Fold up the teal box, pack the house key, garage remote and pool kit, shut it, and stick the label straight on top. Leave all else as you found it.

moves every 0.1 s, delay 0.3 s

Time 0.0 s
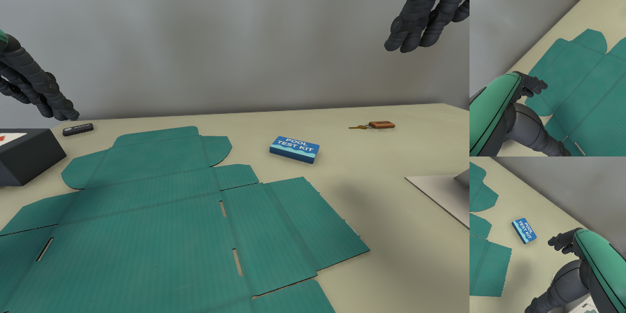C533 R541498287500600501503499600096t515488623i521606624m504606625r487607622l472604602e608496240 L443516290500600501497501400096t515512623i521394624m504394625r487393622l472396602e378514234 E503506

hold
R500498499 L500498499
R500494498e499498502 L500494499e501497501
R500489498501500500500e499494503 L500489498501500500500e501493501
R500485498e499489501 L500485498e501488499
R500482497e499484498 L500482497e501483497
R500480498e499481497 L500479498e501479496
R500475499e498476495 L500475499e501475494
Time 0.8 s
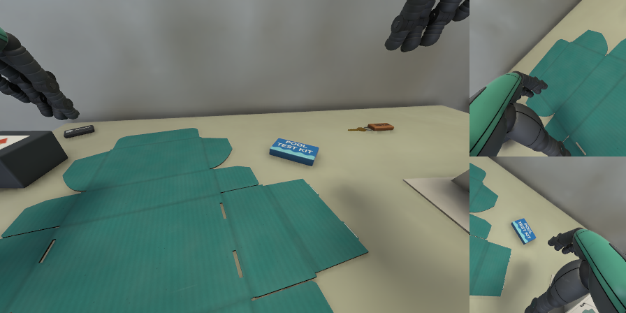C533 R541498287500600501503499600096t515488623i521606624m504606625r487607622l472604602e608497242 L443516291500600501497501400096t515512623i521394624m504394625r487393622l472396602e379515235 E503506

R500472499e497475495 L500472499501500500500e502474496
R500473499e497477496 L500473499e503476498
R500476500501500500500e498478495 L500476500e502477496
R500479500e499479494 L500479500e501478495
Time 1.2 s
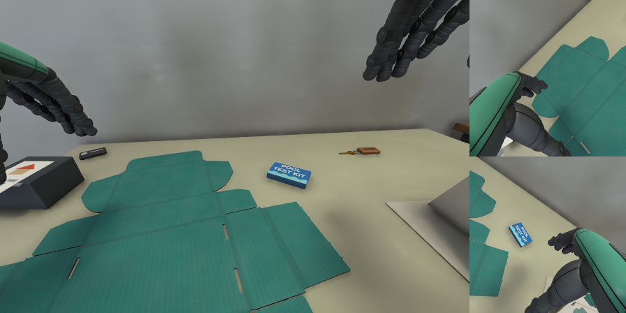C529 R541502293500600501504499600096t515488623i521606624m504606625r487607622l472604602e608503247 L443520297500600502497502400096t515512623i521394624m504394625r487393622l472396602e379520240 E503506

R500481500e499479494 L500481500e501479495
R500480499e499478494 L500479500e501478495
R500478500e499476493 L500479500e501475494
R500477500e499475493 L500478500e501475494
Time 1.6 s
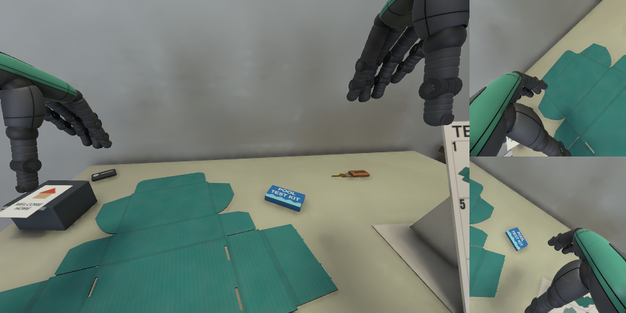C525 R542505299500600502504498600096t515488623i521606624m504606625r487607622l472604602e607505251 L443523303500600502496502400096t515512623i521394624m504394625r487393622l472396602e380522245 E503506

R500478500e498475493 L500478499e501475494
R500479500e499477493 L500478500e502476495
R500480500e499478494 L500480500e502478495
R500478500e498477494 L500478500e502477495
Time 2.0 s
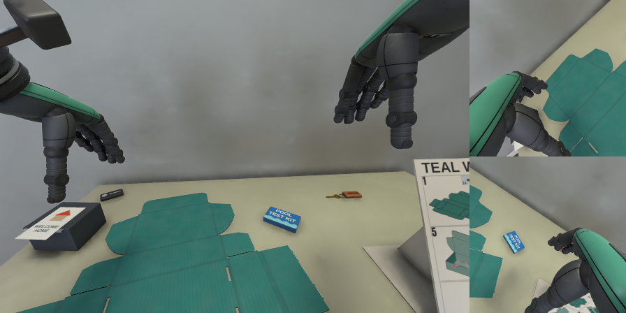C521 R542510306500600502504498600096t515488623i521606624m504606625r487607622l472604602e607511255 L444528310499600502496502400096t515512623i521394624m504394625r487393622l472396602e381528250 E503506

R500479500e498477494 L500478500e502477496
R500480500e498479495 L500480500e502479497
R500480500e498479496 L500480500e502480497
R500478501e498477495 L500478500e502478497
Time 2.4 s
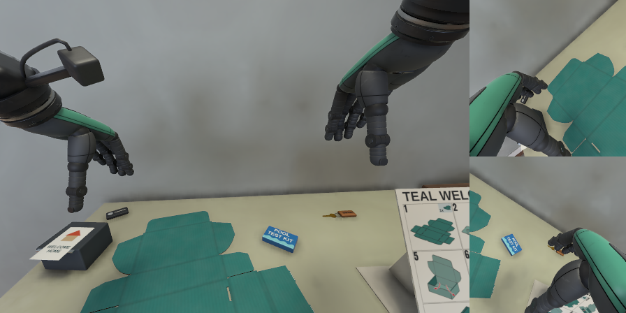C518 R542514312500600502504498600096t515488623i521606624m504606625r487607622l472604602e606514259 L444532317500600502496502400096t515512623i521394624m504394625r487393622l472396602e382531254 E503506

R500477500500500500500e498475495 L500477500e503476497
R500477500e498476495 L500477500e502476497
R500478500e498477495 L500478501e502477497
R500480501e498478496 L500480501e502479497
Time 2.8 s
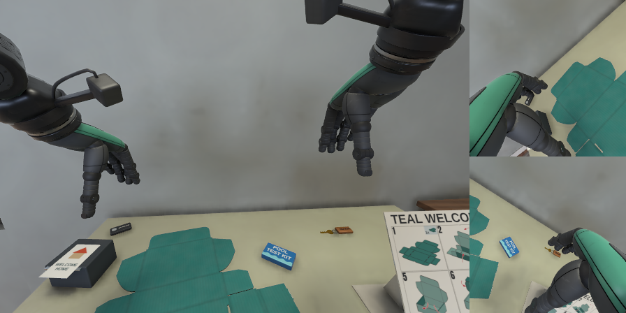C515 R543517318500600502504498600096t515488623i521606624m504606625r487607622l472604602e606517262 L444535322500600502496502400096t515512623i521394624m504394625r487393622l472396602e383534259 E503506

R500480501e498478496 L500480500499500500500e502479498
R500478501500500500500e498477496 L500478500e503479498
R500477500e497477496 L500477500e503478498
R500480500e498480497 L500480500e502481498
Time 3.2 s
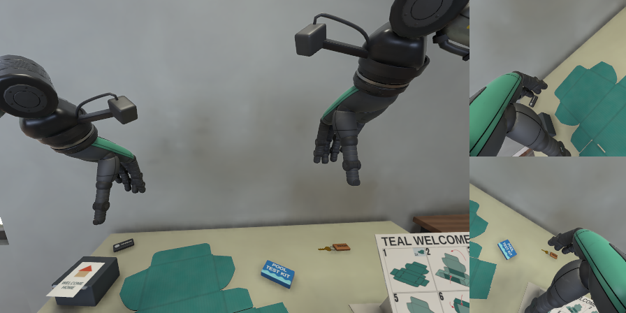C512 R543520324500600502504498600096t515488623i521606624m504606625r487607622l472604602e605519265 L445538328499600502496502400096t515512623i521394624m504394625r487393622l472396602e384537263 E503506

R500481500e498480497 L500481500e502482499
R500481501499500500500e498480497 L500481501e503482499
R500481501e498481498 L500481501e503483500
R500480500e498481498 L500480501e503483500
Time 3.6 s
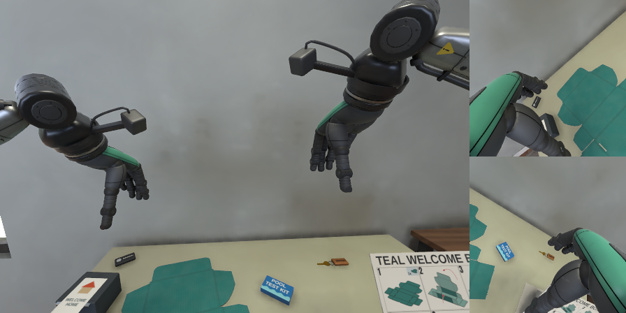C510 R543522328500600502504498600096t515488623i521606624m504606625r487607622l472604602e604520268 L445539332500600501496501400096t515512623i521394624m504394625r487393622l472396602e386539267 E503506

R500481500e499482498 L500481500e503483500
R500483500e500482498 L500483500e502484499
R500486501e501483497 L500486500e501484498
R500489501e501487498 L500490500e502489500
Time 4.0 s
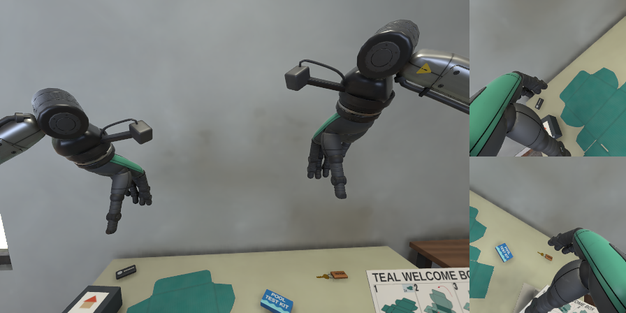C509 R543523332500600501504499600096t515488623i521606624m504606625r487607622l472604602e604522270 L445541336500600501496501400096t515512623i521394624m504394625r487393622l472396602e387541270 E503506

R501494500 L500494500e503496502
L500497501499500500500e503500503
R500499501 Le502503503
L500499500500500500500
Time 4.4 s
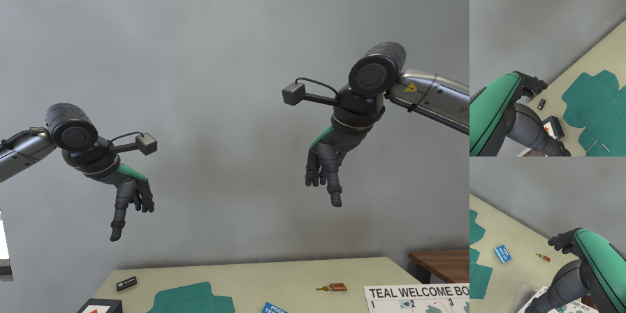C507 R543527335500600501504499600096t515488623i521606624m504606625r487607622l472604602e604524273 L445544339499600501496501400096t515512623i521394624m504394625r487393622l472396602e388544272 E503506

R500499500
hold
E500502
E499517
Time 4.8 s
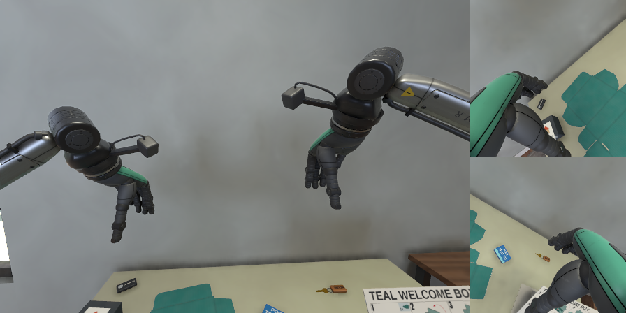C507 R543527335500600500504500600096t515488623i521606624m504606625r487607622l472604602e603524273 L445545339499600500496500400096t515512623i521394624m504394625r487393622l472396602e388546273 E503506

E497546
E495582
E493613
E492631
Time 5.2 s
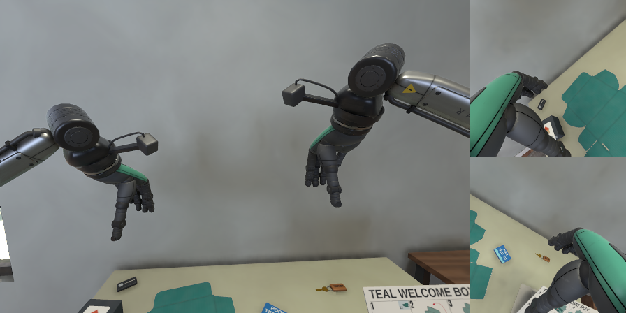C508 R543526335500600501504499600096t515488623i521606624m504606625r487607622l472604602e603524273 L445544339499600501496501400096t515512623i521394624m504394625r487393622l472396602e388545273 E503506

E492632
E493617
E495587
hold
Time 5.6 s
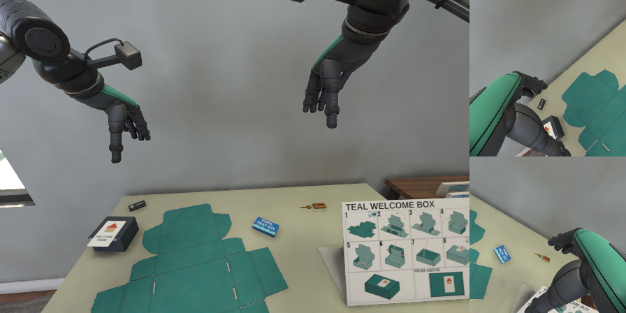C530 R541516338500600501502499600096t515488623i521606624m504606625r487607622l472604602e602514277 L442534339499600501499501400096t515512623i521394624m504394625r487393622l472396602e387535272 E501529

hold
hold
hold
hold
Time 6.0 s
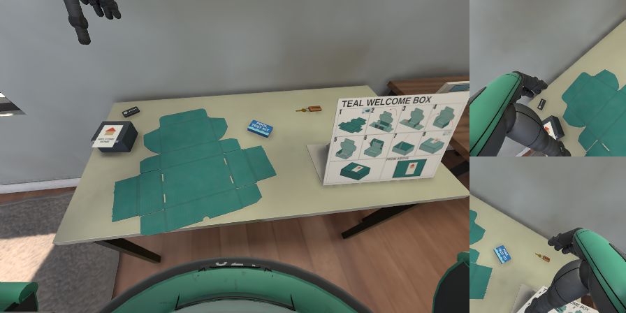C554 R538506345500600501499499600096t515488623i521606624m504606625r487607622l472604602e601504285 L439524344499600501501501400096t515512623i521394624m504394625r487393622l472396602e386525275 E500553

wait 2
B499501501
B494506506
B485514512
B477523519
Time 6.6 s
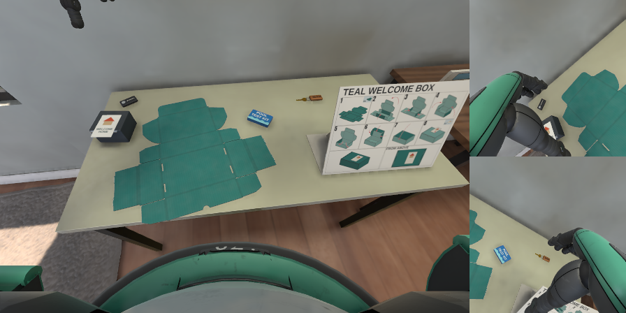C556 R538506345500600501499499600096t515488623i521606624m504606625r487607622l472604602e601504286 L439524344499600501501501400096t515512623i521394624m504394625r487393622l472396602e386525275 E500554

L494498494 B471528524
B469530526
B470528525
B475524521
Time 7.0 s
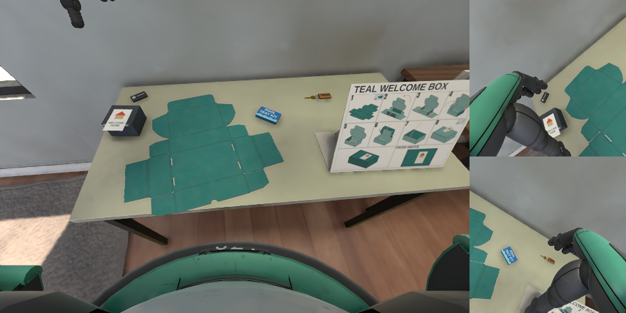C556 R538506345499600500499500600096t515488623i521606624m504606625r487607622l472604602e602504285 L439524344499600500501500400096t515512623i521394624m504394625r487393622l472396602e387525277 E500554

B483517516
B491509508
hold
hold
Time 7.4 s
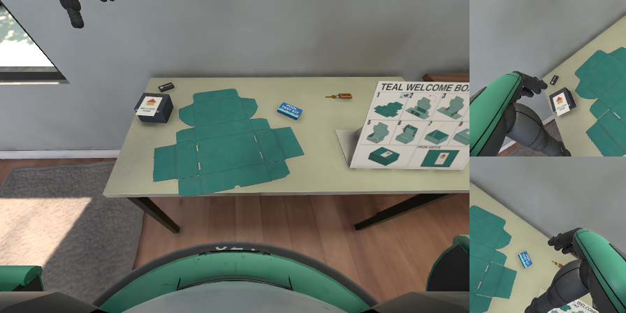C556 R538505345500600501499499600096t515488623i521606624m504606625r487607622l472604602e603504287 L439524344500600501501501400096t515512623i521394624m504394625r487393622l472396602e389525278 E500554

hold
hold
hold
hold
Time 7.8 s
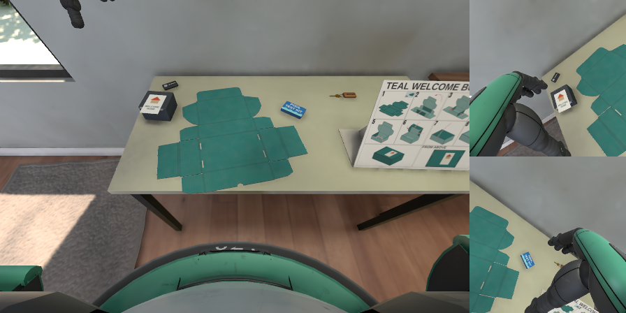C556 R538506345500600501499499600096t515488623i521606624m504606625r487607622l472604602e600504285 L439524344499600501501501400096t515512623i521394624m504394625r487393622l472396602e386525275 E500554

hold
hold
hold
R500500500
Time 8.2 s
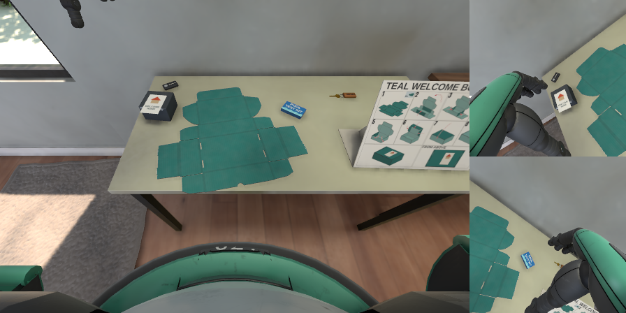C556 R538506345500600501499499600096t515488623i521606624m504606625r487607622l472604602e601504286 L439524344500600501501501400096t515512623i521394624m504394625r487393622l472396602e386525276 E500554

R497501499500499501500
R492503499499498503500
R488505500498498506500
R483507500496497508500
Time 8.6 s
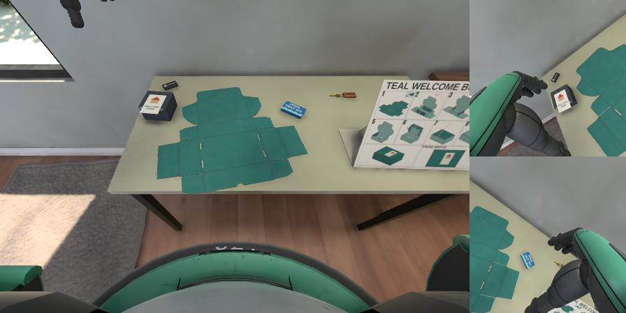C556 R538506345499600501499499600096t515488623i521606624m504606625r487607622l472604602e601504286 L439524344499600501501501400096t515512623i521394624m504394625r487393622l472396602e386525275 E500554

R479509500495496510500e496513508
R475510499495495513500e495517510
R471511497494495515500e495520510
R468511495492494517500e495520509
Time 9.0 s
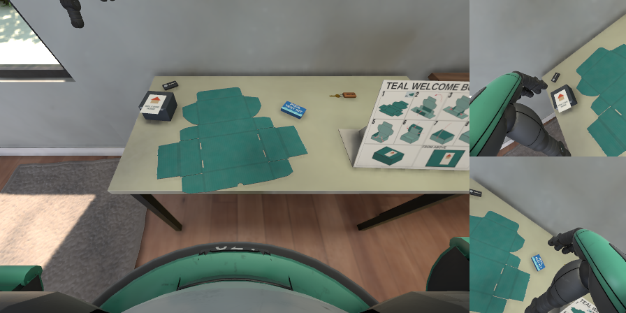C556 R532508345491600497495503600096t515488623i521606624m504606625r487607622l472604602e600505287 L439524344499600501501501400096t515512623i521394624m504394625r487393622l472396602e386525275 E500554

R466511493490494520500e494523510
R465508493488495523500e494527509
R464505492486495525500e492528509
R465502491484495527500e490532509
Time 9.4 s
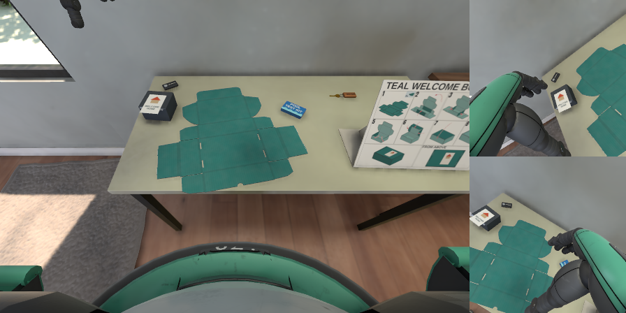C556 R519513343470594485485511598096t515488623i521606624m504606625r487607622l472604602e598513291 L439524344499600501501501400096t515512623i521394624m504394625r487393622l472396602e386525275 E500554

R467497490483496530500e491536506
R472495491480498532500e491541504
R477489493477499533500e491542501
R485486498474500535500e490544498
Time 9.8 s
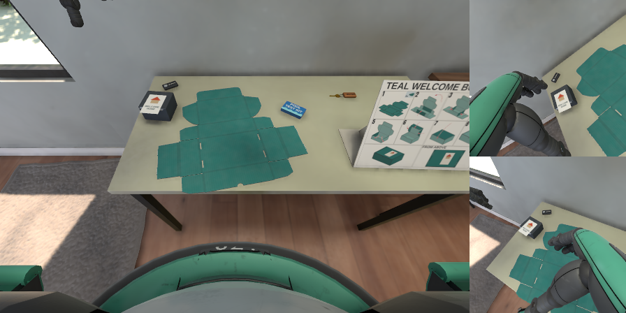C556 R503513338441573464472523593096t515488623i521606624m504606625r487607622l472604602e594524295 L439523344499600501501501400096t515512623i521394624m504394625r487393622l472396602e386525275 E500554

R493481503471501538500e489547494
R502473508466501543500e488549490
R508462512459500549500e486547488
R511453516457498552500e483540489
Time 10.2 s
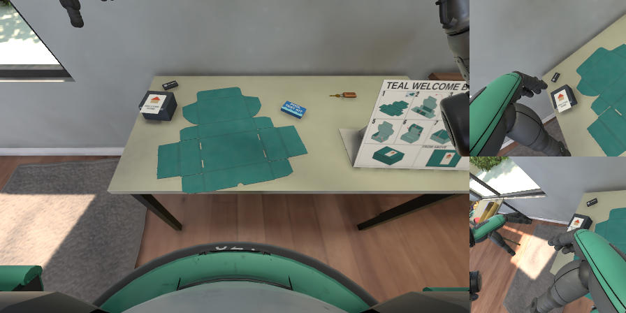C556 R494506336418523447456536582096t515488623i521606624m504606625r487607622l472604602e590541296 L439523344499600501501501400096t515512623i521394624m504394625r487393622l472396602e386525275 E500554

R510452517459497550500e479532492
R507457518462496546500e474527495
R506464519463495543500e469524496
R507474522462495540500e466523496
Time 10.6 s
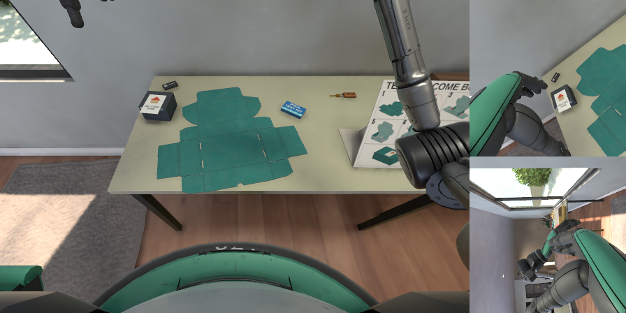C556 R497487341433440457429537559096t515488623i521606624m504606625r487607622l472604602e585559291 L439524344499600501501501400096t515512623i521394624m504394625r487393622l472396602e386525275 E500554

R508486525461494537500e465521494
R507500528459493535500e465520493
R506511529458493533500
R505520529458493530500
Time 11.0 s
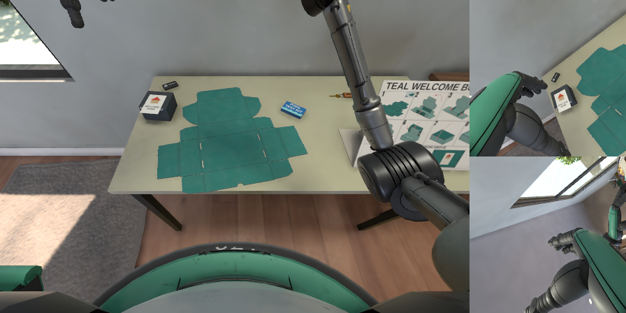C556 R503472352484401500409515538096t515488623i521606624m504606625r487607622l472604602e573569289 L439524344499600501501501400096t515512623i521394624m504394625r487393622l472396602e386525275 E500554

R506524528461494527500
R509526527464497525500e479501499
R515526524466501525500e484497503
R521526519469505525500e487494505
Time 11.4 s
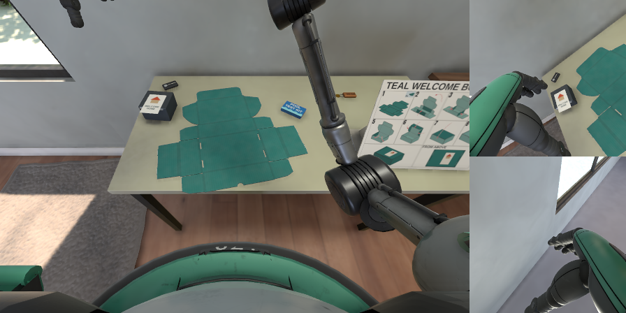C556 R508479367523420555404491527096t515488623i521606624m504606625r487607622l472604602e560576286 L439523344499600501501501400096t515512623i521394624m504394625r487393622l472396602e386525275 E500554

R524531517470507527500e489494505
R526545520469507529500e493495503
R530579530462507532500e500500500
R535620539454507533500e510506495
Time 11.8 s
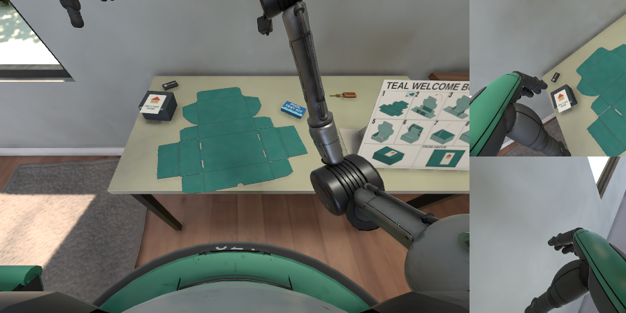C556 R515492378545466582411473538096t515488623i521606624m504606625r487607622l472604602e552576287 L439524344499600501501501400096t515512623i521394624m504394625r487393622l472396602e386525275 E500554

R537640536453506531500e518510491
R535634522458505527500e520511490
R532620506463505525500e520510489
R530606494467506524500e519509490
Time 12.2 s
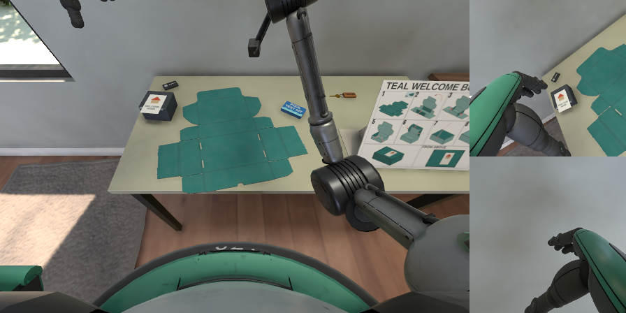C556 R529533391553536576431467564096t515488623i521606624m504606625r487607622l472604602e553576287 L439524344500600501501501400096t515512623i521394624m504394625r487393622l472396602e386525276 E500554

R527591486470508522500e517507490
R524580481473509520500e515506491
R522567479476509518500e514505492
R519556478480509516500e512504492
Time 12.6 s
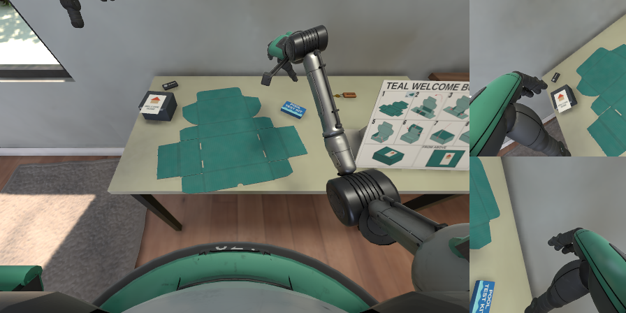C556 R541583392536584541446483583096t515488623i521606624m504606625r487607622l472604602e560581282 L439524344499600501501501400096t515512623i521394624m504394625r487393622l472396602e386525275 E500554

R516546479483508514500e510504493
R512535481486507511500e508502495
R510527484488506509500e507502496
R507518489492505506500e505501497
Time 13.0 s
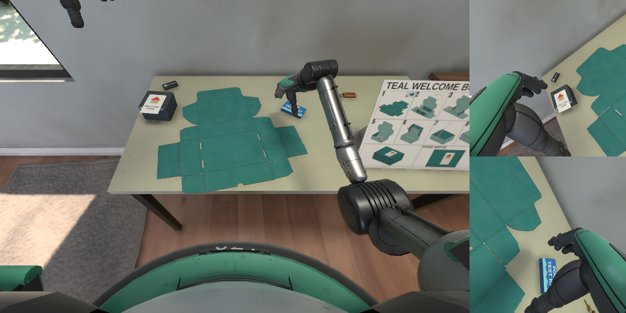C556 R548610382516598507459500591096t515488623i521606624m504606625r487607622l472604602e566583278 L439524344499600501501501400096t515512623i521394624m504394625r487393622l472396602e386525275 E500554

R505511493495503504500
R502505497
hold
hold
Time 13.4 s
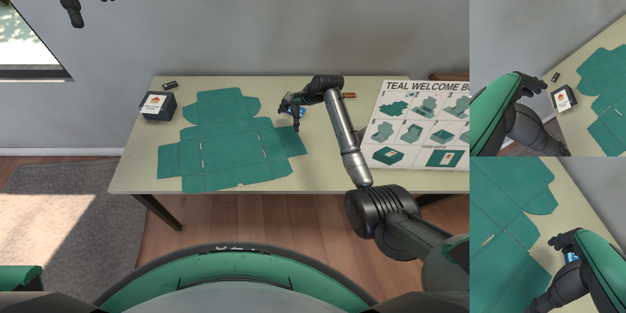C556 R552621376504600491466510594096t515488623i521606624m504606625r487607622l472604602e569584276 L439524344499600501501501400096t515512623i521394624m504394625r487393622l472396602e386525275 E500554

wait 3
R500499500
hold
hold
R499503500 L500504500
R499521501 L500526502499500500500
R499538502499501500500e503499500 L499550504498499500500
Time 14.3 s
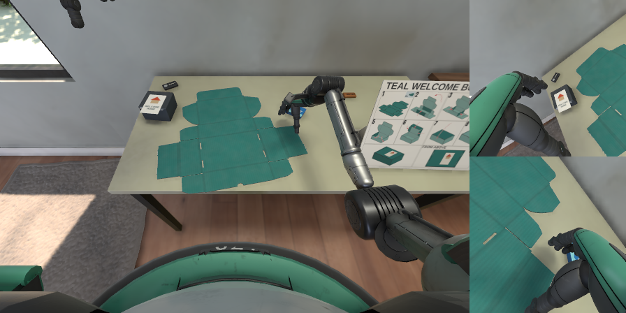C556 R552621376503599490466510594096t515488623i521606624m504606625r487607622l472604602e569584276 L439524344499600501501501400096t515512623i521394624m504394625r487393622l472396602e386525275 E500554

R500532501e506498501 L498565506
R501513501 L498566506498499499500
L499566505498499500500
L499565504498499500500
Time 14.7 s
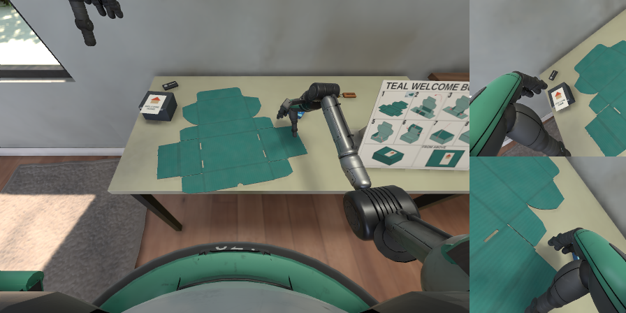C556 R552629376503599490467511594096t515488623i521606624m504606625r487607622l472604602e569584276 L439534345499600499502499400096t515512623i521394624m504394625r487393622l472396602e384529273 E500554

L499565504499499500500
L499566505499499500500
L499566505498499500500e500514495
L499566505498499499500
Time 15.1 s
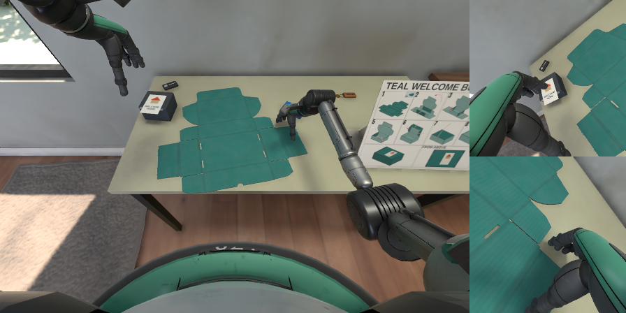C556 R552633376503599490467511594096t515488623i521606624m504606625r487607622l472604602e570584276 L439561348500600496503496400096t515512623i521394624m504394625r487393622l472396602e381537267 E500554

L498565506
L499565505499499500500
L499565505498499500500
L499565505498499500500
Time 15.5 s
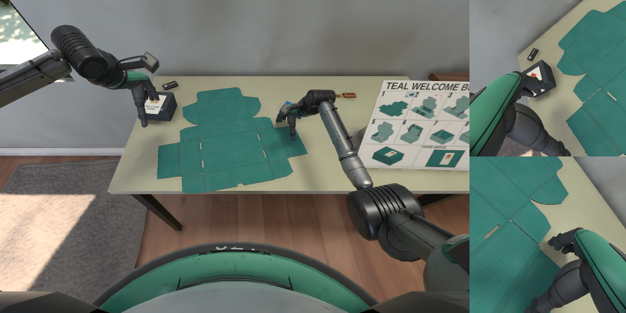C556 R552633376503599490467511594096t515488623i521606624m504606625r487607622l472604602e570584276 L438588350500600494504494400096t515512623i521394624m504394625r487393622l472396602e382543265 E500554

L499566506499499500500e513522506
L499561505499498500500e514521507
L499539503
hold
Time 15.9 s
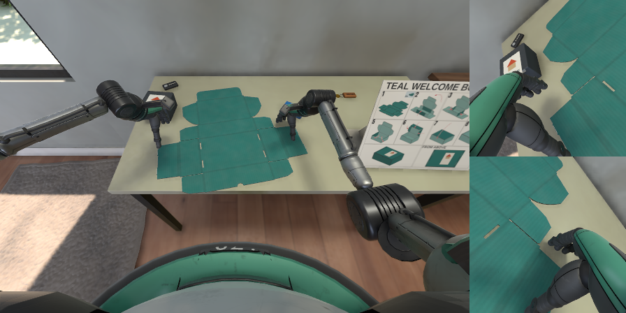C556 R552633376503599490467511594096t515488623i521606624m504606625r487607622l472604602e570584276 L438615352501600491505491401096t515512623i521394624m504394625r487393622l472396602e385552266 E500554

L499500501
hold
L500499500
Le503509495
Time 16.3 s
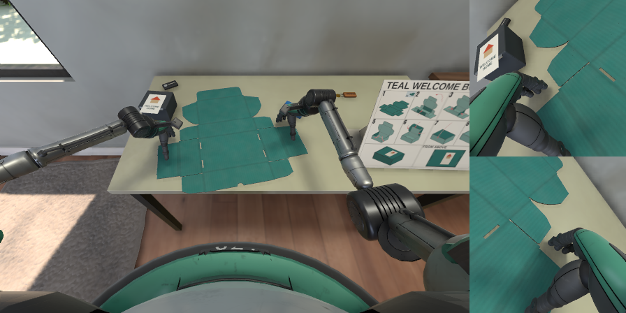C556 R552632376503599490467511594096t515488623i521606624m504606625r487607622l472604602e571584276 L437632353501599489507489401096t515512623i521394624m504394625r487393622l472396602e389558268 E500554

Le506519490
Le509524488
L500500500e510526488
L501500500e513526487
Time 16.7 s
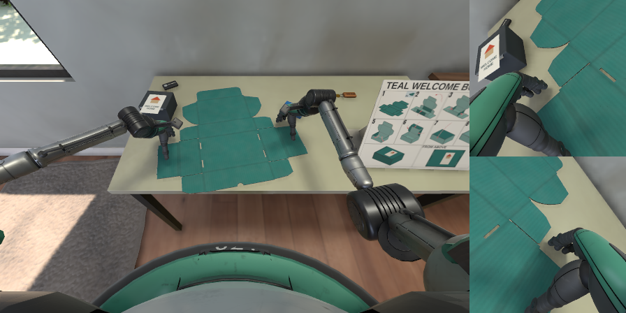C556 R552633376503599490467511594096t515488623i521606624m504606625r487607622l472604602e570584276 L437632354501599490507490401096t515512623i521394624m504394625r487393622l472396602e390559267 E500554

Le515527487
Le518527487
Le521528487
Le524527487
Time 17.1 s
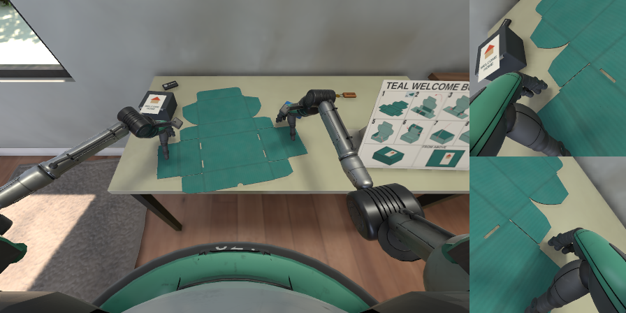C556 R552633376503599490467511594096t515488623i521606624m504606625r487607622l472604602e570584276 L438632354501599489507489401096t515512623i521394624m504394625r487393622l472396602e394569262 E500554

Le528527488
Le531526489
Le534524490
Le531519493
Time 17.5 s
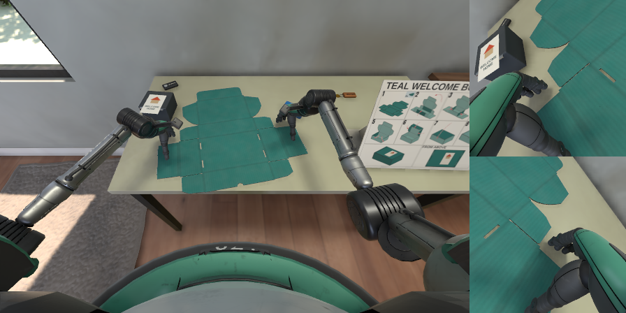C556 R552633376503599490467511594096t515488623i521606624m504606625r487607622l472604602e570584276 L437632354501599490507490401096t515512623i521394624m504394625r487393622l472396602e402581257 E500554

hold
hold
hold
hold
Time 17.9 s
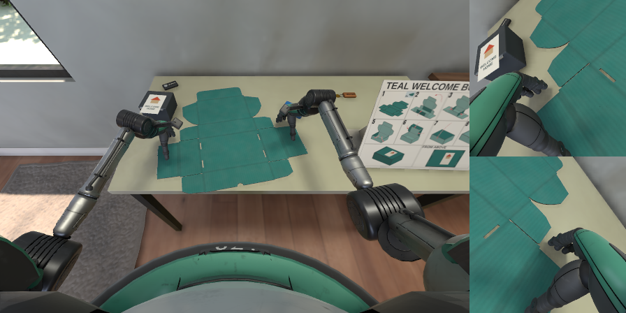C556 R552633376503599490467511594096t515488623i521606624m504606625r487607622l472604602e570584276 L437632354501599490507489401096t515512623i521394624m504394625r487393622l472396602e415590253 E500554

R501510502t500503501i500497501m500497500r500497500l500498501 L501511501t500497501i500503501m500503500r500503500l500502501
R502520503t500508501i500492501m500491500r500491500l500494503 L503521501500501500500t500492501i500508501m500509500r500509500l500506503
R502519496t500512501i500489501m500488500r500488500l500492504 L504521495t500488501i500511501m500512500r500512500l500508504
R502511487500501500500t500512500i500488500m500488500r500488500 L503511490500501500500t500488500i500512500m500512500r500512500
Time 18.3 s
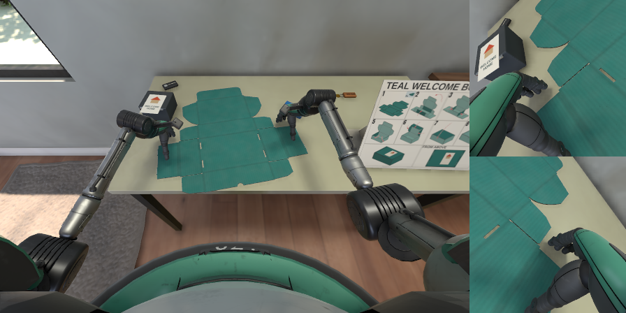C556 R552633376503599490467511594096t515488623i521606624m504606625r487607622l472604602e571584276 L437632354501599489507489401096t515512623i521394624m504394625r487393622l472396602e416591252 E500554

R503508476498502499500t500511500i500489500m500487501r500488500l500496502 L502506486499502500500t500489500i500511500m500513500r500512500l500504502
R504507470496504499500t500512500i500502500m500486501r500488500l501493503 L502505485497503500500t500488500i500498500m500513501r500512500l501507503
R504506467495504499500t500512500m500487501r500488500l501488503 L502505485496504500500t500488500m500513501r500512500l501512503
R503507467495505499500t500506500m500488500r500495500 L502505486495505500500t500494500m500511500r500505500
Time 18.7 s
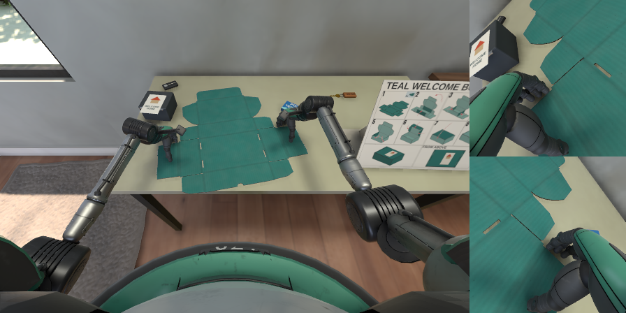C556 R552638376503600491468509594082t515500624i521594625m504599624r488595622l472597606e570585275 L439638353501600490506490401081t515500624i521406625m504402625r488405622l472403606e417592251 E500554

R503507467495505499500t500504500m500489500r500496500 L503505486495505500500t500496500m500499500r500504500
R503506466494504499500t500503500m500495500l500497500 L503505485495505500500t500501500m500499500r500496500l500498500
R503506466494504499500t500501500i500494502m500501500r500504500l500503500 L503505485495505500500t500494500i501509502m500499500
R502506467494504498500t500506499i500488502m501500500r500504500l500503500 L502505485494505500500
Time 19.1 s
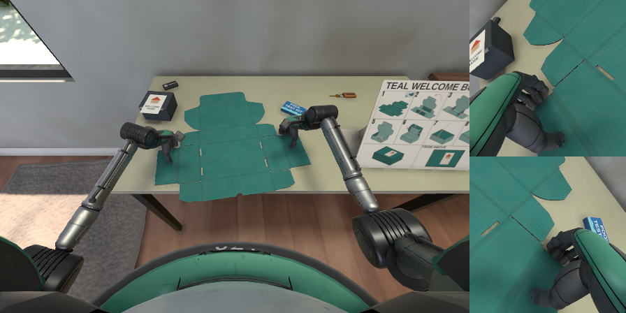C556 R553638365503599489473511596065t515513624i521599625m504586625r488581622l473585610e574590264 L439638348500599489500489401064t515487624i520400625m504416625r488419622l473415610e415592248 E500554

R502507467494505498500t500507499 L503506485494505500500t500494499i500510502m501504500
R502507466494505499500t500507499i500486502m500496500 L502506484494504500500t500494499i501512502m501505500r500501500l500501500
R503508465493504499500t500507500i500487502m500495500r500499500l500498500 L503507484494505500500t500494499i501513502m500505500l500502500
R503508467493504498500t500507500i500486502m500495500r500498500l500497500 L502507484494505501500t500494499i501514502m500505500r500502500
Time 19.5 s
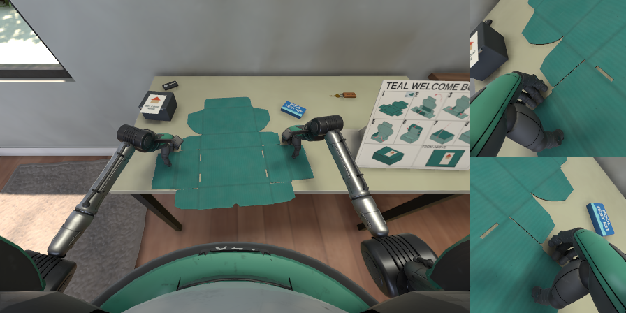C556 R554638353503599487479514597064t515515624i521604624m504584625r488583622l473586610e576594254 L440638343499599486494486401062t515483624i520399624m504415625r488415622l473413610e413591245 E500554

R502508477t500507499i500485502m500495500r500497500 Lt500493499i501515501m500505499r500503500l500502500
Rt501506499i500483502m500495500r500497500l500497500 L501508492t500494499i501515501l500502500
Rt501505498i500483501m500495499r500497500l500497500 Lt500494499i501515501m500504499r500502500l500502500
R501509495t500504499i500483501 L500508496t501495499i500515501m500505500r500503500l500503500
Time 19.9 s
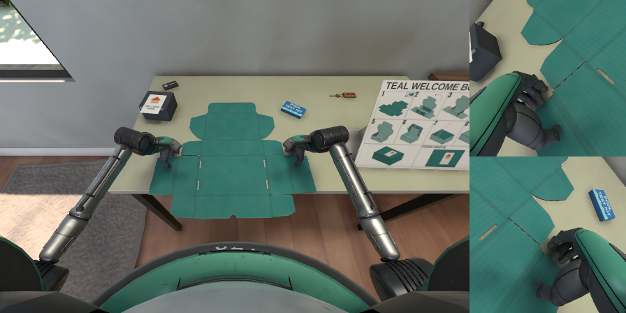C556 R555637341502599484485516598051t515524624i521600624m504580625r488583622l473584610e578596244 L441638339498599484488484402052t515477623i520401624m504419625r488416622l473415610e411591243 E500554

Rt499485502i500479500m500503500 Lt501495499i500515501
R498507494i500479500 L499506497496502500500t499515502i500517500m500498501
R484498491496500499500i500480499 L493498506497509500500i501517500m500496501
R467488488498501500500t500495500i500489499 L486489518499518499500i501513500
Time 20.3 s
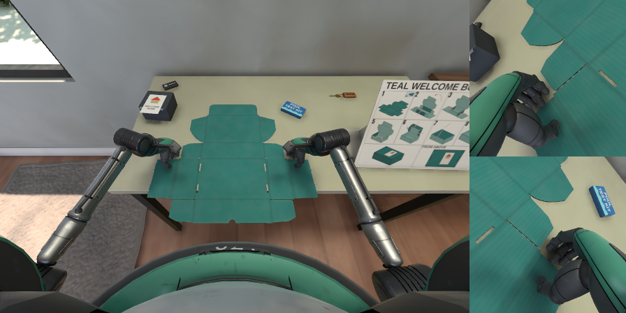C556 R555637339502599483486517598038t516531622i521593625m504574624r488579622l473581610e578596242 L441638338498599483487483402039t516469622i521408625m504424624r488419622l473418610e411591242 E500554

R452485484502502500500i501494499m500502501 L483488525502526497500m500496501
R446489479504502500500i500505501 L483493524504530495500i500497500m500499500
R444494475504502500500i500508501e484504485 L484499522505532495500i500494500
R445495475504503501500i500508501m500499500e489502489 L484499522506533495500
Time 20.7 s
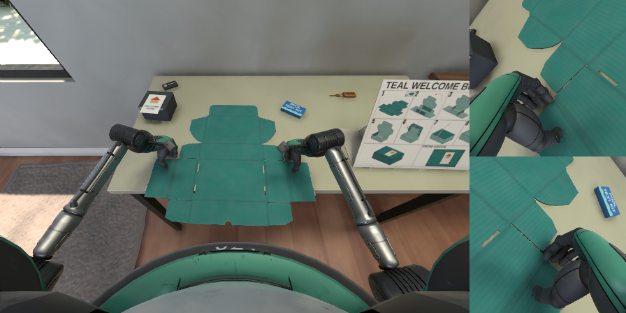C556 R549636336502598481487519597044t515515624i521571624m504578625r488579622l473581610e575597241 L438636340496598482475482405043t515483624i521426625m504423625r488421622l473419610e408588246 E500554

R446496476504503501500e493501494 L484500522506534496500
R446497476504502501500e493502499 L484501523506534496500
R446499476504502500500e494501504 L483501523505533496500
R450502477504502500500e493501506 L485500521505531496500
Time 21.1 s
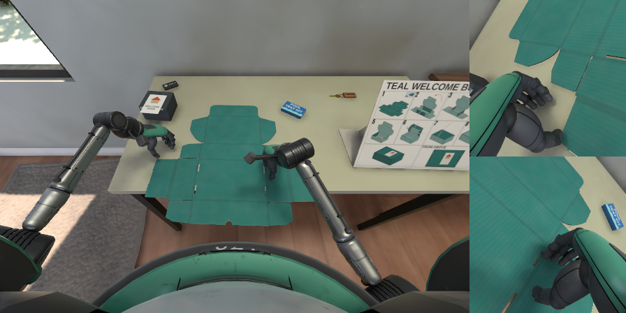C556 R527633327502599487491513599048t515515624i521577625m504579625r488579622l473581610e569599236 L432635350496599490435490425047t515484624i521423625m504422625r488421622l473419610e405583256 E500554

R467511485504501501500e496500502 L490499513504520497500
R486520492504501501500e501500495 L497500504502509499500
R498517496510500501500
R501508495518500500500
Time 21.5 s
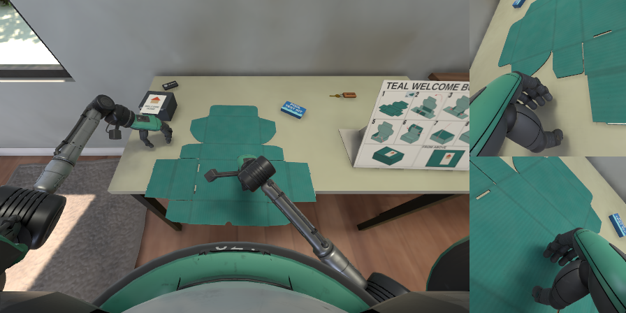C556 R505632317501600494494506600048t515515624i521578625m504578625r488579622l473581610e566599237 L425635360499600498408499461048t515484624i521422625m504422625r488421622l473419610e409575272 E500554

R501502494523500500500
R500501494524500500500
R500504494524500500500
R500506495522499500500
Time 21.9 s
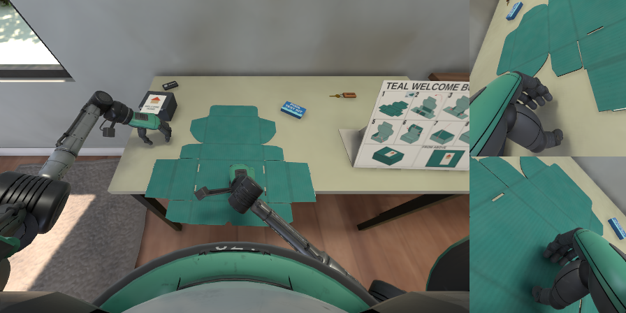C556 R502638315501600508495492600048t515515624i521578625m504578625r488579622l473581610e569599232 L424635361500600500405500469048t515484624i521422625m504422625r488421622l473419610e410574276 E500554

R500505497515499500500t501501501 L500501501
Rt502501501
hold
hold
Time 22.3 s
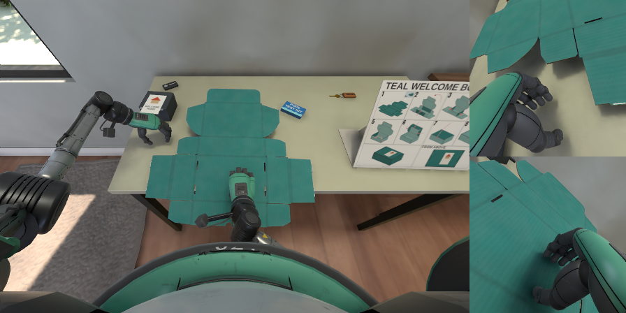C556 R501638314500592540495460592049t514515624i521578625m504578625r488579622l473581610e573597224 L424635361500600500405500469048t515484624i521422625m504422625r488421622l473419610e410574276 E500554

Rt503501500 Lt500486500i499488500m500507501r499508501l499511501
Lt499484500m499511498r498512498
Rt504501500 Lt502473494i500487500m500512497r499512498l499511500
Lt504472489i502487498m501512496r500512497l500511499
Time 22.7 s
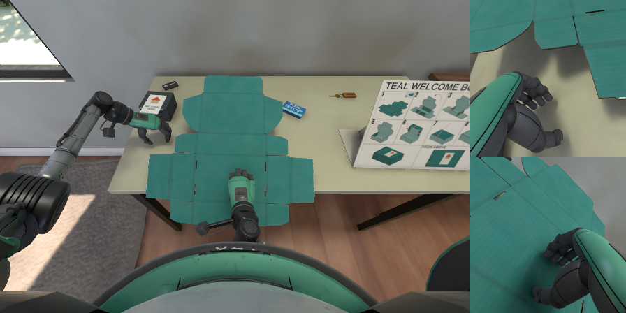C556 R501638313499589545494455589048t513515625i521578625m504578625r488579622l473581610e574597223 L424635361500600500405500469048t515484624i521422625m504422625r488421622l473419610e410574276 E500554

Lt505473487i502488498m501511495r501511496l501511499
Rt504501500 Lt505476485i502488497m501511495r501511496l502510498
Rt504500500 Lt504481487i501488496m500510494r502511495l503510497
Lt504484489i501488496m500510494r502510495l504509497
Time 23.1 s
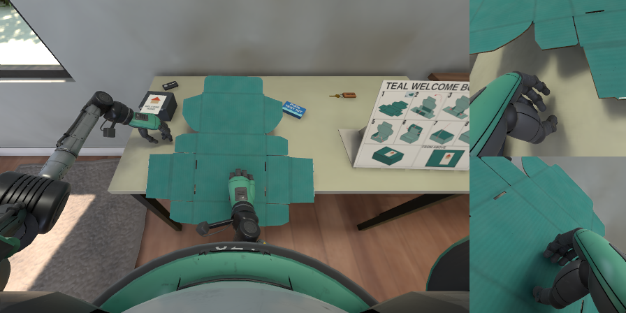C556 R501638313500589545494455589048t514515624i521578625m504578625r488579622l473581610e574597223 L424635361500600500405500469022t516457620i521406625m504435623r486435620l472433610e410574276 E500554

Lt503487491i501488495m500510493r502510494l504509496
Lt503490493i501488495m500509493r501509494l504509496
Li501489494m501509493r501509493l503509495
Lt501497499i501489493m500508492r501509493l503508495
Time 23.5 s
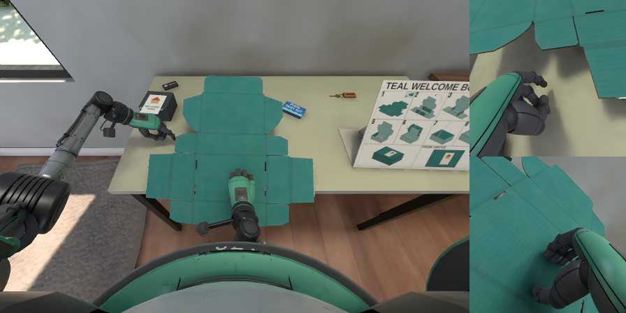C556 R501638313499589545494455589048t515515624i521578625m504578625r488579622l473581610e574597223 L424635361500600500405500469000t522431603i523390621m505448616r488449614l475446607e410574276 E500554

L501503501t500499501i501489493m500508492r501508492l503508494
L510516504501500497500i501490493m500507492r501508492l503507494
L523529507502500494500t500500499i501490492m500506491r501507492l504507494
L538526507502500493500t500500497i501493493m500506491r501506492l507505493
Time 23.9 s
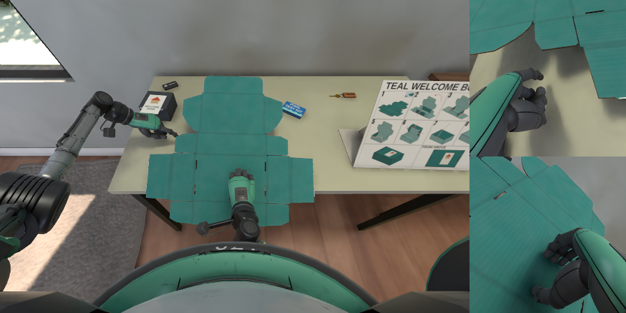C556 R501638313499589545494455589048t515515624i521578625m504578625r488579622l473581610e574597223 L424635361500600500405500469000t525421597i524376614m505460606r490461606l479458601e410574276 E500554

L547514504502500492500i501493494m500505491r501506491l507505493
R501502502498501500500 L544503503504501487500i501494493m500505491r501506491l506503494
R501502503495501500500m500501500 L533497502506503482500t500500499m500503492r500505491l506502495
R501502505490501500500 L518495501505504485500m500501494r500504492l505500496
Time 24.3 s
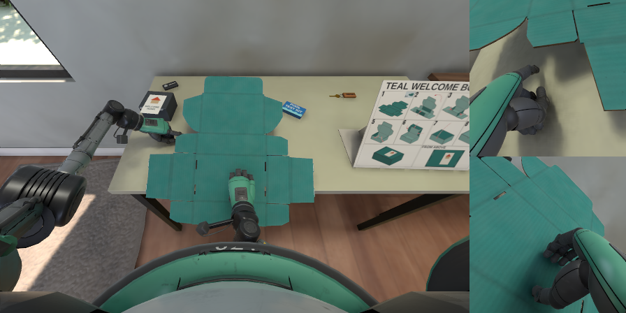C556 R501638313500589545494455589048t515515624i521578625m504578625r488579622l473581610e574597223 L433643363507600502405507469000t525421597i526363604m505468595r491470596l481467594e417575279 E500554

R501502506484501500500 L508495500503504491500m500500495r500502493l505500496
R501503507481501500500e492504517 L503495499501503495500i500499499m500499496r500501494l505500496
R501503506480500499500t500500501 L502494499501502496500m500499497r500501495l505500496
R502505505479500499500t498500500 L502494499501502496500i501498498m500499497r500500495l505500496
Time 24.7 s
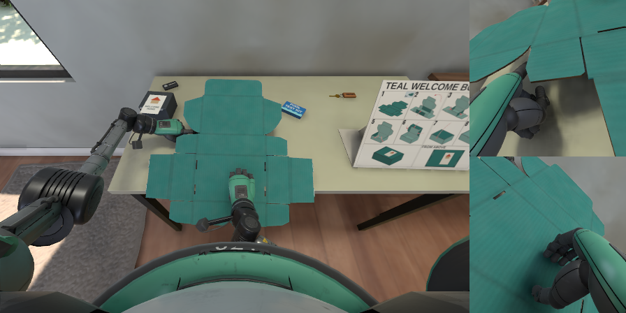C556 R501638314500592538494462592048t515516624i521578625m504578625r488579622l473581610e573597224 L448643365527596508408528473000t525421595i527357597m505473585r492475586l483471588e422577281 E500554

R501507505479500499500 L503492498501504496500i501497497m500499497r500500495l505500496
R501509504482500499500i500502501m500502501 L506486493500509496500i502496496m500498497l505500496
R501511502485500499500t499500500 L509480486500514497500i502496495m500498497r499500496l504500496
Ri501504502m500504502 L512475478500520502500m500498497r499499496
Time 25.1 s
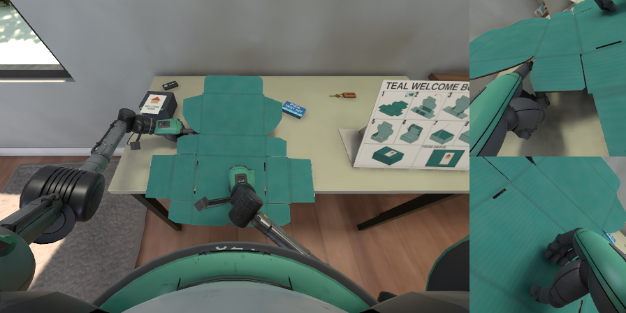C556 R501637315499599514495486599047t517515625i521577625m504577625r488579622l473581610e569599230 L449641364533594508409534477000t525421595i526358598m505472580r492476581l483472585e423576282 E500554

R502510498494499499500i501505502 L511474470500523507500i503497496m500498497r499499496l504499496
Ri501506502m500505502 L507478464500518512500m500498497r499499496l504499496
Ri501505501m500504501 L501485459501510516500i503497496m500498497r499499496
Ri501505501 L498492456501503520500m500498497r499499497l504500496
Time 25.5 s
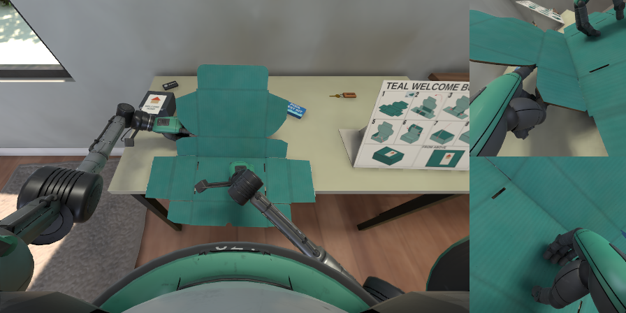C556 R501637316499600498495502600045t515515625i520575625m504576625r488579622l473581610e566599235 L453634358536593502407536494000t525421595i526356596m505470576r492475576l483472581e422577280 E500554

R501505499 L498495457502499522500i504497496m500498497r499498497l503500496
Ri501504500 L499497471502499515500i505497496m500498497r499498497l503500496
L501498488i505497496m500498497r499498497l503499496
Rm500501500 Lt501500498i507498495m500498497r499498497l502500496
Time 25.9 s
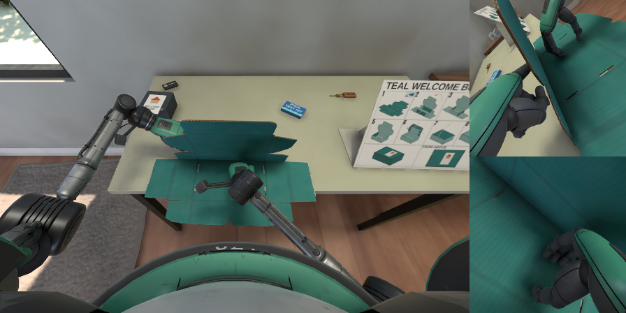C556 R501638315500600496494504600048t515515625i521578626m504579626r488579622l473581610e566599235 L453628342513599499401513509000t525421595i526354594m505467572r492473572l483472577e413582267 E500554

Lt500500499i509498496m500498497r499498497
Rm500501500 L501500503500501499500i510498496m500498498r500498497l502500496
Ri501504500 L497498520500498493500m500497498r500498497l501499497
L491497540500495486500m500497498r500498498l501499497
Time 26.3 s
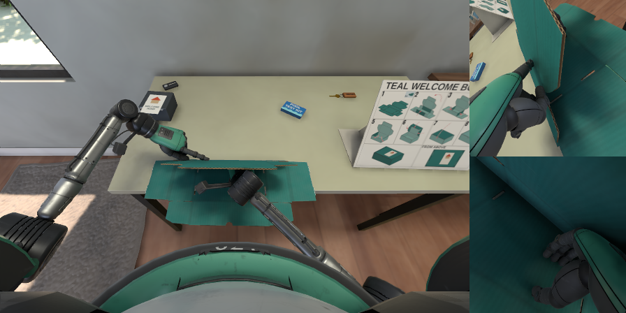C556 R501639315500600497494503600049t515515625i521578626m504579626r488579622l473581610e566599235 L452627335500600500400500507000t525421594i526353592m505464568r491471567l483472573e408583260 E500554

Rm499500500 L483500552500490488500i502499497m500498498r499498498l501499497
L477508550500486495500i494500501r499498498l501499497
L468511540500484508500i490501502r499498498l501499497
Rm500500501 L460511527498485518500i490501502r499497498l501499497
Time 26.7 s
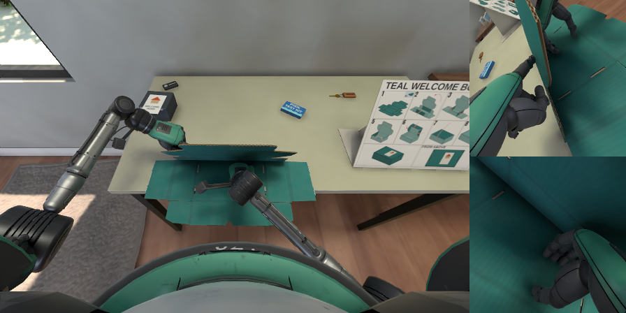C556 R501639315500600497494503600049t515515625i521579625m504580625r488579622l473581610e565599235 L450627342509600500400509503000t525421593i534351588m505461565r491468563l482472570e410582265 E500554

L459508512496486526500i494503504l501499497
L465505500495488530500i500505506r500497498l501499497
L483500485493490531500i503503504l501499497
Ri500504500 L500497474492492530500i503502503r500499499l500499497
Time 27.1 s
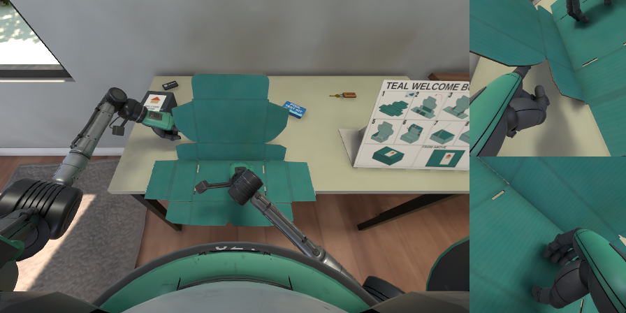C556 R501639315500600496494504600048t515515625i521578625m504579625r488579622l473581610e565599235 L438631358503600499402502482000t525421593i525352591m505460564r490465561l482471566e413577275 E500554

Ri499504500 L507497479494495520500i502501501l500498498
L504499490497498509500i503502502l500498498
Li508500499l500498498
Ri500501501m500500501 Li509501500l500498497
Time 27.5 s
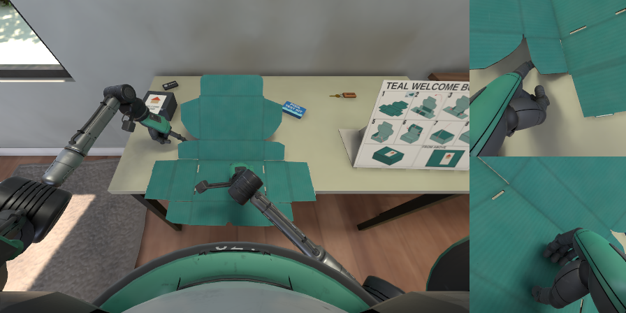C556 R501639315500600496494504600049t515515625i522579625m504579625r488579622l473581610e566599235 L428631352463592487413461470000t525421593i524355595m505460564r491462559l482470563e409575273 E500554

L502501497i509501500
L503494485499502502500i509501501l500498498
Ri500501500m501500500 L504485472498503503500l500498498
Ri500501500 L508480465498503503500i503502502l500498498
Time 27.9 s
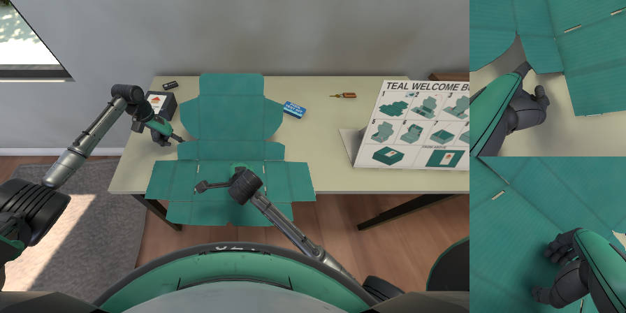C556 R501639315500600496494504600049t515515625i521580625m504578625r488579622l473581610e566599235 L428630350457589484418454467000t525421593i526356596m505460564r490462558l481467560e409576272 E500554

L516481466i496501502l500498498
Ri500500499m500501500 L527484474i491500501l500498498
Ri500499500 L535489484499501500500i491498498l500498498
L541495496i491497495l500498498
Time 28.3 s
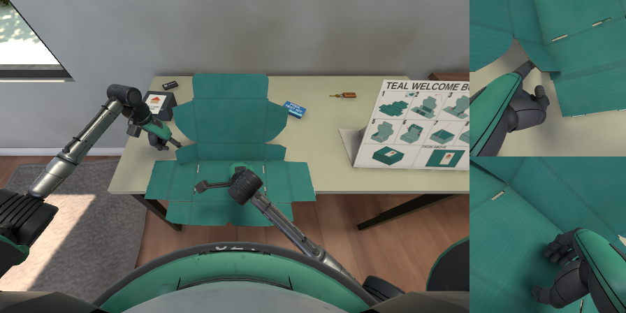C556 R501638315500600496494504600049t515515625i521580626m504578626r488579622l473581610e565599235 L430625341454587483418451470000t525421593i533357597m505460564r490462558l480465558e404576266 E500554

Ri500498500 L542501506i496497495
L538510515i503497495
Ri500498500 L532517519i510495494
L520514514i510496496
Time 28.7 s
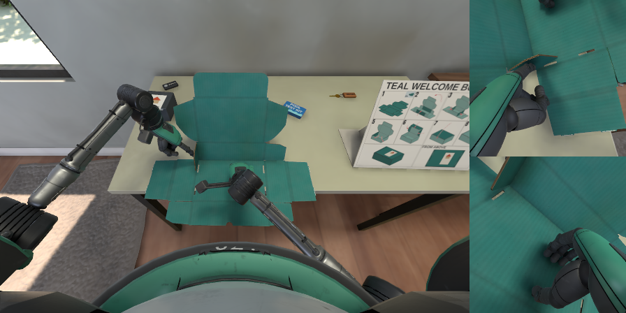C556 R501639316500600496494504600049t515515625i521580625m504578625r488579622l473581610e566599235 L443621333453587483418450471000t525421593i521358599m505460564r490462558l479463555e406579265 E500554

Ri500497500 L508506506i509501502
Li507504505
L497499499i503505507
Ri500497500 L483488496502500497500i496506507
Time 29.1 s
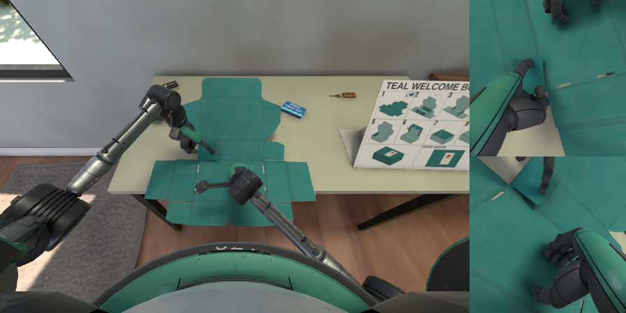C556 R501639315500600496494504600049t515515625i521580625m504578625r488579622l473581610e565599235 L456625339453586483418450471000t525421593i528354593m505460564r490462558l479462555e416580272 E500554

L467477494503500492500i490504505
Ri500496501 L455486500504500488500i491496495
L452507509505500485500i495496496
Ri500496500m499502500 L456525517505499484500i500496496
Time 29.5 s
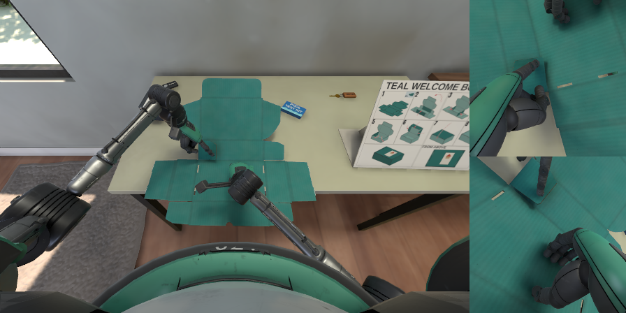C556 R501639315500600496494504600049t515515625i521580625m504578625r488579622l473581610e565599235 L454624339454588484418452471000t525421593i533359600m505460564r490462558l479462555e414580271 E500554

Rm499500500 L463531522506499483500i503496496
Rm500499500 L480535523506500485500
Ri500496500 L497536522505500486500i502497496
L510535521505500487500i501497496
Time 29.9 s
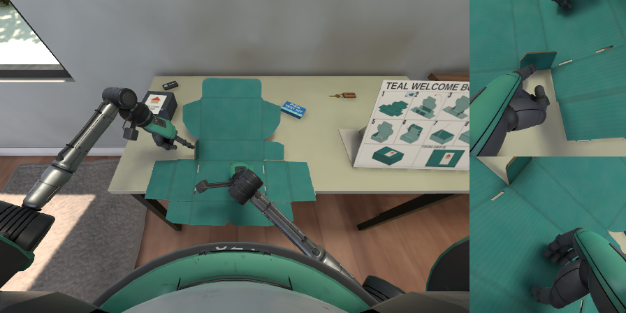C556 R501638316500600497494503600049t515515625i521579626m504579625r488579622l473581610e566599235 L437625342473596490410471468000t525421593i524359600m505460564r490462558l479462555e404578263 E500554

L516532521505500488500i501496495
L526524515504502490500
L535513508504504491500
Ri500496499 L529500502504510486500i500500499
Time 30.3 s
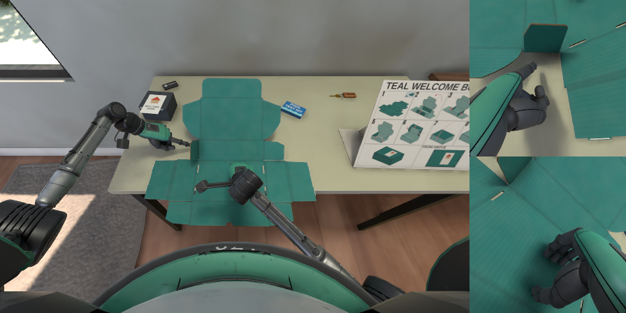C556 R501638316500600497494503600048t515515625i521579626m504578625r488579622l473581610e566599235 L433639351494600497406493467000t525421593i527357598m505460564r490462558l479462555e409581265 E500554

Ri500496499 L515490497505516479500
L506481486504519480500i500501500
L504479473503518486500i500503503
L502485476501512494500i501504504
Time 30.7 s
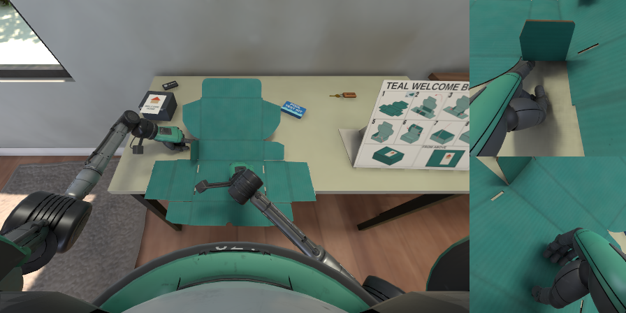C556 R501639316500600497494503600048t515515625i521578626m504578625r488579622l473581610e565599235 L445646355510599502404510473000t525421593i527354595m505460564r490462558l479462555e417582271 E500554

Ri500501501m500502501 L500493490500504498500i501503504
L494503511499493505500i502503504
Ri500502501 L487511525498484513500
Ri500503501m500502501 L476507520496481519500i500498498
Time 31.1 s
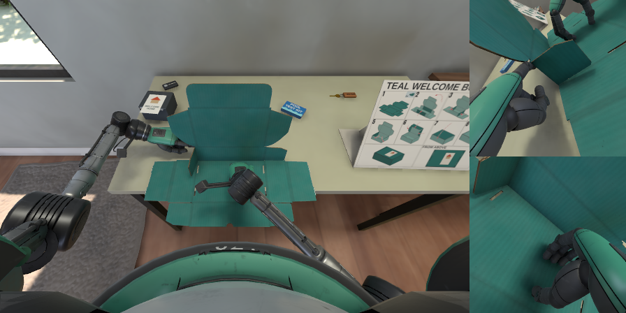C556 R501639315500600496494504600045t515515625i521574625m504577625r488579622l473581610e566599235 L448639348530595502405530497000t525421593i526359599m505460564r490462558l479462555e416582270 E500554

Ri500504501 L467496504495483522500i499496495
Ri500505500m500503501 L461483486496487520500i499496495
Ri500506500 L462475474496492517500
Ri500507500 L472472463496495511500i500499499
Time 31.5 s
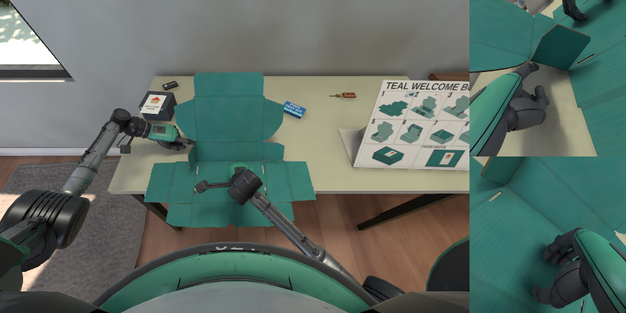C556 R501639315500600496494504600045t515515625i521574625m504577625r488579622l473581610e565599235 L442641354516599502403516480000t525421593i528361602m505460564r490462558l479462555e415581270 E500554

Ri500506500 L483472454497497507500
Rm500503501 L490473448498498504500
L492473449498498503500
Ri500504501 L496482466
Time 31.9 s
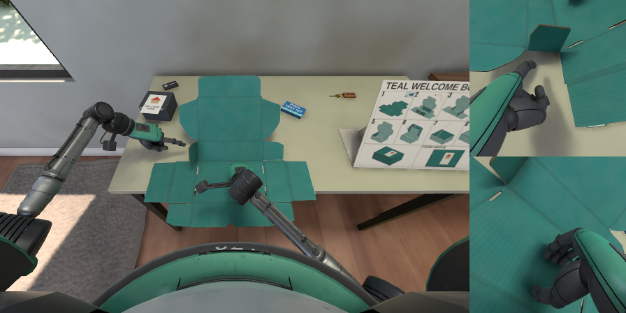C556 R501639315500600496494504600047t515515625i521577625m504578625r488579622l473581610e566599235 L427632344492600497406491466000t525421593i527357597m505460564r490462558l479462555e402580258 E500554

L499493486
hold
hold
hold
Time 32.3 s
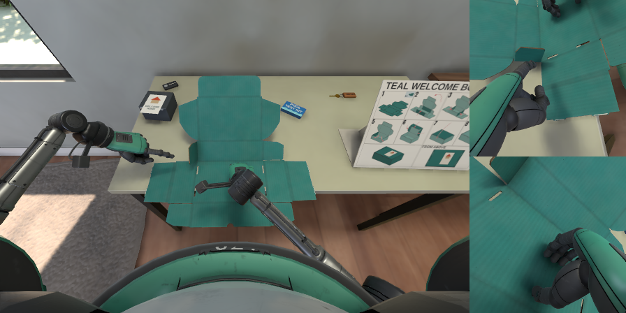C556 R501639315500600496494504600049t515515625i521579625m504579625r488579622l473581610e566599236 L424622325487599496408486463000t525421593i527357597m505460564r490462558l479462555e390575241 E500554

hold
R500491501493499500500t500495500i501508500m499508500r500505500l500505500e503498518 L503507480501499497500
R498481502488498500500t500490500i501515499m499514500r500510500l500508500e501497530 L507514460502498495500
R495479503485497501500t500485500i500516499m500516499r500515500l500511498e497496535 L509518448503498493500
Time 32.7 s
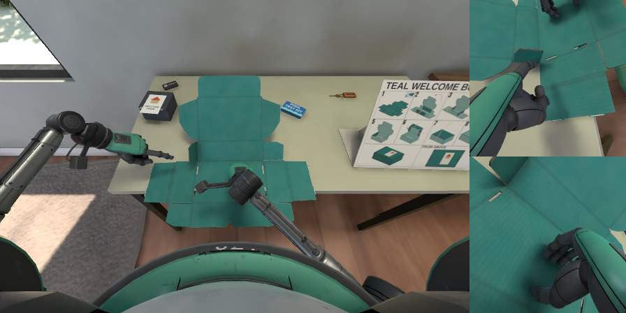C556 R501639315500600496494504600048t515515625i521579626m504579625r488579622l473581610e565599235 L424622325487599495408486464000t525421593i527357597m505460564r490462558l479462555e390575240 E500554

R493487501483497501500t500483500i499512500m500515500r500517500l500511496e494495534 L509517447503498493500
R493492501482497501500t500482499i499509501m501514500r500516500l501510496e494493535 L509518447503498493500e512497442
R493493502482496501500t500487498i500506500m500510500r500509500l499514494e495492534 L509518448502498494500e518496443
R493493503482496502500i500505499r500507499e495490533 L509519448502498494500
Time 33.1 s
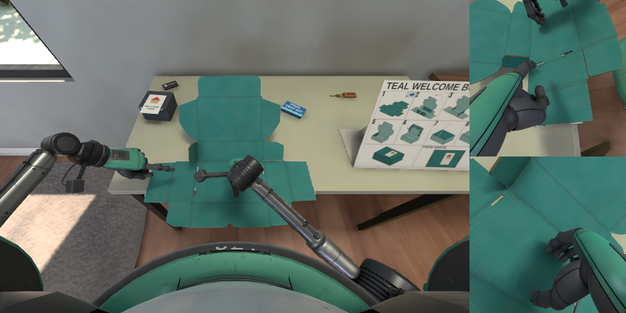C556 R500633315500599483492517598071t515506625i522592625m503592625r488589622l472590609e566598244 L426627312493600497408493462000t525421593i527357597m505460564r490462558l479462555e389573225 E500554

R492493502483496502500i500504499e494489531 L511520449503498493500
R493493501483497502500r500503500e494488529 L515524453506498493500
R493494501483497501500e493488528 L519530459509499493500
R493496502483497501500e492487527 L522535468510499493500
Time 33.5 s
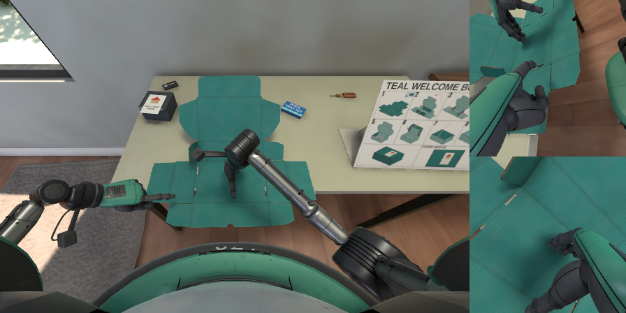C556 R497630315500591459487541590096t515488623i521603625m504606625r487604622l472602603e563595258 L431634291503600502409503459000t525421593i527357597m505460564r490462558l479462555e396571201 E500554

R493500502484497501500e493487524 L523537477510498493500
R496508502488498501500e498488518 L519538488508498493500
R498514502493499500500e501491512 L517536498505497492500
R500511501e502495506 L524526507500493489500
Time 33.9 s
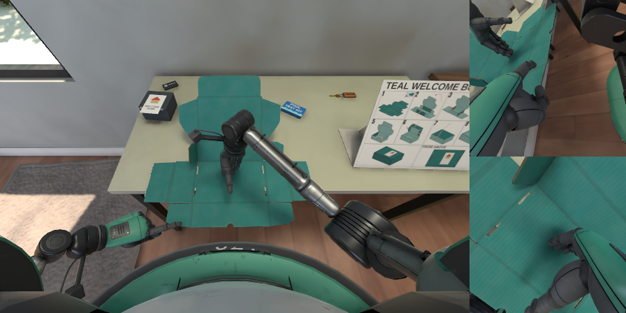C556 R494627314501579438482561577096t515488623i521606624m504606625r487607622l472604602e560590269 L438646274513598513411518458000t525421593i527357597m505460564r490462558l479462555e409569185 E500554

Rr500503499 L531516511496490488500
Rm500504499r500505498 L524507509496492492500
Rm500505499r500507498
Rm500507499r500508498 L501499501499499499500
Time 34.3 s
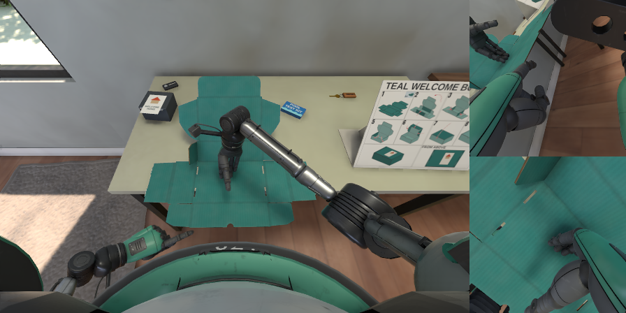C556 R493630316502571430480569570096t515488623i521606624m504603626r488602623l472604602e560586276 L447660273524595522417532455000t525421593i527357597m505460564r490462558l479462555e419576185 E500554

hold
Rm500508499r499509498 Li499499499
R501506498m500508499r499510498
Rm500509499r499511498 Li498499500
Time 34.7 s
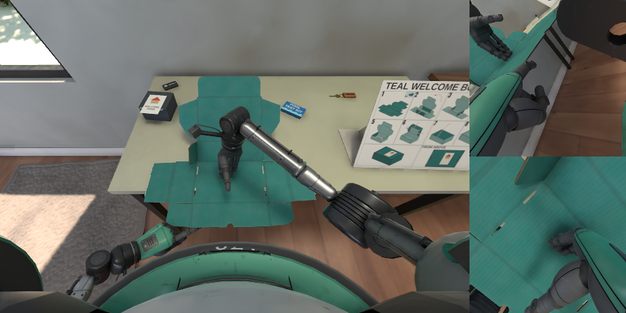C556 R493630315502572431480568570096t515487623i521606624m504602625r488602622l472604602e560586276 L454662275530593520423536448000t525421593i527357597m505460564r490462558l479462555e422579186 E500554

Rm500510499r499511497
Rm500510499r499512497 L499500501
Rm500510499r499513496 Li500501500
Rm500511499 Li501500499
Rm500511498r499514495 Li501500500
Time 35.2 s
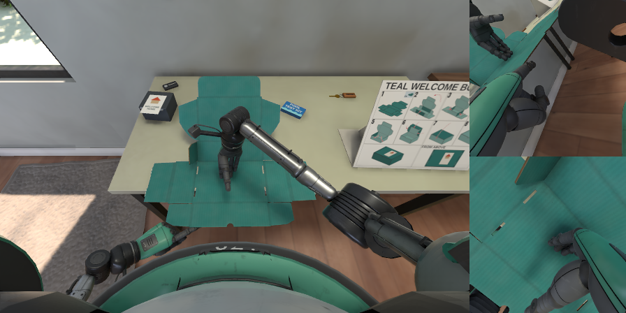C556 R493630316502572431481568570096t515487623i521606624m504604626r488603623l472604602e560586276 L454662275530593520423536448000t525421593i526356596m505460564r490462558l479462555e422579187 E500554

Rm500512498 Li502499499
Rr499515495
Rr499515495 L500491502
Rm501513498r499515494 L500477504501500499500i499500500
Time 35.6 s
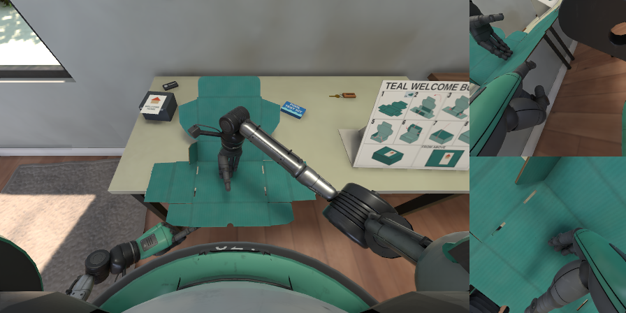C556 R493630315502572431481568570096t515487623i521606624m504604626r488604623l472604602e560586276 L453662275530593520423536448000t525421593i526356596m505460564r490462558l479462555e422579187 E500554

Rr499516494 L501468508
L501465512i498498498
Rm501513497r499516494 L502466518499500501500i497495494
Rm501514497 L502469523497500503500i497494492
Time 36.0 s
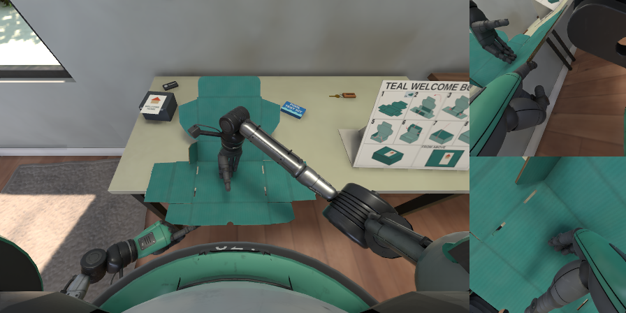C556 R493629315502572431481568570096t515487623i521606624m504604626r488605622l472604602e560586276 L453656276530593521423536448000t525421593i528358599m505460564r490462558l479462555e421578186 E500554

L503472527494500507500i497495494
Rr499516494 L504474531492500511500i497494492
R502508500499500501500 L504476534489500516500i497492490e483517536
R502509499501500502500m501514497e508502497 L504478535486500520500e487525549
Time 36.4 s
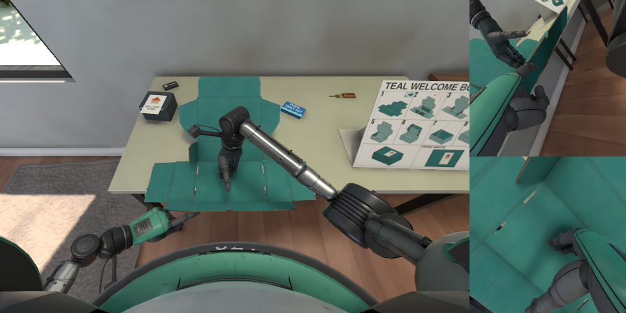C556 R493629315502572431481568571096t515487623i521606624m504605625r487606622l472604602e560586276 L454643283526595518421532447000t525421593i526359600m505460564r490462558l479462555e416575186 E500554

R503512496509500504500e519506489 L504482534484499523500e491528560
R504515491519500506500 L504487532484499523500i496497496e497526567
R504514491518499506500 L503492524488498518500i496502502
R503511495508499504500m501516496r499516494 L501497513i496506507
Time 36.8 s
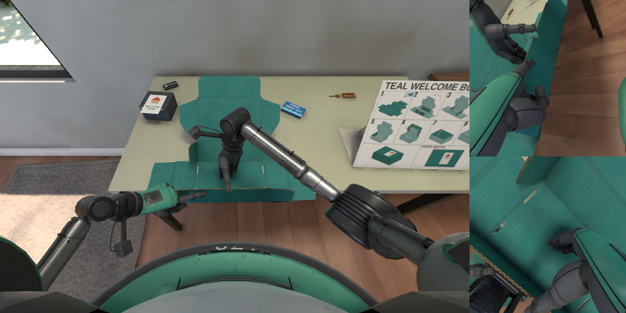C556 R493630315501575433480565573096t515487623i521606624m504605625r488606622l472604602e561586276 L455634294503600502416503446000t525421593i527353593m505460564r490462558l479462555e409581200 E500554

L497499497500499500500i496508510
Rm500515497r499511496 L492497482504499494500i497508509
Rr498510496 L483496472503501495500i499508509
Rm499514497r499509497 L474496471500504500500i500506506
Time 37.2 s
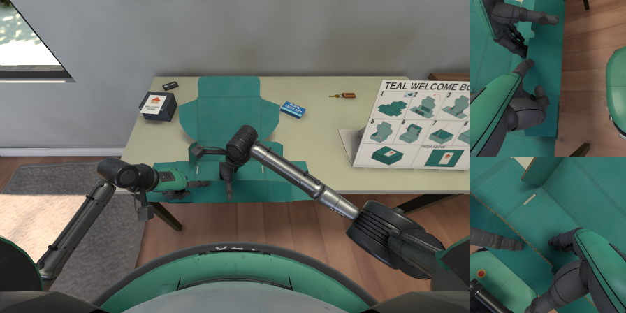C556 R493632313496587451477547585096t515488623i521606624m505606625r488611620l472604602e571589268 L455631300484598489418480446000t525421593i526354594m505460564r490462558l479462555e407588220 E500554

Rr499507497 L465496475496507506500i502501501
Rr499505498 L460496481494510510500i502494493e479478492
Rm500512497r499503499 L457496494492512513500
Rr500501500 L457496511492512515500i500495495
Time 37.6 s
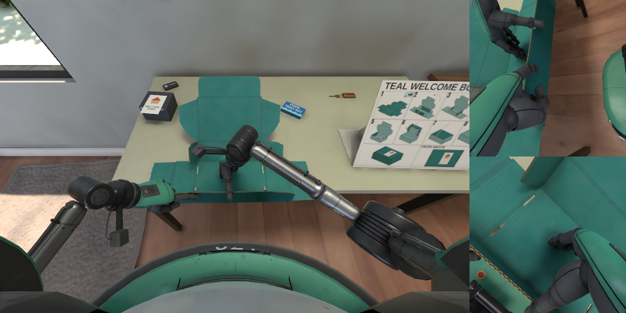C556 R493632313496587452477546586096t515487623i521606624m504608625r487614620l472604602e571589269 L448629289487599493416485448000t525421593i525363604m505460564r490462558l479462555e403581206 E500554

Rt500502501m500511498r500499501 L467497517494509512500
Rr500498501 L483499511
Rt499503501m499510498r500497501
Rr500497501 Li500501500
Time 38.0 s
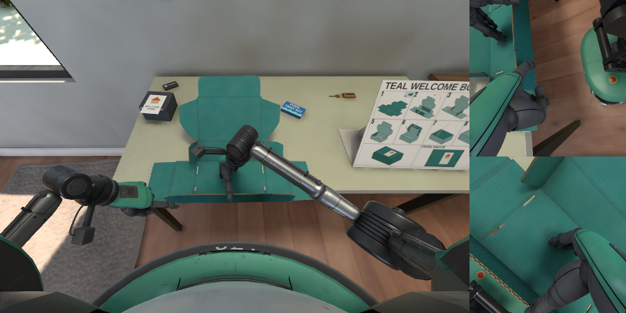C556 R493632313496588452477546586096t515486623i521606624m504608625r487615619l472604602e571589268 L430626288468594488413466464000t525421593i527356596m505460564r490462558l479462555e394573209 E500554

Rr500495502
Rt499504501m499510498r501493502
Rm499509498r501492503
Rr501492503 L501501502
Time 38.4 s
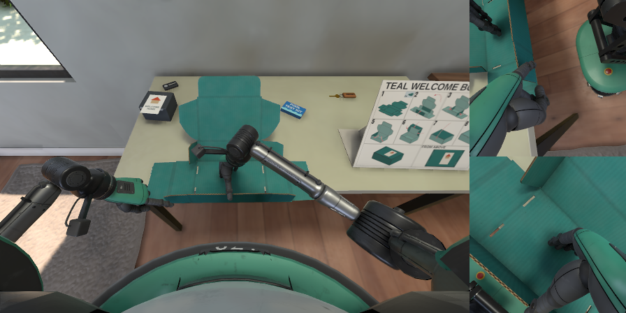C556 R493632313496588452476546586096t515486622i521606624m504608625r487614619l472604602e571589268 L428626289465593487414463466000t525421593i527357597m505460564r490462558l479462555e391573213 E500554

Rm500509499r500498501
Rt499504501r500500499 L501501501
Rm499508500r500501499
hold
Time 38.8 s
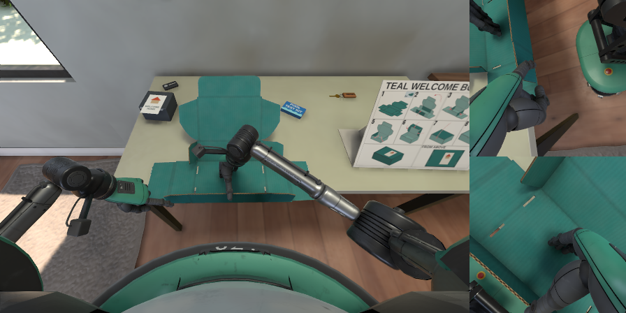C556 R493632313496588452476546585096t515487623i521606624m504608624r488606622l472604602e571589268 L428626289465593487414463466000t525421593i527357596m505460564r490462558l479462555e391573213 E500554

Rr500501500
Rm499508500
Rm500507500
hold
Rt499504501
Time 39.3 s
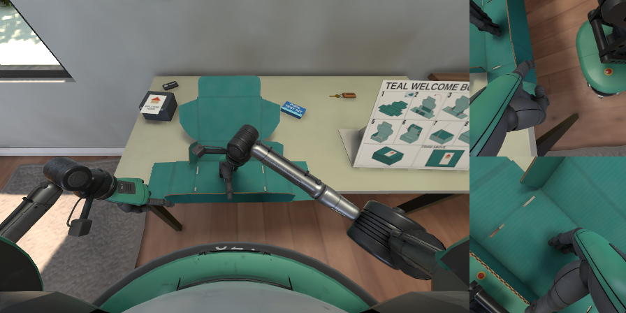C556 R493632313496588452476546586096t515488623i521606624m504608625r487607622l472604602e571589268 L428626289465593487414463466000t525421593i527357596m505460564r490462558l479462555e391573213 E500554

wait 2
Rt500504501m499507500
Rt500505501
Rm499506500
hold
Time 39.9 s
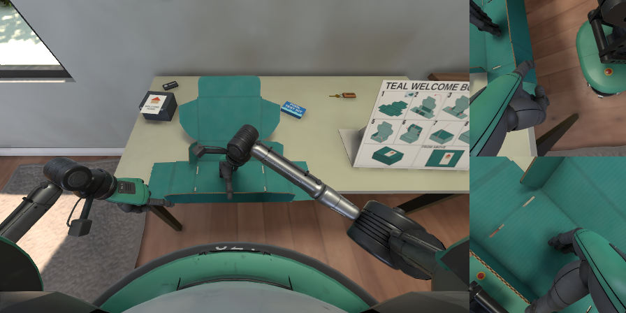C556 R493632313496588452476546586096t515489623i521606624m504607625r487607622l472604602e571589268 L428626289465593487414463466000t525421593i527357596m505460564r490462558l479462555e391573213 E500554

hold
Rt500502500
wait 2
Rm500505500
Rt500503501
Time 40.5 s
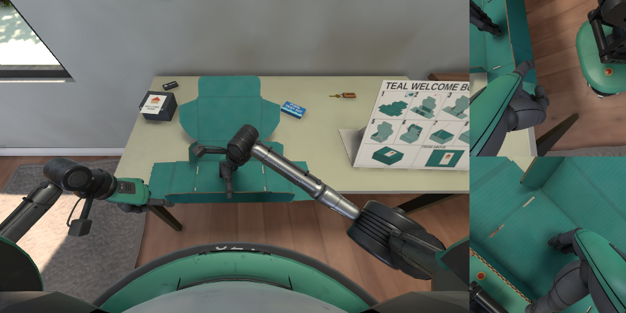C556 R493632313496588452476546586096t515490623i521606624m504607625r487607622l472604602e571589268 L428626289465593487414463466000t525421593i527357596m505460564r490462558l479462555e391573213 E500554

hold
hold
hold
Rt499503500m499505499
Rt499502500
hold
Rt500503501
hold
Rm499504501
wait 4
Rt500502500m499504501
L500500504
L500499517
Rt500503501 L501498532499501500500
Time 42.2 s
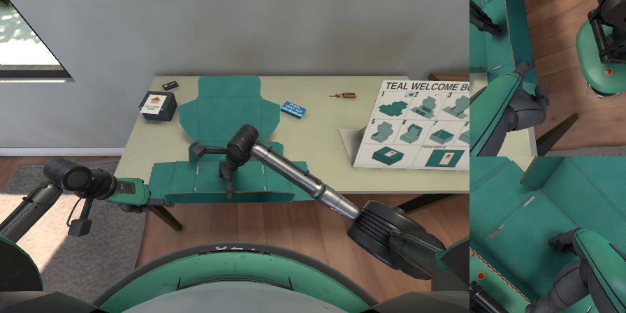C556 R493632313496588452476546585096t515490623i521606624m504607625r487607622l472604602e571589268 L428626289465593487414463466000t525421593i527357596m505460564r490462558l479462555e391573213 E500554

L507498540
L516498539i500500501
L527498531i497502503e516519534
Rt500498500 L535499523i491497498
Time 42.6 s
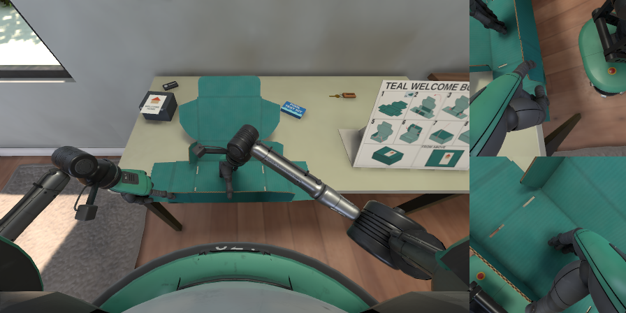C556 R493632313496588452476546586096t515491623i521606624m504607625r487607622l472604602e571589268 L429626297465593486413463467000t525421593i528357597m505460564r490462558l479462555e391575220 E500554

Rt499495499 L542501512i493489491
Rm501504500 L544502503i493488493
L543502492i494488494
Rt500499500m502502501 L536501483i493488493
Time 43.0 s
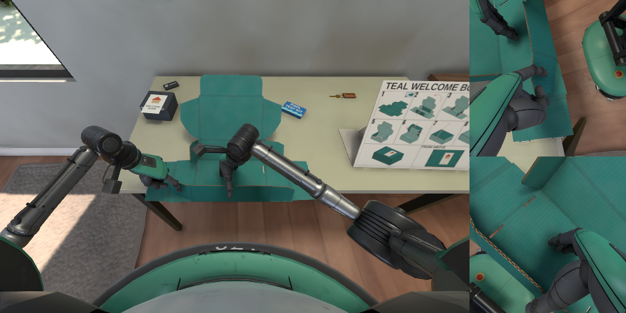C556 R494631314496588453476545586096t515492624i521606624m503606625r487607622l472604602e572589269 L439625307465593486412462470000t525421593i536382615m505460564r490462558l479462555e396581236 E500554

L521500486i493488492
L508500494i493489492
Li492489491
Rm500502501 L501500501i492490491
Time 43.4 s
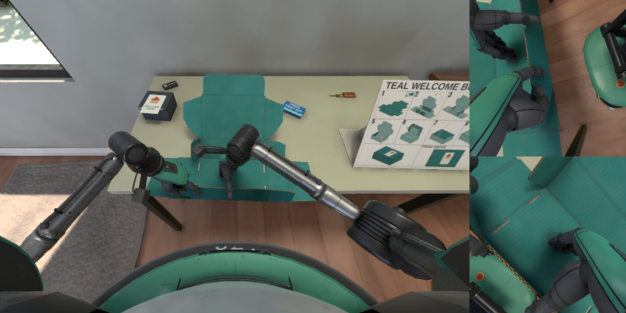C556 R493632313496588452476545586096t515488623i521606624m504607625r487607622l472604602e571589268 L453626301465593486413462469000t525421593i533374612m505460564r490462558l479462555e401585236 E500554

Li492490491
Rm501501501 L500499505i492490491
L489497520i492490491
L475496533502497499500i492490491
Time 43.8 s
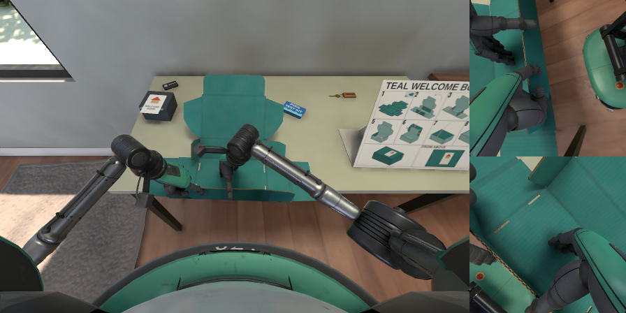C556 R494632314496588452476545586096t515488623i521606624m504608625r487607622l472604602e572589268 L454626300465593486413462468000t525421593i529368608m505460564r490462558l479462555e402585236 E500554

Rm501500502 L462498527504492495500i492490490e490493492
L455501507506487490500i492491490e484488463
Rm499494503 L452503487508483486500i492493492e484484437
Rm498494503 L452503477509480485500i491495494e494483426
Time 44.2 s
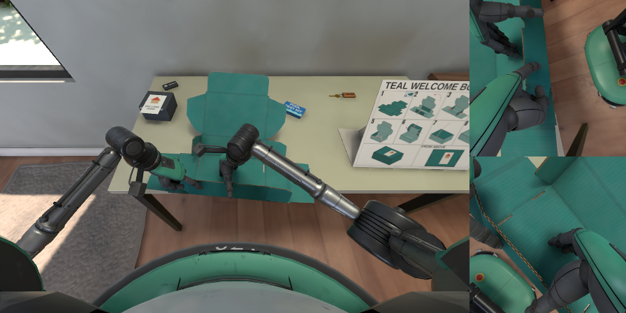C556 R493631314495588453476545586096t515488623i521606624m505612624r487607622l472604602e571589268 L448625307465593487413463469000t525421593i533361602m505460564r490462558l479462555e400585239 E500554

Rm498492503 L456502478507478483500i491497496
Rm498491503 L462500484503476481500i491498497
Rm498490503 L471496494500476480500i495503504
Rm498489503 L478493501497476479500i500504505
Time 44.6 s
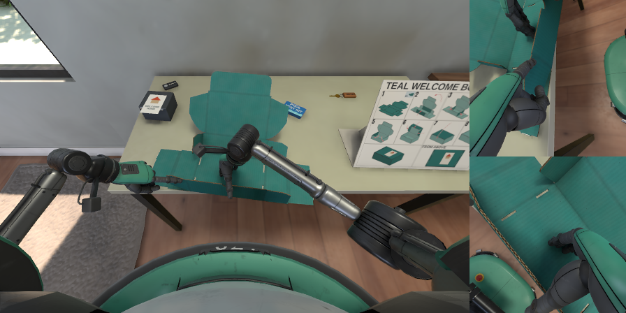C556 R493632314495588453476545586096t515488623i521606624m505612624r487607622l472604602e572589268 L431626302488599491416485448000t525421593i528353592m505460564r490462558l479462555e396579218 E500554

Rm498490503 L483492506495477478500i504504505
Rm498492502 L484492507495477478500
R502508495 L485492507495477478500
L487493506496479479500
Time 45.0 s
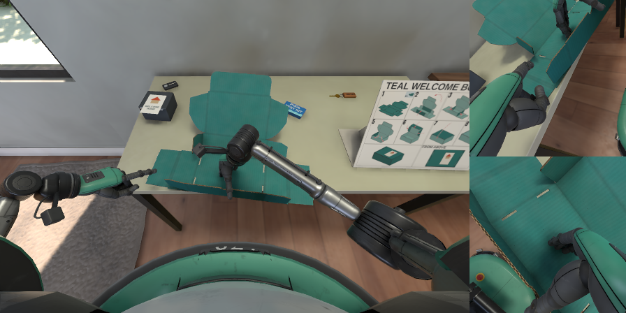C556 R493632314496588453476545586096t515487623i521606624m504606625r487607622l472604602e572589268 L421624299521598492436507423000t525421593i524356595m505460564r490462558l479462555e402579204 E500554

Rt500502501m500500501 L492496504497487486500
Rt499502501m501504499 L497499502499495495500
Rm501506498r499498501
Rt499503501m501507498r499497501 L500500500
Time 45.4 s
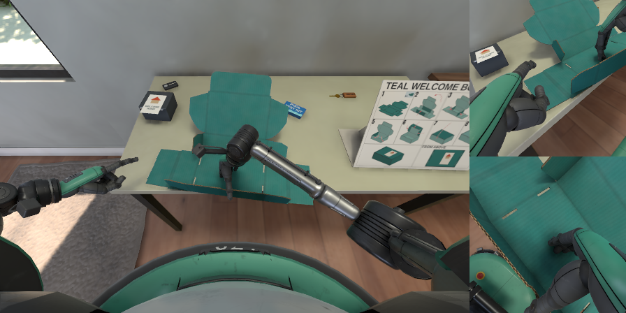C556 R493632313496588452476546586096t516487623i521606624m503600627r488608621l472604602e571589268 L417621302551586498466517408000t525421593i526357597m505460564r490462558l479462555e408583204 E500554

Rt499503501m501507498 Lt496516516i498517516m500502517r500503516l501504512
Rr498497502 Lt490557530i495555529m499477553r498482552l499494540
Rt499504501m501507499r498496502 Lt491566528i495549525m499451558r496450560l495468553
Lt494554515i497529511m499446540r497446542l492439538
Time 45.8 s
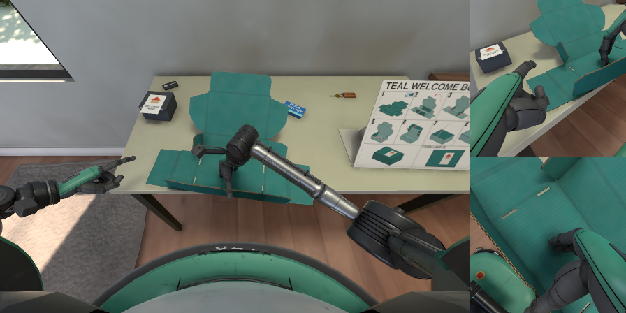C556 R493632313496588452476546586096t516486623i521606624m504603626r488609621l472604602e571589268 L416621302552585498468518407000t525421594i526357597m505460564r490463559l479462555e409584203 E500554

Rt498504501m500505499r498495502 Lt498539504i499500502m499463512r499457515l496447512
Rm500506499 Lt500528499i499492500m500478500r501474503l497468496
Rr498495502 Lt500520498i500493500m500483500r500481500l501488496
Rr498494502 Lt500511497i500497500r500487498l500490495
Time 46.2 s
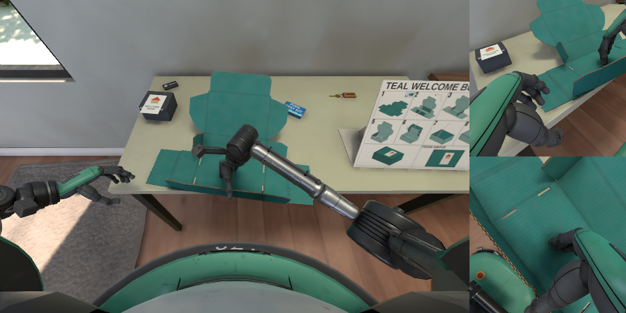C556 R493632313496588452476546586096t516488623i521606624m504605625r488609621l472604602e571589268 L416621302552585498468518407062t515487625i521406625m504414625r487418621l474421611e409584203 E500554

Rt499502500 Li500497499m500494500l499493496
Rm500506499 Li500497499
Rr499493502 Li500498499l499496498
Rt500502500
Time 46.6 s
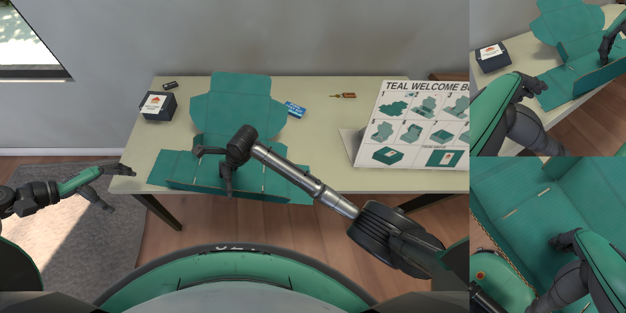C556 R493632313496588452476546586096t515488623i521606624m504606625r488609621l472604602e571589268 L416621302552585498468518407096t515511623i521397625m504395626r487394622l473400605e409584203 E500554

hold
Rm500507500
Rt500502501r500501500
Rt499502500r501504499
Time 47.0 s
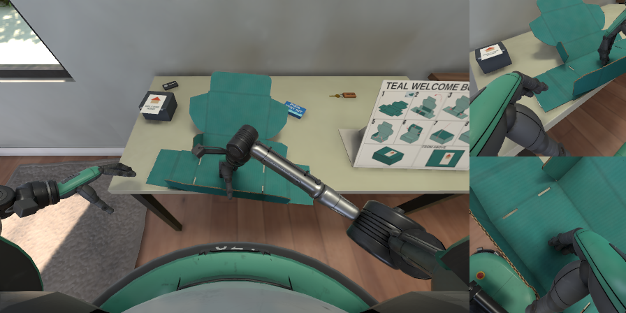C556 R493632313496588452476546585096t515490623i521606624m504606624r487603623l472604602e571589268 L416621302552585498468518407096t515512623i521398625m504394625r487393621l472396602e409584203 E500554

Rr501505499
Rt499502500r501504499
Rm499507501
Rr500504499
Rr500504498
Rr500501499
Rt500501501r500499500
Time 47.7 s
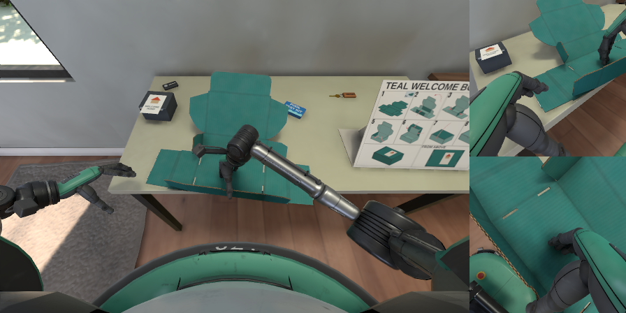C556 R493632313496588452476546586096t515492623i521606624m504606625r488606622l472604602e571589268 L416621302552585498468518407096t515512623i521399626m504394625r487393621l472396602e409584203 E500554

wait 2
Rt500502500
Rt500501500
Rm499508499
hold
Rt500501500
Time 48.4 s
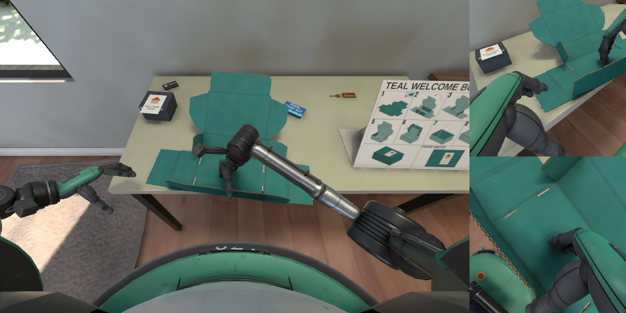C556 R493632313496588452476546586096t515491623i521606624m504606626r488607621l472604602e571589268 L416621302552585498468518407096t515512623i521399626m504394625r487393621l472396602e409584203 E500554

hold
hold
hold
Rt500501500
hold
hold
hold
hold
Rt500501501m499509499
hold
hold
hold
Rt500501500
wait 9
Rm498509499
hold
Rt499501500
hold
hold
hold
Rt500501500
Rm499509499
hold
hold
hold
hold
hold
hold
Rm500509499
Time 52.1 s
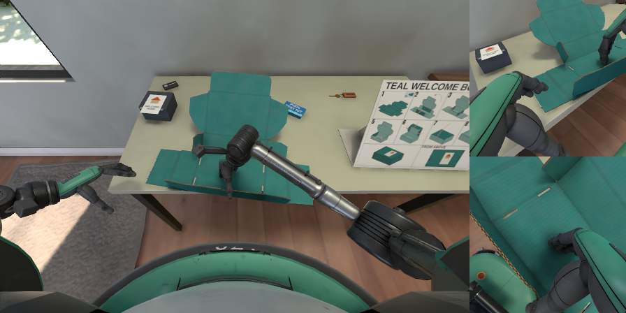C556 R493632313496588452476546586096t516492623i521606624m504606625r488607621l472604602e571589268 L416621302552585498468518407096t515512623i521397625m504394625r487393621l472396602e409584203 E500554

hold
hold
hold
hold
Rm499509499
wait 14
Rt501500500
hold
hold
hold
Rt499500500
hold
hold
Rt499501500m499510499
hold
hold
hold
hold
hold
hold
hold
hold
Rm498510499
hold
hold
hold
Rm499510499
hold
hold
hold
hold
L512502492486500497500
L526505483473501495500
L537510480471501494500
L542515485477501495500
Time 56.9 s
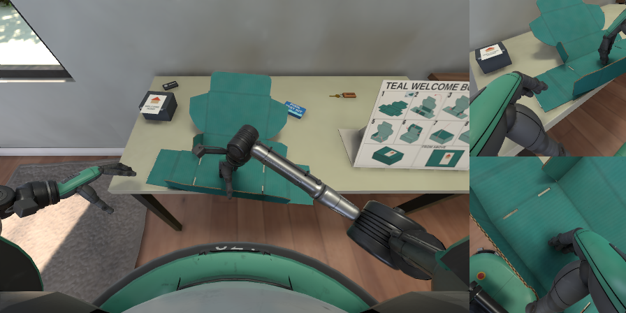C556 R493632313496588452476546586096t516492623i521606624m504606625r488607621l472604602e571589268 L417621302553585497468517407096t515512623i521396625m504394625r487393621l472396602e409584203 E500554

L543519496486500497500
L540518508
L528510521
L516501530
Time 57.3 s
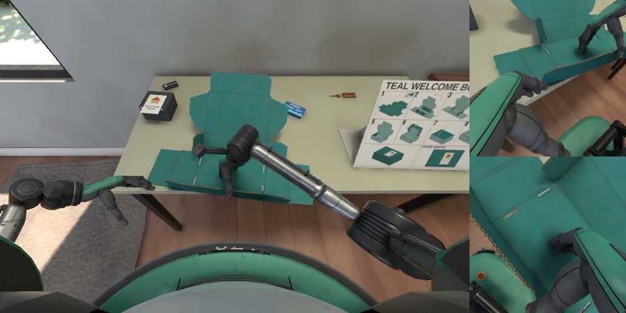C556 R493632313496588452476546586096t516492623i521606624m504606625r488607621l472604602e571589268 L432625294558574467467484407096t515512623i521396625m504394625r487393621l472396602e405581204 E500554

Rm499510499 L513496533
L516495530
Rt499500500 L512497519
Rt500497500m500510499 Li500496498
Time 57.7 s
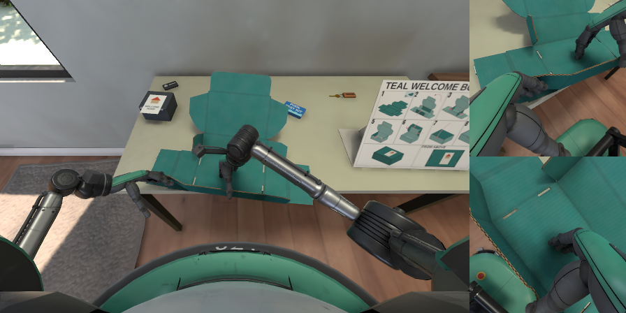C556 R493632313496588452476546586096t516492623i521606624m504606625r488607621l472604602e571589268 L443628302559573465467482407096t515512623i521396625m504395625r487393621l472396602e406585212 E500554

Rt500496500 Li501495498
Li501494498
hold
Li501493497
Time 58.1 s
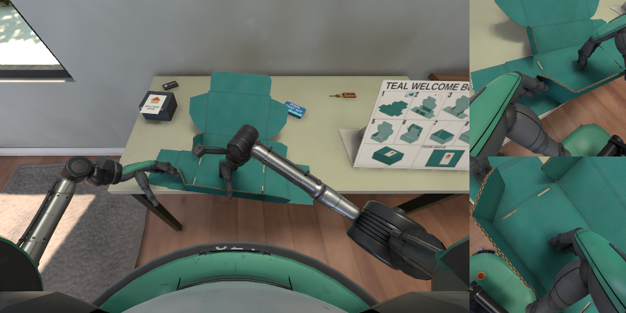C556 R493632313496588452476546586096t515490623i521606624m504606625r488607621l472604602e571589268 L446627308559573465467482407096t515512623i520398625m504394625r487393621l472396602e406588219 E500554

hold
Rm499511499
L508500504
L521499507i501495498
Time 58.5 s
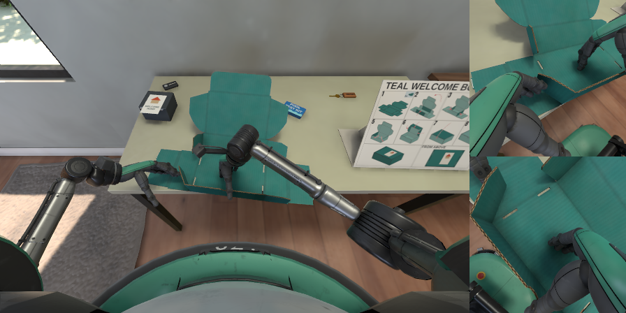C556 R493632313496588452476546586096t515487623i521606624m504606625r488607621l472604602e571589268 L446627308559573466467483407096t515512623i521394624m504394625r487393621l472396602e407588219 E500554

L531498506
L535499502
Rt499501500m499511498 L533500495e513507497
L531501488
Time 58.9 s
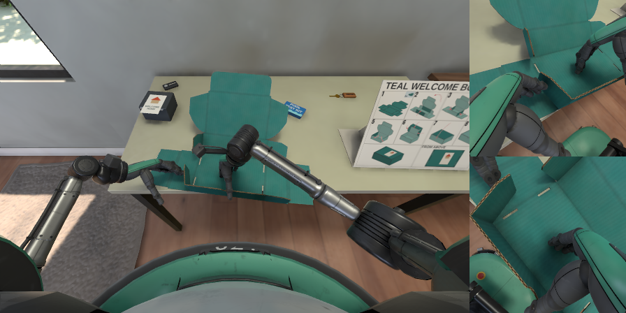C556 R493632313496588452476546586096t515487623i521606624m504606626r488607621l472604602e572589268 L452627310559573466467483407096t515512623i521395624m504394625r487393621l472396602e408588220 E500554

L526503480
Rt500501500 L521504475
Rt500502500 L514503480
L507501490
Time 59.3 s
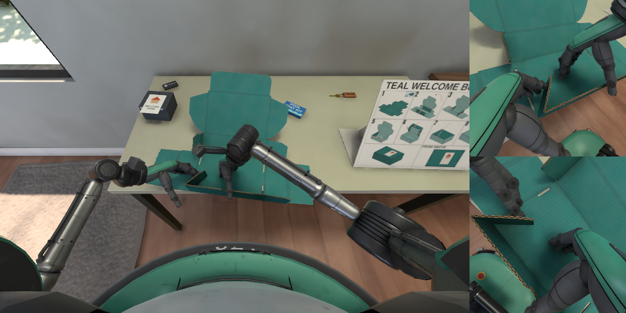C556 R493632313496588452476546586096t515488623i521606624m504606625r488607621l472604602e571589268 L465627307559573466468483407096t515512623i521393624m504394625r487393621l472396602e412591219 E500554

Rt500502500 Li500498499
Rt500502500 Li500499499
Rt500503501
hold
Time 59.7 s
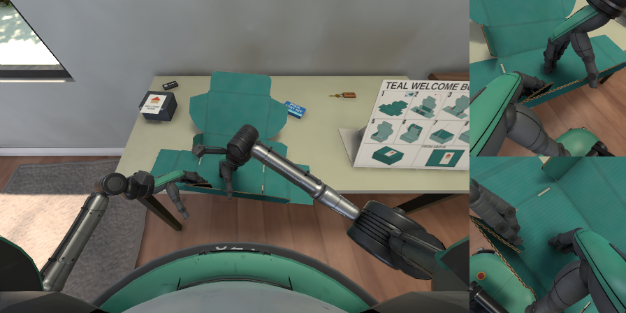C556 R493632313496588452476546586096t515489623i521606624m504607625r488607621l472604602e571589268 L470628300559573466468483407096t515512623i521393624m504394625r487393621l472396602e414590212 E500554

L492498511i500498499
L480494528
Rt499502500m499509499 L469492539500500501500
L464492540501501503500i500497499
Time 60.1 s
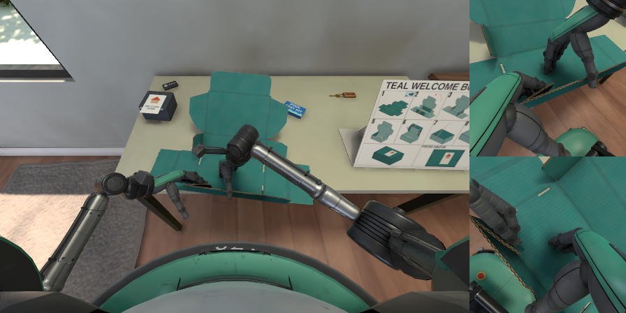C556 R493632313496588452476546586096t516490623i521606624m504607625r488607621l472604602e571589268 L470628300559573466467483407096t515512623i521395624m504394625r487393621l472396602e414590212 E500554

L461493536502501505500i500498499
L459494532503501507500
L462498532504503512500
L469502535507504519500
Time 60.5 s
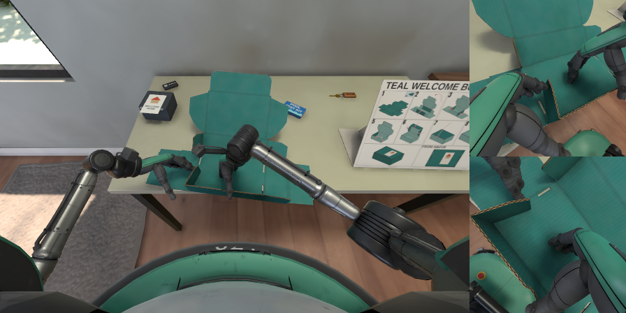C556 R493632313496588452476546586096t515491623i521606624m504606625r488607621l472604602e571589268 L457624314557575466467483407096t515512623i521395624m504394625r487393621l472396602e410590224 E500554

L480508539509506524500
L491513539510507527500i500496499
L497516539511507529500
Rm500509499 L499516538512507529500
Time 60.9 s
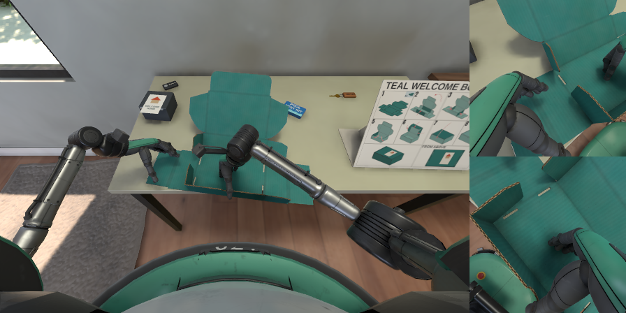C556 R493632313496588452476546586096t515491623i521606624m504607625r488607621l472604602e572589268 L442624328539587470467483407096t515512623i521398625m504394625r487393621l472396602e404587236 E500554

L500512529509506522500
L501506515505503511500
hold
hold
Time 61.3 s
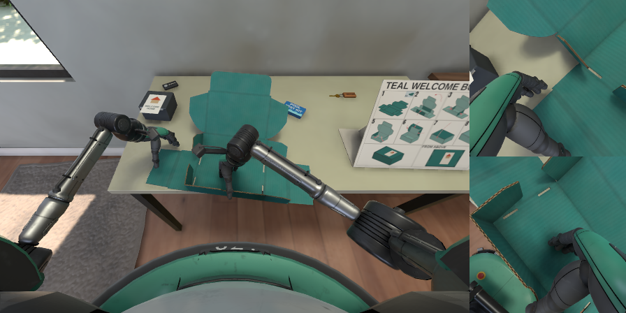C556 R493632313496588452476546586096t515491623i521606624m504607625r488607622l472604602e571589268 L438631344499598481464482408096t515512623i521394624m504394625r487393621l472396602e404585250 E500554

hold
hold
L500501501
hold
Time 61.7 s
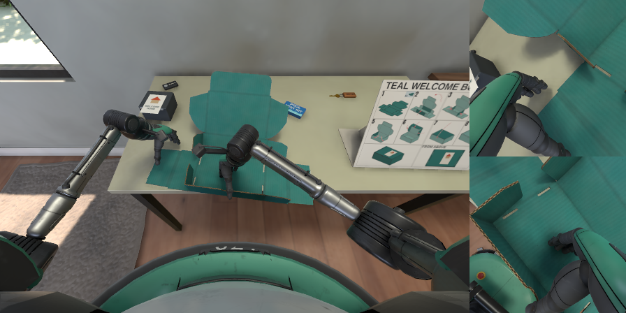C556 R493632313496588452476546586096t515491623i521606624m504607625r488607621l472604602e571589268 L438631346494599484464483408096t515512623i521394624m504394625r487393621l472396602e406585252 E500554

Rm499510499
hold
Rt500501500
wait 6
Rt500501501
hold
Rm499509500
hold
hold
Rt500502500
hold
Rm499510499
hold
Rm499510498
hold
hold
hold
hold
hold
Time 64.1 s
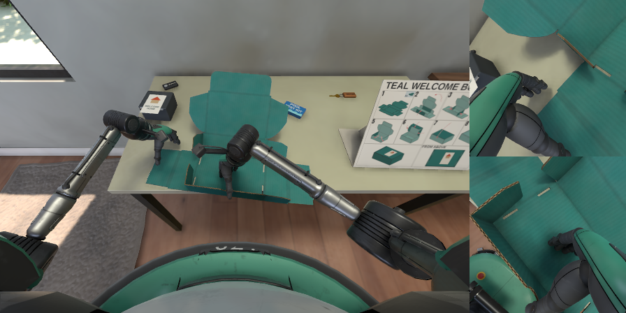C556 R493632313496588452476546586096t516491623i521606624m504606625r488607621l472604602e571589268 L438631346494599484464483408096t515512623i521394624m504394625r487393621l472396602e406585252 E500554

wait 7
R501509499495500499500t499506502i500495501m499503500r500495500l500496502 L500508500
R501509501493500498500m499502500 L500514499
R500509502492500498500m499502500r500496500l500497502 L500517497
R500509501493500498500m499502500l501497502 L499514495
R501509499m498503501l500499501 L498509491500499500500
Rm499503501l501500500 L497505485500498500500
R502508496l500501499 L496504481499496501500e498503482
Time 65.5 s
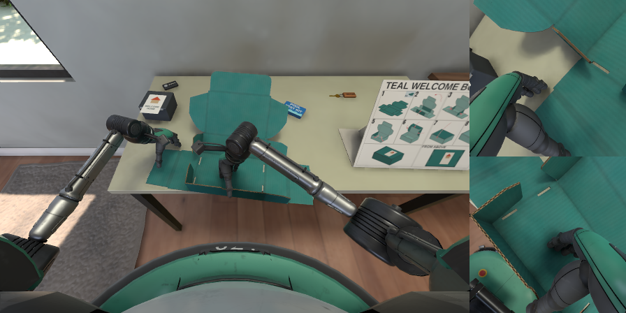C556 R493632314497586449476549584095t514492623i521601625m504603625r488602622l472601604e570589270 L438636345494598484464483408096t515512623i521394624m504394625r487393621l472396602e406586251 E500554

Rt502505502 L496504480498494501500m500504501
R501508495m498503501 L496504480498493500500m500505502
R501509494t503505501 L496504479497493500500m500510503
L495504478497493501500i500502501m501513503
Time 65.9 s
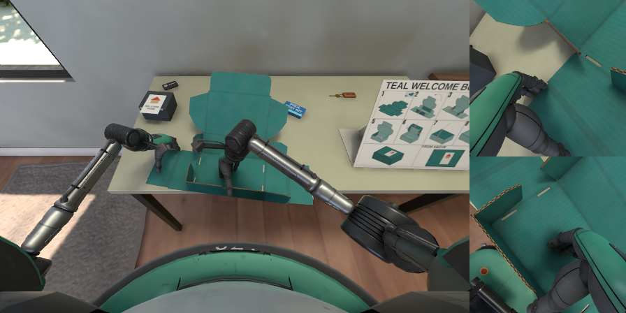C556 R493632315497585447476551583095t513492623i521601625m504602625r488601622l473600605e569588270 L437637341494599486466485407096t515512623i521393624m504390624r487393621l472396602e405587245 E500554

R502508494t503507502m498503501 L495502479497493500500m501515504
R502508496497501499500t503505502r499501500 L492494487499493496500m501517504
Rm498506501r499502500 L489485495501493491500m500519504
L484479494504491484500m500518503
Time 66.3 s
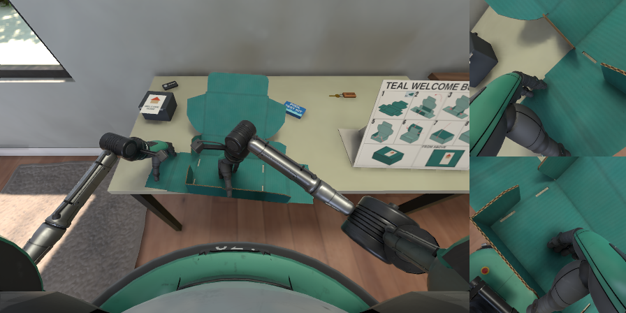C556 R493632314497585447476551583094t514491623i521601625m504600625r488600622l473597606e569589270 L436637333496599486476485404096t515513623i521393624m503382622r487393621l472396602e404587237 E500554

R503507498m498509500r499504500 L482479489506490480500i500499500m500501500
Rm498510500r499505499 L487487490505493485500m500494499
Rm498511499r499506499 L494495496m500492499
Rt500502500 Li500499500
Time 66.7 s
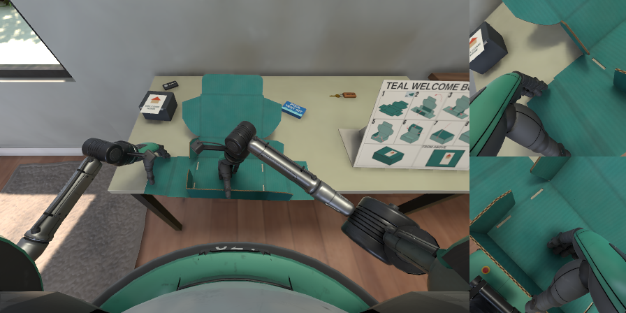C556 R493632313497585447476551583090t516494625i521601625m504597626r488598622l473597606e569589270 L433632329510599489484490402096t515512623i521396625m504401626r487393621l472396602e401585229 E500554

Rt499501500m499511499r499505499
Rr499506499
Rm499512499r498506499 L499500498502500497500
R503508497t499500500 L495499489509501488500
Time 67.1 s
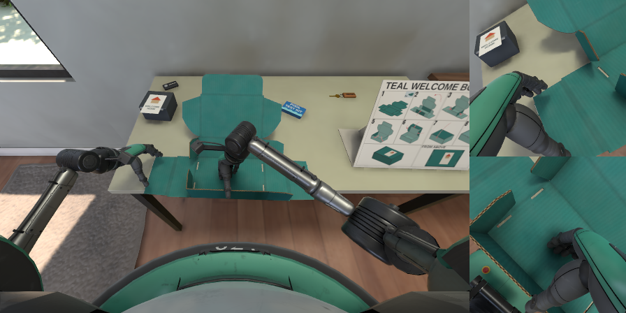C556 R493632313497585447476551583090t516494625i521601625m504598626r488600622l473597606e569589270 L430629327524597494489497401096t515512623i521394624m504394626r487393621l472396602e400584222 E500554

R503508496m499513499r498507499 L490499479517502479500e507492455
R503508495t498500500m499513498 L486499473521502474500e516495452
R503508495m499513498 L484500473522501473500e531505461
L485504474522500473500e543517477
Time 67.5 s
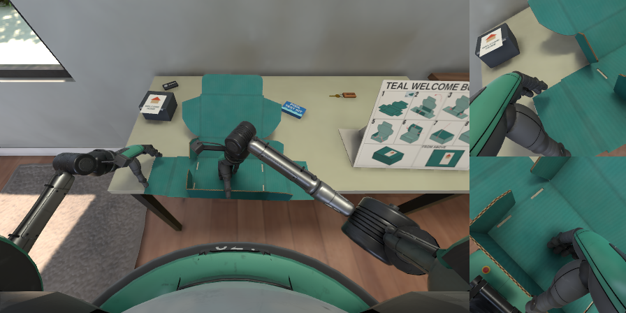C556 R493632313497585447476551583091t516494625i521601625m504598626r488600622l473597606e569589269 L430628325530595499488503401096t515512623i521396625m504394626r488393621l472396602e400583218 E500554

L490513478521499474500
L498532486517498478500
L505545493512497484500
Rm500510499r498503500 L506533498506497491500
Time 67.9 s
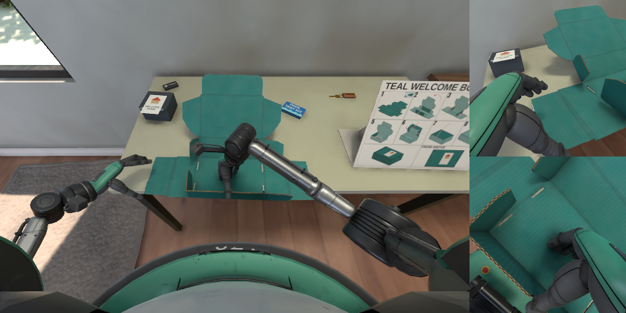C556 R493632312497585447477551583093t515494625i521601625m504602625r488603621l473598606e570589269 L426628315562575524492536407096t515512623i521396625m504394626r488393621l472396602e412585203 E500554

Rt498500499r498502500
L500501501
hold
Rt498499500m500510500r498502500
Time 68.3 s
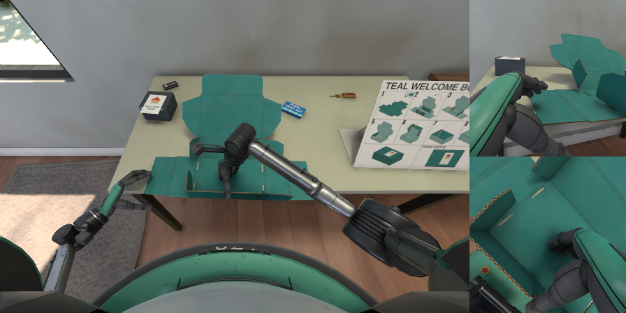C556 R493632312497585448477551583093t515493625i521601625m504602625r488603621l473598606e570589269 L426640311576552539506553416096t515512623i521396625m504394626r488393621l472396602e426593209 E500554

Rm500509500
Rt498500500r498501500
Rt498502500
hold
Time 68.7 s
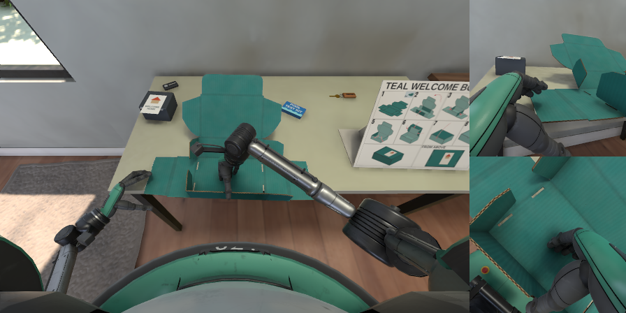C556 R493632312497585448477550583093t515493624i521601625m504601625r488603621l473598606e570589269 L426641311576552539507553416096t515512623i521396625m504394626r488393621l472396602e426593209 E500554

hold
Rt498503500
Rt498503501r498501500
Rt498503501
hold
Rr497500500
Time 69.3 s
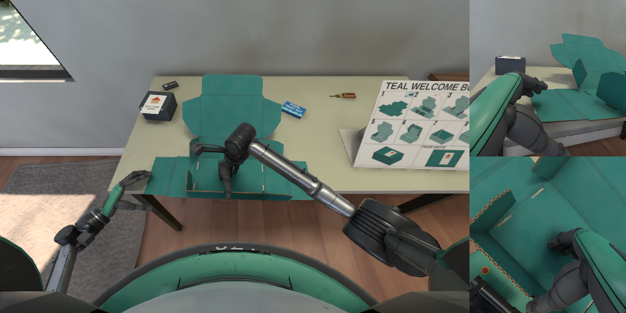C556 R493632312497585448477550583091t515494624i521601625m504601625r488602621l473598606e570589269 L426641311576552539507553415096t515512623i521396625m504394626r488393621l472396602e426593209 E500554

Rm501510499
hold
hold
R502508497m500510500r499500500
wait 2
Rr500500501
Rm500509500r501500500
hold
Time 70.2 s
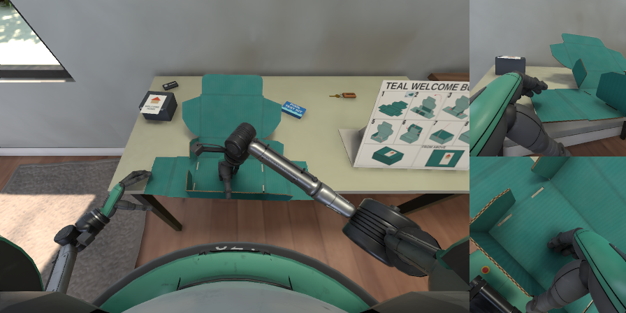C556 R493632312497585447477551583092t515494625i521601625m504601625r487601621l473598605e569589269 L426641311576552539507553415096t515512623i521396625m504394626r488393621l472396602e426593209 E500554

hold
Rr501500500
hold
hold
hold
hold
hold
Rm499509500
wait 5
R502508498 L500500511500498499500
R502508499 L500501521500496497500
R502508500 L500501526500496496500
R502508501t497503500 L499499524500495496500
L496493516500492495500e499500501
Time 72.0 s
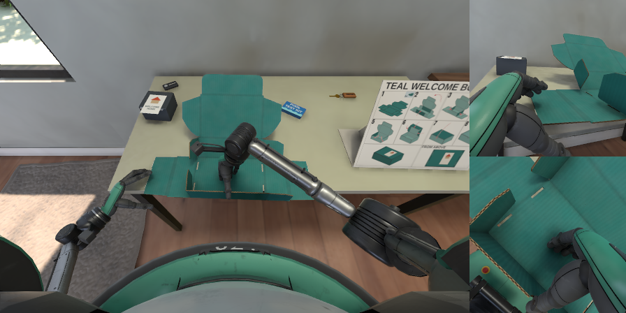C556 R493632312497585447477551583091t515494625i521601625m504601625r487601622l473599605e569589269 L426640314576551540509553416096t515512623i521396625m504394626r488393621l472396602e426594210 E500554

Rm499512499 L494486506499490494500e498496486
Rr500502500 L493480503498487492500e508497481
Rm499513499r500503500 L494478506495485490500t499497501e516498482
R503508499 L497480509486487487500
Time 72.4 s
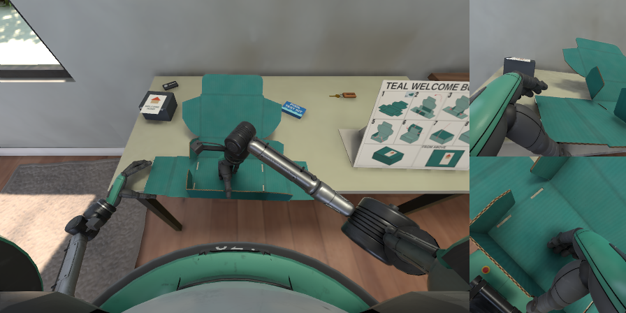C556 R493632313497585447477551583090t515495624i521601625m504599626r487600622l473599605e569589269 L425639321576546547520552417096t516514622i521396625m504394626r488393621l472396602e427595214 E500554

Rt499502500 L501482510477492485500t499495502
Rm499513498r500502499 L508482511473499483500
L516481511473504483500t500495502
Rr500503499 L526479510478509484500e431465515
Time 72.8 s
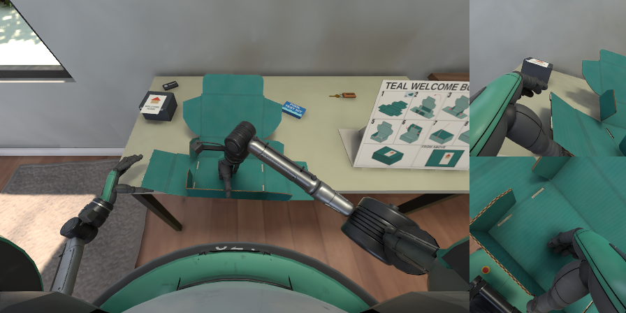C556 R493632313497585447477551583090t515496625i521601625m504600626r487601622l473599605e569589270 L423630324573541554542536417096t515515622i521396625m504394626r488393621l472396602e429593207 E500554

Rt498501501 L534478509484513486500t502497501
L537478507492514489500
L534481506498513492500t504500500
Rm499514498 L511500505502508496500t504501500
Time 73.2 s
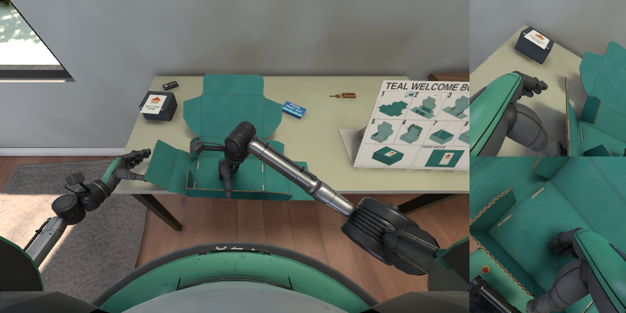C556 R493632313497585447477551583090t515496624i521601625m504600625r487601621l473599605e569589270 L432622327586539534538496408096t513510623i521396625m504394626r488393621l472396602e404581206 E500554

L486520506504504499500t504502500
Rm499514499r500503500 L472532508505501501500t502502499
L473533512506501502500
Rt497502500m499514499 L479529522507503504500
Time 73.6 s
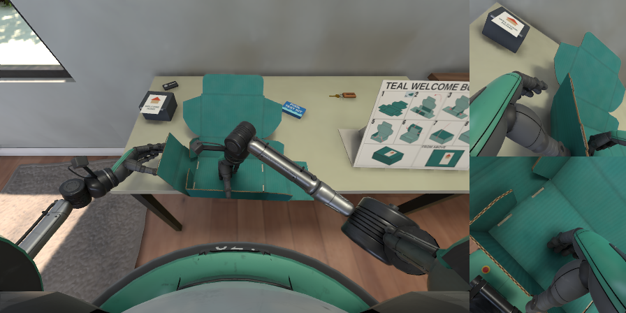C556 R493632313497584447477551583091t516494625i521601625m504600625r487601621l473599605e569589270 L441618328593531519523491403096t516510624i521396625m504394626r488393621l472396602e398580213 E500554

L486523533509505506500
Rt497501500 L494513542512506508500t499500501
L500506545514505508500
Rm499515498 L505502546511503506500t498501500
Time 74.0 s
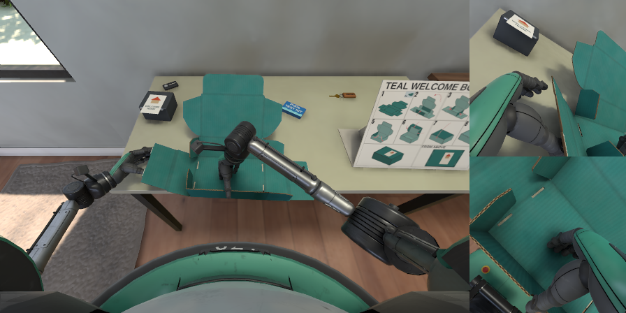C556 R493632313497585447477551583091t515494625i521601625m504601625r487601622l473599605e569589270 L431630335593532519519502402096t517512623i521396625m504394626r488393621l472396602e407588222 E500554

Rt497501500 L508501543506502504500
Rr500504500 L506500528502501502500
hold
Rt497501500 L500501501
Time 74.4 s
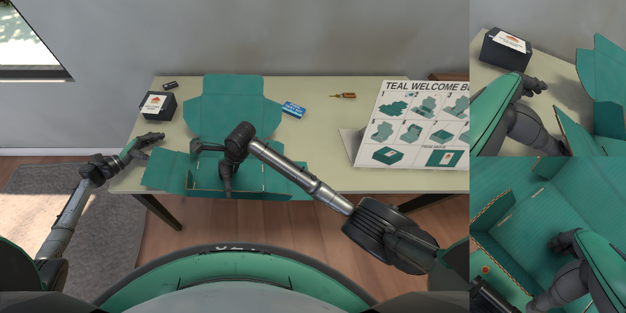C556 R493632313497585447477551583092t515494625i521601625m504600625r487601622l473599605e569589270 L431633352591537519512520403096t515512623i521396625m504394626r488393621l472396602e412591244 E500554

Rm499516498 L500501500500500500500
Rt497500500
Rr501504499
hold
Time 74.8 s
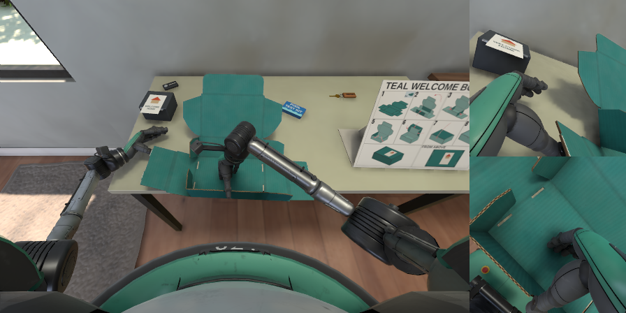C556 R493632313497585447477551583092t515494625i521601625m504601625r487601622l473599605e569589270 L432632357591538518511521403096t515513623i521396625m504394626r488393621l472396602e414590252 E500554

hold
Rr500504498 Le507503501
Le513505502
hold
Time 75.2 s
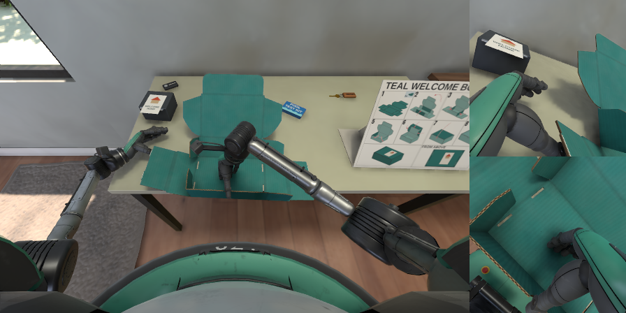C556 R493632313497585447477551583093t515493624i521601625m504601625r488601622l473599605e569589270 L432632357591538518511521403096t515513623i521396625m504394626r488393621l472396602e414590252 E500554

hold
Rm498515498r500502500
Rr500501500
hold
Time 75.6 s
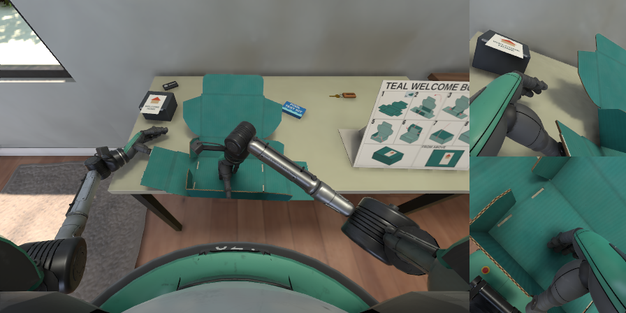C556 R493632313497585447477551583093t515493624i521601625m504601625r488603621l473599605e569589270 L432633357591538518511521403096t515513623i521396625m504394626r488393621l472396602e417591252 E500554

Rr500500501
L506498502500501499500
L517492503501502496500
R503509500r499500501 L525486504496504494500
Rm499514498r499499500 L527484504484505494500
R503509500 L525486504473506495500
L525492503467507497500t501499500e486491509
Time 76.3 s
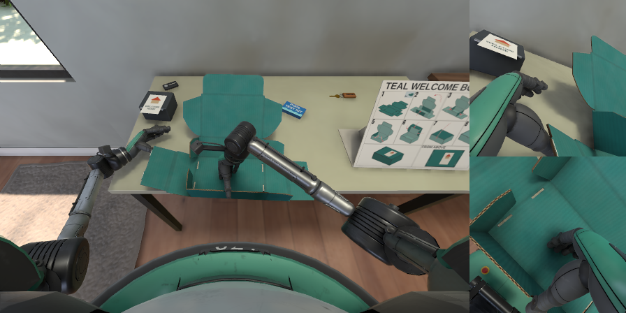C556 R493632313497585447477551583094t515492624i521601625m504601625r488603621l473599605e569589270 L436630357592535517510521403096t515513623i521396625m504394626r488393621l472396602e418592253 E500554

Rt498502500 L526496502467508498500e489489517
L528498501468509499500
Rt498503500 L530499500475511499500t504500501
L532499498486514497500
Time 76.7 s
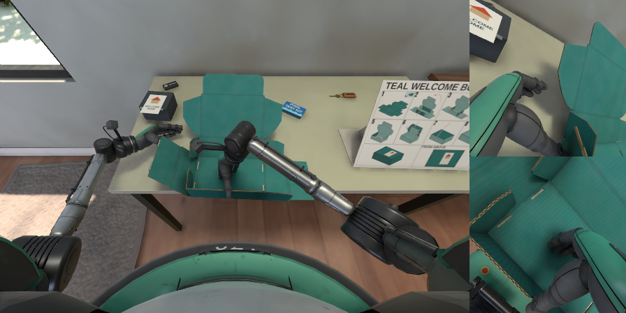C556 R493632314497585447477551583094t515492624i521601625m504600625r487601621l473599605e569589270 L447625357595531495501483401096t513512623i521396625m504394626r488393621l472396602e415590254 E500554

Rm499515498r500501501 L529495493499512496500
L518489482511504498500t503500500
Rm499516498 L510484473520496499500t502501500
L506481468524492500500
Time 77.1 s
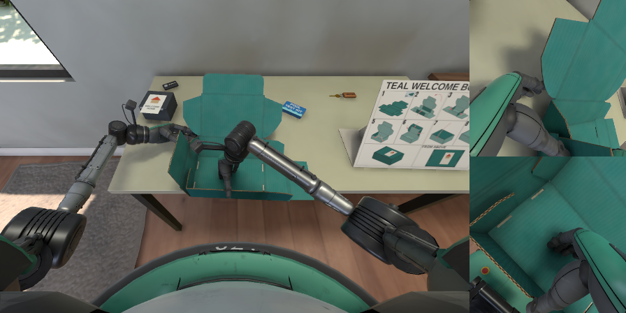C556 R493632314497585447477551583092t515493624i521601625m504600625r487601621l473599605e569589270 L459624355593524471484456412096t515511623i521396625m504394626r488393621l472396602e415585264 E500554

Rm499516498 L506481468522489500500i501498499
Rt498501500r499502499 L506484470516488500500t500502499
L509489473512485500500t500503499
Rt499500500 L513495476510480502500t500504499i501496499
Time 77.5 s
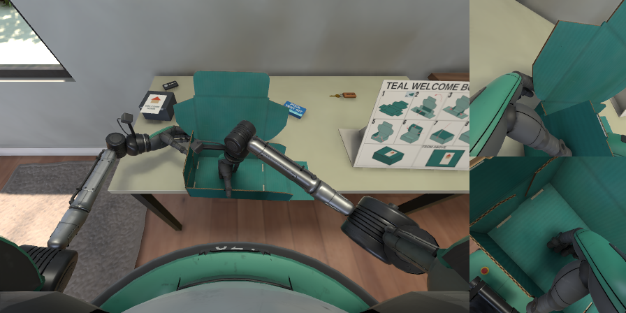C556 R493632314497585447477551583092t514494624i521601625m504601625r488601622l473599605e569589270 L463618345594530483488482402096t516510624i520395625m504394626r488393621l472396602e414591249 E500554

Rr500503499 L515502482512477503500t500505499
R504508498 L515511492519477505500i501495498
L512515499520481506500e544506472
Rm499515499 L507512500512489505500t498499500e526503485
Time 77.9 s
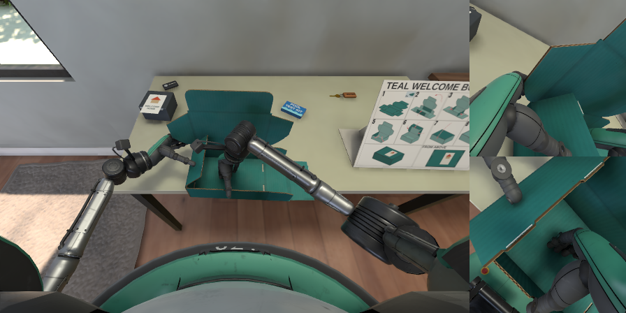C556 R493632314497585447477551583093t514493624i521601625m504601625r487600622l473599605e569589270 L467615336594532510511498401096t517513623i521395624m504394626r488393621l472396602e417594225 E500554

Li500501500e510501494
Rr500501500 Lt496498501
Lt495497501i499500500
Lt495496501
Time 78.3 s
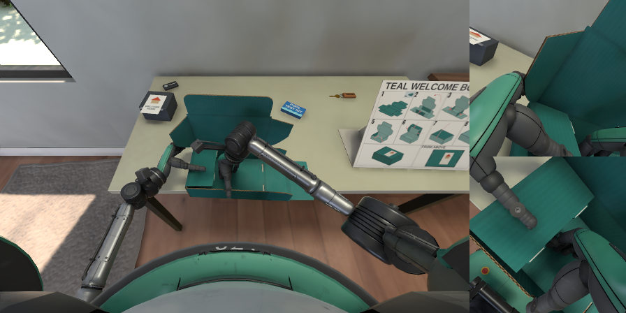C556 R493632314497585447477551583093t515493624i521601625m504602625r487602621l473599605e569589270 L469618336588533536531520407096t518515622i522393624m504394626r488393621l472396602e430596214 E500554

Rt499500500m498514499 Lt494496501
Rr500500501 Lt495496500
Lt495497500
Lt496497500
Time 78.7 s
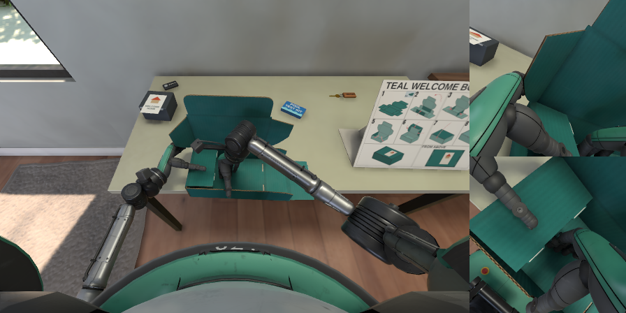C556 R493632314497585447477551583093t515493624i521601625m504602625r487603621l473599605e569589270 L470618336587532536531520407096t517513623i521394624m504394626r488393621l472396602e430596213 E500554

Rt499501500
Rt499502500r500499500 Lt496497501
Rt499503500m498514498
Rt499503501 Lt497497501
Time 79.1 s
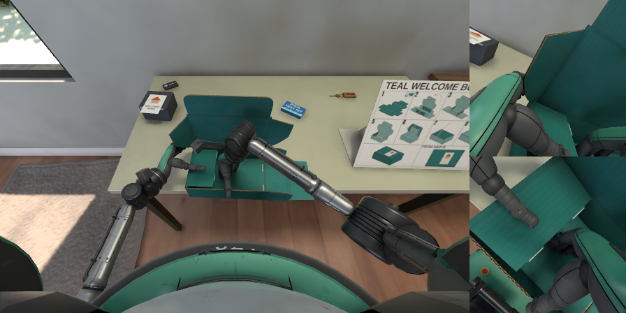C556 R493632314497585447477551583093t515493624i521601625m504601626r487602622l473599605e569589270 L470618336587532536531520407096t515511623i521394624m504394626r488393621l472396602e430596213 E500554

Rt499503501 Lt497497500
R503508498t499504502i500499500m498510499l500499501 Li500501500
R503492496t500501500i500495500m500497500r500494500l500495502
R502469493498501500500t500499500i500495500m500490500r500489500l500496502 Lt498498500
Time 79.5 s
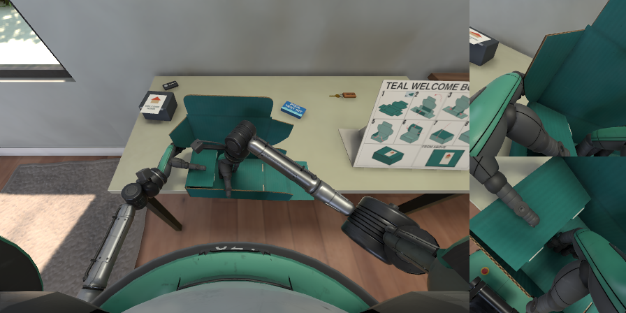C556 R493632314497585447476551583092t515494624i521601625m504601625r487601622l473599605e569589270 L470618336587532536531520407096t515510624i521394624m504394626r488393621l472396602e430596213 E500554

R498457490507505504500i500495500m500488500l500499501 L501503501500499501500
R494462485519511509500i500495500m500495500r500496500l500497501 Li499498499
R492474481526514512500i500498500r500499500 L501502499t498497500i499496498
R491482480529515514500t500513502i500494501m500497500
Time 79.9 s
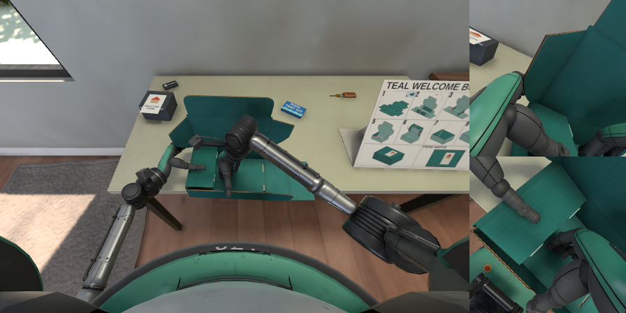C556 R493624311496585447477551583087t515494625i521595625m504596625r488593622l473596607e570588269 L470618335587533536531520407096t515509623i521397625m504394626r488393621l472396602e430596212 E500554

R489487481529516515500t500502500i500498500 Lt498498501
R486489481529516515500t500506499l499503499 Lt498498501i501496498
R476496486523512511500t500499500i500499500 Li501495498
R463507492514507507500t500515501i500492500m500495500e476510486 Lt498501499
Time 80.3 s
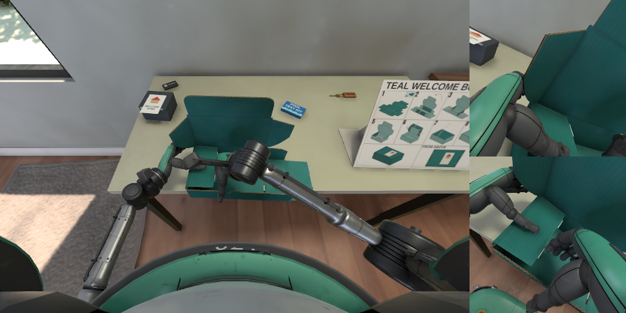C556 R489615306474595483490514598077t515499626i521590626m504592625r488591622l473589609e578591259 L470618336587533536531520407096t515507623i520396625m504394626r488393621l472396602e430596213 E500554

R466518497t500500499i500501500m501500500e476508496
R481524500502501501500m500501500e489503497 Lt498501499i500495497
R495520500t500495499i500505500e499501496 Lt497501499
R500509499t500503500i500498500m500499500 Lt497498500i500494497
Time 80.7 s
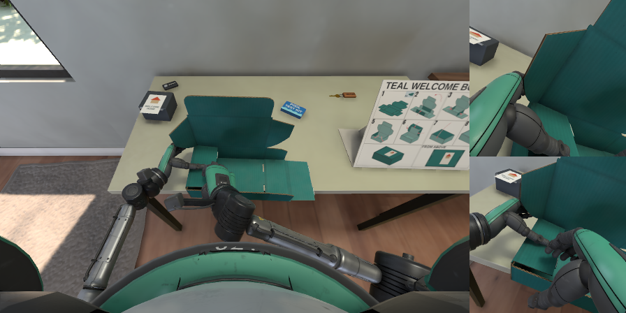C556 R477615302460591513504487599066t515506626i521585626m504588625r488591622l473590609e576596247 L470619336587533536531520407096t516506624i521395624m504394626r488393621l472396602e430596213 E500554

Rt500513501i500492500m500496500 Lt500504500
Rt500514501i500491500 Lt501505500
Rt500497499i500503500m500501500 Li501495497
R500501500i500507500m500503500
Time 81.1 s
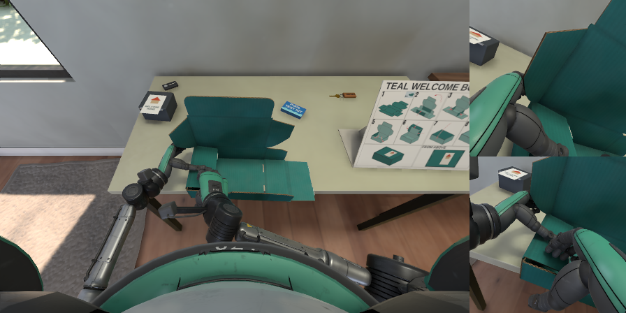C556 R474621302460591515505486599070t515504625i521588626m504590625r488592622l473591609e573597245 L470619336587533536531520407096t514507623i521394624m504394626r488393621l472396602e431596213 E500554

hold
L494498503495503498500t500495501i499500500m500505499r500507500l500504502
Rt500499500r500499499 L482496511484509496500t500490501i500501500m500511499r500512500l500508504
L470495514477513496500t500488501i500502501m500511500r500513500l500508504
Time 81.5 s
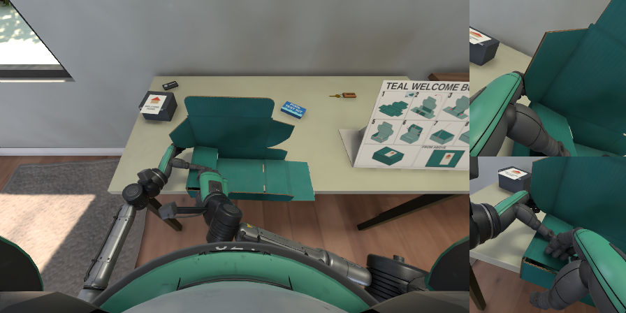C556 R474622302460591515505486599069t515505624i521589626m504590625r488592622l473591609e573597245 L470619336587533537531520407096t515512623i521392623m504394626r488393621l472396602e431596213 E500554

Rm500499500r499498500 L461497510475515499500t500487500m500513500r500513500
L462498498482516505500t500488500m500513500r500512500l500506503
Rr500500501 L468498483495518512500t500496500i500504501m500501500r500499500l500502501
L482497472506521515500t501484500i500515503m500503500r500499500l501504502
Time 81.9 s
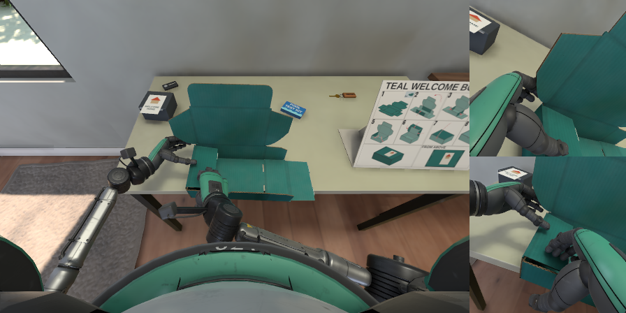C556 R474622302460591515505486599072t515503624i521590626m504591625r488591621l473591609e573597245 L462618338592536517519497402086t515501624i521396625m504405625r488406621l472403606e417593221 E500554

L500493470512524515500t500497500i500503501m500503500r500503500l501501500
L513490473514526513500i500504499r500505500l500504501
L517489476515528513500i500506499r500505500l500506501
L517490480516527513500
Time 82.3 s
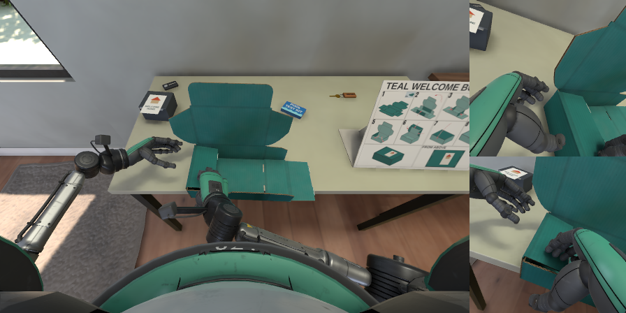C556 R475622302461591515505486599072t515503624i521590626m504590625r488591622l473591609e573597245 L451618330585551491494492400064t515487625i521404627m504412625r488410621l472408608e402586227 E500554

L516491486517526513500i500509499
Rr500500499 L515494493518525513500t500492500i500501500m500502500
L513496499520524514500t501481498i500505501m500506500
L513497502520523514500t500501500i500503500m499500500
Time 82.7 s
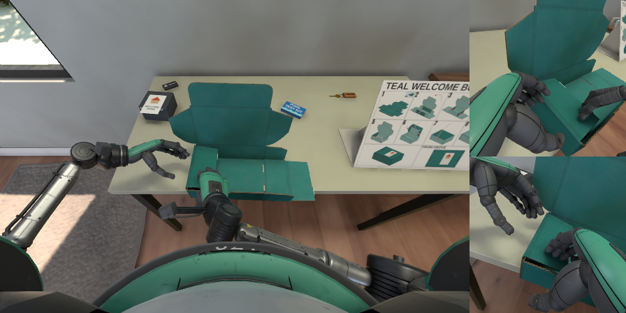C556 R474622302461591515505486599072t515503624i521590626m504590625r488590622l473591609e573597245 L457615320567570475457509410062t515490624i521410626m504416625r488416621l473414609e398582228 E500554

L513498503520523514500i500505499
Rr500500501 L513498503520522514500i500502499m500497500
L512498502521522513500t500505500
L513501503519523513500
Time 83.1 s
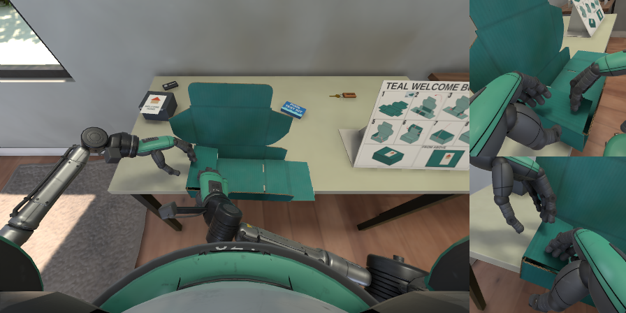C556 R474622302460591515505486599072t515503624i521590626m504590625r488590621l473591609e573597245 L461614319542588478427518434049t515481624i521416626m504419625r488416621l473414609e396581235 E500554

L514507504516524512500
L514513506512523511500
L513520506507522509500
L511519506503517507500
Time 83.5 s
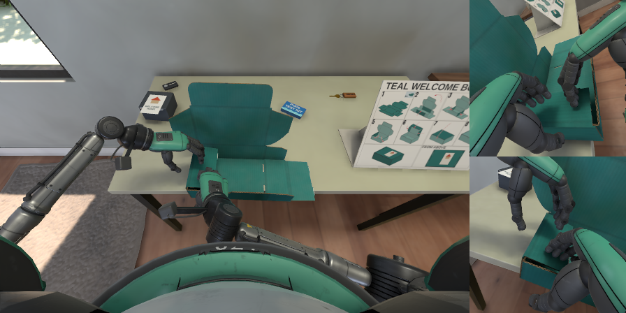C556 R474622302461591515505486599072t515503624i521590626m504590625r488591622l473591609e573597245 L465614321518598494407515467058t515489624i521417625m504417625r488416621l473414609e396580243 E500554

L506511503501509504500
Rr500501499
hold
hold
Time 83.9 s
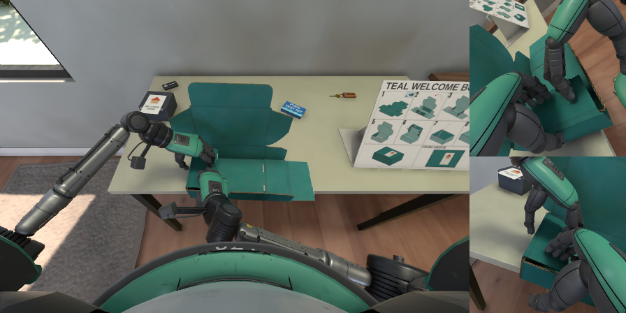C556 R474622302461591515505486599072t515503624i521590626m504590625r488590622l473591609e573597245 L470622324505600500400505495058t515489624i521417625m504417625r488416621l473414609e401581253 E500554

hold
Rr500500501
L500499500
L500499499
Rr500499500
hold
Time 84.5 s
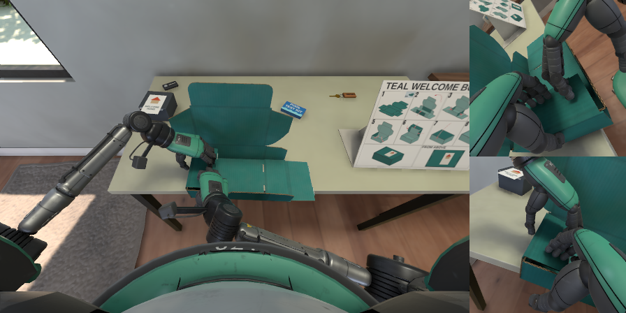C556 R474622302460591515505486599072t515503624i521590626m504590625r488592621l473591609e573597245 L470622324505600500400505496058t515490624i521417625m504417625r488416621l473414609e402581254 E500554

hold
R520492507498495496500
R539485515497489491500
R549486525495482485500e541477532
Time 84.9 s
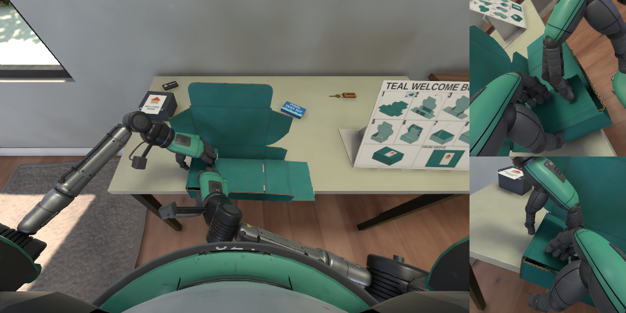C556 R474622302461591515505486599072t515503624i521590626m504590625r488591622l473591609e573597245 L470622324505600500400505495058t515490624i521417625m504417625r488416621l473414609e402581254 E500554

R549491531493478480500e536471541
R548494535492476478500
R545497533493476478500
R535513525494481483500
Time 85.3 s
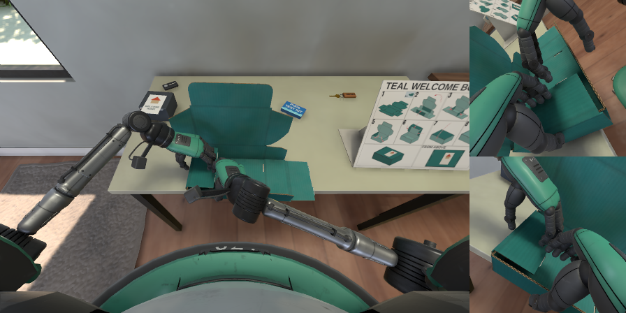C556 R490618309473596504485492599072t515503624i521590626m504590625r488591622l473591609e583592252 L470621324505600500400505495058t515490624i521417625m504417625r488416621l473414609e401581254 E500554

R524531516496487489500
R512545507498493495500 Lm499500501
R505547501
R500539499
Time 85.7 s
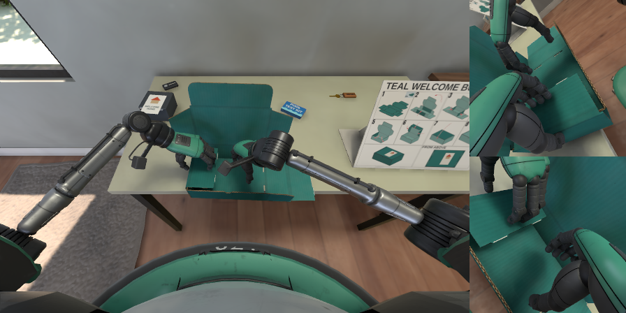C556 R507620320502600491457509590072t515503624i521590626m504590625r488591622l473591609e593580265 L470622324505600500400505496058t515490624i521417625m504417625r488416621l473414609e402581254 E500554

R499529498
R499515499
R501508498
Ri501502500m500502500
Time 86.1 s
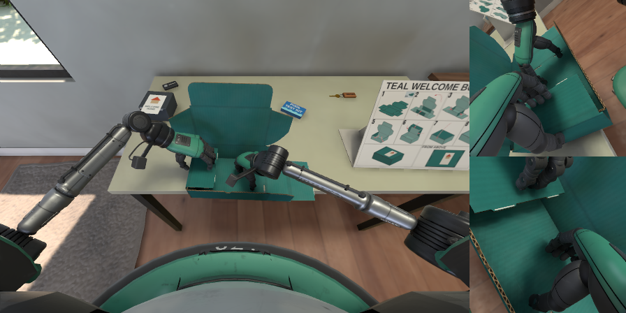C556 R509637322505599490454511588072t515503624i521590626m504590625r488591622l473591609e593582263 L470621324505600500400505496058t515490624i521417625m504417626r488416621l473414609e402581254 E500554

Lm500499500
Ri501502500m500502501 L500502500t500497500i500503500m501503499r500503500l500503500
Ri501503500 L500510494500502502500t500495500i500505500m501505499r500505500l500505500
L499519487500504505500t500499500i500505500r500505500
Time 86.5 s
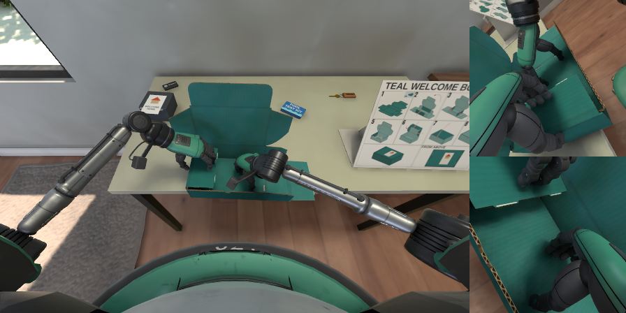C556 R509638322503600493454508588071t515503624i520589625m504589625r488591622l473591609e593583262 L470621324505600500400505495058t515490624i521417625m503417626r488416621l473414609e402581254 E500554

Rm500503501 L499522486500504507500i500505500m500505500r500505500l500504500
L498520489499503508500t501501500i500505500m500504501r500505500l500504500
R500507499497500498500i501504500 L498516493499501508500i500505500m500504501r500505500l500504500
Rm499503501 L497514495499500508500t500499500i500499500m500499500r500505500l500505500
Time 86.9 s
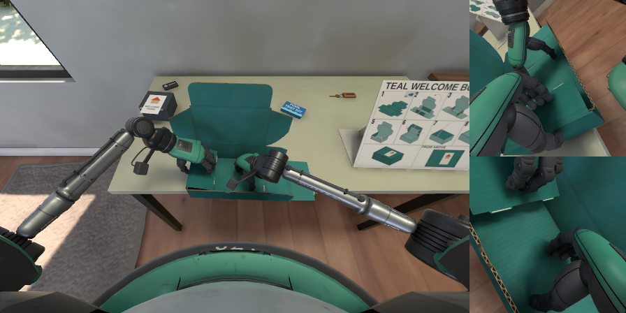C556 R509638322503600493454508588071t515503624i521589625m504589625r488591622l473591609e593583262 L469626321501600501400501499052t514488624i521422625m504420625r488421621l473419609e401582253 E500554

L497512496500500507500t500491500i500502500m500501500
Rm499504501 L497510497500500506500
R501507499i502505499 L497508499500500504500t500492500i500504500m500503500r500501500l500502500
L497506500500500503500t500494499i500505499m500504499l500504500
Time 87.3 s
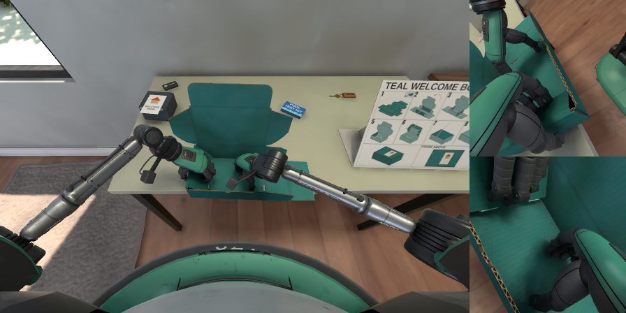C556 R509638322503600493453508588071t515503624i521589625m504589625r488591622l473591609e593583262 L468632318490600500400490500050t515488624i521425625m504422625r488427621l473425609e401582253 E500554

Rm499505501 L497505501500500502500t500495499i500505499m500504499l500505500
Ri501503500 L497505501t500495499i500505500m500504500l500504500
L496504501l500503500
Ri500501501m500506502 L496504501499500498500t500497500i500504500m500503500l500502500
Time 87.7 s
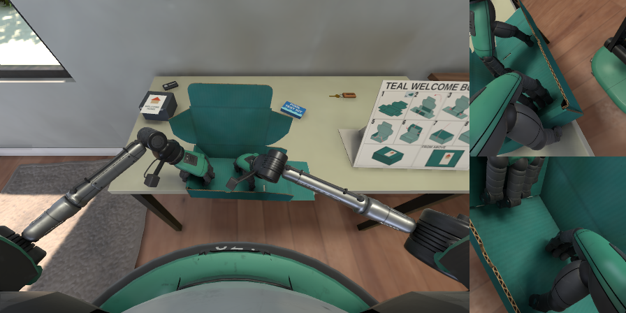C556 R509638322504600493453508588072t515503624i522592625m504589625r488591622l473591609e593583262 L467635317485599500401485500036t515478624i521429625m504426625r488428621l472428609e402582253 E500554

L495503502499500494500t500497500i500504500m500503500l500503500
Ri500500501 L494502502498500490500t500497500m500503500
R501507499i499499500m500506502 L493501502498500488500t500497500i500504500m500503500l500503500
L492501502498500488500
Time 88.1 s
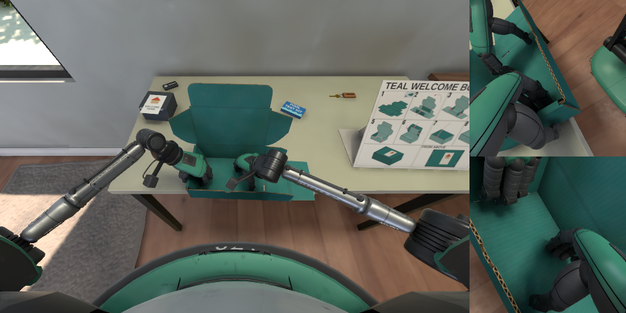C556 R509638322504600493453508588073t515503624i522593625m504589625r488591622l473591609e593583262 L466636317486599500401486500028t515474624i520433625m504430625r488428621l472432609e401582252 E500554

L493501502499500489500t500496499i500507499m500504499l500502500
Ri499498500m500507502 L493501502499500489500t500495499i500508498m500505499r500501500
L494500501499500491500t500495499i500509498
Rm500508501 L494500502t501494499i500510498m500506499
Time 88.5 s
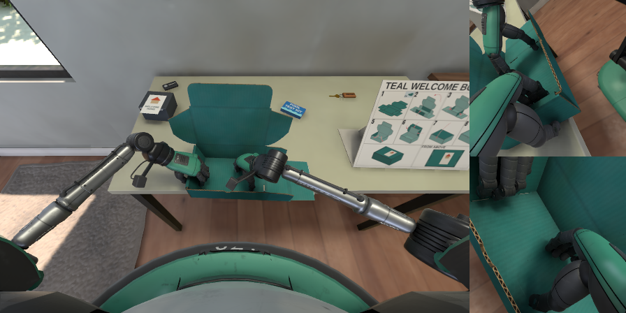C556 R509638322504600493453508588073t515503624i522592626m504589625r488591622l473591609e593583262 L465636317503600497400503501026t515471624i520432626m504430626r488428621l472434609e400582249 E500554

L496500501500499499500t501493498i500511497m501507498r500501500
Rm499508501 Lt501492498i500512497
Lt501491498m500507498r500501500l501504499
R499500501500500500500 L499500501500500500500t501490498i500513497r500502500
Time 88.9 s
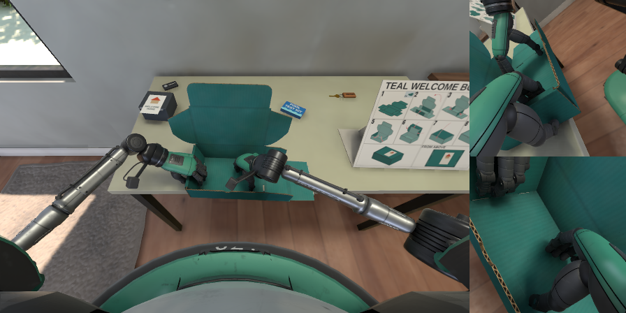C556 R509638322504600493453508588072t515503624i521591626m505590625r488591622l473591609e593583262 L464636317513599496401513501022t515469623i521432626m504431626r488429621l472433610e400582247 E500554

Lt501489497m500508498
Lt501485495i500513496r500502500l500502500
Rm499502500 Lt501483494i499513496r500502500
Rm499501500 Lt501482494i499514496m500508497
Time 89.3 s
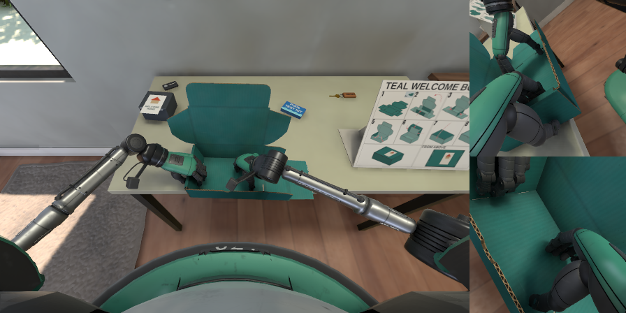C556 R509638322503600494453507588074t515503624i521591626m504595626r488591622l473591609e593583262 L464636317513599497401513501021t516470624i521434626m504433626r488430621l473435609e400582247 E500554

R501502499m499500500 L500500500500500499500t501481494i499515496r500502500l500502500
R503507499497501498500m499498500 L498501499500500496500t502480493r500502500
R505510498495501498500m499497500 L496501499500500493500t502479493i500516495m501508497r500502499
Rm499496501 L495501500499500490500t502478492r500503499l500503499
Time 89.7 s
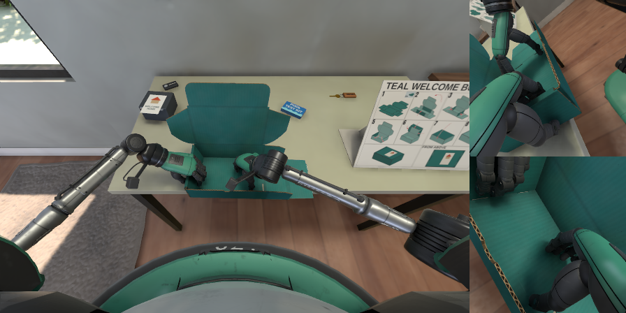C556 R509638322503600494453507588075t515503624i521590626m504596626r488591622l473591609e593583262 L464636317513599497401513501021t516470623i521435626m504434626r488433621l472435609e400582247 E500554

Rm499495502 L496500500499500491500t502478492i500518494m501510497
R505510497m499494502 L498500500500499494500
Rm499493502 Lt502478492i499518494m500509497r500503500l501504499
Rm499492502 L500499500
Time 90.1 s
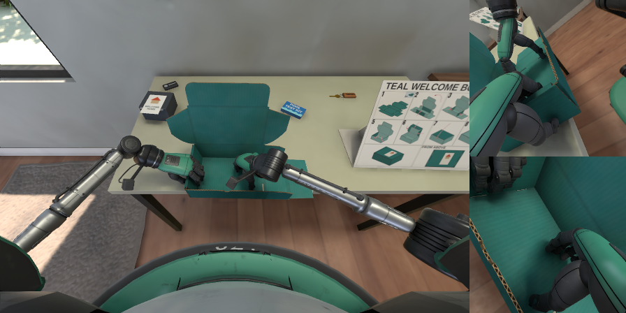C556 R509638322503600492453508588075t515503624i521591625m504596624r488591622l473591609e593583262 L463637317523597496403523501016t516466622i521436626m504435626r488434621l472435610e400583246 E500554

Rm499491502
Rm499490502 Lt502479491m500507497r500502500
Rm498489502
hold
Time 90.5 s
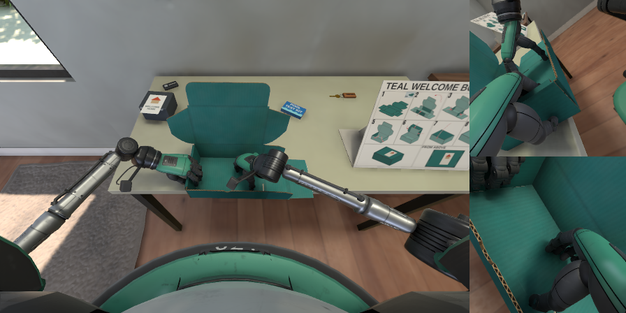C556 R509638322503600493453507588075t515503624i521590626m504595625r488591622l473591609e593583262 L463637317526597497403526500010t516464622i521440625m504439625r488437621l473436609e400583245 E500554

Rm498488502 Lr500502499
Lt502478491i499515494m501507497r500502499
Rm499487501
hold
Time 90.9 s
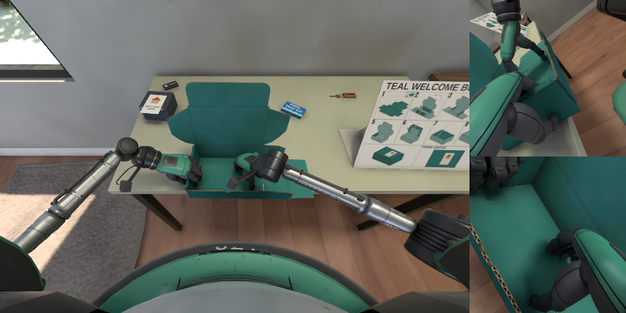C556 R509638322503600493453507588074t515503624i521590626m504594625r488591622l473591609e593583262 L463637317526597497403526500008t516463622i521441625m504440625r488438621l473437609e400583245 E500554

Rm499486501
Rm499487501 L502498502
hold
L502498502
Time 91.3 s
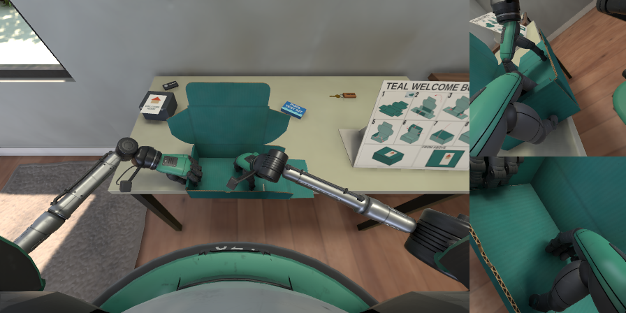C556 R509638322503600493453507588073t515503624i521590626m504592625r488591622l473591609e593583262 L463637316526597497403526501006t516463622i521442625m504441624r488439620l473437609e400583245 E500554

hold
hold
Lt501479491i499513495m500504498
Lt501478491m500506498
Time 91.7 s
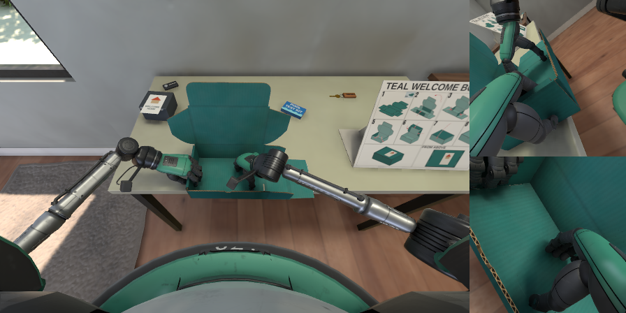C556 R509638323503600493453507588072t515503624i521590626m503590625r488591622l473591609e593583262 L463637317526597497403526501005t517463622i521443625m505442624r488440620l473438609e401583245 E500554

Rm500491501 L501498502499500499500t500480492i499512496
L502497503492500502500t500484494i499509497m500504499r500500501
L503497503483501507500t499487496i499508498r500499501
Rm501492501 L503497504477502509500t500488496i499507498m500503499l499501500
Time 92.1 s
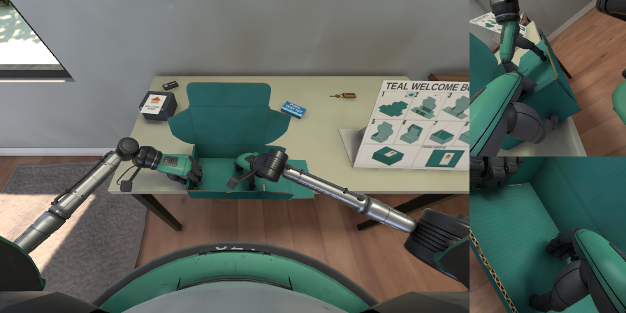C556 R509638323503600493453508588071t515503624i521590626m503589625r488591622l473591609e593583262 L463637316525597497403525501004t517462622i521444625m504443624r488440620l473438609e400583245 E500554

R504510496496501498500 L503497503476502510500t500489497i500506498m500502499r500501500
L503499503477502509500t500488496i500507498m500504499r500501500
Rm500494500 L503501502480502509500
L502507501486501506500l500499501
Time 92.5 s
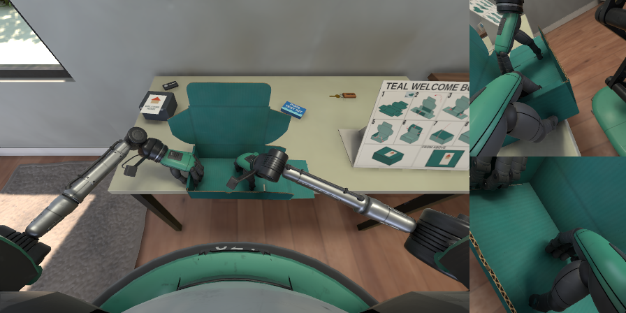C556 R509638323503600493453508588071t515503624i521590626m504588625r488591622l473591609e593583262 L464636316516595474401516498005t516463623i521443626m504443624r488439621l473439608e403583253 E500554

Rm500495500 L501515500t503487496
Ri500498500m500498501 L500517500t503487496i499508497
R502509499m500500501 Ll500501500
Ri501496500m501501501 Lt502487496
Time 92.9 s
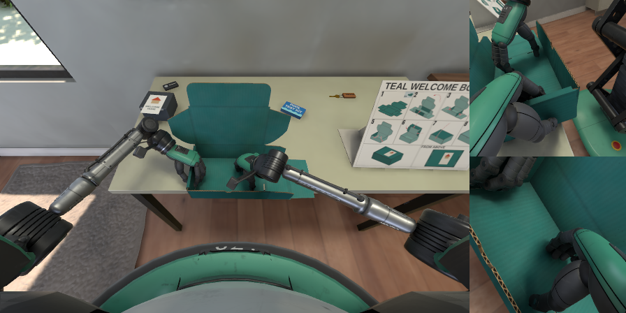C556 R509638323504600493453508588071t515503624i521593625m504585625r488591622l473591609e593583263 L464636317507590457400507498005t513465624i521445626m504444625r488440621l473438609e409582265 E500554

Ri501495500m501502501
Rm500503501 Lt501489497i500506498
Ri500494501m500504502 L499516499t500496499i500502499m500501500
Ri500494501m500505502 L499517500t500501500i500499500m500499500l500499500
Ri500493501m500506502 Lr500499500l500498500
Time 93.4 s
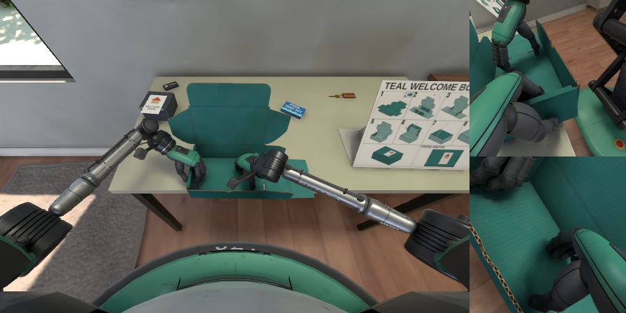C556 R510638323504600493454508588071t515503624i521593625m504585625r488591622l473591609e593583263 L464636318507591459400507498005t515465624i521445625m504445624r488440621l473439609e409582264 E500554

L499517499t499501500i500498500m500498500r500497500l500497500
Rm500507502 Lt499501500i500497500m500497500r500496500l500497500
Ri500493501m500508501 Lt499503499i500495500m500494500r500495500l500495500
Rm500509501 Lt499510499i500487500m500489500r500490500l500491500
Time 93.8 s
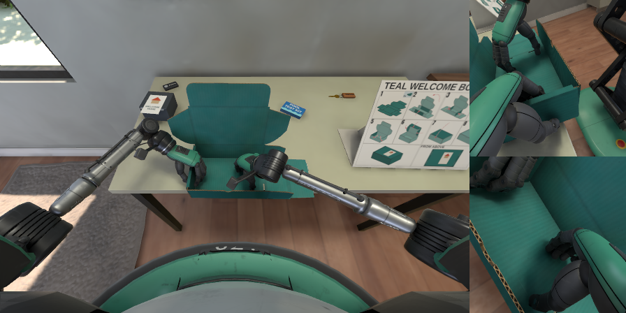C556 R509638323504600493454508588071t515503624i521592625m504586625r488591622l473591609e593583263 L464637318507591460400507499009t516468624i521444625m504444624r488439621l473438609e409582265 E500554

Rm500510501 Lt499517499i500484500m500484501r500489501l500487500
Rm500510501 Lt500513500i500485500m500486501r500489501l500489500
Ri499493501m499511501 Lt500506501
Lt500500501r500498500
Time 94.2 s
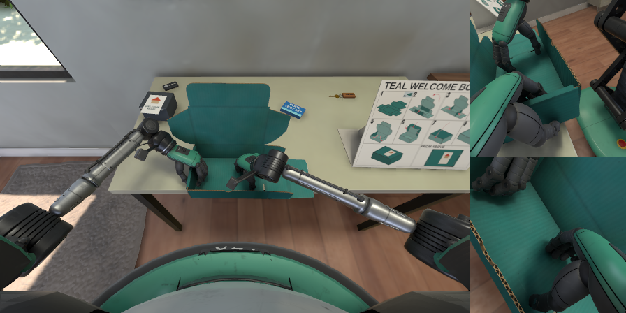C556 R509638323504600493454508588071t515503624i521591625m504587625r488591622l473591609e593583263 L464637318507592460400507498024t515474624i521435625m504435624r488431621l472430609e409582264 E500554

Ri499492500m499511501 L497511498490500502500
Rm500511501 L496503497493500502500
L496499497494500501500
Rm500512501 L498499498
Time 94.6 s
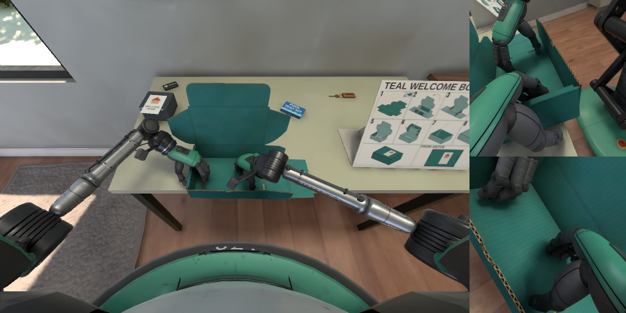C556 R509638323503600493454508588072t515503624i521591626m504589625r488591622l473591609e593583263 L464637318507592460400507498045t515483625i521424625m504424625r488423622l472421609e409582264 E500554

hold
Ri500495501m500513501
Ri500496501m500513501 L498498499505499501500
Rm499514501 L498489497518499503500
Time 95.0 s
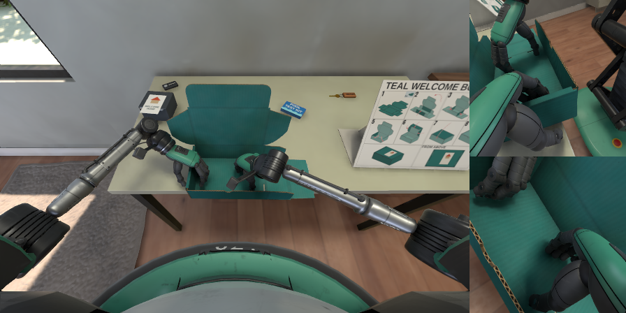C556 R509638322503600493454508588070t515503624i521588625m504588625r488591622l473591609e593583262 L464635316506590458400506498044t515483625i521424625m504424625r488423622l472421609e408582263 E500554

Ri500497500 L497477494528499504500
L498466493529499503500
Ri500498500 L495460495521496502500
Ri500498500 L487458501508490500500
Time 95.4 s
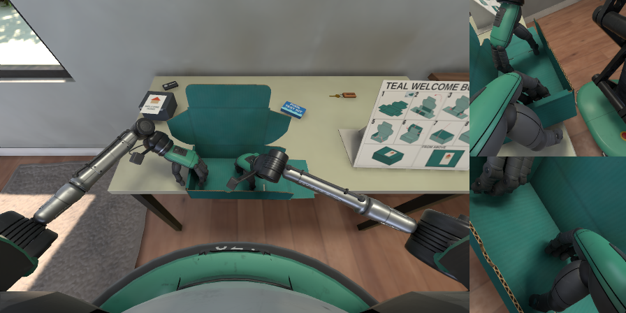C556 R509638322503600493454508588071t515503624i521587626m504590625r488591622l473591609e593583262 L463632316503596472400503498044t515483625i521424625m504424625r488423622l472421609e404581259 E500554

Ri500499500 L477463508495483498500
L470474514485477497500
L466483517480474496500
Ri500500501m500510502 L465487518478473495500
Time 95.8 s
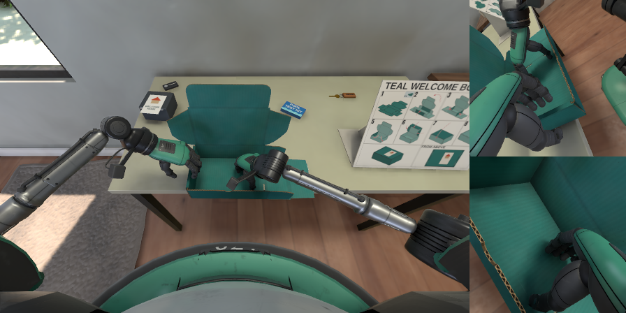C556 R509638322504600493454508588072t515503624i521588625m504592625r488591622l473591609e593583262 L459616315502600496401501489044t515483625i521424625m504424625r488423622l472421609e392575248 E500554

L465487519478472495500
L466487521479472496500
Ri500501499 L472488528480472495500
Ri500502499 L481490540482471494500
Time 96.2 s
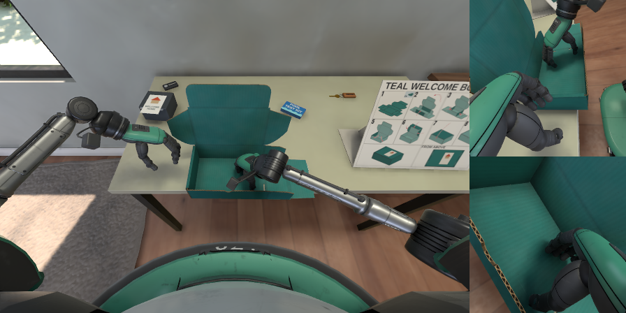C556 R510638322504600493454508588072t515503624i521588626m504591625r488591622l473591609e593583262 L446608320514595472411500454044t515483625i521424625m504424625r488423622l472421609e388570247 E500554

Rm500509501 L493492550484471493500
L505493555486472494500
L517495545490478495500
Rm499509502 L529497522495488498500
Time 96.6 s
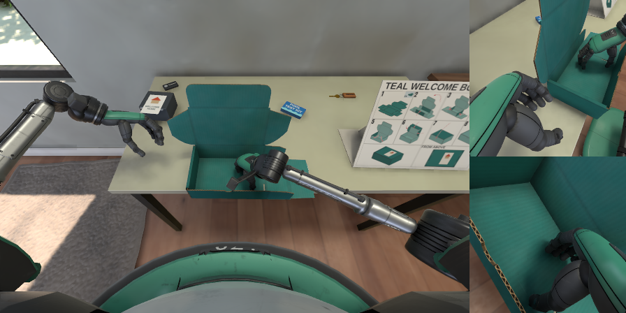C556 R510638322504600493454508588072t515503624i521589625m504591625r488591622l473591609e593583262 L437603332537583458437489423044t515483625i521424625m504424625r488423622l472421609e388568252 E500554

L531499497499495500500
Ri500501500 L521501477501497500500
L511502467501495500500
L509503463500493500500
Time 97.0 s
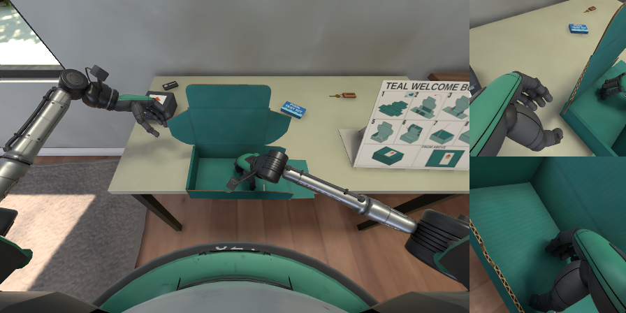C556 R509638322504600493454508588072t515503624i521590625m504591625r488591622l473591609e593583262 L445600346553575460457482411044t515483625i521424625m504424625r488423622l472421609e395571262 E500554

L517502467499491500500
L527500475499490500500i500501500
L535498485500489499500
L539497496500490499500
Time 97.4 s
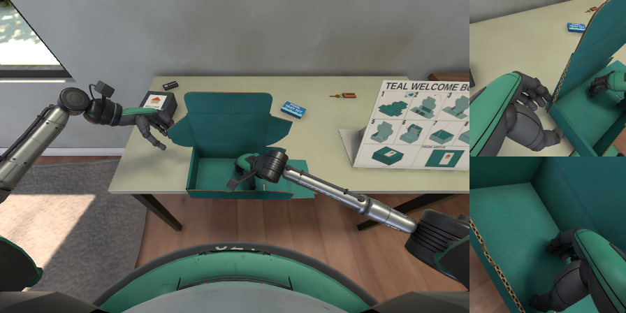C556 R510638322504600493454508588072t515503624i521590625m504591625r488591622l473591609e593583262 L451601333555576465465483408045t515483625i521423625m504424625r488423622l472421609e390571250 E500554

L534497503500492499500i501502500
L520498504500496500500i502501500
L506502494
L500505474500503501500e487488482
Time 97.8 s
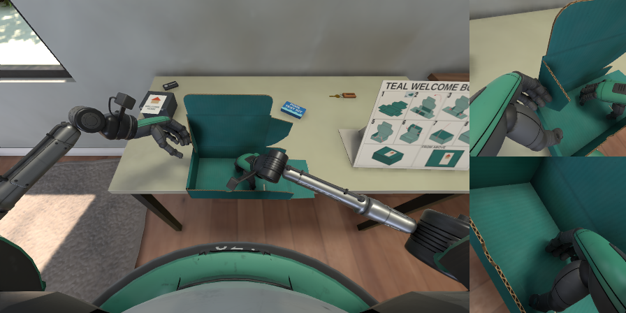C556 R510638322504600493454508588073t515503624i521590625m504591625r488591622l473591609e593583262 L465600328560575474480483404044t515483625i520424625m504424625r488423622l472421609e388572243 E500554

L495507459500506504500
L486508455502509510500i500499501
L482507465503509512500i500498501
L489505483i499499500
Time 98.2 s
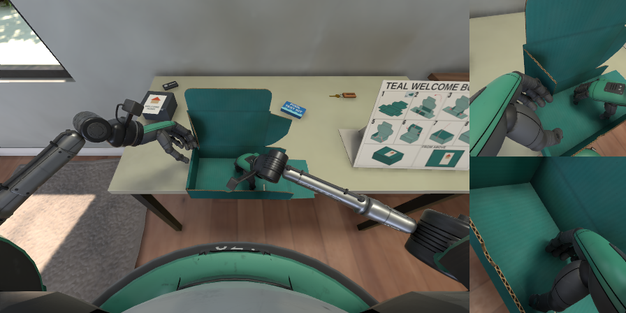C556 R509638322504600493453508588072t515503624i521590625m504590625r488591622l473591609e593583262 L467601321560576474480483404044t515483625i522425625m504424625r488423622l472421609e388571241 E500554

Rm500508502 L496502497
hold
hold
Rm499508502 L500501502
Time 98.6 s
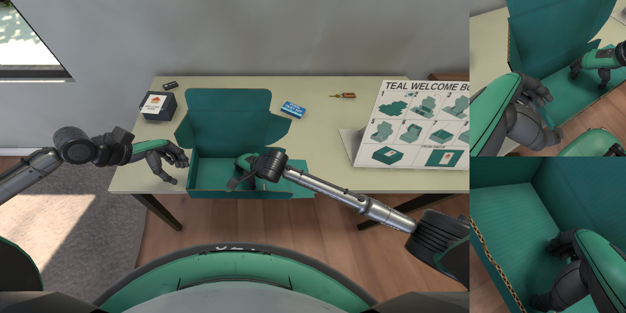C556 R510638322504600493454508588073t515503624i521590625m504591625r488591622l473591609e593583262 L462603309548583472473483405044t515483625i521424626m504424625r488423622l472421609e380560232 E500554

Re494505496
Re487514485
R502510498e480522475
Re475525471
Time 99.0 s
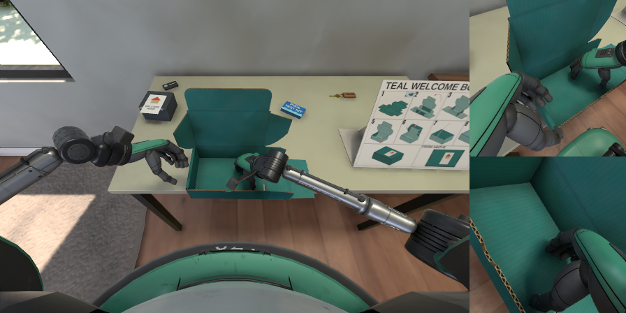C556 R510638322504600493454508588072t515503624i521590625m504591625r488591622l473591609e593583262 L462603309548583472473483405044t515483625i521423625m504424625r488423622l472421609e380560232 E500554

Re471524470
Re467521469
R502510498e463518470
Re459516471
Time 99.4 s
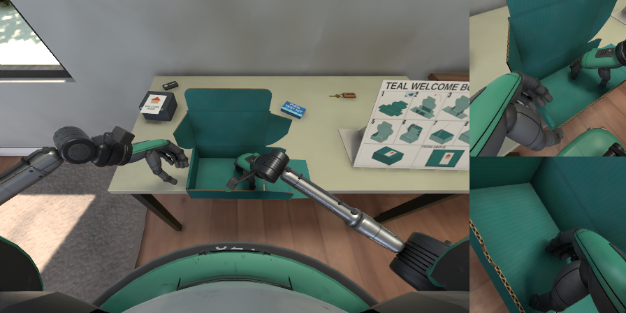C556 R509638322504600493454508588072t515503624i521590625m504591625r488591622l473591609e587590253 L462603309548583472473483405044t515483625i521423625m504424625r488423622l472421609e380560232 E500554

Re456513472
R502510497e458509476
Re473504487
hold
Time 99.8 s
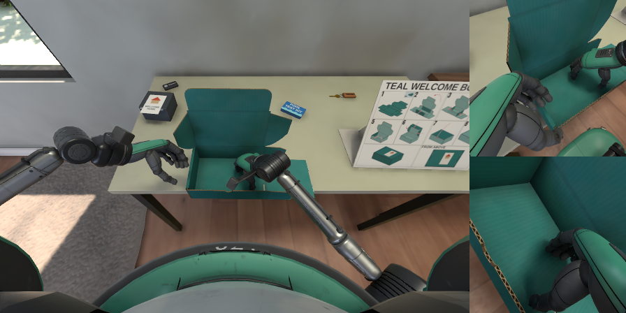C556 R509638322504600494454507588072t515503624i521590625m504591625r488591622l473591609e574597241 L462603309548583472473483405044t515483625i521423625m504424625r488423622l472421609e380560232 E500554

hold
R513489499494502501500m500507502e515498510
R527471500492504505500e525496510 L502501502501502501500
R548469505490510515500m500499500e527495500 L513505506505511506500
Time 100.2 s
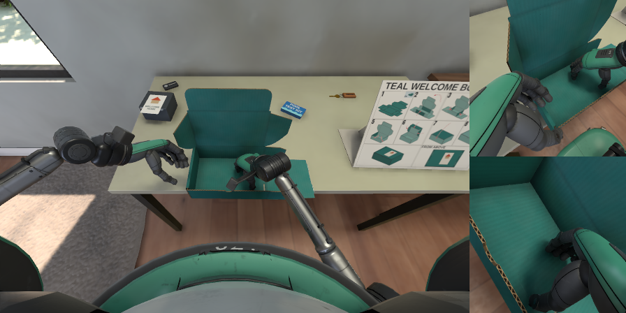C556 R510638322504600494454507588073t515503624i521590625m504591625r488591622l473591609e563600233 L462603309548583472473483405044t515483625i521423625m504424625r488423622l472421609e380560232 E500554

R563482504487515524500m500494498e523494487 L524509511510522510500
R572492503485517529500m500493498e521495484 L531511513513528512500
R572495504486517530500 L532511513514528513500
R568497509487517529500 L532512512514528513500
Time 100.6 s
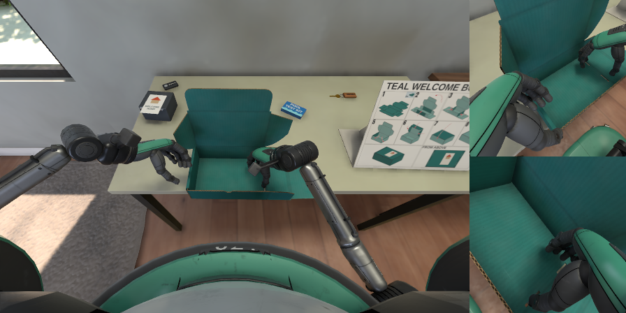C556 R523629322489598484460511591075t515503624i521590625m504596627r488591622l473591609e571598234 L465605310540587471465486408044t515483625i521423625m504424625r488423622l472421609e381562234 E500554

R560498517488515525500 L531513512514528512500
R539499534492510516500 L530515512514528512500
R513502548 L530519511514527512500
R481507540 L528530509511521509500
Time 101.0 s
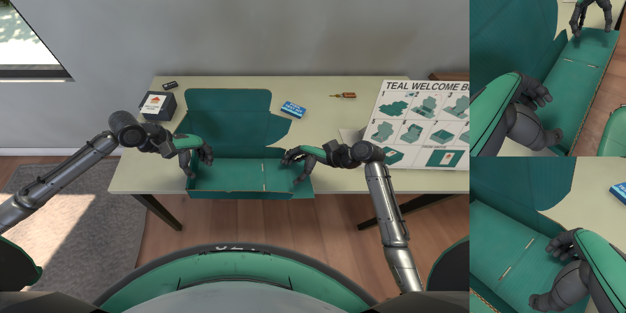C556 R549626324446580474477516596072t515503624i521590625m504591625r488591622l473591609e578596230 L476610316512597478432492427044t515483625i521423625m504424625r488423622l472421609e391573250 E500554

R460511522 L525542505507513505500
R465508507 L519547501503506502500
R484502501 L513546498
R497500499501500500500 L507538498
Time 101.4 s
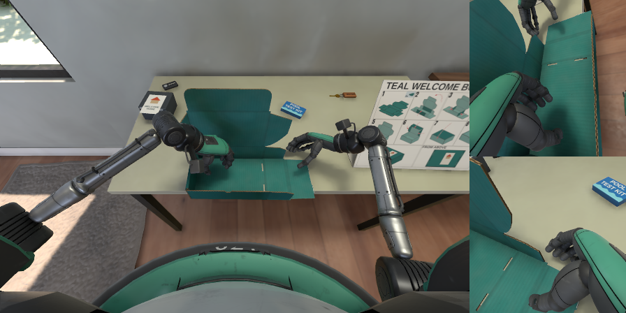C556 R551628339437573473481519596072t515503624i521590625m504591625r488591622l473591609e579595245 L487620321492599493413490452044t515483625i521423625m504424625r488423622l472421609e403579261 E500554

L504529499
L500516500
hold
Lm500498501
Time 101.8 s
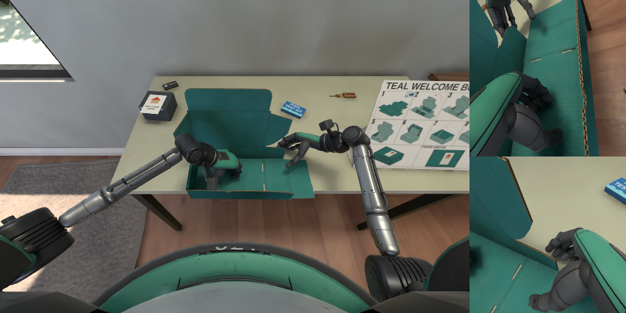C556 R544629341437573474481518596072t515503624i521590625m504591625r488591622l473591609e575596247 L492637321491599495411489455044t515483625i521423625m504424625r488423622l472421609e410584261 E500554

R500500501 Li500497501m500498501
L498506499m500497501
Li500496501
R501501501
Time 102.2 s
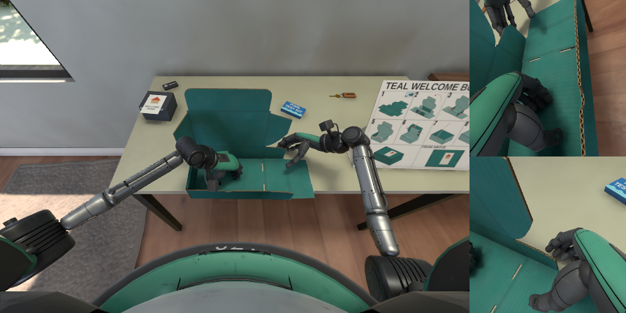C556 R544629341437573474481518596072t515503624i521590625m504591625r488591622l473591609e575596246 L493639322492600496411491455042t515483625i521426625m504425625r488423622l472421609e410584261 E500554

Li500495501
Lm499496501
Li500495501
Li500494501
Lm500496501
R500500493 Li500493501
R500499478
R496498467e497505467
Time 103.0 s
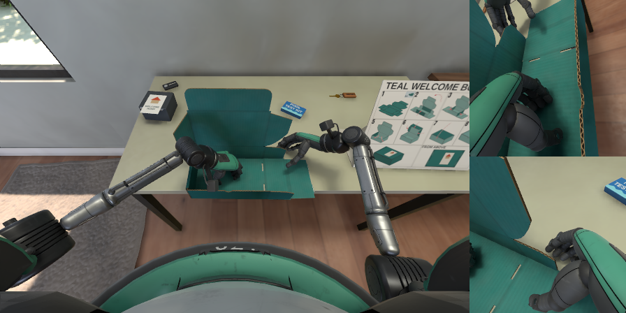C556 R545629341437573474481518596072t515503624i521590625m504591625r488591622l473591609e576596247 L493639322493600496411491455043t515483625i521426625m504424625r488423622l472421609e410585261 E500554

R489498464 Li500492501
R480498470i500498500 Lm500496502
R471499477
R466499487i500496500e492501487
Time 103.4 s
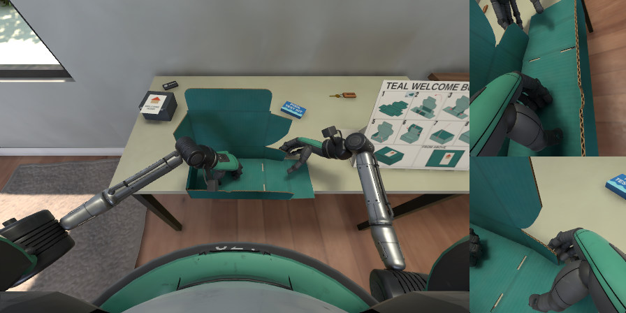C556 R544629333437573474481518597073t515503624i521592625m504591625r488591622l473591609e575597239 L493639321493600496411491455043t515483625i521425625m504424625r488423622l472421609e410584260 E500554

R463500497i501496501e499500498 Li500491501
R463500508i501497501e498501510
R466501518e500501521
R476501519e503499521
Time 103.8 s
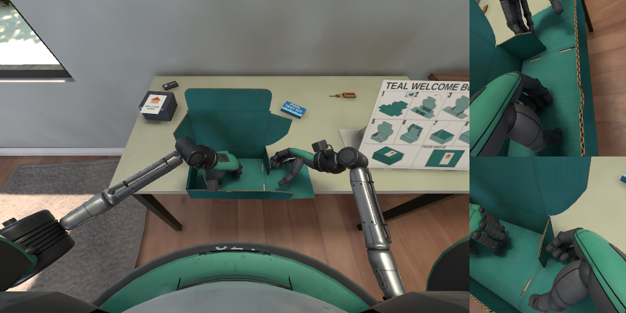C556 R534628323437573474481518597073t515503624i520591625m504591625r488591622l473591609e572598229 L493639322492600496411491455043t515483625i521425625m504424625r488423622l472421609e410584261 E500554

R489501511
Ri500502500m501501500 Li501491501m500496501
R499500502m502502500
hold
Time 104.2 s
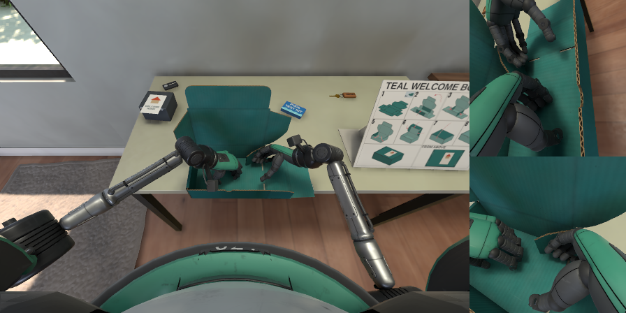C556 R521629328437573474481519596071t515503624i521588626m503589625r488591622l473591609e572598235 L493638322492600496411492455044t515483625i521424626m504423625r488423622l472421609e410584261 E500554

Li501491500
R512499494m501502500 Lm501497501
R531496479
R549495475m500502500
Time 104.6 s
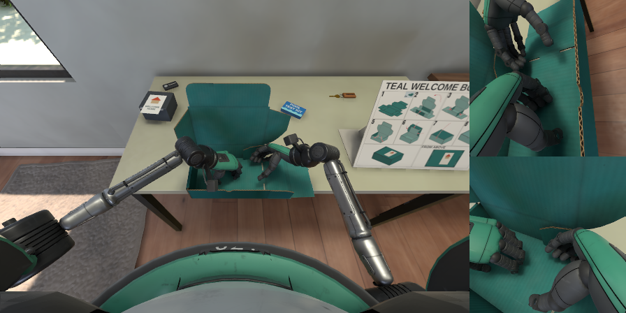C556 R519629329437573474481519597071t515503624i521590626m504589625r488591622l473591609e572598236 L493639322492600496411492455045t515483625i521424626m504423625r488423622l472421609e410584261 E500554

R559495484m499500500
R563496496
R564497501 Lm500498501
R550497502
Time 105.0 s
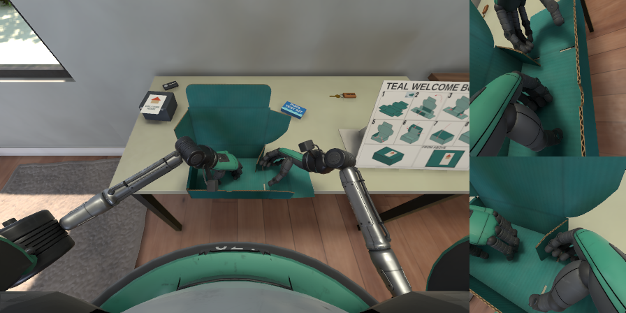C556 R530627322437573474481518597072t515503624i521590626m505591625r488591622l473591609e579596228 L493639322493600496411492455045t515483625i521423625m504423625r488423622l472421609e410584260 E500554

R526498502 Li500492501
R506500501 Li500492501
hold
hold
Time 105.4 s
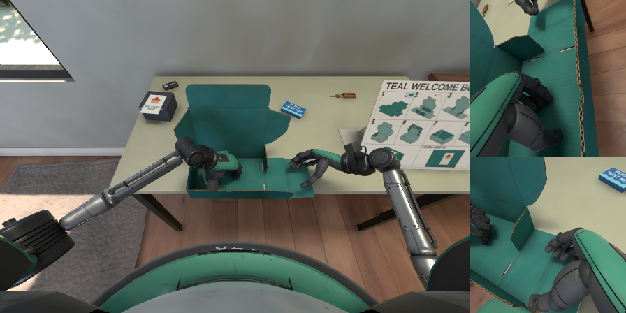C556 R554626321437573474481518596072t515503624i521590626m504591625r488591622l473591609e588592226 L493639322492600496411492455045t515483625i521423625m504423625r488423622l472421609e410584260 E500554

hold
R502500478t500497500i500503499m500503500r500503500l500504498e496499478 Li500493501
R503500456t500491500i500509500m500508500r500509500l500507497 Lm500498502
R503500443t500486499i500511500m500513500r500512500l500509496
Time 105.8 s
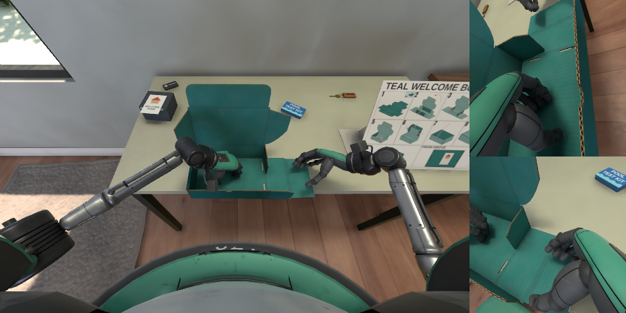C556 R556626321437573474481518596072t515503624i521590626m504591625r488591622l473591609e589592227 L493639322493600496411492455045t515483625i521423625m504423625r488423622l472421609e410584260 E500554

R502499444t500488499i500509500m500512500
R499500446i500507499r500507500l499507497
R492502451r500505500l499507496 Lm500498501
R477506470499499500500l499505497
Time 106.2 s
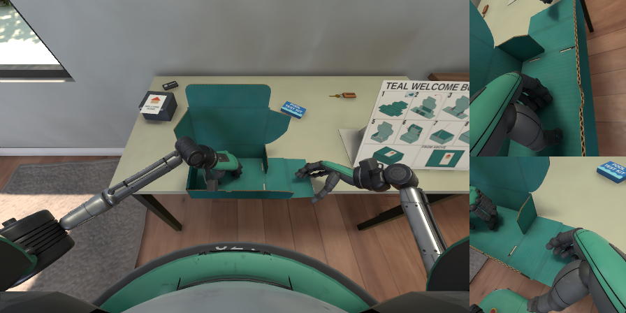C556 R556626307437573474481518596089t515495624i521599626m504599626r488599622l473595607e588589212 L493638322493600496411492455044t515483625i521424626m504424626r488423622l472421609e410584260 E500554

R464508493e484503493
R470506518
R484502533l500499501
R487499537
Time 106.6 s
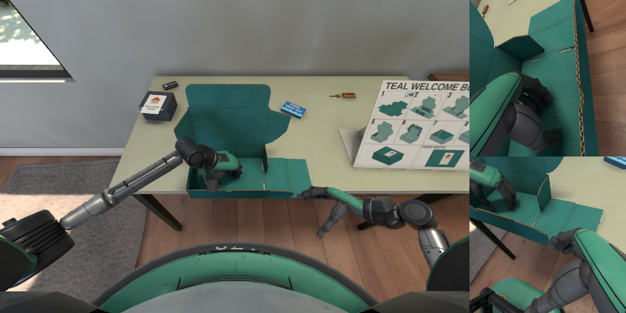C556 R553627288438574474481518596096t515488623i521605624m504606626r488607622l472604603e582583194 L493638322492600496411492455044t515483625i521423626m504424626r488423622l472421609e410584261 E500554

R480499534m501501499l500500501
R471499525i500501500l500501500 Lm500498500
R464499516i500501500
R462500504i500502500
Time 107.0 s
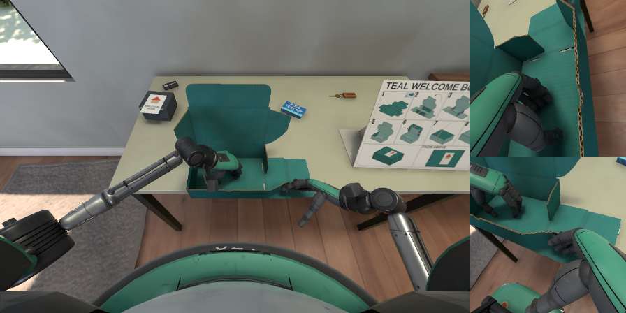C556 R543628297438573473480519596096t515488623i521604624m504606626r488607622l472604603e581589203 L493638322493600496411492455044t515483625i521424626m504424626r488423622l472421609e410584260 E500554

R462500493i500502499 Li501493500
R467501482i501502499
R473500476i501503499e485494477
R484500482
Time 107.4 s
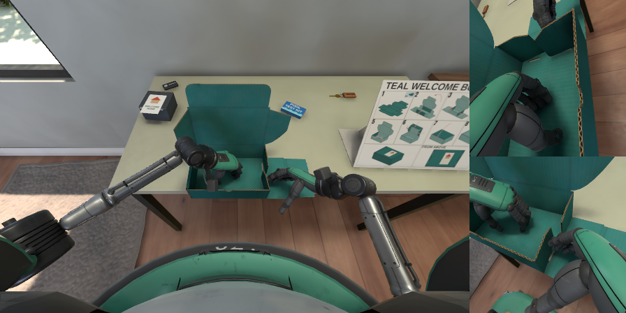C556 R530627304438573473480519596096t515488623i521604625m505606625r488607622l472604602e577593210 L493638322493600496411492455044t515483625i521424626m504423625r488423622l472421609e410584260 E500554

hold
Ri501502499 Lm500499501
Ri501500500
hold
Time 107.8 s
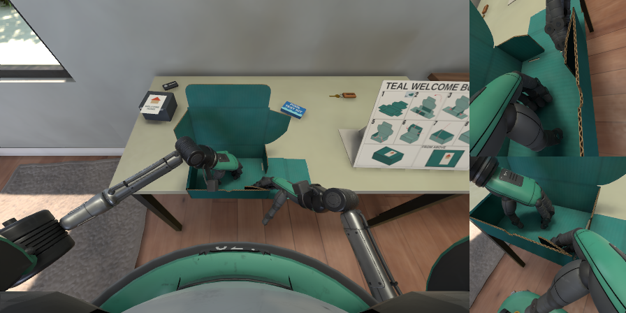C556 R519628296438573473481519596096t515488623i521606624m505606625r488607622l472604602e571592203 L493639322492600496411492455045t515483625i521423625m504423625r488423622l472421609e410585261 E500554

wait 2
Ri501500500 Lm500499501
R500501500i501500500 Li500493501
Ri500499500
Ri499500500
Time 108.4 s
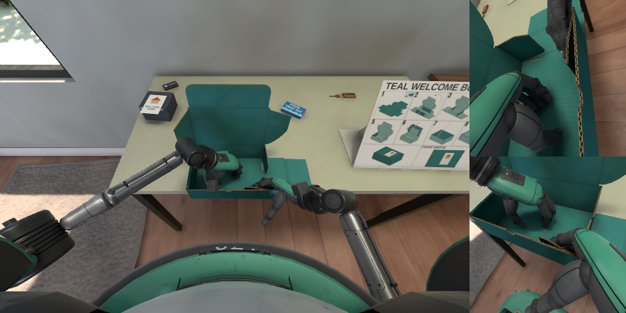C556 R519628296438573473480519596096t515488623i521607624m505606625r488607622l472604602e571592203 L493639322492600496411492455045t515483625i521423625m504423625r488423622l472421609e410585260 E500554

Lm500500501
hold
Ri500501499
hold
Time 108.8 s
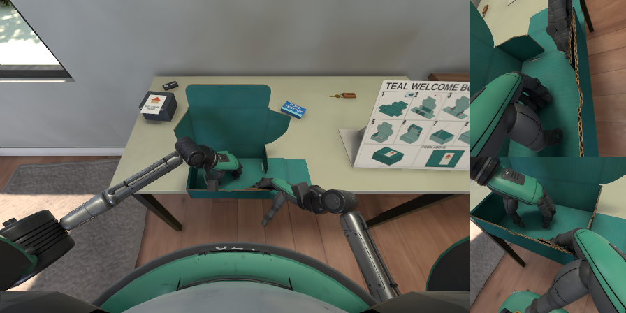C556 R518628296438573473480519596096t515488623i522604625m505606625r488607622l472604602e571592203 L493639322493600496411492455045t515483625i521424625m504423625r488423622l472421609e410585260 E500554

R500500500
hold
Li501493501
Ri499504499
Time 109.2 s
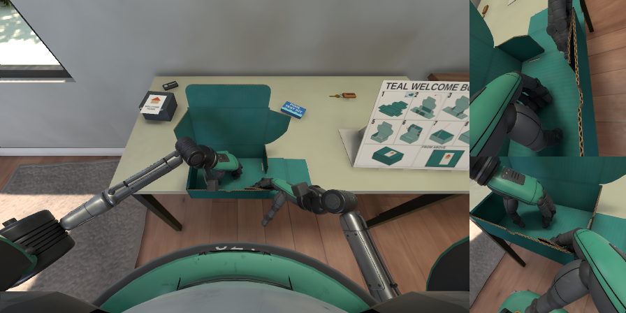C556 R518628296437573473480519596096t515488623i521605625m505606625r488607622l472604602e571592203 L493639322493600496411492455044t515483625i521424625m504423625r488423622l472421609e410585260 E500554

Lm500500501
hold
hold
Lm500500501
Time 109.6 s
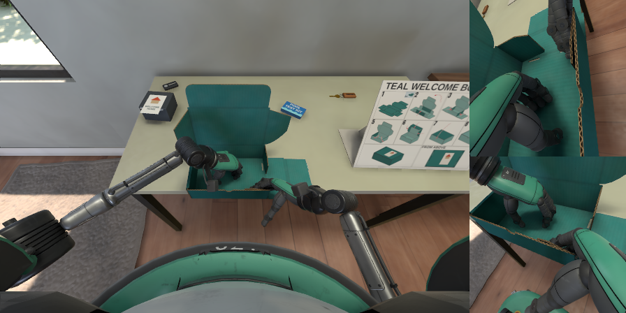C556 R518628296438573473480519596096t515488623i521604625m505606625r488607622l472604602e571592203 L493639322493600496411492455044t515483625i521424625m504423625r488423622l472421609e410585260 E500554

hold
Ri501499501
Ri501498501
R510499511
R526497528i500498501
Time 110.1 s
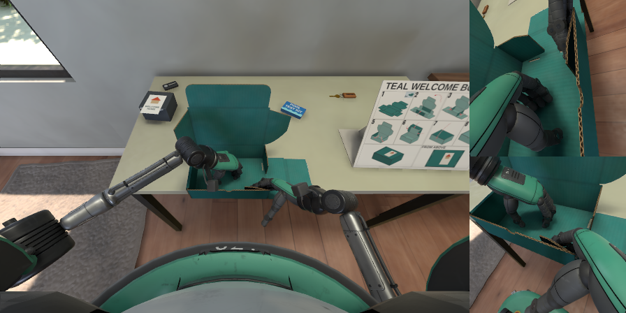C556 R518628296438573473480519596096t515488623i520608623m505606625r488607622l472604602e571592203 L493639322493600496411492455044t515483625i521424625m504424625r488423622l472421609e410585260 E500554

R542495535
R551494529
R556493518 Li500493501
R558492511501500500500e520495508
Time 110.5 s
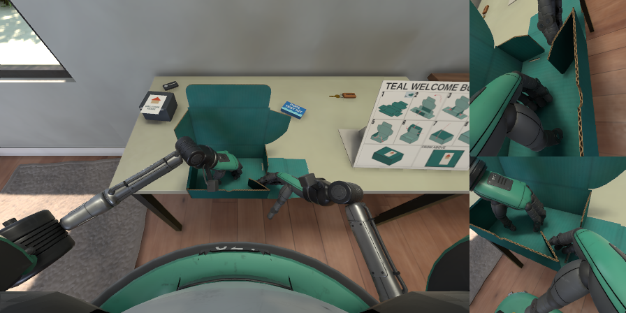C556 R525627303438573473480519596096t515488623i521606624m505606625r488607622l472604602e574593207 L493639322493600496411492455045t515483625i521424626m504423626r488423622l472421609e410585261 E500554

R554494505508502502500e509495493
R546499501519506504500e493495476
R537504497528508505500e477497465
R528507495532510505500e473495465 Li500492500
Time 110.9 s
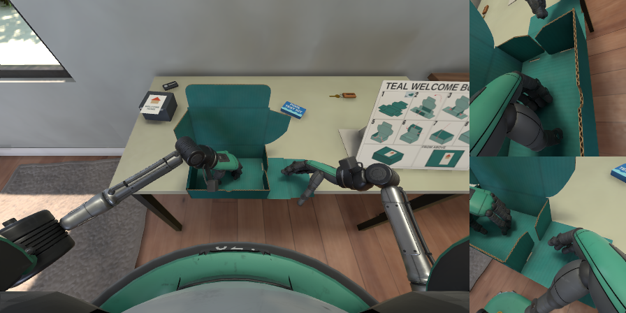C556 R548624310437574474480517597096t515488623i521605624m505606625r488607622l472604602e583592215 L493639322493600496411492455044t515483625i521424626m504424626r488423622l472421609e410585260 E500554

R521514494532511506500e477494471
R517523495531511507500e479497483
R510534499525510508500e483504499 Li501493500
R500543505516509510500e491509514
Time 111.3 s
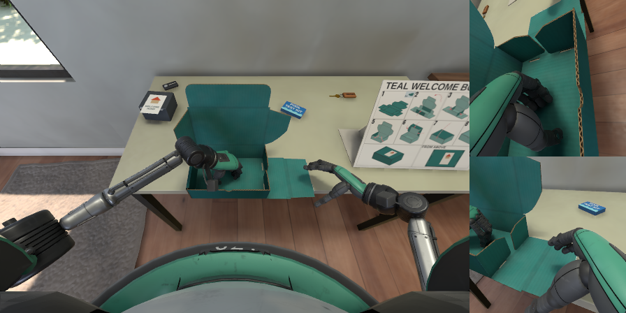C556 R562625310431571511491477597096t515488623i521605624m505606625r488607622l472604602e577591204 L493638322493600496411492455044t515483625i521424626m504423626r488423622l472421609e410585261 E500554

R496536516508508510500e502510522 Lm500500501
R499519529504508508500e510508524 Lm500499500
R501505528501505504500e511505518 Li500495501m500499500
R501501515e506502509
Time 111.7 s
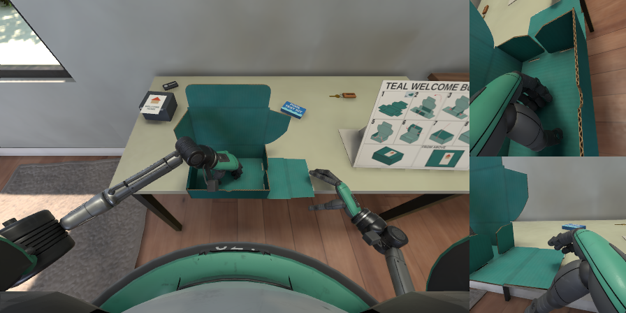C556 R565638312426554540509449585096t515488623i521605624m505606625r488607622l472604602e571592202 L493639322493600496411492455045t515483625i521422625m504424625r488423622l472421609e410585261 E500554

R500500504500501500500e501500501
Re500499500
Li500496500m500501500
Rt499507502m499498500r500499500 Lm500501500
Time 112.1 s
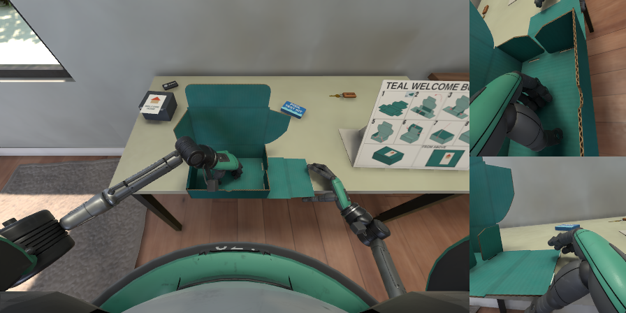C556 R565641320425548546517448584096t515486622i521605624m505606625r488607622l472604602e574594210 L493638322493600496411492455045t515483625i521422625m504423625r488423622l472421609e410585260 E500554

R503490500499507504500t500506502i500495501m499492501r500494500l500496502e498497488 Li501497500
R508474499497517510500i500489501m500487501r500488500l500492505e490492472 Li501497501
R507468499489520516500i500487500m500487500r500489500 Li501497501
R502473503480515518500t499499500i500489500m500489500r500489500 Li501497501
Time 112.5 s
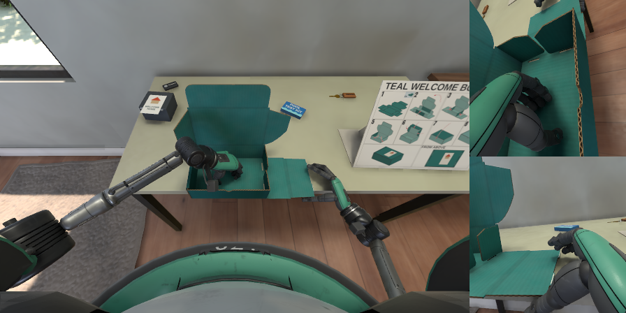C556 R565641321426548547519448583096t515487623i521605624m504605625r488606622l472604602e574594210 L493639322493600496411492455045t515483625i521422625m504423625r488423622l472421609e410585260 E500554

R495481506476506516500i500489500m500489500r500489500l501494503e552473487
R490486507478500512500t500509502i500499501m500501500r500495500l501494502e568468503 Li501499501
R488489507481497509500t501524505i500494501m500498500r500497500l501493502e576462520
R484490507482493507500t502537502i500487499m500494499r500497500l500494501e580454539 Li500499501
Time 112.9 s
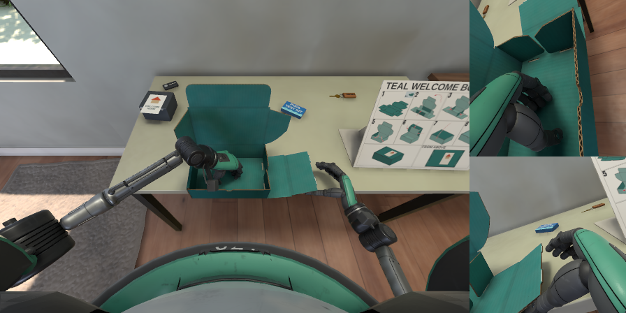C556 R567629321428543554547472584087t515488623i521590625m504590625r488592622l472596606e576588199 L493638322493600496411492455045t515483625i521421625m504424625r488423622l472421609e411585261 E500554

R477491508484484503500t502533500i500484499m500491499l500496501e576447561
R476493508488476497500t503523497i500488498m500492499r500497500e555456564
R483498505497471490500t503517494i500492498m500493499e523482543 Li501499500
R486501502505469487500t501490499i500504501m500496501r500492500l500492500
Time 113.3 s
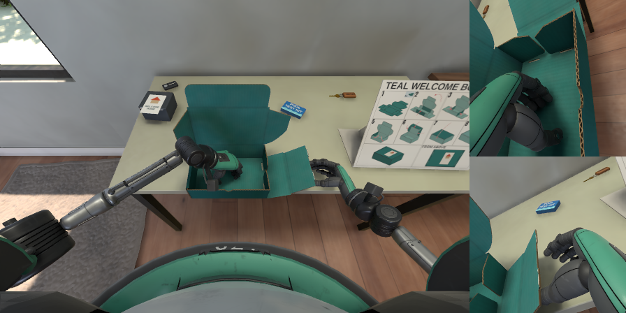C556 R559625322419547536541501591051t514515627i521578626m504584625r488586622l473587609e605573205 L493638322493600496411492455044t515483625i521423626m504424625r488423622l472421609e410584261 E500554

R486501500509468486500t500478500i500512501m500504501r500498500l500498500
R485501499510468486500t500474501i500515501m500507501r500501500l500502500
R486500500512469486500t500488500i500513500
R487498501515471487500t500498500i501509500l500502500
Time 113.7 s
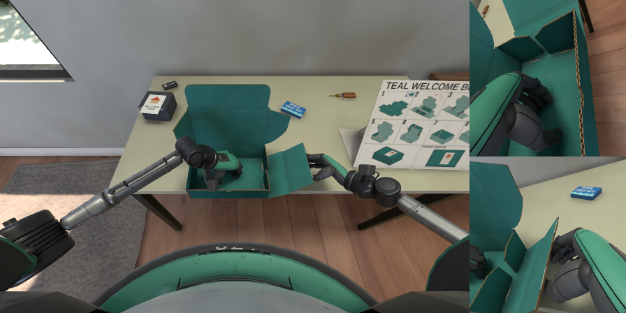C556 R552625322419559502502500600033t515526623i521572625m504576625r488580622l473582610e618564224 L493638322493600496411492455044t515483625i521423625m504424625r488423622l472421609e410585260 E500554

R488496500519473488500
R489496499521473489500i501502500
R489495499522474489500i501499500
R489494499522474491500i501498500 Li500500501
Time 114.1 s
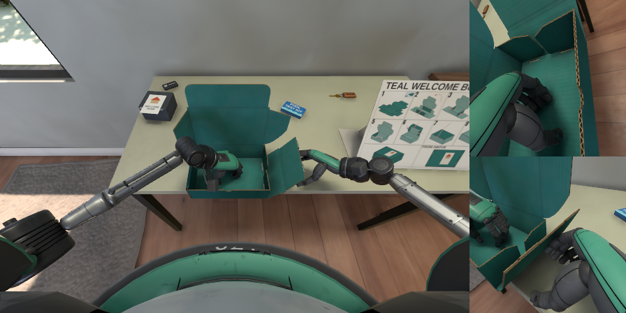C556 R547626321436575484459485590061t515509624i520587625m504583625r488583622l473586610e615569232 L493638322493600496411492455044t515483625i521423625m504424625r488423622l472421609e410585260 E500554

R487494500523474493500i501498500 Lm500499500
R484493501524474496500i501498500
R481489501523473497500e492507515
R475484502520474496500 Lm500501500
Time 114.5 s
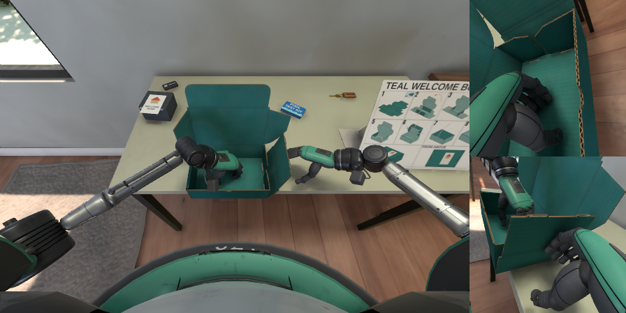C556 R544624321453588489427469561060t515510624i521586625m504583625r488583622l473586610e613572236 L493638322493600496411492455044t515483625i521423626m504424625r488423622l472421609e410585260 E500554

R468480504513478491500 Li501500500m500501500
R461485504506485485500i500501500
R457501502500492476500
R461513501498498475500i500509501m500503501 Li501499500
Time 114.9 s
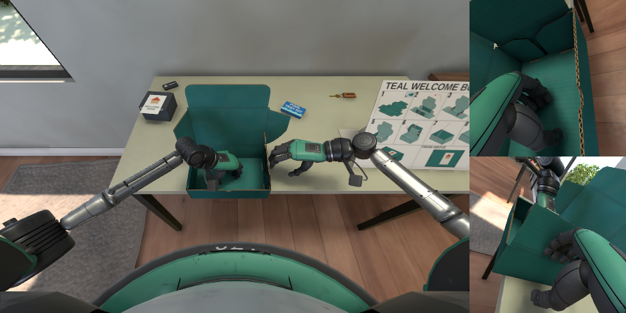C556 R536620322461592501410461519056t515510624i521580625m504582625r488583622l473586610e609575243 L493639322493600496411492455044t515483625i521424626m504423625r488423622l472421609e410585260 E500554

R478511501499500484500i500508501m500503501
R493505501500501494500i500502500m500504501
Ri500498499
hold
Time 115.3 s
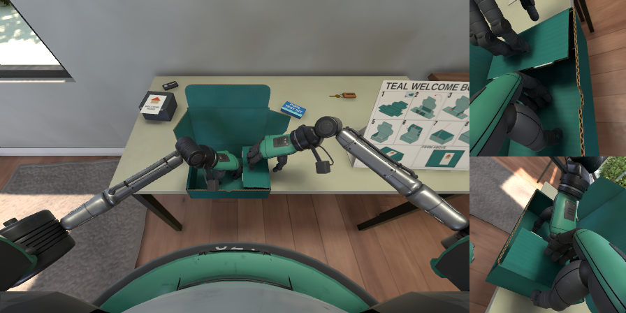C556 R522621322490599500401490509058t515510624i521584626m504582625r488583622l473586610e604576257 L493639322493600496411492455044t515483625i521423625m504424625r488423622l472421609e410585260 E500554

Ri500498500m500502500
R499505497500499499500t500506500i500496500m500495500r500495500l500496500 Lm500499501
R498515492499497495500i500494500 Li500501501
R498522488499495492500i500495500m500495500r500495500
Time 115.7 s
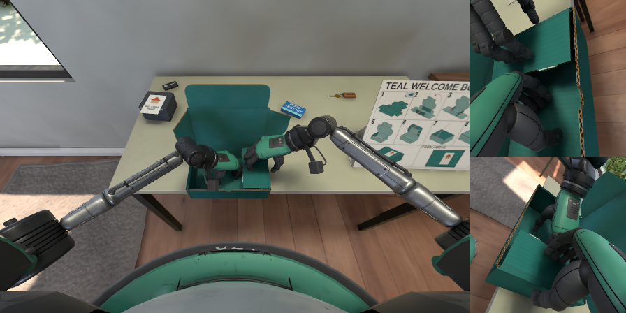C556 R522621322492600500401492509059t515510624i521583625m504584625r488583622l473586610e602577259 L493639322493600496411492454044t515483625i521423625m504424625r488423622l472421609e410585260 E500554

R499522489499496491500t500504500i500495500m500495500r500495500l500497500
R500520490499498491500t500499500i500495500m500495500r500495500l500497500
R501517492499499491500m501500500r500495500l500497500 Lm500498500
R502513494499499492500t500503500i500499500m500499500l500495500
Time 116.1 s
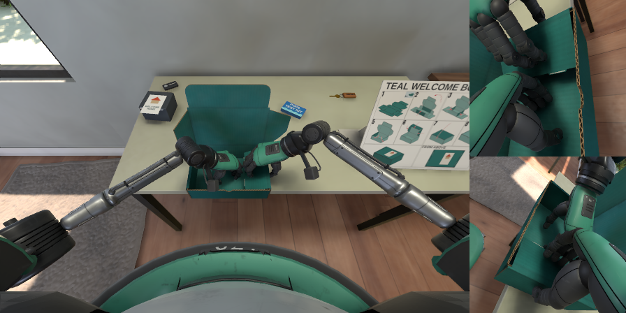C556 R522627319499600499400499505050t515515624i521578625m504580625r488578622l473582610e601577259 L493639322493600496411492455044t515483625i521423626m504424625r488423622l472421609e410585260 E500554

R503511497500500493500t501508500i500499500m500499500l500495500
R503509498500500494500i500498500r500498499 Li500501500
R503507499500500496500t500507499i500497500m500497499l500497500
R503505499500500497500t500505499i500496500m500496500r500499500l500496500
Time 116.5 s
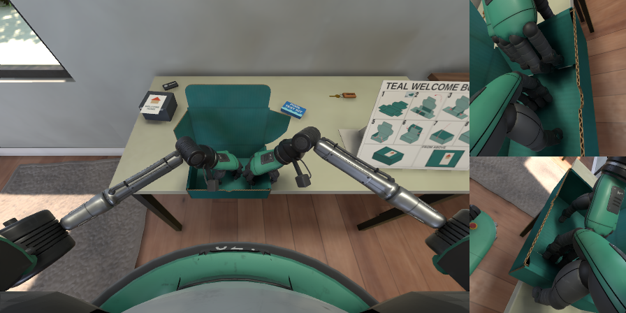C556 R523633316511599498401511503046t515516624i521574625m504578625r488573622l473577610e600579260 L493639322493600496411492455045t515483625i521423626m504423625r488423622l472421609e410585260 E500554

R503505499t500504499
R503505500t500503500i500497500m500497500l500497500
R504505500499500501500t500503500i500497500m500498500l500498500
R504503501499500503500t500503500i500497500m500498500r500499500l500498500
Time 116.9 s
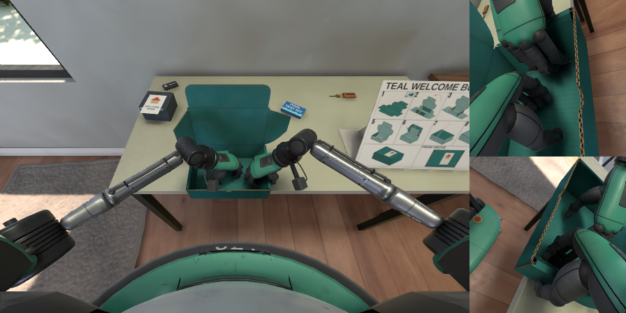C556 R524636316516599499401516504034t515524623i521571625m504574625r488572621l473572610e599579260 L493639322493600496411492455045t515483625i521423625m504423625r488423622l472421609e410585260 E500554

R506502501499500507500m500498500l500498500 Li500502501
R507502501499500510500 Lm501500501
R508502501499501512500 Li500502500
R509502501499501512500 Li500502500m500501500
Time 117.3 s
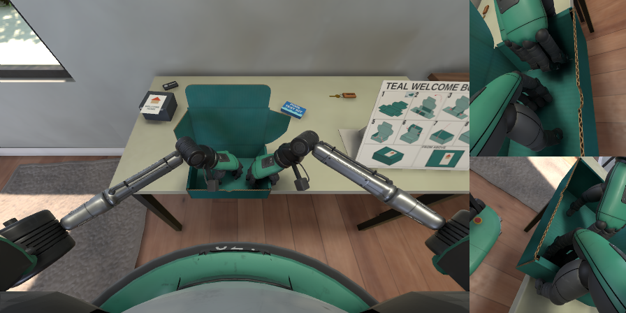C556 R525637316513599498401513503030t515527623i521570625m504572625r488571622l473569610e600579260 L493639322493600496411492455045t515483625i521423625m504423625r488423622l472421609e410585260 E500554

R509502501499500512500t500502500i500495499
R508501501499500511500t500504499i500493499m500496499 Li500502500
R507501501500501511500t500505499i500492499m500495499
R507500500500501511500t500505499i500491499m500494499l500499499 Lm500501500
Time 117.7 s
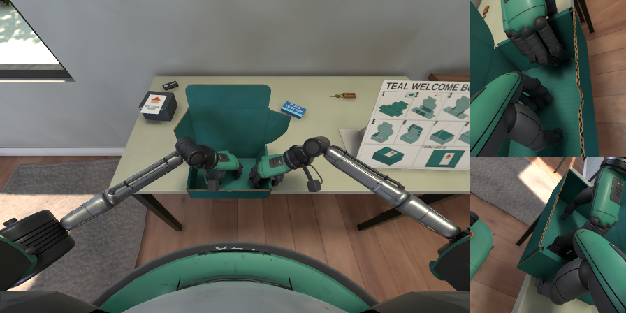C556 R526637315496600496400496503029t516528623i521571625m504573626r488573622l472569610e603578255 L493639322493600496411492455045t515483625i521423626m504423625r488423622l472421609e410585260 E500554

R507500500501501511500t500505499i500490498m500494499 Li500503500
R506499501501501509500t501506498i500489497m500493498
R505499501t501507498i500488497m501493498r500497499
Rt501507498
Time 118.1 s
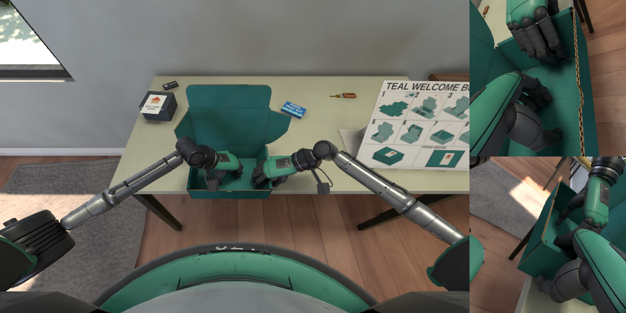C556 R527637315481598496402481503025t516532623i521571626m504573626r487573622l472571609e604579252 L494639322493600496411492455045t515483625i521423626m504423625r488423622l472421609e411585260 E500554

Rt501508498i499488497m501492498r500497499 Li500504499
Rt501509498i499487497
Rt501510497m500492497 Li499505499
Rt501511497i500486497r500497499
Rt501512496i500485496m500491497
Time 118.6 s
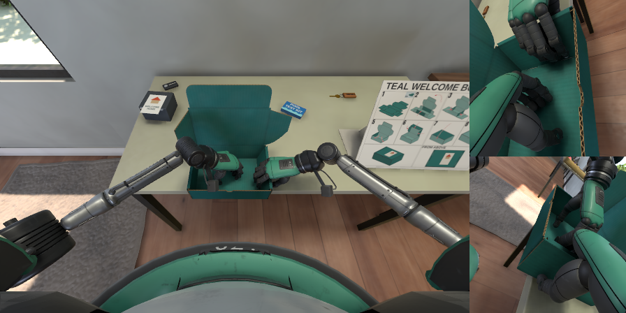C556 R527637315475597496403475503023t516533622i521570626m504572626r487573622l472572609e604579250 L494639321493600496411492455045t515483625i522422625m504424625r488423622l472421609e411585260 E500554

Rt501513496
Rt501515495i499484496m500490497l501497500 Lm499501501
Rt502515495i499484496r500497500 Li500502501
Rt502516494i499483495
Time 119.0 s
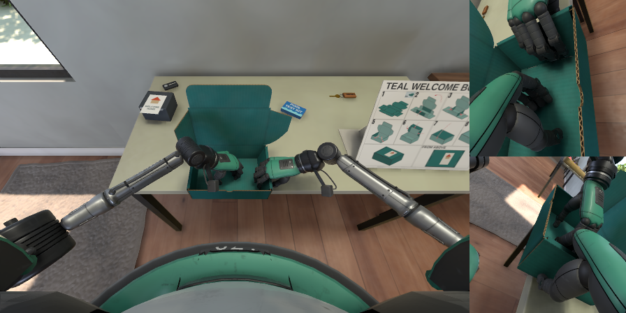C556 R527637315475597496403475503020t516534622i521569626m504570626r487572621l472571609e604579250 L493639321493600496411492455044t515483625i521425625m504424625r488423622l472421609e411585260 E500554

Rt502518493m500490497r500497500l500497500 Li500501501
R503498502500500502500t502519493i500483495r501496499 Lm500500501
R504498502500500505500t502520492i500483495 Li500500501
R504498502501501506500 Li501500500
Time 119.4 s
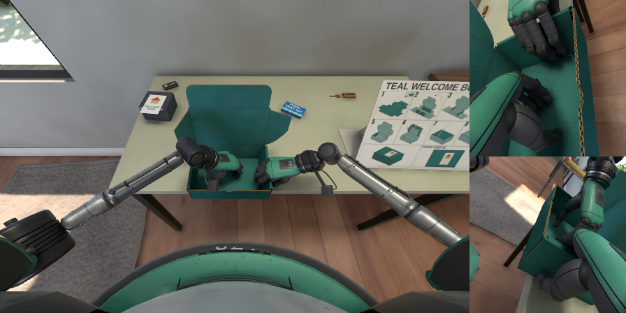C556 R527637315475597496403475503018t516535622i521567626m504569626r487570621l473570609e604579250 L493639322493600496411492455043t515483625i521426625m504424625r488423622l472421609e410585260 E500554

Rt502521492i499482495m501490497l500497500
Li500499500
hold
R503498501 Li500499500
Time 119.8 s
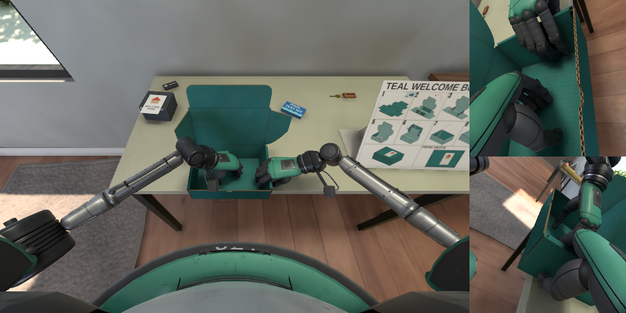C556 R528637315471596497404471502016t516536622i521565626m503567626r488568621l472570609e604580249 L493639322493600496411492455043t515483625i521425626m504424626r488423622l472421609e411585260 E500554

hold
Lm500499500
hold
Li500498500
R504498501500502503500 Lm500500501
R504498501500502506500t502522490l501497500
R505497501500502508500
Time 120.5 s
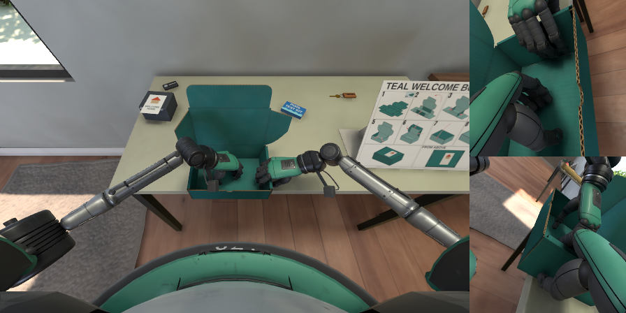C556 R528637315471596497404471502015t516536623i521565626m504566626r488568621l472569609e604580249 L493639322493600496411492455044t515483625i521424625m504423625r488423622l472421609e411585260 E500554

R506497501500502510500
R506497502500502509500
Ri499485495m500494497r500498500l500497500 Lm499503501
R503497502500503505500 Li500502501
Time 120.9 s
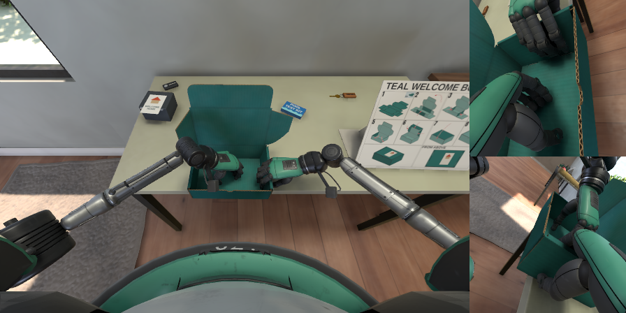C556 R528637315467594496406467502015t516535623i521564626m504565626r488567621l473570609e604580248 L494639321493600496411492455046t515483625i521423625m504422625r488423622l472421609e411585260 E500554

hold
Li500503501m500503501
Li499503500
Li499504500m500502500
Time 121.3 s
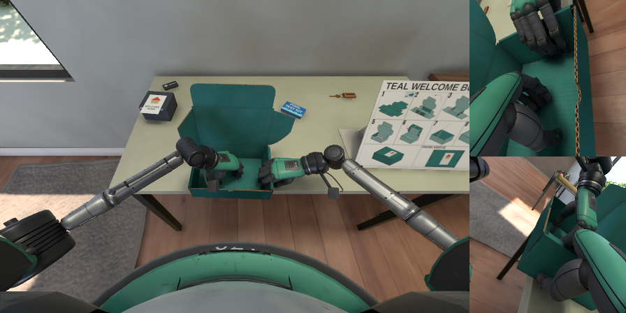C556 R528637315463593496407463501015t516534623i521564626m504564625r488566621l473570609e603581248 L494639322493600496411492455046t515483625i521421626m504423626r488423622l472421609e411585260 E500554

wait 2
R501498502500504498500t500513496i500492498m500497499l499498500 Li499505499
R500498501499505491500t500501500i500499500m500499500l500499500
R498499500499505487500t500499500i500501500m500501500r500501500l500501500 Lm501499500
R497500501500504485500r500501500l500502500 Li500506499
R497502501500502483500 Lm501498500
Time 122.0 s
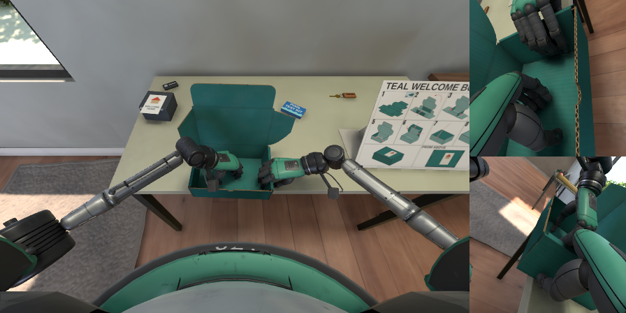C556 R528637315466594497406466502015t517535623i521564626m504565626r488566621l473570609e604580248 L494638322493600496411492455045t515483625i521422626m504425626r488423622l472421609e411585260 E500554

R496502502500501482500l500499500
R496503502500500481500l500497500
R497503502501500482500 Li500504500m500498500
R498502501501500488500m500498500r500498500l500498500
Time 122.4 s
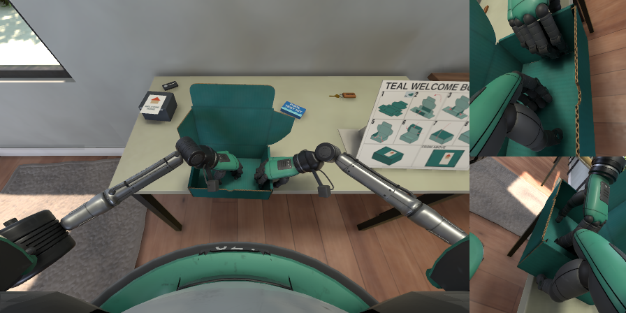C556 R528637315487599497401487506019t516533623i521566626m504567626r488567621l473571609e605578251 L493639322493600496411492455043t515483625i521424625m504425625r488423622l472421609e410585260 E500554

Ri500498500
R501502501i500498499r500497500
Lm499499501
Rt499500500i500493498m500497499r499501500l499498500 Li500504501
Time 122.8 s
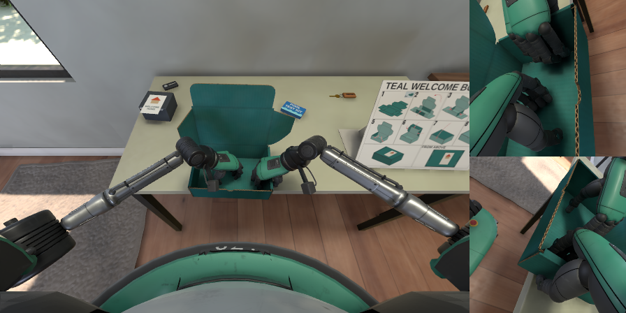C556 R527638315510599498401510507019t517532623i521566626m504566626r488567621l473568609e603578257 L493639322493600496411492455044t515483625i521424625m504424625r488423622l472421609e410585260 E500554

R502502501500500501500t500511497i500488497m501495498r500499500l499492500
R503502501500500502500t501522492i499483495m501492497r500498500
Rt502526490i499483494
Rt501524490r500497499l501498500
Ri500484495m500493498r500497499l501498500
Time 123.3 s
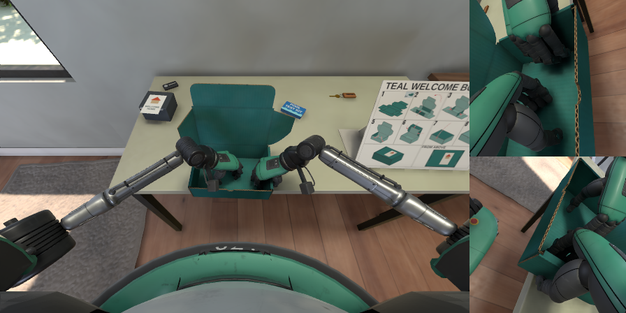C556 R527638315510599499401511507018t517532623i521564626m504565625r488566621l472565609e602578257 L493639322493600496411492455044t515483625i521424626m504423625r488423622l472421609e410585261 E500554

R499500501t501520492l501497499 Li501502500
R498499501500500504500m500495499 Li501502499m501499500
R499499501500500507500t501519492i499487495m500495498r500499500l500499500 Li501501499
R500499501501500509500t502520492i498486495m500495498
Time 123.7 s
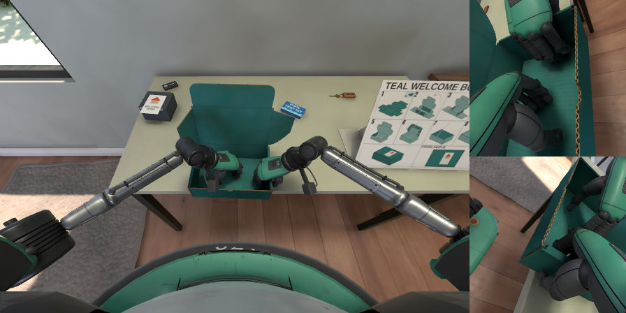C556 R528639315510600499401510507007t517539621i521559624m504561624r488563621l472560609e603578256 L493639322493600496411492455044t515483625i521425626m503423625r488423622l472421609e410585261 E500554

R500499501501501509500m500495498 Lm500500501
R500499501501501510500r500499500l500498500
R500499501501500510500m500494498
R501499501501500510500l501497499
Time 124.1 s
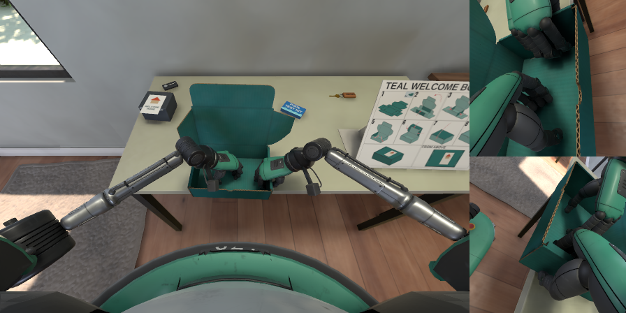C556 R528639315503600499400503507005t517539621i521558625m504559624r488561620l473560609e604577254 L493639322493600496411492455044t515483625i521425625m504423625r488423622l472421609e410585260 E500554

R501499501501501509500 Li500501501
R501499501501501509500 Li499501501
R501499501501501509500
R502499501501501510500 Li499500500m500501501
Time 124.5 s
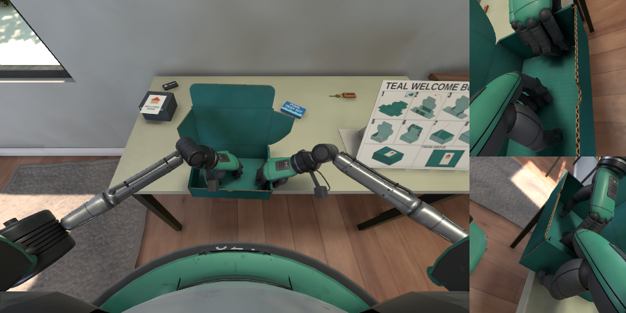C556 R529638315490599500401490506004t517540622i520558625m504559624r488561621l472561610e606577251 L493639322493600496411492455044t515483625i522425625m504423625r488423622l472421609e410585260 E500554

R502499501501502510500
Lm500502501
R502499502500503506500
Li501502500
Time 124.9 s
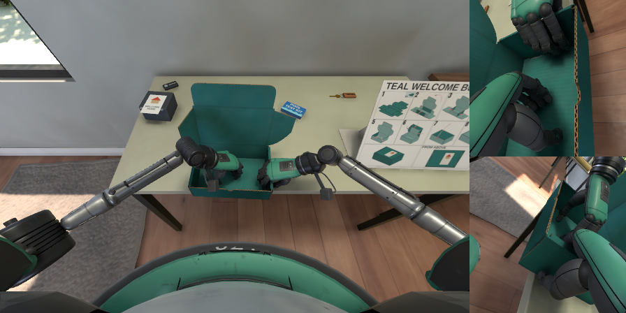C556 R529638315480598500402480505004t517539622i520557625m504558624r488561620l472561609e606577249 L493639322493600496411492455045t515483625i521423626m504422626r488423622l472421609e411585260 E500554

Lm501503501
hold
Lm501504500
hold
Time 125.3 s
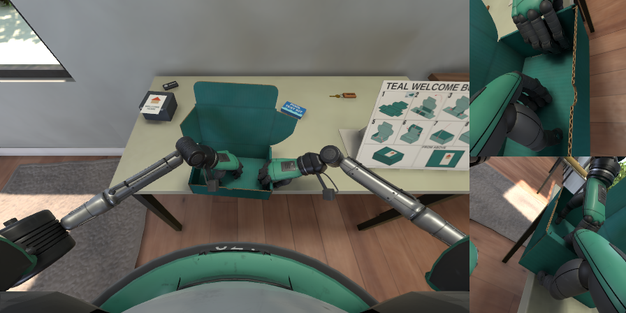C556 R529638315477597499403477504004t517539622i520557625m504558624r488561620l473561609e606578249 L493639322493600497411492455045t515483625i520424625m504422626r488423622l472421609e411585260 E500554

Rt500520492i500488495r500499500l500498500
R502499502499504504500t500517493i500489496
R501497502490503501500t499514495i500491497m500497498
R500496503481502498500t499511496i500493497m500498498l500498500 Li501500500
R500496504475502496500t500509497i500493497l499498500
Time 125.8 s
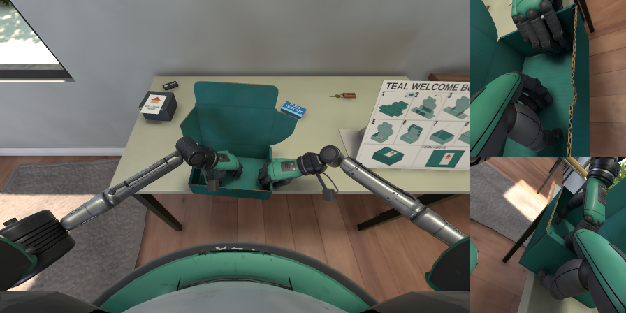C556 R529638315477597500403477504004t517539622i520557625m504558624r488560620l473561609e606578249 L493639322493600497411492455043t515483625i521424625m505425625r488423622l472421609e411585260 E500554

R500496504473501495500t501509497i500494498m501498499r500501501l498498500 Lm499500500
R500497503474501494500t502510497i500493498m501497499
R500501502476500494500 Lm499499501
R501510502482500496500t504510497i500494498r500499500l499498500 Lm500498501
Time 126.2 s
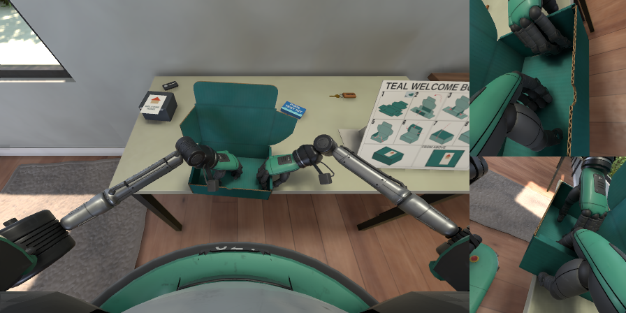C556 R529637315484596476401486509006t515537623i520558625m504558624r488560620l473560609e602578256 L493639322493600496411492454043t515483625i521424625m505426625r488423622l472421609e410585260 E500554

R501518501t503510497i500492497m500498500l501498500
R503519500 Li500501501
Rl501499500 Li500502501
R503517499 Lm500498500
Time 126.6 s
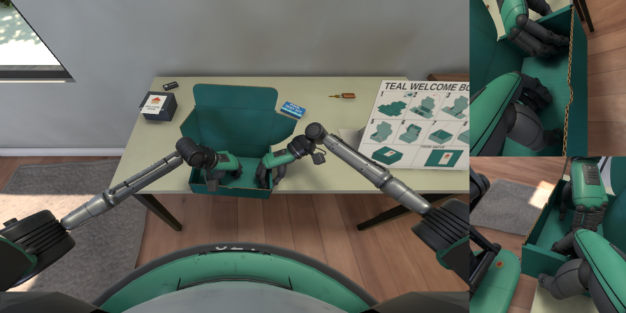C556 R529636316490590458401494510006t514536623i521556625m505557624r488560621l472558609e596579266 L493639322492600497411492454044t515483625i521423625m504425625r488423622l472421609e411585261 E500554

Rt501511497 Lm500498500
R503517499t500508498i500495499 Li501502500
R503518499t500503499i500498500
R503520499t500499500i500501500m500501500r500501500l500501500 Lm501500500
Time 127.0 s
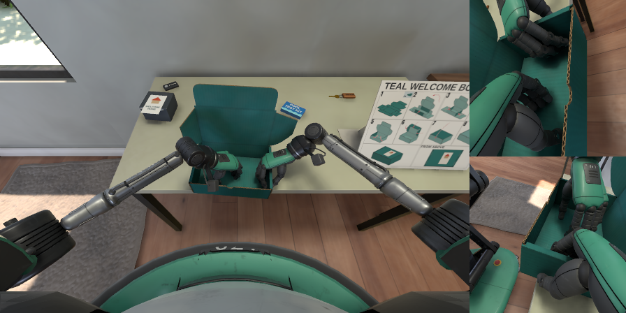C556 R528636316490591460401494510006t516536624i521555625m505557624r488560621l473557609e596579266 L493639322493600497411492454044t515483625i521423626m504424626r488423622l472421609e411585262 E500554

Rt500499500m500502500r500502500l500502500
Rt499499500i500503500m500503500r500503500l500503500 Lm500501500
Rt499499500i500503500m500503500r500503500l500503500
Rt499495500i500508500m500506501r500506500l500507500
Rt499487500i500513500m500512501r500510500l501511500
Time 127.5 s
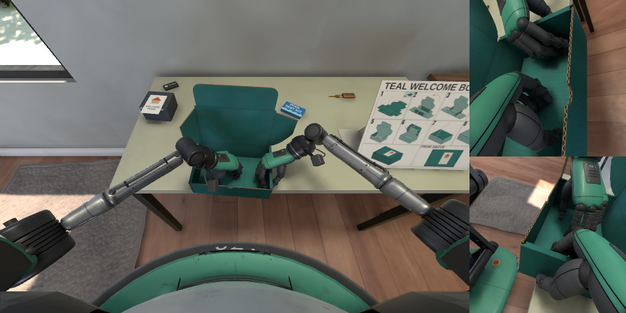C556 R528637317490592461401493510009t517533624i521556625m505557624r488560621l473558609e596579266 L493639323493600497411492454045t515483625i521423626m504423626r488423622l472421609e411585262 E500554

Rt499483500i500516501m500513501r500513500l500516500 Li501502500
Rt499489500i500512500m500511500l500514500 Li501502499m500500499
Rt500496500m500507500
hold
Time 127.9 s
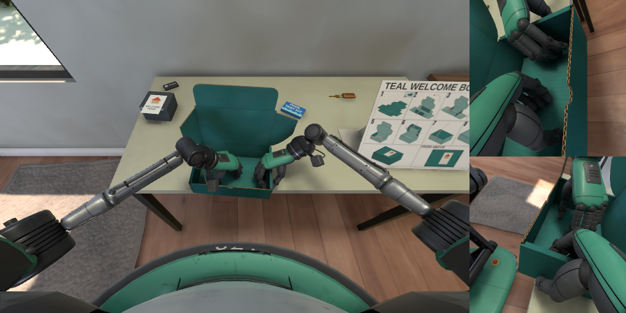C556 R528637317490592462401493510022t516528624i521564625m504565625r488567621l472565609e596579266 L493639322493600497411492454044t515483625i521423626m504424626r488423622l472421609e411585262 E500554

Li501503500
R505513497488501499500e494501507 Lm500500501
R506505497491501499500e499498504 Li500504501
R505502498492501499500e500498503
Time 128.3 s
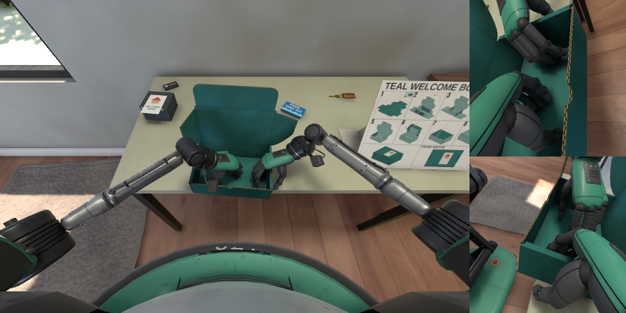C556 R528637317490592462401493510044t515517624i521576625m504576625r488577621l472579609e596579265 L493639322493600496411492454045t515483625i521423625m504424625r488423622l472421609e411585262 E500554

R504502498
Lm500498500
hold
R503499499503502499500
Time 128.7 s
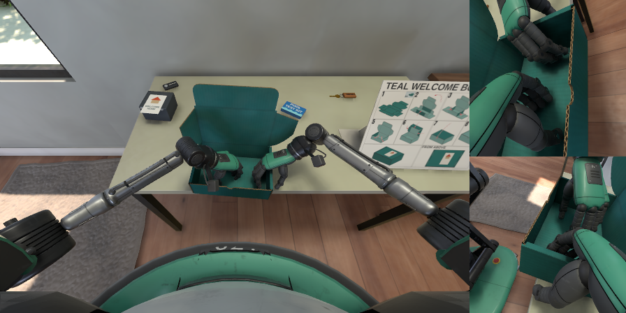C556 R529636315492592461401495510044t515517624i521576625m504576625r488577621l472579609e598578264 L493639322493600496411492455043t515483625i522424625m504425625r488423622l472421609e411585260 E500554

R504489496516503496500 Li500502500
R503476494526503494500
R501465492527501494500
R504459495519504496500 Li499500500m500500501
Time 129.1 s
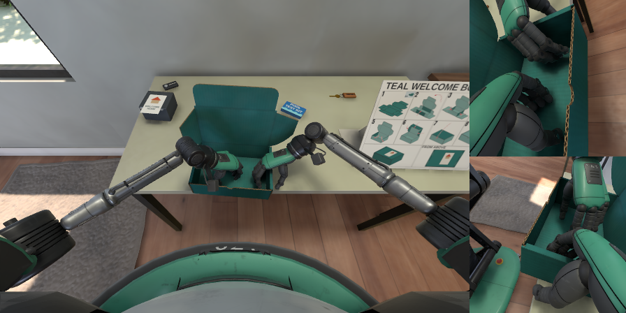C556 R529635315493592461401496510044t515517624i521576625m504576625r488577621l472579609e599577264 L493638322493600496411492455044t515483625i521425625m504423625r488423622l472421609e411585260 E500554

R513457500507511499500 Li499500500
R524463506495518502500 Li500500501
R532475510485523505500
R536484512480527506500 Li500499501
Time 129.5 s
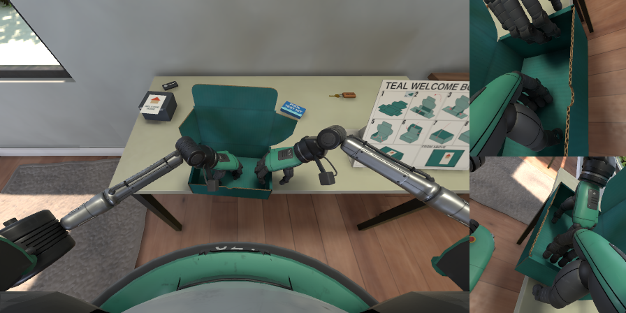C556 R530623313499600494401500514044t515517624i521576625m504576625r488577621l472579609e611569255 L493639322493600496411492455044t515483625i521425625m504423625r488423622l472421609e410585261 E500554

R537487513479528507500 Li499499500
R536487514480528507500 Li499498500
R535487516480528507500
R530488524481529507500
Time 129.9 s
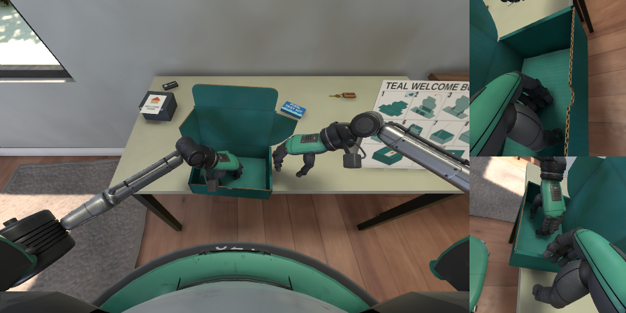C556 R542611316491598481410500543044t515517624i521576625m504576625r488577621l472579609e619560250 L493638322493600496411492455043t515483625i521425626m504424625r488423622l472421609e410585260 E500554

R522490538483529508500 Li500497500
R510491549485529508500
R499493554488528508500
R486495543492521505500
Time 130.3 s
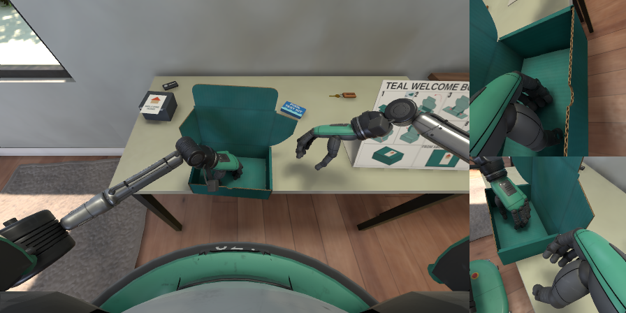C556 R555605322469587462434509574044t515517624i521576625m504576625r488577621l472579609e622554248 L493638322493600496411492455044t515483625i521425625m504423625r488423622l472421609e410585261 E500554

R472497523496511502500
R469499498499504500500 Li499496500
R478501478501503500500 Lm500501501
R486502467501506500500e519482473
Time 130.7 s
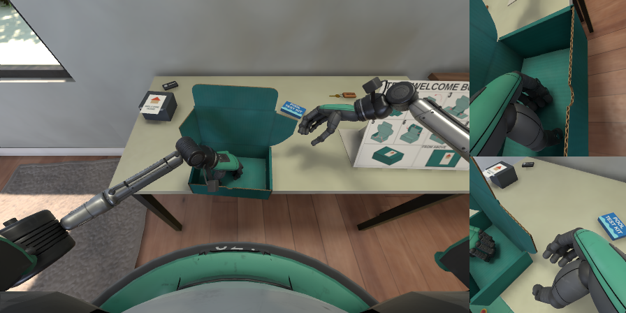C556 R555601341446576464464518591044t515517624i521576625m504577625r488577621l472579609e616561257 L493639321493600496411492455044t515483625i521425625m504423625r488423622l472421609e410585260 E500554

R485502463500508500500
R478501468500509500500
R468500478500510500500 Li500496501
R461498489500510500500
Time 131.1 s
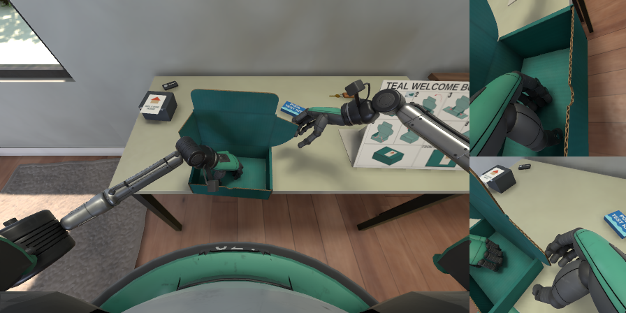C556 R545601335443575467471518594044t515517624i521576625m504577625r488577621l472579609e618559253 L493639321493600496411492455044t515483625i520424625m504423625r488423622l472421609e410585260 E500554

R458497500500510500500i501498501 Li501496501
R467497505500508500500
R482498505
R493500492500500500500
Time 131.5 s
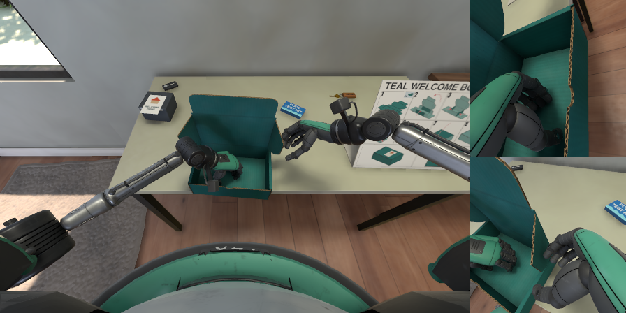C556 R534602326439576476485519597045t515517624i520577625m504577625r488577621l472579609e621555248 L493639322492600496411492455044t515483625i520424625m504424625r488423622l472421609e410585260 E500554

R496503471500496500500i501501500
R501506457501493496500i501502500 Lm499501501
R510507454502491489500
R513506465502492488500i500502500 Li501496501
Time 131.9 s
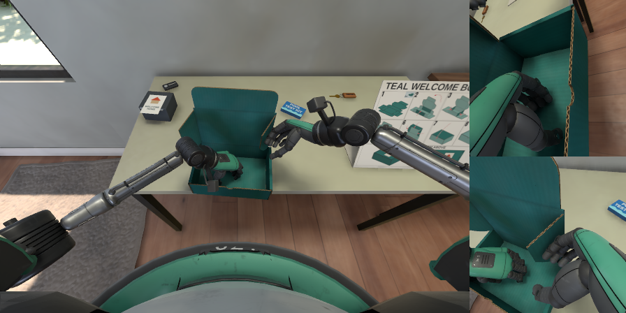C556 R526601326438576480492519598043t515517624i521574626m504577625r488577621l472579609e618561250 L493639322493600496411492455044t515483625i521424625m504424625r488423622l472421609e410585260 E500554

R508504483
R503502496499498498500
R500500501i499500499
hold
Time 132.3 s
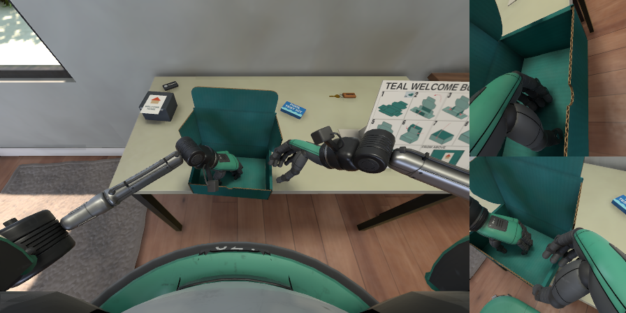C556 R529604309449583476484518597044t515517624i522576626m504577625r488577621l472579609e624550244 L493639322493600496411492455044t515483625i521424625m504424625r488423622l472421609e410585261 E500554

R500500501
L499503500501493499500
L504496503504482494500
L508492508507474491500m500499500
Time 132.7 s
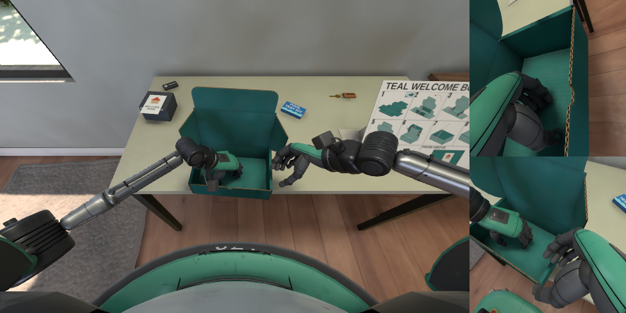C556 R530604307451583475482519597044t515517624i521577625m504577625r488577621l472579609e625549243 L493639322493600496411492455044t515483625i521424626m504424626r488423622l472421609e410585260 E500554

L510492512508470491500i500501500
L509497514508468493500i499503499
L508501515508467495500
L508502517508468496500
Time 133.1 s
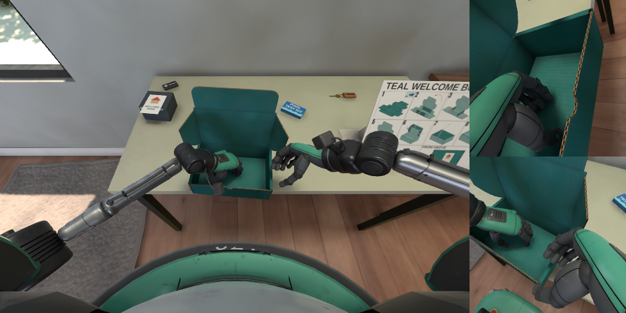C556 R530604307451583475482519597044t515517624i521577625m504577625r488577621l472579609e625549243 L495637323501600501422501437046t515483625i522420626m504424626r488423622l472421609e410587254 E500554

L507502519507471496500
L505502521506478497500
L502501524503487499500
L500500527501494500500
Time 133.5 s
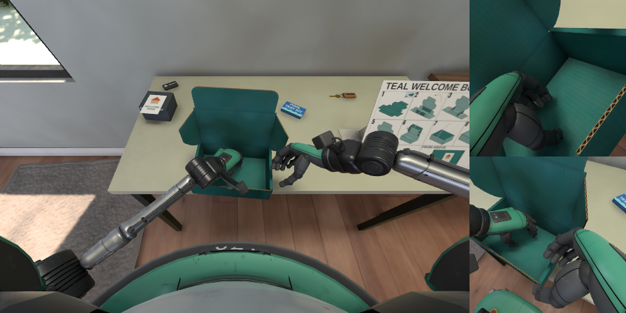C556 R530604307451583475482519597044t515517624i521577625m504577625r488577621l472579609e625549243 L499637330506599514457515411044t515483625i521423625m504424626r488423622l472421609e423595244 E500554

L500500528500497500500
L500500527500498500500e503496525
L500500527500497500500m500499499e498493529
L500500527e497491531
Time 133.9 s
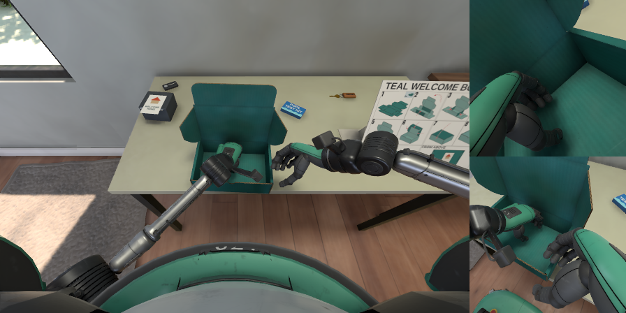C556 R530604307451583475482519597044t515517624i521577625m504577625r488577621l472579609e625549243 L500637340505598520478520405044t515483625i521423625m504424626r488423622l472421609e434598244 E500554

L500501527501497500500e501491527
L496492515498501501500e495492519
L490478494493508502500
L485464480490513503500
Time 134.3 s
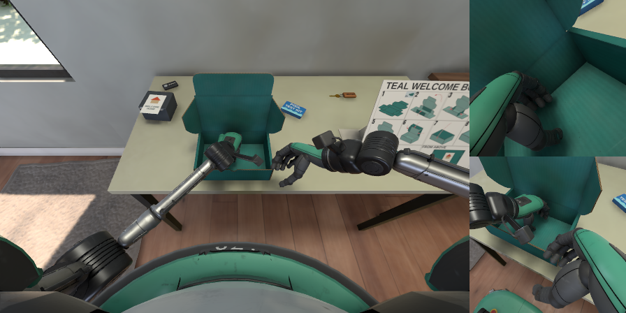C556 R530604307451583475482519597044t515517624i521577625m504577625r488577621l472579609e625549243 L500637351504598520481520404044t515482625i521423625m504424625r488423622l472421609e435595255 E500554

L483456478490514503500m500500501
L483452481492514503500
L483452483492514502500
L487462486493511502500
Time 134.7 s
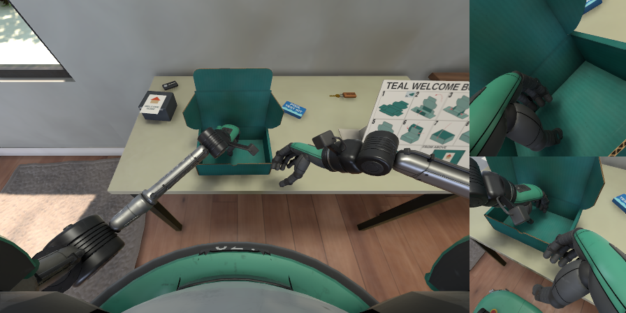C556 R530604307451583475482519597044t515517624i521577625m504577625r488577621l472579609e625549243 L497630350503599512473512405045t515483625i521423625m504423625r488423622l472421609e428592260 E500554

L493480493496506501500
L498494497
hold
hold
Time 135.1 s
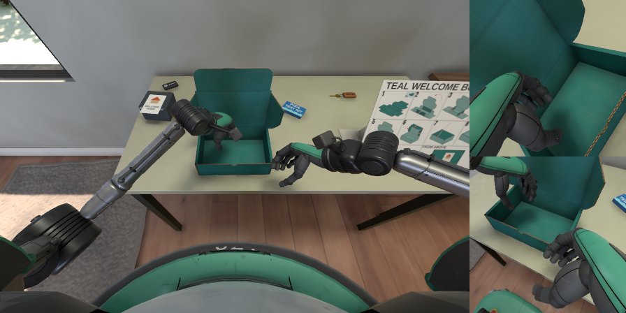C556 R530604307451583475482519597044t515517624i521577625m504577625r488577621l472579609e625549243 L490612343501600501456501410045t515483625i521423625m504423626r488423622l472421609e419587265 E500554

hold
hold
L499501500
hold
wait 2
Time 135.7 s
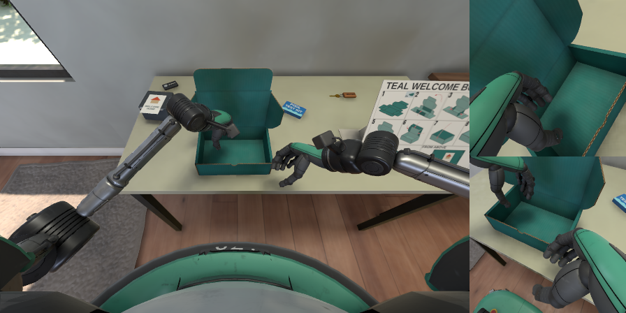C556 R530604307451583475482519597044t515517624i521577625m504577625r488577621l472579609e625549243 L490610342501600500454500411045t515483625i521423625m504423626r488423622l472421609e419586265 E500554

Re499504498
Re496512494
Re493521489
Re490526486
Re487531484
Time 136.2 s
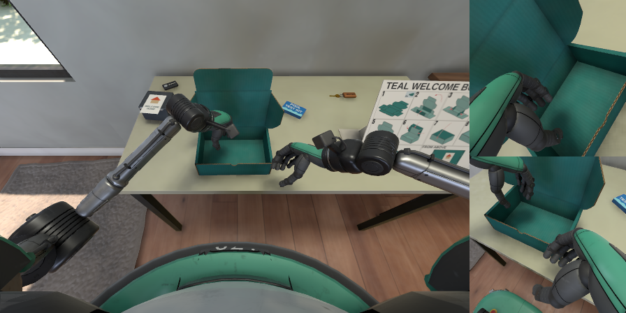C556 R530604307451583475482519597044t515517624i521577625m504577625r488577621l472579609e625549243 L489610342501600500454500411045t515483625i521423625m504423626r488423622l472421609e418586265 E500554

Re484534483
Re479537482
R500500500e475537482
Re470537482
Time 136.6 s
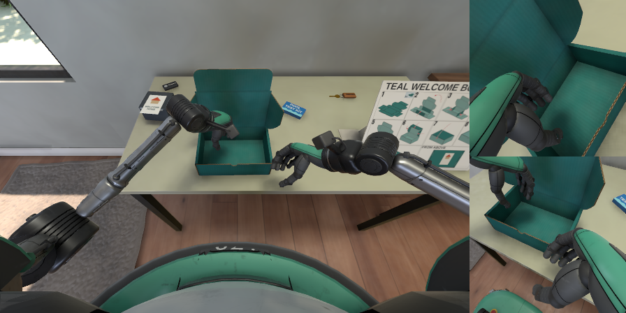C556 R530604307451583475482519597044t515517624i521577625m504577625r488577621l472579609e621559237 L489611342501600500454500411045t515483625i521423625m504423626r488423622l472421609e418586265 E500554

Re466537483
R499500499500501499500e462535485
Re459533486
R499500500500500500500e457530488
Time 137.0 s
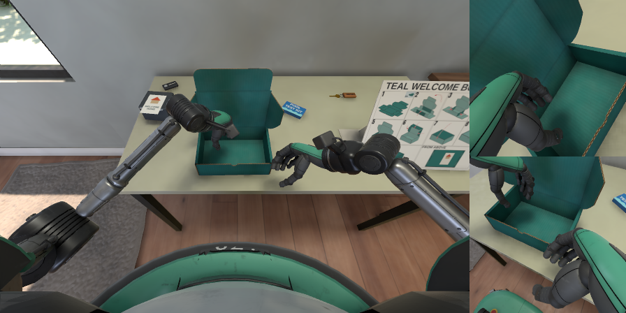C556 R530604307451583475482518597044t515517624i521577625m504577625r488577621l472579609e611574230 L489611342501600500454500411045t515483625i521423625m504423626r488423622l472421609e418586265 E500554

Re454527491
Re452523493
R499500499e459517495
Re478508498
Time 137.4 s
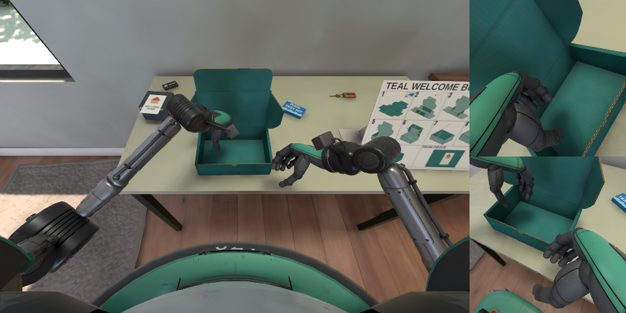C556 R530604307451583475483518597044t515517624i521577625m504577625r488577621l472579609e595588224 L489611342501600500454500411045t515483625i521423625m504423626r488423622l472421609e418586265 E500554

hold
hold
R509484517 L476494484500499500500t500503500i500497500m500497500r500497500l500497500
R517469533 L452488469500497500500t500509500i500492500m500492500r500491500l500491500
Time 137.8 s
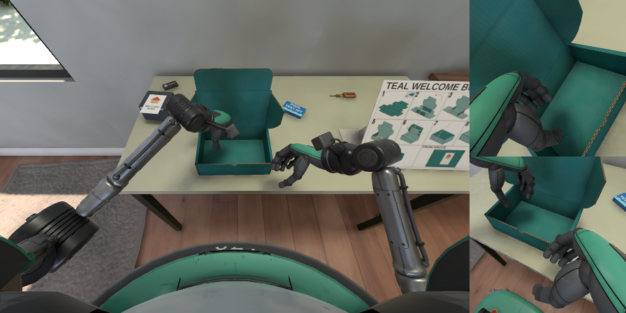C556 R530604307451584475483518597044t515517624i521577625m504577625r488577621l472579609e579595221 L489610342501600500454500411045t515483625i521423625m504423626r488423622l472421609e419586265 E500554

R520460542 L438485460500497500500i500492500m500492500l500492500
R519461541 L438485461499497500500
R520461541 L437485465499496501500
R519464538 L436484474499495501500
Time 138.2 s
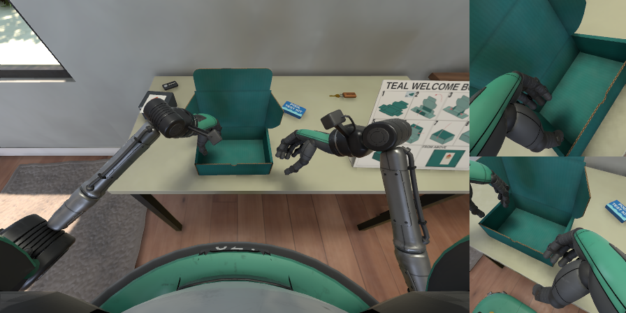C556 R534596316451584476483518597044t515517624i521577625m504577625r488577621l472579609e581595230 L477607334501600501457501410055t515488625i521418625m504418626r488418622l472415610e410585258 E500554

R513476525500500500500e510485532 L437484495499495502500
L437485518500494502500
L438485534500493502500
L441485540500492502500
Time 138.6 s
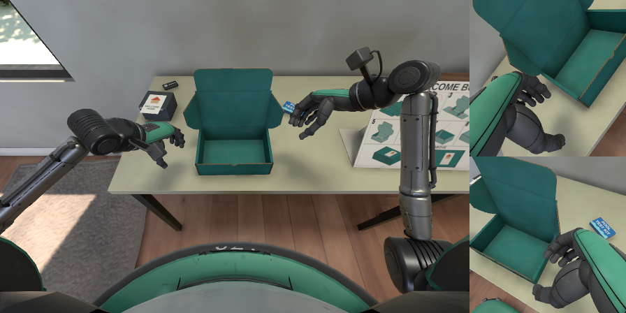C556 R542581332451584476483518597044t515517624i521577625m504577625r488577621l472579609e584591254 L452601322500600500462500408062t515491625i521415625m504415626r488415622l472412609e388572239 E500554

R500500500 L444484545500488502500
L448485548500483502500
L456485551500475502500
L463484553500468502500
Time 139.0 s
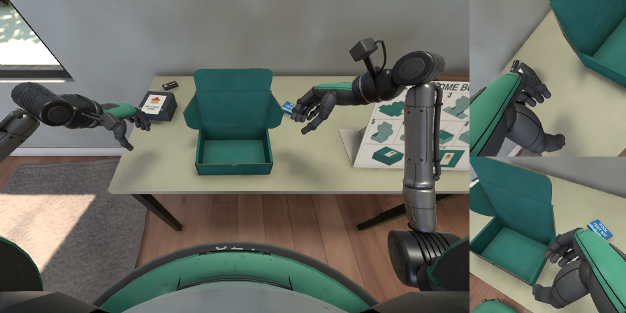C556 R543580333451584475483518597044t515517624i521577625m504577625r488577621l472579609e586589257 L427595336498600500472500404062t515491625i521415625m504415626r488415622l472412609e381562238 E500554

L468484554500464502500
L469484554501463502500
L470484554501463502500
L472485551501465502500
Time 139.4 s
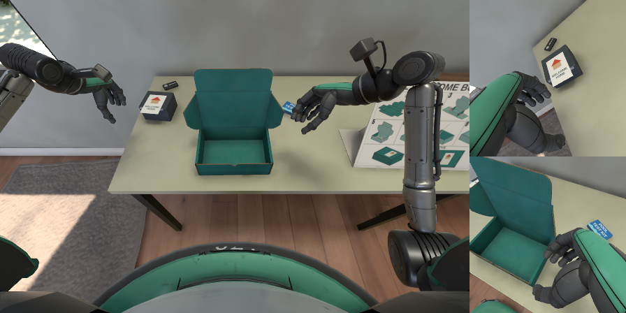C556 R543580333451584475483518597044t515517624i521577625m504577625r488577621l472579609e586589257 L409589356497600498509498400062t515491625i521415625m504415626r488415622l472412609e385564253 E500554

L483490533500478502500
L494496513501491502500
hold
hold
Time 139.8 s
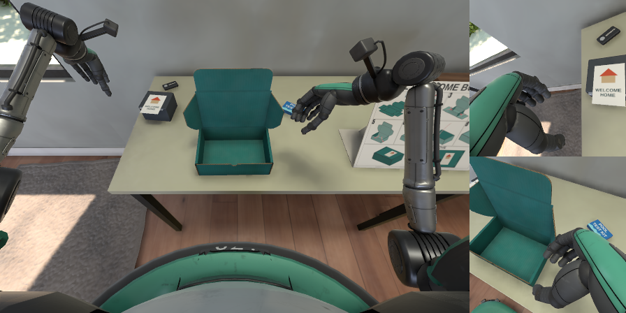C556 R543580332451584475483518597044t515517624i521577625m504577625r488577621l472579609e586589256 L396582377498600496555498417062t515491625i521415625m504415626r488415622l472412609e398562275 E500554

hold
hold
hold
L501500500
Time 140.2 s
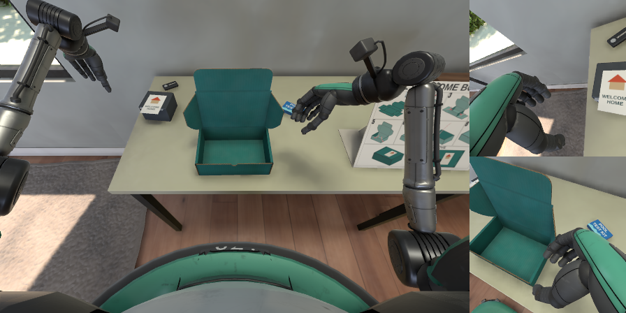C556 R543580333451584475483518597044t515517624i521577625m504577625r488577621l472579609e586589257 L396582378496600497558500418062t515491625i521415625m504415626r488415622l472412609e400561279 E500554

hold
hold
hold
hold
Le496495500
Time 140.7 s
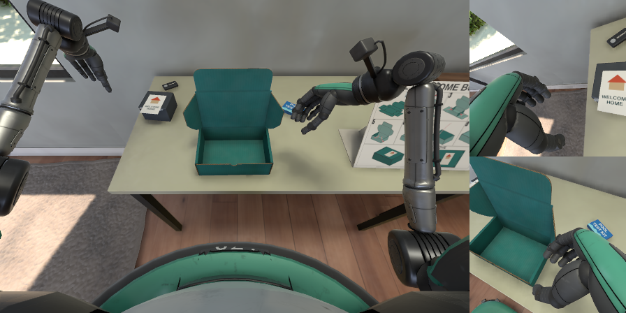C556 R543580333451584475483518597044t515517624i521577625m504577625r488577621l472579609e586589256 L396582378496600497558500418062t515491625i521415625m504415626r488415622l472412609e400561279 E500554

Le488486498
Le483479497
Le483477497
Le486478498
L500499500e488478498
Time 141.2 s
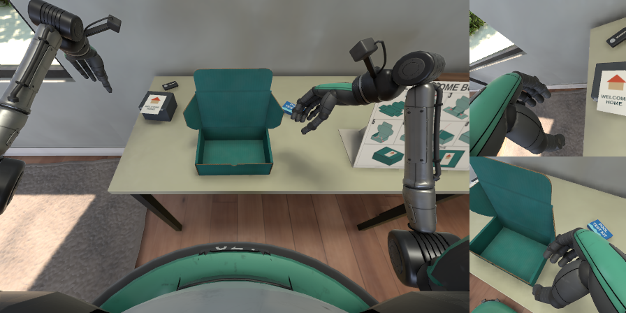C556 R543580333451584475483518597044t515517624i521577625m504577625r488577621l472579609e586589256 L396582378496600497558500418062t515491625i521415625m504415626r488415622l472412609e398559278 E500554

Le489477499
Le490477499
Le492478499
Le494479500
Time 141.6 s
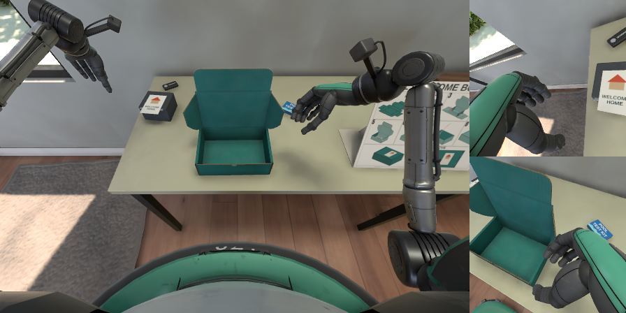C556 R543580333451584475483518597044t515517624i521577625m504577625r488577621l472579609e586589256 L396582378496600497558500418062t515491625i521415625m504415626r488415622l472412609e392550277 E500554

Le495479500
Le496480500
Le497483500
L500499500
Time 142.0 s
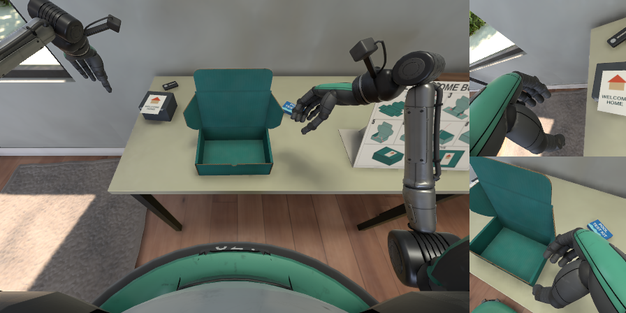C556 R543580333451584475483518597044t515517624i521577625m504577625r488577621l472579609e586589256 L396582378496600497558500418062t515491625i521415625m504415626r488415622l472412609e389540277 E500554

hold
hold
hold
hold
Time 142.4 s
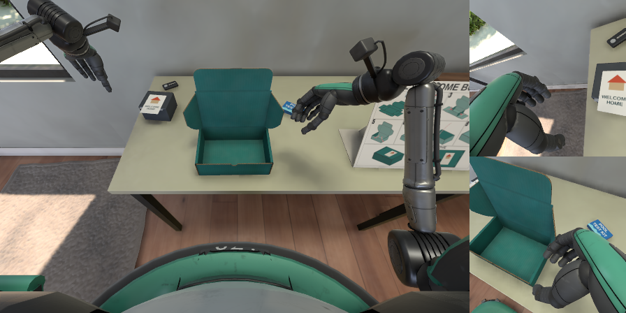C556 R543580332451584475483518597044t515517624i521577625m504577625r488577621l472579609e586589257 L396582378496600497558500418062t515491625i521415625m504415626r488415622l472412609e388534277 E500554

B501498497
B505494490
B510487479
B516479468
B521471457
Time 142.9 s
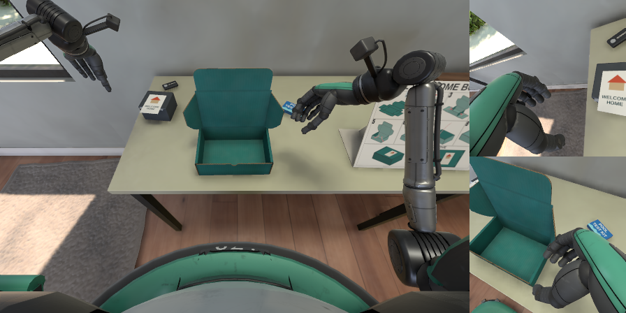C556 R543580333451584475483518597044t515517624i521577625m504577625r488577621l472579609e586589257 L396582378496600497558500418062t515491625i521415625m504415626r488415622l472412609e388534277 E500554

B525465447
B529460438
B532455431
B534450425
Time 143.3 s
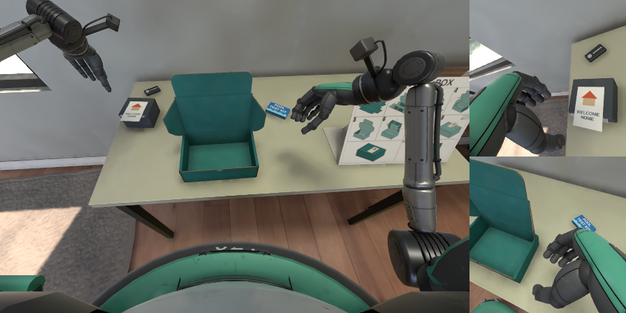C556 R543580333451584476483518597044t515517624i521577625m504577625r488577621l472579609e587589257 L396582378497600497558500418062t515491625i521415625m504415626r488415622l472412609e389534277 E500554

B535447421
B537445418
B537445416
B537445416
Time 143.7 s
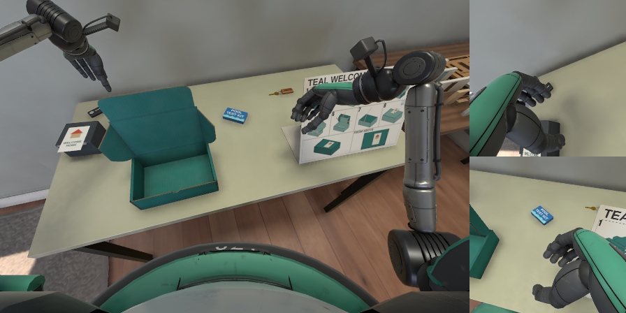C556 R543580332451584475483518597044t515517624i521577625m504577625r488577621l472579609e587589257 L396582378496600497558500418062t515491625i521415625m504415626r488415622l472412609e389534277 E500554

B536446419
B535449423
B533453428
B530458435
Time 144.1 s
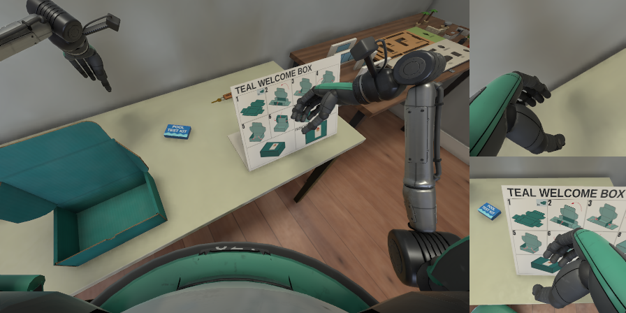C556 R543580332451584475483519597044t515517624i521577625m504577625r488577621l472579609e586589256 L396582378496600497558500418062t515491625i521415625m504415626r488415622l472412609e388534276 E500554

B526463443
B522469452
B518476462
L498499497 B513483473
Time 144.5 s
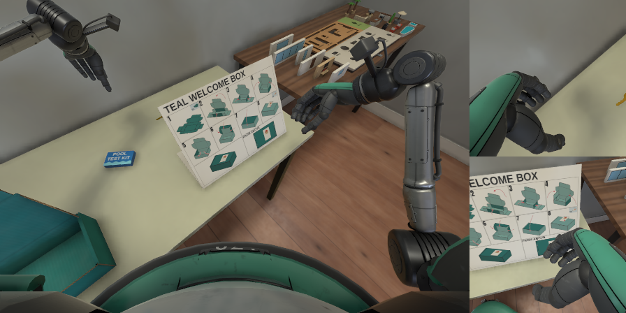C556 R542580332451583475483519597044t515517624i521577625m504577625r488577621l472579609e585589256 L396582378496600497558500418062t515491625i521415625m504415626r488415622l472412609e387534276 E500554

B507490485
hold
hold
hold
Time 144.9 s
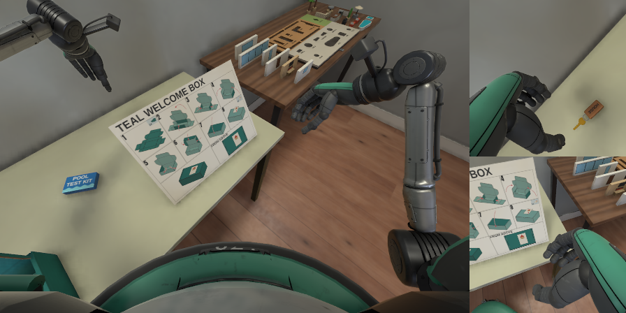C556 R542580332451583475483519597044t515517624i521577625m504577625r488577621l472579609e585589256 L396582378496600497558500418062t515491625i521415625m504415626r488415622l472412609e387534276 E500554

hold
hold
hold
hold
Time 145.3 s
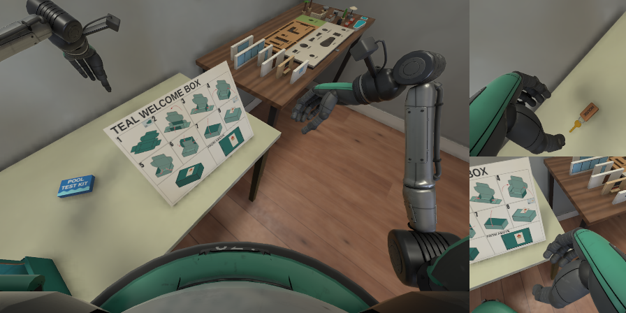C556 R543580333451584475483518597044t515517624i521577625m504577625r488577621l472579609e586589257 L396582378496600497558500418062t515491625i521415625m504415626r488415622l472412609e388534277 E500554

hold
hold
R500501500 L500501500
R500507500e506504499 L501507500e501515500
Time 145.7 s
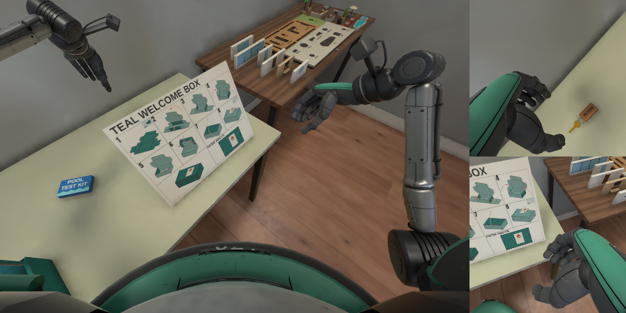C556 R543580332451584475483518597044t515517624i521577625m504577625r488577621l472579609e586589256 L396582378496600497558500418062t515491625i521415625m504415626r488415622l472412609e387534277 E500554

R501514500e510510499 L501515500e501530501
R500522500e511517499 L500524500499500500500e501539501
R500526501e510520498 L500527501e501540501
R500526501e509521499 L500527501e501537501
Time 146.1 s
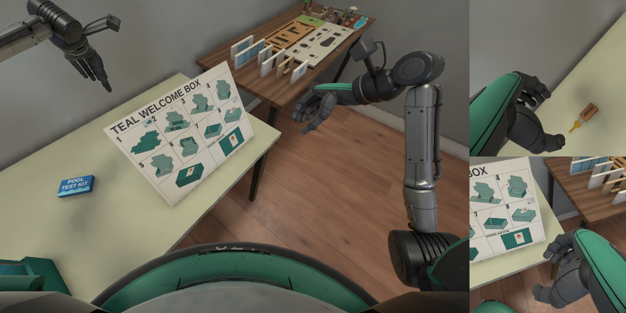C556 R543581332451584476483518597044t515517624i521577625m504577625r488577621l472579609e587589256 L396582378496600497558500418062t515491625i521415625m504415626r488415622l472412609e388535277 E500554

R500524500499500500500e508521500 L500524500e500535501
R500521500e507520501 L500521500e499532501
R500521500e507520501 L501521500e499531501
R500521500e507520500 L500521500e499531502
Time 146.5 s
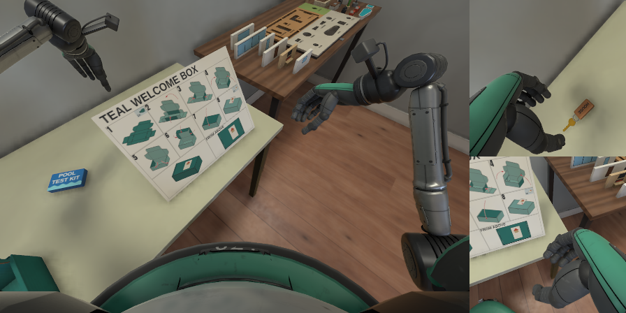C558 R543582330451584475483519597044t515517624i521577625m504577625r488577621l472579609e591587253 L396584376496600496558499418062t515491625i521415625m504415626r488415622l472412609e388541275 E500554

R500521500e507520500 L500521499e499531502
R501520500e507519501 L500520500e500530502
R500518500e507519501 L500519500e500530502
R500518500e508518501 L500518500e500531502
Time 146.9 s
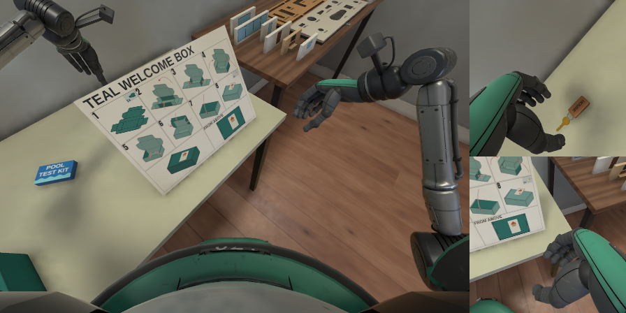C559 R543581327451583475483519597044t515517624i521577625m504577625r488577621l472579609e594585250 L396583373496600496558499418062t515491625i521415625m504415626r488415622l472412609e388545272 E500554

R500516500501500500500e510517502 L500515499e500531502
R500511499e511514504 L500510499e501530503
R500503499e510506503 L500502500e502521502
Re506499501 Le502509501
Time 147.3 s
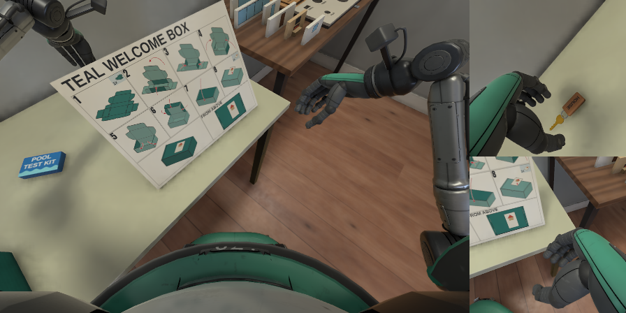C561 R543579324451584475483519597044t515517624i521577625m504577625r488577621l472579609e597583247 L396582369496600497558500418062t515491625i521415625m504415626r488415622l472412609e388547269 E500554

hold
L500501499500500500500
hold
L499505504
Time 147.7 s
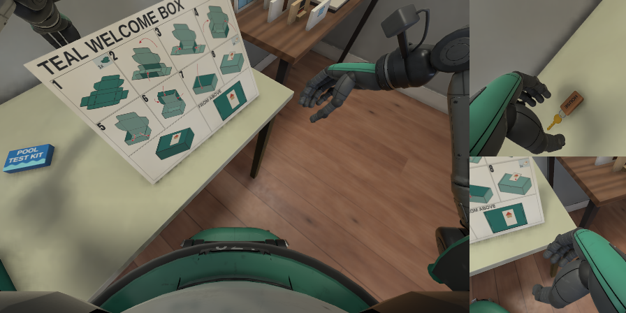C563 R543575321451584475483518597044t515517624i521577625m504577625r488577621l472579609e601580246 L396577367496600497558500418062t515491625i521415625m504415626r488415622l472412609e388550267 E500554

L491519521
L484532536
L487527529
L494512513501500501500
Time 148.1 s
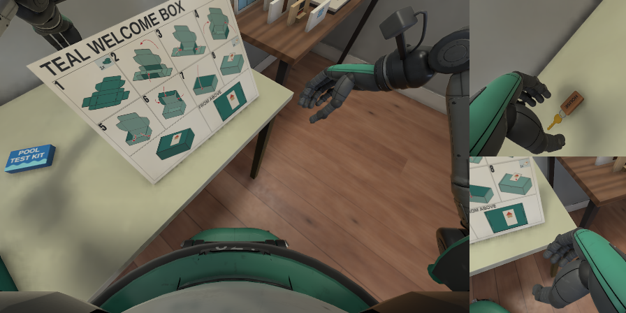C563 R543576321451584475483519597044t515517624i521577625m504577625r488577621l472579609e601580246 L396578367496600497558500418062t515491625i521415625m504415626r488415622l472412609e389550268 E500554

hold
hold
hold
hold
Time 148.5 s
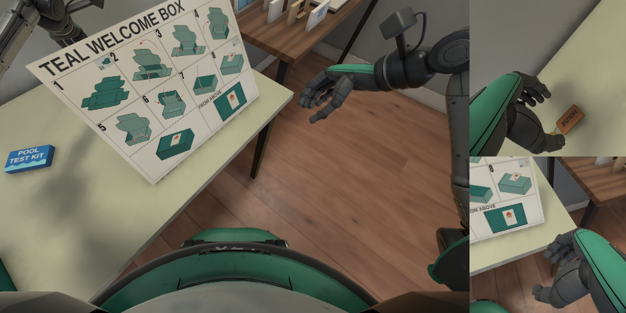C563 R543576321451584475483519597044t515517624i521577625m504577625r488577621l472579609e601580245 L391587377496600496558499418062t515492625i521415625m504415626r488415622l472412609e395552274 E500554

hold
L499501500
hold
L500500500
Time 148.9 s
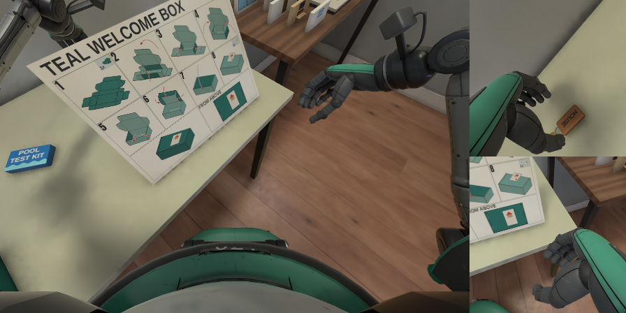C563 R543576321451584475483519597044t515517624i521577625m504577625r488577621l472579609e601580246 L391587378496600497558500418062t515492625i521415625m504415626r488415622l472412609e395552275 E500554

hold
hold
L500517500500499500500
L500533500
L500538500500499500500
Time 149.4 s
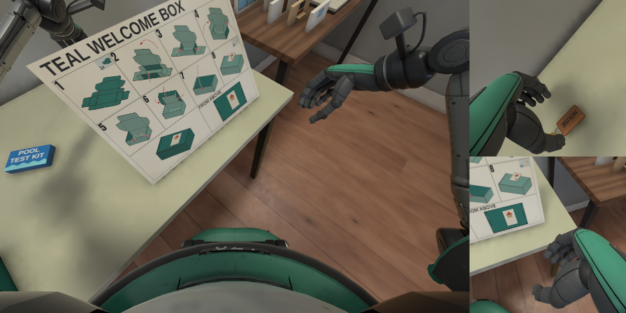C563 R543576321451584475483519597044t515517624i521577625m504577625r488577621l472579609e601580246 L391587378496600497558500418062t515492625i521415625m504415626r488415622l472412609e395552275 E500554

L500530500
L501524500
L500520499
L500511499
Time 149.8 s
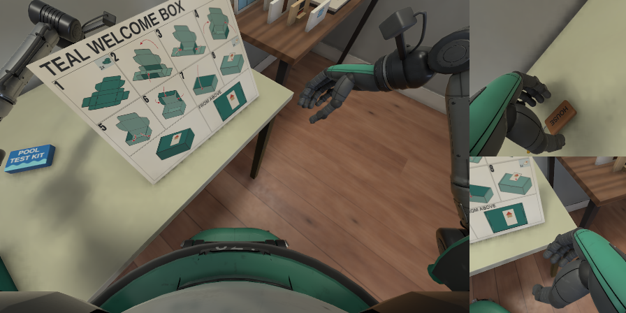C563 R543576321451584475483519597044t515517624i521577625m504577625r488577621l472579609e601580246 L391599378496600497559500419062t515492625i521415625m504415626r488415622l472412609e397555274 E500554

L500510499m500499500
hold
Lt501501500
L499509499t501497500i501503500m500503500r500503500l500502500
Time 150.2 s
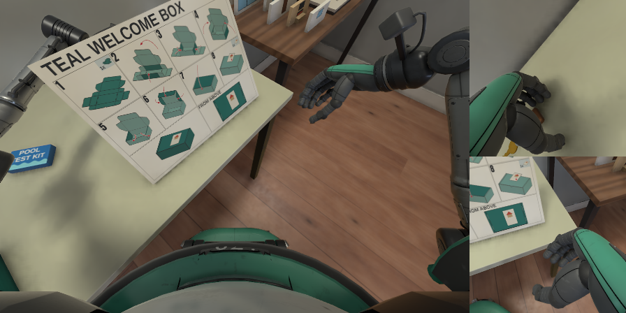C563 R543576321451584475483518597044t515517624i521577625m504577625r488577621l472579609e600580247 L391603379496600498559501419062t515491624i521415625m504414625r488415622l472412609e397557274 E500554

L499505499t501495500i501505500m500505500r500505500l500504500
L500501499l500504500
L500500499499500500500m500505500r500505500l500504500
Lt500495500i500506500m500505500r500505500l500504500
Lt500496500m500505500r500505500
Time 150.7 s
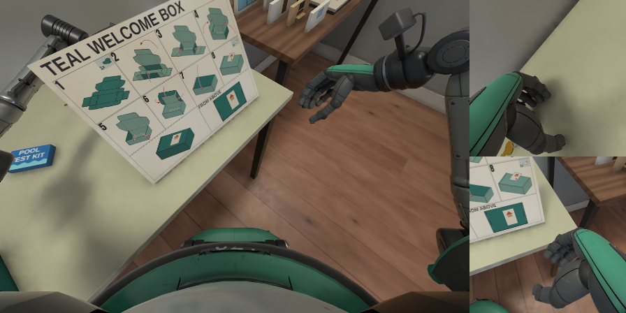C563 R543576321451584475483519597044t515517624i521577625m504577625r488577621l472579609e600580246 L391603378496600498559501419061t515491624i521415625m504417625r488417622l472415610e397557274 E500554

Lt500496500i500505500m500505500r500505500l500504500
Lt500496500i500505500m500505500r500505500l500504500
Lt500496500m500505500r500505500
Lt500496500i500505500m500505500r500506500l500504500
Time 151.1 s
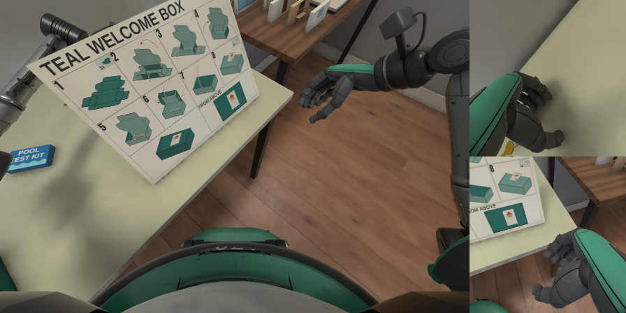C563 R543576321451584475483519597044t515517624i521577625m504577625r488577621l472579609e601580246 L391603378496600498559501419049t515485624i521420625m504423625r488423622l472420610e397557274 E500554

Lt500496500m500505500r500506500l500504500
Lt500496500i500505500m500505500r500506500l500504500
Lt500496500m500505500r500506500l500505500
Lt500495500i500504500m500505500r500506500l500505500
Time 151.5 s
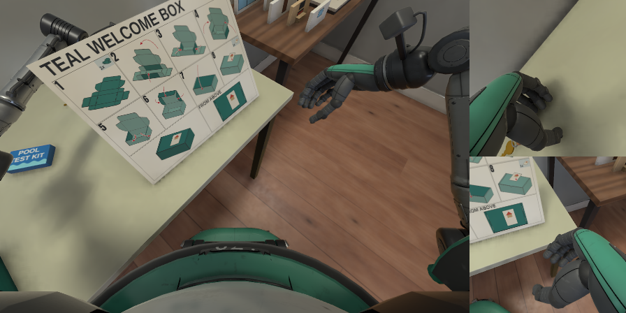C563 R543576321451584475483519597044t515517624i521577625m504577625r488577621l472579609e601580246 L391603378496600498559501419040t515481624i521423625m504429625r488429622l472424610e397557274 E500554

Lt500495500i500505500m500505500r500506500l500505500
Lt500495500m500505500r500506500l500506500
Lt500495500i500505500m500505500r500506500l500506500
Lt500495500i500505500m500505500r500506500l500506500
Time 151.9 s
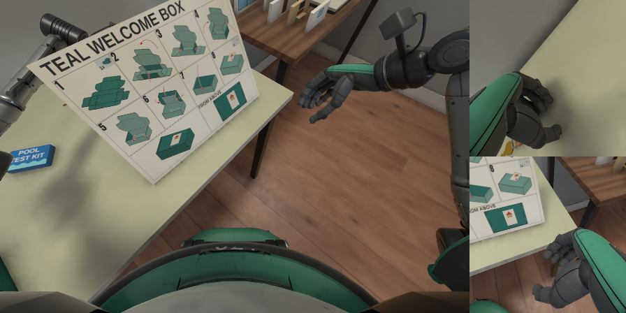C563 R543576321451584475483519597044t515517624i521577625m504577625r488577621l472579609e601580246 L391603378496600498559501419031t515477624i521427625m504435625r488437622l472430610e397557274 E500554

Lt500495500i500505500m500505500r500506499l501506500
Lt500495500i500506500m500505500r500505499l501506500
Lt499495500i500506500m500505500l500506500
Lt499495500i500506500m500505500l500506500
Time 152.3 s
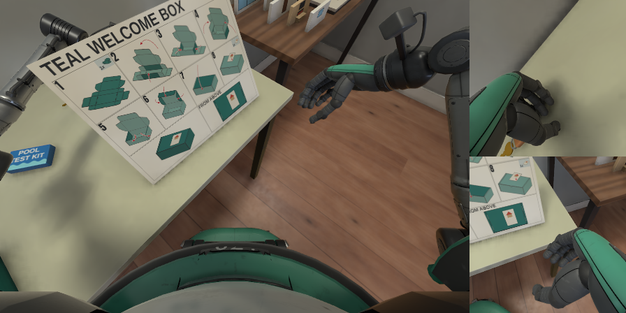C563 R543576321451584475483519597044t515517624i521577625m504577625r488577621l472579609e601580246 L391603378496600498559501419020t515471625i521431626m504442625r488444622l472437610e397557274 E500554

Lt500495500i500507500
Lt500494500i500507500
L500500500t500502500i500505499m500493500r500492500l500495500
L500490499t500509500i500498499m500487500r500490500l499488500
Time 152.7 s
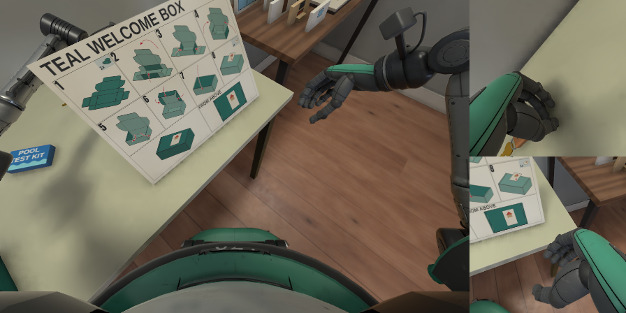C563 R543576321451584475483519597044t515517624i521577625m504577625r488577621l472579609e601580246 L391603378496600498559501419008t515465625i521436626m504448626r488449621l472445610e397557274 E500554

L498478499500498500500t500515500i499489500m500482501r500486500l500486500
L488474493500490500500t500517500i500484500m500483500r500485500l500483500
L477481485500481500500t500518500i500482500m500483500r500483501l500482500e492491498
L469490480499475500500t500515499i500485499m500487499r500482500l500484500
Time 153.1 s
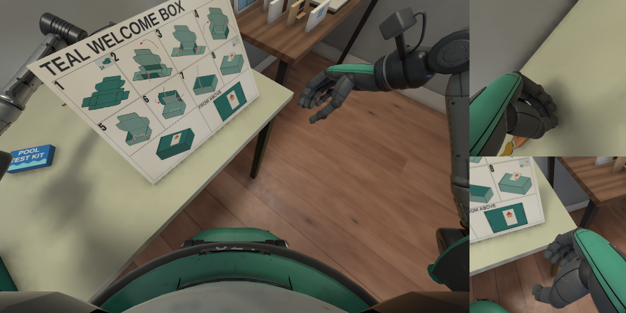C563 R543576321451584475483519597044t515517624i521577625m504577625r488577621l472579609e601580246 L391602378496600497559500419007t515464625i521441625m504443625r488443621l472442610e397557274 E500554

L467495479499473500500i500491500m500490500r500488500l501489499
L477499485500481500500t500505500r500493500
L490499493500491500500m500497500
L499499499l500499500
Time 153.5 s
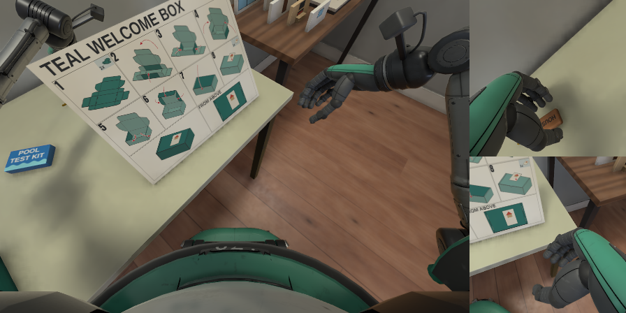C563 R543576321451584475483519597044t515517624i521577625m504577625r488577621l472579609e601580246 L383594373496600497576500435048t515485625i521421626m504422626r487423622l472420610e394554273 E500554

hold
hold
hold
hold
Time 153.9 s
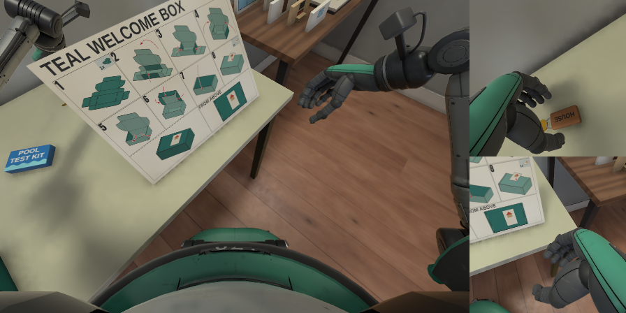C563 R543576321451584475483519597044t515517624i521577625m504577625r488577621l472579609e601580246 L377594369498600496586500449058t515490625i521417626m504417625r487416622l473414609e394554272 E500554

L500499499
hold
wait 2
L500509500500501500500
L500518501500502500500
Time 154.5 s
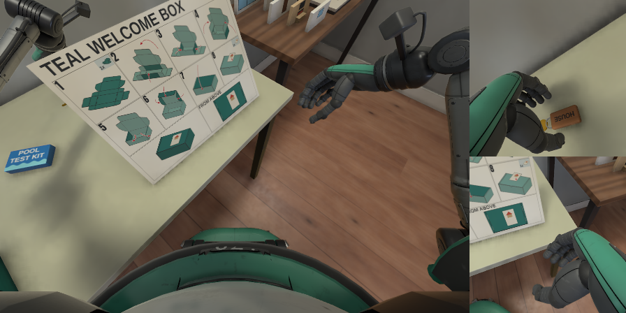C563 R543576321451584475483519597044t515517624i521577625m504577625r488577621l472579609e601580246 L377593369498600496586500449058t515490625i521417626m504416625r487416622l473414609e394553272 E500554

L500524501500502500500
L500522500500502500500
L500513500
L500505500
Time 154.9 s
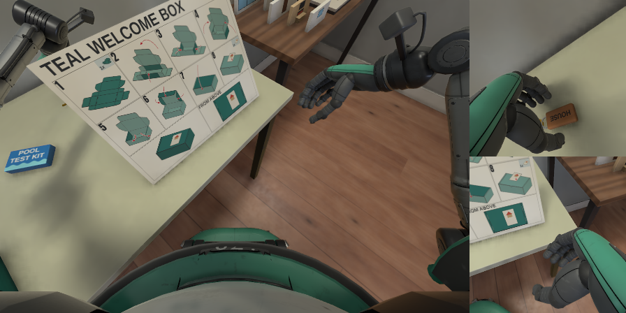C563 R543576321451584475483519597044t515517624i521577625m504577625r488577621l472579609e601580246 L377598369498600496585500447058t515490625i521417626m504416625r487416622l473414609e394555272 E500554

L500500500
hold
Lt500497500i500502500m500503500r500503500l500503500
Lt500495500i500505500m500505500r500505500l500505500
Lm500505500r500505500
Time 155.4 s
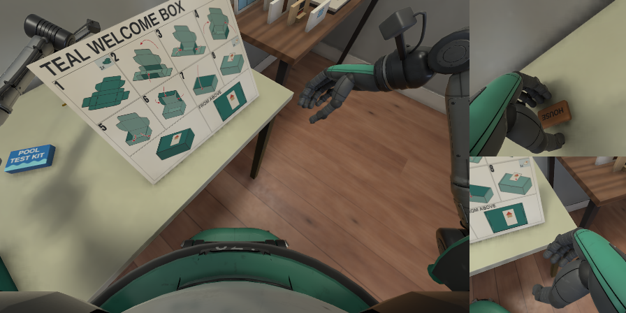C563 R543576321451584475483519597044t515517624i521577625m504577625r488577621l472579609e601580246 L377603369497600496584500446058t515490625i521417626m504416625r487416622l473414609e395556272 E500554

Lt500496500i500505500m500505500r500505500l500504500
Lt500496500i500505500m500505500r500505500l500504500
Lt500496500i500506500m500505500r500505500l500504500
Lt500496500i500506500m500505500r500505500l500504500
Lt500496500i500506500m500505500r500505500l500505500
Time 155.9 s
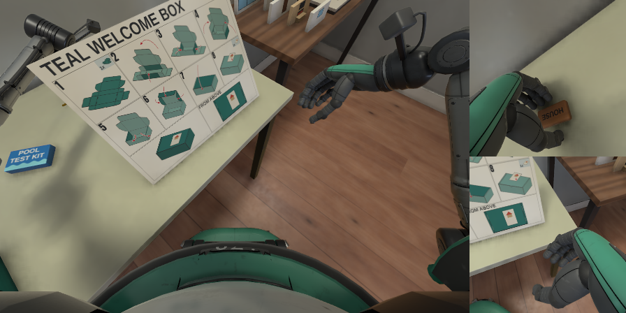C563 R543576321451584475483519597044t515517624i521577625m504577625r488577621l472579609e601580246 L377603369497600496584500446048t515485625i521422626m504422625r487422622l473420609e395556271 E500554

Lt500495500i500506500m500505500r500505500
Lt500495500i500506500m500505500r500505500l500505500
Lt500495500i500506500m500505500r500506500l500505500
Lt500500499i500506500m500506500r500500499l500505500
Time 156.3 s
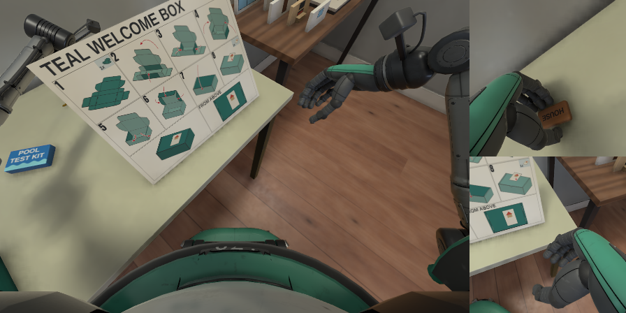C563 R543576321451584475483519597044t515517624i521577625m504577625r488577621l472579609e601580246 L377603369497600496584500446037t515481625i521429626m504428625r488428622l473425609e395556271 E500554

Lt500494499i500503499m500501499r500502499l500507500
Lt500484496i500506497m500502498r500502499l500506500
Lt501475494i500509497m500503498
Lt502475493i499512496m500505498
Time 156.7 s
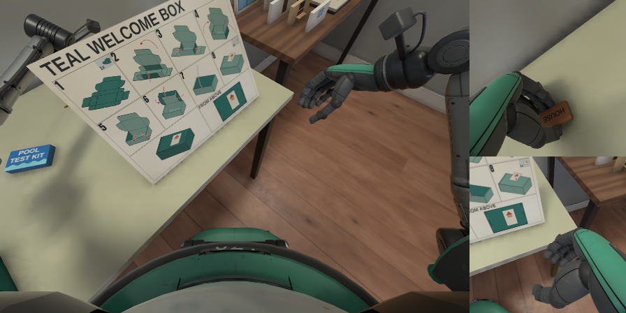C563 R543576321451584475483519597044t515517624i521577625m504577625r488577621l472579609e601580246 L377603369497600496584500446030t516479625i521435626m504433626r487433622l473431609e395556271 E500554

Lt501477493m501506498r501503499
Li499514496m501507498
Lt500478494
hold
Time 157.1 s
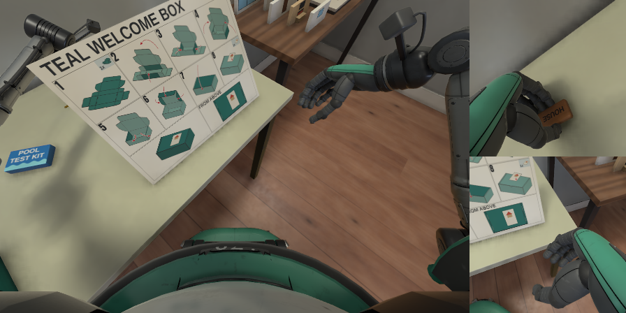C563 R543576321451584475483519597044t515517624i521577625m504577625r488577621l472579609e601580246 L377603369497600496584500446027t516475624i521434626m504433625r487432621l473437609e395556271 E500554

hold
hold
hold
hold
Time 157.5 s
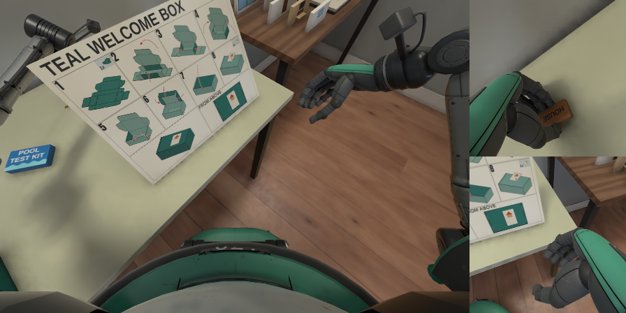C563 R543576321451584475483519597044t515517624i521577625m504577625r488577621l472579609e601580246 L377603369497600496584500446027t516476624i521434626m504433625r488433621l473437609e395556271 E500554

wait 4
L500480500
L500461500
L500449501
L500450500
L500450500e496482506
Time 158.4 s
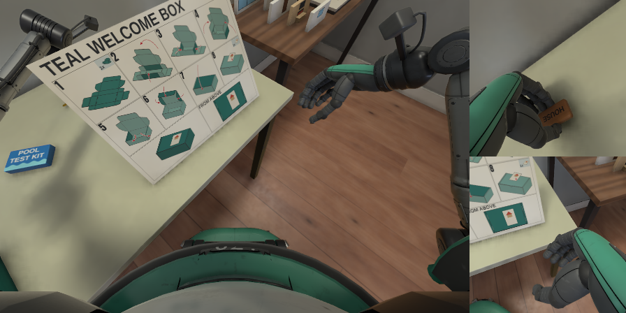C563 R543576321451584475483519597044t515517624i521577625m504577625r488577621l472579609e601580246 L377598369497600496584500446027t516476624i521434626m504433625r488433621l473437609e395556271 E500554

L500454500e497482506
L500471500
L500489500
hold
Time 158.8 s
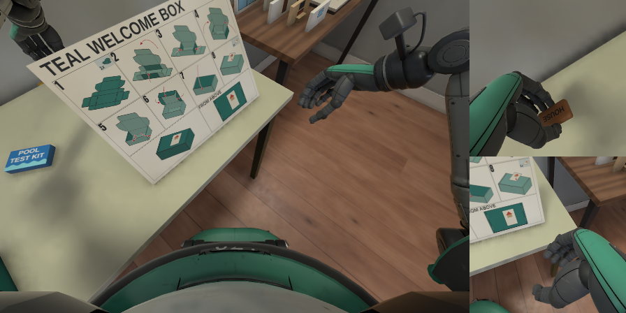C563 R543576321451584475483519597044t515517624i521577625m504577625r488577621l472579609e601580246 L377578369497600496584500446027t516476624i521434626m504433625r488433621l473437609e393550273 E500554

hold
L522486503502508500500
L544472506503516499500
L555463505504522499500
L553461503505524499500
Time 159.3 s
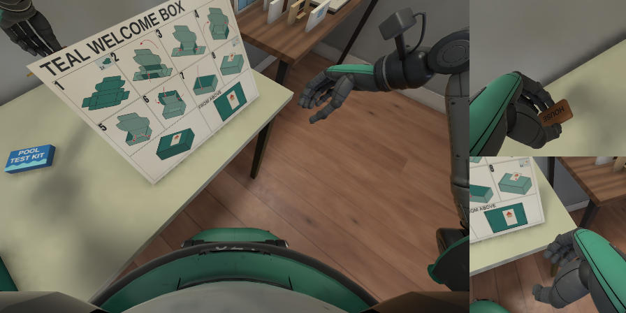C563 R543576321451584475483519597044t515517624i521577625m504577625r488577621l472579609e601580246 L377573369498600496584500446027t516476624i521434626m504433625r488433621l473437609e392547275 E500554

L550459498505526499500
L548456495505528499500e497491501
L547454493505530500500t499478494e497489502
L546454491505531501500
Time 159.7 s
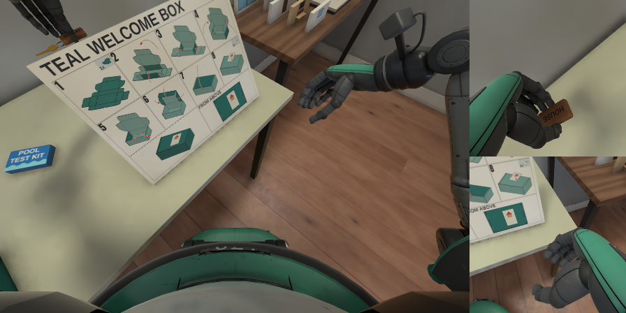C563 R543576321451584475483519597044t515517624i521577625m504577625r488577621l472579609e600580246 L397560371498600502567503426027t516476624i521434626m504433625r488433621l473437609e393546276 E500554

L545453491505531501500
L545453491505530500500
L546454491505530500500
L547455492504530500500
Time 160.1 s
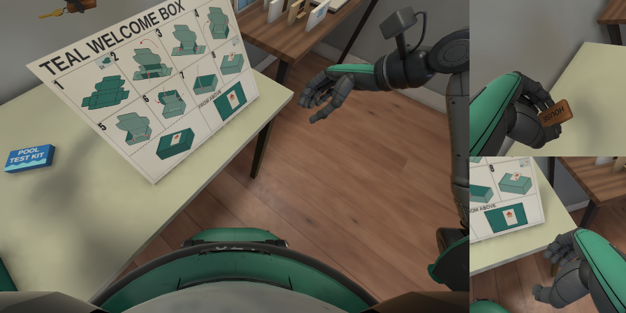C563 R543576321451584475483519597044t515517624i521577625m504577625r488577621l472579609e601580246 L416542369499600509531509405027t516476624i521435626m504433625r488433621l473437609e392542276 E500554

L550460493501530502500
L555466493498530504500
L560475495493529506500
L563481496489527507500
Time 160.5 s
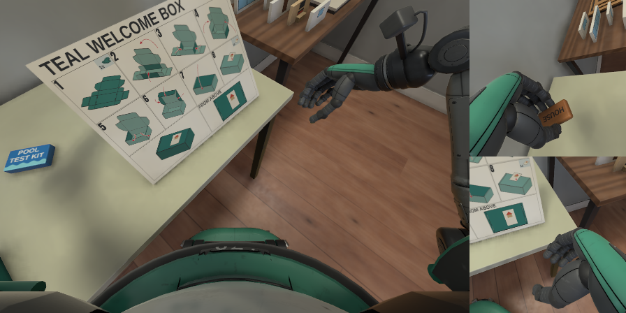C563 R543576321451584475483519597044t515517624i521577625m504577625r488577621l472579609e601580246 L435523366503599516489516402027t515476624i521435626m504433625r488433621l473437609e397537282 E500554

L565488497486526510500
L566492497486525511500
L563495497486523511500e562459513
L559496497486521510500e561452503
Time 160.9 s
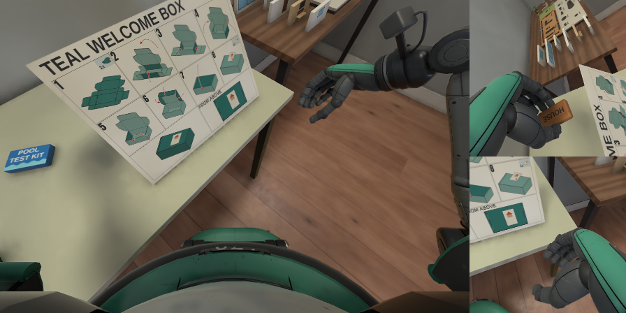C563 R543576321451584475483519597044t515517624i521577625m504577625r488577621l472579609e601580246 L459512363500600506449505414027t515476624i521435626m504433625r488433621l473437609e412526294 E500554

L541496497490515507500e546461497
L518498499e523481498
L502500500500501500500e503497500
L497500501
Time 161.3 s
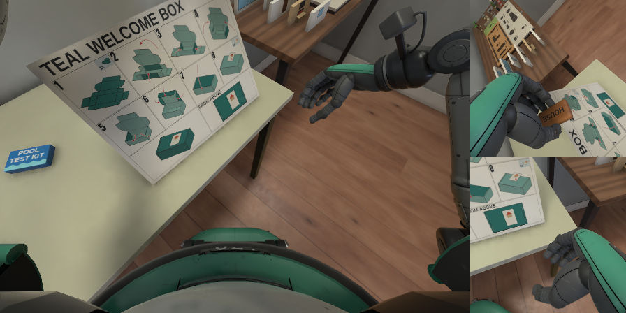C563 R543576321451584475483519597044t515517624i521577625m504577625r488577621l472579609e601580246 L484510361482598487425478438027t515476624i521435626m504433625r488433621l473437609e437509300 E500554

hold
hold
B499501500
B496504501
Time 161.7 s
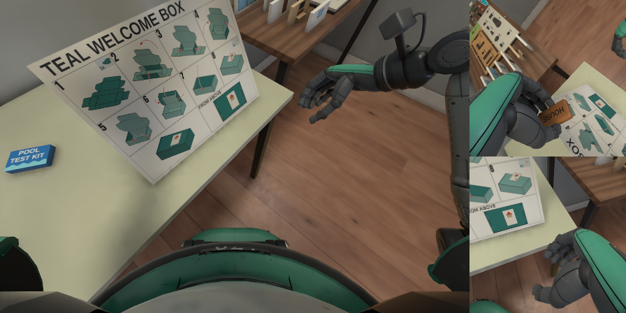C563 R543576321451584475483519597044t515517624i521577625m504577625r488577621l472579609e601580246 L489509361479597485422474443027t515476624i521435626m504433625r488433621l473437609e443504299 E500554

B492508503
B488513505
B483518506
B479522508
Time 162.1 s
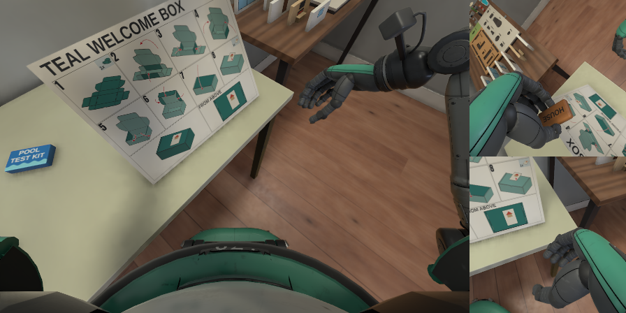C563 R543576321451584475483519597044t515517624i521577625m504577625r488577621l472579609e600580245 L489509361479597485422474443027t515476624i521435626m504433625r488433621l473437609e442504299 E500554

B475526509
B472529510
B469533511
B466535513
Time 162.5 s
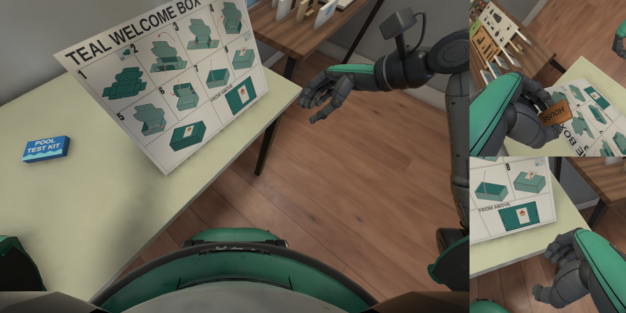C563 R543576321451584475483519597044t515517624i521577625m504577625r488577621l472579609e600580246 L489509361479597485422474443027t515476624i521435626m504433625r488433621l473437609e442504299 E500554

B463538514
B461540514
B459543515
B458544516
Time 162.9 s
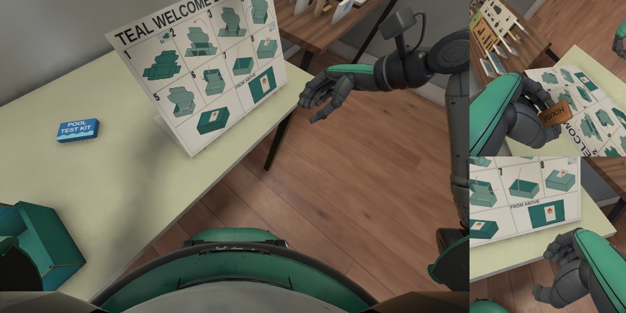C563 R543576321451584475483519597044t515517624i521577625m504577625r488577621l472579609e600580246 L489509361479597485422474443027t515476624i521435626m504433625r488433621l473437609e442504299 E500554

B456545516
B456545516
B456546516
B456546516
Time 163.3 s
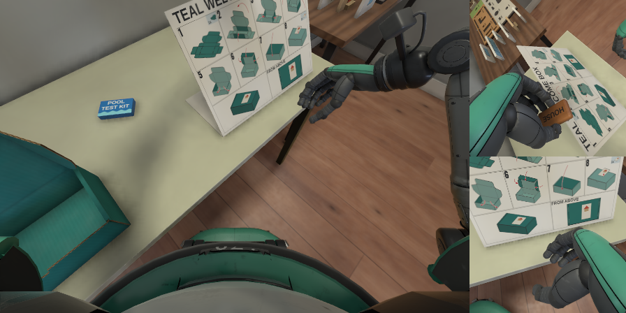C563 R543576321451584475483519597044t515517624i521577625m504577625r488577621l472579609e600580246 L489509361479597485422474443027t515476624i521435626m504433625r488433621l473437609e443504299 E500554

B456545516
B457544516
B459542515
B461540514
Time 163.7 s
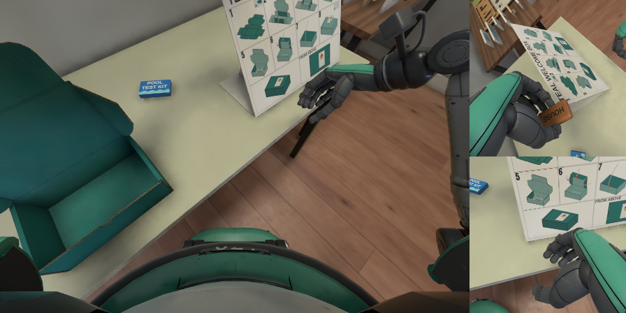C563 R543576321451584475483519597044t515517624i521577625m504577625r488577621l472579609e601580246 L489509361479597485422474443027t515476624i521435626m504433625r488433621l473437609e443504299 E500554

B464538513
B466535513
B469532512
B472529510
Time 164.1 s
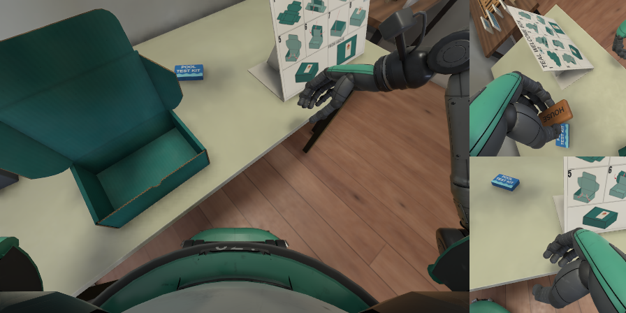C563 R543576321451584475483519597044t515517624i521577625m504577625r488577621l472579609e601580246 L489509361479597485422474443027t515476624i521435626m504433625r488433621l473437609e443504300 E500554

B476526508
B480521507
B484517507
B488513505
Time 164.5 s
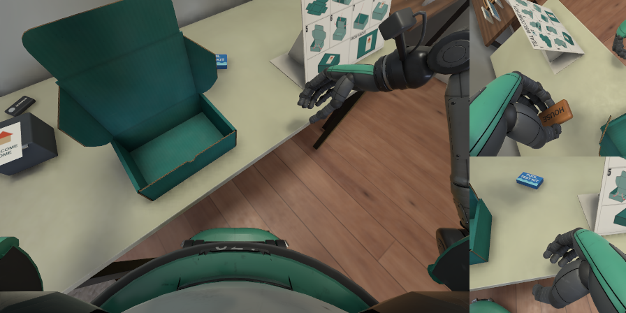C563 R543576321451584475483519597044t515517624i521577625m504577625r488577621l472579609e601580246 L489509361479597485422475443027t515476624i521435626m504433625r488433621l473437609e443504300 E500554

L502500501 B492509503
hold
hold
hold
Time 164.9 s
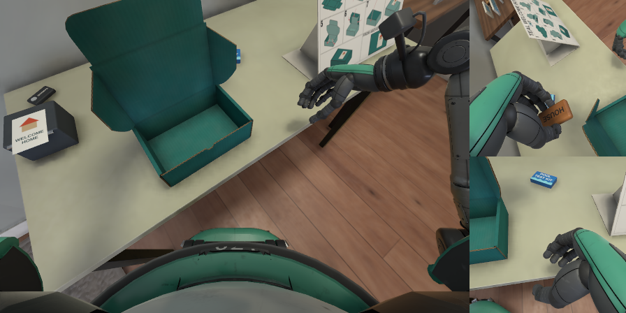C563 R543576321451584475483519597044t515517624i521577625m504577625r488577621l472579609e601580246 L489509361479597485422474443027t515476624i521435626m504433625r488433621l473437609e443504300 E500554

Lt501478494i500513496m500506498r499503499
hold
hold
hold
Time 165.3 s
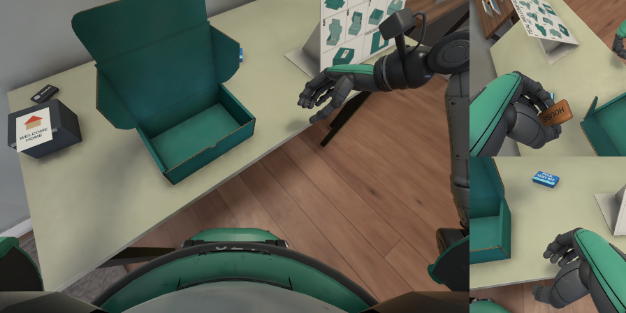C563 R543576321451584475483519597044t515517624i521577625m504577625r488577621l472579609e600580246 L489509361479597485422474443027t515476624i521435626m504433625r488433621l473437609e442504299 E500554

Le496494499
Le492491497
Re500500499 Le492488496
Le492489495
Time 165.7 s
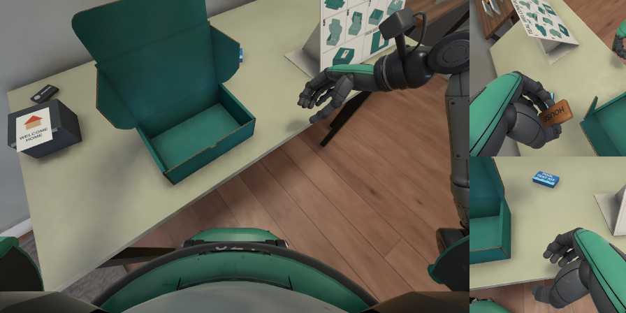C563 R543576321451584475483519597044t515517624i521577625m504577625r488577621l472579609e601580246 L489509361479597485422474443027t516476624i521435626m504433625r487433621l473437609e443504299 E500554

hold
Le497493497
hold
hold
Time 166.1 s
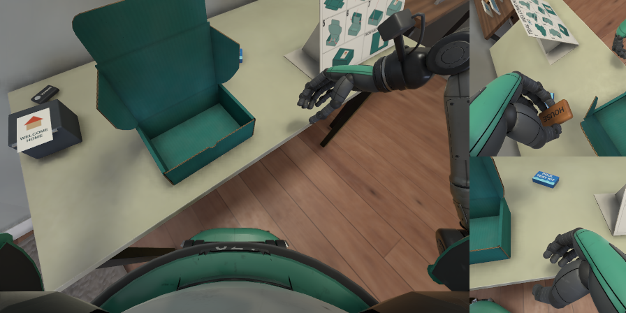C563 R543577321451584475483519597044t515517624i521577625m504577625r488577621l472579609e601580246 L489510361479597485422474443027t516476624i522435626m504433625r487433621l473437609e440500298 E500554

hold
hold
R517496497505496492500 L515499477502500499500
R534492496511492484500 L530499456504500499500
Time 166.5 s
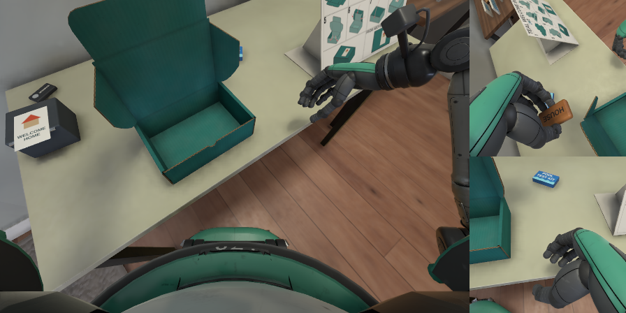C563 R543575321451584475483519597044t515517624i521577625m504577625r488577621l472579609e601580246 L489509361479597485422474443027t516476624i522435626m504433625r487433621l473437609e439497297 E500554

R545490495514490479500 L539500442505500498500
R546490494515490478500 L539502439505500498500
R547491493515490477500 L527518444505501498500
R545491494514490477500 L509538453506501498500e468523498
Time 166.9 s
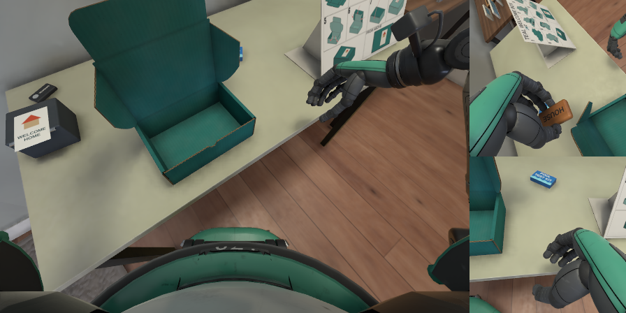C563 R550574320462590479479514597044t515517624i521577625m504577625r488577621l472579609e605577244 L495509353480597488422476442027t516476624i522435626m504433625r487433621l473437609e434500297 E500554

R531494496509493484500 L491555465506500497500e457531494
R512497498504497493500 L479562474506500497500e453536489
R501500500 L474567480505500498500e453538484
L474566481505501498500e455536479
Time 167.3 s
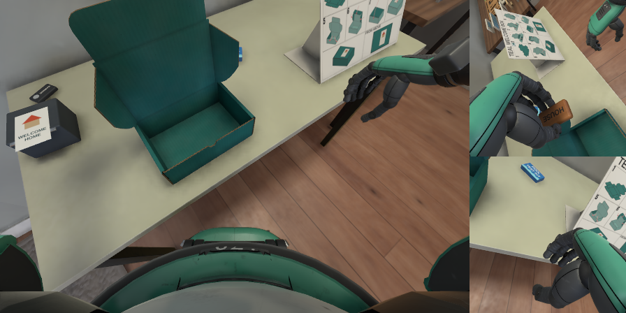C563 R569571319494600497468501595044t515517624i521577625m504577625r488577621l472579609e612570236 L506517332482598497421483441027t516476624i522435626m504433625r487433621l473437609e424506297 E500554

L475565481505501498500e458534474
L475566480505501498500e461533470
R500499499 L475564480506500498500e463529465
L475564481506500498500e466526462
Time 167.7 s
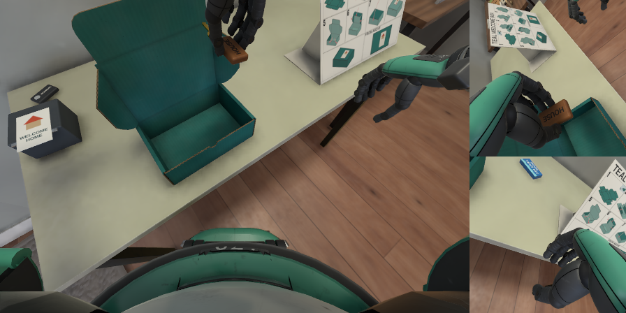C563 R573571319500600500465500594044t515517624i521577625m504577625r488577621l472579609e613570234 L497543323485599506420492440027t516476624i522435626m504433625r487433621l473437609e406521290 E500554

L483544487
L492519494
L499502499
L501499500500500500500
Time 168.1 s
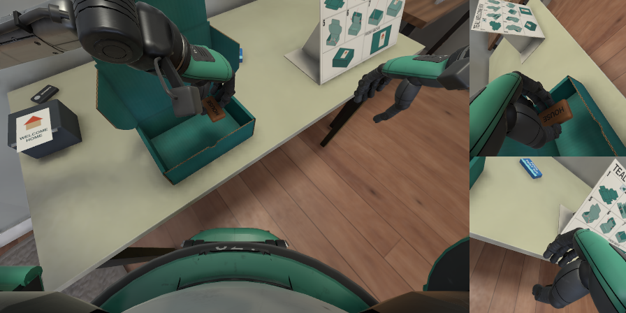C563 R573571319500600500465500594044t515517624i521577625m504577625r488577621l472579609e613570234 L487570315488598514420499440027t516476624i522435626m504433625r487433621l473437609e390533277 E500554

hold
hold
hold
hold
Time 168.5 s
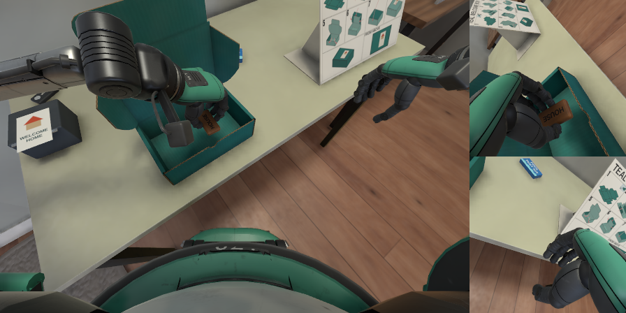C563 R573571319500600500465500594044t515517624i521577625m504577625r488577621l472579609e613570234 L485575314489598515420500440027t516476624i522435626m504433625r487433621l473437609e388535273 E500554

R500499500
L500500500
hold
hold
L492515506
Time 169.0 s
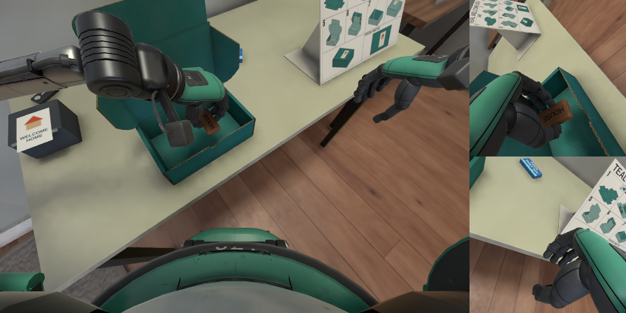C563 R573571319500600500465500594044t515517624i521577625m504577625r488577621l472579609e613570234 L485575314489598515420500440027t516476624i522435626m504433625r487433621l473437609e388535273 E500554

L486531510t500478494r501502500
L487542508
L495542503
L499540500
L501535499
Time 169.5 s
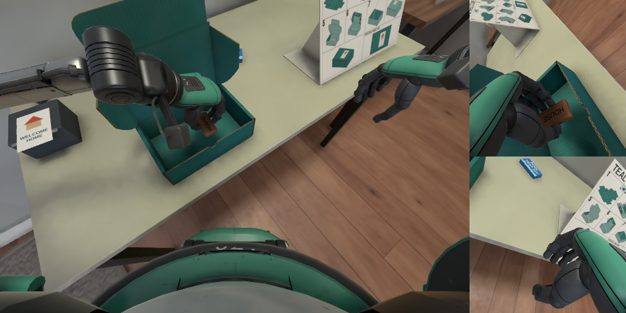C563 R573571319500600500465500594044t515517624i521577625m504577625r488577621l472579609e613570234 L482581316489598515420500440027t516476624i522435626m504433625r487433621l473437609e386537271 E500554

L500527500
L500519500
L500510500e500501501
hold
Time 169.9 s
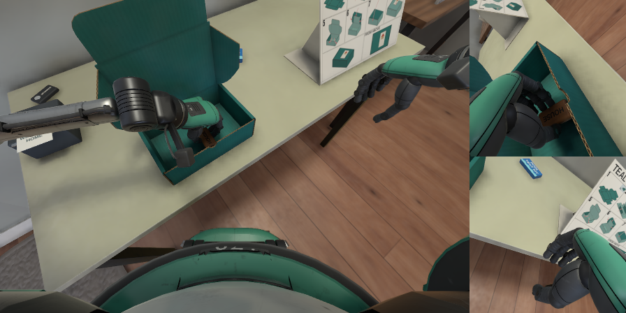C563 R573571319500600500465500594044t515517624i521577625m504577625r488577621l472579609e613570234 L481598317489598515420500441027t515476624i522435626m504433626r487433621l473437609e386543268 E500554

hold
hold
Lt501483496i499510497m500505498
Lt500494499i500503499m500502499r500501500
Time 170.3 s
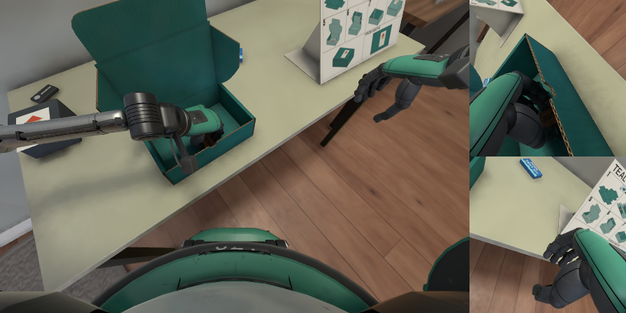C563 R573571319500600500465500594044t515517624i521577625m504577625r488577621l472579609e613570234 L481603317489598515420500441027t515476624i522435625m504433626r487434621l473437609e387545268 E500554

Lt500501500i500499500m500499500r500499500
Lt500501500i500499500m500499500r500498500l500498500
Lt500501500i500498500m500498500r500497500l500497500
Lt500502500i500497500m500497500r500497500l500496500
Lt500504500i500492500m500495500r500495500l500493500
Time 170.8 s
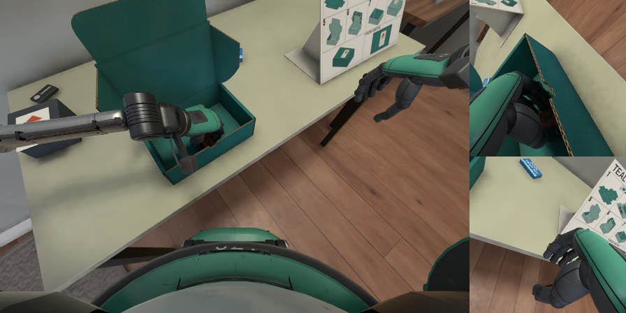C563 R573571319500600500465500594044t515517624i521577625m504577625r488577621l472579609e613570234 L481603317489598515420500441029t515477625i521434625m504432626r487434621l473437609e387545268 E500554

Li500492500r500495500l500490500
Lt500501500i500492500
Lt500499500l500495500
hold
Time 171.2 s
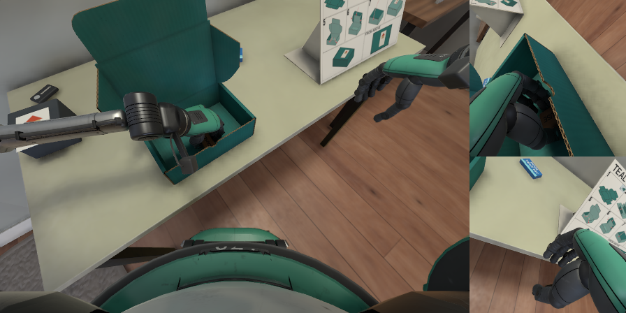C563 R573571319500600500465500594044t515517624i521577625m504577625r488577621l472579609e613570234 L481603317489598515420500441035t515480625i521431625m504428626r487430621l472432609e387545268 E500554

Li499499500
L500498500i499500500
L500489500i500502500
L500476500i500503500
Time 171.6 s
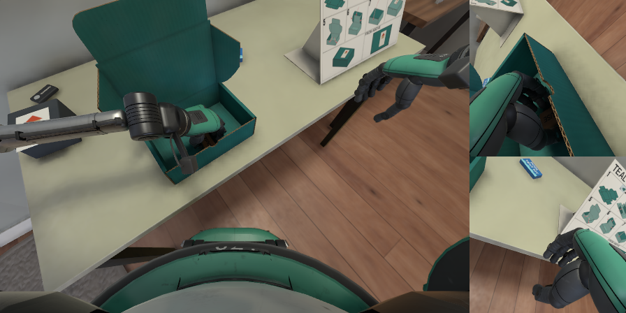C563 R573571319500600500465500594044t515517624i521577625m504577625r488577621l472579609e613570234 L481603317489598515420500441041t515481625i521423625m504426626r487426621l472424609e387545268 E500554

L500461499
L502450497
L506445492
L510448487
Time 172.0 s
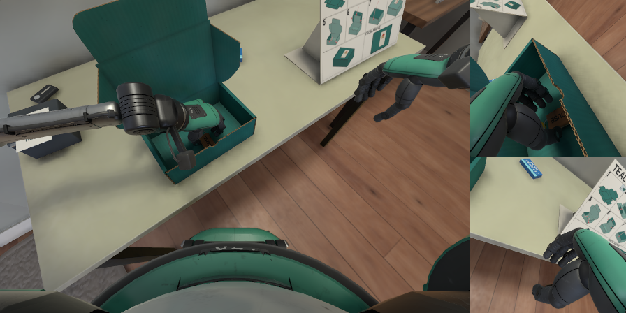C563 R573571319500600500465500594044t515517624i521577625m504577625r488577621l472579609e613570234 L481596317489598515420500440040t515480625i521425625m504426626r487426621l472424609e386543268 E500554

L508467490e504486509
L503487496
hold
L499501500500501500500
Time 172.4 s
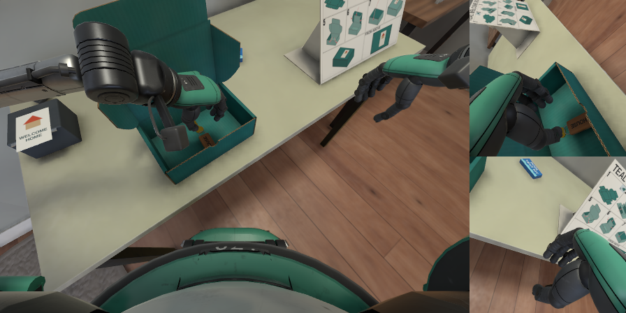C563 R573571319500600500465500594044t515517624i521577625m504577625r488577621l472579609e613570234 L484575313489598516420501441039t515480625i521426625m504426626r487426621l472424609e386536271 E500554

hold
hold
L489479491487498500500t500502499i500498500m500498499r500497501l500497500
L477457483474496500500t500508499i500492500m500492499r500491501l500492500
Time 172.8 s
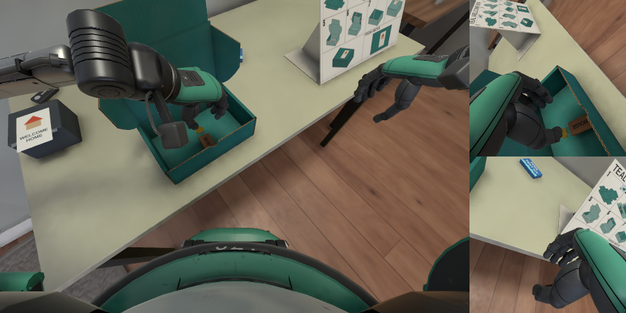C563 R573571319500600500465500594044t515517624i521577625m504577625r488577621l472579609e613570234 L484574313489598516419500441039t515480625i521426625m504426626r487426621l472424609e387534272 E500554

L470444478469495499500t500513500i500487500m500487500r500486500l500487500
L468446476471495499500t500513500i500487500m500487500r500487500l501491500
L463448477478493500500
L458451479487490502500l500497499
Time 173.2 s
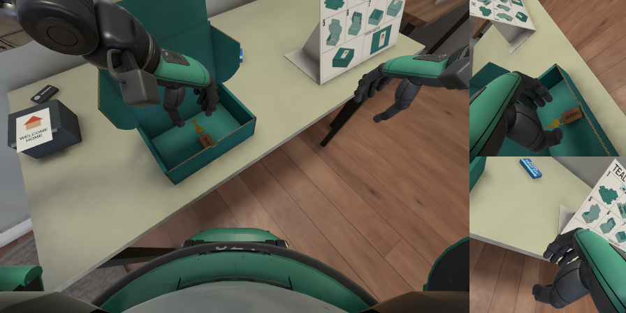C563 R573571319500600500465500594044t515517624i521577625m504577625r488577621l472579609e613570234 L478564307489599493421487440049t515485624i521421625m504421625r487421622l472418610e385530271 E500554

L452456481499486504500
L447460483509484506500
L443464484516482508500
L441468487519481509500
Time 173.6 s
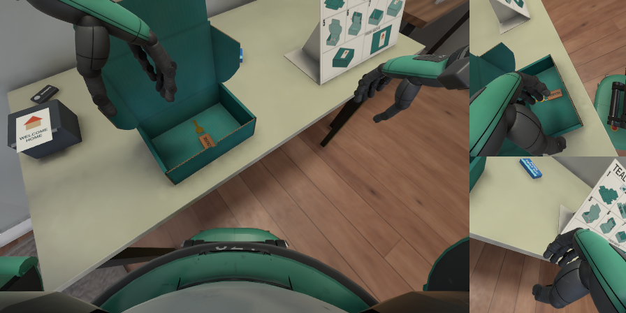C563 R573571319500600500465500594044t515517624i521577625m504577625r488577621l472579609e613570234 L463544297492594468429472436070t515495624i521411625m504411625r487410622l473410609e380523263 E500554

L439477496519479509500
L437488506517478508500e497504438
L440505518512477505500e501507449
L445518528507478503500
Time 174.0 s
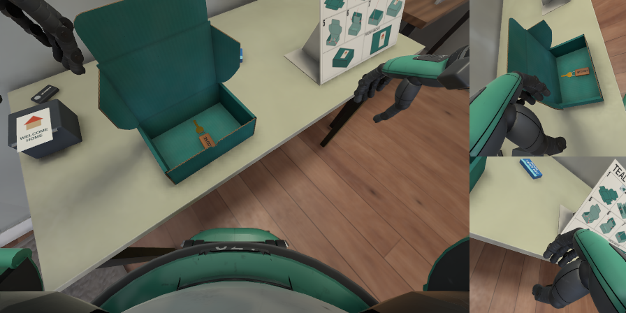C563 R573571319500600500465500594044t515517624i521577625m504577625r488577621l472579609e613570234 L440530292488599488451483415070t515496624i521411625m504411625r487410622l472409608e373519239 E500554

L450528535504479501500
L452532539502480500500
L454533539502480500500
L454534539502480500500
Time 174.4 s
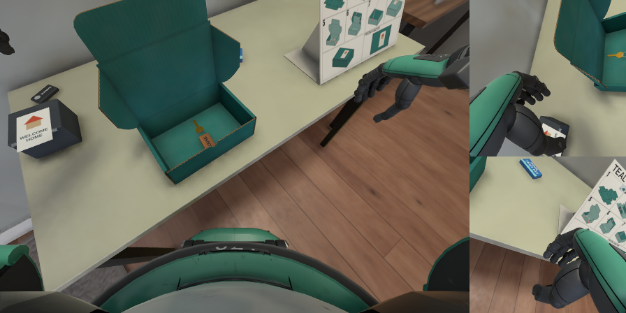C563 R573571319500600500465500594044t515517624i521577625m504577625r488577621l472579609e613570234 L416533301485599498481495402070t515496624i521411625m504411625r487410622l472408608e373521219 E500554

L454534539502480499500
L454534539502481499500
L455534539503481500500
L455534539503481500500
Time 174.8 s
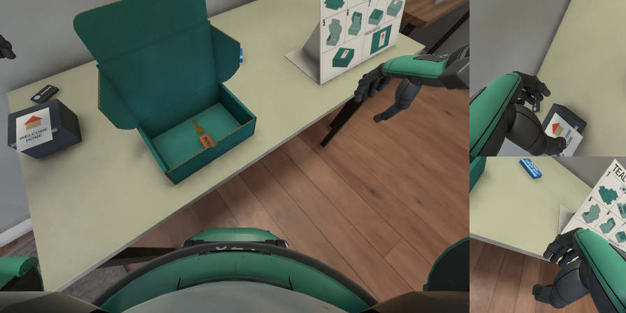C563 R573571319500600500465500594044t515517624i521577625m504577625r488577621l472579609e613570234 L397546316487599496508497400070t515496624i521411625m504411625r487410622l472408608e373520218 E500554

L455534538502480500500
L454534538502480499500
L454534539502480499500
L455534539502481500500
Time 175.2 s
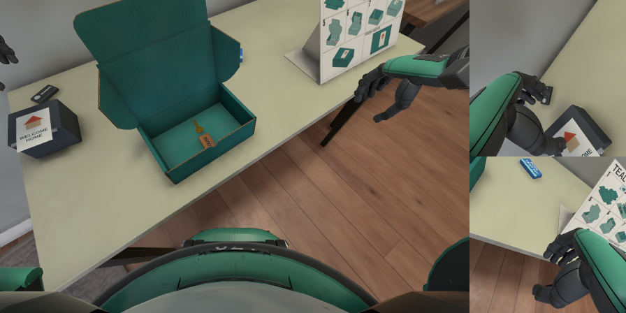C563 R573571319500600500465500594044t515517624i521577625m504577625r488577621l472579609e613570234 L379560332491599495534498406070t515496624i521411625m504411625r487410622l472408608e372521227 E500554

L455535538502481500500
L455534538502480500500e514514546
L456533537502481500500e519514549
L459530536503482500500e524513551
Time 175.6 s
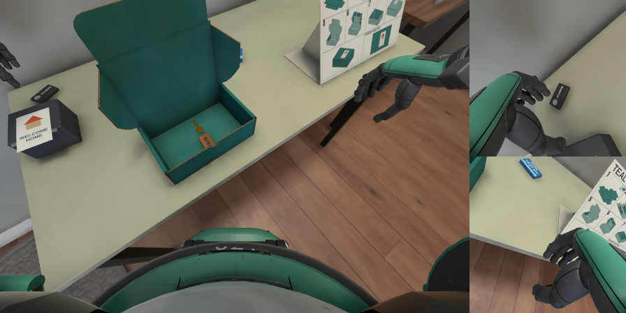C563 R573571319500600500465500594044t515517624i521577625m504577625r488577621l472579609e613570234 L360573347494600494559499419070t515496624i521411625m504411625r487410622l472408608e373526242 E500554

L473522524502488500500
L489509511501494501500
hold
L500499499
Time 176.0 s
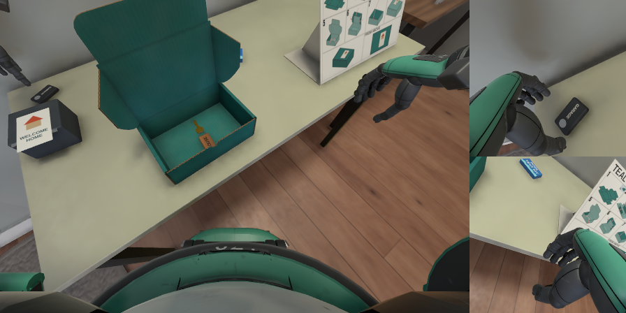C563 R573571319500600500465500594044t515517624i521577625m504577625r488577621l472579609e613570234 L343586362498600495577499437070t515496624i521411625m504411625r487410622l472408608e380532262 E500554

hold
L501513499500494500500
L502529498500487500500
L503536497500486500500
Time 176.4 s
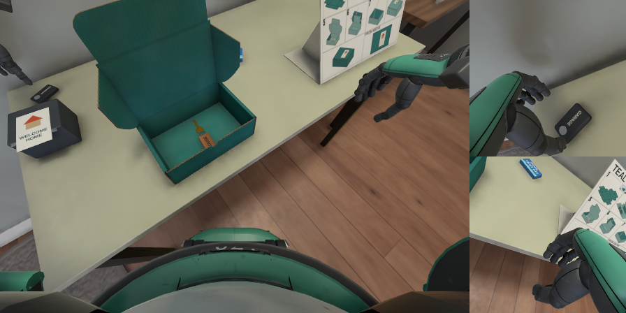C563 R573570319500600500465500594044t515517624i521577625m504577625r488577621l472579609e613570234 L342587363497600496579500439070t515496624i521411625m504411625r487410622l472408608e383533267 E500554

L501531498500489501500
L500524499
L501520499500498500500
L500512499
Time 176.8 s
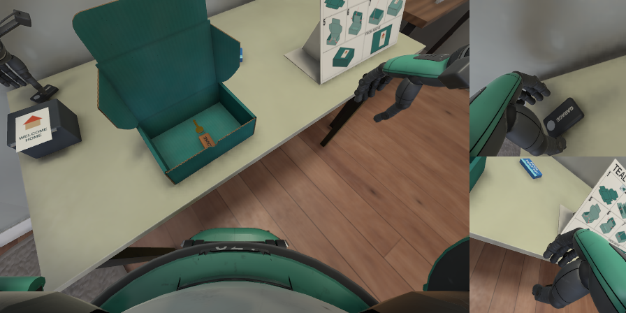C563 R573571319500600500465500594044t515517624i521577625m504577625r488577621l472579609e613570234 L343598362498600495587499451070t515496624i521411625m504411625r487410622l472408608e385536269 E500554

hold
L500504500
Li501500500
Lt500496500i501502500m500502500r500501500l500502501
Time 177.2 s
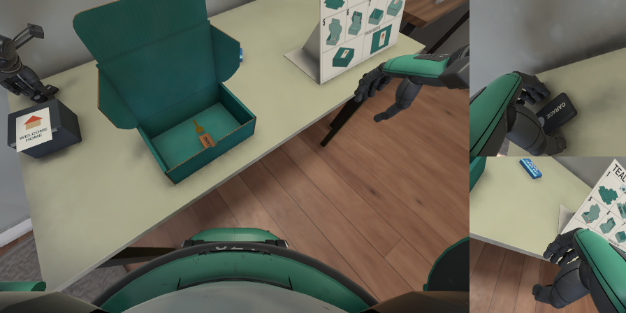C563 R573571319500600500465500594044t515517624i521577625m504577625r488577621l472579609e613570234 L342604362498600496589500454070t515496624i520411625m504411625r487410622l472408608e387539271 E500554

L500501499t500493500i501506500m500505500r500504500l500505501
L500499500
L500498500t500494500i500506500m500505500r500504500l500504500
Lt500495500i500506500m500505500r500505500l500504500
Lt500496500i500506500m500505500r500505500l500504500
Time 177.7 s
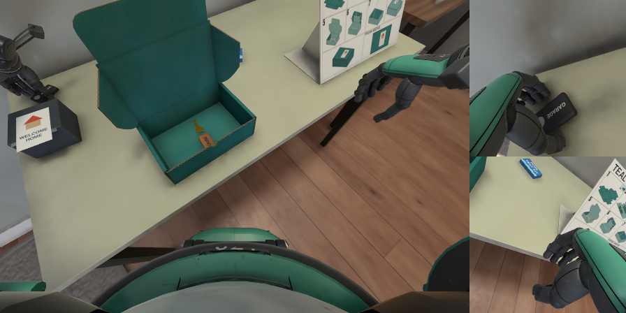C563 R573571319500600500465500594044t515517624i521577625m504577625r488577621l472579609e613570234 L342603362497600496589501455064t515492624i521413625m504414625r487412622l472412609e387539271 E500554

Lt500496500i500505500m500505500r500505500l500504500
Lt500496500i500505500m500505500r500505500l500504500
Lt500496500i500505500m500505500r500505500l500504500
Lt500497500i500505500m500505500r500505500l500504500
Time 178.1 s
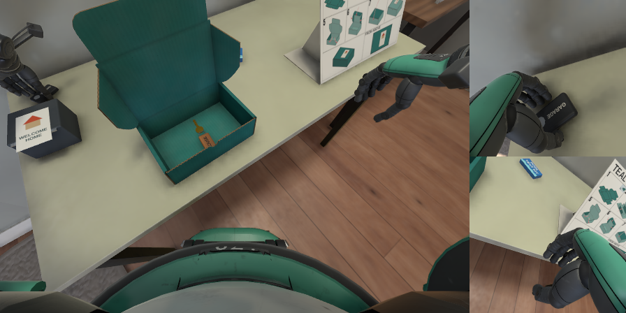C563 R573571319500600500465500594044t515517624i521577625m504577625r488577621l472579609e613570234 L343603362498600495589500454051t515486624i521420625m504420625r487418622l472418609e387539271 E500554

Lt500497500i500504500m500505500r500505500l500504500
Lt500501500i500499500m500505500r500506500l500504500
Lm500505500r500506500l500504500
Lt500493500i500503500m500501500l500505500
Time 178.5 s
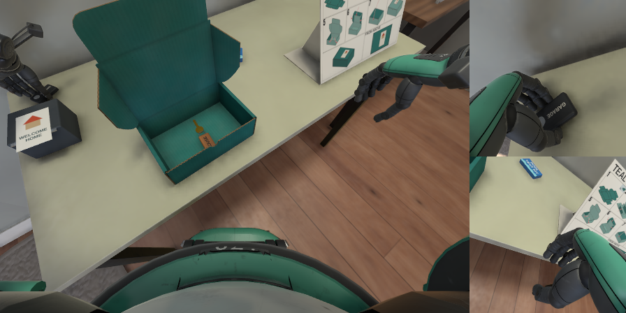C563 R573571319500600500465500594044t515517624i521577625m504577625r488577621l472579609e613570234 L343603362498600495589500454042t515482624i521425625m504426625r487424622l472423609e387539271 E500554

Lt501483497i500508499m500501499
Lt502475495i500512498m500503499
Lm500505498r500505499
L500498500t501477495i499513498m500508498l500502500
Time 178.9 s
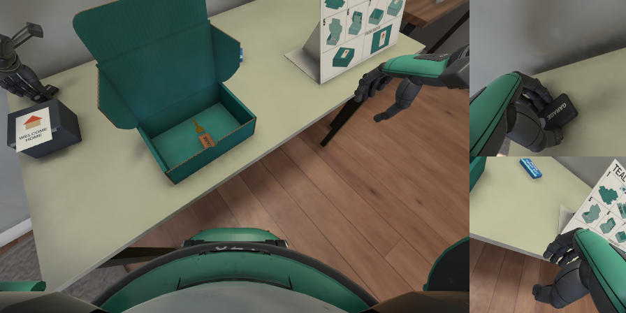C563 R573571319500600500465500594044t515517624i521577625m504577625r488577621l472579609e613570234 L343603362498600495589500454040t515482624i521426625m504428626r487430622l472428609e387539271 E500554

L500484500
L500465500
L506453497500503501500t500477494i500513497r501505499
L513451493499506503500e485481481
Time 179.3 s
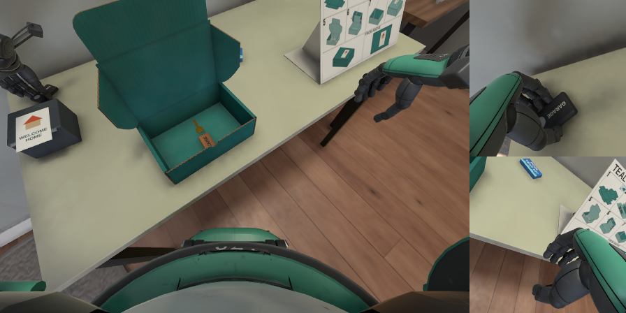C563 R573571319500600500465500594044t515517624i521577625m504577625r488577621l472579609e613570234 L343603362498600495589500454038t516480624i521427625m504428625r487430622l472430609e387539271 E500554

L528459487499513506500e481483471
L543468479498520508500e479486461
L554476472498526508500e480489456
L559480468499529505500e483489455
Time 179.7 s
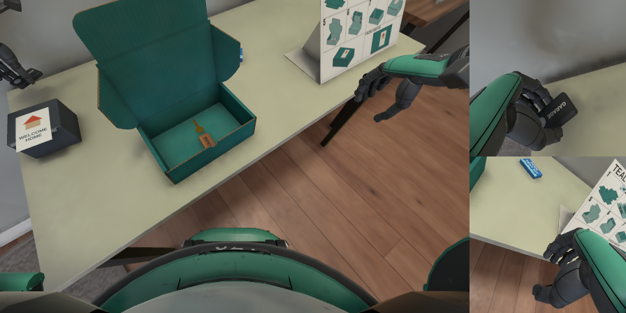C563 R573571319500600500465500594044t515517624i521577625m504577625r488577621l472579609e613570234 L346584360494600495586502449038t516480624i521427625m503428625r487431622l472431609e383533266 E500554

L561484466500532501500
L561488465500533496500
L560490464501534493500t499477494m501506498
L560490464501534492500
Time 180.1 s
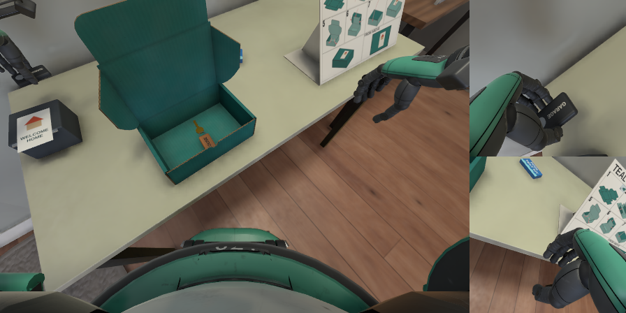C563 R573571319500600500465500594044t515517624i521577625m504577625r488577621l472579609e613570234 L368575350483598499561510422038t516481624i521427625m503429625r488431622l472431609e375528249 E500554

L560490464501534491500e499491460
L560491465501534491500e501496465
L545493475501526493500e501497475
L523496488501513496500
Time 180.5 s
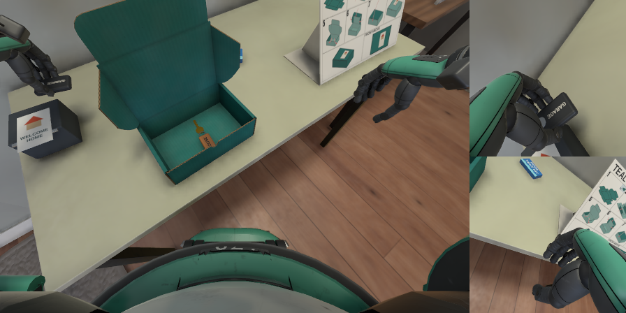C563 R573571319500600500465500594044t515517624i521577625m504577625r488577621l472579609e613570234 L393571335491599507519508402038t516481624i521427625m504428625r488430622l472431609e372523230 E500554

L506499497500504498500
hold
hold
hold
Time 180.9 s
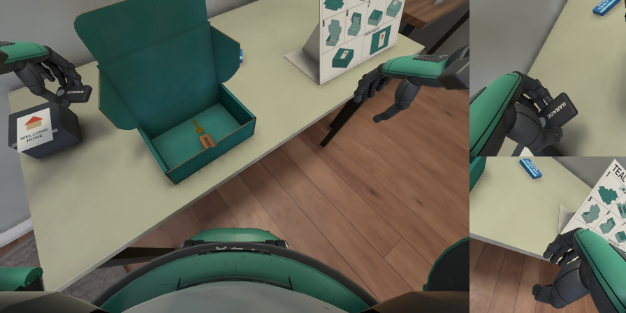C563 R573571319500600500465500594044t515517624i521577625m504577625r488577621l472579609e613570234 L408569327500600510491509401038t515481624i521427625m504428625r488430622l472431609e372521220 E500554

B500498504
B501493513
B502487527
Lt498477494 B504480540
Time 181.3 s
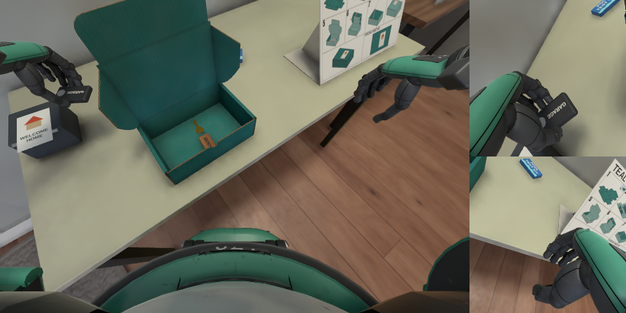C563 R573571319500600500465500594044t515517624i521577625m504577625r488577621l472579609e613570234 L408569327501600509490509401038t515481624i521427625m504428625r488430622l472431609e372521220 E500554

B505474552
B506469562
B506466571
B507463577
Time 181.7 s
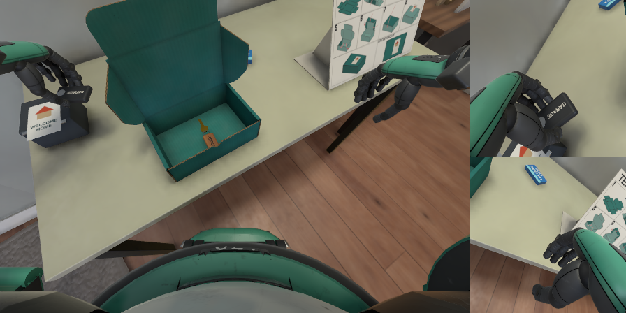C563 R573571319500600500465500594044t515517624i521577625m504577625r488577621l472579609e612570232 L408569327501600509490509401038t515481624i521427625m504428625r488430622l472431609e372521222 E500554

B508462580
B508461580
B507462577
L500500501 B507465572
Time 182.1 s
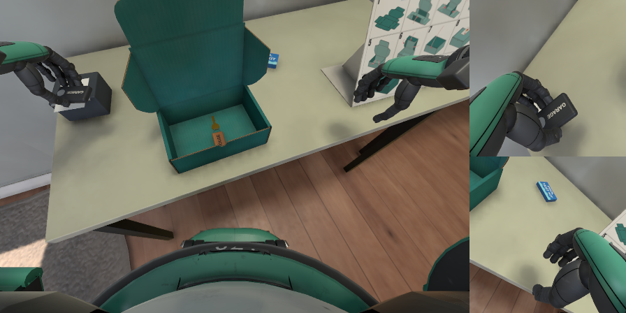C563 R573571319500600500465500594044t515517624i521577625m504577625r488577621l472579609e612570231 L408569327501600509490509401038t514481624i521428625m504428625r488430622l472431609e371521224 E500554

B506469566
B505473557
B504478545
B503484532
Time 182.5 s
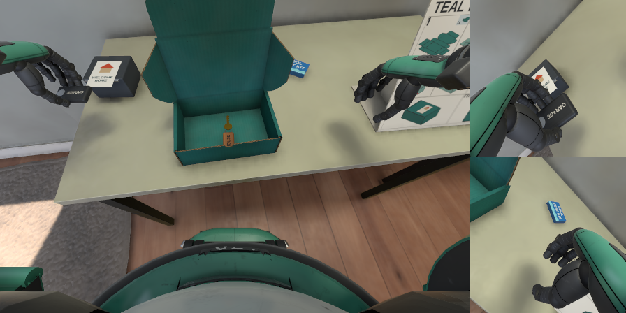C563 R573571319500600500465500594044t515517624i521577625m504577625r488577621l472579609e611570231 L408569327501600509490509401038t514481624i521428625m504428625r488430622l472431609e370521223 E500554

Lt500476494 B501491518
hold
hold
hold
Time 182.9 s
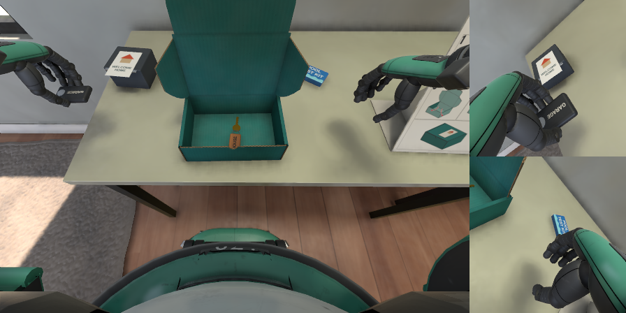C563 R573571319500600500465500594044t515517624i521577625m504577625r488577621l472579609e612570233 L408569327501600509490509401038t514481624i521428625m504428625r488430622l472431609e371521221 E500554

hold
hold
L516475499500502501500
L530451498500505502500
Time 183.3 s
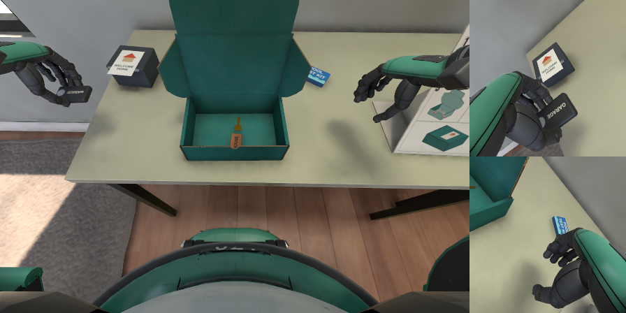C563 R573571319500600500465500594044t515517624i521577625m504577625r488577621l472579609e613570234 L408569327501600509490509401038t514481624i521428625m504428625r488430622l472431609e373521220 E500554

L538437497500506503500
L540439497499507504500
L546445497499507504500
L553454497499506503500t501476494
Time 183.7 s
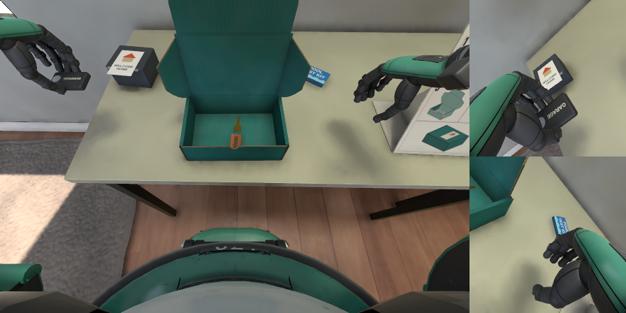C563 R573571319500600500465500594044t515517624i521577625m504577625r488577621l472579609e613570234 L415557327499600509486509401038t514481624i521428625m504428625r488430622l472431609e372521223 E500554

L562471496499506503500
L568486495499506503500e518492562
L572496494499506503500
L572499494500505502500
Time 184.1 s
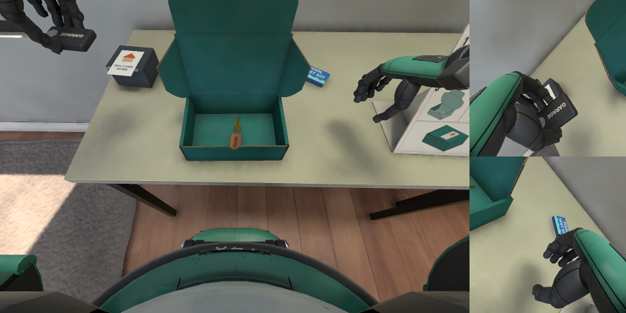C563 R573571319500600500465500594044t515517624i521577625m504577625r488577621l472579609e613570234 L435536325495599509477507403038t515481624i521428625m504428625r488430622l472431609e373521241 E500554

L572500494500505502500
L572501494500506502500
L571506494499506503500e552489551
L568515494499506503500e553491542
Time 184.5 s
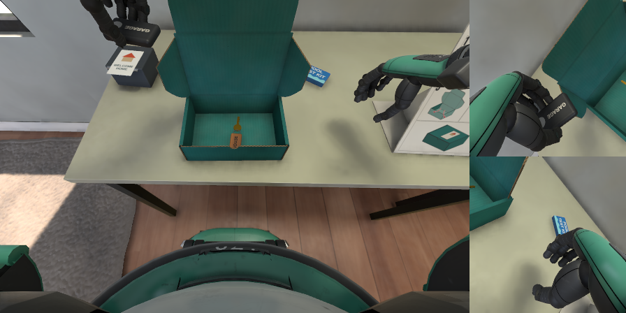C563 R573571319500600500465500594044t515517624i521577625m504577625r488577621l472579609e613570234 L464534323491599508470506405038t515481624i521428625m504428625r488430622l472431609e383518267 E500554

L558532494500506502500e545502531
L547549495500506502500e536515523
L538560496500505502500e530523518
L534563497500506502500e527524514
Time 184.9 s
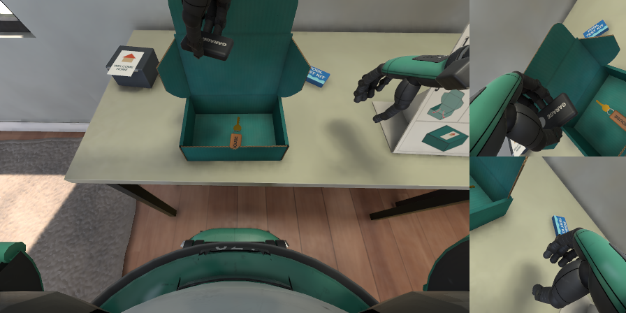C563 R573571319500600500466500594044t515517624i521577625m504577625r488577621l472579609e613570234 L492538321487599508462503408038t515481624i521428625m504428625r488430622l472431609e403514288 E500554

L532564497500506502500e527525511
L530560497500505502500e526525509
L519539497500503501500
L507516498
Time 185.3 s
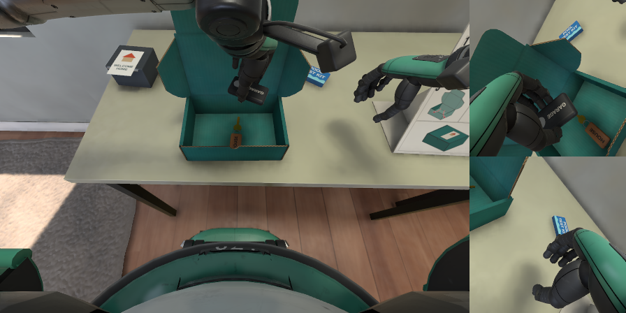C563 R573571319500600500465500594044t515517624i521577625m504577625r488577621l472579609e613570234 L508562320484598509455501411038t515481624i521428625m504428625r488430622l472431609e417521297 E500554

L500502500
hold
hold
hold
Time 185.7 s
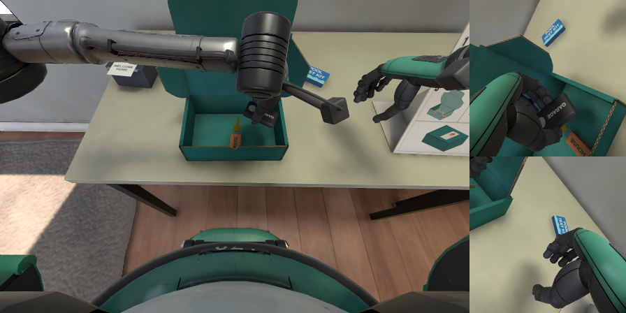C563 R573571319500600500465500594044t515517624i521577625m504577625r488577621l472579609e613570234 L515575320483598509452500412038t515481624i521428625m504428625r488430622l472431609e425528299 E500554

L500515509
L500531517500499500500
L500543513
L502544503e504519499
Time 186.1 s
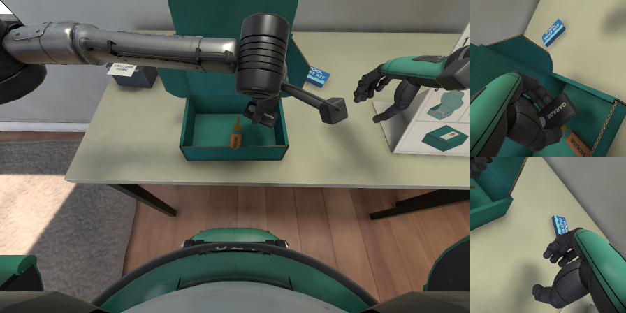C563 R573571319500600500465500594044t515517624i521577625m504577625r488577621l472579609e613570234 L515576320483598510451500413038t515481624i521428625m504428625r488430622l472431609e425528299 E500554

L503541497e505517499
L503535496e505515499
L502526497
L501519499
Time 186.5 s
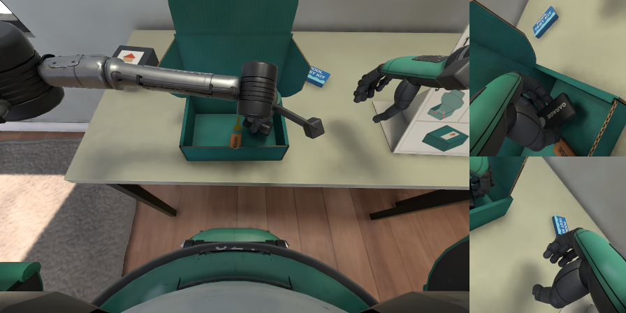C563 R573571319500600500465500594044t515517624i521577625m504577625r488577621l472579609e613570234 L515593324483598509452500412038t515481624i521428625m504428625r488430622l472431609e426535299 E500554

L500510500
hold
hold
hold
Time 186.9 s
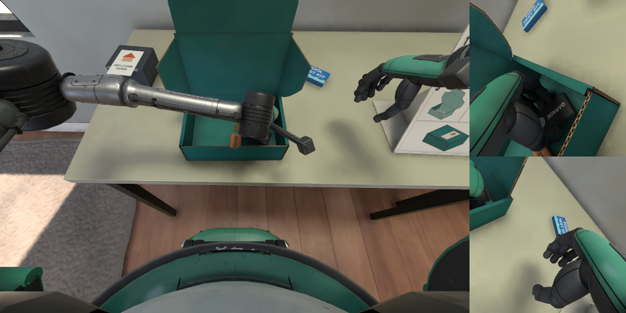C563 R573571319500600500465500594044t515517624i521577625m504577625r488577621l472579609e613570234 L516603323483598509452500412038t514481624i521428625m504428625r488430622l472431609e427540298 E500554

Lt501482497i500509499m500505499
Lt500494500i500503500m500502500r500501500
Lt500501500i500499500m500499500r500499500l500499500
Lt500501500i500499500r500498500l500498500
Lt500501500i500498500m500498500r500497500l500497500
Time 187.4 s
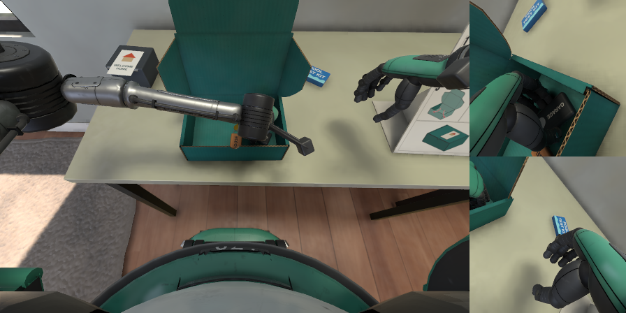C563 R573571319500600500465500594044t515517624i521577625m504577625r488577621l472579609e613570234 L516603323484598510452501412038t514481624i521428625m504428626r488431622l472431609e427541298 E500554

Lt500501500i500497500m500497500r500497500l500497500
Lt500504499i500493500m500494499r500493500l500493500
Li500492500r500491499l500490500
L499501500t501502500i500492501m500496500r500493499l500491500
Li501492500
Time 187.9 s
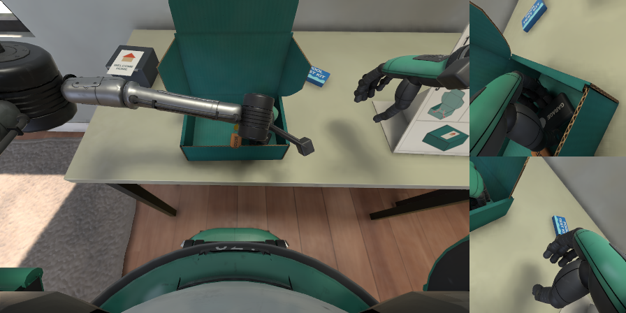C563 R573571319500600500465500594044t515517624i521577625m504577625r488577621l472579609e613570234 L516603323484598510452501412044t514484625i521426625m504425626r488427622l472428609e427541298 E500554

Li501493501
Lt500499500
L500499500r500501500
L500490500
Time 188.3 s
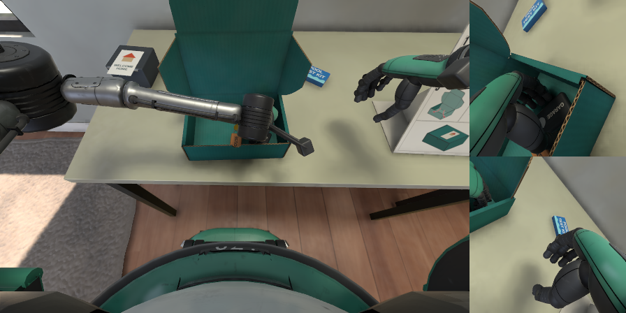C563 R573571319500600500465500594044t515517624i521577625m504577625r488577621l472579609e613570234 L516603323484598510452501412052t515487624i521419625m504420625r487419621l472418610e427541298 E500554

L499477501i501499500
L497460502i500504500
L496449500i500505500e494474502
L497444493e496472502
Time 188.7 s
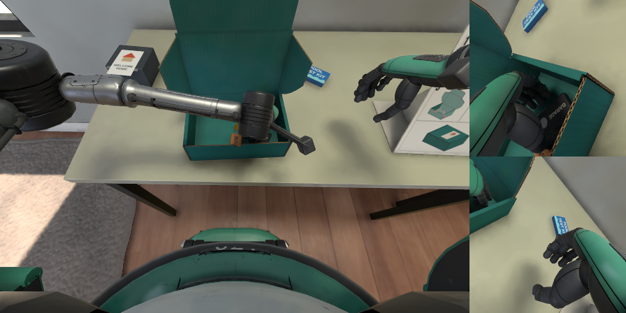C563 R573571319500600500465500594044t515517624i521577625m504577625r488577621l472579609e613570234 L516600323483598509452500412054t515486624i521415626m504420625r488420621l472418610e427540298 E500554

L498448487e498474502
L499468489
L499487495
hold
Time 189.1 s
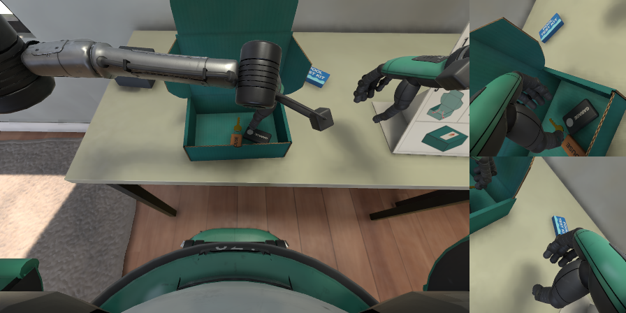C563 R573571319500600500465500594044t515517624i521577625m504577625r488577621l472579609e613570234 L515581322484598510452501412051t515486624i521420626m504420625r488420621l472418610e425532299 E500554

L500500500
R500500504500501500500t500496500i500503500m500503500r500503500l500503500 L497500498499500500500t500503500i500497500m500497500r500497500l500497500
R498506526500509499500t500491500i500509500m500509500r500509500l500509500 L479499489493497500500t500508500i500492500m500492500r500491500l500492499
R496512551500517499500t500486500i500514500m500514500r500514500l501510499e501490540 L458498480486494500500t500514500i500487500m500487500r500486500l500489498
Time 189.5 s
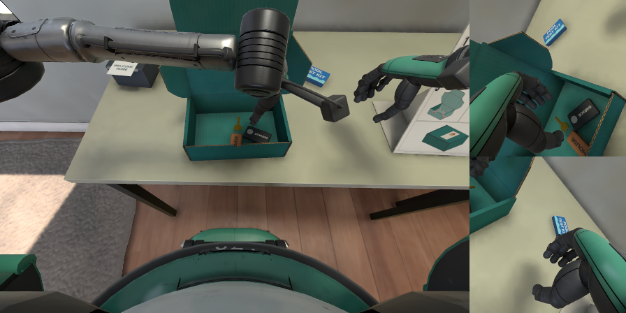C563 R573571319500600500465500594044t515517624i521577625m504577625r488577621l472579609e613570234 L514574320483598509452500412051t515486624i521420626m504420625r488420621l472418610e425528299 E500554

R494515566500522498500t500483500i500517500m500517500r500517500l501511497e491495553 L445498475482492499500t500517500i499484500m500484500r500486500l500487496
R494516569500523498500t500487500l500508497e478502557 L443498474481491499500t500517499i500484499m500482500r500486500l500487494
R494516568500523498500m500507500r500507500e470505556 L443497473482491499500t500513498i500488498m500486499r500487500
R494516567501523498500 L443498474482491499500l500494497
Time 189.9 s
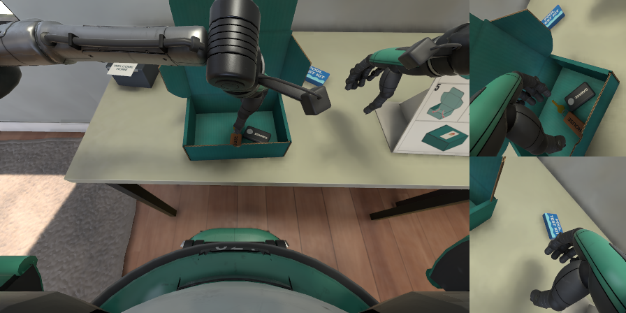C563 R572574333501600499480501598066t515507624i521588625m504588625r488588621l473588609e613568242 L503574314483599496457489410071t515496624i521410626m504410626r487409622l472408608e417528297 E500554

R494516567501523498500l500501500 L440500481484490496500i500498499r500495500
R494515567501523497500 L438502492488488492500m500499500
R494515567501522497500 L438505508495486486500l500498499
R494514563501521497500l500502499 L441508522502484482500
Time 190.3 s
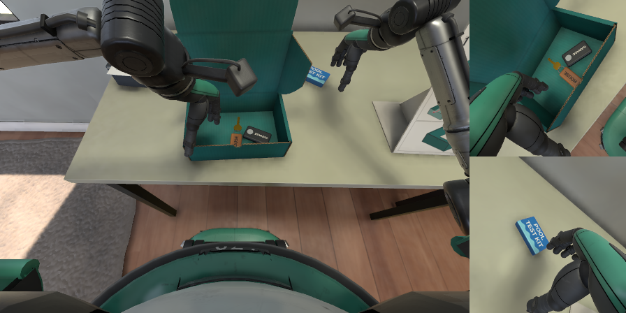C563 R571581360502600498513502599086t515496624i521597625m504597625r488597621l472595606e602568265 L480573302488595471468468411096t515511623i521398625m504394625r487394622l472398604e396529283 E500554

R496509540501514498500 L446511534507483479500
R498504515 L451512540511483478500
L454512541513482478500
L457512539512483480500
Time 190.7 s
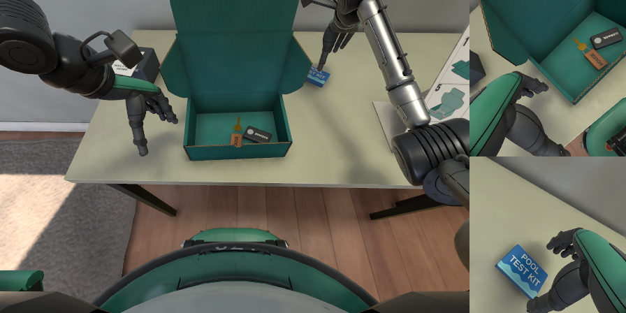C563 R569586386504600496542502591086t515496624i521597625m504597625r488598622l472597606e584563285 L457576306515593467479470407096t515512623i521398626m504393625r487393622l472396602e376529253 E500554

R500500500501500500500 L471508526508488487500
L488504511
L500500502501499499500
L502500499
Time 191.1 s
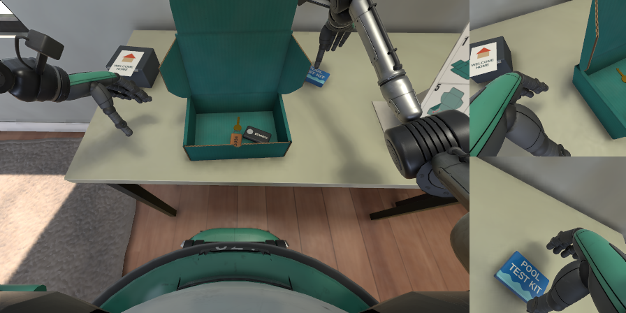C563 R569587388505600497544500590086t515496624i521597625m504597625r488598622l472598606e580561288 L440581323547587489495490401096t515512623i521398626m504393625r487393622l472395602e372524233 E500554

hold
hold
hold
hold
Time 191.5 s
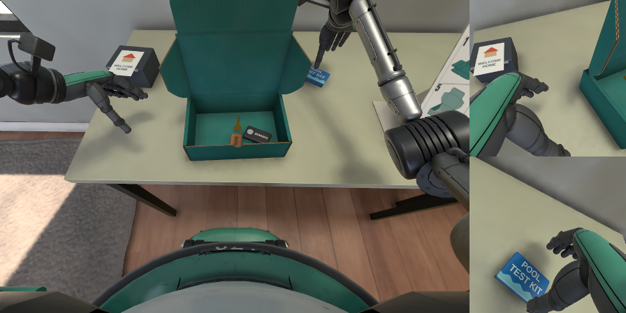C563 R569587388505600498544500590086t515496624i521597625m504597625r488598622l472598606e580561288 L439581324550586491497491400096t515512623i521398626m504393625r487393622l472395602e372524232 E500554

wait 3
R501516498500504500500
R501532496500507500500
R501537496500506500500
R501530498500504500500
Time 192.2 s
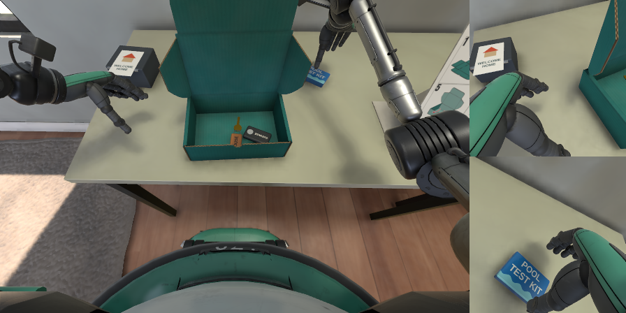C563 R569587388505600498544500590086t515496624i521597625m504597625r488598622l472598606e580561288 L439581324550586491497491400096t515512623i521398626m504393625r487393622l472395602e372524232 E500554

R501523499
R500519499
R500511499
hold
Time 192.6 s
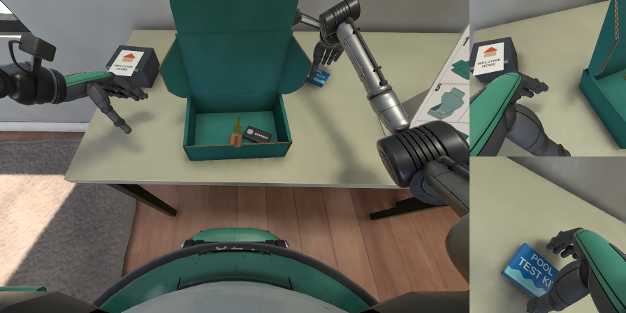C563 R569600387504600497551500586086t515496624i521597625m504597625r488598622l472598606e578566286 L439581324550586491497491400096t515512623i521398626m504393625r487393622l472395602e372524232 E500554

hold
Rm500500501
Ri500500501
hold
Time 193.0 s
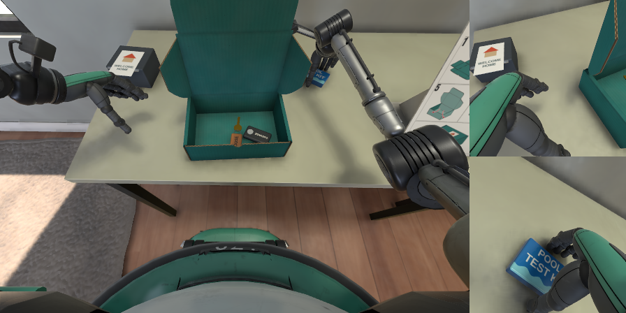C563 R569604387505600498552499586086t515496624i521597625m504598625r488598622l472598606e578567285 L439581324550586491497491400096t515512623i521398626m504393625r487393622l472395602e372524232 E500554

hold
Rm500500501
hold
hold
Ri501500499
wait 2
R500500500t500503500i500497500m500497501r500498500l500490503
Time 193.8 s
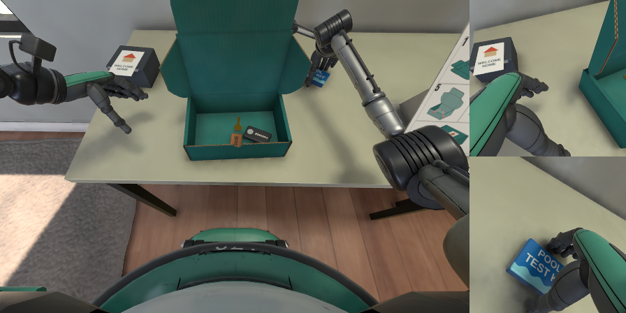C563 R569604387505600499552499586086t515496624i521597626m504597625r488598622l472598606e578567285 L439581324550586491497491400096t515512623i521398625m504393625r487393622l472395602e372524232 E500554

R500497500t500505500i500493500m500495500r500495500l500485504
R500497500t500505500r500495500
Rt500505500i500493500m500495500r500495500l500492501
Rt500505500i500493500m500495500r500495500l500495500
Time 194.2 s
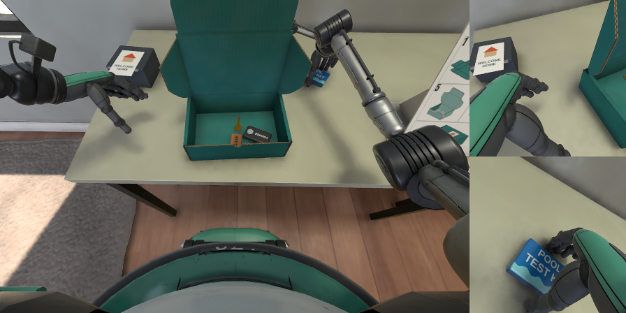C563 R569604387505600498552499586085t515497624i521596625m504597625r488597621l472596606e578567285 L439581324550586491497491400096t515512623i521398625m504393625r487393622l472395602e372524232 E500554

Rt500505500i500493500m500495500r500495500l500496500
Rt500505500i500494500m500495500r500495500l500496500
Rt500505500i500494500m500495500r500495500l500495500
Rt500505500i500494500m500495500r500495500
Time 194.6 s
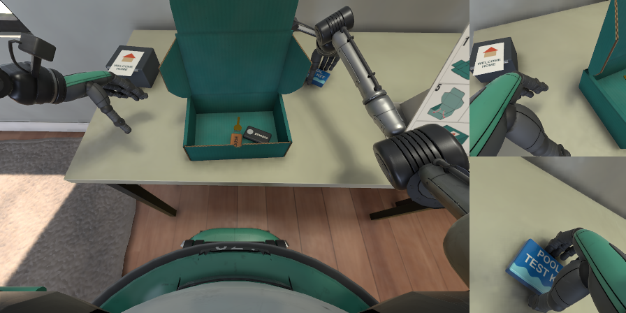C563 R569603387504600497552500586071t515503624i521587625m504591625r488591621l472581609e578567285 L439581324550586491497491400096t515512623i521398625m504393625r487393622l472395602e372524232 E500554

Rt499500500i499500500m500495500r500495500l500495500
Rm500495500r500495500l500495500
Rm500495500r500495500l500495500
Rm500495500r500495500l500495500
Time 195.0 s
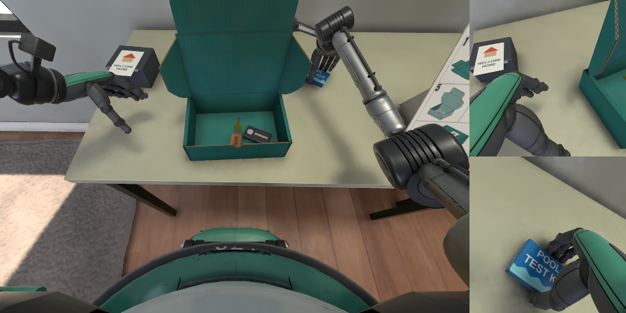C563 R569603387504600497552500586061t515507624i521581625m504584625r488584621l472575609e578567285 L439581324550586491497491400096t515512623i521398625m504393625r487393622l472395602e372524232 E500554

Rt501504500i500498500m500499500l500507500
Rt501511500i500496500
Rt501517499i500493500m500499499
Rt500517499i500493500m500497499
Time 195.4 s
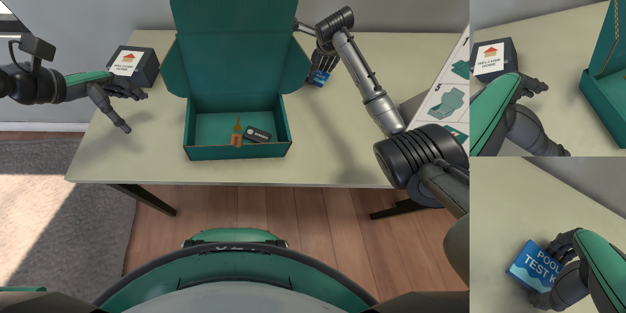C563 R569603387504600497552500586060t514506624i520582625m504579626r488578621l472570609e578567285 L439581324550586491497491400096t515512623i521398625m504393625r487393622l472395602e372524232 E500554

Rt500516499i500491500m500494499l500499500
Ri500490499
Rt499516499
Rr500497500
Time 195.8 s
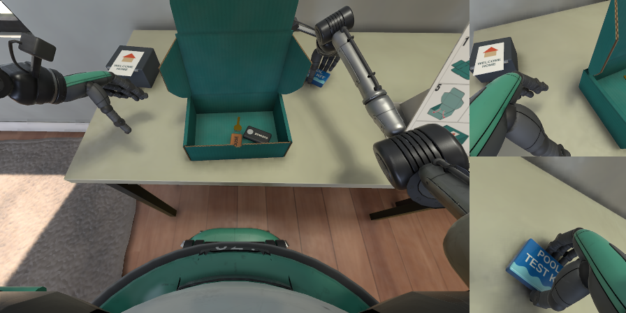C563 R569603387504600497552500586057t516509624i520581626m504580625r488578622l472577609e578567285 L439581324550586491497491400096t515512623i521398625m504393625r487393622l472395602e372524232 E500554

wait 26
Rt499517498i500492499r500497499
hold
hold
hold
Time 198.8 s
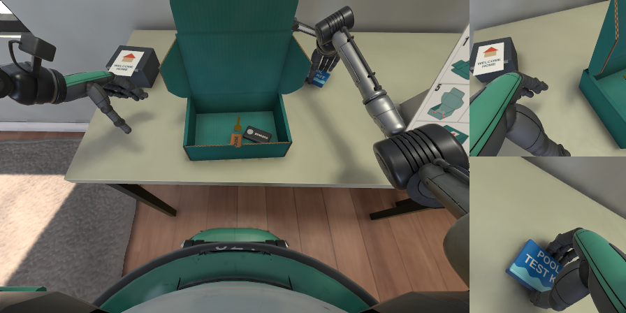C563 R569603387504600497552500586057t515508624i520580625m504579625r488578622l472576609e578567285 L439581324550586491497491400096t515512623i521397625m504393625r487393622l472395602e372524232 E500554

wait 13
R500498500 L500499500
R500493500e498496499 L500494500e500496499
R500485500501500500500e493489498 L500486500501500500500e500488499
R500476499e489480496 L500478499e500480498
R500471499e487474497 L500473498e500476498
R500470499e488473498 L500471499e500476499
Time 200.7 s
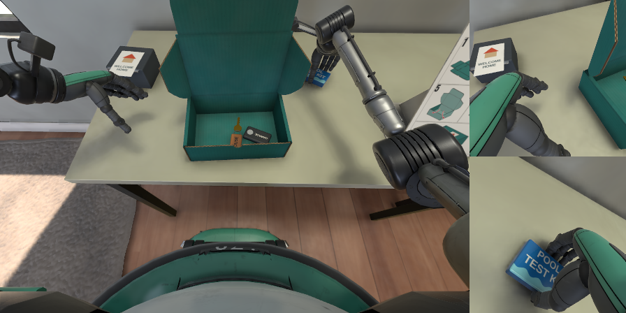C563 R569602387504600497552500586057t514508624i521580625m504579625r488578621l472576609e578567285 L439580325550586491497491400096t515512623i521396625m504393625r487393622l472395602e372525232 E500554

R499474499e490474498 L500474500e500478499
R500478500e491475498 L500477501e501480499
R500481500e491475498 L500480500e501481499
R500481499e491475498 L500480500e501481500
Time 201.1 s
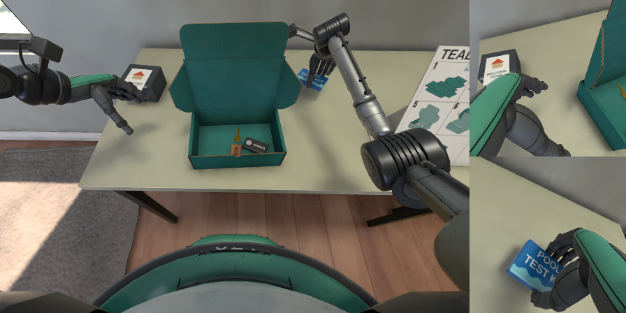C560 R569601391504600498552499586057t514508624i520580625m504579625r488578621l472576609e573569289 L439580329550586492497492400096t515512623i521396625m504393625r487393622l472395602e372527235 E500554

R499479499e491474498 L500479500e501481500
R500481500e491474498 L500481500e501482500
R500488500499500500500e490477498 L500488499499500500500e501486500
R500497499e492488499 L500496500
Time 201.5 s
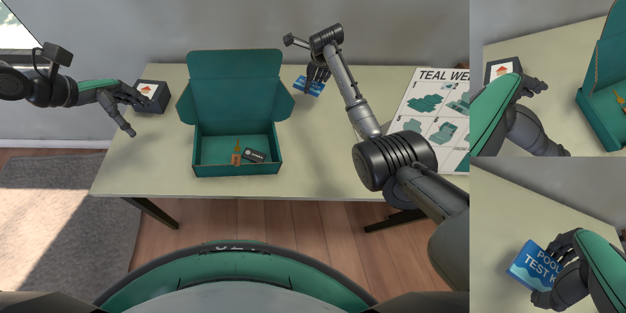C558 R569603395504600498552500586057t514508624i521580625m504579625r488578621l472576609e569569291 L439581332550586492497492400096t515512623i521396625m504393625r487393622l472395602e372529238 E500554

hold
hold
R500498501
hold
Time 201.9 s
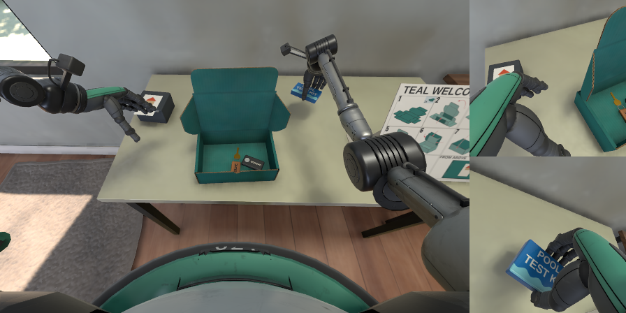C557 R569607397504600497552500586057t514508624i521580625m504579625r488578621l472576609e566567293 L439585334550586491497491400096t515512623i521396625m504393625r487393622l472395602e372531241 E500554

hold
hold
hold
hold
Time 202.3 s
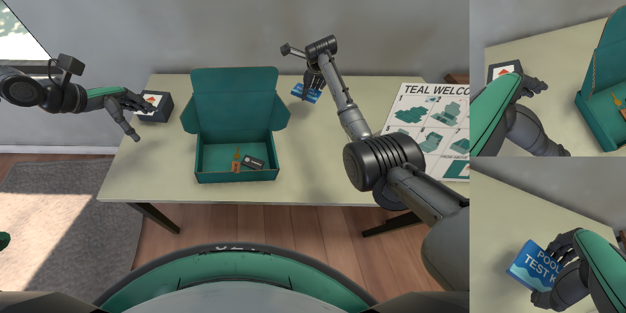C557 R569607397504600497552500586057t514508624i521580625m504579625r488578621l472576609e565567292 L439585334550586491497491400096t515512623i521396625m504393625r487393622l472395602e372530241 E500554

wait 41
Rt501517499i499492499m501495499r501498500
hold
hold
hold
hold
hold
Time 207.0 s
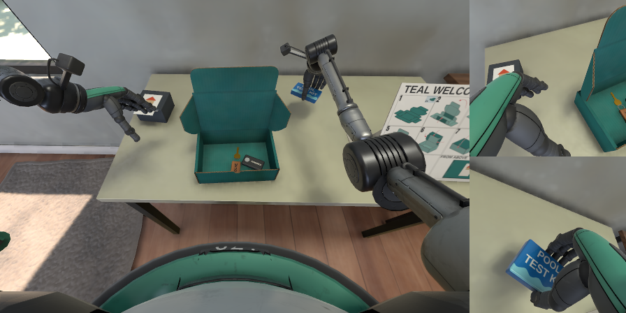C557 R569606397504600497552500586057t515508624i520580625m504579625r488578621l472576609e565567292 L439585334550586491497491400096t515512623i521396625m504393625r487393622l472395602e372530241 E500554

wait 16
R503498482501492503500e520520481
R505497463502483506500e534536462
R507497449502477507500e540539450
R507494443503474509500
R507494437503471509500t499517499i501492499r500498500e544523440
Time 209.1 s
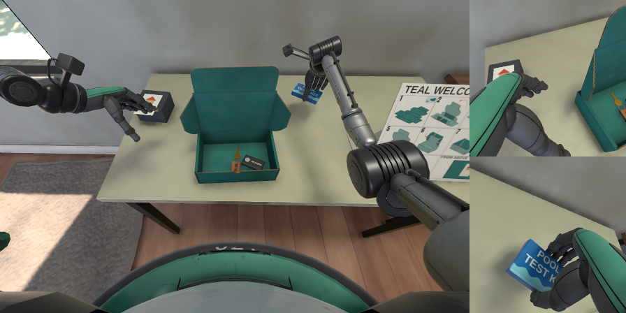C557 R570606392502600498546501589057t515509624i520581625m504579625r488578622l472576609e568570290 L439585334550586491497491400096t515512623i521396625m504393625r487393622l472395602e373530240 E500554

R504494435504469509500e545513437
R499495434505468507500e538507438
R491495435506468505500
R482496436508469502500
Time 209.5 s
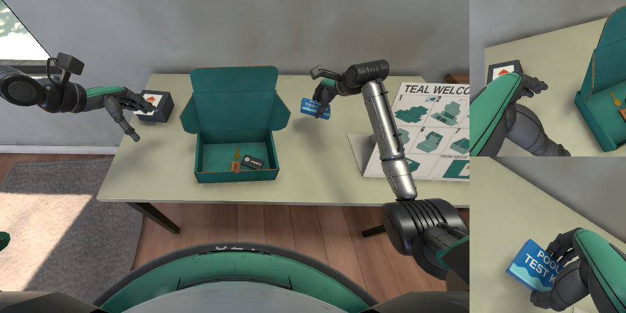C557 R572604369492600502509499600057t515508624i521580625m504579625r488578622l472576609e585583268 L439584334550586491497491400096t515512623i521396625m504393625r487393622l472395602e372530241 E500554

R474497439511470499500
R467498442512471496500
R462498445513472495500
R456499451512474495500e500495460
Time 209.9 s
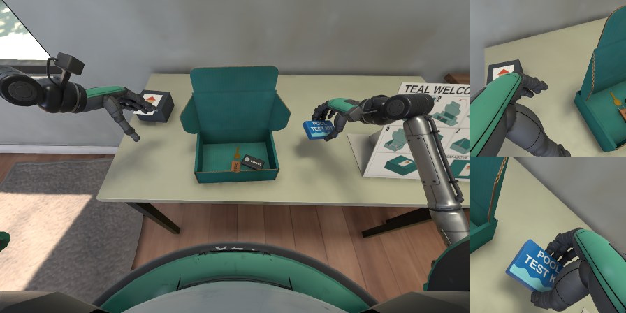C557 R566602343486599507466488593057t514508624i521580625m504579625r488579622l472576609e598585243 L439584334550586491497491400096t515512623i521396625m504393625r487393622l472395602e372530241 E500554

R449500462509478494500e495500478
R441500475506484493500t501517499e491506500
R436500492502492493500e482516524
R434500506499499493500e468524542
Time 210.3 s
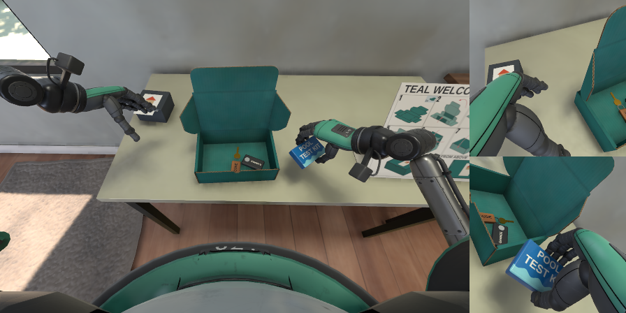C557 R550602322488597520433477571057t514508624i521580625m504579625r488579622l472576609e600584222 L439584334550586491497491400096t515512623i521396625m504393625r487393622l472395602e372530241 E500554

R434499514497503493500e456526552
R434499517497505493500e447522553
R434499517497505493500e442515550
R434499517497505493500e445505550
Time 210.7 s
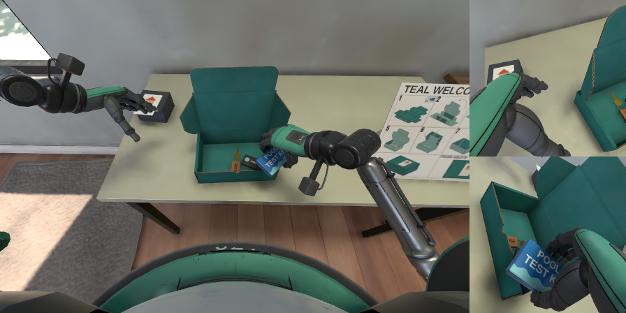C557 R525603320497598521425484564057t514508624i521580625m504579625r488578622l472576609e592590229 L439584334550586491497491400096t515512623i521396625m504393625r487393622l472395602e372530241 E500554

R435499517496505493500e458491558
R444500515497504493500e472483557
R468500509499503496500e486486535
R490501503
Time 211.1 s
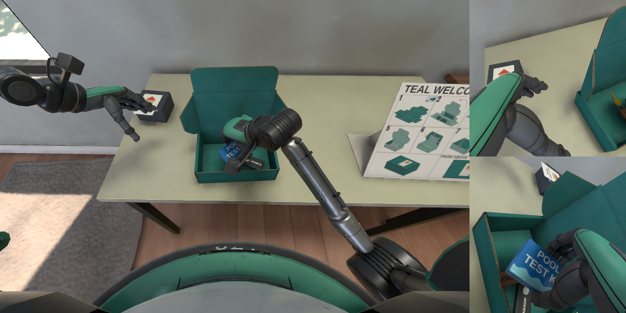C557 R499603327509598516429495571057t514508624i521580625m504579625r488578622l472576609e570596251 L439584334550586491497491400096t515512623i521396625m504393625r487393622l472395602e373530241 E500554

hold
hold
Rt502517499
hold
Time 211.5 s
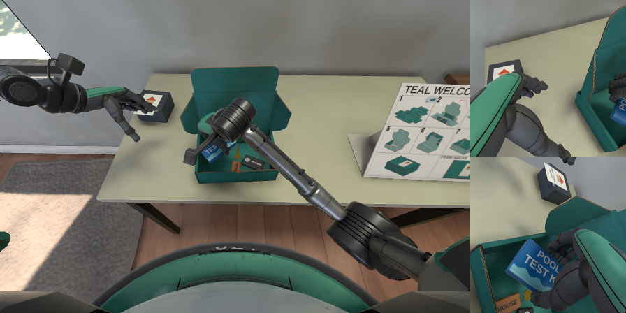C557 R487604330515598514432500573057t515508624i521580625m504579625r488578622l472576609e562591266 L439585334550586491497491400096t515512623i521396625m504393625r487393622l472395602e373530240 E500554

hold
R500500500
hold
R500500500
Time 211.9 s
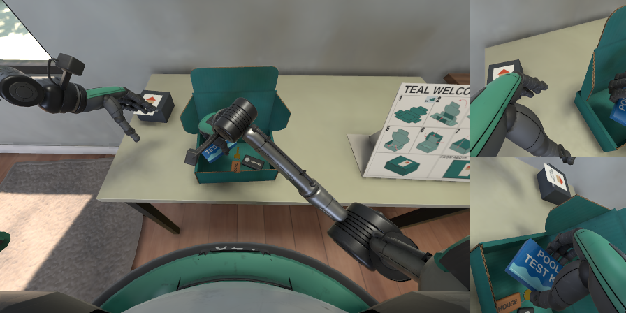C557 R487604330514598514432500573057t516509625i521581625m504579625r488578622l472576609e562591266 L439585334550586491497491400096t515512623i521396625m504393625r487393622l472395602e373530241 E500554

hold
Rt499516498r500497499
hold
hold
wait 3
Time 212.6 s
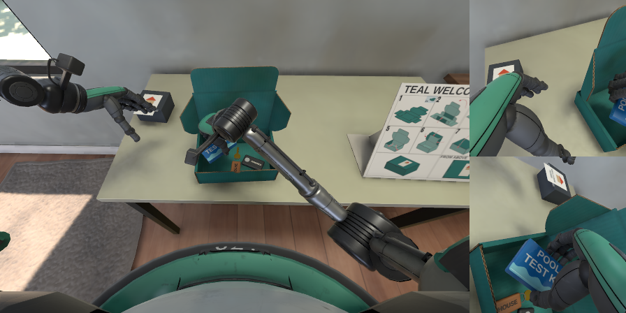C557 R487604330514598514432500573057t516508624i521581625m504579625r488578621l472576609e562591266 L439585334550586491497491400096t515512623i521396625m504393625r487393622l472395602e373530241 E500554

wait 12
Rt498517499r500498500
hold
hold
hold
hold
hold
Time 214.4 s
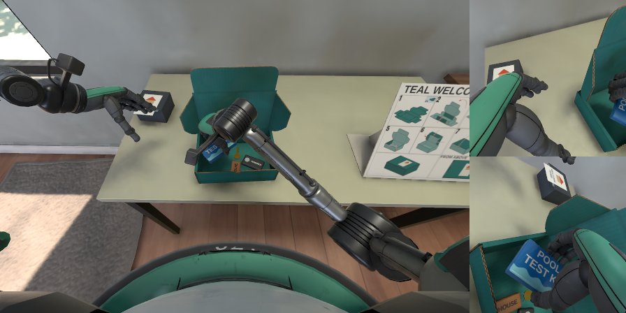C557 R487604330514598514432500573057t514508624i521580625m504579625r488578621l472576609e562591266 L439585334550586491497491400096t515512623i521396625m504393625r487393622l472395602e372530241 E500554

Rt501517499i499492500
hold
hold
hold
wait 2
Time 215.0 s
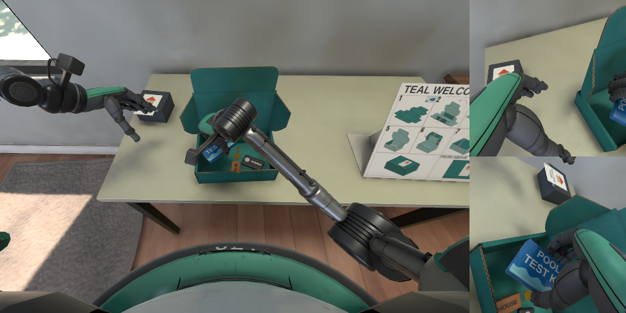C557 R487604330514598514432500573057t515509624i520581625m504579625r488578621l472576609e562591266 L439585334550586491497491400096t515512623i521396625m504393625r487393622l472395602e372530241 E500554

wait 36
R501509507499486501500e516494509
R502521513497473502500m499496500
R502534515497473502500
R499541511499481502500
R497546506500489501500
R497544503500495500500
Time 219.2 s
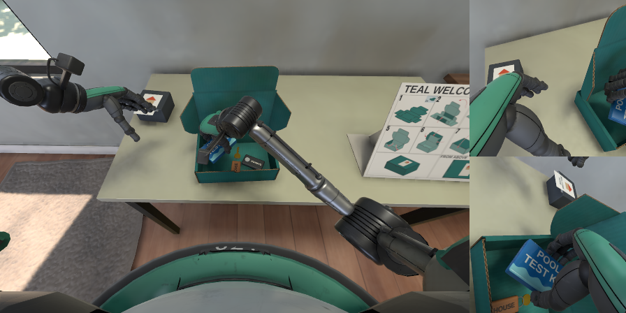C557 R488608333511598514420500560057t515509624i520581626m504580626r488578621l472576609e567589269 L439584334550586491497491400096t515512623i521396625m504393625r487393622l472395602e373530241 E500554

R498535501500498500500
R499524501
R500512501
R500504500
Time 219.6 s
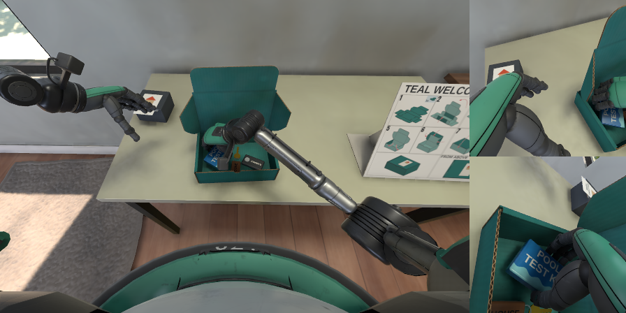C557 R487625336507599514410500544057t515509624i520581626m503580626r488578621l472576609e569589268 L439584334550586491497491400096t515512623i521396625m504393625r487393622l472395602e372530240 E500554

hold
hold
hold
hold
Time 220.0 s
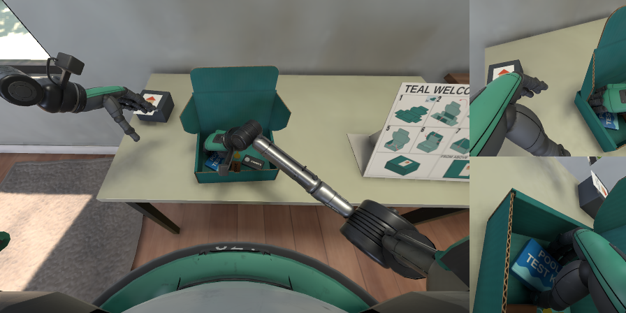C557 R486631337507599514410500543057t515509624i520581626m503580626r488579622l472576609e568590266 L439584334550586491497491400096t515512623i521396625m504393625r487393622l472395602e372530240 E500554

hold
Rt500512499i500493499r500498500
Rt500504500i500498500m500499500r500499500
Rt500499500i500501500m500501500r500501500l500501500
Rt500499500i500501500m500502500r500502500l500502500
Rt500499500i500502500m500502500r500502500l500503500
Rt500498500i500503500m500503500r500503500l500503500
Rt500495500i500506500m500507500r500507500l500507500
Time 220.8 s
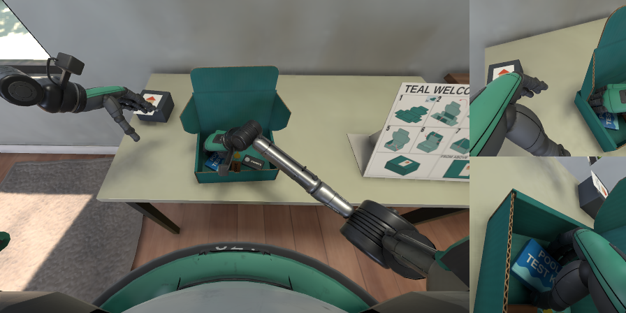C557 R486632337507599514410500543059t515507624i520582625m503581626r488579622l472577609e568590266 L439584334550586491497491400096t515512623i521396625m504393625r487393622l472395602e372530240 E500554

Rt500497500i500505500r500508500l501509500
Rt500499500m501504499
Ri501501500
Rt500501500l500502500
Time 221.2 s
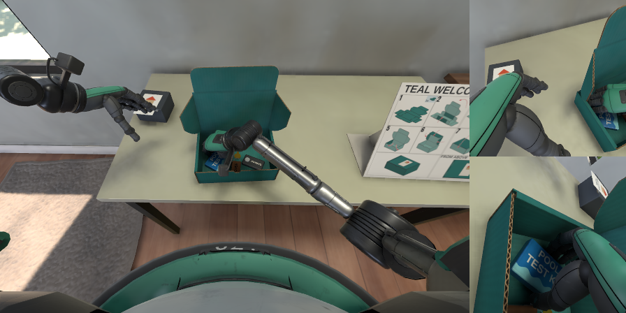C557 R486631337507599515410500543067t515504624i520587626m503586626r488585622l472583610e568590266 L439584334550586491497491400096t515512623i521396625m504393625r487393622l472395602e372530241 E500554

Rt500501500l500502499
R500498500
R500489500
R501476499
R503460497500502500500l499504499
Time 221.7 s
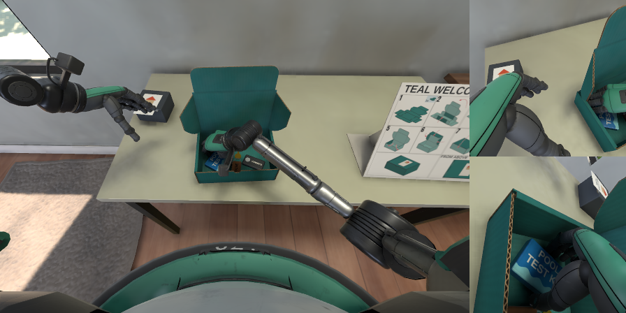C557 R486631337507599515410500543069t515505624i521588626m504588625r488589622l473589609e568590266 L439584334550586491497491400096t515512623i521396625m504393625r487393622l472395602e372530240 E500554

R504449493500503500500
R504445486
R503449482500502500500
R502467487
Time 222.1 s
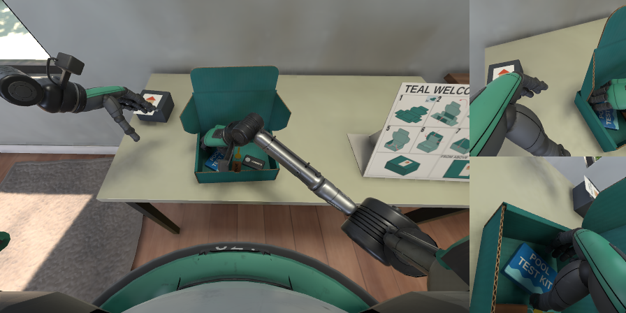C557 R487623336507599515410500544069t515505624i521588626m504588625r488589622l473587610e569589268 L439584334550586491497491400096t515512623i521396625m504393625r487393622l472395602e372530240 E500554

R501486495
hold
hold
hold
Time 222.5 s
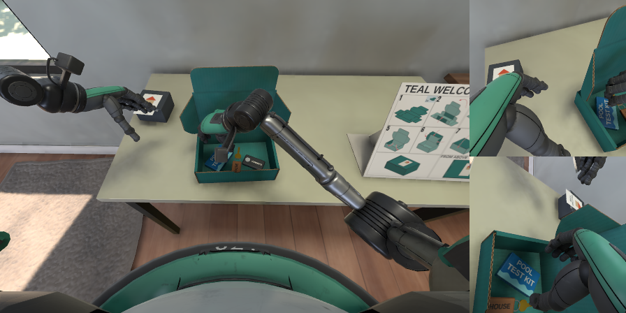C557 R488603330507599515411499546069t515505624i521588626m504588625r488589622l472591609e571587270 L439584334550586491497491400096t515512623i521396625m504393625r487393622l472395602e372530241 E500554

hold
hold
hold
hold
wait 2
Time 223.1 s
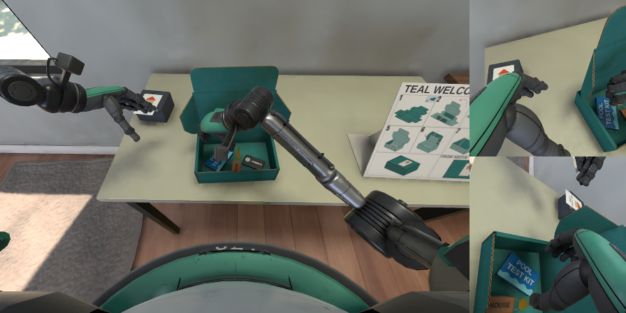C557 R488603330507599515411500546069t515505624i521588626m504588625r488589622l472591609e571587270 L439584334550586491497491400096t515512623i521396625m504393625r487393622l472395602e372530240 E500554

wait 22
Le501503499
Le501507498
Le501510499
Le501508499
R500501499 Le501511498
Le501514497
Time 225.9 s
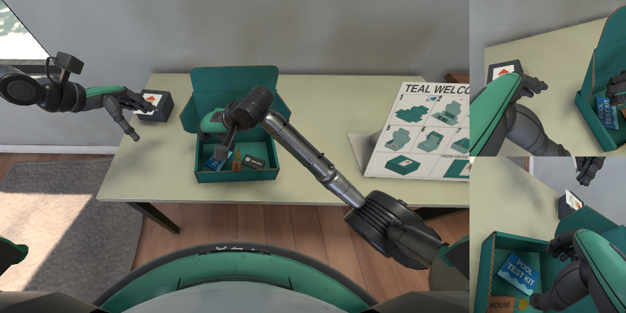C557 R488603330507599515411500546069t515505624i521588626m504588625r488589622l472591609e571587270 L439584334550586491497491400096t515512623i521396625m504393625r487393622l472395602e372531240 E500554

Le503522497
Le505529496
Le508536496
Le512541496
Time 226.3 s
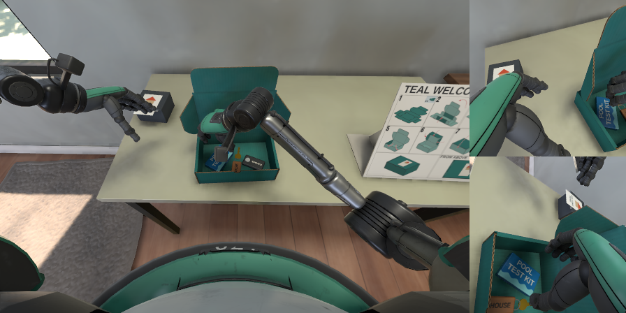C557 R488603330507599515411500546069t515505624i521588626m504588625r488589622l472591609e571587270 L439584334549586491497491400096t515512623i521396625m504393625r487393622l472395602e373536240 E500554

Le511533498
hold
hold
hold
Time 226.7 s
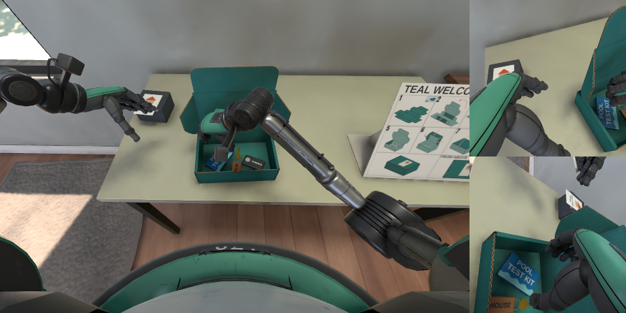C557 R488603330507599515411500546069t515505624i521588626m504588625r488589622l472591609e571587270 L439584334550586491497491400096t515512623i521396625m504393625r487393622l472395602e376550238 E500554

hold
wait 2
R513478500502496511500t500496500i500504500m500504500r500504500l500504499 L504502504506504494500
R526456501505492523500t500491500i500510500m500510500r500510500l500508497 L508504508511508489500
R535444501507490529500t500486499i500514499m500515500r500515500 L511505510514510486500
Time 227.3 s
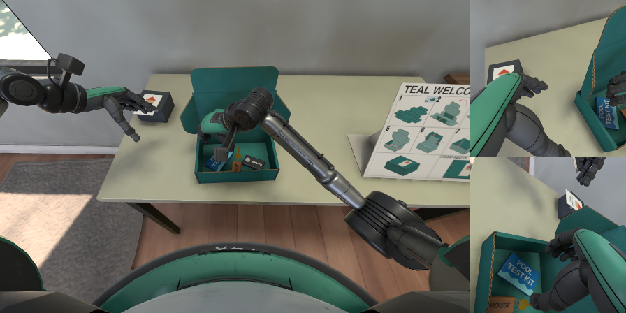C557 R488603330507599515411500546069t515505624i521588626m504588625r488589622l472591609e571587270 L439584334550586491497491400096t515512623i521396625m504393625r487393622l472395602e378554238 E500554

R535445501508490529500t501487499i500512499m500514500r500510500l499511495e534499474 L512504510514510486500
R536449504507491529500r500507500l499509496e526500474 L511505511514510485500
R537453507507492529500i500503499r500504500e517502475 L511506511514510485500
R541460513506495530500t500499500e507505477 L511506511514510486500
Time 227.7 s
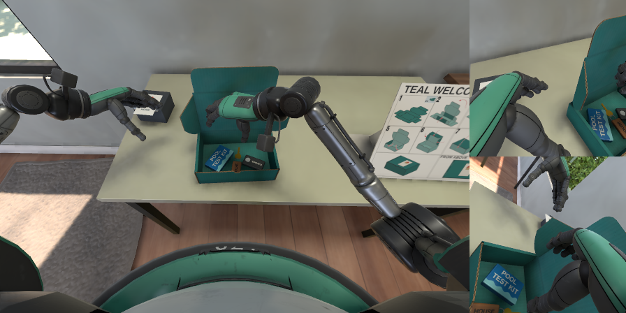C557 R497586330476595521411470535092t515494624i521601625m504601626r488601622l473597606e582587264 L443586338561579497485508401096t515512623i521396625m504393625r487393622l472395602e380561236 E500554

R545467518505498531500e495509481 L511506511514510486500
R549476525504501531500e485512487 L511506511514510486500
R551483529503503531500 L512506511514510486500
R552491533501503531500 L512506512514511486500
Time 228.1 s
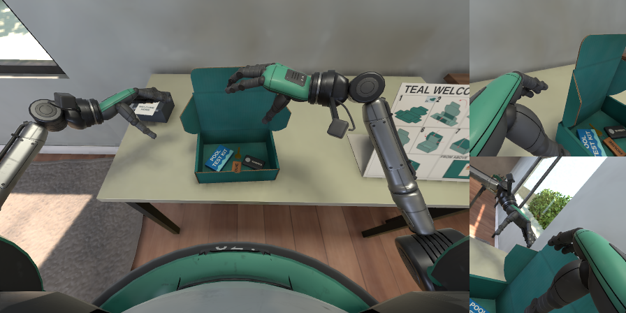C557 R511567334438575525429434523096t515488623i521605624m504606625r488607622l472604602e590587254 L448587342576565501475530408096t515512623i521396625m504393625r487393622l472395602e390575237 E500554

R551498534499502530500 L512506512514511486500
R544515532492498526500 L512506512514510486500
R534533527485492520500 L512506512514510486500
R519547519480486511500 L512506512514510486500
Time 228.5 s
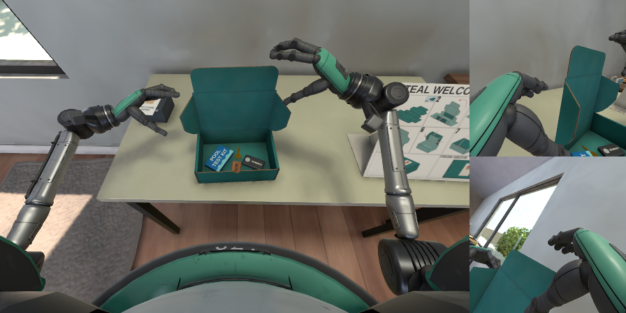C557 R530559346413541529464409522096t515488623i521606624m504606625r488607622l472604602e582592252 L453589347588548499470554421096t515512623i521396625m504393625r487393622l472395602e404585245 E500554

R506554512478482503500 L512506511513509487500
R498557507478481499500 L508504507508506492500
R496553505479482497500
R497535502486488497500 L499500500501500500500
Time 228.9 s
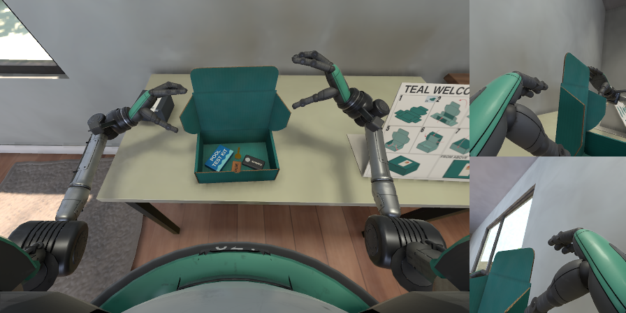C557 R541573355403524509482410539096t515488623i521606624m504606625r488607622l472604602e578590261 L458591352595530494473574438096t515512623i521396625m504393625r487393622l472395602e416588258 E500554

R499514500494495498500
L500499499500500500500
hold
hold
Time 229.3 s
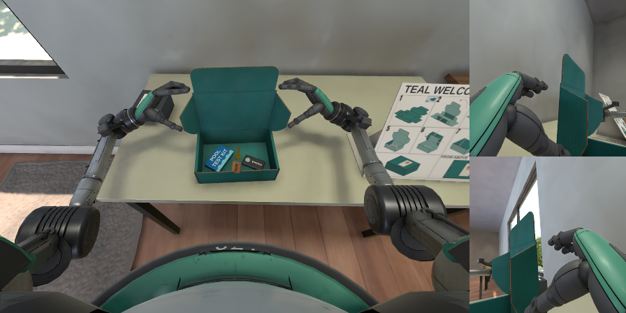C557 R541591356405525483470422554096t515488623i521606624m504606625r488607622l472604602e578582275 L460591353596525492475578443096t515512623i521396625m504393625r487393622l472395602e420587265 E500554

hold
hold
hold
hold
L500500500
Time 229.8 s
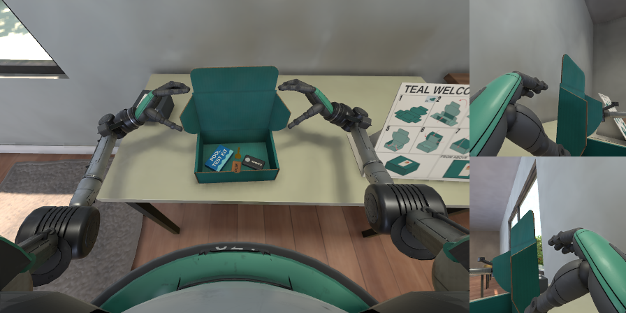C557 R541591356405526483469422554096t515488623i521606624m504606625r488607622l472604602e578581275 L460591353596525492475578443096t515512623i521396625m504393625r487393622l472395602e420587265 E500554

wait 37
R497499500 L503499500
R481499501501498498500 L518499500501502502500
R463499501503496497500 L534500500502503504500
R457499500504494495500 L541499500504505505500
R461498496507494494500 L538499498506506506500
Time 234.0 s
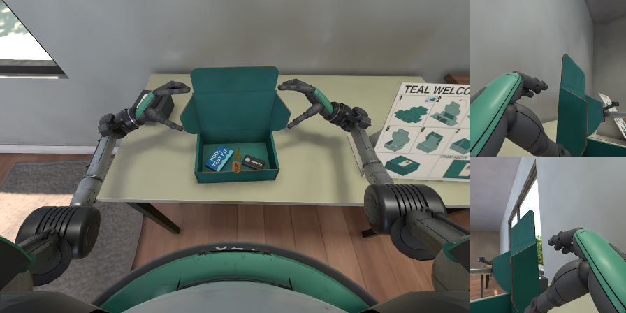C557 R540591356405526483469422554096t515488623i521606624m504606625r488607622l472604602e578582275 L461591353596526492474578443096t515512623i521396625m504393625r487393622l472395602e420587265 E500554

R474499488516494493500e498502498 L527499490515507508500
R486501478526493493500 L517501480525507510500
R495504472532495494500t498502501 L509504472531504509500
R497506472531497496500 L505506472531502506500i500498499e493509479
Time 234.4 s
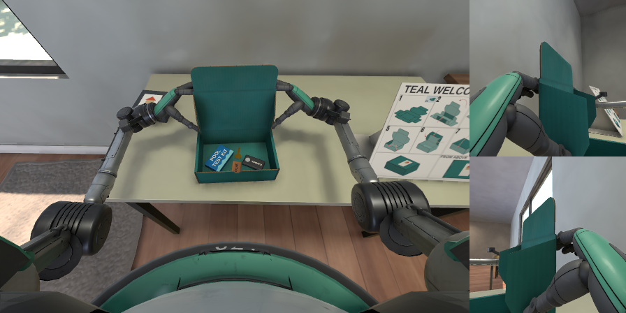C557 R524591355409535478459421545096t516486622i521606624m504606625r488607622l472604602e572582277 L476591352593534486464579451096t516513622i521396625m504393625r487393622l472395602e425587267 E500554

R500505482520499499500t498503501 L503505481521501503500t498498500
R501502493t497504501 L502502492i501498499
R501500500501500501500 Lt497497500i501497499
Rt497504501 Lt497495501
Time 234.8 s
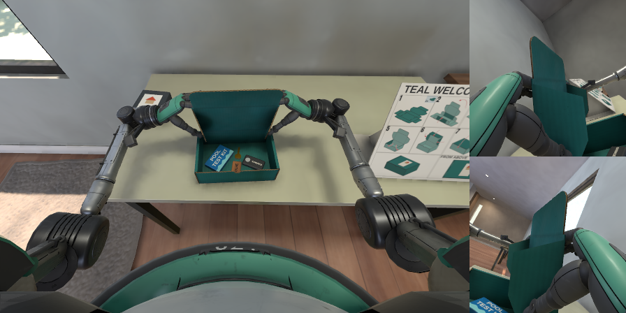C557 R522593345414549490450414507096t517486622i521606624m504606625r488607622l472604602e574586271 L479593343588548499452587487096t517514622i520396625m504393625r487393622l472395602e424590262 E500554

Rt497504501 Lt497494501i502497499
Lt497493502
Lt497494501
R500500501t496504501 Lt497495501
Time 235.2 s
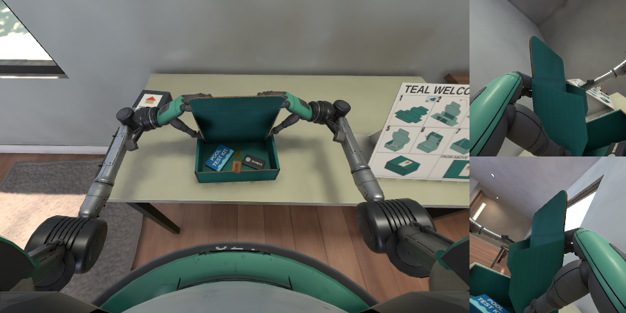C557 R522594344413549491450413505096t516487623i521606624m504606625r488607622l472604602e575587269 L479594342588548500452587490096t516513622i520394624m504393625r487393622l472395602e423590260 E500554

hold
Lt497496501
hold
Li502500500
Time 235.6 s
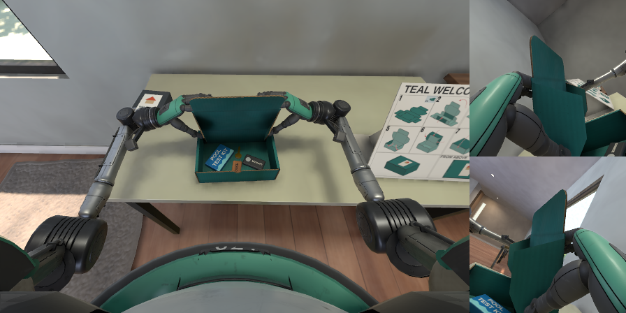C557 R522594345413549491450413505096t516488623i521606624m504606625r488607622l472604602e575587269 L479594342587548500452587490096t516511623i521393624m504393625r487393622l472395602e423590260 E500554

hold
Lt496496501
Rt496502500
Lt496496500
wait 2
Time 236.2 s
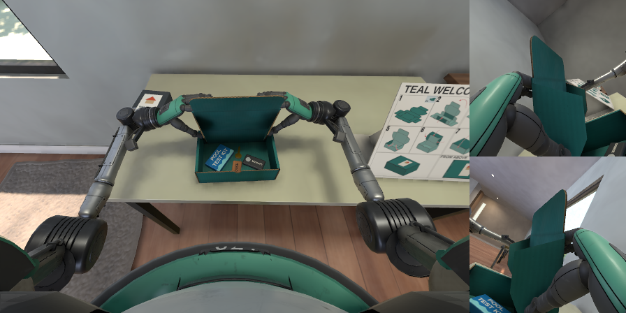C557 R522594345413549491450413505096t515489623i521606624m504606625r488607622l472604602e575587269 L479594342588548500452587490096t516511623i521394624m504393625r487393622l472395602e423590260 E500554

Lt497496501
Rt497501500 Lt498497501
hold
Rt498501500
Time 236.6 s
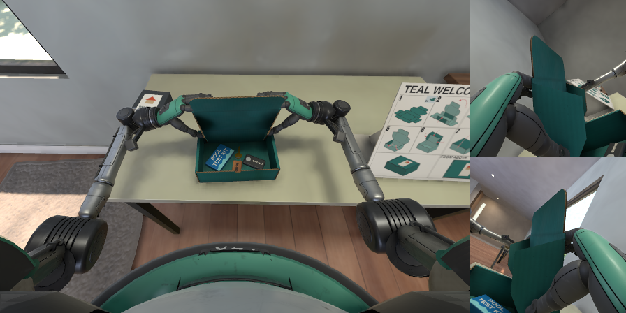C557 R522594345413549491450413505096t514488623i521606624m504606625r488607622l472604602e575587269 L479594342588548500452587490096t515510623i521394624m504393625r487393622l472395602e423590260 E500554

hold
Rt498502500
Lt498497500
hold
Rt498503501 Lt499497500
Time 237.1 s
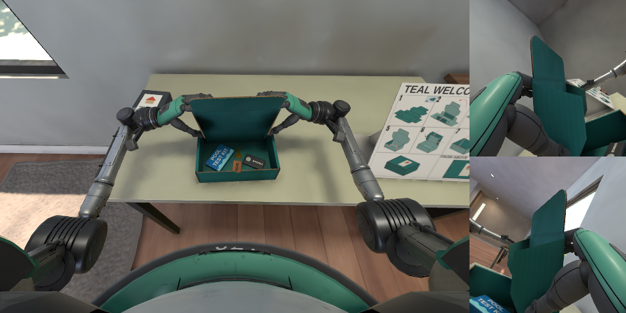C557 R522594345413549491451413505096t515488623i521606624m504606625r488607622l472604602e575587269 L479594342587548500452587490096t515510623i521394624m504393625r487393622l472395602e423590260 E500554

Rt498503501
Rt498504501
Rt498505500 Lt498498500
Li501500499
Rt498504500
Rt498504501 Li500501500
hold
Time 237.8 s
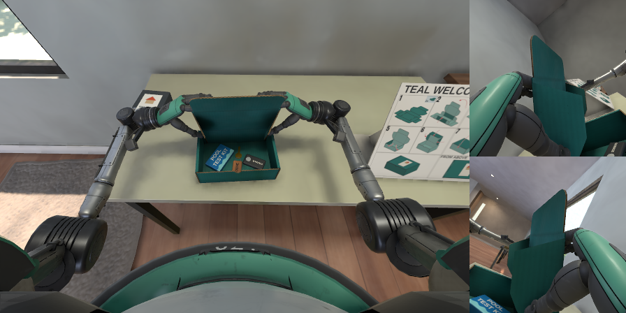C557 R522594345413549491451413505096t515489623i521606624m504606625r488607622l472604602e575587269 L479594342588548500452587490096t516510623i521394624m504393625r487393622l472395602e423590260 E500554

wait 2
Rt499504501
Li501499499
hold
Li502498499
hold
Li502497498
hold
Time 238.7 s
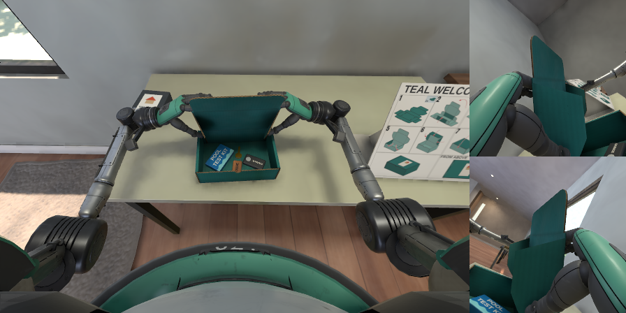C557 R522594345413549491451413505096t515489623i521606624m504606625r488607622l472604602e575587269 L479594342588548500452587490096t515510622i521394624m504393625r487393622l472395602e423590260 E500554

Rt499503500
Li501497498
Rt499503501
Rt499503501 Li501497498
Li501497498
hold
Li501497498
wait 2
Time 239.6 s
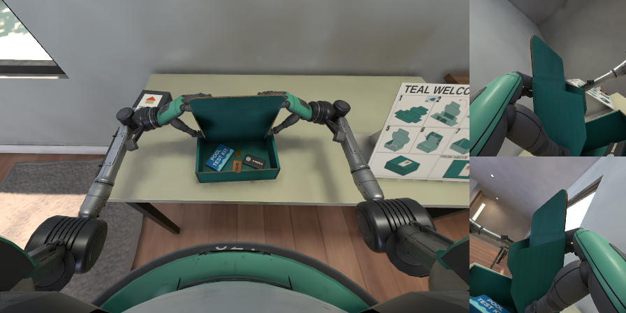C557 R522594345413549491451413505096t515489623i521606624m504606625r488607622l472604602e575587269 L479594342588548500452587490096t515510622i521393624m504393625r487393622l472395602e423590260 E500554

hold
Rt499503500 Li501496498
hold
hold
hold
Ri500499501
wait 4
R498504488514501495500 L504505489514499507500
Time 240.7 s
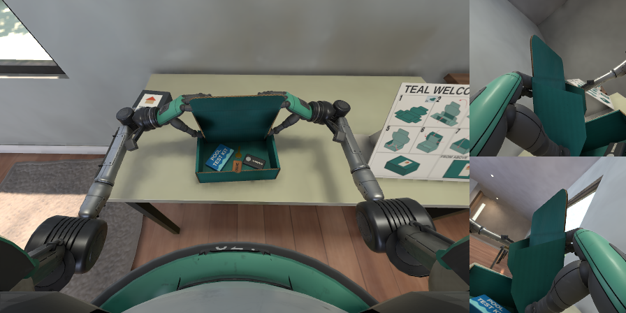C557 R522594345413549491451413505096t515490622i521606624m504606625r488607622l472604602e575587269 L479594342588548500452587490096t515510622i521392623m504393625r487393622l472395602e423590260 E500554

R497509476528502490500 L508510478526498513500i501497498
R496513469534503485500 L510514471532497518500
R496514471531505485500 L508514472530496518500
R497510482520503490500i501498500 L505510482520497512500i501497498
R499504493 L502504493
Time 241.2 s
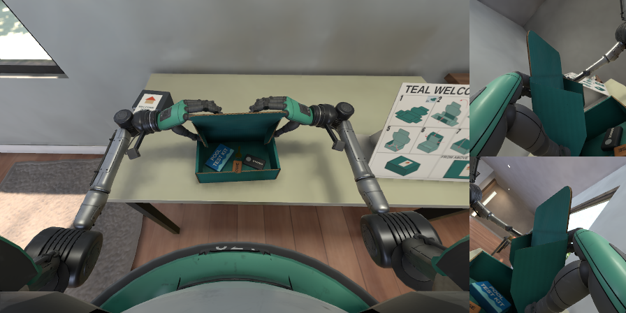C557 R521596339418557506443419485096t516490622i520606624m504606625r488607622l472604602e576589263 L481597337581557513442581507096t516509622i521392623m504393625r487393622l472395602e422592255 E500554

R499501501501500499500
Ri501497501
Ri501495502 Li501498498
Ri501492503
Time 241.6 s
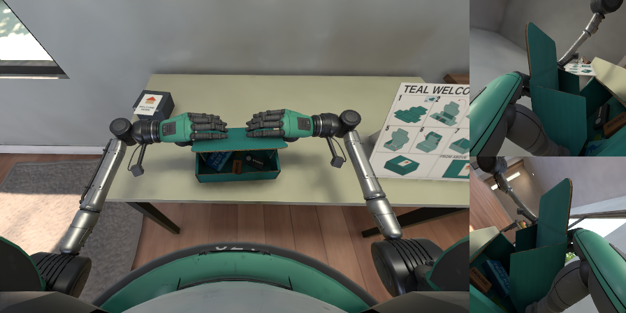C557 R521600334426563523433432470096t515490622i521607623m504606625r488607622l472604602e580593252 L482600332572563530431568523096t515510622i521392623m504393625r487393622l472395602e419594245 E500554

Ri500491503 Li501498499
Ri500490503
Ri500490503
Ri500490503
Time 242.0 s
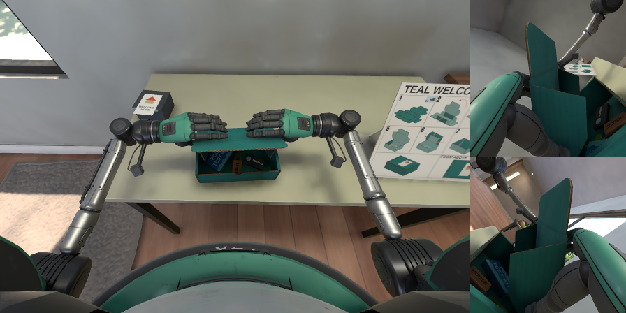C557 R521600334426563523433432470096t515490622i521605624m504606625r488607622l472604602e580593252 L482600332572563530431569523096t515510622i521392623m504393625r487393622l472395602e419594245 E500554

Ri501490502
Lt499498500
Rt500503501 Li501497498
hold
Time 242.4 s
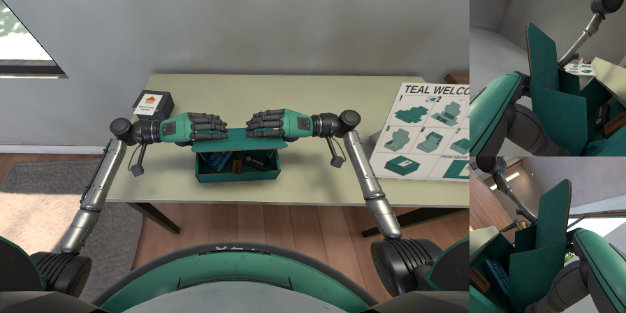C557 R521600334425563523433432470096t515490622i520603625m504606625r488607622l472604602e580593252 L482601332572563530431569522096t515510622i521393624m504393625r487393622l472395602e419594244 E500554

Ri501492502
Ri501491502 Lt499498501
Li500496498
hold
Li500497499
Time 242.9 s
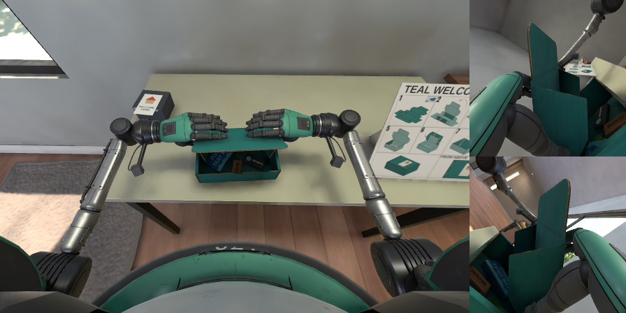C557 R520600334426563523433432470096t515489622i521601625m504606625r488607622l472604602e580593252 L482601332572563530431569522096t515510622i522393624m504393625r487393622l472395602e419594245 E500554

Lt500496501i500499500
Li500501500
Rt499503500
hold
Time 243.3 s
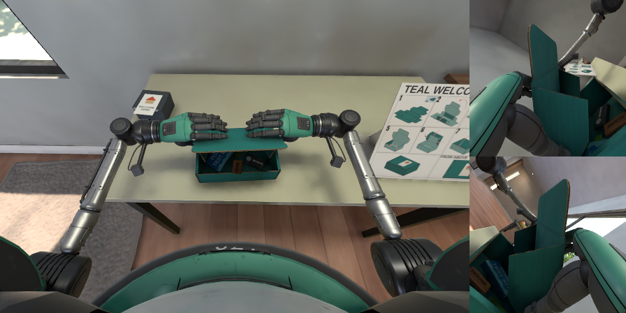C557 R520600334426563523433432470096t515489622i521600625m504606625r488607622l472604602e580593252 L482600332572563530431569522096t515512622i521393624m504393625r487393622l472395602e419594245 E500554

hold
hold
Rt499503501
hold
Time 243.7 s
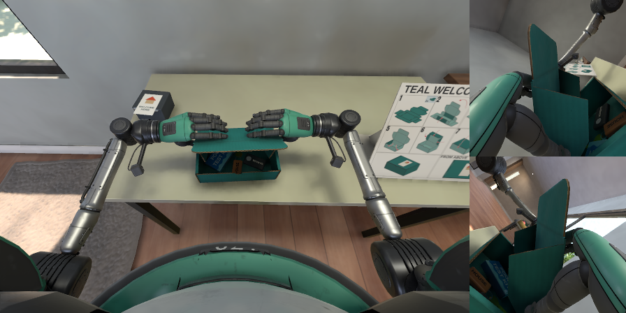C557 R520600334426563523433432470096t515489622i521600625m504606625r488607622l472604602e580593252 L482600332572563530431568523096t515511623i521394624m504393625r487393622l472395602e419594245 E500554

hold
hold
hold
hold
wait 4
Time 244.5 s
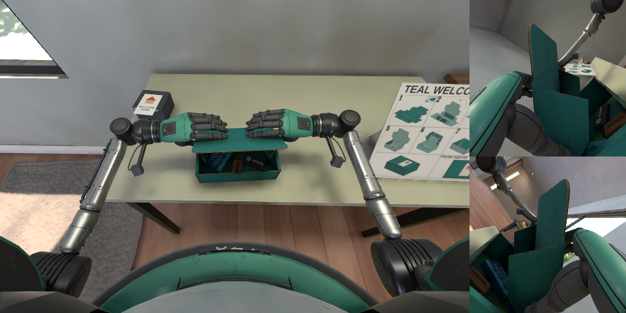C557 R520600334426563523433432470096t515489622i521600626m504606625r488607622l472604602e580593252 L482601332572563530431569523096t515511623i521394624m504393625r487393622l472395602e419594245 E500554

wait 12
Lt499497500
hold
hold
hold
hold
hold
hold
hold
hold
hold
R504510495509499498500 L497509494509499502500
R506519490519498495500 L495518489517499505500
R504521487527499490500 L498520486523499511500
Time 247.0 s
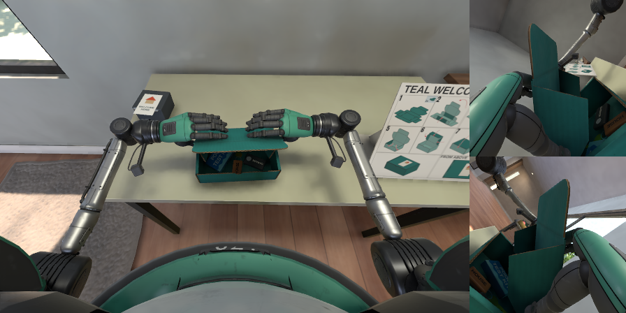C557 R521600334426563523433432470096t515489622i521600626m504606625r488607622l472604602e580593252 L482601332572563530431569522096t516510622i521394624m504393625r487393622l472395602e419594245 E500554

R501516488531501485500t498503500i501492502 L502516487526498517500
R504510489531504481500 L501511488528496520500t503503500
R508504490527506479500 L497504491524494520500t505504500
R509499494508508479500i503494501 L494493497508490517500t504503500
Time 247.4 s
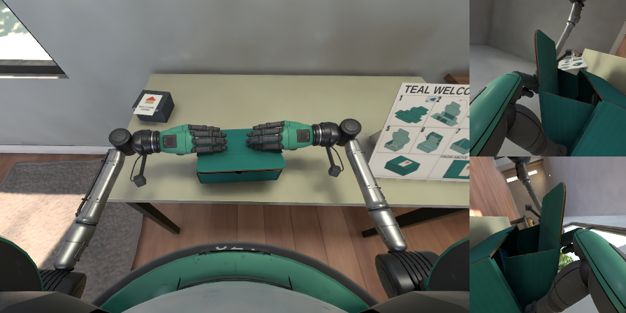C557 R522606331431561539428448453096t516491623i519598626m504606625r488607622l472604602e581594246 L481606328565561546424553537096t512504623i521394624m504393625r487393622l472395602e419594238 E500554

R509499497487511479500t492498499i504495501 L495483504490486513500t501504500
R509501501474513479500t490496499 L496478510478483509500
R509502502471514479500t489495499i505492502 L497477513473482506500t499503500
R509504502471514478500t490492498i507489503 L497478512471482504500e502498537
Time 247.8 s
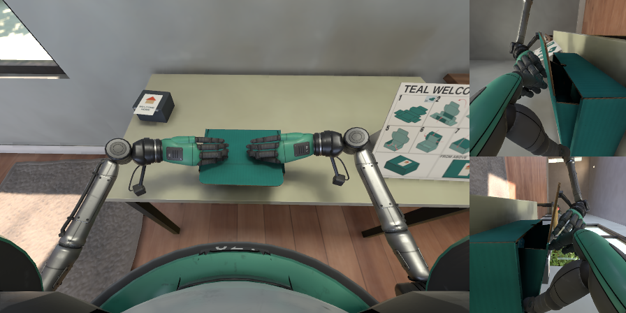C557 R524608328451565557415479451091t522497624i517599626m504606625r488607622l472604602e585593236 L479607327542563565410523537096t516508623i521394624m504393625r487393622l472395602e415593229 E500554

R510505501471513476500t493489498i508486504 L497478512470482504500e506497541
R510508501470513474500i509482505 L498479512470481504500e508495544
R511510501471513473500t499482498i509480506 L499482514471480503500e510493543
R510511501480509476500t502478497m502493502 L505491514474477501500e514497533
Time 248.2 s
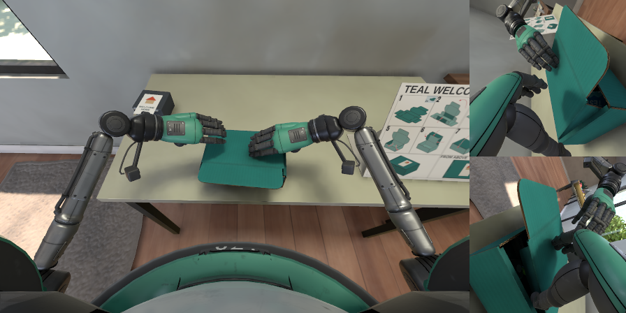C557 R528608327475592531405483474085t512509625i516610622m504607625r488607622l472604602e589590245 L477598330521587545403522504096t515512623i521394624m504393625r487393622l472395602e413592239 E500554

Rt504474498i506475508m503488504 L511499515477475498500e519500522
Rt508472498i504475508m503485505 L516505514479473497500
Rt509471497m502483505 L517507514481472496500
Rt507471497m501481505 L517509514481471496500
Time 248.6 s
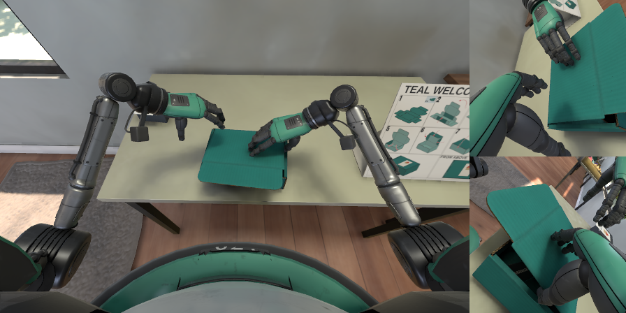C557 R530608326488599502401488489085t508517624i523616620m503617622r488607622l472604602e588588257 L477593334510599513407514467096t515512623i521394624m504393625r487393622l472395602e417589256 E500554

Rt507470496i501476507m501479505 L517510514481471496500
Rt507469496i500477507m501478505 L517510514481471497500e518500510
Rt508468496m500477505 L517510514482471497500e513498511
Rt507468495m500476505 L516510514482471497500e508495513
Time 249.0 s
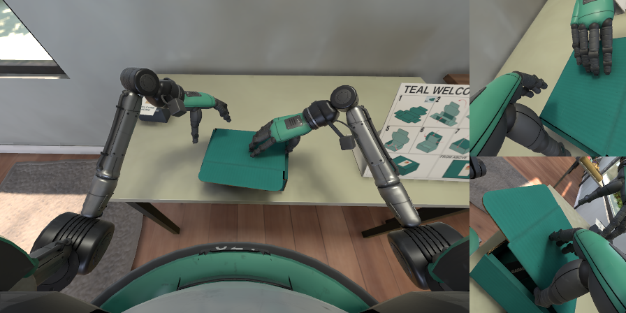C557 R530608326487599502401488491085t512515624i525614621m504615622r488607622l472604602e587588257 L483596339516598490428504430096t515512623i521394624m504393625r487393622l472395602e426591262 E500554

Rt507467494i499479506m500475504 L517511514482471496500e501492515
Rt507466494i498479506m500474505 L516514513482472496500e501493513
Rt508465493m500473504 L514519511483475496500e503495509
Rt509464492i497480505m500473504 L510526505489483498500e499499501
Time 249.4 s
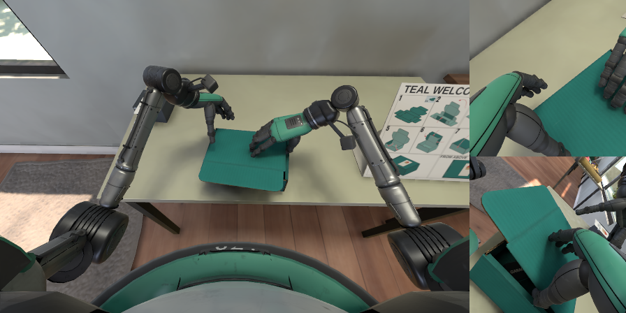C557 R530608326486599503401487490085t514513624i526612622m505613624r488607622l472604602e587588257 L490600344529592473462485409096t515512623i521394624m504393625r487393622l472395602e432590266 E500554

Rt509462491i497481505m500472503 L505531499495492499500e495503493
Rt510461490i497481505m500472503 L501530494
Rt509460490i496481505m501471503 L501524492
Rt510457488m501471503 L501515494
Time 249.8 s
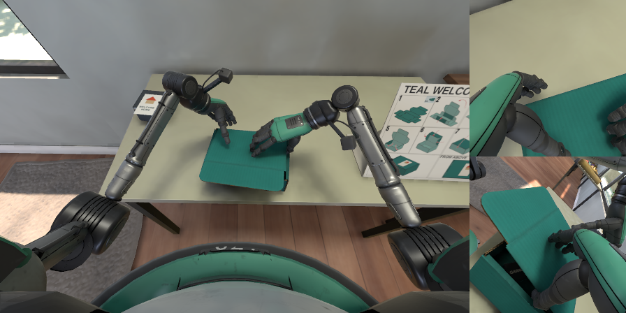C557 R530608326486599503402486490085t514511624i525610622m504611624r488607622l472604602e587588257 L495609347542585467489468406096t515512623i521394624m504393625r487393622l472395602e432587270 E500554

Rt506456487i495481505m502472503 Lt496497501
Rt511454486 Lt494496501
R505512500t510453485m502472503 Lt493495501l499501501
Rt512451483i494482505m502471503 Lt492495501l498501501
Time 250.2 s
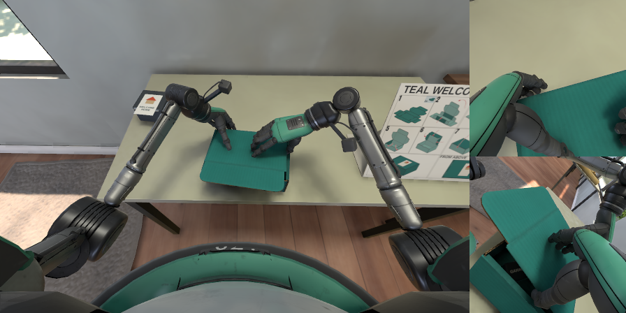C557 R530608326484599504402485490083t514511625i525610622m503608624r488607622l472604602e588588256 L495614346543584466489467406096t520515622i521394624m504393625r487393622l473395602e431589268 E500554

Rt513450482 Lt491494501
Rt513448481i493482505 Lt490494501l498502501
Rt510447480i493483504 Lt490493501
Ri492483504m502472503 Lt489492501
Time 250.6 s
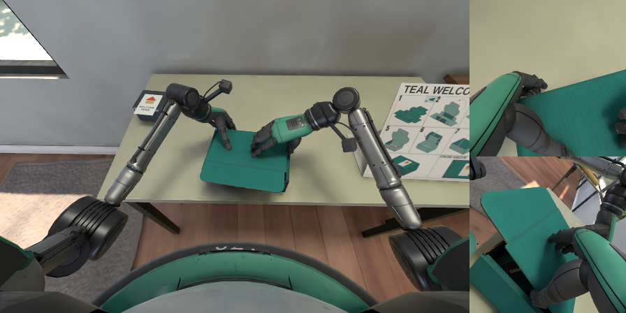C557 R530608326484599504402485489083t516510625i524609623m503607625r488607622l472604602e588588256 L495614346543583465489466406096t520515622i521394624m504393625r487393622l473394601e431589268 E500554

Rt511448480 Lt488492501l498502502
Rt510448480i492484503 Lt488491501
Rt511448480m502473503 Lt487491501
Rt509449480i497486503 Lt487490501
Rt510449480i498486503 Lt486490501
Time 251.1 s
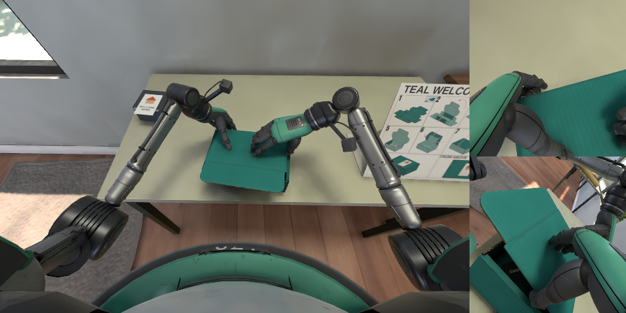C557 R530608326484599504402484489083t517509625i520606624m504606625r488607622l472604602e588588256 L496614346543583465489466407096t519515622i521394624m504393625r487393622l472395602e432589268 E500554

Rt508449480m501474503 Lt486488501l498504502
Lt485488501
Ri499487503 Lt485489501
Lt484490500
Rt508449480i500487503 Lt484491500l498500500
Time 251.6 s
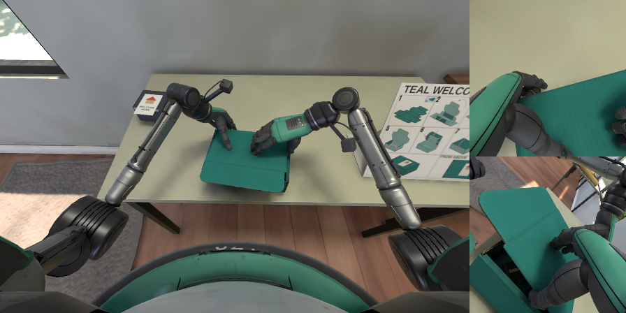C557 R530608326484599504402485490082t517508625i517604624m505606625r488607622l472604602e588588256 L496614346543583465489466407096t518514622i521394624m504393625r487393622l472395602e432589268 E500554

Rm501474504
Rt507449480 Lt485492500
Ri501487503m500474504 Ll500505502
Lt487492500l500502501
Ri502487503 Lt489492500l500506503
Rt508448480 Lt492492501l499502501
Ri502487503 Lt489492501l500507504
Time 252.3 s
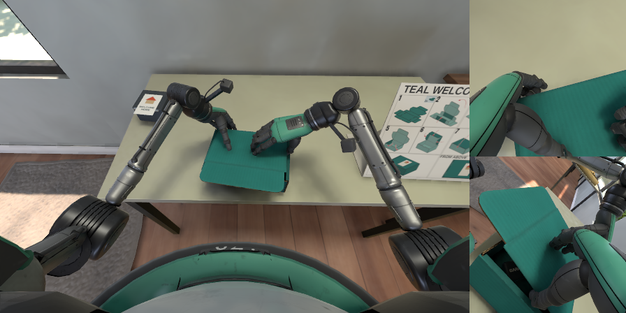C557 R530608326484599505402485490082t517509625i518604624m505607625r488607622l472604602e588588256 L496614346543583464490465407096t517515622i521394624m504393625r487393622l471397602e432589268 E500554

Ri503487503 Lt490492501l500504502
Lt491492501l500509504
Ri503486504m498474504 Lt493492501l500508504
Ri503486504 Lt494492501
Ri503487503m498474503 Ll499507503
Ri503487503 Ll499509504
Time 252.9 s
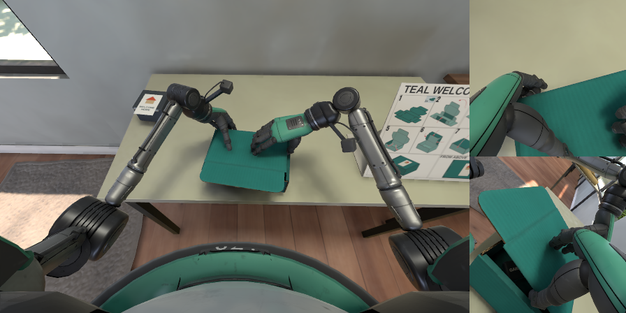C557 R530608326484599505402485490082t518509625i519604624m506607625r488607622l472604602e588588256 L496615346543584465490466406096t519516621i521394624m504393625r487393622l473398603e432589268 E500554

Ri504487503
Rt507448480m497474503 Ll498508503
hold
Rt506448480 Ll498508503
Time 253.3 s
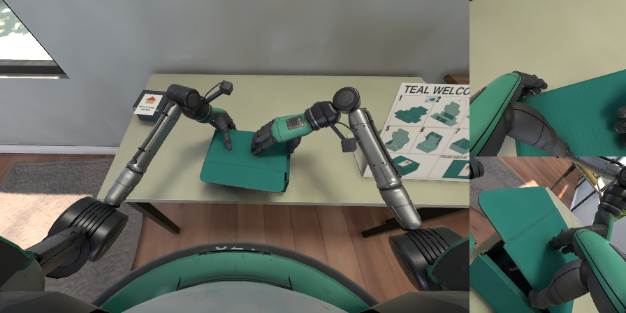C557 R530608326484599505402484490082t518509625i520604624m506607625r488607622l472604602e588588256 L496615346542584466489467406096t521516620i521394624m504393625r487393622l474400604e431589268 E500554

Rt505448480 Ll498506503
Rt504448480m502480502
Rt501448480m502482502
Rt500449480m503484502 Ll498507503
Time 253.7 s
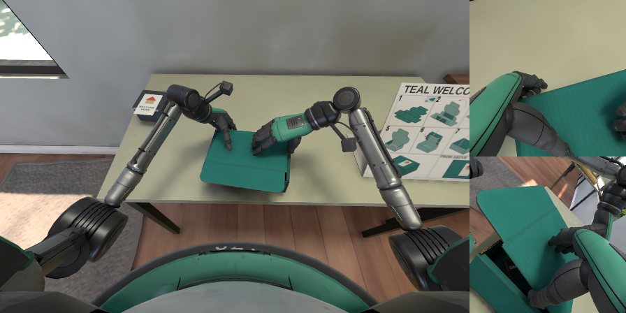C557 R530608327484599505402485491079t519509625i522605624m501602626r487607622l472604602e588588256 L496615346542584466489468406096t521516620i521394624m504393625r487393622l473402604e431589267 E500554

Ri500486503m504485503
Rt498449480m504487503
Rm505488503 Ll498507503
Rm505489503
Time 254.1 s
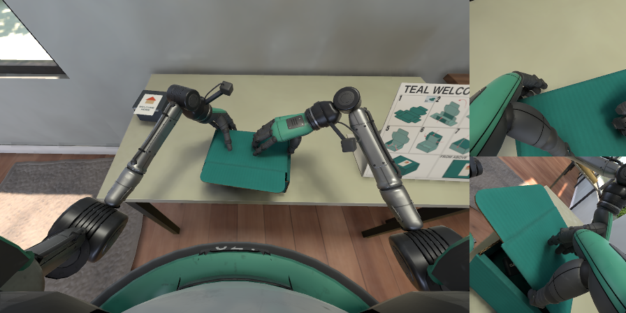C557 R530608327485599505401485492079t519509625i523605624m499600626r487606622l472604602e588588256 L496615346542584466489468406096t521516620i521394624m504393625r487393622l473401604e431589267 E500554

Rt499448480i499485504m506489503
Rm507490503
Rm507491503
Rm508492503
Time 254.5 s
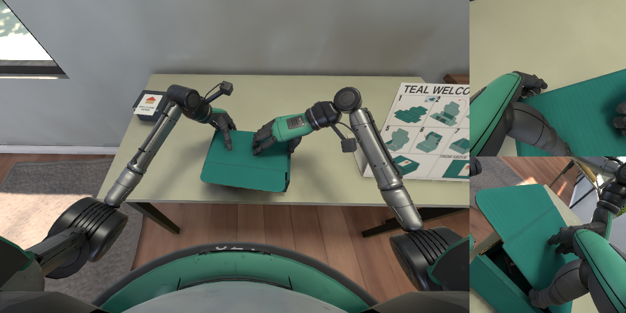C557 R530608327485599505401485493079t518510625i523606624m499601626r487607622l472604602e588588256 L496615346542584466489468406096t521517620i521394624m504393625r487393622l472401605e431589267 E500554

Ri498485503m508493503 Ll499507503
Ri497485503m508494503
Rm509495503
Rm509496503
Rt498448480i496484504m510497503
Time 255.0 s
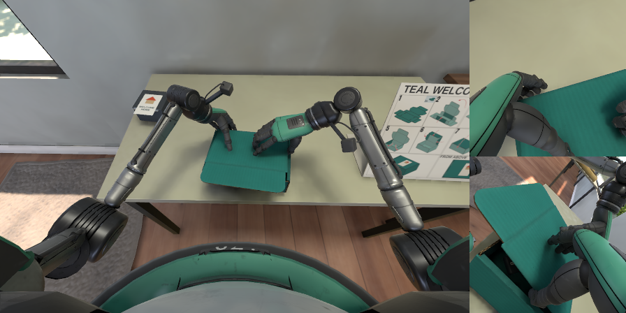C557 R530608327485599505401486493079t519510625i523606624m500601626r487607622l472604602e588588256 L496615346542584466489468406096t521517620i521394624m504393625r487393622l473402605e431589267 E500554

Rm510498503 Ll499507502
Rm511498503
Rt498448480i496485503m512498502 Ll499507502
hold
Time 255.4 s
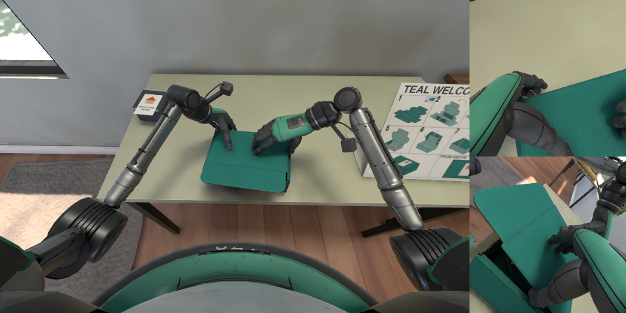C557 R530608327485599505401486493079t519510625i523606624m501603625r487607622l472604602e588588256 L496615346542584466489468406096t521517620i521394624m504393625r487393622l473402605e431589267 E500554

hold
Ll500506502
Ri496484504
Rm509495503
hold
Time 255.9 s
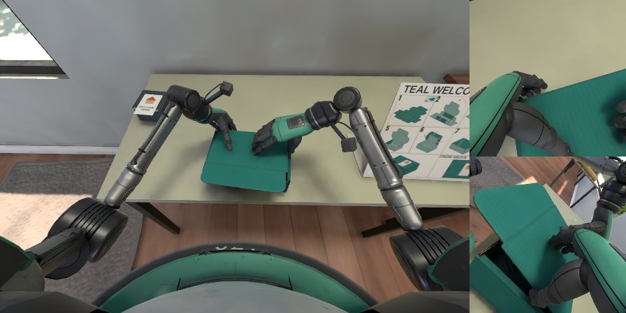C557 R530608327486599505401486493081t518511625i522607624m504607625r488607622l472604602e588588256 L496615345542584466489468406096t521517620i521394624m504393625r487393622l473403605e431589267 E500554

Ri496485503 Ll500506502
Ri495485503
Rt498448480
hold
Rm507492503 Ll500506502
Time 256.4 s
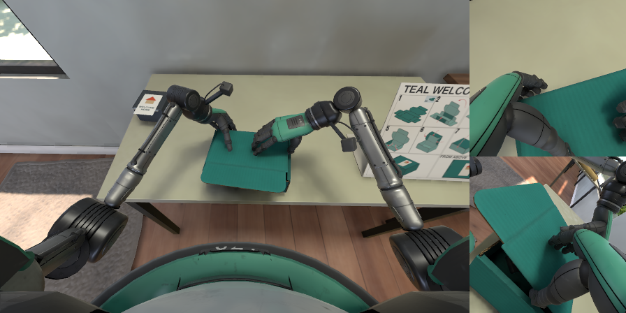C557 R530608327486599504401486493082t518510625i522606624m505608625r488607622l472604602e588588256 L496615345542584466489467406096t521517620i521394624m504393625r487393622l474403605e431589267 E500554

Rt498448480i497485504
Rm506492503
Rt497448480m506491503 Ll500506502
hold
Ri498486503m505490503
hold
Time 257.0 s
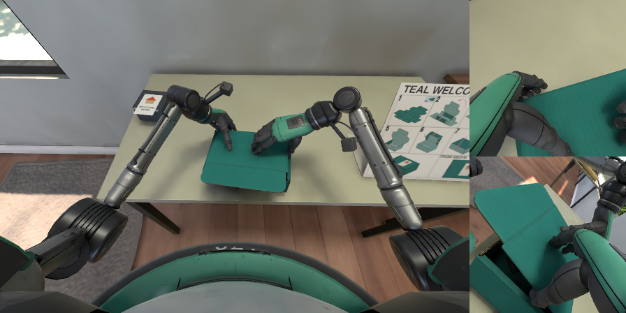C557 R530608327486599504401486493082t517510625i520606624m506609625r488607622l472604602e588588256 L496615345542584466490467406096t522517620i521394624m504393625r487393622l474404605e431589267 E500554

Rt497448480i499486503 Ll500506502
Rm504489503
hold
Rt496448480m504488503
hold
Ri500485503m503488503
Ri501486504m503487504
Ri501485504
Rt496448480
Rm503486503
Ri502486503
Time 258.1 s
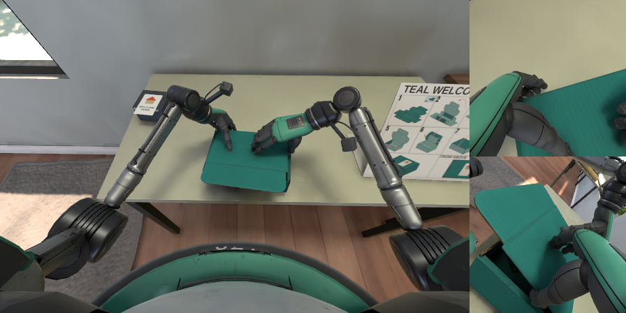C557 R530608327486599504401486493082t517510625i519606624m505608625r488607622l472604602e588588256 L496615345543584466490467406096t522517620i521394624m504393625r487393622l474404605e431589267 E500554

Rm502485503
Rm502485504
Rt495448480i503485504
Rm502484504
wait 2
Rt495449480i504486503m501484503
Rm501483503
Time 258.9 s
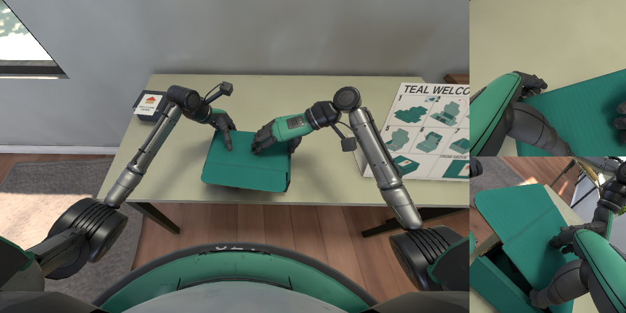C557 R530608327486599504401486493082t517510625i519606624m505608625r488607622l472604602e588588256 L496615345543584466490467406096t522517620i521394624m504393625r487393622l474404605e431589267 E500554

hold
Ri504484504
Rm500483503
Ri505484504m500482503
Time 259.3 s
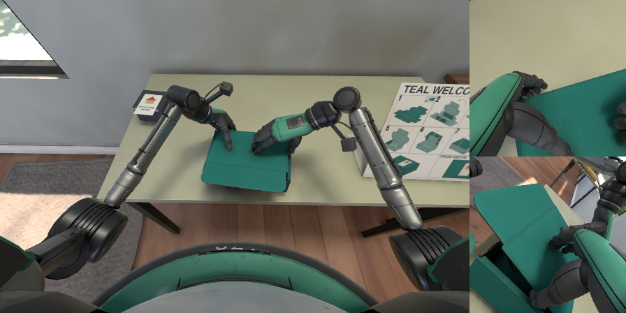C557 R530608327486599504401486493082t517510625i520606624m505608625r488607622l472604602e588588256 L496615345543584466490467406096t522517620i521394624m504393625r487393622l474404605e431589267 E500554

Ri505485504
Rt494449480
Ri506485504
Rm499481503
hold
hold
Ri507486503m499480503
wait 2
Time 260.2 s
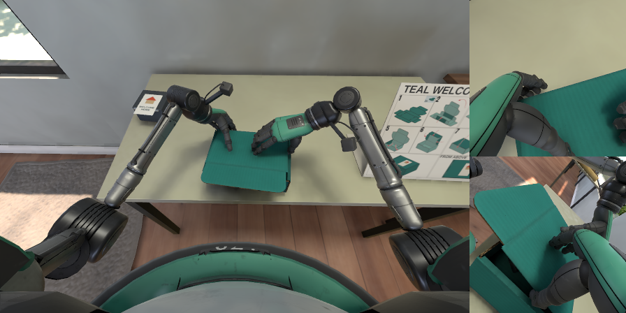C557 R530608327486599504401486493082t516510625i519605624m505608625r488607622l472604602e588588256 L496615345543584466490467406096t522517620i521394624m504393625r487393622l474404605e431589267 E500554

Ri507485504
Ri508485504m498479503
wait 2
Rt494449480
Rm499480503
Rt493449480i507485504m501481503
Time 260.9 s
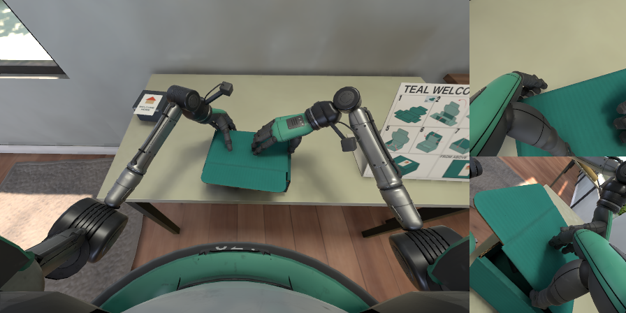C557 R530608327486599504401486493082t516510625i520606624m504607625r488607622l472604602e588588256 L496615345543584466490467406096t522517620i521394624m504393625r487393622l474404605e431589267 E500554

Rm502483503
hold
Rm503484503
Rm503485503
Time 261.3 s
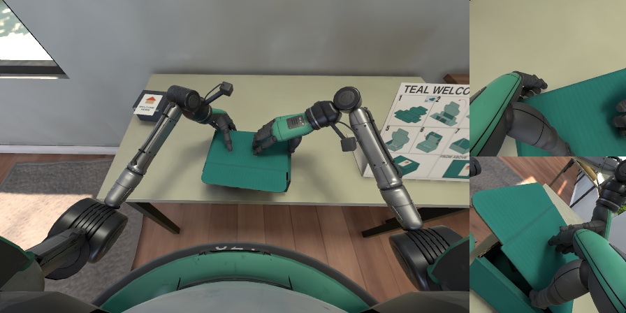C557 R530608327486599504401486494080t517510625i522606624m501604626r487607622l472604602e588588256 L496615345543584466490467406096t522517620i521394624m504393625r487393622l474404605e431589267 E500554

hold
Rm504486503
Rt492449480
Ri505485503m504487503
Rm505488503
hold
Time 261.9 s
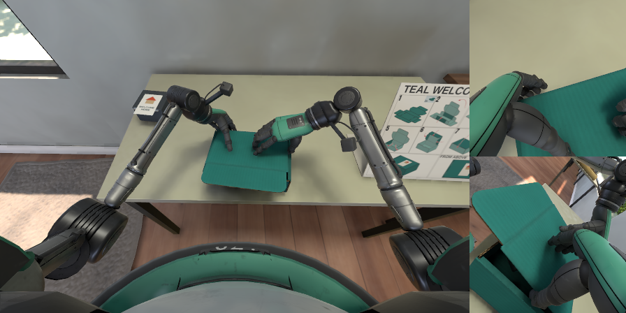C557 R530608327486599504401486494080t517510625i522605624m501604626r487607622l472604602e588588256 L496615345543584466490467406096t522517620i521394624m504393625r487393622l474404605e431589267 E500554

Ri504485504
Rm506489503
Ri503484504
Ri503485504m507490503
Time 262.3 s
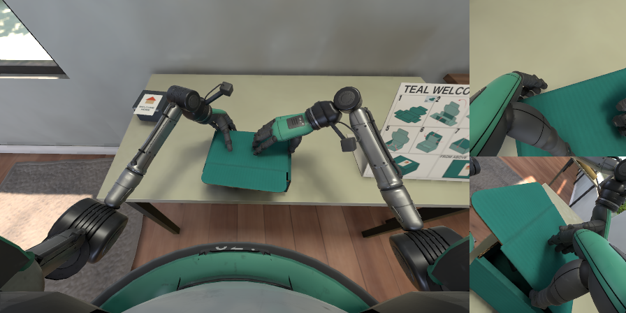C557 R530608327486599504401486494080t517510625i523606624m502604626r488607622l472604602e588588256 L496615345543584466490467406096t522517620i521394624m504393625r487393622l474404605e431589267 E500554

hold
Rm507491502
Ri502486503
Rm508492502
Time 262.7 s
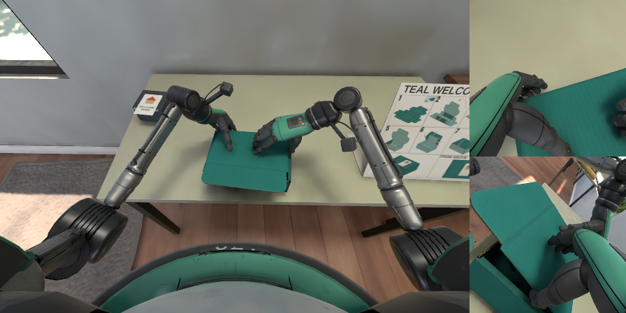C557 R530608327486599504401486494080t517510625i523606624m502604626r488607622l472604602e588588256 L496615345543584466490467406096t522517620i521394624m504393625r487393622l474404605e431589267 E500554

Ri501486503
Rm508493503
hold
Ri500485504m509493503 Lt491490503
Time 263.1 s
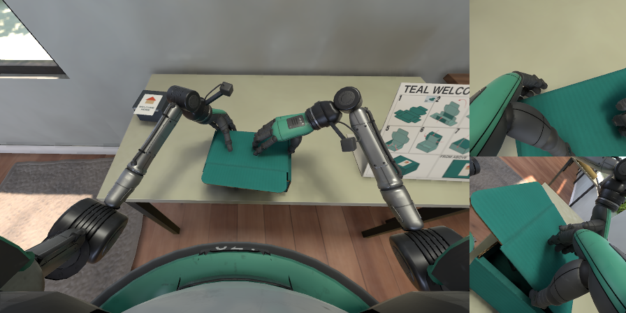C557 R531608327486599504401486494080t517510625i523606624m502604625r488607622l472604602e588588256 L496615345543584466490467406096t522517620i521394624m504393625r487393622l474404605e431589267 E500554

Ll501505502
Rm509494502
Ri499485503 Ll500505502
Ll500506502
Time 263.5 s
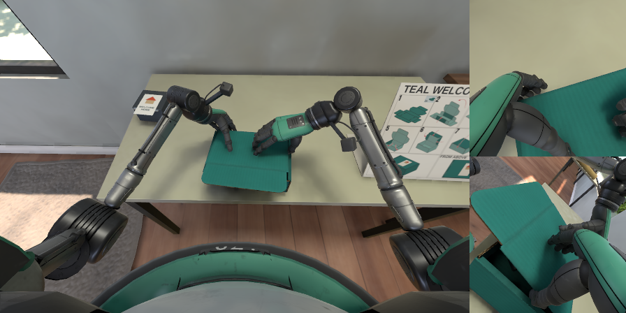C557 R531608327486599504401486494081t517510625i523606624m504605625r488607622l472604602e588588256 L496615345543584466490467406096t522518620i521394624m504393625r487393622l474405605e431589267 E500554

Rt492449480
Ri499485504
Rm506492503
Ri499484504 Ll500505502
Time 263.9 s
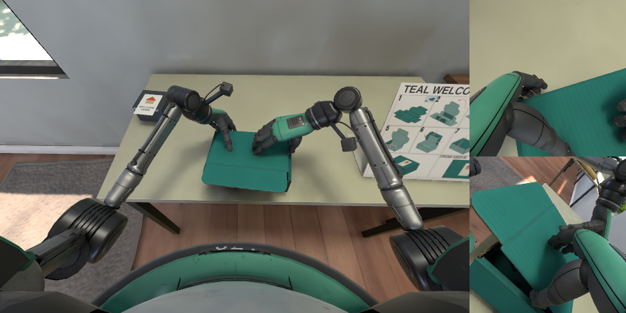C557 R531608327486599504401486494082t517510625i522606624m505607625r488607622l472604602e588588256 L496615345543584466490467406096t522518620i521394624m504393625r487393622l474405605e431589267 E500554

Ri499485503
R502514496498496483500m505492503 L500503499
R501514495500496487500 L499496502500500500500
R501514494501495491500i499485504 L502490504499502500500
R500513494502495494500i499487503 L506487504498505500500
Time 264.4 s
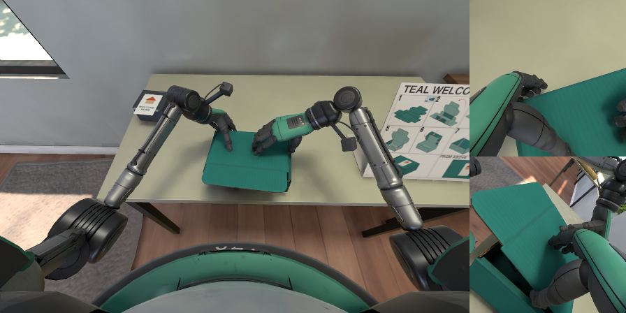C557 R531608327486599504401486494082t516510625i522606624m505607625r488607622l472604602e588588256 L496615345543584466490467406096t522518620i521394624m504393625r487393622l474405606e431589267 E500554

R499512493502496496500m505496502 L512489502496508500500t498498501e506490517
R498511494502497498500i502490502m504497501 L517494500495510500500t500503500l501498499e505486522
R498509494503497499500t496457481i502490503m503499500 L520498500494512500500t501504500l499489496e504483524
R497506495503497501500t497459481i503491502m503501499 L520499499493513500500t499503500l498487496e506481525
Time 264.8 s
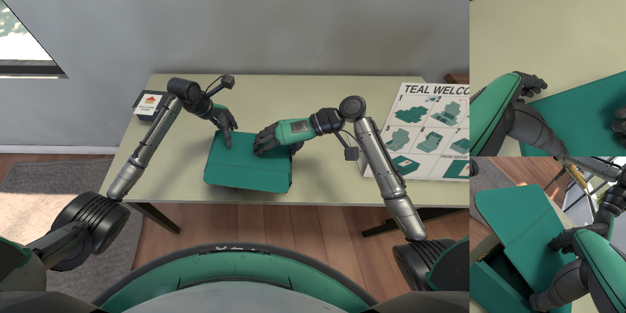C557 R530609325476597509403476493083t514503625i519600625m506602627r488607622l472604602e588589251 L497611346541583462486464408096t513508623i521394624m504393625r487393622l474409607e432587270 E500554

R496502496503497503500t498461482i503494501m499505498 L520499499493512501500l497490496e512482523
R496498496502497505500t499464483i504499500m498505498 L520499499493512501500t501501500
R498495497501498504500t501467484i504503499m495504498 L516499499495509500500l499499500
R500494498500498502500t502470485i501509498m497502499 Ll500499500
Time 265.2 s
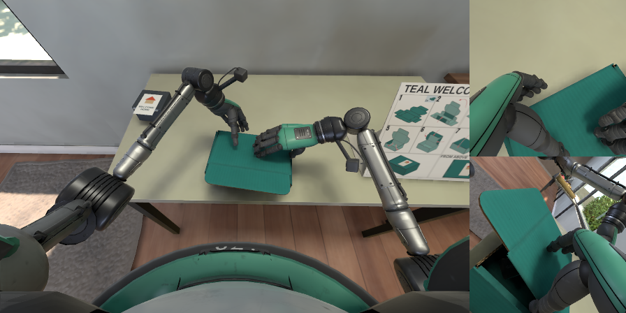C557 R529610324465593514406466491087t512495623i519592627m509601627r488607622l472604602e587591245 L505610345533579448471456415096t513512623i521394624m504393625r487393622l473398603e434581279 E500554

R504493498500499498500t503472486i499511498 L501500500500501500500
R507491498499499493500t504472486
R512492497498500488500t504470485i499506498
R518493497497500485500t504468484
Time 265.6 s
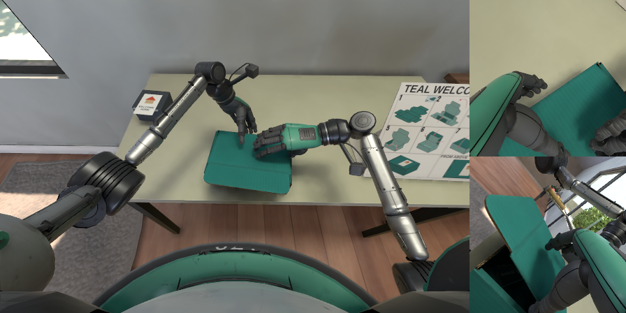C557 R529607323455588515411457488094t511492623i522597626m504606625r488607622l472604602e586592243 L510610344526576440463451421096t515512623i521394624m504393625r487393622l472395602e440576285 E500554

R516496497497500486500t504466483
Rt504464483
R503501500t504462482
Rt504460481
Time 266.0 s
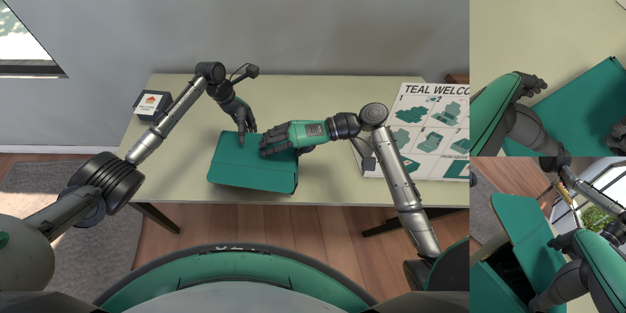C557 R534604322465593514407466488090t512499625i521602625m504606625r488607622l472604602e590590244 L510610344526576440463451421096t515512623i521394624m504393625r487393622l472395602e441576285 E500554

Rt504459480
Rt504459479
Rt504459480
hold
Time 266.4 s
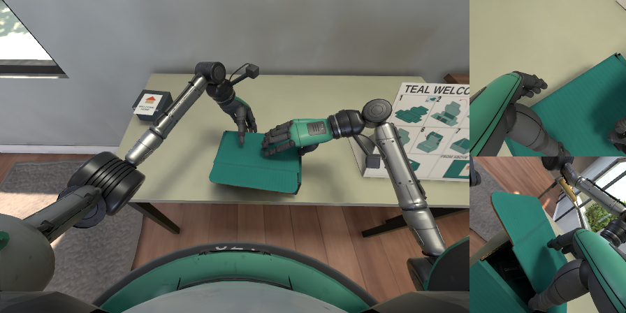C557 R535603322467593513406468488090t513499625i521601626m504606625r488607622l472604602e592589244 L510610344526576440463451421096t515512623i521394624m504393625r487393622l472395602e441576285 E500554

Rt506460480
hold
Rt506462481
hold
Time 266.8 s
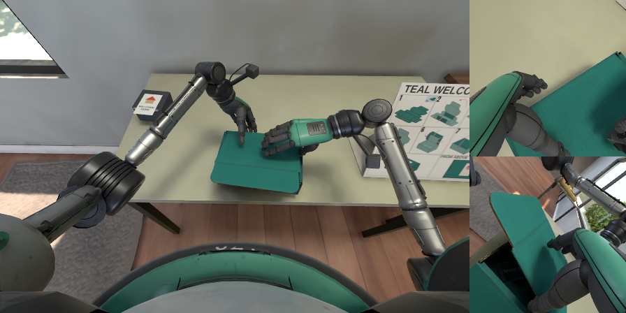C557 R535603322467593514406468488093t513496625i521601626m504606625r488607622l472604602e591589244 L510610344526576440463451421096t515512623i521394624m504393625r487393622l472395602e440576285 E500554

hold
Rt506463481
hold
Rt506464482
hold
Rt507464482
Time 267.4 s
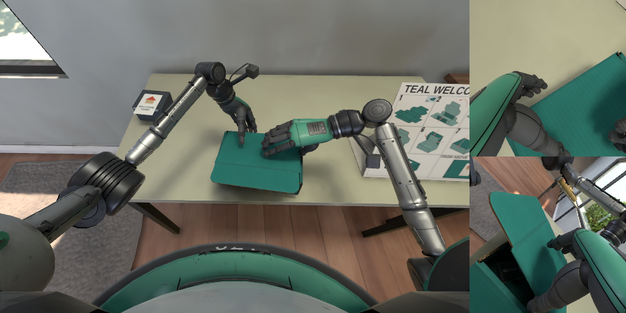C557 R535603322467593514406468488093t514496625i521601626m504606625r488607622l472604602e591589244 L510610344526576440463451421096t515512623i521394624m504393625r487393622l472395602e440576285 E500554

Rt508464482
Rt508464482
hold
Rt508463482
hold
Rt506463481
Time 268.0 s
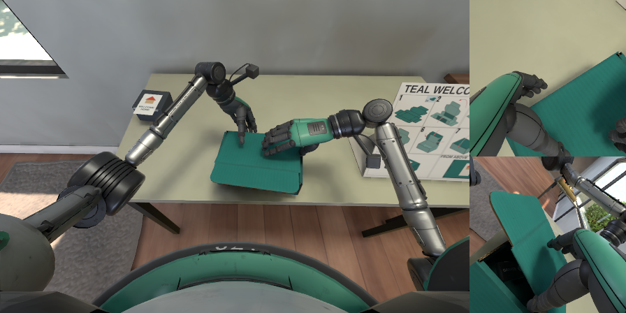C557 R535603322467593514406468488092t515497625i521601626m504606625r488607622l472604602e591589244 L510610344526576440463451421096t515512623i521394624m504393625r487393622l472395602e440576285 E500554

hold
hold
hold
hold
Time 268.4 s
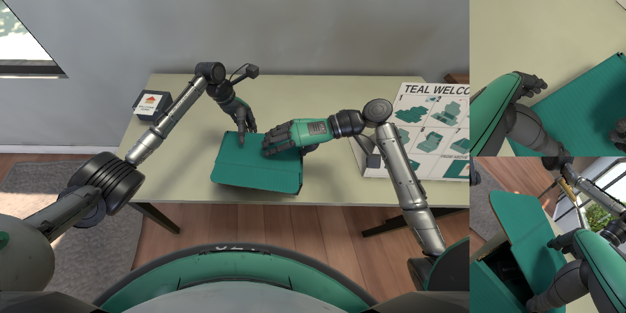C557 R535603322467593514406468488092t516496625i521601626m504606625r488607622l472604602e591589244 L510610344526576440463451421096t515512623i521394624m504393625r487393622l472395602e440576285 E500554

hold
hold
Rt507462481
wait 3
Rt508463481
Rt508463482
hold
hold
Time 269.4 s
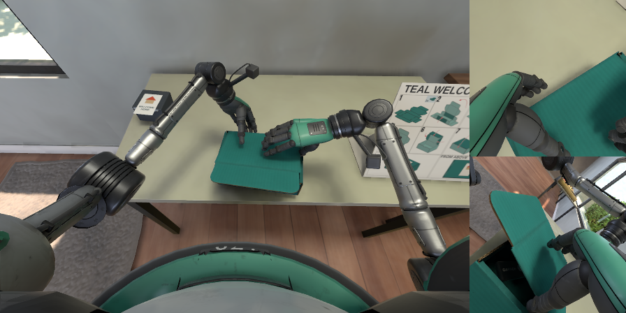C557 R535603322467593514406468488093t515496625i521601626m504606625r488607622l472604602e591589244 L510610344526576440463451421096t515512623i521394624m504393625r487393622l472395602e440576285 E500554

hold
hold
hold
Rt507464482
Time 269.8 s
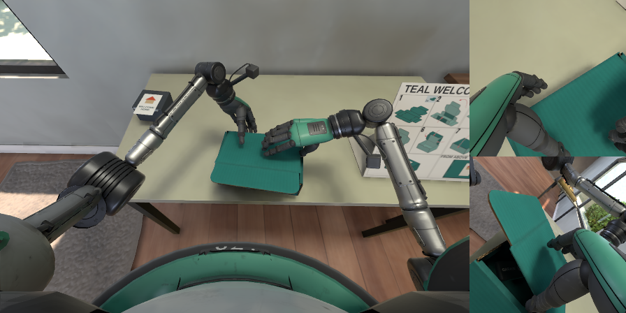C557 R535603322467593514406468488093t517496625i521602626m504606625r488607622l472604602e591589244 L510610344526576440463451421096t515512623i521394624m504393625r487393622l472395602e440576285 E500554

Rt507465483
hold
Rt507465483
hold
hold
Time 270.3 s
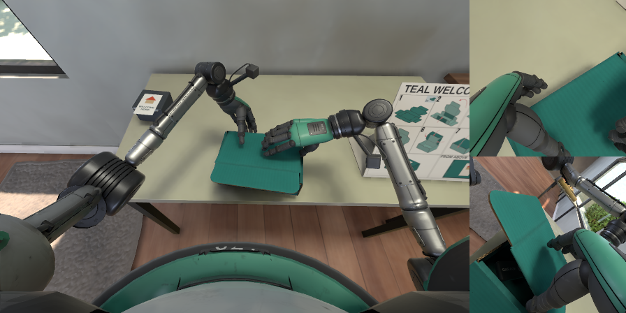C557 R535603322467593514406468488093t516496625i521602626m504606625r488607622l472604602e591589244 L510610344526576440463451421096t515512623i521394624m504393625r487393622l472395602e440576285 E500554

hold
hold
Rt506465483
hold
Rt505464483
hold
Rt504465483
Rt503465483
hold
Rt502465483
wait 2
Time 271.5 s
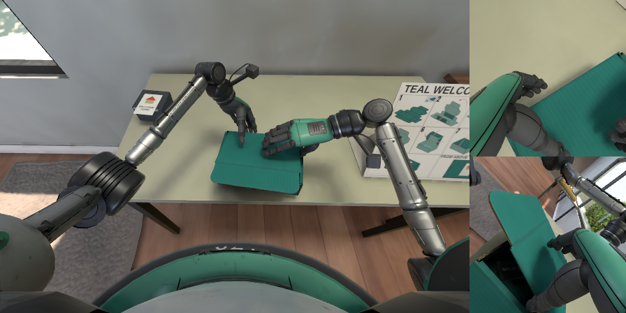C557 R535603322467593514406469488093t515496625i521602625m504606625r488607622l472604602e591589244 L510610344526576440463451421096t515512623i521394624m504393625r487393622l472395602e440576285 E500554

hold
hold
hold
Rt503465483
hold
Rt502465483
hold
hold
hold
Rt502464482
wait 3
R501502500
hold
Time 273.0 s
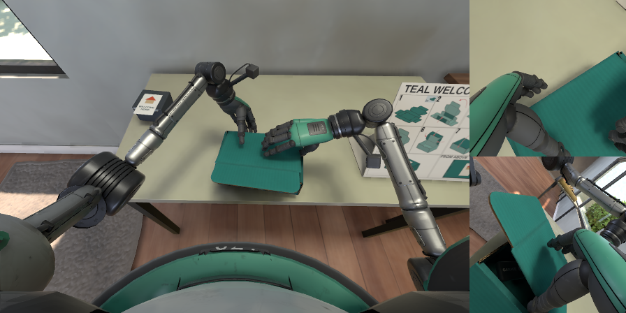C557 R535603322467594514406469488094t513495624i521602625m504606625r488607622l472604602e592589245 L510610344526576440463451421096t515512623i521394624m504393625r487393622l472395602e440576285 E500554

Rt504465483
hold
Rt505466483
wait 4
Rt505465483
Rt506465483
hold
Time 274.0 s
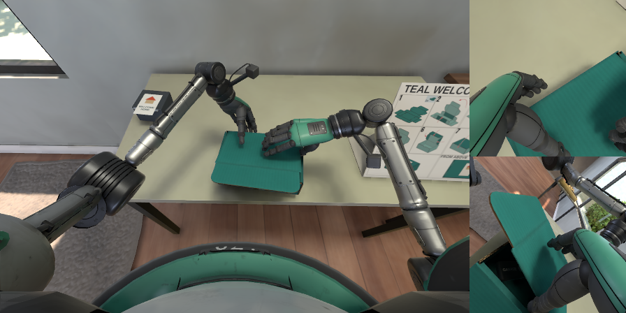C557 R535603322467593514406469488094t513496625i521602625m504606625r488607622l472604602e592589245 L510610344526576440463451421096t515512623i521394624m504393625r487393622l472395602e440576285 E500554

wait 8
Rt504465482
hold
R503505498500500501500
R506508496501500508500
R507510494502500511500t504465482
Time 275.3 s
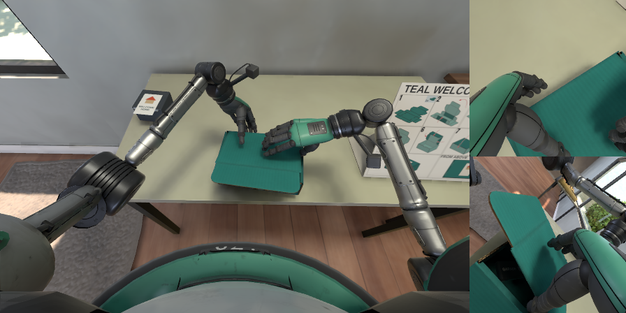C557 R536603322467593514406469488094t514496625i521603625m504606625r488607622l472604602e592589244 L510610344526576440463451421096t515512623i521394624m504393625r487393622l472395602e440576285 E500554

R506509495503500512500
R504506496503501512500t506467483
R502502498502501513500
R500500499502500513500t506472484
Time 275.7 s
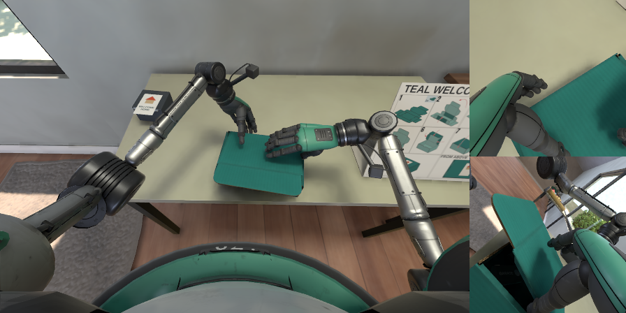C557 R537605320453587517412455486096t513492624i521603625m504606625r488607622l472604602e590591240 L510610344526576440463451421096t515512623i521394624m504393625r487393622l472395602e440576285 E500554

R501499499502500513500t505475485
R503498499502500513500t504479487
R504498499502500514500t503482488
R505498499502500514500t502484489
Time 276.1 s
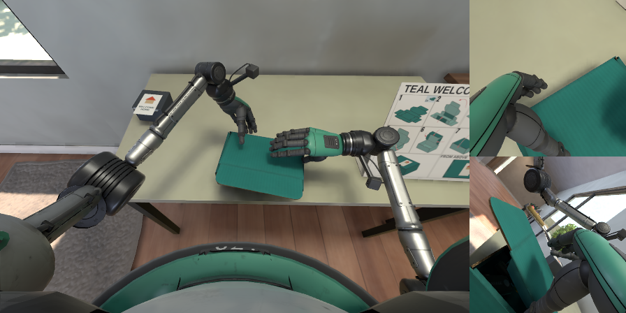C557 R538605320435573521424437484096t517482621i521603625m504606625r488607622l472604602e586593235 L510610344526576440463451421096t515512623i521394624m504393625r487393622l472395602e440576285 E500554

R505499499502500513500t502486491
R503500499502500509500t502487492
R500501500t501489493
Rt501490494
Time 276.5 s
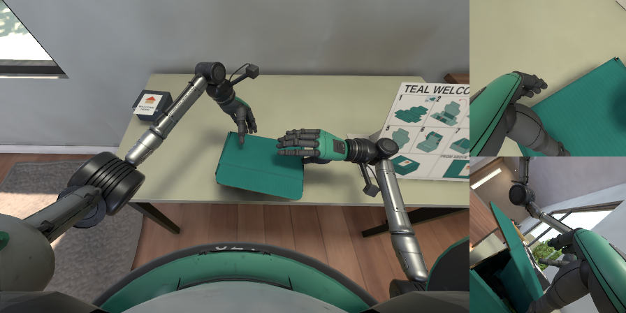C557 R540602319421556524439423481096t517480620i521603625m504606625r488607622l472604602e582595235 L510610344526576440463451421096t515512623i521394624m504393625r487393622l472395602e440576285 E500554

Rt501492495
Rt501493496
R500499501t500495497
R501495500t500496498
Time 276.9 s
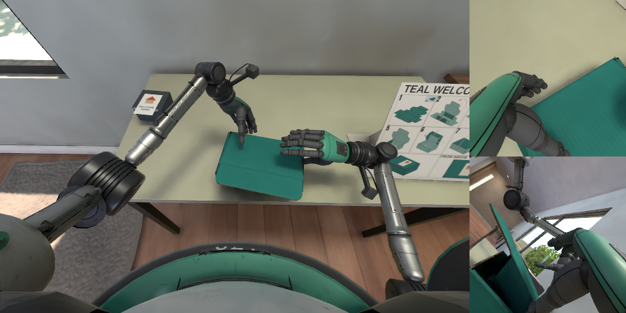C557 R541602319418552525443420480096t517479619i521604625m504606625r488607622l472604602e580595235 L510610345526576440463451421096t515512623i521394624m504393625r487393622l472395602e440576285 E500554

R504492499t500497499
R506491499t500499499
R509492498t499503501
R511493497t499506502
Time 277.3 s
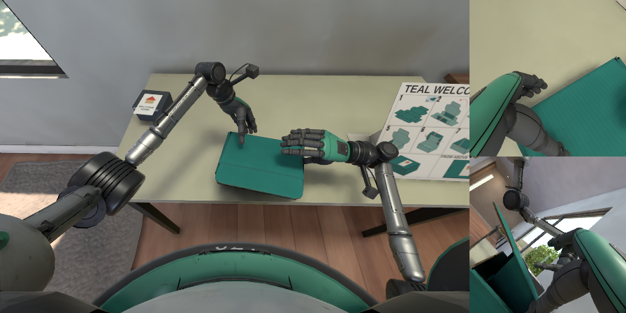C557 R541601319418552524444420480096t517478619i521604625m504606625r488607622l472604602e581595234 L510610344526576440463451421096t515512623i521394624m504393625r487393622l472395602e440576285 E500554

R512493497t499508504
R512493497t499507503
R508495498
Rt500502501
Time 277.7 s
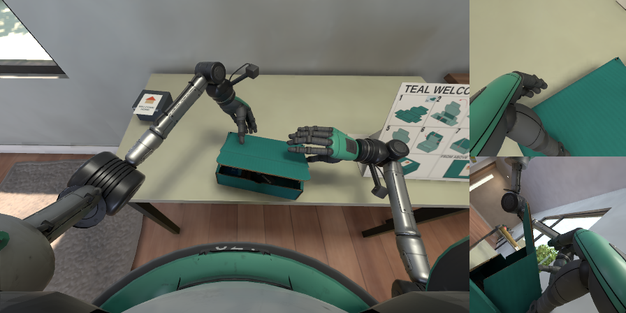C557 R545598318418552524443420480096t516482620i521604625m504606625r488607622l472604602e582595234 L510610344526576440463451421096t515512623i521394624m504393625r487393622l472395602e440576285 E500554

hold
hold
R503502498494502494500
R507504495488505487500
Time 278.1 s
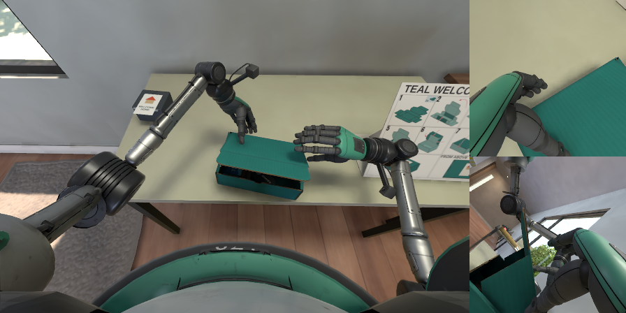C557 R547596317418552524443420480096t515488623i521604625m504606625r488607622l472604602e584594234 L510610344526576440463451421096t515512623i521394624m504393625r487393622l472395602e440576285 E500554

R509505493486506483500
R508506493486507483500
R508506494486507484500
R507506495487506484500
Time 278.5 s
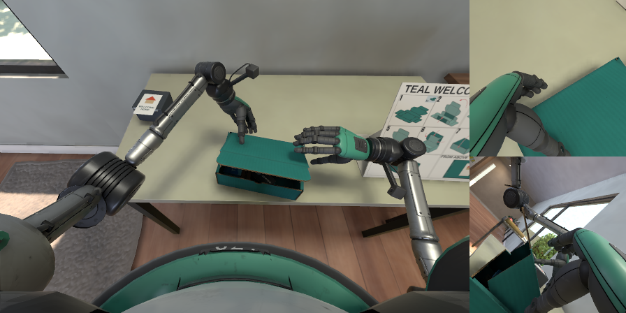C557 R549598316426564521434426491096t515488623i521604625m504606625r488607622l472604602e586593231 L510610344526576440463451421096t515513623i521394624m504393625r487393622l472395602e440576285 E500554

R505506494488505483500
R501506492490504481500 L501500499
R497507491492502479500 L508502496502500499500
R494507491495501478500e512491500 L515504492505500499500
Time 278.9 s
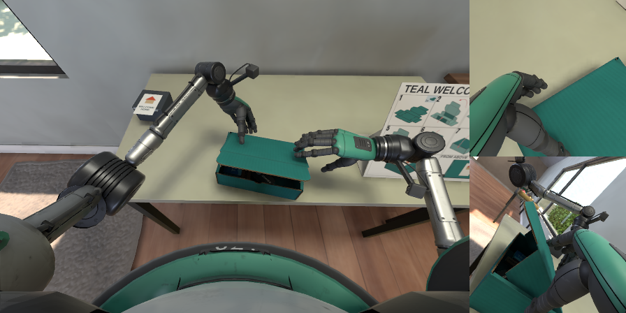C557 R553601314445582513418444510096t515488623i521604625m504606625r488607622l472604602e593589227 L510610344526576440463451421096t515513623i521394624m504393625r487393622l472395602e440576285 E500554

R492510492496500478500i500502499 L519505490506500499500
R490512493496500478500 L518505490506500499500
R489514494495500478500i500503499 L513507490506499499500e494507492
R489514495496500480500i500505498 L507509490507498498500e485506492
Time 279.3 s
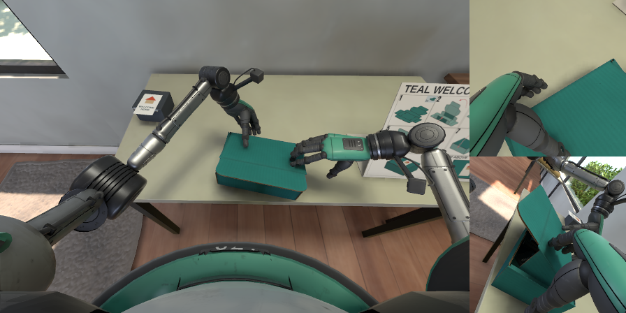C557 R553605310473596506406472518096t515488623i521604625m504606625r488607622l472604602e600585226 L514611343527578443462454419096t515513623i521394624m504393625r487393622l472395602e441578284 E500554

R493509497498500487500i501506498 L501511490507497498500e483507489
Ri501506498 L500511491507498498500e486509487
Ri502507497m500502501 L499507495
Ri502507497
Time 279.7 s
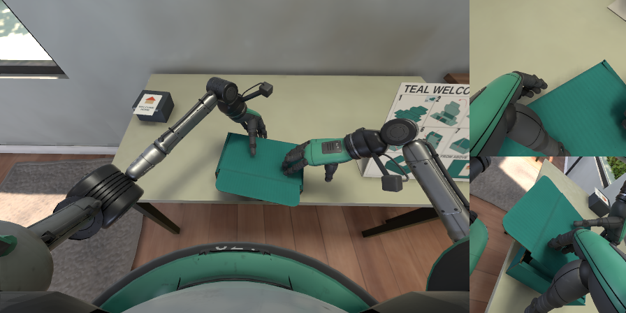C557 R550609308500600502402500519096t515488623i520602625m504605624r488607622l472604602e604582231 L519615339529582451463463415096t515513623i521394624m504393625r487393622l472395602e439581281 E500554

Ri502507497 L500504499500500500500
Ri502509497m500502502 Lt499498500
R497510500m500503502 L498504499501499500500
R494509505497497496500i503510496 L493504502501497500500t499497501
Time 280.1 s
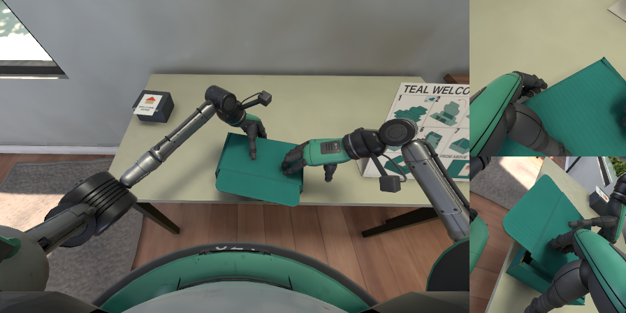C557 R550609308500600502402500519096t515488623i520602625m504605624r488607622l472604602e604581231 L519616338531584456463467413096t516514623i521394624m504393625r487393622l472395602e435582278 E500554

R490509511497494496500m500505502 L487504506501495500500t498497501
R489509516498493496500i500499501m499509501 L483503509501494500500
R488509517498493496500i498497501m498512501 L482503511501494500500t493497500
R488508517498494496500m498513500 L481502511500494500500t491497500
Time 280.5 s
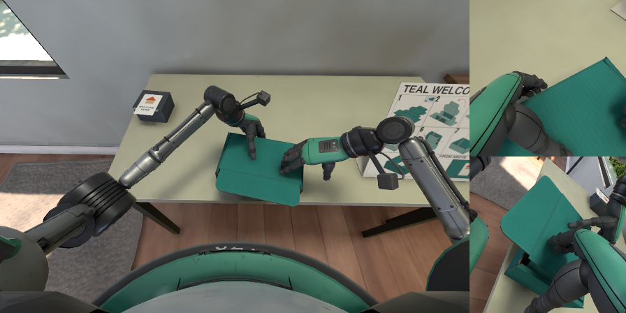C557 R549608309500600502401500517096t515488623i522610623m505600625r488607622l472604602e604582233 L517616338532584457466468412096t519513623i521394624m504393625r487393622l472395602e435583278 E500554

R488508517498494496500i499498501m497513500 L481502511500494500500t490496500
R488507517498494497500m497512499 L481502511500495500500t490496501
R488506517499493497500m497510499 L482502511501495500500t490496500
R488505517499493497500 L481502511501494500500t491495500
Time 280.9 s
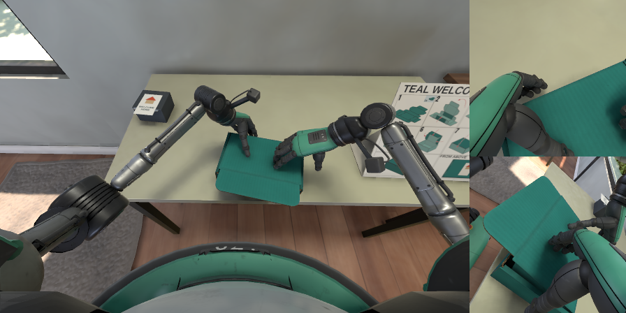C557 R544609316501600501400501508096t515488623i521607624m505604626r488607622l472604602e601583243 L511616342536584460474467409096t519514622i521394624m504393625r487393622l472395602e431583276 E500554

R487503517499494498500m499502499 L481501510500494500500
R487502517499494498500m499500500 L481502510500494500500t491494501
R488501515500494499500m500498500 L483502509500495500500t491494500
R493501510m500496501 L488502506501497500500t492493500
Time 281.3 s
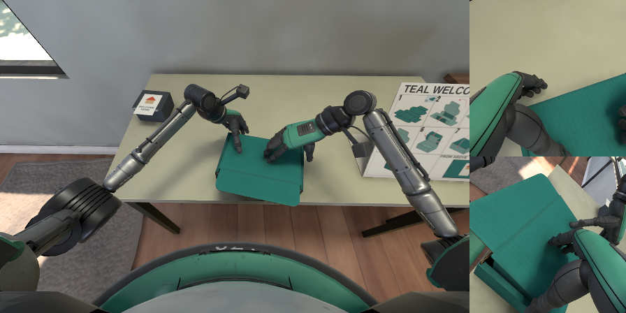C557 R540609322502600501400502499096t515488623i521606624m503614625r488607622l472604602e597583252 L505616345539584463482468407096t515514622i521394624m504393625r487393622l472395602e428583275 E500554

Rm500495501 Lt493493501
Rm500495501 Lt493494500
Rm501494501
Rm501494501
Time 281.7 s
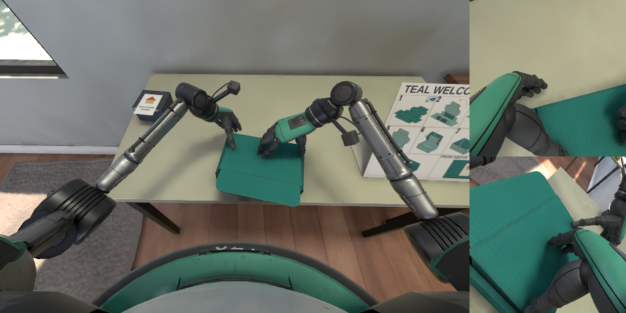C557 R537610327503600501400503493096t515488623i521606624m503612625r488607622l472604602e593583259 L500616348542584465487468406096t513512622i521394624m504393625r487393622l472395602e426583274 E500554

Lt493495500
Rm501495500
R500501501m501495500
Lt494496500
Lt496496500
Lt497496500
Lt499496500
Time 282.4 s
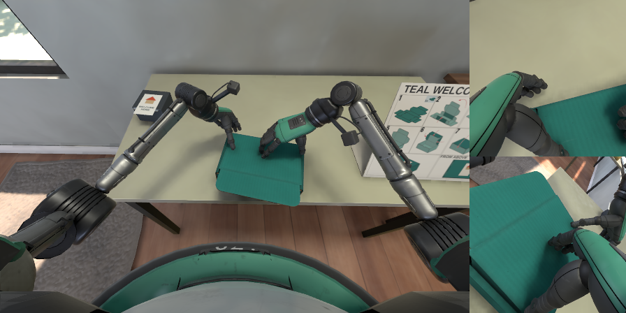C557 R537610327503600501400503493096t515488623i521606624m504605625r488607622l472604602e593583260 L500616348542584465488468406096t513511622i521394624m504393625r487393622l472395602e426583274 E500554

Lt500496500
Rm500499501 Lt500497501
Lt498496501
hold
Rm500500501 Lt499496501
Lt497496501
Lt499497500
Lt502497501
Rm500501500 Lt499497501
Lt496496501
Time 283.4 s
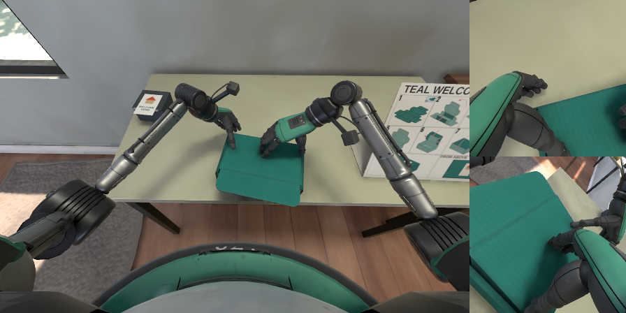C557 R537609327503600501400503493096t515488623i521606624m504605626r488607622l472604602e593583260 L500616348541584466487468406096t516511622i521394624m504393625r487393622l472395602e425583274 E500554

Rm499501500 Lt496496500
R507498495500504504500 L499496503497501500500t498497500
R516493487500509511500m499501499 L498490505493502500500t497496500
R519493481500513516500 L498485507491503500500
R516498477501514517500 L499483505490503500500t501500501
R511504476502515518500e499510444 L499487503493502500500t501504501
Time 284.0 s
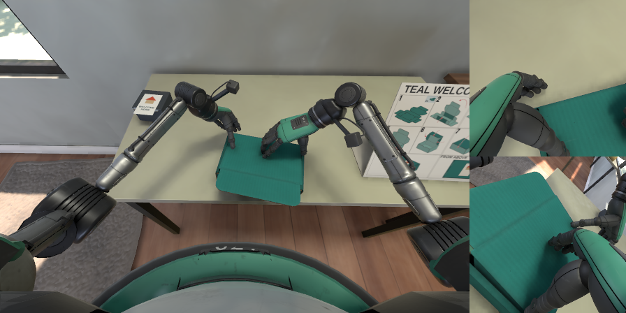C557 R539609325499600501400499497096t515488623i521606624m504606626r488607622l472604602e594583258 L499616348541583463486465407096t515510622i521394624m504393625r487393622l472395602e426583274 E500554

R508507478503514518500 Lt502504501
R504511482504513519500 L500499500t500503500
R502515487504511519500
R497514495503508515500 Lt500501500
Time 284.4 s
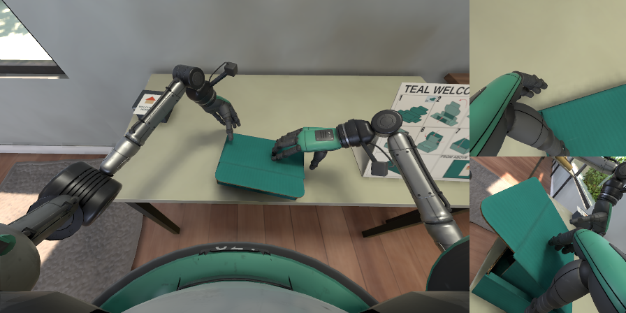C557 R543608317474596505405474516096t515488623i521606624m504606625r488607622l472604602e598586238 L498610350540578452483455412096t515510623i521394624m504393625r487393622l472395602e429578281 E500554

R492509503502503508500i501498501
R487504509501498503500
R486502514501495501500
R486500516500493500500
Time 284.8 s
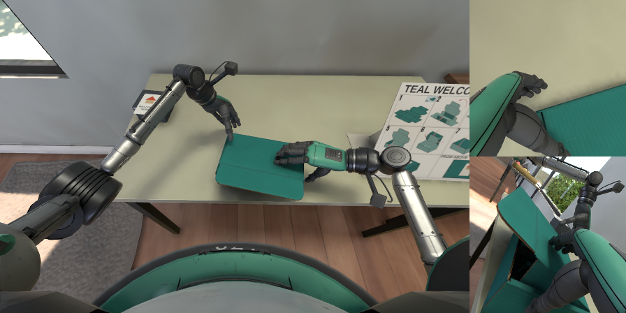C557 R542613313453587515417451527096t515488623i521607624m504606625r488607622l472604602e591590221 L499610350540578452483455412096t515513623i521394624m504393625r487393622l472395602e429578281 E500554

R486500517500493500500
R485500517500493500500t498505501
R485500517501493500500t498506502
R485500517501493500500t497508502
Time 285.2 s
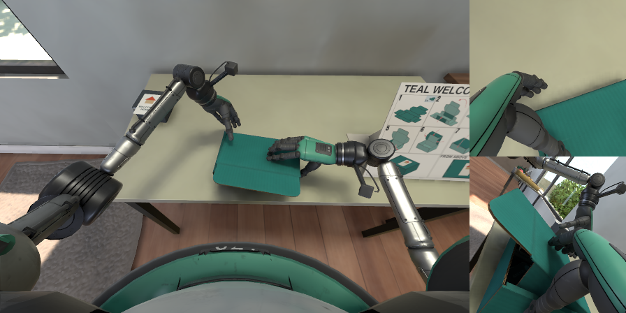C557 R537613318451587512416450520096t517484622i521605624m504606625r488607622l472604602e589591227 L499610350540578452484455412096t515513623i521394624m504393625r487393622l472395602e429578281 E500554

R485500517500493500500
R485500517500493500500t497509503
R486500516500493500500
R489499512501495500500t498509503
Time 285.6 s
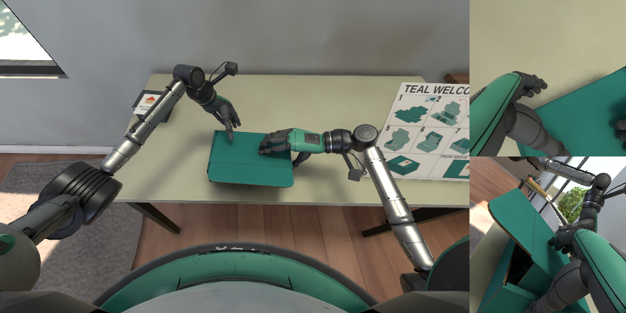C557 R532613325451587508414450512096t516484622i521606624m504606625r488607622l472604602e587592239 L499610350540578452484455412096t515513623i521394624m504393625r487393622l472395602e429578281 E500554

hold
Rt499509502
Rt500507502
hold
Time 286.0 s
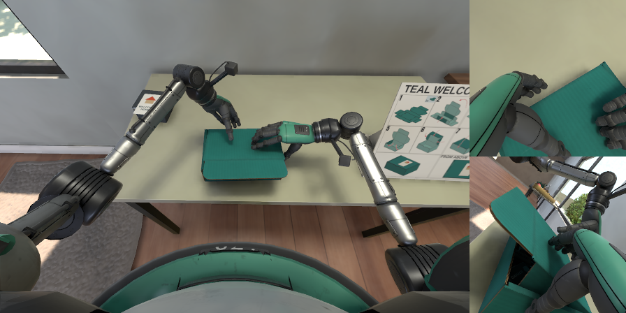C557 R528613330450587504413450505096t514487623i521606624m504606625r488607622l472604602e585591249 L499610350540578452484455412096t515513623i521394624m504393625r487393622l472395602e429578281 E500554

Rt501504501i500498501
Rt501503501
hold
Rt501502501i500498501
hold
Rt502501500
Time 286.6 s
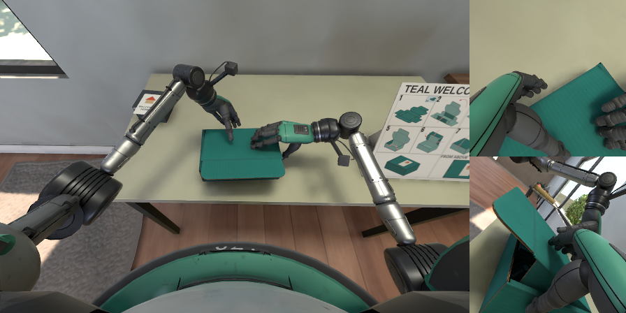C557 R527613330450587504414450505096t514490624i521606624m504606625r488607622l472604602e585591249 L499610350540578452483455412096t515513623i521394624m504393625r487393622l472395602e429578281 E500554

hold
R501498500500500502500t502501500 L500499501498501500500
R505494502500500508500t501500500 L499498502494502499500
R509491504501500513500 L498497504490503499500
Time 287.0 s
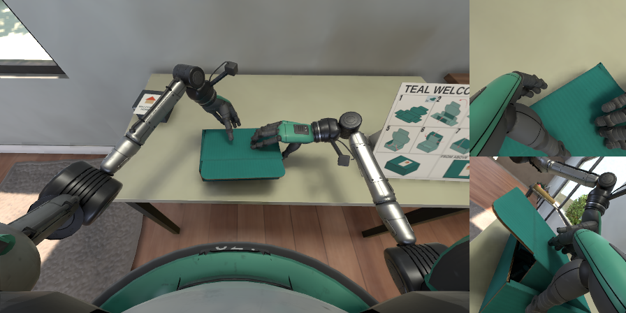C557 R527613330450587504414450505096t515490623i521605624m504606625r488607622l472604602e585592249 L499610350540578452483455412096t515513623i521394624m504393625r487393622l472395602e429578281 E500554

R511490506501500515500t500499500 L498496504488504499500
R510490506501500516500t500498500i500501500 L499496504488504499500
R510489506501500516500i500502499 L499496504488504499500
R510489506501500516500 L498496504488504499500
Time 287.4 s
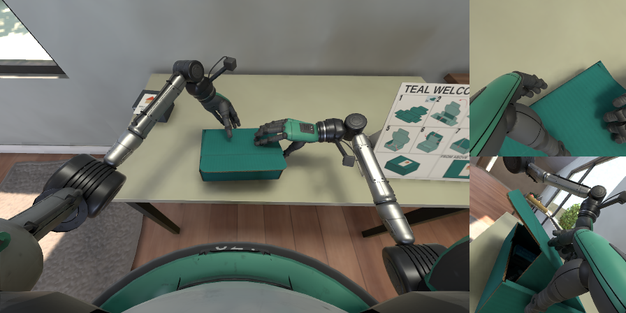C557 R529610332440580504420440505096t516490623i521604625m504606625r488607622l472604602e584592249 L498609350539573443480447418096t515513623i521394624m504393625r487393622l472395602e431576284 E500554

R510489507501500515500t499499500 L498496504488504499500
R509491506501500513500 L499497504490503499500
R505494503501500508500 L500498502494502500500
R501498500500500503500
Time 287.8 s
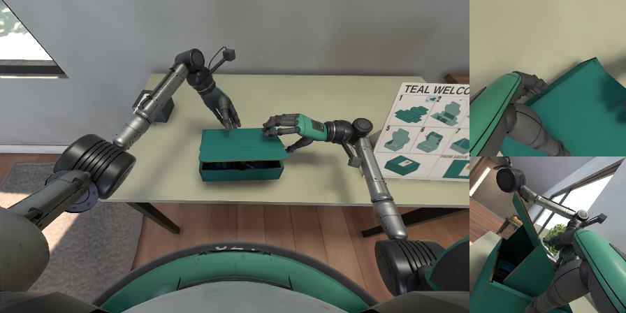C557 R533605334423564505436423504096t516488623i521605624m504606625r488607622l472604602e581592252 L497607351536561429475433430096t515513623i521394624m504393625r487393622l472395602e437569290 E500554

L499500499500500500500
hold
R501500499500499497500 L500500500501500500500
R503501497500497489500 L501502499504499501500
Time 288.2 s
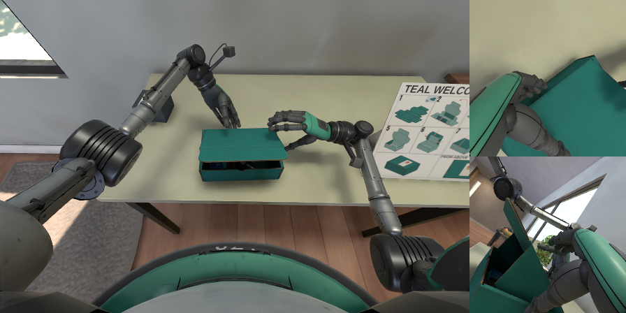C557 R535603335417556506444417503096t515488623i521606624m504606625r488607622l472604602e579592254 L497606352535555424473428436096t515513623i521394624m504393625r487393622l472395602e442564294 E500554

R504501494500494480500 L501503497506499501500
R504500491499493476500 L500504495508499501500
R503500491499494476500 L500504494508499501500
R501502491500495476500 L501506493510497501500
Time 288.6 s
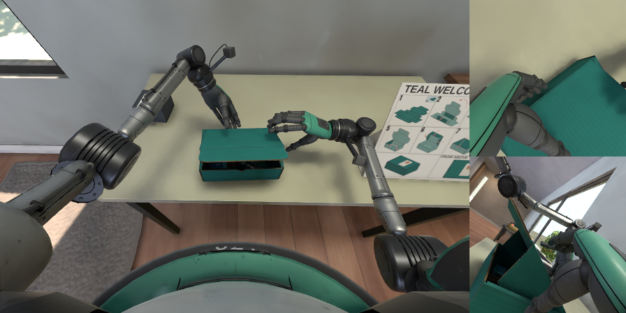C557 R536604334423564504436423502096t515488623i521606624m504606625r488607622l472604602e581592254 L497607352535558426474431433096t515513623i521394624m504393625r487393622l472395602e441565293 E500554

R499504491501496476500 L502507493511496500500
R497504490501497476500 L501508492512495500500
R496505490501498476500 L501508492512495500500
R494506491502499476500 L502509491513495501500
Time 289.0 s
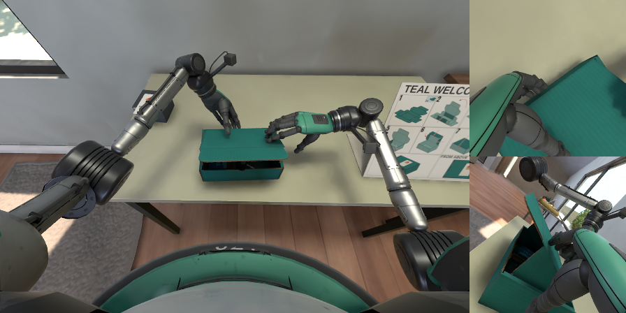C557 R537605331450586498414450496096t515488623i521606624m504606625r488607622l472604602e588588255 L498609350536567436477440424096t515513623i521394624m504393625r487393622l472395602e436572288 E500554

R493506493502499477500 L502510491514495501500
R492507494502499478500i501500500 L502511491515495500500
R494507495501500481500 L502510492513496500500
R496504496501500489500 L501506495507498500500
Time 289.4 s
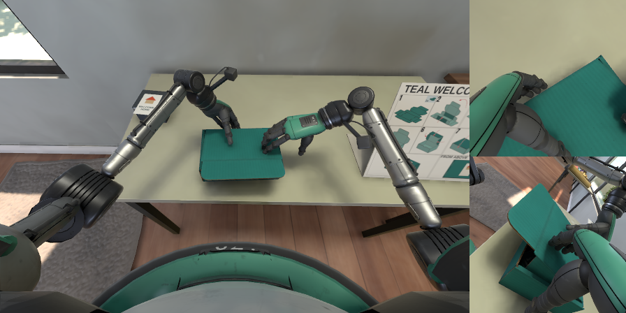C557 R537608327482598499402482493096t515488623i520605624m504606625r488607622l472604602e593585255 L498613347539578452483455413096t515513623i521394624m504393625r487393622l472395602e429579280 E500554

Ri500501500m501500501 L500502498502499500500i500502501
Lm500501501
Li499502501
R495497497m501500500 Lm500502501
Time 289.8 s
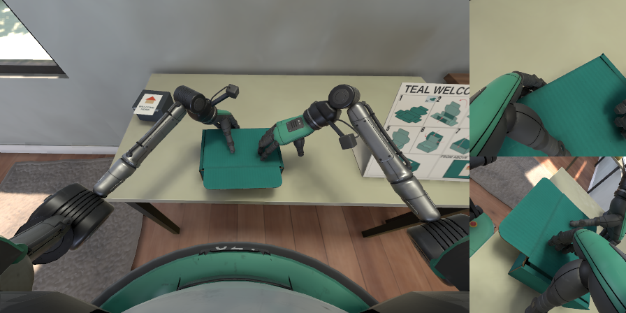C557 R536611325504600501400504493096t515488623i521605624m503606625r488607622l472604602e594583259 L499617345541584466487468406096t515513623i522393623m504393625r487393622l472395602e425584272 E500554

R482488487500498501500m501500500 L500500501
R467482477500495502500 L501500502
R455487471501493504500 L500500502m500501500
R449495470501491505500
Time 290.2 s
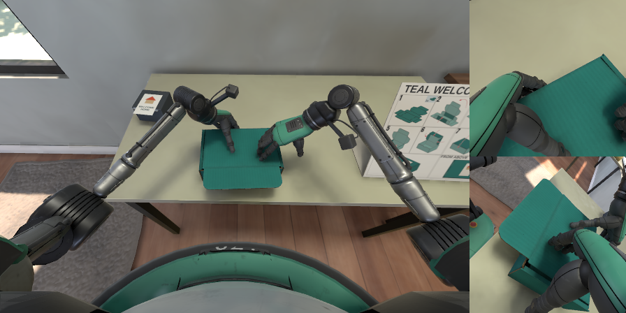C557 R534610324503600501400503493096t515488623i521606624m504606626r488607622l472604602e594583258 L499617345542584466488468406096t515512623i521394624m504393626r487393622l472395602e424584271 E500554

R446500470501490505500 Lt500498501i501500500m500499500
R446500470501490505500e475513499 Li500499500
R446501469502491506500e473513498
R449503470502491506500e474511497 Lt499497501
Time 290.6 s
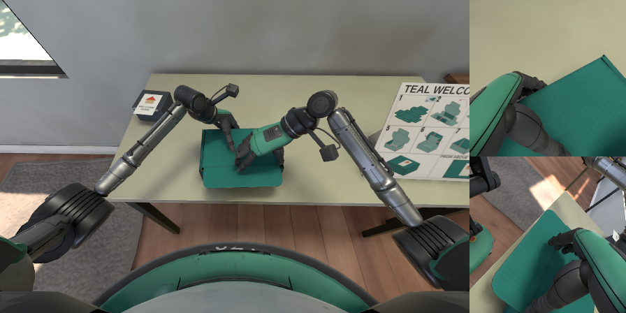C557 R516606312498600502402498482096t515488623i521606624m504606626r488607622l472604602e589586258 L499617346541584466488468406096t515514622i521395624m504394626r487393622l472395602e425584272 E500554

R458509475501492505500
R470516482501494503500
R485525490 Lt499497501
R495530496 Lt500499500
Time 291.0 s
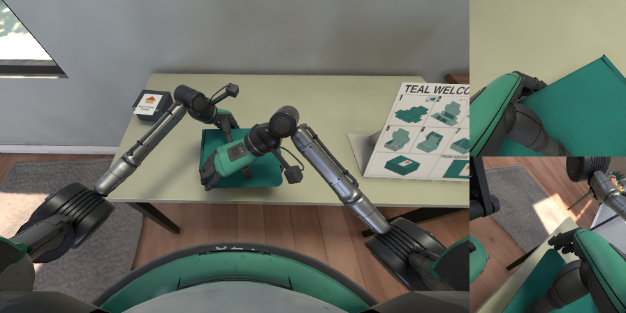C557 R494607300490599504405492469096t515488623i521606624m504606626r488607622l472604602e579591258 L499617346541584466488468406096t516513623i521395624m504393626r487393622l472395602e425584272 E500554

R500531500t501502501 Lt500501500
R501530501
R501529498t500503501
R501523498t500504501 L500499502498501500500
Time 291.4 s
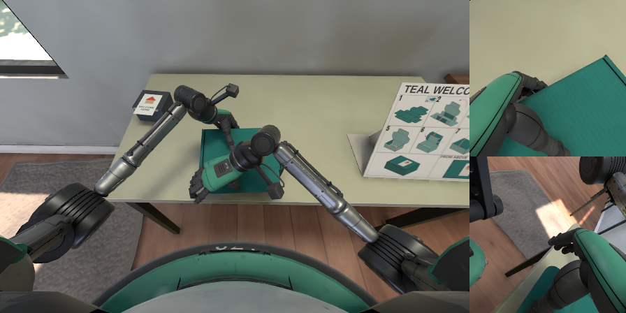C557 R488617296489599504407491465096t515485622i521606624m505606626r488607622l472604602e576593255 L499617346541584466488468406096t515510624i521396625m504393626r487393622l472395602e425584272 E500554

R501509507t499504501 L499495505490503500500
R501495516t497503501 L498491508483505500500
R501486521 L498489508482507499500i501500500
R500482521t492498499 L498490506483507499500m500503500
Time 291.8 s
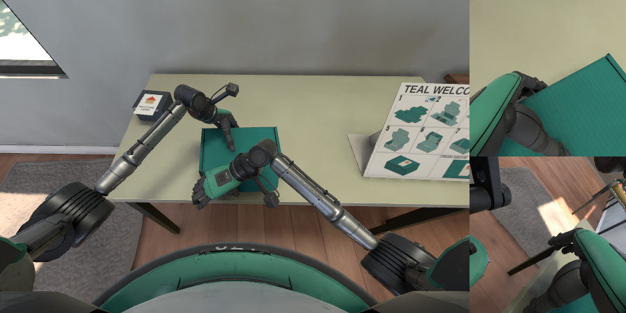C557 R488627296489599504407491466096t518489623i521606624m505606626r488607622l472604602e576594252 L499616347541583463487466407096t515512623i521395624m504393626r487393622l472395602e425584273 E500554

R500480518t490496498 L499492505484506499500m500505500
R500478516t488495498 L499493503486506499500i500503501m500506500r500503501
R501477514t488494497 L499494503488505499500i500503501m500507501
R501477513t489494497e492496513 L500496503489504499500i500503501m500507501r500503501
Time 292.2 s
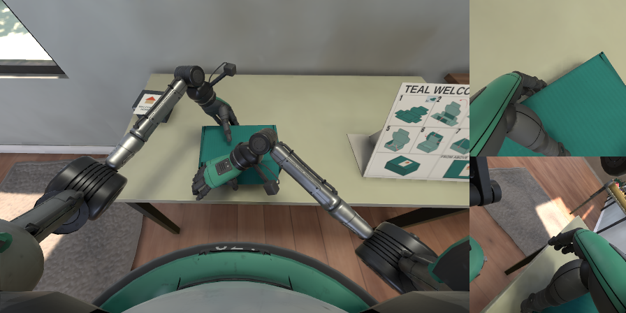C557 R488622302488599503406490466096t522493625i521606624m505606626r488607622l472604602e575593256 L498612349538571441479445419096t515512623i521392623m504389625r487391621l472395602e432577283 E500554

R500479514t491496497 L500497503490502499500i501502501r500503500
R500482516t492497498 L500498501492500499500m500506501
R500485520 L500498500494499499500
R500489520 L500499499496500499500
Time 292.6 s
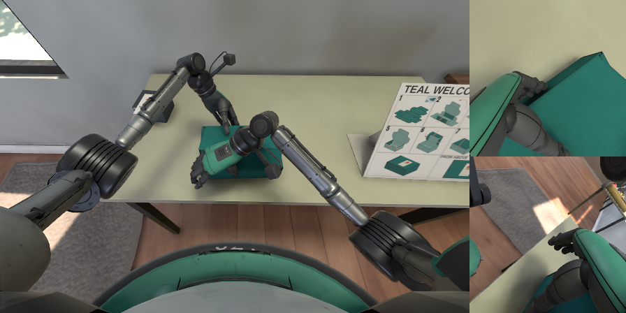C557 R488613307488599504407490466096t513488623i521606624m505606626r488607622l472604602e572591261 L497610351535560428473433431096t515512623i521395624m504392625r487393622l472395602e438569290 E500554

R500494513
R501495499501500501500t498499499 Li500499500m500506502r500501501
R502490478503500502500t499499499 L501500498501500501500t500501500
R503482460507500503500t501499500 L501500497503500501500
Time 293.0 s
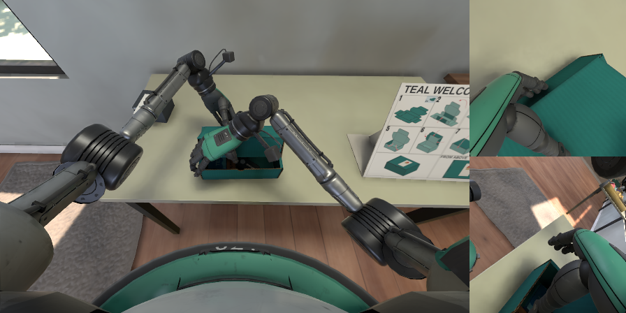C557 R487609314488599504407490466096t510487622i521606624m505606626r488607622l472604602e569589267 L497609351536554424473428436096t515512623i522395625m504393625r487394621l472395602e442566293 E500554

R503471454512501504500t502499500 L501500497504501501500r500499500
R503460461516502506500
R502452481518502507500t503501501e511501490 Lm501502500
R501454498517502506500t503501501e503499502 L499501499501500500500
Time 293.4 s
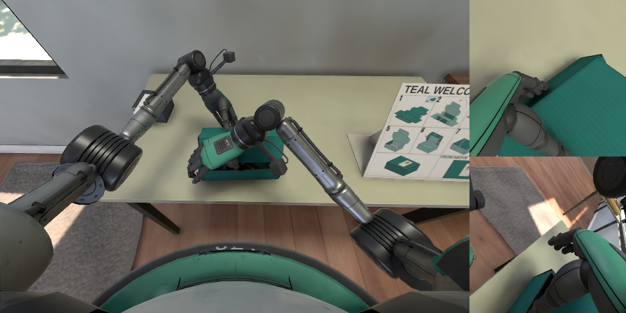C557 R488604304485598511407490465096t510487622i521606624m505606626r488607622l472604602e573591262 L497609351535556425473429435096t515513623i522396625m504396626r487394622l472395602e441566293 E500554

R500472504510501503500t503501501 Lm500500499
R500490502504500501500 L500500500
R500499500 Lm500499500
Lm500499500
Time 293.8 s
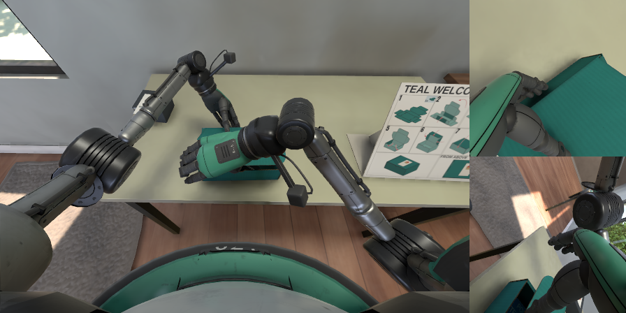C557 R488585298477591534407490466096t514487623i521606624m505606626r488607622l472604602e578591258 L497609351535558426473431433096t515512623i522396625m504397626r487394622l472395602e440567292 E500554

hold
hold
hold
L500499499
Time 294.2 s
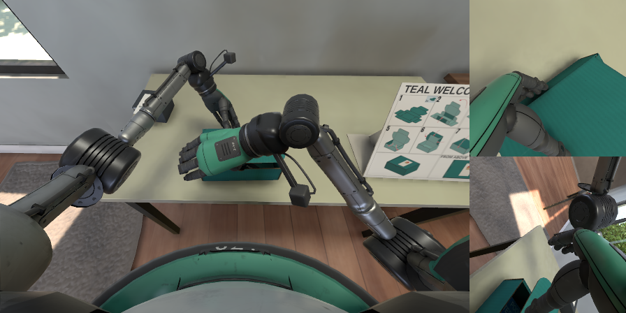C557 R488585298477591535407490465096t515488623i521606624m505606626r488607622l472604602e578591258 L497609351535558426473431433096t515512623i522396625m504394625r487394622l472395602e440567292 E500554

hold
Lm501500500
L500500499
R500500500
R499505510 L500499500497500499500i499498499
R499513525500501500500 L500499501494500499500m500501500
R499519527 L500499501495500499500m499501500
R500522519 Li500497499
R500522514
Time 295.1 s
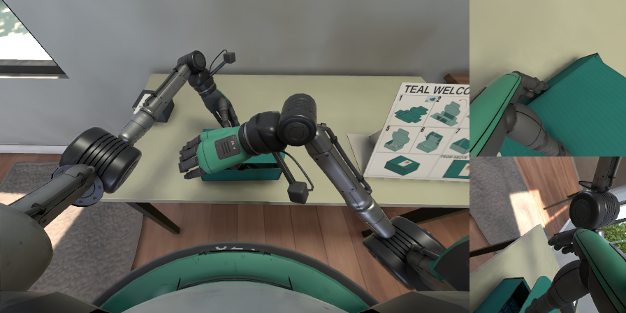C557 R488586301477591535407490465096t515488623i521606624m505606626r488607622l472604602e578591259 L497609351535555425472429435096t515512623i521396625m505393625r487394622l472395602e441567292 E500554

R500520515 L500499498502500501500i500497499
R500519517 L501501497506500501500
R500521516t498500500 L501503496510500502500i500501500
R500521511t497499500e497503495 L501504494513498501500
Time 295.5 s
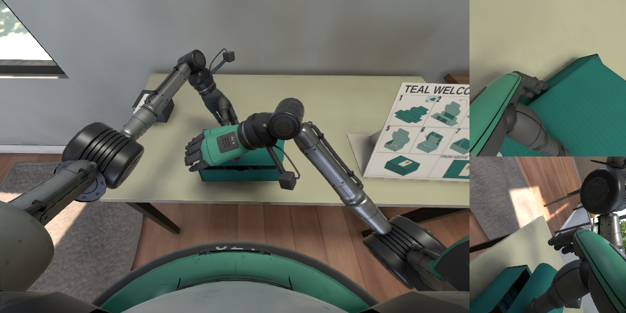C557 R488595310478591535406490466096t517488623i521606624m505606626r488607622l472604602e578591259 L497609351535553423472427437096t515512623i521394624m504393625r487394622l472395602e442565294 E500554

R500520503t496499500 L501505493513496501500e478519482
R500518497t495499499 L501506492512496501500m500501501
R500517495t494499499 L501506493511496501500
R500514493t494499499 L502507493512495500500m500501501
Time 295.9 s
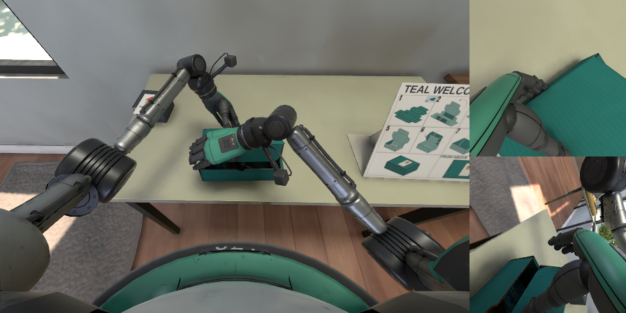C557 R488603315478591535406490467096t518488623i521606624m505606626r488607622l472604602e578591258 L498610349535565433475437426096t515512623i521394624m504393625r487393622l472395602e437571289 E500554

R501511491t494499500 L502509493513495500500
R501506491t493499499 L502507494510496500500
Lt502498501
Rt492498499 Lt503498501
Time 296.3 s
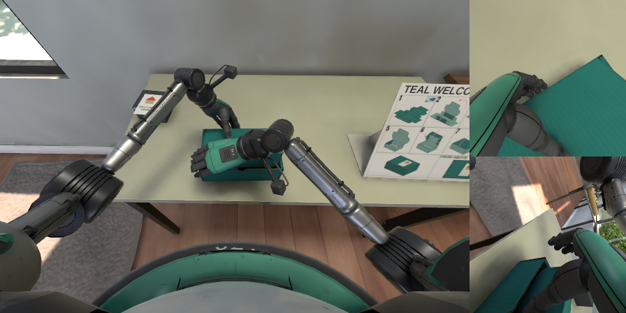C557 R488610312478591535406490467096t518488623i521606624m505606626r488607622l472604602e579592254 L498613347539576448481452415096t514514622i521394624m504394626r487393622l472395602e430577282 E500554

R500499501
Rt492498499 L502502499t504498501m500500499
R500495496495499498500 L502503498503499500500
R500489488488498496500 L503505496507498500500t504497501
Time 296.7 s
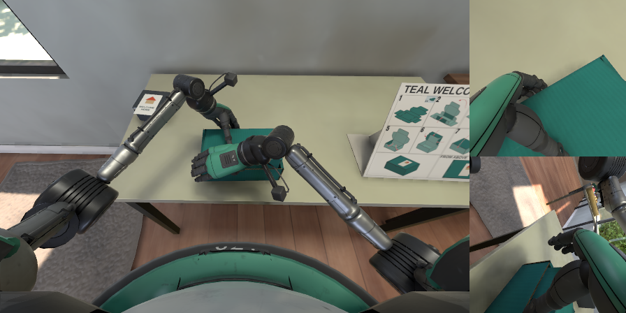C557 R488611310477591535406490467096t517488623i521606624m505606626r488607622l472604602e580593252 L498614347540579454483457411096t513513623i521394624m504394626r487393622l472395602e427580278 E500554

R500489484487498495500 L503508495513497501500
R500493484t502500500 L502510494518498501500t503497501
R500497489497500499500t505501501 L501508495515499501500
R500499494t505501501 L501504497
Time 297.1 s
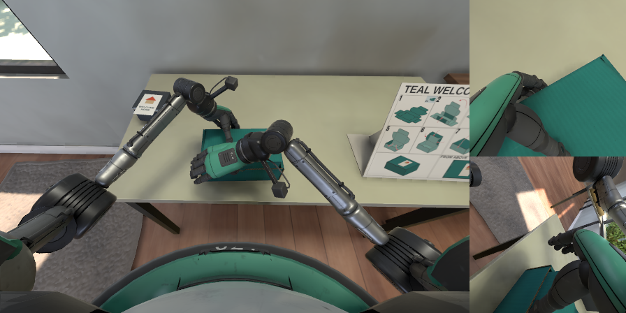C557 R488609307480595526406490467096t509487622i521606624m505606626r488607622l472604602e579592254 L499615346540582460484463409096t515513623i521394624m504394625r487393622l472395602e426581276 E500554

hold
Rt502500500
Rt501500500 Lt500499501
hold
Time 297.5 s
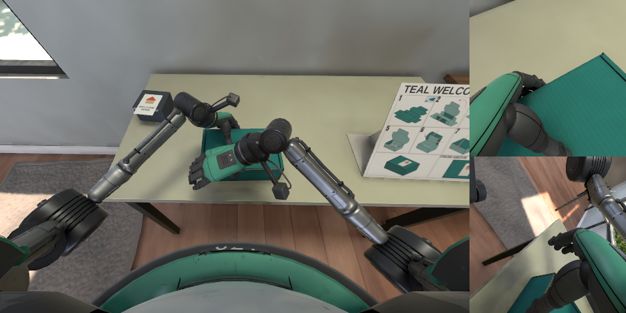C557 R488608303482596521406490467096t514488623i521606624m505606626r488607622l472604602e578592255 L499618345539588474485478404096t517511623i521394624m504394625r487393622l472395602e422585270 E500554

hold
R524494505498503498500t500505502i500499501m499499500r500499500l500499501 L501482506495499499500t499499500
R547489510495507495500t500511502i500493502m499493500r500494500l500495503 L498464512490499499500
R560487513493509493500t500515501i500488501m500488500r500488500l501491505e529489496 L485456510496501503500t499501500
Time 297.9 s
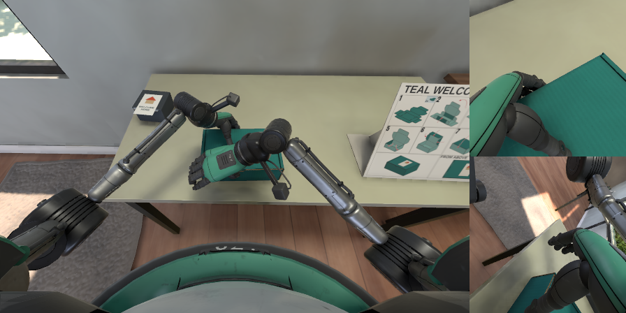C557 R488608303482596521406490467096t515488623i521606624m505606626r488607622l472604602e578592254 L499618345540588474485478404096t516511623i521394624m504394625r487393622l472395602e422585270 E500554

R560488516491511493500i500489500m500489500 L469463501505503508500
R559490525489514493500i500493499m500488500r500490499l501491504 L454470495512504512500t500501499
R558492536486516493500i500492499m500488499r500489500l500490503 L445476494514505514500t500501500
R558495544484518493500t500501498i500488500m500488500r500489500l500489502 L442480494514506515500
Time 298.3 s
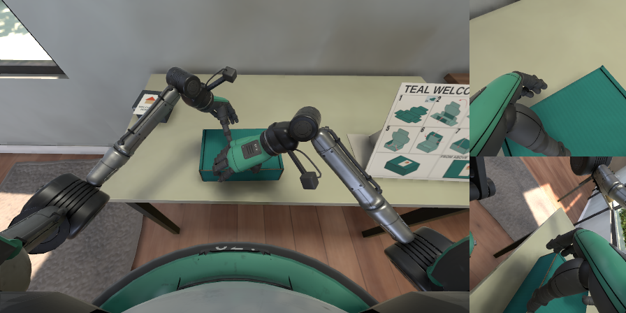C557 R506604306490598516403494477083t515499625i521595627m504597625r488598622l472598606e586589253 L495605348537587468486471405096t515511623i521394624m504394625r487393622l472395602e422580275 E500554

R555496545485518494500t500507499i500488500m500488500r500488500l500489501 L447482495513506514500
R536498530490512496500t500511500i500488500m500488500r500488500l500489500 L467489497509504509500
Rt500512500i500488500m500488500r500488500l500489500 L487496498
R501500500500501499500t500511500i500488500m500488500r500488500l500489500
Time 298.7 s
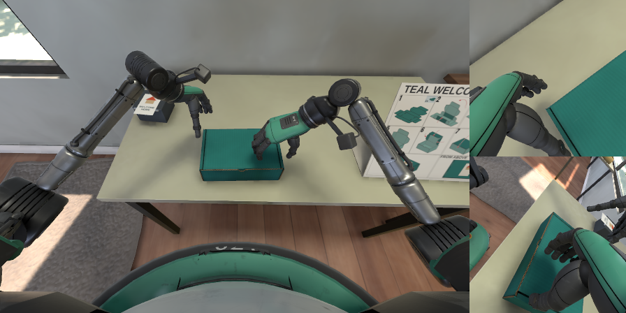C557 R531601321501600497400501500063t515505624i521583625m504583625r488585622l473585609e594584258 L473595346518597485483488402096t515512623i521394624m504394625r487393622l472395602e408575271 E500554

Rt500510500i500493500m500495500r500493500l500491500
Rt500510500i500494500m500495500r500495500l500496500
Rt500501500i500499500m500499500r500496500l500497500
Rt500506498i500494498m500495499
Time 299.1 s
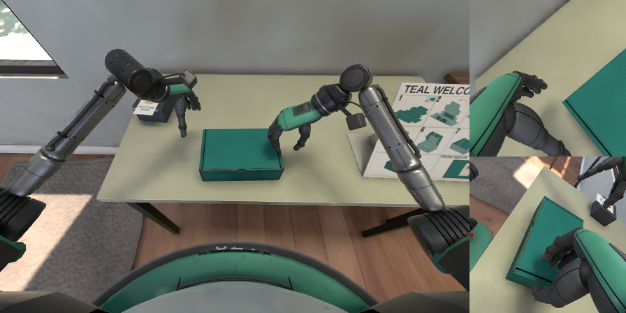C557 R537600326503600491400503508035t515519624i521569626m504568625r488570622l473571609e594581262 L466593345512599490481492402096t515512623i521394624m504394625r487393622l472395602e401573267 E500554

Rt500502500i500499500m500499500
Rt500504500m500499500
Ri500501501
Rt500504499i500497499m500499499 L498500501501500500500t500495502i500508502m500505501r500503500l500502501
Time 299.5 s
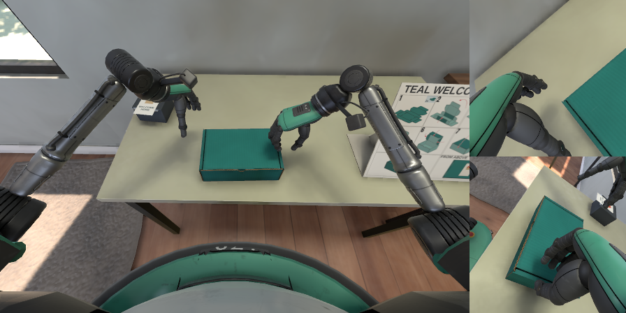C557 R537601326503600491400504508023t515526624i521563625m504564625r488565622l472567609e595581262 L467593345512599489481492402096t515512623i521394624m504394625r487393622l472395602e401573267 E500554

Rt500502500i500499500m500501500 L489503503504499500500t500489502i500514502m500510501r500509500l500506503
Rt500505499i500498499m500499500 L480506504508498500500t500487501i500515501m500513500r500511500l500508504e482495482
Rt500509498i500496499m500498500 L475507504510498500500t500488500i500511500m500511500r500511500e479494477
Rt499499500i500501500m500500501 L474507505511499500500t500491500i500510500m500512500r500511500l500504502
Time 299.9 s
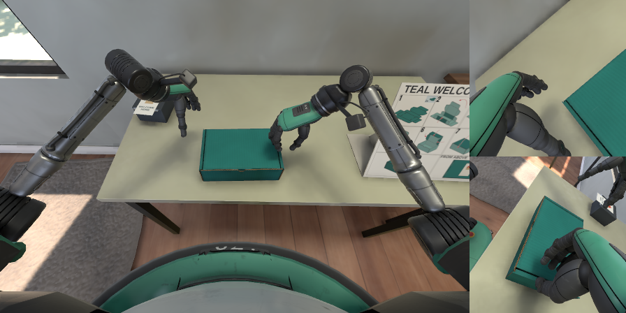C557 R537601326503600491400504508019t515529624i521563625m504564625r488565622l472567609e595581262 L466593346512599491481493402096t515510624i521399625m504396625r487395622l472397603e401573267 E500554

Rt499496501i500503501m500501500 L474508505511499500500t499489500i500511500m500512500r500511500l500507503
L475508505511498500500t499488500i500511500m500512500r500511500l500512503
Rm500501500 L475507505510498500500t500490500i500511500m500512500r500511500l500516502
L475507505510498500500t500491500i500505500m500512500r500512500l500513500
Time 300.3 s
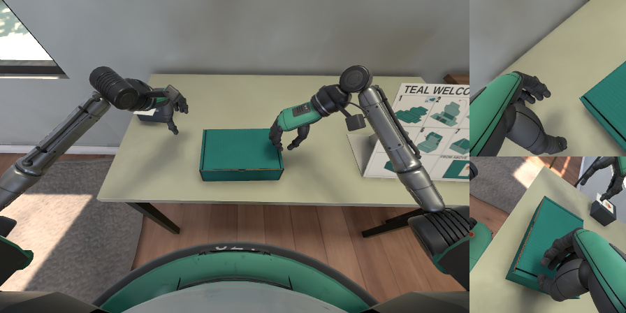C557 R537601326503600491400504508014t515533623i521562625m504563625r488565622l472567609e595581262 L456597348512599505483507402067t515495625i521415626m504412626r488410622l472404607e394571259 E500554

L475507505511498500500t500491500i500506500m500505500r500511500l500511500
L475508505511498500500t500492500i500504500m500505500r500506500l500505500
L475508505511499500500t500497499i500506499r500504500l500505500
L475508506511499500500t501489497i500509498m500506499
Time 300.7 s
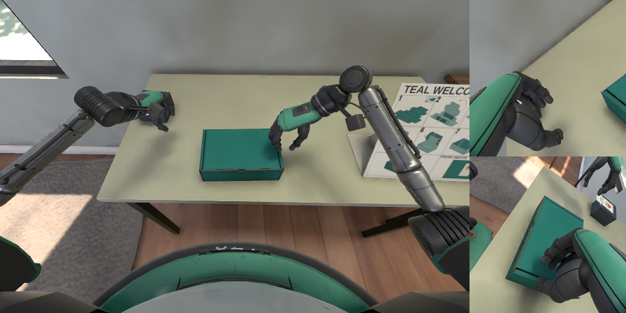C557 R537601326503600491400504508020t514529624i521564625m504564625r488565622l472567609e595581262 L446600351512597520486521403041t515482625i521426626m504427625r488424622l472422609e388568250 E500554

L475508506510498501500t500497499i500502499m500501499
L475508505510498501500t501492499i500502500m500501500
L475508505511498500500t500504501i500495501m500499500
L476508505511499500500
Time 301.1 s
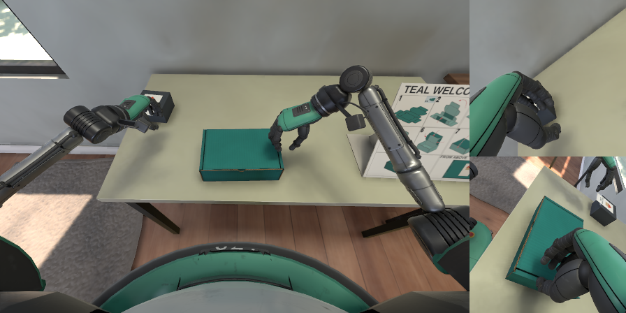C557 R537601326503600491400504508020t514529624i521564625m504564625r488565622l472567609e595581262 L435603354511593535487536408025t515473623i521435624m504432625r488430622l472428609e384566241 E500554

L476509505511498500500
L475509505510498500500
L475509505510498500500
L475508506511499501500
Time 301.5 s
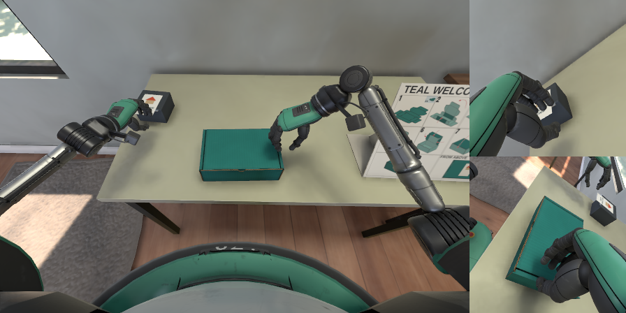C557 R537601326503600491400504508020t514529624i521564625m504564625r488565622l472567609e595581262 L425606356510587548489549414028t515474624i521431625m504431625r488430622l472428609e385568235 E500554

L476509505511499500500
L478508505510498500500
L486504503
hold
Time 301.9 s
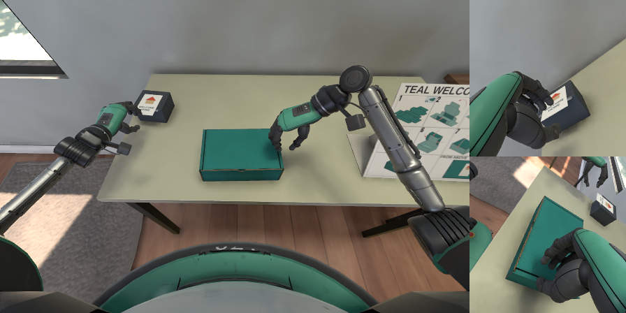C557 R537601326503600491400504508020t514529624i521564625m504564625r488565622l472567609e595581262 L415609359509579561490562422030t515475624i521430625m504431625r488430622l472428609e388573230 E500554

hold
L501501501500500500500
L502507510502500500500
L503512520503501500500
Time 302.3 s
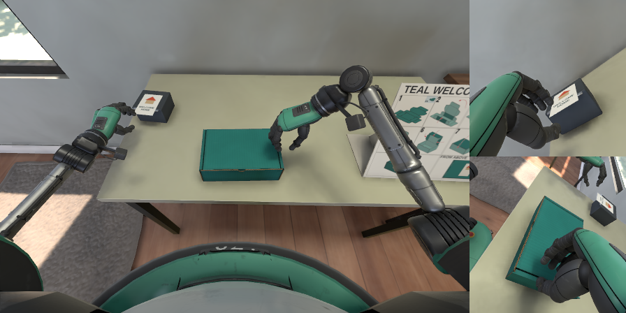C557 R537601326503600491400504508020t514529624i521564625m504564625r488565622l472567609e595581262 L410610360508574567492567426030t515475624i521430625m504431625r488430622l472428609e392577228 E500554

L504514525503501500500
L504513525503501499500
L504508522
L503502518501500500500
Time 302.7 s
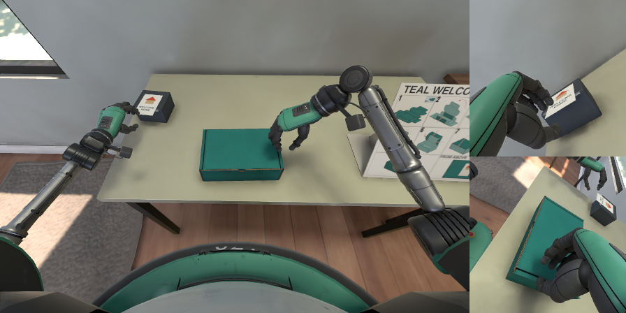C557 R537601326503600491400504508020t514529624i521564625m504564625r488565622l472567609e595581262 L411614366508572568491569428030t515475624i521430625m504431625r488430622l472428609e394579232 E500554

R500499500 L502499515
L502499514
L501499509
L500499504
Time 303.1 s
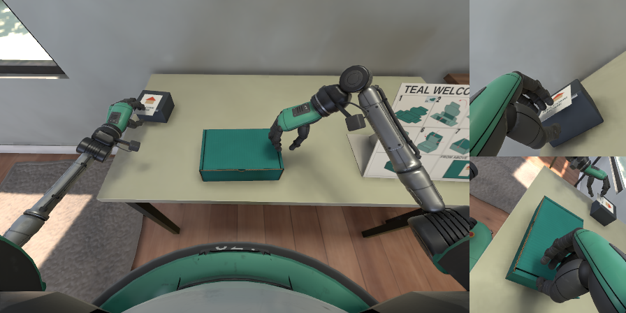C557 R537601326503600491400504508020t514529624i521564625m504564625r488565622l472567609e595581262 L412616375509571570491571430030t515475624i521430625m504431625r488430622l472428609e398581241 E500554

hold
hold
Lt500498500i500502500m500502500r500504500l500503500
Lt500496500i500504500m500504500r500506500l500505500
Li500504500r500506500l500505500
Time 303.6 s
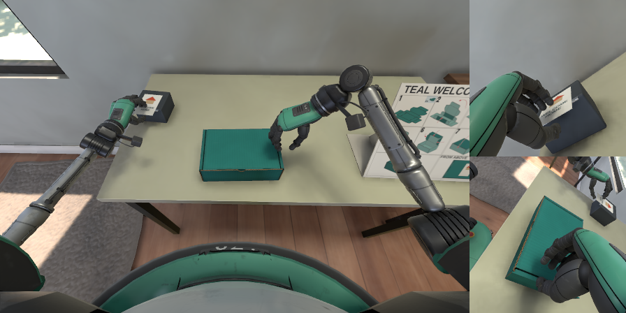C557 R537601326503600491400504508020t514529624i521564625m504564625r488565622l472567609e595581262 L413616378509571570491571430030t515475624i521430625m504431625r488430622l472428609e399581245 E500554

Lt500497500i500504500m500504500r500506500l500505500
Lt500497500i500504500m500504500r500506500l500505500
Li500504500m500504500r500506499l500505500
Lt500497500i500505500m500504500r500506499l500505500
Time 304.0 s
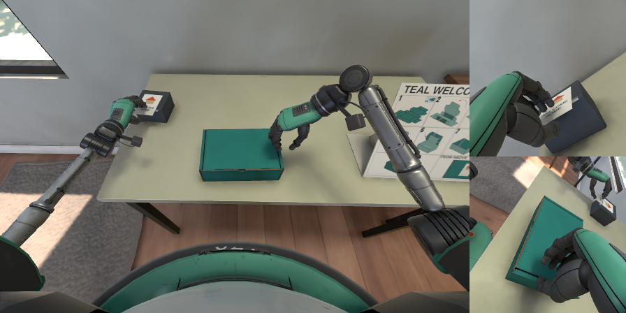C557 R537601326503600491400504508020t514529624i521564625m504564625r488565622l472567609e595581262 L413616378509571570491571430022t515472624i521434625m504435625r488436622l472433609e399581245 E500554

Lt500497500i500505500m500504500r500506500l500505500
Lt500497500i500505500m500504500l500505500
Lt499497500i500505500m500504500r500505500l500505500
Lt499496500i500505500m500504500l500505500
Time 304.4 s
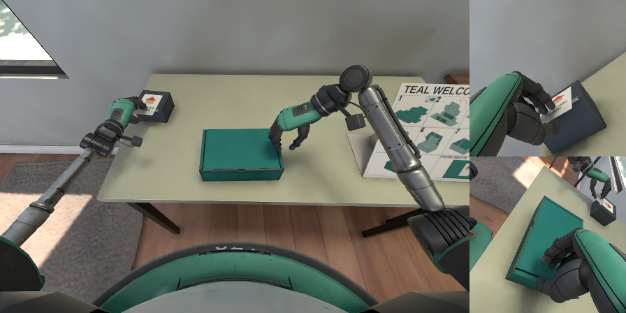C557 R537601326503600491400504508020t514529624i521564625m504564625r488565622l472567609e595581262 L413616378509571570491571430014t516469624i521439625m504440625r488444621l472439609e399581245 E500554

Li500505500m500504500l500504500
Lt500501500i500505500m500504500r500501500
Lt501496499i500502499m500500499r500501499l500502500
Lt501490497i500504498m500501499r500502499
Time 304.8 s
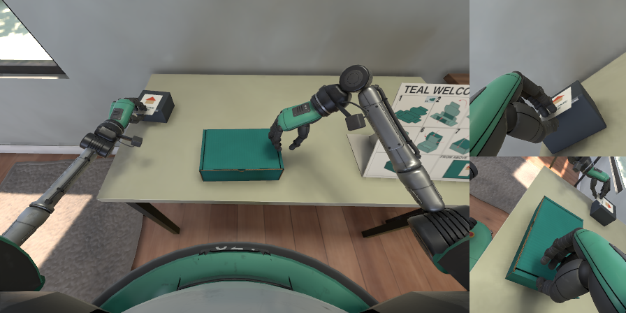C557 R537601326503600491400504508020t514529624i521564625m504564625r488565622l472567609e594581262 L413616378509571570491571430007t515466624i521445626m504444625r487448622l472445609e399581245 E500554

Lt501484495i500506497m500502498
hold
Li499508497m500504499r501503499l500501500
Lt501490497r501504498
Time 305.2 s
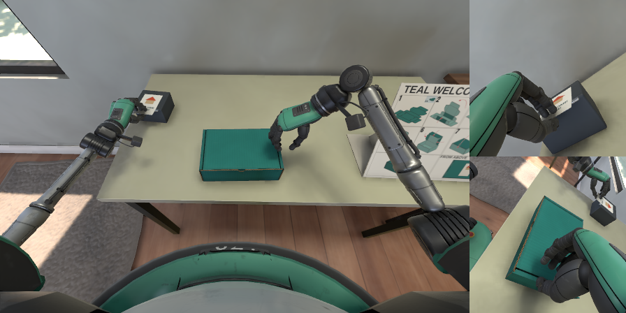C557 R537601326503600491400504508020t514529624i521564625m504564625r488565622l472567609e594581262 L413616378509571570491571430005t515465624i521446626m504445625r487449622l472448609e399581245 E500554

Li499509496
L500503500m500504498
hold
hold
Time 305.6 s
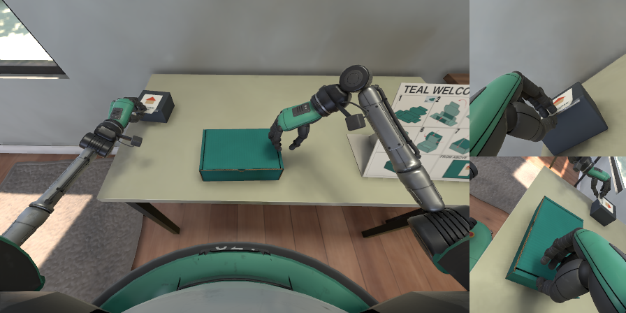C557 R537601326503600491400504508020t514529624i521564625m504564625r488565622l472567609e594581263 L412615378509570571491571430001t515462623i521447625m504445625r487448621l472449609e399581245 E500554

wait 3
L500496500501500499500
L500489501503500499500
L500483501505500499500
L500479501507499499500
L500477501509499499500r500499501
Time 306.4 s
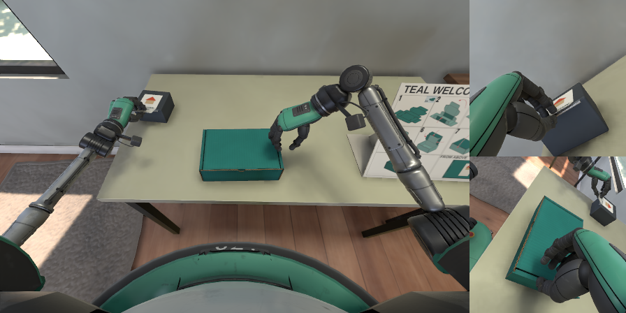C557 R537601326503600491400504508020t514529624i521564625m504564625r488565622l472567609e594581262 L413614378509569572491572431000t515460623i521447625m504447624r487449621l472449609e399581245 E500554

L500474501509500499500m500503499
L499471499507500499500
L499468496l500501500
L499465494499500500500r500501500
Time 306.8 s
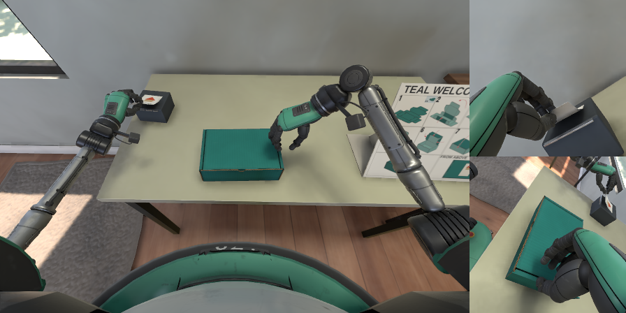C557 R537601326503600491400504508020t514529624i521564625m504564625r488565622l472567609e594581262 L413605379509561578492579439000t515459623i521448624m504447624r488451621l472449609e401583244 E500554

L499460495495500501500
L501452500486501502500
L502449505478501503500e449427523
L499465504482500502500
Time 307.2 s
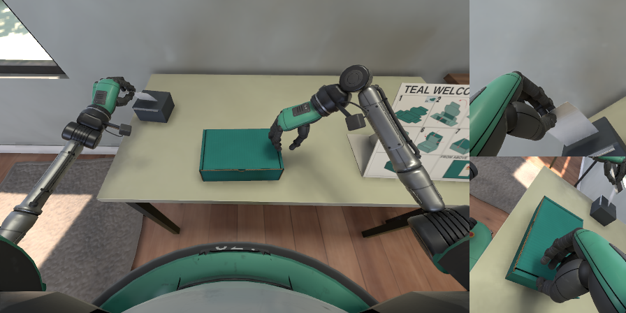C557 R537601326503600491400504508020t514529624i521564625m504564625r488565622l472567609e594581262 L412592377510559580493581441000t515459623i521448624m504447624r488451621l472450609e398582241 E500554

L499487500491500501500
hold
hold
L524503491500499500500
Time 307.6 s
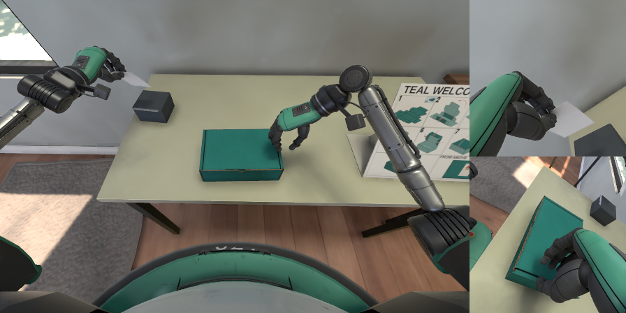C557 R537601326503600491400504508020t514529624i521564625m504564625r488565622l472567609e594581262 L413577377508576564491565424000t515459623i521448624m504447624r488451621l473450609e382560247 E500554

L547506483499497500500
L560506478499496500500
L559504478500497500500
L559504478500497500500e531536500
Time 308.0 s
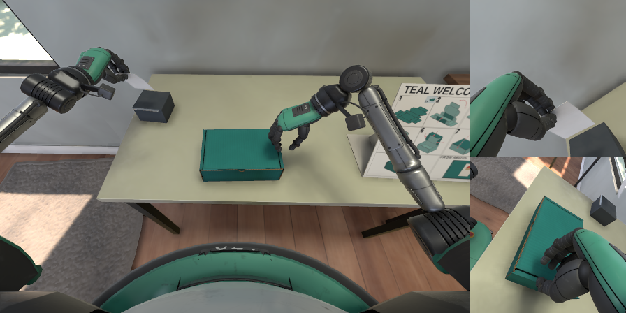C557 R537601326503600491400504508020t514529624i521564625m504564625r488565622l472567609e595581262 L419578375508577563491564424000t515459623i521448624m504447624r488451621l472450609e382560247 E500554

L559505478500497500500e534533502
L559505478499497500500e537531503
L559505478499497500500t501494498m501504498e540528504
L559505478499497501500
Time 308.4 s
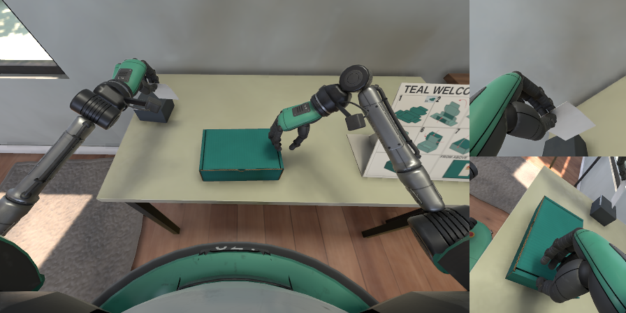C557 R537600326503600491400504508020t514529624i521564625m504564625r488565622l472567609e594581262 L442579366504577564495564423000t515459623i521448624m504447624r488451621l472450609e394577246 E500554

R500500501 L559506478499497501500
R500500509 L559506478499497500500
R499500518 L559506478499497500500
R499500523 L559506478500497500500e545512501
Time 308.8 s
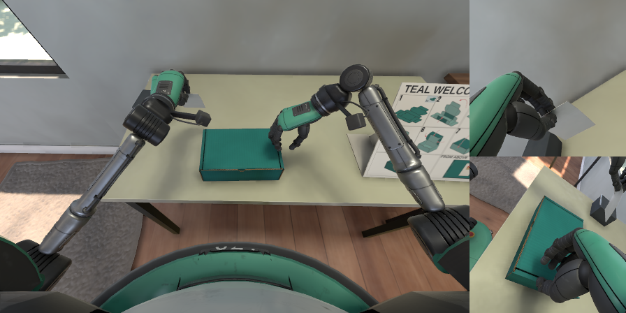C557 R537600326503600491400504508020t514529624i521564625m504564625r488565622l472567609e594581262 L466581357501578563499563422000t515459623i521448624m505448624r488451621l472450609e410589247 E500554

R499500524 L557507477502497500500e536507502
R499500523 L548512472512497501500e519505491
R499500523 L537517468523498501500e504504479
R499499523 L521521466530499501500e489502477
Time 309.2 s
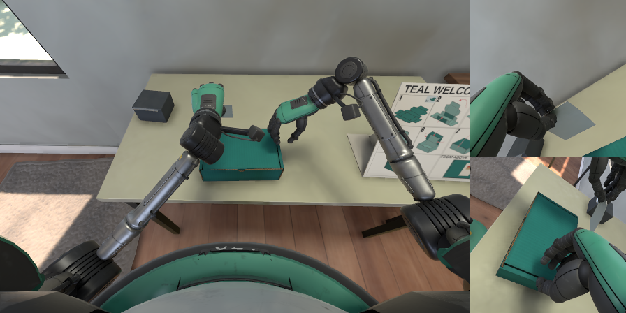C557 R536600333503600491400504508020t514529624i521564625m504564625r488565622l472567609e592580267 L491584348498578563503563422000t515459623i521448624m505448624r488451621l472450609e430596247 E500554

R499499521 L509524469533500502500e482499486
R499500514 L502533472529501502500e484498494
L501540475522501501500
L500537480513501501500
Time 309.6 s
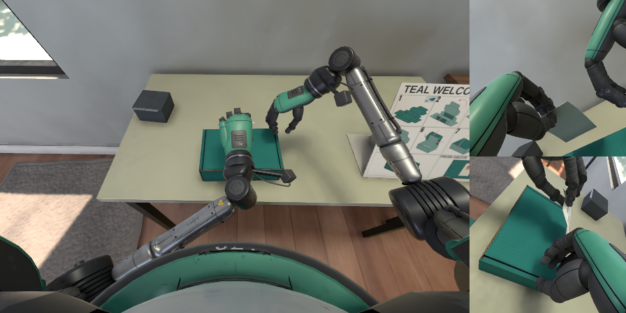C557 R536600343503600491400503508020t514529624i521564625m504564625r488565622l472567609e588577275 L504590336494554584504584446000t515459623i521448624m505448624r488451621l472450609e434598242 E500554

L500529486
L499517493
hold
R500499500500499500500
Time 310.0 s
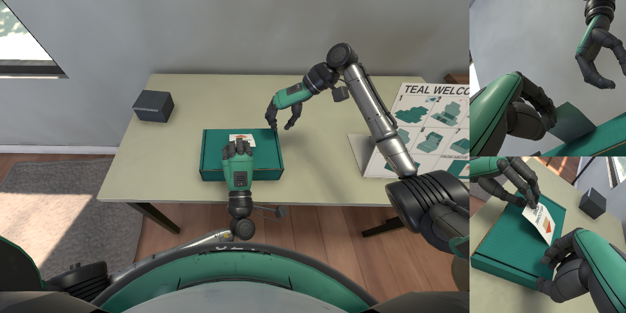C557 R536601346503600491400503508020t514529624i521564625m504564625r488565622l472567609e586576277 L505603327495528596501596472000t515459623i521448624m505448624r488451621l472450609e430598239 E500554

hold
hold
hold
hold
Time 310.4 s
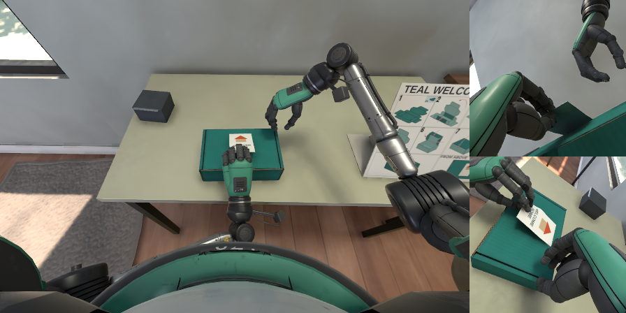C557 R536600346503600491400503508020t514529624i521564625m504564625r488565622l472567609e586576277 L505606326495529596501596471000t515459623i521448624m505448624r488451621l472450609e431598239 E500554

L499500500
L499501501
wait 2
R500500500
hold
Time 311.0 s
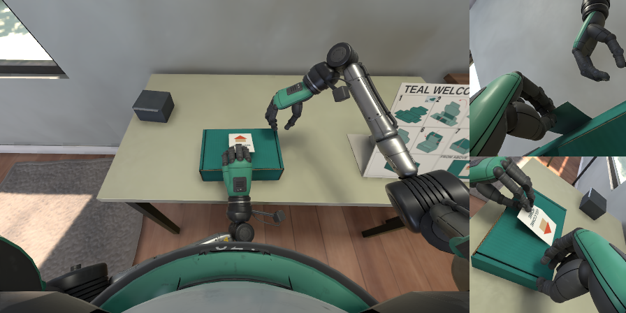C557 R536600345503600491400503507020t514529624i521564625m504564625r488564622l472567609e586576277 L504606326495529596501596471000t515459623i521448624m505448624r488451621l472450609e431598239 E500554

R487501499 L500499499500500499500
R464503498
R445506497 L500500499500500499500
R439507496 L499501498500500499500
R445511496 L499503498
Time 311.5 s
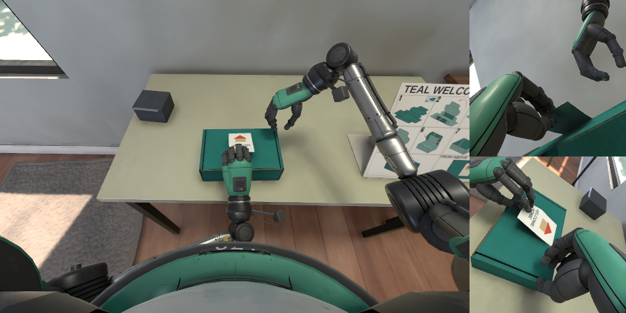C557 R534601345503600491400503507020t514529624i521564625m504564625r488564622l472567609e585576277 L504606326495529596502596471000t515459623i521448624m505448624r488451621l472450609e431598239 E500554

R459516497 L500505498
R475519498 L501506500
R489519499
R496518499 L500501502
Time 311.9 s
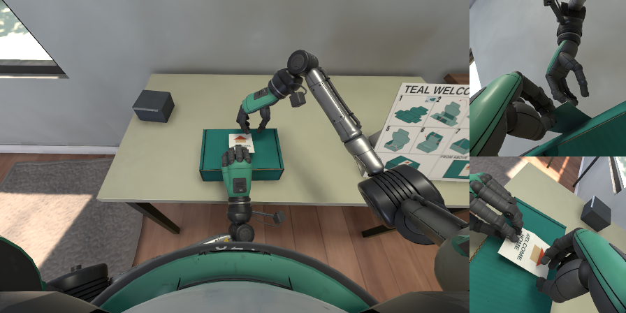C557 R512604344503600491400504507020t514529624i521564625m504564625r488564622l472567609e574578281 L505607326495529596503596471000t515459623i521448624m505448624r488451621l472450609e431598239 E500554

R500518499 L500500502
R500508497 L500500502
R502493494 L500500501
R502488488
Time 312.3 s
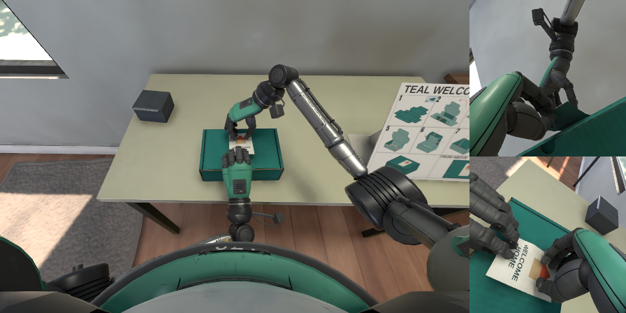C557 R505612344503600491400503507020t514529624i521564625m504564625r488564622l472567609e570580280 L504608326495529596503596471000t515459623i521448624m505448624r488451621l472450609e431598239 E500554

R501490482 L500500502
R500499482
R501507489 L500500501
R501512497 L499500502
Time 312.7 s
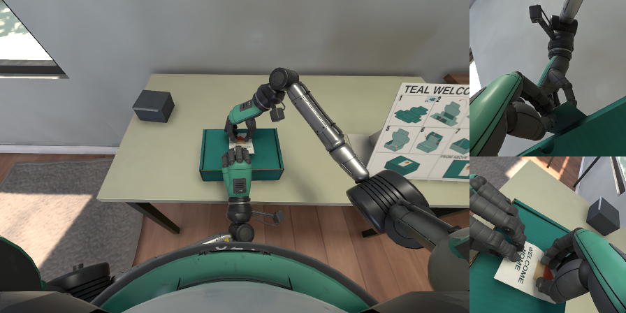C557 R505611341503600491400503508020t514529624i521564625m504564625r488564622l472567609e572581278 L505609326495529596503596471000t515459623i521448624m505448624r488451621l472450609e432598239 E500554

R500514500
R500512501 L500499501
R501510500t500501500 L500498500
hold
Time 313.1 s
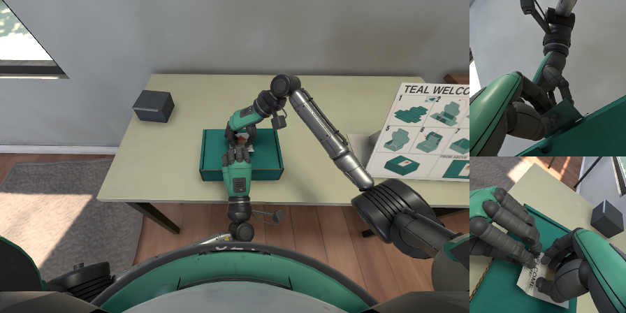C557 R505612336502600491400503507020t515529624i521564625m504564625r488564622l472567609e574583275 L504609327495529596503596471000t515461623i521448624m505448624r488451621l472450609e432598240 E500554

Lt501489497i500505499r500503498
Ri500502501m500502502
L500496499t500494498i500502499m500501499r500502499
Rt499502500i500503501m500503502 L500495499t500499499i500500499m500499500r500499500
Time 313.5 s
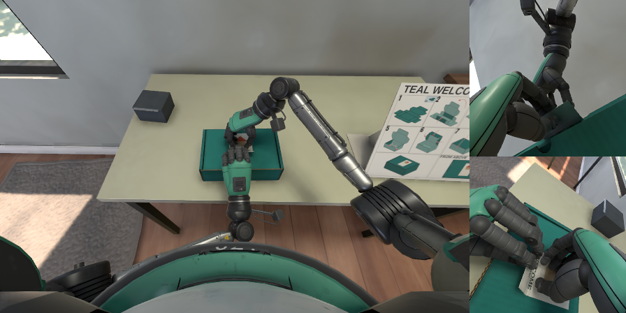C557 R505613337502600492400502507020t515528624i521563625m504563624r488564622l472567609e573583275 L504609328495529595503596471000t515463624i521449624m505448624r488449622l472450609e432598240 E500554

Rm500503502 L500494499t500500499i500498499l500499500
Rt499502500m500504503 Lt500499499i500497500m500498500r500497500l500498500
Lt500497499i500496501m500497501r500497500l500497500
Ri500504501 Lt500497499i500496501m500496501r500496500l500496500
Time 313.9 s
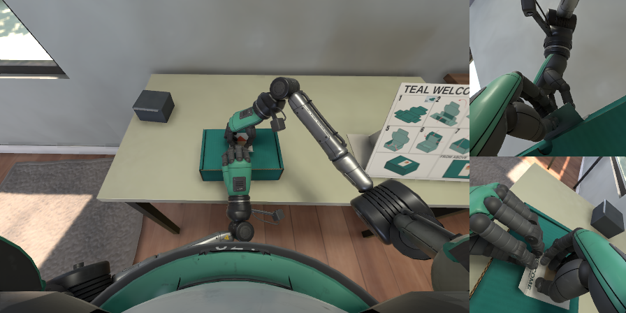C557 R505613337502600492400502507019t515529624i521563625m504563624r488564622l472567609e573583275 L504608328495529596503596471002t515466625i521450624m505449624r487450622l472450609e432598240 E500554

Rm499506503r499501500 L500500497t500503499i500489501m500489501r501489500l500490500
L500499494t500504499i500489501m500489501r501492500l500487500
Rt500499500 L500499492t500504499r501492500l500490500
Ri500504501m499507504 L501499492i500496500m499496500r500494500l500492500
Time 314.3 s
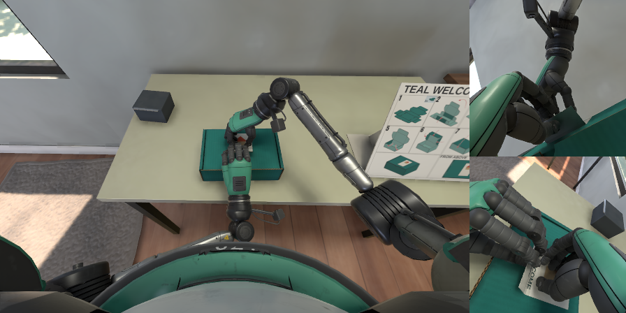C557 R505613337502600492400502507018t515530624i521563625m504562624r488564622l472567609e573583275 L504608328495529596503596471010t515471625i521446625m505445624r487446621l473447609e431598240 E500554

L501499490t500496498i500498500
Rm500508504 L501499488t499493498
L502498486t499491498
Rm499509504r501501500 L502498485t499490498
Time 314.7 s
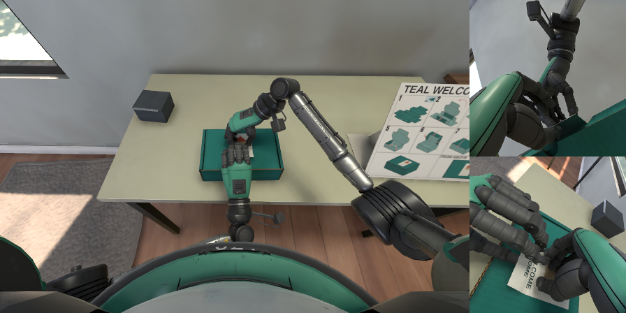C557 R505613337501600492400502507018t514530624i521564625m504562624r487565621l472567609e573583275 L504608325495529596503596472031t515481625i521435625m505435625r488436621l473434609e431598239 E500554

R502508501500501498500i499504501m499510504 L502498484499501499500t499488498
L502497483t499487497
Ri500504501m499510504r500499500 L500499490t500497500
R501508502m499510504 L500501498
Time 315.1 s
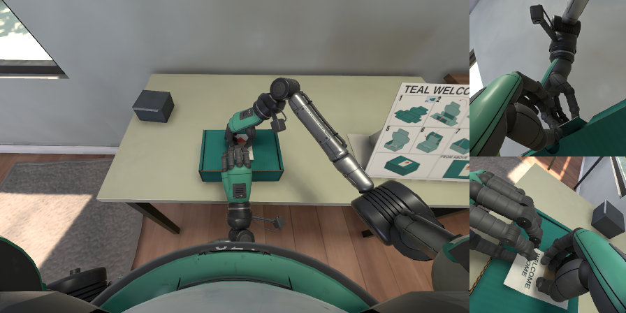C557 R505613336501600492400502507019t514530624i521564625m504562624r487565621l472567609e574584274 L504608322495528596503596472033t515482625i521434625m504434625r488433621l473431609e430598237 E500554

Ri500502500 Lt501502502
hold
Ri501502500m500511504
hold
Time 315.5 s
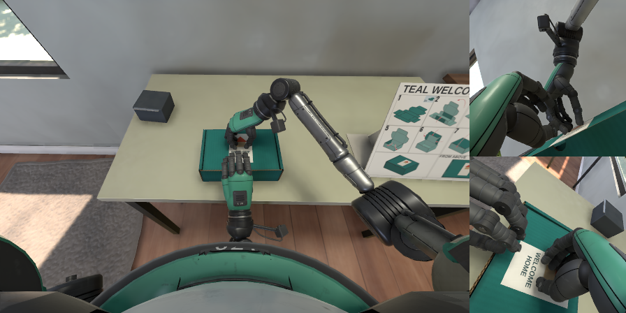C557 R505613337502600493400502508020t514530624i520566626m504563625r488565621l472567609e574584275 L505607318496529596503596472023t514472623i521434625m504434625r488433621l473431609e429598235 E500554

Ri501500500
Ri500500501 L500501504
Rm500512505
Ri500499500
Ri500499500
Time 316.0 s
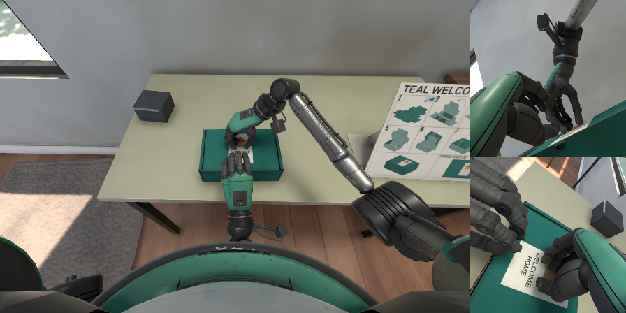C557 R505613337502600493400502508020t514530624i521566625m504563625r488565621l472567609e574584275 L505607318496529596503596471024t515472625i521434625m504434625r488433621l473431609e429598235 E500554

L499501502
Ri500498500m500513504 L497500502499500500500t500502500i500498500m500498500r500498500l500498500
L480494503495501501500t500508500i500492500m500492500r500492500l500492500
L459486504491502502500t500513500i500487500m500487500r500489500l500487500
Ri500497499m500514504 L445485505491502501500t500516500i500484500m500485501r500488500l500485500
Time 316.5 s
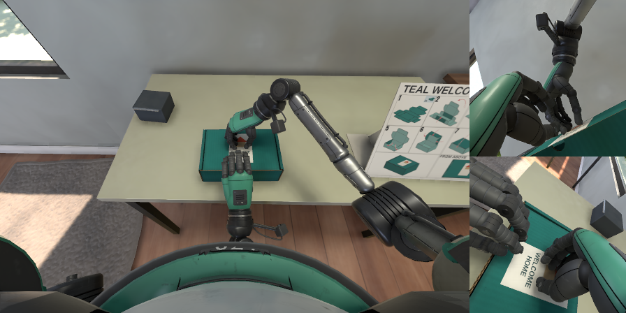C557 R505613337502600494400502508020t514530624i521566626m504563625r488565621l472567609e574584275 L505607318496529596503596471024t515472625i521434625m504434625r488433621l473431609e430598236 E500554

R500507502 L442488505493501500500i500489500m500489500r500489500
R500498496 L442491506495500500500l500495500
R501488489 L443492506495500500500
R499490480i500501500e503505491 L443492505495499500500
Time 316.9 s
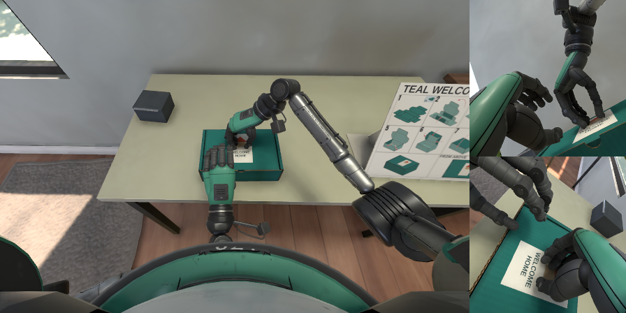C557 R505613337502600494400502508020t514530624i521566626m504563625r488565621l472567609e574584275 L491603319497538593501593462048t515484625i521421626m504422625r488423622l473419609e415593232 E500554

R500498477m500496499 L445491503496499500500r500499500
R500510482m500489497 L463494501
R501516493m500489496 L485498501
R501513500
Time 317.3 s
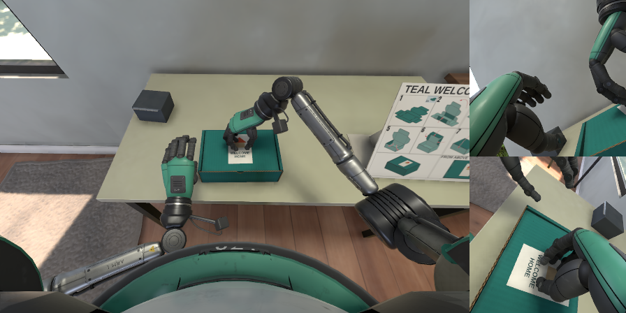C557 R505610332503600492400503508025t514530624i521563625m504576629r488565621l472567609e575584272 L468600320498545589501589455060t515491625i521416625m504416625r488416622l473413609e394579228 E500554

R502508501m500497499
R503497505m500497501 L501500501
R503487511m500502501
R501485521m500500501
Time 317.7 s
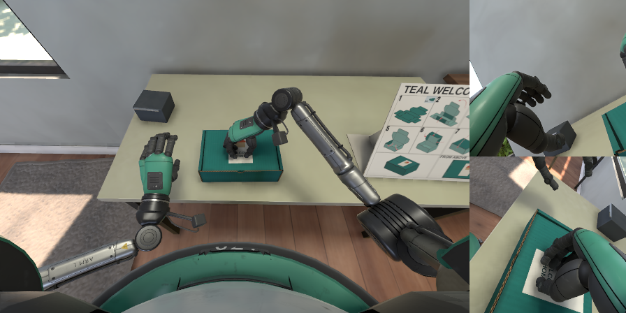C557 R505614328502600493400503508021t514529624i521564625m504566624r488565621l472567609e577587269 L458598321498547588501588453060t515491625i521416625m504416625r488415622l473413609e387571229 E500554

R499491527
R499497530
R498499530
R499504524
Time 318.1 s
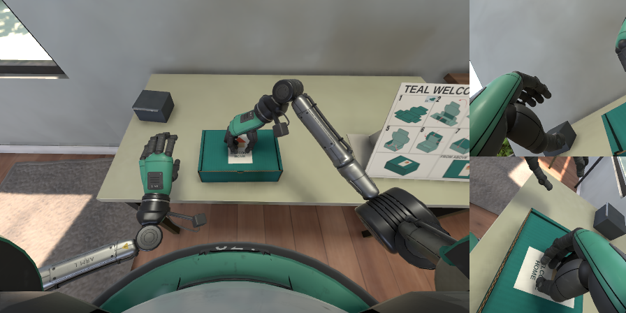C557 R505610332503600492400504508021t514529624i521564625m504566625r488565621l472567609e575585272 L458598320498547588501589453060t515491625i521416625m504416625r488415622l473413609e387571228 E500554

R500509516
R501514508
R500515502
R500511500
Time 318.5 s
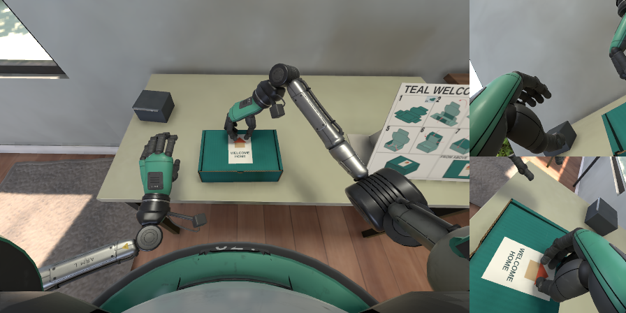C557 R505610343503600491400504508020t514529624i521564625m504565625r488565621l472567609e570580280 L458598320498547588501589453060t515491625i521416625m504416625r488415622l473413609e388572228 E500554

R502507499
R503496498
R506482496t501500500m500504503
R520473492
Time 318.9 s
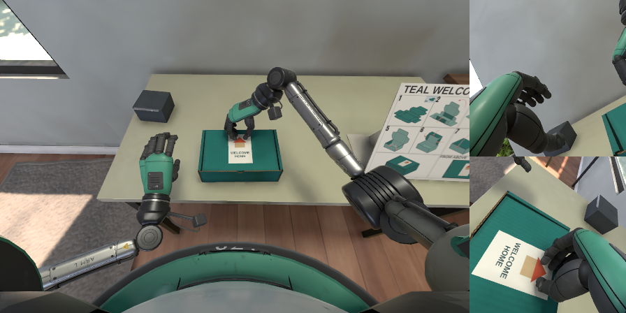C557 R504613346502600492400503508018t514529624i521564625m504562623r488564621l472567609e569580281 L458598321498546589501589454060t515491625i521416625m504416625r488415622l473413609e388572229 E500554

R538473487m500501500
R551479484m500499499
R555482485
R557483485
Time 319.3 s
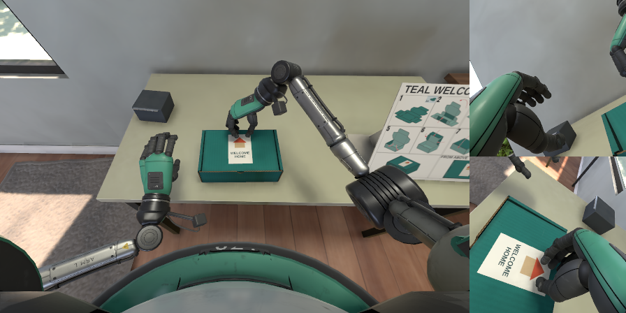C557 R508607344503600492400504508020t515530624i521564625m504565626r488565621l472567609e572579280 L458598320498547588501588453060t515491625i521416625m504416625r488415622l473413609e388571228 E500554

R557483485499500500500
R556483485
R554484485
R536489489e517496487
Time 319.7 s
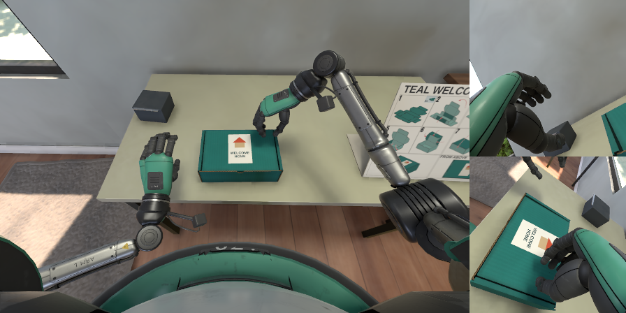C557 R529599338503600493400504508020t515530624i521564625m504565625r488565621l472567609e586579273 L458598320498546589501589454060t515491625i521416625m504416625r488415622l473413609e387571229 E500554

R515495495
R502499500
hold
hold
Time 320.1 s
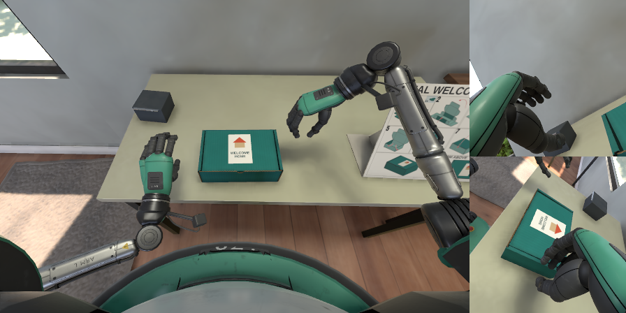C557 R549593332503600492400504508020t515530624i521564625m504565625r488564621l472567609e598576266 L458598321498546589501589454060t515491625i521416625m504416625r488415622l473413609e387571229 E500554

hold
L500500499
L500500498
L500500498
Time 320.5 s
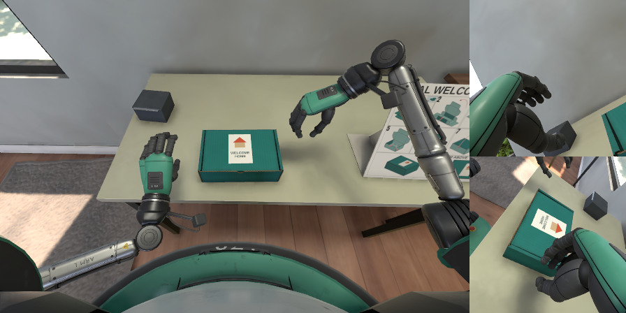C557 R550593332503600492400504508020t515530624i521564625m504565625r488564621l472567609e598576265 L458598320498547588501589453060t515491625i521416625m504416625r488415622l473413609e388571228 E500554

hold
hold
hold
hold
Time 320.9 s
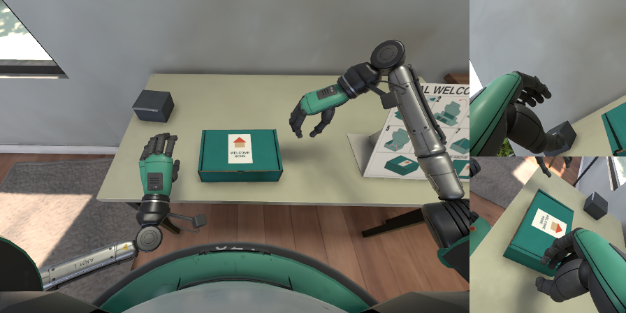C557 R550593332503600492400504508020t515530624i521564625m504565625r488564621l472567609e598576266 L458598320498546588501589454060t515491625i521416625m504416625r488415622l473413609e387571228 E500554

hold
hold
hold
hold
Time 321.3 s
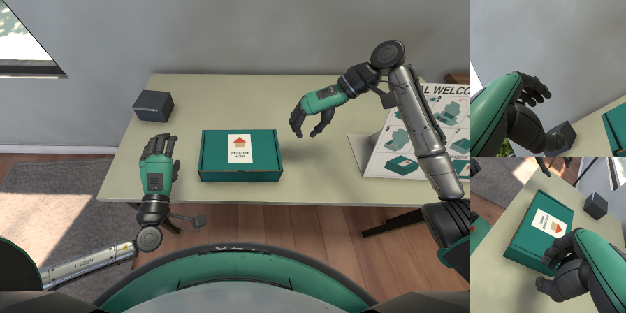C557 R550593332503600492400504508020t515530624i521564625m504565625r488564621l472567609e598576266 L458598320498547588501589454060t515491625i521416625m504416625r488415622l473413609e387571228 E500554

hold
hold
hold
hold
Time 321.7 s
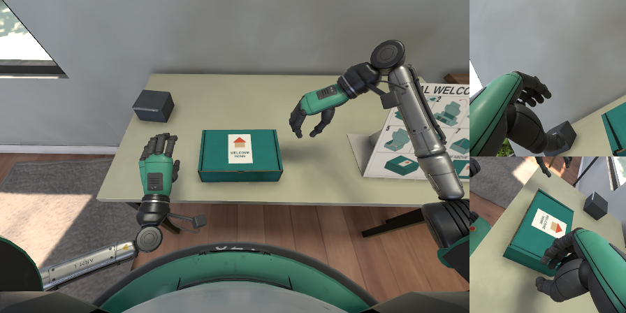C557 R550593332503600492400504508020t515530624i521564625m504565625r488564621l472567609e598576266 L458598320498547588501589454060t515491625i521416625m504416625r488415622l473413609e387571228 E500554

done
